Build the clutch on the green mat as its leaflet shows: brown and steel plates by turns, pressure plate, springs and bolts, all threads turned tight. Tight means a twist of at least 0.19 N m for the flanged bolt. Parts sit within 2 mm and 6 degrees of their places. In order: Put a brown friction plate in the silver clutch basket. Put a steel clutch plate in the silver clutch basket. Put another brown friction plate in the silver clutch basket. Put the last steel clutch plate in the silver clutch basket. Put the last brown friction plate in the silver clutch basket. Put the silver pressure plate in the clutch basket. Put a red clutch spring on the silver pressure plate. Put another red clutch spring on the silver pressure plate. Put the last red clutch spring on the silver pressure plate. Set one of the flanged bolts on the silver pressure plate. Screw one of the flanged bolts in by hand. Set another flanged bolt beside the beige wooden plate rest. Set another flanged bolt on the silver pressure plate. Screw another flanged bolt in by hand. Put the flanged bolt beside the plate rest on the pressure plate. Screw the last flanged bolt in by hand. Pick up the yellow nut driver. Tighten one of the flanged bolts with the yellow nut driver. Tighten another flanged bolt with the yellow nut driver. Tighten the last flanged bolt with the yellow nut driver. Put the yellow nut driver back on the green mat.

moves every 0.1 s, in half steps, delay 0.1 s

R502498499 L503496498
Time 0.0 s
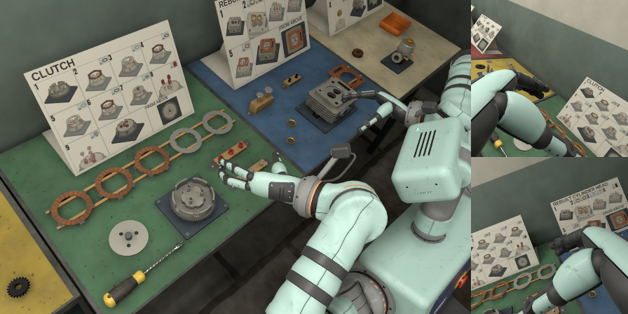C552 R590653408412545482481502598081t513490603i518589604m503590605e674643451 L526635353472544585595499531081t513510603i518411604m503411605e531653268

R503490498 L505490497
R507474496501500502500e509480495 L506476494501500502500e512476489
R508458493e517460489 L508458493e520452478
R510446492e518450488 L510446492e528436473
R507444496e517454489 L506444494e534432474
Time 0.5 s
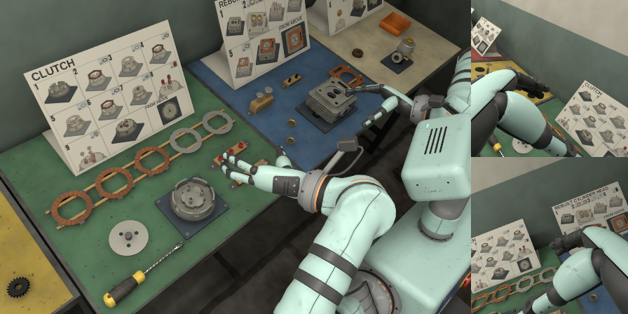C552 R591646407412544482481502598081t513490603i518589604m503590605e676638449 L527628353472544585595500531081t513510603i518411604m503411605e533648266

R503450501e515458490 L502448499e533436477
R499458503500500500500e511462491 L499458503e530442479
R497464504e510466492 L497462504e528444480
R499464503e509466495 L498464501e528444480
R501466502e509466495 L500466500e530440481
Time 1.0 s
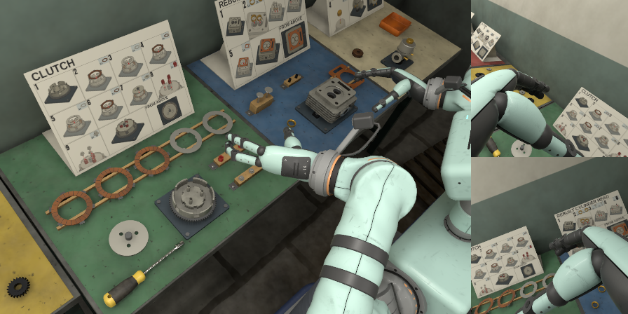C552 R591634407412544482481502598081t513490603i518589604m503590605e680626447 L527616353472544585595500532081t513510603i518411604m503411605e542630259

R501476502e507470496 L501474502500500500500e530442481
R499492503499500498500 L501490502e525462488
hold
L498500501
hold
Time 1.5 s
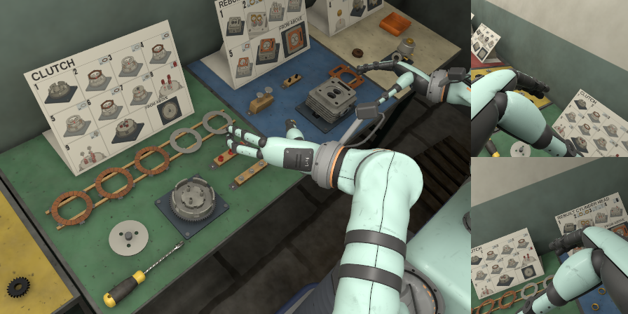C552 R590631408413545482481502598081t513490603i518589604m503590605e681621446 L526613353472544585595500531081t513510603i518411604m503411605e549619255

L503494498500500500500
hold
B502507501
B505518502
B509530503
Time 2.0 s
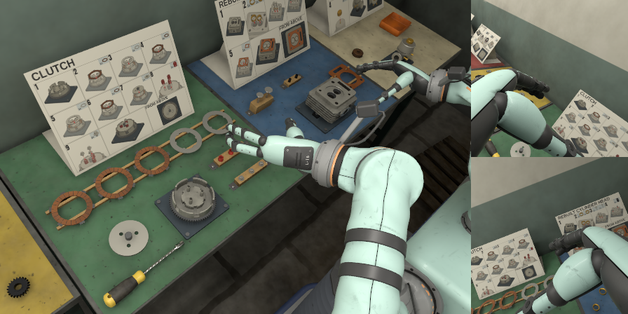C552 R589630407412544482481502598081t513490603i518589604m503590605e678621444 L525612352471544585595500532081t513510603i518411604m503411605e546619253

B512541504
B514550504
R493496492 B516556505
B517559506
B517559506
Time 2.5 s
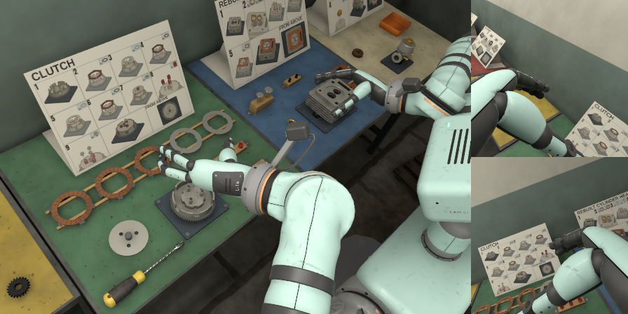C552 R559630392413545480479502598081t513490603i518589604m503590605e650621433 L496613337470544585594499533081t513510603i518411604m503411605e521619239

B516556505
L504496500 B514550505
B512542504
B509531503
B505519502
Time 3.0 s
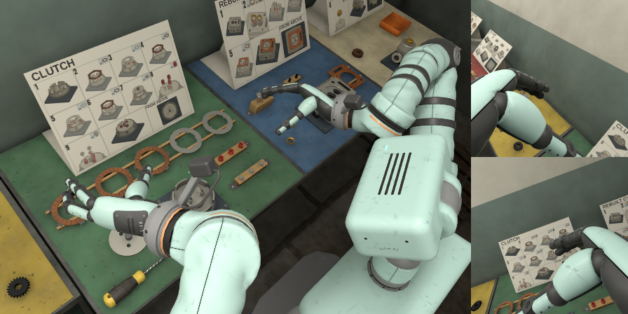C552 R533630379413545479477502597081t513490603i518589604m503590605e625621421 L471613322469544584594499535081t513510603i518411604m503411605e500618226

hold
hold
hold
hold
hold
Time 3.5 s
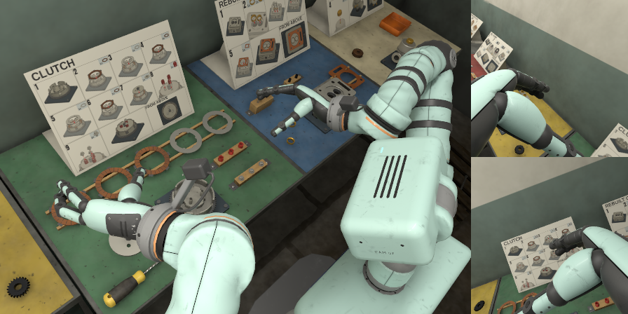C552 R534630379413545479477502597081t513490603i518589604m503590605e624621420 L473612322469544584594500535081t513510603i518411604m503411605e498618225

hold
hold
hold
hold
hold
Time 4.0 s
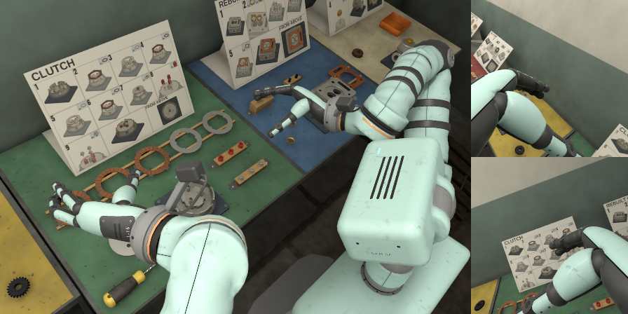C552 R533630379413545479477502597081t513490603i518589604m503590605e623621420 L471612322469544584594499535081t513510603i518411604m503411605e498619225

E496502
E477511
E450523
E429532
E428533
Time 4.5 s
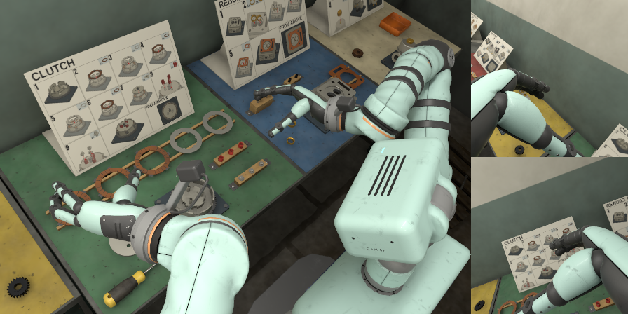C552 R533630379413545479477502597081t513490603i518589604m503590605e623621420 L471612322469544584594499535081t513510603i518411604m503411605e498619225

E448524
hold
hold
hold
hold
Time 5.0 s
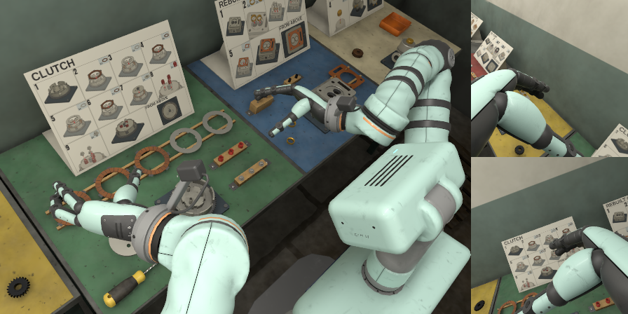C552 R533630379413545479477502597081t513490603i518589604m503590605e623621420 L471612322469544584594499535081t513510603i518411604m503411605e498619225

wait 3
L503500500501502499500
L504508507504504490500
L508520515508508480500e492504503
L512534525513512468500e489508503
L519542532517514456500e479514505
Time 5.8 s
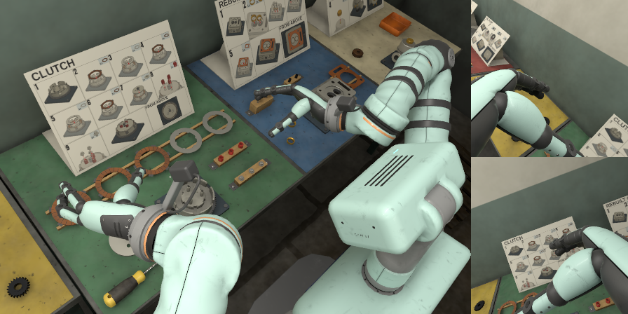C552 R533630379413545479477502597081t513490603i518589604m503590605e623621420 L472616325477543587594488531081t513510603i518411604m503410605e497620225

L528550537521516443500e473520508
L537554543526518428500e469526507
L547552547531516414500e465530508
L554544545534512400500e461536510
L558534543535508384500e458542513
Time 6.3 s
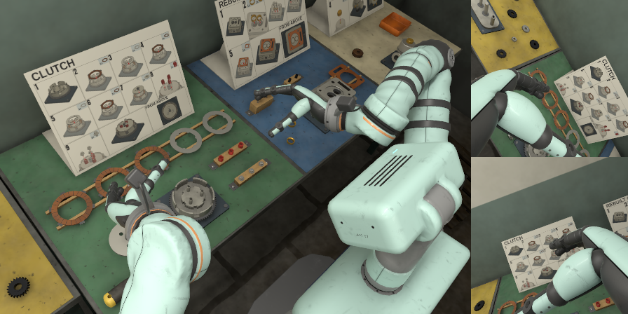C552 R533630379413545479477502597081t513490603i518589604m503590605e623621420 L483630337513522597568427508081t513510603i518411604m503410605e490625227

L558518541533502369500e457548514
L548504537528496356500e457554514
L529494533524490346500e459558514
L508486532516484337500e459562517
L481490529507480329500e462568517
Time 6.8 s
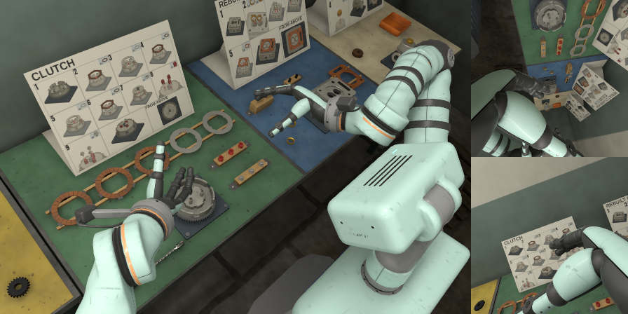C552 R533630379413545479477502597081t513490603i518589604m503590605e623621420 L493631348502476597447417481081t513510603i518411604m503410605e479637230

L460504528500478325500e465574519
L441522527493476323500e471574516
Re499500499 L430548528487476324500e478570518
L430576525482476329500e482568516
L438602522475474337500e486568517
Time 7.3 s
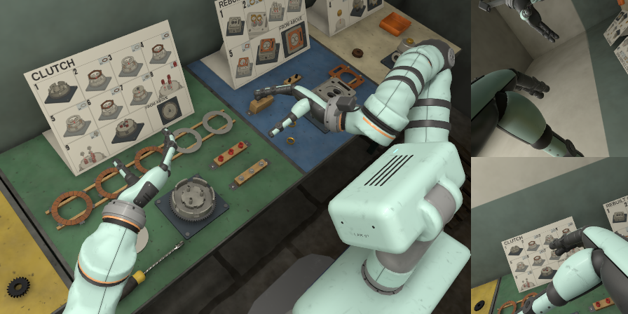C552 R533630379413545479477502597081t513490603i518589604m503590605e623620420 L477640356464518592426554460081t513510603i518411604m503410605e471655235

L457616517473474345500e489568517
L476628511467474357500e493562516
L496628504465476371500e498556514
L513622498465478385500e500550511
L527610492464480401500e500542511
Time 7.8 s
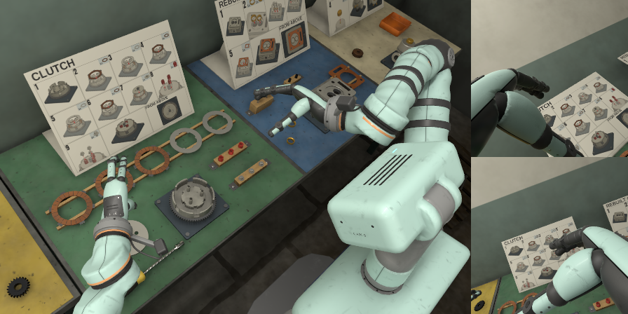C552 R533630379413545479477502597081t513490603i518589604m503590605e623620420 L471678359515568572547559434081t513510603i518411604m503410605e469675239

L535594489466484416500e500534511
L535576489471488432500e502528510
L532556489476490450500e502522510
L527538489481494465500e502516507
L518520492488498481500
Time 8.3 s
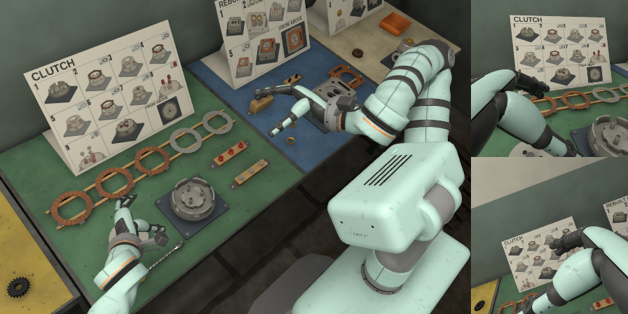C552 R533630379413545479477502597081t513490603i518589604m503590605e623620420 L480697356547565559574507433081t513510603i518411604m503410605e470681241

L508506497496498493500
hold
hold
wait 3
L504494498
hold
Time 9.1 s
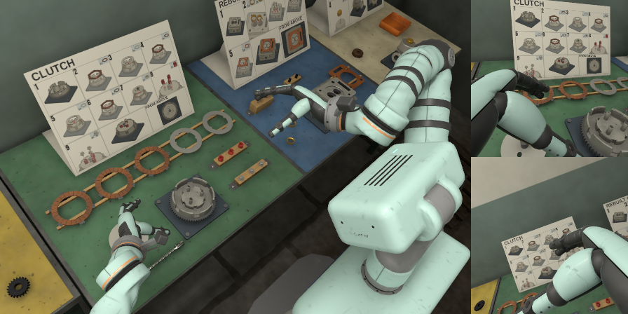C552 R533630379413545479477502597081t513490603i518589604m503590605e623620420 L481699355550564558575500434081t513510603i518411604m503410605e470683241

hold
L501496499
Lm500503500
Li498500500m500520498
Li496500500m500543484
Li496500500m501548463
Li497500500m502532462
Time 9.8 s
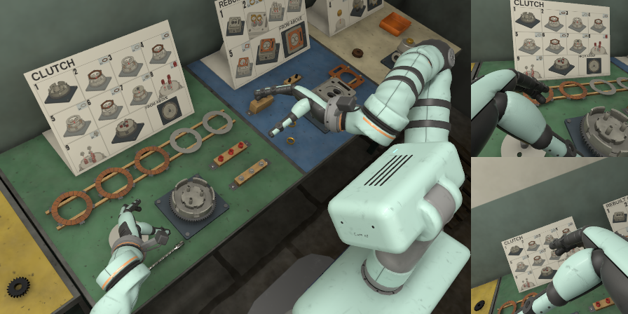C552 R533630379413545479477502597081t513490603i518589604m503590605e623620420 L482699355550564558575500434077t513510603i516411604m503431603e470682241

Lm502513475
hold
Lm500501495
hold
R501500499499500499500
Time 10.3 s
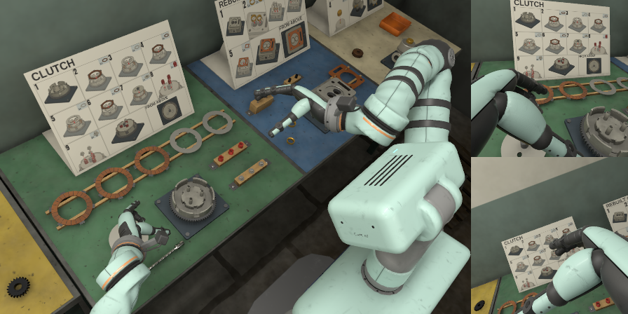C552 R533630379413545479477502597081t513490603i518589604m503590605e623620420 L482699355550564558575500434060t513510603i513411604m505464565e470682241

R501506496491498497500
R501518493483496495500
R501530490474496492500e500516508
R501538484464494488500e505518510
R505546477451492485500e502526510
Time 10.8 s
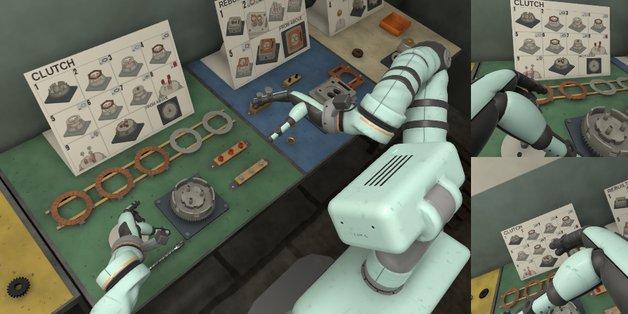C552 R533635377416545471475515596081t513490603i518589604m503590605e623623422 L481699355550564558575500434061t513511603i513411604m505464562e470682241

R506550470440494482500e502532516
R510550463429496480500e503538517
R514548456416498476500e505546518
R518538451406502472500e506548517
R520524450394506469500e510552515
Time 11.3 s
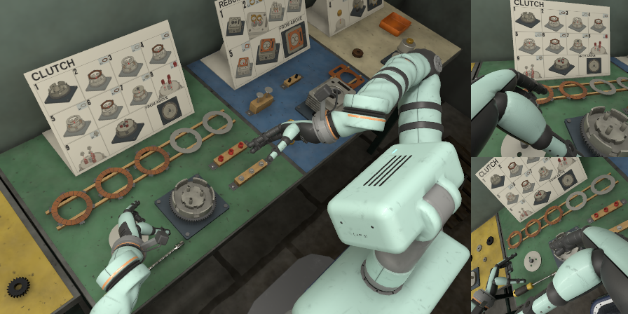C552 R535648367425533443480571568081t513490603i518589604m503590605e623632426 L482699355550564558575500434061t513511603i513411604m505464562e470682241

R520508453384512465500e517558516
R516490460376518460500e517558514
R511474474368524453500e519558509
R501462496363530448500e524564509
R491456522360534445500e527566506
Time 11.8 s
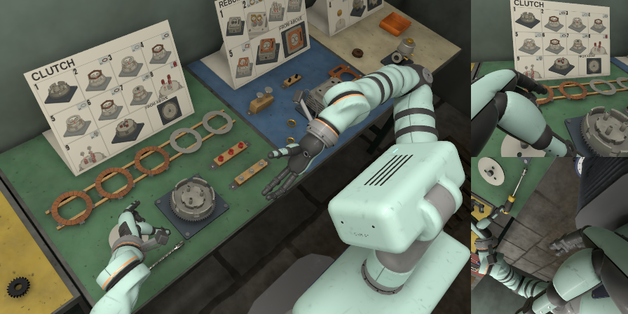C552 R538648356419491442515592465081t513490603i518589604m503590605e628646429 L482699355550564558575500434061t513511603i513411604m505464562e470682241

R482458549358536441500e528564502
R474470574355538438500e531566499
R470488596355540435500e532564495
R470514611358540435500e537560493
R475540620361540438500
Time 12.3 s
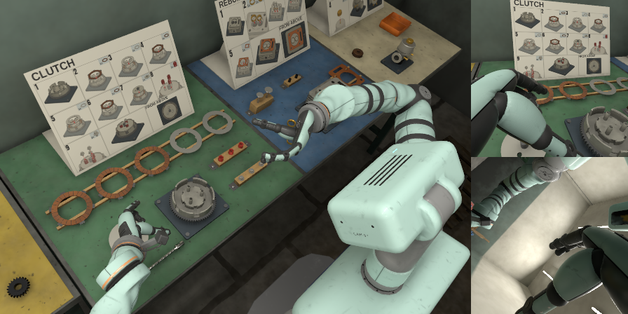C552 R532640373400502490509474404081t513490603i518589604m503590605e637661429 L482699355550564558575500434061t513511603i513411604m505464562e470682241

R484566619366540438500
R495586611372540440500
R507602597381540443500e535542483
R519610579389540445500e533538482
R529612560399538449500e531530482
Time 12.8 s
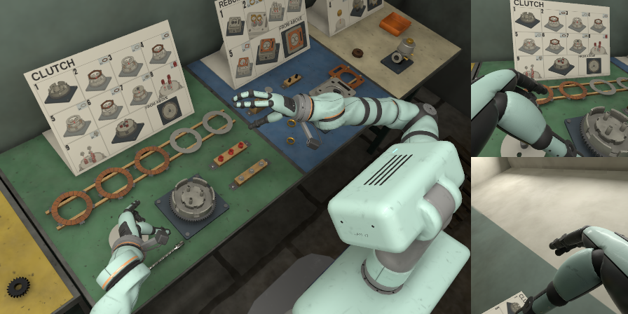C552 R528661404415552490448415497081t513490603i518589604m503590605e647673426 L482699355550564558575500434061t513511603i513411604m505464562e470682241

R535606544409534453500e529522484
R541598530422530457500e525518485
R540584519434526462500e524512487
R536568509445522468500e515508490
R531550502458518474500e513506493
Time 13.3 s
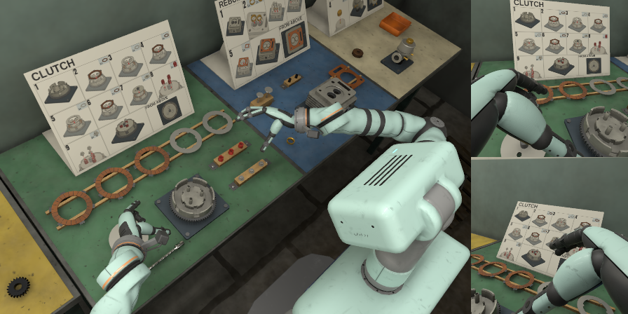C552 R539692415436565460432477570081t513490603i518589604m503590605e657679420 L482699355550564558575500434061t513511603i513411604m505464562e470682241

R524536498471514481500e508506494
R517522497481508488500e504506496
hold
hold
hold
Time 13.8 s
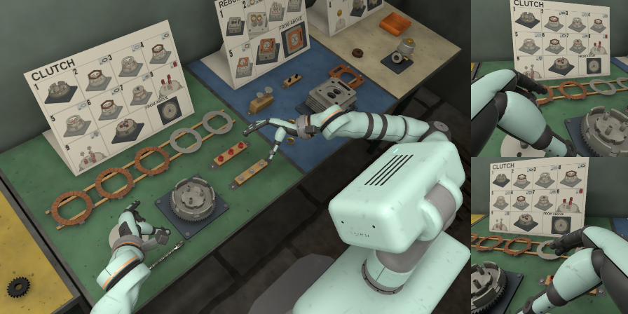C552 R544699414440564452437500578081t513490603i518589604m503590605e658680419 L482699355550564558575500434061t513511603i513411604m505464562e470682241

R501498499
hold
hold
R503496497
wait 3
Rm500498500
Ri498500500m500484499
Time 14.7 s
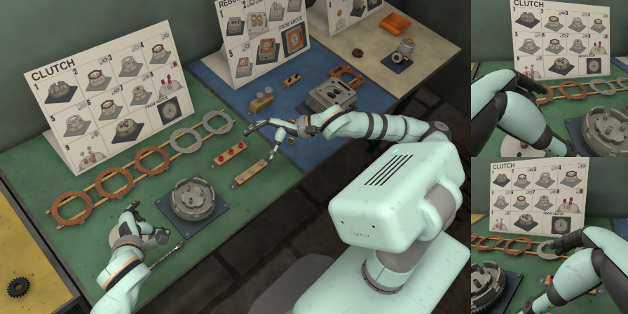C552 R544699414440564452437500578081t513490603i518589604m503590605e659680419 L482699355550564558575500434061t513511603i513411604m505464562e470682241

Ri496500500m500463488
Ri496500500m501453468
Ri497500500m502463463
Rm502482472
Rm501495487
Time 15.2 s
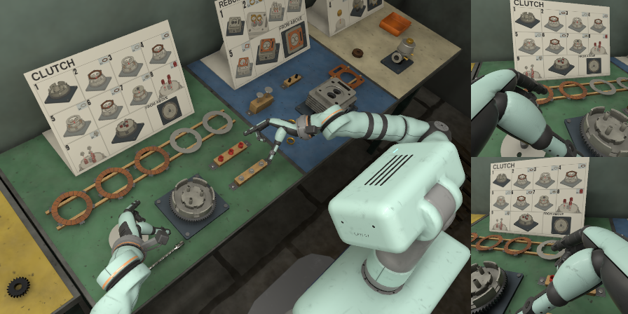C552 R544699414440564452437500578062t513490603i514589604m505539573e659680419 L482699355550564558575500434061t513511603i513411604m505464562e470682241

Rm500498494
Rm500500496
Rm500500497 L502502513493500502500t500498501i500502501
L502510532483496506500t500489503i500511503m500500499
R501496499 L503520558471492514500t500498501i500502501m500499500
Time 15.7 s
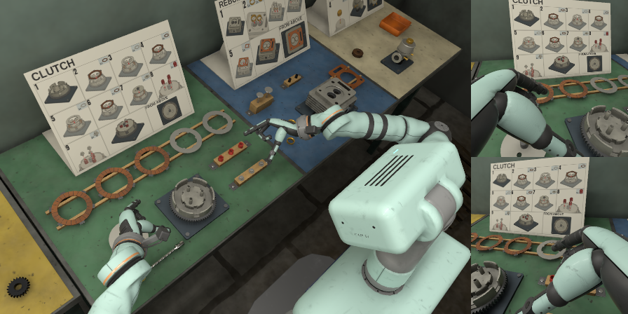C552 R544699414440564452437500578061t513489603i513589604m505536563e659680419 L482700357549567555576498435059t513510603i513412604m505464562e469683243

L503528582461490521500t500495500i500505500
L504530597454488525500t500496497i499506492m500500501
L506532602451488526500t500490492i499509490
L506534602451488526500t500490491i500507488
L507536600454488525500i500502492
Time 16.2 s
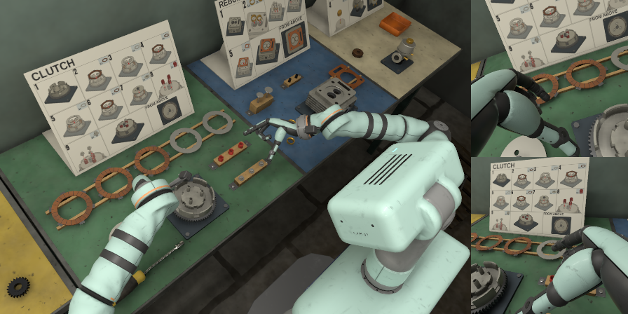C552 R544699414440564452437500578061t513489603i513589604m505536563e659680419 L481710381530591527583489445039t512497602i512427599m505463563e463683281

L506540599460490522500i500503494
L504544595467492518500i500504496
L504548589475494515500i500504498
L504550583485496510500t500503489i501504499
L502544568493496507500t501495493i501504500
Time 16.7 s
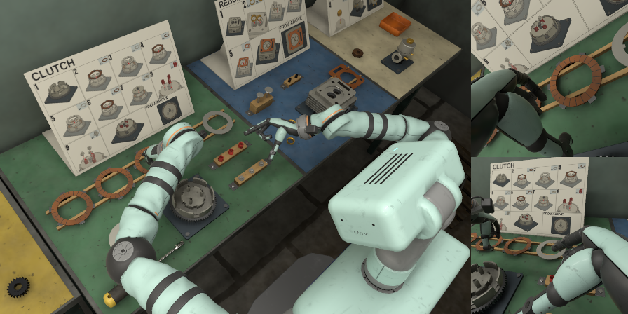C552 R544699415440564452437500578061t513489603i513589604m505536563e659680419 L482724409513599495588486456032t513493595i513433592m505463563e483678326

L500534547499498504500t500495499i501505499m500500499
L499520524t501487498i502513496m500500497
Lt500499498i500501500m500500499
L500500497m500500501
Lt500502498i499495502
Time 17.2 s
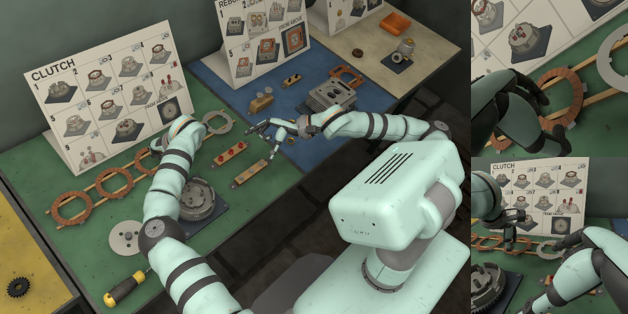C552 R544699414440564452437500578061t513489603i513589604m505536563e659680419 L482730416511599494589487456019t514484591i514441590m505463561e490679332

Li499497501m500500501
Lt500499500
Li500499500
L498498496
hold
hold
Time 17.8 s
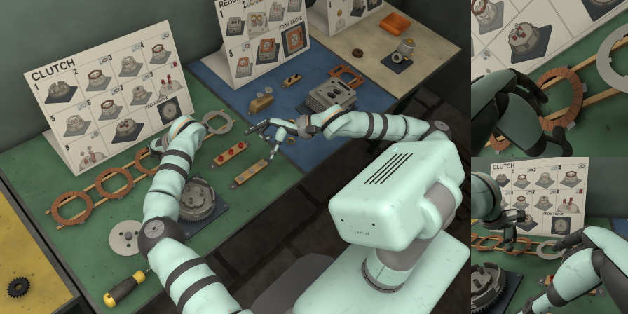C552 R544699414440564452437500578061t513489603i513589604m505536563e659680419 L482730416511599495589487456023t514485590i513436591m505463563e490679332

L500498497
L500510497
L501522496
L501524496
L501522496
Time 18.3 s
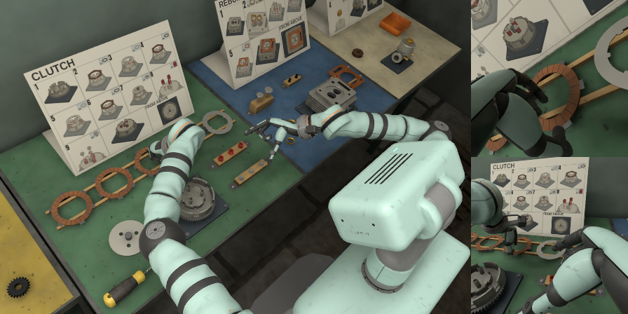C552 R544699414440564452437500578061t513489603i513589604m505536563e659680419 L481734416511599494589487457023t513485591i514436591m505463563e491681332

L501520496
L500516497t500498500i500503500
L496506499t500495500i500505500
L492500500t501493500i501507500
L492496500t501490500
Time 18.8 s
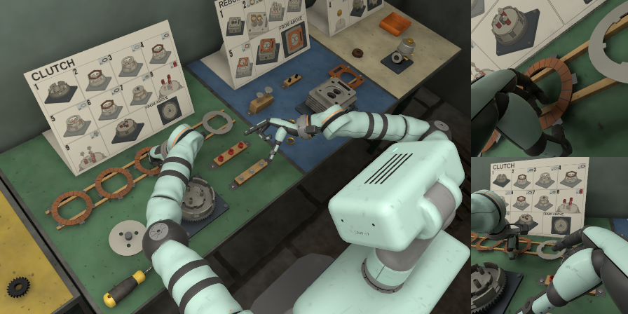C552 R544699414440564452437500578061t513489603i513589604m505536563e659680419 L481738416511599495589487456019t514483591i514439591m505463563e492683333

L493496502t501496500i501505500
Lt499505500i500503500
Lt499503499i500503499m500500499
Lt500499498i501505498m500500497
Lt501495498
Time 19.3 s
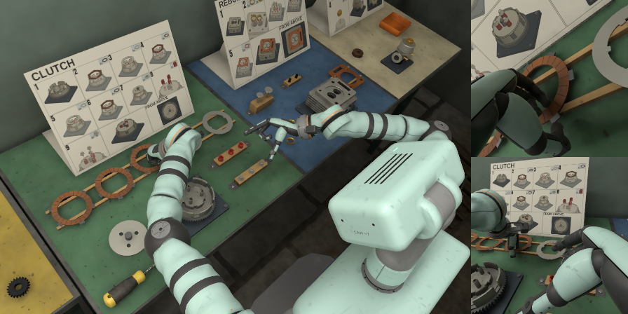C552 R544699414440564452437500578061t513489603i513589604m505536563e659680419 L479738417511599495589487456013t514481590i515445591m505464562e493683333

Lt500498501i500504501m500500501
Lt501498501i500503501
Lt500499500i500500501m500500502
Lt500496499i500502498m500500499
Lt500494498i501505497m500500497
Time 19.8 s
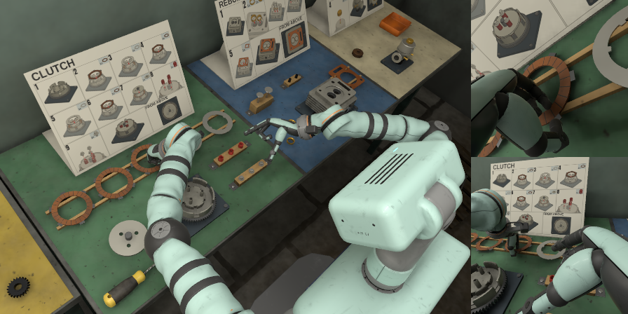C552 R544699414440564452437500578061t513489603i513589604m505536563e659680419 L479738417511599495589487456008t514477590i515448592m505464562e493683333

Lt500495498
Lt501494498i501507498m500500497
Lt501494498m500500497
hold
Lm500500497
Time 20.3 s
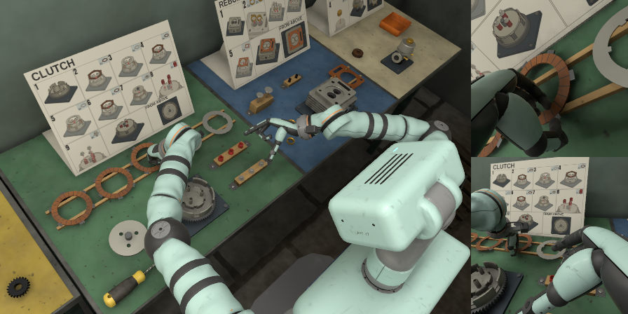C552 R544699414440564452437500578061t513489603i513589604m505536563e659680419 L479738417511599495589487456007t514476591i515449591m505464557e493682333

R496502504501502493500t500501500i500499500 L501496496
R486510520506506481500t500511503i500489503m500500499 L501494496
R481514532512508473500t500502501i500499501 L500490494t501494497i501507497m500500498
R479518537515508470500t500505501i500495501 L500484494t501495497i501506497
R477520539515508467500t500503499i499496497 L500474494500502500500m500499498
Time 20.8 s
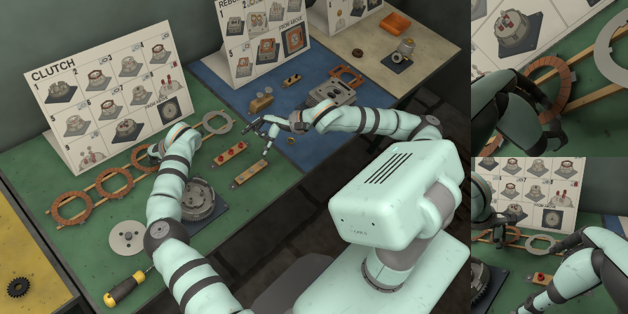C552 R541703420449575458441504581053t513494605i513584605m505536562e653679422 L479737416511599495589487456007t514476591i515449592m505464554e493682333

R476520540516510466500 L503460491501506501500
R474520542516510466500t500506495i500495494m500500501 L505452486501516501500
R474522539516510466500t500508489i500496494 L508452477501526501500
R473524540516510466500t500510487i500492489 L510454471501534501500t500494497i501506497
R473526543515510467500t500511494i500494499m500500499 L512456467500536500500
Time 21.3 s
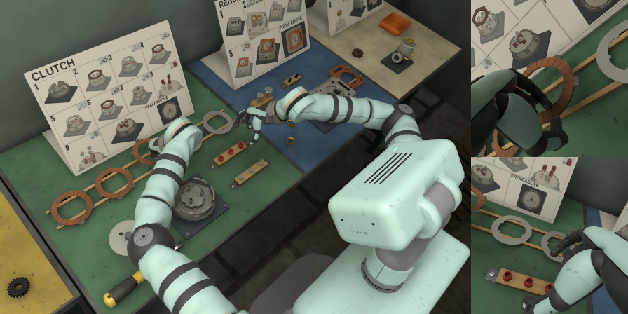C552 R535710433473592473450511586039t513504599i513575599m505536563e635677428 L481727413509599494582489443007t515476591i515449591m505463553e486680329

R472532548515508467500t500512500i501486496m500500497 L512460467500536500500
R469540553515508467500t500500498i500498496m500500499 L512466470501536501500e468490467
R466546559513508471500t501504496i501495495m500500501 L512474473501536501500
R467552562513508477500t500500497i500503499m500500501 L512478473500536500500
R471550555509506484500t501512495i502489496m500500499 L512482473499536499500
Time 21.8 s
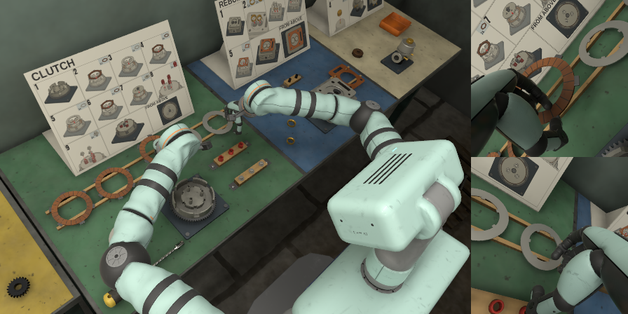C552 R527722448500599485461514591025t514513592i513565592m505536562e614678429 L484718406505600493558491419007t515476591i515449591m505463553e476678318

R479540540t499498499i500497499m500500501 L512486473500536500500
R491526522504500498500t500500499i500497499m500500501 L512490473500536500500
R497510506t500498500i499503501 L511492474500536500500
L512496476500536497500
L512498476500536497500
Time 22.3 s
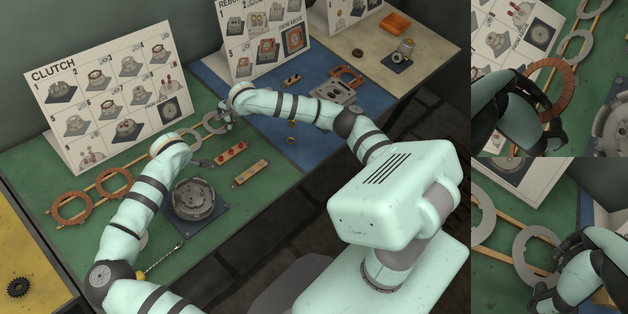C552 R523730456506599488463513592020t514516590i514561591m505536563e604681427 L487716399502600492528492404007t514476591i515449591m505463553e471679310

L512498476500536500500
L512500476500536500500
L511498477500536500500
L512498476499536499500
L511498474499536499500
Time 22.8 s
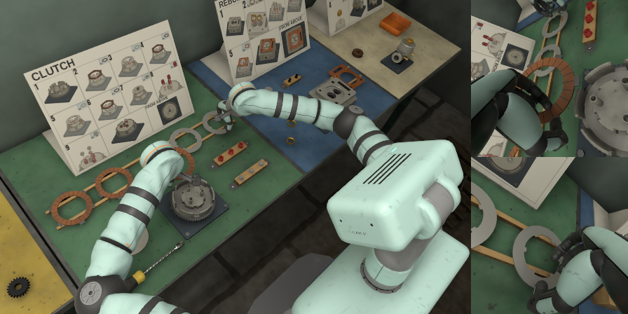C552 R523730456505599489463512592019t514517590i514562591m505536563e604682426 L490717393499600492493492401007t514476591i515449591m505463553e469681304

L511498474500536500500
L512500476500534500500
L512500476500534500500
L512498476500536500500
L512498476499536499500
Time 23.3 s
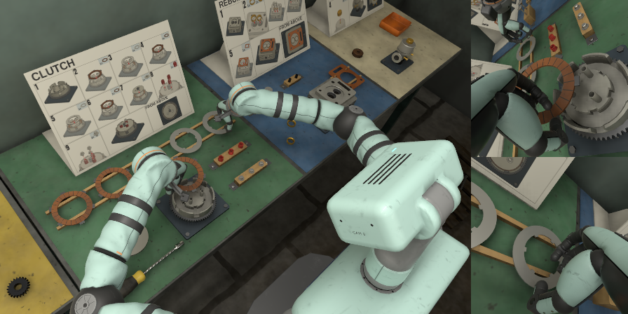C552 R523730456505599489463512592019t514517590i514562591m505536563e604682427 L492717387496600492460492409007t514476591i515449591m505463553e467683299

L512500476499536499500
L512500476500536500500
L511498477500534500500
L509498481499528499500
L508498486499520499500
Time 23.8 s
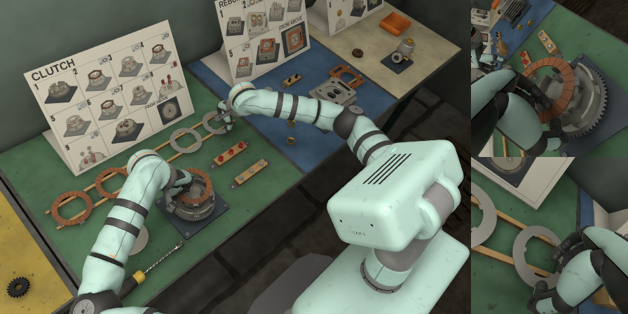C552 R523730456505599489463512592019t514517590i514562591m505536563e604682426 L495718381494600494433491427007t514476591i515449591m505463553e467684297

hold
hold
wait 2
R501496499
Lt499493496
R500494497
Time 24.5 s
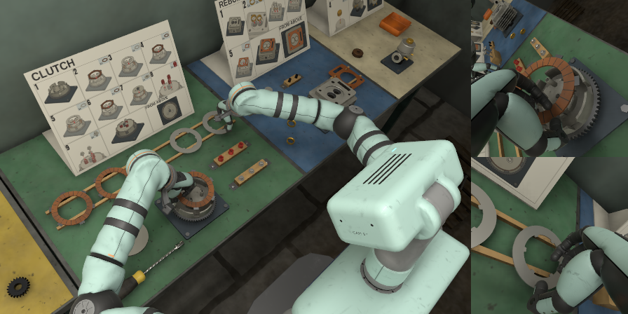C552 R523730456505599489463512592019t514517590i514562591m505536563e604682427 L496718380494600494428491431007t514476591i515449591m505463553e467684297

hold
hold
hold
R501510499 L501498499494494497500
R500524497 L501500499486490495500
R500528497 L501500499483486492500
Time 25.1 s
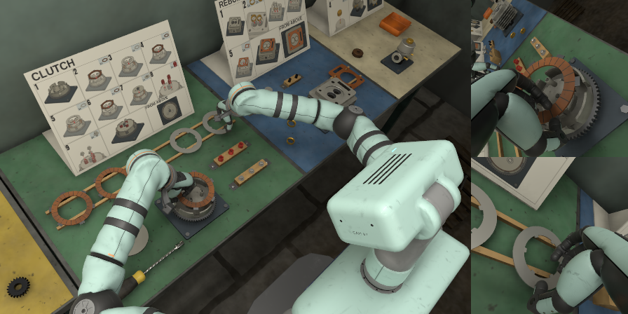C552 R523731456505599489463512592019t514517590i514562591m505536563e604682426 L496718379495600492429491430007t514475591i515449591m505463553e467684298

R501524499 L501502499483486492500
R503520497 L501510499489490495500
R501516496t500502500i500497500 L503518497
R500508500t501505500i501495500 L501522496
R499500504 L500518497500500500500
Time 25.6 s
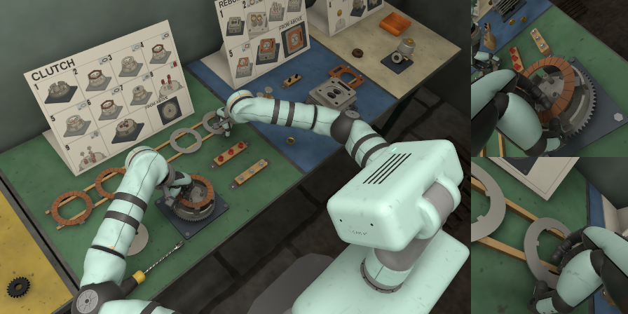C552 R523738456505599489463513592019t514517590i514561591m505536563e603686425 L496721379502598480436486425007t514475591i515449591m505463553e468683300

R497496506i500495500 L501514499
R499496504t499497500i500495500 L501512499
R500496503i500495500 L501510499
Ri500495500 L501508499t500495498i501505498
Ri501495500 Lt500498499i500502499
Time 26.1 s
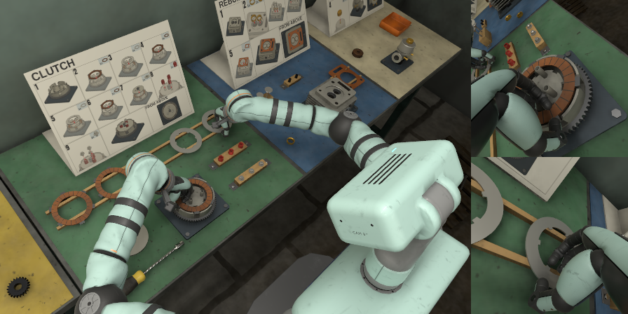C552 R522738458505599489463513592013t514519590i515554591m505536563e602686425 L496726379502598479436485425007t514475591i515449591m505463553e469686300

Ri500495500 Lt500501500i500499500
Ri500495500 Lt500502500
Rt500501500i500499499 Lt500503500i500498500
Rt501503500i501497498m500500499 Lt500503500i500497500
Rt501506499i501495497m500500497 Lt499506500i499493499m500500501
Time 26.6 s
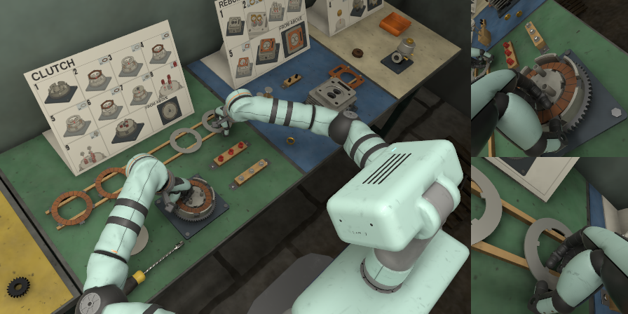C552 R522738458505599489463512592013t513518590i515549592m505536563e602686425 L496726379502598479435486425009t513477591i515447592m505463553e469686300

Rt500506499i501494497 Lt500504500i499493500m500501505
Rt500506498i501492496m500500497 Lm500502506
Rt500505499i501491496m500500497 Lm500501506
Ri502491496 Lm500500505
Rm500500497 L501498499
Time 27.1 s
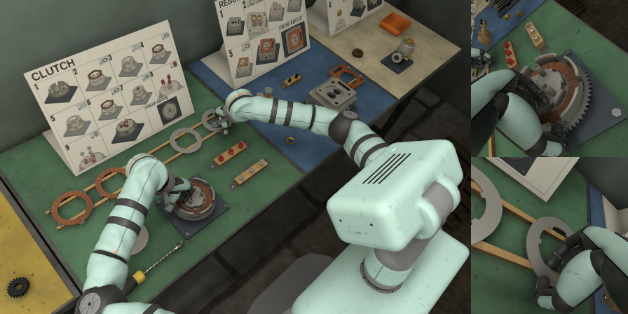C552 R522738458505599489463513592007t514523590i515550592m505537559e602686425 L496726379502598479436486425017t513482591i514440592m505464558e469686300

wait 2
Rt500502498i501493497m500500498
Rt500501499i500498499m500501500 Lm500500501
Rt500499500i500501500m500500501
Ri500502500
Rt500497500i500502500
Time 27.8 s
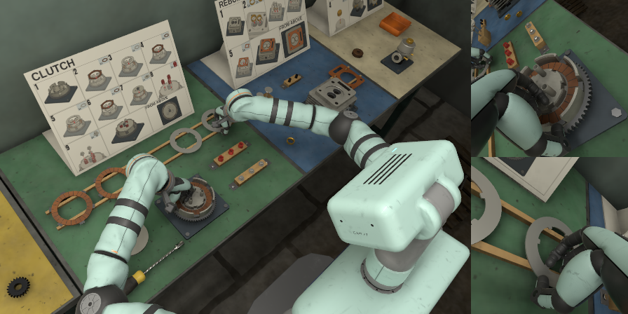C552 R522738458505599489463512592007t515524591i516550592m505537556e602685425 L496727379502598479435486425017t513482591i514440591m505464562e469686300

Rt499497500i499503500
Rt499493501i499507500m500500501
Rt499493501i498511500m500500503
Rt500496500i499508500m500500504
Rt500500499i499504500m500500504
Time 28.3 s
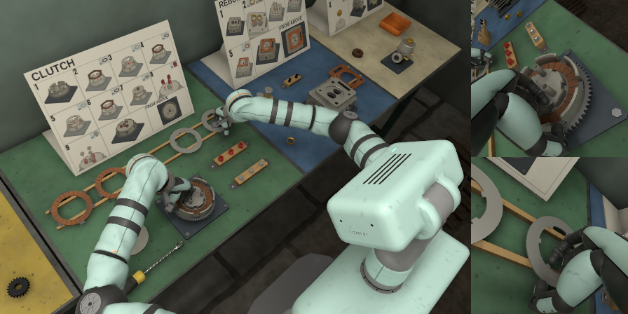C552 R522738458505599489463512592017t514517592i515557592m505536557e602686425 L496727379502598479435486425017t513482591i514440591m505464562e469686300

R501494499m500500503
R501480499
R501464499m500500501
R501460496
R501464496
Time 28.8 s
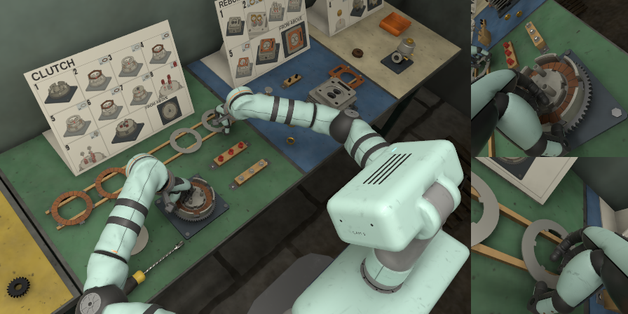C552 R522735458505599489463512592020t514517591i514561592m505536562e602684425 L496726379502598479435486425017t513482591i514440591m505464562e469686300

R501476499
hold
hold
hold
R501510496499504501500t500501499i500498499
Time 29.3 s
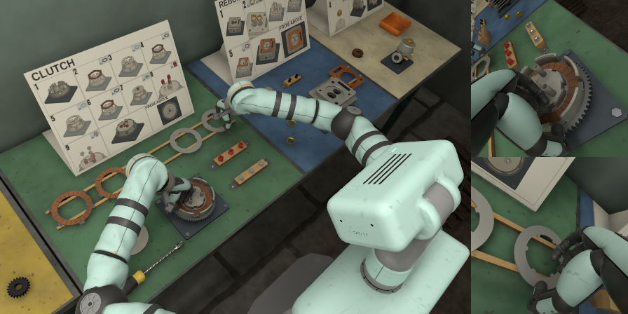C552 R522730458505599489463512592019t514517591i514561592m505536562e603682426 L496727379502598479435486425017t513482591i514440591m505464562e469686300

R500524494499506501500t500504499i500496498m500500499
R500528494501506501500t501503500i500499500m500500501
R501524496t500502500i500498500m500501500
R501520496t500500501i500499501m500500501
R503516497i500499500
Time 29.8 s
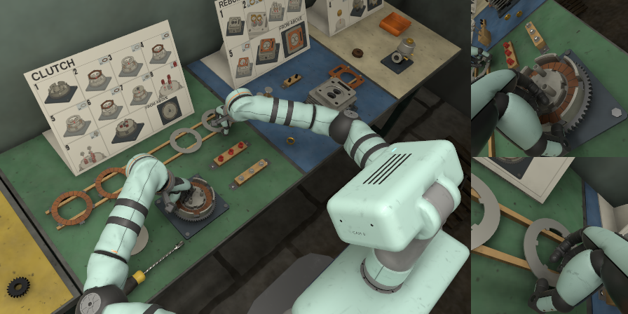C552 R522737457504599489466512593015t514520590i514559591m505537562e602685425 L496726379502598479435486425017t513482591i514440591m505464562e469686300

R501506499t500503499i500496499m500500498
R500498500t501504500i501496500m499500500
R500496500t501505500i501496501m500500501
R500496500i500497501m500500501
Rt500499500i499500500
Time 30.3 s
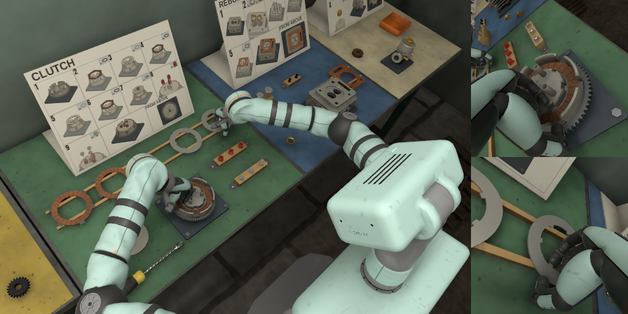C552 R522739457504599489466512593009t515524591i515554592m505536563e602686424 L496726379502598479436486425017t513482591i514440591m505464562e469686300

Rt500500499i500498498m500500499
R501498499t500503498i501496497m500500497
Rt500507497i501493497 Li499500500
Rt500506498m500500497
Ri501494499m500500497
Rt501505499
Ri501494498m500500497
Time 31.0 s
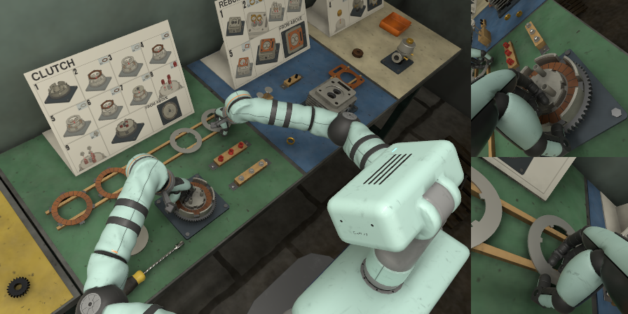C552 R522739457504599489466512593006t514525589i515552591m505537559e602686424 L496726379502598479436486425017t513482591i514440591m505464562e469686300

Rt501506498i501493497
R501498499m500500497 L500494497
R501496499 L500474497
R501492499t501502500i501496499 L499452499500498500500i500499500
R500488497 L489444498503490500500
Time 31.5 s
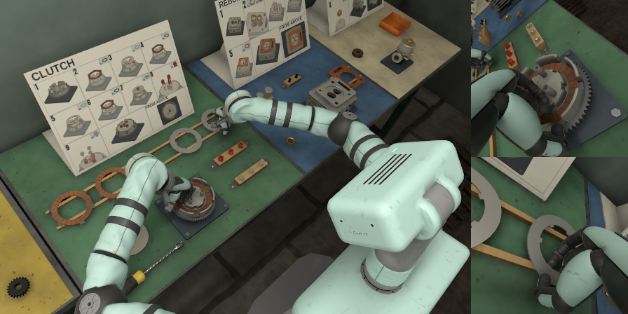C552 R522739457504599489466512593006t514526590i515551591m505537555e602686424 L496724379502598479436486425017t513482591i514440592m505464562e468685300

R501480496i500497499m500500501 L476448494506482503500t500501500
R503466491500496500500 L461466488509474503500i500499500
R501454484501490501500m500500502 L452484487511468502500t500502500i500498500
R496450472506480503500 L447494489514464502500
R494452459509470505500 L446496490513464504500t500502500i500498500
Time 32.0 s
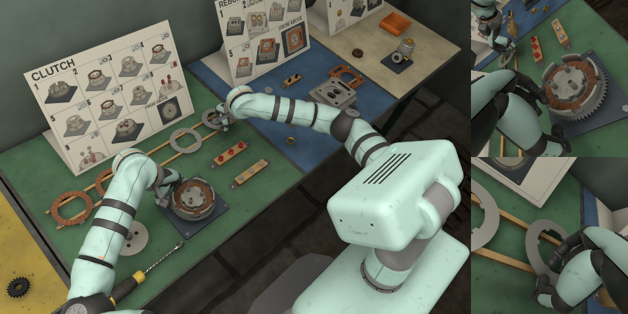C552 R521732456504599489463511592006t515525590i515551592m505537555e603684426 L488714378503599486452490413019t513483591i514438592m505464562e464679293

R496456455507464507500t500503499 L447496489513464504500
R496458455506464505500m500500501e522484509 L447498489510464504500t500502500
R496462455506464505500 L446502488509464503500t500501500
R496468455504462504500 L444504489507462504500t500501500i500499500
R494476456503462503500 L446508490504462504500
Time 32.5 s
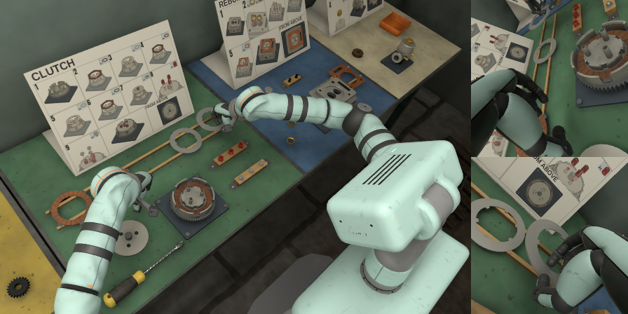C552 R520721445501600498436502576006t515525590i515551592m505537557e610680428 L472715376503600498484499401023t513485591i514436592m505464562e462680281

R494480456503462503500 L446510490501462501500t500501500
R496484458503462503500 L447514489500462500500
R496488458501464501500 L447516489499462501500
R493492458499464501500 L446518490496462502500
R494494459499462501500 L446520490494462500500i500499500
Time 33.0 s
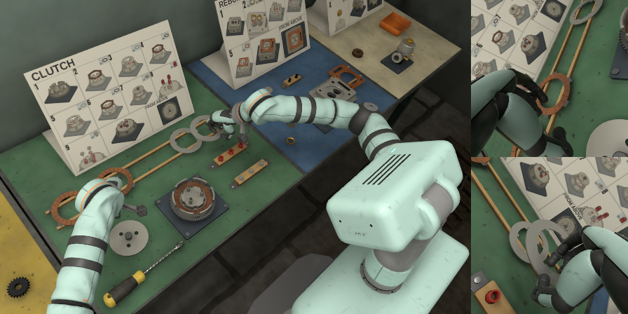C552 R518717433499600501413499549006t515525590i515551592m505537557e613679429 L457719373503600500521500402024t513486591i514435592m505464562e462680276

R494496459500462500500 L446522490493462499500
R494498459500462500500 L447522492493464499500
R494498459499462501500 L449524490491464497500
R494498459499464501500 L452524490491464497500
R494500459500464500500 L456522491491468497500
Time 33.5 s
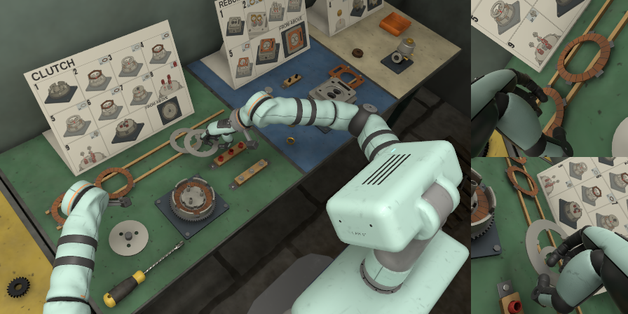C552 R516717422498600500401498515006t515525590i515551592m505537557e613681428 L442726370506600495553492416025t513486591i514435592m505464562e462681279

R494500459500462500500 L463516493493472499500
R494498459499462501500 L480508495496484502500
R496498461499462501500
R496498461500464500500
R494498459500464500500
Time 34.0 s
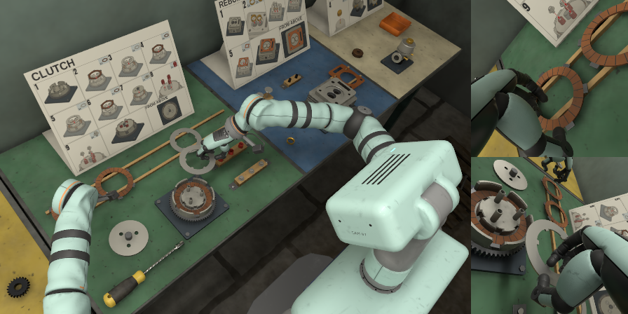C552 R514717411498600500402498479006t515525590i515551592m505537557e609683428 L434730369509599491569488429025t513486591i514435592m505464562e463681283

R494498459500462500500
R493498458499462499500
R494498459500464500500
R496498461500464500500
R496498463500466500500
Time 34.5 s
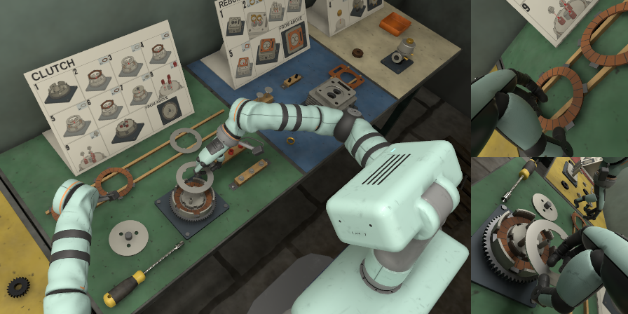C552 R512718400498600499415498447006t515525590i515551592m505537557e603684426 L434730369509599491569488428025t513486591i514435592m505464562e463681283

R498498470500474500500
R499496483499486501500
hold
L503496500
R501496499500500500500
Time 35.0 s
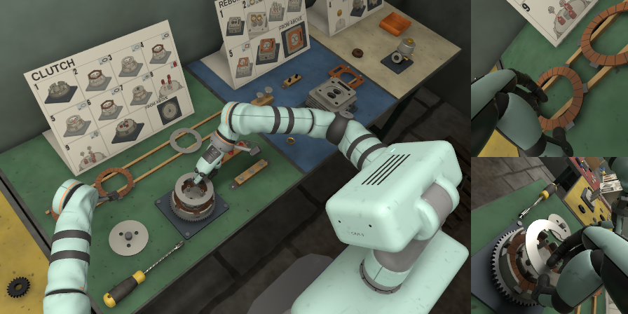C552 R511718394498600499428498431006t515525590i515551592m505537557e598685424 L434730369509599491569488428025t513486591i514435592m505464562e463681283

hold
hold
L503496500
R504498498t500502499i501496497
hold
hold
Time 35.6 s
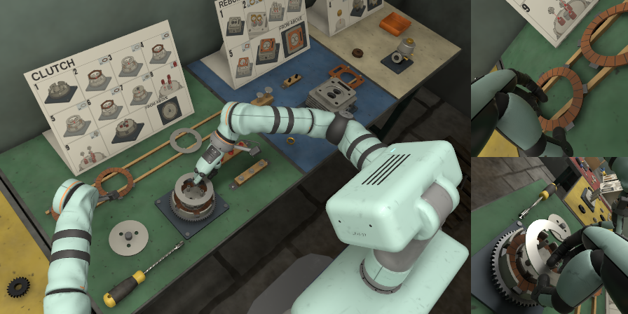C552 R511718394498600499428498431006t515525590i515551591m505537557e598685424 L434730369509599491569488428025t513486591i514435592m505464562e463681283

L503496500
hold
R500500500501498499500 L501504499500502500500t500499500i500501500
R500508500505498494500 L500516497500506500500
R500516500505498494500 L499524499500508500500i500502500
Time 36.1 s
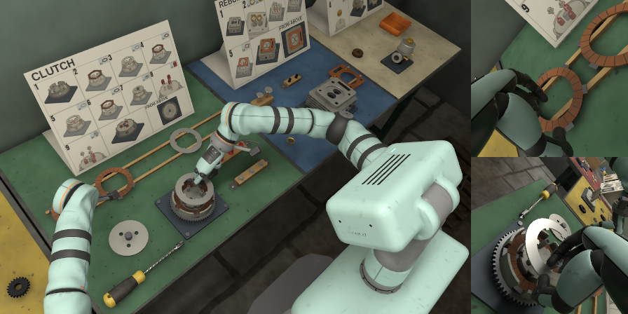C552 R511718394499600499428499431006t515525590i515551591m505537557e597685424 L434731369508599491568488428024t513486591i514435592m505464562e463682283

R501520499 L499524499500506500500i500501500
R501520499501500499500 L500522497
R503516500 L503518497
R504510498 L501510501t500496500i500505500
R503508497 L499502504
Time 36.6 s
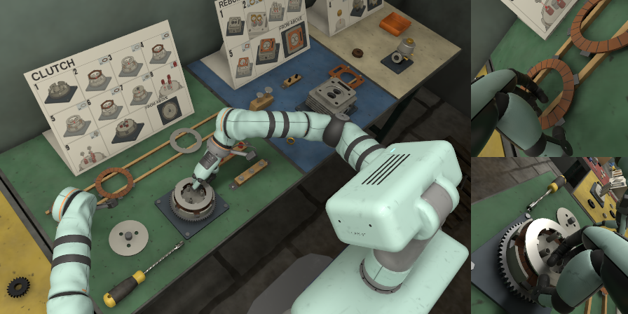C552 R511724394502600502429503430006t515525590i515551591m505537557e596686423 L433738369508599491565487425023t513485591i514436592m505464562e464685283

R501508499 L496496507t501491500i501510500
R501508499 L496496507t501491500i501505500
R503504500 L497496506t500504500i501505500
R503500500 Lt500503499i500502499
L501496499t500500499i500504498m500500498
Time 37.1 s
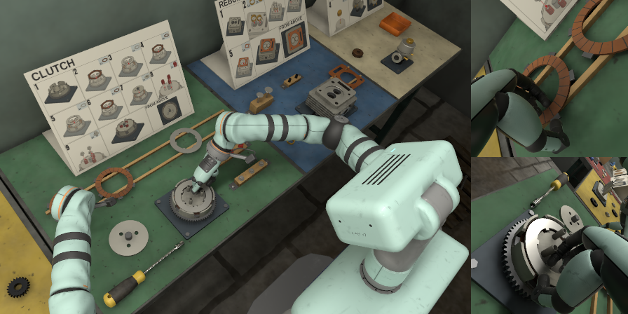C552 R511727394502600502429503430006t515525590i515551591m505537557e596688422 L432738371508599491565487425012t514480591i515445592m505464562e464686286

Rt500502500i500497499 Lm500500497
Rt500501500i500499500 Lt500498501i500504501m500499500
Rt500499500i500501500 Lt500496500i500503501
Rt500498500i500502500 Lt500496500i500503501
Rt500497500i500502499 Lt500498499i500501499m500500501
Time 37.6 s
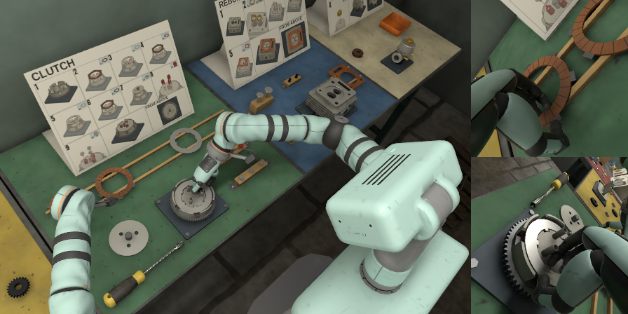C552 R511727394502600502429503430006t514525590i515551592m505537557e596688422 L432738371508599491565487425009t514478591i515449592m505463561e464685286

Rt500497500i500503500 Lt501497499i501503498m500500499
Rt499493501i499508500m500500502 Lt501497498m500500497
Rt499495500m500500504 Lt501495498i501506498
Ri499506500m500500504 Lt501494498i501506498m500500497
Rm500500503 Lt500494498m500500497
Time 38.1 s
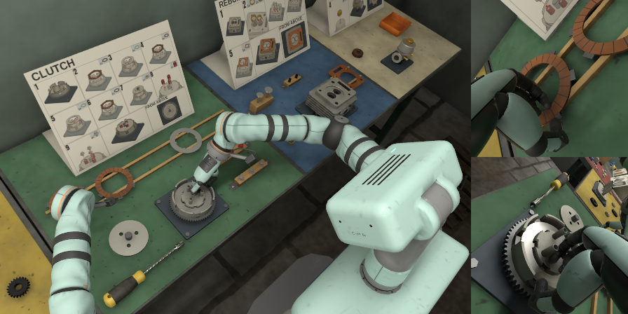C552 R511727394502600502429503430016t514519591i514559591m505536559e596688422 L432738371508599491565487425007t515476590i515449591m505463560e464685286

Rm500500502 Lt500493497i501507497
Lm500500497
hold
hold
Lm500500498
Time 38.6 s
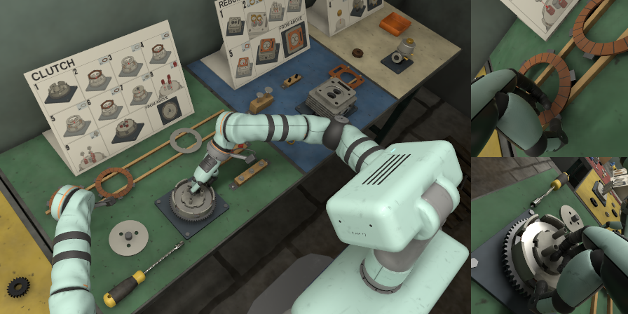C552 R511727394502600502429503430018t514518590i514561591m505536562e596688422 L432738371508599491565487425007t514476591i515450591m505463555e464685286

hold
R503498500
Lm500499499
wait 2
R503476500 L501494499
R501454501 L501490499
R500444506499506501500 L501486499
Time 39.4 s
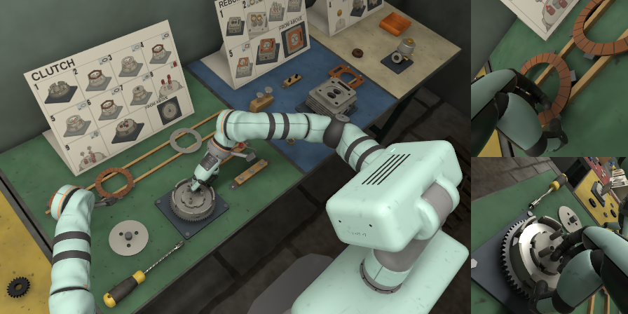C552 R511724395502600502429503430018t514518590i514561591m505536562e596687423 L432738371508599490565487425007t514476591i515450591m505462553e464685286

R500444514500514503500 L504480498
R498462526499524504500 L508466500501504501500
R495484534497532503500 L517454502501510501500
R496494540497536506500 L535446503501520501500
R497496538497536506500 L551444504503530500500
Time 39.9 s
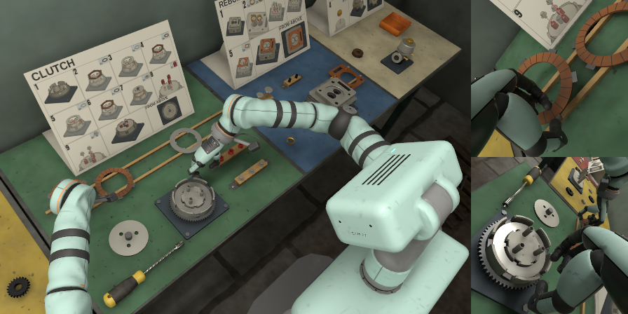C552 R509715401500600500416500446018t514518590i514561591m505536562e599681425 L434730371507599491561489422007t514476591i515450591m505462553e463683285

R497496538499536504500 L558448505503536500500
R494498538500536503500 L558454505501536501500
R494502538499536501500 L558464505500536500500
R495506537499536501500 L557472507501536499500
R495508537500536500500 L557480507501538499500
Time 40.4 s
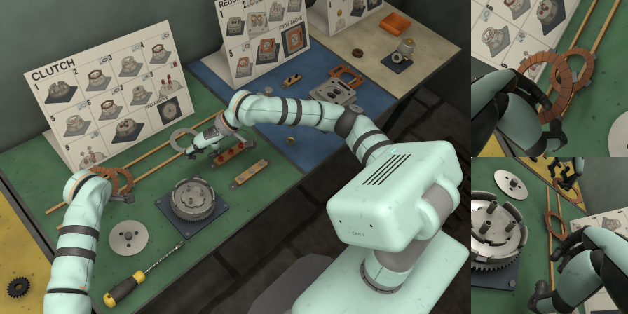C552 R507715412497600499403497478018t514518590i514561591m505536562e603681427 L449719373503600491533491406007t514476591i515450591m505462553e462679281

R495510537499536499500 L557484507501538499500
R495514537500536497500 L555490505501536499500t502493496i501505499
R495516537500536494500 L555494505500536500500
R495516537500536494500 L555496505500536500500
R494518536500536494500 L554496507501536499500
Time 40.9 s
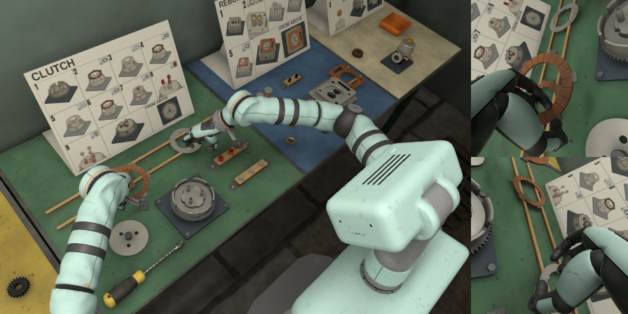C552 R505720424500600498401501516018t514518590i514561591m505536562e602681426 L465716375499600491495491401007t514476591i516450592m505462553e462680283

R494520536498536493500 L554498507501538499500
R495522537498534493500 L554500507499538499500
R495524534500534492500 L554500507499536499500
R495524534498534490500 L555498505500536500500
R495522531498530490500 L554498504500536500500
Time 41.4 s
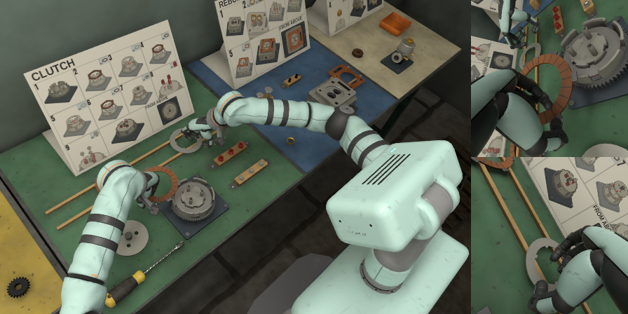C552 R504727434507600494412509547018t514518590i514561591m505536562e596681424 L479717377496600492461491408007t514476591i516450592m505462553e464682288

R498518526500526494500 L553500505500536500500
R499508513500516497500 L554498507500536500500
L553498505500536500500
L548498504501532499500
L541498503500526497500
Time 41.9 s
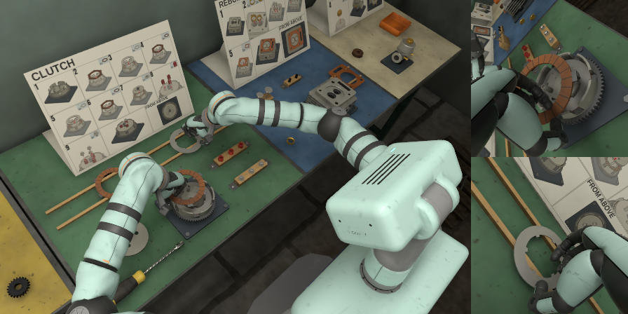C552 R503730438510599492419513557018t514518590i514561591m505536562e592681423 L493717379494600494433491426007t514476591i516450592m505462553e466684296

L523498502499514499500
L506498500500504500500
hold
hold
R501510499 L501496499493498504500
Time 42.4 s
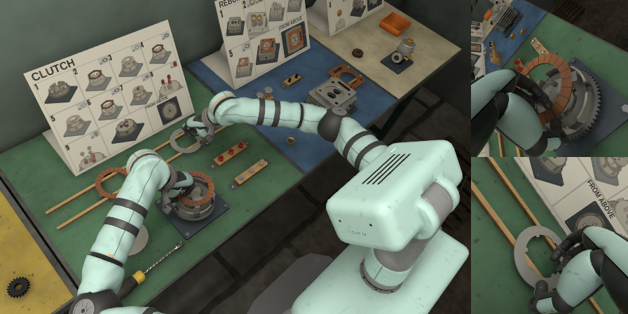C552 R503730437510599492419512557018t514518590i514561591m505536562e592681423 L496718380494600494428492431007t514476591i516450592m505462553e467684298

R501522499 L503496500485496510500
R503526497 L503500500485494510500
R504526498 L500506500489496509500
R501520499 L501514499492498506500
R500514497t500503500i500497500 L503520497
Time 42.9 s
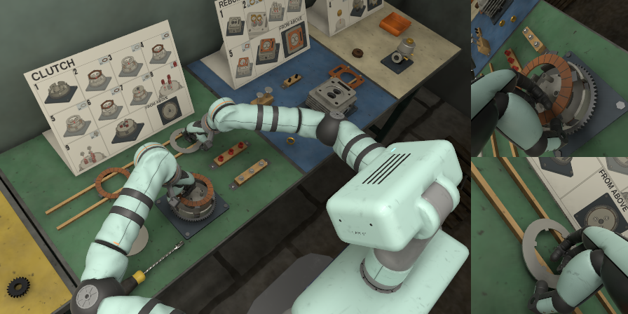C552 R503737438510599492419513557018t514518590i514561591m505536562e592685422 L496720380487598482432478430007t514476591i516450592m505462553e468680302

R499506499t501505500i501495500 L501522499
R496500502 L501518499
R497496503t501502500i501495500 L501512499
R497496503t500497500i500495500 L501510499
L501508499
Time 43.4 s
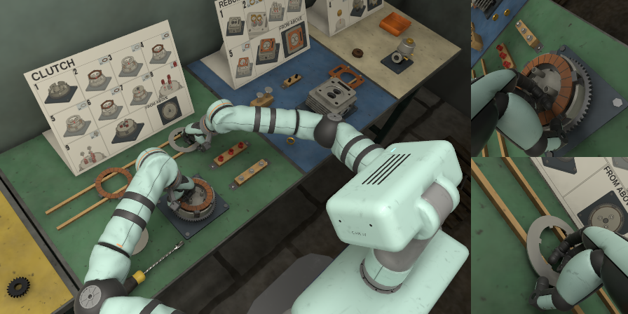C552 R502739438510599492419513557012t514521590i515555591m505536562e591685421 L496725380487597482432478430007t514476591i516450592m505462553e468683302

Ri500495500 L500508497t501495497i500505498
Ri501495500 Lt500498499i500502499
Lt500501500i500499500
Ri501495500 Lt500502500
Rt500502500i500499499 Lt500503500i500498500
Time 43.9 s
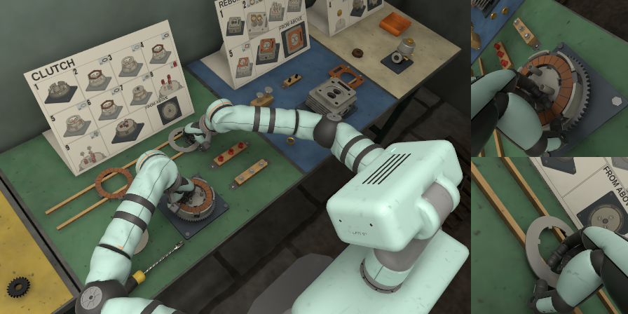C552 R502739439510599492419512557012t514518590i515550592m505536562e591685421 L496726380487597482432478430008t514476591i515448592m505462553e469684302

Rt500504499i500497498m500500499 Lt500503500i500498500
Rt500507498i501495496m500500497 Lt499505500i499493500m500500501
Ri501494497 Li499490499m500501504
Rt500506499i501492497m500500497 Li498490499m500502506
Rm500500497 Li498491500m500501506
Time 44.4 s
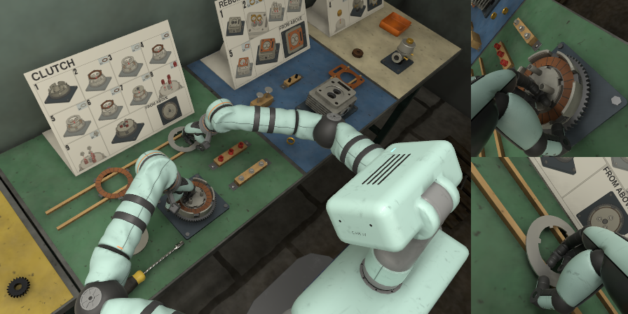C552 R502738438510599492419512557007t514523590i515550592m505537559e591685421 L495726379487597482432478430018t514482591i515440591m505463556e469684302

L503498500t500500499m500500505
Rm500500497
Li499498501m500500502
Li499499501
Rt500504497m500500498 L501500499i499500501m500500501
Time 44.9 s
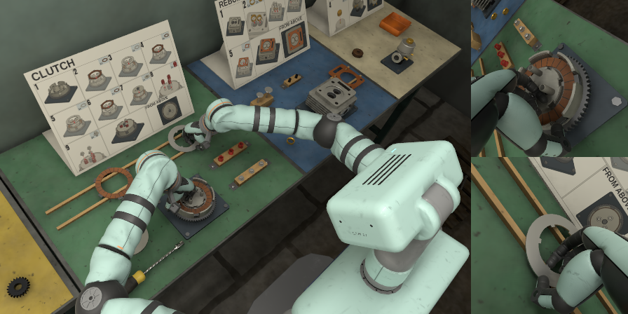C552 R502738438510599492419512557007t514524591i515549592m505537556e590685421 L496726379487598482432478430019t513482590i514437591m505463562e469684302

Rt500503498i501494497
Rt500501499i500498499m500500499 Li499501501
R501500499t500499500i500501500m500500501
Rt500498500i500501500
Rt500497500i500502500 Li499501501
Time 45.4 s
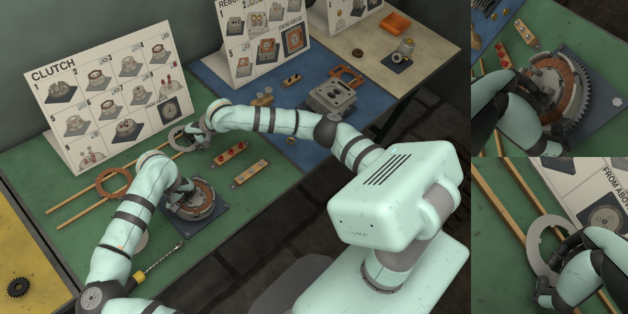C552 R502738438510599492419512557008t514523591i515551592m505537555e590685421 L496726380487598482432478430019t514482590i514438591m505463562e469684302

Rt500497501i500502500 Li500502501
Rt499494501i499507500m500500502
Rt499492500i499511499m500500504 Li500502501
Rt499495499i499509499m500500505
Rt500499499i499505499m500500505
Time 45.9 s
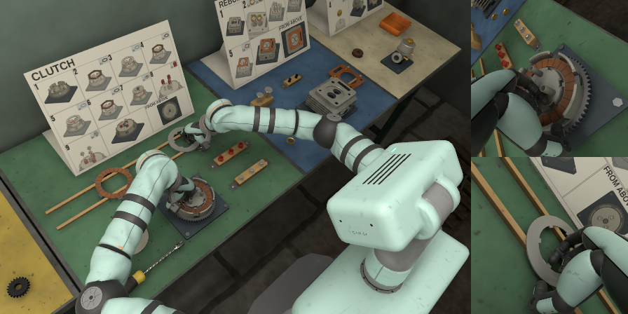C552 R502739438510599492419512557020t513516591i514559592m505536558e590685421 L496726380487598482432478430018t514482590i514440592m505463562e469684302

R501494499t500502500
R501480499
R500464497t500501500m500500501
R500460497
R503466497
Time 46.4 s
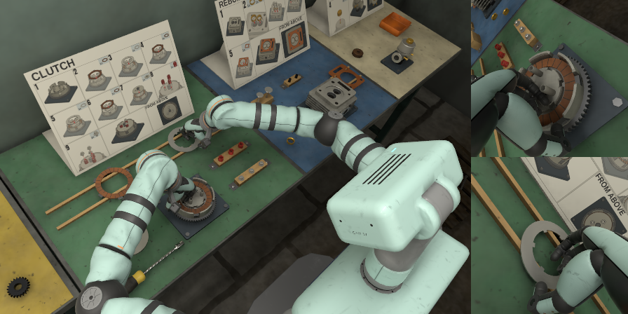C552 R501734438510599492419512557020t513517591i514562591m505536562e591684421 L496726380487598482432478430017t513482590i514441592m505463562e469684302

R501478499 Li499499500
hold
hold
hold
R503508497501502501500
R504522496t500503499i500497499m500500499
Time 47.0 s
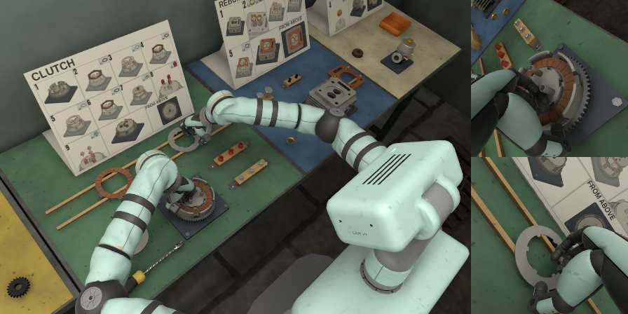C552 R501731438510599492419512557020t513517591i514562591m505536562e591682422 L496726380487598482432478430017t513482590i514440591m505463562e469684302

R504526496501502499500t500502500i500498500m500500501
R504524496501502499500t500501500i500499500m500500501
R503520497t500503500i500497500m500500499 Li499499501
R501514499t501504500i501496500m500501500
R500506500i501496501
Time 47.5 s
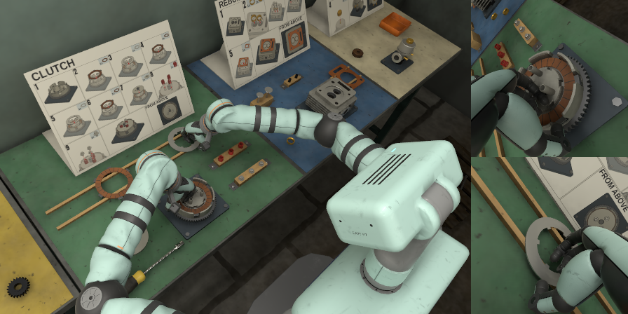C552 R502738438510599493420512559017t513519590i514560591m505536563e591685421 L496726380487598482432478430018t513482590i514440591m505463562e469684302

Rt501503500i501496501m500500501 Li499498501
R499498499i500496500
Rt500502500i500495500
R500496500t500497500i500495500
Ri501495500
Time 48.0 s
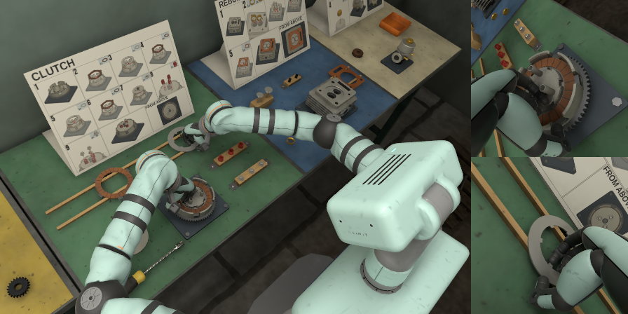C552 R501739438510599493420512559009t514523591i515553592m505537563e590686421 L496726380487598482432478430018t513482590i514440591m505463562e469684302

Rt500501499i500499499m500500499
Rt500506499i500497498m500500498
Rt501509498i501496497m500500497
Rt501507498i501495497
Rt501507498i501493497m500500497
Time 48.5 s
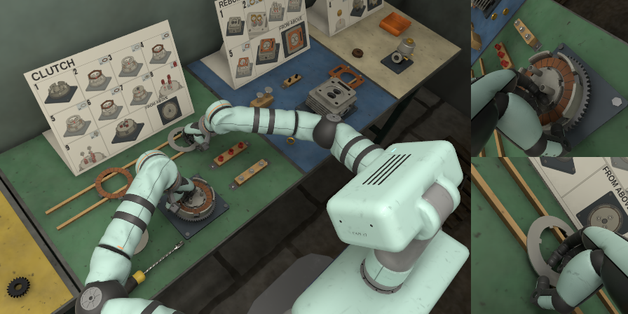C552 R501739438510599493420512559007t514524590i515551591m505537560e590686421 L496726380487598482432478430018t513482590i514440591m505463562e469684302

Rt501506498m500500497
Rt500503499i500497499
Rm500500497
L501496499
R501496499t500504498i501496499 L501478499
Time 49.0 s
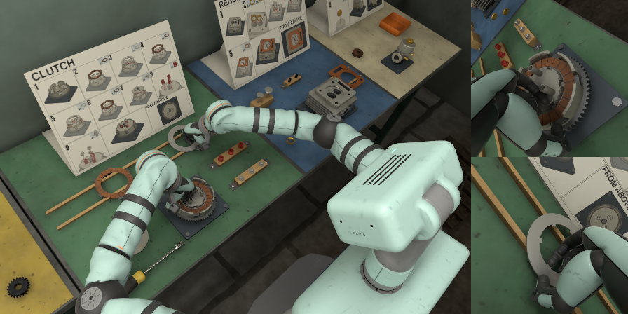C552 R501738438510599493420512559007t514524591i515550591m505537557e590686421 L496726380487598482432478430018t513482590i514440591m505463562e469684302

R501492499 L499456499
R501488499t500505498i501494498m500501499 L492446500504492498500i500500499e496480499
R503480497t500507497i501492497m500501498 L484446502508484497500t500501500
R504464493501496501500 L472464504511476497500
R505452486502492504500 L465484505513470495500i500499500
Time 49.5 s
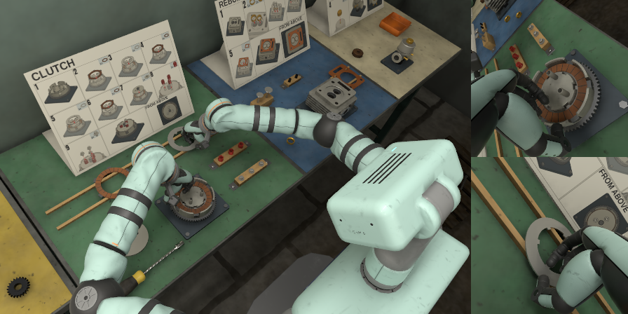C552 R501736438510599493420512559007t514525591i515550592m505537555e590684421 L494716380489598484436481426018t513482590i514439592m505463562e467679301

R508444474502482507500 L461494507514468494500
R510442463505470510500 L461498507515466495500t500501500
R511446459506466511500 L462498508515466495500
R513454457505464510500 L462500508513466495500t500502501i500499500
R513464457502464507500 L461504507508464497500
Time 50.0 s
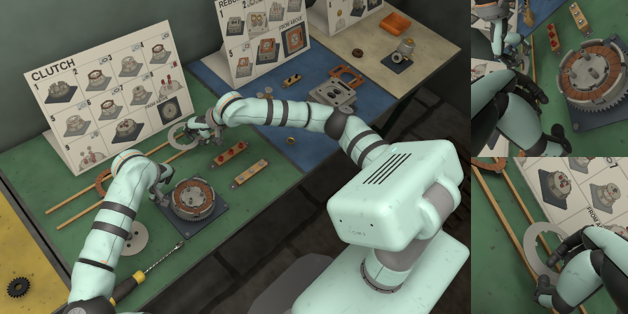C552 R503722430503600499408503539007t514525591i515550592m506538554e599680425 L482714383498600496464496407020t513483590i514438592m505463562e465682292

R511474459500464506500 L459510508506464497500t500501500
R509482459500462503500 L459514508504464498500
R511488459500462503500 L459516508500462500500
R511492459500462503500t501504498i501496497 L459518508499462499500
R509494459499462501500m500500501 L461520510497464500500t500501500i500499500
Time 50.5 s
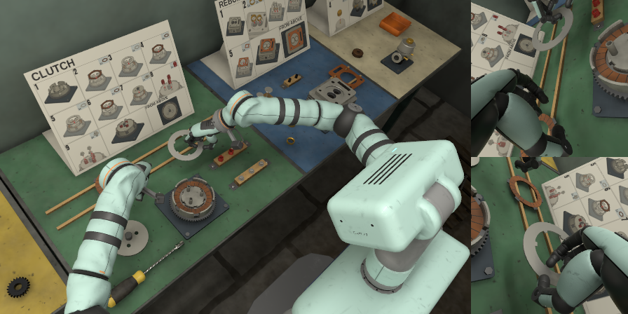C552 R506717419498600501400498505006t514525591i515550592m506538554e603680427 L470718386501600499498499400022t513484590i514437592m505463562e465683290

R509496459499462499500 L461522510494464500500
R509498459499462499500m500499502 L461524510493464499500
R510500460500462500500 L462526508492464500500
R511500459500462500500 L462526508492464500500
R511500459500464500500 L466524507492468500500
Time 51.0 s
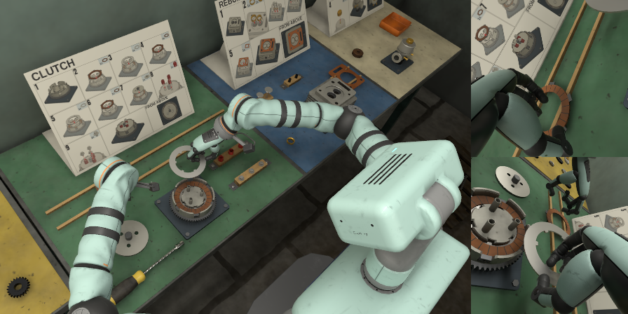C552 R508717409498600500404498472006t515525590i515551592m506537555e603681426 L460725388504600494529493404023t514485590i514436592m505463562e466684295

R509500459499464499500 L473520505492474500500
R509500459499462499500 L486510503496486502500
R510498460499464501500 L497500500499496501500
R509498464500468500500
R508498469500472500500
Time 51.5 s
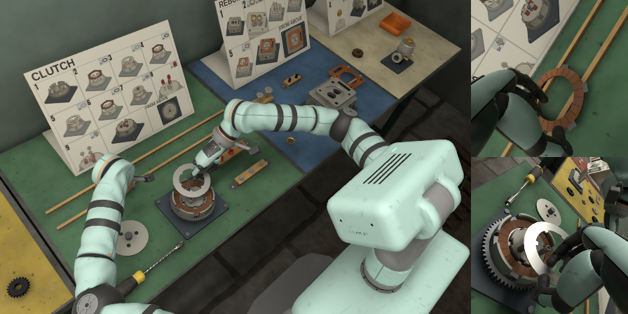C552 R510718398498600500419498441006t515525590i515551592m506537556e600683425 L454730390506599489546488412023t514485590i514436592m505463562e468684299

R505498483500484500500
R503498494
R501496499499500499500
hold
hold
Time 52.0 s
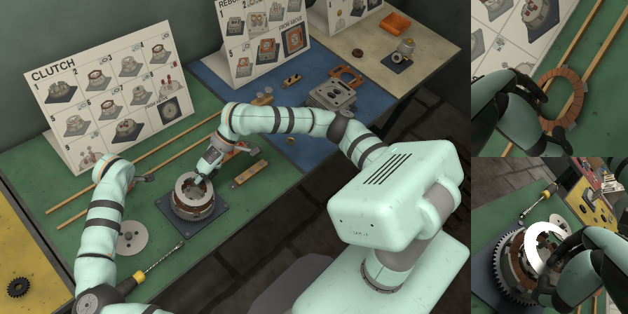C552 R511718394499600499428499431006t515525590i515551592m506537556e598684424 L454730390506599489546488412023t514485590i514436592m505463562e468684299

R501500499493496493500 L501510499
R499504499488494486500 L501522499
R497512500491494486500 L501526499
R500516500493494490500 L501524499
R501520499 L503520497
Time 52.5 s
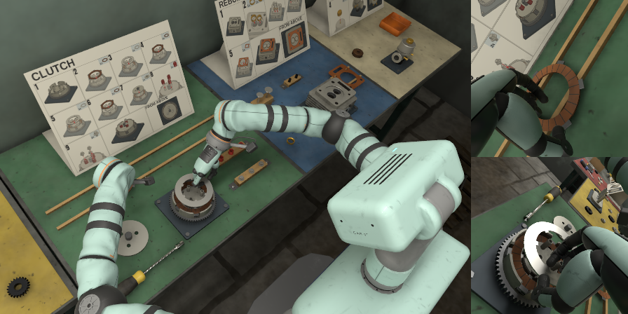C552 R511720394507600493430500428006t515525590i515551592m506537556e594683423 L454734390506599489546488412023t514485590i514436592m505463562e469686300

R503522500499500499500 L504514498t500498500i500503500
R503518500 L501506501t500496500i500505500
R501512499 L497500506t501493500i501507500
R501510499 L497496509t501490500
R501510499 L497496509t501497501i501505500
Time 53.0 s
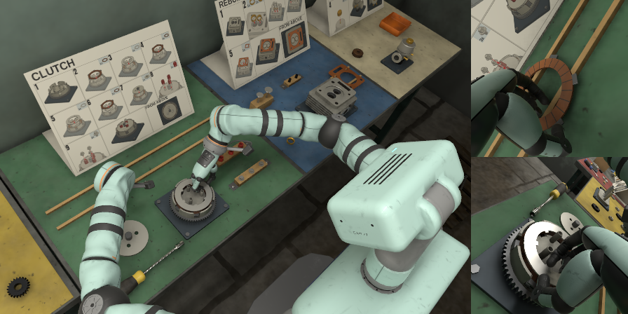C552 R511725394509599491431500427006t515525590i515551592m506537556e593686421 L453738390506599489546488412018t514482590i514440592m505463562e470688300

L499496504t500504500i500501500
Lt499503499i500502499m500500499
Lt500499498i501505498m500500497
Rt499502499i500497499 Lt500496499
Rt500501500i500499500 Lt500497501i500504501m500500501
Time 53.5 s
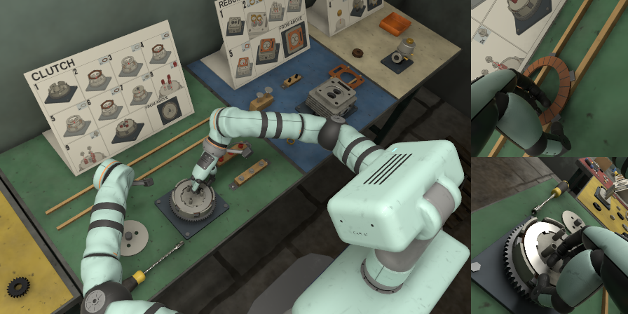C552 R511727394509599491431500427006t515525590i515551592m506537556e593687421 L453738392506599489546488412013t514480590i515445591m505463561e470688302

Rt500499500i500501500 Lt501496501i500503502
Rt500498500i500502500 Lt500500501i499499501
Rt500497500i500503500 Lt500498499i500501499m500499500
Rt500496500i500504499 Lt500495498i501504497m500500497
Rt499490501i499509499m500500503 Lt500498498i500502498
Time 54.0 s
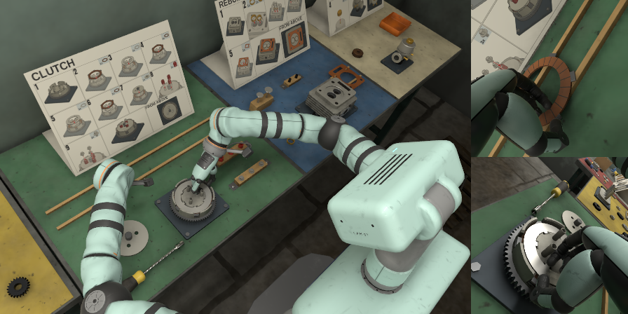C552 R511727394509599491431500427008t515524590i515553592m506537556e593687421 L453738392506599489546488412009t514477591i515448591m505463562e470688302

Rt498490501m500500504 Lt501496499i501504499
Rt498492500m500500505 Lt501496499i501505499m500500497
Rt499500500m500500504 Lt501495498i501506498
Rt500503499 Lt501494498i501506498m500500497
Rt501504500 Lt501493497i501507497m500500497
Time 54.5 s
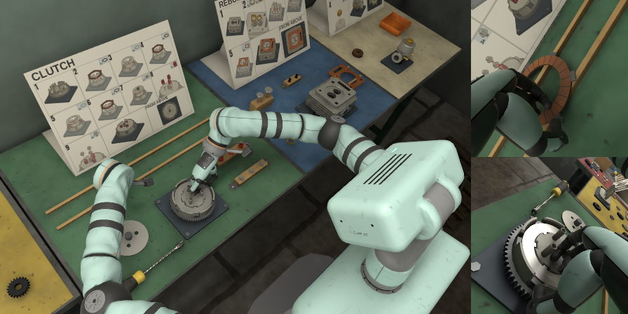C552 R511727394509599491431500427023t513514591i514561591m506536561e593687421 L453738392506599489546488412007t514476591i515449591m505463557e470688302

hold
Rm500500501
Lm500499498
R501486499
R501464499 L503494497
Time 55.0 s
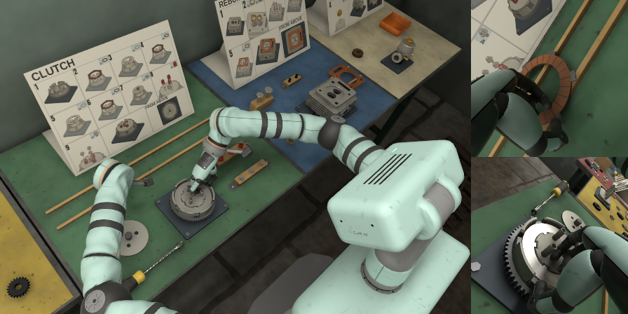C552 R511727394509599491431500427019t514518591i514562591m505536562e593687421 L453738392506599489546488412007t514476591i515450591m505463554e470688302

R503446500500504500500 L503488497
R506440503497508503500 L501484499
R509450505493516504500i500499500 L504472498500502500500
R510472510489526506500 L510458495500506500500
R513490515487534507500 L521444492501514501500
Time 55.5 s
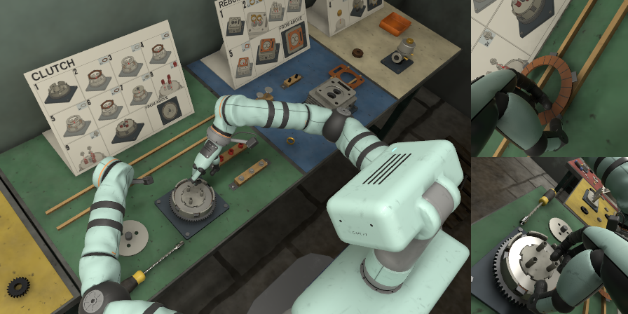C552 R511715395507599488426497432019t514518591i514561591m505536563e596682424 L453735392506599489546487412007t514476591i515450591m505462553e470686302

R513496515487536507500 L535436489504526501500
R515496514487534507500 L545438484504534501500
R515496514489534509500 L546450483503538500500
R513496512489536509500 L546462486501538499500
R513496512486536509500 L546474486500538500500
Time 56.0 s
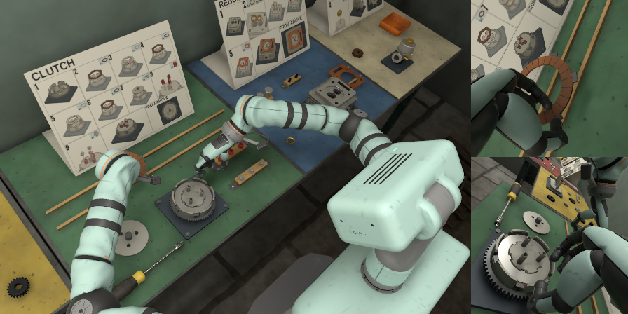C552 R514714399494597477409485461018t514518591i514561591m505536563e609685426 L462721389502600491523491403007t514476591i515450591m505462553e466682296

R513496515486534509500t500501500 L546482486500538500500
R515496514487534507500 L545488487501538499500
R513496512487534507500 L545492487500540497500
R513496512489534509500 L546494486499540499500
R513496512489534509500 L545496487500538500500
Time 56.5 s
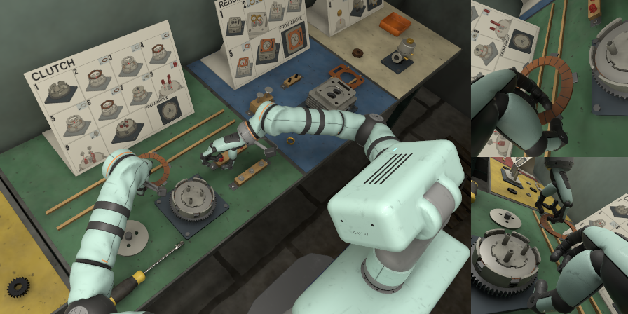C552 R517713403478593470403475495018t514518591i514561591m505536563e621688427 L474717386499600491487491401007t514476591i515450591m505462553e465682294

R513496512487536507500 L543500486500538500500
R513498512487536507500 L543500486499538499500
R513498509489534509500 L543500486500536497500
R513500509489534509500i500499500 L543500486501538499500
R512502511487536507500 L543500486500538500500
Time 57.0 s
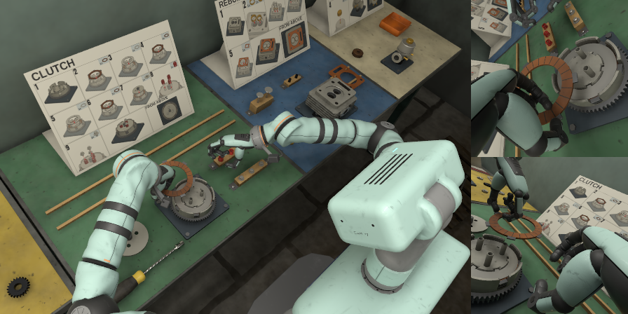C552 R520713407459586470411469533017t514518591i514561591m505536563e632695423 L487717382496600493450492414007t514476591i515450591m505462553e466684295

R512502511487536507500 L542500487499534499500
R512504511489536509500 L536498490499530499500
R512506511489536509500 L525498491500522500500
R512508511489534509500 L513498495500510500500
R512510508489534509500
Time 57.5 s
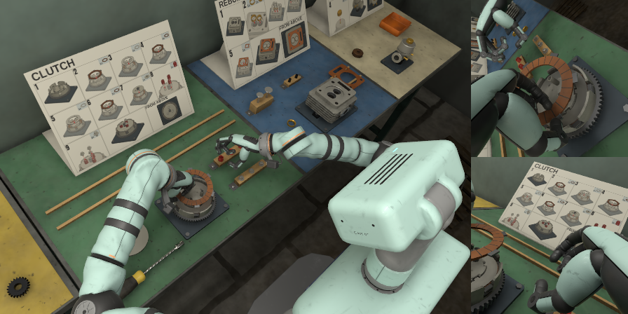C552 R522714411445580476427469561017t514519591i514560591m505536563e635705417 L496717380494600494429491430007t514476591i515450591m505462553e467685297

R512510508487536507500 L500496497
R510512510487536507500
R510512510489536509500
R512512508489536509500
R510514507487534507500 Lt501492496i501506498
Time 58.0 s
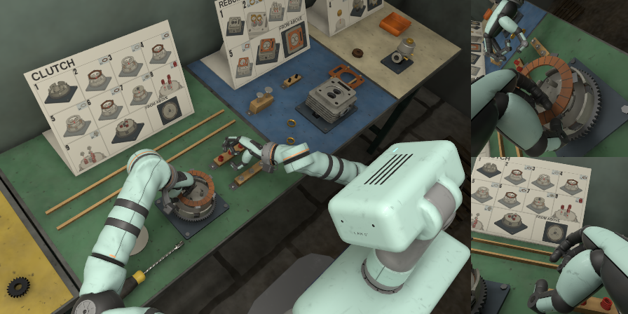C552 R525717415433573487455473585017t514519591i514560591m505536563e635720404 L496717380494600494428491431007t514476591i515450591m505462553e467685298

R509514508487534507500
R510514510489536506500
R509512508489536506500
R509512508490536507500
R509512508489536509500
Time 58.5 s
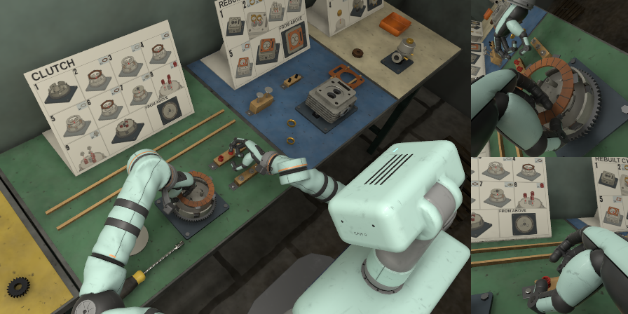C552 R528721418426567502487482597017t514519591i514560591m505536563e629731389 L496717380494600494428491431007t514475591i516449592m505462553e467685298

R510512507487534507500e467522453
R509512508487534507500e466518457
R509512508487536507500e465514459
R509512508489534506500e471506475
R507510507492530506500e477500492
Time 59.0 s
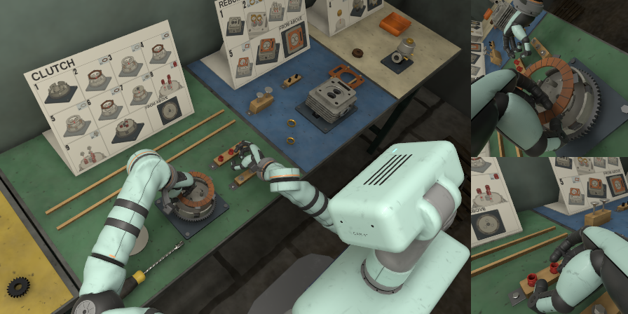C552 R530725422424562520521494598017t514519591i514560591m505536563e621737375 L496717380494600494428491431007t514475591i516449592m505462553e467685298

R506506505493520504500e484500499
Re490500502
R501496499500502500500
R501496499
hold
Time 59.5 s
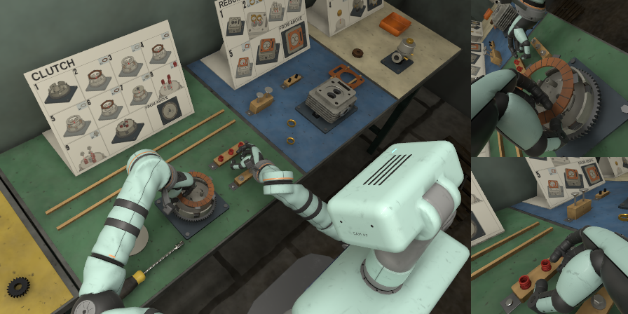C552 R531727424426561528536500593017t514519591i514560591m505536563e618737374 L496718380494600494428491431007t514475591i516449592m505462553e467685298

L501498499496500499500
L500500500486498495500
L500506503483496495500
L500514503486498498500
L503520500491500497500
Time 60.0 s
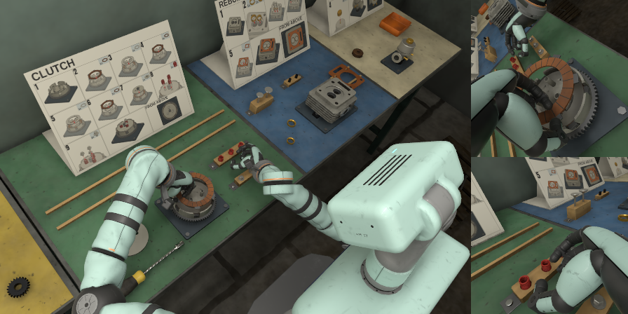C552 R531727424426561529536500593017t514519591i514560591m505536563e618737374 L496718380497599486429488431007t514475591i516449592m505462553e468683301

L501520499
L500518497
L501514499
L501512499
L501510499
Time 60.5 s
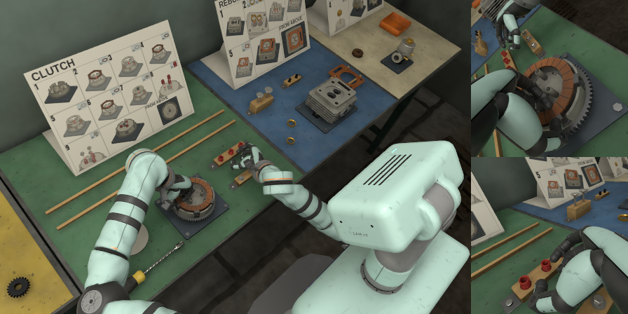C552 R531727423426561528536500593017t514519591i514560591m505536563e618737374 L496724380498598482429486431007t514475591i516449592m505462553e469686302

L503506500t500496498i500503498
Lt499500500i500501500
L501498499t500501500i500499500
Lt500502500i500498500
Lt500503500i500497500
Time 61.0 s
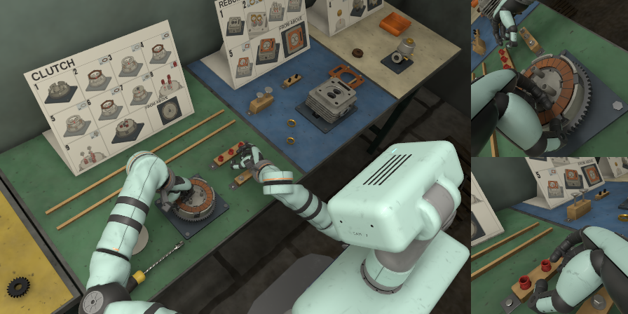C552 R531727424426561528536500593017t514519591i514560591m505536563e618737374 L496726380498598482429486431008t514476591i515448592m505462553e470687302

Lt500504500i500497500
Lt500506501i499492500m500501503
Lt500503500m500501506
Li499495499m500502506
Lt500500499m500500505
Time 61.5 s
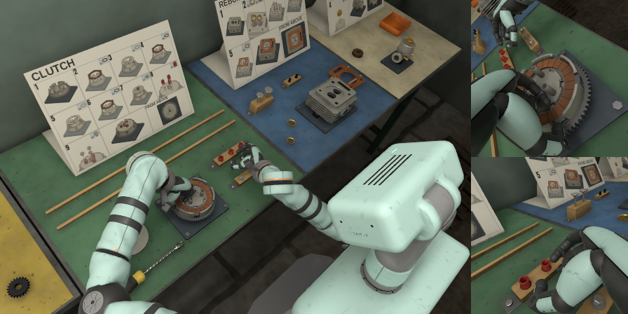C552 R531727424426561528536500593017t514519591i514560591m505536563e618737374 L496726380498598482429486431017t514482591i515441592m505463556e470687302

Lm500500504
hold
hold
L503476497m500500501
L501454496500498500500
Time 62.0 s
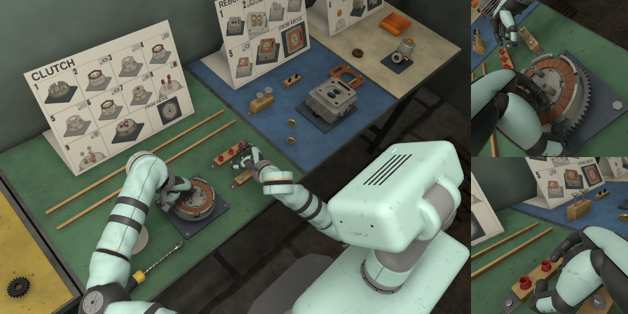C552 R531727424426561528536500593017t514519591i514560591m505536563e618737374 L496726380498598482429486431018t514482590i514439591m505464562e470687302

L497442494501490499500
L491442489504478493500
L482460481509462487500
L477482472514448483500
L475494468514444480500e489528418
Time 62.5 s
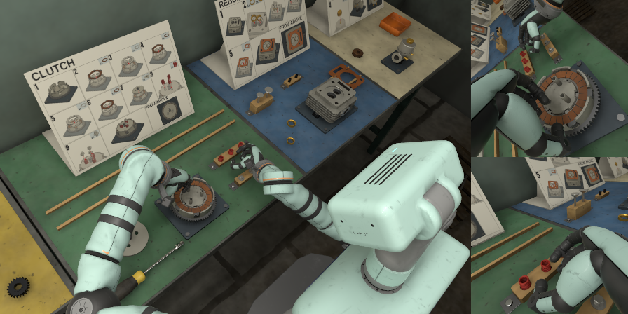C552 R531727424426561528536500593017t514519591i514560591m505536563e618737374 L494714378505599486441492419018t514482590i514439591m505464562e465681295

L475496468514442480500
L475496471515442481500
L475496471515442481500
L476496470514442480500
L478496468514442480500
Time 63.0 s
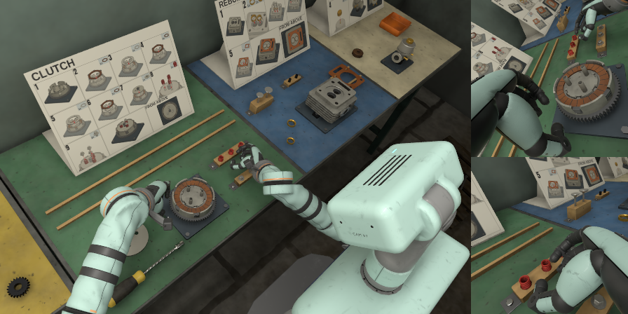C552 R531727423426561528536500593017t514519591i514560591m505536563e618737374 L487713370525596509493511401018t514482590i514439591m505464562e464687272

L479496470515442481500e516520433
L479496470515442481500e522530441
L479500470515442481500
L481504471515440481500
L481508471515440481500
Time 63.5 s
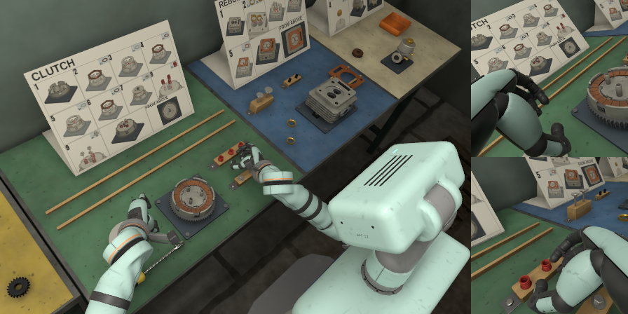C552 R531727423426561528536500593017t514519591i514560591m505536563e618737374 L480712363530588538549520415018t514482590i514439591m505464562e469692254

L481514471512440481500
L482520472512440481500
L482522472515440481500
L482524472515440481500
L484526474514440483500
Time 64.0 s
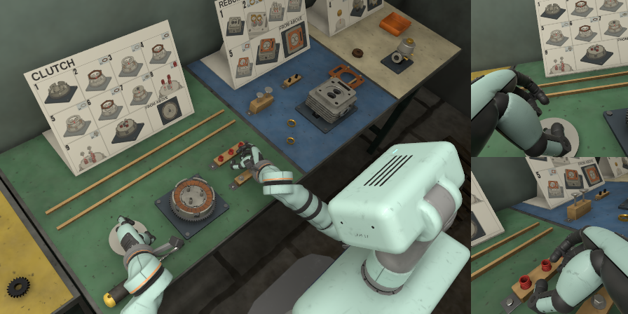C552 R531727423426561528536500593017t514519591i514560591m505536563e618737374 L473717355514575565592515463018t514482590i514439591m505464562e485713247

L485526475512442481500
L487524476511444483500
L488520481509454487500
L493514487505468491500
L498506496501484496500
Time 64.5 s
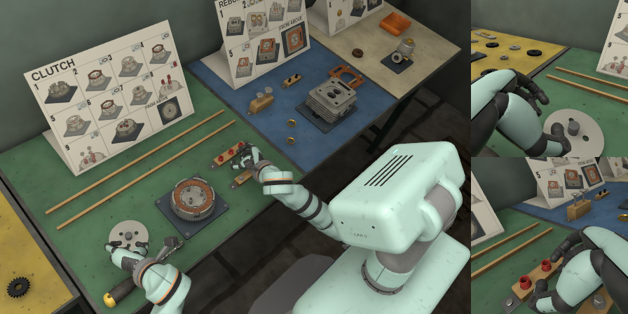C552 R531727423426561528536500593017t514519591i514560591m505536563e618737374 L468722349493566575600502508018t514482590i514439591m505464562e500727251

L501500499
hold
L503498500500500500500
hold
Lt500502503i499497505
Lt500509511i498489512
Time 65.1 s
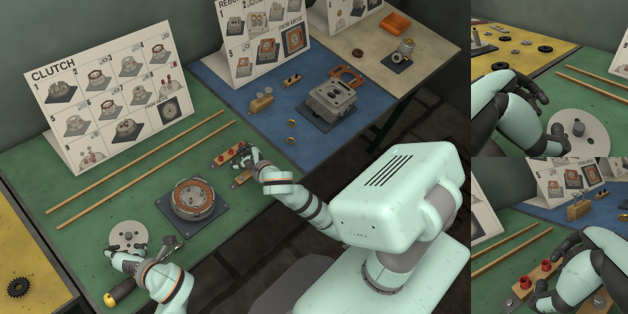C552 R531727423426561528536500593017t514519591i514560591m505536563e618737374 L468724348489566575599500515018t514482591i514439591m505464562e503730253

Lt502520514i499478513
Lt501524510i500476507
Lt500519503i501484501
Lt498510499
Lt498505499
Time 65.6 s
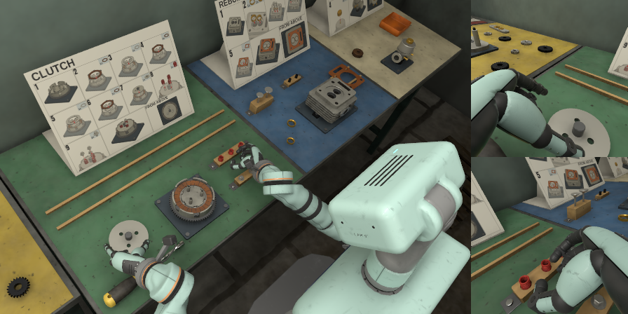C552 R531727423426561528536500593017t514519591i514560591m505536563e618737374 L468724348489566575599500515057t514508604i513412604m505464562e503730253

Li500499500
hold
Lt500494501i500507501
L502502504t500488501i500512502
L500506508t500485501i500512501
L499506510t500488500i500508499e493498507
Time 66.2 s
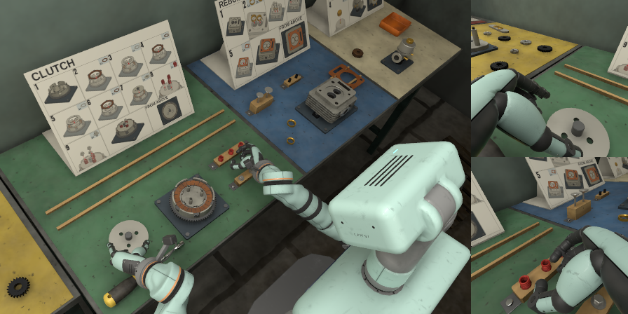C552 R531727423426561528536500593017t514519591i514560591m505536563e618737374 L468725349489566575599500515044t513500605i513423607m505464562e503730254

L500506511t500489500e492498509
L500508511t500488500i500505499
L499508510t500495500i500510500
L499506510t500497500i500507500
L502506510500498500500t500498500
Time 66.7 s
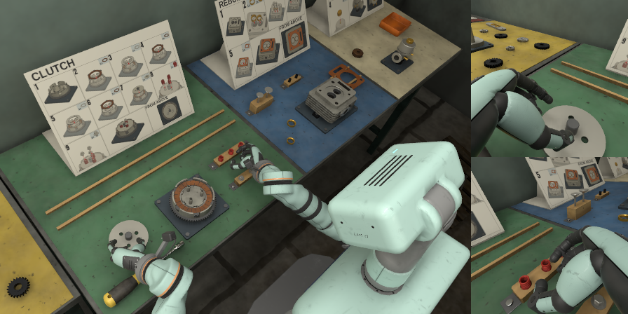C552 R531727423426561528536500593017t514519591i514560591m505536563e618737374 L467727352489566575599500515026t513487605i513434606m505464562e502730256

L502508510i500503500
L500506511t500501500i500501500
L500506511t500497499i500505499
L499510510t500498500i500501500
L499512510t500495499i500504499
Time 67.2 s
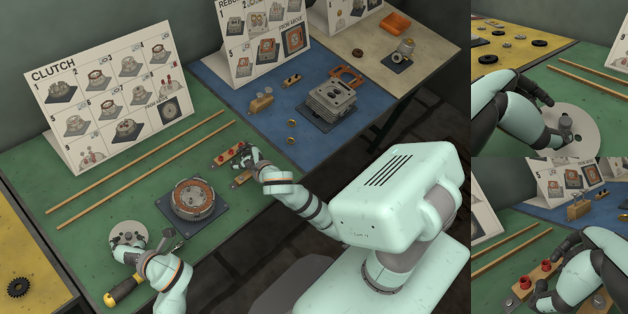C552 R531727424426561528536500593017t514519591i514560591m505536563e618737374 L467730355488566574599500516022t513485604i513438605m505464562e502730258

L500512511t500499500i500499500
L500514511
L500514508e494496503
L502508507
hold
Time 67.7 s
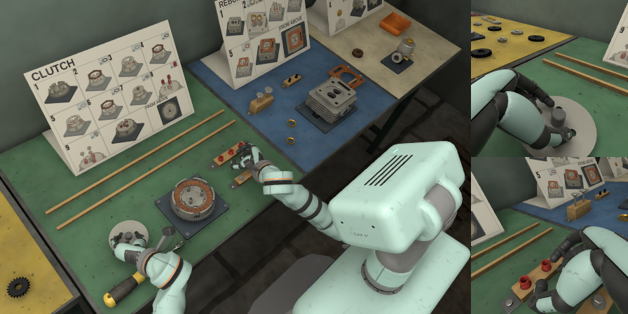C552 R531727424426561528536500593017t514519591i514560591m505536563e618737374 L466735359488566574599500516020t513483604i513437605m505464562e502730259

L501498499
Lt500498500i500502500
Lt500496500i500504500
hold
Lt500496500i500504500
Lt500496500i500503500
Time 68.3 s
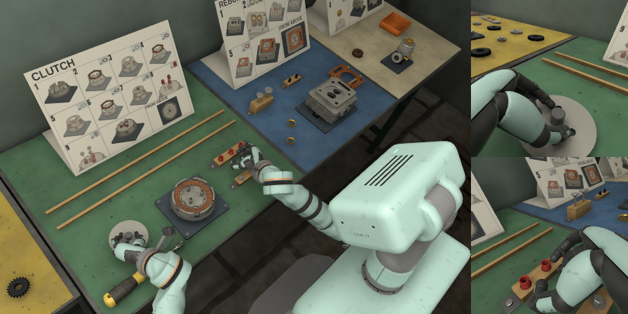C552 R531727424426561528536500593017t514519591i514560591m505536563e618737374 L466735359488566574599500516015t513480604i513441605m505464562e502730259

Li500503500
Lt500497500i500503500
Lt499496500i499503500
Li500503500
Lt500496500i500504500
Lt500496500i500504500
Lt500501500i500501500
Lt500496499i500504499
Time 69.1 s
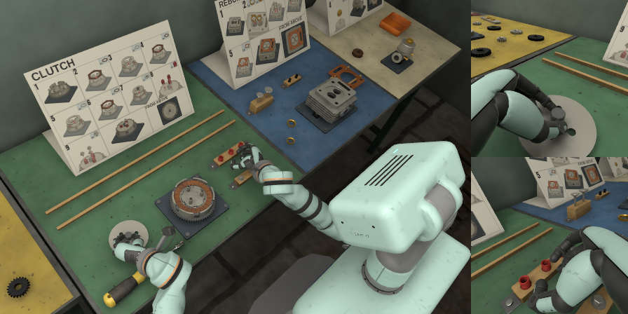C552 R531727423426561528536500593017t514519591i514560591m505536563e618737374 L466735358488566574599500516006t513474604i513447605m505464562e502730259

Lt501491497i502509497m500500498
Lt501487496i502512496m500500497
hold
Lt501487496m500500497
Lm500500497
hold
Ri500500501 Lt501488496m500500497
Rt500498503i499503505
Rt500491510i498512511
Rt501480513i498523512 Li502512496m500500498
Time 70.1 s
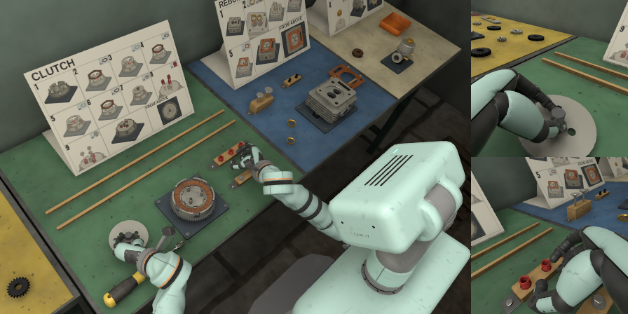C552 R531727424426561528536500593019t514518592i513562594m505536563e618737374 L466735359488566574599500516005t513473604i513448605m506464555e502730259

Rt500477511i500522508
Rt500481504i501517501
Rt498489500 Lm500499499
Rt498494498
Ri500501500
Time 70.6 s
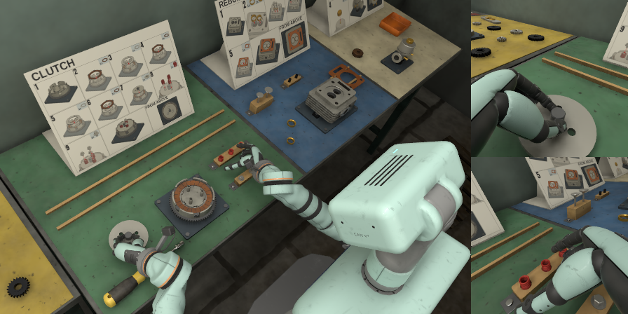C552 R531727424426561528536500593057t514493604i513588604m505536563e618737374 L466735359488566574599500516005t513473604i513448605m506463554e502730259

hold
Rt500504501i500493502
Rt500510502i500485502 L501492499
Rt500513501i500484501 L501488499
Ri500488500 L503474500
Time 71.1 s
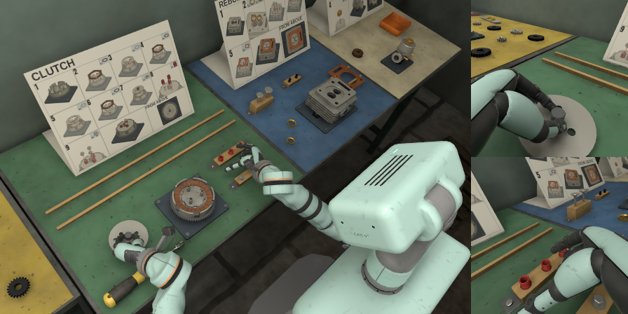C552 R531727424426561528536500593054t512493604i513582605m505536563e618737374 L466734358488566574599500516005t512473604i513448605m506463553e502730259

Rt500508499i500490500 L504458501
Rt500505499i500488500 L516440509500504500500e491500530
Rt500510500i500489500 L529426519500510500500e489498544
Rt500511500i500495500 L543426530500516500500e493500557
Rt500510500i500497500 L556434539500518500500e498500564
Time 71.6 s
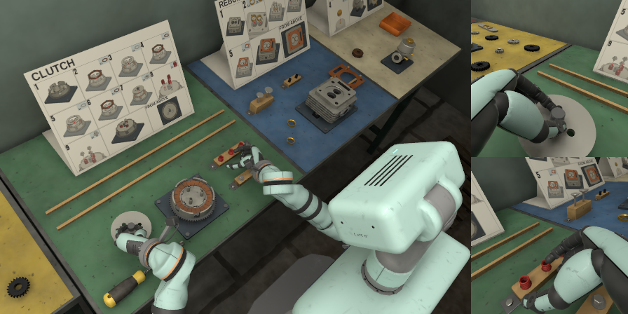C552 R531727423426561529536500593030t513507605i513563605m505536563e618737374 L469722361491566575599500513005t512473604i513448605m506463553e501730266

Rt500501500 L567456546500522500500e500500558
Rt500501500i500493499m500500499 L572478552500524500500e503498547
Rt500501500i500499500m499500500 L575494554501526501500e504498539
Ri500499500 L577500553501526501500e503498535
Rt501507499i501496499m500500499 L574504550501526499500e501496534
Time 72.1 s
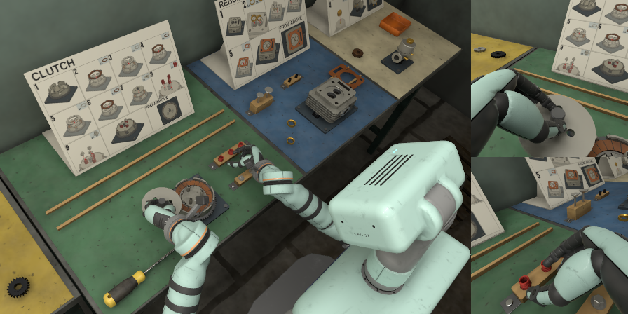C552 R531727424426561529536500593020t513514605i513557605m505536562e618737374 L487713374506566575600500492005t512473604i513448605m506463553e501730281

Rt500504500i500501500m501500500 L568504547501524499500e502494532
L553502537500518500500t503488496m500500499e501494525
Rm500500501 L538500524500514500500
L519498512
hold
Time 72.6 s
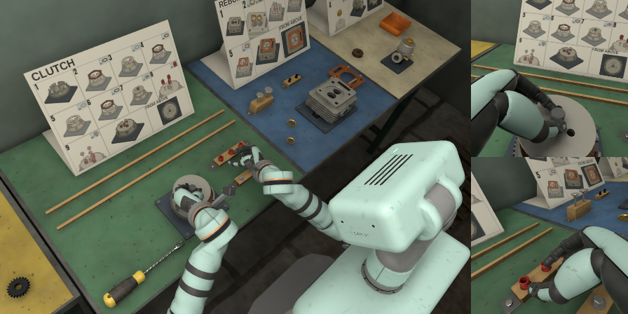C552 R531727424426561528536500593016t513519605i513559605m506536562e618737374 L504715386520566573596500473005t513473604i513448605m506463553e502729289

hold
hold
hold
L501502496501496499500
L503508494503492500500
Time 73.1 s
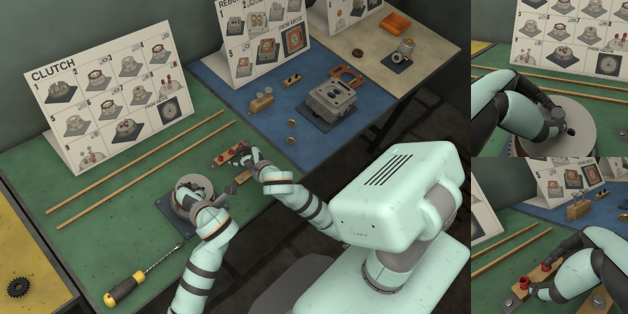C552 R531727424426561528536500593016t513519605i513559605m505536563e618737374 L504715386520566573596500473005t513473604i513448605m506463552e502729289

L503510497503494500500
L501512499
L501516499
L500518497
L500516497
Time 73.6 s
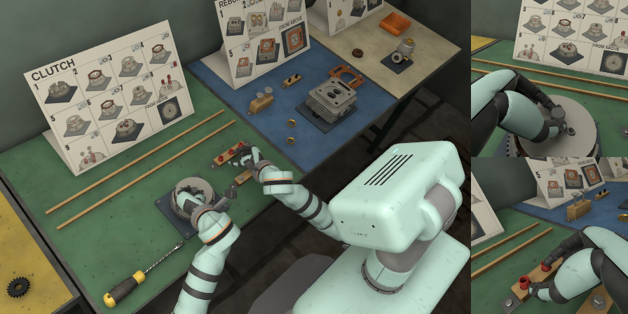C552 R531727424426561528536500593016t513519605i513559605m505536563e618737374 L504719386518565574597500476005t513473604i513448605m506463552e504731287

L501512499
L501504499
hold
hold
R489506503e496494519 Lt501494498i501506498
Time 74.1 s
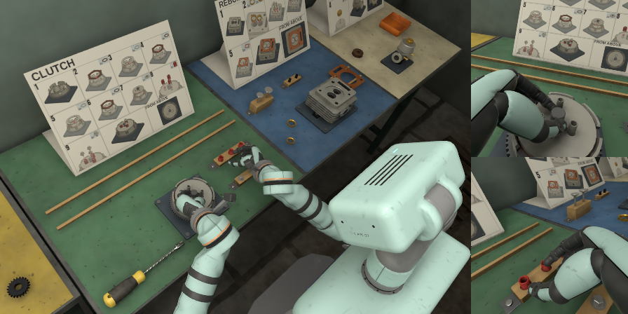C552 R531727424426561528536500593016t513519605i513559605m505536563e618737374 L504722386518565574597500476005t513473604i513448605m506463552e504731285

R475516509e491492527 Lt499500500i500501500
R472520512e486492520 Lt500501500i500499500
R475522509e486494512 Lt500502500i500498500
R480520506e490496510 Lt500502500i500498500
R487514505t500504500i500498500 L501494499t500502500i500497500
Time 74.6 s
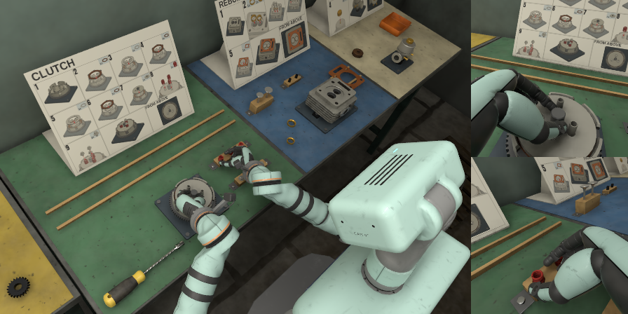C552 R525733426427562529536500593016t513519605i513559605m505536563e616736378 L504722386518565574597500476008t513475604i513445605m506463552e504731285

R496506502t500506500i500495500 L501478499t500505500i500496500m500501504e496496513
Rt500506500 L497460494500504500500t500505500m500501505e488492513
Rt500505500i500495500 L478458471501522499500t500505500m500499506e451478470
Rt500500499i500494500 L460470446504542496500t500502500m500500505e412458415
Ri500494500 L448482429505554494500i499499500m500500505
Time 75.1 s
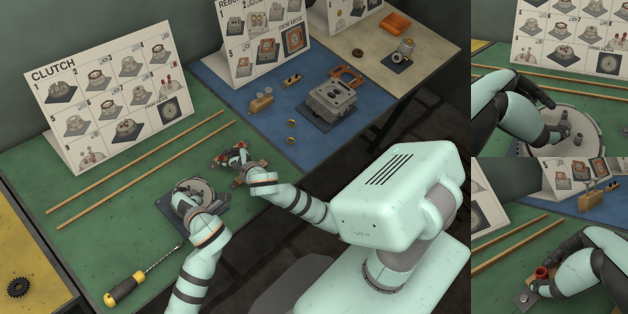C552 R524734427426561528536500593011t513522605i513555606m505536563e615735379 L501715382527564572594499465016t512480604i513441605m506463558e499729283

Ri500494500 L445494421505560494500
Ri500493500 L445504421505562494500
Rt500501500i500497499 L445512424507562493500e441390387
Rt500505499i501493497m500500499 L443518427507558493500e464410422
Rt500507499i501492497m500500497 L444520434508550494500e487454458
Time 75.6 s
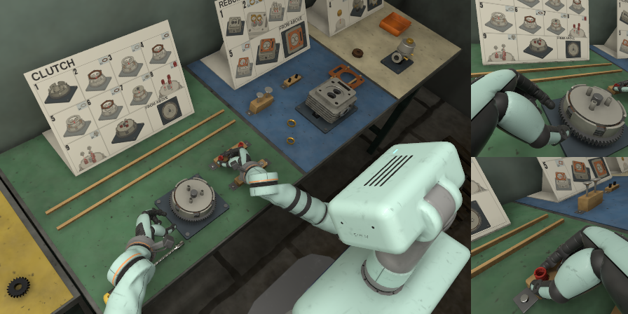C552 R524734427426561529536499593007t513523604i513550606m505536563e616735379 L487717359568558545557498418016t512481604i512440605m506463562e476702246

L456516450508540494500
Ri501492498m500500497 L472510466504528496500
Rm500500497 L490504482501516499500
L498500493
Rm500500497
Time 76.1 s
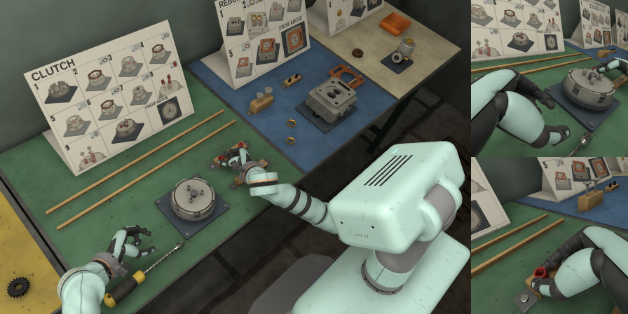C552 R524734427426561529536499593005t513525604i513549606m505537558e616735379 L480720350578554531537500407016t512481604i512440605m506463562e476701245

L503498500500500500500
hold
R500496497m500500498
R500488497
R500472497
R497454492
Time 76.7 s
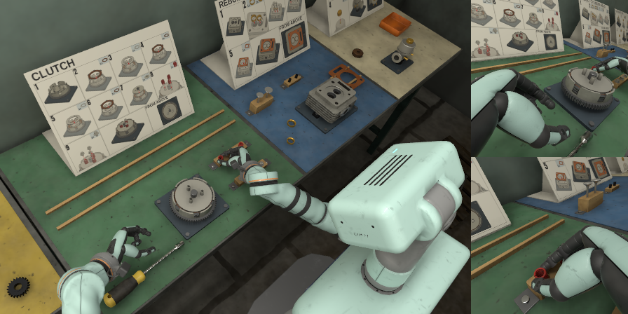C552 R523733427427562528536500593005t512525604i513549606m505537555e615735379 L480720350578554531537500407016t512481604i512440605m506463562e476701245

R486440474500498500500t501503499i501496498
R475432454500494500500m500500501e449496485
R466434440500494500500i500497499e441492481
R458444431500494500500m500500502e438490472
R454462424500492500500e447490469
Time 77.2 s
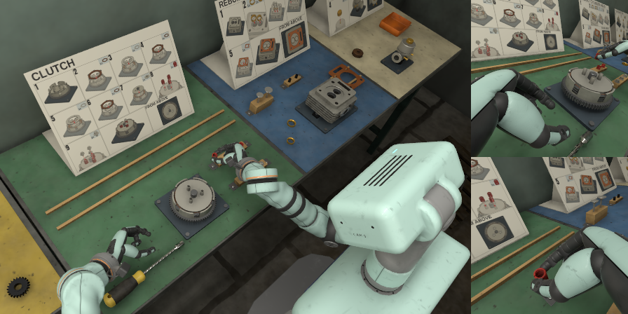C552 R517717415426562526532500595006t513524604i513549605m505537556e604734375 L480720350578554531537500407016t512481604i512440605m506463562e476701245

R452480419501490501500e460490484
R452496419501490501500e469488501
R457508426500490500500e473488505
R469508443499492501500e479490508
R480504462i501495498e485490510
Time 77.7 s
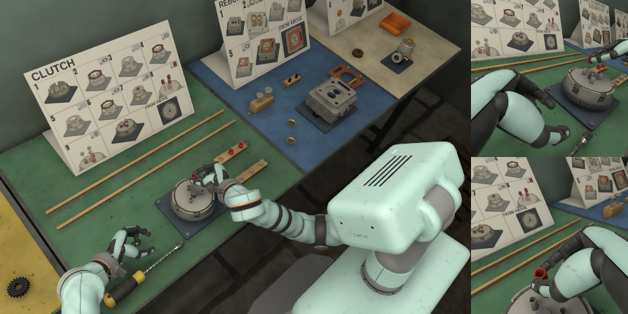C552 R504715394424561520524499597006t513524604i513549606m505537557e593731371 L480720350578554531537500407016t512481604i512440605m506463562e476701245

R491502480499496499500i501495499e492492509
hold
hold
hold
hold
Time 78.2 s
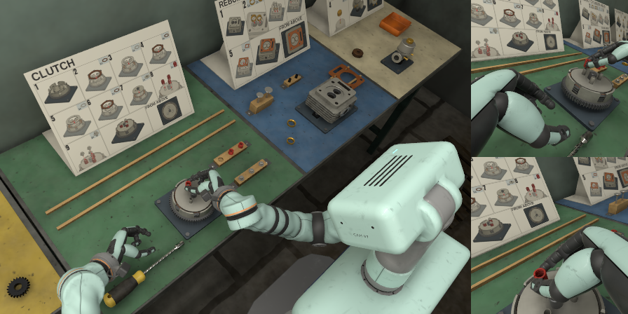C552 R501716391423562518522499597006t513524604i514548606m505537557e591730372 L480720350578554531537500407016t512481604i512440605m506463562e476701245

hold
R504502504495500506500
R506508508490500507500
R506512505493500504500
R504512501
R503514500
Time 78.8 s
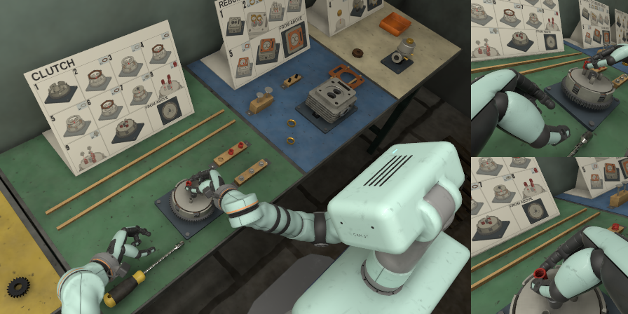C552 R502718392421560515522505597006t513524604i514548606m505537557e593731372 L480720350578554531537500407016t512481604i512440605m506463562e476701245

R503516500t501503500i500497499
Rt500501500i500499500
R503500500t500499500i500501500
Rt499499500i500501500
Rt499498500i500502500
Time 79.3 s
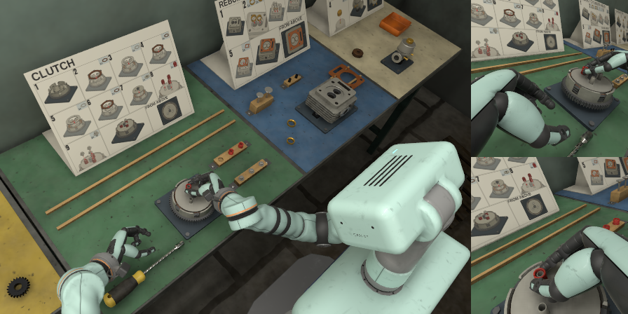C552 R502721392421560515522505597007t514523604i513549606m505537557e595732373 L480720350578554531537500407016t512481604i512440605m506463562e476701245

Rt500497500i500503500
Rt500494500i500507500m500500501
Rt499493500i499508500m500499503
Rt499495500i499506499m500500504
Rt500499500m500500504
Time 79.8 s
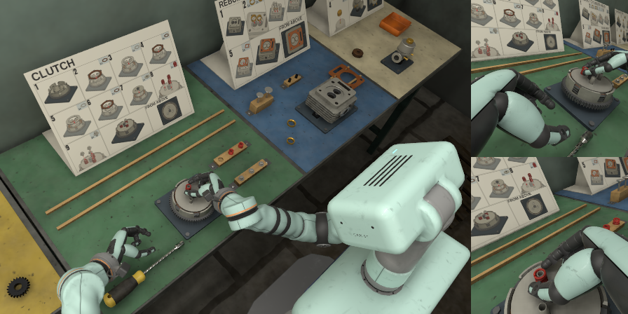C552 R502721392421560515522505597015t513518604i513555606m506537558e594732373 L480720350578554531537500407016t512481604i512440605m506463562e476701245

Rt500503500m500500502
Rt500504500m500500502
hold
hold
R504476501t500501500
R509458508e486494506
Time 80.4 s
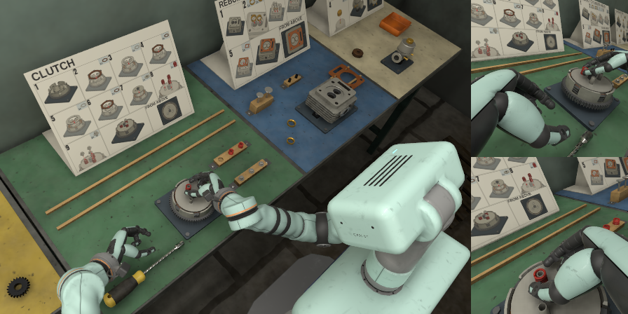C552 R502721392421560515522505597015t513520604i513558605m506536562e594732373 L480720350578554531537500407016t512481604i512440605m506463562e476701245

R531462532500496500500e511498527
R554474559501492499500t500499500i500501500e542504545
R567484571503490500500e564504555
R570492577503490500500e575500560
R569504576504490498500e587494560
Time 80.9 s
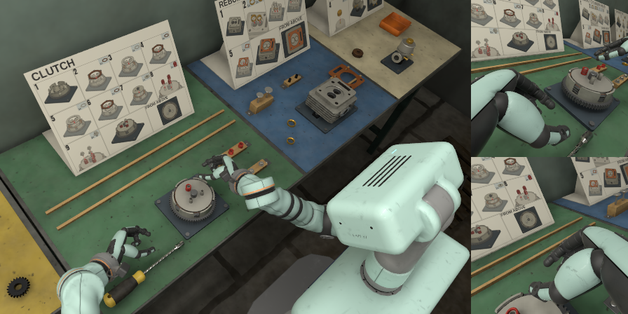C552 R513714405421560511516504599016t513519604i513559605m506536562e606732384 L480720350578554531537500407016t512481604i512440605m506463562e476701245

R567514574504490498500e598486559
R567526571501490499500e608478555
R566534570501490499500e608472546
R563538567503490497500e603468536
R557538562503492500500e590464527
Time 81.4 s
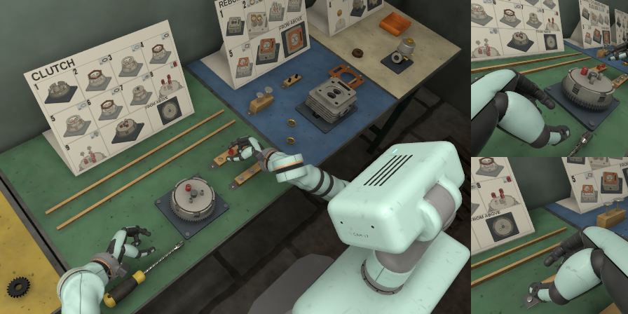C552 R529719423421561505508501600016t513519604i513559605m506536562e628727396 L480720350578554531537500407016t512481604i512440605m506463562e476701245

R544528547503494500500
R531518532501496499500
R516508515500498500500
hold
hold
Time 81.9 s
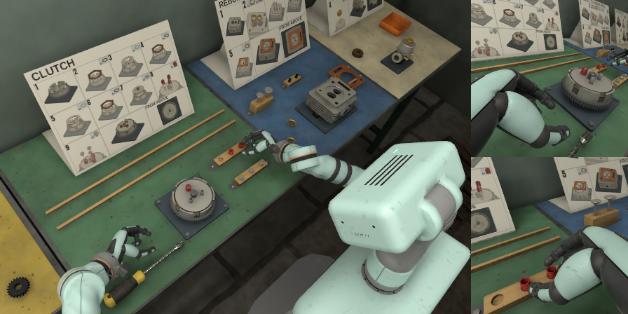C552 R539726434421561502502500600016t513519604i513559605m506536562e645721400 L481720350578554531537500407016t512481604i512440605m506463562e476701245

R501498499
R499500499
R487508499
R476516499
R472520501
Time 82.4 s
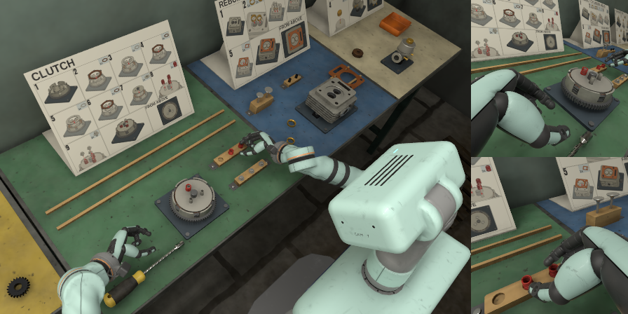C552 R536729434421561502502500600016t513519604i513559605m506536562e642722399 L481720350578554531537500407016t512481604i512440605m506463562e476701245

R472520501
R479518499
R487514499
R496508499
hold
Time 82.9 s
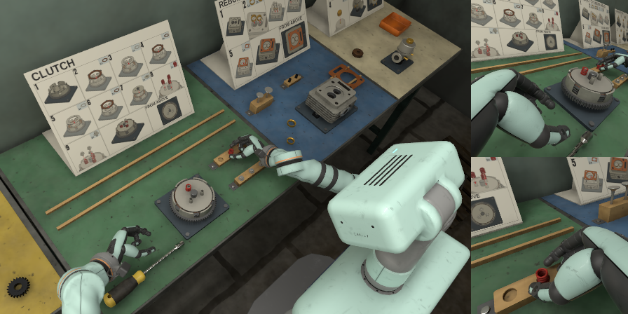C552 R531733434421561502502499600016t513519604i513559605m505536562e637724398 L480720350578554531537500407016t512481604i512440605m506463562e476701245

hold
Rt500503500i500498500
Rt500505500i500496500
hold
Rt500504500i500496500
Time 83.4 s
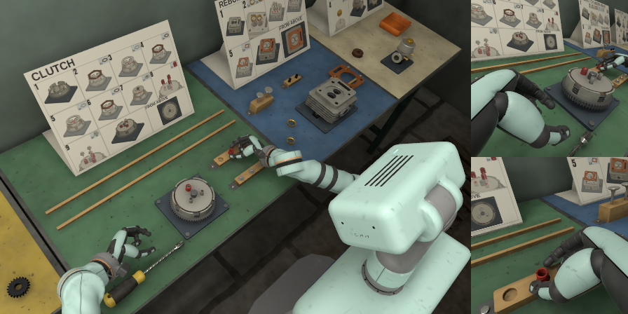C552 R531734434421562502502499600012t513522604i513557605m505536562e637724398 L480720350578554531537500407016t512481604i512440605m506463562e476701245

Rt500504500i500496500
Ri500496500
Rt499504500i500496500
Rt500504500i501496500
Rt500501500i500499500
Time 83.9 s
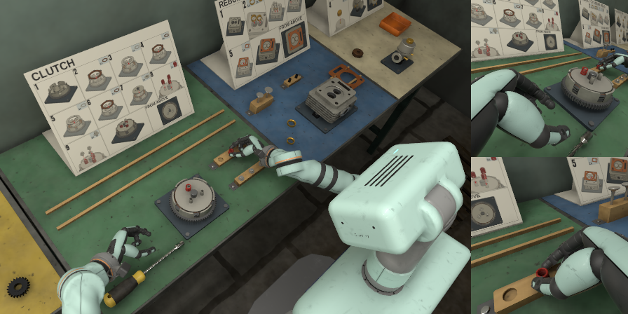C552 R531734434421562502502499600005t513527605i513552606m505536562e637724398 L480720350578554531537500407016t512481604i512440605m506463562e476701245

Rt501503499i501496499m500500499
Rt501506498i501493498m500500497
hold
Rt500507498i501493498m500500497
Rm500500497
hold
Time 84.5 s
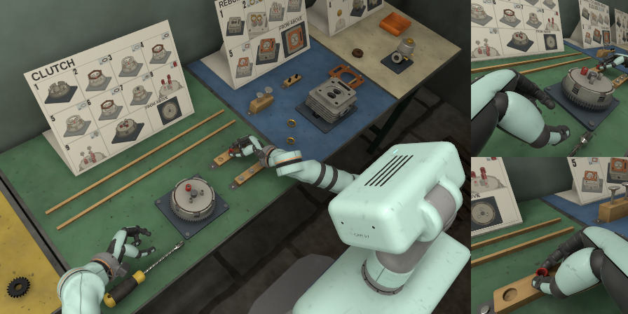C552 R531734434421562502502499600003t513528604i513551605m505536559e637724398 L480720350578554531537500407016t512481604i512440605m506463562e476701245

Rm500500497
hold
R503496500
R503492500m500501498
R501476499t500506499i500495499e498492511
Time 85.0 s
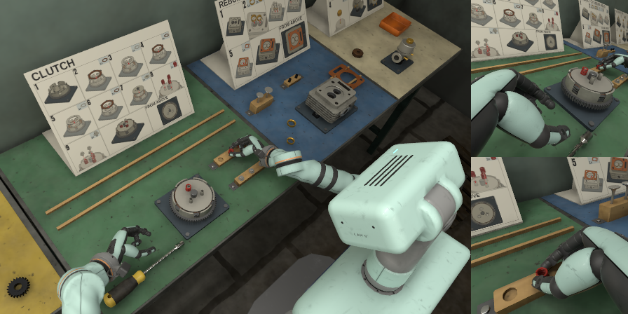C552 R531734434421561502502499600003t513528604i513551605m505537556e637724398 L480720350578554531537500407016t512481604i512440605m506463562e476701245

R498460493500498500500t501504499i500496499m500501500
R489448473500488500500m500500501
R476442453500478500500m500499502
R468444440500472500500e477482528
R464446433500470500500e473478529
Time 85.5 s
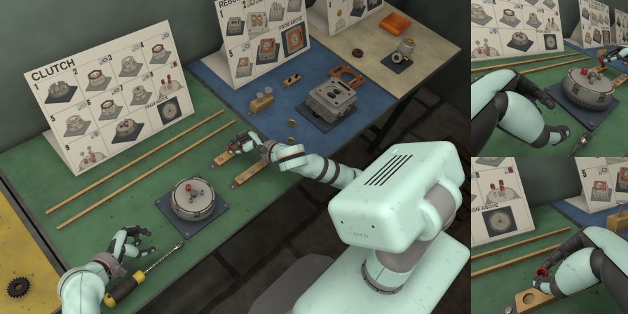C552 R528723429421562495494499600004t513527604i513551606m505537555e635721402 L481720350578554531537500407016t512481604i512440605m506463562e476701245

R462454429500468500500e468480525
R461464425500466500500t500505499m500500501e465484522
R461476425499464501500i501494498
R459488426499464501500t500507498i501493498m500501500
R458498425500464500500m500501499
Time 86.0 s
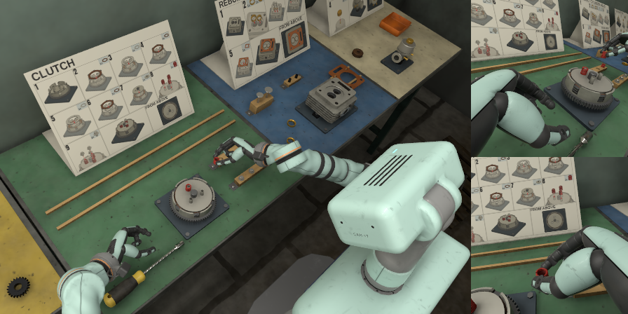C552 R517713409426562472464499593004t513527605i513551605m505536557e626717408 L480720350578554531537500407016t512481604i512440605m506463562e476701245

R459504423500466500500t500508498m500501498
R461506428500466500500
R462506432497468500500
R470504444499474501500
R479504461500482500500
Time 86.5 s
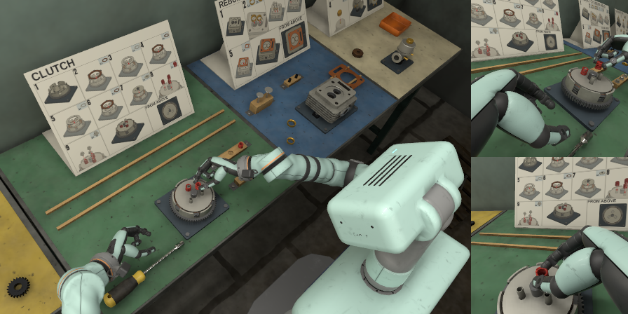C552 R506715386440562449435500576004t513528604i513551605m505538555e613716409 L480720350578554531537500407016t512481604i512440605m506463562e476701245

R492502479500490500500t501506498
Rt501504499i501495499
Rm500499501
hold
Rm500499502
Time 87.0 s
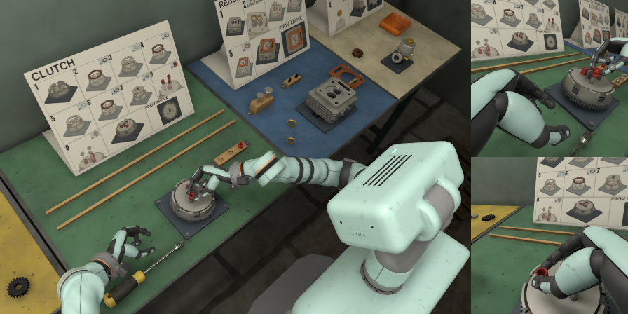C552 R504716382443562446431499572004t513528605i513551606m505537555e612716409 L480720350578554531537500407016t512481604i512440605m506463562e476701245

R500502500
R500508503e500496503
R501510501
R503510500
R503512500
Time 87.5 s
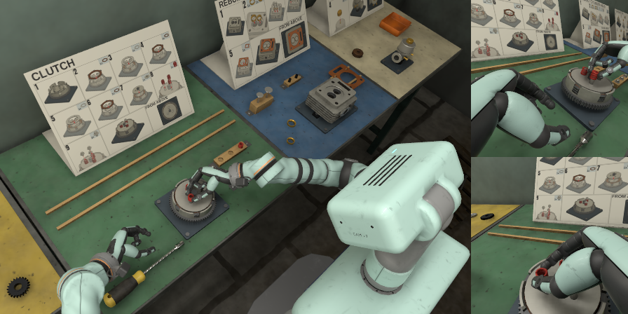C552 R503718383443562446431499572004t513527605i513551606m505536557e613716409 L480720350578554531537500407016t512481604i512440605m506463562e476701245

R503512500t500504499i500496499
R503508500t500501500i500499500
Rt500499500i500501500
Rt500499500i500501500
Rt500498500i500502500
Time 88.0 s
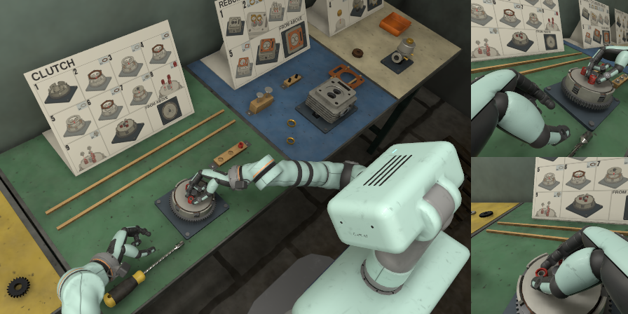C552 R503720383443562446431499572006t513526605i513552606m505536557e613717408 L480720350578554531537500407016t512481604i512440605m506463562e476701245

Rt500498500i500503500
Rt500495500i500506500
Rm500500502
hold
hold
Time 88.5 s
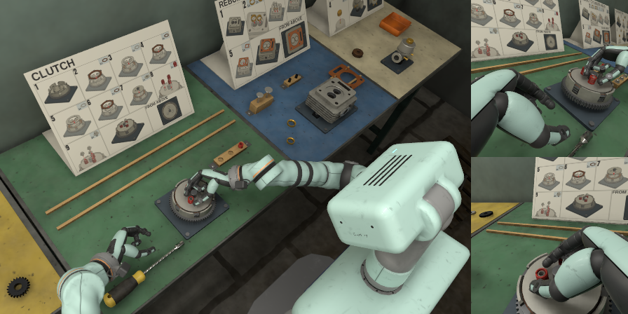C552 R503720383443562446431499572013t513522605i513558606m505536558e613717408 L480720350578554531537500407016t512481604i512440605m506463562e476701245

Rm500500502
hold
Rm500500502
Rm500500502
hold
Rm500500502
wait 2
R506476503500502500500
R512458511500506500500t500499500
R534464537500518500500
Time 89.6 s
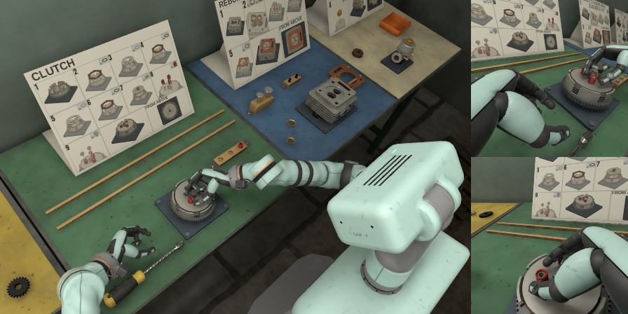C552 R504717383442562446432499573014t513521605i513559606m505536563e613716409 L480720350578554531537500407016t512481604i512440605m506463562e476701245

R554480562500532500500
R566488576500538500500 L503496500
R569492578500540500500t500499500i500501500
R568496580500542500500e559506490
R568502580500542500500e556506487
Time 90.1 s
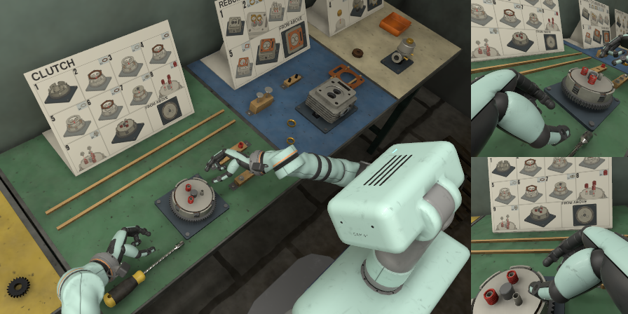C552 R517713400430562464454500589015t513520605i513559606m505536563e625717408 L480720350578554531537500407016t512481604i512440605m506463562e476701245

R566512579501542501500e552510480
R565522577501542501500e547514476
R563530576500540500500
R562536574501540499500
R559538572501538499500
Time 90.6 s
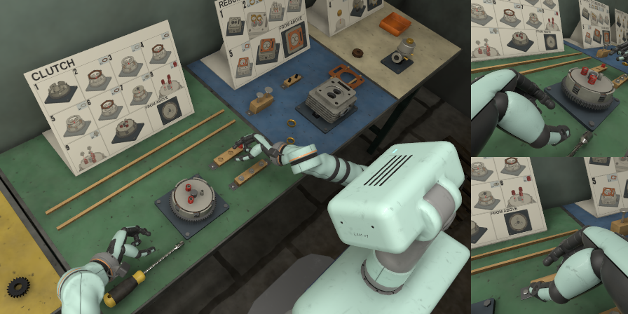C552 R535719425421561495493500600016t513519605i513560606m505536563e642721401 L480720350578554531537500407016t512481604i512440605m506463562e476701245

R554534568500536500500e525512474
R544526552500528500500e516506483
R531518534501520499500e508506488
R516510518503512500500
R506502505
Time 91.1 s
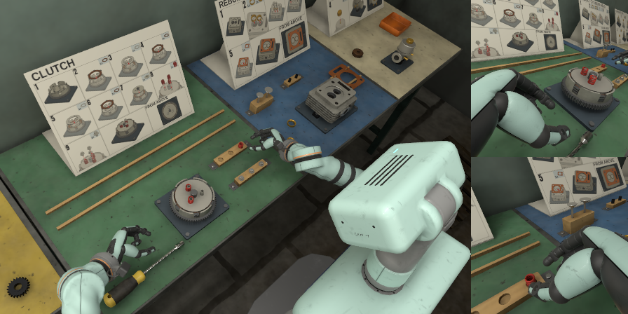C552 R546726439422562514517500598016t513519605i513560606m505536563e646722397 L480720350578554531537500407016t512481604i512440605m506463562e476701245

hold
hold
R487508502
R475518506
R471520508
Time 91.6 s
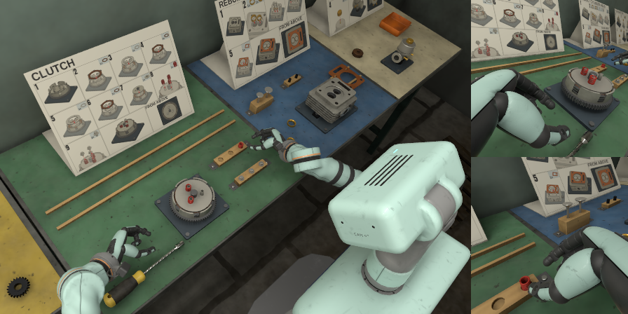C552 R546728440423561516519499598016t513519605i513560606m505536563e645723397 L480720350578554531537500407016t512481604i512440605m506463562e476701245

R472520507
R480518503
R489516500
R496508499
R500500500
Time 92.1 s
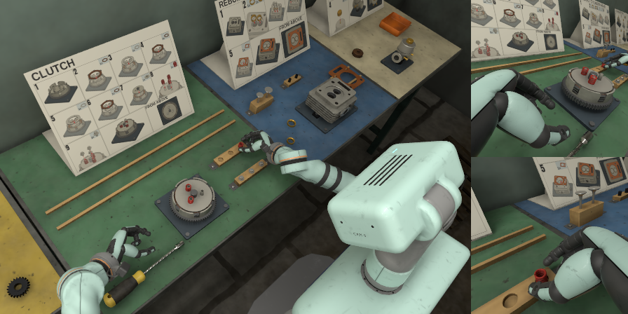C552 R539734441423561516519499598016t513519605i513560606m505536563e639725396 L480720350578554531537500407016t512481604i512440605m506463562e476701245

hold
Rt499504500i499495500
Rt500506500i500493500
Ri500492499
Rt500506499i501492499
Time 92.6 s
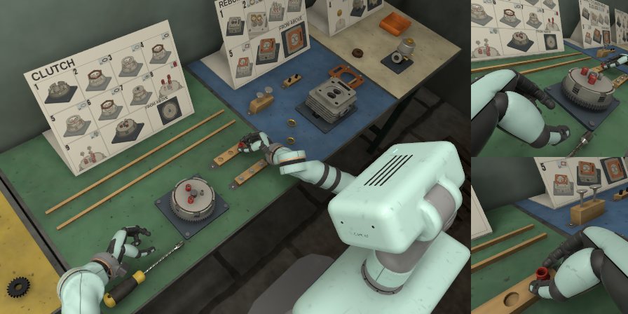C552 R539734442423561516519499598010t513523605i513555606m505536563e639725396 L480720350578554531537500407016t512481604i512440605m506463562e476701245

Rt499506500i500493500
Ri500495500
Rt499503499i500497499m500500499
Rt500506498i501493497m500500498
Rt500506497m500500497
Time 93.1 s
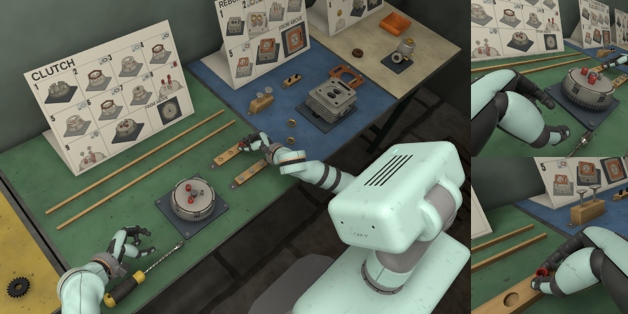C552 R539734442423561516519499598004t513526605i513550606m505536562e639725396 L480720350578554531537500407016t512481604i512440605m506463562e476701245

Rt500509497i501491497
Rt500509498m500500497
Rm500500497
hold
hold
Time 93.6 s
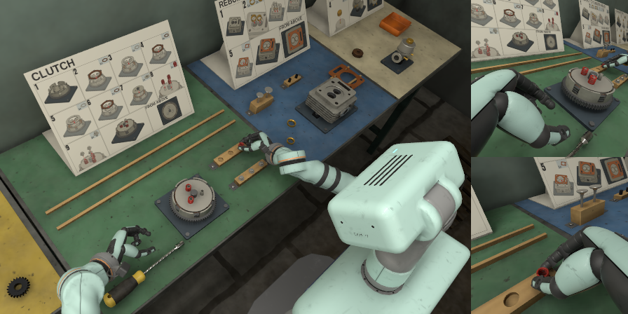C552 R538734442423561516519499598003t513527605i513549605m506537558e639725396 L480720350578554531537500407016t512481604i512440605m506463562e476701245

R503494500m500500497
R501488499
R501470496e495492511
R497452489500498500500e489490517
R482442464500490500500
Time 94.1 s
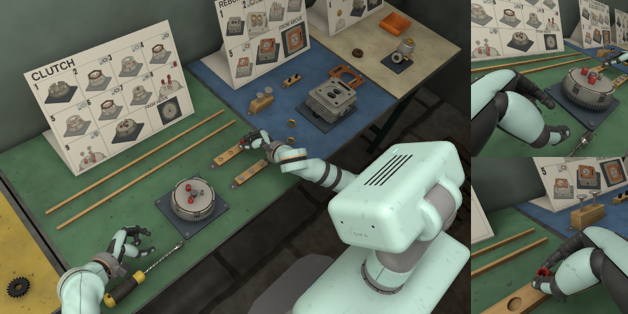C552 R538728441423561515519499598003t513527605i513549605m506537555e638724398 L480720350578554531537500407016t512481604i512440605m506463562e476701245

R467438439500484500500
R461440425500482500500e453506503
R458444419500480500500e449504502
R455458414500478500500e446506496
R453474409500478500500e446508490
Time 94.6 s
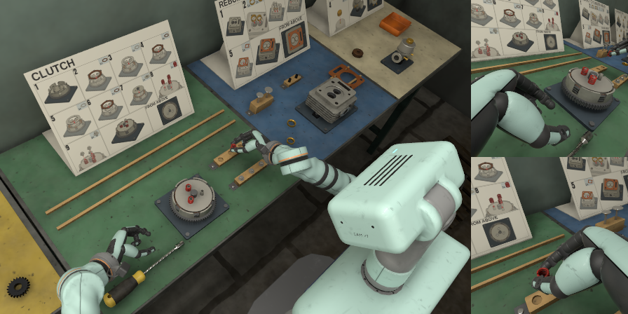C552 R529715423421562504504499600003t513527605i513549605m506537555e629725398 L480720350578554531537500407016t512481604i512440605m506463562e476701245

R452490408500478500500e452510487
R452500408499476501500e456510486
R453506409499476501500e460508484
R458508416500478500500e463504484
R468506434500484500500e471502487
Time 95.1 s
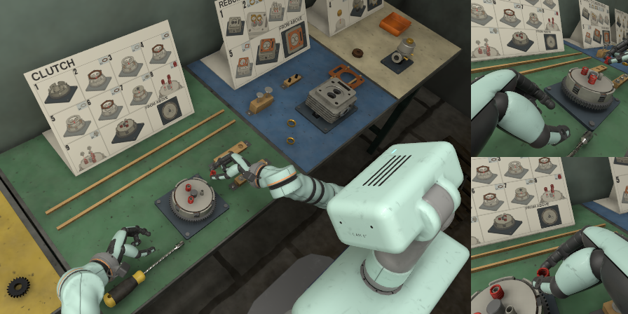C552 R515714397422562487483499599003t513527605i513549605m506537555e615728394 L480720350578554531537500407016t512481604i512440605m506463562e476701245

R479502455497488500500e480500492
R491500478
hold
Rt502508498m500501499
hold
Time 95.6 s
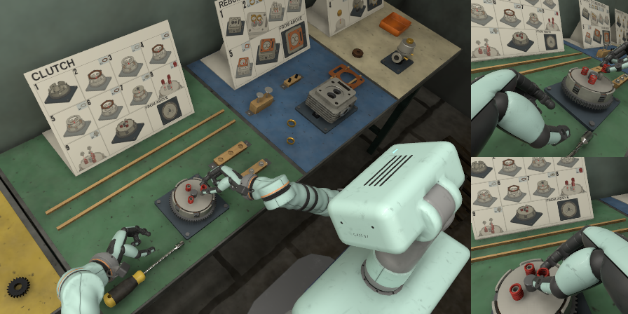C552 R511715389424562481476500597003t513527605i513549605m506537555e611729391 L480720350578554531537500407016t512481604i512440605m506463562e476701245

hold
hold
R499500501507500493500
R496502502511500486500
R497506500508500488500
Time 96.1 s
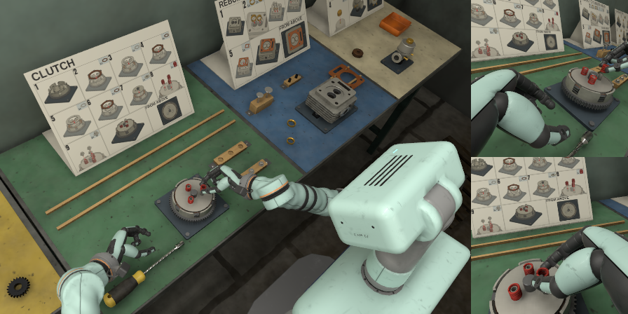C552 R510716389426565483476498597004t514527605i513549605m506538554e610728392 L480720350578554531537500407016t512481604i512440605m506463562e476701245

R501512499
R503518500
R504518501t500506498i501494498
R504510501t500502500i500498500
Rt500499500i500501500
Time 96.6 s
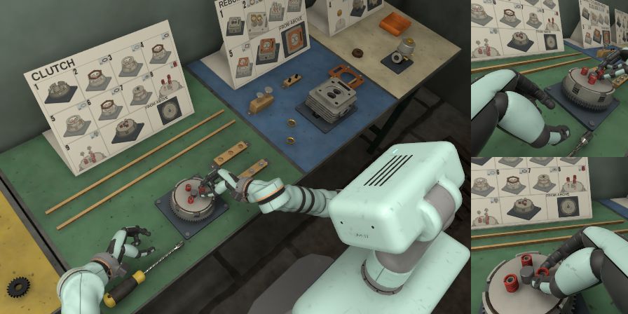C552 R510721389428568485476496597004t514527605i513549605m506538554e610729391 L480720350578554531537500407016t512481604i512440605m506463562e476701245

Rt500499500i500501500
Rt500498500i500502500
Rt500498500i500502500
Rt500495500i499506500m500500501
Ri500507500m500499504
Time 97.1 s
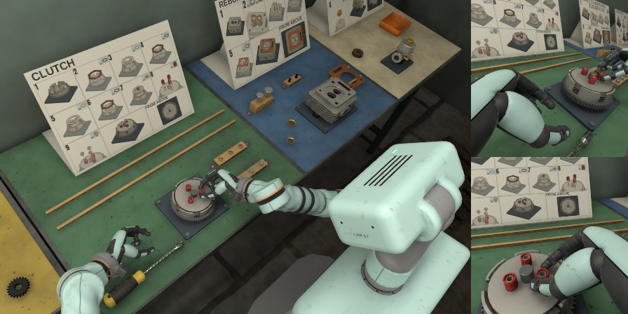C552 R510721389428568485476496597008t514524605i513552606m506538554e610729391 L480720350578554531537500407016t512481604i512440605m506463562e476701245

Rm500500504
Rt499499500m500501504
Rm500501503
hold
hold
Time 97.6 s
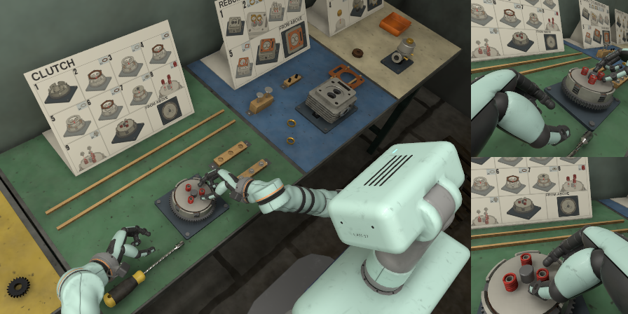C552 R510721389428568485476496597015t513520605i513559606m506538560e610729391 L480720350578554531537500407016t512481604i512440605m506463562e476701245

Rt500500499m499500501
hold
Rm500500501
hold
R503494500
R504476501m500499501e489494506
R511460505t500502500i500498499m500499502e487494507
R537464521499500501500t500503500i500495499m500499501e520496516
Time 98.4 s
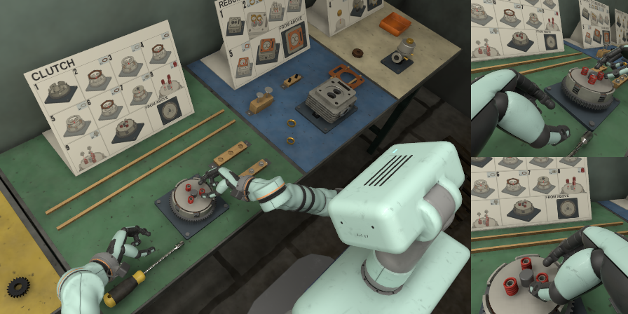C552 R511718389428568485476496597015t513520604i513559606m505537561e609728392 L480720350578554531537500407016t512481604i512440605m506463562e476701245

R566476540496500504500t500501501i500497500e562494525
R581488551496498504500t500501500i500498500e593490530
R587502554497498506500t500505499i500495499m500500498e610482529
R585518553497498506500t500502500i500498500m500500501e622476522
R579530550496498504500i500501500m500500501e625470507
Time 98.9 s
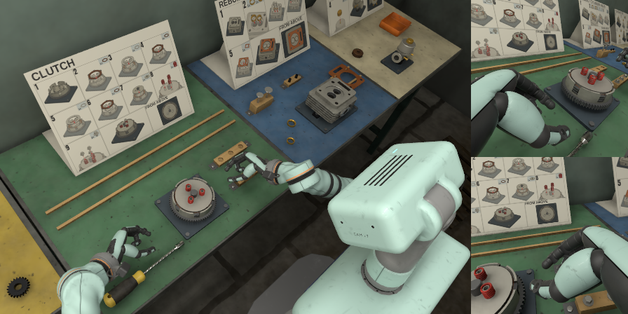C552 R529715401426565482475498597008t513524604i513553605m506537561e627726398 L480720350578554531537500407016t512481604i512440605m506463562e476701245

R572538546497500503500e617466495
R566542543499500504500t500499500e602466488
R552534532499500504500e575472488
R536522520
R517510511
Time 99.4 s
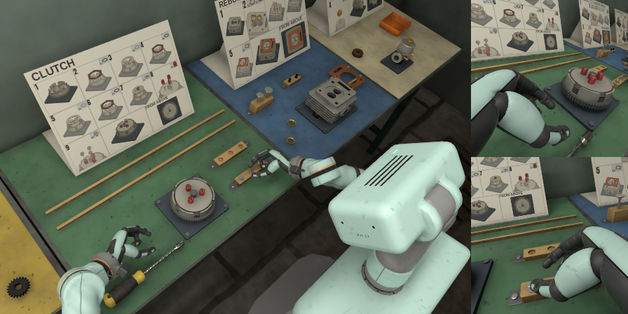C552 R546725412424562480474499597010t513524604i513555605m506537563e656717397 L480720350578554531537500407016t512481604i512440605m506463562e476701245

hold
R501498499500500500500
hold
R499498499
R487506496
R477516492
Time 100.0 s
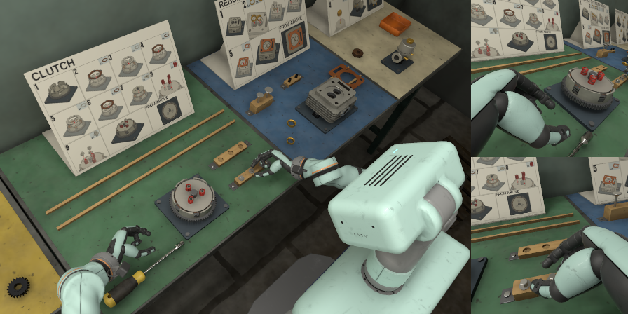C552 R547726413424562480474499597010t513523604i513555605m506537563e659716396 L480720350578554531537500407016t512481604i512440605m506463562e476701245

R471520490
R473522491500502500500
R481518494
R489514495
R494508497
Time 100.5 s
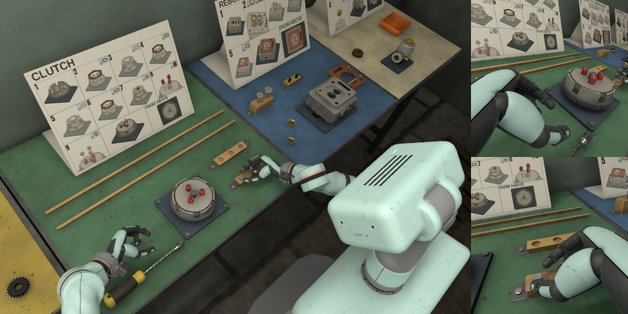C552 R540731412424562481475499597010t513523604i513555605m506537563e652722394 L480720350578554531537500407016t512481604i512440605m506463562e476701245

hold
hold
Rt500503500i500498500
Rt500505500i500496500
hold
Rt500502500i500496500
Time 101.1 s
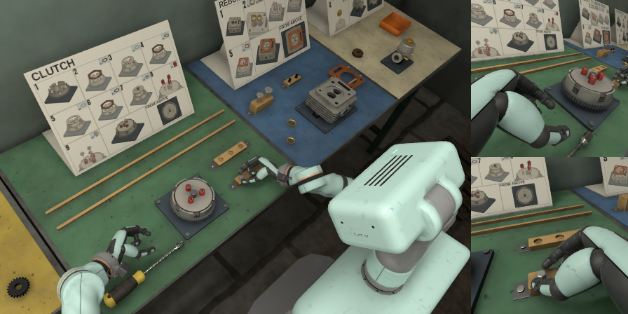C552 R539733411424562481475499597007t513525605i513553605m506537563e651723393 L480720350578554531537500407016t512481604i512440605m506463562e476701245

Rt500499500i500496500
Ri500496500
Ri500496500
Ri501495500
Ri501495500
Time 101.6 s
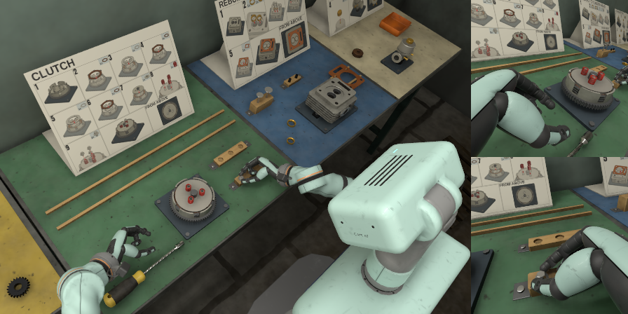C552 R539733411424562481475499597005t513525605i513548606m506537563e651723393 L480720350578554531537500407016t512481604i512440605m506463562e476701245

Rt500504499i500497499
Rt501508498i501494497m500500498
Ri501494497m500500497
Rt500509498i501493497
Rt501508498i501494498m500500497
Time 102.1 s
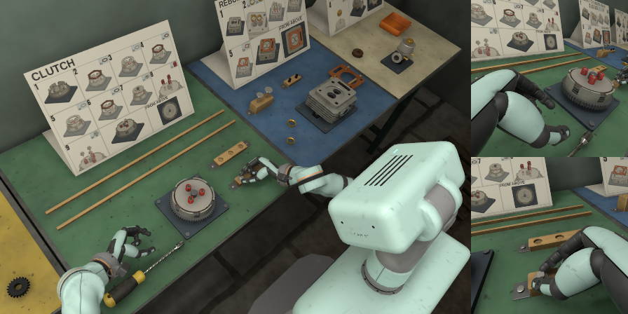C552 R539733411424562481475499597003t513526604i514546605m506537560e651723393 L480720350578554531537500407016t512481604i512440605m506463562e476701245

Rm500500497
hold
Rm500500497
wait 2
Rt501508498m500501498
R503496500
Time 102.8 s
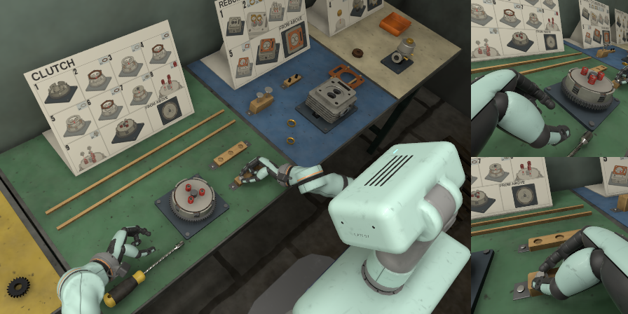C552 R539733411424562480475500597003t513526604i514546605m506537556e651723393 L480720350578554531537500407016t512481604i512440605m506463562e476701245

R503492500
R501488499
R498472496500498500500
R493454493500496500500t501505499
R474440478500488500500t501503499i500496499m500499501e464484541
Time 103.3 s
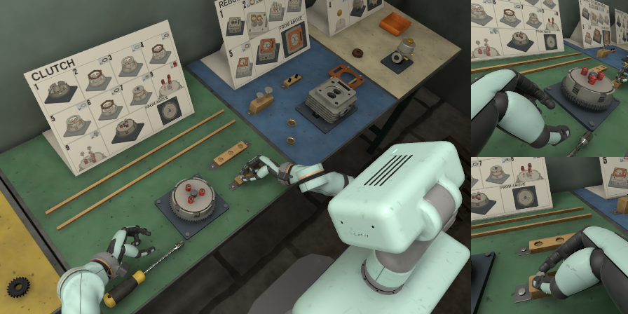C552 R539729411424562480474500597002t513528604i514546605m506538554e650722396 L480720350578554531537500407016t512481604i512440605m506463562e476701245

R452434463500478500500m500499502e442480553
R438438452500472500500e427482552
R430446446500468500500e419482545
R426464441500466500500t500505499e418484535
R420482439499464501500i501495498e417486524
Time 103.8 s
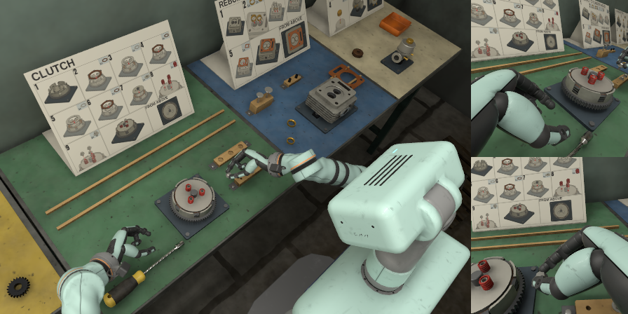C552 R523714399431562463453499588002t513527604i514546605m506537556e630717407 L480720350578554531537500407016t512481604i512440605m506463562e476701245

R422498440499466501500t500506499i501494498e421488517
R429506444500468500500t501507498m500500499e428488509
R445508456500474500500
R462504470499482501500m500500498
R483502484499490501500i501493498
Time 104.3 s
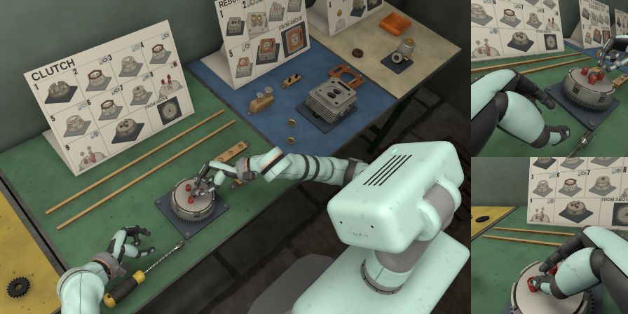C552 R506714385443562446431500573001t513528604i514546605m506537556e614715410 L480720350578554531537500407016t512481604i512440605m506463562e476701245

Rt500505499i501494498
Rt500503500i501496499m500500501
Rt500503499
Rm500500502
hold
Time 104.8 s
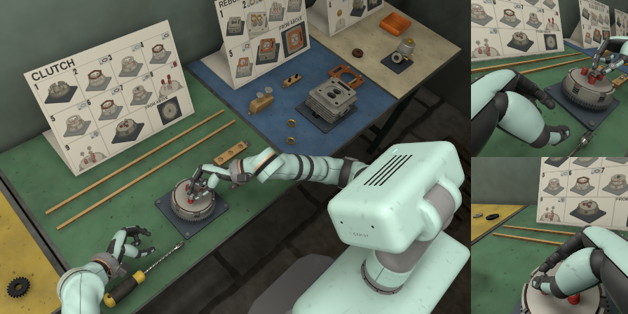C552 R504715383445562443428500569002t513527605i514547606m506537555e612715409 L480720350578554531537500407016t512481604i512440605m506463562e476701245

R503498500503500497500
R501498501508500491500
R501500501510500490500
R503502500507500493500
R503502500
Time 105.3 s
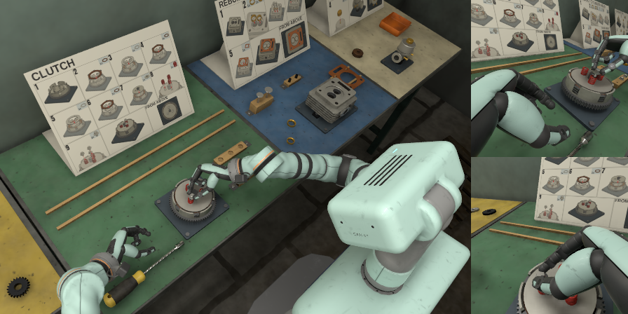C552 R504716383449567447428500569002t513528604i514547606m506537556e610713411 L480720350578554531537500407016t512481604i512440605m506463562e476701245

R503502500501500499500
R504504498501510499500
R504504496500524500500
R504502496500534500500
R505502494500540500500t499504499i500495498
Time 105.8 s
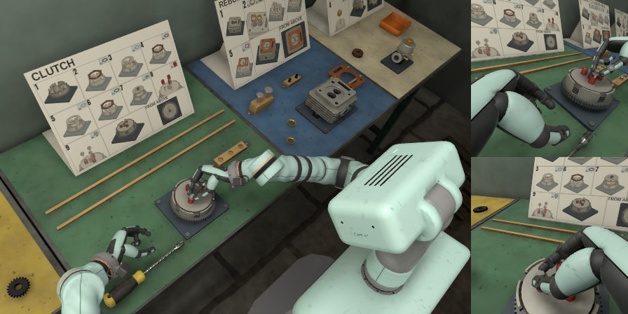C552 R504716383445568452434501575001t514528604i514547606m506537556e609715408 L480720350578554531537500407016t512481604i512440605m506463562e476701245

R505502494500540500500t499505499
R505502494500540500500t499506499i500494498m500500499
R505502494500540500500e470532444
R503502494500540500500m500500498e469528443
R503502494500540500500
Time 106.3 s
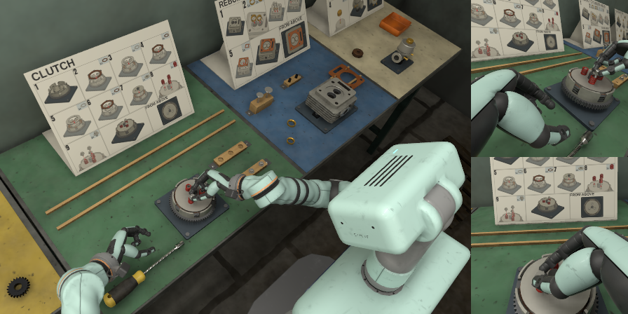C552 R504716383431568477469501595001t513528604i514547606m506537556e601726392 L480720350578554531537500407016t512481604i512440605m506463562e476701245

R501502493501540499500
R501504493501540499500
R503502494500540500500e467510436
R503502494500540500500
R501504493500540500500e466500449
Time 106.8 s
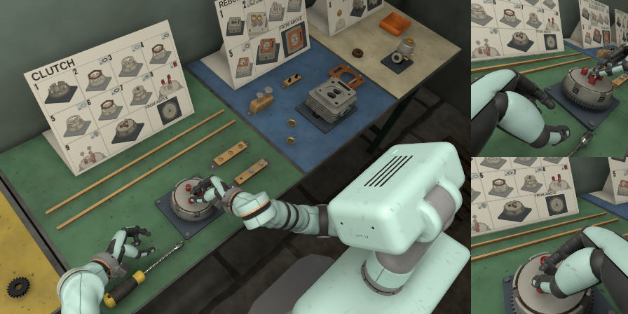C552 R504716382427568500501501600001t513528604i514546606m506537554e594730377 L480720350578554531537500407016t512481604i512440605m506463562e476701245

R501502496500530500500
R500502497500514500500e486496489
hold
hold
R501500501498492496500e501494517
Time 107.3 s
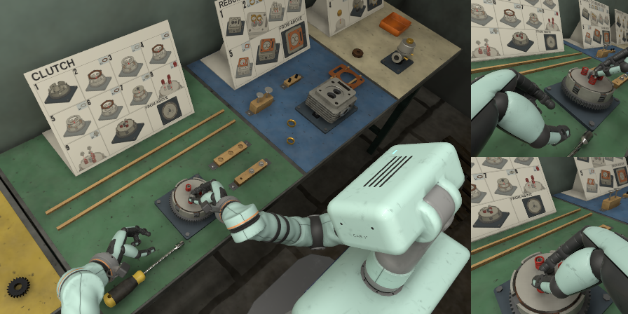C552 R504716382428568516522501598001t513528604i514546606m506537554e589730369 L480720350578554531537500407016t512481604i512440605m506463562e476701245

R499496501498482493500
R499496504498474496500
R502498504499466499500e525492561
R504498504500462500500
R503498506500462500500
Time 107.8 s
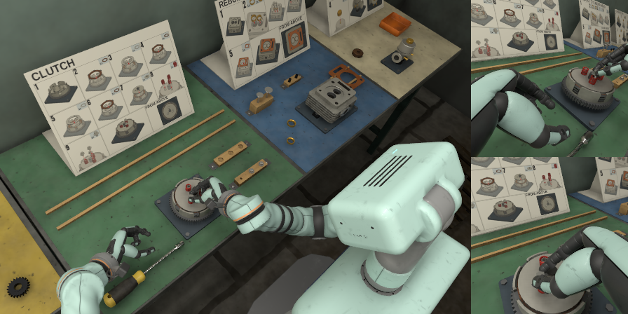C552 R504716382429570502504501600001t513528604i513546606m506537554e592728378 L480720350578554531537500407016t512481604i512440605m506463562e476701245

R502498504500462500500
R500498503500460500500e532472571
R502496504500460500500
R502498504499462499500
R502498504497462500500e532464560
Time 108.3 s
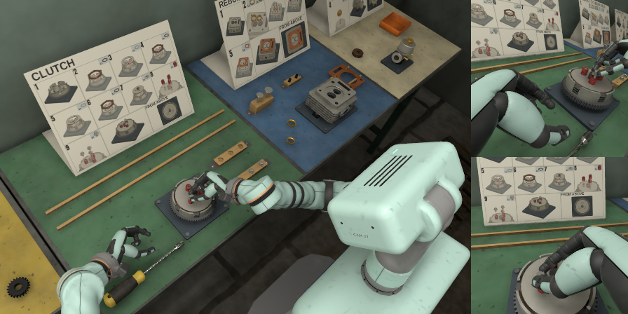C552 R504716382433571477468501595001t513528604i513546606m506537554e600723396 L480720350578554531537500407016t512481604i512440605m506463562e476701245

R500498506499462501500
R500498506500460500500
R499498504500462500500
R500498503499470501500t498506498
R500500503499478501500
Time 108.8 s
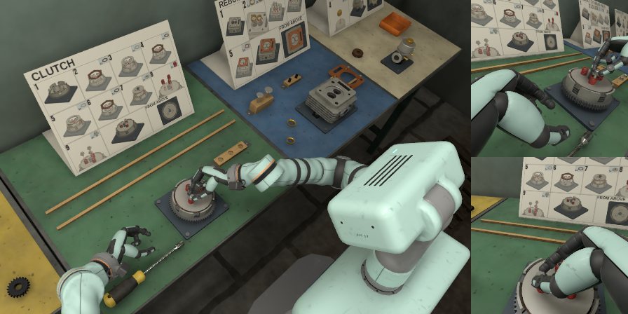C552 R504716383446571455437501578001t513528604i513546606m506537554e607713410 L480720350578554531537500407016t512481604i512440605m506463562e476701245

R501504501500488500500
R503508500500498500500
R503508497500514500500
R504508496500530500500
R504508496500538500500
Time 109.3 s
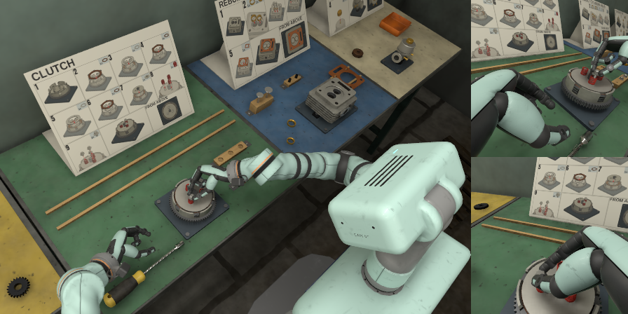C552 R504716383448570452433501574001t514529604i513547606m506537554e608712411 L480720350578554531537500407016t512481604i512440605m506463562e476701245

R505508494499540499500
R505508494499540499500e474536451
R504508496501540499500e472534449
R504508496501540499500e470534442
R504506496500540500500e467532436
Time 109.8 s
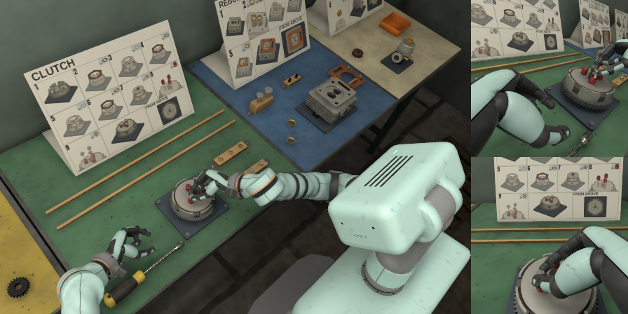C552 R504717383433570475466501594000t514529604i514547606m506537554e601723396 L480720350578554531537500407016t512481604i512440605m506463562e476701245

R501508496500542500500
R500508494501542499500
R501506493500540497500
R501506493499540499500e467510433
R501508493500540500500t496505498i501493497
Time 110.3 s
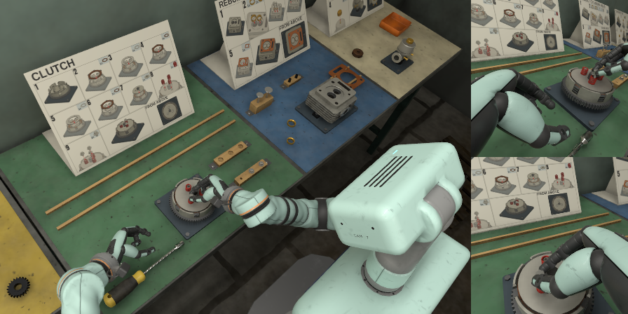C552 R504717382429570498499502600001t514529604i514547606m506537554e593729380 L480720350578554531537500407016t512481604i512440605m506463562e476701245

R503508494501538499500e470498456
R503506494501524499500t499505499e480496478
hold
hold
hold
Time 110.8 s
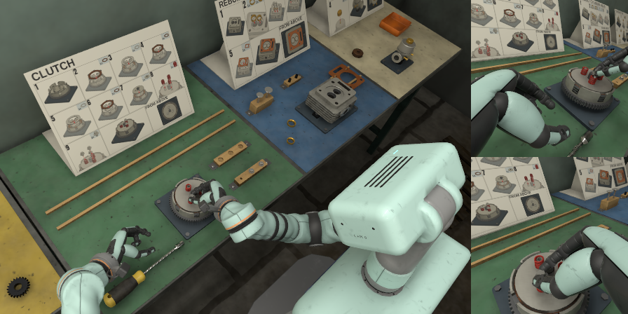C552 R504717382430570516523501597000t514529604i514547605m506537554e587729371 L480720350578554531537500407016t512481604i512440605m506463562e476701245

R500504500500498508500
R500502500502494516500
R500500503502484513500e528504532
R500500503500472506500
R502500504499466501500
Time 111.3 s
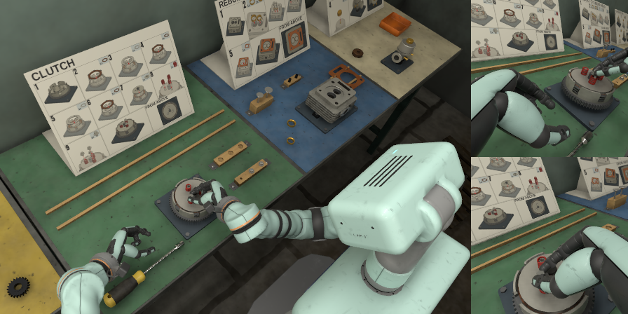C552 R504717382424564512517501599001t514529604i514547605m506537554e591729376 L480720350578554531537500407016t512481604i512440605m506463562e476701245

R503500503500464500500
R503498503500464500500e533486556
R502496504500464500500e533488547
R500496503500464500500
R501496501499464501500t501504499i501495499
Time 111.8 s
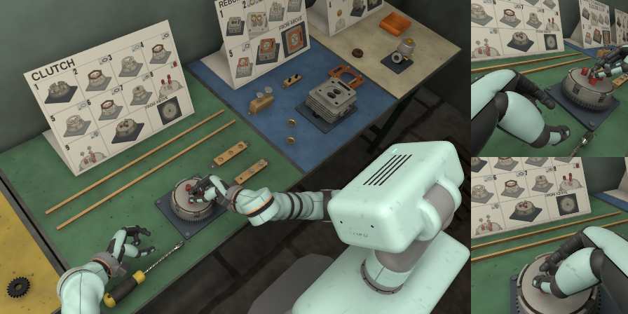C552 R503717382424564487484501599001t513528604i514547605m506537554e599727390 L480720350578554531537500407016t512481604i512440605m506463562e476701245

R503496503499464501500i501496499m500500501
R502496504500464500500t501503499m500500502
R500496503500464500500t500503499
R501496501499464499500
R503496503500464500500t500504499i501494498e521454550
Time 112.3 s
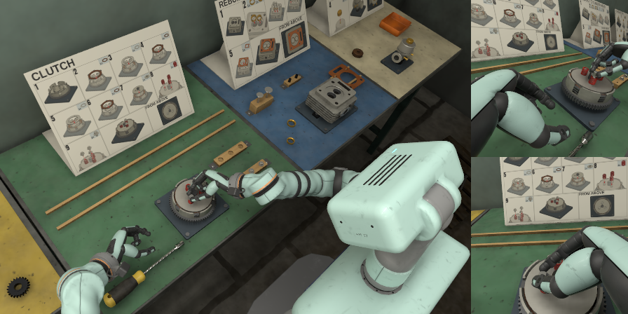C552 R503717382433564463452501588001t513529604i514548606m506537556e607718405 L480720350578554531537500407016t512481604i512440605m506463562e476701245

R503496506500466500500i500493498
R503498506499474501500t500505499i501492498
R503500503499484501500m500500499
R504504501500492500500t499506498
R504506501500500500500i501492497m500500498
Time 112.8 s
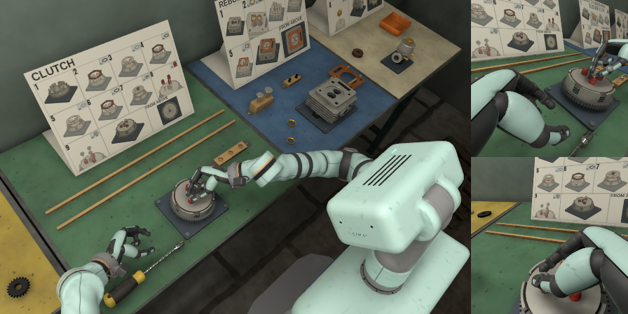C552 R503717382445564446431501572000t514529604i514547606m506537556e611709414 L480720350578554531537500407016t512481604i512440605m506463562e476701245

R504506498499516499500
R506506497500532497500
R507506496501538499500
R508506494500540500500
R510506495500540500500
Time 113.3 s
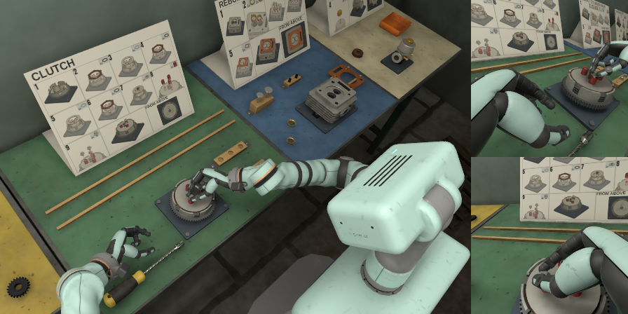C552 R503717382435564459447501585000t514530604i514547606m506537554e608718405 L480720350578554531537500407016t512481604i512440605m506463562e476701245

R510506498500540500500e476540444
R510506498499542499500e470536442
R507504498500542497500
R504504498500540497500
R504504496500540500500
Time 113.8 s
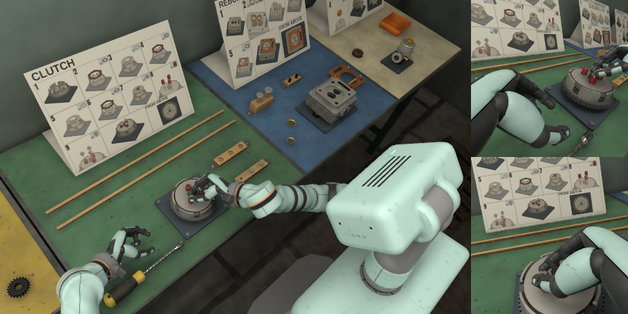C552 R503717382424564485481502598000t514529604i514546605m506537554e600728389 L480720350578554531537500407016t512481604i512440605m506463562e476701245

R505504494500542500500
R507504493500540497500e465512429
R507504493500540497500e467504439
R505504494500538500500e467498453
R505504494500524500500e479498475
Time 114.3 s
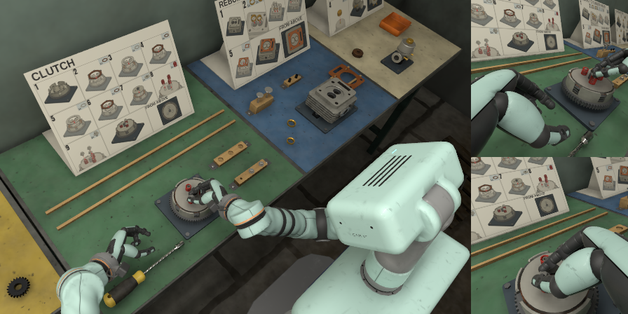C552 R503717382424564512518502598000t514529604i514546605m506537554e591730372 L480720350578554531537500407016t512481604i512440605m506463562e476701245

hold
hold
Rt499505499i500495499
Rt500502500i500498500
Rt500499500i500501500
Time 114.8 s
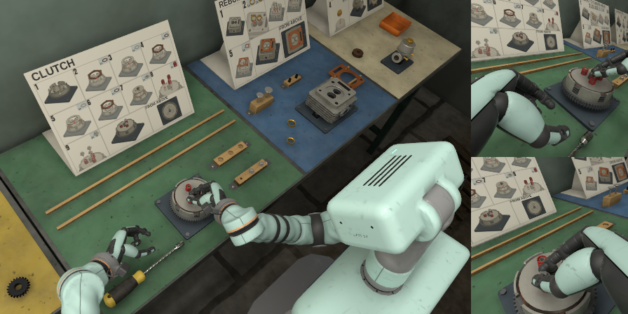C552 R503717382425563518524502597000t514529604i514546606m506537554e590730371 L480720350578554531537500407016t512481604i512440605m506463562e476701245

Rt500498500
Ri500502499
Rt499497500i499503500
Rt499495500i498508500m500500501
Rt499495500i498510500m500500504
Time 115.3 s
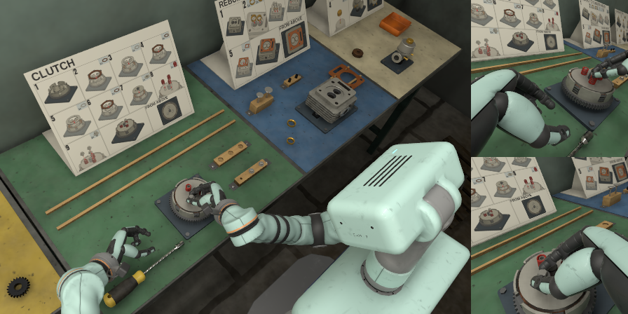C552 R503718382425563517524502597004t514526604i515548605m506537554e590730371 L480720350578554531537500407016t512481604i512440605m506463562e476701245

R504502498500502500500t499498500i498510500m500500505
R503498500
Ri499501500m499501503
R503486500503496497500m499500502
R504476501504486493500i500498500
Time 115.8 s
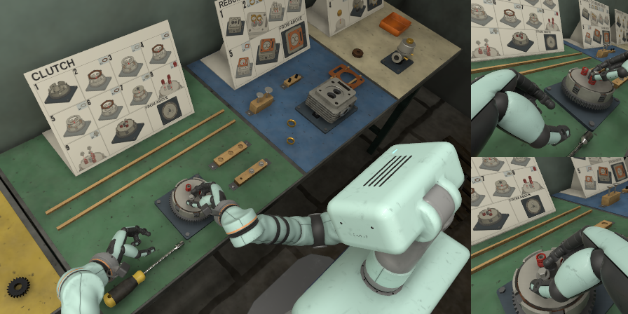C552 R504718382425564518524501597012t513523604i513558605m505537560e590730371 L480720350578554531537500407016t512481604i512440605m506463562e476701245

R503480503505466486500m500500502
R502486504504446479500i500498500e515482575
R500490508503434473500e517470593
R499490510505430472500m500500501e516462594
R499488507506428473500e513454592
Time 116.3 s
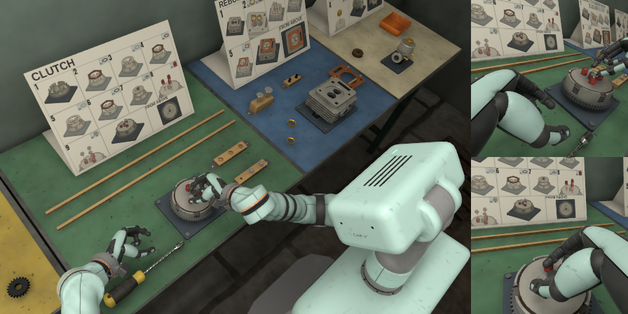C552 R503715382437577490480496598011t513523604i513556605m505537562e592726384 L480720350578554531537500407016t512481604i512440605m506463562e476701245

R499490504509426473500e511446587
R497490503515426475500e509442578
R497492503518426478500
R499494501521428481500
R497494500521428484500
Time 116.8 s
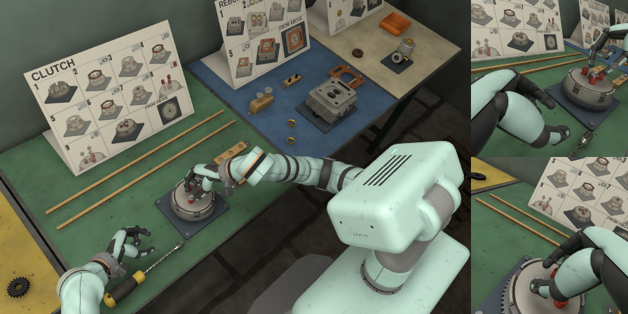C552 R503714382472591470422496563010t513523604i513556605m505537562e594712406 L480720350578554531537500407016t512481604i512440605m506463562e476701245

R497494500522426485500
R499494499524426489500
R500496497525426496500
R500496497524426501500e484484502
R500496497524426503500
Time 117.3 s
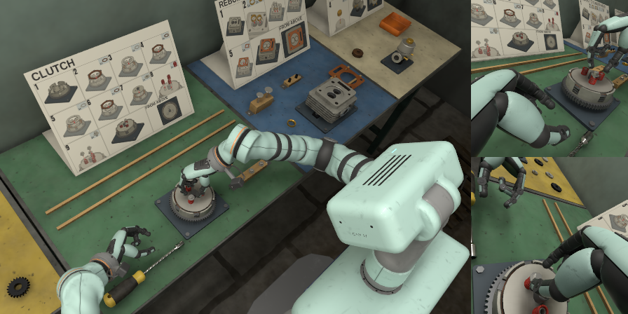C552 R503714382498599484400497497010t513523604i513556605m505537562e591701413 L480720350578554531537500407016t512481604i512440605m506463562e476701245

R503498497524426503500
R503498497519424504500
R501498499511424502500e470486491
R501498499506424503500
R503498500503424500500
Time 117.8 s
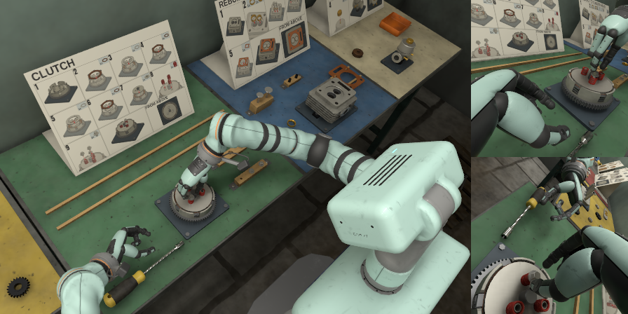C552 R503714382500600500427500432010t513523604i513556605m505537562e586697413 L480720350578554531537500407016t512481604i512440605m506463562e476701245

R503498500503430500500
R503500500500440500500
R503508500500456500500
R503514500500470500500
R504510501500486500500
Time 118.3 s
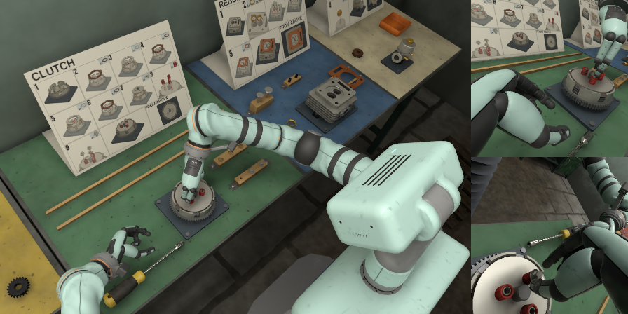C552 R503716382500600500473500404010t513523604i513556605m505537562e577691409 L480720350578554531537500407016t512481604i512440605m506463562e476701245

hold
hold
hold
Rt499505500i500496500
hold
Ri501495500
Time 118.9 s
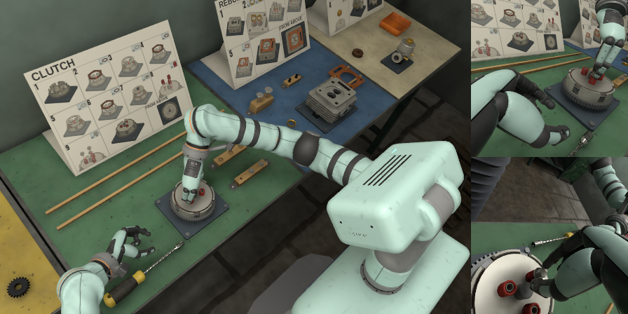C552 R503717382500600500477500403008t513525604i513554605m505537562e576691409 L480720350578554531537500407016t512481604i512440605m506463562e476701245

Rt500504500i501495500
Rt501506498i501493498
Rt501506498m500500499
R503498500t501508498i501493498m500500498
Rt501508498i501492498
R503498500500524500500t501509498m500500498e513516501
R503500500500568500500t501510497i502490497m500500498
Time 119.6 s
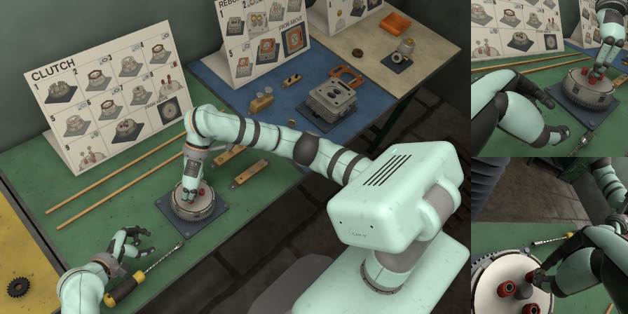C552 R503717382500600500477500403001t513530604i513550605m505537561e576691409 L480720350578554531537500407016t512481604i512440605m506463562e476701245

R503500500501600501500t501512496i502490496m500500498
R504500501501610501500t502513496i502489496m500500498e554536515
R504500501499610501500t502514495i501488496m500500498
R501500501499612501500t504514495i501488495m500500498e523518502
R503500500501610501500t505515495i502487495m500500498
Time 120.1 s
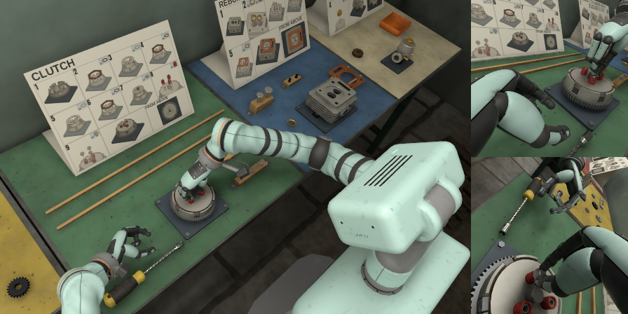C552 R503717382501600501411501454000t511531604i514548605m505537558e588699413 L480720350578554531537500407016t512481604i512440605m506463562e476701245

R503500500501610501500t505516494i502486494m500500498e481506485
R503500500500612503500t505517493m500500498
R503500500500612503500t505516494i502487495m500500498
R503500500500606500500t504515494i502488495m500500498
R503500500501596499500t504514495m500500498
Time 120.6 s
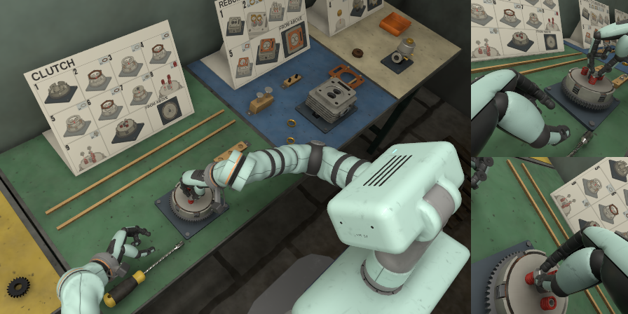C552 R503717382500600500416500554000t511531604i513548605m505537555e581700408 L480720350578554531537500407016t512481604i512440605m506463562e476701245

R501500499503580500500t503511496i501491496e448470473
R503500500501520501500t501504499i501496499m500500501e486472509
R504500501500452500500t501500500i501500500e528490534
R504500501501414499500t501499500i500502500
R503500500500398500500t500499500i500502500
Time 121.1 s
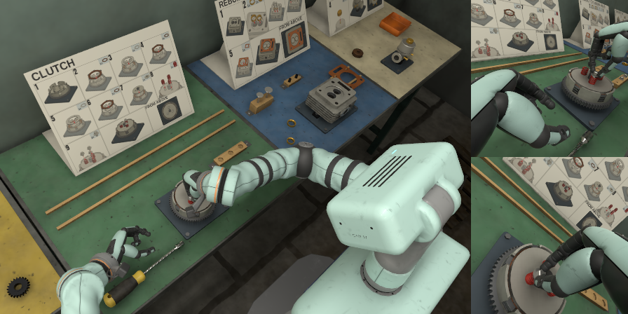C552 R503717382500600500439500580001t512530604i514548605m505537554e575696405 L480720350578554531537500407016t512481604i512440605m506463562e476701245

R503500500500390500500t500498500i500502500
R503498500500388500500t500495500i500504500m500500501
R503498500500388500500t500494500i499505501m500499503
R503496500499388501500t500495500i499505501m500499504
R501496501497388500500t500502500i499502500m500500507e494494500
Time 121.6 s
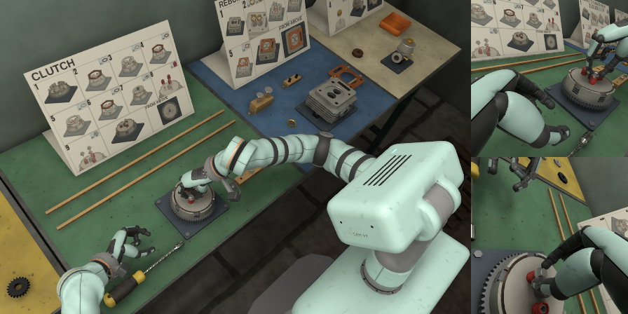C552 R503717382501600502400501491008t512525604i514554605m505537556e588696415 L480720350578554531537500407016t512481604i512440605m506463562e476701245

R501496501497388500500t502517495i502486495m500500504
R501494501497388500500t501503500i500497500m500500503
R501496501500390500500t500501501i500498501e437470474
R501496499499432501500t500503499i500499500
R503498497500518500500t501508498i501496499m500500499
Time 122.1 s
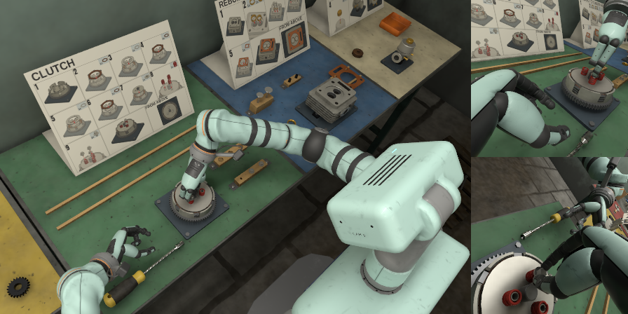C552 R503717382500600501458501409002t513529604i513550604m505536562e580691412 L480720350578554531537500407016t512481604i512440605m506463562e476701245

R504500501501584499500t501510497i501494498m500500498
R506498500500608500500i501493498e554524521
R506498500499612501500t502510497m500500498
R503500500500612503500i501491497e526512508
R501500499500612503500t503511496i501489496m500500498
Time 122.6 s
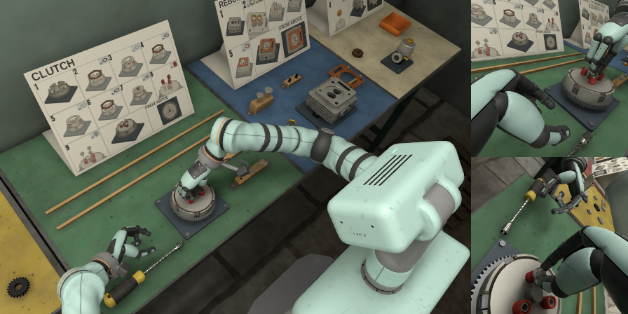C552 R503717382501600501408501461000t511531604i514549604m505536560e589695416 L480720350578554531537500407016t512481604i512440605m506463562e476701245

R501500499499610501500t503512496
R503500500499612501500t504514495i502488495e458498477
R503498500501612501500t504515495i502488495m500500499
R501498499501612501500t504515494i503486494
R500498497501612501500t504516493m500501498e424452464
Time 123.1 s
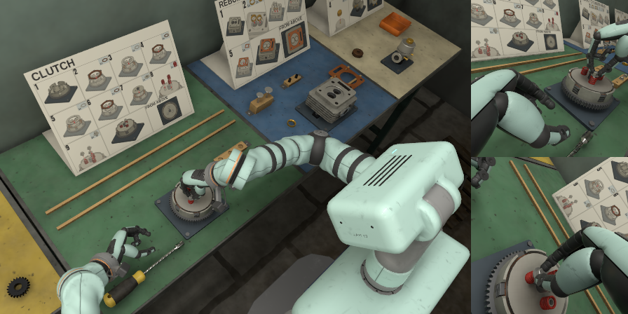C552 R503717382500600500414500552000t512531604i513548604m506536558e582694412 L480720350578554531537500407016t512481604i512440605m506463562e476701245

R501498499503570500500t502509497i501492497m500500499e449430490
R501498499503482500500t501501500i499499500m500500501e508482515
R503498500500416500500t501499500i498501500
R504498501500392500500t501498500i499502500
R504500501500388500500t501498500i500502500
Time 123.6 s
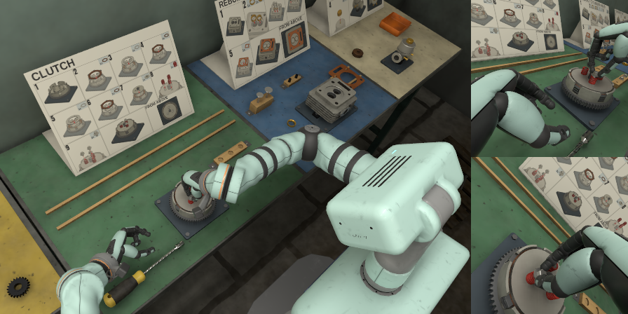C552 R503717382500600500420500560001t511530604i513550605m506537558e581690414 L480720350578554531537500407016t512481604i512440605m506463562e476701245

R501498501500388500500t500497500i500502500
R500496500500388500500t500497500i500502500
R503498500499388501500t500498500
R503496503499390501500t501502501i500503501m500500504e497502497
R501496501497390500500t502514496i501489497m500500503
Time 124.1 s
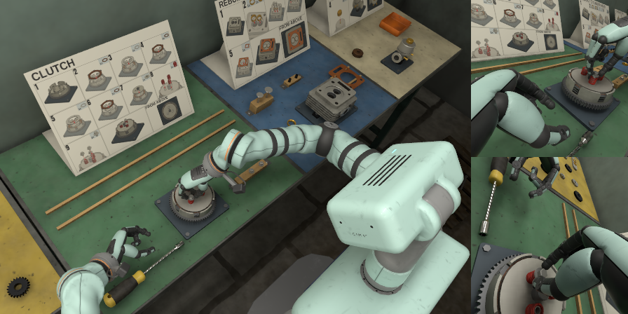C552 R503717382501600502405501470006t512527604i513553605m506537558e589691418 L480720350578554531537500407016t512481604i512440605m506463562e476701245

R501496499497388500500t503518493i503483494m500500501
R501496499497390500500t502515495i502485495m500500498
R501496499500410500500t501513495i502490496m500500497
R501496499500454500500t500514495i501489496
Rt500516494i502488496m500500498
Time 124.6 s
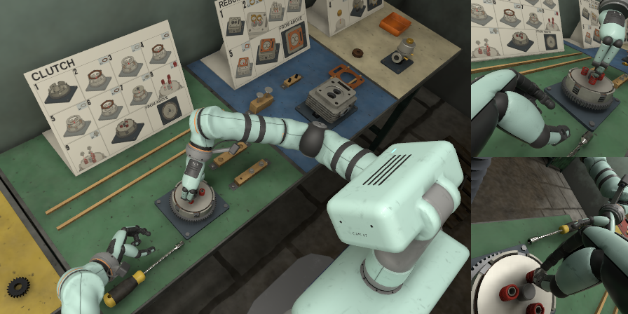C552 R503717382499600500472500404000t514531604i514549604m506537559e578686413 L480720350578554531537500407016t512481604i512440605m506463562e476701245

Rt500517493i502487495
R501496499501500499500t500518492i503486494
Rt500519492i503484493m500500499
Rt500520492i503483493
R501498499t500521491i502482492
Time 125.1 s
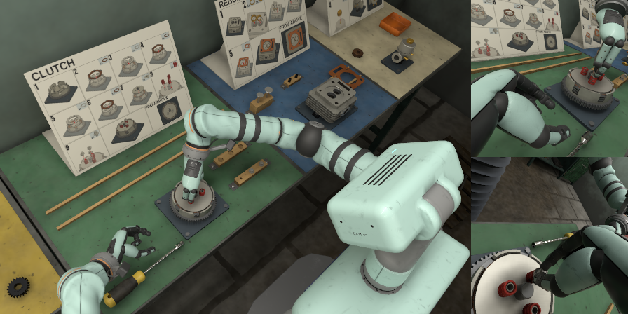C552 R503717382500600500477500403000t514531604i515548604m506537557e576685412 L480720350578554531537500407016t512481604i512440605m506463562e476701245

Rt501522490m500500499
R503500500501522501500t502523489i499481491
R500500500501566501500t503524488i502480490m500501498e542526517
R499500501501598499500t502525488i503479490
R501500501500610500500t502526487i503478489
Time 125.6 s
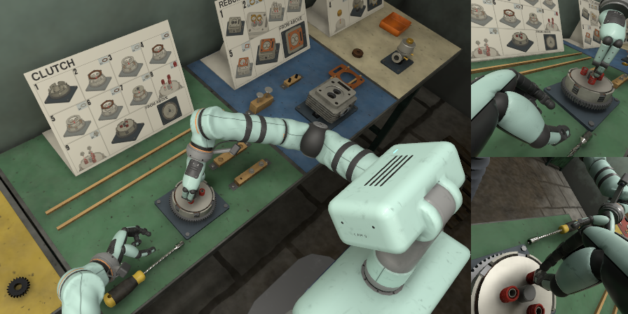C552 R503717382500600501456500410000t514532604i515548604m506537556e581688414 L480720350578554531537500407016t512481604i512440605m506463562e476701245

R501500501500612503500i503477488m500500499e543510521
R501502501499612501500t501524488i503478489m500500498
R501500501499612501500t500522490i503480490e499500499
R501500501500612500500t500520491i503481491
R502500504500612500500i503482491
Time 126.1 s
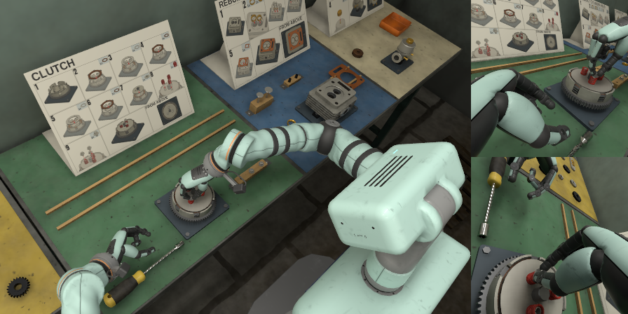C552 R503717381500600500400500502000t515533603i513548604m506538553e587689418 L480720350578554531537500407016t512481604i512440605m506463562e476701245

R503500503501612501500t499518492i503483492
R503500503501612501500
R501500501501612501500i500484493
R500498503503568500500t501510496i496490496
R502498504503482500500t503500500i496501500e513512507
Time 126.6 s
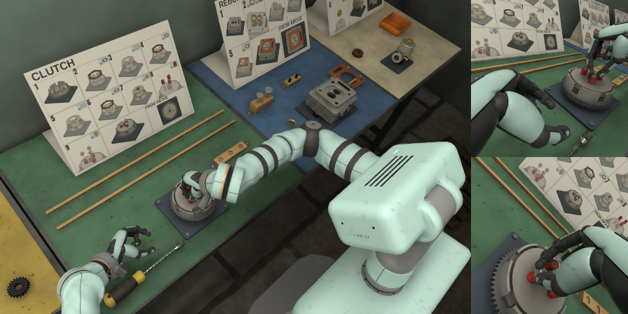C552 R503717381500600499443501582000t511533603i522545604m506538553e573683410 L480720350578554531537500407016t512481604i512440605m506463562e476701245

R504498507500418500500t505498501i497507502
R507498510500394500500t505497501i499506501
R507498507501388501500t502498500i500505501
R503498503501386501500t499497500i500504501
R500498500499388501500t499496499i500504500
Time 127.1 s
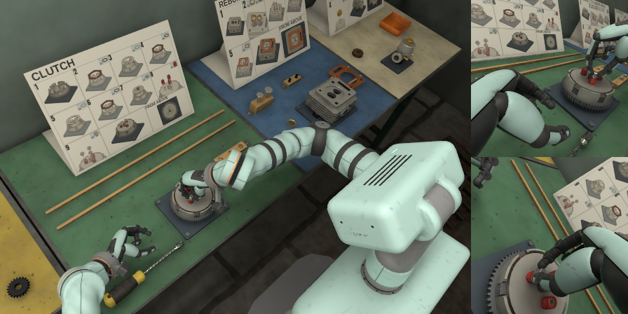C552 R503717382501600500405501533001t516530604i518550605m506538553e585688416 L481720350578555531537500407016t512481604i512440605m506463562e476701245

R500498500499390501500i500504500
R501498501499390501500t498499500i494504500m499499509
R503496503499388501500t499508499i496495499e474500487
R503494500497388500500t499509498i497492498m500499506
R501496499499390499500t499500501i498500500m500500503
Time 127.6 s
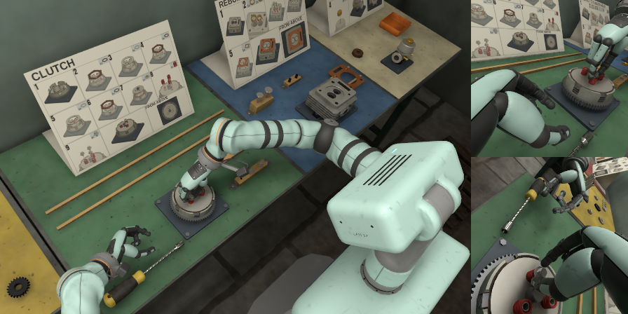C552 R503717382500600501432501427003t514530603i514553605m505536560e584688416 L480720350578554531537500407016t512481604i512440605m506463562e476701245

R501496499499432501500t500502499i500497499m500500501
R501498499499518501500t500503499i500498499m500501500
R504498501500584500500t500506498i500494498m500500498
R506498500500608500500t500507498i500495499e553514525
R504498498500610500500t501508498i501494499m500500498
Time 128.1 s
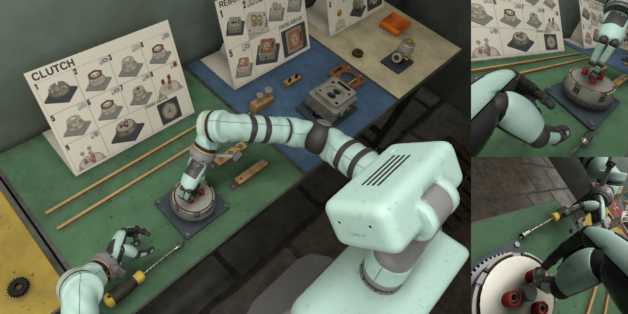C552 R503717382500600501439501421001t513530603i514550604m505537561e585687417 L480720350578554531537500407016t512481604i512440605m506463562e476701245

R503498497499610501500i501493498e520500511
R501500499500610503500t502510497i501491497m500500499
R503500500500612503500t503511496i501490496m500500499
R503498500501612501500t504513496i502490497
R501498499500612500500t504514495i502489496m500500499
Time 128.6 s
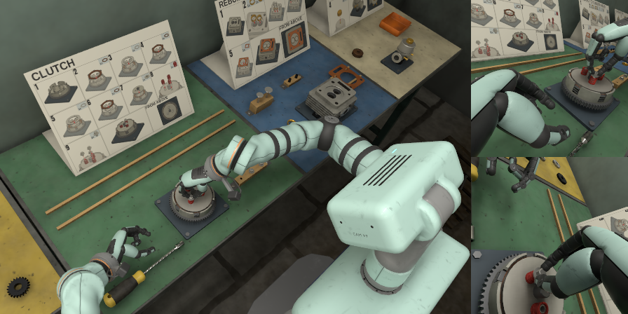C552 R503717382500600500401500513000t512531603i513549604m505537559e588686419 L480720350578554531537500407016t512481604i512440605m506463562e476701245

R501498499501610501500i502488496
R501498499503610500500t503516494i502486495m500500499
R500498500503570500500t502509497i501492497e449476466
R500498500503482500500t500501500i500499500m500500501
R503498500501416499500t501499500i500502500m500500501
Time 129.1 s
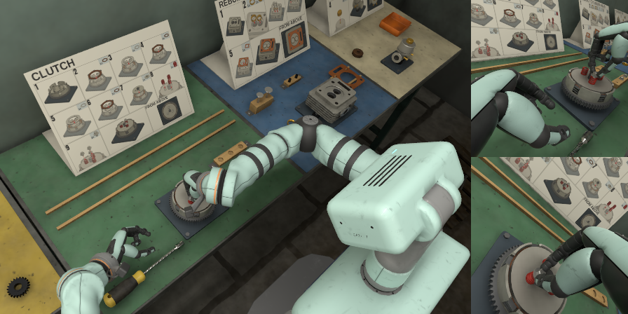C552 R503717382500600500450500587000t511531604i514548604m505537557e572679410 L480720350578554531537500407016t512481604i512440605m506463562e476701245

R504500501500392500500t501499500i500502500
R504500501500388500500t500498500i500502500
R503498500500388500500i501502500
R501498501500388500500t500498500
R501498501499388501500
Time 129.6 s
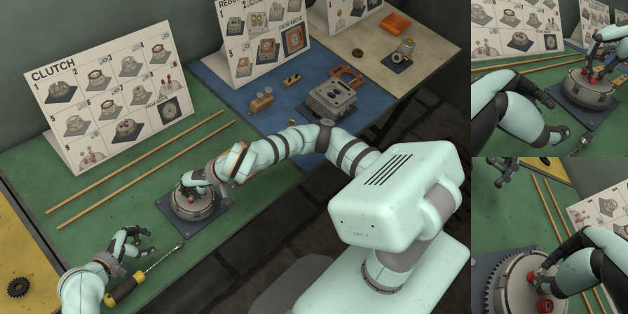C552 R503717382501600501401501513003t512528604i514552604m505537558e587688418 L480720350578554531537500407016t512481604i512440605m506463562e476701245

R503496503499388501500t501505499i499498500m500500504
R501496501499388501500t501507498i499496499m500500503e473502485
R500496500497388500500m500500501
R501496499499388499500t500504499
R501496499500408500500t500504499
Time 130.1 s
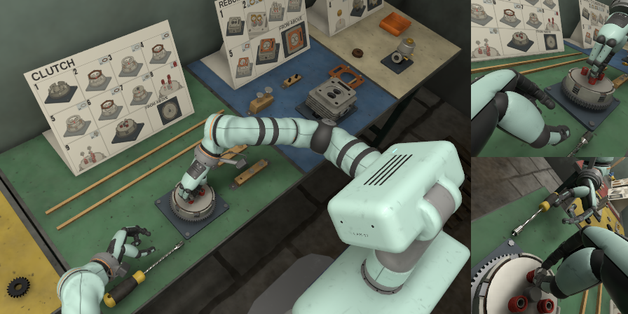C552 R503717382500600501448501414001t514530603i513551604m505537561e581686415 L480720350578554531537500407016t512481604i512440605m506463562e476701245

R501496499499452501500t500505499i501496499m500500499
Rt500507498i501496499
Rt500508498i501495499m500500499
Rt500509497i501494498m500500499
Rt500510497i501493498
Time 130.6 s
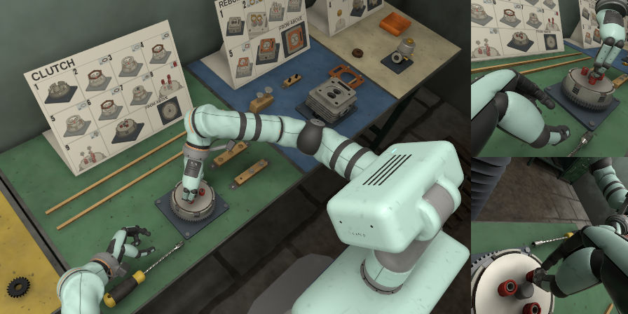C552 R503717382499600500477500403000t514531603i514550604m505537560e577684413 L480720350578554531537500407016t512481604i512440605m506463562e476701245

Rt500511496i501491497m500500499
R501500499500522500500t500512496i501491497
R503500500501566499500t500514495i501490497m500500499
R503500500500598500500t501515494i502489496e558524529
R503500500500608503500t501516494i502488496m500500499
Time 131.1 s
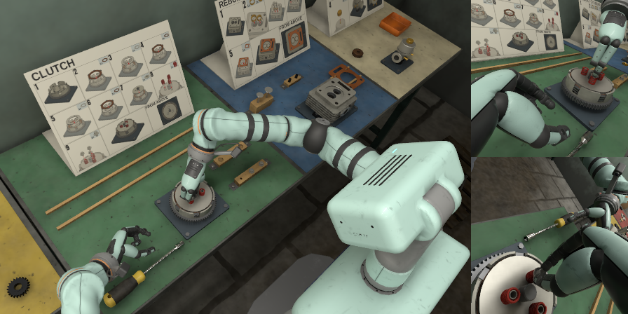C552 R503717382501600501447501415000t513532604i513549604m506537558e581685415 L480720350578554531537500407016t512481604i512440605m506463562e476701245

R503500500499610501500t501518493i502487495e542506520
R503500500499610501500t502519492i502486494
R501500499499612501500t502520492i503484494m500500499
R501500499500612503500t502520491i503483493
R501500499501612501500t503521490i503482492e454494479
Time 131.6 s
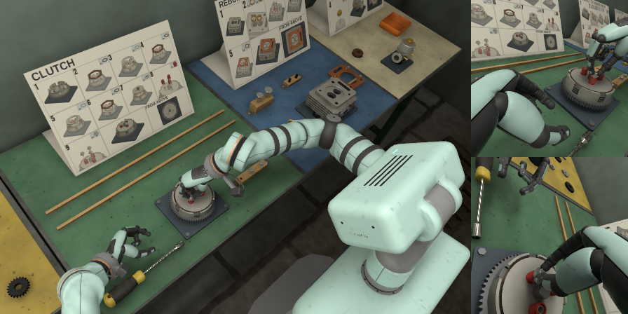C552 R503717382501600500400501502000t513532604i514549604m506537557e589685420 L480720350578554531537500407016t512481604i512440605m506463562e476701245

R500500500500612500500t503522490i503481491m500501499
R500500500500612500500t504523489i503480490m500501498
R500500500501612501500t506524489i500480490
R500500500503568503500t504514495i500488495m500500499
R501500501503480500500t501502500i502498500m500499501
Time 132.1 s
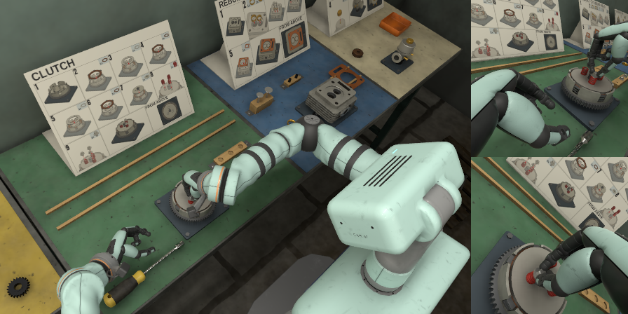C552 R503717382500600500448500586000t511532604i514548604m506538555e573679412 L480720350578554531537500407016t512481604i512440605m506463562e476701245

R504500501500416497500t501500500i503501500
R503500503500394500500t501499500i501502500
R501500501500388500500t500498499i501503500
R503500500500388500500t499498499i501503500
R503498500499388501500t499497499i501503500
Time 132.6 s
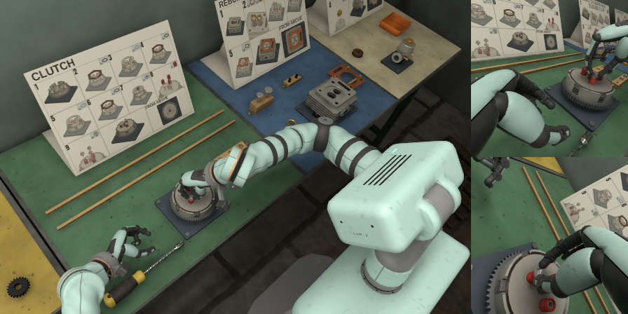C552 R503717382501600501403501522002t512529604i518551605m506537556e584686417 L480720350578554531537500407016t512481604i512440605m506463562e476701245

R503496503499388501500
R502496504499388501500t502497501i495500501m500500506
R502496504499388501500i495496501e474506484
R501496501499388501500t502512497i497492497m500500504
R501498499497390500500t502518494i501487494m500500499
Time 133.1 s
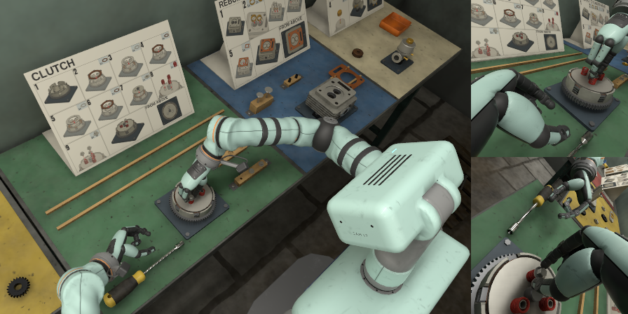C552 R503717382500600501440501420004t513527604i513552606m506536561e584686417 L480720350578554531537500407016t512481604i512440605m506463562e476701245

R501496499497432500500t501513497i501492497
R503498500500520500500m500500498
R504498498503586500500t500510497i500495498
R504498498501608501500t501512497i501493498m500500499e555510527
R503500500499612501500t501513496i501491497
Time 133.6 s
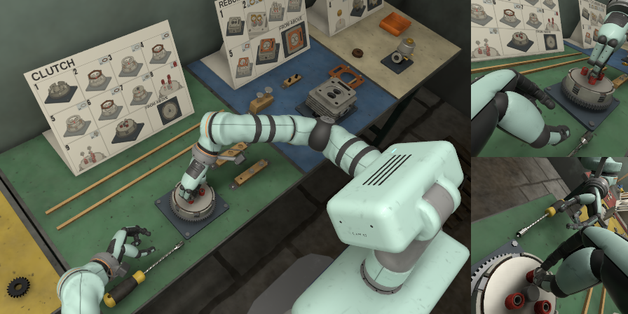C552 R503717382500600501432501427000t513531604i514549604m506536559e585685418 L480720350578554531537500407016t512481604i512440605m506463562e476701245

R501500499499612501500e522498512
R500500500500612503500t502515495i502488496m500500499
R501500501500612503500t502516494i502487495
R501500501500612503500t502518493i502486495m500500499
R500500500500612503500i502485494m500500499
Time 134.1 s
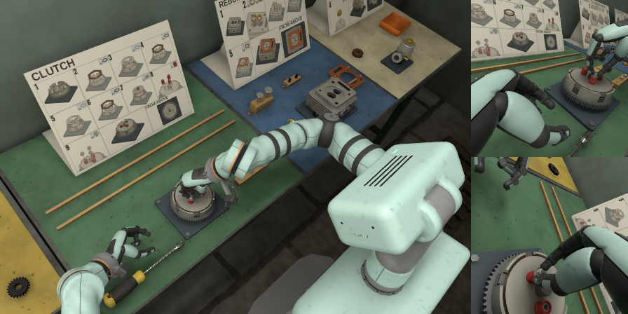C552 R503717382501600500403501523000t513531604i514549604m506536558e588684420 L480720350578554531537500407016t512481604i512440605m506463562e476701245

R501500501501612501500t502519492
R501500501501612501500t502521491i503484493m500501498
R501498501501568501500t501512496i501491497m500500499
R501498501503482500500t500501500i499499500m500500501
R503500503501416499500t501499500i499501500
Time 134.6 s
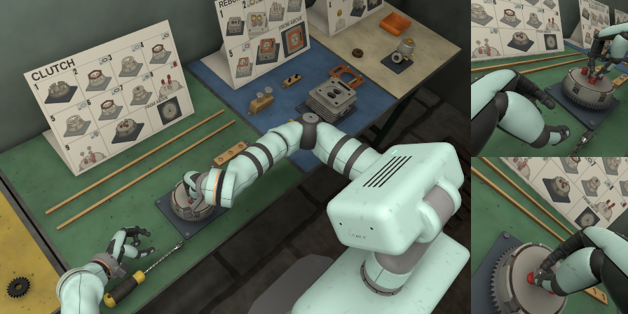C552 R503717381500600500447500585000t512531604i514549604m506537556e571676411 L480720350578554531537500407016t512481604i512440605m506463562e476701245

R504500504500392500500t501498500i500502500
R504500501499388501500t500498500i500503500
R503498500499388501500t499498500i500503500
R503498500499388501500t499497500i500503500
R501498501500388503500
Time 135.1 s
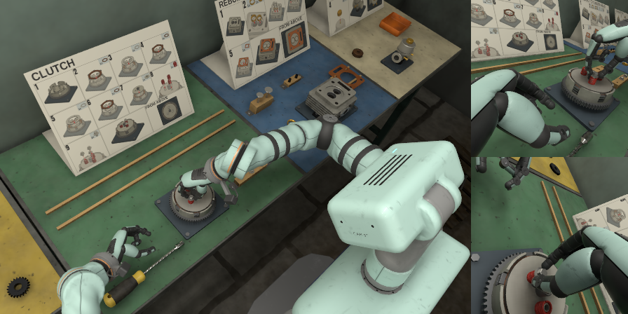C552 R503717382502600501400501502004t513528605i513553604m506537558e587685419 L480720350578554531537500407016t512481604i512440605m506463562e476701245

R501496501499390501500t500507498i500498500m499500504e498508496
R501496501499390501500t500510497i500495499m499500503
R501496501499388501500t501510498i501494499m500500502
R501496501497388500500t500505499i500496499m500500499
R501496499497410500500
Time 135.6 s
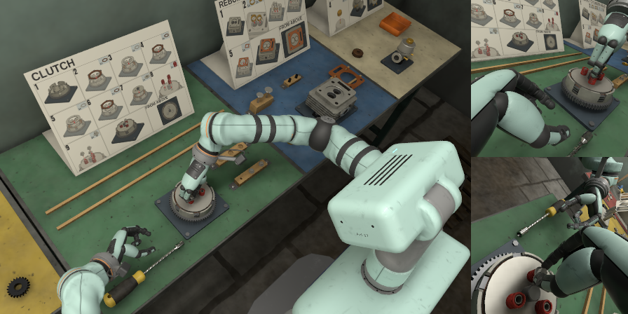C552 R503717382500600501448501414000t514531604i514552604m505536561e585685418 L480720350578554531537500407016t512481604i512440605m506463562e476701245

R500496497499454501500t499505499i500495499
R503496497500486500500t499507498i501494499
Rt498510497m500500499
R501498499t498512496i501493498
Rt499513495i501492497
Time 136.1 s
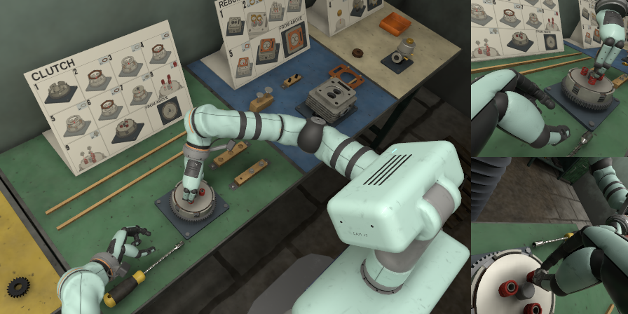C552 R503717382500600500477500403000t514531604i513550604m505536559e577683413 L480720350578554531537500407016t512481604i512440605m506463562e476701245

Rt499514495i501490497m500500499
Rt500515494i502490496
Rt499516494i502489496
R501500499501522501500t499517493i502488495m500500499
R501500499503566500500t499518493i502488495
R500500500500598500500t499519492i502487495m500501499e558520529
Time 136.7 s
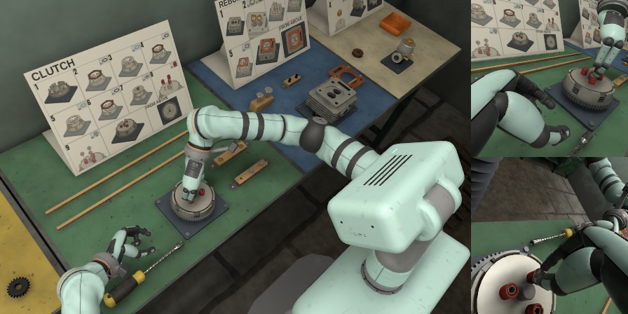C552 R503717382500600501456501410000t514531604i514549604m505536557e581684416 L480720350578554531537500407016t512481604i512440605m506463562e476701245

R501500501499610501500t499520491i502486494m500501499
R501500501500610503500t500521491i502485494m500500499e542502520
R500500500500610503500i503484493m500500499
R500500503499612501500t500522490i503483492m500500499
R500500503499612501500i503482492m500500498
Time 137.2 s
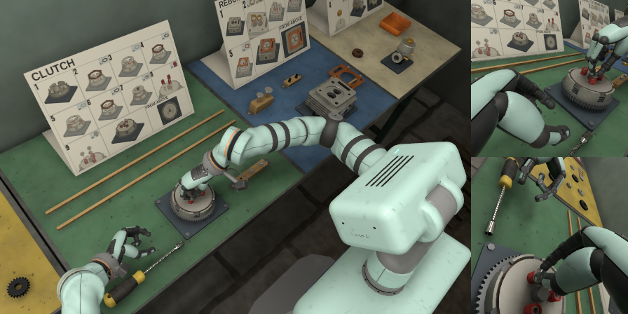C552 R503717382501600500400501492000t513533604i516549604m505537556e589683421 L480720350578554531537500407016t512481604i512440605m506463562e476701245

R500500500500612503500t501523489i501481491
R500500503501612501500t502524488i502480490
R502500504501612501500t501525488i504479490
R502500504501612501500t501525487i505478489m500501499
R503500503501570501500t499514494i502487495
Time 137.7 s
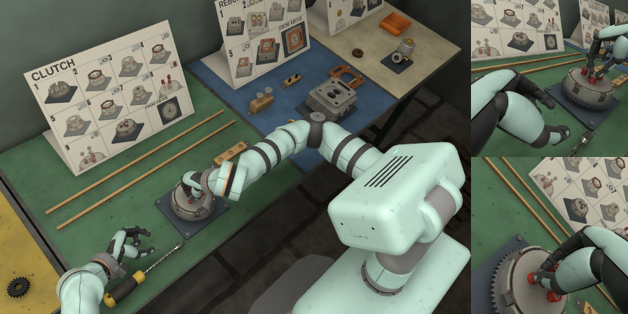C552 R503717381500600500435500576000t515533604i514549604m505537554e577679415 L480720350578554531537500407016t512481604i512440605m506463562e476701245

R503500503503480500500t499501500i500499500m500500501
R504500504501416499500t499499500i500501500m500499501
R506500505500394500500t499498500i500502500
R506500503500388500500t498498500i500503500
R504500501500386500500t498497500i500503500
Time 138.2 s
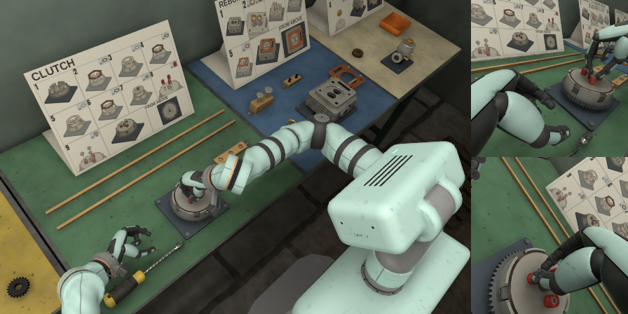C552 R503717382501600500410501543000t517531604i513551604m505537555e581682416 L480720350578554531537500407016t512481604i512440605m506463562e476701245

R503498503499388501500t498497500i500504500
R500498503499388501500t498497499e523514508
R500496503499388501500t498506498i500497499m500500507
R501496501499388501500m500500506
R501494501499388501500i500495500m500500504
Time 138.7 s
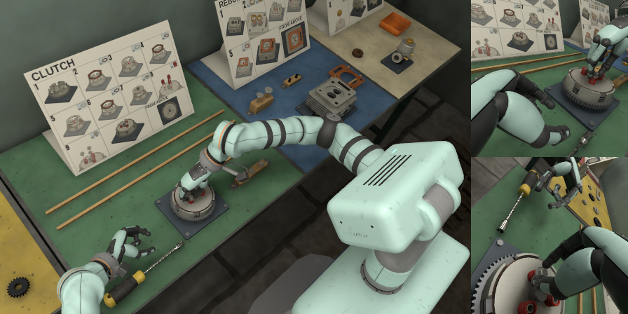C552 R503718382501600502418502443003t514530603i513553604m505536558e589685420 L480720350578554531537500407016t512481604i512440605m506463562e476701245

R501496499497388500500
R500496497497430500500t499504499
R501498499499518501500t499506499i501496499m500500499
R503498500501586501500t499508498i501496499e550516525
R504498498501608501500t499510497i501495498m500500499
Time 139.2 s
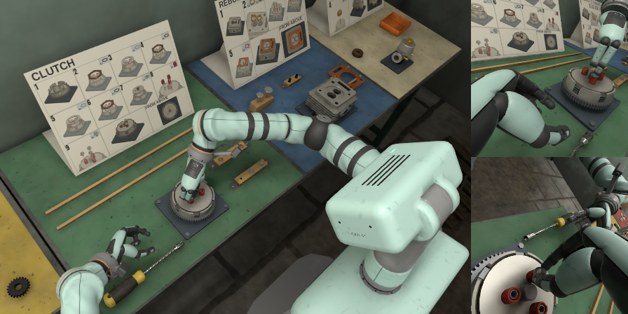C552 R503717382500600501447501415000t514531604i514550604m505537560e582683417 L480720350578554531537500407016t512481604i512440605m506463562e476701245

R503500500499610501500t501511496i501494498m500500499
R501500499499610501500t502512496i501493498e522494512
R501500499500612503500t503513496i501492498m500500499
R501500499500612503500t503514495i501491497
R501500499500610503500t503515494i501490496m500500499
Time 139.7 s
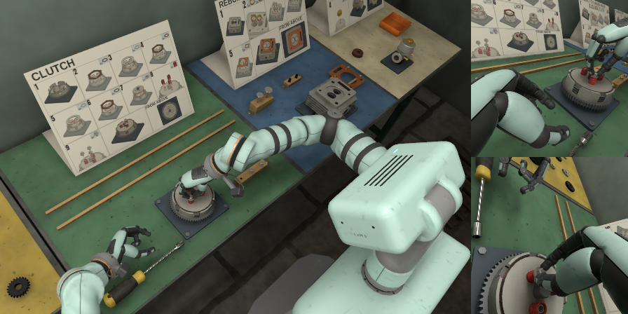C552 R503717382501600501400501503000t512532604i514550604m506537558e589682421 L480720350578554531537500407016t512481604i512440605m506463562e476701245

R500500500500610503500t503517493i501489496
R500500500501612501500t504518493i502488496m500500499
R500498500501612501500t504519492i502487495
R500498500501570501500t502511496i501493497
R500500503503482500500t500501500i500499500
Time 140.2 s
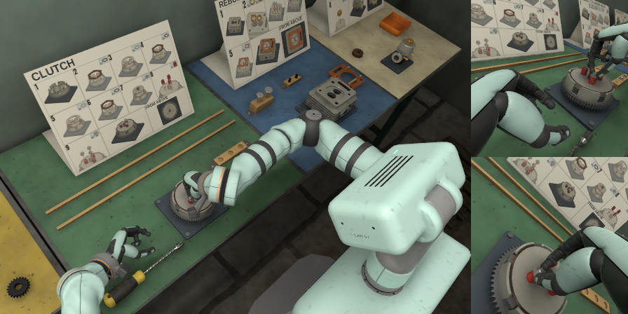C552 R503717381500600500448500586000t512533604i514550604m506537557e573675412 L480720350578554531537500407016t512481604i512440605m506463562e476701245

R503500503501416499500t500499500i500501500m500500501
R504498504500392500500t501498500i500502500
R503500503500388500500t500498500i500502500
R501500501500386500500t499498500i500502500
R503498500499386501500i500502500
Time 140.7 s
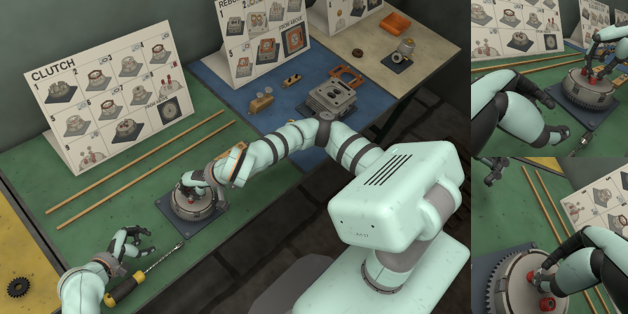C552 R503718382502600501401502512003t513529604i513552604m506537558e587683420 L480720350578554531537500407016t512481604i512440605m506463562e476701245

R503496500497388503500t499499499
R501496501499390501500t500507498i500497500m500500504
R500496503499390501500m500500503e474510484
R500496500499388501500m500500502
R501496499497388500500t500505499i501496499m500500499
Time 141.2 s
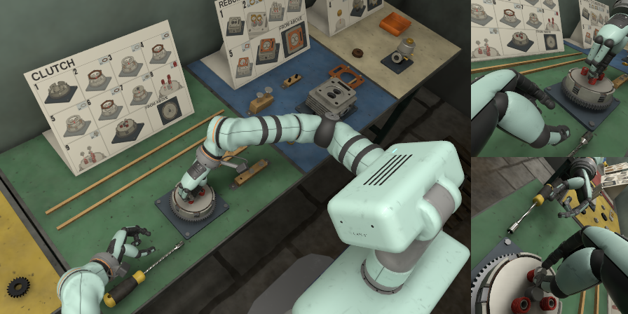C552 R503718382501600501431502427001t513531604i513553605m506537561e587684420 L480720350578554531537500407016t512481604i512440605m506463562e476701245

R501496499497408500500
R500496497499452501500t500506499
Rt500507498i500496499
Rt499509497i500496499m500500499
Rt499510497i500495499
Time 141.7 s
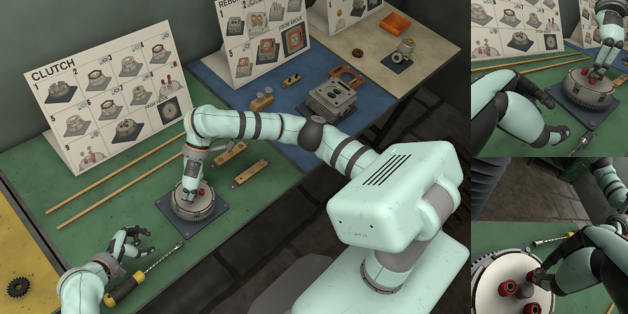C552 R503717382500600500477500403000t514531604i514550604m506536560e577682414 L480720350578554531537500407016t512481604i512440605m506463562e476701245

Rt500511496i501493498
R501500499t500512496i501492498m500500499
R501500499500520500500t500514495i501491497
R503500500500564500500t500515495
R503500500501598501500t501517494i502490496m500500499
R503500500501610501500t501518493i502489496e558508529
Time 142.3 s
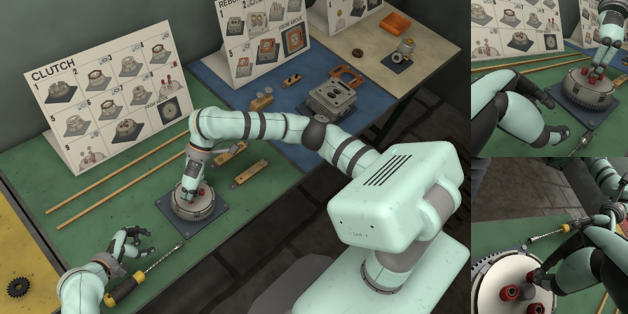C552 R503717382500600501457501410000t514531604i513549604m506536558e581683416 L480720350578554531537500407016t512481604i512440605m506463562e476701245

R501502499499612501500t501518492i502487495m500500499
R501502499497612503500t501519492i502486494m500500498
R501502499500610503500t502520491i503485494
R500500500500610503500t502521491i503484493
R500500500500612503500t502522490i503483493m500501499
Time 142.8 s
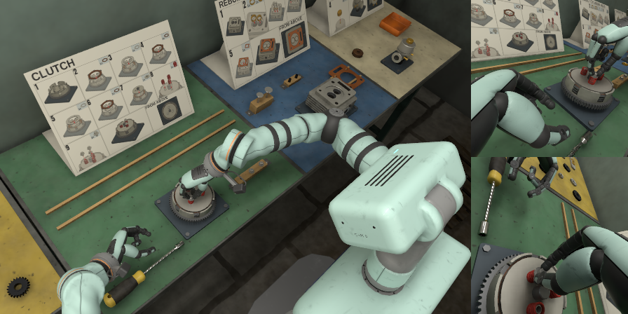C552 R503717382501600501400501492000t513532604i513549604m506537556e589681422 L480720350578554531537500407016t512481604i512440605m506463562e476701245

R500500500501612501500i502482492m500501499
R500500500501612501500t503523489i503481492m500501498
R500500500501612501500t504524488i502480491
R500500500501568501500t503514495i498488495
R501500501503480500500t502501500i500499500m500500501
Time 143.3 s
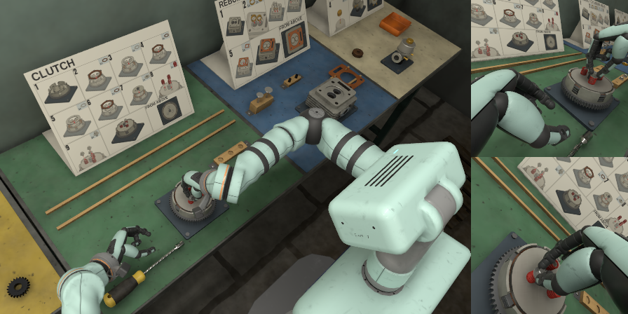C552 R503717382500600500444500583000t511533604i516549604m506538554e572673413 L480720350578554531537500407016t512481604i512440605m506463562e476701245

R503500503499416499500t502499500i501501500
R504500504499392499500t502499500i501502500
R503500503500388500500t500499500i500503500
R503500500501388501500t499498500i500503500
R503498500500388503500t498497499i500503500
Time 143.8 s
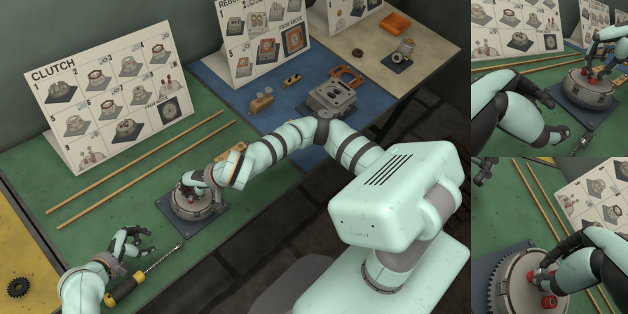C552 R503718382502600501403501523003t514530605i516552605m506538555e587681420 L480720350578554531537500407016t512481604i512440605m506463562e476701245

R501498501499388501500i501502500
R500498503497388500500t500508498i497497499m499499506e498514496
R500496503497388500500t501509498
R503496500499388501500i498496499m500499504
R501496499499390501500t500506499
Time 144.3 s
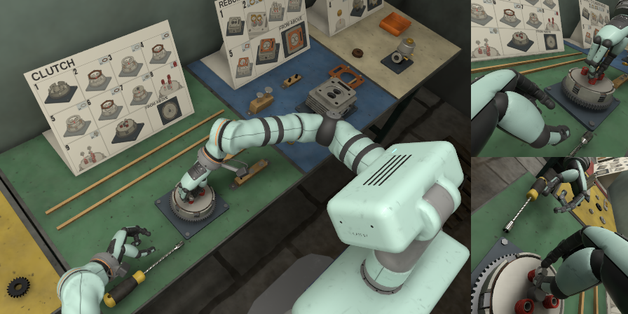C552 R503718382501600501425502434002t513530604i514553604m505537559e587683420 L480720350578554531537500407016t512481604i512440605m506463562e476701245

R500496497497430500500m500500499
R500498497499518501500
R503498500501584501500t499508498i500497500
R506498500499608501500t500509497i500496499m500500499e555502529
R501498499499610501500t501510497i500494499
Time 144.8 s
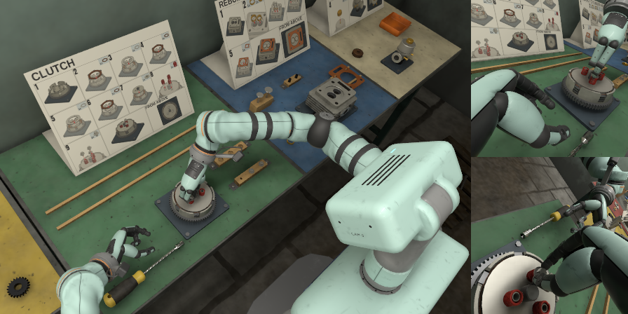C552 R503718382500600501439501421001t513531604i514551604m505536560e585682419 L480720350578554531537500407016t512481604i512440605m506463562e476701245

R501500499500610503500t502511497i501492498e517490511
R501500499500610503500t502512496i501492497m500500499
R501500499500612503500t503513495i501491497
R501500499500612503500t503515495i501490497
R500500500501610501500t505516494i502489496m500500499
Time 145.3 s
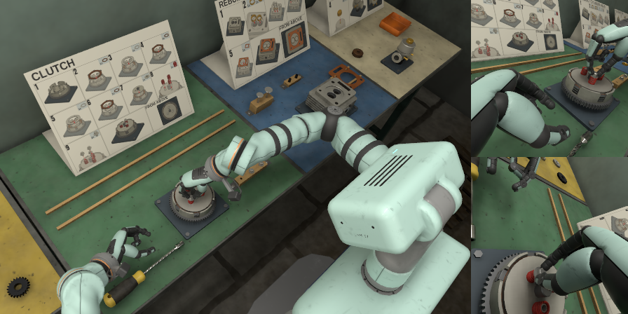C552 R503717382500600500401500513000t511532604i514550604m505536558e587679421 L480720350578554531537500407016t512481604i512440605m506463562e476701245

R500500500500610500500t504517494
R500500500500612500500t505518493i502488495
R500498500503568500500t503510497i501493498
R500500500503480500500t501501500i500499500
R503500503501416499500t501499500i500501500
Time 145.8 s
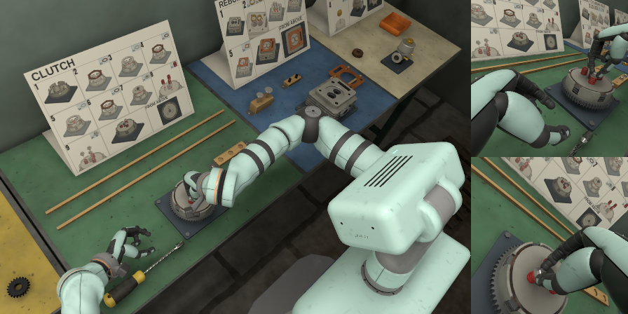C552 R503717382500600500450500587000t511532604i514549604m505536557e571671412 L480720350578554531537500407016t512481604i512440605m506463562e476701245

R504500504501392499500t501498500i500502500
R503500503500388500500i500502500
R503498500500388500500t499498499i500503500
R503498500501388501500t499498499i500503500
R501498501499386501500t499498499
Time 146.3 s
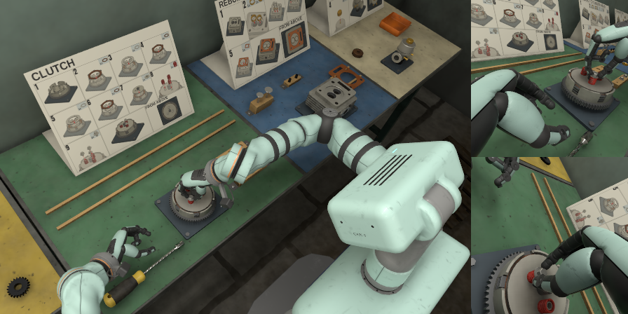C552 R503718382501600501401501513003t512529605i514552604m505536557e587680421 L480720350578554531537500407016t512481604i512440605m506463562e476701245

R502496504499386501500t501499500i499499501m500500505
R501496501499388501500t501499501i499497501
R501496499497388500500t501504500i500496500
R501496499497388500500t501511497i501492497m500501500
R501496499497410500500t501512497i501491497m500500498
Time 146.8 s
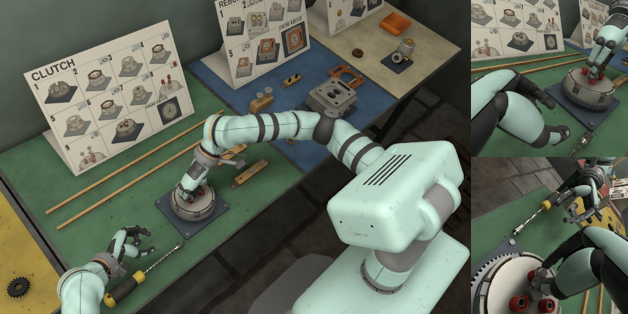C552 R503718382501600501440501420005t513527604i513553606m505536562e585681419 L480720350578554531537500407016t512481604i512440605m506463562e476701245

R503496500499454501500t500507499i500496499
Rt500506499i500498500
Rt500507498i501496499m500500499
Rt500509497i501494498m500500499
Rt500510497i501492498
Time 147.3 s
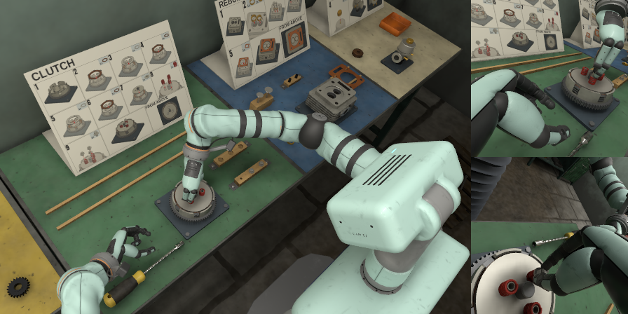C552 R503717382499600500477500403000t513531604i513550604m505536560e577680415 L480720350578554531537500407016t512481604i512440605m506463562e476701245

Rt500511496i501491497m500500499
R501500499501522499500t500512496m500500499
R501500499501566499500t501514495i502489496m500500498
R503502500500598500500t501515494e560514532
R504502501500610503500t501517494i502489496
R503502500500612503500t502518493i502488495m500500499e542494523
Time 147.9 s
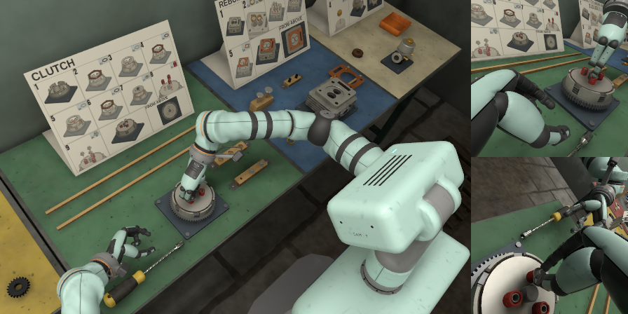C552 R503717382501600501439501421000t513531604i514548604m506537558e585681419 L480720350578554531537500407016t512481604i512440605m506463562e476701245

R503502500499610501500i502486495m500501498
R503502500499610501500t503519492i502485494
R501502499500612503500t504520491i503484493
R501502499500612503500t503521491i503483493m500500499
R501500501500612503500t503522490i503483492m500500498
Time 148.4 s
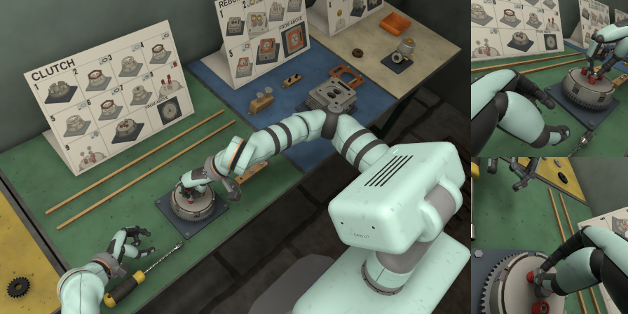C552 R503717382501600501401501513000t512532604i513549604m506538556e587677421 L480720350578554531537500407016t512481604i512440605m506463562e476701245

R501500501500612503500t504522490i503481492
R500500500501612501500i503482492m500500498
R500500500501570501500t503512495i499489495m500500499
R501500501501482501500t501501500i501499500m500500501
R504500501500416500500t501499500i501501500
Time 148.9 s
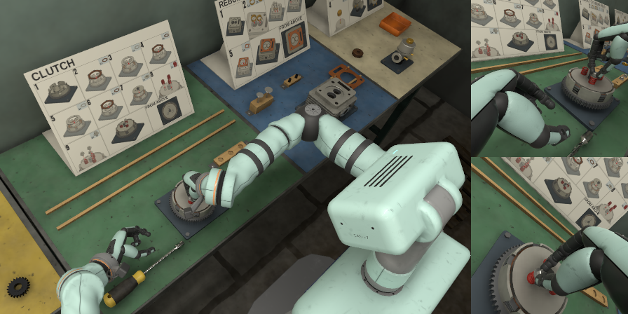C552 R503717382500600500450500587000t511532604i513548604m506537553e570669412 L480720350578554531537500407016t512481604i512440605m506463562e476701245

R506500503500392500500t501499500i501502500
R503500500500388500500t500499500i500502500
R501500499499388501500t500498500i501503500
R503500500499388501500t500497500i501503500
R503498503499388501500t500497499i501503500
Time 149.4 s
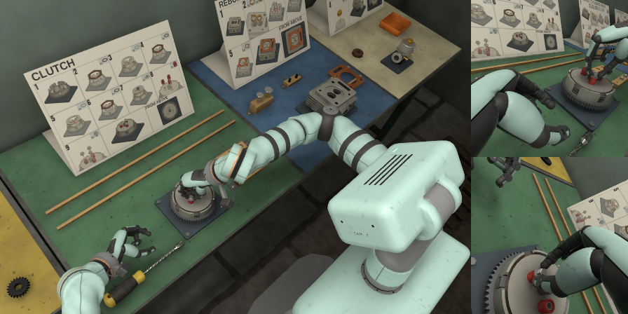C552 R503718382501600501401501512003t512529605i515552605m506538555e587678421 L480720350578554531537500407016t512481604i512440605m506463562e476701245

R500496503499390501500t500508498i498496499m500499507e500514497
R501496501499390501500t501510498m500499506
R503496500497390500500i499494499m500499504
R501496499497388500500t500506499i500496499
R500498497497430500500
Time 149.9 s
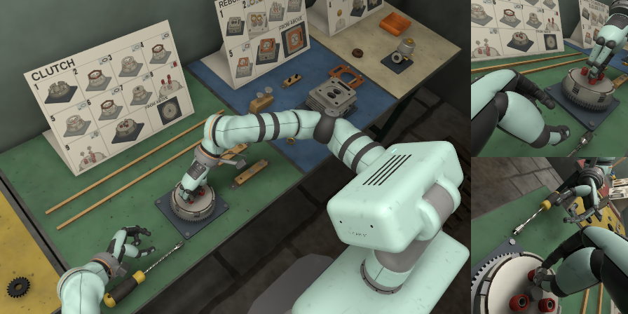C552 R503718382500600501440501420000t514531604i513552604m506536560e585681420 L480720350578554531537500407016t512481604i512440605m506463562e476701245

R500498497500518500500t499507498i500496499
R503498500500586500500t499509497i500496499m500500499
R504500501500608500500t499511496i500495499e555498529
R503500500500612503500t501512496i501494499
R501500499500612503500i501492498
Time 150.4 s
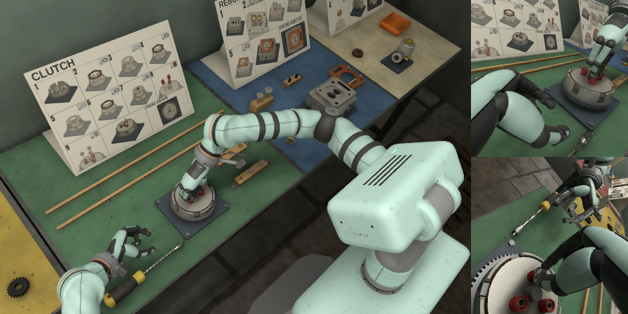C552 R503718382501600501418501443000t512532604i513551604m506536559e589678422 L481720350578554531537500407016t512481604i512440605m506463562e476701245

R500500500499612501500t502513495i501491497m500501499
R500500500499612501500t503515495i501490497e470494488
R501500501500612503500
R500500500500612503500t503517493i502489496m500500499
R500500500501612501500t503518493i502488496
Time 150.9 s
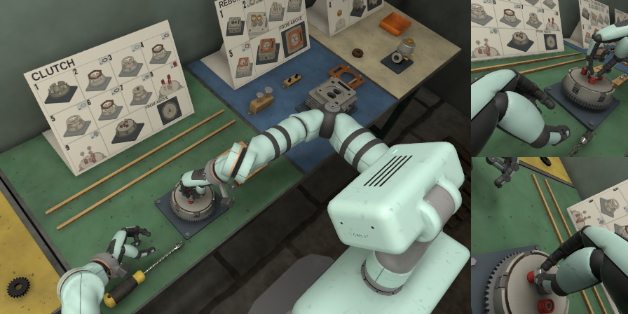C552 R503717382501600500409501542000t512532604i513549604m506537558e581674419 L480720350578554531537500407016t512481604i512440605m506463562e476701245

R500500500501612501500t503519492i502487495m500500499
R501500501503592503500t504520491i502486494m500500498
R501498501504548501500t505521491
Rt505522490i503485493m500500498
Rt505523490i503484493
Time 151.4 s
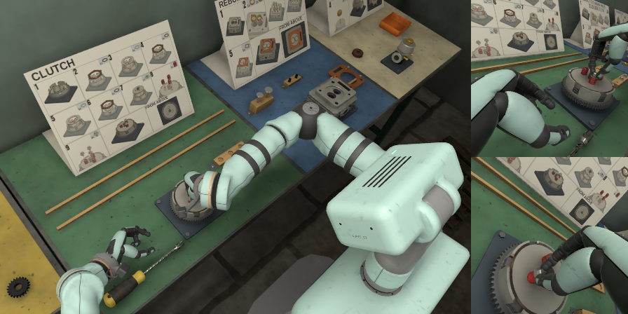C552 R503718382500600501460500592000t511532604i513549604m506537556e568665410 L480720350578554531537500407016t512481604i512440605m506463562e476701245

Rt505524489i503483492m500500498
Rt503514495i502490496m500500499
Rt500501500i500499500m500500501
Rt500499500i500501500
Rt500498500i499502500
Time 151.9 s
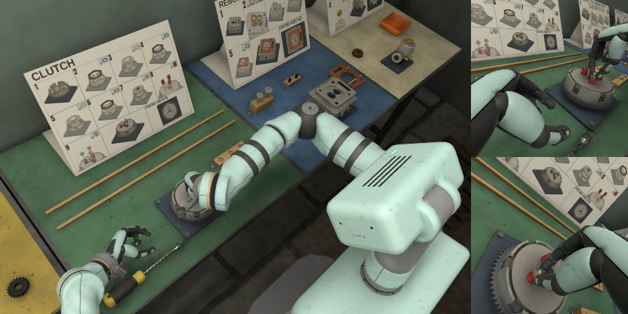C552 R503718382500600501461499592000t512531605i514550604m506537555e567665410 L480720350578554531537500407016t512481604i512440605m506463562e476701245

Ri499502500
Rt500498499i499503500
Ri500502500
Rt500498500i500499500
R503498500
hold
R503496500499494501500t501499500
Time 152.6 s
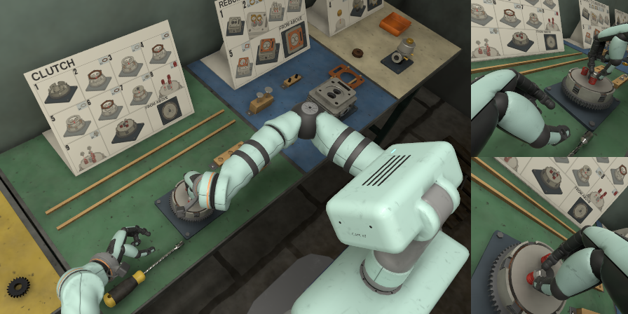C552 R503718382500600501461499592004t511527604i513551604m506537556e567665410 L480720350578554531537500407016t512481604i512440605m506463562e476701245

R503492500499480501500
R503488500500460500500t501500500
R503486500500442500500t500497500i500502500m500500502
R504484501500424500500i500503500
R506482500500410500500t501497500i500503501
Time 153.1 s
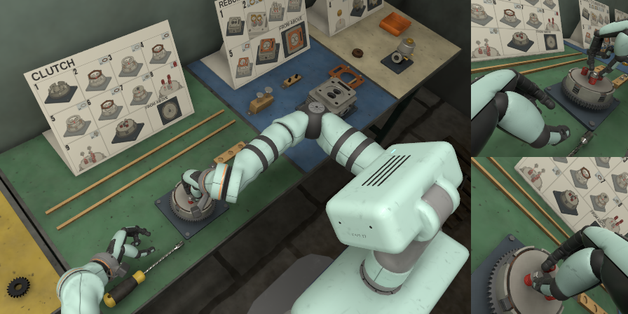C552 R503716382500600500431500572006t512526604i513552604m506537557e573670414 L480720350578554531537500407016t512481604i512440605m506463562e476701245

R513484507497408503500m499500502
R532486522490420510500
R554488539482446522500i499501500
R575492557473482529500m500500502
R590498565466508531500
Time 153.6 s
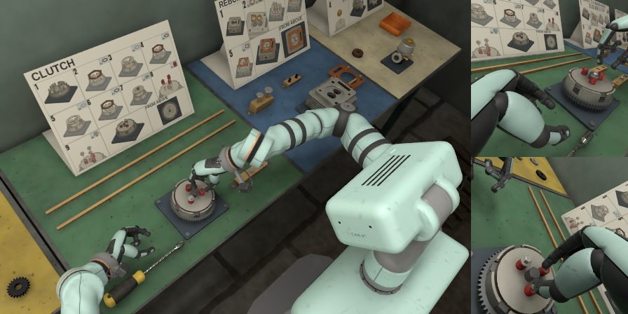C552 R510712388490599491401492515010t513524604i513555605m505537559e597679426 L480720350578554531537500407016t512481604i512440605m506463562e476701245

R594504566463522531500m500500502
R591510564461532530500m500500502
R584516560461542524500
R577522553462548520500
R566528543465552517500m500500501
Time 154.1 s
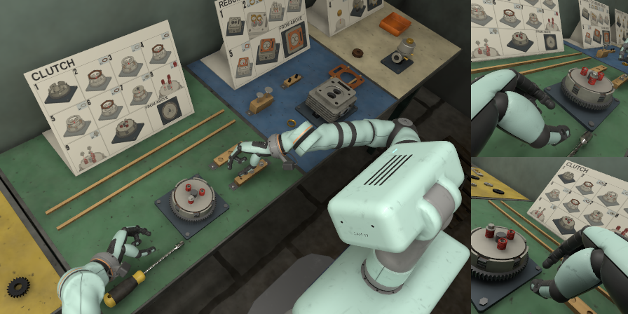C552 R533714405459585467414477546010t513523604i512556605m505537562e640686425 L480720350578554531537500407016t512481604i512440605m506463562e476701245

R561530538468556514500
R558530538469558512500e564568432
R556530536466558512500e556572423
R556530534466556512500
R550526531473550511500
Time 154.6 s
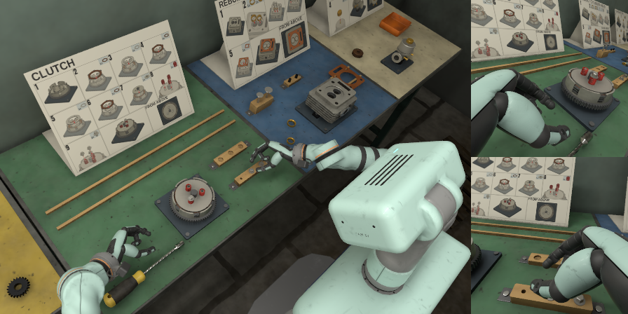C552 R549723416431567473456491589010t513523604i512556605m505536562e664703404 L480720350578554531537500407016t512481604i512440605m506463562e476701245

R539520523479540508500
R525514515486526506500
R510506507493514502500
hold
R501498499
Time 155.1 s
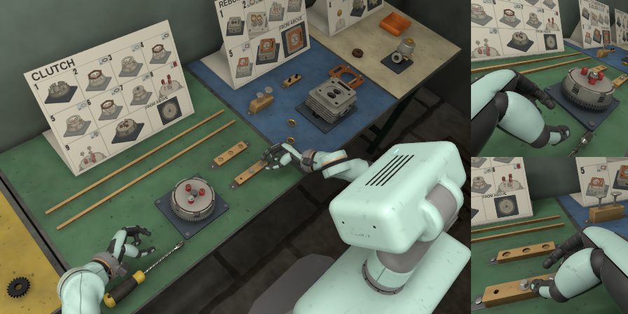C552 R555726421424562481475500597010t513523604i512556605m505536562e667710396 L480720350578554531537500407016t512481604i512440605m506463562e476701245

hold
R496502496
R483510495
R473516494
R471520492
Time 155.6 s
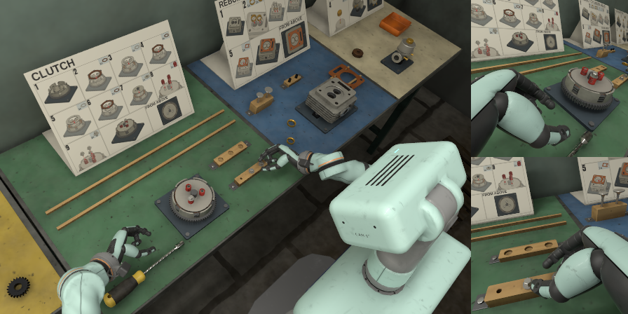C552 R552728420424562481476500597010t513523604i512556605m505536562e665712396 L480720350578554531537500407016t512481604i512440605m506463562e476701245

R476520494
R484518493
R493512496
R497504497
hold
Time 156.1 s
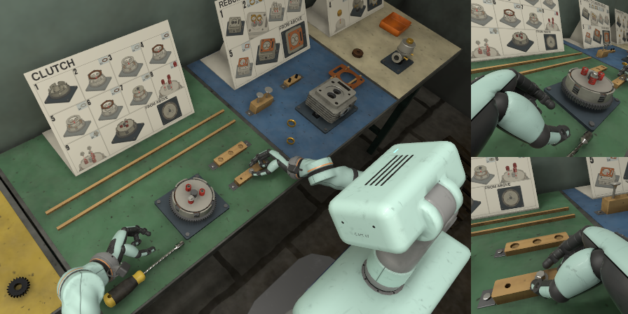C552 R547733419424562481476500597010t513523604i512556605m505536562e659718394 L480720350578554531537500407016t512481604i512440605m506463562e476701245

hold
Rt500504500i501495500
hold
Ri501495500
Rt500499500i500495500
Ri500495500
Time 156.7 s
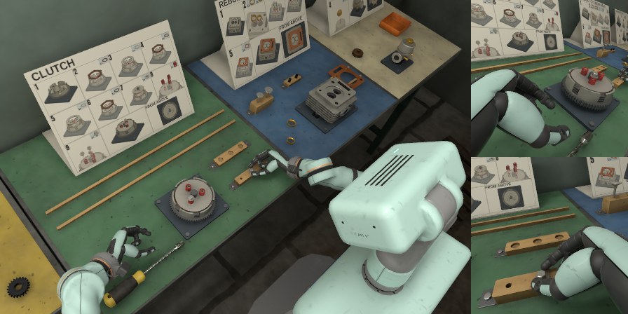C552 R547733419424562481476500597006t513525604i513551605m505536562e659718394 L480720350578554531537500407016t512481604i512440605m506463562e476701245

Ri500495500
Ri501494500
Rt500502500i500497499
Rt500507498i501494497m500500498
Ri501493497m500500497
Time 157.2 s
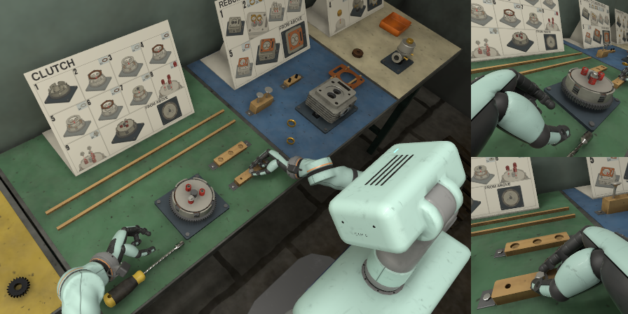C552 R547733419424562481476500597004t513525604i513546606m505537562e659718394 L480720350578554531537500407016t512481604i512440605m506463562e476701245

Rt500509499i501491497
Rm500500497
Rm500500497
hold
Rt500506498m500500497
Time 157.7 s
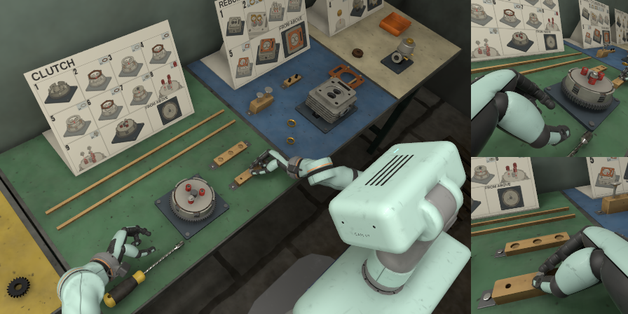C552 R547733419424562481476500597001t513528605i513546606m505537558e659718394 L480720350578554531537500407016t512481604i512440605m506463562e476701245

hold
hold
Rm500501498
R501496499
R501492499
R501488499
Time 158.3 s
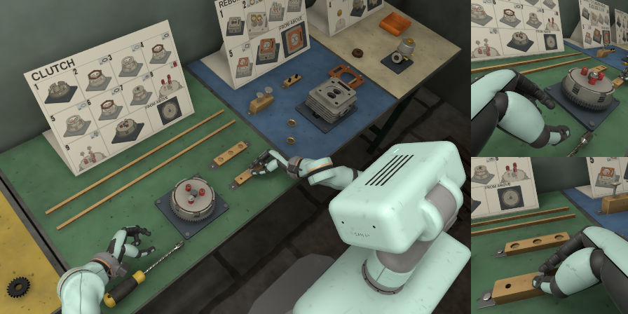C552 R547733419424562481476500597001t513528604i513546606m505538554e659718394 L480720350578554531537500407016t512481604i512440605m506463562e476701245

R500474497
R494458495501498501500e492486526
R474446484501490501500e473484540
R450440472500482500500e449486551
R435442464500476500500e432484554
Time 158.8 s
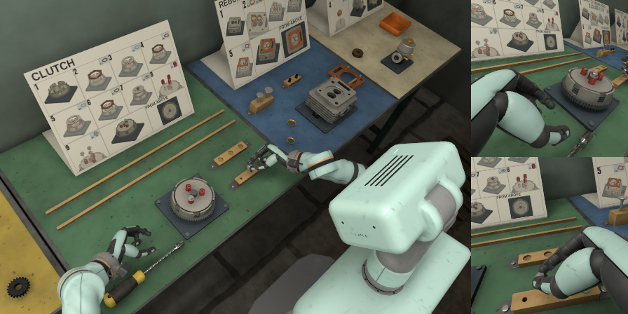C552 R543723416424561477471499596001t512528604i514546606m505538554e656716399 L480720350578554531537500407016t512481604i512440605m506463562e476701245

R428446460500474500500
R425456457500472500500
R419470454500470500500
R418486453500470500500
R418498453499470501500
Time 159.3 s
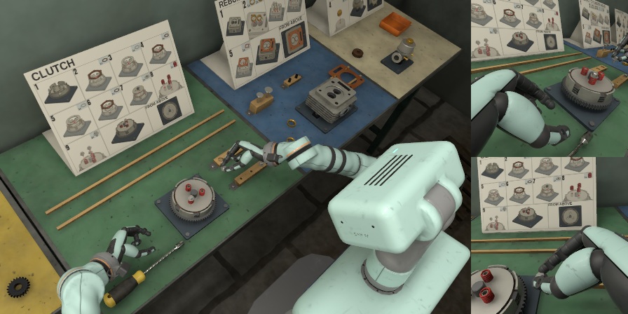C552 R522713404433562459448499585001t512528604i514546606m505538554e635713411 L480720350578554531537500407016t512481604i512440605m506463562e476701245

R421506456499472501500
R427508458500474500500
R444506466500480500500t502507498
R463502479501486501500
R483500489
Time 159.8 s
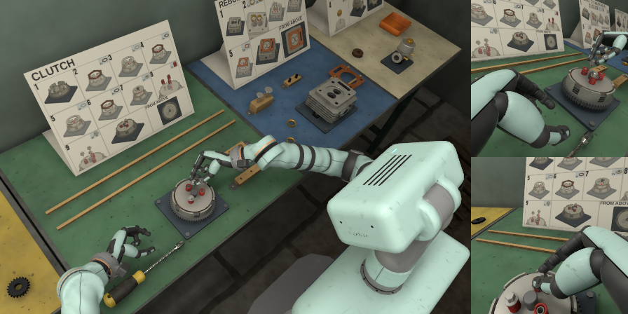C552 R502715392445562444429499570001t513527604i514546606m505538554e613711413 L480720350578554531537500407016t512481604i512440605m506463562e476701245

R497498497499498501500
hold
hold
R504504498
R504508498
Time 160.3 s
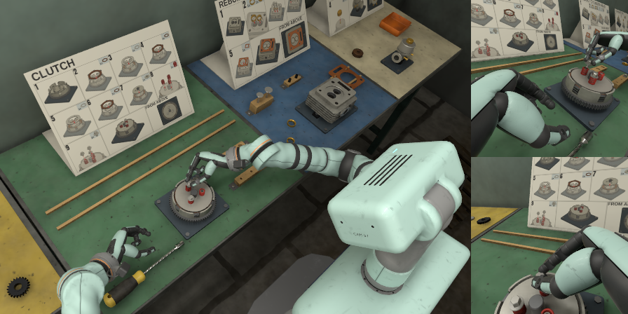C552 R501715392445562444428499570001t513527604i514545606m505538554e612711413 L480720350578554531537500407016t512481604i512440605m506463562e476701245

R504508498
R503506500500502500500
R503506497501516499500
R504504496501532499500
R505504494500538500500
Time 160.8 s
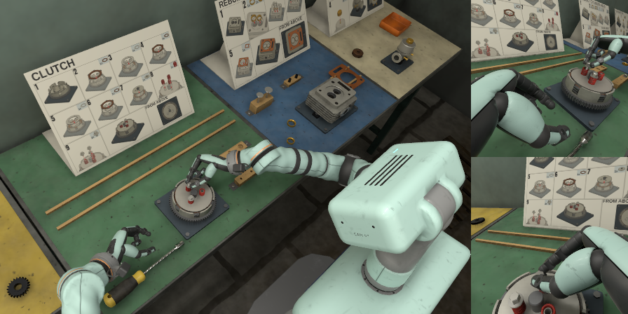C552 R502716392441562448434499575001t515528604i514546606m505538554e613713411 L480720350578554531537500407016t512481604i512440605m506463562e476701245

R504504493500540500500
R504504493500540500500
R505504494500540500500t498507498e474538446
R504504496500540500500e470532444
R501504496501540499500
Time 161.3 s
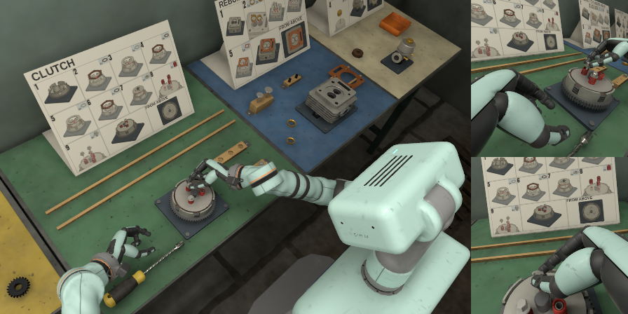C552 R502717392426561473465499594001t514528604i514546606m505538554e608725397 L480720350578554531537500407016t512481604i512440605m506463562e476701245

R500504494501540499500e464522442
R501504493500540500500e463510457
R500504494500540500500
R500504494499540499500e460510443
R500504494499540499500
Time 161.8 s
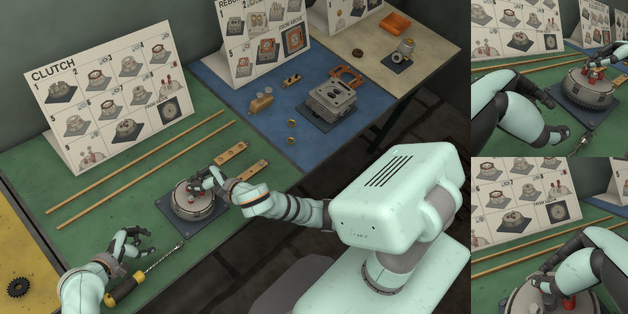C552 R502717391421561501501500600001t514528604i513546606m505538554e599730383 L480720350578554531537500407016t512481604i512440605m506463562e476701245

R500504494501538499500
R501504496501524499500
hold
hold
R497502503500494500500
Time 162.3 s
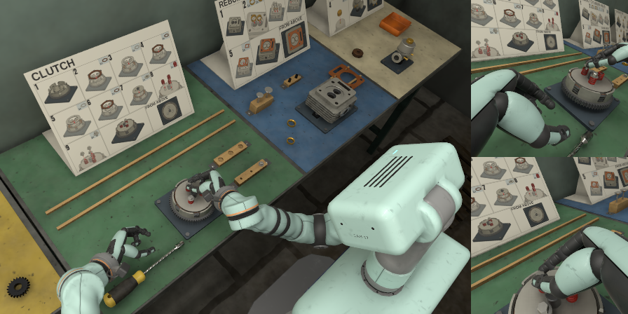C552 R502716391423561518522499598001t514528604i513546606m505538554e592731371 L480720350578554531537500407016t512481604i512440605m506463562e476701245

R496498504500484500500
R499498504500474500500e523494546
R502500504500466500500
R503500506500462500500
R503498506500460500500e536482570
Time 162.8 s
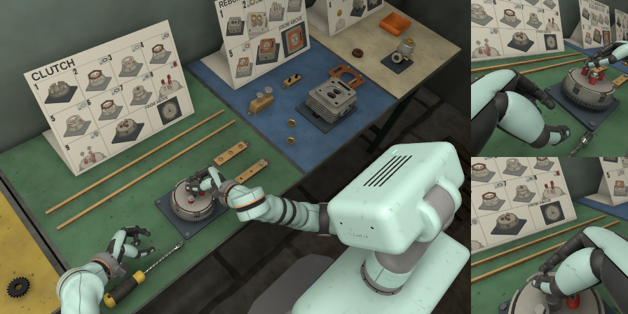C552 R501716391421561501501499600001t514528604i513546606m505538554e596730380 L480720350578554531537500407016t512481604i512440605m506463562e476701245

R503498506499460499500
R502500504499462499500
R502498504500462500500e535466565
R502498504500460500500
R502500504500460500500
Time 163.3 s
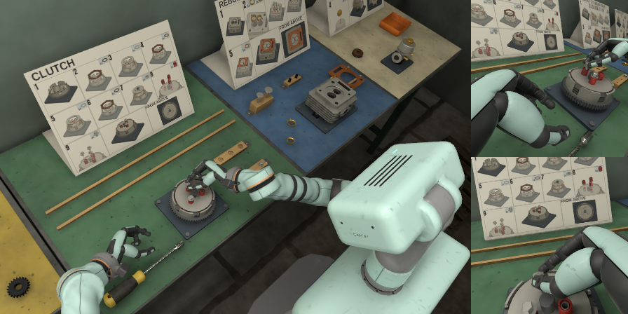C552 R501716391426562473465499594001t513528604i513546606m505538554e605724397 L480720350578554531537500407016t512481604i512440605m506463562e476701245

R502500504500460500500
R500500506500460500500
R500500506500462500500t498507498i502491497
R502500504500470500500
R502502504499478499500
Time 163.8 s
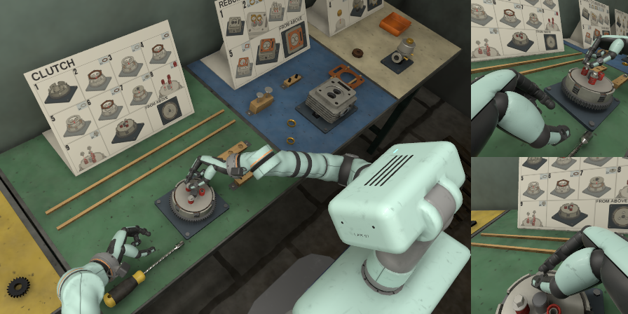C552 R501716391440562449435499576001t514528604i514546606m505538554e612713411 L480720350578554531537500407016t512481604i512440605m506463562e476701245

R501506501499488499500
R501510501500498500500
R503510497500514500500
R503510494500530500500
R503510494501538499500
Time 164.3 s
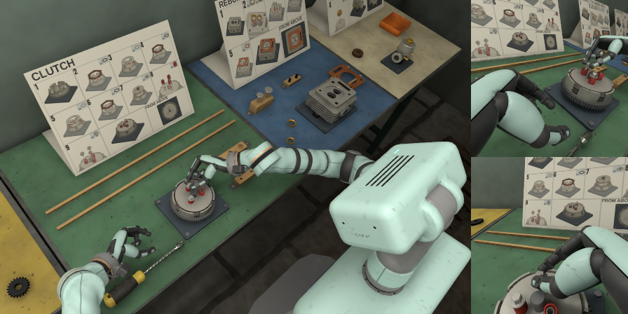C552 R501717392440561449435499576001t514528604i515545606m505538554e613711413 L481720350578554531537500407016t512481604i512440605m506463562e476701245

R503508494500540497500e480546451
R504508496499540499500t500507498e477544448
R504508498500540500500e476542441
R503508497501540499500e471538437
R501508496501542499500e467534436
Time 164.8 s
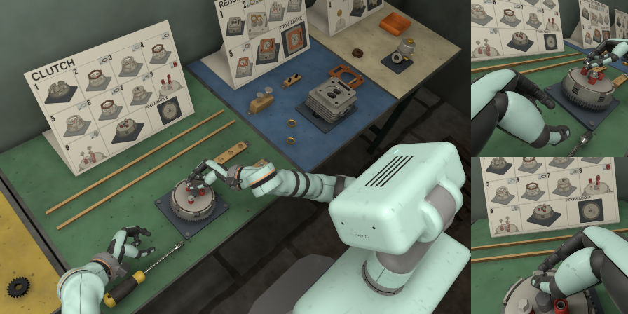C552 R502717392425561473466500594001t515528604i515546606m505538554e608723400 L480720350578554531537500407016t512481604i512440605m506463562e476701245

R498508496501542499500
R498508496501540499500
R498508496500540500500
R500508494500540500500t497507499
R500508494500540497500e461506439
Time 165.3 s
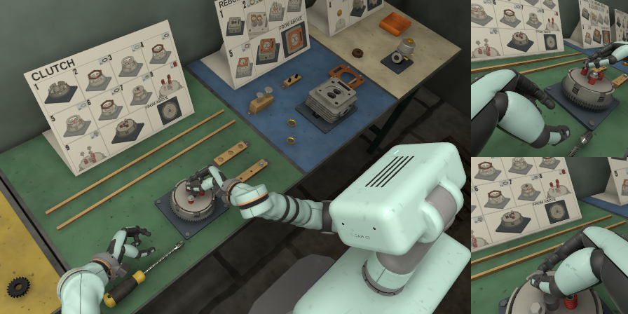C552 R502717391420560502502500600001t515528604i515546606m505538554e599730382 L480720350578554531537500407016t512481604i512440605m506463562e476701245

R500506494500538497500e463498454
R500508497501524499500
R499508501
R500508503499502499500
R500508503499502499500
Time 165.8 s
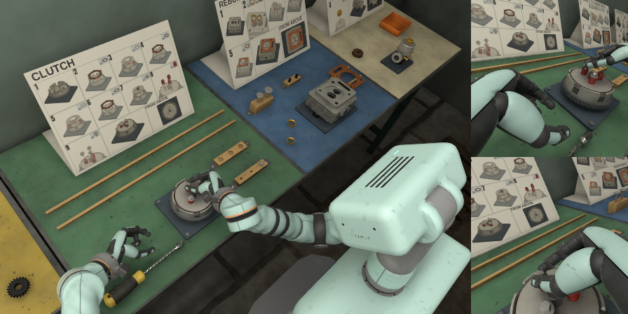C552 R502717391423561519523499597001t514528605i515546606m505538554e592731372 L480720350578554531537500407016t512481604i512440605m506463562e476701245

hold
R499508501500500500500
R499506504503500511500
R497504506505498521500
R500504506502486516500
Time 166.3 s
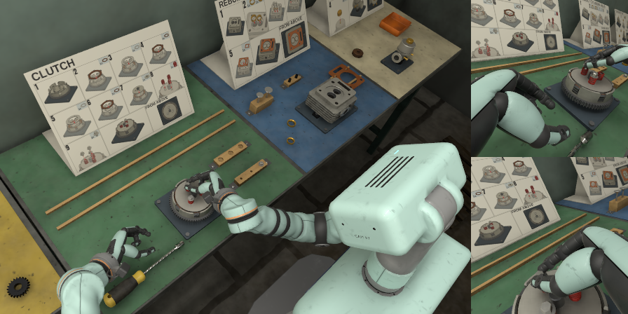C552 R501717391419556520523499597001t514528605i515545606m505538554e593731373 L480720350578554531537500407016t512481604i512440605m506463562e476701245

R502502507502474507500e534494560
R503502506501466501500
R503502506500464500500
R503500506500464500500e536476570
R502500504500462500500
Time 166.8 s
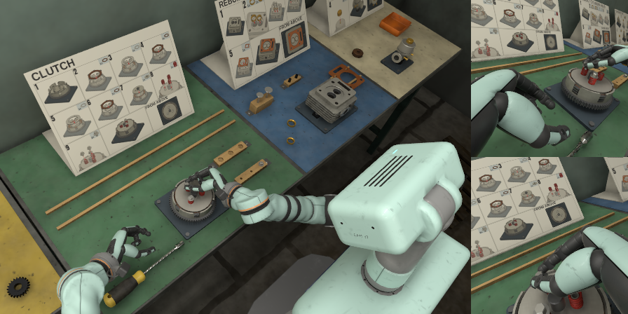C552 R501717391414551498497499600002t514527605i515545606m505538554e602729386 L480720350578554531537500407016t512481604i512440605m506463562e476701245

R502500504499462499500
R503502506499464499500
R502500504500462500500e532452566
R502500504500462500500t497508497i500493497
R502500504500462500500
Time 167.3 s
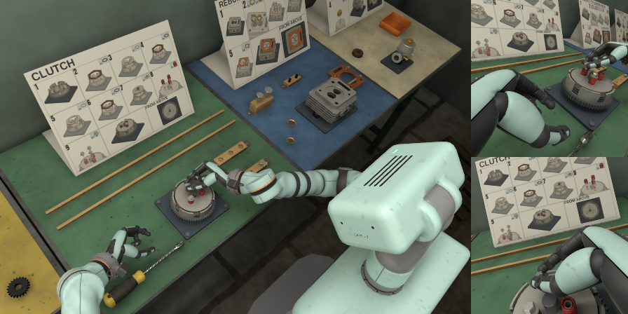C552 R500717391420551469463499593002t514527605i515545606m505538554e610720404 L480720350578554531537500407016t512481604i512440605m506463562e476701245

R502502504500462500500
R500502506500462497500
R500502506500464497500
R502500504500472500500e505444538
R504500504499482501500
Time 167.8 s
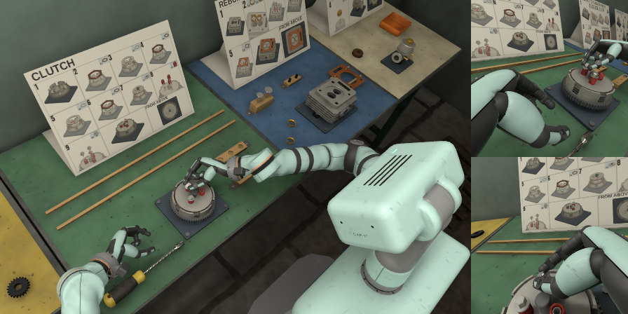C552 R500717391436552443433499575001t511528604i514546606m505538554e615703419 L480720350578554531537500407016t512481604i512440605m506463562e476701245

R504504504500490500500
R503506500500498500500
R503508497500516500500
R503508497499530499500
R506506497499538499500
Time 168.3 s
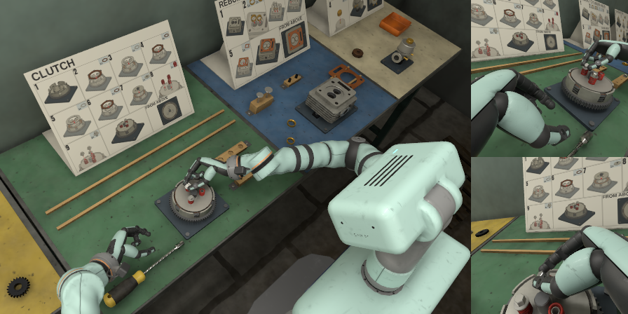C552 R500718391434551445436499577001t512528604i514546606m505538554e615703419 L480720350578554531537500407016t512481604i512440605m506463562e476701245

R508506497501540499500
R510504498501540499500e484560444
R510504498500542500500e480554443
R508504500500542500500
R507506501500540500500
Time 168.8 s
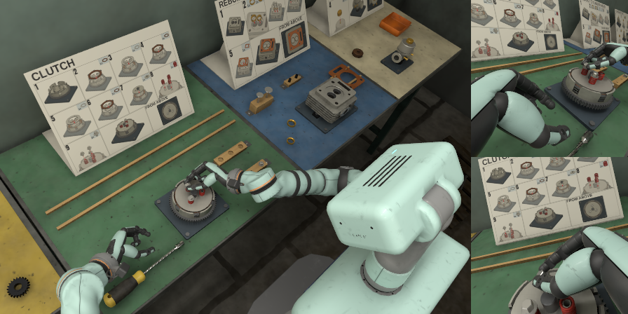C552 R500718391419551473468499595001t513529604i514547606m505538554e611719405 L480720350578554531537500407016t512481604i512440605m506463562e476701245

R504506498500540500500
R503504497500540500500
R503504494501540499500e460526429
R504504493501542499500
R503504494500540500500
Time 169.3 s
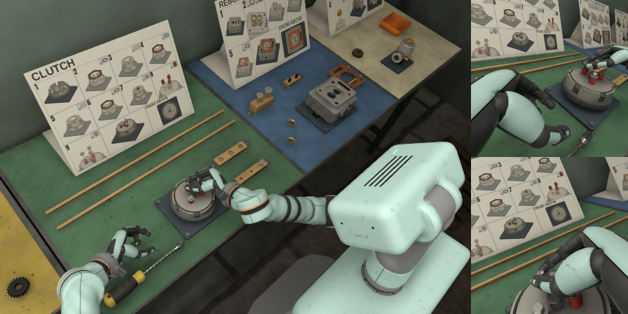C552 R501718392414551507508499600001t514529604i513546606m505538554e600731382 L480720350578554531537500407016t512481604i512440605m506463562e476701245

R503504494500538500500
R504504496499524499500
hold
hold
Rt497504499i501493498
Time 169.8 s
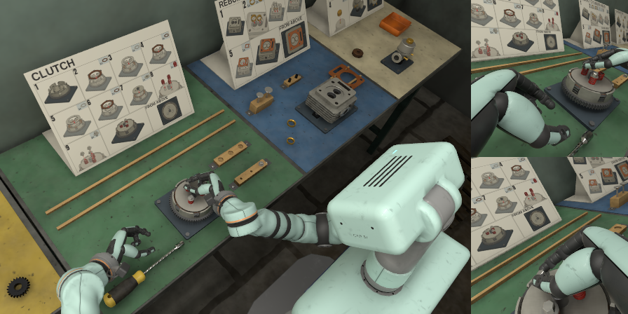C552 R501718391417551521525500597001t514529604i514547606m505538554e595732373 L480720350578554531537500407016t512481604i512440605m506463562e476701245

Rt499501500i500498500
Rt500499500i500501500
Ri500501500
Rt499497500i500501499
Rt498496500i499502499
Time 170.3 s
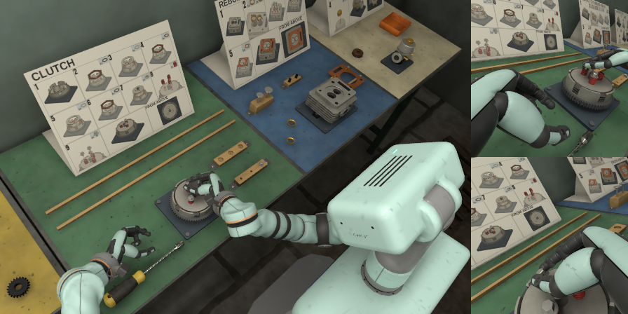C552 R501718391417551521525500597002t515528604i514549606m505538554e595732372 L480720350578554531537500407016t512481604i512440605m506463562e476701245

Rt498493500i499507499m500500501
Rt498493500i499508499m500498503
Rt499496500m500500503
Rt499500500i499503499m500498504
R503496500t500502500i500499500m500500506
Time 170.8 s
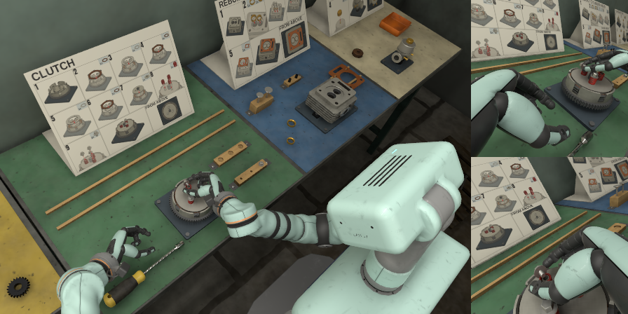C552 R501719391417551521525500597014t513521604i513557605m505537557e595732372 L480720350578554531537500407016t512481604i512440605m506463562e476701245

R506486500501496499500t499502500m500500505e498496511
R508474500503488494500e498494520
R507476501502470486500e508490541
R503484506502450477500m500500501e518482569
R500490508503438470500e520470587
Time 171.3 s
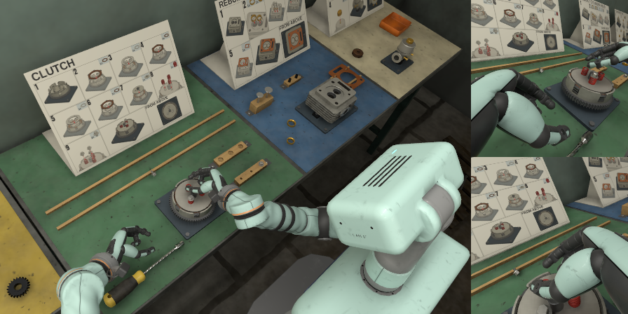C552 R502715391419558509508497600011t512523604i513556605m505537562e596731377 L480720350578554531537500407016t512481604i512440605m506463562e476701245

R499490510506430467500e516458594
R499488507507426466500e511444596
R497488506509426467500e507434592
R496490504516428471500e503430582
R497490503520428475500e498432569
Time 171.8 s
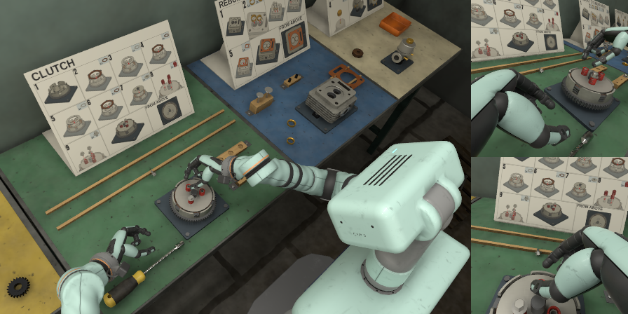C552 R501714391449580470445496583011t512523604i513556605m505536562e599719401 L480720350578554531537500407016t512481604i512440605m506463562e476701245

R497492503523426478500
R496494502525426479500
R496494499528426482500
R496494499529428486500
R499494499529428492500e472470507
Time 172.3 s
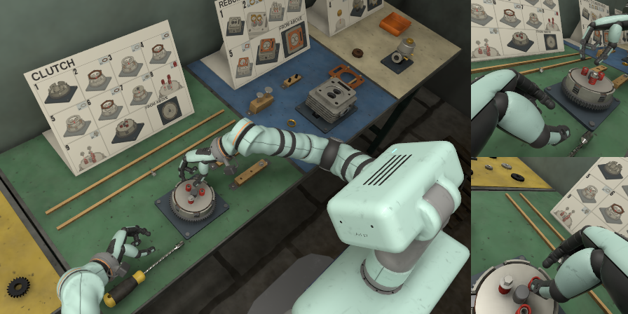C552 R501714391488595470404497528011t512523604i513556605m505536562e596702415 L480720350578554531537500407016t512481604i512440605m506463562e476701245

R500494497528426499500
R501496496530426503500
R501496496528426505500
R503496497523424505500
R503498497516422504500e466486487
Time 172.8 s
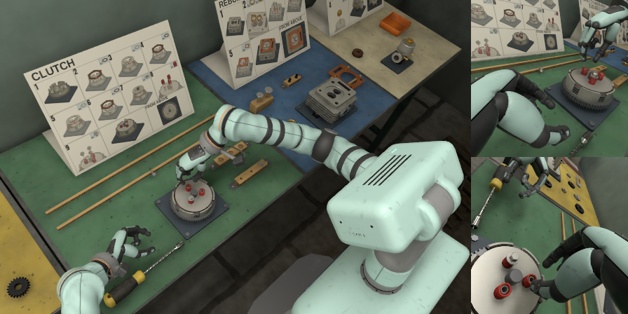C552 R501714391500600494409498459011t512523604i513556605m505536562e589695416 L480720350578554531537500407016t512481604i512440605m506463562e476701245

R501498499509420503500
R503498500504422501500
R503500500503428500500
R503500500500438500500
R503508500500454500500
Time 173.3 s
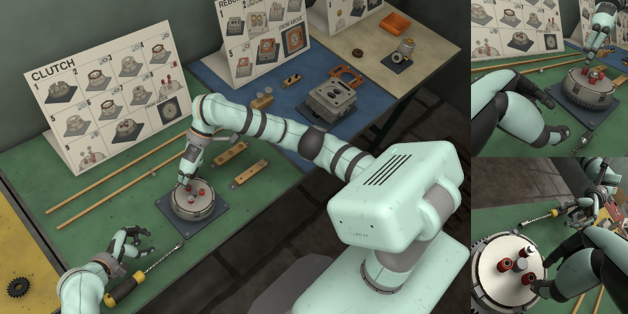C552 R500714391500600500459500409011t512523604i513556605m505536562e579689412 L480720350578554531537500407016t512481604i512440605m506463562e476701245

R503516500500470500500
R504510498500486500500
hold
hold
hold
Rt500504500i500495500
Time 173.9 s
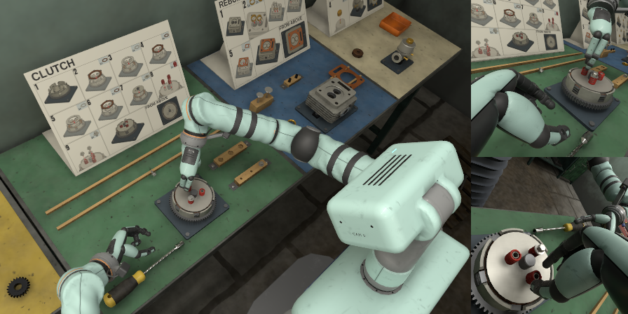C552 R501717391500600500477500403011t512523604i513556605m505536562e574687409 L480720350578554531537500407016t512481604i512440605m506463562e476701245

hold
Rt500504500i500495500
Rt500504500i500495500
Rt500504500
Rt501504499i501495499
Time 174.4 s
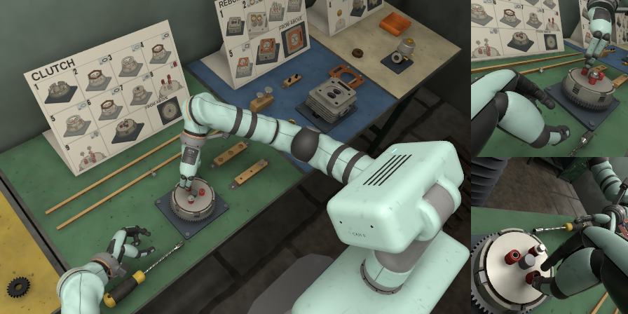C552 R501717391500600500477500403003t513528604i513550606m505536562e574687409 L480720350578554531537500407016t512481604i512440605m506463562e476701245

R503498500t502514495i503485494m500500498
Rt500502499i500497499m500501500
Rt500508497i501492497m500500498
Rt500499500i499500500m500500497
R503496500500524500500t500499501i500501501m500500497
R503498500501568499500i500501501m500500497e546536518
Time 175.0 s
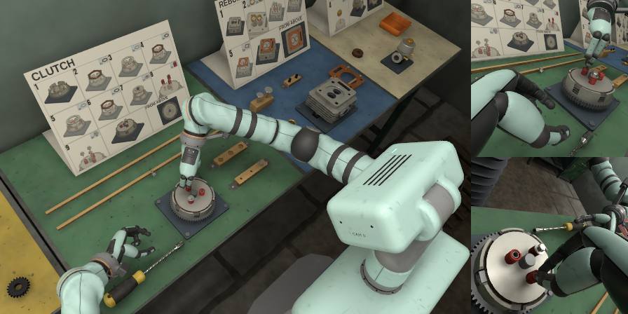C552 R500717391500600500475500403000t513533603i514543604m505537560e576688410 L480720350578554531537500407016t512481604i512440605m506463562e476701245

R504498501501600501500t500503499i500498499
R504496501500610503500t500498501i499504501m500500504
R506496500500610503500e549524515
R504498498499610501500
R501498499499610501500e510510498
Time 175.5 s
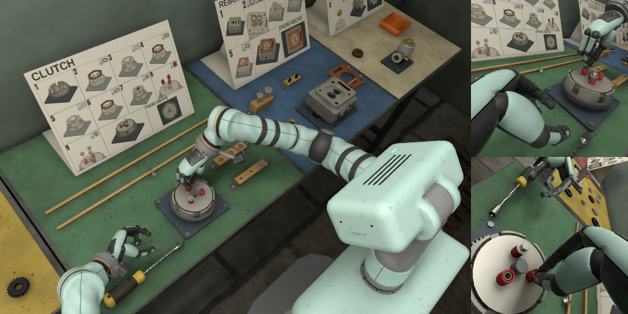C552 R501717391501600501411501454000t513531604i514547605m505536561e588695415 L480720350578554531537500407016t512481604i512440605m506463562e476701245

R501498499500610503500
R501496499501610501500
R501496499500610500500
R503496500501610501500e436504454
R503498500503608500500e430498448
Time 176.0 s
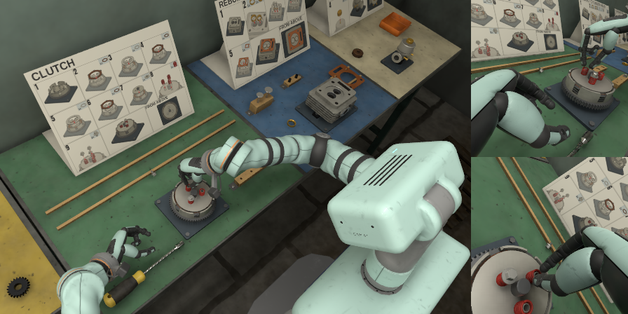C552 R501717391500600499416500554000t513530604i513548606m505537562e584696412 L480720350578554531537500407016t512481604i512440605m506463562e476701245

R501496499503564500500t500496500i500505500e454480476
R501496499503478500500t500493500i499507500
R504496501501414499500
R506496503501392499500
R504496501501388499500i500502500
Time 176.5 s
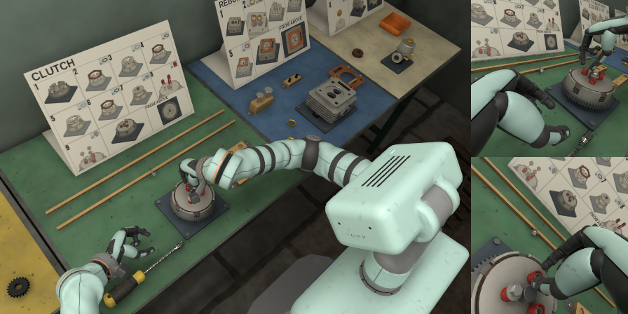C552 R500717391500600500427500569008t513525604i513554606m505537563e581695410 L480720350578554531537500407016t512481604i512440605m506463562e476701245

R503496500500386500500
R503498500499386499500
R501498501499388499500
R501496501497388500500t500505500i500494500e481494494
R501496501497388500500
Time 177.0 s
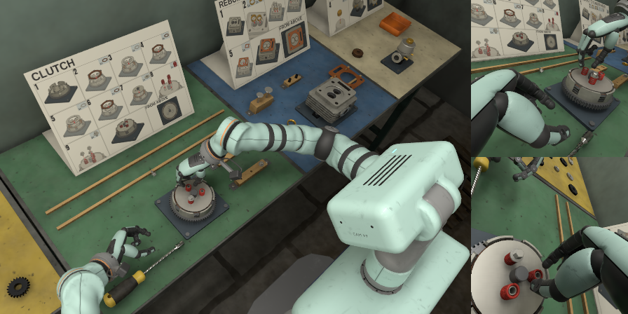C552 R501717391501600501404502471010t513523604i513555606m505537563e590693417 L480720350578554531537500407016t512481604i512440605m506463562e476701245

R503496500499388501500t500505500i501494500
R501494499499390501500t500502499i501496499
R501494499497432500500t501512496i502487495m500500498
R501496499500518500500t500501500i500499500m499500500
R506496500501586499500t500508498i501492498m500500499e554532521
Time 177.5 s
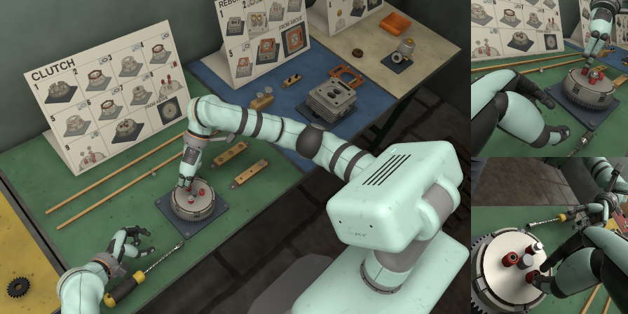C552 R500717391500600500466500406000t513530604i514546604m505537562e577687412 L480720350578554531537500407016t512481604i512440605m506463562e476701245

R507496501500608500500t501509497i502491497m500500497
R504496501500610503500t500497501i500504501m500500501
R501498499500610503500t500497501i499506501e533512512
R500498497500612503500m500500502
R501498499500612503500
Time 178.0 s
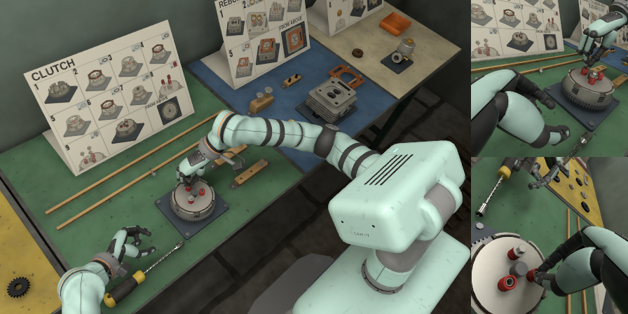C552 R501717391501600501404501471000t513532604i514546605m505537562e590692417 L480720350578554531537500407016t512481604i512440605m506463562e477701245

R503496500500610503500t500499501e467500483
R503496500501610501500
R501496499501612501500
R501494499501612501500
R501494499503568500500t500494500i499506501
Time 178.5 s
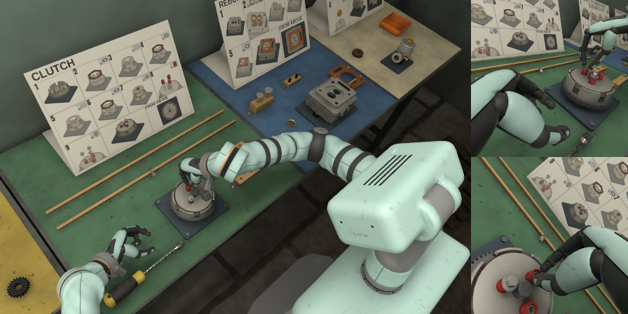C552 R501717391500600499428500569000t513530605i514548605m505537562e581692412 L480720350578554531537500407016t512481604i512440605m506463562e476701245

R501496499504480498500t500493500i499507501
R506498500501416499500i499506500
R506498503500392500500
R504496501500388500500
R503496500500386500500i500501500
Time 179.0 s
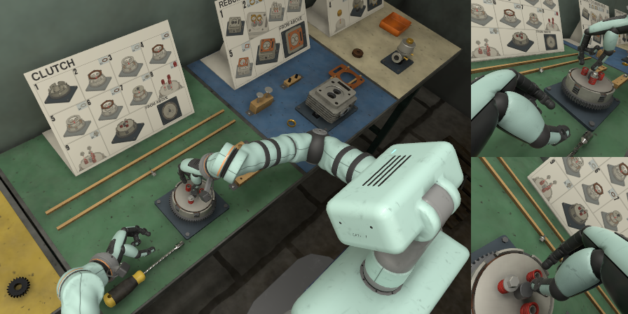C552 R501717391500600500415500552009t513524605i513554605m505537562e584693414 L480720350578554531537500407016t512481604i512440605m506463562e476701245

R500496500500386500500
R501496501499388501500
R503496503499390501500t500506500i501496500e484498493
R501496501499388501500i500495500
R501496499497388500500t500506500
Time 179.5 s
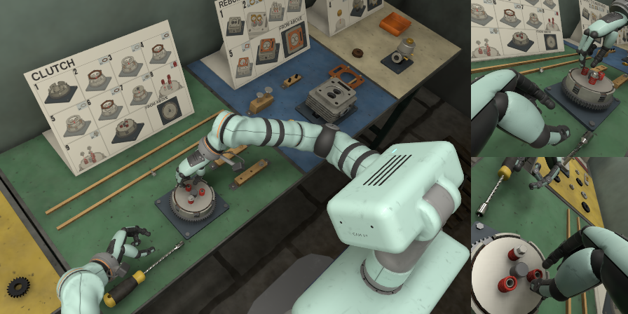C552 R501717391501600501412501452009t513524605i513554605m505537562e589692417 L480720350578554531537500407016t512481604i512440605m506463562e476701245

R501496499499388499500t500501500i500498500
R501494499500410500500t500508498i501492498m500500499
R501494499500454500500t500501500i500499500m500499500
R504496498500488500500t500506498i501495498
Rt500498501i500502501m500500501
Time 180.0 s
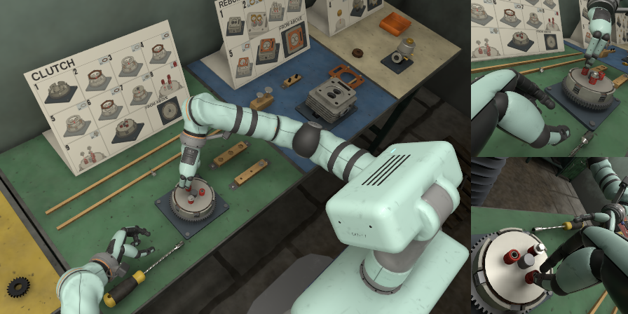C552 R500717391500600500477500403000t513533604i514546604m505537562e575685411 L480720350578554531537500407016t512481604i512440605m506463562e476701245

hold
hold
R503498500
R503498500500508500500
R503498500500546500500
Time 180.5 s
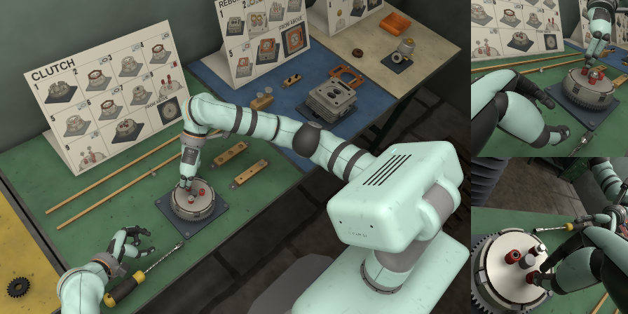C552 R501717391500600500477500403000t513531605i514548605m505537563e575685411 L480720350578554531537500407016t512481604i512440605m506463562e476701245

R504498501500588500500e560536526
R504498501501606501500
R504496501500610503500
R504498498500612503500e542514517
R503498497499612501500
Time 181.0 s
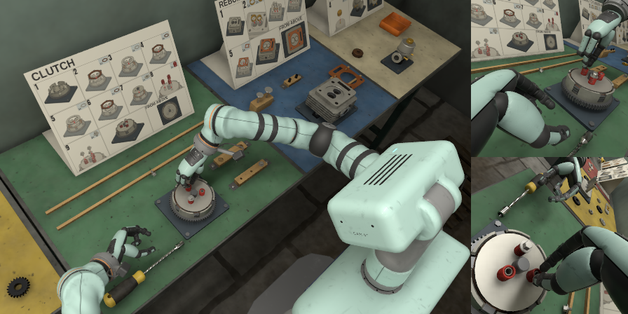C552 R501717392501600501411501454000t513531605i514548605m505537563e590691418 L480720350578554531537500407016t512481604i512440605m506463562e476701245

R500496497499610504500
R501496499500610503500e474500487
R501496499501610501500
R501496499501612501500
R501496499501612501500
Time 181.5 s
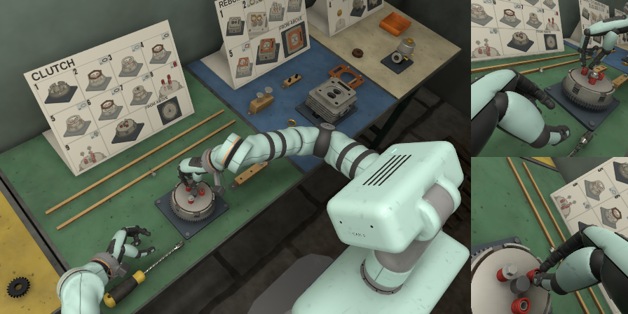C552 R501717391500600500411501545000t513531605i514548605m505537563e585690416 L480720350578554531537500407016t512481604i512440605m506463562e476701245

R503496500503596500500t500498500i500502500
R503496500503516500500t500492500i499507500
R504496498501434499500
R506496500501398499500
R504496501501388501500
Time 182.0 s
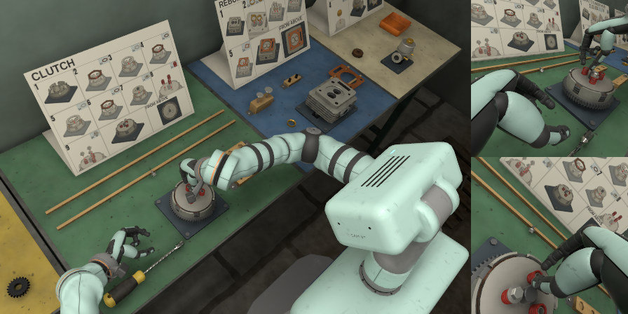C552 R500717391500600500433501574007t513525605i513553605m505537563e579690412 L480720350578554531537500407016t512481604i512440605m506463562e476701245

R503498500500388500500
R503498500500388500500
R501496501499388501500
R501496501497388500500t500505500i500497500
R501496501497388500500t500507500i500495500e467494485
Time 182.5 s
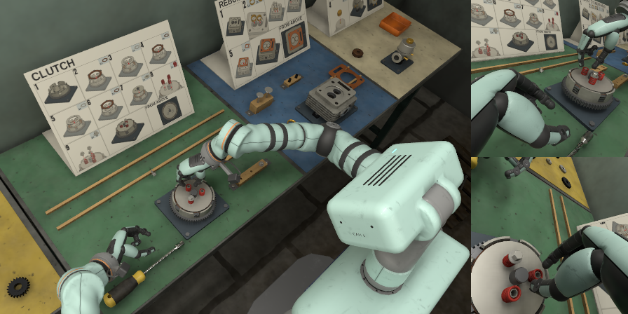C552 R501717391501600501402501479010t513523605i513555605m505537563e591691419 L480720350578554531537500407016t512481604i512440605m506463562e476701245

R501496499497388500500
R501496499500388500500t500503499i500498499
R501494499500406500500t501510497i502490497m500500498
R503494497499482499500t499501500i500498500m500500499
R504496498500564500500t500507498i501494498
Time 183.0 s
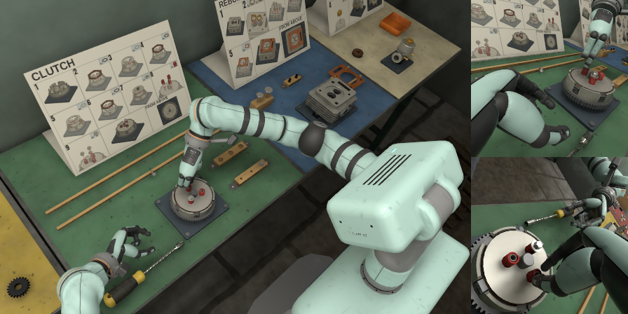C552 R500717391499600501465501406000t513531604i513549605m505537563e578686413 L480720350578554531537500407016t512481604i512440605m506463562e476701245

R507498501500604500500t501514494i502487494m500500498e565530528
R506496500499612501500t500498501i500502501m500500501
R503496500500612503500i499504502
R501498499500610503500e519502509
R500498497500610503500
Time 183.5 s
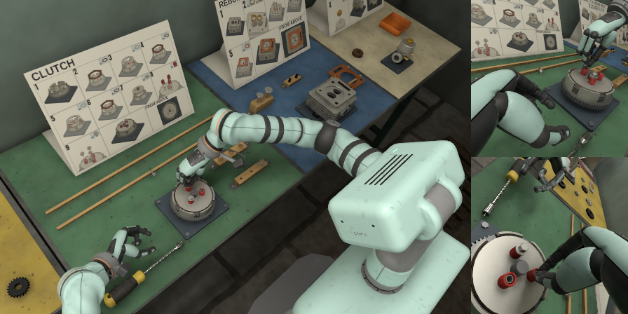C552 R501717391501600501407501464000t513533604i514546605m505537562e590689419 L481720350578554531537500407016t512481604i512440605m506463562e476701245

R500496497499610501500
R501494499500610503500t500499500
R503496500501612501500
R503496500503612500500
R501494499503596500500t500497500i500503500e434484457
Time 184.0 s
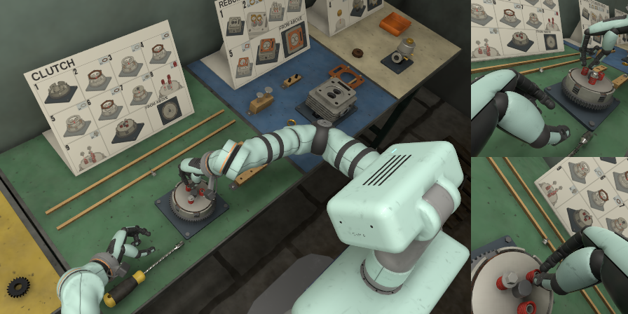C552 R501717391500600499429501570000t513531605i513548605m505537563e578686413 L480720350578554531537500407016t512481604i512440605m506463562e476701245

R501494499503518500500t500492500i499508500
R503496500501434499500t500493500
R506498503501398499500
R504498501501388501500i500502500
R503496500500388500500
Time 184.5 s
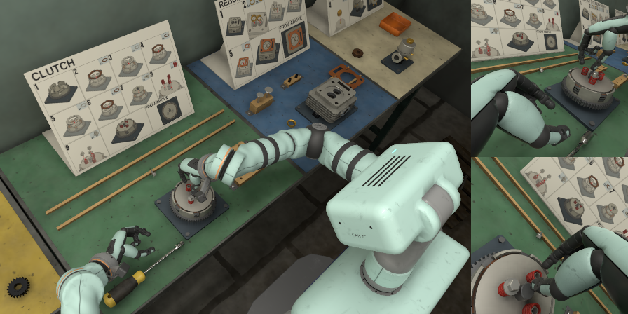C552 R501717391501600500419500559009t513524605i513555605m505537563e583689415 L480720350578554531537500407016t512481604i512440605m506463562e476701245

R501496499500388500500
R501496499499388501500
R501496501497388500500t500504500i500498500e493500496
R501496501497388500500t500506500i500496500
R503496500497388500500t500506500i500496500
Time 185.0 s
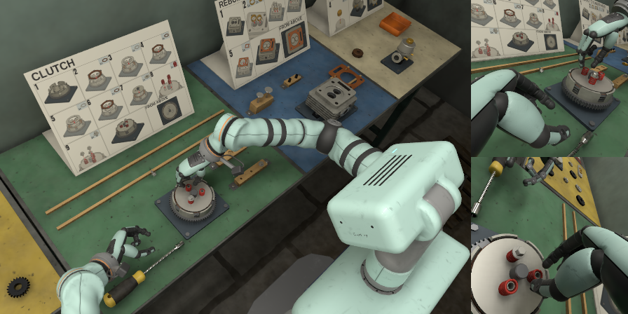C552 R501717391501600501409501459010t513524605i513555605m505537563e590689419 L480720350578554531537500407016t512481604i512440605m506463562e476701245

R501496499499390499500t500505500i500495500
R501494499500398500500t500501500i500499500
R501494499500436500500t501510497i502491497m500500499
R503494497499476499500t500501500i500498500m500500499
Rt501507498i501494498
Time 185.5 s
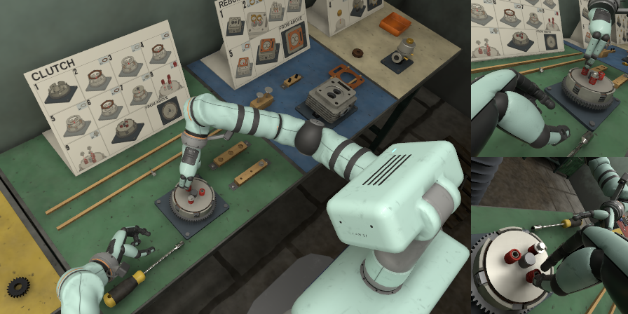C552 R500717391499600501475500403000t513531604i513549605m505537563e576683412 L480720350578554531537500407016t512481604i512440605m506463562e476701245

Rt501511495i502490496m500500497
Rt500497501i500502501m500500501
hold
R503498500
hold
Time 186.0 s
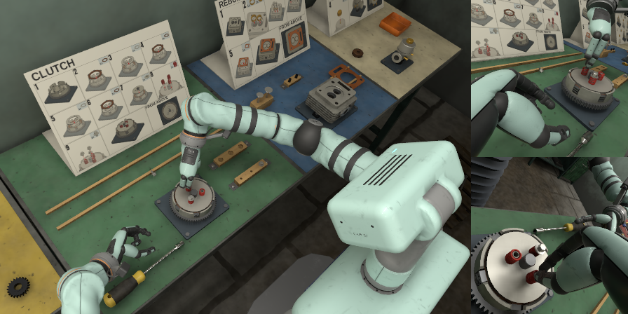C552 R501717391500600500478500403000t513533604i514547605m505537562e575683411 L480720350578554531537500407016t512481604i512440605m506463562e476701245

R503498500501526501500
R503498500501570501500e550530525
R506498500500600500500
R506498500499610501500
R503496500500612503500e550512522
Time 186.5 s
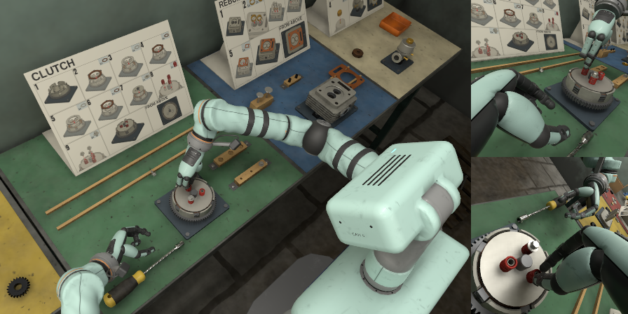C552 R501717391501600501430502429000t513531605i514548605m505537563e587688418 L480720350578554531537500407016t512481604i512440605m506463562e476701245

R501496499500610503500
R501498499500610503500
R501496499500610503500
R503496500500610503500e463496481
R501496499500610503500
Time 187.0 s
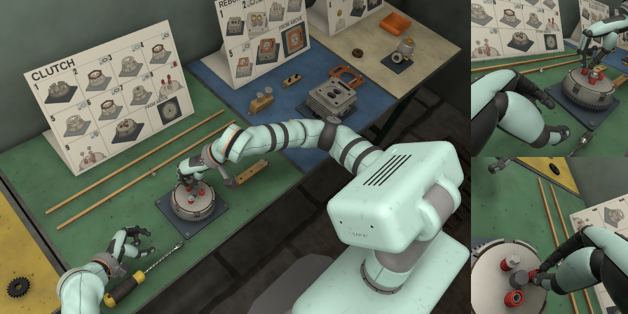C552 R501717391501600500401501515000t513531605i514548605m505537563e589687420 L480720350578554531537500407016t512481604i512440605m506463562e476701245

R501496499501612501500
R501496499503612500500
R501494499503560500500t500494500i499505500
R503494500503472500500t500492500i499507500
R504496501501412499500
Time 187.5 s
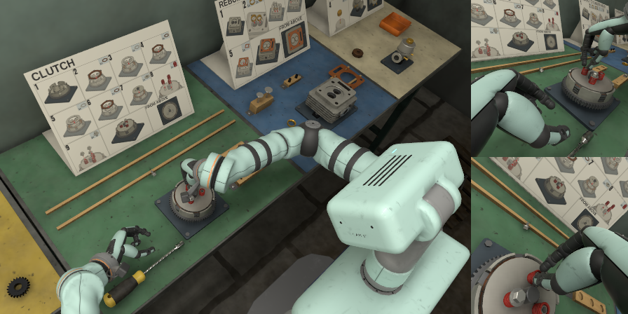C552 R500717391499600500450500587000t513530605i514549605m505537563e575684411 L480720350578554531537500407016t512481604i512440605m506463562e476701245

R506498503501392499500
R504496501500386500500
R503496500500386500500
R500496500499388501500
R501496501499388501500
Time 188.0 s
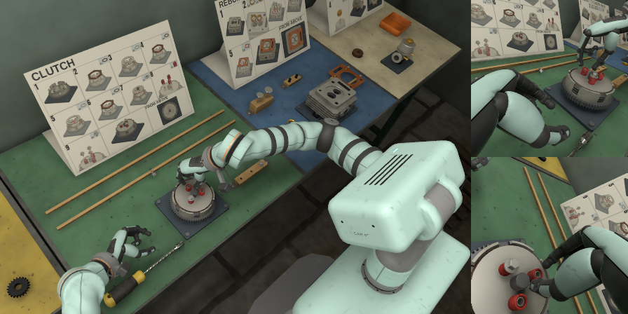C552 R501717391501600501401501510010t513523605i513555605m505537563e590688419 L480720350578554531537500407016t512481604i512440605m506463562e476701245

R501496501499388501500t499506500i500495500
R501496501497388500500e458498480
R503496500497388500500t499506500i500495500
R501496499500390500500t501505499i501495499m500500499
R501494499500438500500t502515495i503486495m500500498
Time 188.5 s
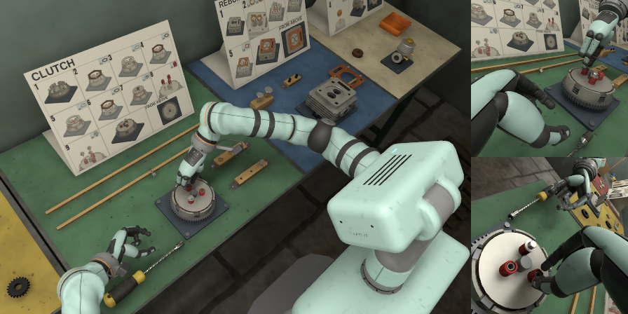C552 R501718391500600501442501419003t512528605i513551606m505537563e583687416 L480720350578554531537500407016t512481604i512440605m506463562e476701245

R503496497500528500500t501505499i501495499m500500499
R504496498500590500500t501510497i501491497m500500498
R507496501499608501500t501508497i501492497m500500497e562518528
R504496501500610503500t499496501i499504501m500500501
R501498499500610503500
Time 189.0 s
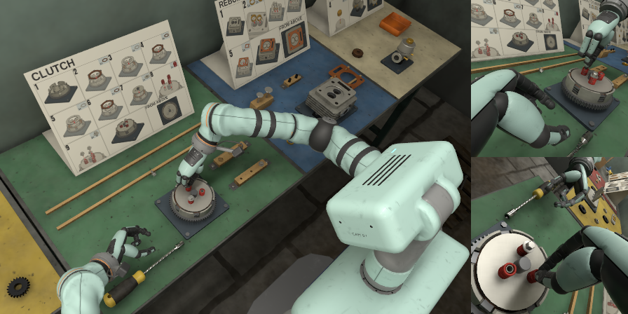C552 R501717391501600501423501437000t513535603i514544604m505537560e588687419 L480720350578554531537500407016t512481604i512440605m506463562e476701245

R500498497500610503500e506498505
R501496499500612503500
R501496499500612503500
R501496499500612503500
R501496499501612501500
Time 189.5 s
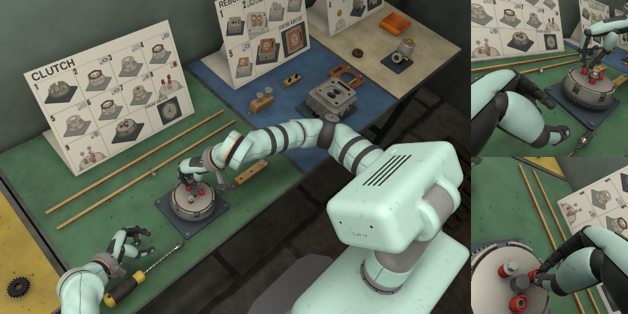C552 R501717391500600500411500545000t512531604i513548605m505537562e584684418 L480720350578554531537500407016t512481604i512440605m506463562e476701245

R501496499503612500500
R501494499503560500500t500493500i499506500
R503494500503470500500t500492500i499508500
R504496501501412499500
R506498503501392499500
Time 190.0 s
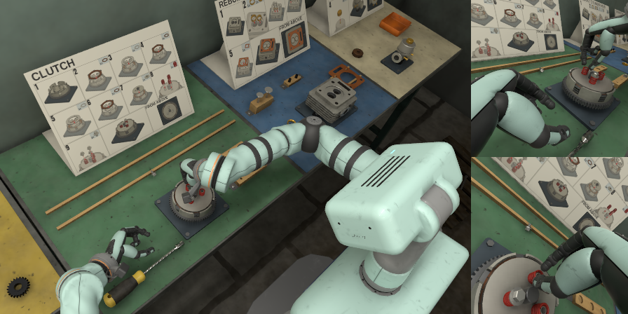C552 R500717391500600500433500574007t512525604i513553605m505537562e581684416 L480720350578554531537500407016t512481604i512440605m506463562e476701245

R504498501500388500500i500501500
R503496500500388500500
R500496500499388501500
R501496501499388501500
R501498501499388501500t500505500i500496500e483506489
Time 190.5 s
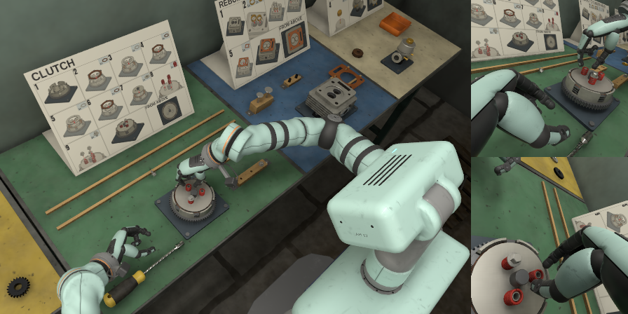C552 R501717391501600501401501489010t512523604i513555605m506537562e591686421 L480720350578554531537500407016t512481604i512440605m506463562e476701245

R501496501497388500500
R501496499497388500500i500496500
R501496499499390499500t500504500i500496500
R501496499500414500500t501503499i501497499
R503494497500458500500t502516494i503485494m500500498
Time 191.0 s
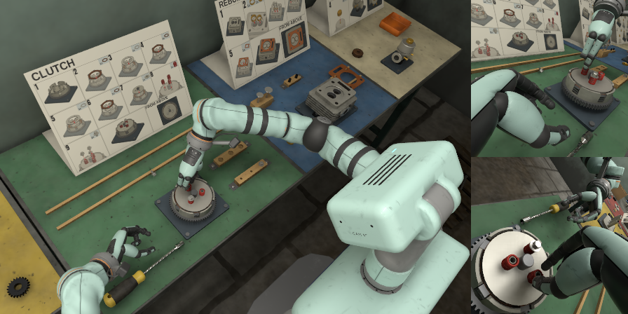C552 R500717391500600500467500406002t513529604i513551605m506537562e576682413 L480720350578554531537500407016t512481604i512440605m506463562e476701245

R504494498500490500500t500501500i500498500m500499500
R504496501t501512496i502488496m500500499
Rt501514494i502486494m500500497
Rt499496502i499504502m500500501
Rt500498501i499502501m500500501
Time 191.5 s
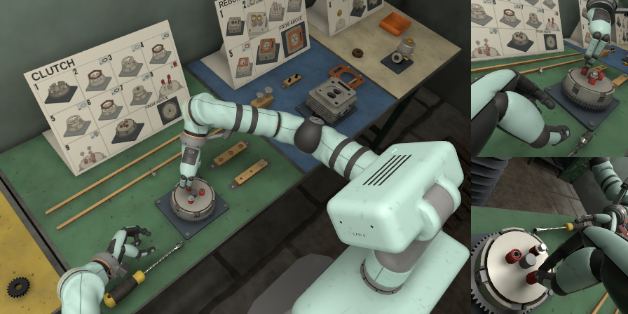C552 R501717391500600500477500403000t513536602i515543603m506537560e575682412 L480720350578554531537500407016t512481604i512440605m506463562e476701245

R503498500t500496501i498503501
R503498500500524500500t500497501i499502501m500500501
R503498500500570500500
R506498500500600500500e569526535
R506496500500610503500
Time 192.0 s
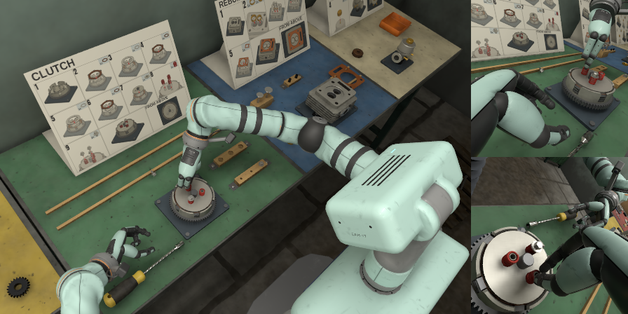C552 R500717391500600501454501411000t512531604i513548606m506536562e580684416 L480720350578554531537500407016t512481604i512440605m506463562e476701245

R504496498500610503500
R503498497499610501500e527498515
R501498499499610501500
R501498499500610503500
R503496500500610503500i500501500
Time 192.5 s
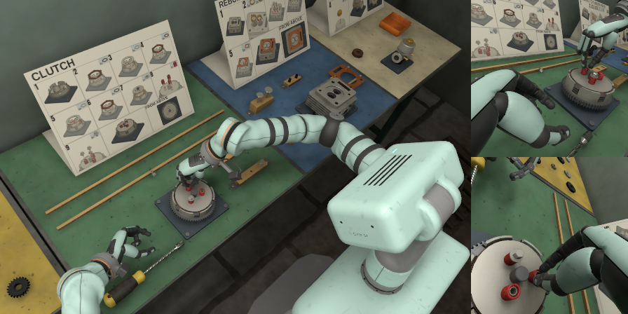C552 R501718391501600500400501494000t512530605i513547606m506536562e591684421 L480720350578554531537500407016t512481604i512440605m506463562e476701245

R503496500501612501500
R501496499503612500500
R501496499503612500500
R501496499503560500500t500495500i499505500e457490470
R503496500503470500500t500493500i499508500
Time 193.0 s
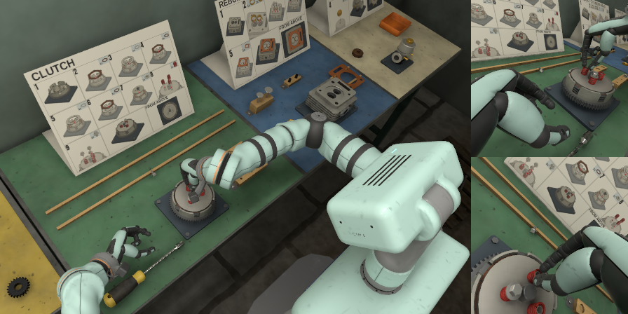C552 R500717391499600500450500586000t512530605i513548606m506536562e575679413 L480720350578554531537500407016t512481604i512440605m506463562e476701245

R504498501501412499500
R506498503501392499500i500504500
R504498501500388500500
R503496500500386500500
R501496499500388500500
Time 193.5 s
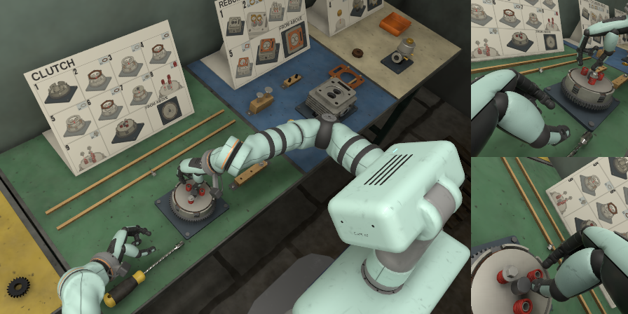C552 R501718391501600501405500531010t512524605i513555606m506537562e588684419 L481720350578554531537500407016t512481604i512440605m506463562e476701245

R501496501499388501500
R501496501497388500500t500506500i500494500e483508489
R501496501497388500500
R501496499497388500500i500494500
R501494499500388500500t501505499i501494499
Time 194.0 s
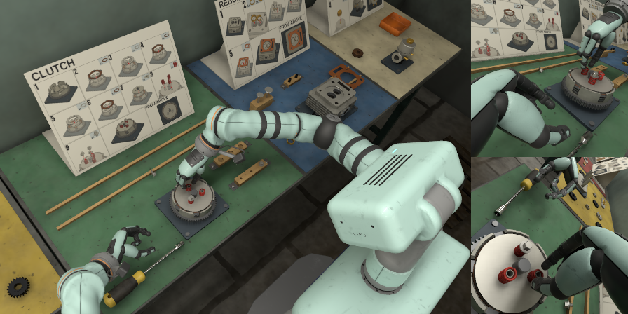C552 R501718391500600501433501425003t512528605i513551606m506537562e584684417 L480720350578554531537500407016t512481604i512440605m506463562e476701245

R503496497500440500500t501513496i502487495m500500498
R503496497500528500500t500501500i500499500m499500500
R506496500500588500500
R506496503499608501500m500500501
R504498501499612501500e549504524
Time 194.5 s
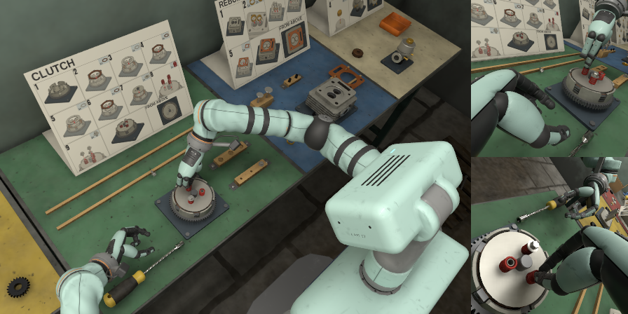C552 R500717391500600501438501422000t513533604i514546605m505536562e585684418 L480720350578554531537500407016t512481604i512440605m506463562e476701245

R501498499500612503500i500501500
R500496497500610503500
R501496499500610503500
R501496499500610503500
R501496499500612503500
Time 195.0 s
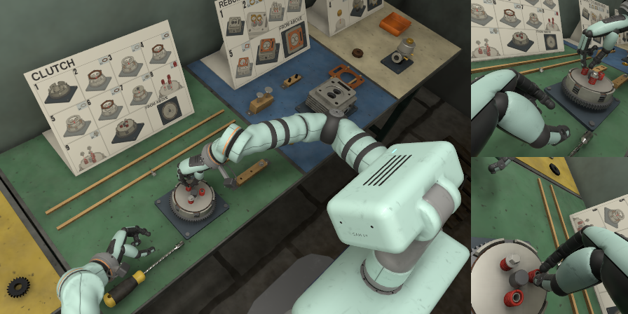C552 R501718391501600500401501515000t513531604i513548605m505537562e590682422 L480720350578554531537500407016t512481604i512440605m506463562e476701245

R501496499501612501500
R501496499503612500500
R501496499503562500500t500494500i499506500
R503496500503472500500t500492500i499509500
R504496501501410499500i499507500
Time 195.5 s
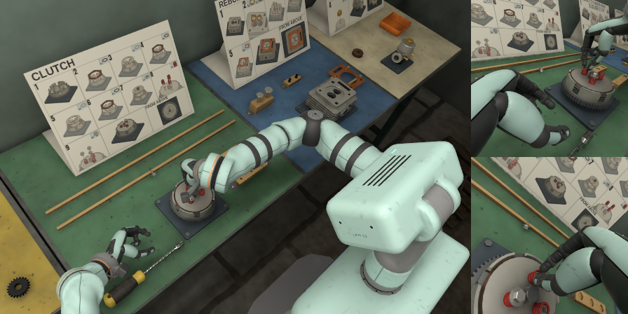C552 R500718391499600500450500587000t512530604i513549605m505537562e574676414 L480720350578554531537500407016t512481604i512440605m506463562e476701245

R506496503500392500500
R504496501500388500500i500501500
R501496499500388500500
R501496499499388501500
R501498501499388501500
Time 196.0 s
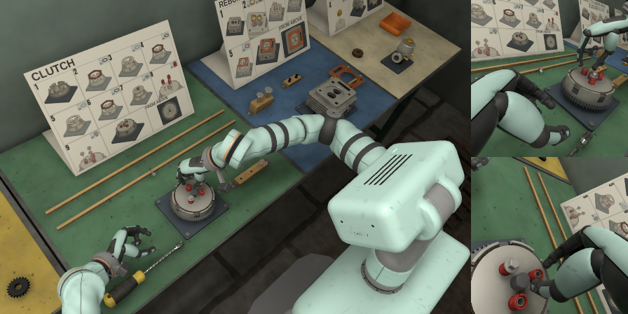C552 R501717391501600501401501510010t513523604i513555605m505537562e589682421 L480720350578554531537500407016t512481604i512440605m506463562e476701245

R501496501499388501500t500505500i500495500e484512488
R501496501497388500500
R501496501497390500500t500505500i500495500
R501496499499390501500t500505500i500496500
R501494496499414501500t501509497i502490497m500500499
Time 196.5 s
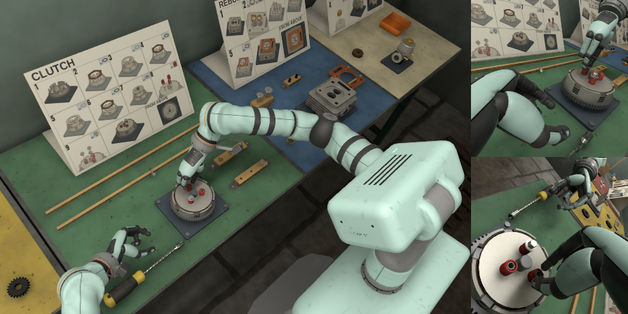C552 R501718392500600501441501419004t513527604i513551605m505537562e584683418 L480720350578554531537500407016t512481604i512440605m506463562e476701245

R501494496500456500500t502521492i504479491m500500497
Rt503526487i505474486
Rt499496502i499505502m500500501
Rt500495501i499504501
Rt501497501i500503501m499500500
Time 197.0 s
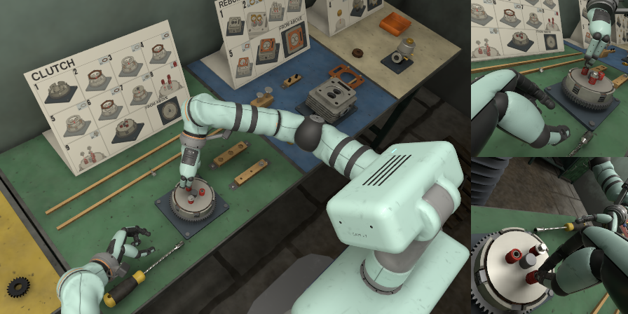C552 R501717391499600501478500403000t512535602i514543603m505537560e575680413 L480720350578554531537500407016t512481604i512440605m506463562e476701245

Rt500496501i499504501m500500501
R503498500t500498501
R503498500500508500500
R504498501500548500500
R504498501500588500500i500500501
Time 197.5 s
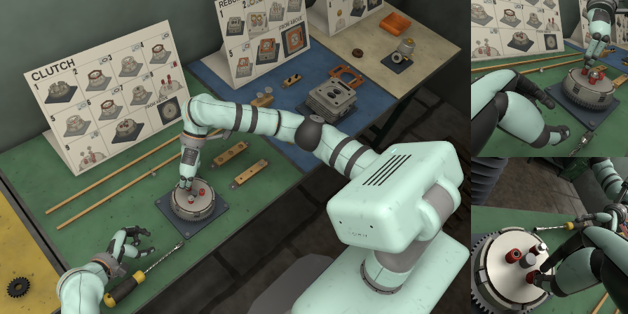C552 R500717391500600501475501403000t512530604i513548605m505537562e576681413 L480720350578554531537500407016t512481604i512440605m506463562e476701245

R504498501500606503500i500499500
R506498500500610503500i500499500e558504529
R504496498499610501500
R501498499499612501500
R501498499500612503500e493494499
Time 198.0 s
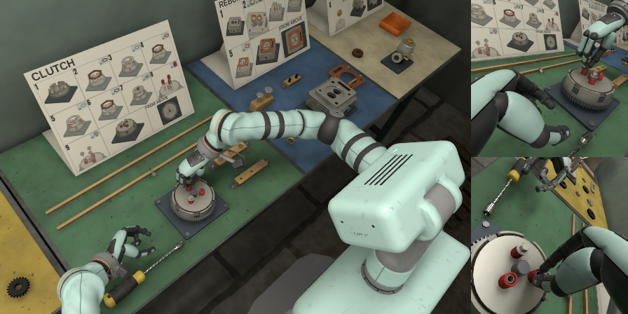C552 R501718391501600501407501463000t512530604i513548606m505537562e591682422 L480720350578554531537500407016t512481604i512440605m506463562e477701245

R501498499500610503500
R501498499500610503500i500501500
R503498500501612501500
R503498500503612500500
R503496500503596500500t500498500i499505500
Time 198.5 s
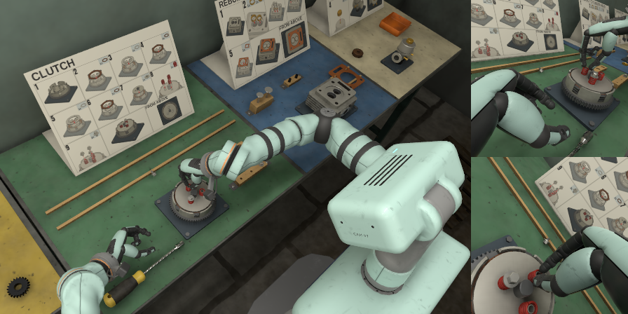C552 R501718391500600499422500563000t512530604i514547605m505537562e582678418 L480720350578554531537500407016t512481604i512440605m506463562e476701245

R503496500503516500500t500493500i499510500
R503498500501434499500i499511499
R506498503501398499500i499505500
R506496503501390499500i500501500
R503496500500386500500
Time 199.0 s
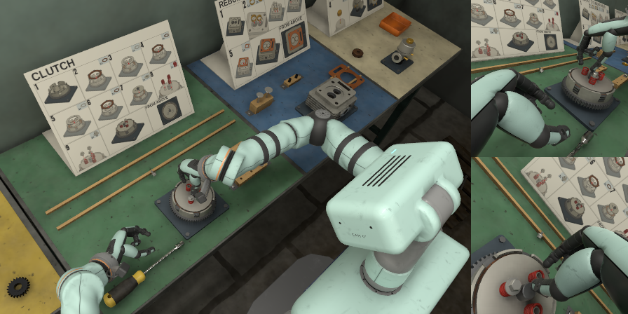C552 R501718391500600500419500559010t512524604i513557605m505537562e583680418 L480720350578554531537500407016t512481604i512440605m506463562e476701245

R501498499500386500500
R503498500500388500500
R501496501497390500500t500503500i500498500
R501494501497390500500t500505500i500496500
R500494500497388500500t500505500
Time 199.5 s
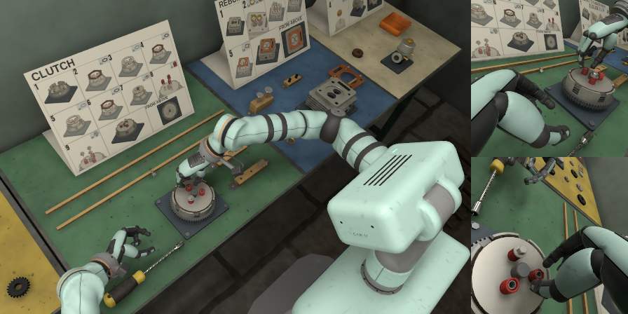C552 R501718391501600502409502459010t512523604i513556605m505537562e591682422 L480720350578554531537500407016t512481604i512440605m506463562e476701245

R501496499497388500500t500505500i500496500
R503496497497404500500i500496500
R503494497499480501500i500496500
R503496497500564500500t500504499i500497499
R506496500500602500500t501514495i502487495m500500498
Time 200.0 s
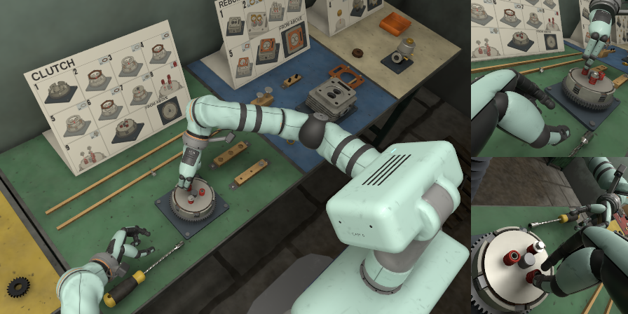C552 R500718391500600501461501408001t513530604i513550605m505537562e580681416 L480720350578554531537500407016t512481604i512440605m506463562e476701245

R506496500499610501500t500502499i500498499m499500500e555502529
R503496500500610503500t501507498i501493498m500500499
R501498499500610503500t501509496i502488495m500500497
R501498499499610501500m500500497
R501496499499610501500t502511495i502489495m500500497e468492487
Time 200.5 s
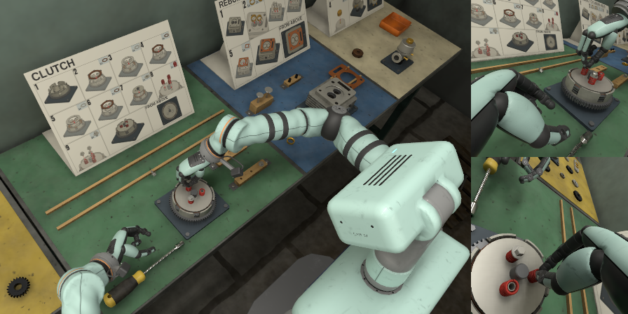C552 R501718391501600501400501494000t513536602i514544603m505537560e590678423 L480720350578554531537500407016t512481604i512440605m506463562e476701245

R501496499500612503500t500494502i499504502m500500503
R501496499501612501500t501500500i500500501m500500503
R501496499503612500500t501508497i501492497m500500501
R501498499503596500500t500493501i499507501m500500501
R503498500504518498500t500488501i499512501m500500501
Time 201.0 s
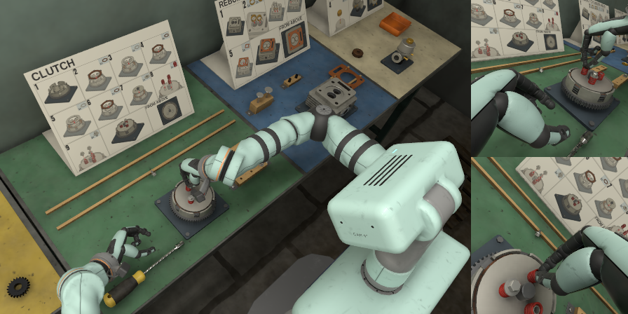C552 R501718391499600499437500578000t513535603i514544604m505537561e578675416 L480720350578554531537500407016t512481604i512440605m506463562e476701245

R504496501503434497500t500488502
R506496503501398499500i499507501
R506496503500390500500
R503498500500388500500
R501498499500388500500
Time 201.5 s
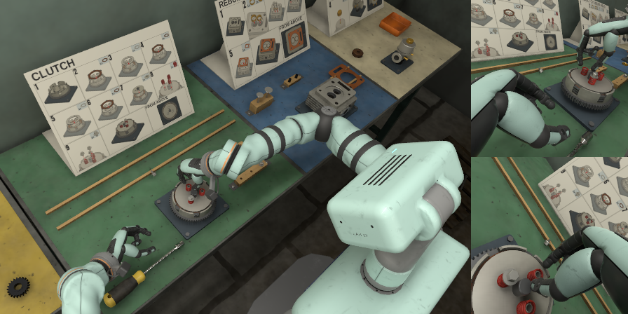C552 R501718391500600500409500541010t513524605i513556606m505537562e586678421 L481720350578554531537500407016t512481604i512440605m506463562e476701245

R501498499499388499500
R501496501497388500500t500505500i500496500
R500496503497388500500t500507500i501494500
R501496501497388500500i501493500
R501496499497390500500t500506498i501494498
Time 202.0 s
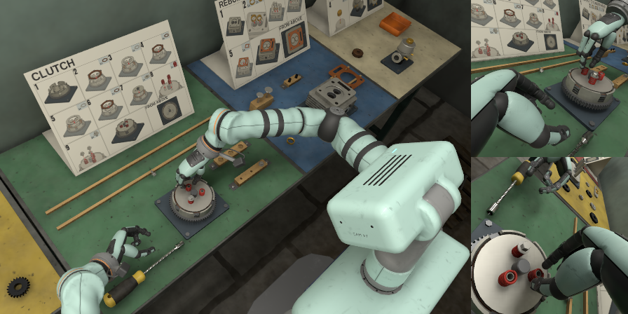C552 R501718391501600502419502441006t513526605i513553606m505537562e589680421 L480720350578554531537500407016t512481604i512440605m506463562e476701245

R501494496499396501500t500507497i501492497m500500499
R503494497500434500500t500501500i500498500m500500501
R503496497t500503499i500496499m500500499
Rt501512496i502488495m500500498
R504496501500500500500t500501500i500498500m499500500
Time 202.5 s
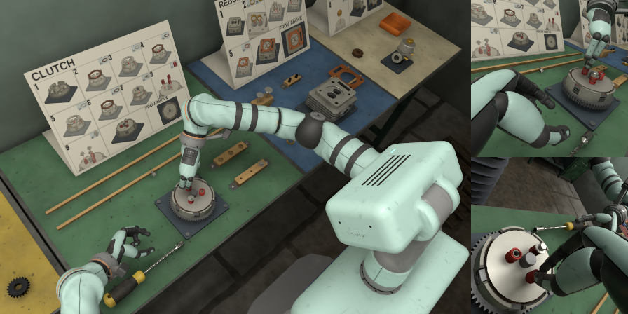C552 R500718391500600501477501403000t513533603i514545604m505537562e576679414 L480720350578554531537500407016t512481604i512440605m506463562e476701245

Rt501508497i501492497m500500499
Rt500499501i500502501m500500501
Rt500496501i499504501m500500501
R504498498
R504500498500508500500t500497501m500500501
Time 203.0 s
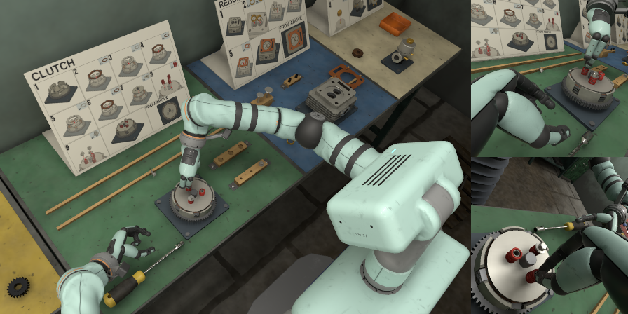C552 R500717391500600501478501403000t513534604i514545605m505537562e575679414 L480720350578554531537500407016t512481604i512440605m506463562e476701245

R503500500500548500500
R504498501500588500500
R504498501499606501500
R504498501500610503500i500501500e556498531
R504498498500610503500
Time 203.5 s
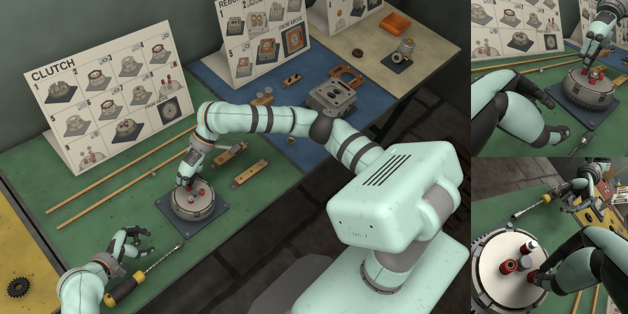C552 R500718391501600501430501429000t513531604i513548605m505537563e586680420 L480720350578554531537500407016t512481604i512440605m506463562e476701245

R503498497500612503500
R501498499500612503500i500501501
R501498499500610503500
R501498499500610503500
R501498501501612501500
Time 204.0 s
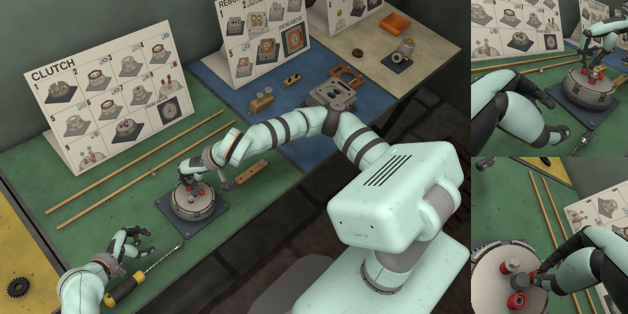C552 R501718391501600500403501525000t513530605i514548605m505537563e588675422 L480720350578554531537500407016t512481604i512440605m506463562e476701245

R501498501501612501500i499502500
R503498500503596500500t500498500i499504500
R503498500503518500500t500493500i498511500
R503498500501434499500t500493500i498512500
R507498501501396499500i499508500
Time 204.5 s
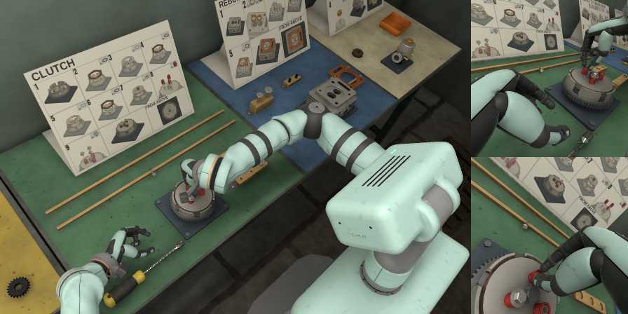C552 R500718391500600500447500585002t513529605i513551605m505537563e575671415 L480720350578554531537500407016t512481604i512440605m506463562e476701245

R507498501500390500500t500497500i500501500
R503498500500388500500t500498500
R500498500500388500500i501497500
R500496500499388501500
R500494500499388501500t500503500i500496500
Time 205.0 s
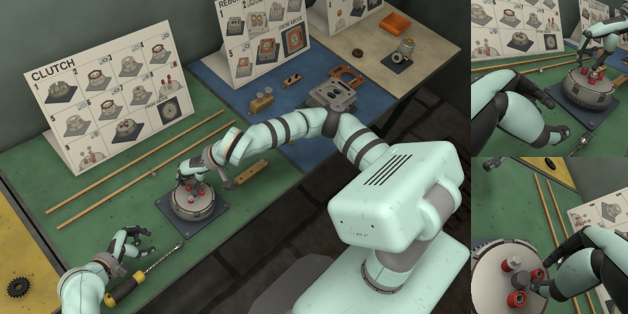C552 R501718391501600501400501500011t513523605i513557606m505537563e590677423 L480720350578554531537500407016t512481604i512440605m506463562e476701245

R501496501499388501500t500505500i500494500
R503496500497388500500
R501496499497388500500t500505500i501495500
R500496497497404500500t500503499i501495498
R501496496500480500500t500505498i501493497m500500498
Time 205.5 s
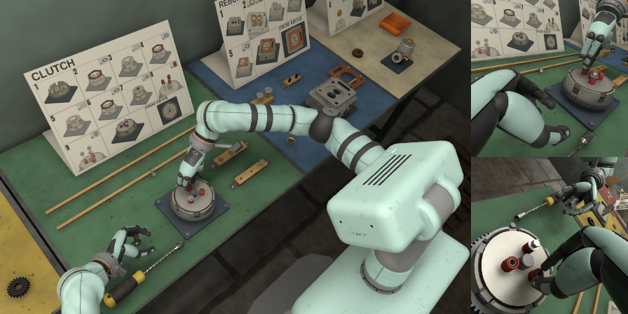C552 R501718391500600501450501413004t513528605i513551606m505537563e582679418 L480720350578554531537500407016t512481604i512440605m506463562e476701245

R504496498501564499500t500506498i501492498
R507496501500604500500t501506499i501494499m500500497
R506496503500612503500t501505499i501494499e556494531
R503498500500612503500t500505498i501492497m500500498
R501498499499610501500t499496502i499501501m500500502
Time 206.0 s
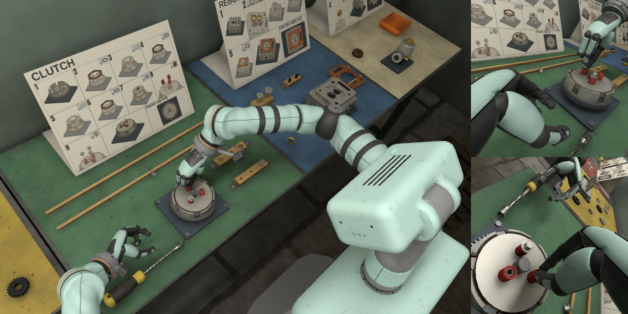C552 R501718391501600502411501454000t514535603i514547605m505537560e591677423 L480720350578554531537500407016t512481604i512440605m506463562e476701245

R503498500497596503500i499502500
R504498501500554503500i499503501
R503498500501518501500t500497501i499503500m500500502
Rt500499500i499503500m500500501
hold
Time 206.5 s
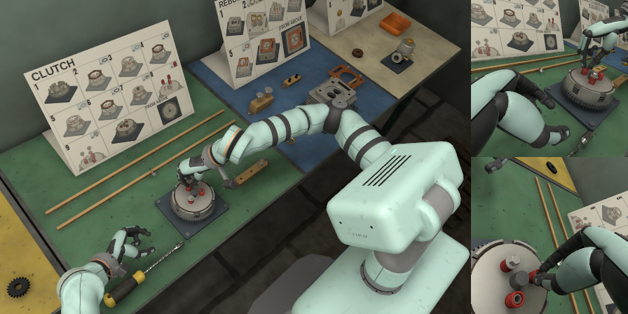C552 R501718391500600501400500508000t512531605i513547605m505537562e590674424 L480720350578554531537500407016t512481604i512440605m506463562e476701245

hold
hold
Rt500497500i499503501
Rt500493500i499506500
hold
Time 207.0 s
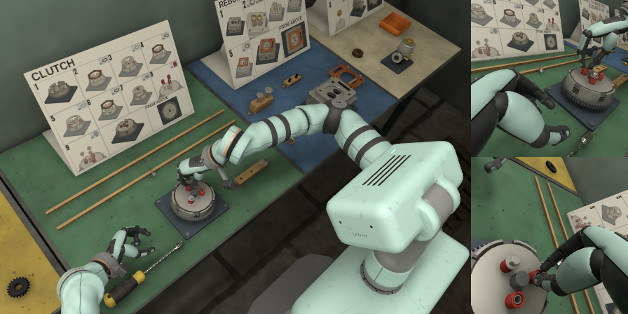C552 R501718391500600501400500508000t512530604i513550605m505537563e590674424 L480720350578554531537500407016t512481604i512440605m506463562e476701245

hold
Ri500502500
hold
R503496500
R511486505497504503500
R523474511495510506500
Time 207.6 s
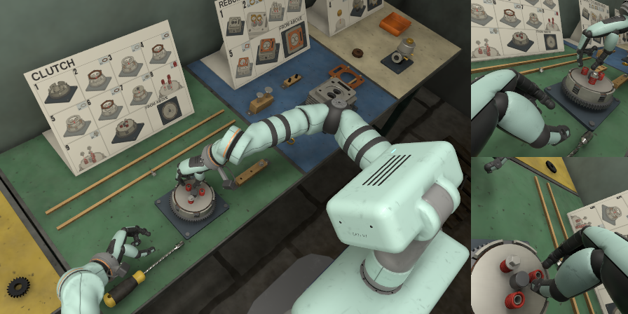C552 R501718391500600501400500508009t512524604i513555605m505537563e590674424 L480720350578554531537500407016t512481604i512440605m506463562e476701245

R547476525485524513500
R575484543475536521500
R591490552471544525500
R594494555471548525500
R595500554468548525500
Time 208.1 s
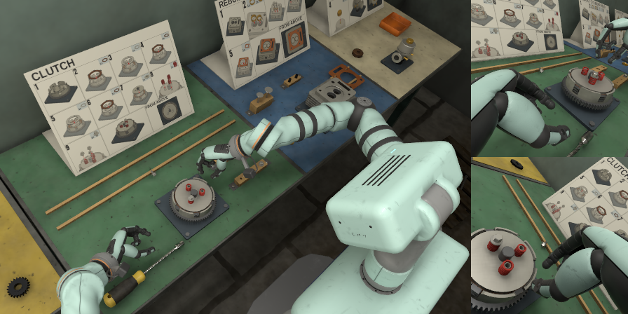C552 R514713399484598486407489534009t512524604i513555605m505537563e611676429 L480720350578554531537500407016t512481604i512440605m506463562e476701245

R594506552468546525500
R594514552471546525500
R592522551471548525500
R591530550470548526500
R589536548471546525500
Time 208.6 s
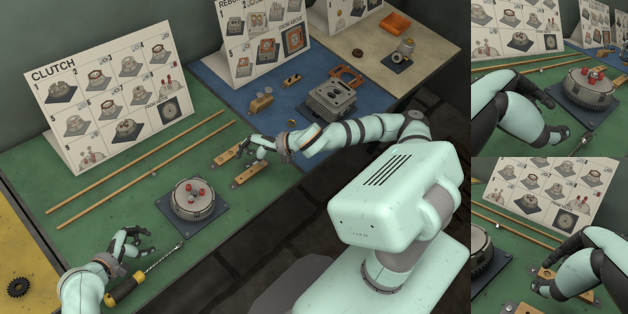C552 R539715414452584474435486574009t512524604i513555605m505537563e648679425 L480720350578554531537500407016t512481604i512440605m506463562e476701245

R588538547472544523500
R582536541475542523500
R565528533479534519500
R547520525485526513500
R527512515493516507500e519512480
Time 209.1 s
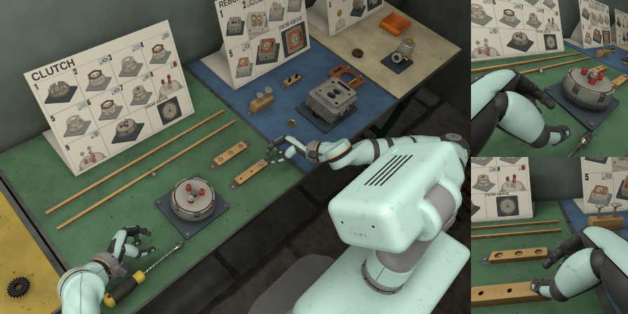C552 R559724426427565478469497595009t512524604i513555605m505537563e671682410 L481720350578554531537500407016t512481604i512440605m506463562e476701245

Re504502496
hold
R501496499500500500500
hold
R501498499
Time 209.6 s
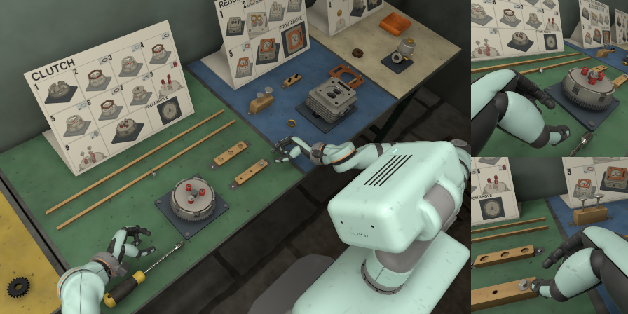C552 R563726428423562481476500597009t512524604i513555605m505537563e674683408 L480720350578554531537500407016t512481604i512440605m506463562e476701245

R490506496
R477514492
R470520491
R470522491
R477518492
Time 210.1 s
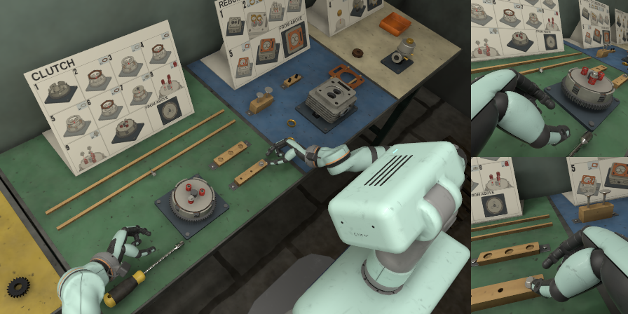C552 R558729427423562481476500597009t512524604i513555605m505537563e670690408 L480720350578554531537500407016t512481604i512440605m506463562e476701245

R487514493
R496508496
R499502499
hold
Rt500502500i500499500
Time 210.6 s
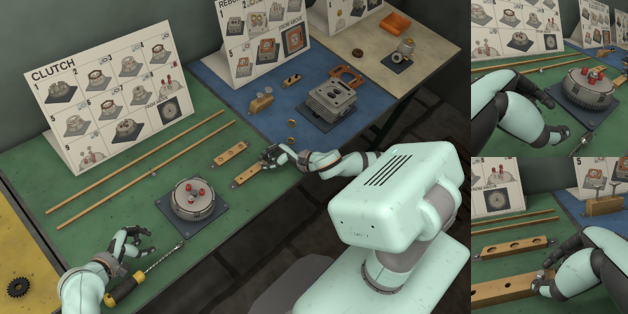C552 R554733426423562481476500597009t512524604i513555605m505537563e667696408 L480720350578554531537500407016t512481604i512440605m506463562e476701245

Rt500505500i500496500
hold
Rt500501500i500495500
Ri500495500
Rt500504499i500498499
Rt501507498i501496498m500500498
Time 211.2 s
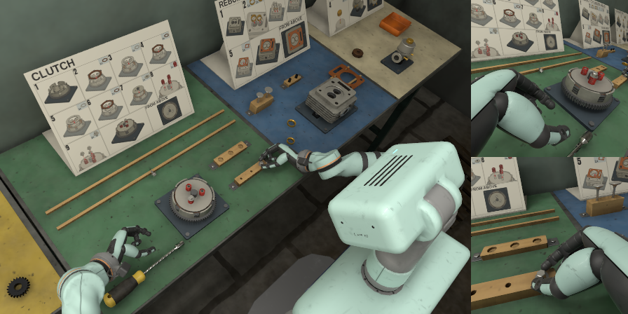C552 R554733426424562481476500597006t512525605i513551606m505537563e667696408 L480720350578554531537500407016t512481604i512440605m506463562e476701245

Rm500500497
hold
Rm500500497
Rm500500497
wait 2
R501496499
R503494500
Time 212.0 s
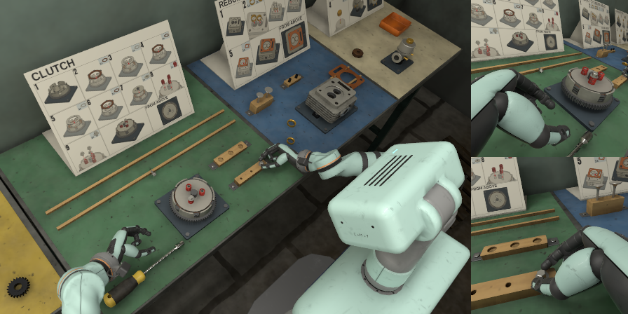C552 R554733426424562481476500597006t513526605i513552605m505537557e667696408 L480720350578554531537500407016t512481604i512440605m506463562e476701245

hold
Rt501506499i500497500m500500499
Rt500503500i500498500
Rt500501500
Rt500502500i501497499
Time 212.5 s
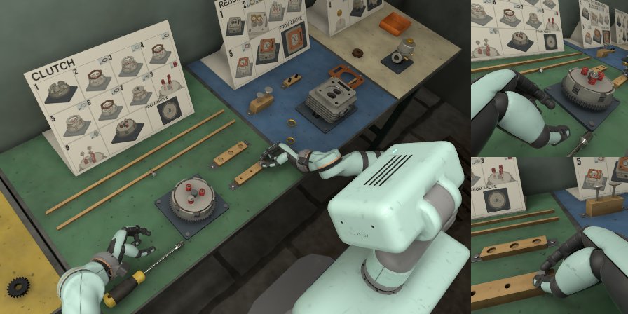C552 R555733426424562481476500597001t513529604i513549605m505537556e667695408 L480720350578554531537500407016t512481604i512440605m506463562e476701245

Ri500496499m500500501
R501494499t500503499
R501492499
R500488497
R498472496
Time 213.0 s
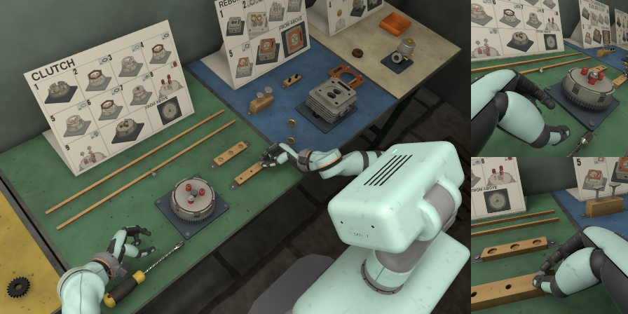C552 R555732426424562481476500597001t513529604i513548605m505537557e667695408 L480720350578554531537500407016t512481604i512440605m506463562e476701245

R493456493500498500500
R471446475500490500500
R449440458500480500500
R436442448500476500500e443484543
R432448444500474500500e433490542
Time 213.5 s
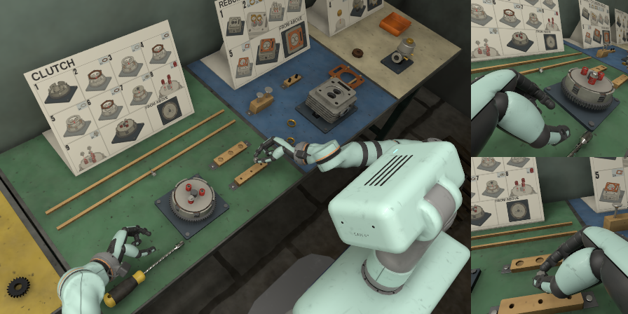C552 R546719419426562474467500594001t513529604i513548605m505537557e662691414 L480720350578554531537500407016t512481604i512440605m506463562e476701245

R427460440500472500500t500504499i501496499e425502536
R423472439499470501500t500505499i501495498m500500499
R420488436499470501500t500506499
R422500435500470500500i501494498m500500498
R424506437500470500500
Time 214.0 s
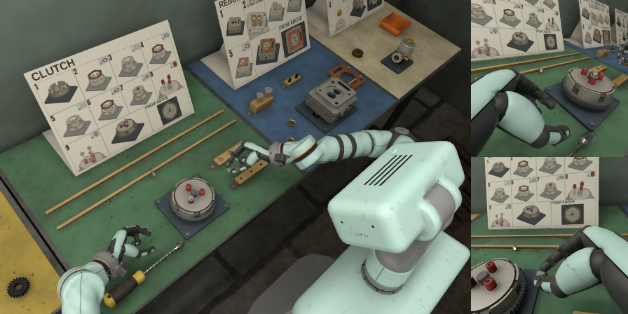C552 R526713402435562455443500582000t512529604i514548605m505537556e641693422 L480720350578554531537500407016t512481604i512440605m506463562e476701245

R429508441500472500500t501506498
R445506454500480500500m500501499
R464502469500486500500
R483500484
Rt501505499i500495499e492496503
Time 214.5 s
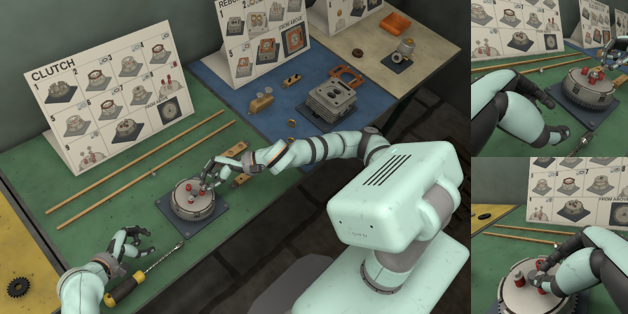C552 R511715389445562444428500570001t512529604i514548605m505538555e622697423 L480720350578554531537500407016t512481604i512440605m506463562e476701245

Rt501503499i500497499m500499501
hold
Rm500499502
hold
R501500501
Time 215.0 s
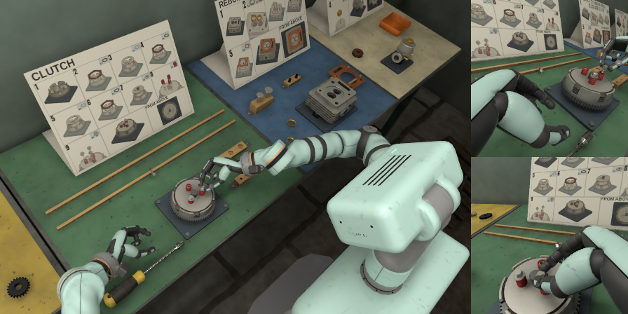C552 R511715389445562444428500570001t512529604i513548605m506537556e621696423 L480720350578554531537500407016t512481604i512440605m506463562e476701245

R501502501
R501504501
R501506499
R503504497499508501500
R504500496500524500500
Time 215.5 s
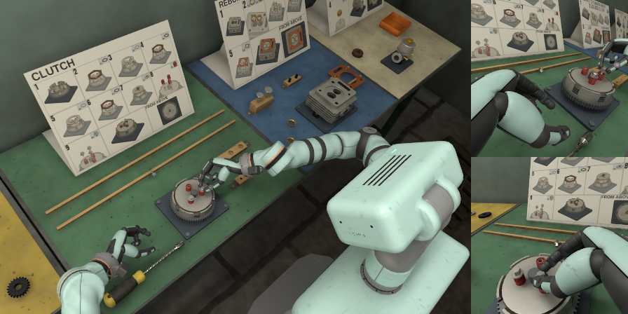C552 R510717390445562444429500570001t512529604i513548605m506537557e621697423 L480720350578554531537500407016t512481604i512440605m506463562e476701245

R504498496500534500500
R505498494500538500500
R505498494501540501500
R505498494501540501500t501504499i501495498
R504496496500540500500t501505499i501494498
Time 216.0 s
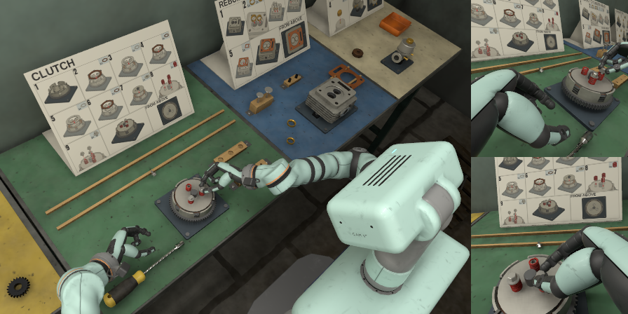C552 R511717389430562464455500589001t512529604i513549605m506537557e618710415 L480720350578554531537500407016t512481604i512440605m506463562e476701245

R504498496500540500500m500500499e462546450
R503498494501540501500t501506499i501494498m500501498e460552435
R501498493501540501500e456566407
R498498493500540500500t501507498e457564388
R498498493500540500500m500500499
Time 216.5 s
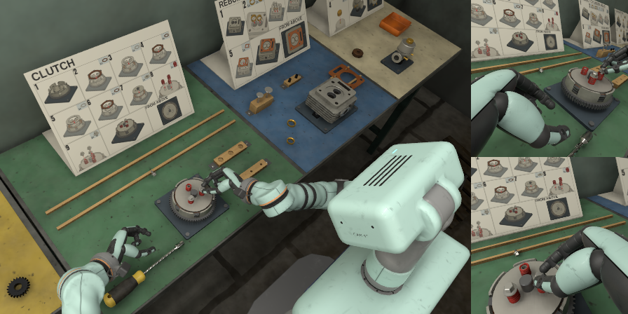C552 R511717389421561492490500599000t511529604i514546604m506538555e609725397 L480720350578554531537500407016t512481604i512440605m506463562e476701245

R498500493501540499500
R500500494501540499500
R498500496500530500500t504506499i500497499
R500500497500516500500
R500500500
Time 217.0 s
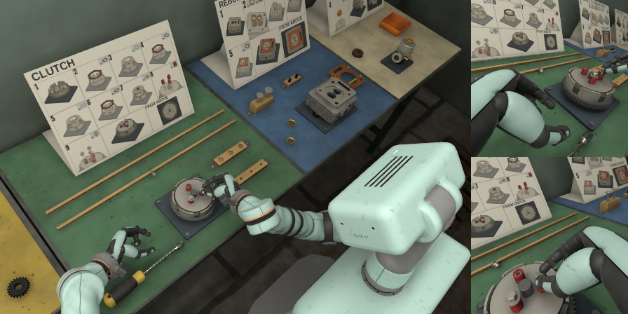C552 R511717388423562517521500598000t511530604i514546604m506537554e599733375 L480720350578554531537500407016t512481604i512440605m506463562e476701245

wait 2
Rt502503499i500498499
Rt499500500i500500501
Rt500499500i500501500
Rt500498500i500502500
Rt501498500i500502499
Rt501497500i500503500
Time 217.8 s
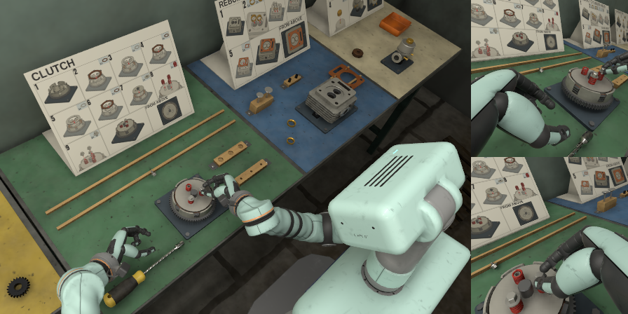C552 R511717389423562518523500597002t510528604i514548604m506537554e598733374 L480720350578554531537500407016t512481604i512440605m506463562e476701245

Rt501494500i499507501m500499502
Rt502494500i499508501m500498504
Rt501496500i499505501
Rt501499500m500500506
R503494500501494499500m500501504
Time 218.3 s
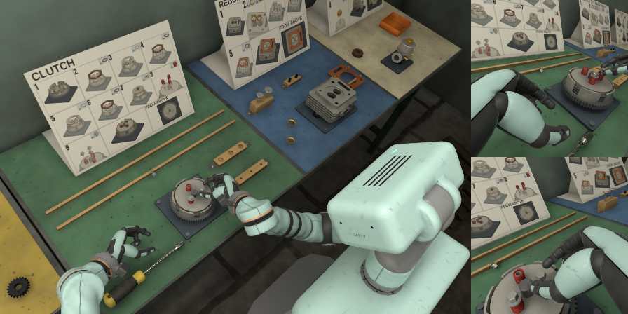C552 R511717389423562518522500597011t512522604i513556605m506535558e598733374 L480720350578554531537500407016t512481604i512440605m506463562e476701245

R500486500503484494500t500501500
R499484501501468487500e504488542
R502488504502450480500m500500501e513480567
R502488507503438476500e520472581
R499490507503432473500e517460587
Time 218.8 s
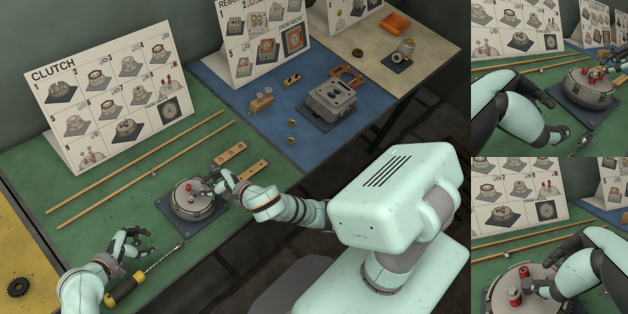C552 R511715388429571497493497600011t512523604i513556605m506536562e600730383 L480720350578554531537500407016t512481604i512440605m506463562e476701245

R497490506506430473500e514448590
R497490506509428473500
R499490504513428474500
R497490503519428480500
R497494500522428482500
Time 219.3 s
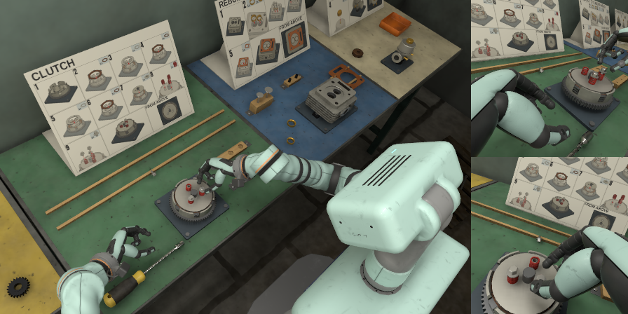C552 R510714389462587469433497574010t512523604i513556605m506536562e603717405 L480720350578554531537500407016t512481604i512440605m506463562e476701245

R497494500522428482500
R497494500524428484500
R499494499524428489500e479466516
R499496499524430495500
R498496496525428499500
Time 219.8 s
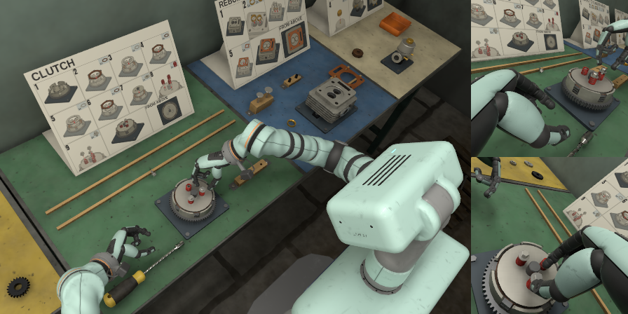C552 R510714389495597476401498514010t512523604i513556605m506536562e600704415 L480720350578554531537500407016t512481604i512440605m506463562e476701245

R501496496526428502500
R503496497524428503500e477490498
R503496497520426505500
R503498497514426505500
R501498499510426504500
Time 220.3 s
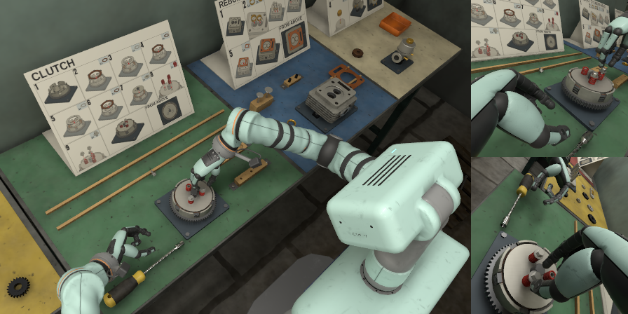C552 R510714388501600498419499442010t512523604i513556605m506536562e593699416 L480720350578554531537500407016t512481604i512440605m506463562e476701245

R503500500504424501500
R503498500500428500500e456480489
R501498499500436500500
R501504499501448501500
R503512500500464500500
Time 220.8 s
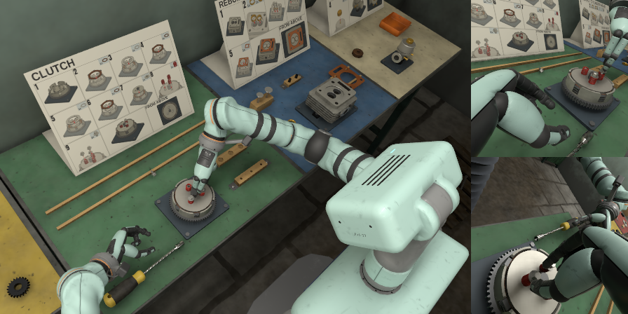C552 R510714388500600500465500406010t512523604i513556605m506536562e585694414 L480720350578554531537500407016t512481604i512440605m506463562e476701245

R504514498500480500500
R504506501
hold
hold
hold
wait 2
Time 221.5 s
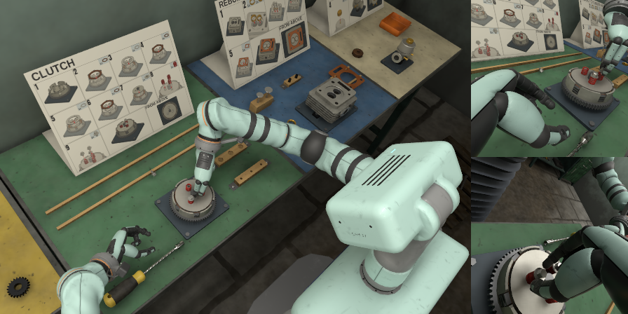C552 R510717389500600500477500403010t512523604i513556605m506536562e582693412 L480720350578554531537500407016t512481604i512440605m506463562e476701245

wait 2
Rt500505500i500495500
hold
Rt500505500i500495500
Rt500505500i500499500
Rt501506498i501493498
R504498501m500500499
Rt501506498i502491498m500500498
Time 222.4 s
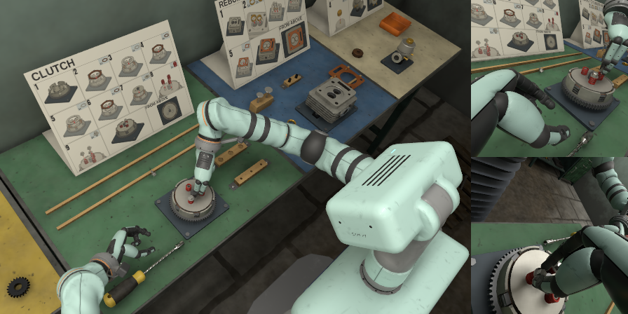C552 R510717389500600500477500403001t513530604i513550605m506536562e582693412 L480720350578554531537500407016t512481604i512440605m506463562e476701245

Rt500506499i501492498
R503498500500524500500t500507498i501491497m500500498
R504500501500570500500t500508498i501490497
R504500501500600500500t501510497i502489497m500500498e560542509
R504500501500608500500t502511496i502489496
R504500501500612500500t503512496i502488496m500500498e545528504
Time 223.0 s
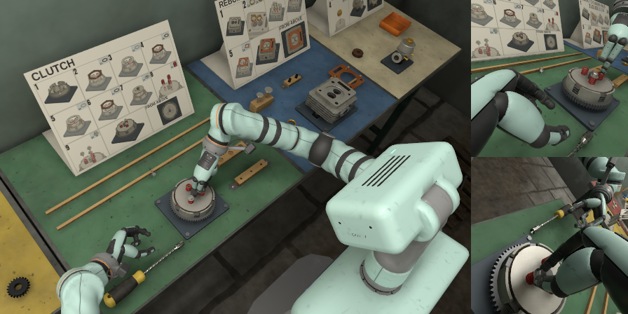C552 R510717388501600500438501422000t512530604i513548605m506536559e590698414 L480720350578554531537500407016t512481604i512440605m506463562e476701245

R504502501501612501500t503512496i502487495m500500498
R504502501501610501500t503513495i502486494m500500498e507512496
R504502501499610501500m500500497
R504502501499612501500t503512496i502487495
R504502501500612500500t502511496i502488495m500500498e445498471
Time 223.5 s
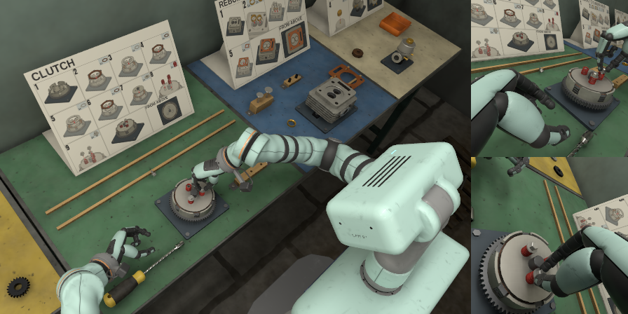C552 R510717388501600500401501514000t512531604i513548605m506536556e594702415 L480720350578554531537500407016t512481604i512440605m506463562e476701245

R506502500501610499500t502513495i502486495m500501498
R503500497501602499500e431468477
R501500499503572500500t500509497i501491497e448430509
R503500500501498501500t500502499i500498499m500499501e501458525
R506500500500430500500t501499500i500501500m500499501e547512525
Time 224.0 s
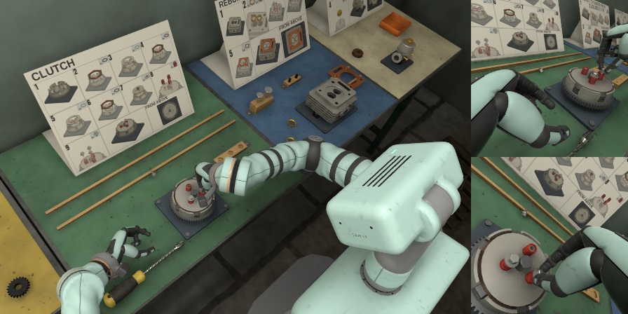C552 R510717389500600500451500587000t513530604i513547605m506537553e580694410 L480720350578554531537500407016t512481604i512440605m506463562e476701245

R506500500499400499500t501499500i500502500
R504500501500390500500t500498500i500502500
R503500500499388501500t500497500i500502500
R503500497499388501500t499495500i500504500m500500502
R503498497499388501500i500505500m500500504
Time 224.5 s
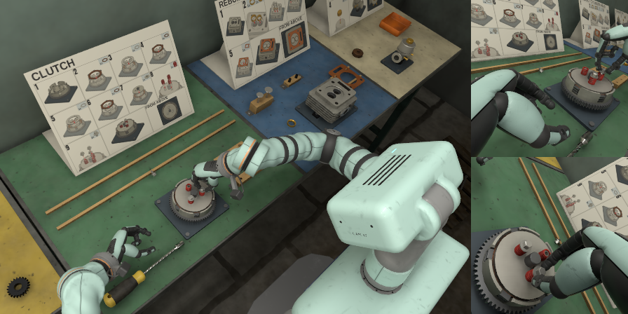C552 R510717389502600500401502510004t514527604i513552605m506537554e596696418 L480720350578554531537500407016t512481604i512440605m506463562e476701245

R503498500499388501500t499502500i500501500m499500508e499500499
R501496501497388503500t499505500i499500500
R500496500496388502500i500501500e454484487
R501496499497388500500t500501500i500499500
R501494499499404501500t500506498i501491498m500500499
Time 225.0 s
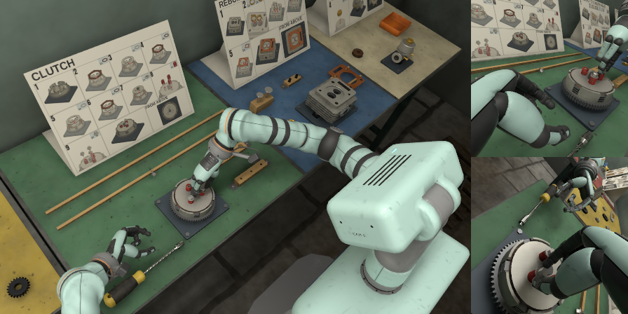C552 R510717389500600500434501425005t513528604i513556605m505536562e592694417 L480720350578554531537500407016t512481604i512440605m506463562e476701245

R501496499500484500500t501505498i501492498
R501498499501566499500m500500498e537524510
R506498500500602500500t501505499i501496499
R506498500500612500500t501506498i500496499m500500498e554522512
R503498500501612501500t502507498i501495499
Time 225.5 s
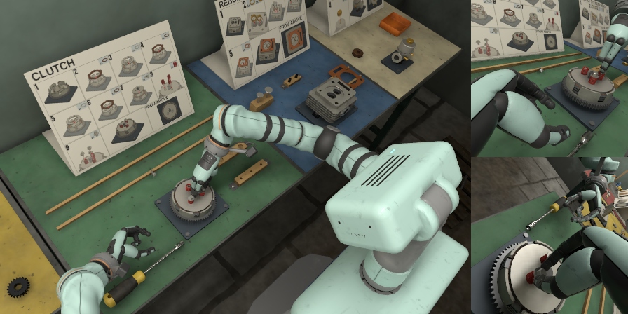C552 R510717389501600500430501428000t512530603i514550604m505536561e593694418 L480720350578554531537500407016t512481604i512440605m506463562e476701245

R501500499501612501500t502507498i501493498e517506502
R503500500499612501500t502508497i501492497m500500499
R503500500499612501500t502510497i501491497
R503500500501612501500i501490497
R503498500501612501500t502512496i502489497m500500499
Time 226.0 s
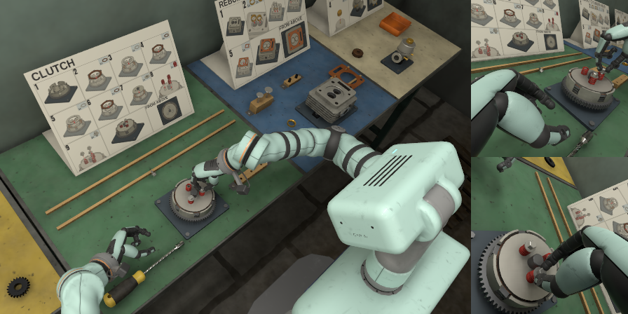C552 R510717389501600499406501535000t513531603i514549604m505536559e591693418 L480720350578554531537500407016t512481604i512440605m506463562e476701245

R503498500501612501500t502513495i502488496
R501498499503596500500t501510497i501491497e427434484
R501498499503518500500t500504499i500497499e482468505
R503498500500436500500t501500500i499501500m500500501
R504498501499398501500t501499500i500502500
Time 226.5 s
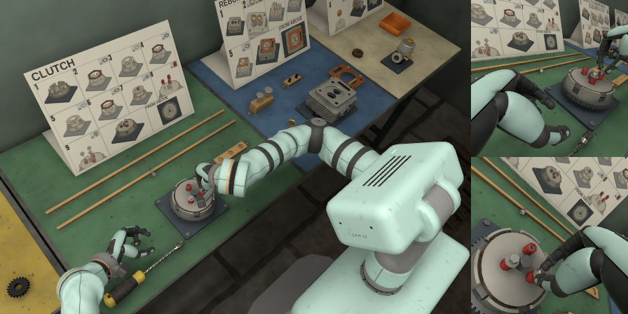C552 R510717388501600500446501584000t512531604i514549604m505536558e580685415 L480720350578554531537500407016t512481604i512440605m506463562e476701245

R504500501500390503500t500498500i500502500
R503500500501388501500t499498500i500502500
R500498500499388501500t499498500
R501496501499390501500i500501500
R501496501499390501500t499501501i499503501m500500503
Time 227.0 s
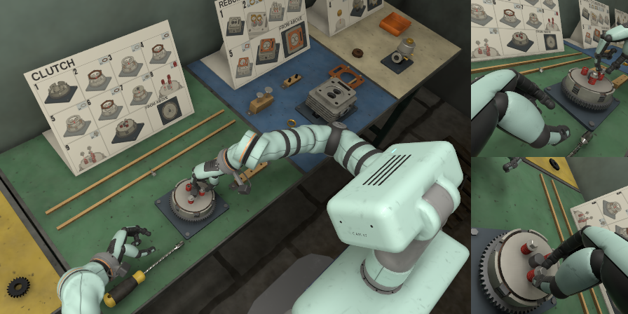C552 R510717388502600500400502499004t513528604i513553605m505536559e597692421 L480720350578554531537500407016t512481604i512440605m506463562e476701245

R503496500497390500500t500506499i500496499e476498491
R501496499496388502500m500500501
R501496499497388500500t501506498i501493498
R501496499499396501500t500505498
R500496500499436501500m500500499
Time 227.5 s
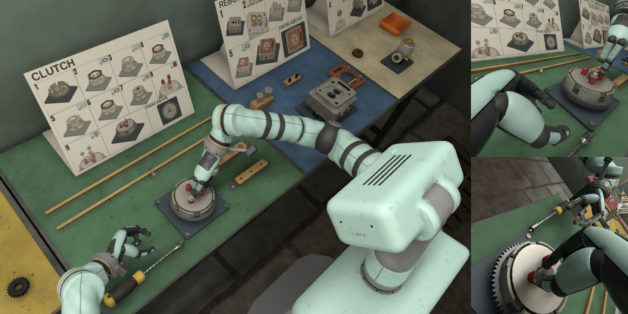C552 R510717389500600500459500409000t514531604i513551604m505536561e586688417 L480720350578554531537500407016t512481604i512440605m506463562e476701245

R501496499500478500500t500506498i501496499
Rt500507498i501495499m500500499
Rt500508498i501494499m500500499
Rt500509497i501493498m500500499
R501498499t500511496i501491497m500500499
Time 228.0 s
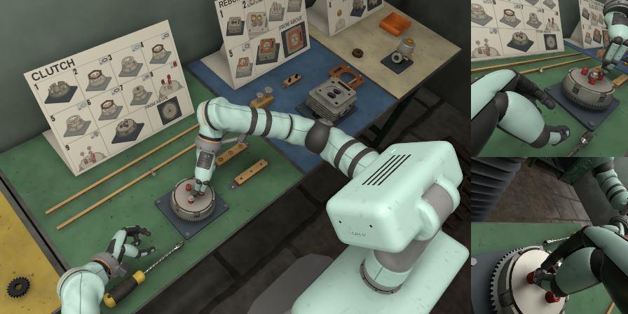C552 R510717389500600500477500403000t514531604i514550604m505536559e583687417 L480720350578554531537500407016t512481604i512440605m506463562e476701245

R503500500500508500500t500512496i501490497
R503500500500546500500t500513495i501490496m500500499
R503500500501588499500t501514495i502489496e557528518
R503500500500606500500t501516494i502488496m500500499
R503500500501610501500t501517493i502487495e554516515
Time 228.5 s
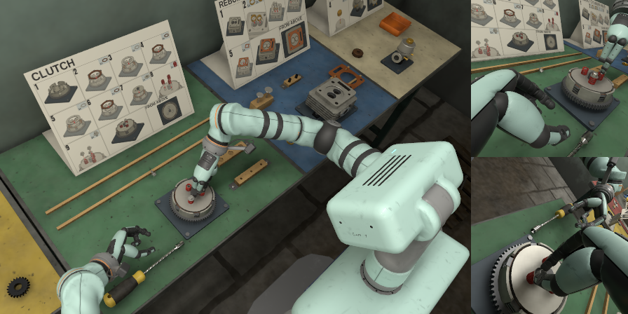C552 R510717389501600501438501422000t513532604i514549604m505536558e590689419 L480720350578554531537500407016t512481604i512440605m506463562e476701245

R503500500501612501500t502518493i502486495m500501499
R503500500499612501500t502518492i503484493m500501499
R501500501499612501500t502519492i503483493m500500498e491500497
R501500501499612501500t502520491i503482492
R503500500501612501500t502521490i503481491m500500498
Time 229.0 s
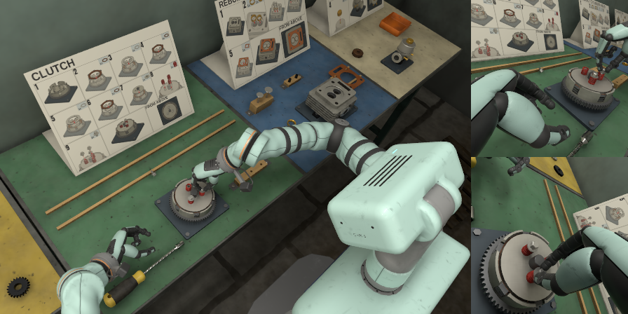C552 R510717388501600500401501514000t514532604i514549604m505537556e597690421 L480720350578554531537500407016t512481604i512440605m506463562e476701245

R501500501501612501500t502522490
R501500501501612501500t502523489i504479490
R501500501503596500500t501518492i503484493m500500499e427444475
R501500501503518500500t500506498i501495498m500499500
R503500503500436500500t500499500i500501500m500500501
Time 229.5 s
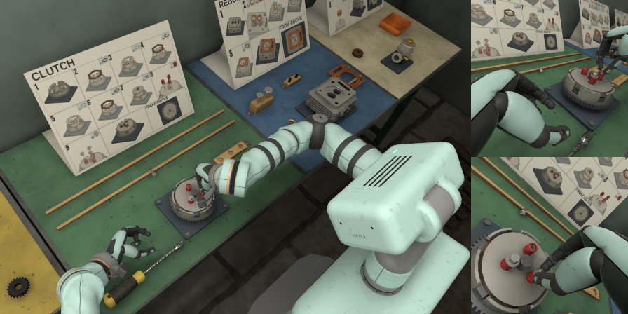C552 R510717388500600500446500584000t514532604i513549604m505537555e580682416 L480720350578554531537500407016t512481604i512440605m506463562e476701245

R506500503499398499500t500499500i500502500m500500501
R506500503500390500500t500498500i500502500
R503500500500388503500t499498500i500502500
R500498500499388501500t499497500i500502500
R501498501499388501500i500502500
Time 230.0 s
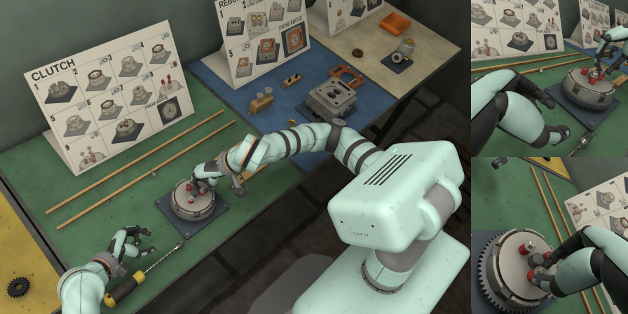C552 R510717388501600501400501510003t515529604i513553604m505537556e595690421 L480720350578554531537500407016t512481604i512440605m506463562e476701245

R501496501497390503500t498505499i500497500m500500507e503506500
R503496503496390502500t499507498i500496499m500500506
R501496501497390500500m500500504
R501496499499390501500i501496499e434486477
R501498499499404501500t500505499i501496499m500500499
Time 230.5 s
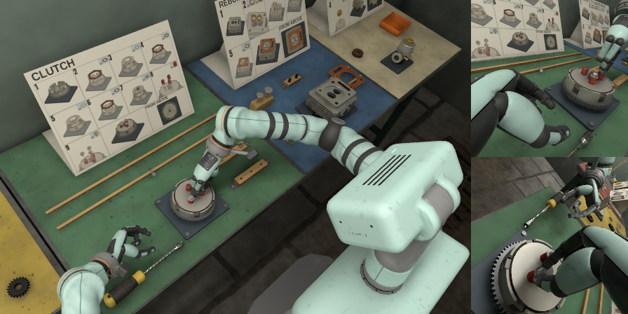C552 R510717389501600501441501419000t514531603i513552604m506537561e593689421 L480720350578554531537500407016t512481604i512440605m506463562e476701245

R501498499500480500500t500505499i501495499m500500498
R501498499501564499500t500507498i501495499
R506498500500604500500t499509497i500495499
R506498500499612501500t500511496i500494498e553512517
R503500500499610501500t502511496i501492497m500500499
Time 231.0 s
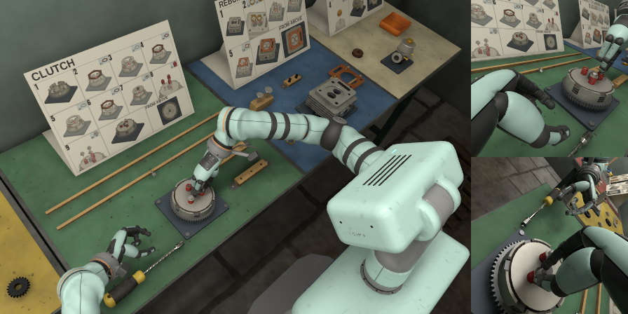C552 R510717389501600500416501445000t512532603i513551604m506537559e596689422 L481720350578554531537500407016t512481604i512440605m506463562e476701245

R500500500500610500500t503512496i502490497
R500500500500612500500i502489497e487496496
R501500501501612501500t502514495m500500499
R503500500501612501500t502516494i501488496
R503500500501612501500t502517493i502487495
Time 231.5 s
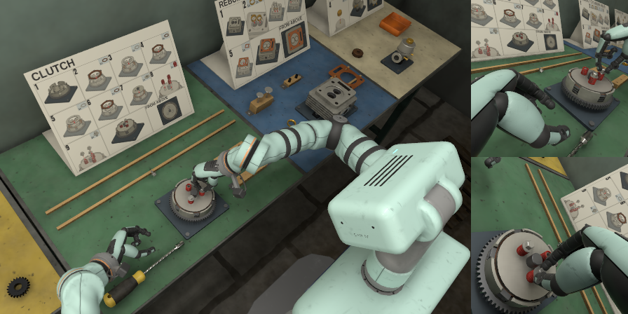C552 R510717388501600499406501535000t514532604i514550604m506537558e595687422 L480720350578554531537500407016t512481604i512440605m506463562e476701245

R501500501501612501500t502518493i502485494m500500499
R501498501503596500500t501514495i502488496
R501498501503518500500t500505499i500496499
R503498503500436500500t500500499i500501500m500500501
R504500504500398500500t500499499i500502500m500500501
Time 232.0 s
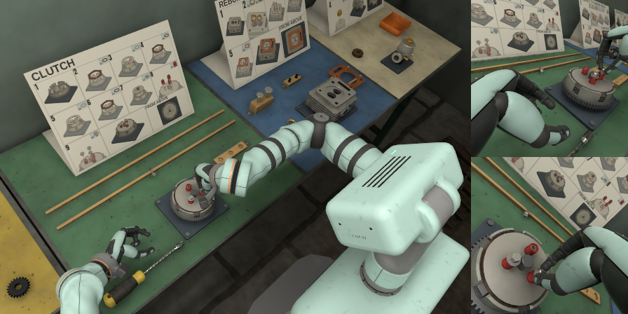C552 R510717388500600499440501580000t514532604i513550604m506537557e580681416 L480720350578554531537500407016t512481604i512440605m506463562e476701245

R503500503501390501500t500498499i500502500
R503498500500388500500t499498500i500503500
R503498500499388501500t499498500i500503500
R501498501499388501500e527512506
R501496501499390501500t499500501i500503501m499500505
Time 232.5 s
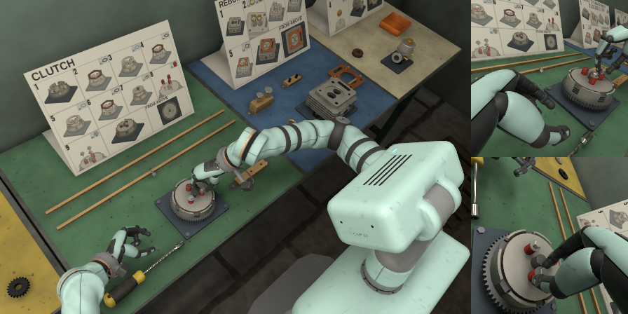C552 R510717389502600501401502489004t514529604i513554605m506537558e597689422 L480720350578554531537500407016t512481604i512440605m506463562e476701245

R501496501497390503500t499505499i500496499m500500504
R501496501497388500500i501495499m500500502
R501496499497388500500t500505498i501494498m500500499e433488475
R500496497499396501500i500496499
R500496497499434501500t500503499
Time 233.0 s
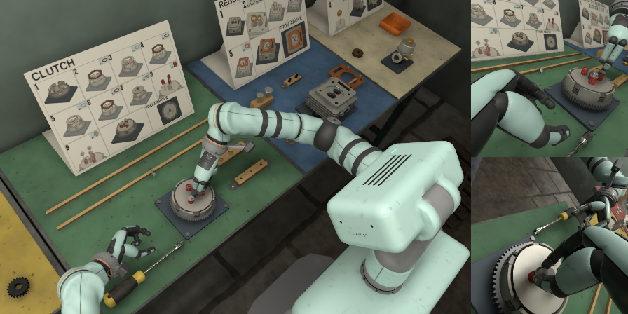C552 R510717389500600500459500409000t513531603i514552604m505537561e590688419 L480720350578554531537500407016t512481604i512440605m506463562e476701245

R501496499t499505499i500497500m500500499
Rt499506498i501496499
Rt499508498i501495499m500500499
Rt499509497i501493498m500500499
Rt500510497
R503498500500508500500t499511496i501491497m500500499
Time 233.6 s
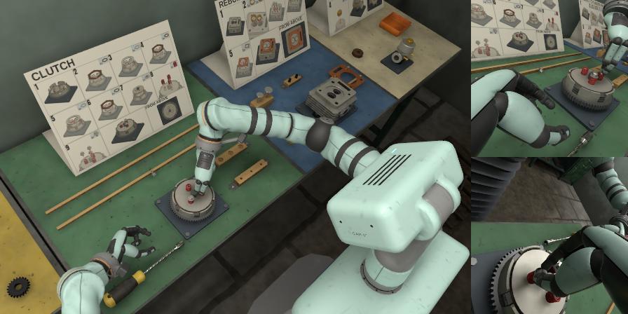C552 R510717389500600500477500403000t514532604i514550604m505537559e584686417 L480720350578554531537500407016t512481604i512440605m506463562e476701245

R503500500500546500500t499512496i501490497
R501500499501588499500t500513495i502489496
R503500500500606500500t501515494i502489496m500500499e563518521
R503500500500610503500t501516493i502488495
R503500500501610501500t502517493i502486495e537502513
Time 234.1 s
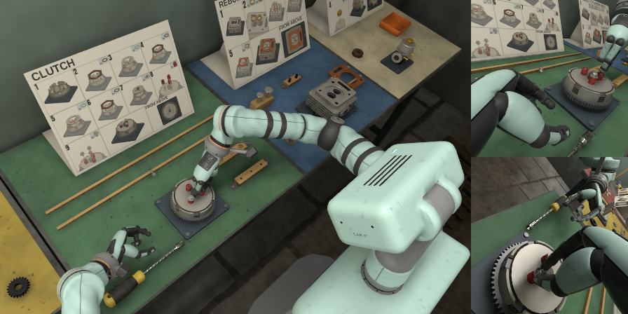C552 R510717389501600500430501429000t513532604i514550604m505537558e594688421 L480720350578554531537500407016t512481604i512440605m506463562e476701245

R503500500500612500500
R501500501499612501500t502518492i503484493m500500499
R501500501500610503500t502519492i503483493
R501500501501612501500t502521491i503482492
R501500501500612500500
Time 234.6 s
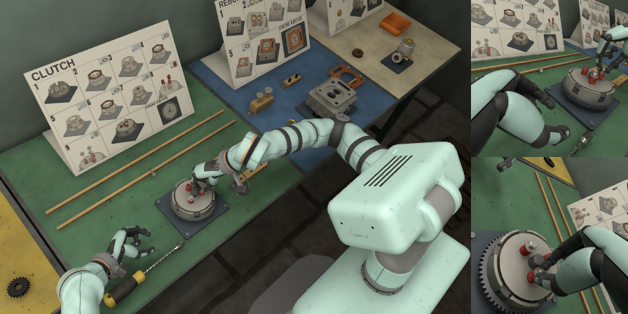C552 R510717388500600500403500525000t513532603i514550604m505537557e595686422 L480720350578554531537500407016t512481604i512440605m506463562e476701245

R501500501501610499500t502522490i503480491m500501499
R503500503503596500500t502518492i503484493m500500499
R503498503503518500500t500506498i501495498
R503500503501436499500t499500500i500501500m500499501
R504500504500398500500t500499500i499502500m500500501
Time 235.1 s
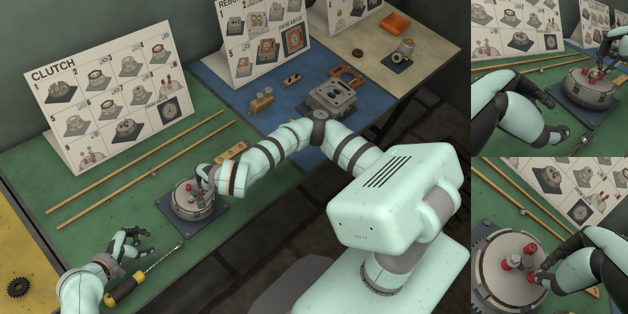C552 R510717388500600500446500584000t514532604i514549604m505537556e580680417 L480720350578554531537500407016t512481604i512440605m506463562e476701245

R506500503500388500500t500498499i500502500e577544523
R504500501500388500500i500502500
R500498500499388501500t499498500i500502500
R500496500499388501500t499498500
R501496501499388501500t498499501i499504501m500500506
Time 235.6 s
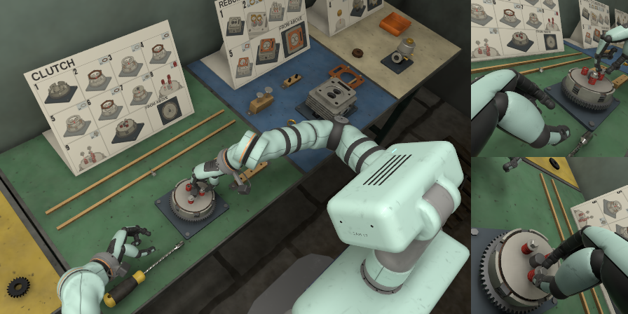C552 R510717388502600500400502500003t514529603i514553604m506537557e597688422 L480720350578554531537500407016t512481604i512440605m506463562e476701245

R501496501497388503500t499504499i500497499m500500505e478506491
R501496501497388503500t500506499i500495499m500500503
R503498500499388501500t501507498i501493498m500500499
R501496499497404500500t500503499i500497500
R501496499499482499500t500503499i500497500
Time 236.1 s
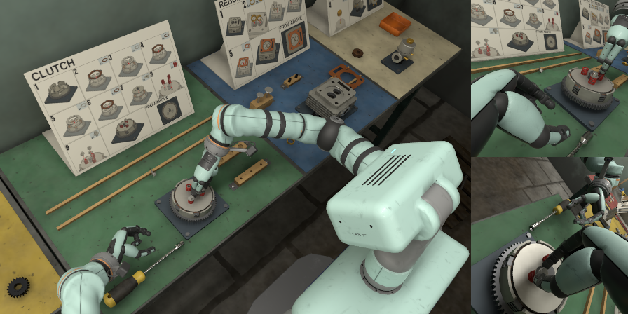C552 R510717389500600501451501413000t513531603i513552604m506537561e590687420 L480720350578554531537500407016t512481604i512440605m506463562e476701245

R501498499500564500500t500504499i501497500e540516513
R503498500501602501500t500507498i501495499m500500499
R504498501501610501500t501509497i501494498e552508518
R503500500500610500500t501510497i500493498
R501500499500610500500t502510497i501492497m500500499
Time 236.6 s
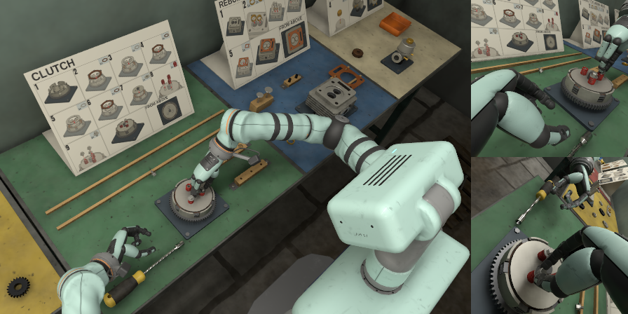C552 R510717389501600500411501454000t513532603i514551604m506536559e598687423 L481720350578554531537500407016t512481604i512440605m506463562e476701245

R501500499501612501500t502511496i501491497e489496498
R501500501501612501500t503513496i502490497
R501498501501612501500t503514495i502489496m500500499
R501498501501612501500t502515494
R501500501501610501500t502516494i501487495
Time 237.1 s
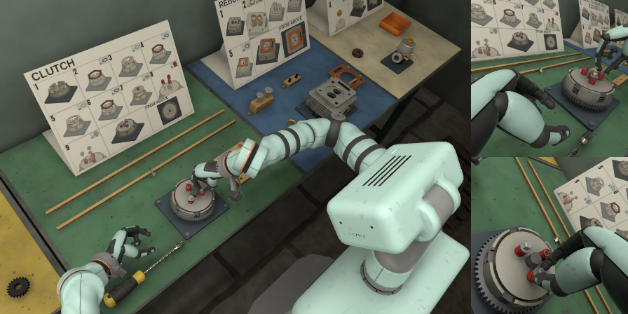C552 R510717388501600499411501545000t513532604i514550604m506536558e591685421 L480720350578554531537500407016t512481604i512440605m506463562e476701245

R501498501503596500500t502512495i501490496
R501498501501518499500t500504499i500497499
R501498501501436499500t500499500i501501500
R504498504501398499500t500499500i501502500
R506500503501388501500t500498500i501502500
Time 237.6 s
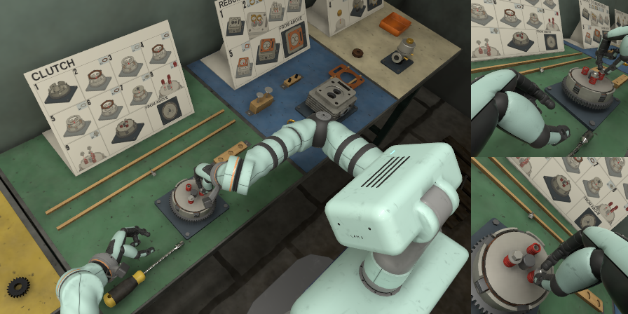C552 R510717388500600499433501574000t514531604i514550604m506536558e584683418 L480720350578554531537500407016t512481604i512440605m506463562e476701245

R503498500500386503500t499498500i500502500
R500498500500386500500
R501498501500388500500i500501500
R501496501499388501500t499502500i498505501m500500505e503508497
R503496503499388501500t500506499i500498500m500500504
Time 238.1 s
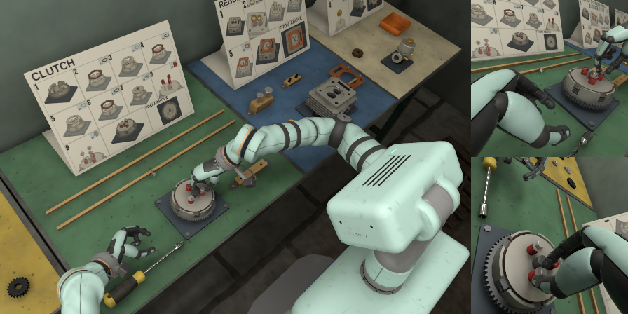C552 R510717389501600501405502469004t514528604i514554604m506536558e598688423 L480720350578554531537500407016t512481604i512440605m506463562e476701245

R501498501497388500500t500507498i500496499m500500502
R500496500497390500500t500505498i500495499
R500496497497396500500
R500496497499434501500t500504499i500497500m500500499
R501496499499476501500t500506498i501496499
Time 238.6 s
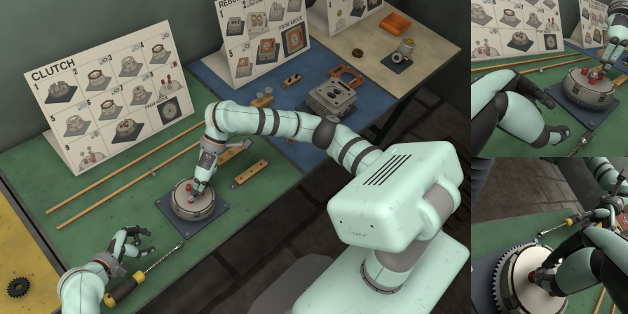C552 R510717389500600500467500406000t514532603i513552604m506536561e586685419 L480720350578554531537500407016t512481604i512440605m506463562e476701245

Rt499507498i501495499m500500499
Rt499509497i501494498m500500499
Rt500510497i501493498
Rt500511496i501492497m500500499
R501498499501506499500t500512496i501491497
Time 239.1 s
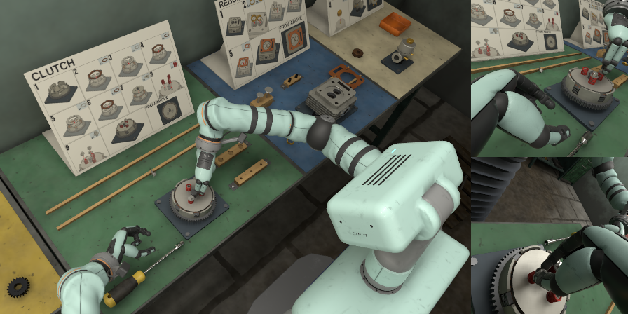C552 R510717389500600499477499403000t514532604i514551604m506536559e584684418 L480720350578554531537500407016t512481604i512440605m506463562e476701245

R501500499501546499500t500513495i501490496m500500499
R501500499501588501500t500514495i501489497e560524521
R503500500501606501500t501515494i502489496m500500499
R503500500499612501500t501517493i502488496e554510518
R503500500499612501500t501518493i503486495
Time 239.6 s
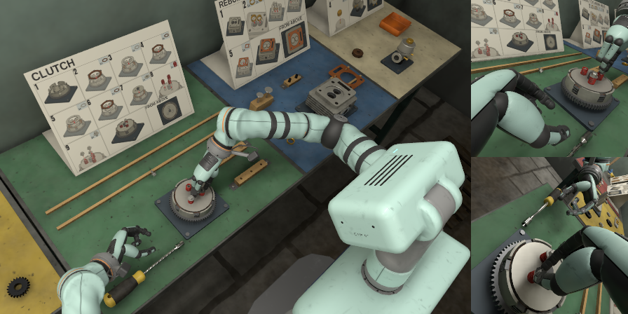C552 R510717389501600501423501436000t514533604i514550604m506536558e594687422 L481720350578554531537500407016t512481604i512440605m506463562e476701245

R500500500499612501500t501519492i502485494m499501499
R500500500500612500500i502484493e484496496
R501500501501610501500t502521491i502483493
R501500501501612501500t502522490i504482492m500500499
R501500501500612500500t501522489
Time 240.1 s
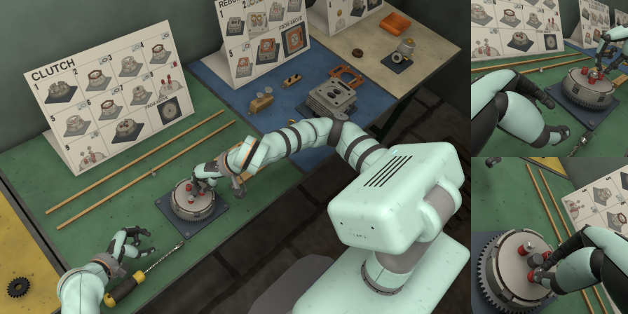C552 R510717388501600500406501535000t515533604i513550604m505537557e595685423 L480720350578554531537500407016t512481604i512440605m506463562e476701245

R501500501500612500500t501523489i504480491m500500498
R501500501503596500500t500518492i503484494m500500499
R503500503503518500500t500506498i501495498
R503500503500436500500t500499500i500501500m500500501
R504500504500398500500t500499500i500502500
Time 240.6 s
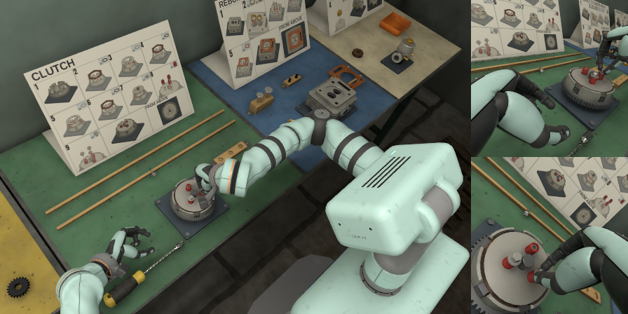C552 R510717388501600499433501574000t516532604i513551604m505537555e584682418 L480720350578554531537500407016t512481604i512440605m506463562e476701245

R504500504501388501500t500498500i500502500
R504500501501388501500t499498500i500502500
R501498501499388501500t498497500i500503500
R501498501499388501500
R501496501499388501500t497505499i500498500m500499506e503508497
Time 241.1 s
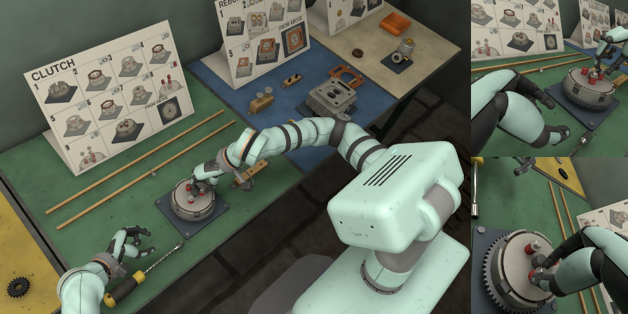C552 R510718388502600501401502489004t516529604i513554604m505537556e597686423 L480720350578554531537500407016t512481604i512440605m506463562e476701245

R501496501497388500500t498507498i500496499m500499505
R501496501497388500500m500500503
R500496500497390500500
R499496499497404500500t499504499i500497500
R501498499499480501500t499505499i500496500m500500499
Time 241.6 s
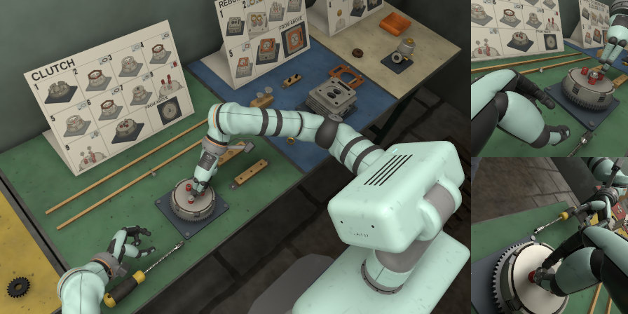C552 R510717389501600500465500406000t515532603i513552604m505537560e587685419 L480720350578554531537500407016t512481604i512440605m506463562e476701245

R501498499500564500500t499506498i501496499e541518514
R504498498500604500500t499509497i501495498m500500499
R504498498501612501500t500511496i501494498m500500499
R501500499500612503500t501512496i501493498e534498513
R501500499499610501500t502512496i501492498m500500499
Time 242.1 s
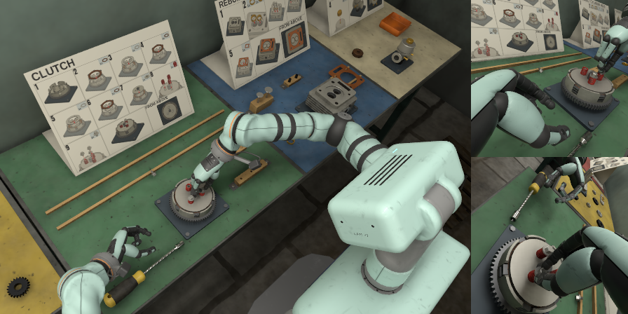C552 R510717389501600501407501464000t513532604i514551604m505537559e598686424 L481720350578554531537500407016t512481604i512440605m506463562e476701245

R501498499499610501500t502513495i501491497
R500500500500610500500t502514495i501490497m500500499
R500500500500610500500t503515494i502489496e440490479
R501498501503612500500t503516493i502488496m500500499
R501498501503612500500t502518492i502487495
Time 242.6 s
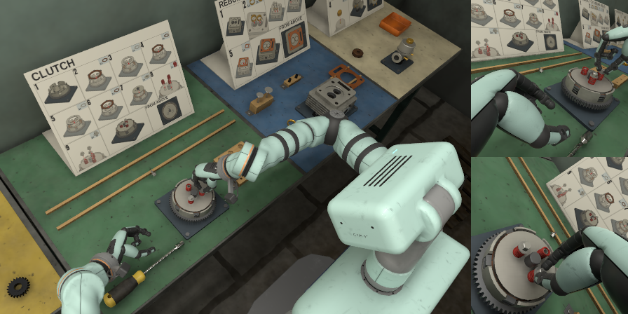C552 R510717388500600499422501563000t514533604i514550604m505537558e587682420 L480720350578554531537500407016t512481604i512440605m506463562e476701245

R500498503503594500500t501514495i501490497
R500498503503516500500t500505499i500497499
R503498503501436499500t500499500i500501500
R506500505500398497500i501502500m500500501
R504500504501388499500t500498499i501502500
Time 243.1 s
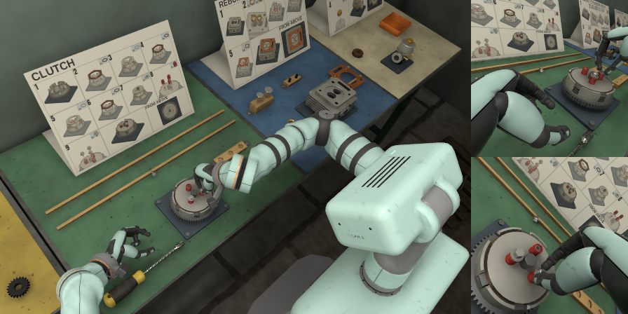C552 R510717388501600499419501559001t515531604i514551604m505537557e588683420 L480720350578554531537500407016t512481604i512440605m506463562e476701245

R503498500501386501500i500503500
R503498500499388501500
R501498501499388501500t499499500
R502498504499388501500t499500501i499502501m500500504e503508497
R501496501499388501500t499497501i500496501
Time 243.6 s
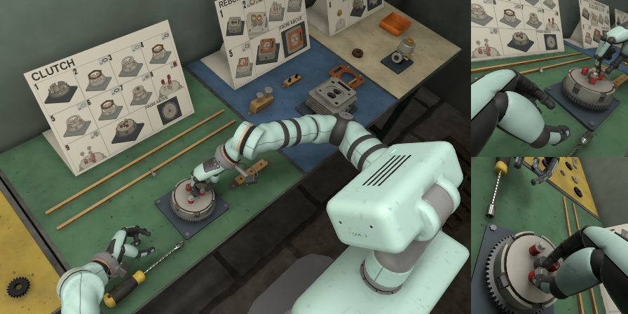C552 R510718389501600501405501469004t514529604i514554604m505537558e598686424 L480720350578554531537500407016t512481604i512440605m506463562e476701245

R501496499497388500500t500505499i500497500
R501496499497388500500t500507498i500495499m499500500
R501496499499394501500t500508498i500495498m500500499
R501496499499434501500m500500498
hold
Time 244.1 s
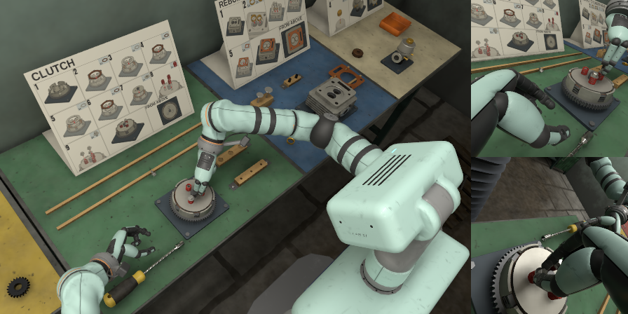C552 R510718389500600500475500403000t514532604i513551604m505537561e585683418 L480720350578554531537500407016t512481604i512440605m506463562e476701245

R503496500500496500500t499506498i500496499
Rt499507498i501496499m500500499
Rt499508497i501494498
Rt499509497i501493498m500500499
R501498499t499510497i501492498m500500499
R501498499500508500500t500511496i502491497
R501500499500546500500t500513496i502490497m500500499e531518510
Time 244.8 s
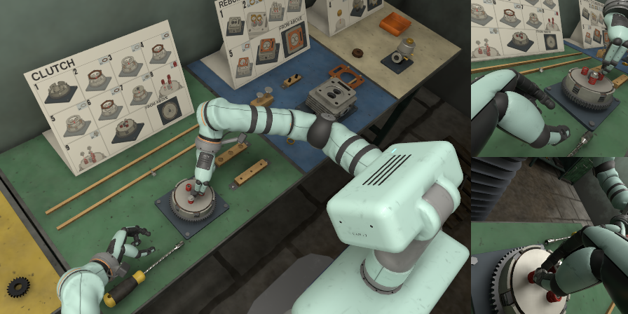C552 R510717389500600500477500403000t514532604i513550604m505537559e584683418 L480720350578554531537500407016t512481604i512440605m506463562e476701245

R503500500500588500500t500515494i502489496m500500499
R503500500500606500500t500516494i501489496
R503500500500610500500t501517493i501488495m500500499e553504520
R503500500501612501500t502518493i502486495m500500499
R500500500500612503500
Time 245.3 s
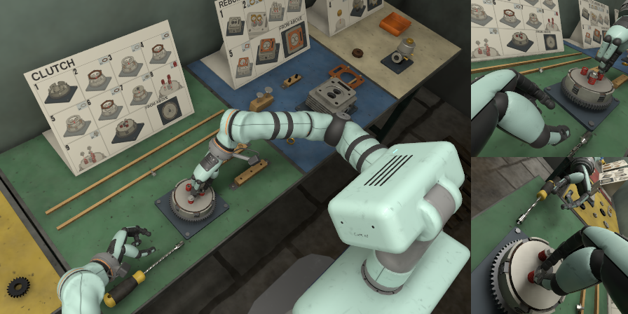C552 R510717389501600501411501454000t513533604i513550604m505537558e598685424 L480720350578554531537500407016t512481604i512440605m506463562e476701245

R500500500499610501500t502519492i503484494m500500499e487496496
R501500501499610501500t502521490i503484493m500500499
R501500501501612501500t502522490i502482492m500500498
R501500501501612501500t503523489
R500500500501610499500i498481491
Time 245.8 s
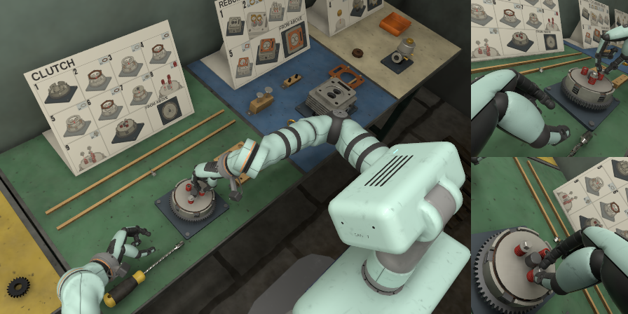C552 R510717389500600499416501554000t512533604i523547604m505537556e588681421 L480720350578554531537500407016t512481604i512440605m506463562e476701245

R499498501503594500500t506517492
R499498504503518500500t505504499i495492496
R506498508501436499500t504498501i505499500m500500501
R510498507501398499500i507500500
R506498505501388499500t502499500i504503501
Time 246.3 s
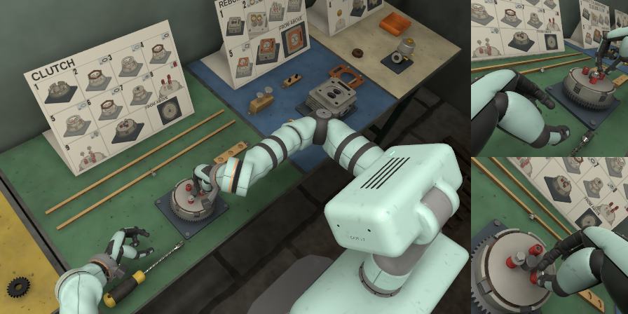C552 R509718388500600499433501574000t510532604i520546604m505537555e584680419 L480720350578554531537500407016t512481604i512440605m506463562e476701245

R501500501500386500500i503503500
R500500500499386501500t500495500i500506501m500500502
R500498500499388501500t500492500i494509501m500500503
R501496501499388501500t501498500i492507501m500500506e501510499
R503496503499388501500t501500500i490497500
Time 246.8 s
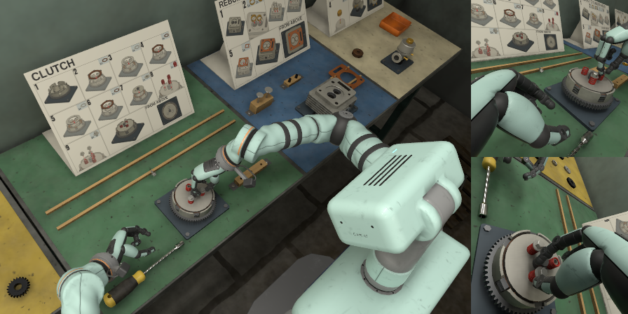C552 R510718389502600501405502469007t512526604i521555606m505537558e598685424 L480720350578554531537500407016t512481604i512440605m506463562e476701245

R501496501499388501500t501505499i494499499m500500503
R501494499499388501500t502518494i499486495m500500499
R501494499496402502500t504530486i504473487m500500497
R501496499497480500500t504530484i504472485
R501498499500564500500t504528484m500500497
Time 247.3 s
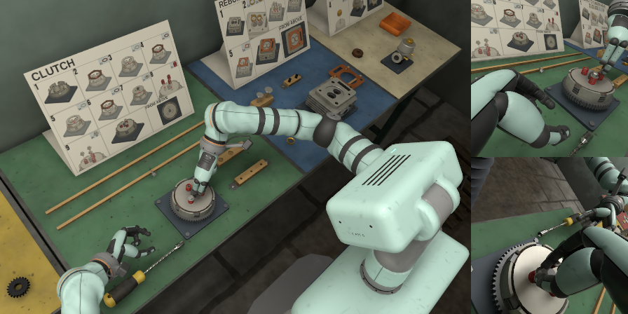C552 R510718389500600500465500406000t513533603i514550604m505537561e587684420 L480720350578554531537500407016t512481604i512440605m506463562e476701245

R504498498501604501500t503530483i505473485m500500497e562512522
R504498498501610501500t503531482i505472484
R501498499500610500500t503531481i505471482m500500497e532494513
R501498499500610500500t503532480
R501498499499610501500i506469481m500500498
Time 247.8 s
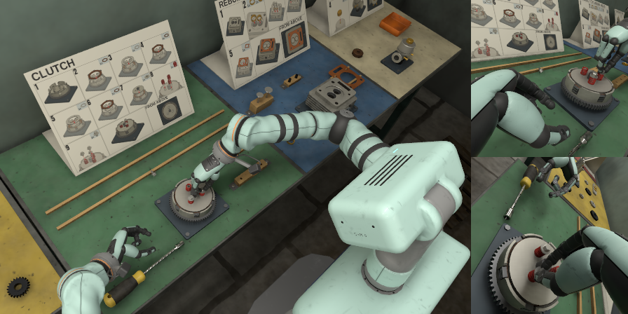C552 R510718389501600501407501464000t514534603i514550604m506537557e598684424 L481720350578554531537500407016t512481604i512440605m506463562e476701245

R500498500499610501500i506470481m500500498
R501498501500610500500
R501498501501612499500t503531481i506471483m500501498
R501498501501612499500
R500498503503596500500t501524488i504478489
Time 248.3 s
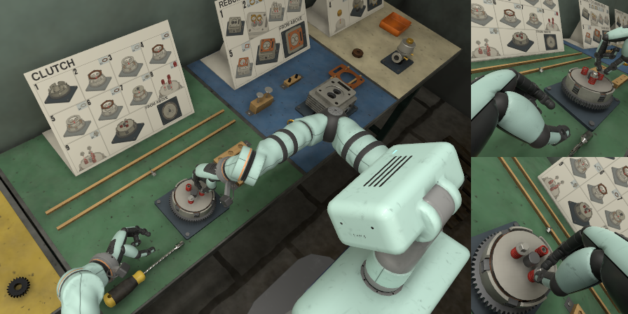C552 R510718388500600499422501562000t515534603i514550604m506537554e587679421 L480720350578554531537500407016t512481604i512440605m506463562e476701245

R501498501501518499500t500509497i502492497m500500501e484502491
R503498503499434499500t499500500i500501500m500499501
R504498504499396499500t500499500i500502500
R504498504500388500500t500499499i500503500
R503498500500388500500t499499499i500503500
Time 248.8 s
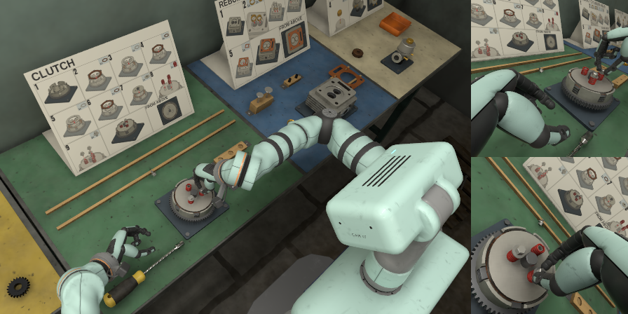C552 R510718388501600500419501559000t516531604i514551604m506537554e588681421 L480720350578554531537500407016t512481604i512440605m506463562e476701245

R501498499499388501500
R501498501499388501500t499499499
R501496501499388501500t497496501i499502501m500500508
R501496501496388502500t498502500i500498500e480510489
R500496500496388502500t499503500m500500506
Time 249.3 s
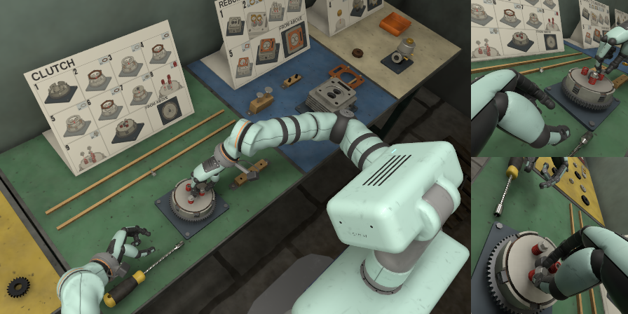C552 R510718389501600502409502459004t515529603i513555604m506536555e598684424 L480720350578554531537500407016t512481604i512440605m506463562e476701245

R501496499497388500500t500505499i501496499m500500501
R501494499497396500500
R501494499497436500500m500500499
R501496499499478501500i500498500
R504496498500496500500t500504499i500497499m500500499
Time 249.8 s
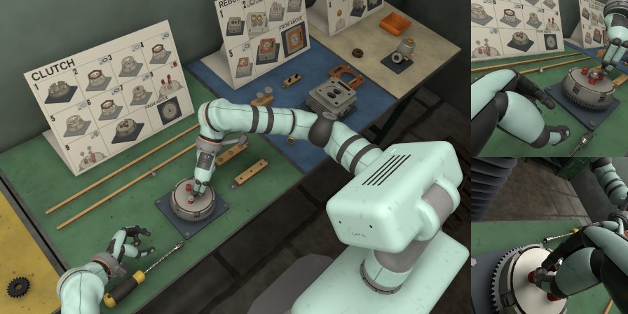C552 R510718389500600500476500403000t514531603i514552604m506536561e585683419 L480720350578554531537500407016t512481604i512440605m506463562e476701245

R504496498t500505499i500496499
Rt500506498i500495499m500500499
Rt500507498i500494499
Rt501509497i501493498m500500499
Rt501510497i502492498
R501498499t501512496i502491497m500500499
R501500499500526500500t501513495i502490496
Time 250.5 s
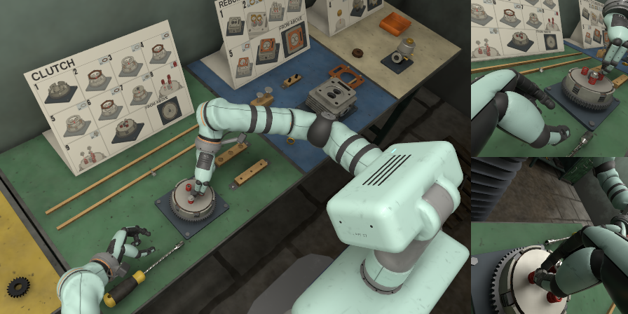C552 R510718389500600500477500403000t514532603i514550604m506536559e584682418 L480720350578554531537500407016t512481604i512440605m506463562e476701245

R503500500500570500500t500514495i501489496
R503500500501600501500t501516494i501489496m500500499e566516526
R503500500501610501500t501517493i501488495
R503500500499612501500t502518493i502486495e544498517
R503500500499610501500t502518492i503485494
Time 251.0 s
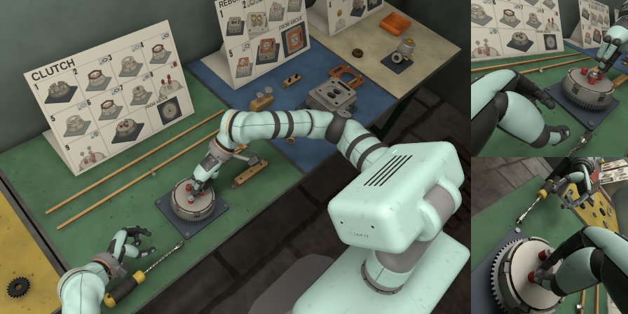C552 R510718389501600501416501445000t513533603i513550604m506536558e596684424 L481720350578554531537500407016t512481604i512440605m506463562e476701245

R501500501500610500500t502519491i503484493m500501499
R500500500500610500500t502520491i502482492
R501500499501612501500e451494485
R501500501501612501500t503522489i502480491
R503500503501612501500
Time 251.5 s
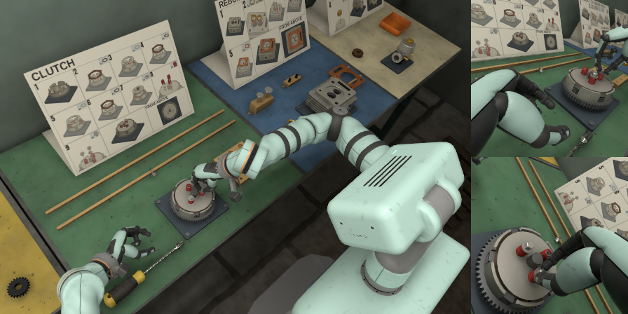C552 R510718388501600499411501545000t513533604i513550604m506537557e593681423 L480720350578554531537500407016t512481604i512440605m506463562e476701245

R503500503501610499500t504524488i503479490m500500499
R501500501503560500500t503513495i500488495
R501500501503472500500t502500500i499499499m500500501
R504500504499412499500t502499500i499501500m500500501
R504500504499392499500t502499500i499502500
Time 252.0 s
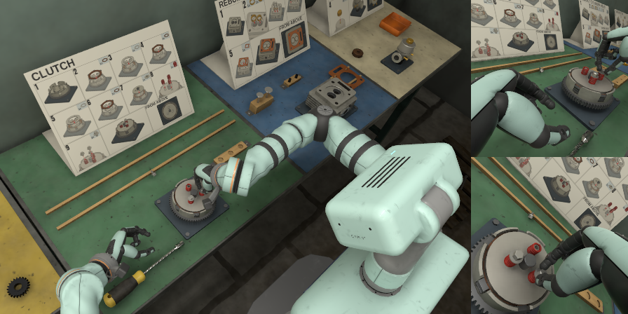C552 R510718388500600499426501567000t512531604i515550604m506537557e586679420 L480720350578554531537500407016t512481604i512440605m506463562e476701245

R504500501500388500500t501499499i499503500
R503500500501388501500t500498500i500503500
R501498501500386503500i500502500
R503498503499386501500t499498500
R503498503497388500500t500505499i499498500m499499505
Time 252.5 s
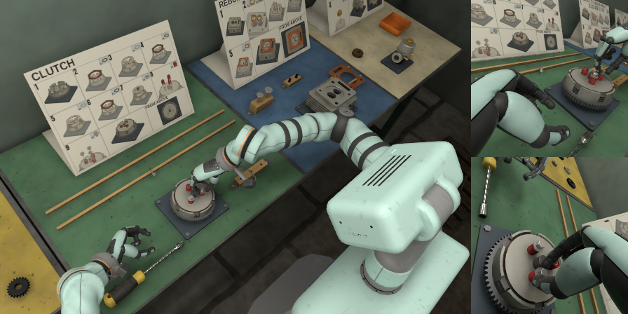C552 R510718388501600501402501479004t513529604i515554604m506537557e598683425 L480720350578554531537500407016t512481604i512440605m506463562e476701245

R501496501497388500500m499499504e466510484
R500496500499388501500
R501496499499390501500i500496499
R501496499497440500500m500500499
R501498499499526499500t499504499i500496499
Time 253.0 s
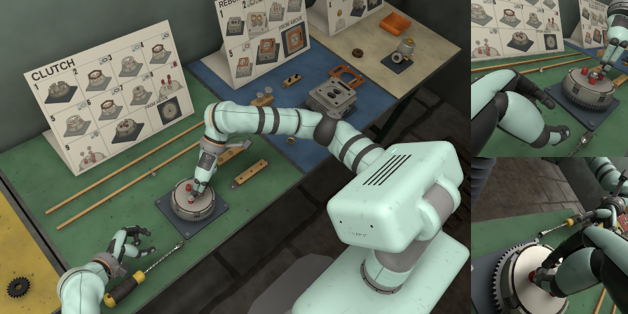C552 R510718389500600500464500407001t514531604i514552604m505536561e588683420 L480720350578554531537500407016t512481604i512440605m506463562e476701245

R504498498500588500500t499506498i500496499
R506498500501608501500t500508498i500496499m500500499e560502524
R503498500501610501500t501509497i500494498
R500500500499612501500i501493498
R500500500499612501500t502509497i501491498m500500499e499494501
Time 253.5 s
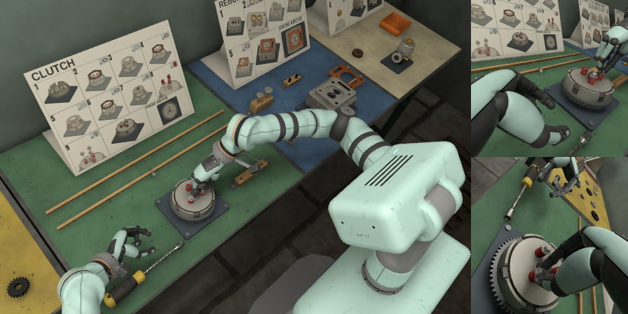C552 R510718389501600501407501463000t513533603i513551604m505536559e598682425 L481720350578554531537500407016t512481604i512440605m506463562e476701245

R501500501501610501500t503511496
R501500501501610501500t504512496i501491497
R501500501501612501500t504514495i501489496m500501499
R501500501501612499500t505516494i502488496
R501500501501612499500
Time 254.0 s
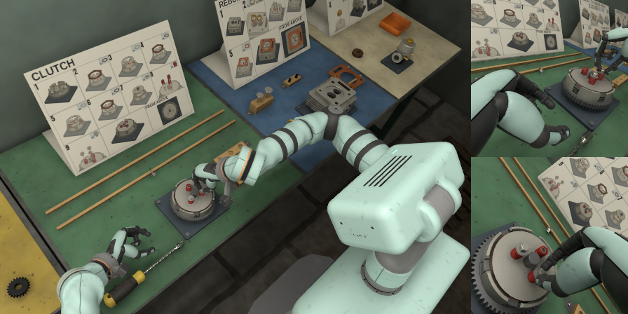C552 R510718388500600499422501562000t511532603i513549604m505537558e589678422 L480720350578554531537500407016t512481604i512440605m506463562e476701245

R503498503503586500500t506518493i502488495
R503498503503542500500t508519492i502487494m500500499
Rt509521491i501486494
hold
Rt509523490i502485494
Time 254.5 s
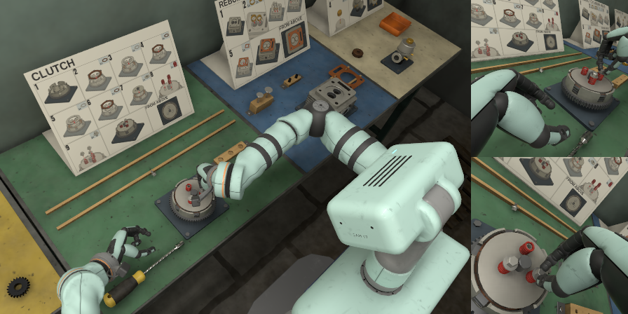C552 R510718389499600500461500592000t510532603i514548603m505537557e576670416 L481720350578554531537500407016t512481604i512440605m506463562e476701245

Rt504511496i501493497
Rt500499500i501500500
Rt500498500i501501500
Rt500498500i500502500
Rt501498500i500502500
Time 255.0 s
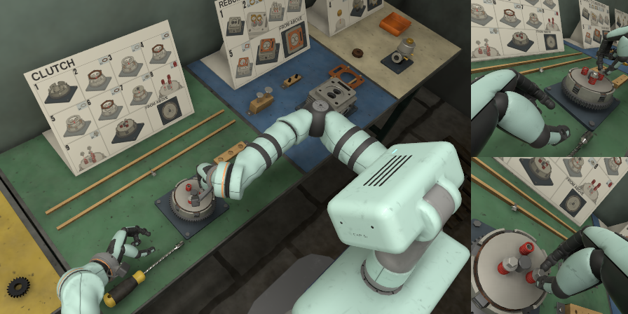C552 R510718389499600500461500592001t509529604i514549604m505537556e576670416 L480720350578554531537500407016t512481604i512440605m506463562e476701245

Ri500503500
Ri500502500
Rt502499500i500499500
R503486500
R503464500501498499500
R493458504503482497500
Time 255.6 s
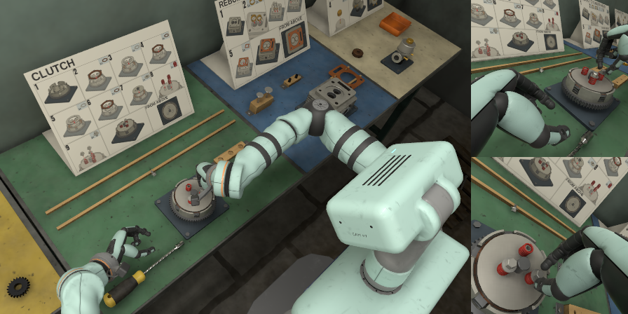C552 R510716389500600500461500592004t510527604i514550604m505537556e576669416 L480720350578554531537500407016t512481604i512440605m506463562e476701245

R478474515506458497500t501497500i499502500m500500502
R470488524508442494500t501496500i499504501
R467494526511436494500t502496500i499505501
R464496527510436495500i499504501m500500502
R464498527510434495500t501498501
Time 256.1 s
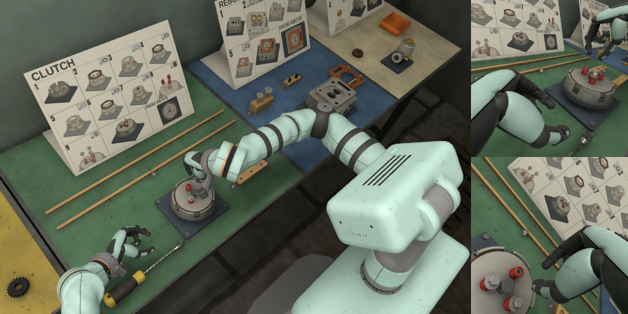C552 R502711394504600508425498566009t512524604i513554605m505537558e579673418 L480720350578554531537500407016t512481604i512440605m506463562e476701245

R465498525510434495500m500500502
R467498524511436497500m500500502
R468498525513436498500i500501500
R470502524514436500500m500500502
R471508519519436504500
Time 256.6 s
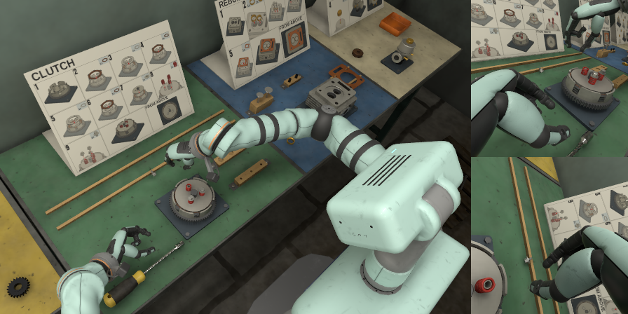C552 R492711401500598520401498510012t512522605i513556605m505537561e583677419 L480720350578554531537500407016t512481604i512440605m506463562e476701245

R475512515524438506500
R478516512527442512500
R480520509530444515500
R482522508532444516500
R485522508532444519500
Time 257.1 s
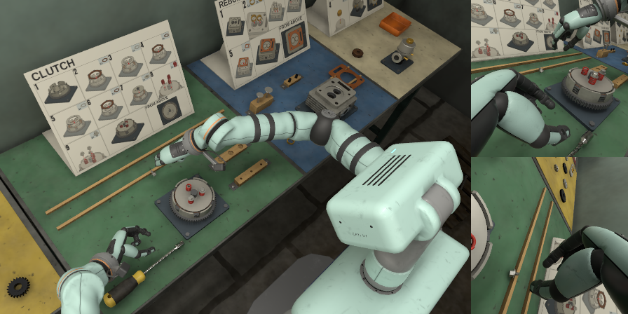C552 R484716405476590538411495455012t512522605i513556605m505537562e585681419 L480720350578554531537500407016t512481604i512440605m506463562e476701245

R485528508532446519500
R486536509530448517500
R492540506523458516500
R497542503515472514500
R503532500509486508500
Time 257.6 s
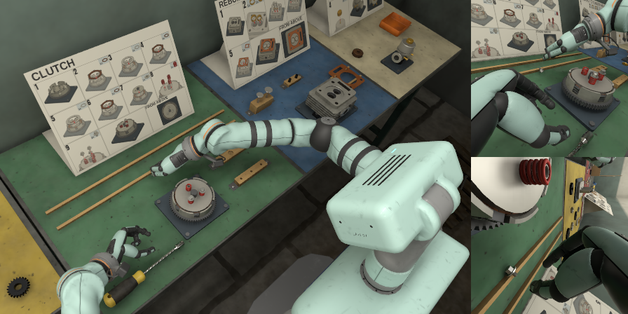C552 R478726407443572540442500419012t512522605i513556605m505537562e588688418 L480720350578554531537500407016t512481604i512440605m506463562e476701245

R504514498503494503500
hold
hold
hold
hold
R501510501501498501500t501503499
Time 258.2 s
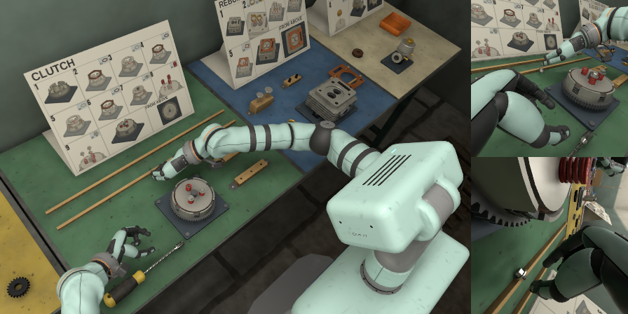C552 R478729407441571539444500417012t512522605i513556605m505537562e588690418 L480720350578554531537500407016t512481604i512440605m506463562e476701245

R500524503501494501500t501507498i501496499m500500499
R500528506501492501500t500502500i500501500m500500501
R500526506500494503500t500504499i500497499m500500499
R497522503t500504499i500496499m500500497
R494516503m500500497
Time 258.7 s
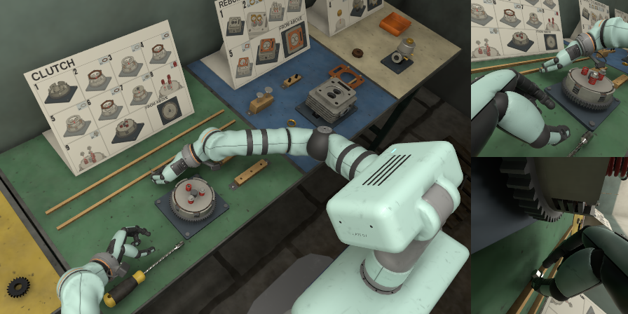C552 R477735408438570537448500414007t513527604i513555604m505537562e587693416 L480720350578554531537500407016t512481604i512440605m506463562e476701245

Rm500500497
R503500500m500500497
hold
Rm500500497
Rt501501500
Ri501498500m500500498
Rm500501498
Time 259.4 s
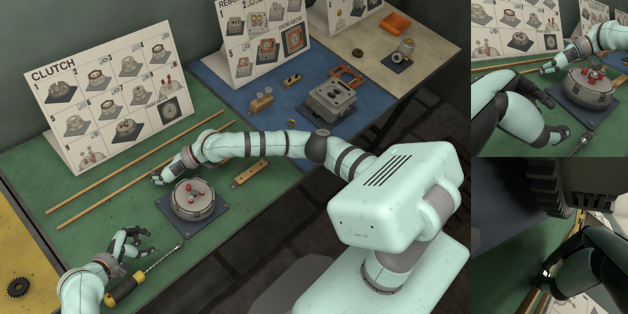C552 R477737409438569537448499414002t513530603i513552604m505537555e586694414 L480720350578554531537500407016t512481604i512440605m506463562e476701245

Rt501502500
Ri500498500
hold
R503498500t500502500i500497500
R503496500
R503494500t501503499i501496499
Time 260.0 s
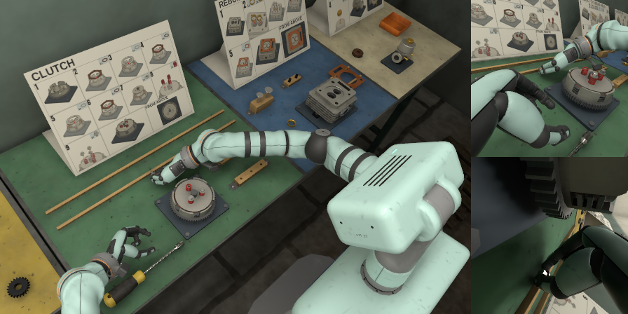C552 R477737409438570537448499414001t513531603i513551604m505538554e586694414 L480720350578554531537500407016t512481604i512440605m506463562e476701245

R503490500t501503499
R504478498t500501500i500498500m500500501
R506468497i500499500m500499502
R506462497
R504462498m500500502
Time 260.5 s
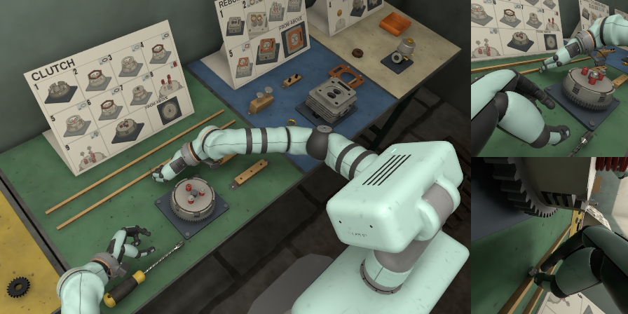C552 R477732408439570537448500415000t513532603i514549604m505537555e587692416 L480720350578554531537500407016t512481604i512440605m506463562e476701245

R504476498t500498501i500501501m500500507
Rt500501501i500499501
Ri500498501
Rt500503500i500496500
Rt500504500i500495500
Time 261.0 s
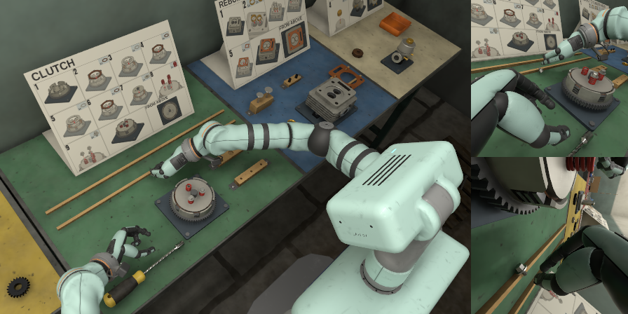C552 R477729408439570537448500414000t513533604i514548606m505537562e587690417 L480720350578554531537500407016t512481604i512440605m506463562e476701245

Rt500496500i500501500
Rt500490501i499508500
Rt500490500
hold
hold
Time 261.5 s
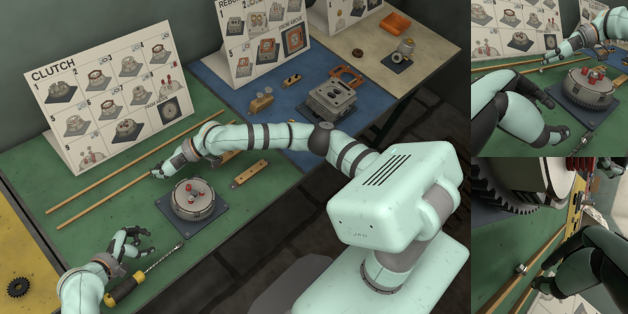C552 R477729408439570537448500414007t513525605i513553605m505537562e587690417 L480720350578554531537500407016t512481604i512440605m506463562e476701245

hold
R504498498
R504510498500498500500
R504524498500496497500
R503530500500496497500
R501526501499496499500
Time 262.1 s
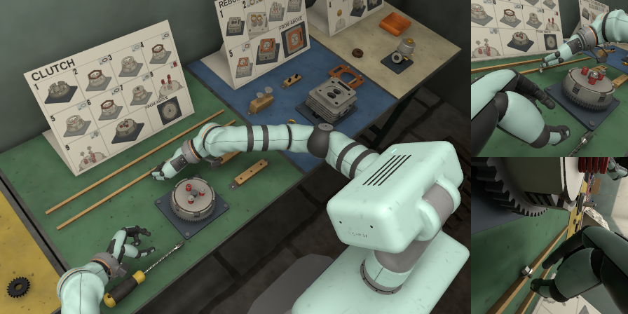C552 R477732408439570536449500414009t513524604i513555606m506537562e587691416 L480720350578554531537500407016t512481604i512440605m506463562e476701245

R500520503
R497514503
R499508501
hold
Rt500499501
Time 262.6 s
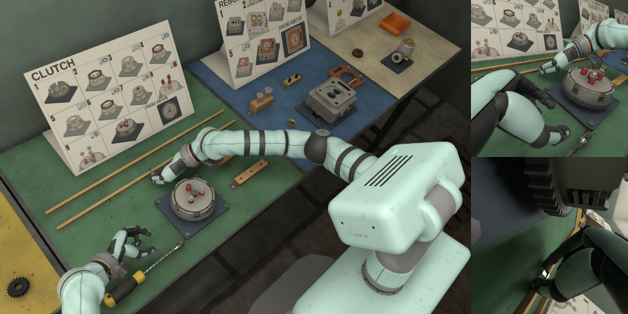C552 R477737409438571535451500413009t513524604i513555606m506537562e585694414 L481720350578554531537500407016t512481604i512440605m506463562e476701245

Rt500498501i500501500
R499502501499500501500
R499500504493500504500
R500498506487500507500t500499501i500499500
R502500504489500506500t500503499i501495499
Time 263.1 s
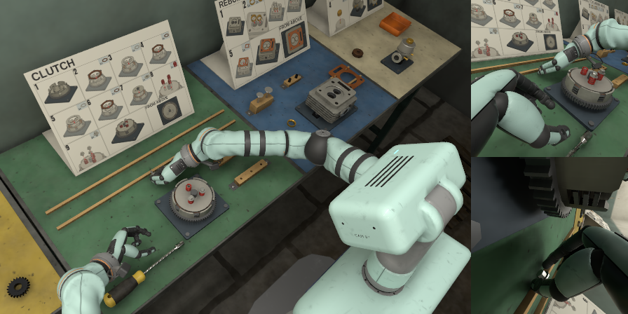C552 R477737409438571533451497413009t513524604i513555605m506537562e586695414 L481720350578554531537500407016t512481604i512440605m506463562e476701245

R500502503t499500500i500499500
hold
R499502499t500501500i500498500
Rt500503501i500495500
hold
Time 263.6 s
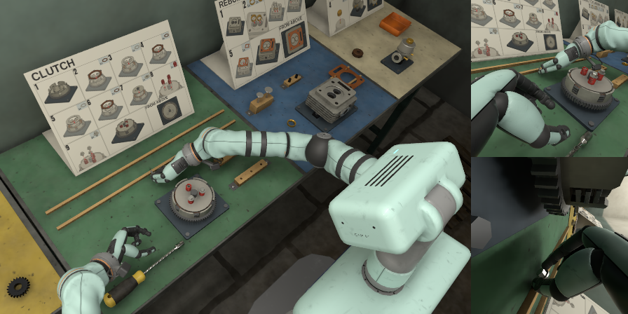C552 R477737409436571530451492413006t512526604i513552605m506537562e587697414 L481720350578554531537500407016t512481604i512440605m506463562e476701245

R499502501t500504500i500495500
Rt500506500i500500499
Rt501507500i500501500
hold
Rt501503499i501497500
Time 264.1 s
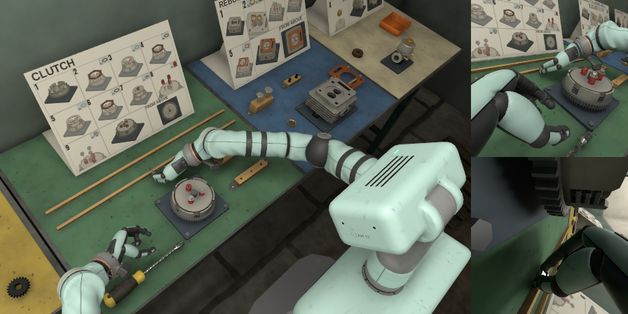C552 R477737409436570530451492413002t512529605i513550605m506537562e587697414 L481720350578554531537500407016t512481604i512440605m506463562e476701245

Rt501506497i501492497m500500499
Rt501508497i501490497m500500497
hold
Ri501493498m500500497
Rt502508498m500500497
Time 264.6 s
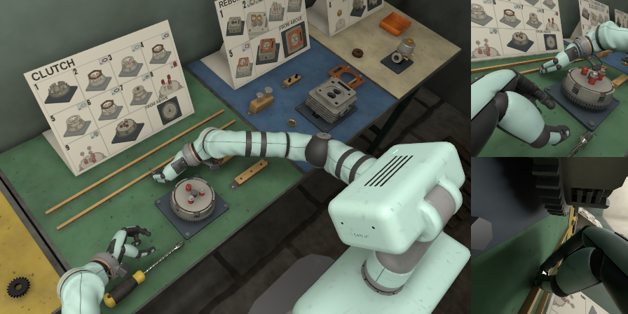C552 R477737409436570530451492413000t512530605i513548605m506537560e587697413 L480720350578554531537500407016t512481604i512440605m506463562e476701245

Ri501494498
hold
Rm500500498
R500498500
R500496500
R500494500
R503490500
R503486500
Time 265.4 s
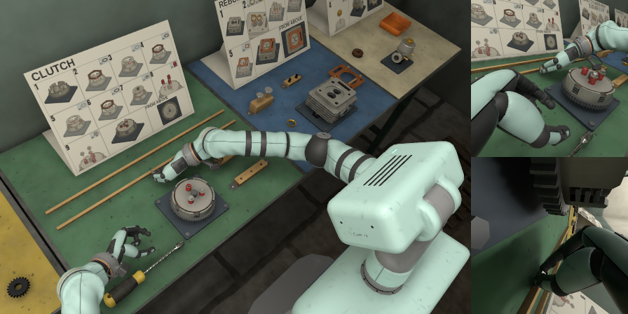C552 R477736409436571530451492413000t513530605i513548605m506537556e587697414 L480720350578554531537500407016t512481604i512440605m506463562e476701245

R504484498
R504484498
R504484498t499504498i501494498
Rt500503499
Rt500504499i501496499m500500499
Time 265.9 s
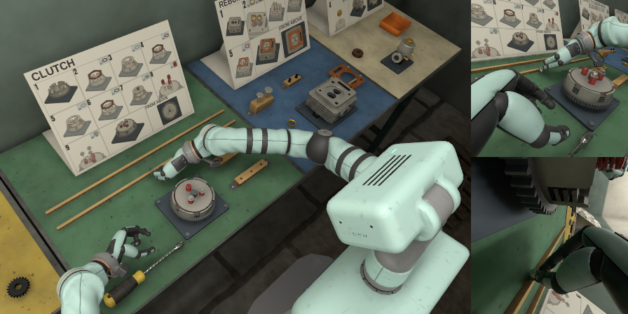C552 R477733409436571530451492413000t513535603i514544604m506537556e588695415 L480720350578554531537500407016t512481604i512440605m506463562e476701245

Rt500498501i500502501m500500507
Rt500501501i500500501
Rt500502501i500497500m500500505
Rt499498502i499503502m499500502
Rt499483503i498517503
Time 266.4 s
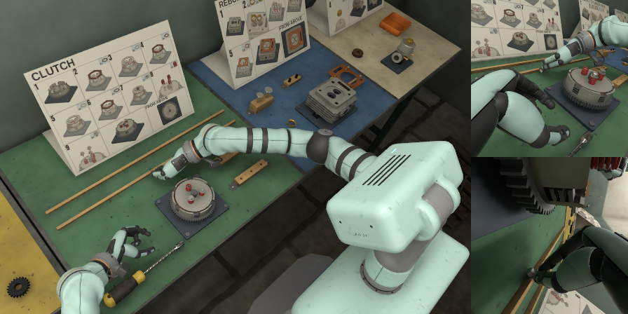C552 R477733409436571530451492413000t513534605i514545605m506537562e588695415 L480720350578554531537500407016t512481604i512440605m506463562e476701245

Rt499470501i498531501m500500501
Rt501464498i500539497
Rt501473497i500529496
Rt501480496i501518496
Ri500507498
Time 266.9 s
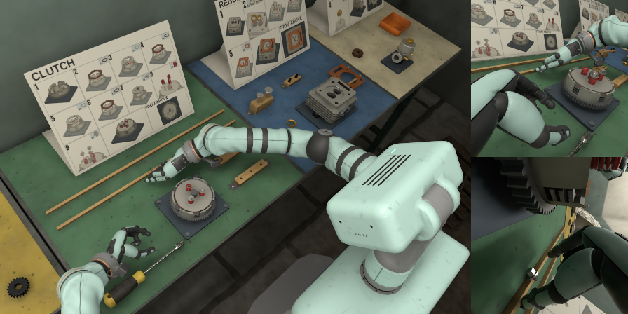C552 R477733409436571530451492413046t513500606i512582606m505537562e588695415 L480720350578554531537500407016t512481604i512440605m506463562e476701245

hold
hold
R501500499504502498500t500506501i500494501
R500502497508506494500t500510498i500489497
R499504499508508494500t500514493i500489495e489482503
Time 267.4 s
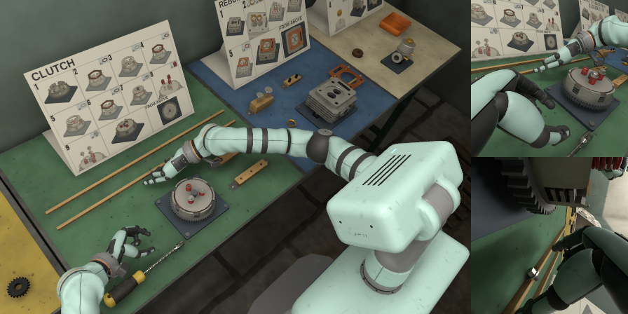C552 R477733409436571531450493414059t513491603i513587604m505537562e587695415 L480720350578554531537500407016t512481604i512440605m506463562e476701245

R500504500508506497500t499514487i500489488
R503500500506504497500t500511488i501489489
Rt500511492i501490492
Rt501510497i501490497
Rt501509499i500494499
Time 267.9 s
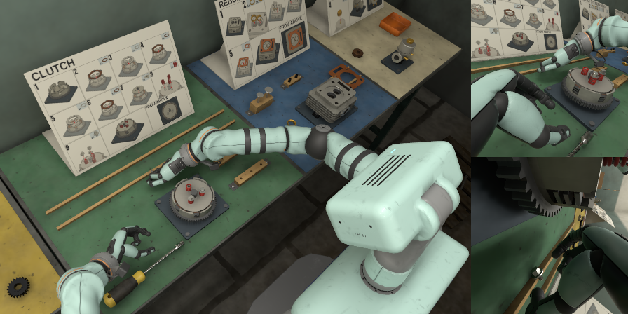C552 R477735409441571538446500416029t513511591i513567592m505537562e586692416 L480720350578554531537500407016t512481604i512440605m506463562e476701245

Rt500503500i500495500
Ri500495500
Rt500499500
Rt500501500
Rt501504500i500499500
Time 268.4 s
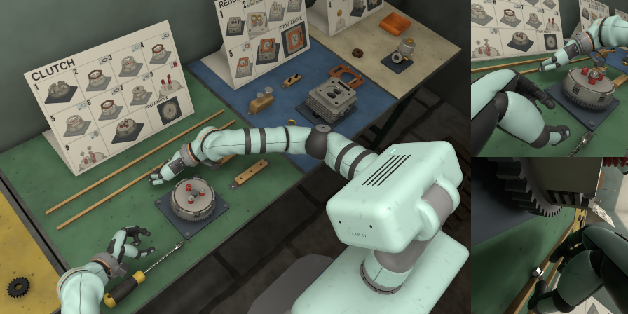C552 R477735409441571538446500416018t513517591i514558592m505537562e586692416 L480720350578554531537500407016t512481604i512440605m506463562e476701245

Rt500501499i500498499
Rt500506498i501493497m500500498
Rt500501500i500499500m499500500
Rt501505499i501496499m500500499
Rt500499501i499504502m500500501
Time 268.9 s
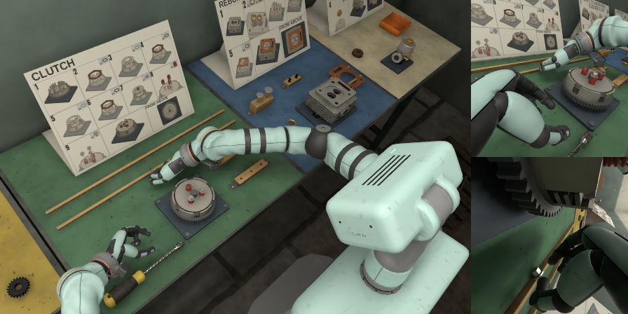C552 R477735409441571538446500416010t514522589i515554590m505537561e586692416 L480720350578554531537500407016t512481604i512440605m506463562e476701245

Rt500499501
hold
hold
R500504500497500503500t500502500i500498500
R497510503496500504500t500502499i500497499m500500499
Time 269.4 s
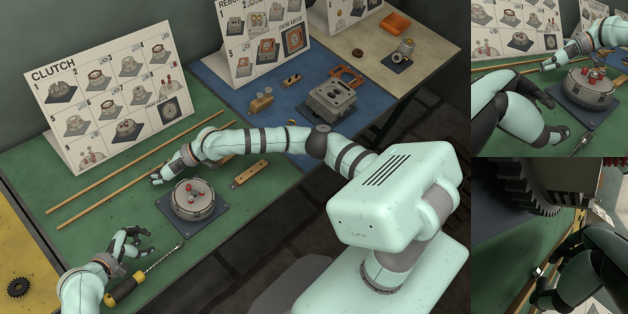C552 R477735409441571538446500416013t514522591i514557592m505537562e586692416 L480720350578554531537500407016t512481604i512440605m506463562e476701245

R496512504t500502500i500498500m500499500
R496510502497500503500t500502499i500498499m500500499
R499508501t501500500i500500501m500500501
R499506501i500501500
Ri500501500
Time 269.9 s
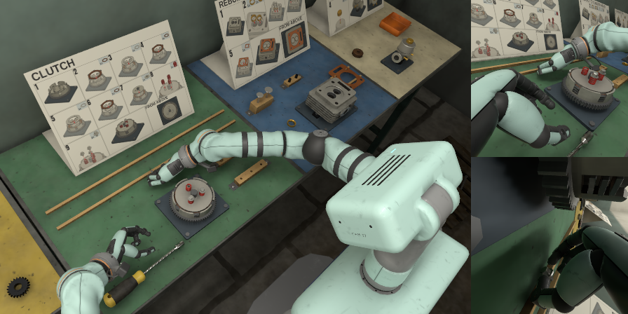C552 R475738410439571536446496416009t514524590i515555591m505536562e585695413 L480720350578554531537500407016t512481604i512440605m506463562e476701245

Rt500500501
Rt500500501
Rt500502501i500497500
R503498500t500504500i500495500
hold
Ri501495500
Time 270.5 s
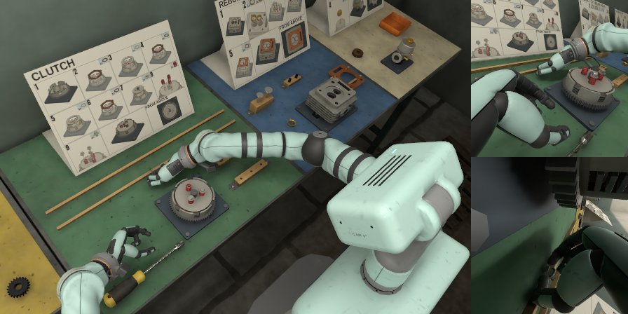C552 R475739410439570536446496416007t514525590i515553592m505537563e584695413 L480720350578554531537500407016t512481604i512440605m506463562e476701245

Rt501502500i501495500
Rt501502500i501495500
Rt500502500i500495500
Rt500501500i499500500
Ri500498498m500500499
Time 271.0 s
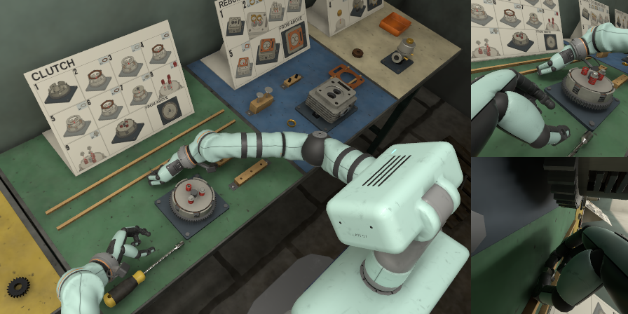C552 R475739410439570536446496416002t515528590i515548592m505537563e584695413 L480720350578554531537500407016t512481604i512440605m506463562e476701245

Rt501502498i501497497m500500497
Ri501496498
Rt501503499i501496499m500500497
Rm500500497
hold
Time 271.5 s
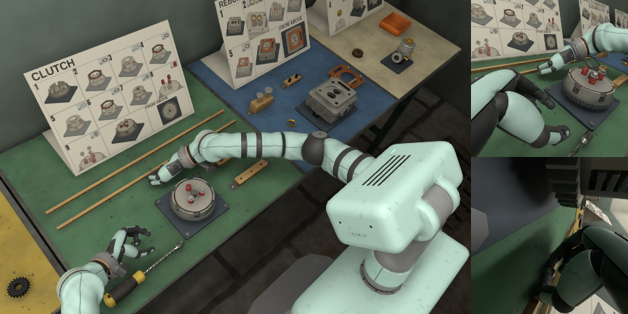C552 R474739410439571536446496416001t515528589i516547591m505537560e584695413 L480720350578554531537500407016t512481604i512440605m506463562e476701245

Ri500496498m500500497
hold
R503496500
R503490500t501504498i501495498m500500498
R504486498t501503499i501496499m500500498
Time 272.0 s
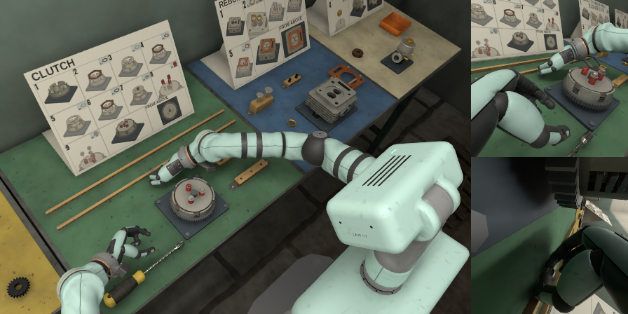C552 R475739410439571536446496416001t515528590i515547591m506537556e584695413 L480720350578554531537500407016t512481604i512440605m506463562e476701245

R506482497500500500500t500502499i501497499m500501499
R507480498i500498499
R507480498m500500502
hold
hold
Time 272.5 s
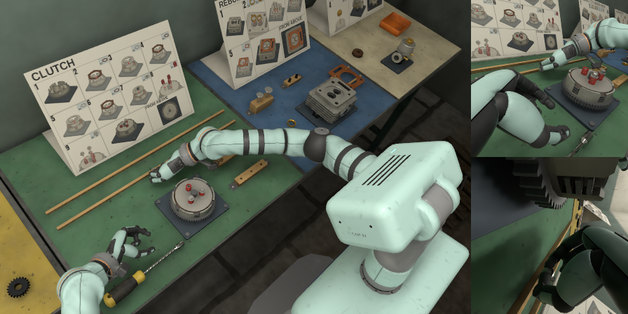C552 R475735410439571536446497416001t515528590i515547592m506537555e585693415 L480720350578554531537500407016t512481604i512440605m506463562e476701245

R501496499
hold
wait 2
R508482500494506489500
R513468498488512481500
R516462498485516475500
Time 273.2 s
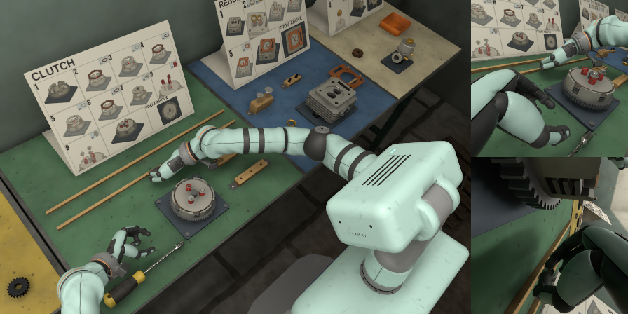C552 R476734410442573536444497417001t515528590i515547592m506537556e585691415 L480720350578554531537500407016t512481604i512440605m506463562e476701245

R517460499484518474500i501497498
R518464495479518475500t500503499i501496498
R517470494477518478500m500500499
R517476494475520480500t500504499m500501498
R518480492474520481500e493476502
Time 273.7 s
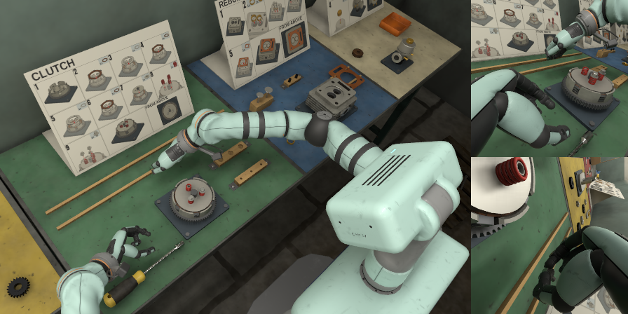C552 R480725409466590529431497428001t515528590i516547592m506537556e582680418 L480720350578554531537500407016t512481604i512440605m506463562e476701245

R517482491474520484500t500503499e496480502
R517482491473520485500e497486503
R518482492473520485500
R520484494474520484500
R518484492474520484500
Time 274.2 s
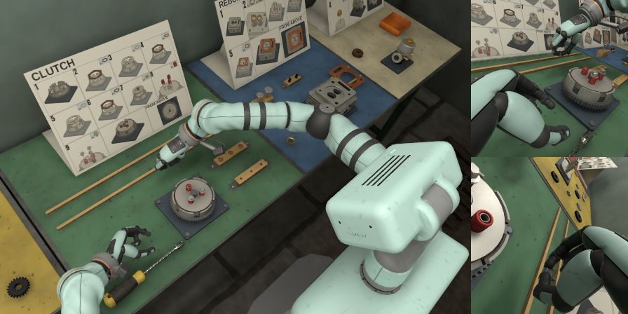C552 R485721406485598510418493444001t514528590i516547592m506538554e582675420 L480720350578554531537500407016t512481604i512440605m506463562e476701245

R518484492473518485500t500502499i500498499m500499501
R518482492471518484500
R517484494473520482500m500499502
R517486494473518485500
R518488492471516487500
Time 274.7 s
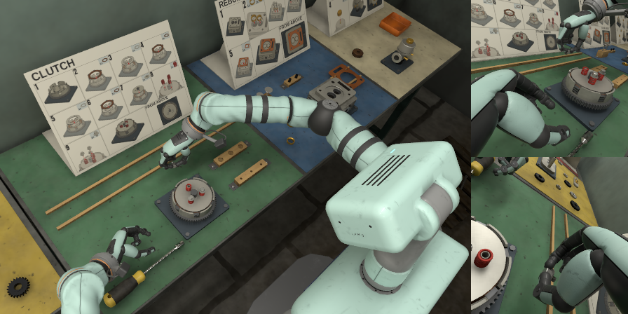C552 R489718403501599485408495462001t514528590i515547592m506537555e583672420 L480720350578554531537500407016t512481604i512440605m506463562e476701245

R517488491470514485500
R517488491467512485500
R515490490466510487500
R515494490466508490500
R515496490466506490500
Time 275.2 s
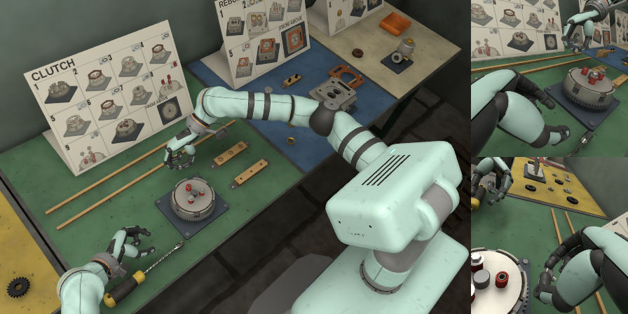C552 R494715400511588453403499476001t514528590i515547592m506537556e585675421 L480720350578554531537500407016t512481604i512440605m506463562e476701245

R514496488464504491500
R514498488463502493500e492540485
R512496490463502493500e492550479
R514498488463502493500e492550476
R512500487463502493500e491548475
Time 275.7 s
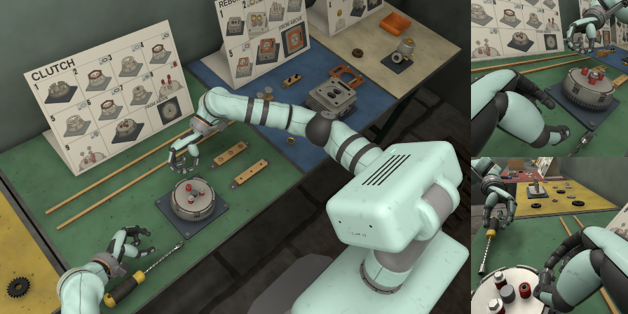C552 R497714396515566426402500479001t514528590i515547592m506537556e584686417 L480720350578554531537500407016t512481604i512440605m506463562e476701245

R512500487464502491500m500500501e489546473
R512502487464500491500e488544469
R511504486464498494500e481538465
R509508487466496493500e473532461
R508512486469494492500e468522461
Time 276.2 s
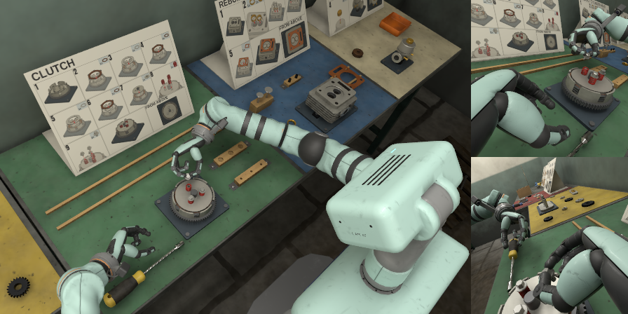C552 R499714392519539410402500480001t514528590i515547592m506537557e582696411 L480720350578554531537500407016t512481604i512440605m506463562e476701245

R507512487474494495500e468510467
R505504491486496498500
hold
hold
hold
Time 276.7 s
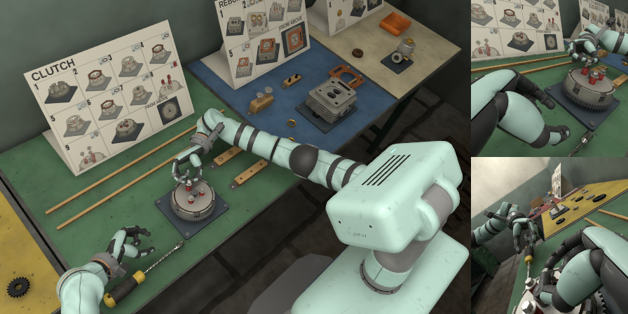C552 R500716390524521405403500476001t514528590i515547592m506537557e577699405 L480720350578554531537500407016t512481604i512440605m506463562e476701245

R503498500494502497500
R503498500489504495500
R506498500486506492500e500514489
R506498500486508492500
R504500498487506493500
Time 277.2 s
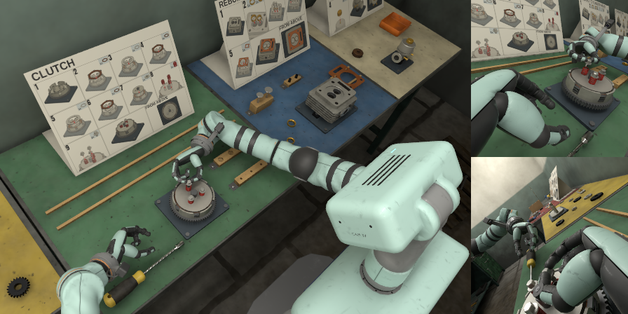C552 R500716390521512403402503479001t514528590i515547592m506537557e577701404 L480720350578554531537500407016t512481604i512440605m506463562e476701245

R504500498487506493500
hold
hold
R504496498499500501500
R504496498
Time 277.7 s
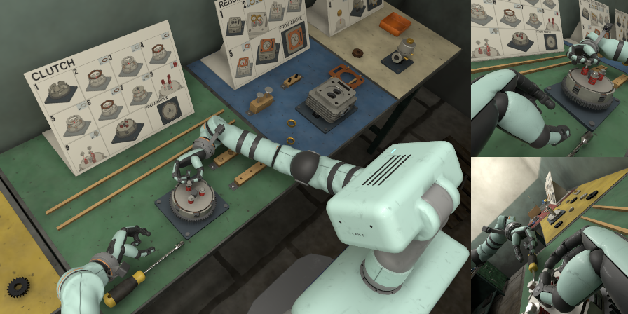C552 R500717390518504402402505482001t514528590i515547592m506537557e579704403 L480720350578554531537500407016t512481604i512440605m506463562e476701245

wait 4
R504494498
hold
hold
R504498498
hold
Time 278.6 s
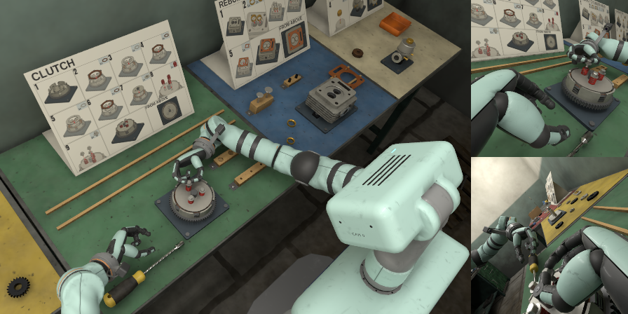C552 R500716390518504402402505482001t514528590i515547592m506537557e579704403 L480720350578554531537500407016t512481604i512440605m506463562e476701245

hold
R504500498e493502490
R506502497e490504488
R506502497e491500492
R503502497e491496495
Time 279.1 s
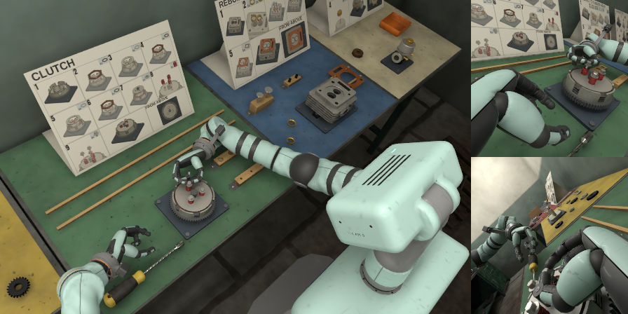C552 R501717390518504402402505482001t514528590i515547592m506537557e579705401 L480720350578554531537500407016t512481604i512440605m506463562e476701245

R504502498e491496497
R503502500500504500500e506506500
R504500498500514500500e528528499
R507498498500522500500
R507496498500524500500i501497498
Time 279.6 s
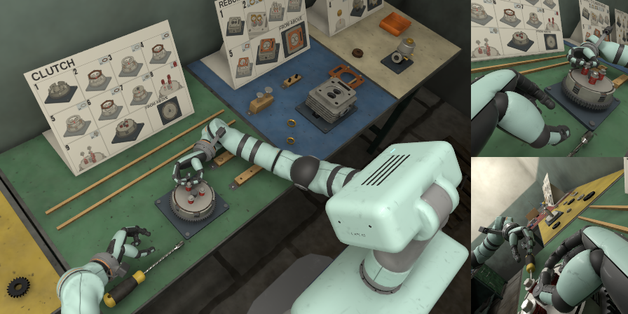C552 R500719390511504401401505489001t515528590i515547592m506537557e584711401 L480720350578554531537500407016t512481604i512440605m506463562e476701245

R507496498500524500500i501496498m500500499
R504498498500524500500i501495497
R504498498500522500500t501502500i501494497m500500498
R504498498499522501500t501503500m500500498
R504498498500518503500m500500498
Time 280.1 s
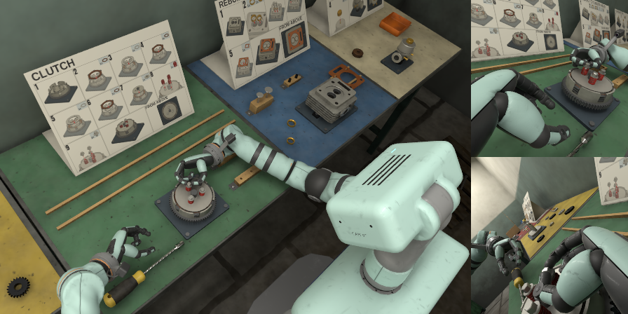C552 R500719390489504401401505511001t515529589i516547592m506537556e595720398 L480720350578554531537500407016t512481604i512440605m506463562e476701245

Rm500501498
R504496498500502500500t500503499i501494496
hold
hold
Rt500502500i500497498
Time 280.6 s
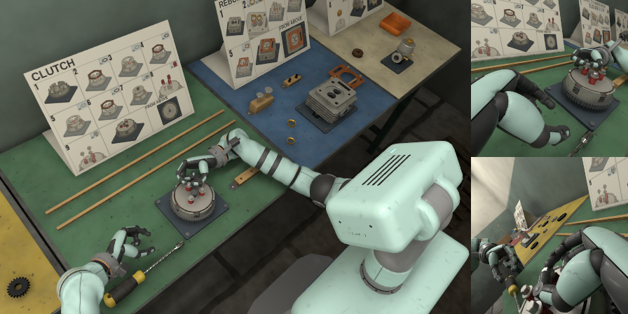C552 R500719390483504401402505517001t515529590i515548593m506538554e596721397 L480720350578554531537500407016t512481604i512440605m506463562e476701245

Rt500500501i500500501
Rt500499500i500501500
Rt500498500i500502500
Rt500497500i500502499
Rt500496500i500503500
Rt500495500i499508499m500499503
Rt500497500i499506499m500500505
Rm500500505
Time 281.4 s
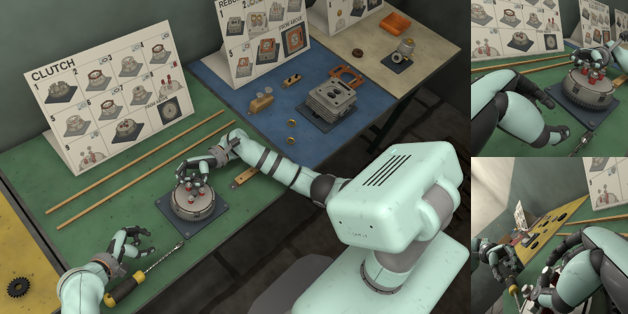C552 R500719390483504401402505517009t515524590i515554592m506537555e596721397 L480720350578554531537500407016t512481604i512440605m506463562e476701245

Rt500500501m500500505
R503490500m500499504
R503480500503500500500i500499500
R501472501511496500500m500500502
R503470506524490501500
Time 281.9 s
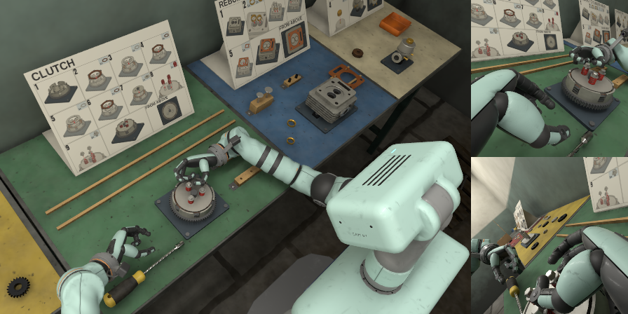C552 R500716390484506401401505516010t514523591i515556591m506536561e597721398 L480720350578554531537500407016t512481604i512440605m506463562e476701245

R504472507534486502500
R504472507540484502500
R504474507537484502500
R503478506527488501500
R503486503517494499500
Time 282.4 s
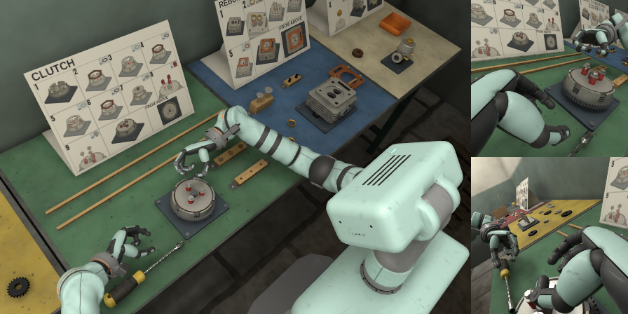C552 R501710392497538407400500503010t514524591i515555591m506537562e593710407 L480720350578554531537500407016t512481604i512440605m506463562e476701245

hold
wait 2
Rt500499501i499501502
Rt500494507i498508509
Rt500482513i498521513
Rt501475513i499527511
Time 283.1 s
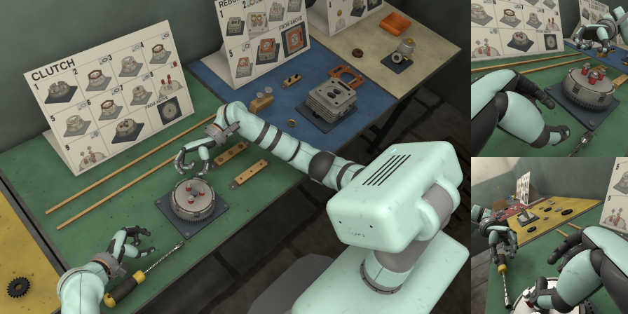C552 R501710392498541409400500502015t514520594i513560597m506537562e593709408 L480720350578554531537500407016t512481604i512440605m506463562e476701245

Rt500472506i500524504
Rt498481500i501514499
hold
hold
hold
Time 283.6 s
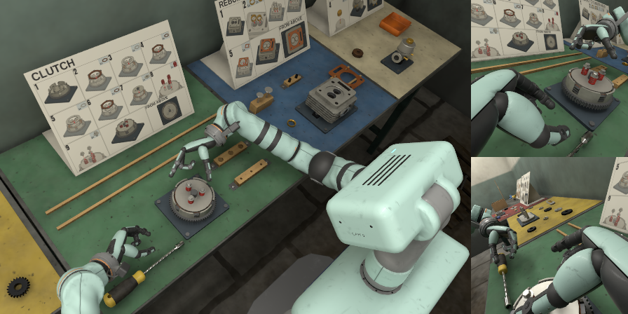C552 R501710392498541409400500502059t513490603i513588604m506537562e593709408 L480720350578554531537500407016t512481604i512440605m506463562e476701245

hold
hold
R501496499509490503500t500509501i500496501
R501496499519480506500t500514501i500491501
R500494497524474509500t500516501i500488501
R498494496527472509500t500514500i500491499
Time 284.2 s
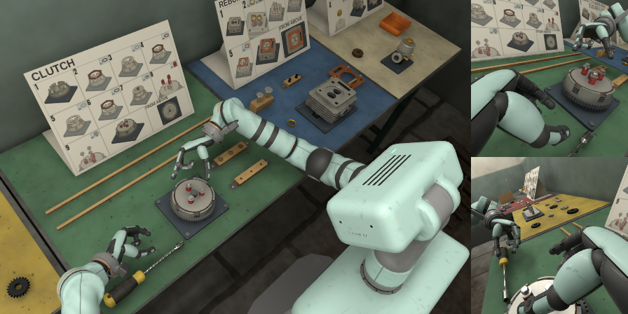C552 R501710392505549413400497492046t513499604i513580606m506537562e590706409 L480720350578554531537500407016t512481604i512440605m506463562e476701245

R498494496529472508500t500514500
R501494496529472508500t500514500i500494499
R501494496530472509500t500513500i500490500
R501494496529472510500t500509500i500487500
R501496496527470509500t500502500i500488500
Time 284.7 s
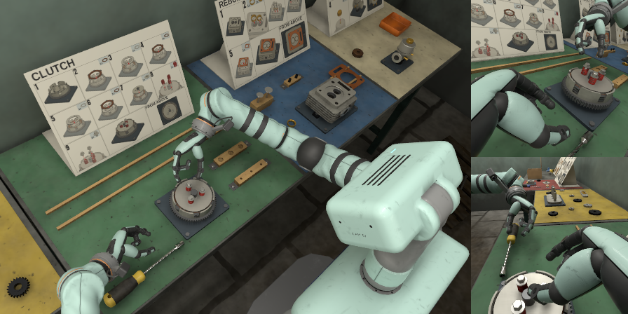C552 R501710392521571433406495465020t513519604i513567605m506537562e581697410 L480720350578554531537500407016t512481604i512440605m506463562e476701245

R501496496527470509500t500502500i500495500
R501496496527470512500t500502500i500495500
R503496494526472513500t500501500i500498500
R504496496522470515500t500505499i500493499m500500498
R504498496519468518500t500500499i500499500m499500500
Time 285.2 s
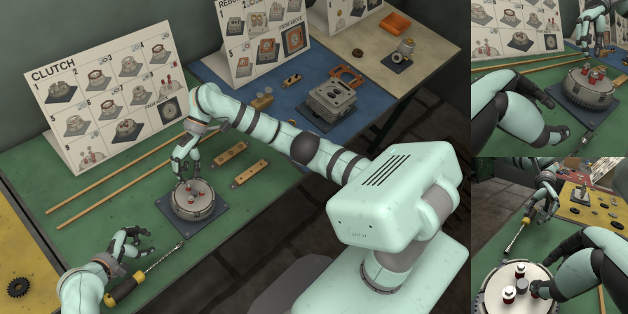C552 R501711392528587460420497439012t513522604i513557605m506537562e575691408 L480720350578554531537500407016t512481604i512440605m506463562e476701245

R504498496518468519500t500504499i500496499
R504500496515468519500t500499500i500501500m500500501
R504500496513468521500t500502500i500497499
R506500497513468521500t500505499i500494499m500500497
R506500497515468519500
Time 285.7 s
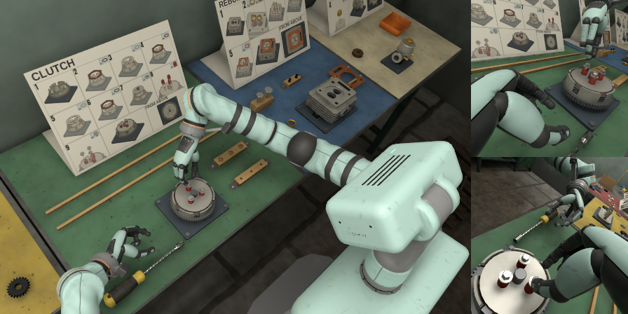C552 R500712392519596481444495418008t513525604i513554605m505537562e572689407 L480720350578554531537500407016t512481604i512440605m506463562e476701245

R506500497515468519500t500505499i500495499m500500497
R507500496513468521500t500495501i500505501m500500502
R507502496513468521500m500500502
R506506497512474517500
R504510498509482511500m500500502e495512487
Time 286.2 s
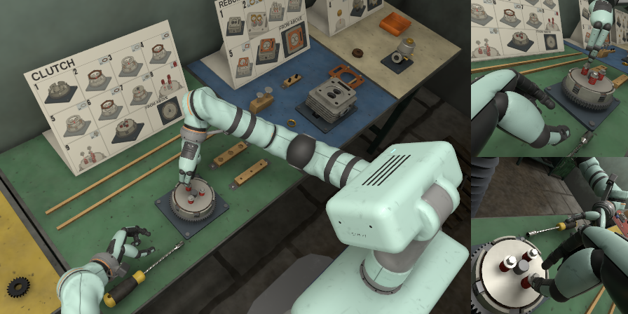C552 R501713391504600497471499404008t513525604i513554605m505537561e572690405 L480720350578554531537500407016t512481604i512440605m506463562e476701245

R504506498503490506500
Ri499501500m500500501
hold
hold
R504504501
R504512501
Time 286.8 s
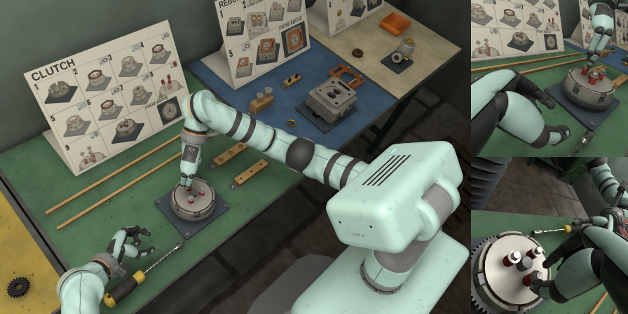C552 R501715391500600500478500403010t513523604i513555605m505537562e572693404 L480720350578554531537500407016t512481604i512440605m506463562e476701245

R503508500
hold
hold
Rt500502500i500499500
Rt500504500i500496500
hold
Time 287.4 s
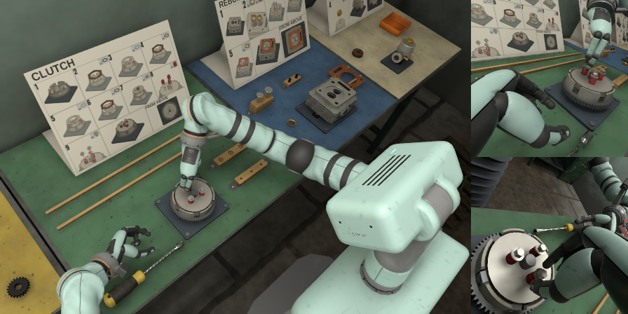C552 R501717391500600500477500403009t513524604i513555605m505537562e572693404 L480720350578554531537500407016t512481604i512440605m506463562e476701245

Rt500503500
Rt500503500i501496500
Rt500503500
Rt500503500i500501500
Rt500503499i500496499
Rt500507498i501491497m500500498
Rt500508497i501490497m500500497
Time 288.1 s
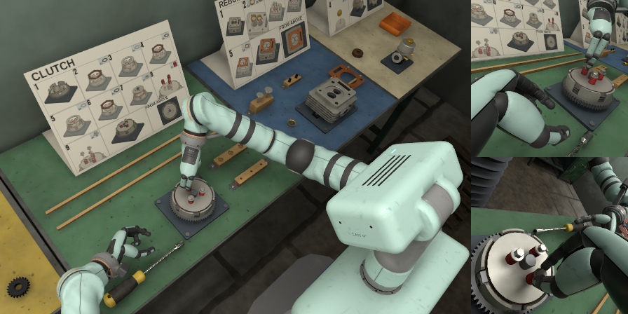C552 R501717391500600500477500403002t513529604i513550605m505537562e572693404 L480720350578554531537500407016t512481604i512440605m506463562e476701245

R503498500501508501500i502491497
R503500500501546501500t501509497i502491497m500500497
R504500501500588500500t501510497i502490497e551556507
R504500501500608500500t501512496i501490496m500500497
R504500501500610500500t502512496i501488496e551554498
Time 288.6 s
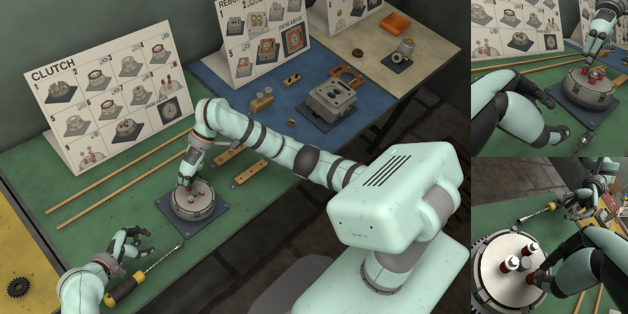C552 R501717391501600501430501429000t513531604i514549605m505537558e581703405 L480720350578554531537500407016t512481604i512440605m506463562e476701245

R503500500499610501500t502512495i502486494
R503500503499612501500t502513495i502485494e524534487
R503502503500612500500t502514494i503484493
R504500501500610500500t501515494e485518469
R504500501500610500500t501516493i503483492m500500499e469508466
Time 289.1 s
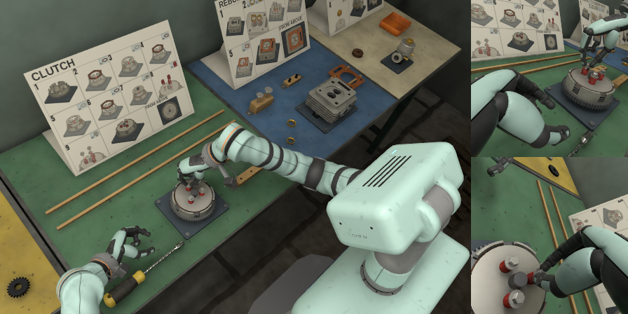C552 R501717391501600500401501515000t514531603i515548605m505537557e586710403 L480720350578554531537500407016t512481604i512440605m506463562e476701245

R504502498500610500500t501516493i500481491e458482483
R504502501501608499500t501517493i499480490e450464492
R506500503501598499500t501514495i501480491e447464483
R506500503503532500500t499505498i501492497e485464519
R506500503503450500500t498499500i502500500
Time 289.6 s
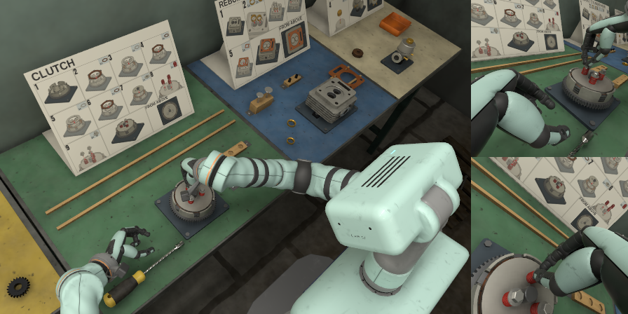C552 R500717391500600499452500588000t517535602i514549605m505537556e575705397 L480720350578554531537500407016t512481604i512440605m506463562e476701245

R509500503500404497500t497497500i503502500
R507500504499390499500t496497500i501503500
R504500501499388501500t497496500i501502500
R503500500499388501500t497497500i501503500
R501500499499388501500
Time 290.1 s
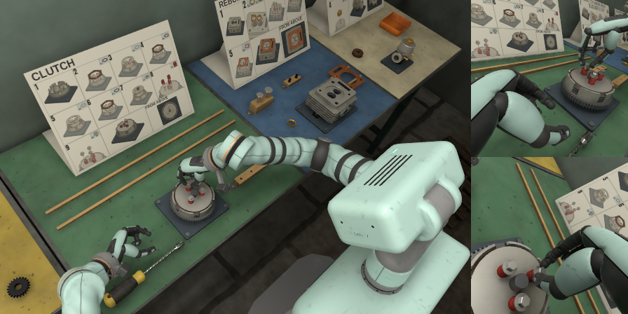C552 R501717391501600500401501517002t515530603i516553605m505537556e587700412 L480720350578554531537500407016t512481604i512440605m506463562e476701245

R503498500499388501500t498496501i499502500m500500505e496492504
R503496503499388501500t499500502i496504500m500500507
R501496501497388500500t499500502e452474487
R501494499497388500500t499502501
R501494499499392501500t500501500i499499500
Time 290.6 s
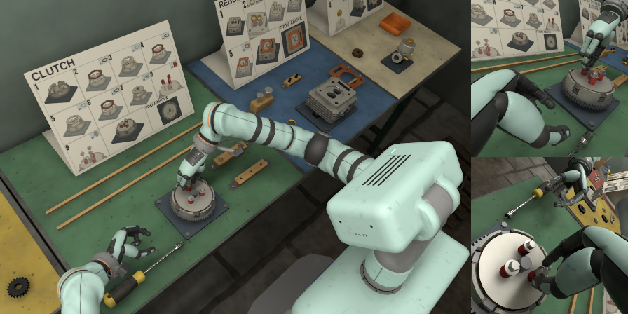C552 R501717391500600500437501423006t513528604i513557605m505536562e585695413 L480720350578554531537500407016t512481604i512440605m506463562e476701245

R501494499500456500500t501512496i501487497m500500499
R501496499500546500500t502518493i503480494m500500497
R506498500500596500500t501512496i501489497e559540519
R506498500500610500500t501513495i501492497m500500497
R504498498500612500500i500491497m500500498e544526511
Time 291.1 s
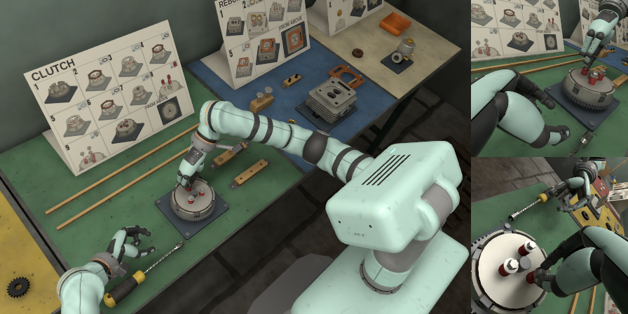C552 R501717391501600500427501432000t512532603i514550604m505537560e583694413 L480720350578554531537500407016t512481604i512440605m506463562e476701245

R503498500500612500500t503513495i501489496m500500498
R503498500500612503500t504513495i502487496e507510498
R503498500500612503500t504515494i502486495
R503498500500610500500
R501498501500610500500t504517493i503484494m500500499e445502465
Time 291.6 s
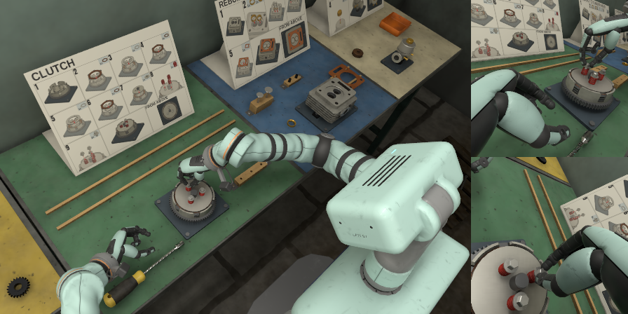C552 R501717391500600499404501529000t513533603i513550604m505537558e589698414 L480720350578554531537500407016t512481604i512440605m506463562e476701245

R503498500501612501500t503518492i503483493
R503498500501610499500i503484494
R501498501503544500500t501508497i501493497e471490481
R503498500503454500500t499500500i500501500m500500501
R504498501500404500500t500499500i499502500
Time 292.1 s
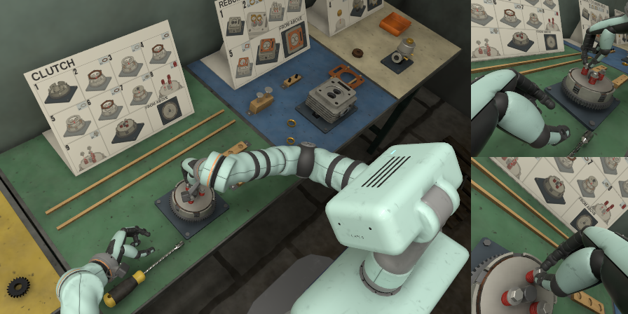C552 R501717391500600500444500583000t513532604i514550604m506537557e576697405 L480720350578554531537500407016t512481604i512440605m506463562e476701245

R503498503500388500500t500498500i500502500
R503498500500386500500t500498500i500502500
R501498499499388501500
R501496499499388501500t500499500i500501500
R503496500499388501500t499499501i499504501m500500505
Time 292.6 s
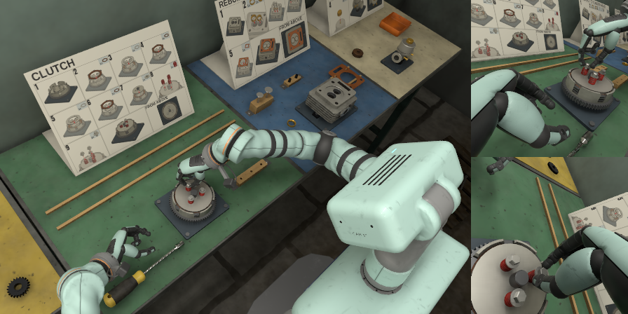C552 R501717391501600501400501496003t514529604i513553604m506537558e589696415 L480720350578554531537500407016t512481604i512440605m506463562e476701245

R503496503499388501500t499505499i500497500m500500504e476490494
R501496501497388500500m500500502
R500496500497388500500t500507498i501493499
R500496500499390501500m500500499
R501496499499422501500m500500499
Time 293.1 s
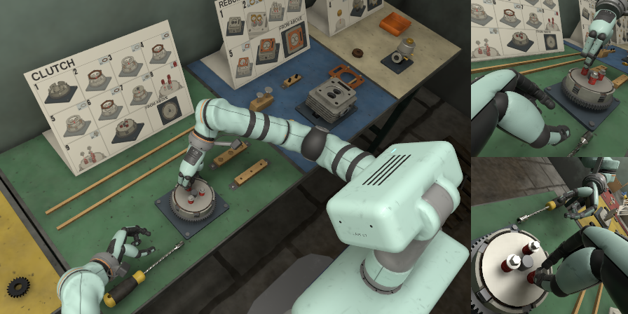C552 R501717391500600500454500411000t513532604i513552605m506537561e582691414 L480720350578554531537500407016t512481604i512440605m506463562e476701245

R503496497500466500500t500506499i501496499
Rt500508498i501495499m500500499
R504498498500500500500t500509497i501494498m500500499
Rt500509497i501493498
Rt500504499i500497499
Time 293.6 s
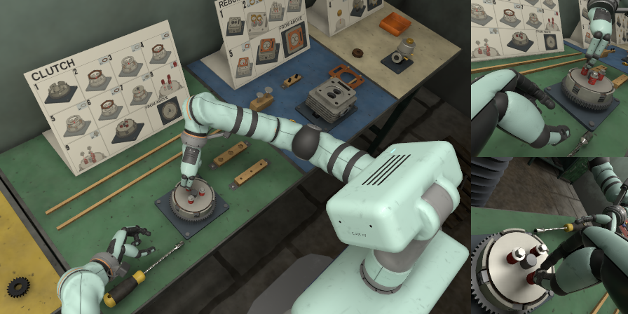C552 R501717391500600500477500403000t514532604i514550605m506537559e575686410 L480720350578554531537500407016t512481604i512440605m506463562e476701245

Rt500499500i500501500m500500501
Rt500498500i500502500
Rt500498500i500503500
Rt500498500i500503500
Rt500497500i500503500
Ri500501500
Ri500499500
hold
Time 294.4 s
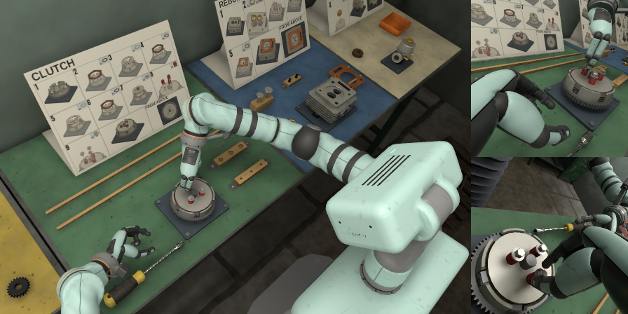C552 R501717391500600500477500403006t514527604i514553605m506537560e575686410 L480720350578554531537500407016t512481604i512440605m506463562e476701245

Rt500499500
R503498500t499497500i499501500m500500501
Ri499502501
Rt499497500m500500502
hold
Rt500501500i500499500
Rt500505500i500495500
Ri500495500
Ri500494500
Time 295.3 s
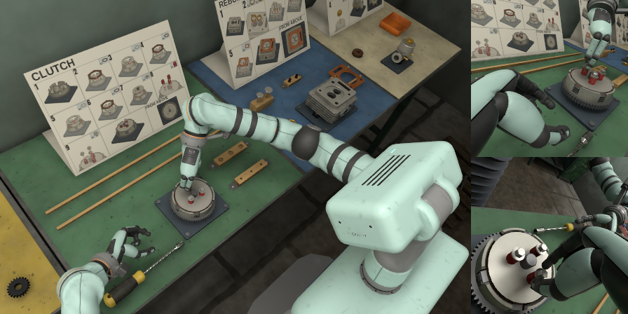C552 R501717391500600500477500403006t513526604i513553606m506537562e575687410 L480720350578554531537500407016t512481604i512440605m506463562e476701245

Ri501496499
Rt500506498i501492497m500500499
R504498501500502500500t500508498i501491497m500500498
R504498501500534500500
R503498503500578500500i501492498m500500498e552538521
R503500503500602500500t501507498i501492498
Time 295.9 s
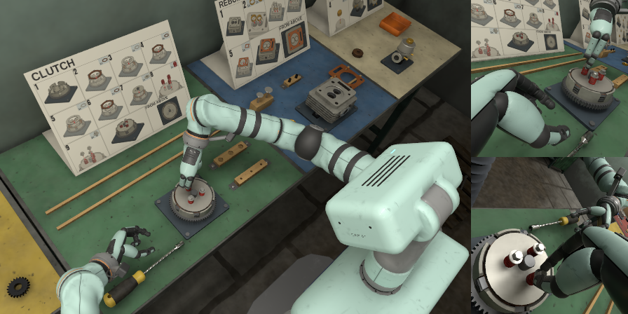C552 R501717391500600500460500408000t512530604i513548605m506537561e577688412 L480720350578554531537500407016t512481604i512440605m506463562e476701245

R504500501500610500500t502508497i502491497m500500498
R504500501500610500500t502509497i502490496e549520515
R503502503500612503500t502509497i502489496m500500498
R504502501500612503500t502510496i501487495m500500498
R504502501500612500500t502511496e484502491
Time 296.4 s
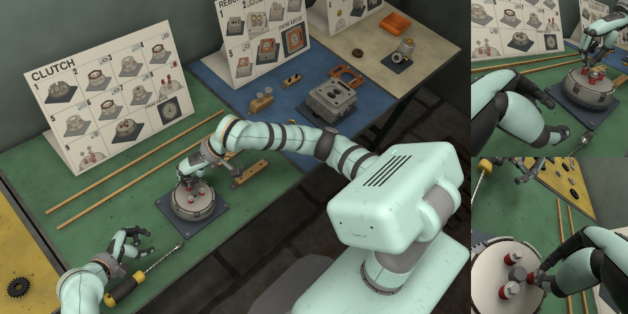C552 R501717391500600500401500488000t512531604i514548605m506537558e590694417 L480720350578554531537500407016t512481604i512440605m506463562e476701245

R504502501500612500500t502512496i502486495m500500498
R506502503500612500500t502513496i503485494
R506502503500610500500t502514495i503484493m500500498
R506500500501608499500t501513495i503485494
R504500498503544500500t500506498i500493498e467492480
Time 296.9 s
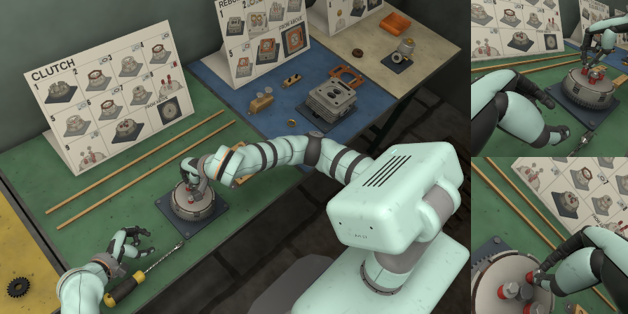C552 R501717391500600498440501580000t514531604i514548605m506537556e580693411 L480720350578554531537500407016t512481604i512440605m506463562e476701245

R504500498503454500500t499500499i499501500m500500501
R506500500500404500500t499500499i498502500
R506502500500390500500t499499500i499502500
R504500501500388500500t499498500i500502500
R503500500500388500500t500496500i500503500
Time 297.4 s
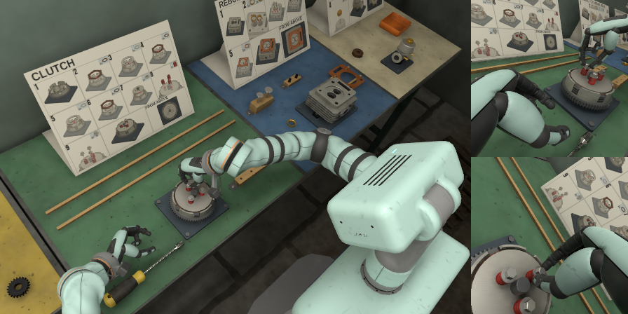C552 R501717391501600500407501537002t514530604i513552605m506537556e585693414 L481720350578554531537500407016t512481604i512440605m506463562e476701245

R501498499499388501500i500503500
R501498499499388501500t499499501i500501500m499500505e500500500
R503496500497388500500t499502501m499500506
R503496500497388500500
R503496500499390501500t500501500i500498500e435476472
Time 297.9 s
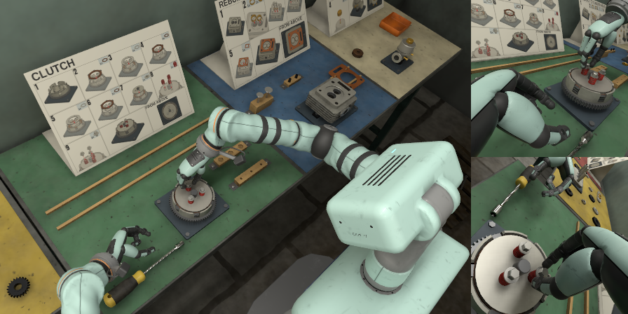C552 R501717391501600501422501437006t513527604i513555606m505537561e588692417 L480720350578554531537500407016t512481604i512440605m506463562e476701245

R501496499499392501500t501507498i501491498m501500500
R501496499499456501500t501506498m500500499
R503496500500546500500m500500498
R504498501501596499500t500505499i501495499
R504498501500610500500t501507498e559526525
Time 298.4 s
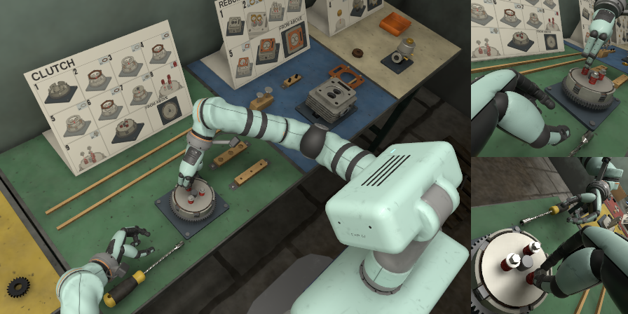C552 R501717391500600500443500418000t513530604i513549604m505537561e581689414 L480720350578554531537500407016t512481604i512440605m506463562e476701245

R504500501500612500500t502508498i501494498m500500499
R503500500500612500500t502509497i501491497m500500499e529508510
R503500500501612501500t502509497i501490496m500500498
R503500500501612501500t502510496i502489496
R504500501500614503500t502511496i502488496
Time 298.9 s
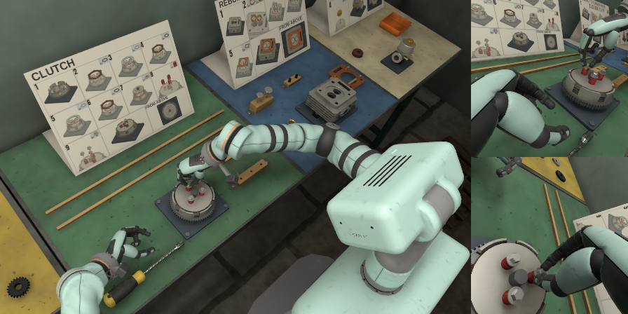C552 R501717391501600500400501508000t513532604i513550604m505537559e590691418 L480720350578554531537500407016t512481604i512440605m506463562e476701245

R504500501500612503500t502512496i502487496m500500499
R503500500501612501500t501513495i501486495m500500499
R503500500503610500500t501512495i502487495m500500499
R503500500501546501500t500506498i501494498e468504476
R503500500501456501500t499500500i500501500m500500501
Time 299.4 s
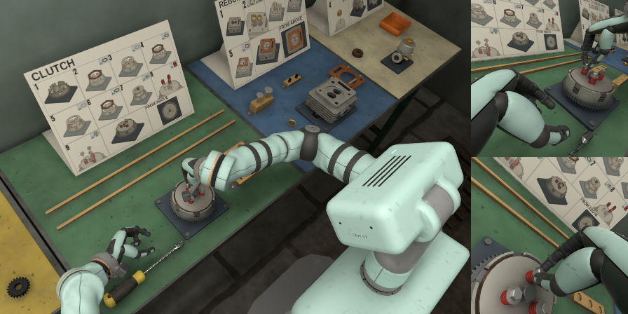C552 R501717391501600499451501587000t514531604i514549605m505537557e576687411 L480720350578554531537500407016t512481604i512440605m506463562e476701245

R507500501500406500500t500499500i500502500m500500501
R506500500500390503500i500503500
R503500500500388503500t499498500i500502500
R501500499499388501500t500497500i501503500
R501498499499388501500
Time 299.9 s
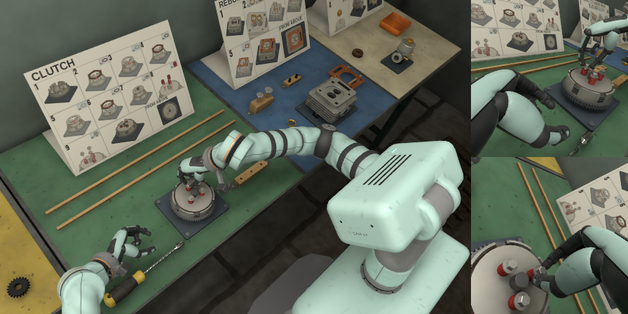C552 R501717391502600501400501506004t514529604i513553605m505537558e590692418 L480720350578554531537500407016t512481604i512440605m506463562e476701245

R503496500499388501500t499500501i499503501m500500504e501500499
R503494500497390503500t499501500i499500500
R501496499496390502500t500506499i500494499m500500502
R501496501499390501500t500508498i501491498m500500499
R500494500499392501500t500506498i500494498
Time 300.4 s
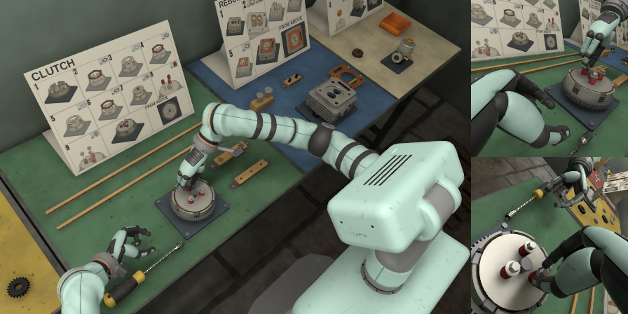C552 R501717391501600500437500422003t513530604i513553605m505537561e586690416 L480720350578554531537500407016t512481604i512440605m506463562e476701245

R501496499500422500500i500496499
R501498499500466500500t499505498i500496499m500500499
Rt500507498
Rt499508498i501495499m500500499
Rt499509497i501494498m500500499
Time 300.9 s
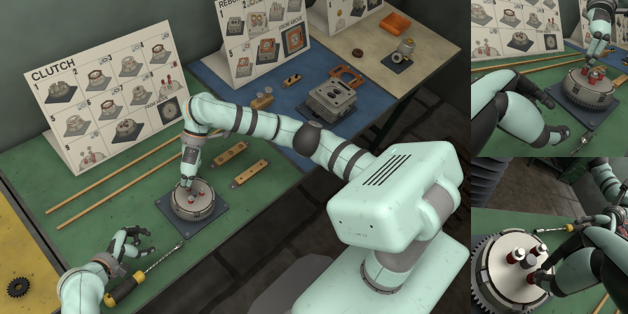C552 R501717391500600499478499403000t514531604i513550604m505537560e575684411 L480720350578554531537500407016t512481604i512440605m506463562e476701245

Rt499510497i501492498
Rt499512496i501491497m500500498
Ri502490497
R504500498503514500500t500514495i502489496
R503500500503556500500t500515494i502488495e540530519
R503500500500594500500t500517493i502487495
R504500501499608501500t500518493i502487495m500500499
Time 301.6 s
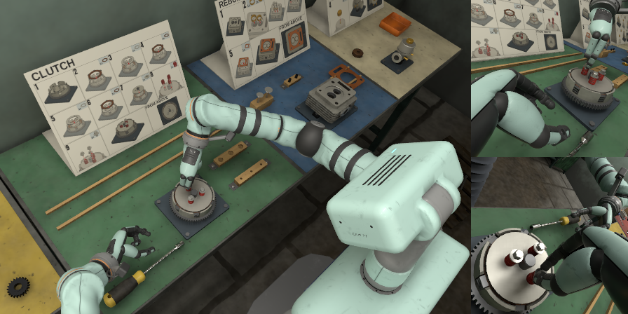C552 R501717391500600501460501408000t514532604i514549604m505537557e579687413 L480720350578554531537500407016t512481604i512440605m506463562e476701245

R503500500499610501500t501519492i503485494
R503500500500612500500e539510514
R501500501500612500500t502520491i503483492m500500499
R503502500500612503500i502481492
R503500500501612501500t503521490i502481491m500500498
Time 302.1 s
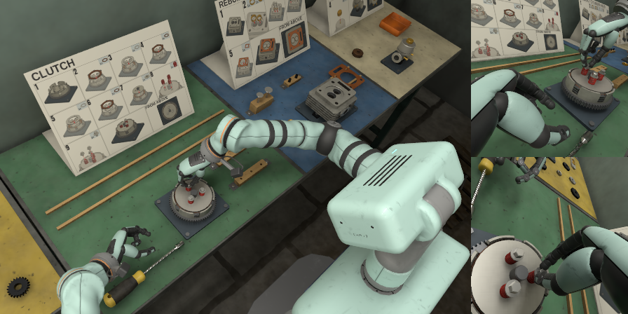C552 R501717391501600500400501498000t513533604i515550604m506537556e590690419 L480720350578554531537500407016t512481604i512440605m506463562e476701245

R501500501500612500500t503522489i502480490
R503500503500612500500t502523489i503478490e437494465
R504500501501612501500t501524488i504478489m500501499
R503500503503582500500t500516493i502485494
R503500503503500500500t500504499i500496499m500500501
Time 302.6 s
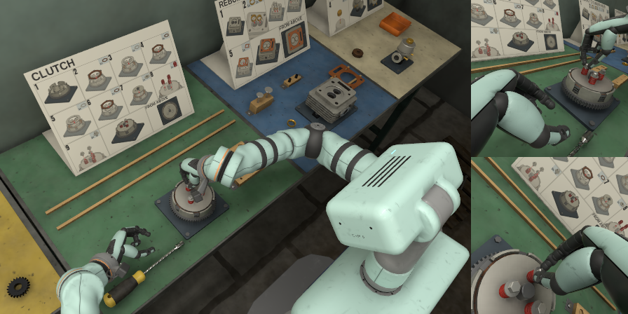C552 R501717391500600499440501580000t515533604i514550604m506537554e578687412 L480720350578554531537500407016t512481604i512440605m506463562e476701245

R506500503500426500500t500499500i499501500m500499501
R506500503499394501500t500499500i500502500
R504500501500388500500t499498500i500502500
R503500500500388500500t499497500i500502500
R501498499499386501500i500502500
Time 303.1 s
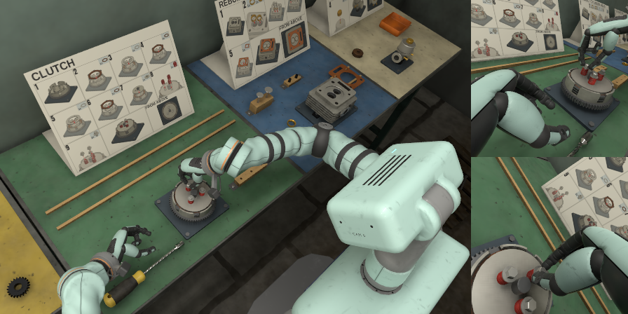C552 R501717391502600500404501527002t516530604i513553605m506537555e589690418 L481720350578554531537500407016t512481604i512440605m506463562e476701245

R501496501497388503500t499497500
R503496503499390501500t497500500m500500507e490502493
R501496501499388501500t498507498i501495499m500500506
R501496501497388500500t499507498
R501496499497390500500m500500501
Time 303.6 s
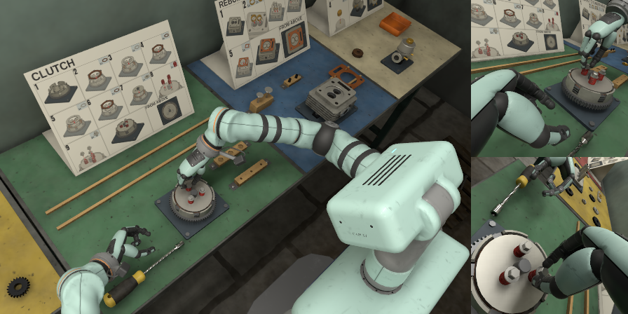C552 R501718391501600501422501437003t513529604i513555605m506536560e587690418 L480720350578554531537500407016t512481604i512440605m506463562e476701245

R501496499499418501500m500500499
R501498499500500500500t500504499i500497499
R503498500501576499500t499506498i500496499
R506498500501606501500t499507498i500495499m500500499e566528529
R506498500501612501500t501509497
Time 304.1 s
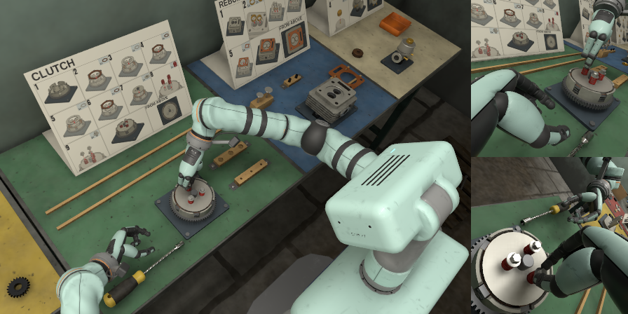C552 R501717391501600500443501418000t513531603i514551604m506536560e583687416 L480720350578554531537500407016t512481604i512440605m506463562e476701245

R503500500500612500500t502510497i501493498m500500499e537506516
R500500500499612501500t502510497i501491497
R500500500500612503500t502511496i502489496m500500499
R501500501501612501500t502513495i502489496
R501500501501612501500t502514495i502488496e450496475
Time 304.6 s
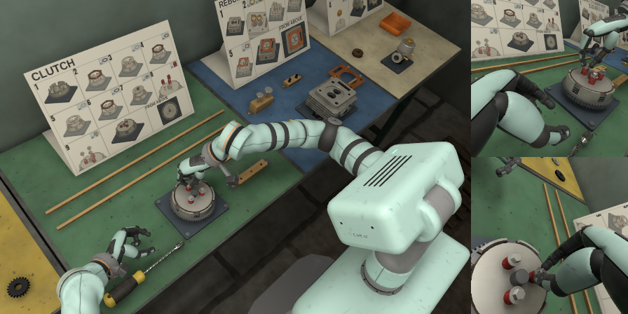C552 R501717391501600500402501519000t513532603i513550604m506536558e588687419 L480720350578554531537500407016t512481604i512440605m506463562e476701245

R501498501501612501500t502515494m500500499
R504498501501612501500t502516494i502487495
R503498503501584501500t501511496i502491497
R501498501503500500500t499502499i500498499
R503498503503426500500t499499500i499501500m500500501
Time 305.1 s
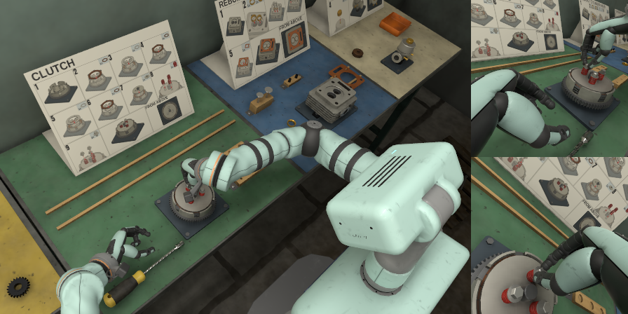C552 R501717391500600499450501587000t515532604i514550604m506537558e575684412 L480720350578554531537500407016t512481604i512440605m506463562e476701245

R506500503500396500500t500498500i500502500
R504498501499388501500t499498500i500502500
R503498500499388501500
R501498499500388503500
R500496500499388504500
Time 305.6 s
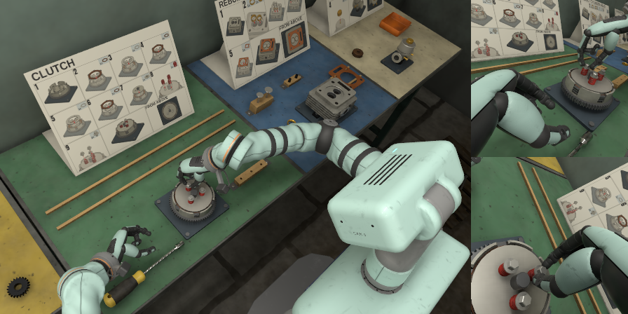C552 R501717391502600500400502506003t514530604i513553604m506537558e591689420 L480720350578554531537500407016t512481604i512440605m506463562e476701245

R501496501497388503500t499501501i499504501m499500504
R503496503499388501500t499505499i500497500m499500503e466498484
R501496501499388501500m500500502
R500496500499390501500t500505498i501494499m500500499
R500496497499402501500t500504499
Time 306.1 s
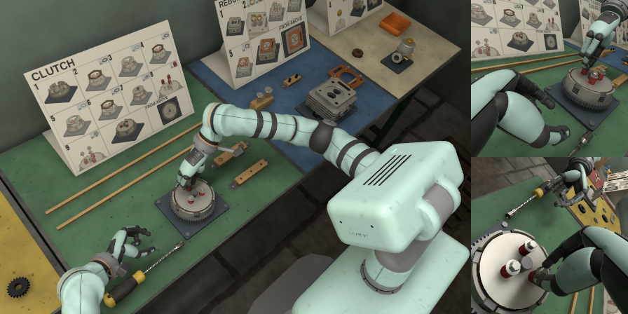C552 R501717391500600501437501423001t513532604i513554605m505536561e585687417 L480720350578554531537500407016t512481604i512440605m506463562e476701245

R501496499499444501500t500505499i501496499
R501496499500482500500t499506498i500496499m500500499
Rt499508497i500495498
Rt499509496i500494498m500500499
Rt499510497i501493498
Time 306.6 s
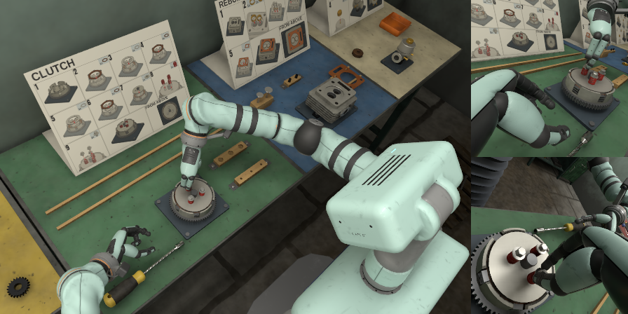C552 R501717391500600499477499403000t514532604i513551604m505536560e575683412 L480720350578554531537500407016t512481604i512440605m506463562e476701245

R503498497t499511496i501492498m500500499
R503498497500514500500t500512496i502491497
R501500499500556500500t500514495i502490497
R503500500501594499500t500515494i502490496m500500499
R503500500500608500500t500517493i501489496e567526530
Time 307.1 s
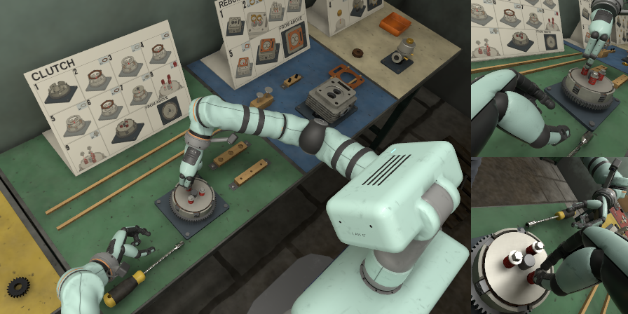C552 R501717391501600500451501413000t514532604i514550604m505536559e579685414 L480720350578554531537500407016t512481604i512440605m506463562e476701245

R503500500500610503500t501517493i501487495
R503500500500612503500t502518493i502486495m500501499e539506517
R501500501499612501500t502519492i503485494
R501500501499610501500t502519491i503484493m500500499
R501500501500610500500t502520491i503483493m500500499
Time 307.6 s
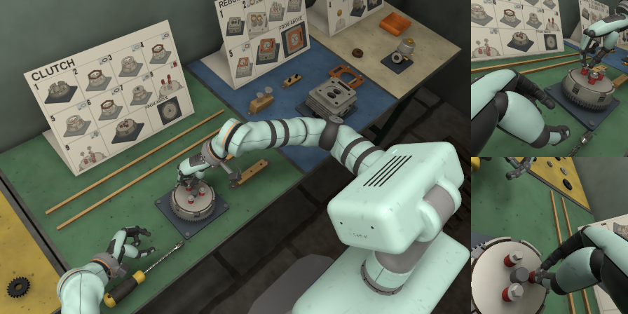C552 R501717391501600500400501508000t514533604i514550604m505537557e590686420 L480720350578554531537500407016t512481604i512440605m506463562e476701245

R501500501501612501500t501521490i502482492
R501500501501612501500t501522489i502481491m500500499
R503500503501612499500t502523489i502480491m500500499
R504498504503584500500t500516494i502486495e442484465
R503500503503498500500t500504499i500497499
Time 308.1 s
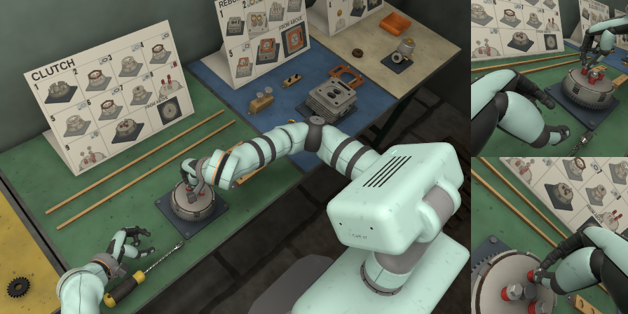C552 R501717391500600500451500587000t515533604i513550604m505537556e575682412 L480720350578554531537500407016t512481604i512440605m506463562e476701245

R506500503500424500500t499500500i501501500m500500501
R507500504500394500500t500499499i501502500
R506500503500388500500t498498500i500502500
R501498501500386500500t498497500i500502500
R500498500499386501500i500502500
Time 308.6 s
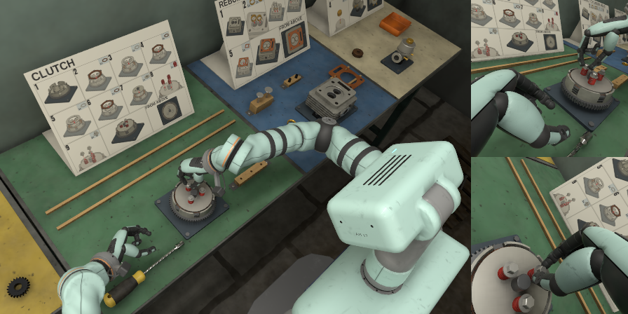C552 R501718391502600500401502516002t515531604i514554604m505537556e589687420 L480720350578554531537500407016t512481604i512440605m506463562e476701245

R503498500497388503500t499498500
R501496501497388503500t499506498i500496499m500500505
R501494501497388503500
R501494501499388501500m500500503
R500496500499388501500
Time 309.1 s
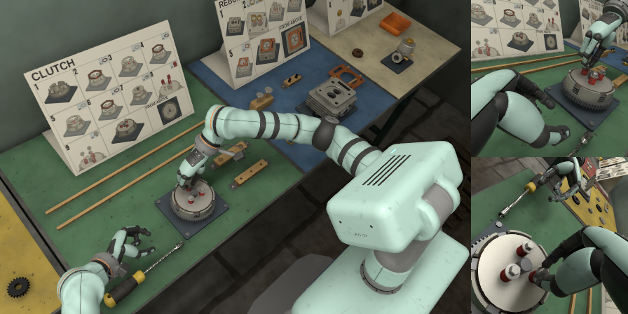C552 R501718391501600501436501423000t514532603i514552604m505537561e585686418 L480720350578554531537500407016t512481604i512440605m506463562e476701245

R500496500497416503500t499504499i500497500m500500499
R501496499499500501500t499505498i500496499
R501498499501574501500t499507498i500496499m500500499e550522522
R503498500501606501500t499509497i500495498m500500499
R503498500501612501500t500511497i501495499m500500499e555510524
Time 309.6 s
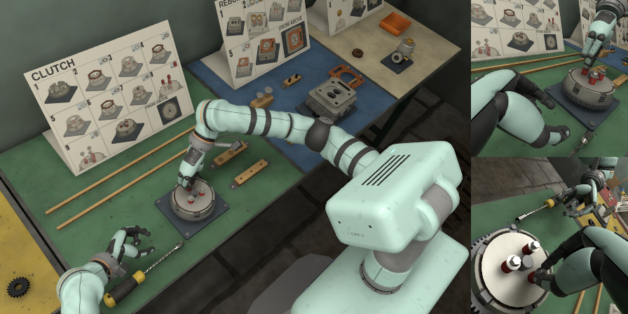C552 R501717391501600500434501424000t514532603i514551604m505537560e583686417 L480720350578554531537500407016t512481604i512440605m506463562e476701245

R501498499500610503500t501511496i501493498m500500499
R500500500500610503500t501511496i501491498m500500499
R501500501499610501500t501513495i501490497m500500499
R501500501500610500500t501514494i502489496m500500499
R501500501501610501500t501515494i502488496e446492476
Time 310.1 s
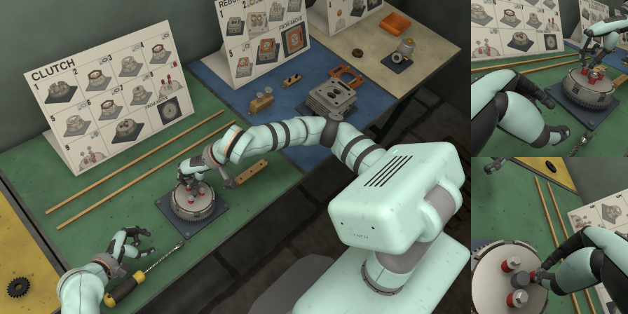C552 R501717391501600499404501529000t514533604i514551604m506537558e588684420 L480720350578554531537500407016t512481604i512440605m506463562e476701245

R503500503501612501500t501516493i502487495m500500499
R503498503501612499500t500517493i501486495
R503498503503582500500t500512496i501491497
R503498503503498500500t500503499i501498499
R504498504500424500500t499500500i501502500m500500501
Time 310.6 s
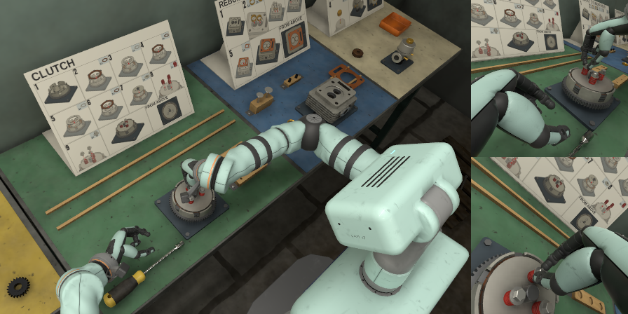C552 R501717391500600500449500586000t515532604i513550604m506537557e575680413 L480720350578554531537500407016t512481604i512440605m506463562e476701245

R507498504500394500500t500499499i501502500
R504498501500388500500t499498499i500503500
R501498499499388501500
R500498500499388501500t499498500
R500496500497388503500
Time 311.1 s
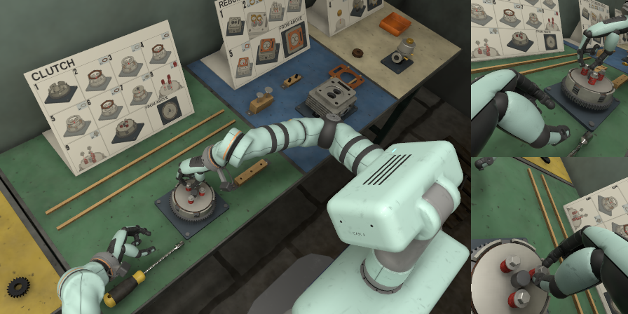C552 R501718391502600501400502496003t515530603i514555604m506537558e591685421 L480720350578554531537500407016t512481604i512440605m506463562e476701245

R501494501497388503500t498500501i499505501m500500504
R501494501497388503500t498503499i499498500e468506481
R500494500497388503500t499504499i500497500m500500502
R501496499499388501500t499505499i500493499m500500499
R501494499499402501500t499503499i500496499
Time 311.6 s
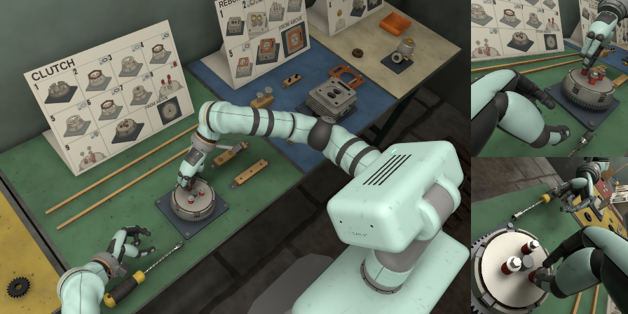C552 R501718392501600501445501417001t514531603i513554604m506537561e585685418 L480720350578554531537500407016t512481604i512440605m506463562e476701245

R500494497499444501500
R501496499499482501500t500504499i501497499
Rt500505499m500500499
Rt500506498i501496499
Rt500507498i500495499
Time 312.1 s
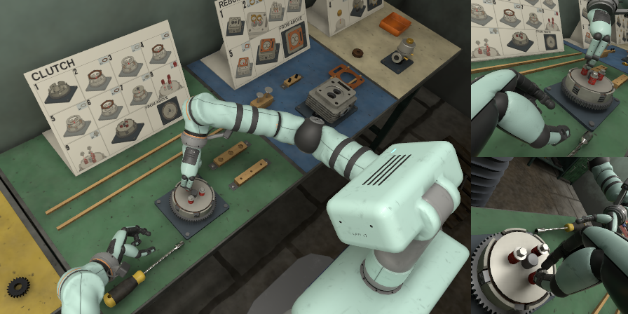C552 R501717391500600499477499403000t514532603i514551604m506537560e576682413 L480720350578554531537500407016t512481604i512440605m506463562e476701245

Rt500508498i500494499m500500499
R501498499500514500500t500509497i501493498m500500498
R501498499501556499500t500511496i501492497
R501500499503594500500t500513495i501491497
R503500500500608503500t501514495i501490497
R501500501500610503500t501515494e557510527
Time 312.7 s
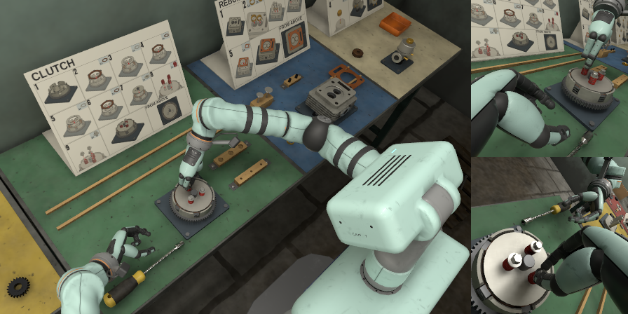C552 R501717391501600501442502418000t514532604i514550604m506537557e583684417 L480720350578554531537500407016t512481604i512440605m506463562e476701245

R501500501499612501500t501515494i502488496
R501500501499612501500t501516493i503486494
R501500501500610503500t501517493i503485494e491494497
R503500503501610501500t501518492i502484493m500500499
R503500503500612500500t501520491i502483493
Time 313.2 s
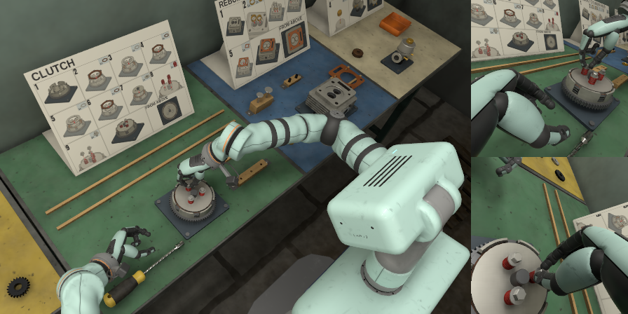C552 R501717391501600500400501508000t514533604i515550604m506537557e590683421 L480720350578554531537500407016t512481604i512440605m506463562e476701245

R503500503500612500500
R503500503503612500500t500521490i503481492
R501500501503584500500t500514494i499486494
R501500501503500500500t501504499i496497499
R503500503501424499500t502500500i496501500
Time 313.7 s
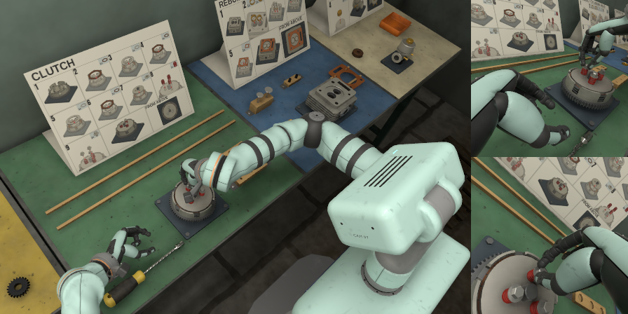C552 R501717391500600499451500587000t513533604i519549604m506537556e575678413 L480720350578554531537500407016t512481604i512440605m506463562e476701245

R507500504500394500500t502499500i500502500
R507500504500388500500t500499500i500503500
R504498501500386500500t499498500i500502500
R501498501499388501500i500501500
R501498501499388501500
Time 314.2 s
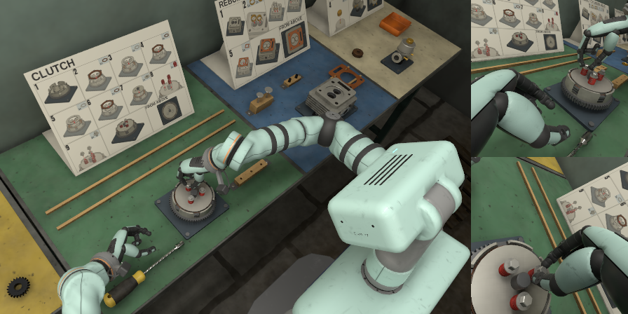C552 R501718391501600500401501517002t515531604i514554604m506537556e589683421 L481720350578554531537500407016t512481604i512440605m506463562e476701245

R501498501499388501500t498501500i499502501m499500506e490512493
R501496501499388501500t498506498i499496499m499500505
R501496501499388501500m500500503
R500496500497388500500
R501496499497414500500t500504499m500500499
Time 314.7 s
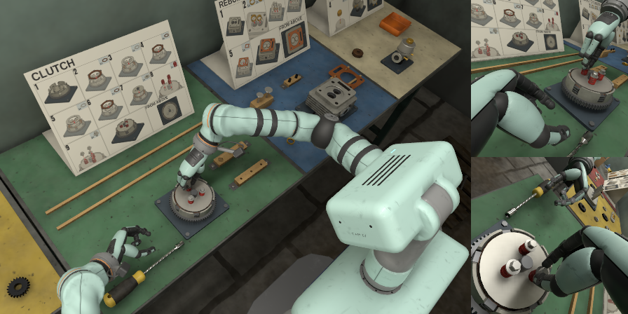C552 R501718392501600501436501423001t514532603i513554605m505536561e585684419 L480720350578554531537500407016t512481604i512440605m506463562e476701245

R501496499499498501500
R501498499501576501500t500505499i501497500m500500499
R504498498501606501500t499507498i500496499
R504498498500610503500t500508497i501495499m500500499e553504525
R503498500499610501500t501510497i501493498
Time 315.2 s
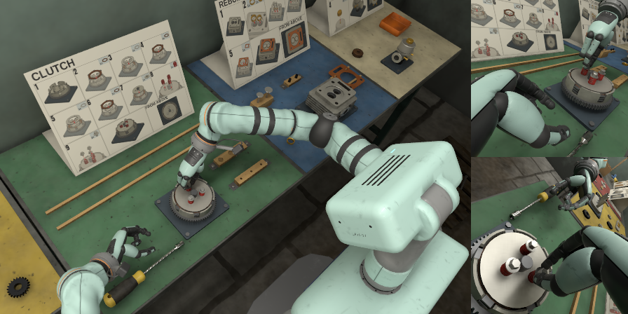C552 R501718391501600501427501432000t513532604i514551604m505536560e587683420 L480720350578554531537500407016t512481604i512440605m506463562e476701245

R500500500499610501500i501492498m500500499
R500500500501610501500t501510496i501491497e489492498
R501500501501610501500t501512496i501490497
R502500504501612501500t501513495i501489496m500500499
R503500503500612500500t501514495i501488496
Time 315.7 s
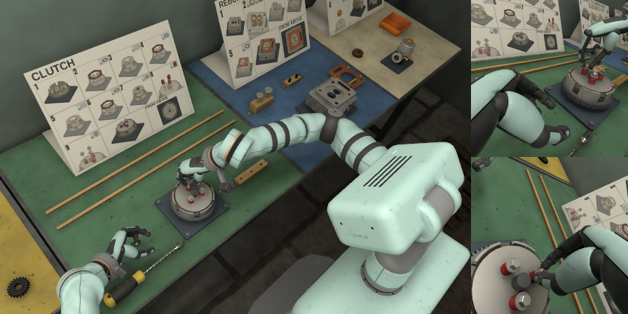C552 R501717391501600500408501539000t514533604i514551604m505536559e585680420 L480720350578554531537500407016t512481604i512440605m506463562e476701245

R503500503500612500500t500515494i501487495
R504498504503582500500t500510496i501491497
R504498504503500500500t500502499i501498499
R506500503501426499500t499499500i500501500
R507498504500394500500t499498500i500503500
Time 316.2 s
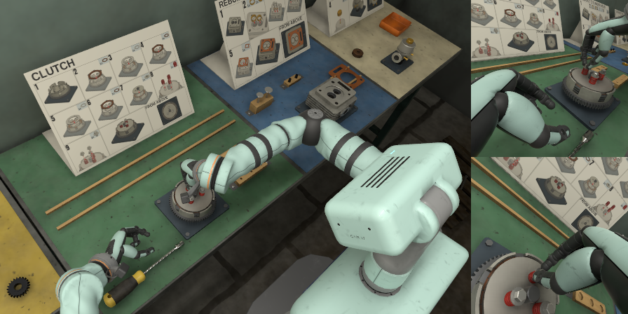C552 R500718391500600500444500583000t516533604i514550604m505536558e576677415 L480720350578554531537500407016t512481604i512440605m506463562e476701245

R506498503500386500500t498498500i500503500
R504498501500386500500t498498500i500503500
R500498500499388501500
R500498500499388501500i501501500
R501496501499388501500t498500500i500503501m500500505
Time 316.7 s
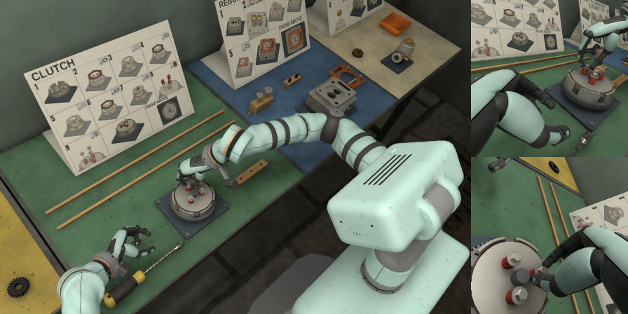C552 R501718391501600501401501485003t515530604i514555604m505536558e591682422 L480720350578554531537500407016t512481604i512440605m506463562e476701245

R503496500496388502500t498506499i500498500m500500504e467512480
R501494499496388502500m500500502
R501494499499388501500i500496499
R500496497499402501500i500496500
R500496497499442501500t500504498i500496499m500500499
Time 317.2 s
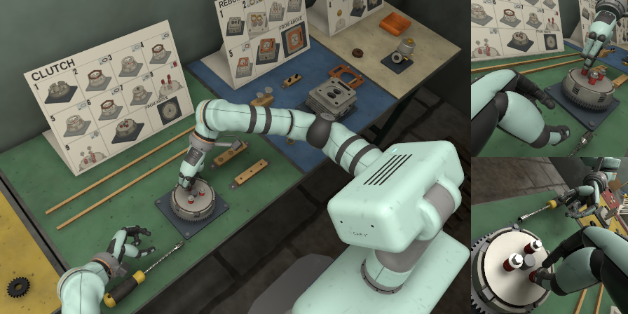C552 R501718392501600501454501411000t514533604i514554604m505536561e581682417 L480720350578554531537500407016t512481604i512440605m506463562e476701245

Rt499506498i500496499
Rt499508497i500495498m500500499
Rt499509497i501495499m500501499
Rt499510497i501494499
Rt499510496i501493498m500500499
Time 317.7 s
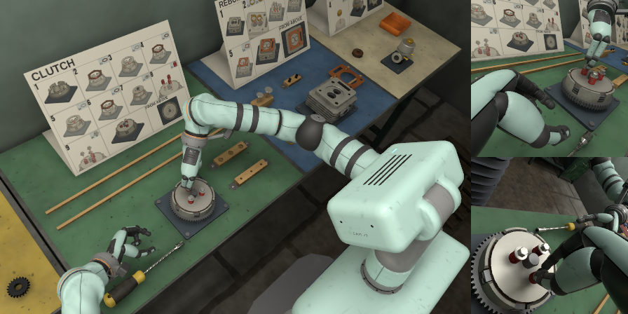C552 R501718392500600500477500403000t515533604i513551604m506536560e576680413 L480720350578554531537500407016t512481604i512440605m506463562e476701245

R500498497500514500500t499512496i501492498m500500499
R500500497500556500500t499513495i501491497
R500500500499592501500t499514495i501490497m500500499
R501500501499608501500t499516494i502489496
R501500501499612501500t499516493i502487495m500500499e555500529
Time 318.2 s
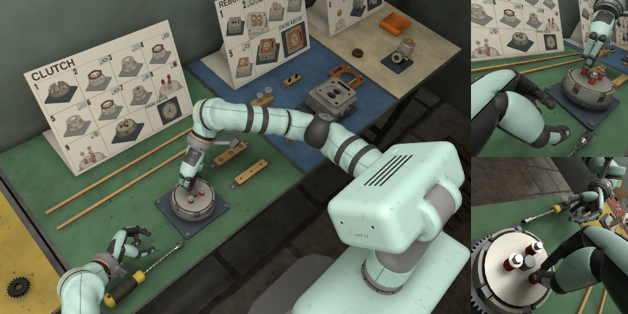C552 R501718391501600501443501418000t516534604i514550604m506537558e584682418 L480720350578554531537500407016t512481604i512440605m506463562e476701245

R500500503500610503500t498517493i502485494
R500500503500610503500t499518492i502484493m500500499
R500500503499610501500i503483493m500500498
R502500504499612501500t499520491e464492486
R502500504501612501500t500521490i503482492
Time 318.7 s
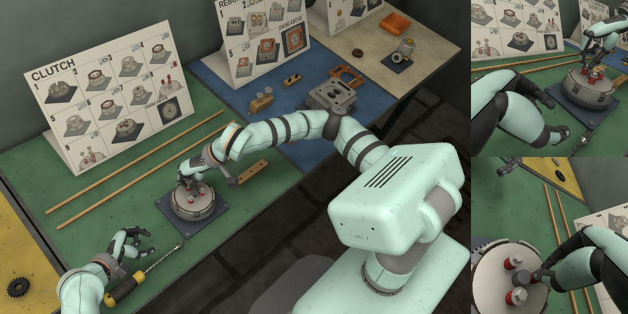C552 R501718391501600500400501508000t516535604i514550604m506537557e590679423 L480720350578554531537500407016t512481604i512440605m506463562e476701245

R502500504503612500500t500522489i501481491m500501498
R502500504501610499500i498481490
R502498507503584500500t500514494i495486493m500500499
R509498511503502500500t500502499i502496499m500499501
R513498510500426500500t500498500i505500500
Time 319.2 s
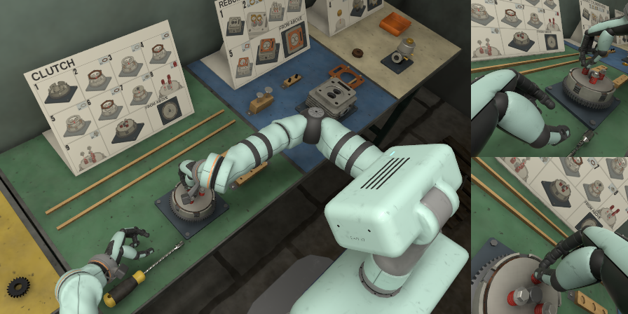C552 R500718390500600499450501587000t517537603i516549604m506538554e574674414 L479721349578554531537500407016t512481604i512440605m506463562e476701245

R514498505500394500500t497497500i506502500
R509498503501388501500t495496501i503503501
R504498501501388501500t495496500i502503500
R500500500500386500500t496491500i499506501m500500503
R499498501499388501500t496491500i498506501
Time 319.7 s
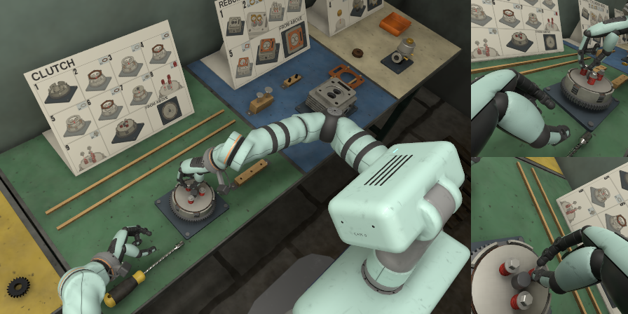C552 R502718391501600500401501517000t517533604i521551605m506537555e590680422 L481720350578555531537500407016t512481604i512440605m506463562e476701245

R500496503499388501500t496497501i494505501m500500507
R503494503499388501500t497498501i492495501
R503494500496388502500i494492500
R501496499497388500500t500512497i498491497m499500500
R501496499499416501500t503527489i504478489m500500498
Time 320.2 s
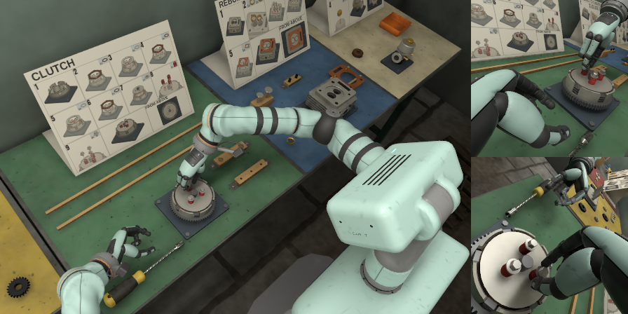C552 R501718391501600501436501423007t513526605i513555607m506536562e585681420 L480720350578554531537500407016t512481604i512440605m506463562e476701245

R503496500499500501500t505536481i506470482m500500497
R503498500500576500500t504529484i502477487m500500497
R504498498500608500500t504528484m500500497e563510532
R499498501500614500500t505528484i501476486m500500497
R496498504501612501500t505527483i503473484
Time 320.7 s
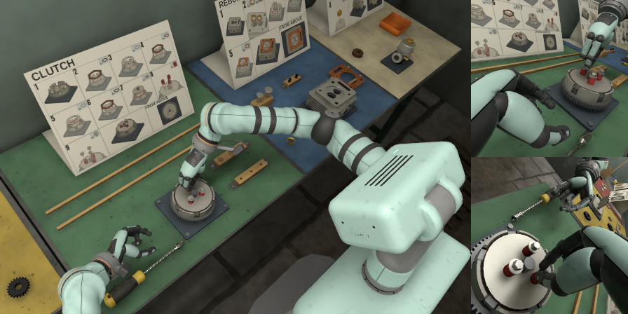C552 R502718391501600500427501431000t513535602i516550604m505536559e587682421 L481720350578555531537500407016t512481604i512440605m506463562e476701245

R497498509500612503500t501519488i504472483m500500497
R503498508500614503500i505471482e492490500
R506500505500614503500t496491505i499500501m500500505
R506500505500614503500t496496502i500494498m500500505
R506500505500612503500t495494503i500497499m500500503
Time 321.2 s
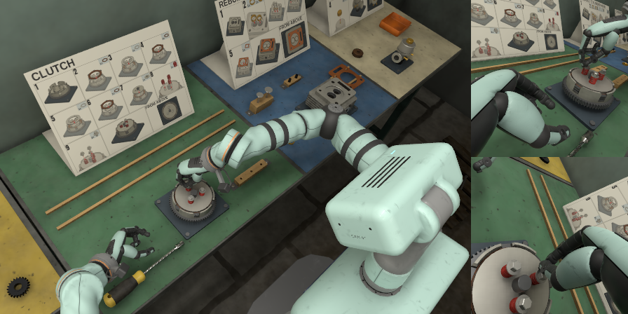C552 R500718390501600500408502538000t519545599i514550604m505536558e584676421 L480720350578554531537500407016t512481604i512440605m506463562e476701245

R506500505501612501500t494497502i501494498
R506500505504600501500t494498502i501493498m500500498
R507500504504556501500t493500501i501492498
R509498503501518501500t493502500i501492498
Rt493504499i501492497m500500499
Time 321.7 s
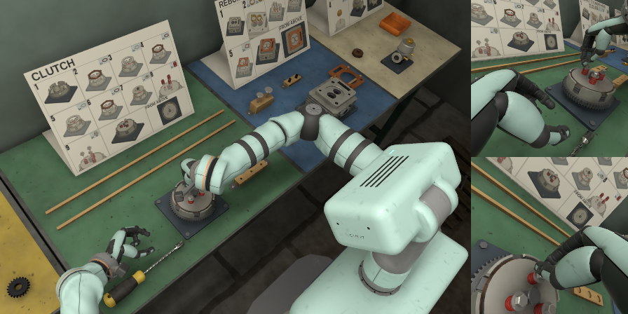C552 R500718391501600500460500592000t521542601i514547604m505536558e572670413 L480721350578554531537500407016t512481604i512440605m506463562e476701245

Rt493505498i501490496m500501499
R508498500t494505498 L501496496500498500500t500502500i500498500
R508494500t494499500i501494498m500500501 L491494480500492500500
R508488500t492489503i500502501m500499503 L482490461501486499500t500504500i500496500
R510482498t491483503i499506501m500500504 L470490442501480499500t500505500i500496500
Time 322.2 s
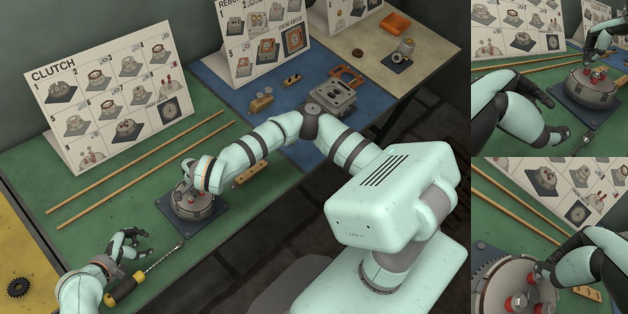C552 R500717391501600500460500592000t522542601i514547604m506537557e571669413 L479720348577554533540500408018t512482604i512439605m506463562e477701242

R508482497499498501500t490482503i499506501m500500504 L461494428501474499500
R504486498499486501500t491484503m500500502 L455502422503470497500t500505500i500496500
R500488500499470501500t497494501m500500501 L452510422503470497500
R500488500499452501500t500499500 L455516425501472496500
R503486500500436500500 L463518435501474496500
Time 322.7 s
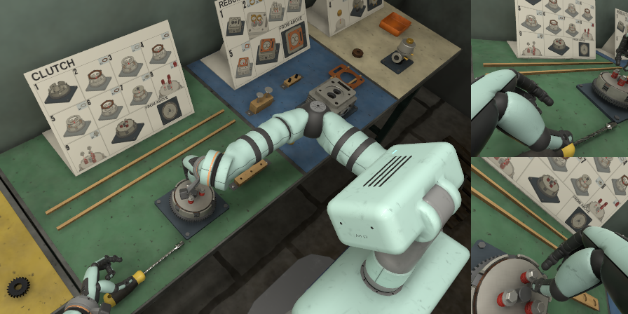C552 R501714391500600500446500584009t511523605i513553605m506537562e576671416 L466721328567552554563500422027t512488604i512433605m506463562e489696221

R504484501500420500500t501502500 L473516453501480499500
R507484501497410503500t501500500i500501500 L485510469501488499500
R516486507492412506500 L494504486
R533490517480426509500t500497500i499504500
R559496531461456515500i500504500
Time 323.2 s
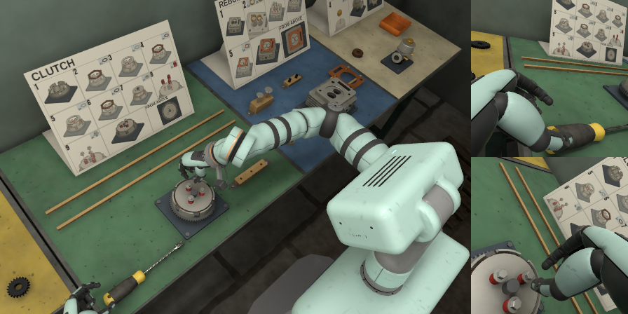C552 R502711392500600498405500531007t513525605i513553605m506537562e589677423 L460724319560550563572500431028t512489604i512433605m506463562e495697217

R582504541447484519500t500496500i500504500
R593510544443502517500t500497500i500503500
R592518542441512516500t500497500i500503500
R586524540441520513500
R583528540442522509500
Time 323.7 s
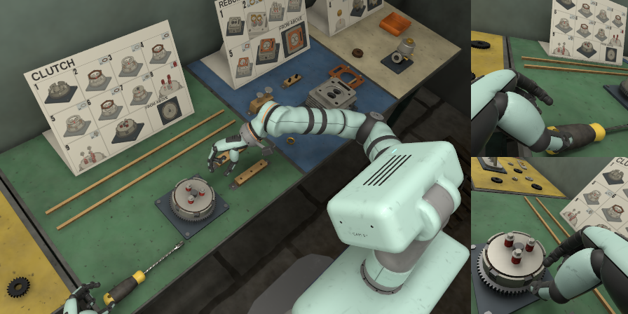C552 R522712401486588455402493516014t513520605i513558605m506537562e623687427 L460724319560550562572500431028t512489604i512433605m506463562e495698217

R580532537446524507500
R572532532451524506500
R557524524462518505500
R539516514473512505500
R519506506
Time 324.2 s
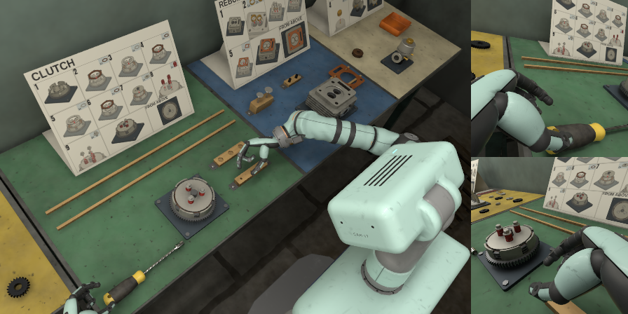C552 R541719409468559426408498538016t512519605i513559605m506537562e648695419 L460724319560550562572500431028t512489604i512433605m506463562e495698217

R504500501496502499500
R501498499499500499500
hold
hold
hold
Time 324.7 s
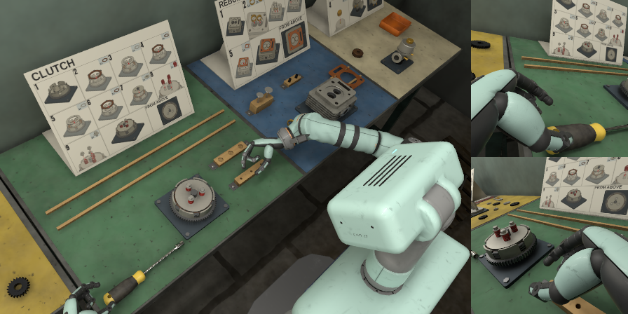C552 R543720410466555423409500541016t512519605i513559605m506537562e650697417 L460724319560550562572500431028t512489604i512433605m506463562e495698217

R501498499
R499498499
hold
R501498499
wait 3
Lt501502501i501498501m499500502
Lt500507501i502491501m499498514
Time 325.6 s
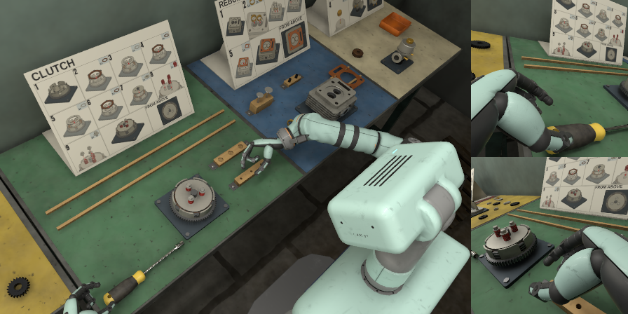C552 R542720410466555423409500541016t512519605i513559605m506537562e650697417 L460724319560550562572500431029t512489604i512432605m505463562e495698217

Lt500514501i504485501m498486532
Lt500518499i505485500m500460540
Lt501515498i506486498m501451529
Lm502462512
Lt500504499m501478501
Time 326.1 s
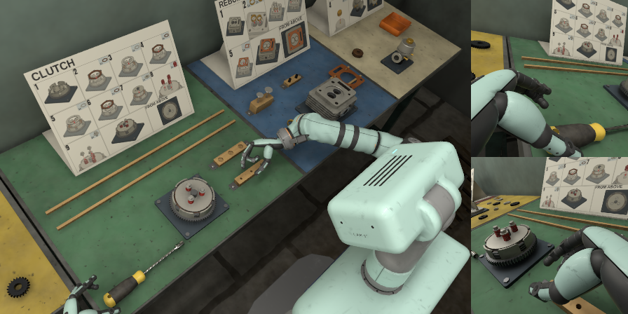C552 R542720410466555423409500541016t512519605i513559605m506537562e650697417 L460724319560550562572500431076t513508604i519414605m505424605e495698217

hold
Lt500499500i500501500m500501500
L503500500t500494501i500507501m500510500
L507504504t500489501i500512500m500512500
L509506505t500486500m500512500
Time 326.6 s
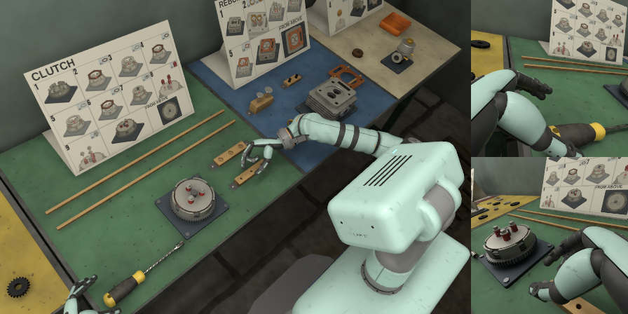C552 R542720410466555423409500541016t512519605i513559605m506537562e650697417 L460725319560550562572500431076t513506604i520418607m505418605e495698217

L509508505t500488500m500512500
L509508505t500489500i500505499m500505500
L509508505m500505500
L507508507i500506500m500503500
L507506507t500499500i500501500m500501500
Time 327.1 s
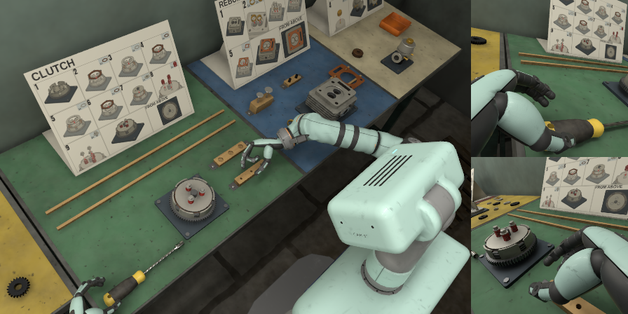C552 R542720410466555423409500541016t512519605i513559605m506537562e650697417 L462728321560550562572500431048t513490605i520429605m505430605e495700218

L509506505t500495500i500502500m500503500
L509508505t500501500i501500500m500501500
L509508505t500496500i500503500m500503500
L510508507t500502500i500502500m501500500
L510510507m501500500
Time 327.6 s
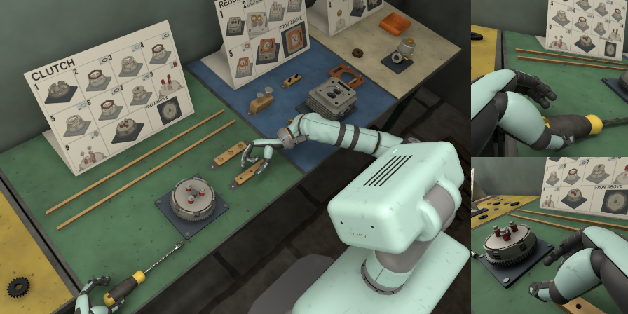C552 R542720410466555423409500541016t512519605i513559605m506537562e650697417 L464731323560550562572500431043t513487605i520432605m505433605e496701219

L510514510m500499500
L512514511t500501500
L512514508
L507510504
L504502501
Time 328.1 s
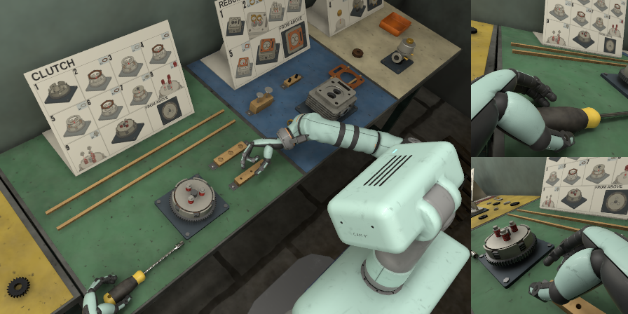C552 R542721410466555423409500541016t512519605i513559605m506537562e650697417 L467735326560550562572500431044t513489605i520432605m505432605e496704221

hold
Lt500499500i500501500m500501500
Lt500495500i500505500m500505500
hold
Lt500495500i500505500m500505500
Lt500501500i500505500m500505500
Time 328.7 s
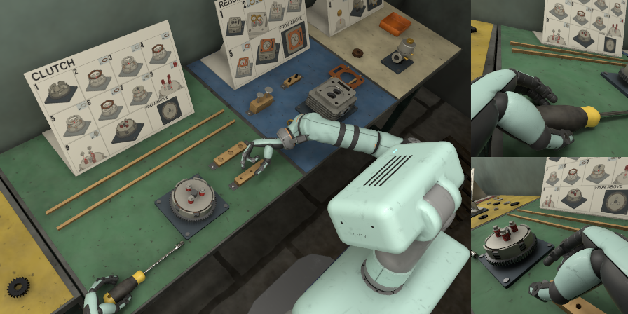C552 R542720410466555423409500541016t512519605i513559605m506537562e650697417 L467735326560550562572500431038t513487605i520436605m505436605e496705221

Li500505500m500505500
Li500505500m500505500
Li500505500m500505500
Li500505500m500505500
Li500501500m500505500
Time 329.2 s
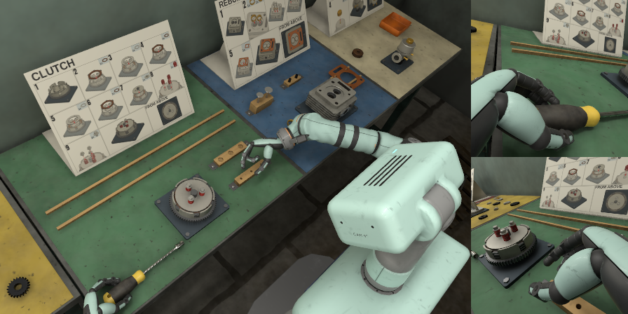C552 R542721410466555423409500541016t512519605i513559605m506537562e650697417 L467735326560550562572500431032t513487605i520443605m505443605e496705221

Lm500505500
Lt500495499i500502499m500501499
Lt500489499i499505499m500503498
Lt500485497i499507498m500504497
Lt500487498m500505498
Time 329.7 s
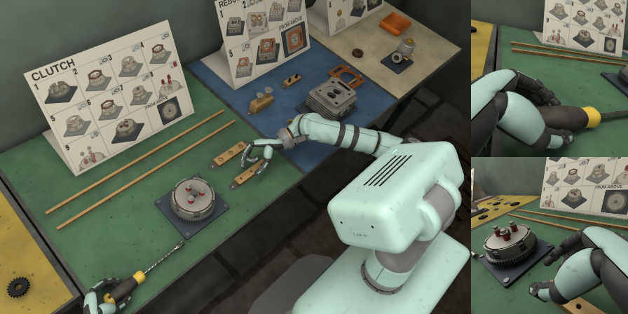C552 R542720410466555423409500541016t512519605i513559605m506537562e650697417 L467735326560550562572500431029t513487604i520445605m505446605e496705221

Lt500491499i500504499m500504499
hold
hold
L501492499
L501486499
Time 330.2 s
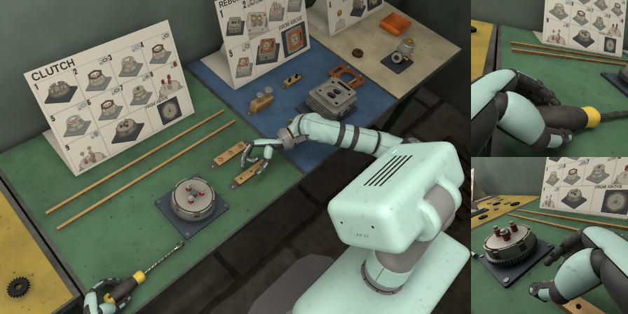C552 R542721410466555423409500541016t512519605i513559605m506537562e650697417 L467735326560550562572499431028t513486605i520445605m506446605e496705221

L504470501
L507454504
L510438507
L512426511t501490498i499505499
L512420519t501488498m499505498
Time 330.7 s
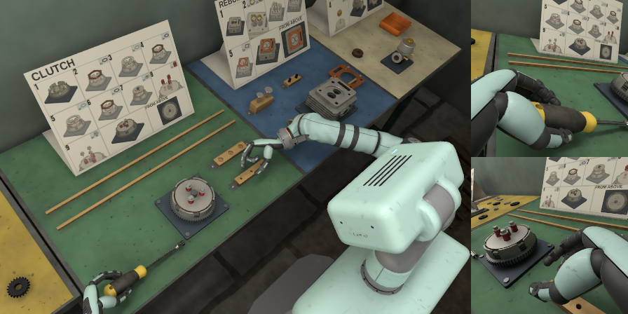C552 R542720410466555423409500541016t512519605i513559605m506537562e650697417 L468724327560550562572499431027t513486605i520445605m506446605e493698219

L506420525500500500500t501487498i499506499
L477428533497500503500i499506498
L448434541496500504500
L446432548492500509500
L463422551486500515500
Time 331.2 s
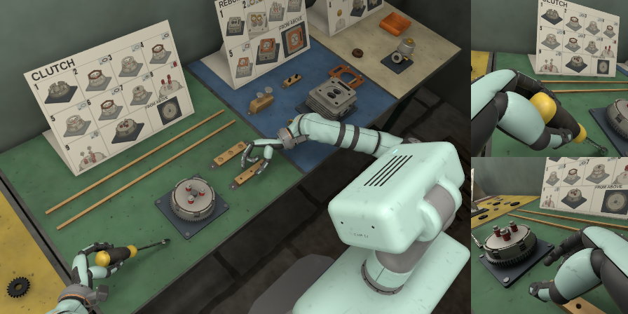C552 R542721410466555424409500541016t512519605i513559605m506537562e650697417 L462705336559554560572499431027t512485604i520446605m505446605e481683223

L497412550481500520500
L526408549478500523500
L538410547477498525500
L543412548475496523500
L548422548475494521500
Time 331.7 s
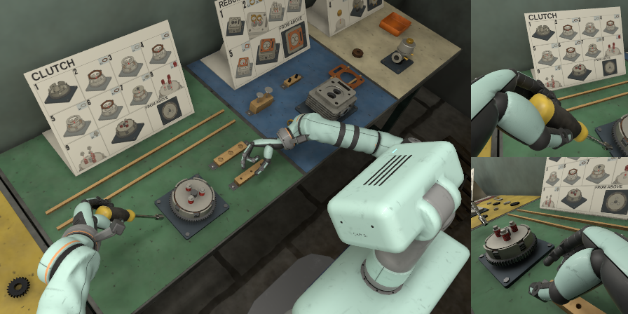C552 R542720410466555424409500541016t512519605i513559605m506537562e650697417 L464683350546575547572499431027t512485604i520446605m505446605e469661238

L552434549477492522500
L558448549475488521500
L562458548475484521500
L565464545477482519500
L565470545475480518500
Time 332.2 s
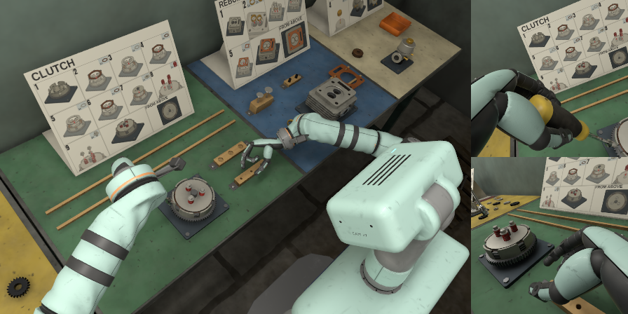C552 R542721410466555423409500541016t512519605i513559605m506537562e650697417 L478670363526592530580497440027t512485604i520446605m505446605e461653265

L564474543475480518500
L559476542478478518500
L552480535481474512500
L542484528483470509500
L532490522487468507500
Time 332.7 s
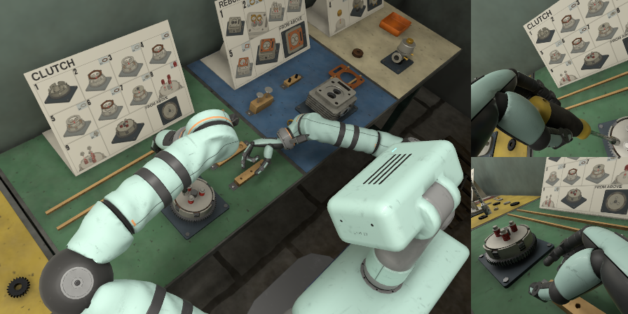C552 R543721410466554423409500541016t512519605i513559605m506537562e650697417 L493665375506599511593498463027t513485604i520446605m505446605e471630299

L525496518492468503500
L517498514493466502500
L514500511493464502500e552454538
L513502509494464500500e556452534
L513500509496466502500e556458531
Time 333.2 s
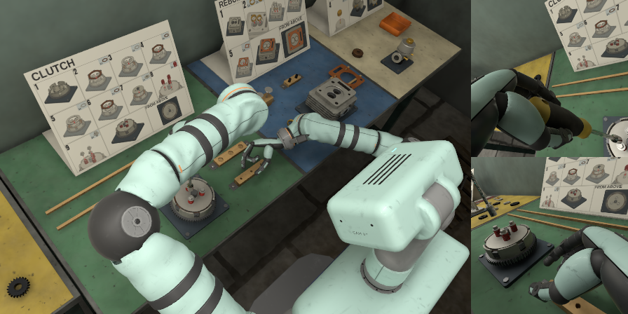C552 R542721410466554423409500541016t512519605i513559605m506537562e650697417 L498666379502600505600499492027t513485604i520446605m505446605e482619309

L516500509496466502500e562462533
L513500509494464500500e565468536
L512500508494468500500e563474532
L510500507497476500500e555480527
L506498503499486501500
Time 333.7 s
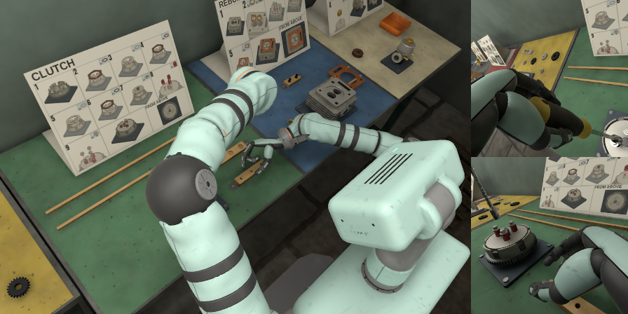C552 R543721410466554423409500541016t512519605i513559605m506537562e650697417 L502667383501600500597499523027t513485604i520446605m505446605e499608318

hold
hold
hold
hold
hold
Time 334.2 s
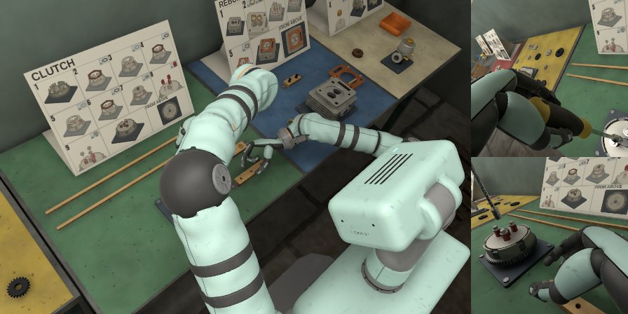C552 R542721410466554423409500541016t512519605i513559605m506537562e650697417 L502667383500600500596500527027t513485604i520446605m505446605e503607320

hold
L500498494
hold
hold
hold
L501500496494500500500t502485497i499507498m501506498
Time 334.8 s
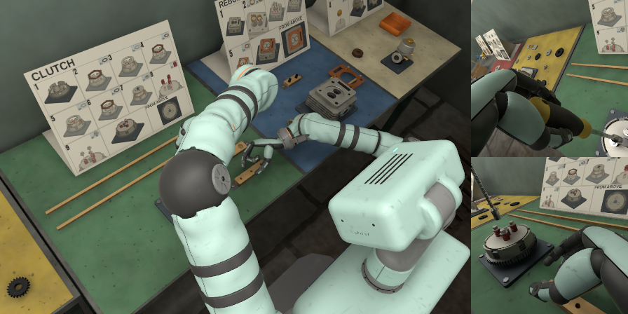C552 R543721410466554423409500541016t512519605i513559605m506537562e650697417 L502667383500600500596500527027t513485604i520446605m505446605e503607320

L501506496489500503500t502484497i498508498e520502516
L501508496490500505500t502482496i498510497m500509497
L503506494493500502500e517500511
L500502494
L498498496
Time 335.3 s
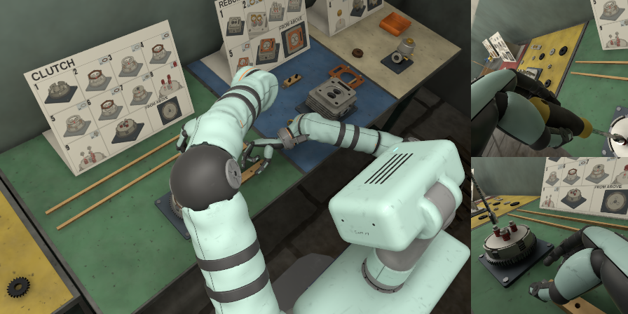C552 R543721410466554423409500541016t512519605i513559605m506537562e650697417 L502670382498600492596504527026t513485604i520446605m505446605e507606322

hold
hold
L500500497497506500500
L500500497494510500500e504502504
L500498497496508502500
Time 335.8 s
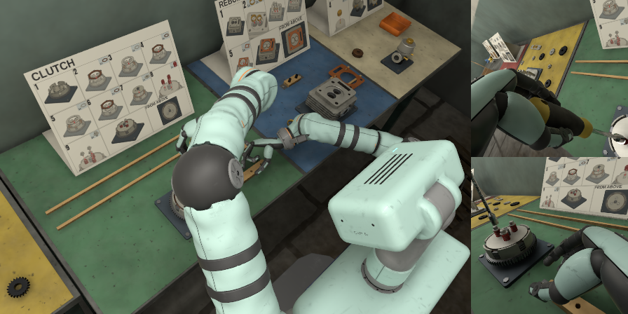C552 R543721410466554423409500541016t512519605i513559605m506537562e650697417 L502670382498600491597504525026t513485604i520446605m505447605e507607322

L501498496
L501502496
L500506497e504502504
L500504497500506500500e501500501
L501502496501512499500
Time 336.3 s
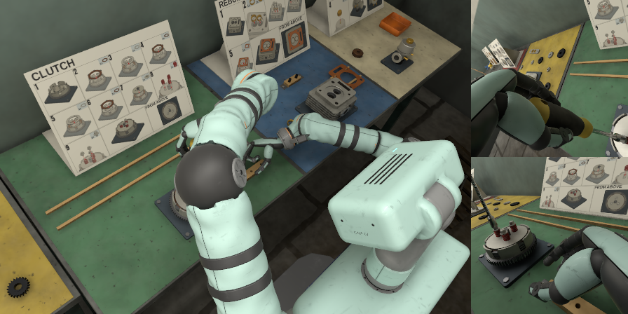C552 R543721410466554423409500541016t512519605i513559605m506537562e650697417 L502671382497599489598505522026t513485604i520446605m505447605e508606323

L500502497501522499500
L500502497500532500500
L500502497500536500500
L501500499500536500500
L501500499500538500500
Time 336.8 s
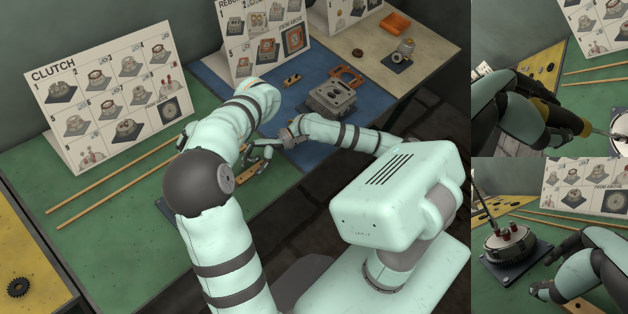C552 R543721410466554423409500541016t512519605i513559605m506537562e650697417 L502671382495599490600505499026t513485604i520447605m505447605e503606319

L501502499500538500500
L500502497501536499500
L500496497501536499500
L501496496500536500500e458524483
L503496497500536500500
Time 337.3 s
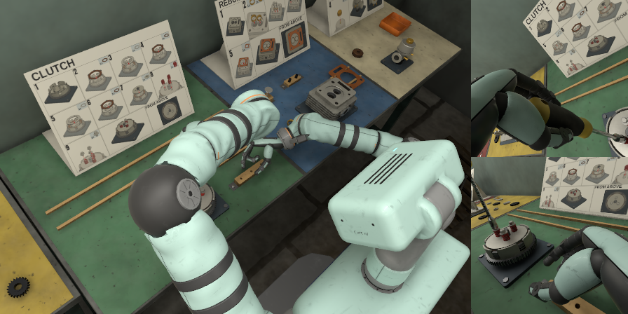C552 R542721410466554423409500541016t512519605i513559605m506537562e650697417 L502672383492599492593505464026t513485604i520447605m505447605e493609314

L503496497500536500500t500482496m500508497e457534484
L501496496501536499500
L500496497501536499500
L500498497500536500500
L503498497500536500500
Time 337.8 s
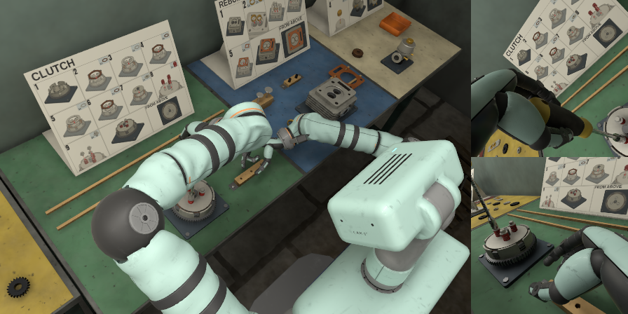C552 R542721410466554423409500541016t512519605i513559605m506537562e650697417 L503672383490599496576505435026t513485604i520447605m505447605e482617308

L503498497501536499500
L501498496501536499500
L501498496500534500500
L501498496500536500500
L500498497500536500500
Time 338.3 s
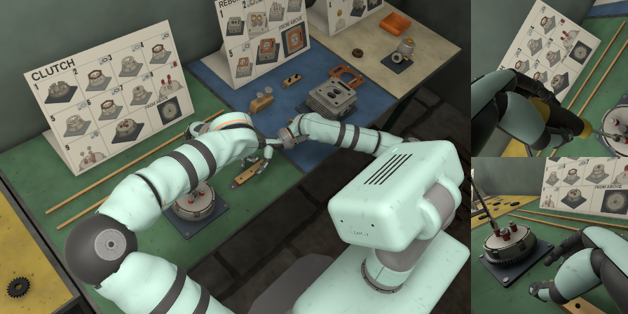C552 R543721410466554423409500541016t512519605i513559605m506537562e650697417 L503672383489599499550505413026t513485604i520447605m505447605e474624303

L500498497501532499500
L503498497500526497500
L501498496499514499500
L500498497500504500500
hold
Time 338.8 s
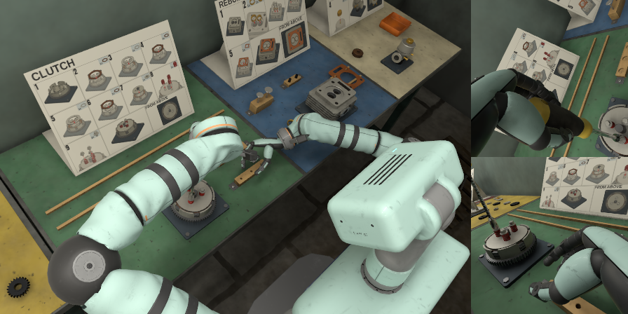C552 R542721410466554423409500541016t512519605i513559605m506537562e650697417 L503672383490599502526505403026t513485604i520447605m505447605e470630299

Lt499482496i499509498
L501498496500502500500t500478495i499510497m500509496
L501498496500512500500t501468490i498515495m499514494
L501498496500524500500t502467489i498516494m499515493
L501498496501530499500t503466488i497517494m499516493
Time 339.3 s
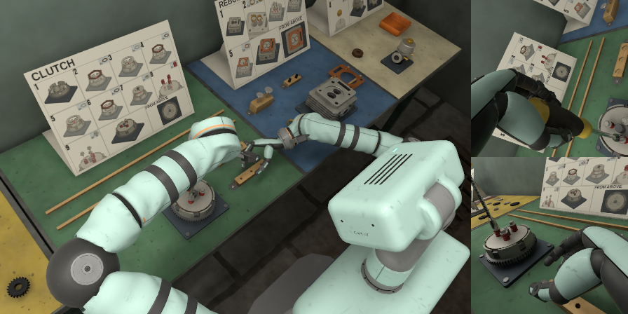C552 R543721410466554423409500541016t512519605i513559605m506537562e650697417 L504672383489599503519505402025t512485604i520447605m505447605e469631298

L500498497501534499500
L500498497500536500500
L501498496500536500500
L501498496500534500500
L501498496500534500500
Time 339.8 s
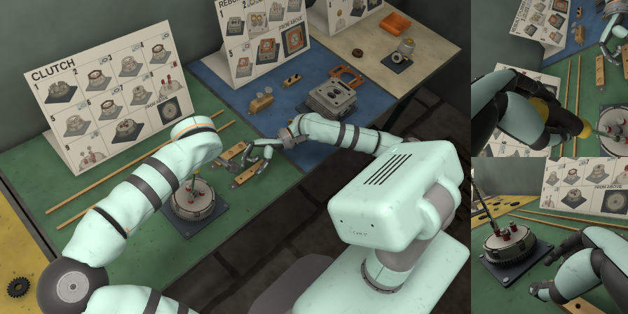C552 R542721410466554423409500541016t512519605i513559605m506537562e650697417 L504672383491599506486505401025t512484604i519447606m505446606e466638295

L501498496500536500500
L501498496500536500500
L501498496500534500500
L501498496500536500500
L501498496500536500500
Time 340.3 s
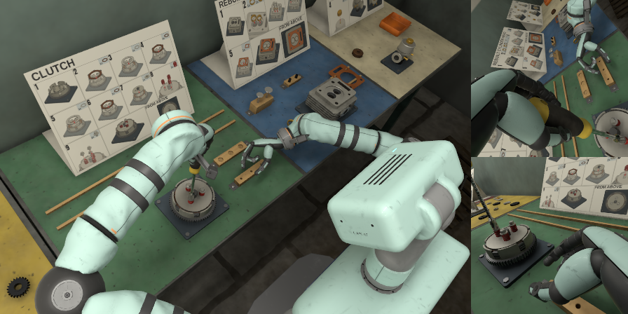C552 R542721410466554423409500541016t512519605i513559605m506537562e650697417 L504672382494599509455505411025t512484604i519447606m505446606e464644294

L501498496500534500500
L501498496499530499500
L500498497500524500500
L501498499500514500500
hold
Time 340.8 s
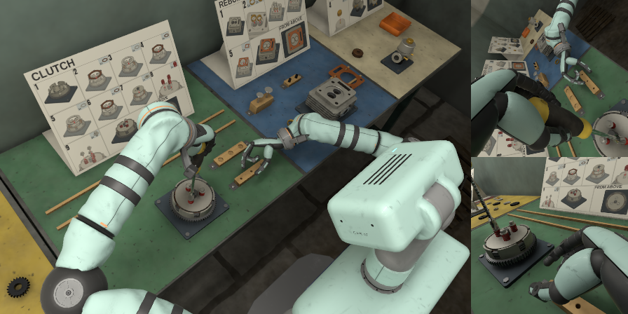C552 R542721410466554423409500541016t512519605i513559605m506537562e650697417 L504672382497599510432505427025t512484604i519447606m505446606e464650297

Lt504467488i498518493m499517492
hold
L501498496500502500500
L500496494500514500500
L498496496500526500500
L500498497500532500500
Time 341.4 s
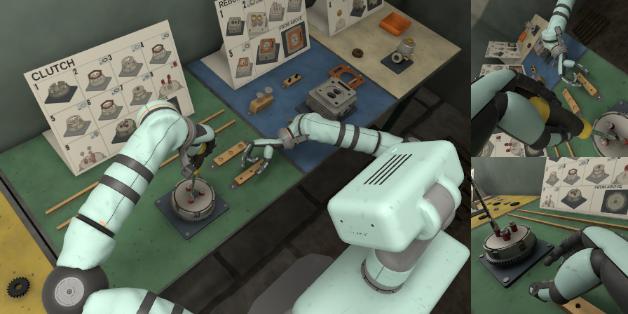C552 R543721410466554423409500541016t512519605i513559605m506537562e650697417 L504672382497599510427505432025t513484604i521447606m504447606e464651298

L501498496500534500500
L501498496500536500500
L501498496501536501500
L501496496501536499500
L500496497500536500500
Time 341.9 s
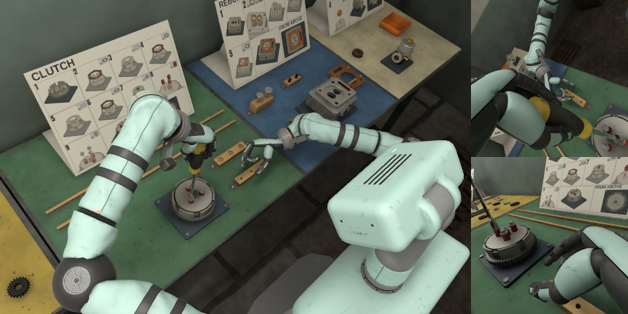C552 R543721410466554423409500541016t512519605i513559605m506537562e650697417 L504672382500599511410505457024t514484605i521447606m504447606e466653303

L501498496500532500500
L501498496500526500500
L501496496500514500500
hold
L500498497500502500500
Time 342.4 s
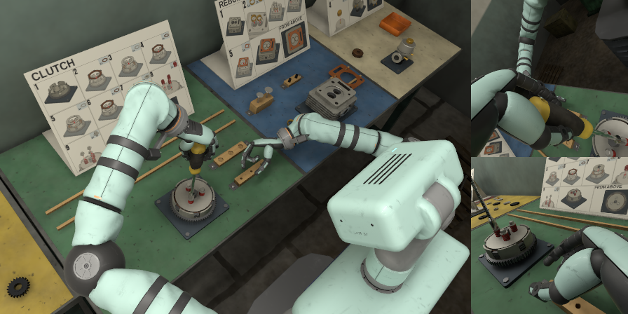C552 R543721410466554423409500541016t512519605i513559605m506537562e650697417 L505672382503599510402505481024t514484605i521447606m504447606e468654308

Lt500467488
hold
L501496496500502500500
L501496496500512500500
L500498497500524500500
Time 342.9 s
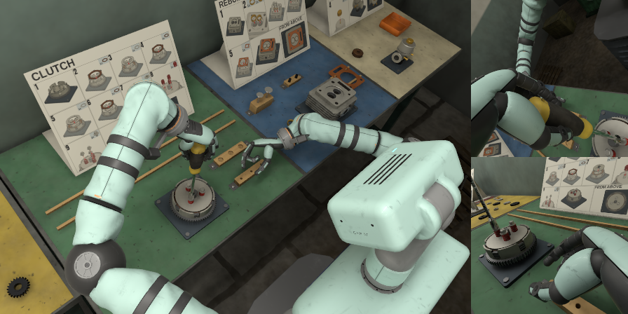C552 R543721410466554423409500541016t512519605i513559605m506537562e650697417 L504672381503599510402505482024t514484605i521447606m504447606e468654308

L500496497500528500500
L501496496500524500500e515522528
L501496496500514500500
hold
hold
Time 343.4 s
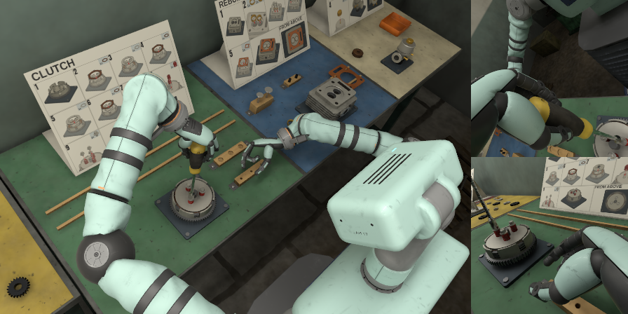C552 R543721410466554423409500541016t512519605i513559605m506537562e650697417 L504672381505599509400505502024t514484605i521447606m504447606e471656314

hold
hold
L500498497501490499500t500471491i497516494m500514494
L500498497501480499500t499474492i497515494m501512494
L500496497500474500500t499476494i497514495m501512495
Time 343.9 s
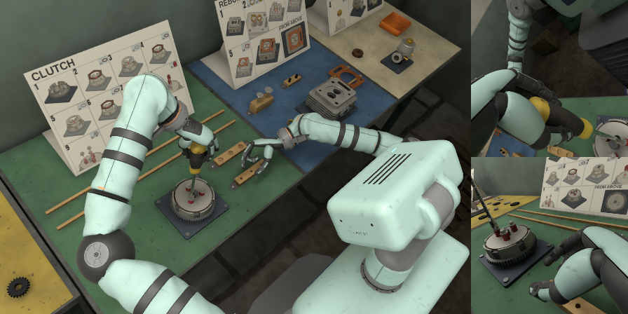C552 R543721410466554423409500541016t512519605i513559605m506537562e650697417 L504672381505599509400505499025t513484604i521447606m504447606e470656313

L500496497500472500500t500478494i497513495m500512495
L501492499500476500500t502478495i497512496m499511496
L501486499500482500500t503478495i498511496m499510496
L501480496501488499500t504479495i498510496
L501478496501484499500
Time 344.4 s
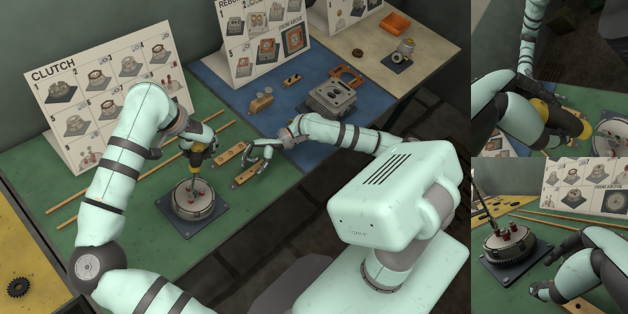C552 R542721410466554423409500541016t512519605i513559605m506537562e650697417 L504671382503599510403505477026t510485605i519448605m506446606e468657309

L500484497498450496500t504480496
L500492497497412492500e477502448
L500496494498394490500i499510497m499509496
L500496494500390489500
L501496496500390489500
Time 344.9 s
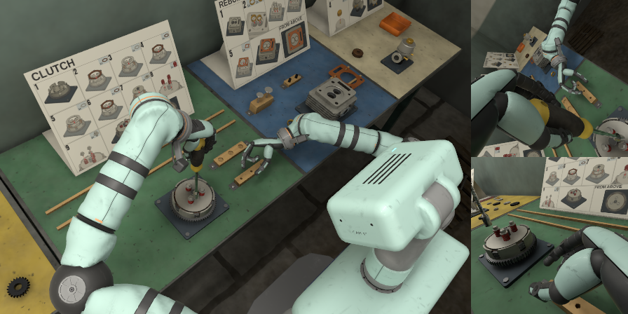C552 R542721410466554423409500541016t512519605i513559605m506537562e650697417 L504669382502600509432508427026t512486605i519448605m506447606e464654299

L503496497500390489500
L501496499500390489500
L501496499498390487500
L501496499498390487500
L499494499498396493500
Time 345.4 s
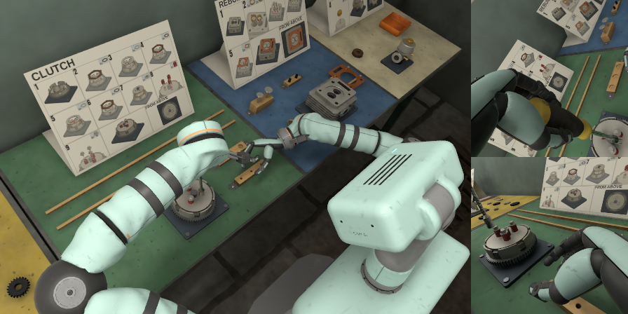C552 R542721410466554423409500541016t512519605i513559605m506537562e650697417 L505669381503599510530508405026t512486605i520447605m505447606e466636295

L497492500493430504500
L496494504485466513500
L493496504481482518500
L493498504482486516500
L496500502489486512500
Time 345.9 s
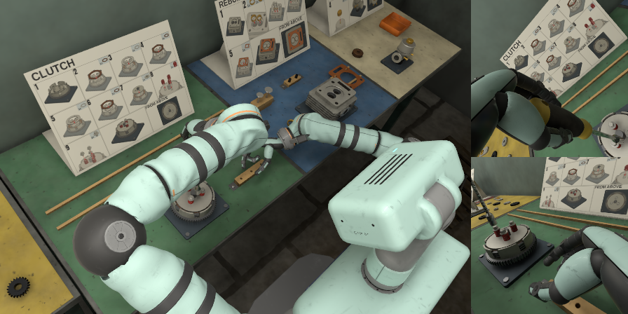C552 R543721410466554423409500541016t512519605i513559605m506537562e650697417 L503669382495600501576504435026t512486605i520447605m505447606e479621306

L499502499496486504500
hold
hold
hold
L500500497501504501500
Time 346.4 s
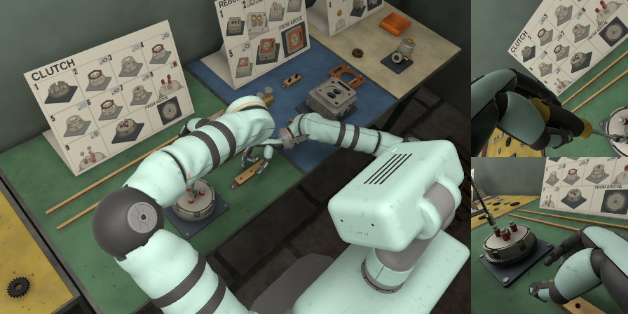C552 R543721410466554423409500541016t512519605i513559605m506537562e650697417 L502670383490599495581505442026t512486605i520447605m505447606e483618310

L501502499501510499500
L500504497501508499500e486520500
L498506496500504500500
L500504497500506500500
L503502497500512500500
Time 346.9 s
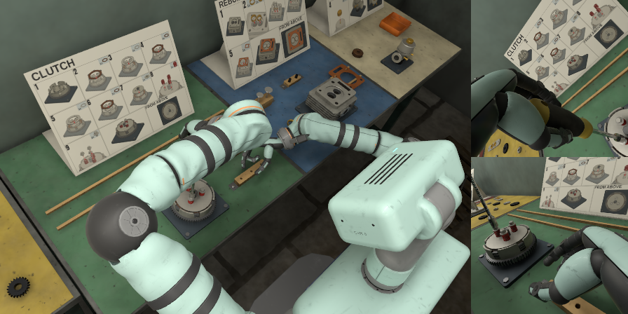C552 R543721410466554423409500541016t512519605i513559605m506537562e650696417 L502671383490599496578505438026t512486605i520447605m505447606e481620310

L501502496500522500500
L498502496500532500500
L498504496500536500500
L500504497500534500500
L503504497500532500500
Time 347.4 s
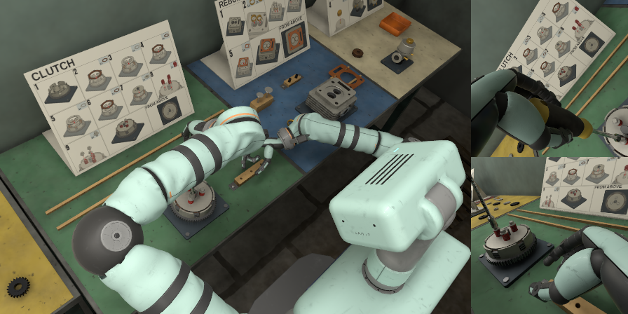C552 R543721410466554423409500541016t512519605i513559605m506537562e650697417 L503671383489599498560505420026t513486605i520447605m505447605e474627305

L500504497500526500500
L500504497500516500500
hold
hold
L500504497499512499500
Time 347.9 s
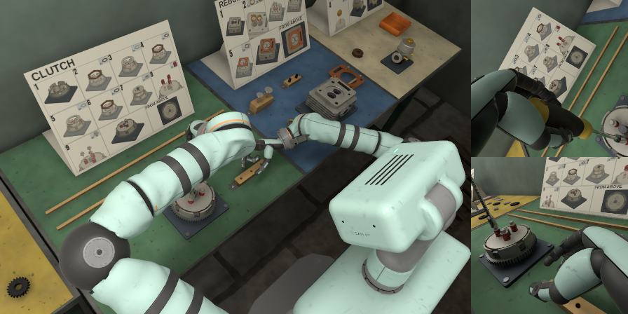C552 R543721410466554423409500541016t512519605i513559605m506537562e650697417 L503671383489599500546505411026t513486605i520447605m505447605e472630304

L501504496499526499500
L500504494501534499500
L498504496501536499500
L498504496500534500500
L500504497500528500500
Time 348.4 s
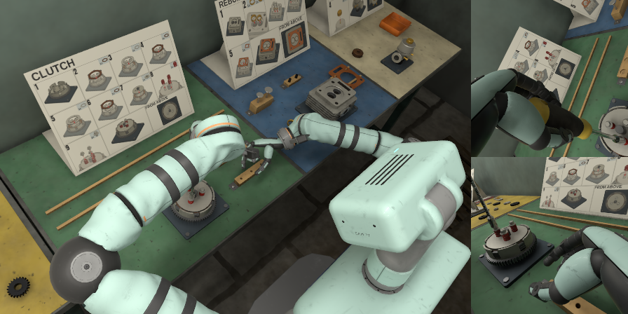C552 R543721410466554423409500541016t512519605i513559605m506537562e650697417 L504671383490599503525505403026t513486605i520447605m505447605e468636300

L501502499500516500500
L500502497500506500500
hold
hold
L500502497500514500500
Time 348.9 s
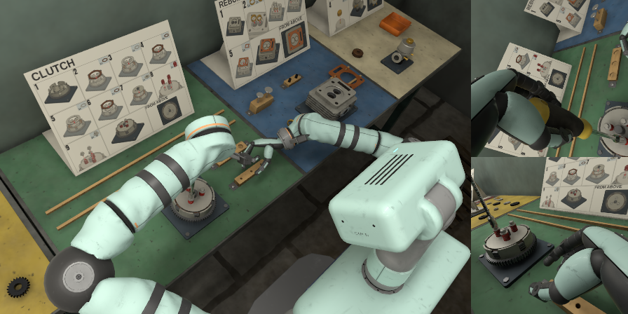C552 R543721410466554423409500541016t512519605i513559605m506537562e650697417 L504671383490599504512505401026t513486605i520447605m505447605e467639299

L501502496500528500500
L501502496501534499500
L498504496500536500500
L500504497500534500500e491536497
L501502496499528499500
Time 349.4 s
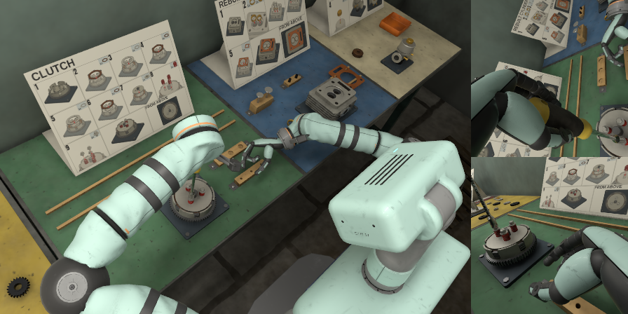C552 R543720410466554423409500541016t512519605i513559605m506537562e650697417 L504671383491599506485505401026t513486605i520447605m505447605e465646297

L501502496500516500500
hold
hold
L500502497499512499500t502477494i498512495m500510496
L500502497499524499500t503467489i497517493m500514494
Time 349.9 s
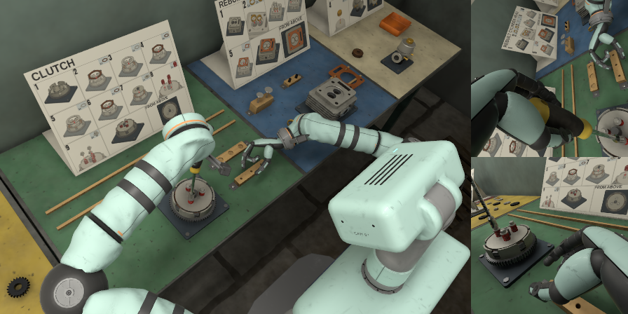C552 R543720410466554423409500541016t512519605i513559605m506537562e650697417 L504671383492599507474505404026t513486605i520447605m505447605e464648296

L500500497501532499500t504465488i497518493m500515493
L501496496501534499500m499515493
L503496494500534500500
L503496494500534500500
L501496496500534500500
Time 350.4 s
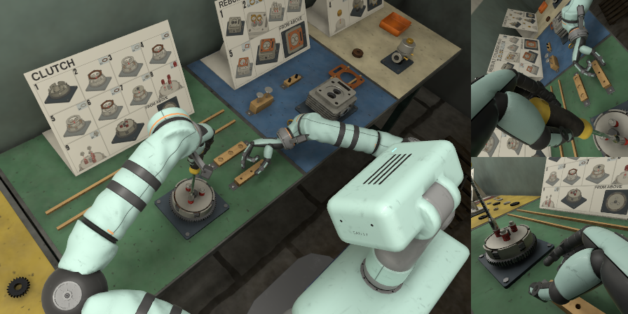C552 R542720410466555423409500541016t512519605i513559605m506537562e650697417 L504672382495599509449505414025t514485605i519447605m506447605e464652297

L501498496500536500500
L501496496501536499500t499466488i498519492
L501496496501534499500
L501498496500530500500
L503498497500524500500
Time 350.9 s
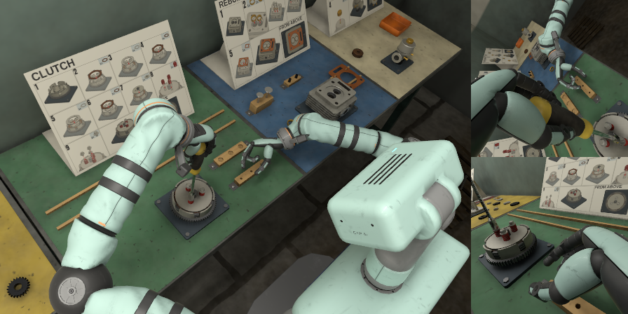C552 R542721410466554423409500541016t512519605i513559605m506537562e650697417 L504672382499599510424505435024t516485605i521447606m505448605e464656300

L503496497500514500500
hold
Lt498466488
hold
L500498497501504501500
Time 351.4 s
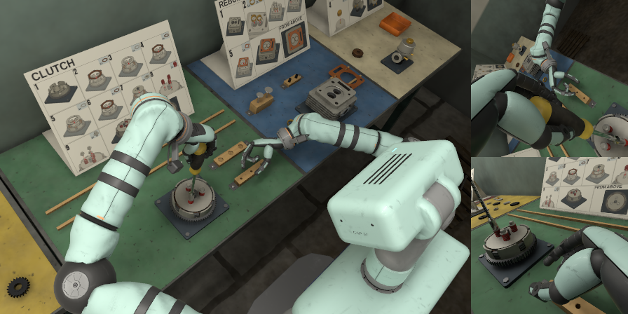C552 R542721410466554423409500541016t512519605i513559605m506537562e650697417 L505672382499600510417505444024t516485605i521448605m505448605e465657302

L501498496500516500500
L501496496501528499500
L498496496501534499500t498466488
L498498496500536500500
L501498496500538500500
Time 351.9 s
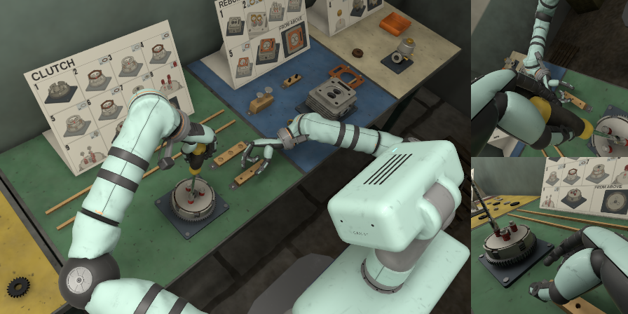C552 R542721410466554423409500541016t512519605i513559605m506537562e650697417 L505672382501599510409505460024t515485605i521448605m505448605e466658305

L503496494500540500500
L501496496500536500500
L501496496500528500500
L501496496500516500500t497466488
hold
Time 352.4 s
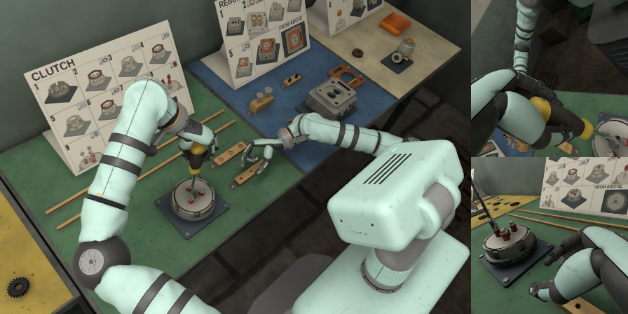C552 R542721410466554423409500541016t512519605i513559605m506537562e650697417 L505672381504599509401505491024t515485605i521448605m505448605e470657312

hold
hold
L500496497501508499500
L501496496501514499500
L501496496500514500500e510512518
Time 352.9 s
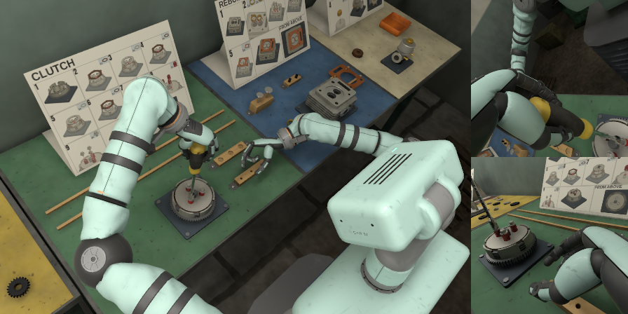C552 R542721410466554423409500541016t512519605i513559605m506537562e650697417 L504672381505599509400505495024t514485605i521448605m505447606e470657313

L501496496500514500500e513524524
L501496496500512500500e518534528
Le519536526
L501498496
L501498496500502500500
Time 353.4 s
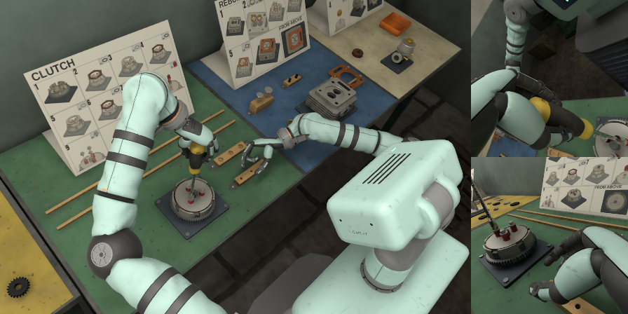C552 R542720410466554423409500541016t512519605i513559605m506537562e650696417 L504672381506599509400505505025t514485605i521448605m505447606e473663318

hold
hold
L500498497500490500500t498468489i496517493m499513494
L501498499500480500500t497471491i496515493m500511495
L501496499501474499500t497474493i497514495m500510496
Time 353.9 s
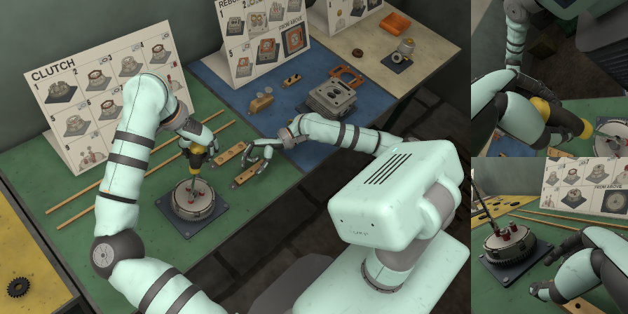C552 R543721410466554423409500541016t512519605i513559605m506537562e650697417 L504672381505599509400505502025t513485605i521448605m505447606e473664318

L500496497501472499500t499476494i498513495
L500492497500476500500t501478495i498512496m499510496
L503486497500482500500t503478495i498511496
L503478497500488500500t504479495e500498500
L501478496500486500500i499510496
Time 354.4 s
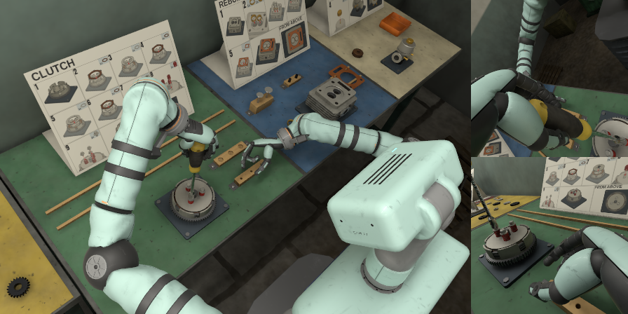C552 R542721410466554423409500541016t512519605i513559605m506537562e650697417 L505671382503599510402505480025t508485604i519448605m506446606e471667314

L500486497498452496500t505480496
L498492496497412492500
L498496496497394489500e473516444
L500496494500390489500t504480496
L501496496500390489500m500509497e480476457
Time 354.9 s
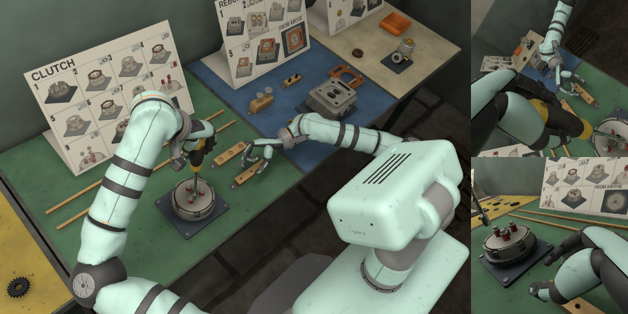C552 R542720410466554423409500541016t512519605i513559605m506537562e650697417 L504669381502600509430508429025t510486605i520448605m506447606e467668306

L503496497500390489500t504480496
L501496499498390487500e497434492
L501496499497392489500
L501496499497390489500
L500494497498396490500
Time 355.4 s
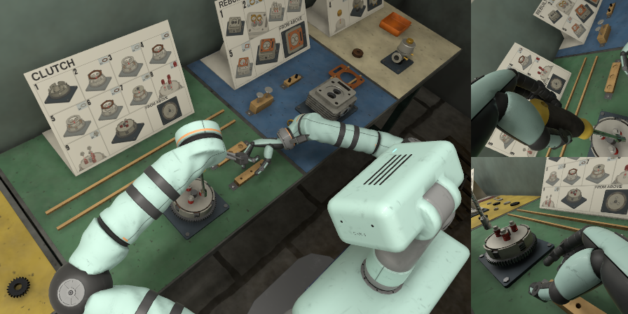C552 R542721410466554423409500541016t512519605i513559605m506537562e650697417 L505669381503600509526508404026t511486605i520448605m507447606e465653301

L499494499496428499500
L496494502490464507500
L494496503486478512500t504480496i498510497e529470533
L493498504485480513500
L494498503488480510500
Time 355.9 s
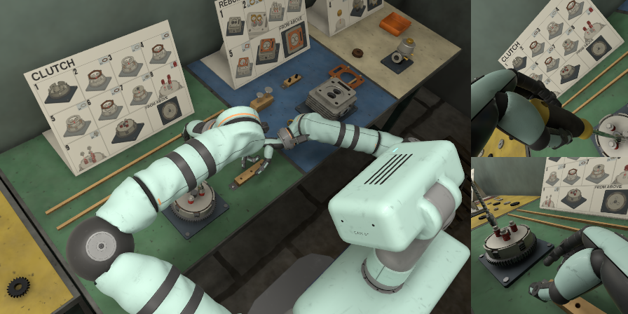C552 R543721410466554423409500541016t512519605i513559605m506537562e650697417 L504669382497600504575504434026t512486605i520448605m507447606e473633309

L497498503492480509500
L499500499495484506500
L498500496499488501500
L498498496500494500500
L500498497
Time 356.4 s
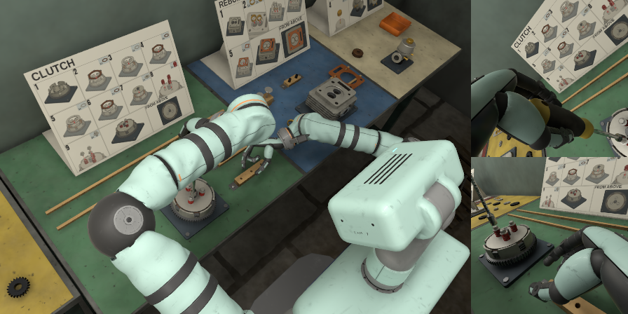C552 R543721410466554423409500541016t512519605i513559605m506537562e650697417 L502670383491599495585505447026t514486605i520448605m507447606e479627314

hold
hold
hold
L501498496499506501500
L500498494499510501500
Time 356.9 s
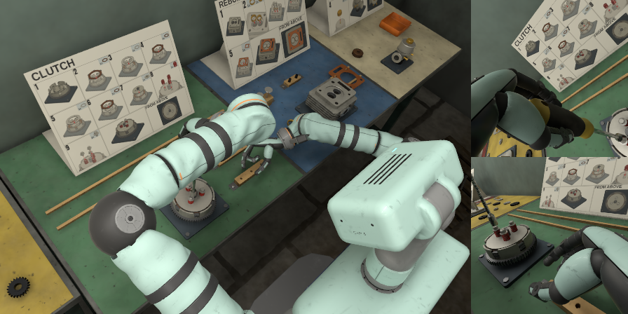C552 R543721410466554423409500541016t512519605i513559605m506537562e650697417 L502670383491599495585505448026t514486605i520448605m507447606e480626314

hold
L500498497
L501502499
L503506497499502501500
L501504496500506500500
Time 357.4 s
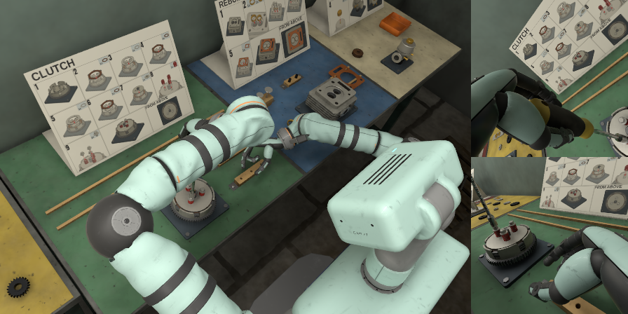C552 R543721410466554423409500541016t512519605i513559605m506537562e650697417 L502671383490599494583505444026t514486605i520448605m507447606e479628314

L500502494500512500500
L498502496500522500500
L500502497500532500500
L500502497500536500500e473550488
L500504497500534500500
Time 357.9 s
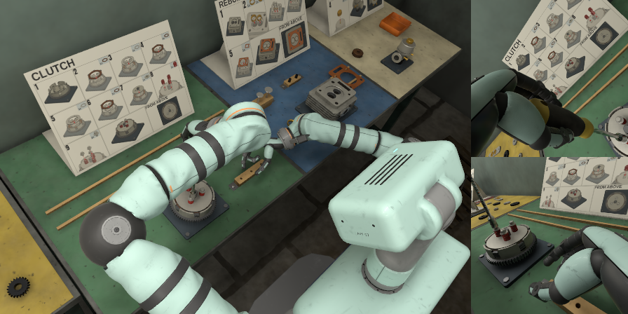C552 R543721410466554423409500541016t512519605i513559605m506537562e650697417 L503671383489599496572505431026t514486605i520448605m507447606e475633312

L500504497500532500500
L503504497500526500500
L500504497500516500500
hold
hold
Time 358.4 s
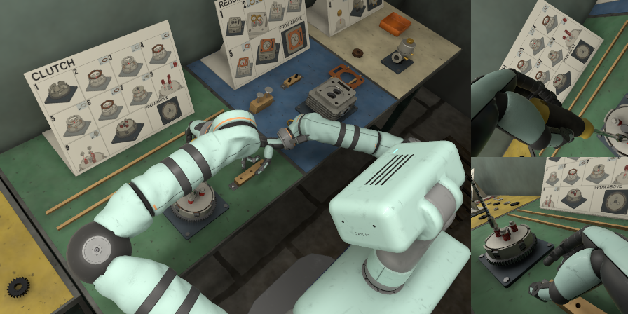C552 R543721410466554423409500541016t512519605i513559605m506537562e650697417 L503671383488599499552506415026t514486605i520448605m507447606e471642309

hold
L501504496501512499500
L501502496500526500500
L498502496500534500500e486552492
L501504496500536500500
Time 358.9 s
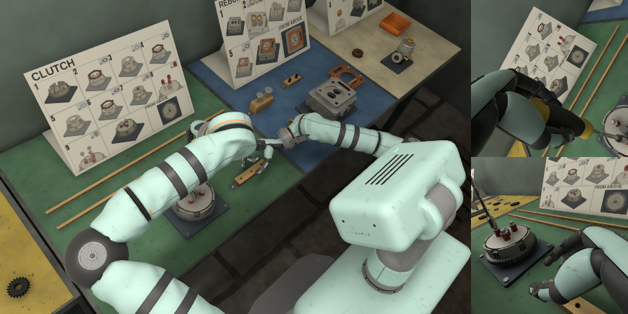C552 R543721410466554423409500541016t512519605i513559605m506537562e650697417 L503671383488599500544506410026t514486605i520448605m507447606e469644308

L501504496500534500500t502480496i498510497m498508496
L500504497500528500500
L500504497500516500500
hold
hold
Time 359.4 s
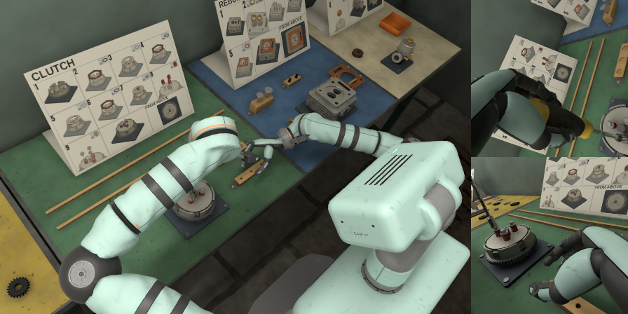C552 R543720410466554423409500541016t512519605i513559605m506537562e650697417 L503671383488599503519506402025t515486605i520448605m505448605e467653305

L499502499501514499500
L500502497500528500500
L501502496500534500500
L501502496500536500500t500480496
L500502497500534500500
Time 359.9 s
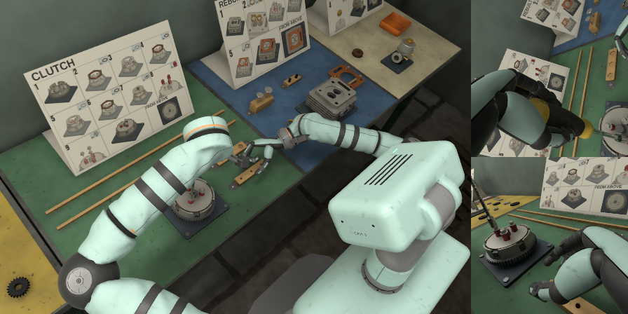C552 R543721410466554423409500541016t512519605i513559605m506537562e650697417 L504671383489599505502505400025t515486605i520448606m505448605e466658304

L500502497500528500500
L500502497501516499500
hold
hold
L500502497500512500500t500476495i498512496m500510496
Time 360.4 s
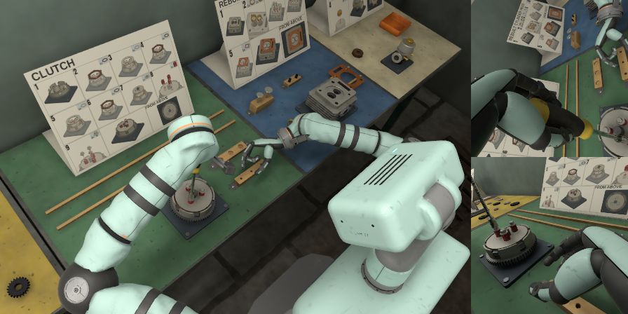C552 R543720410466554423409500541016t512519605i513559605m506537562e650697417 L504671383490599508482506402025t514486605i520448606m505448605e465662303

L501502496500522500500t502466489i497516493m500514493
L501502496500528500500t502465488i497517493m500515493
L500502497500530500500t503465488
L500500497500532500500e506526508
L501496496500530500500
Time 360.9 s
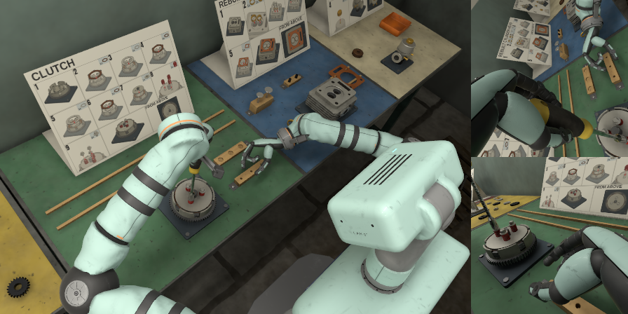C552 R542721410466554423409500541016t512519605i513559605m506537562e650697417 L504672383492599509463505407025t513485605i520448605m506447606e465666303

L503496494500528500500
L503496494500522500500
L501496496500512500500
hold
hold
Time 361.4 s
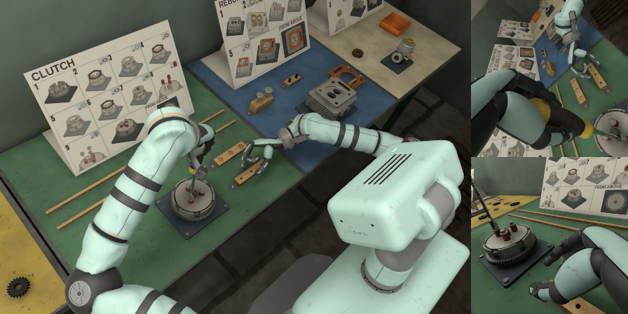C552 R542721410466554423409500541016t512519605i513559605m506537562e650697417 L504672382494599510444505417025t515485605i520448605m507448606e466669304

L503496497500514500500
L501496496500526500500
L500496494501532499500
L501496496501536499500t497465488
L501496496500538500500
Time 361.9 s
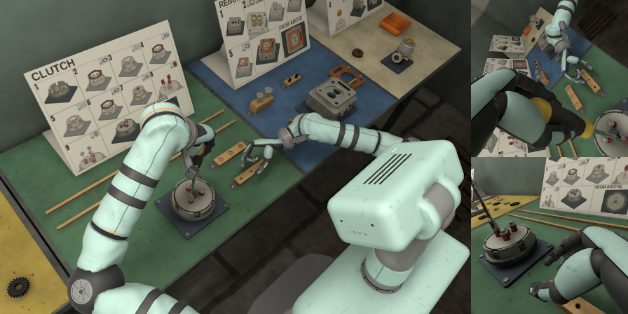C552 R542721410466554423409500541016t512519605i513559605m506537562e650697417 L504672382496599511432505427024t518485605i520448606m506449605e467670306

L501496496501536501500
L501496496501536501500
L501496496500536500500t495465487
L501496496500532500500
L501496496500526500500
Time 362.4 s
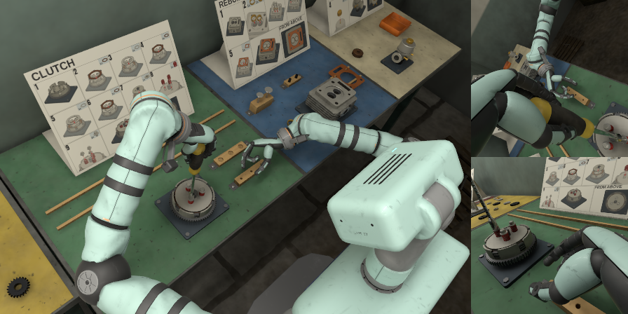C552 R542721410466554423409500541016t512519605i513559605m506537562e650697417 L504672382499599512411505454024t518485605i520448606m506449605e469669310

L501496496501516499500t494465487m498513493
hold
L501496496500502500500t493466488
hold
L500496497500504500500
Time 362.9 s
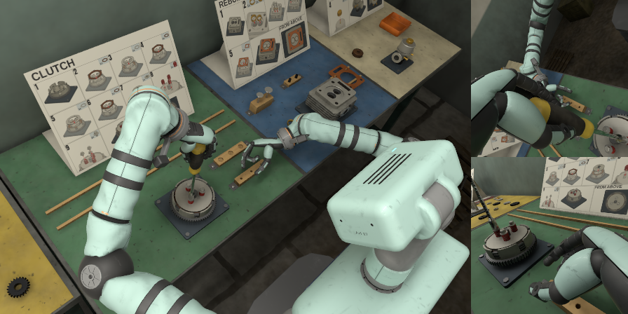C552 R542721410466554423409500541016t512519605i513559605m506537562e650697417 L504672382501599512406505465024t517485605i519447606m504448605e470669311

L500496497500512500500t492466488m500514493
L501496496500522500500
L500496494501528499500
L500496494501530499500e512498519
L501496496500532500500
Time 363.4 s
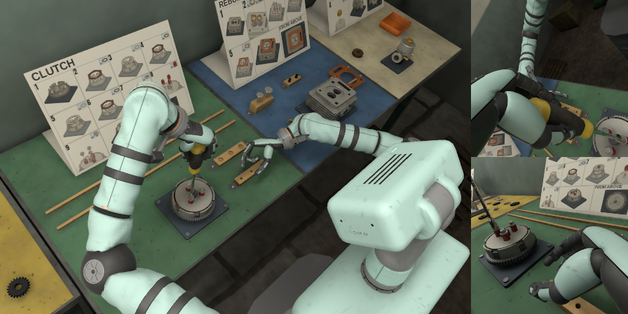C552 R543721410466554423409500541016t512519605i513559605m506537562e650697417 L504672382503599511403505478024t517485605i519447606m504448605e471668313

L501496496500532500500t491466487
L501496496501528501500
L501496496501524501500
L500496494500514500500t490466487
hold
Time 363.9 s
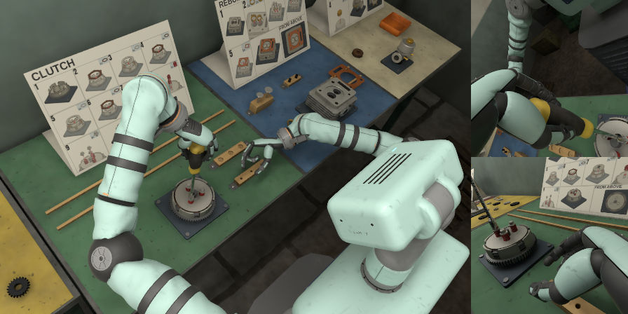C552 R543721410466554423409500541016t512519605i513559605m506537562e650697417 L504672381505599511400505503024t517485605i519447606m504448605e473665318

hold
Lt489466487
Lt488468488i498517493m501513493
L501496499501494499500t488472490i499515494m501512494
L501496499501482499500t489474492i499513495m501510495
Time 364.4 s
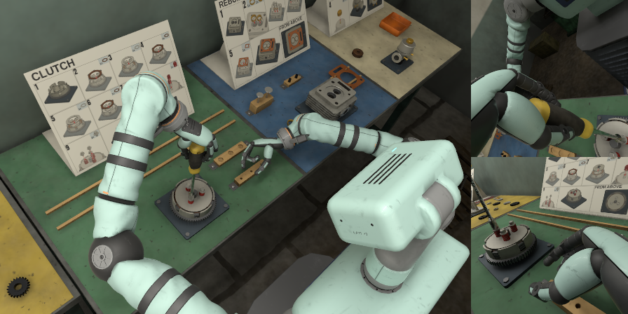C552 R543721410466554423409500541016t512519605i513559605m506537562e650697417 L504672381506599510400505504024t516485605i519447606m505448606e473665318

L501496496500476500500t490476493i499512495m499509496
L501494496500476500500t492477494i498510497m499508497
L501490499500478500500t493478494
L501484499500484500500t495479495i498509497m500509496
L501478496501490499500t497480495
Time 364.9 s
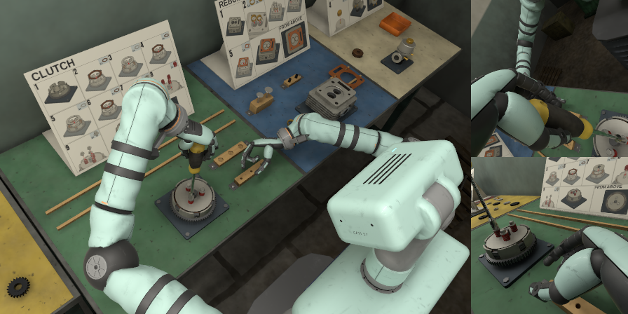C552 R542721410466554423409500541016t512519605i513559605m506537562e650697417 L504672382503599511402505480026t510485604i520448606m506446606e471667314

L501470496501486499500
L503472494500452497500t504479495i498509497m498510495e488502478
L503488494497412492500t508480496i498508497e477520457
L500498494498394487500t510481496e474516446
L497500497498392487500
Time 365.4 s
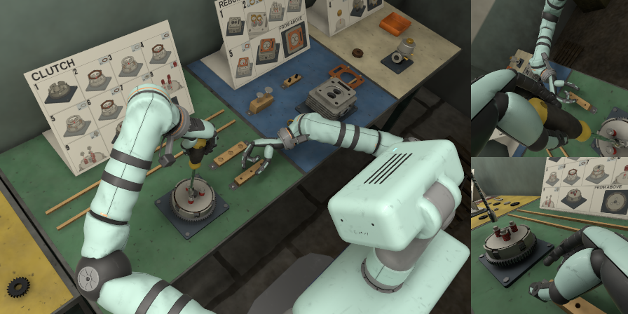C552 R543720410466554423409500541016t512519605i513559605m506537562e651697417 L505668382502599511417508445025t508485604i520448605m505446606e468668309

L499498499498392487500t503480496e480474460
L500498497498390487500t500480496m500509497
L503498497500390486500e498434493
L503496497500390486500
L503496497498390487500
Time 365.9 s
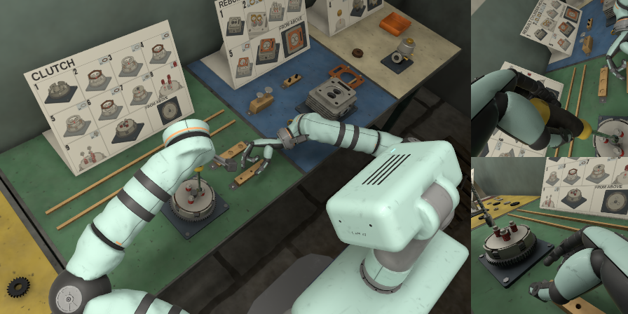C552 R542720410466554423409500541016t512519605i513559605m506537562e650697417 L504669382502599511506511401026t512485605i520447605m505446606e464658299

L500496497497396489500t500481496i499509497
L497494500494430497500
L496494502487464507500
L494496503483478512500
L494496503483480512500e534470537
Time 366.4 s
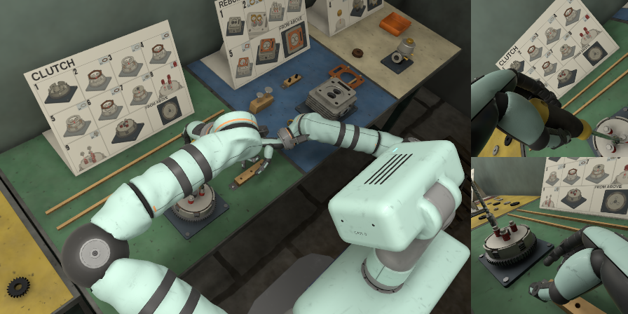C552 R543721410466554423409500541016t512519605i513559605m506537562e650697417 L504669382499600507573506432025t510485605i520448605m505446606e472635307

L494498503486480512500
L496500502488480510500
L499500499493484507500
L498500496499488501500
L498500496500492500500
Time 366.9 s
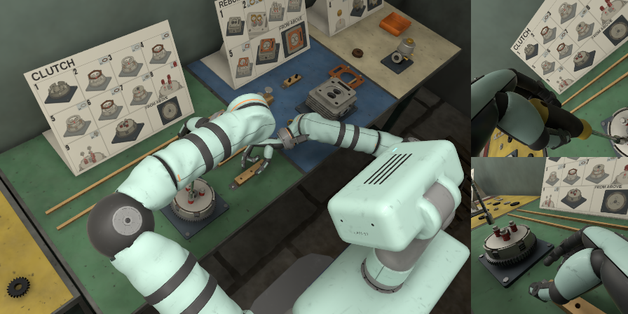C552 R543721410466554423409500541016t512519605i513559605m506537562e650697417 L502669383490599494584505445025t510485605i520448605m505446606e479627314

hold
Lt500481496m500510496
hold
hold
L503498497503506500500
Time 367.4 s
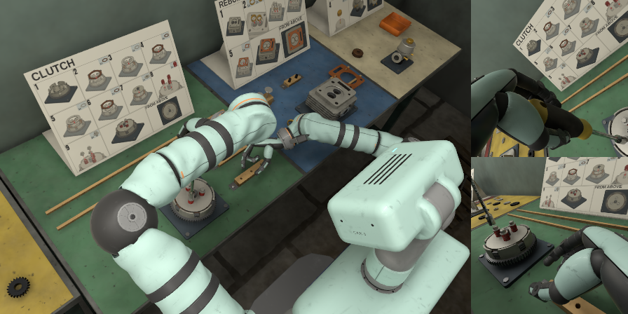C552 R543721410466554423409500541016t512519605i513559605m506537562e650697417 L502670383490599493585505448025t509485604i520448605m506446606e480626314

L504500498503510500500
hold
hold
L503502497
L503506497500502500500
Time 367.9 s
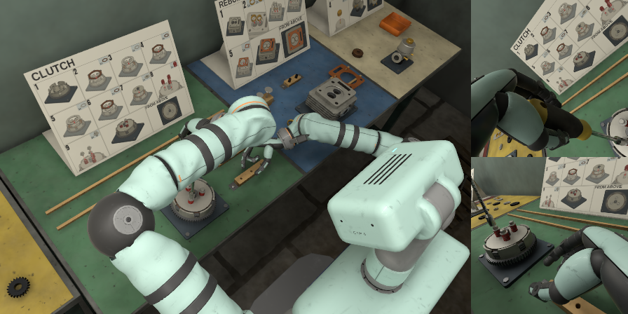C552 R542721410466554423409500541016t512519605i513559605m506537562e650697417 L503670383490599495583506445025t508485604i520448605m506446606e479627314

L500504497500506500500
L498500496501512499500
L500502494501522499500t503481496
L501502496500532500500
L501502496500534500500e476548491
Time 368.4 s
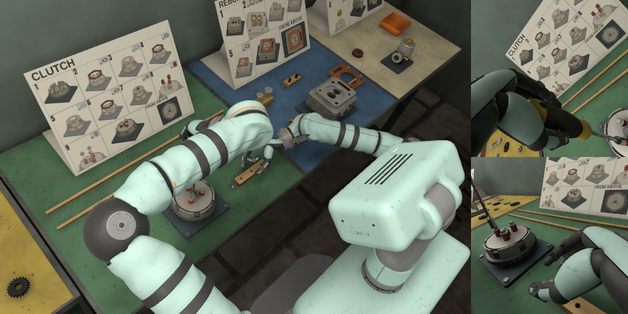C552 R543721410466554423409500541016t512519605i513559605m506537562e650697417 L503671383490599497577506437025t508485604i520448605m506446606e477631313

L501502496500534500500
L500502497500532500500
L503504497500528500500
L501502496500516500500
L500502497
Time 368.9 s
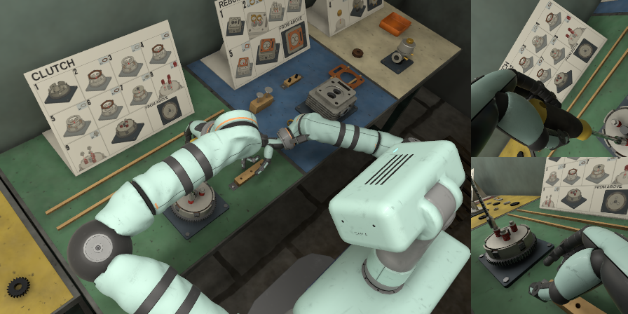C552 R543721410466554423409500541016t512519605i513559605m506537562e650697417 L503671383488599500555506417025t508485604i520448605m506446606e471641309

hold
Lt504481496
L500502497500502500500
L501502496500514500500
L501502496500526500500
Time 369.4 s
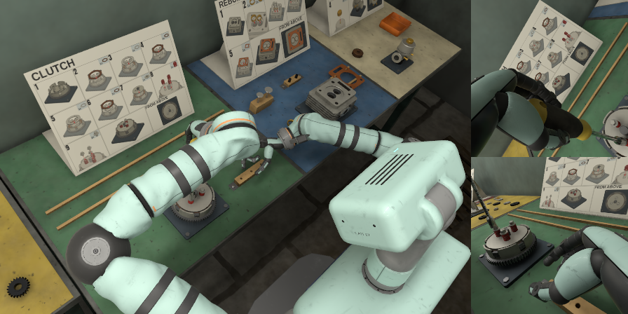C552 R543721410466554423409500541016t512519605i513559605m506537562e650697417 L504671383488599500550506413025t509485604i520448605m506446606e470643308

L501504496500534500500e484546488
L501502496499536499500
L501502496499534499500
L500504497501528499500
L500502497501516499500
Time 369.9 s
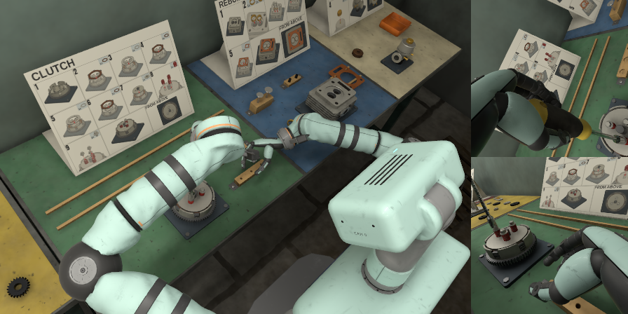C552 R543721410466554423409500541016t512519605i513559605m506537562e650697417 L504671383489599503524506403025t509485604i520448605m506446606e467650306

L500502497500506500500
hold
hold
L501502496500514500500
L501502496500526500500e496538496
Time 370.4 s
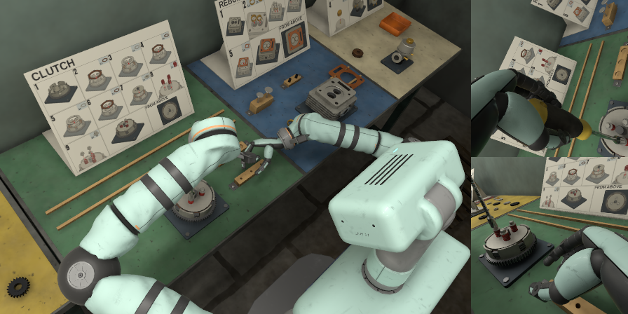C552 R543721410466554423409500541016t512519605i513559605m506537562e650697417 L504671383489599504518506402025t509485604i520448605m506446606e467653305

L500502494500534500500
L501502496500536500500
L501502496500534500500
L501500496500528500500
L501496496500516500500
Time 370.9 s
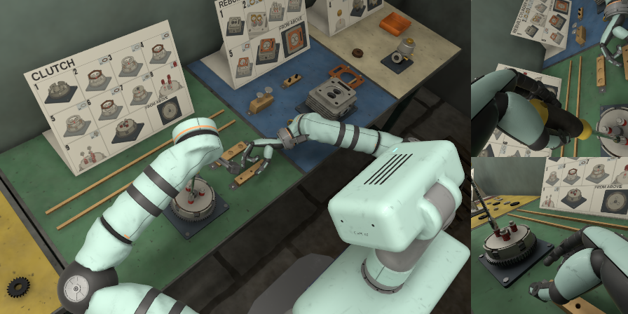C552 R542721410466554423409500541016t512519605i513559605m506537562e650697417 L504672383491599507485506401025t510485604i520448605m506446606e465662303

hold
hold
hold
L500498497500510500500t503477494i498510497m499511495
L501498496500522500500t504467489i497515494m499516492
L501498496500528500500t504466488
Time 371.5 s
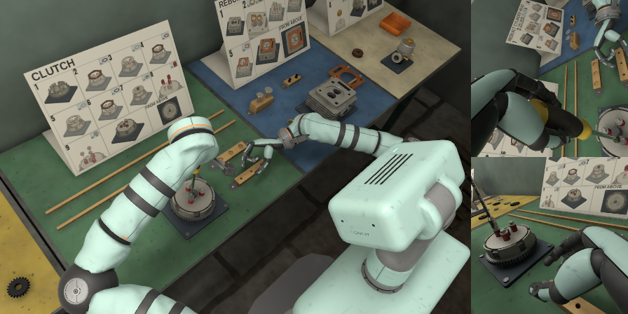C552 R543721410466554423409500541016t512519605i513559605m506537562e650696417 L504672383491599508480506402025t510485604i520448605m506446606e465663303

L501496496500530500500t504465488i497517494m499518492
L501496496500532500500m498517492
L501498496500532500500
L501498496500528500500
L501498496500522500500
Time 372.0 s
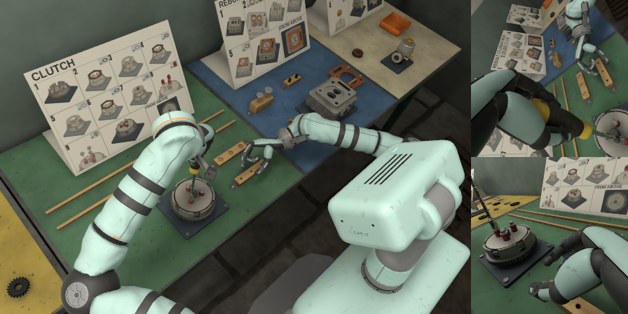C552 R542720410466554423409500541016t512519605i513559605m506537562e650696417 L504672382494599510453506412025t514484605i518447606m505447606e466667303

L501498496501514499500t497465487i499519492
hold
L500498497t494466487
Le503508506
hold
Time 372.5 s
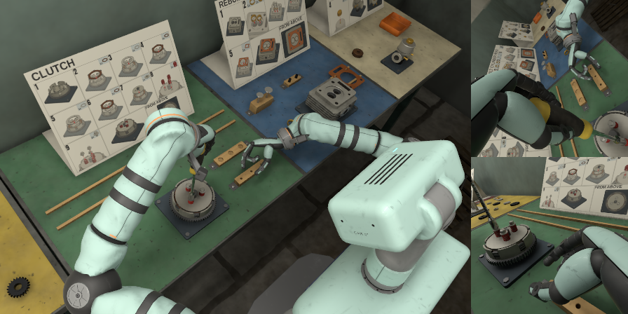C552 R542721410466554423409500541016t512519605i513559605m506537562e650697417 L504672382495599511445506417024t516484605i519447606m504448606e466668303

Lt493466487
L501498496500504500500
L501498496500512500500t492466487
L500498497500520500500
L501498496500526500500t491465486
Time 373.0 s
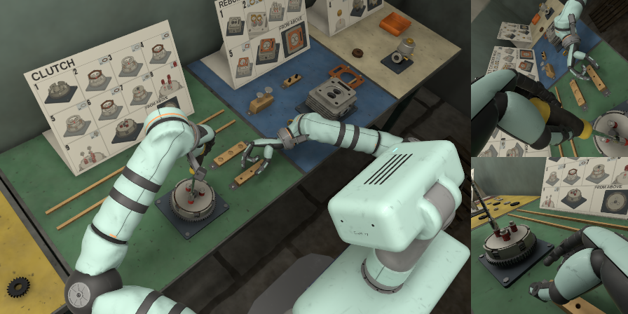C552 R543721410466554423409500541016t512519605i513559605m506537562e650697417 L504672382496599510442506419024t515484605i519447606m504448606e466669304

L501498496500530500500
L501498496500528500500t490465486
L501498496501524499500
hold
L501498496501506501500
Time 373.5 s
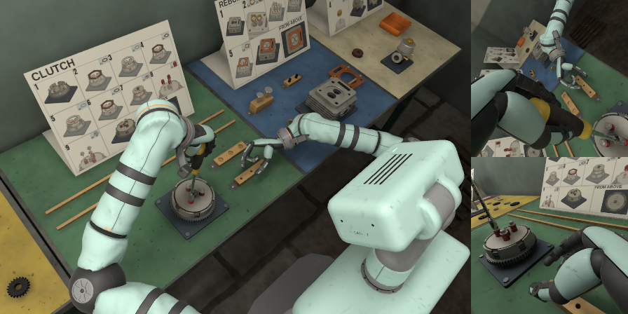C552 R542721410466554423409500541016t512519605i513559605m506537562e650697417 L504672382498599511426506433024t515484605i519447606m504448606e467670306

hold
Lt489466486
Lt489468488i498516494m501515493
L500498497500494500500t489471490i499515495m501513494
L501498499500484500500t490474492i499513496m501512495
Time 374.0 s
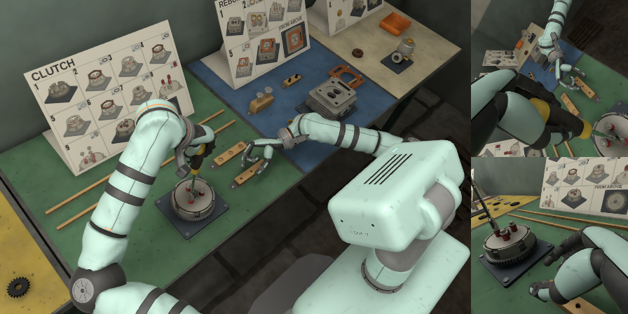C552 R543721410466554423409500541016t512519605i513559605m506537562e650697417 L504672382498599511426506433025t515484605i519447606m505447606e467670306

L501498499500478500500t491476492i499513495m500511495
L501496499501474499500t491477494i498512496m500510496e497504494
L500492497501478499500t492478494
L500488497500484500500i499510497
L501480499500490500500t495479495i499509497
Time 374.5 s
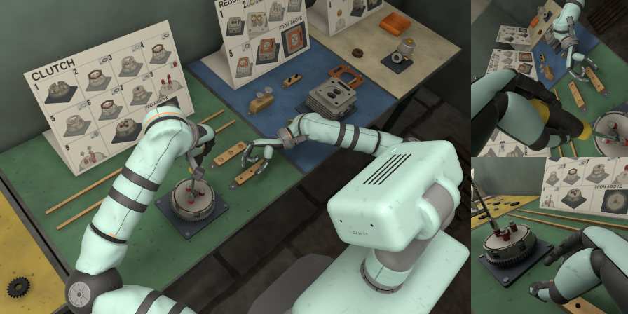C552 R542721410466554423409500541016t512519605i513559605m506537562e650697417 L504672382496599510443506418025t510485605i520448606m506446607e466669304

L503472497500486500500
L503472494503452497500
L504480493505414494500t506479495m499512494e491456483
L503494494507396490500t512480496e497448492
L501498499507390487500t514480496
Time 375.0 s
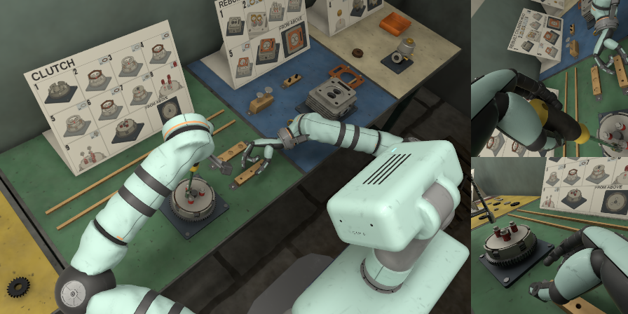C552 R543720410466555423409500541016t512519605i513559605m506537562e651697417 L505668382494599510488509401024t505484604i521450605m506445607e465661302

L500498500505390489500t509480496
L500496500505392489500t504480495m499511495
L501494499505390489500t500479495m499510496
L500494497505396491500e567392546
L499494501501424496500
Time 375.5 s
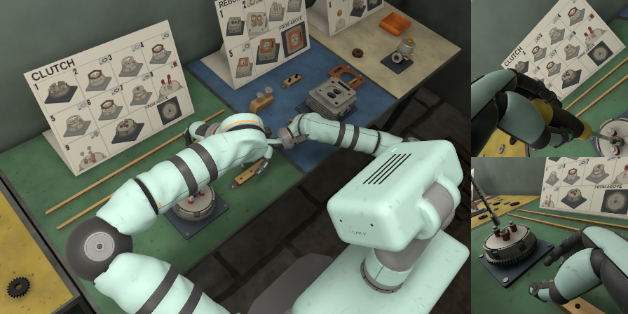C552 R542721410466554423409500541016t512519605i513559605m506537562e650697417 L504669382495599510579510440025t513485605i521448605m505447606e472635308

L496496507497456497500
L492496512493468499500
L490496513492470500500t500480495
L493496513492468500500e548468528
L496496513493468499500e553466528
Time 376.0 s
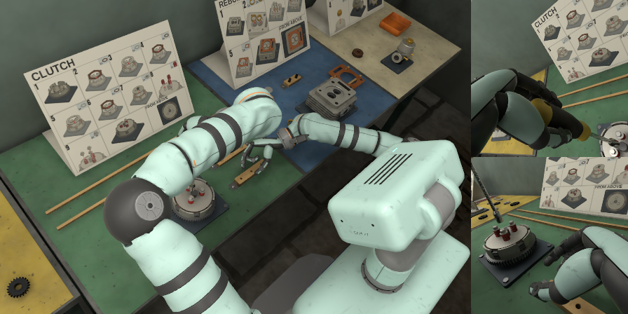C552 R542721410466554423409500541016t512519605i513559605m506537562e650697417 L502669385494600503597507477025t511485605i521448605m505446606e485621316

L495496514493470499500e556468528
L492496514492470500500e555478529
L491496513492468500500e556486534
L492498512493468499500e558490532
L493496510494470500500e553496531
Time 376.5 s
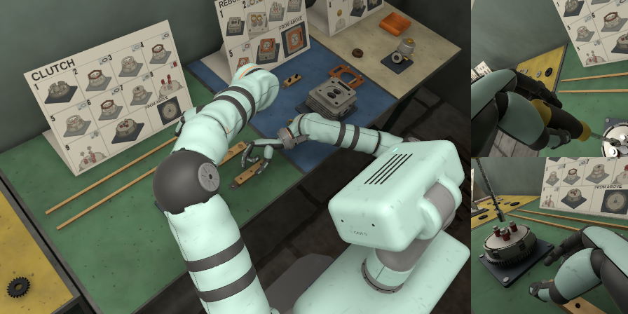C552 R543721410466554423409500541016t512519605i513559605m506537562e650697417 L500669390495600493600505507025t510485605i521448605m505446606e500613324

L495498509496474502500e543506530
L496500504499480501500
L499502499500486500500
L500500494500492500500
hold
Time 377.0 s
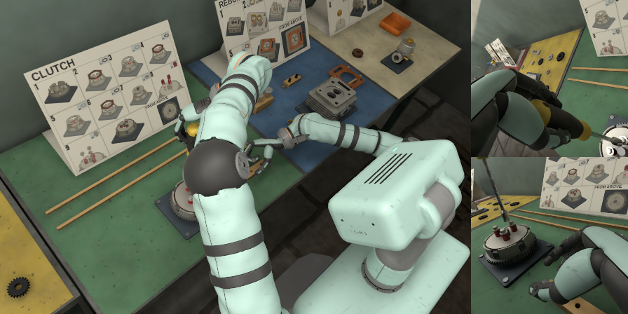C552 R543721410466554423409500541016t512519605i513559605m506537562e650697417 L500670392497599489596506527025t510485605i521448605m505446606e510613330

L500496497
hold
Lt501480495
hold
hold
L501496496504504501500
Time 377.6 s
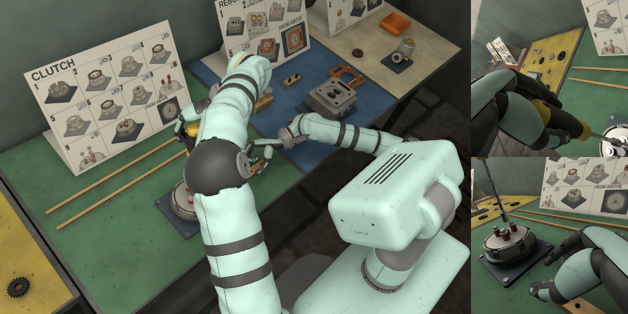C552 R543721410466554423409500541016t512519605i513559605m506537562e650697417 L499670392497599489596506527025t509485604i521449605m505446606e510613330

L501496496507506501500
L500494497506506500500
L500496497506506500500
hold
hold
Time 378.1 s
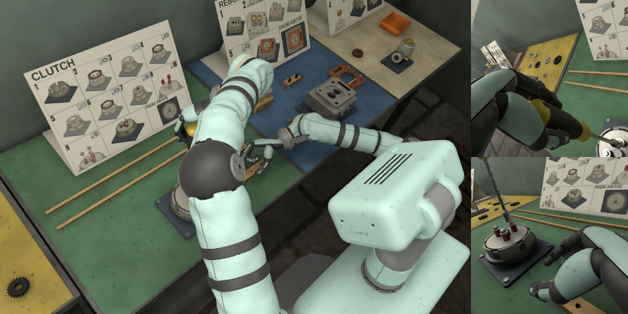C552 R543721410466554423409500541016t512519605i513559605m506537562e650697417 L500669392496600494597505523025t508485604i521449605m505446607e508612328

L500500497
L501504496
L501504496500506500500
L500502497500514500500
L500500497500524500500
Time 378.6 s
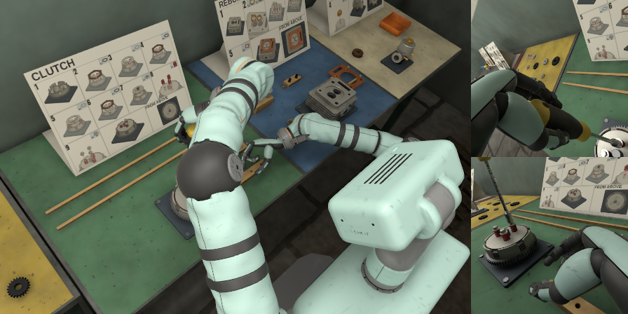C552 R543721410466554423409500541016t512519605i513559605m506537562e650697417 L500670392496600494598505521025t508485604i521449605m505446607e507612328

L501500496500532500500
L500502497500536500500
L501500499500536500500
L503500497500536500500
L503502497500536500500e457522484
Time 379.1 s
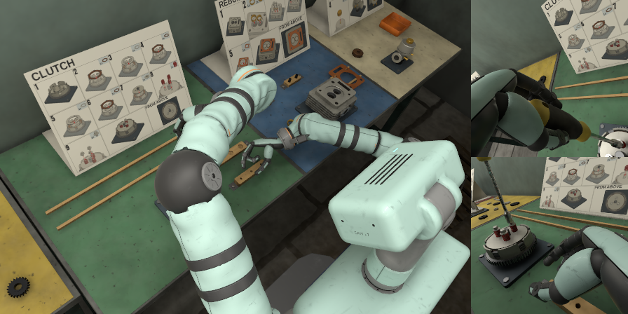C552 R543721410466554423409500541016t512519605i513559605m506537562e650697417 L500670392494600495600506492025t508485604i521449605m505446606e500613323

L501502496500536500500
L500500497501536499500
L500500497501536499500
L501502496500536500500
L503502497499538499500
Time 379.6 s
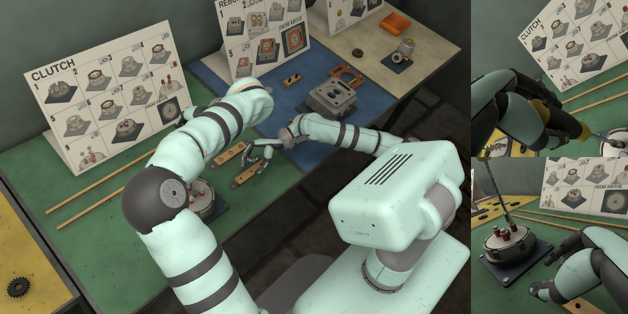C552 R543721410466554423409500541016t512519605i513559605m506537562e650697417 L500670392493600498591506460025t508485604i521449605m505446606e489617318

L503502497499538499500
L501502496500536500500
L501502496501536499500
L501502496501538499500
L501502496500538500500
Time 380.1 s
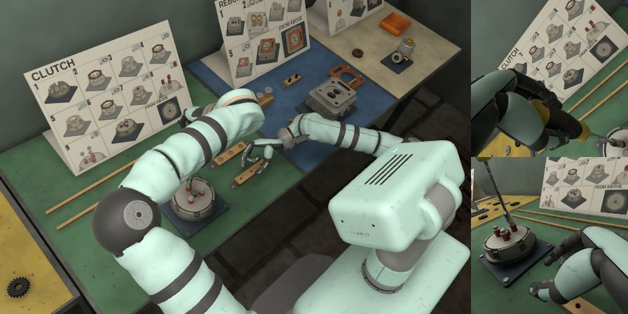C552 R543721410466554423409500541016t512519605i513559605m506537562e650697417 L501670392492600501572506431025t508485604i521449605m505446606e480624313

L501504496499536499500
L501504496499536499500
L501504496500536500500t504480496i498509497m500510496
L500504497500536500500
L500504497499534499500
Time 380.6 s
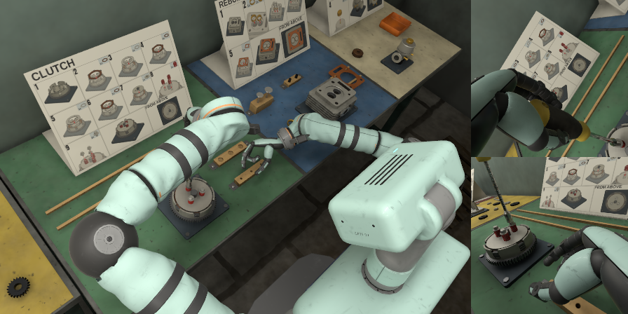C552 R543721410466554423409500541016t512519605i513559605m506537562e650697417 L502671392492600503545506411025t508485604i521449605m505446606e473631307

L500504497499528499500
L500504497501516499500
hold
hold
L500504497499514499500t504476494i497510496m500512495
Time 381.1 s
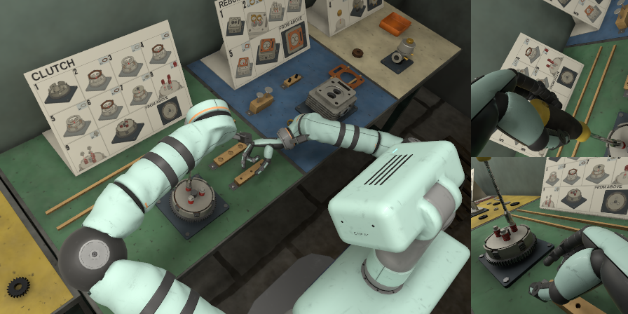C552 R543721410466554423409500541016t512519605i513559605m506537562e650697417 L502671392494600505526506404025t509485604i521449605m505446606e470636305

L501504496499528499500t505467489i497515494m499516493
L500504494500534500500t506465488i497516494m499517492
L500504494500536500500
L498504496500538500500m500518492
L500504497499538499500
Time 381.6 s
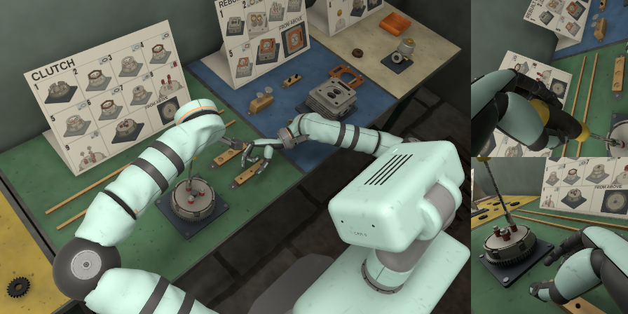C552 R543721410466554423409500541016t512519605i513559605m506537562e650697417 L502671392495600506503506400024t508484604i521450605m505446606e468640303

L501504496499536499500
L501504496500530500500
L500504497500518500500
hold
hold
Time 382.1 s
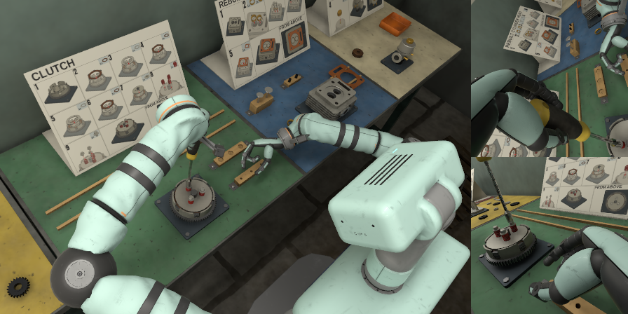C552 R543721410466554423409500541016t512519605i513559605m506537562e650697417 L502671392496600507475506403023t508484604i521450605m507446606e466646302

L500504497499490499500t508467489i496514494m498516493
L500504497499478499500t507471491i496513495m498514494
L499504499500472500500t508473493i496511496m498513495
L499502499500470500500t508475494m499512495
L500498500500476500500t507476494i498510496
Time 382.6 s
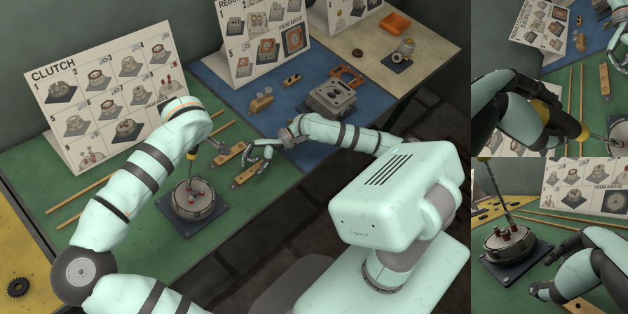C552 R543720410466554423409500541016t512519605i513559605m506537562e650697417 L502671392496600506487506401024t507484604i520450605m505446606e467643302

L499494499500482500500t506477494m500511495
L500486497500486500500t505478495i499510496m500511496
L500478497501484499500
L503482497503450497500t503479495m499510496
L503492497504412496500
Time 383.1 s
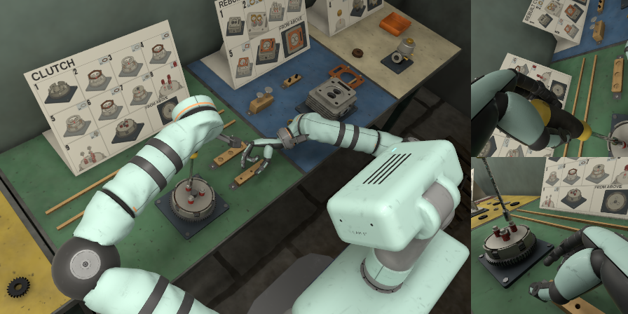C552 R542721410466554423409500541016t512519605i513559605m506537562e650697417 L502668392495600505506506400025t511485604i521449605m506446607e468638303

L503496497505394494500
L501496499505390494500
L501494499504388496500t502480496i497510497
L500494497506388497500
L498494496506388497500
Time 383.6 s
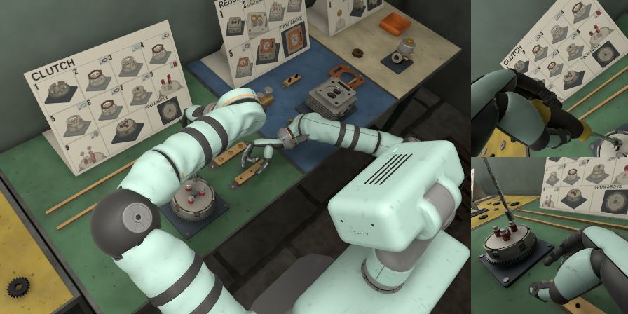C552 R543721410466554423409500541016t512519605i513559605m506537562e650697417 L502668392496600505584506446025t510485604i521449605m505446607e484619313

L498496496503396497500
L497494497496430499500e585480544
L490494499489468500500
L489496498486484500500
L490500496489486500500
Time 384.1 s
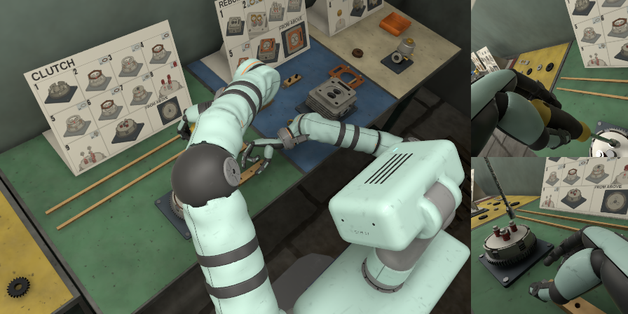C552 R543721410466554423409500541016t512519605i513559605m506537562e650697417 L501668392496600500598504518025t510485605i520449606m505446607e507609325

L494502497494488500500
L499502499497490500500
hold
L501498496501498501500
hold
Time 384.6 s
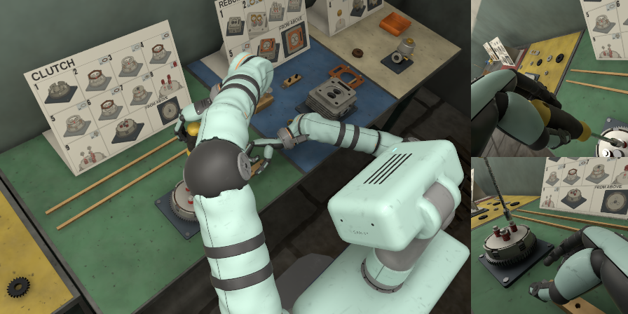C552 R543721410466554423409500541016t512519605i513559605m506537562e650697417 L500669392496600493596505527025t510485605i520449606m505446607e510611329

L500496494500500500500t501480495i499509496m500509496
hold
L500496497
hold
L500500497500506500500
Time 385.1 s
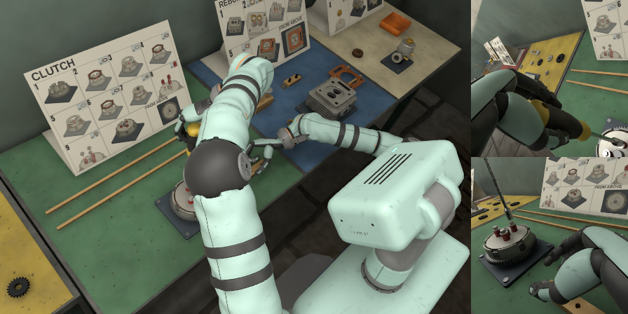C552 R543721410466554423409500541016t512519605i513559605m506537562e650697417 L500669392496600494596506528025t508485604i520449605m506445607e510611329

L499502499500510500500
L499506499
L500506497501504499500t505480496i498508498m499510496
L501504496501508499500
L501500496500514500500
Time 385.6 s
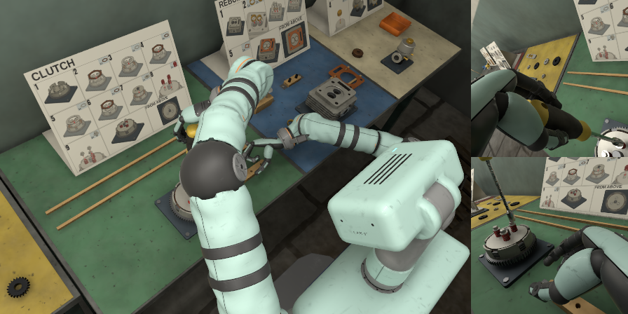C552 R543721410466554423409500541016t512519605i513559605m506537562e650697417 L499670392496600494597505522025t507484604i520449605m506445607e509612328

L503500497500524500500
L501502499500532500500
L500502497500536500500
L501502496500536500500
L503500497500536500500
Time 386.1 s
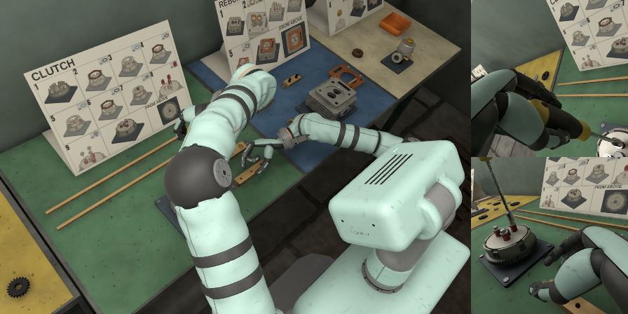C552 R543721410466554423409500541016t512519605i513559605m506537562e650697417 L500671393494600495600506499025t509484604i520448605m505446606e503612324

L503502497500536500500
L500502497500536500500
L500502497501536499500
L501502496500536497500
L501502496499536499500
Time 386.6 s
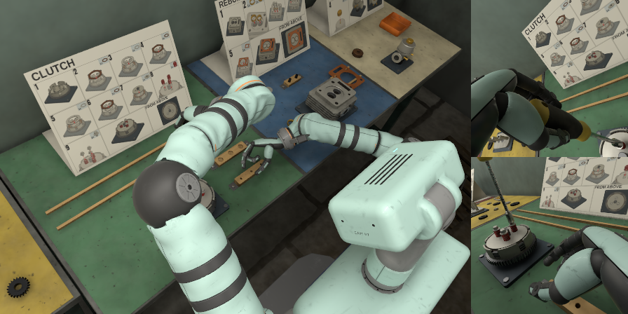C552 R543721410466554423409500541016t512519605i513559605m506537562e650697417 L500671393493600498592506462025t509484604i520448606m505446606e491615318

L503502497500538500500
L503502497500538500500
L501502496500536500500
L501502496500536500500
L501502496500536500500
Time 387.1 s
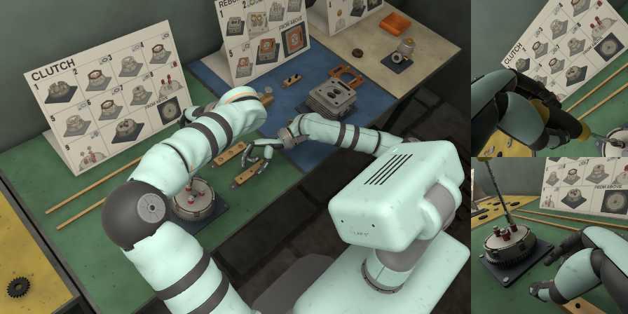C552 R543721410466554423409500541016t512519605i513559605m506537562e650697417 L501671393492600500576506436025t509484604i520448606m505446606e484619313

L501504496500536500500t502480496i498510497
L501504496501536499500e466542484
L500504494500538497500
L500504494499538499500
L500504497500536500500
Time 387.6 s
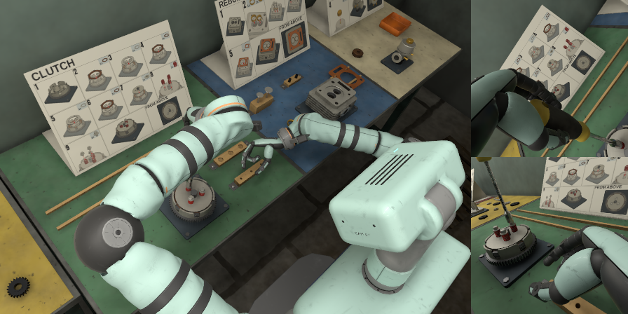C552 R543720410466554423409500541016t512519605i513559605m506537562e650697417 L502671392493600503550506414025t508485604i520449606m505446606e475628308

L501504499500532500500
L500504497500526500500
L501498496500516500500
hold
L501496496
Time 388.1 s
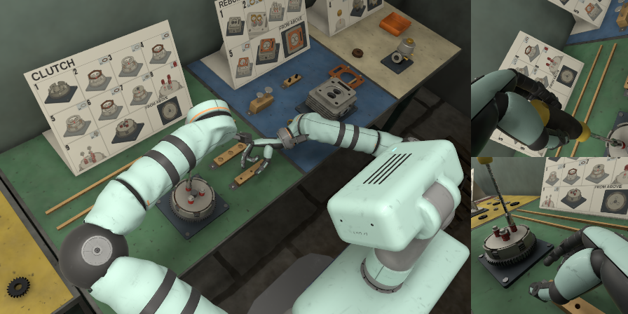C552 R542721410466554423409500541016t512519605i513559605m506537562e650697417 L502672393493600504526506404025t508485604i520449606m505446606e471633305

hold
L500496497501502499500t504477494i499511496m500511496
L501496496501512499500t505467489i498515494m499516493
L500496494500524500500t505465488i497516493m499517493
L500496494500530500500t505465487i496517493m499519492
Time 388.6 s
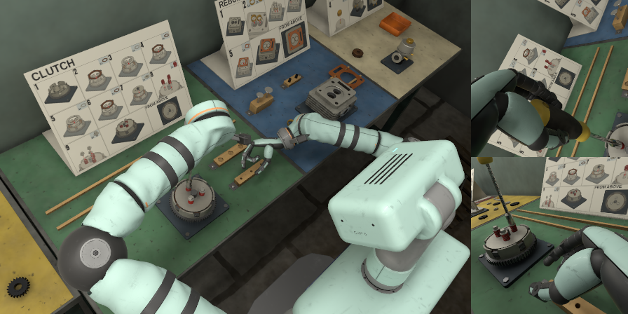C552 R543721410466554423409500541016t512519605i513559605m506537562e650697417 L502671392494600505520506402024t508484604i521449605m505445607e470636303

L500496494500534500500
L501498496500536500500
L501498496500536500500
L501496493500534500500
L501496493500534500500
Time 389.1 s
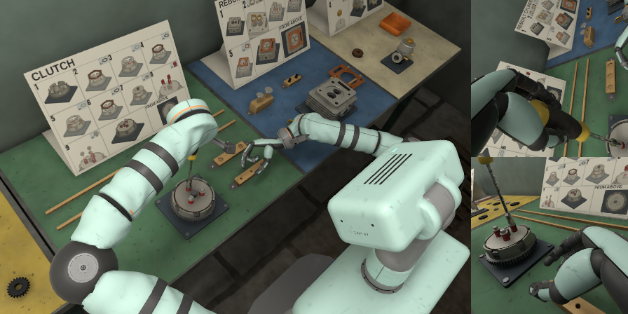C552 R543721410466554423409500541016t512519605i513559605m506537562e650697417 L502672392495600506491506401024t508483604i519449606m504445607e467641301

L500498494500536500500
L501498496500536500500
L501496496499536499500
L500496494499536499500
L500498494500534500500
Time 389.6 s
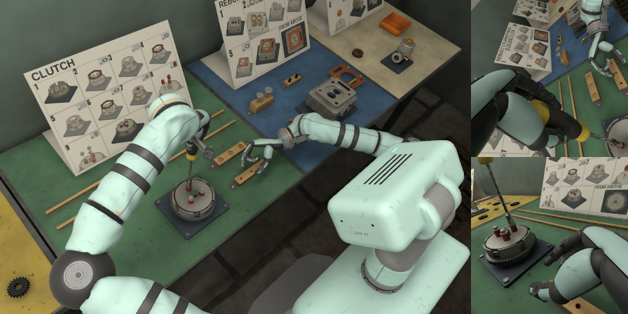C552 R543721410466554423409500541016t512519605i513559605m506537562e650697417 L502671391498600507458506409024t508483604i519448606m504446607e466647302

L501498496500534500500
L501496496500532500500
L500498494500526500500
L501498496499514501500
hold
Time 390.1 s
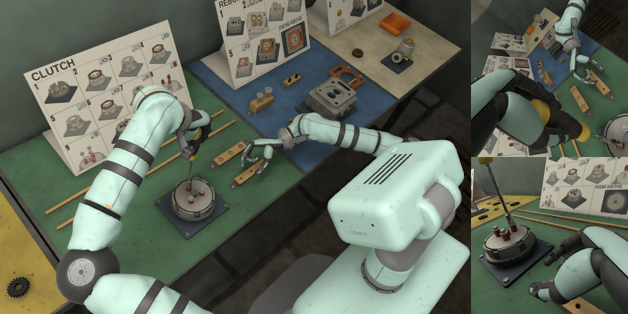C552 R542721410466554423409500541016t512519605i513559605m506537562e650697417 L502672391501600508433506426024t510484604i519448606m504446607e467651305

hold
hold
L498496496500514500500
L498496496500528500500
L500498494500534500500t502465487
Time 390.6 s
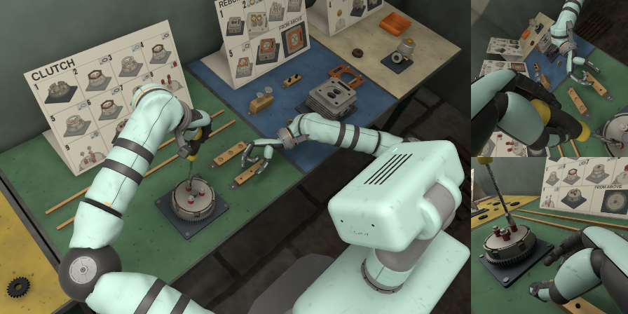C552 R543721410466554423409500541016t512519605i513559605m506537562e650697417 L502671391500600507430505429024t510484604i519448606m504446607e467652306

L500498494500536500500
L500496494500536500500
L498496496500536500500
L500498494500538500500t500465487
L500498494501536501500
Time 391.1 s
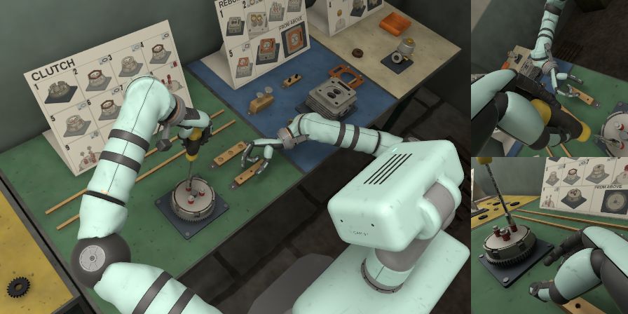C552 R543721410466554423409500541016t512519605i513559605m506537562e650697417 L502671390503600507411506456024t511484605i519448606m504446607e470654312

L500496494501532501500
L500496494500528500500t498465487i498519492
L500498497500516500500
hold
Lt496465487
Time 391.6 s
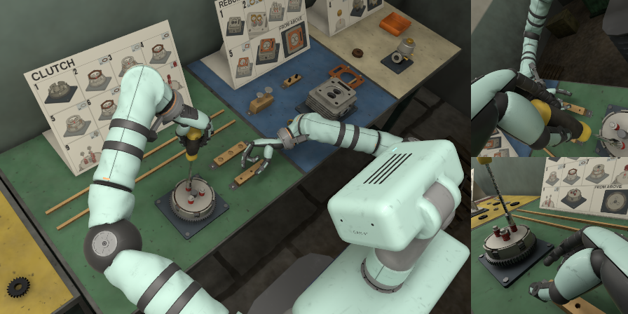C552 R543721410466554423409500541016t512519605i513559605m506537562e650697417 L502671390505600506402506480024t512484605i519448606m504447607e473653317

L500496494500502500500
hold
L501498496500504500500
Lt495465486
hold
L500496497500504500500
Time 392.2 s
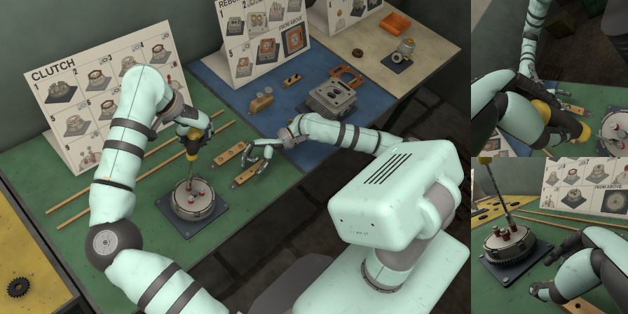C552 R543721410466554423409500541016t512519605i513559605m506537562e650697417 L502671390505600506402506481024t511484605i519448606m504447607e473653317

L498496496500512500500t495465486i498518492
L500496494500522500500
L501496496500526500500e521510528
L501496496500524500500t494465487e527530536
L498498496500516500500
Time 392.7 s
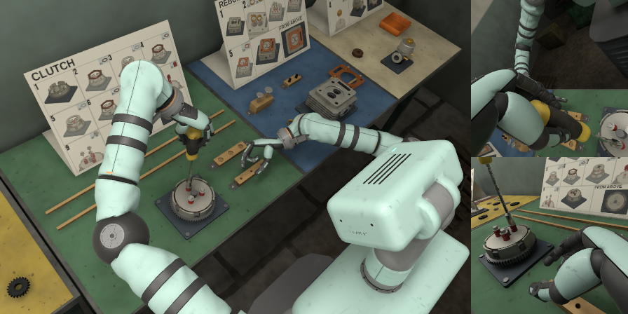C552 R543721410466554423409500541016t512519605i513559605m506537562e650697417 L502671390506600505400506495024t510484604i519449605m504446607e476654321

hold
hold
hold
L503496497501492501500t494468488i499515494m501517491
L503496497501482501500t494471490i499513495m501516492
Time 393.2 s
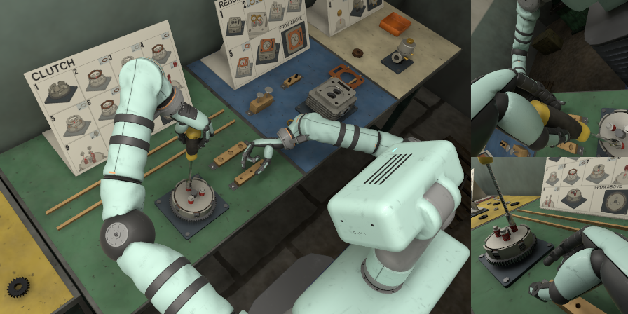C552 R543721410466554423409500541016t512519605i513559605m506537562e650697417 L502671390506600505400506497023t509484604i519449605m503446607e478657323

L501496496500476500500t495474492i499511496m501515493
L501496496500474500500t497476493i498507498m501514494
L503492497500478500500t498478494i498506498m501514494e494512492
L503486497500484500500t499479494m501513494
L503478497500490500500t500480495m500513495
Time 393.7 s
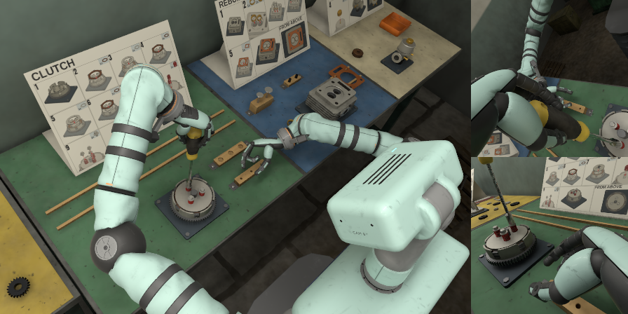C552 R542721410466554423409500541016t512519605i513559605m506537562e650697417 L502671390504600506403506475023t506483604i521451605m505444607e474660319

L501470496500486500500t501480495i498505498m500514494
L503474494499450499500
L500492494497412494500t506482496
L497498494498394493500
L498498496497390492500t508483497e473486447
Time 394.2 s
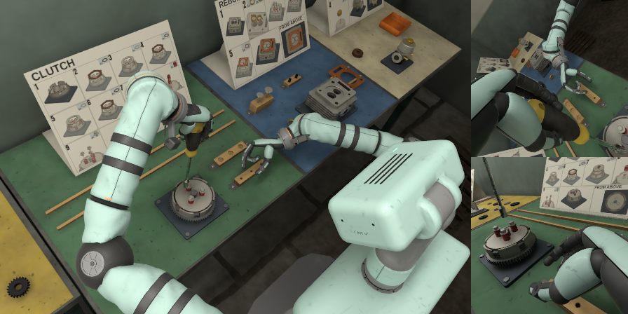C552 R543720410466554423409500541016t512519605i513559605m506537562e651697417 L502668390503600506427506432021t502482603i521452605m507444607e470659312

L500498497497390492500t508482497
L501498499496390493500t508482497
L503498497497390494500t508482497
L503496497497390494500
L501496499497390494500e538418536
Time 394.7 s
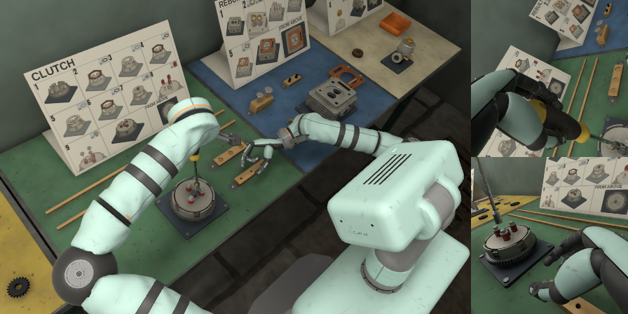C552 R543721410466554423409500541016t512519605i513559605m506537562e650697417 L502668390504600506522505403023t506483604i521451605m507444607e467647303

L500496500497396494500
L497494503496426504500t506481496i498506498
L496494507492456512500
L495498509491470513500
L493500510492474514500
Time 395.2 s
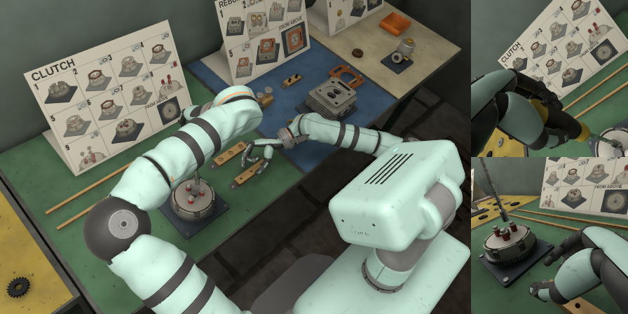C552 R543721410466554423409500541016t512519605i513559605m506537562e650697417 L501668392499600503580503440023t508483604i521450605m506444607e478628312

L496500504493478510500
L499500499499482504500
L500500497
L498498496500496500500t505481496
hold
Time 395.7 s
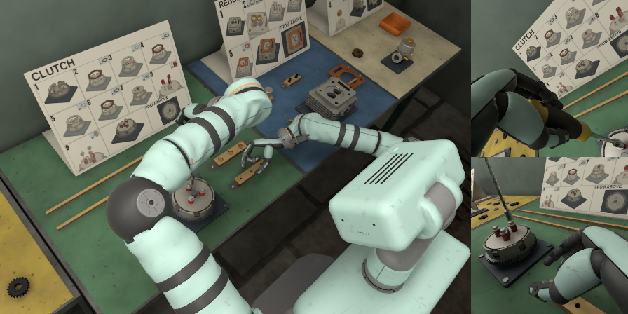C552 R543721410466554423409500541016t512519605i513559605m506537562e650697417 L500669393493600499588506453023t509483604i521450605m506444607e485623318

hold
L503496497
hold
hold
L501498496499502501500
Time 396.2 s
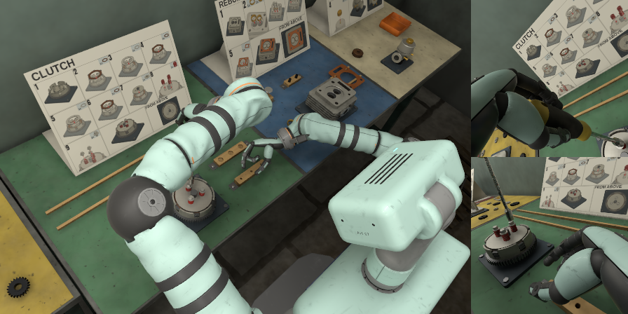C552 R543721410466554423409500541016t512519605i513559605m506537562e650697417 L501669393493600498589505454024t510484605i521450605m506445607e485623318

L503500497499506504500
L503500497499506504500
L504498496497506503500
hold
hold
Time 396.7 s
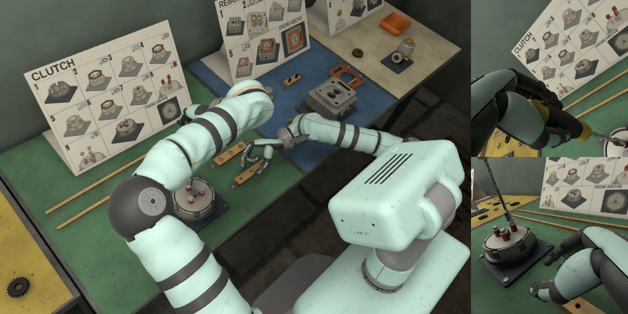C552 R543721410466554423409500541016t512519605i513559605m506537562e650697417 L501669393490599497586507450024t510484605i521450605m506445607e485623319

L500500497
L500504497
L500504497500506500500
L501502496501512501500
L500502494501522501500
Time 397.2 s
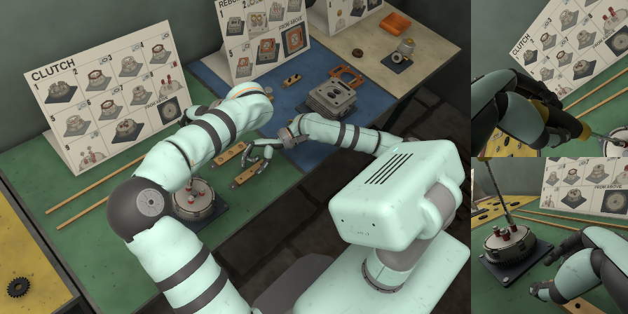C552 R543721410466554423409500541016t512519605i513559605m506537562e650697417 L501670393490599497585507447024t510484605i521450605m506445607e485624319

L500502494500532500500
L500502494499536499500e468540487
L501502496500536500500
L500504497500532500500
L500504497500526500500
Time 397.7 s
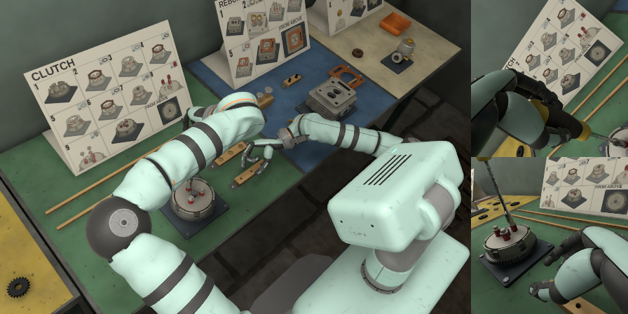C552 R542721410466554423409500541016t512519605i513559605m506537562e650697417 L502670393489599501565508425023t511484605i521450605m506445607e478631314

L501502496500514500500
hold
Lt502480495
L498502496
L498502496500504500500
L498502496500514500500
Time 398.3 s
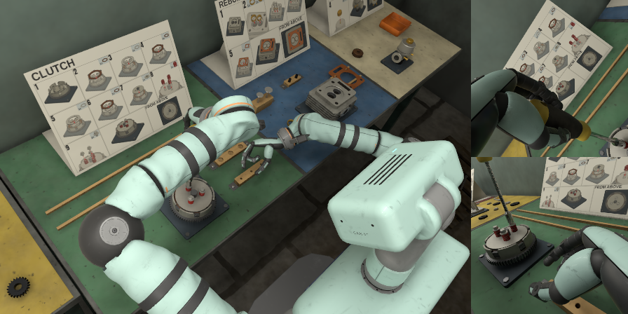C552 R543721410466554423409500541016t512519605i513559605m506537562e650697417 L502671393489599502558508419023t511484605i521450605m506445607e475634313

L500502494499526499500
L500502494499534499500
L500502494501536499500
L500502494500532500500
L501502496500528500500
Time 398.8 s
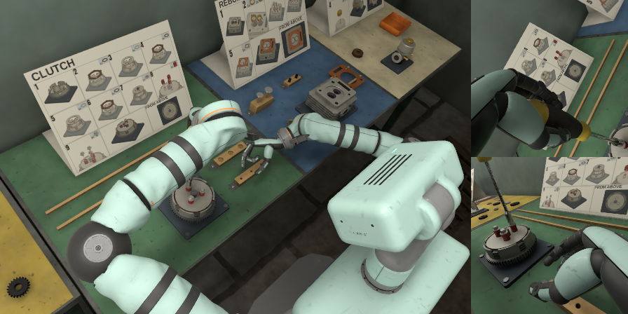C552 R543721410466554423409500541016t512519605i513559605m506537562e650697417 L502671392490599505535508407023t511484605i521450605m506445607e471640309

L500502497500518500500t501481496i498506498m499513495
hold
hold
L500502497500512500500
L500502494500526500500
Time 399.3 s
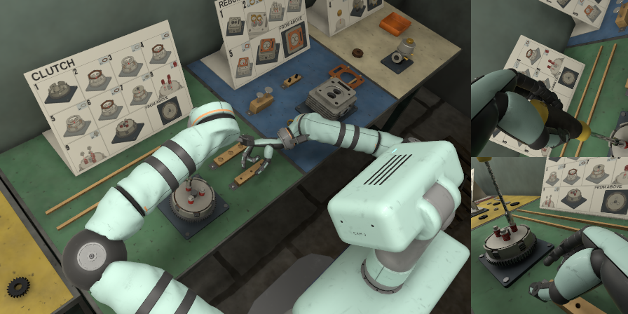C552 R543721410466554423409500541016t512519605i513559605m506537562e650697417 L502671392490599506524508403023t510484605i521450605m506445607e469643307

L498502493499534499500
L498502493499536499500
L500502494501534499500
L501502496501528499500
L500502497500516500500
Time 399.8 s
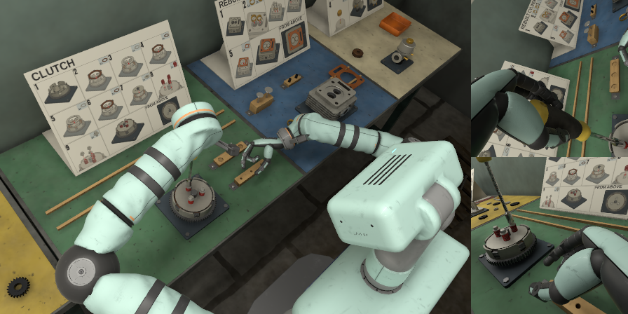C552 R543721410466554423409500541016t512519605i513559605m506537562e650697417 L502671391493599508494508401023t509484604i521450605m506445607e467649304

hold
L500500497m499514494
hold
L501496496500502500500t503477494i498507498m499516493
L500498494500512500500t505467489i497512496m498521490e500518503
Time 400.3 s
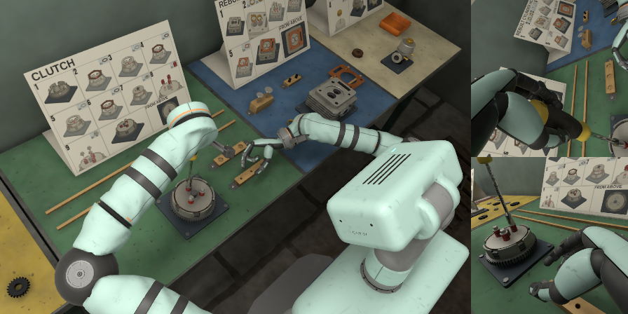C552 R543721410466554423409500541016t512519605i513559605m506537562e650697417 L502671392493599509489508401023t509484604i521450605m506445607e466651304

L498498496500520500500t505466488i496513495m498521489
L500496494500526500500t505465487i496513495m500523488
L500496494500530500500m504524487
L498498496500532500500
L501498496500532500500
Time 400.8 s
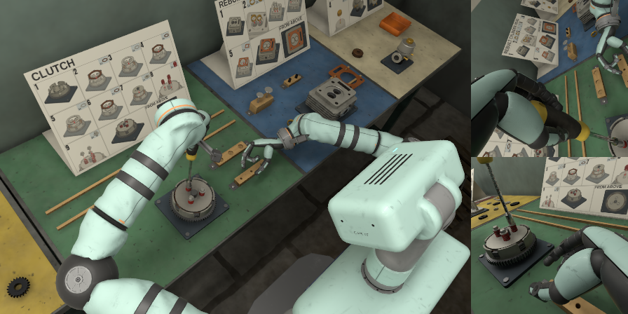C552 R543721410466554423409500541016t512519605i513559605m506537562e650697417 L502671391495599510467507406021t509482604i520452605m504444607e466655304

L501496496500526500500t505466487m500524488
L501498496500522500500
L501498496
Lt501467487
hold
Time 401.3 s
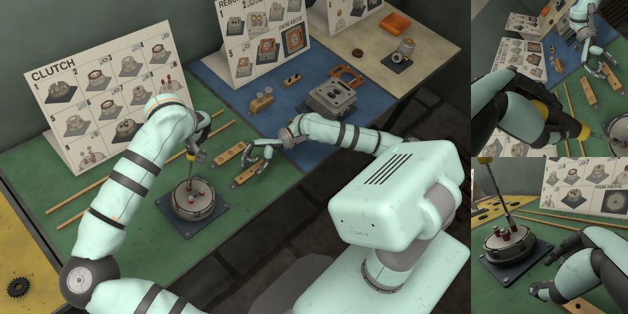C552 R543721410466554423409500541016t512519605i513559605m506537562e650696417 L502671391497599510450507414021t512482605i520451605m502445607e466658305

hold
L500496497501514499500
L498496496501528499500t499467487m501524487
L498498496500534500500
L500498494501536501500
L500498494501538501500t494467487i497515494m500521489
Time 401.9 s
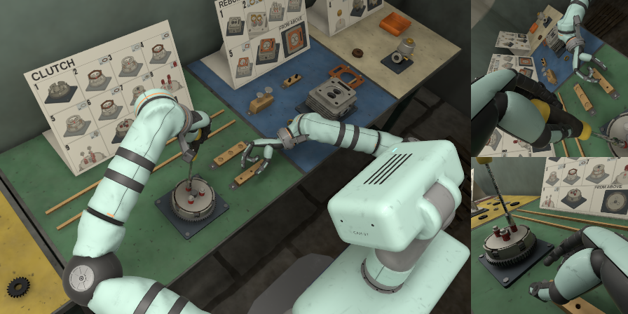C552 R542721410466554423409500541016t512519605i513559605m506537562e650697417 L502671390499599511432508427022t517482605i521450606m505445607e467660307

L500498494500538500500
L500498494500538500500t490467487m501522488
L500496494500538500500t490469487m505525485
L501496496500534500500
L500498497500528500500t487469487m503524487
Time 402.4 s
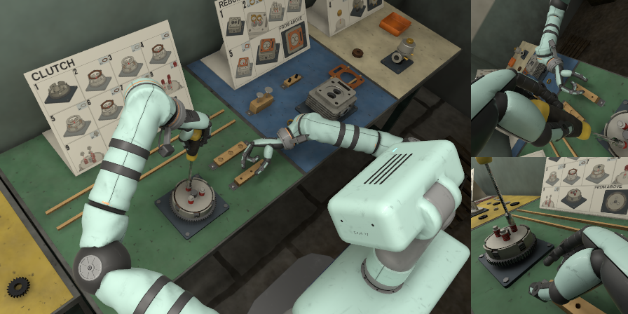C552 R542721410466554423409500541016t512519605i513559605m506537562e650697417 L502671390503599510413508451019t518480604i522451606m502446607e469661311

L501498496500518500500t486468486i496514494m501522488
hold
hold
Li496513495m500521489
hold
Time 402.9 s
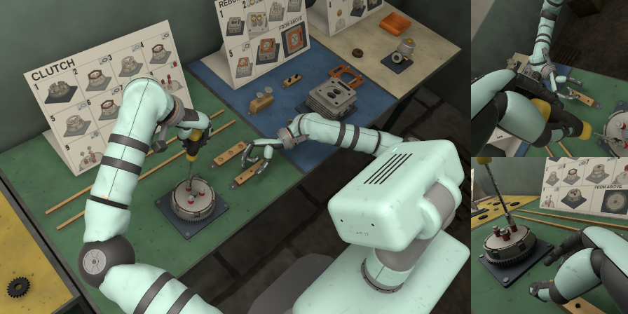C552 R543721410466554423409500541016t512519605i513559605m506537562e650696417 L502671390504599510409507458020t518481604i522451605m505445607e471661313

L501498496500506500500
L500498494500512500500i496512495m501523488
L498498496501520499500
L500498497501526499500
L500498497500528500500i495515494m498524489
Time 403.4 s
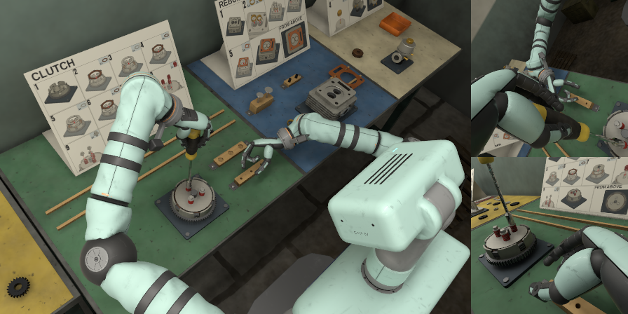C552 R543721410466554423409500541016t512519605i513559605m506537562e650697417 L502671390505599510406508467000t508467600i520458603m507456603e471660314

L498496496501524501500t510484494i498508497m497511496
L498496496501520501500t511513508i502491505m499497503
Lt511511508i503492505m499501502
Lt508507506i502493505
L501498496t503499502
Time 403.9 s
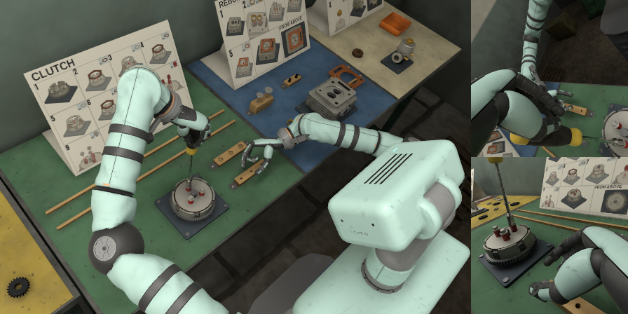C552 R543721410466554423409500541016t512519605i513559605m506537562e650696417 L501671390506599510402508483000t511468603i520458604m506456605e474659318

hold
Lt501500500i499498500m500496500
L500496494t501507500i500491500m500490500
L501498490t501512500i501485500m500485500
L501498490t500517500i501482500m500482500
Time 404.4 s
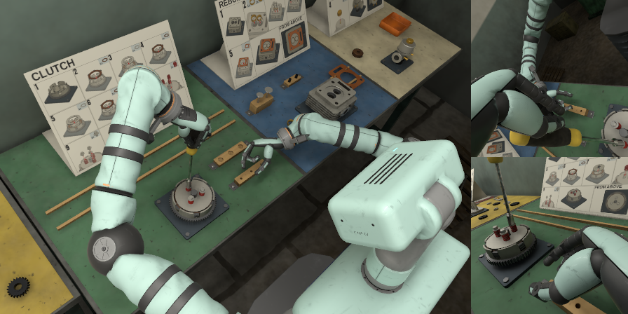C552 R543721410466554423409500541016t512519605i513559605m506537562e650697417 L502671389506599510402507483004t513470604i520455606m505452605e474659318

Lt500518500i500482499m500482500
Lt500519500i499480500m500482500
Lt500519500i499480500m500482500
Lt500514500i500484500m500486500
Lt500509500
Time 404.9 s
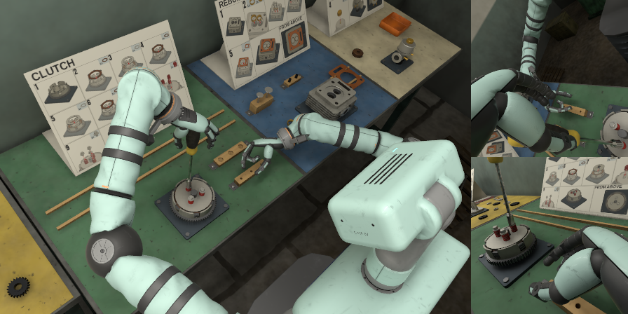C552 R543721410466554423409500541016t512519605i513559605m506537562e650697417 L502672389506599510402508483063t513498605i520422606m505423605e473659317

hold
hold
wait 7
L500496497490500502500
L500496500479502505500t500501500i500499500
L501496501475502506500t500496500i500501500m500503500
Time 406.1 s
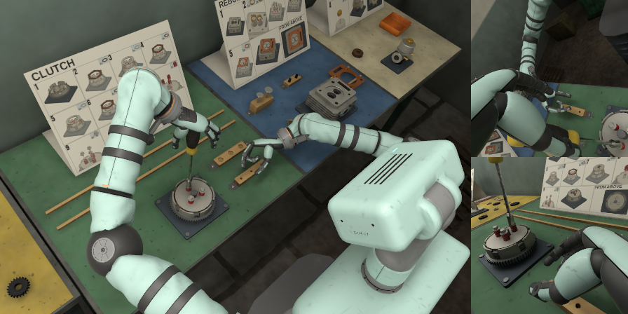C552 R542721410466554423409500541016t512519605i513559605m506537562e650697417 L501671388506600506402507483070t513502605i520419606m505419605e474658318

L502498504478500506500t500499500e534494540
L499498510483500506500t500496500i500504500m500503500e541512547
L496504519489500503500t500493500i500504500m500504500e544510547
L498504523t500499500i500501500m500502500e538500536
L496504521t500497500i500504500m500505500e532494530
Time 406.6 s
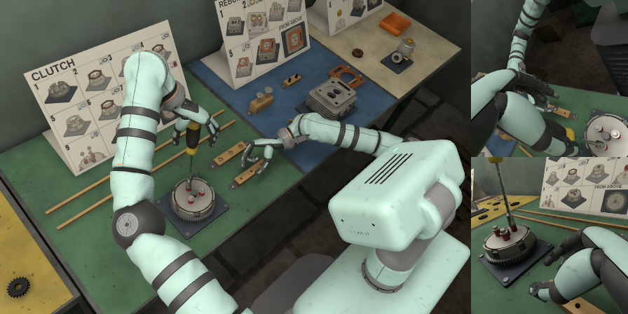C552 R543721410466554423409500541016t512519605i513559605m506537562e650696417 L501672391502599488401499483063t513498605i520422606m505423605e483656329

L495502520t500497500i500504500m500505500e532486527
L498500517t500497500m500505500
L500500508t500497500i500504500
Lt500497500
Lt500494500i500503500m500503500
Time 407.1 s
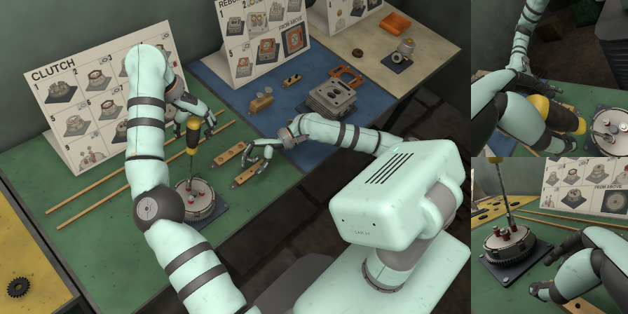C552 R543721410466554423409500541016t512519605i513559605m506537562e650696417 L500673397501599487401499483054t513494605i520427606m505429605e489653334

Lt500500499i500501500m500502500
Lt500497500i500504500m500505500
Lt500496500i500505500
hold
Lt500490499i500504499m500504499
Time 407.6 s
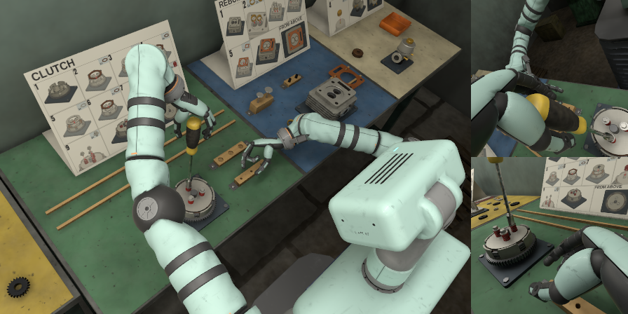C552 R543721410466554423409500541016t512519605i513559605m506537562e650696417 L500673397501599488401499483043t513489605i520433606m505434605e489653334

Lt500499500i500501500m501500500
Lt500494499i500504499m500504499
Lt501486497i499509499m500509498
Lt500496500i500504500m500504500
Lt500503501i500503501m500498501
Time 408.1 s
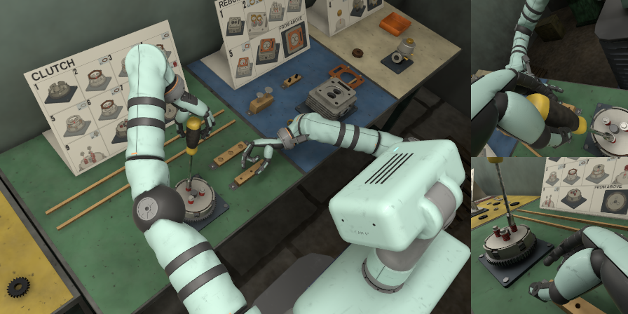C552 R543721410466554423409500541016t512519605i513559605m506537562e650696417 L500673397501599488401499483030t513481604i520438605m505438604e489653334

Lt500495499i500501500m500502500
Lt501481495i499507498m500508498
Lt503470489i498514496m499515495
Lt503471489i498515496m499516495
Lt503472489i498516496m499516494
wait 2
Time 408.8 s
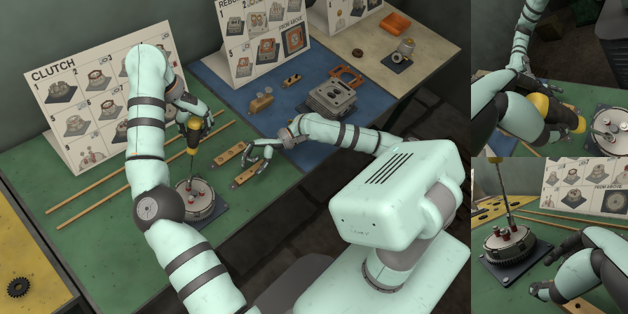C552 R543721410466554423409500541016t512519605i513559605m506537562e650696417 L500673397501599488401499483025t512478604i519442605m504439605e489653334

Lt503471488
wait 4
L500498494
hold
hold
hold
L501496487504500501500
L501496479510500501500
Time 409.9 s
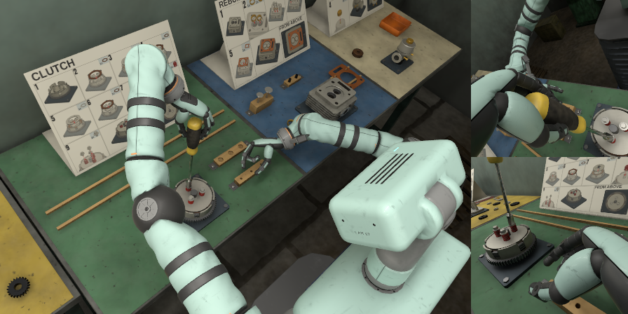C552 R543721410466554423409500541016t512519605i513559605m506537562e650696417 L500673397501599488401499483025t512478604i519442605m504439605e489653334

L501494476513500501500
L502494474511500500500
L503494476511500500500t504475491i499513496m501514496
L502494480510500501500t503473490i499514496m501514495
L501496487506500500500t503472488i499515495m501515494
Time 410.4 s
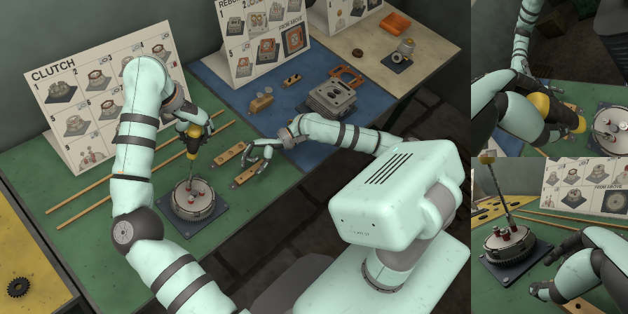C552 R542721410466554423409500541016t512519605i513559605m506537562e650696417 L500673392500600499401500483025t513478604i520442605m504440605e481660327

Lm500515494
hold
hold
L501492496500494500500t502475491i498512496m500512495
L500486494500488500500t501478493i498511497m500511496
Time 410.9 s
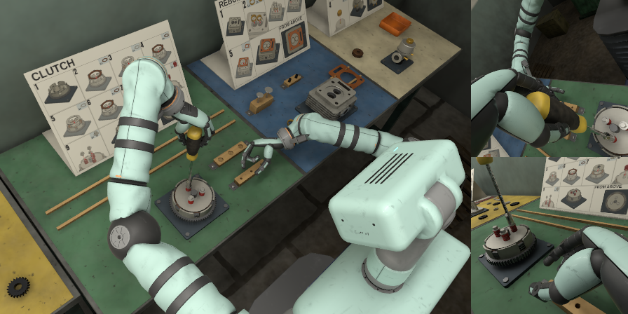C552 R543721410466554423409500541016t512519605i513559605m506537562e650696417 L501672391500600500402500481025t513478604i520442605m505440605e479662325

L500480494500488500500t501480494i498510498m500510497
L501476496500484500500t501482495i498509498m500509497
L500484497500450500500t501483495i499508498
L500492497500416500500m500508497
L498496496501428499500t501484496
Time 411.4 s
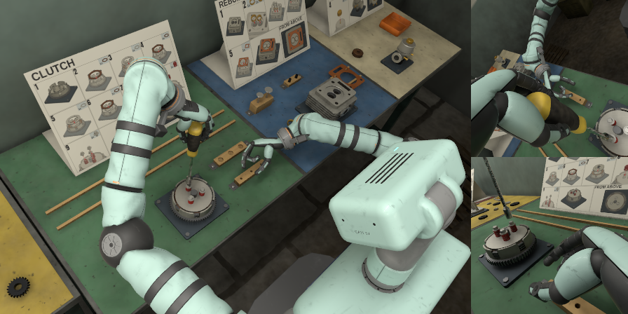C552 R543721410466554423409500541016t512519605i513559605m506537562e650696417 L501669391499600499412499453026t513479604i520442605m506440605e477662322

L500496494501454499500i499507498
L501498496501466499500e491512489
L501496499501468499500
L501496499501466499500m500507498
L500496497500466500500t501485495
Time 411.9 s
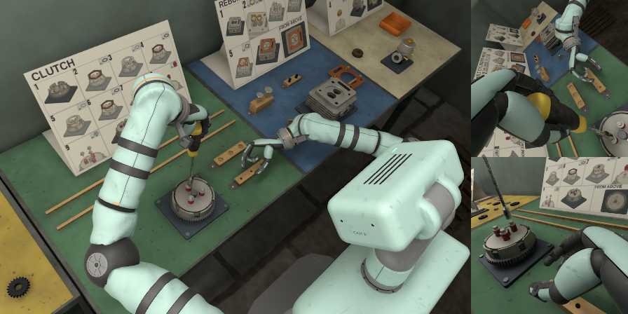C552 R542721410466554423409500541016t512519605i513559605m506537562e650697417 L501669391500600500443501418026t513479604i520442605m506440605e471665314

L500498494500468500500t501485496
L500498494500470500500
L500502497500478500500
L500502497501484501500
L500500497
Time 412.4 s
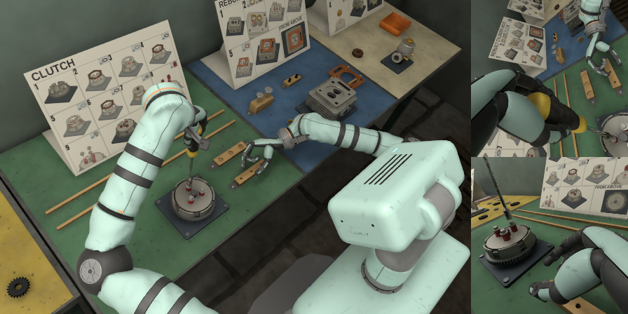C552 R543721410466554423409500541016t512519605i513559605m506537562e650697417 L501670391500600500463500407026t513479604i520442605m506440605e470664312

L500498497500498500500
hold
L501496496
hold
hold
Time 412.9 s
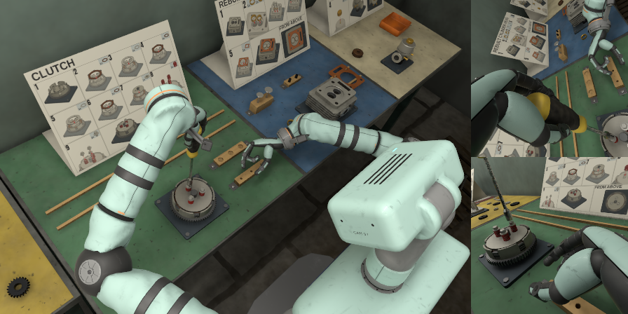C552 R543721410466554423409500541016t512519605i513559605m506537562e650697417 L501670391500600500465500406026t513479604i520442605m506440605e469664311

L501498496501506501500
L503500494500510503500
L501504496500508503500
L500506497500504500500
L501504496500506500500
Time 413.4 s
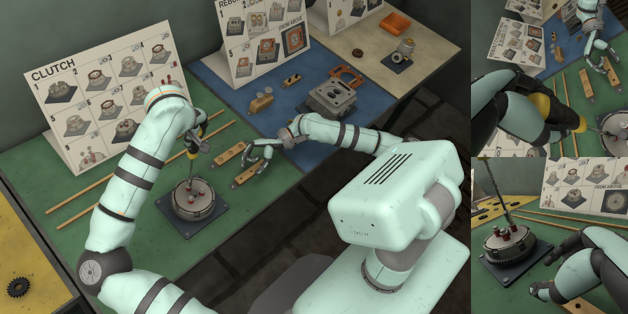C552 R543721410466554423409500541016t512519605i513559605m506537562e650697417 L501671391498600500460500408026t513479604i520442605m506440605e469665311

L501500496500512500500
L500498497500522500500
L500498497500530500500
L500498497500534500500
L500498497500536500500e513512518
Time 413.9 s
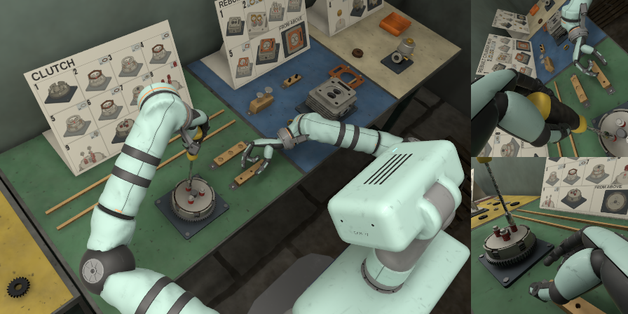C552 R543721410466554423409500541016t512519605i513559605m506537562e650697417 L501672391499600500444500417026t515479604i520442605m506440605e470666313

L500498497500532500500
L500498497500526500500t497486496
L501498496500516500500
Lt494486496m500504499
L498498496
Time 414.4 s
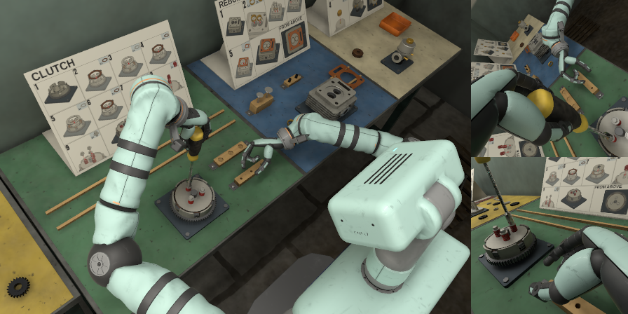C552 R543721410466554423409500541016t512519605i513559605m506537562e650697417 L501672391499600501427500432024t517478604i520441605m505442604e473667316

hold
Lt494483495i499509498m500506498
L500498497500508500500t496473489i499514496m500511496
L500498497500518500500t497472489i499515496
L500498497501524501500t497471488i498517495m500513495
L500498497501526501500
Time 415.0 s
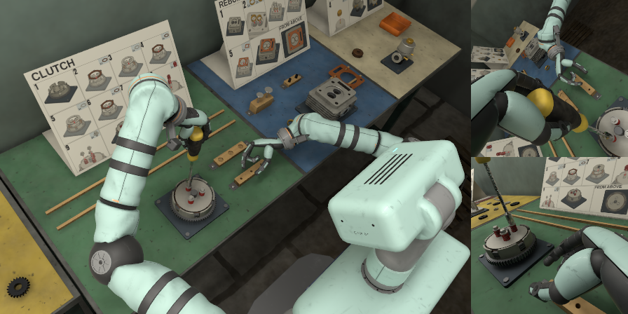C552 R543721410466554423409500541016t512519605i513559605m506537562e650697417 L500672391499600501420500440023t517477604i520441605m505442604e473667317

L501498496500524500500t495471488
L501498496500520500500t493471488i499518495
L501498496500512500500
Lt490472488
hold
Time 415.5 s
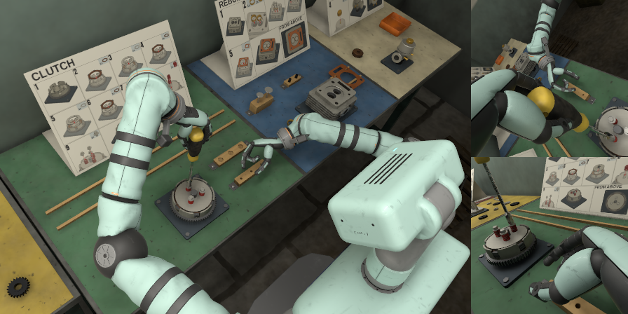C552 R543721410466554423409500541016t512519605i513559605m506537562e650697417 L501672391499600501413500451022t520476604i520440605m504443604e475666319

hold
L498500496500514500500t489472487
L498500496500528500500
L500498497500534500500t487472487
L500498497500536500500
L501498496499532501500
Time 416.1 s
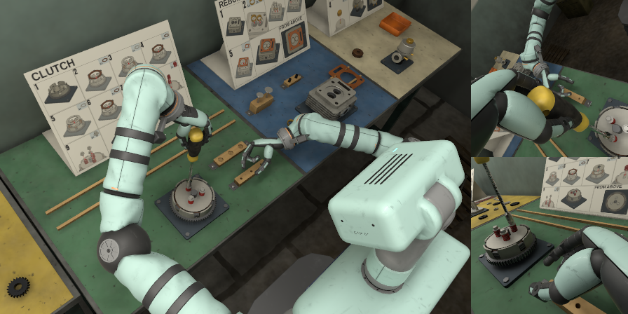C552 R543721410466554423409500541016t512519605i513559605m506537562e650697417 L500672391500600502407500464021t521476604i519440605m504444604e476664321

L501498496499528501500t489473488i499520494m501509497
L501498496501518501500
hold
hold
L500500494499492501500t489475489i499516496m501505498
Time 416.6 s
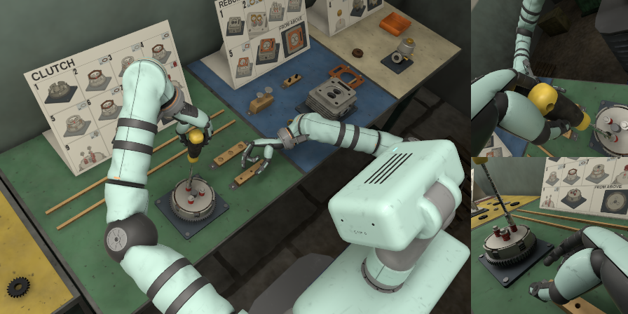C552 R543721410466554423409500541016t512519605i513559605m506537562e650697417 L501672391500600502402500481020t516476604i520440606m505447604e478662324

L500500494499482501500t489478490i499514496m501503498
L498500496500476500500t490481492i499512497m501502499
L500498497500474500500t491483493
L501494496500478500500t493485495
L501488496500484500500t494487495i498514496m501503499
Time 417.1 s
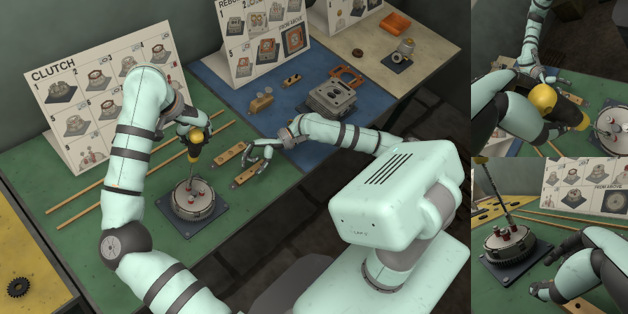C552 R543721410466554423409500541016t512519605i513559605m506537562e650697417 L500672391499600502407500464020t512475604i521439606m505445604e476664321

L501480496500490500500t496487496i498513497m501502499
L501474496500486500500t498487496
L503480494500450500500t507488497m499505499e488508483
L500494494501412499500i500502500m499505499
L498498496501394499500t505510504i501495502m499498502
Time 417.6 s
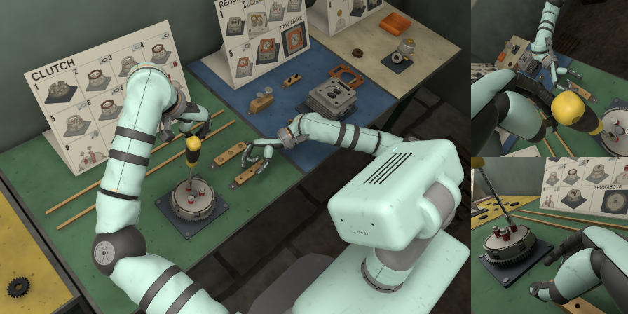C552 R543721410466554423409500541016t512519605i513559605m506537562e650697417 L501669391499600501425499434000t510462600i519452603m506448603e472665315

L498498496501392499500t501508505i501497503m500501503
L500498497503416497500t500506504i501499502m500501502e487480476
Li500503501m500504501
L503498497500492500500t501497501i500505500m500506500
L500498497t501496500i500506500m500505500
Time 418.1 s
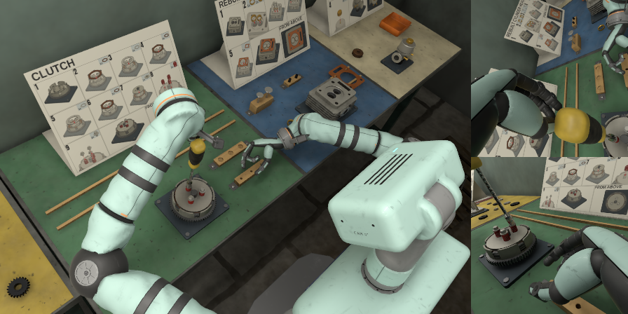C552 R543720410466554423409500541016t512519605i513559605m506537562e650696417 L501669390499600501483501401005t512468604i520450605m505450605e468661309

Lt500496500i500506500m500506500
Lm500501499
Lt501493497i499504498m500504498
Lt502486495i498507497m499507497
Lt502483493i498507496m499509496
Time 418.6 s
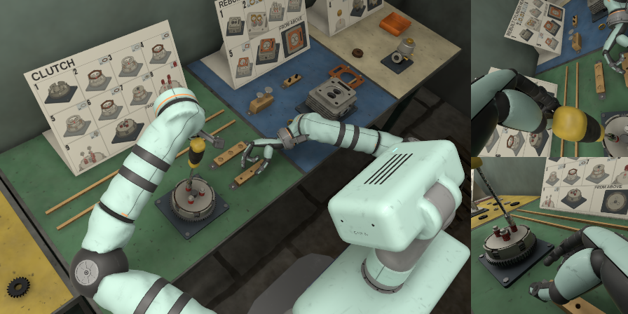C552 R542721410466554423409500541016t512519605i513559605m506537562e650697417 L500669390499600501483501401000t512464604i520457606m505456605e468661310

Lt501493498i499503499m500504499
Lt500499500i500501500m501501500
hold
L497496497t500498499m500501499
L487496499
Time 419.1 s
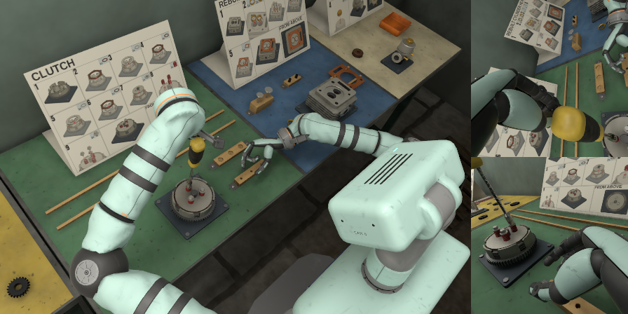C552 R543721410466554423409500541016t512519605i513559605m506537562e650697417 L500669390499600501483500401000t513463604i520456606m506457606e468661310

L480498501t500501500i500499500m500498500
L479498499t499516502i502485502m500484502
L484496499t499533501i502471501m501472502
L493496499t500537500i500471500m500471500
Li499477498m500477498
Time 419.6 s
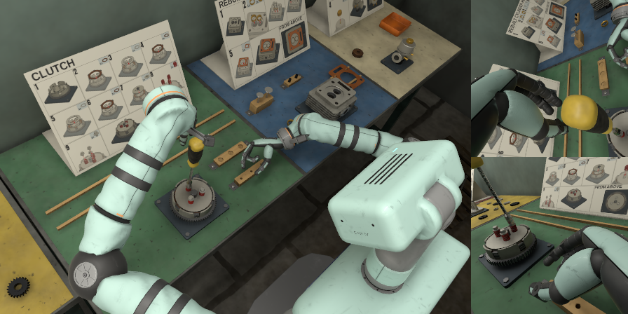C552 R542721410466554423409500541016t512519605i513559605m506537562e650697417 L496669391499600501483500401031t512482606i522438608m506438607e468661309

Li498487498m499486498
hold
hold
Lm500499500
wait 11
L500496497
hold
hold
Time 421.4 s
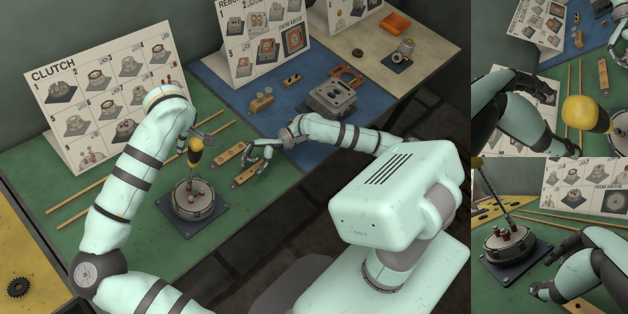C552 R543721410466554423409500541016t512519605i513559605m506537562e650697417 L496669391499600501483501401070t513502605i520420605m505419605e468661309

hold
L500498486507500501500
L496500475514500502500
L499504469516500504500t500495501i500503501m500502500
L503504470516500504500t500498500i500502500
L509506478511500502500t500497500
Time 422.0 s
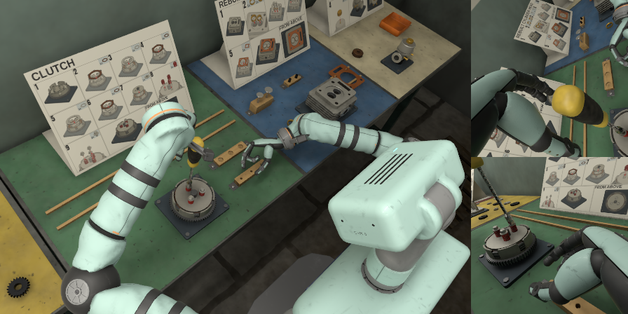C552 R542720410466554423409500541016t512519605i513559605m506537562e650697417 L496670386496599512483511402066t513500605i520422606m505421605e465666302

L517508488t500488501i499506501m500506500
L521508495t500498500i500503500m500505500
L523508496t500498500i500503500m500505500
L521508495t500501499m500505500
L518506495i500502499
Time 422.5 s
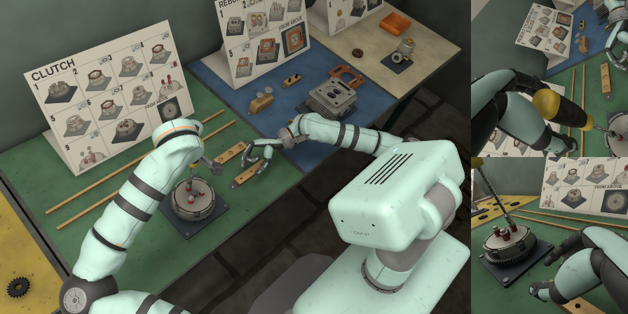C552 R543721410466554423409500541016t512519605i513559605m506537562e650697417 L500672385496599514483513402057t513496605i520426606m505426605e465668301

L511502494t500498500i500503500
Lt500499500i500499500
Lt500490500i500504500m500505499
Lt500499500i500502500m500502500
Lt500497500i500504500m500504500
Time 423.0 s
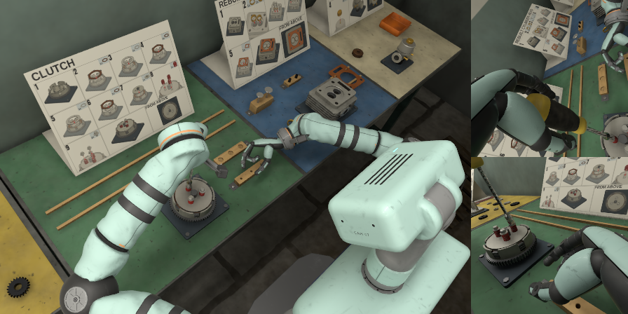C552 R543721410466554423409500541016t512519605i513559605m506537562e650697417 L502673385496599514483513402046t513490605i520430605m505432605e465668301

Lt500497500i500505500
Lt500490499m500505499
Lt500500499i500502500m500501500
Lt500497500i500503500m500502500
Lt500499500i500503500m500502501
Lt500496500i500505500m500505500
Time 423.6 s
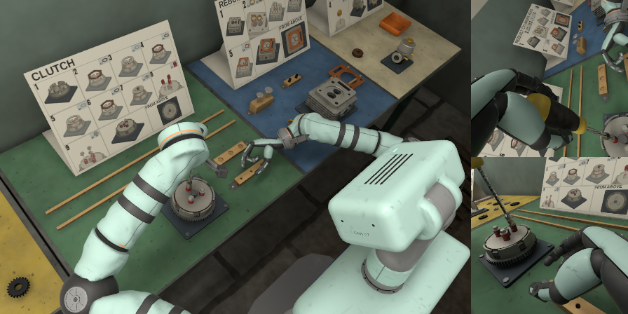C552 R543721410466554423409500541016t512519605i513559605m506537562e650697417 L502673385496599514483513402039t513486604i520434605m505435605e465668301

Lt500496500i500505500m500505500
Lt500496500i500506500m500505500
Lt500496500i500506500m500505500
Lt500501500i500506500m501500500
Li500504500
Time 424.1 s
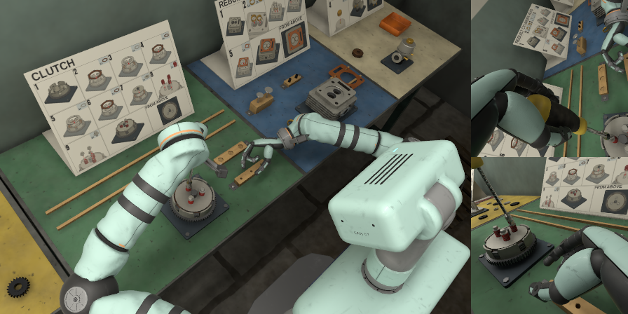C552 R543721410466554423409500541016t512519605i513559605m506537562e650697417 L502673385496599514483513402029t513483605i520442606m505440606e465668301

Lt501487497i499505498m500506497
Lt502476494i499509497m499511496
Lt501483496i499505498m499508498
Lt501482495i499507498m500509497
Lt502479494i499509497m500511496
Lt502478494i499510497m500512496
hold
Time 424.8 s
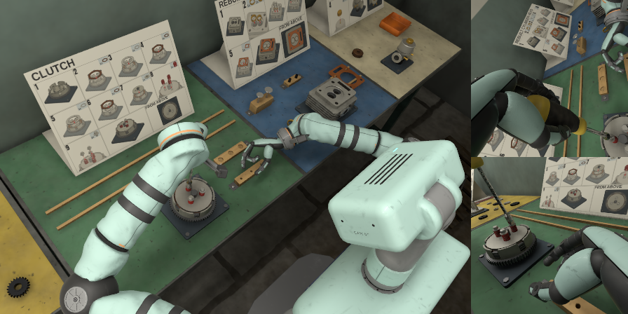C552 R543721410466554423409500541016t512519605i513559605m506537562e650697417 L502673385496599514483513402026t513481604i520444605m506441605e465668301

Lt502478493
L500496500
L499496507496500499500
L496494516490500496500
L495494520487500496500
L495494520489500498500t502477493i498511497m499513496
L495494517489500498500t502478493i498510497
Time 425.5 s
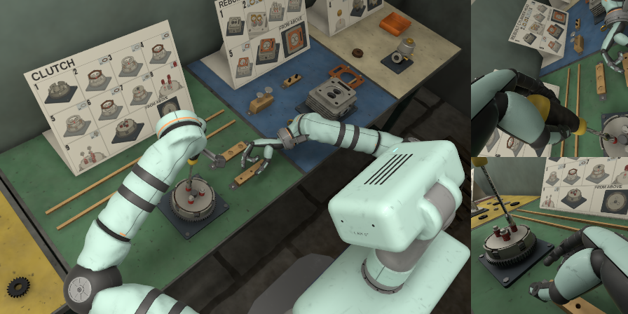C552 R542721410466554423409500541016t512519605i513559605m506537562e650697417 L501673388498600507483507402025t513481604i520444605m506441605e467666305

L496494513489500498500t502477493i498511497m499513495
L497494506t502478493i498510497m499512495
hold
Li499510497m500512496
hold
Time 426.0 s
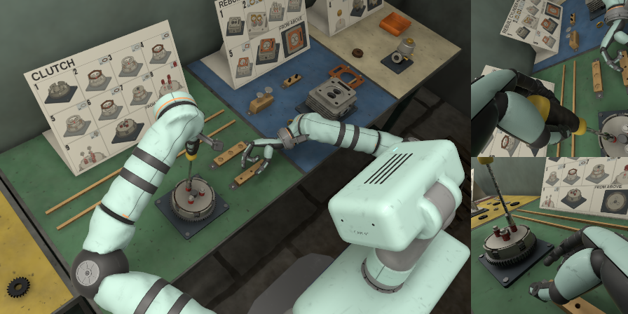C552 R543721410466554423409500541016t512519605i513559605m506537562e650696417 L501673391500600500483500401025t513481604i519444605m505441605e468662309

hold
L501492499500492500500t501480494i499509497m500511496
L501488499500486500500t501482496i499508498m500510497
L500480497500488500500t500484496i499507498m500509497
L501476496500484500500
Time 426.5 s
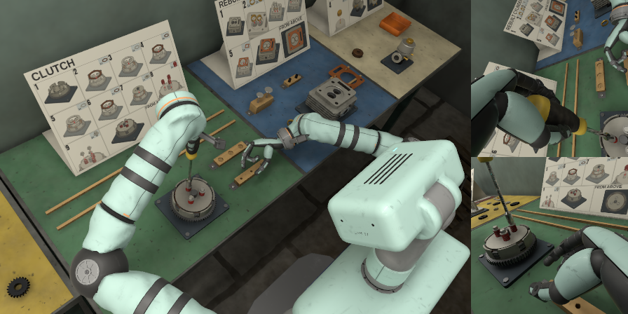C552 R542721410466554423409500541016t512519605i513559605m506537562e650696417 L501672391500600500489500401026t513481604i520444605m506441605e468661310

L501482496500450500500e503466503
L501492496500418500500t501482495e507448507
L500494497501428501500
L500494497501454501500
L500496497501466499500t501483496
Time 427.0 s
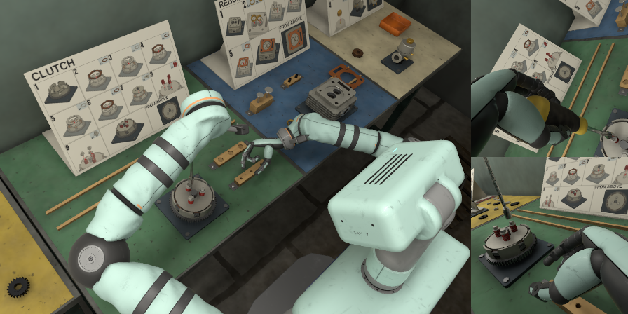C552 R543721410466554423409500541016t512519605i513559605m506537562e650697417 L501669391500600500535500406026t513481604i520444605m506441605e470650311

L500498497501468499500
L500496497500468500500
L501494496500466500500
L501496496500468500500t501484496
L500498497501470501500
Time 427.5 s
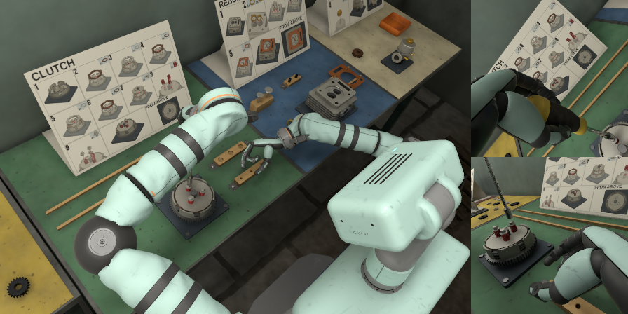C552 R542721410466554423409500541016t512519605i513559605m506537562e650697417 L500669391501600500563500423026t513481604i520444605m506441605e473641313

L500500497501476501500
L501502496500484500500
L501500496500492500500
L500498497
hold
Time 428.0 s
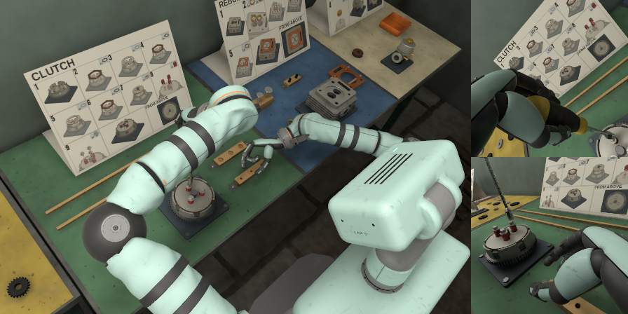C552 R543721410466554423409500541016t512519605i513559605m506537562e650697417 L501670391500600500577500436026t513481604i520444605m506441605e476636315

hold
hold
L515494492499500501500
L528494488496500502500
L535494486
L535494486499500501500e513490512
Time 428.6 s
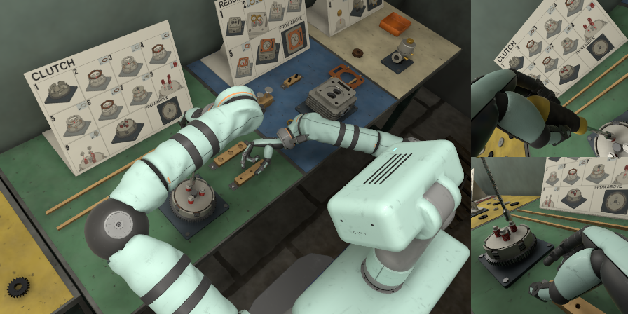C552 R543721410466554423409500541016t512519605i513559605m506537562e650697417 L504670390499600499577500436026t513481604i520444605m506441605e478633316

L528496488499500501500e510494510
L522500491497500500500e510494510
L511500494e507500510
hold
hold
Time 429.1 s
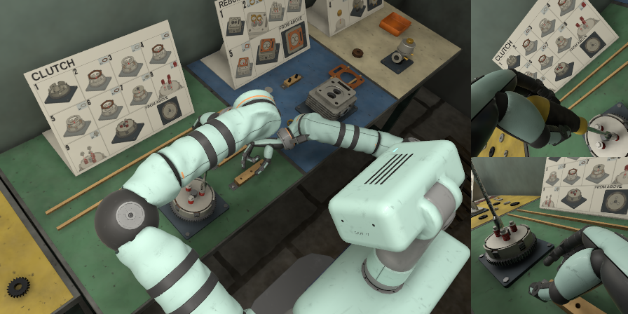C552 R543720410466554423409500541016t512519605i513559605m506537562e650696417 L510670389498600497577499436026t513481604i520444605m506441605e480631318

hold
L500498497499506501500
L501502499499510501500
L501504499499508501500
L500506497
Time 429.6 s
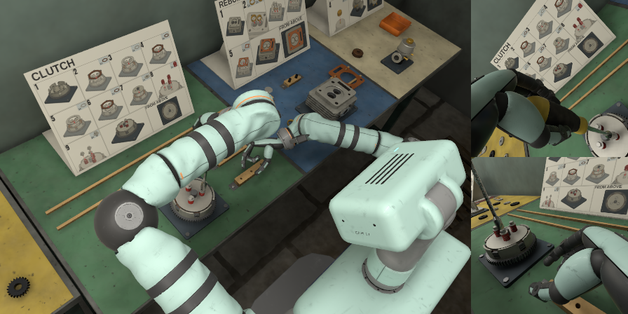C552 R543721410466554423409500541016t512519605i513559605m506537562e650696417 L510670389498600496575499433026t513481604i520444605m506441605e480632318

L500504497501506501500
L500502494501514501500
L498502496500524500500
L498502496499532499500
L498502496500536500500
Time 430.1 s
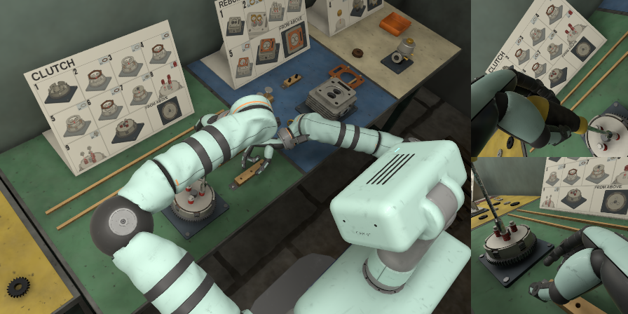C552 R543720410466554423409500541016t512519605i513559605m506537562e650696417 L510671389496600497566500425026t513481604i520444605m506441605e477636317

L500502497501536499500
L500502497501536499500e481550491
L498502496500538500500
L500502494500538500500
L500502497500536500500
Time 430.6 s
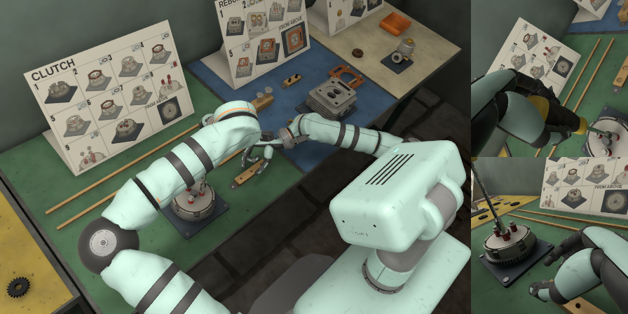C552 R543721410466554423409500541016t512519605i513559605m506537562e650697417 L510671389496600498537500407026t513481604i520444605m506441605e472647314

L500502497500536500500
L500502497500536500500e493546496
L498500496500536500500
L500500494500538500500
L501500496500538500500
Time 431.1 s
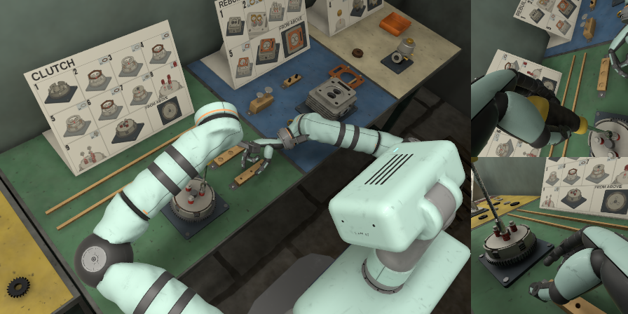C552 R543721410466554423409500541016t512519605i513559605m506537562e650697417 L510672388495600500504500400026t513481604i520444605m506441605e470657312

L500498497501536499500
L500498494500536500500
L500498494500536500500
L500498497500536500500
L500498497500536500500
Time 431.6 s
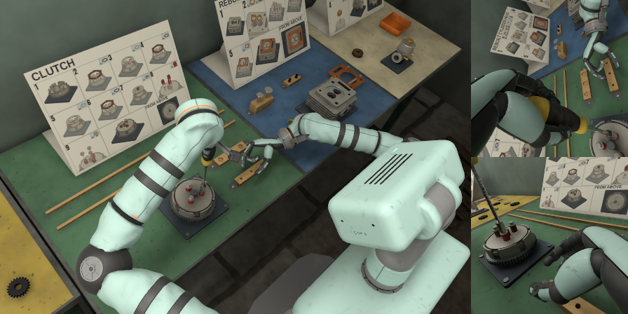C552 R543720410466554423409500541016t512519605i513559605m506537562e650696417 L510672388495600501469500405026t513481604i520444605m506441605e470664312

L500498497500536500500e509522511
L500498497500534500500
L498498496500530500500
L500498494500526500500
L501498496500516500500
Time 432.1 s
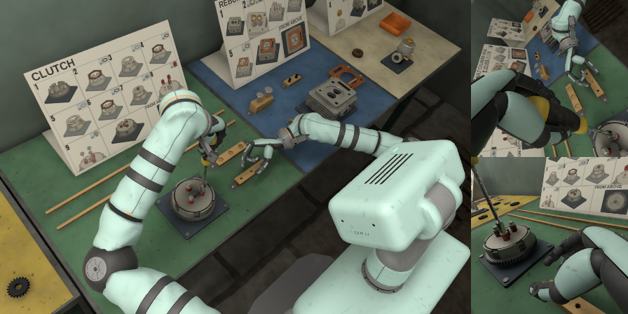C552 R543721410466554423409500541016t512519605i513559605m506537562e650696417 L510672388496600503440500420026t513481604i520444605m506441605e471668314

L500498497
hold
hold
L500498497500512500500t501475492i498510497m499513495
L500498497500526500500t502469488i498513496m499516493
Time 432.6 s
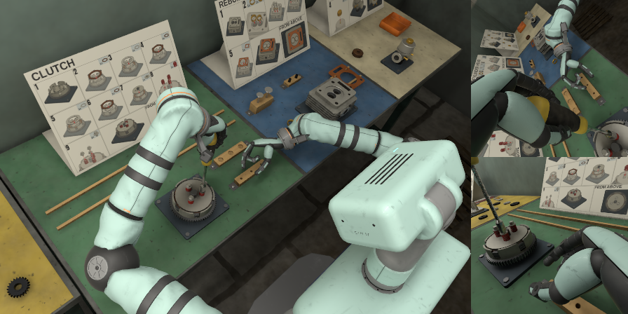C552 R543721410466554423409500541016t512519605i513559605m506537562e650696417 L510672388496600503432500427026t513481604i520444605m506441605e472668315

L500498497500532500500i498514496
L498498496500534500500t502468487i498515495m499517493
L498498496500536500500
L500498497500536500500
L500496497500536500500
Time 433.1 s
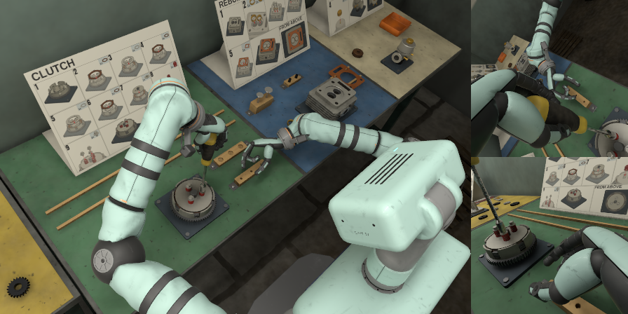C552 R543721410466554423409500541016t512519605i513559605m506537562e650696417 L510672388498600504414500449025t514480604i520444605m505441605e474668318

L497496497500536500500
L500498497500536500500
L500498497501536501500e518494522
L498498496501536501500
L500498497500536500500
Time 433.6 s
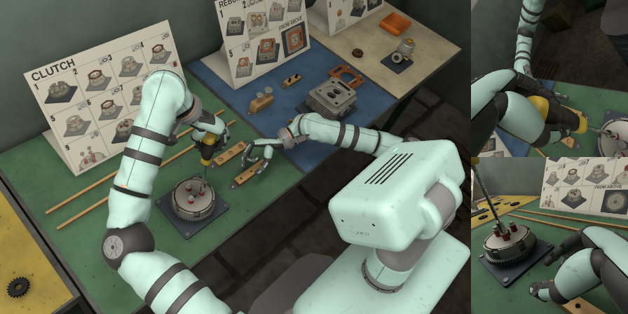C552 R543721410466554423409500541016t512519605i513559605m506537562e650696417 L509672388499600505401500485024t514480604i520444605m505441605e478665323

L500496497500532500500
L500498497500526500500
L498498496500514500500
hold
Lt500469488
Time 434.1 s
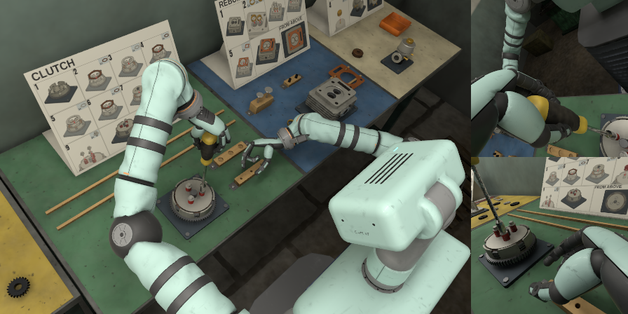C552 R543721410466554423409500541016t512519605i513559605m506537562e650696417 L509672388501600505400500504024t514480604i520444605m505441605e480662326

hold
Lt500471489i498514496m500516494
L500496497500492500500t499475491i498512496m500514494
L501496496500480500500t498477492i498511497m500513495
L501498496501472501500t498479493i499510497
L501496496501472501500t500480494i499509498m500512496
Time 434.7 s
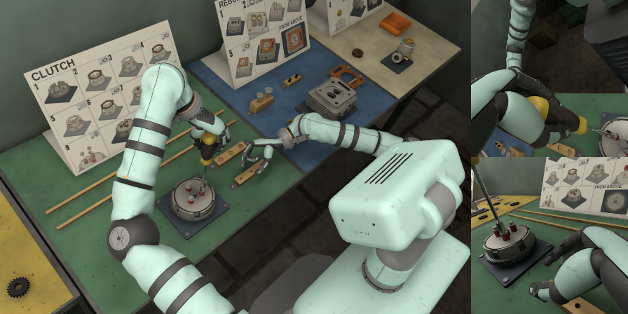C552 R543721410466554423409500541016t512519605i513559605m506537562e650696417 L509672388500600504400500494025t512481604i520444605m505441605e479663325

L500492497500476500500t501481495i499508498
L500486497500482500500m500511496
L501480496500488500500t501481495i499507498
L501478496500486500500t502482495
L500484497501450499500e485514481
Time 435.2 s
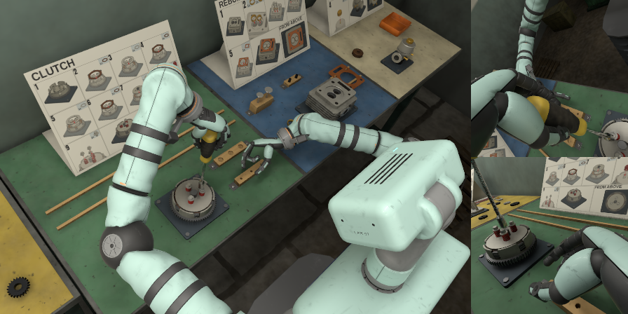C552 R543721410466554423409500541016t512519605i513559605m506537562e650696417 L509670388498600504403500475026t511481604i520445605m506441605e477663322

L498492496501410496500e472528460
L500496494503394494500e467518450
L500496494503392494500t502482496m499510497
L501496496503390494500e478474465
L503496497504390496500
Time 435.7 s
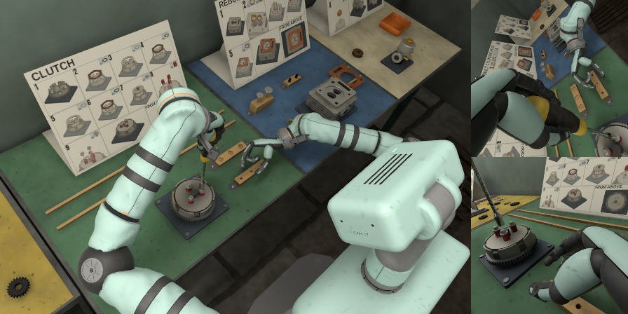C552 R542720410466555423409500541016t512519605i513559605m506537562e650696417 L509669388498600503456502410026t511481604i520445605m506441605e470665312

L501496499504390496500
L501496499503390494500e513412509
L501496499501390493500
L501494499501396496500
L501494499497430500500t503482495
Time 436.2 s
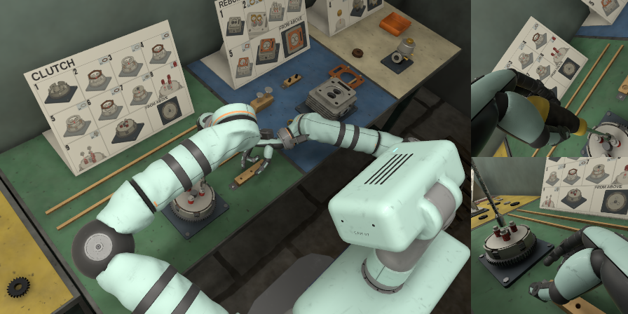C552 R543721410466554423409500541016t512519605i513559605m506537562e650696417 L509669388499600504555504417026t511481604i520445605m506441605e472644312

L504494501490466502500
L504498501487482502500
L503500500492486503500e519488518
L501500499496486502500
L500500497500488500500
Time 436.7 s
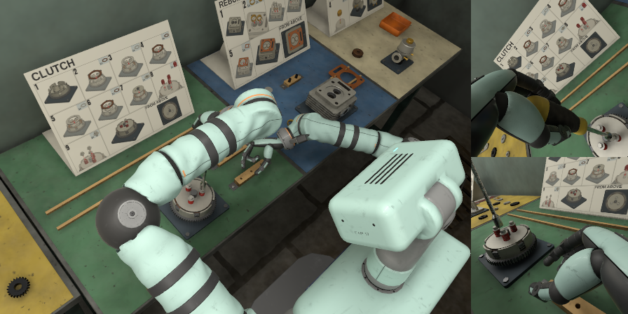C552 R542721410466554423409500541016t512519605i513559605m506537562e650697417 L510670389497600496578500437026t513481604i520444605m506441605e480630318

hold
L501498496
hold
hold
hold
L503498497500506500500
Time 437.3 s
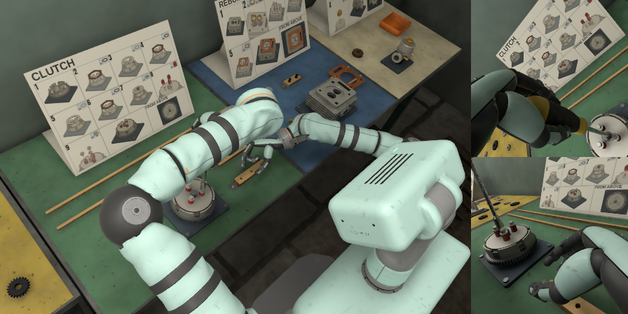C552 R543721410466554423409500541016t512519605i513559605m506537562e650696417 L510670389497600497580500440026t513481604i520444605m506441605e482629319

L503500497500510500500
L500504497
L498506496500504500500
L500504497500508500500
L500502497500512500500
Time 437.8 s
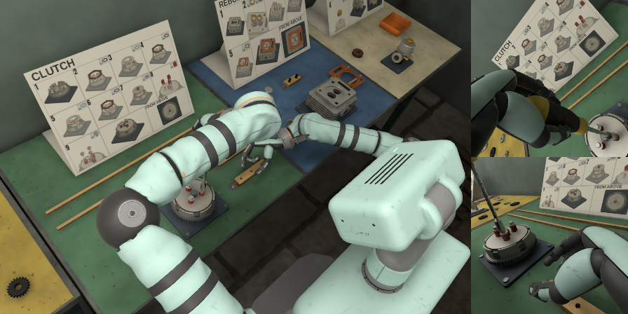C552 R543721410466554423409500541016t512519605i513559605m506537562e650696417 L510671389497600497576500435026t513481604i520444605m506441605e480632318

L500502494500522500500
L498502496500530500500
L498502496501534499500e476550491
L500502497501536499500
L501498496500532500500
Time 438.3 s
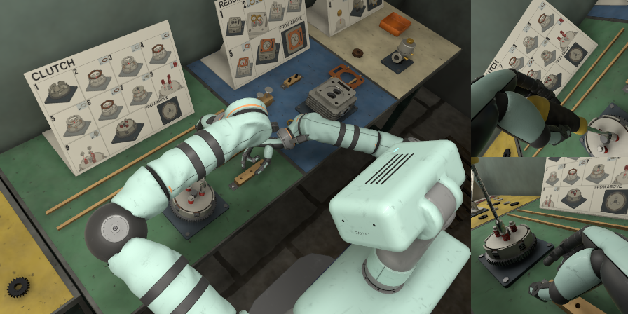C552 R542721410466554423409500541016t512519605i513559605m506537562e650696417 L510672389496600498555500416026t513481604i520444605m506441605e475642316

L503496494500526500500
L501496496500514500500
hold
hold
L501496496500512500500t499479494i498509497m500512495
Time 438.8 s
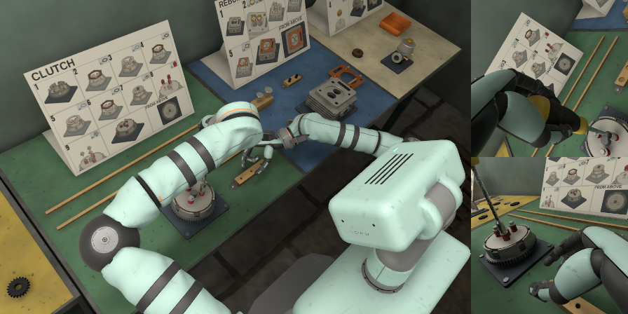C552 R543721410466554423409500541016t512519605i513559605m506537562e650696417 L510673389496600498545500411026t515481604i520444605m506442605e473645315

L500496494500526500500t501470489i498514496m499516493
L498496496500532500500t501468488i498515495m499517493
L498496496500534500500t500467487m499517493
L501496496501534499500i498516495e491544495
L501496496501536499500
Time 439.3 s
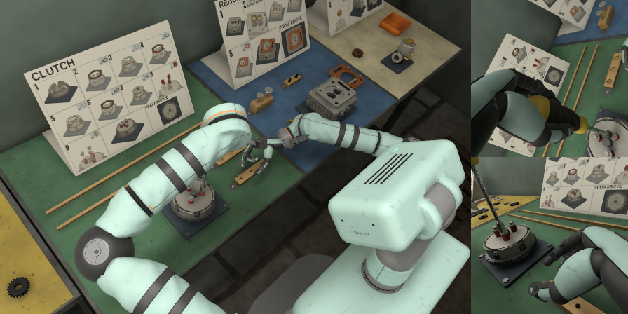C552 R542721410466554423409500541016t512519605i513559605m506537562e650696417 L510672389496600499521500402024t516480604i520444605m505442605e471651313

L500498494500536500500
L500498494500534500500
L501498496500534500500
L500498497500536500500t497468487
L498498496500532500500
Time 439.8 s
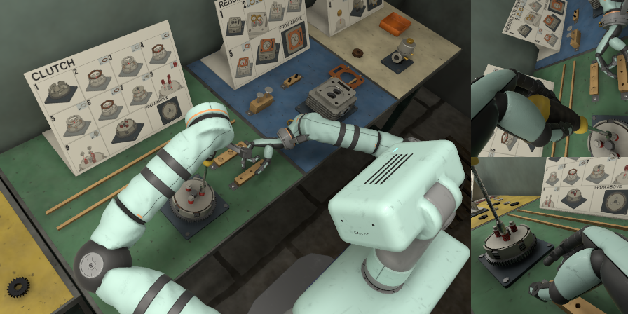C552 R543721410466554423409500541016t512519605i513559605m506537562e650696417 L510673388496600501488500401024t517480604i520444606m505443605e469660312

L501498496500526500500
L501498496500516500500
hold
Lt495468487
hold
L500496497500502500500
L500496497500514500500
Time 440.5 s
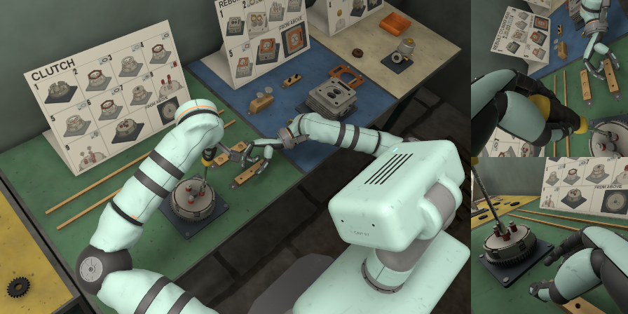C552 R543721410466554423409500541016t512519605i513559605m506537562e650697417 L510673388496600501473500404024t517480604i520444606m505443605e469663311

L501498496500528500500t494468487
L500498494500534500500e506524508
L498496496500538500500
L498498496500540500500t493468487
L500498494500538500500
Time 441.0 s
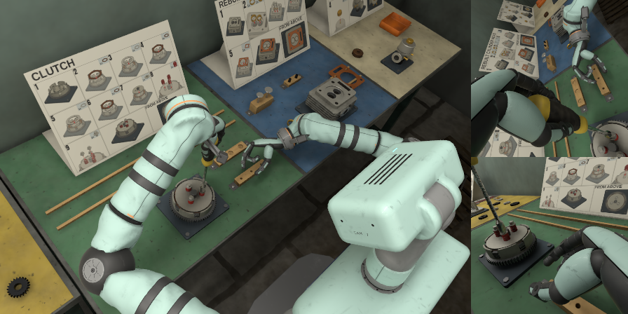C552 R543721410466554423409500541016t512519605i513559605m506537562e650697417 L510672388496600502452500412024t517480604i520444606m505443605e470667313

L501496496500534500500t492468487
L500498497500530500500
L498498496500518500500t491468487
hold
Lt490468487
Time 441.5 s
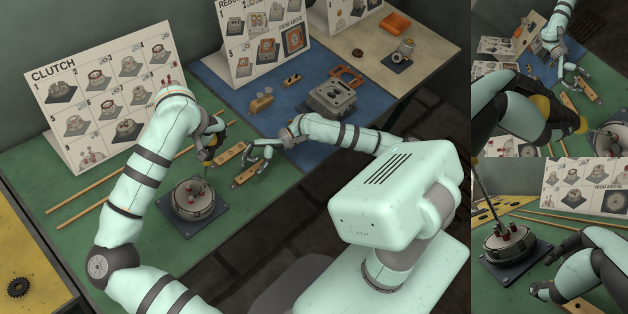C552 R543721410466554423409500541016t512519605i513559605m506537562e650697417 L510673388497600503431500428024t517480604i520444606m505443605e472668315

hold
L501496496500504500500t489468487
L501496496500512500500
L500498497500520500500
L500498497501526501500t488468486
L500496494501528501500
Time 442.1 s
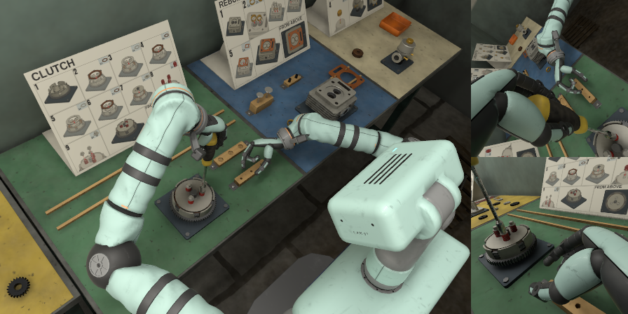C552 R543721410466554423409500541016t512519605i513559605m506537562e650697417 L510673388497600503425500434024t517480605i520444606m504443605e472668316

L500496494500526500500
L498498496500522500500
L500498497500516500500
hold
hold
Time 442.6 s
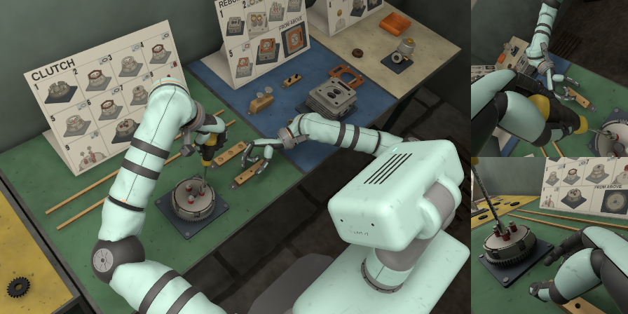C552 R543721410466554423409500541016t512519605i513559605m506537562e650697417 L510673388498600503415500447024t518480604i520444606m504443605e474668318

L500496494500494500500
L500496494500484500500e498508496
L501498496500478500500
L501498496500476500500
L500496497500480500500
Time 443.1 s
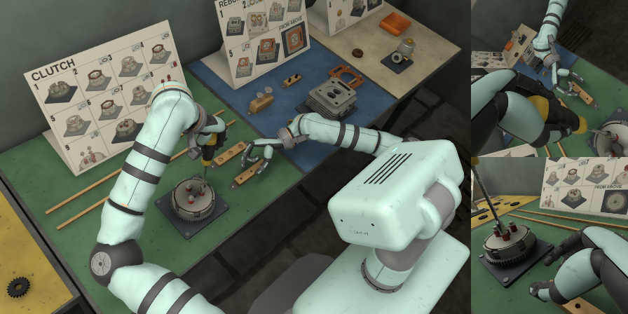C552 R543721410466554423409500541016t512519605i513559605m506537562e650697417 L510673388497600503424500435024t514480604i520445606m504442605e473669316

L500496497500486500500t491469487i498515495
L500496497500492500500
hold
hold
L500482494t494472488i498513495m501517493
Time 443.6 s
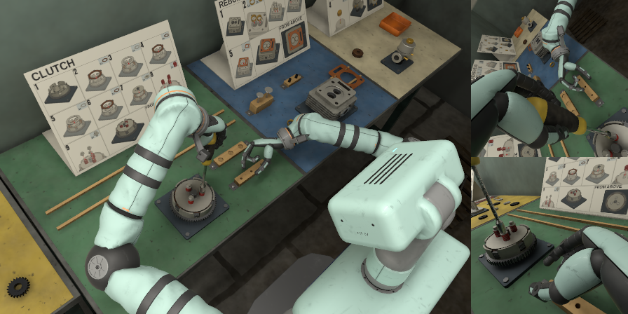C552 R543721410466554423409500541016t512519605i513559605m506537562e650697417 L510673388497600503432500427024t510480604i520445606m505441606e472668315

L497470494500498500500t494475491i499511496m501515494
L493466493501486499500t504477493m500513495
L487466488501472496500t504479494i498510497
L485472483500466494500t504480494i498509497m498512495
L483488486498464496500t504481495i498507498
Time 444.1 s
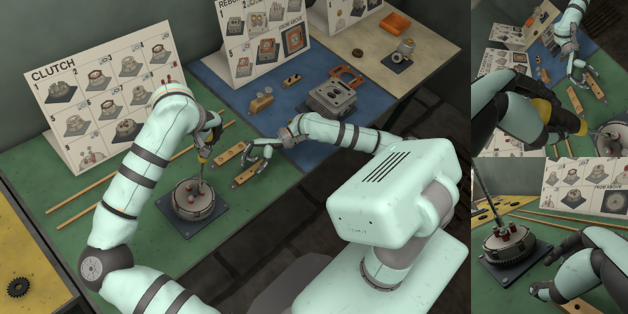C552 R543720410466554423409500541016t512519605i513559605m506537562e651696417 L508668387499600502444502417025t511481605i521446605m506441606e470665312

L478496491497464494500t502482495m499511496e490498482
L480496492498464493500
L481494491500462494500t501483496i499507498m500510497
L481492488498462496500
L483492486498462496500i499506498
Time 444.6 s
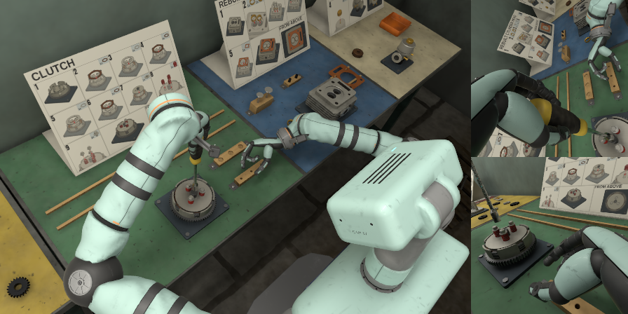C552 R542721410466554423409500541016t512519605i513559605m506537562e650697417 L503667385504600501476502403025t511481605i520446605m505441606e467662306

L483490486500462494500
L481492488500464494500t501483496
L483492489498464493500m500510497
L478494488498464493500
L477494484501464493500e494492480
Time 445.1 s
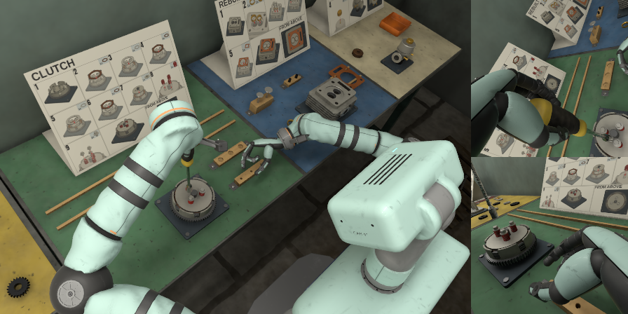C552 R542721410466554423409500541016t512519605i513559605m506537562e650697417 L498666382509600502511501401025t510481605i520446605m505441606e464656300

L472498474504464490500
L465502467505466486500
L456508459508468483500
L452512452509472481500
L447514445512474478500
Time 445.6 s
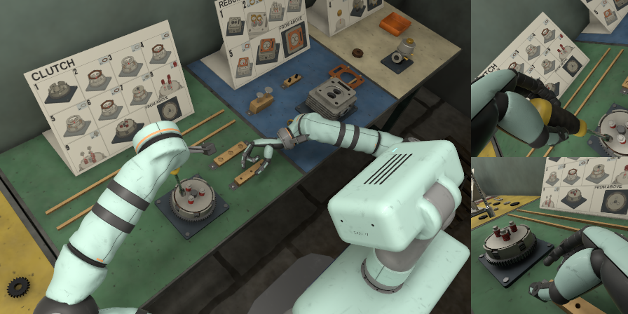C552 R543721410466554423409500541016t512519605i513559605m506537562e650697417 L488667375520597512543503410025t510481604i520446605m505440606e461656289

L444516442513474477500
L444518442513474477500e501534411
L447520442513476477500
L447528442516476477500
L447538442516478477500
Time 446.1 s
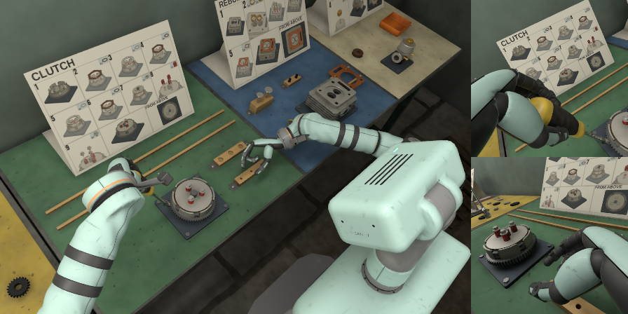C552 R542721410466554423409500541016t512519605i513559605m506537562e650696417 L474673360535588532564502423025t509481604i520446605m505440606e461664263

L449552441518484475500
L453568442522490474500e538556412
L457580446525496474500e543578428
L462588447523498475500e549592442
L476592444523498475500e557600454
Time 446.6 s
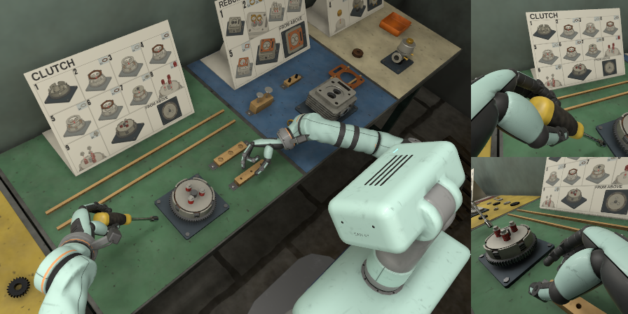C552 R542720410466555423409500541016t512519605i513559605m506537562e650697417 L461690345550569552572501430025t509481604i520446605m505440606e470676238

L497588445522500477500t501484496
L537568449516500483500
L568548460511500488500
L563538468507500493500
L537536475
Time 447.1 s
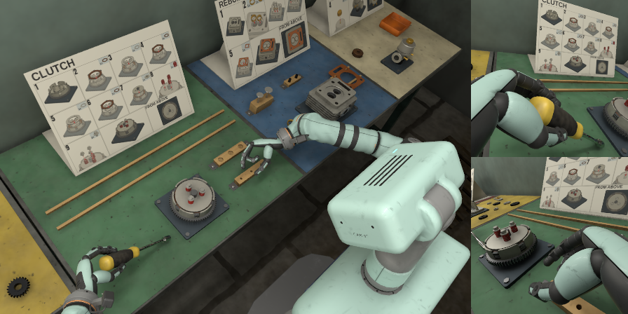C552 R542720410466555423409500541016t512519605i513559605m506537562e650697417 L467709333559551563573501432025t508481604i520446605m505440606e488698224

L511540480
L494542483
L488544486
L490548488500502500500
L494548489
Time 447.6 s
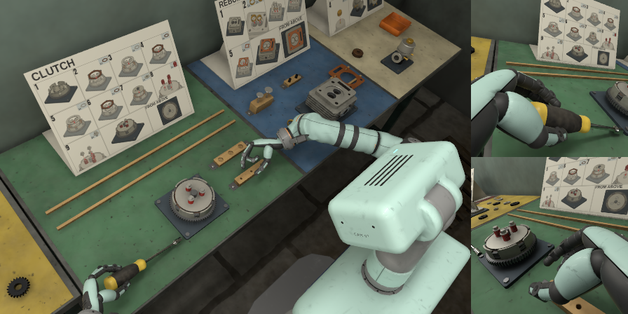C552 R542721410466555423409500541016t512519605i513559605m506537562e650697417 L468721328560550563573500431025t508481604i520446605m505440606e496705221

L497546492
L497544494t504484496i499505499
L498538496t503486496i499504499m500510496
L500530497t503487497i499503500m500509497
L501520499t501491498i499502500m500506498
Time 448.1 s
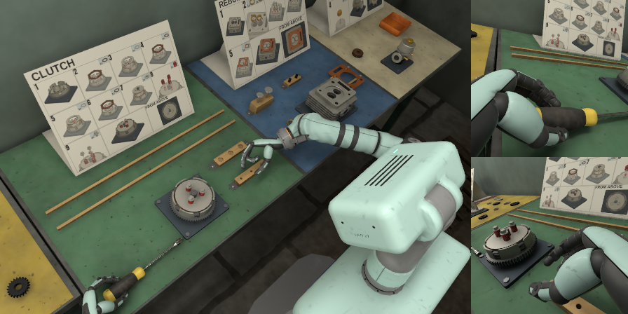C552 R542721410466555423409500541016t512519605i513559605m506537562e650697417 L466734326560549563572500431026t510482604i520446605m506441606e502713224

L501512499t499497500i500501500m500502500
Lt497500500i500501499m500499500
Lt497502500i500501499m499499500
L504502498t499503500i499501500m499498500
Lt499504500i499500500m500497500
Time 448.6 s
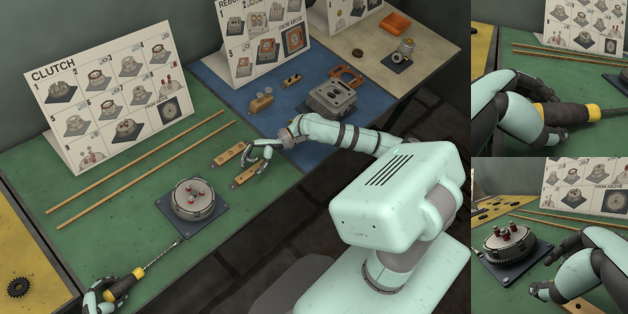C552 R542721410466554423409500541016t512519605i513559605m506537562e650697417 L466735326560550563572500431029t509483604i522442605m505439607e502713225

Lt500506500i499496500m500494499
Lt502508500i499490500m500490499
Lt503506500i499489500m500493499
Lt503503500i499491500m500496499
Li499497500
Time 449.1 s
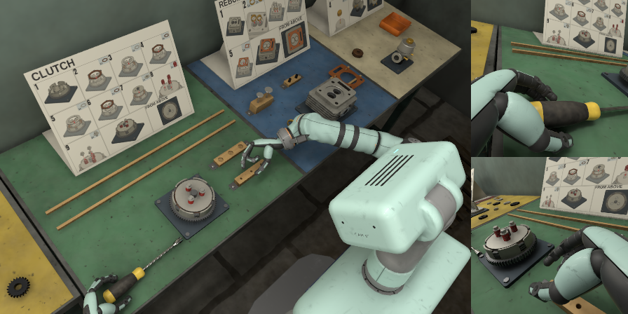C552 R542721410466555423409500541016t512519605i513559605m506537562e650697417 L466736326560550563572500431047t512490604i520431605m506431606e502713224

Li500501500
Lm500501500
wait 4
L501496501
hold
hold
L501498499
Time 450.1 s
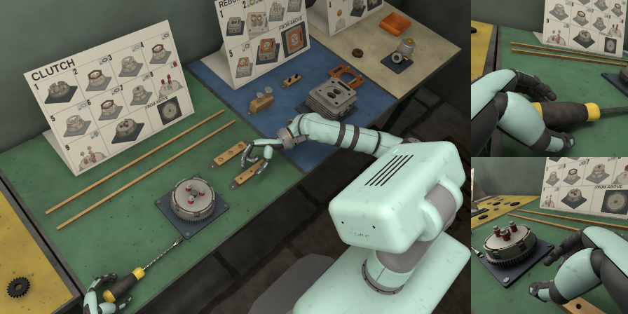C552 R542720410466555423409500541016t512519605i513559605m506537562e650697417 L466735326560550563572500431046t512490604i520431605m506431605e502713225

hold
L501494499e503506503
L498480496
L494464492
L490452488
L490442485
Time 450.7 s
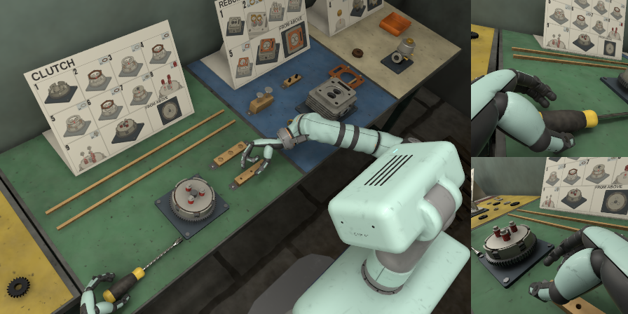C552 R542720410466555423409500541016t512519605i513559605m506537562e650697417 L465729325560550563572500431046t512490604i520431605m506431605e500710223

L487430482
L484422479
L481420479
L482424481
L490440485
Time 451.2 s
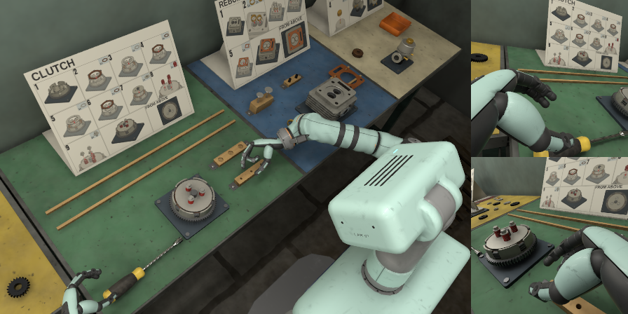C552 R542720410466555423409500541016t512519605i513559605m506537562e650697417 L461711320560550563572500431046t512490604i520431605m506431605e496700218

L494460489
L497478494
hold
hold
hold
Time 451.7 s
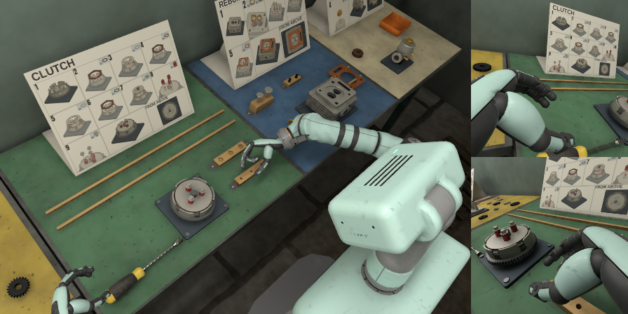C552 R542721410466555423409500541016t512519605i513559605m506537562e650697417 L459704318560550563572500431046t512490604i520431605m506431605e494695217

hold
hold
hold
hold
hold
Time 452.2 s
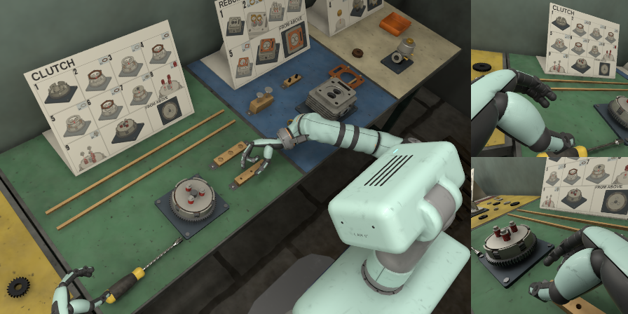C552 R542720410466555423409500541016t512519605i513559605m506537562e650697417 L459704318560550563572500431046t512490604i520431605m506431605e494695217

hold
hold
hold
hold
hold
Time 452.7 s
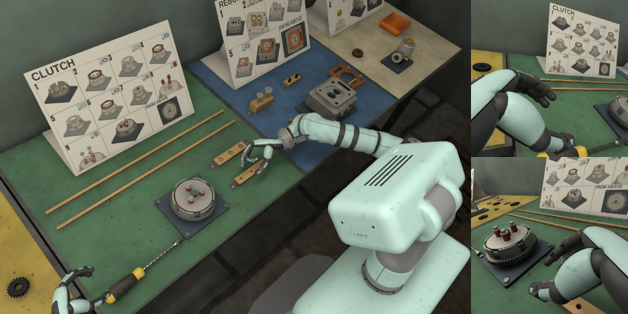C552 R542720410466555423409500541016t512519605i513559605m506537562e650697417 L459704318560550563572500431046t512490604i520431605m506431605e494695217

done
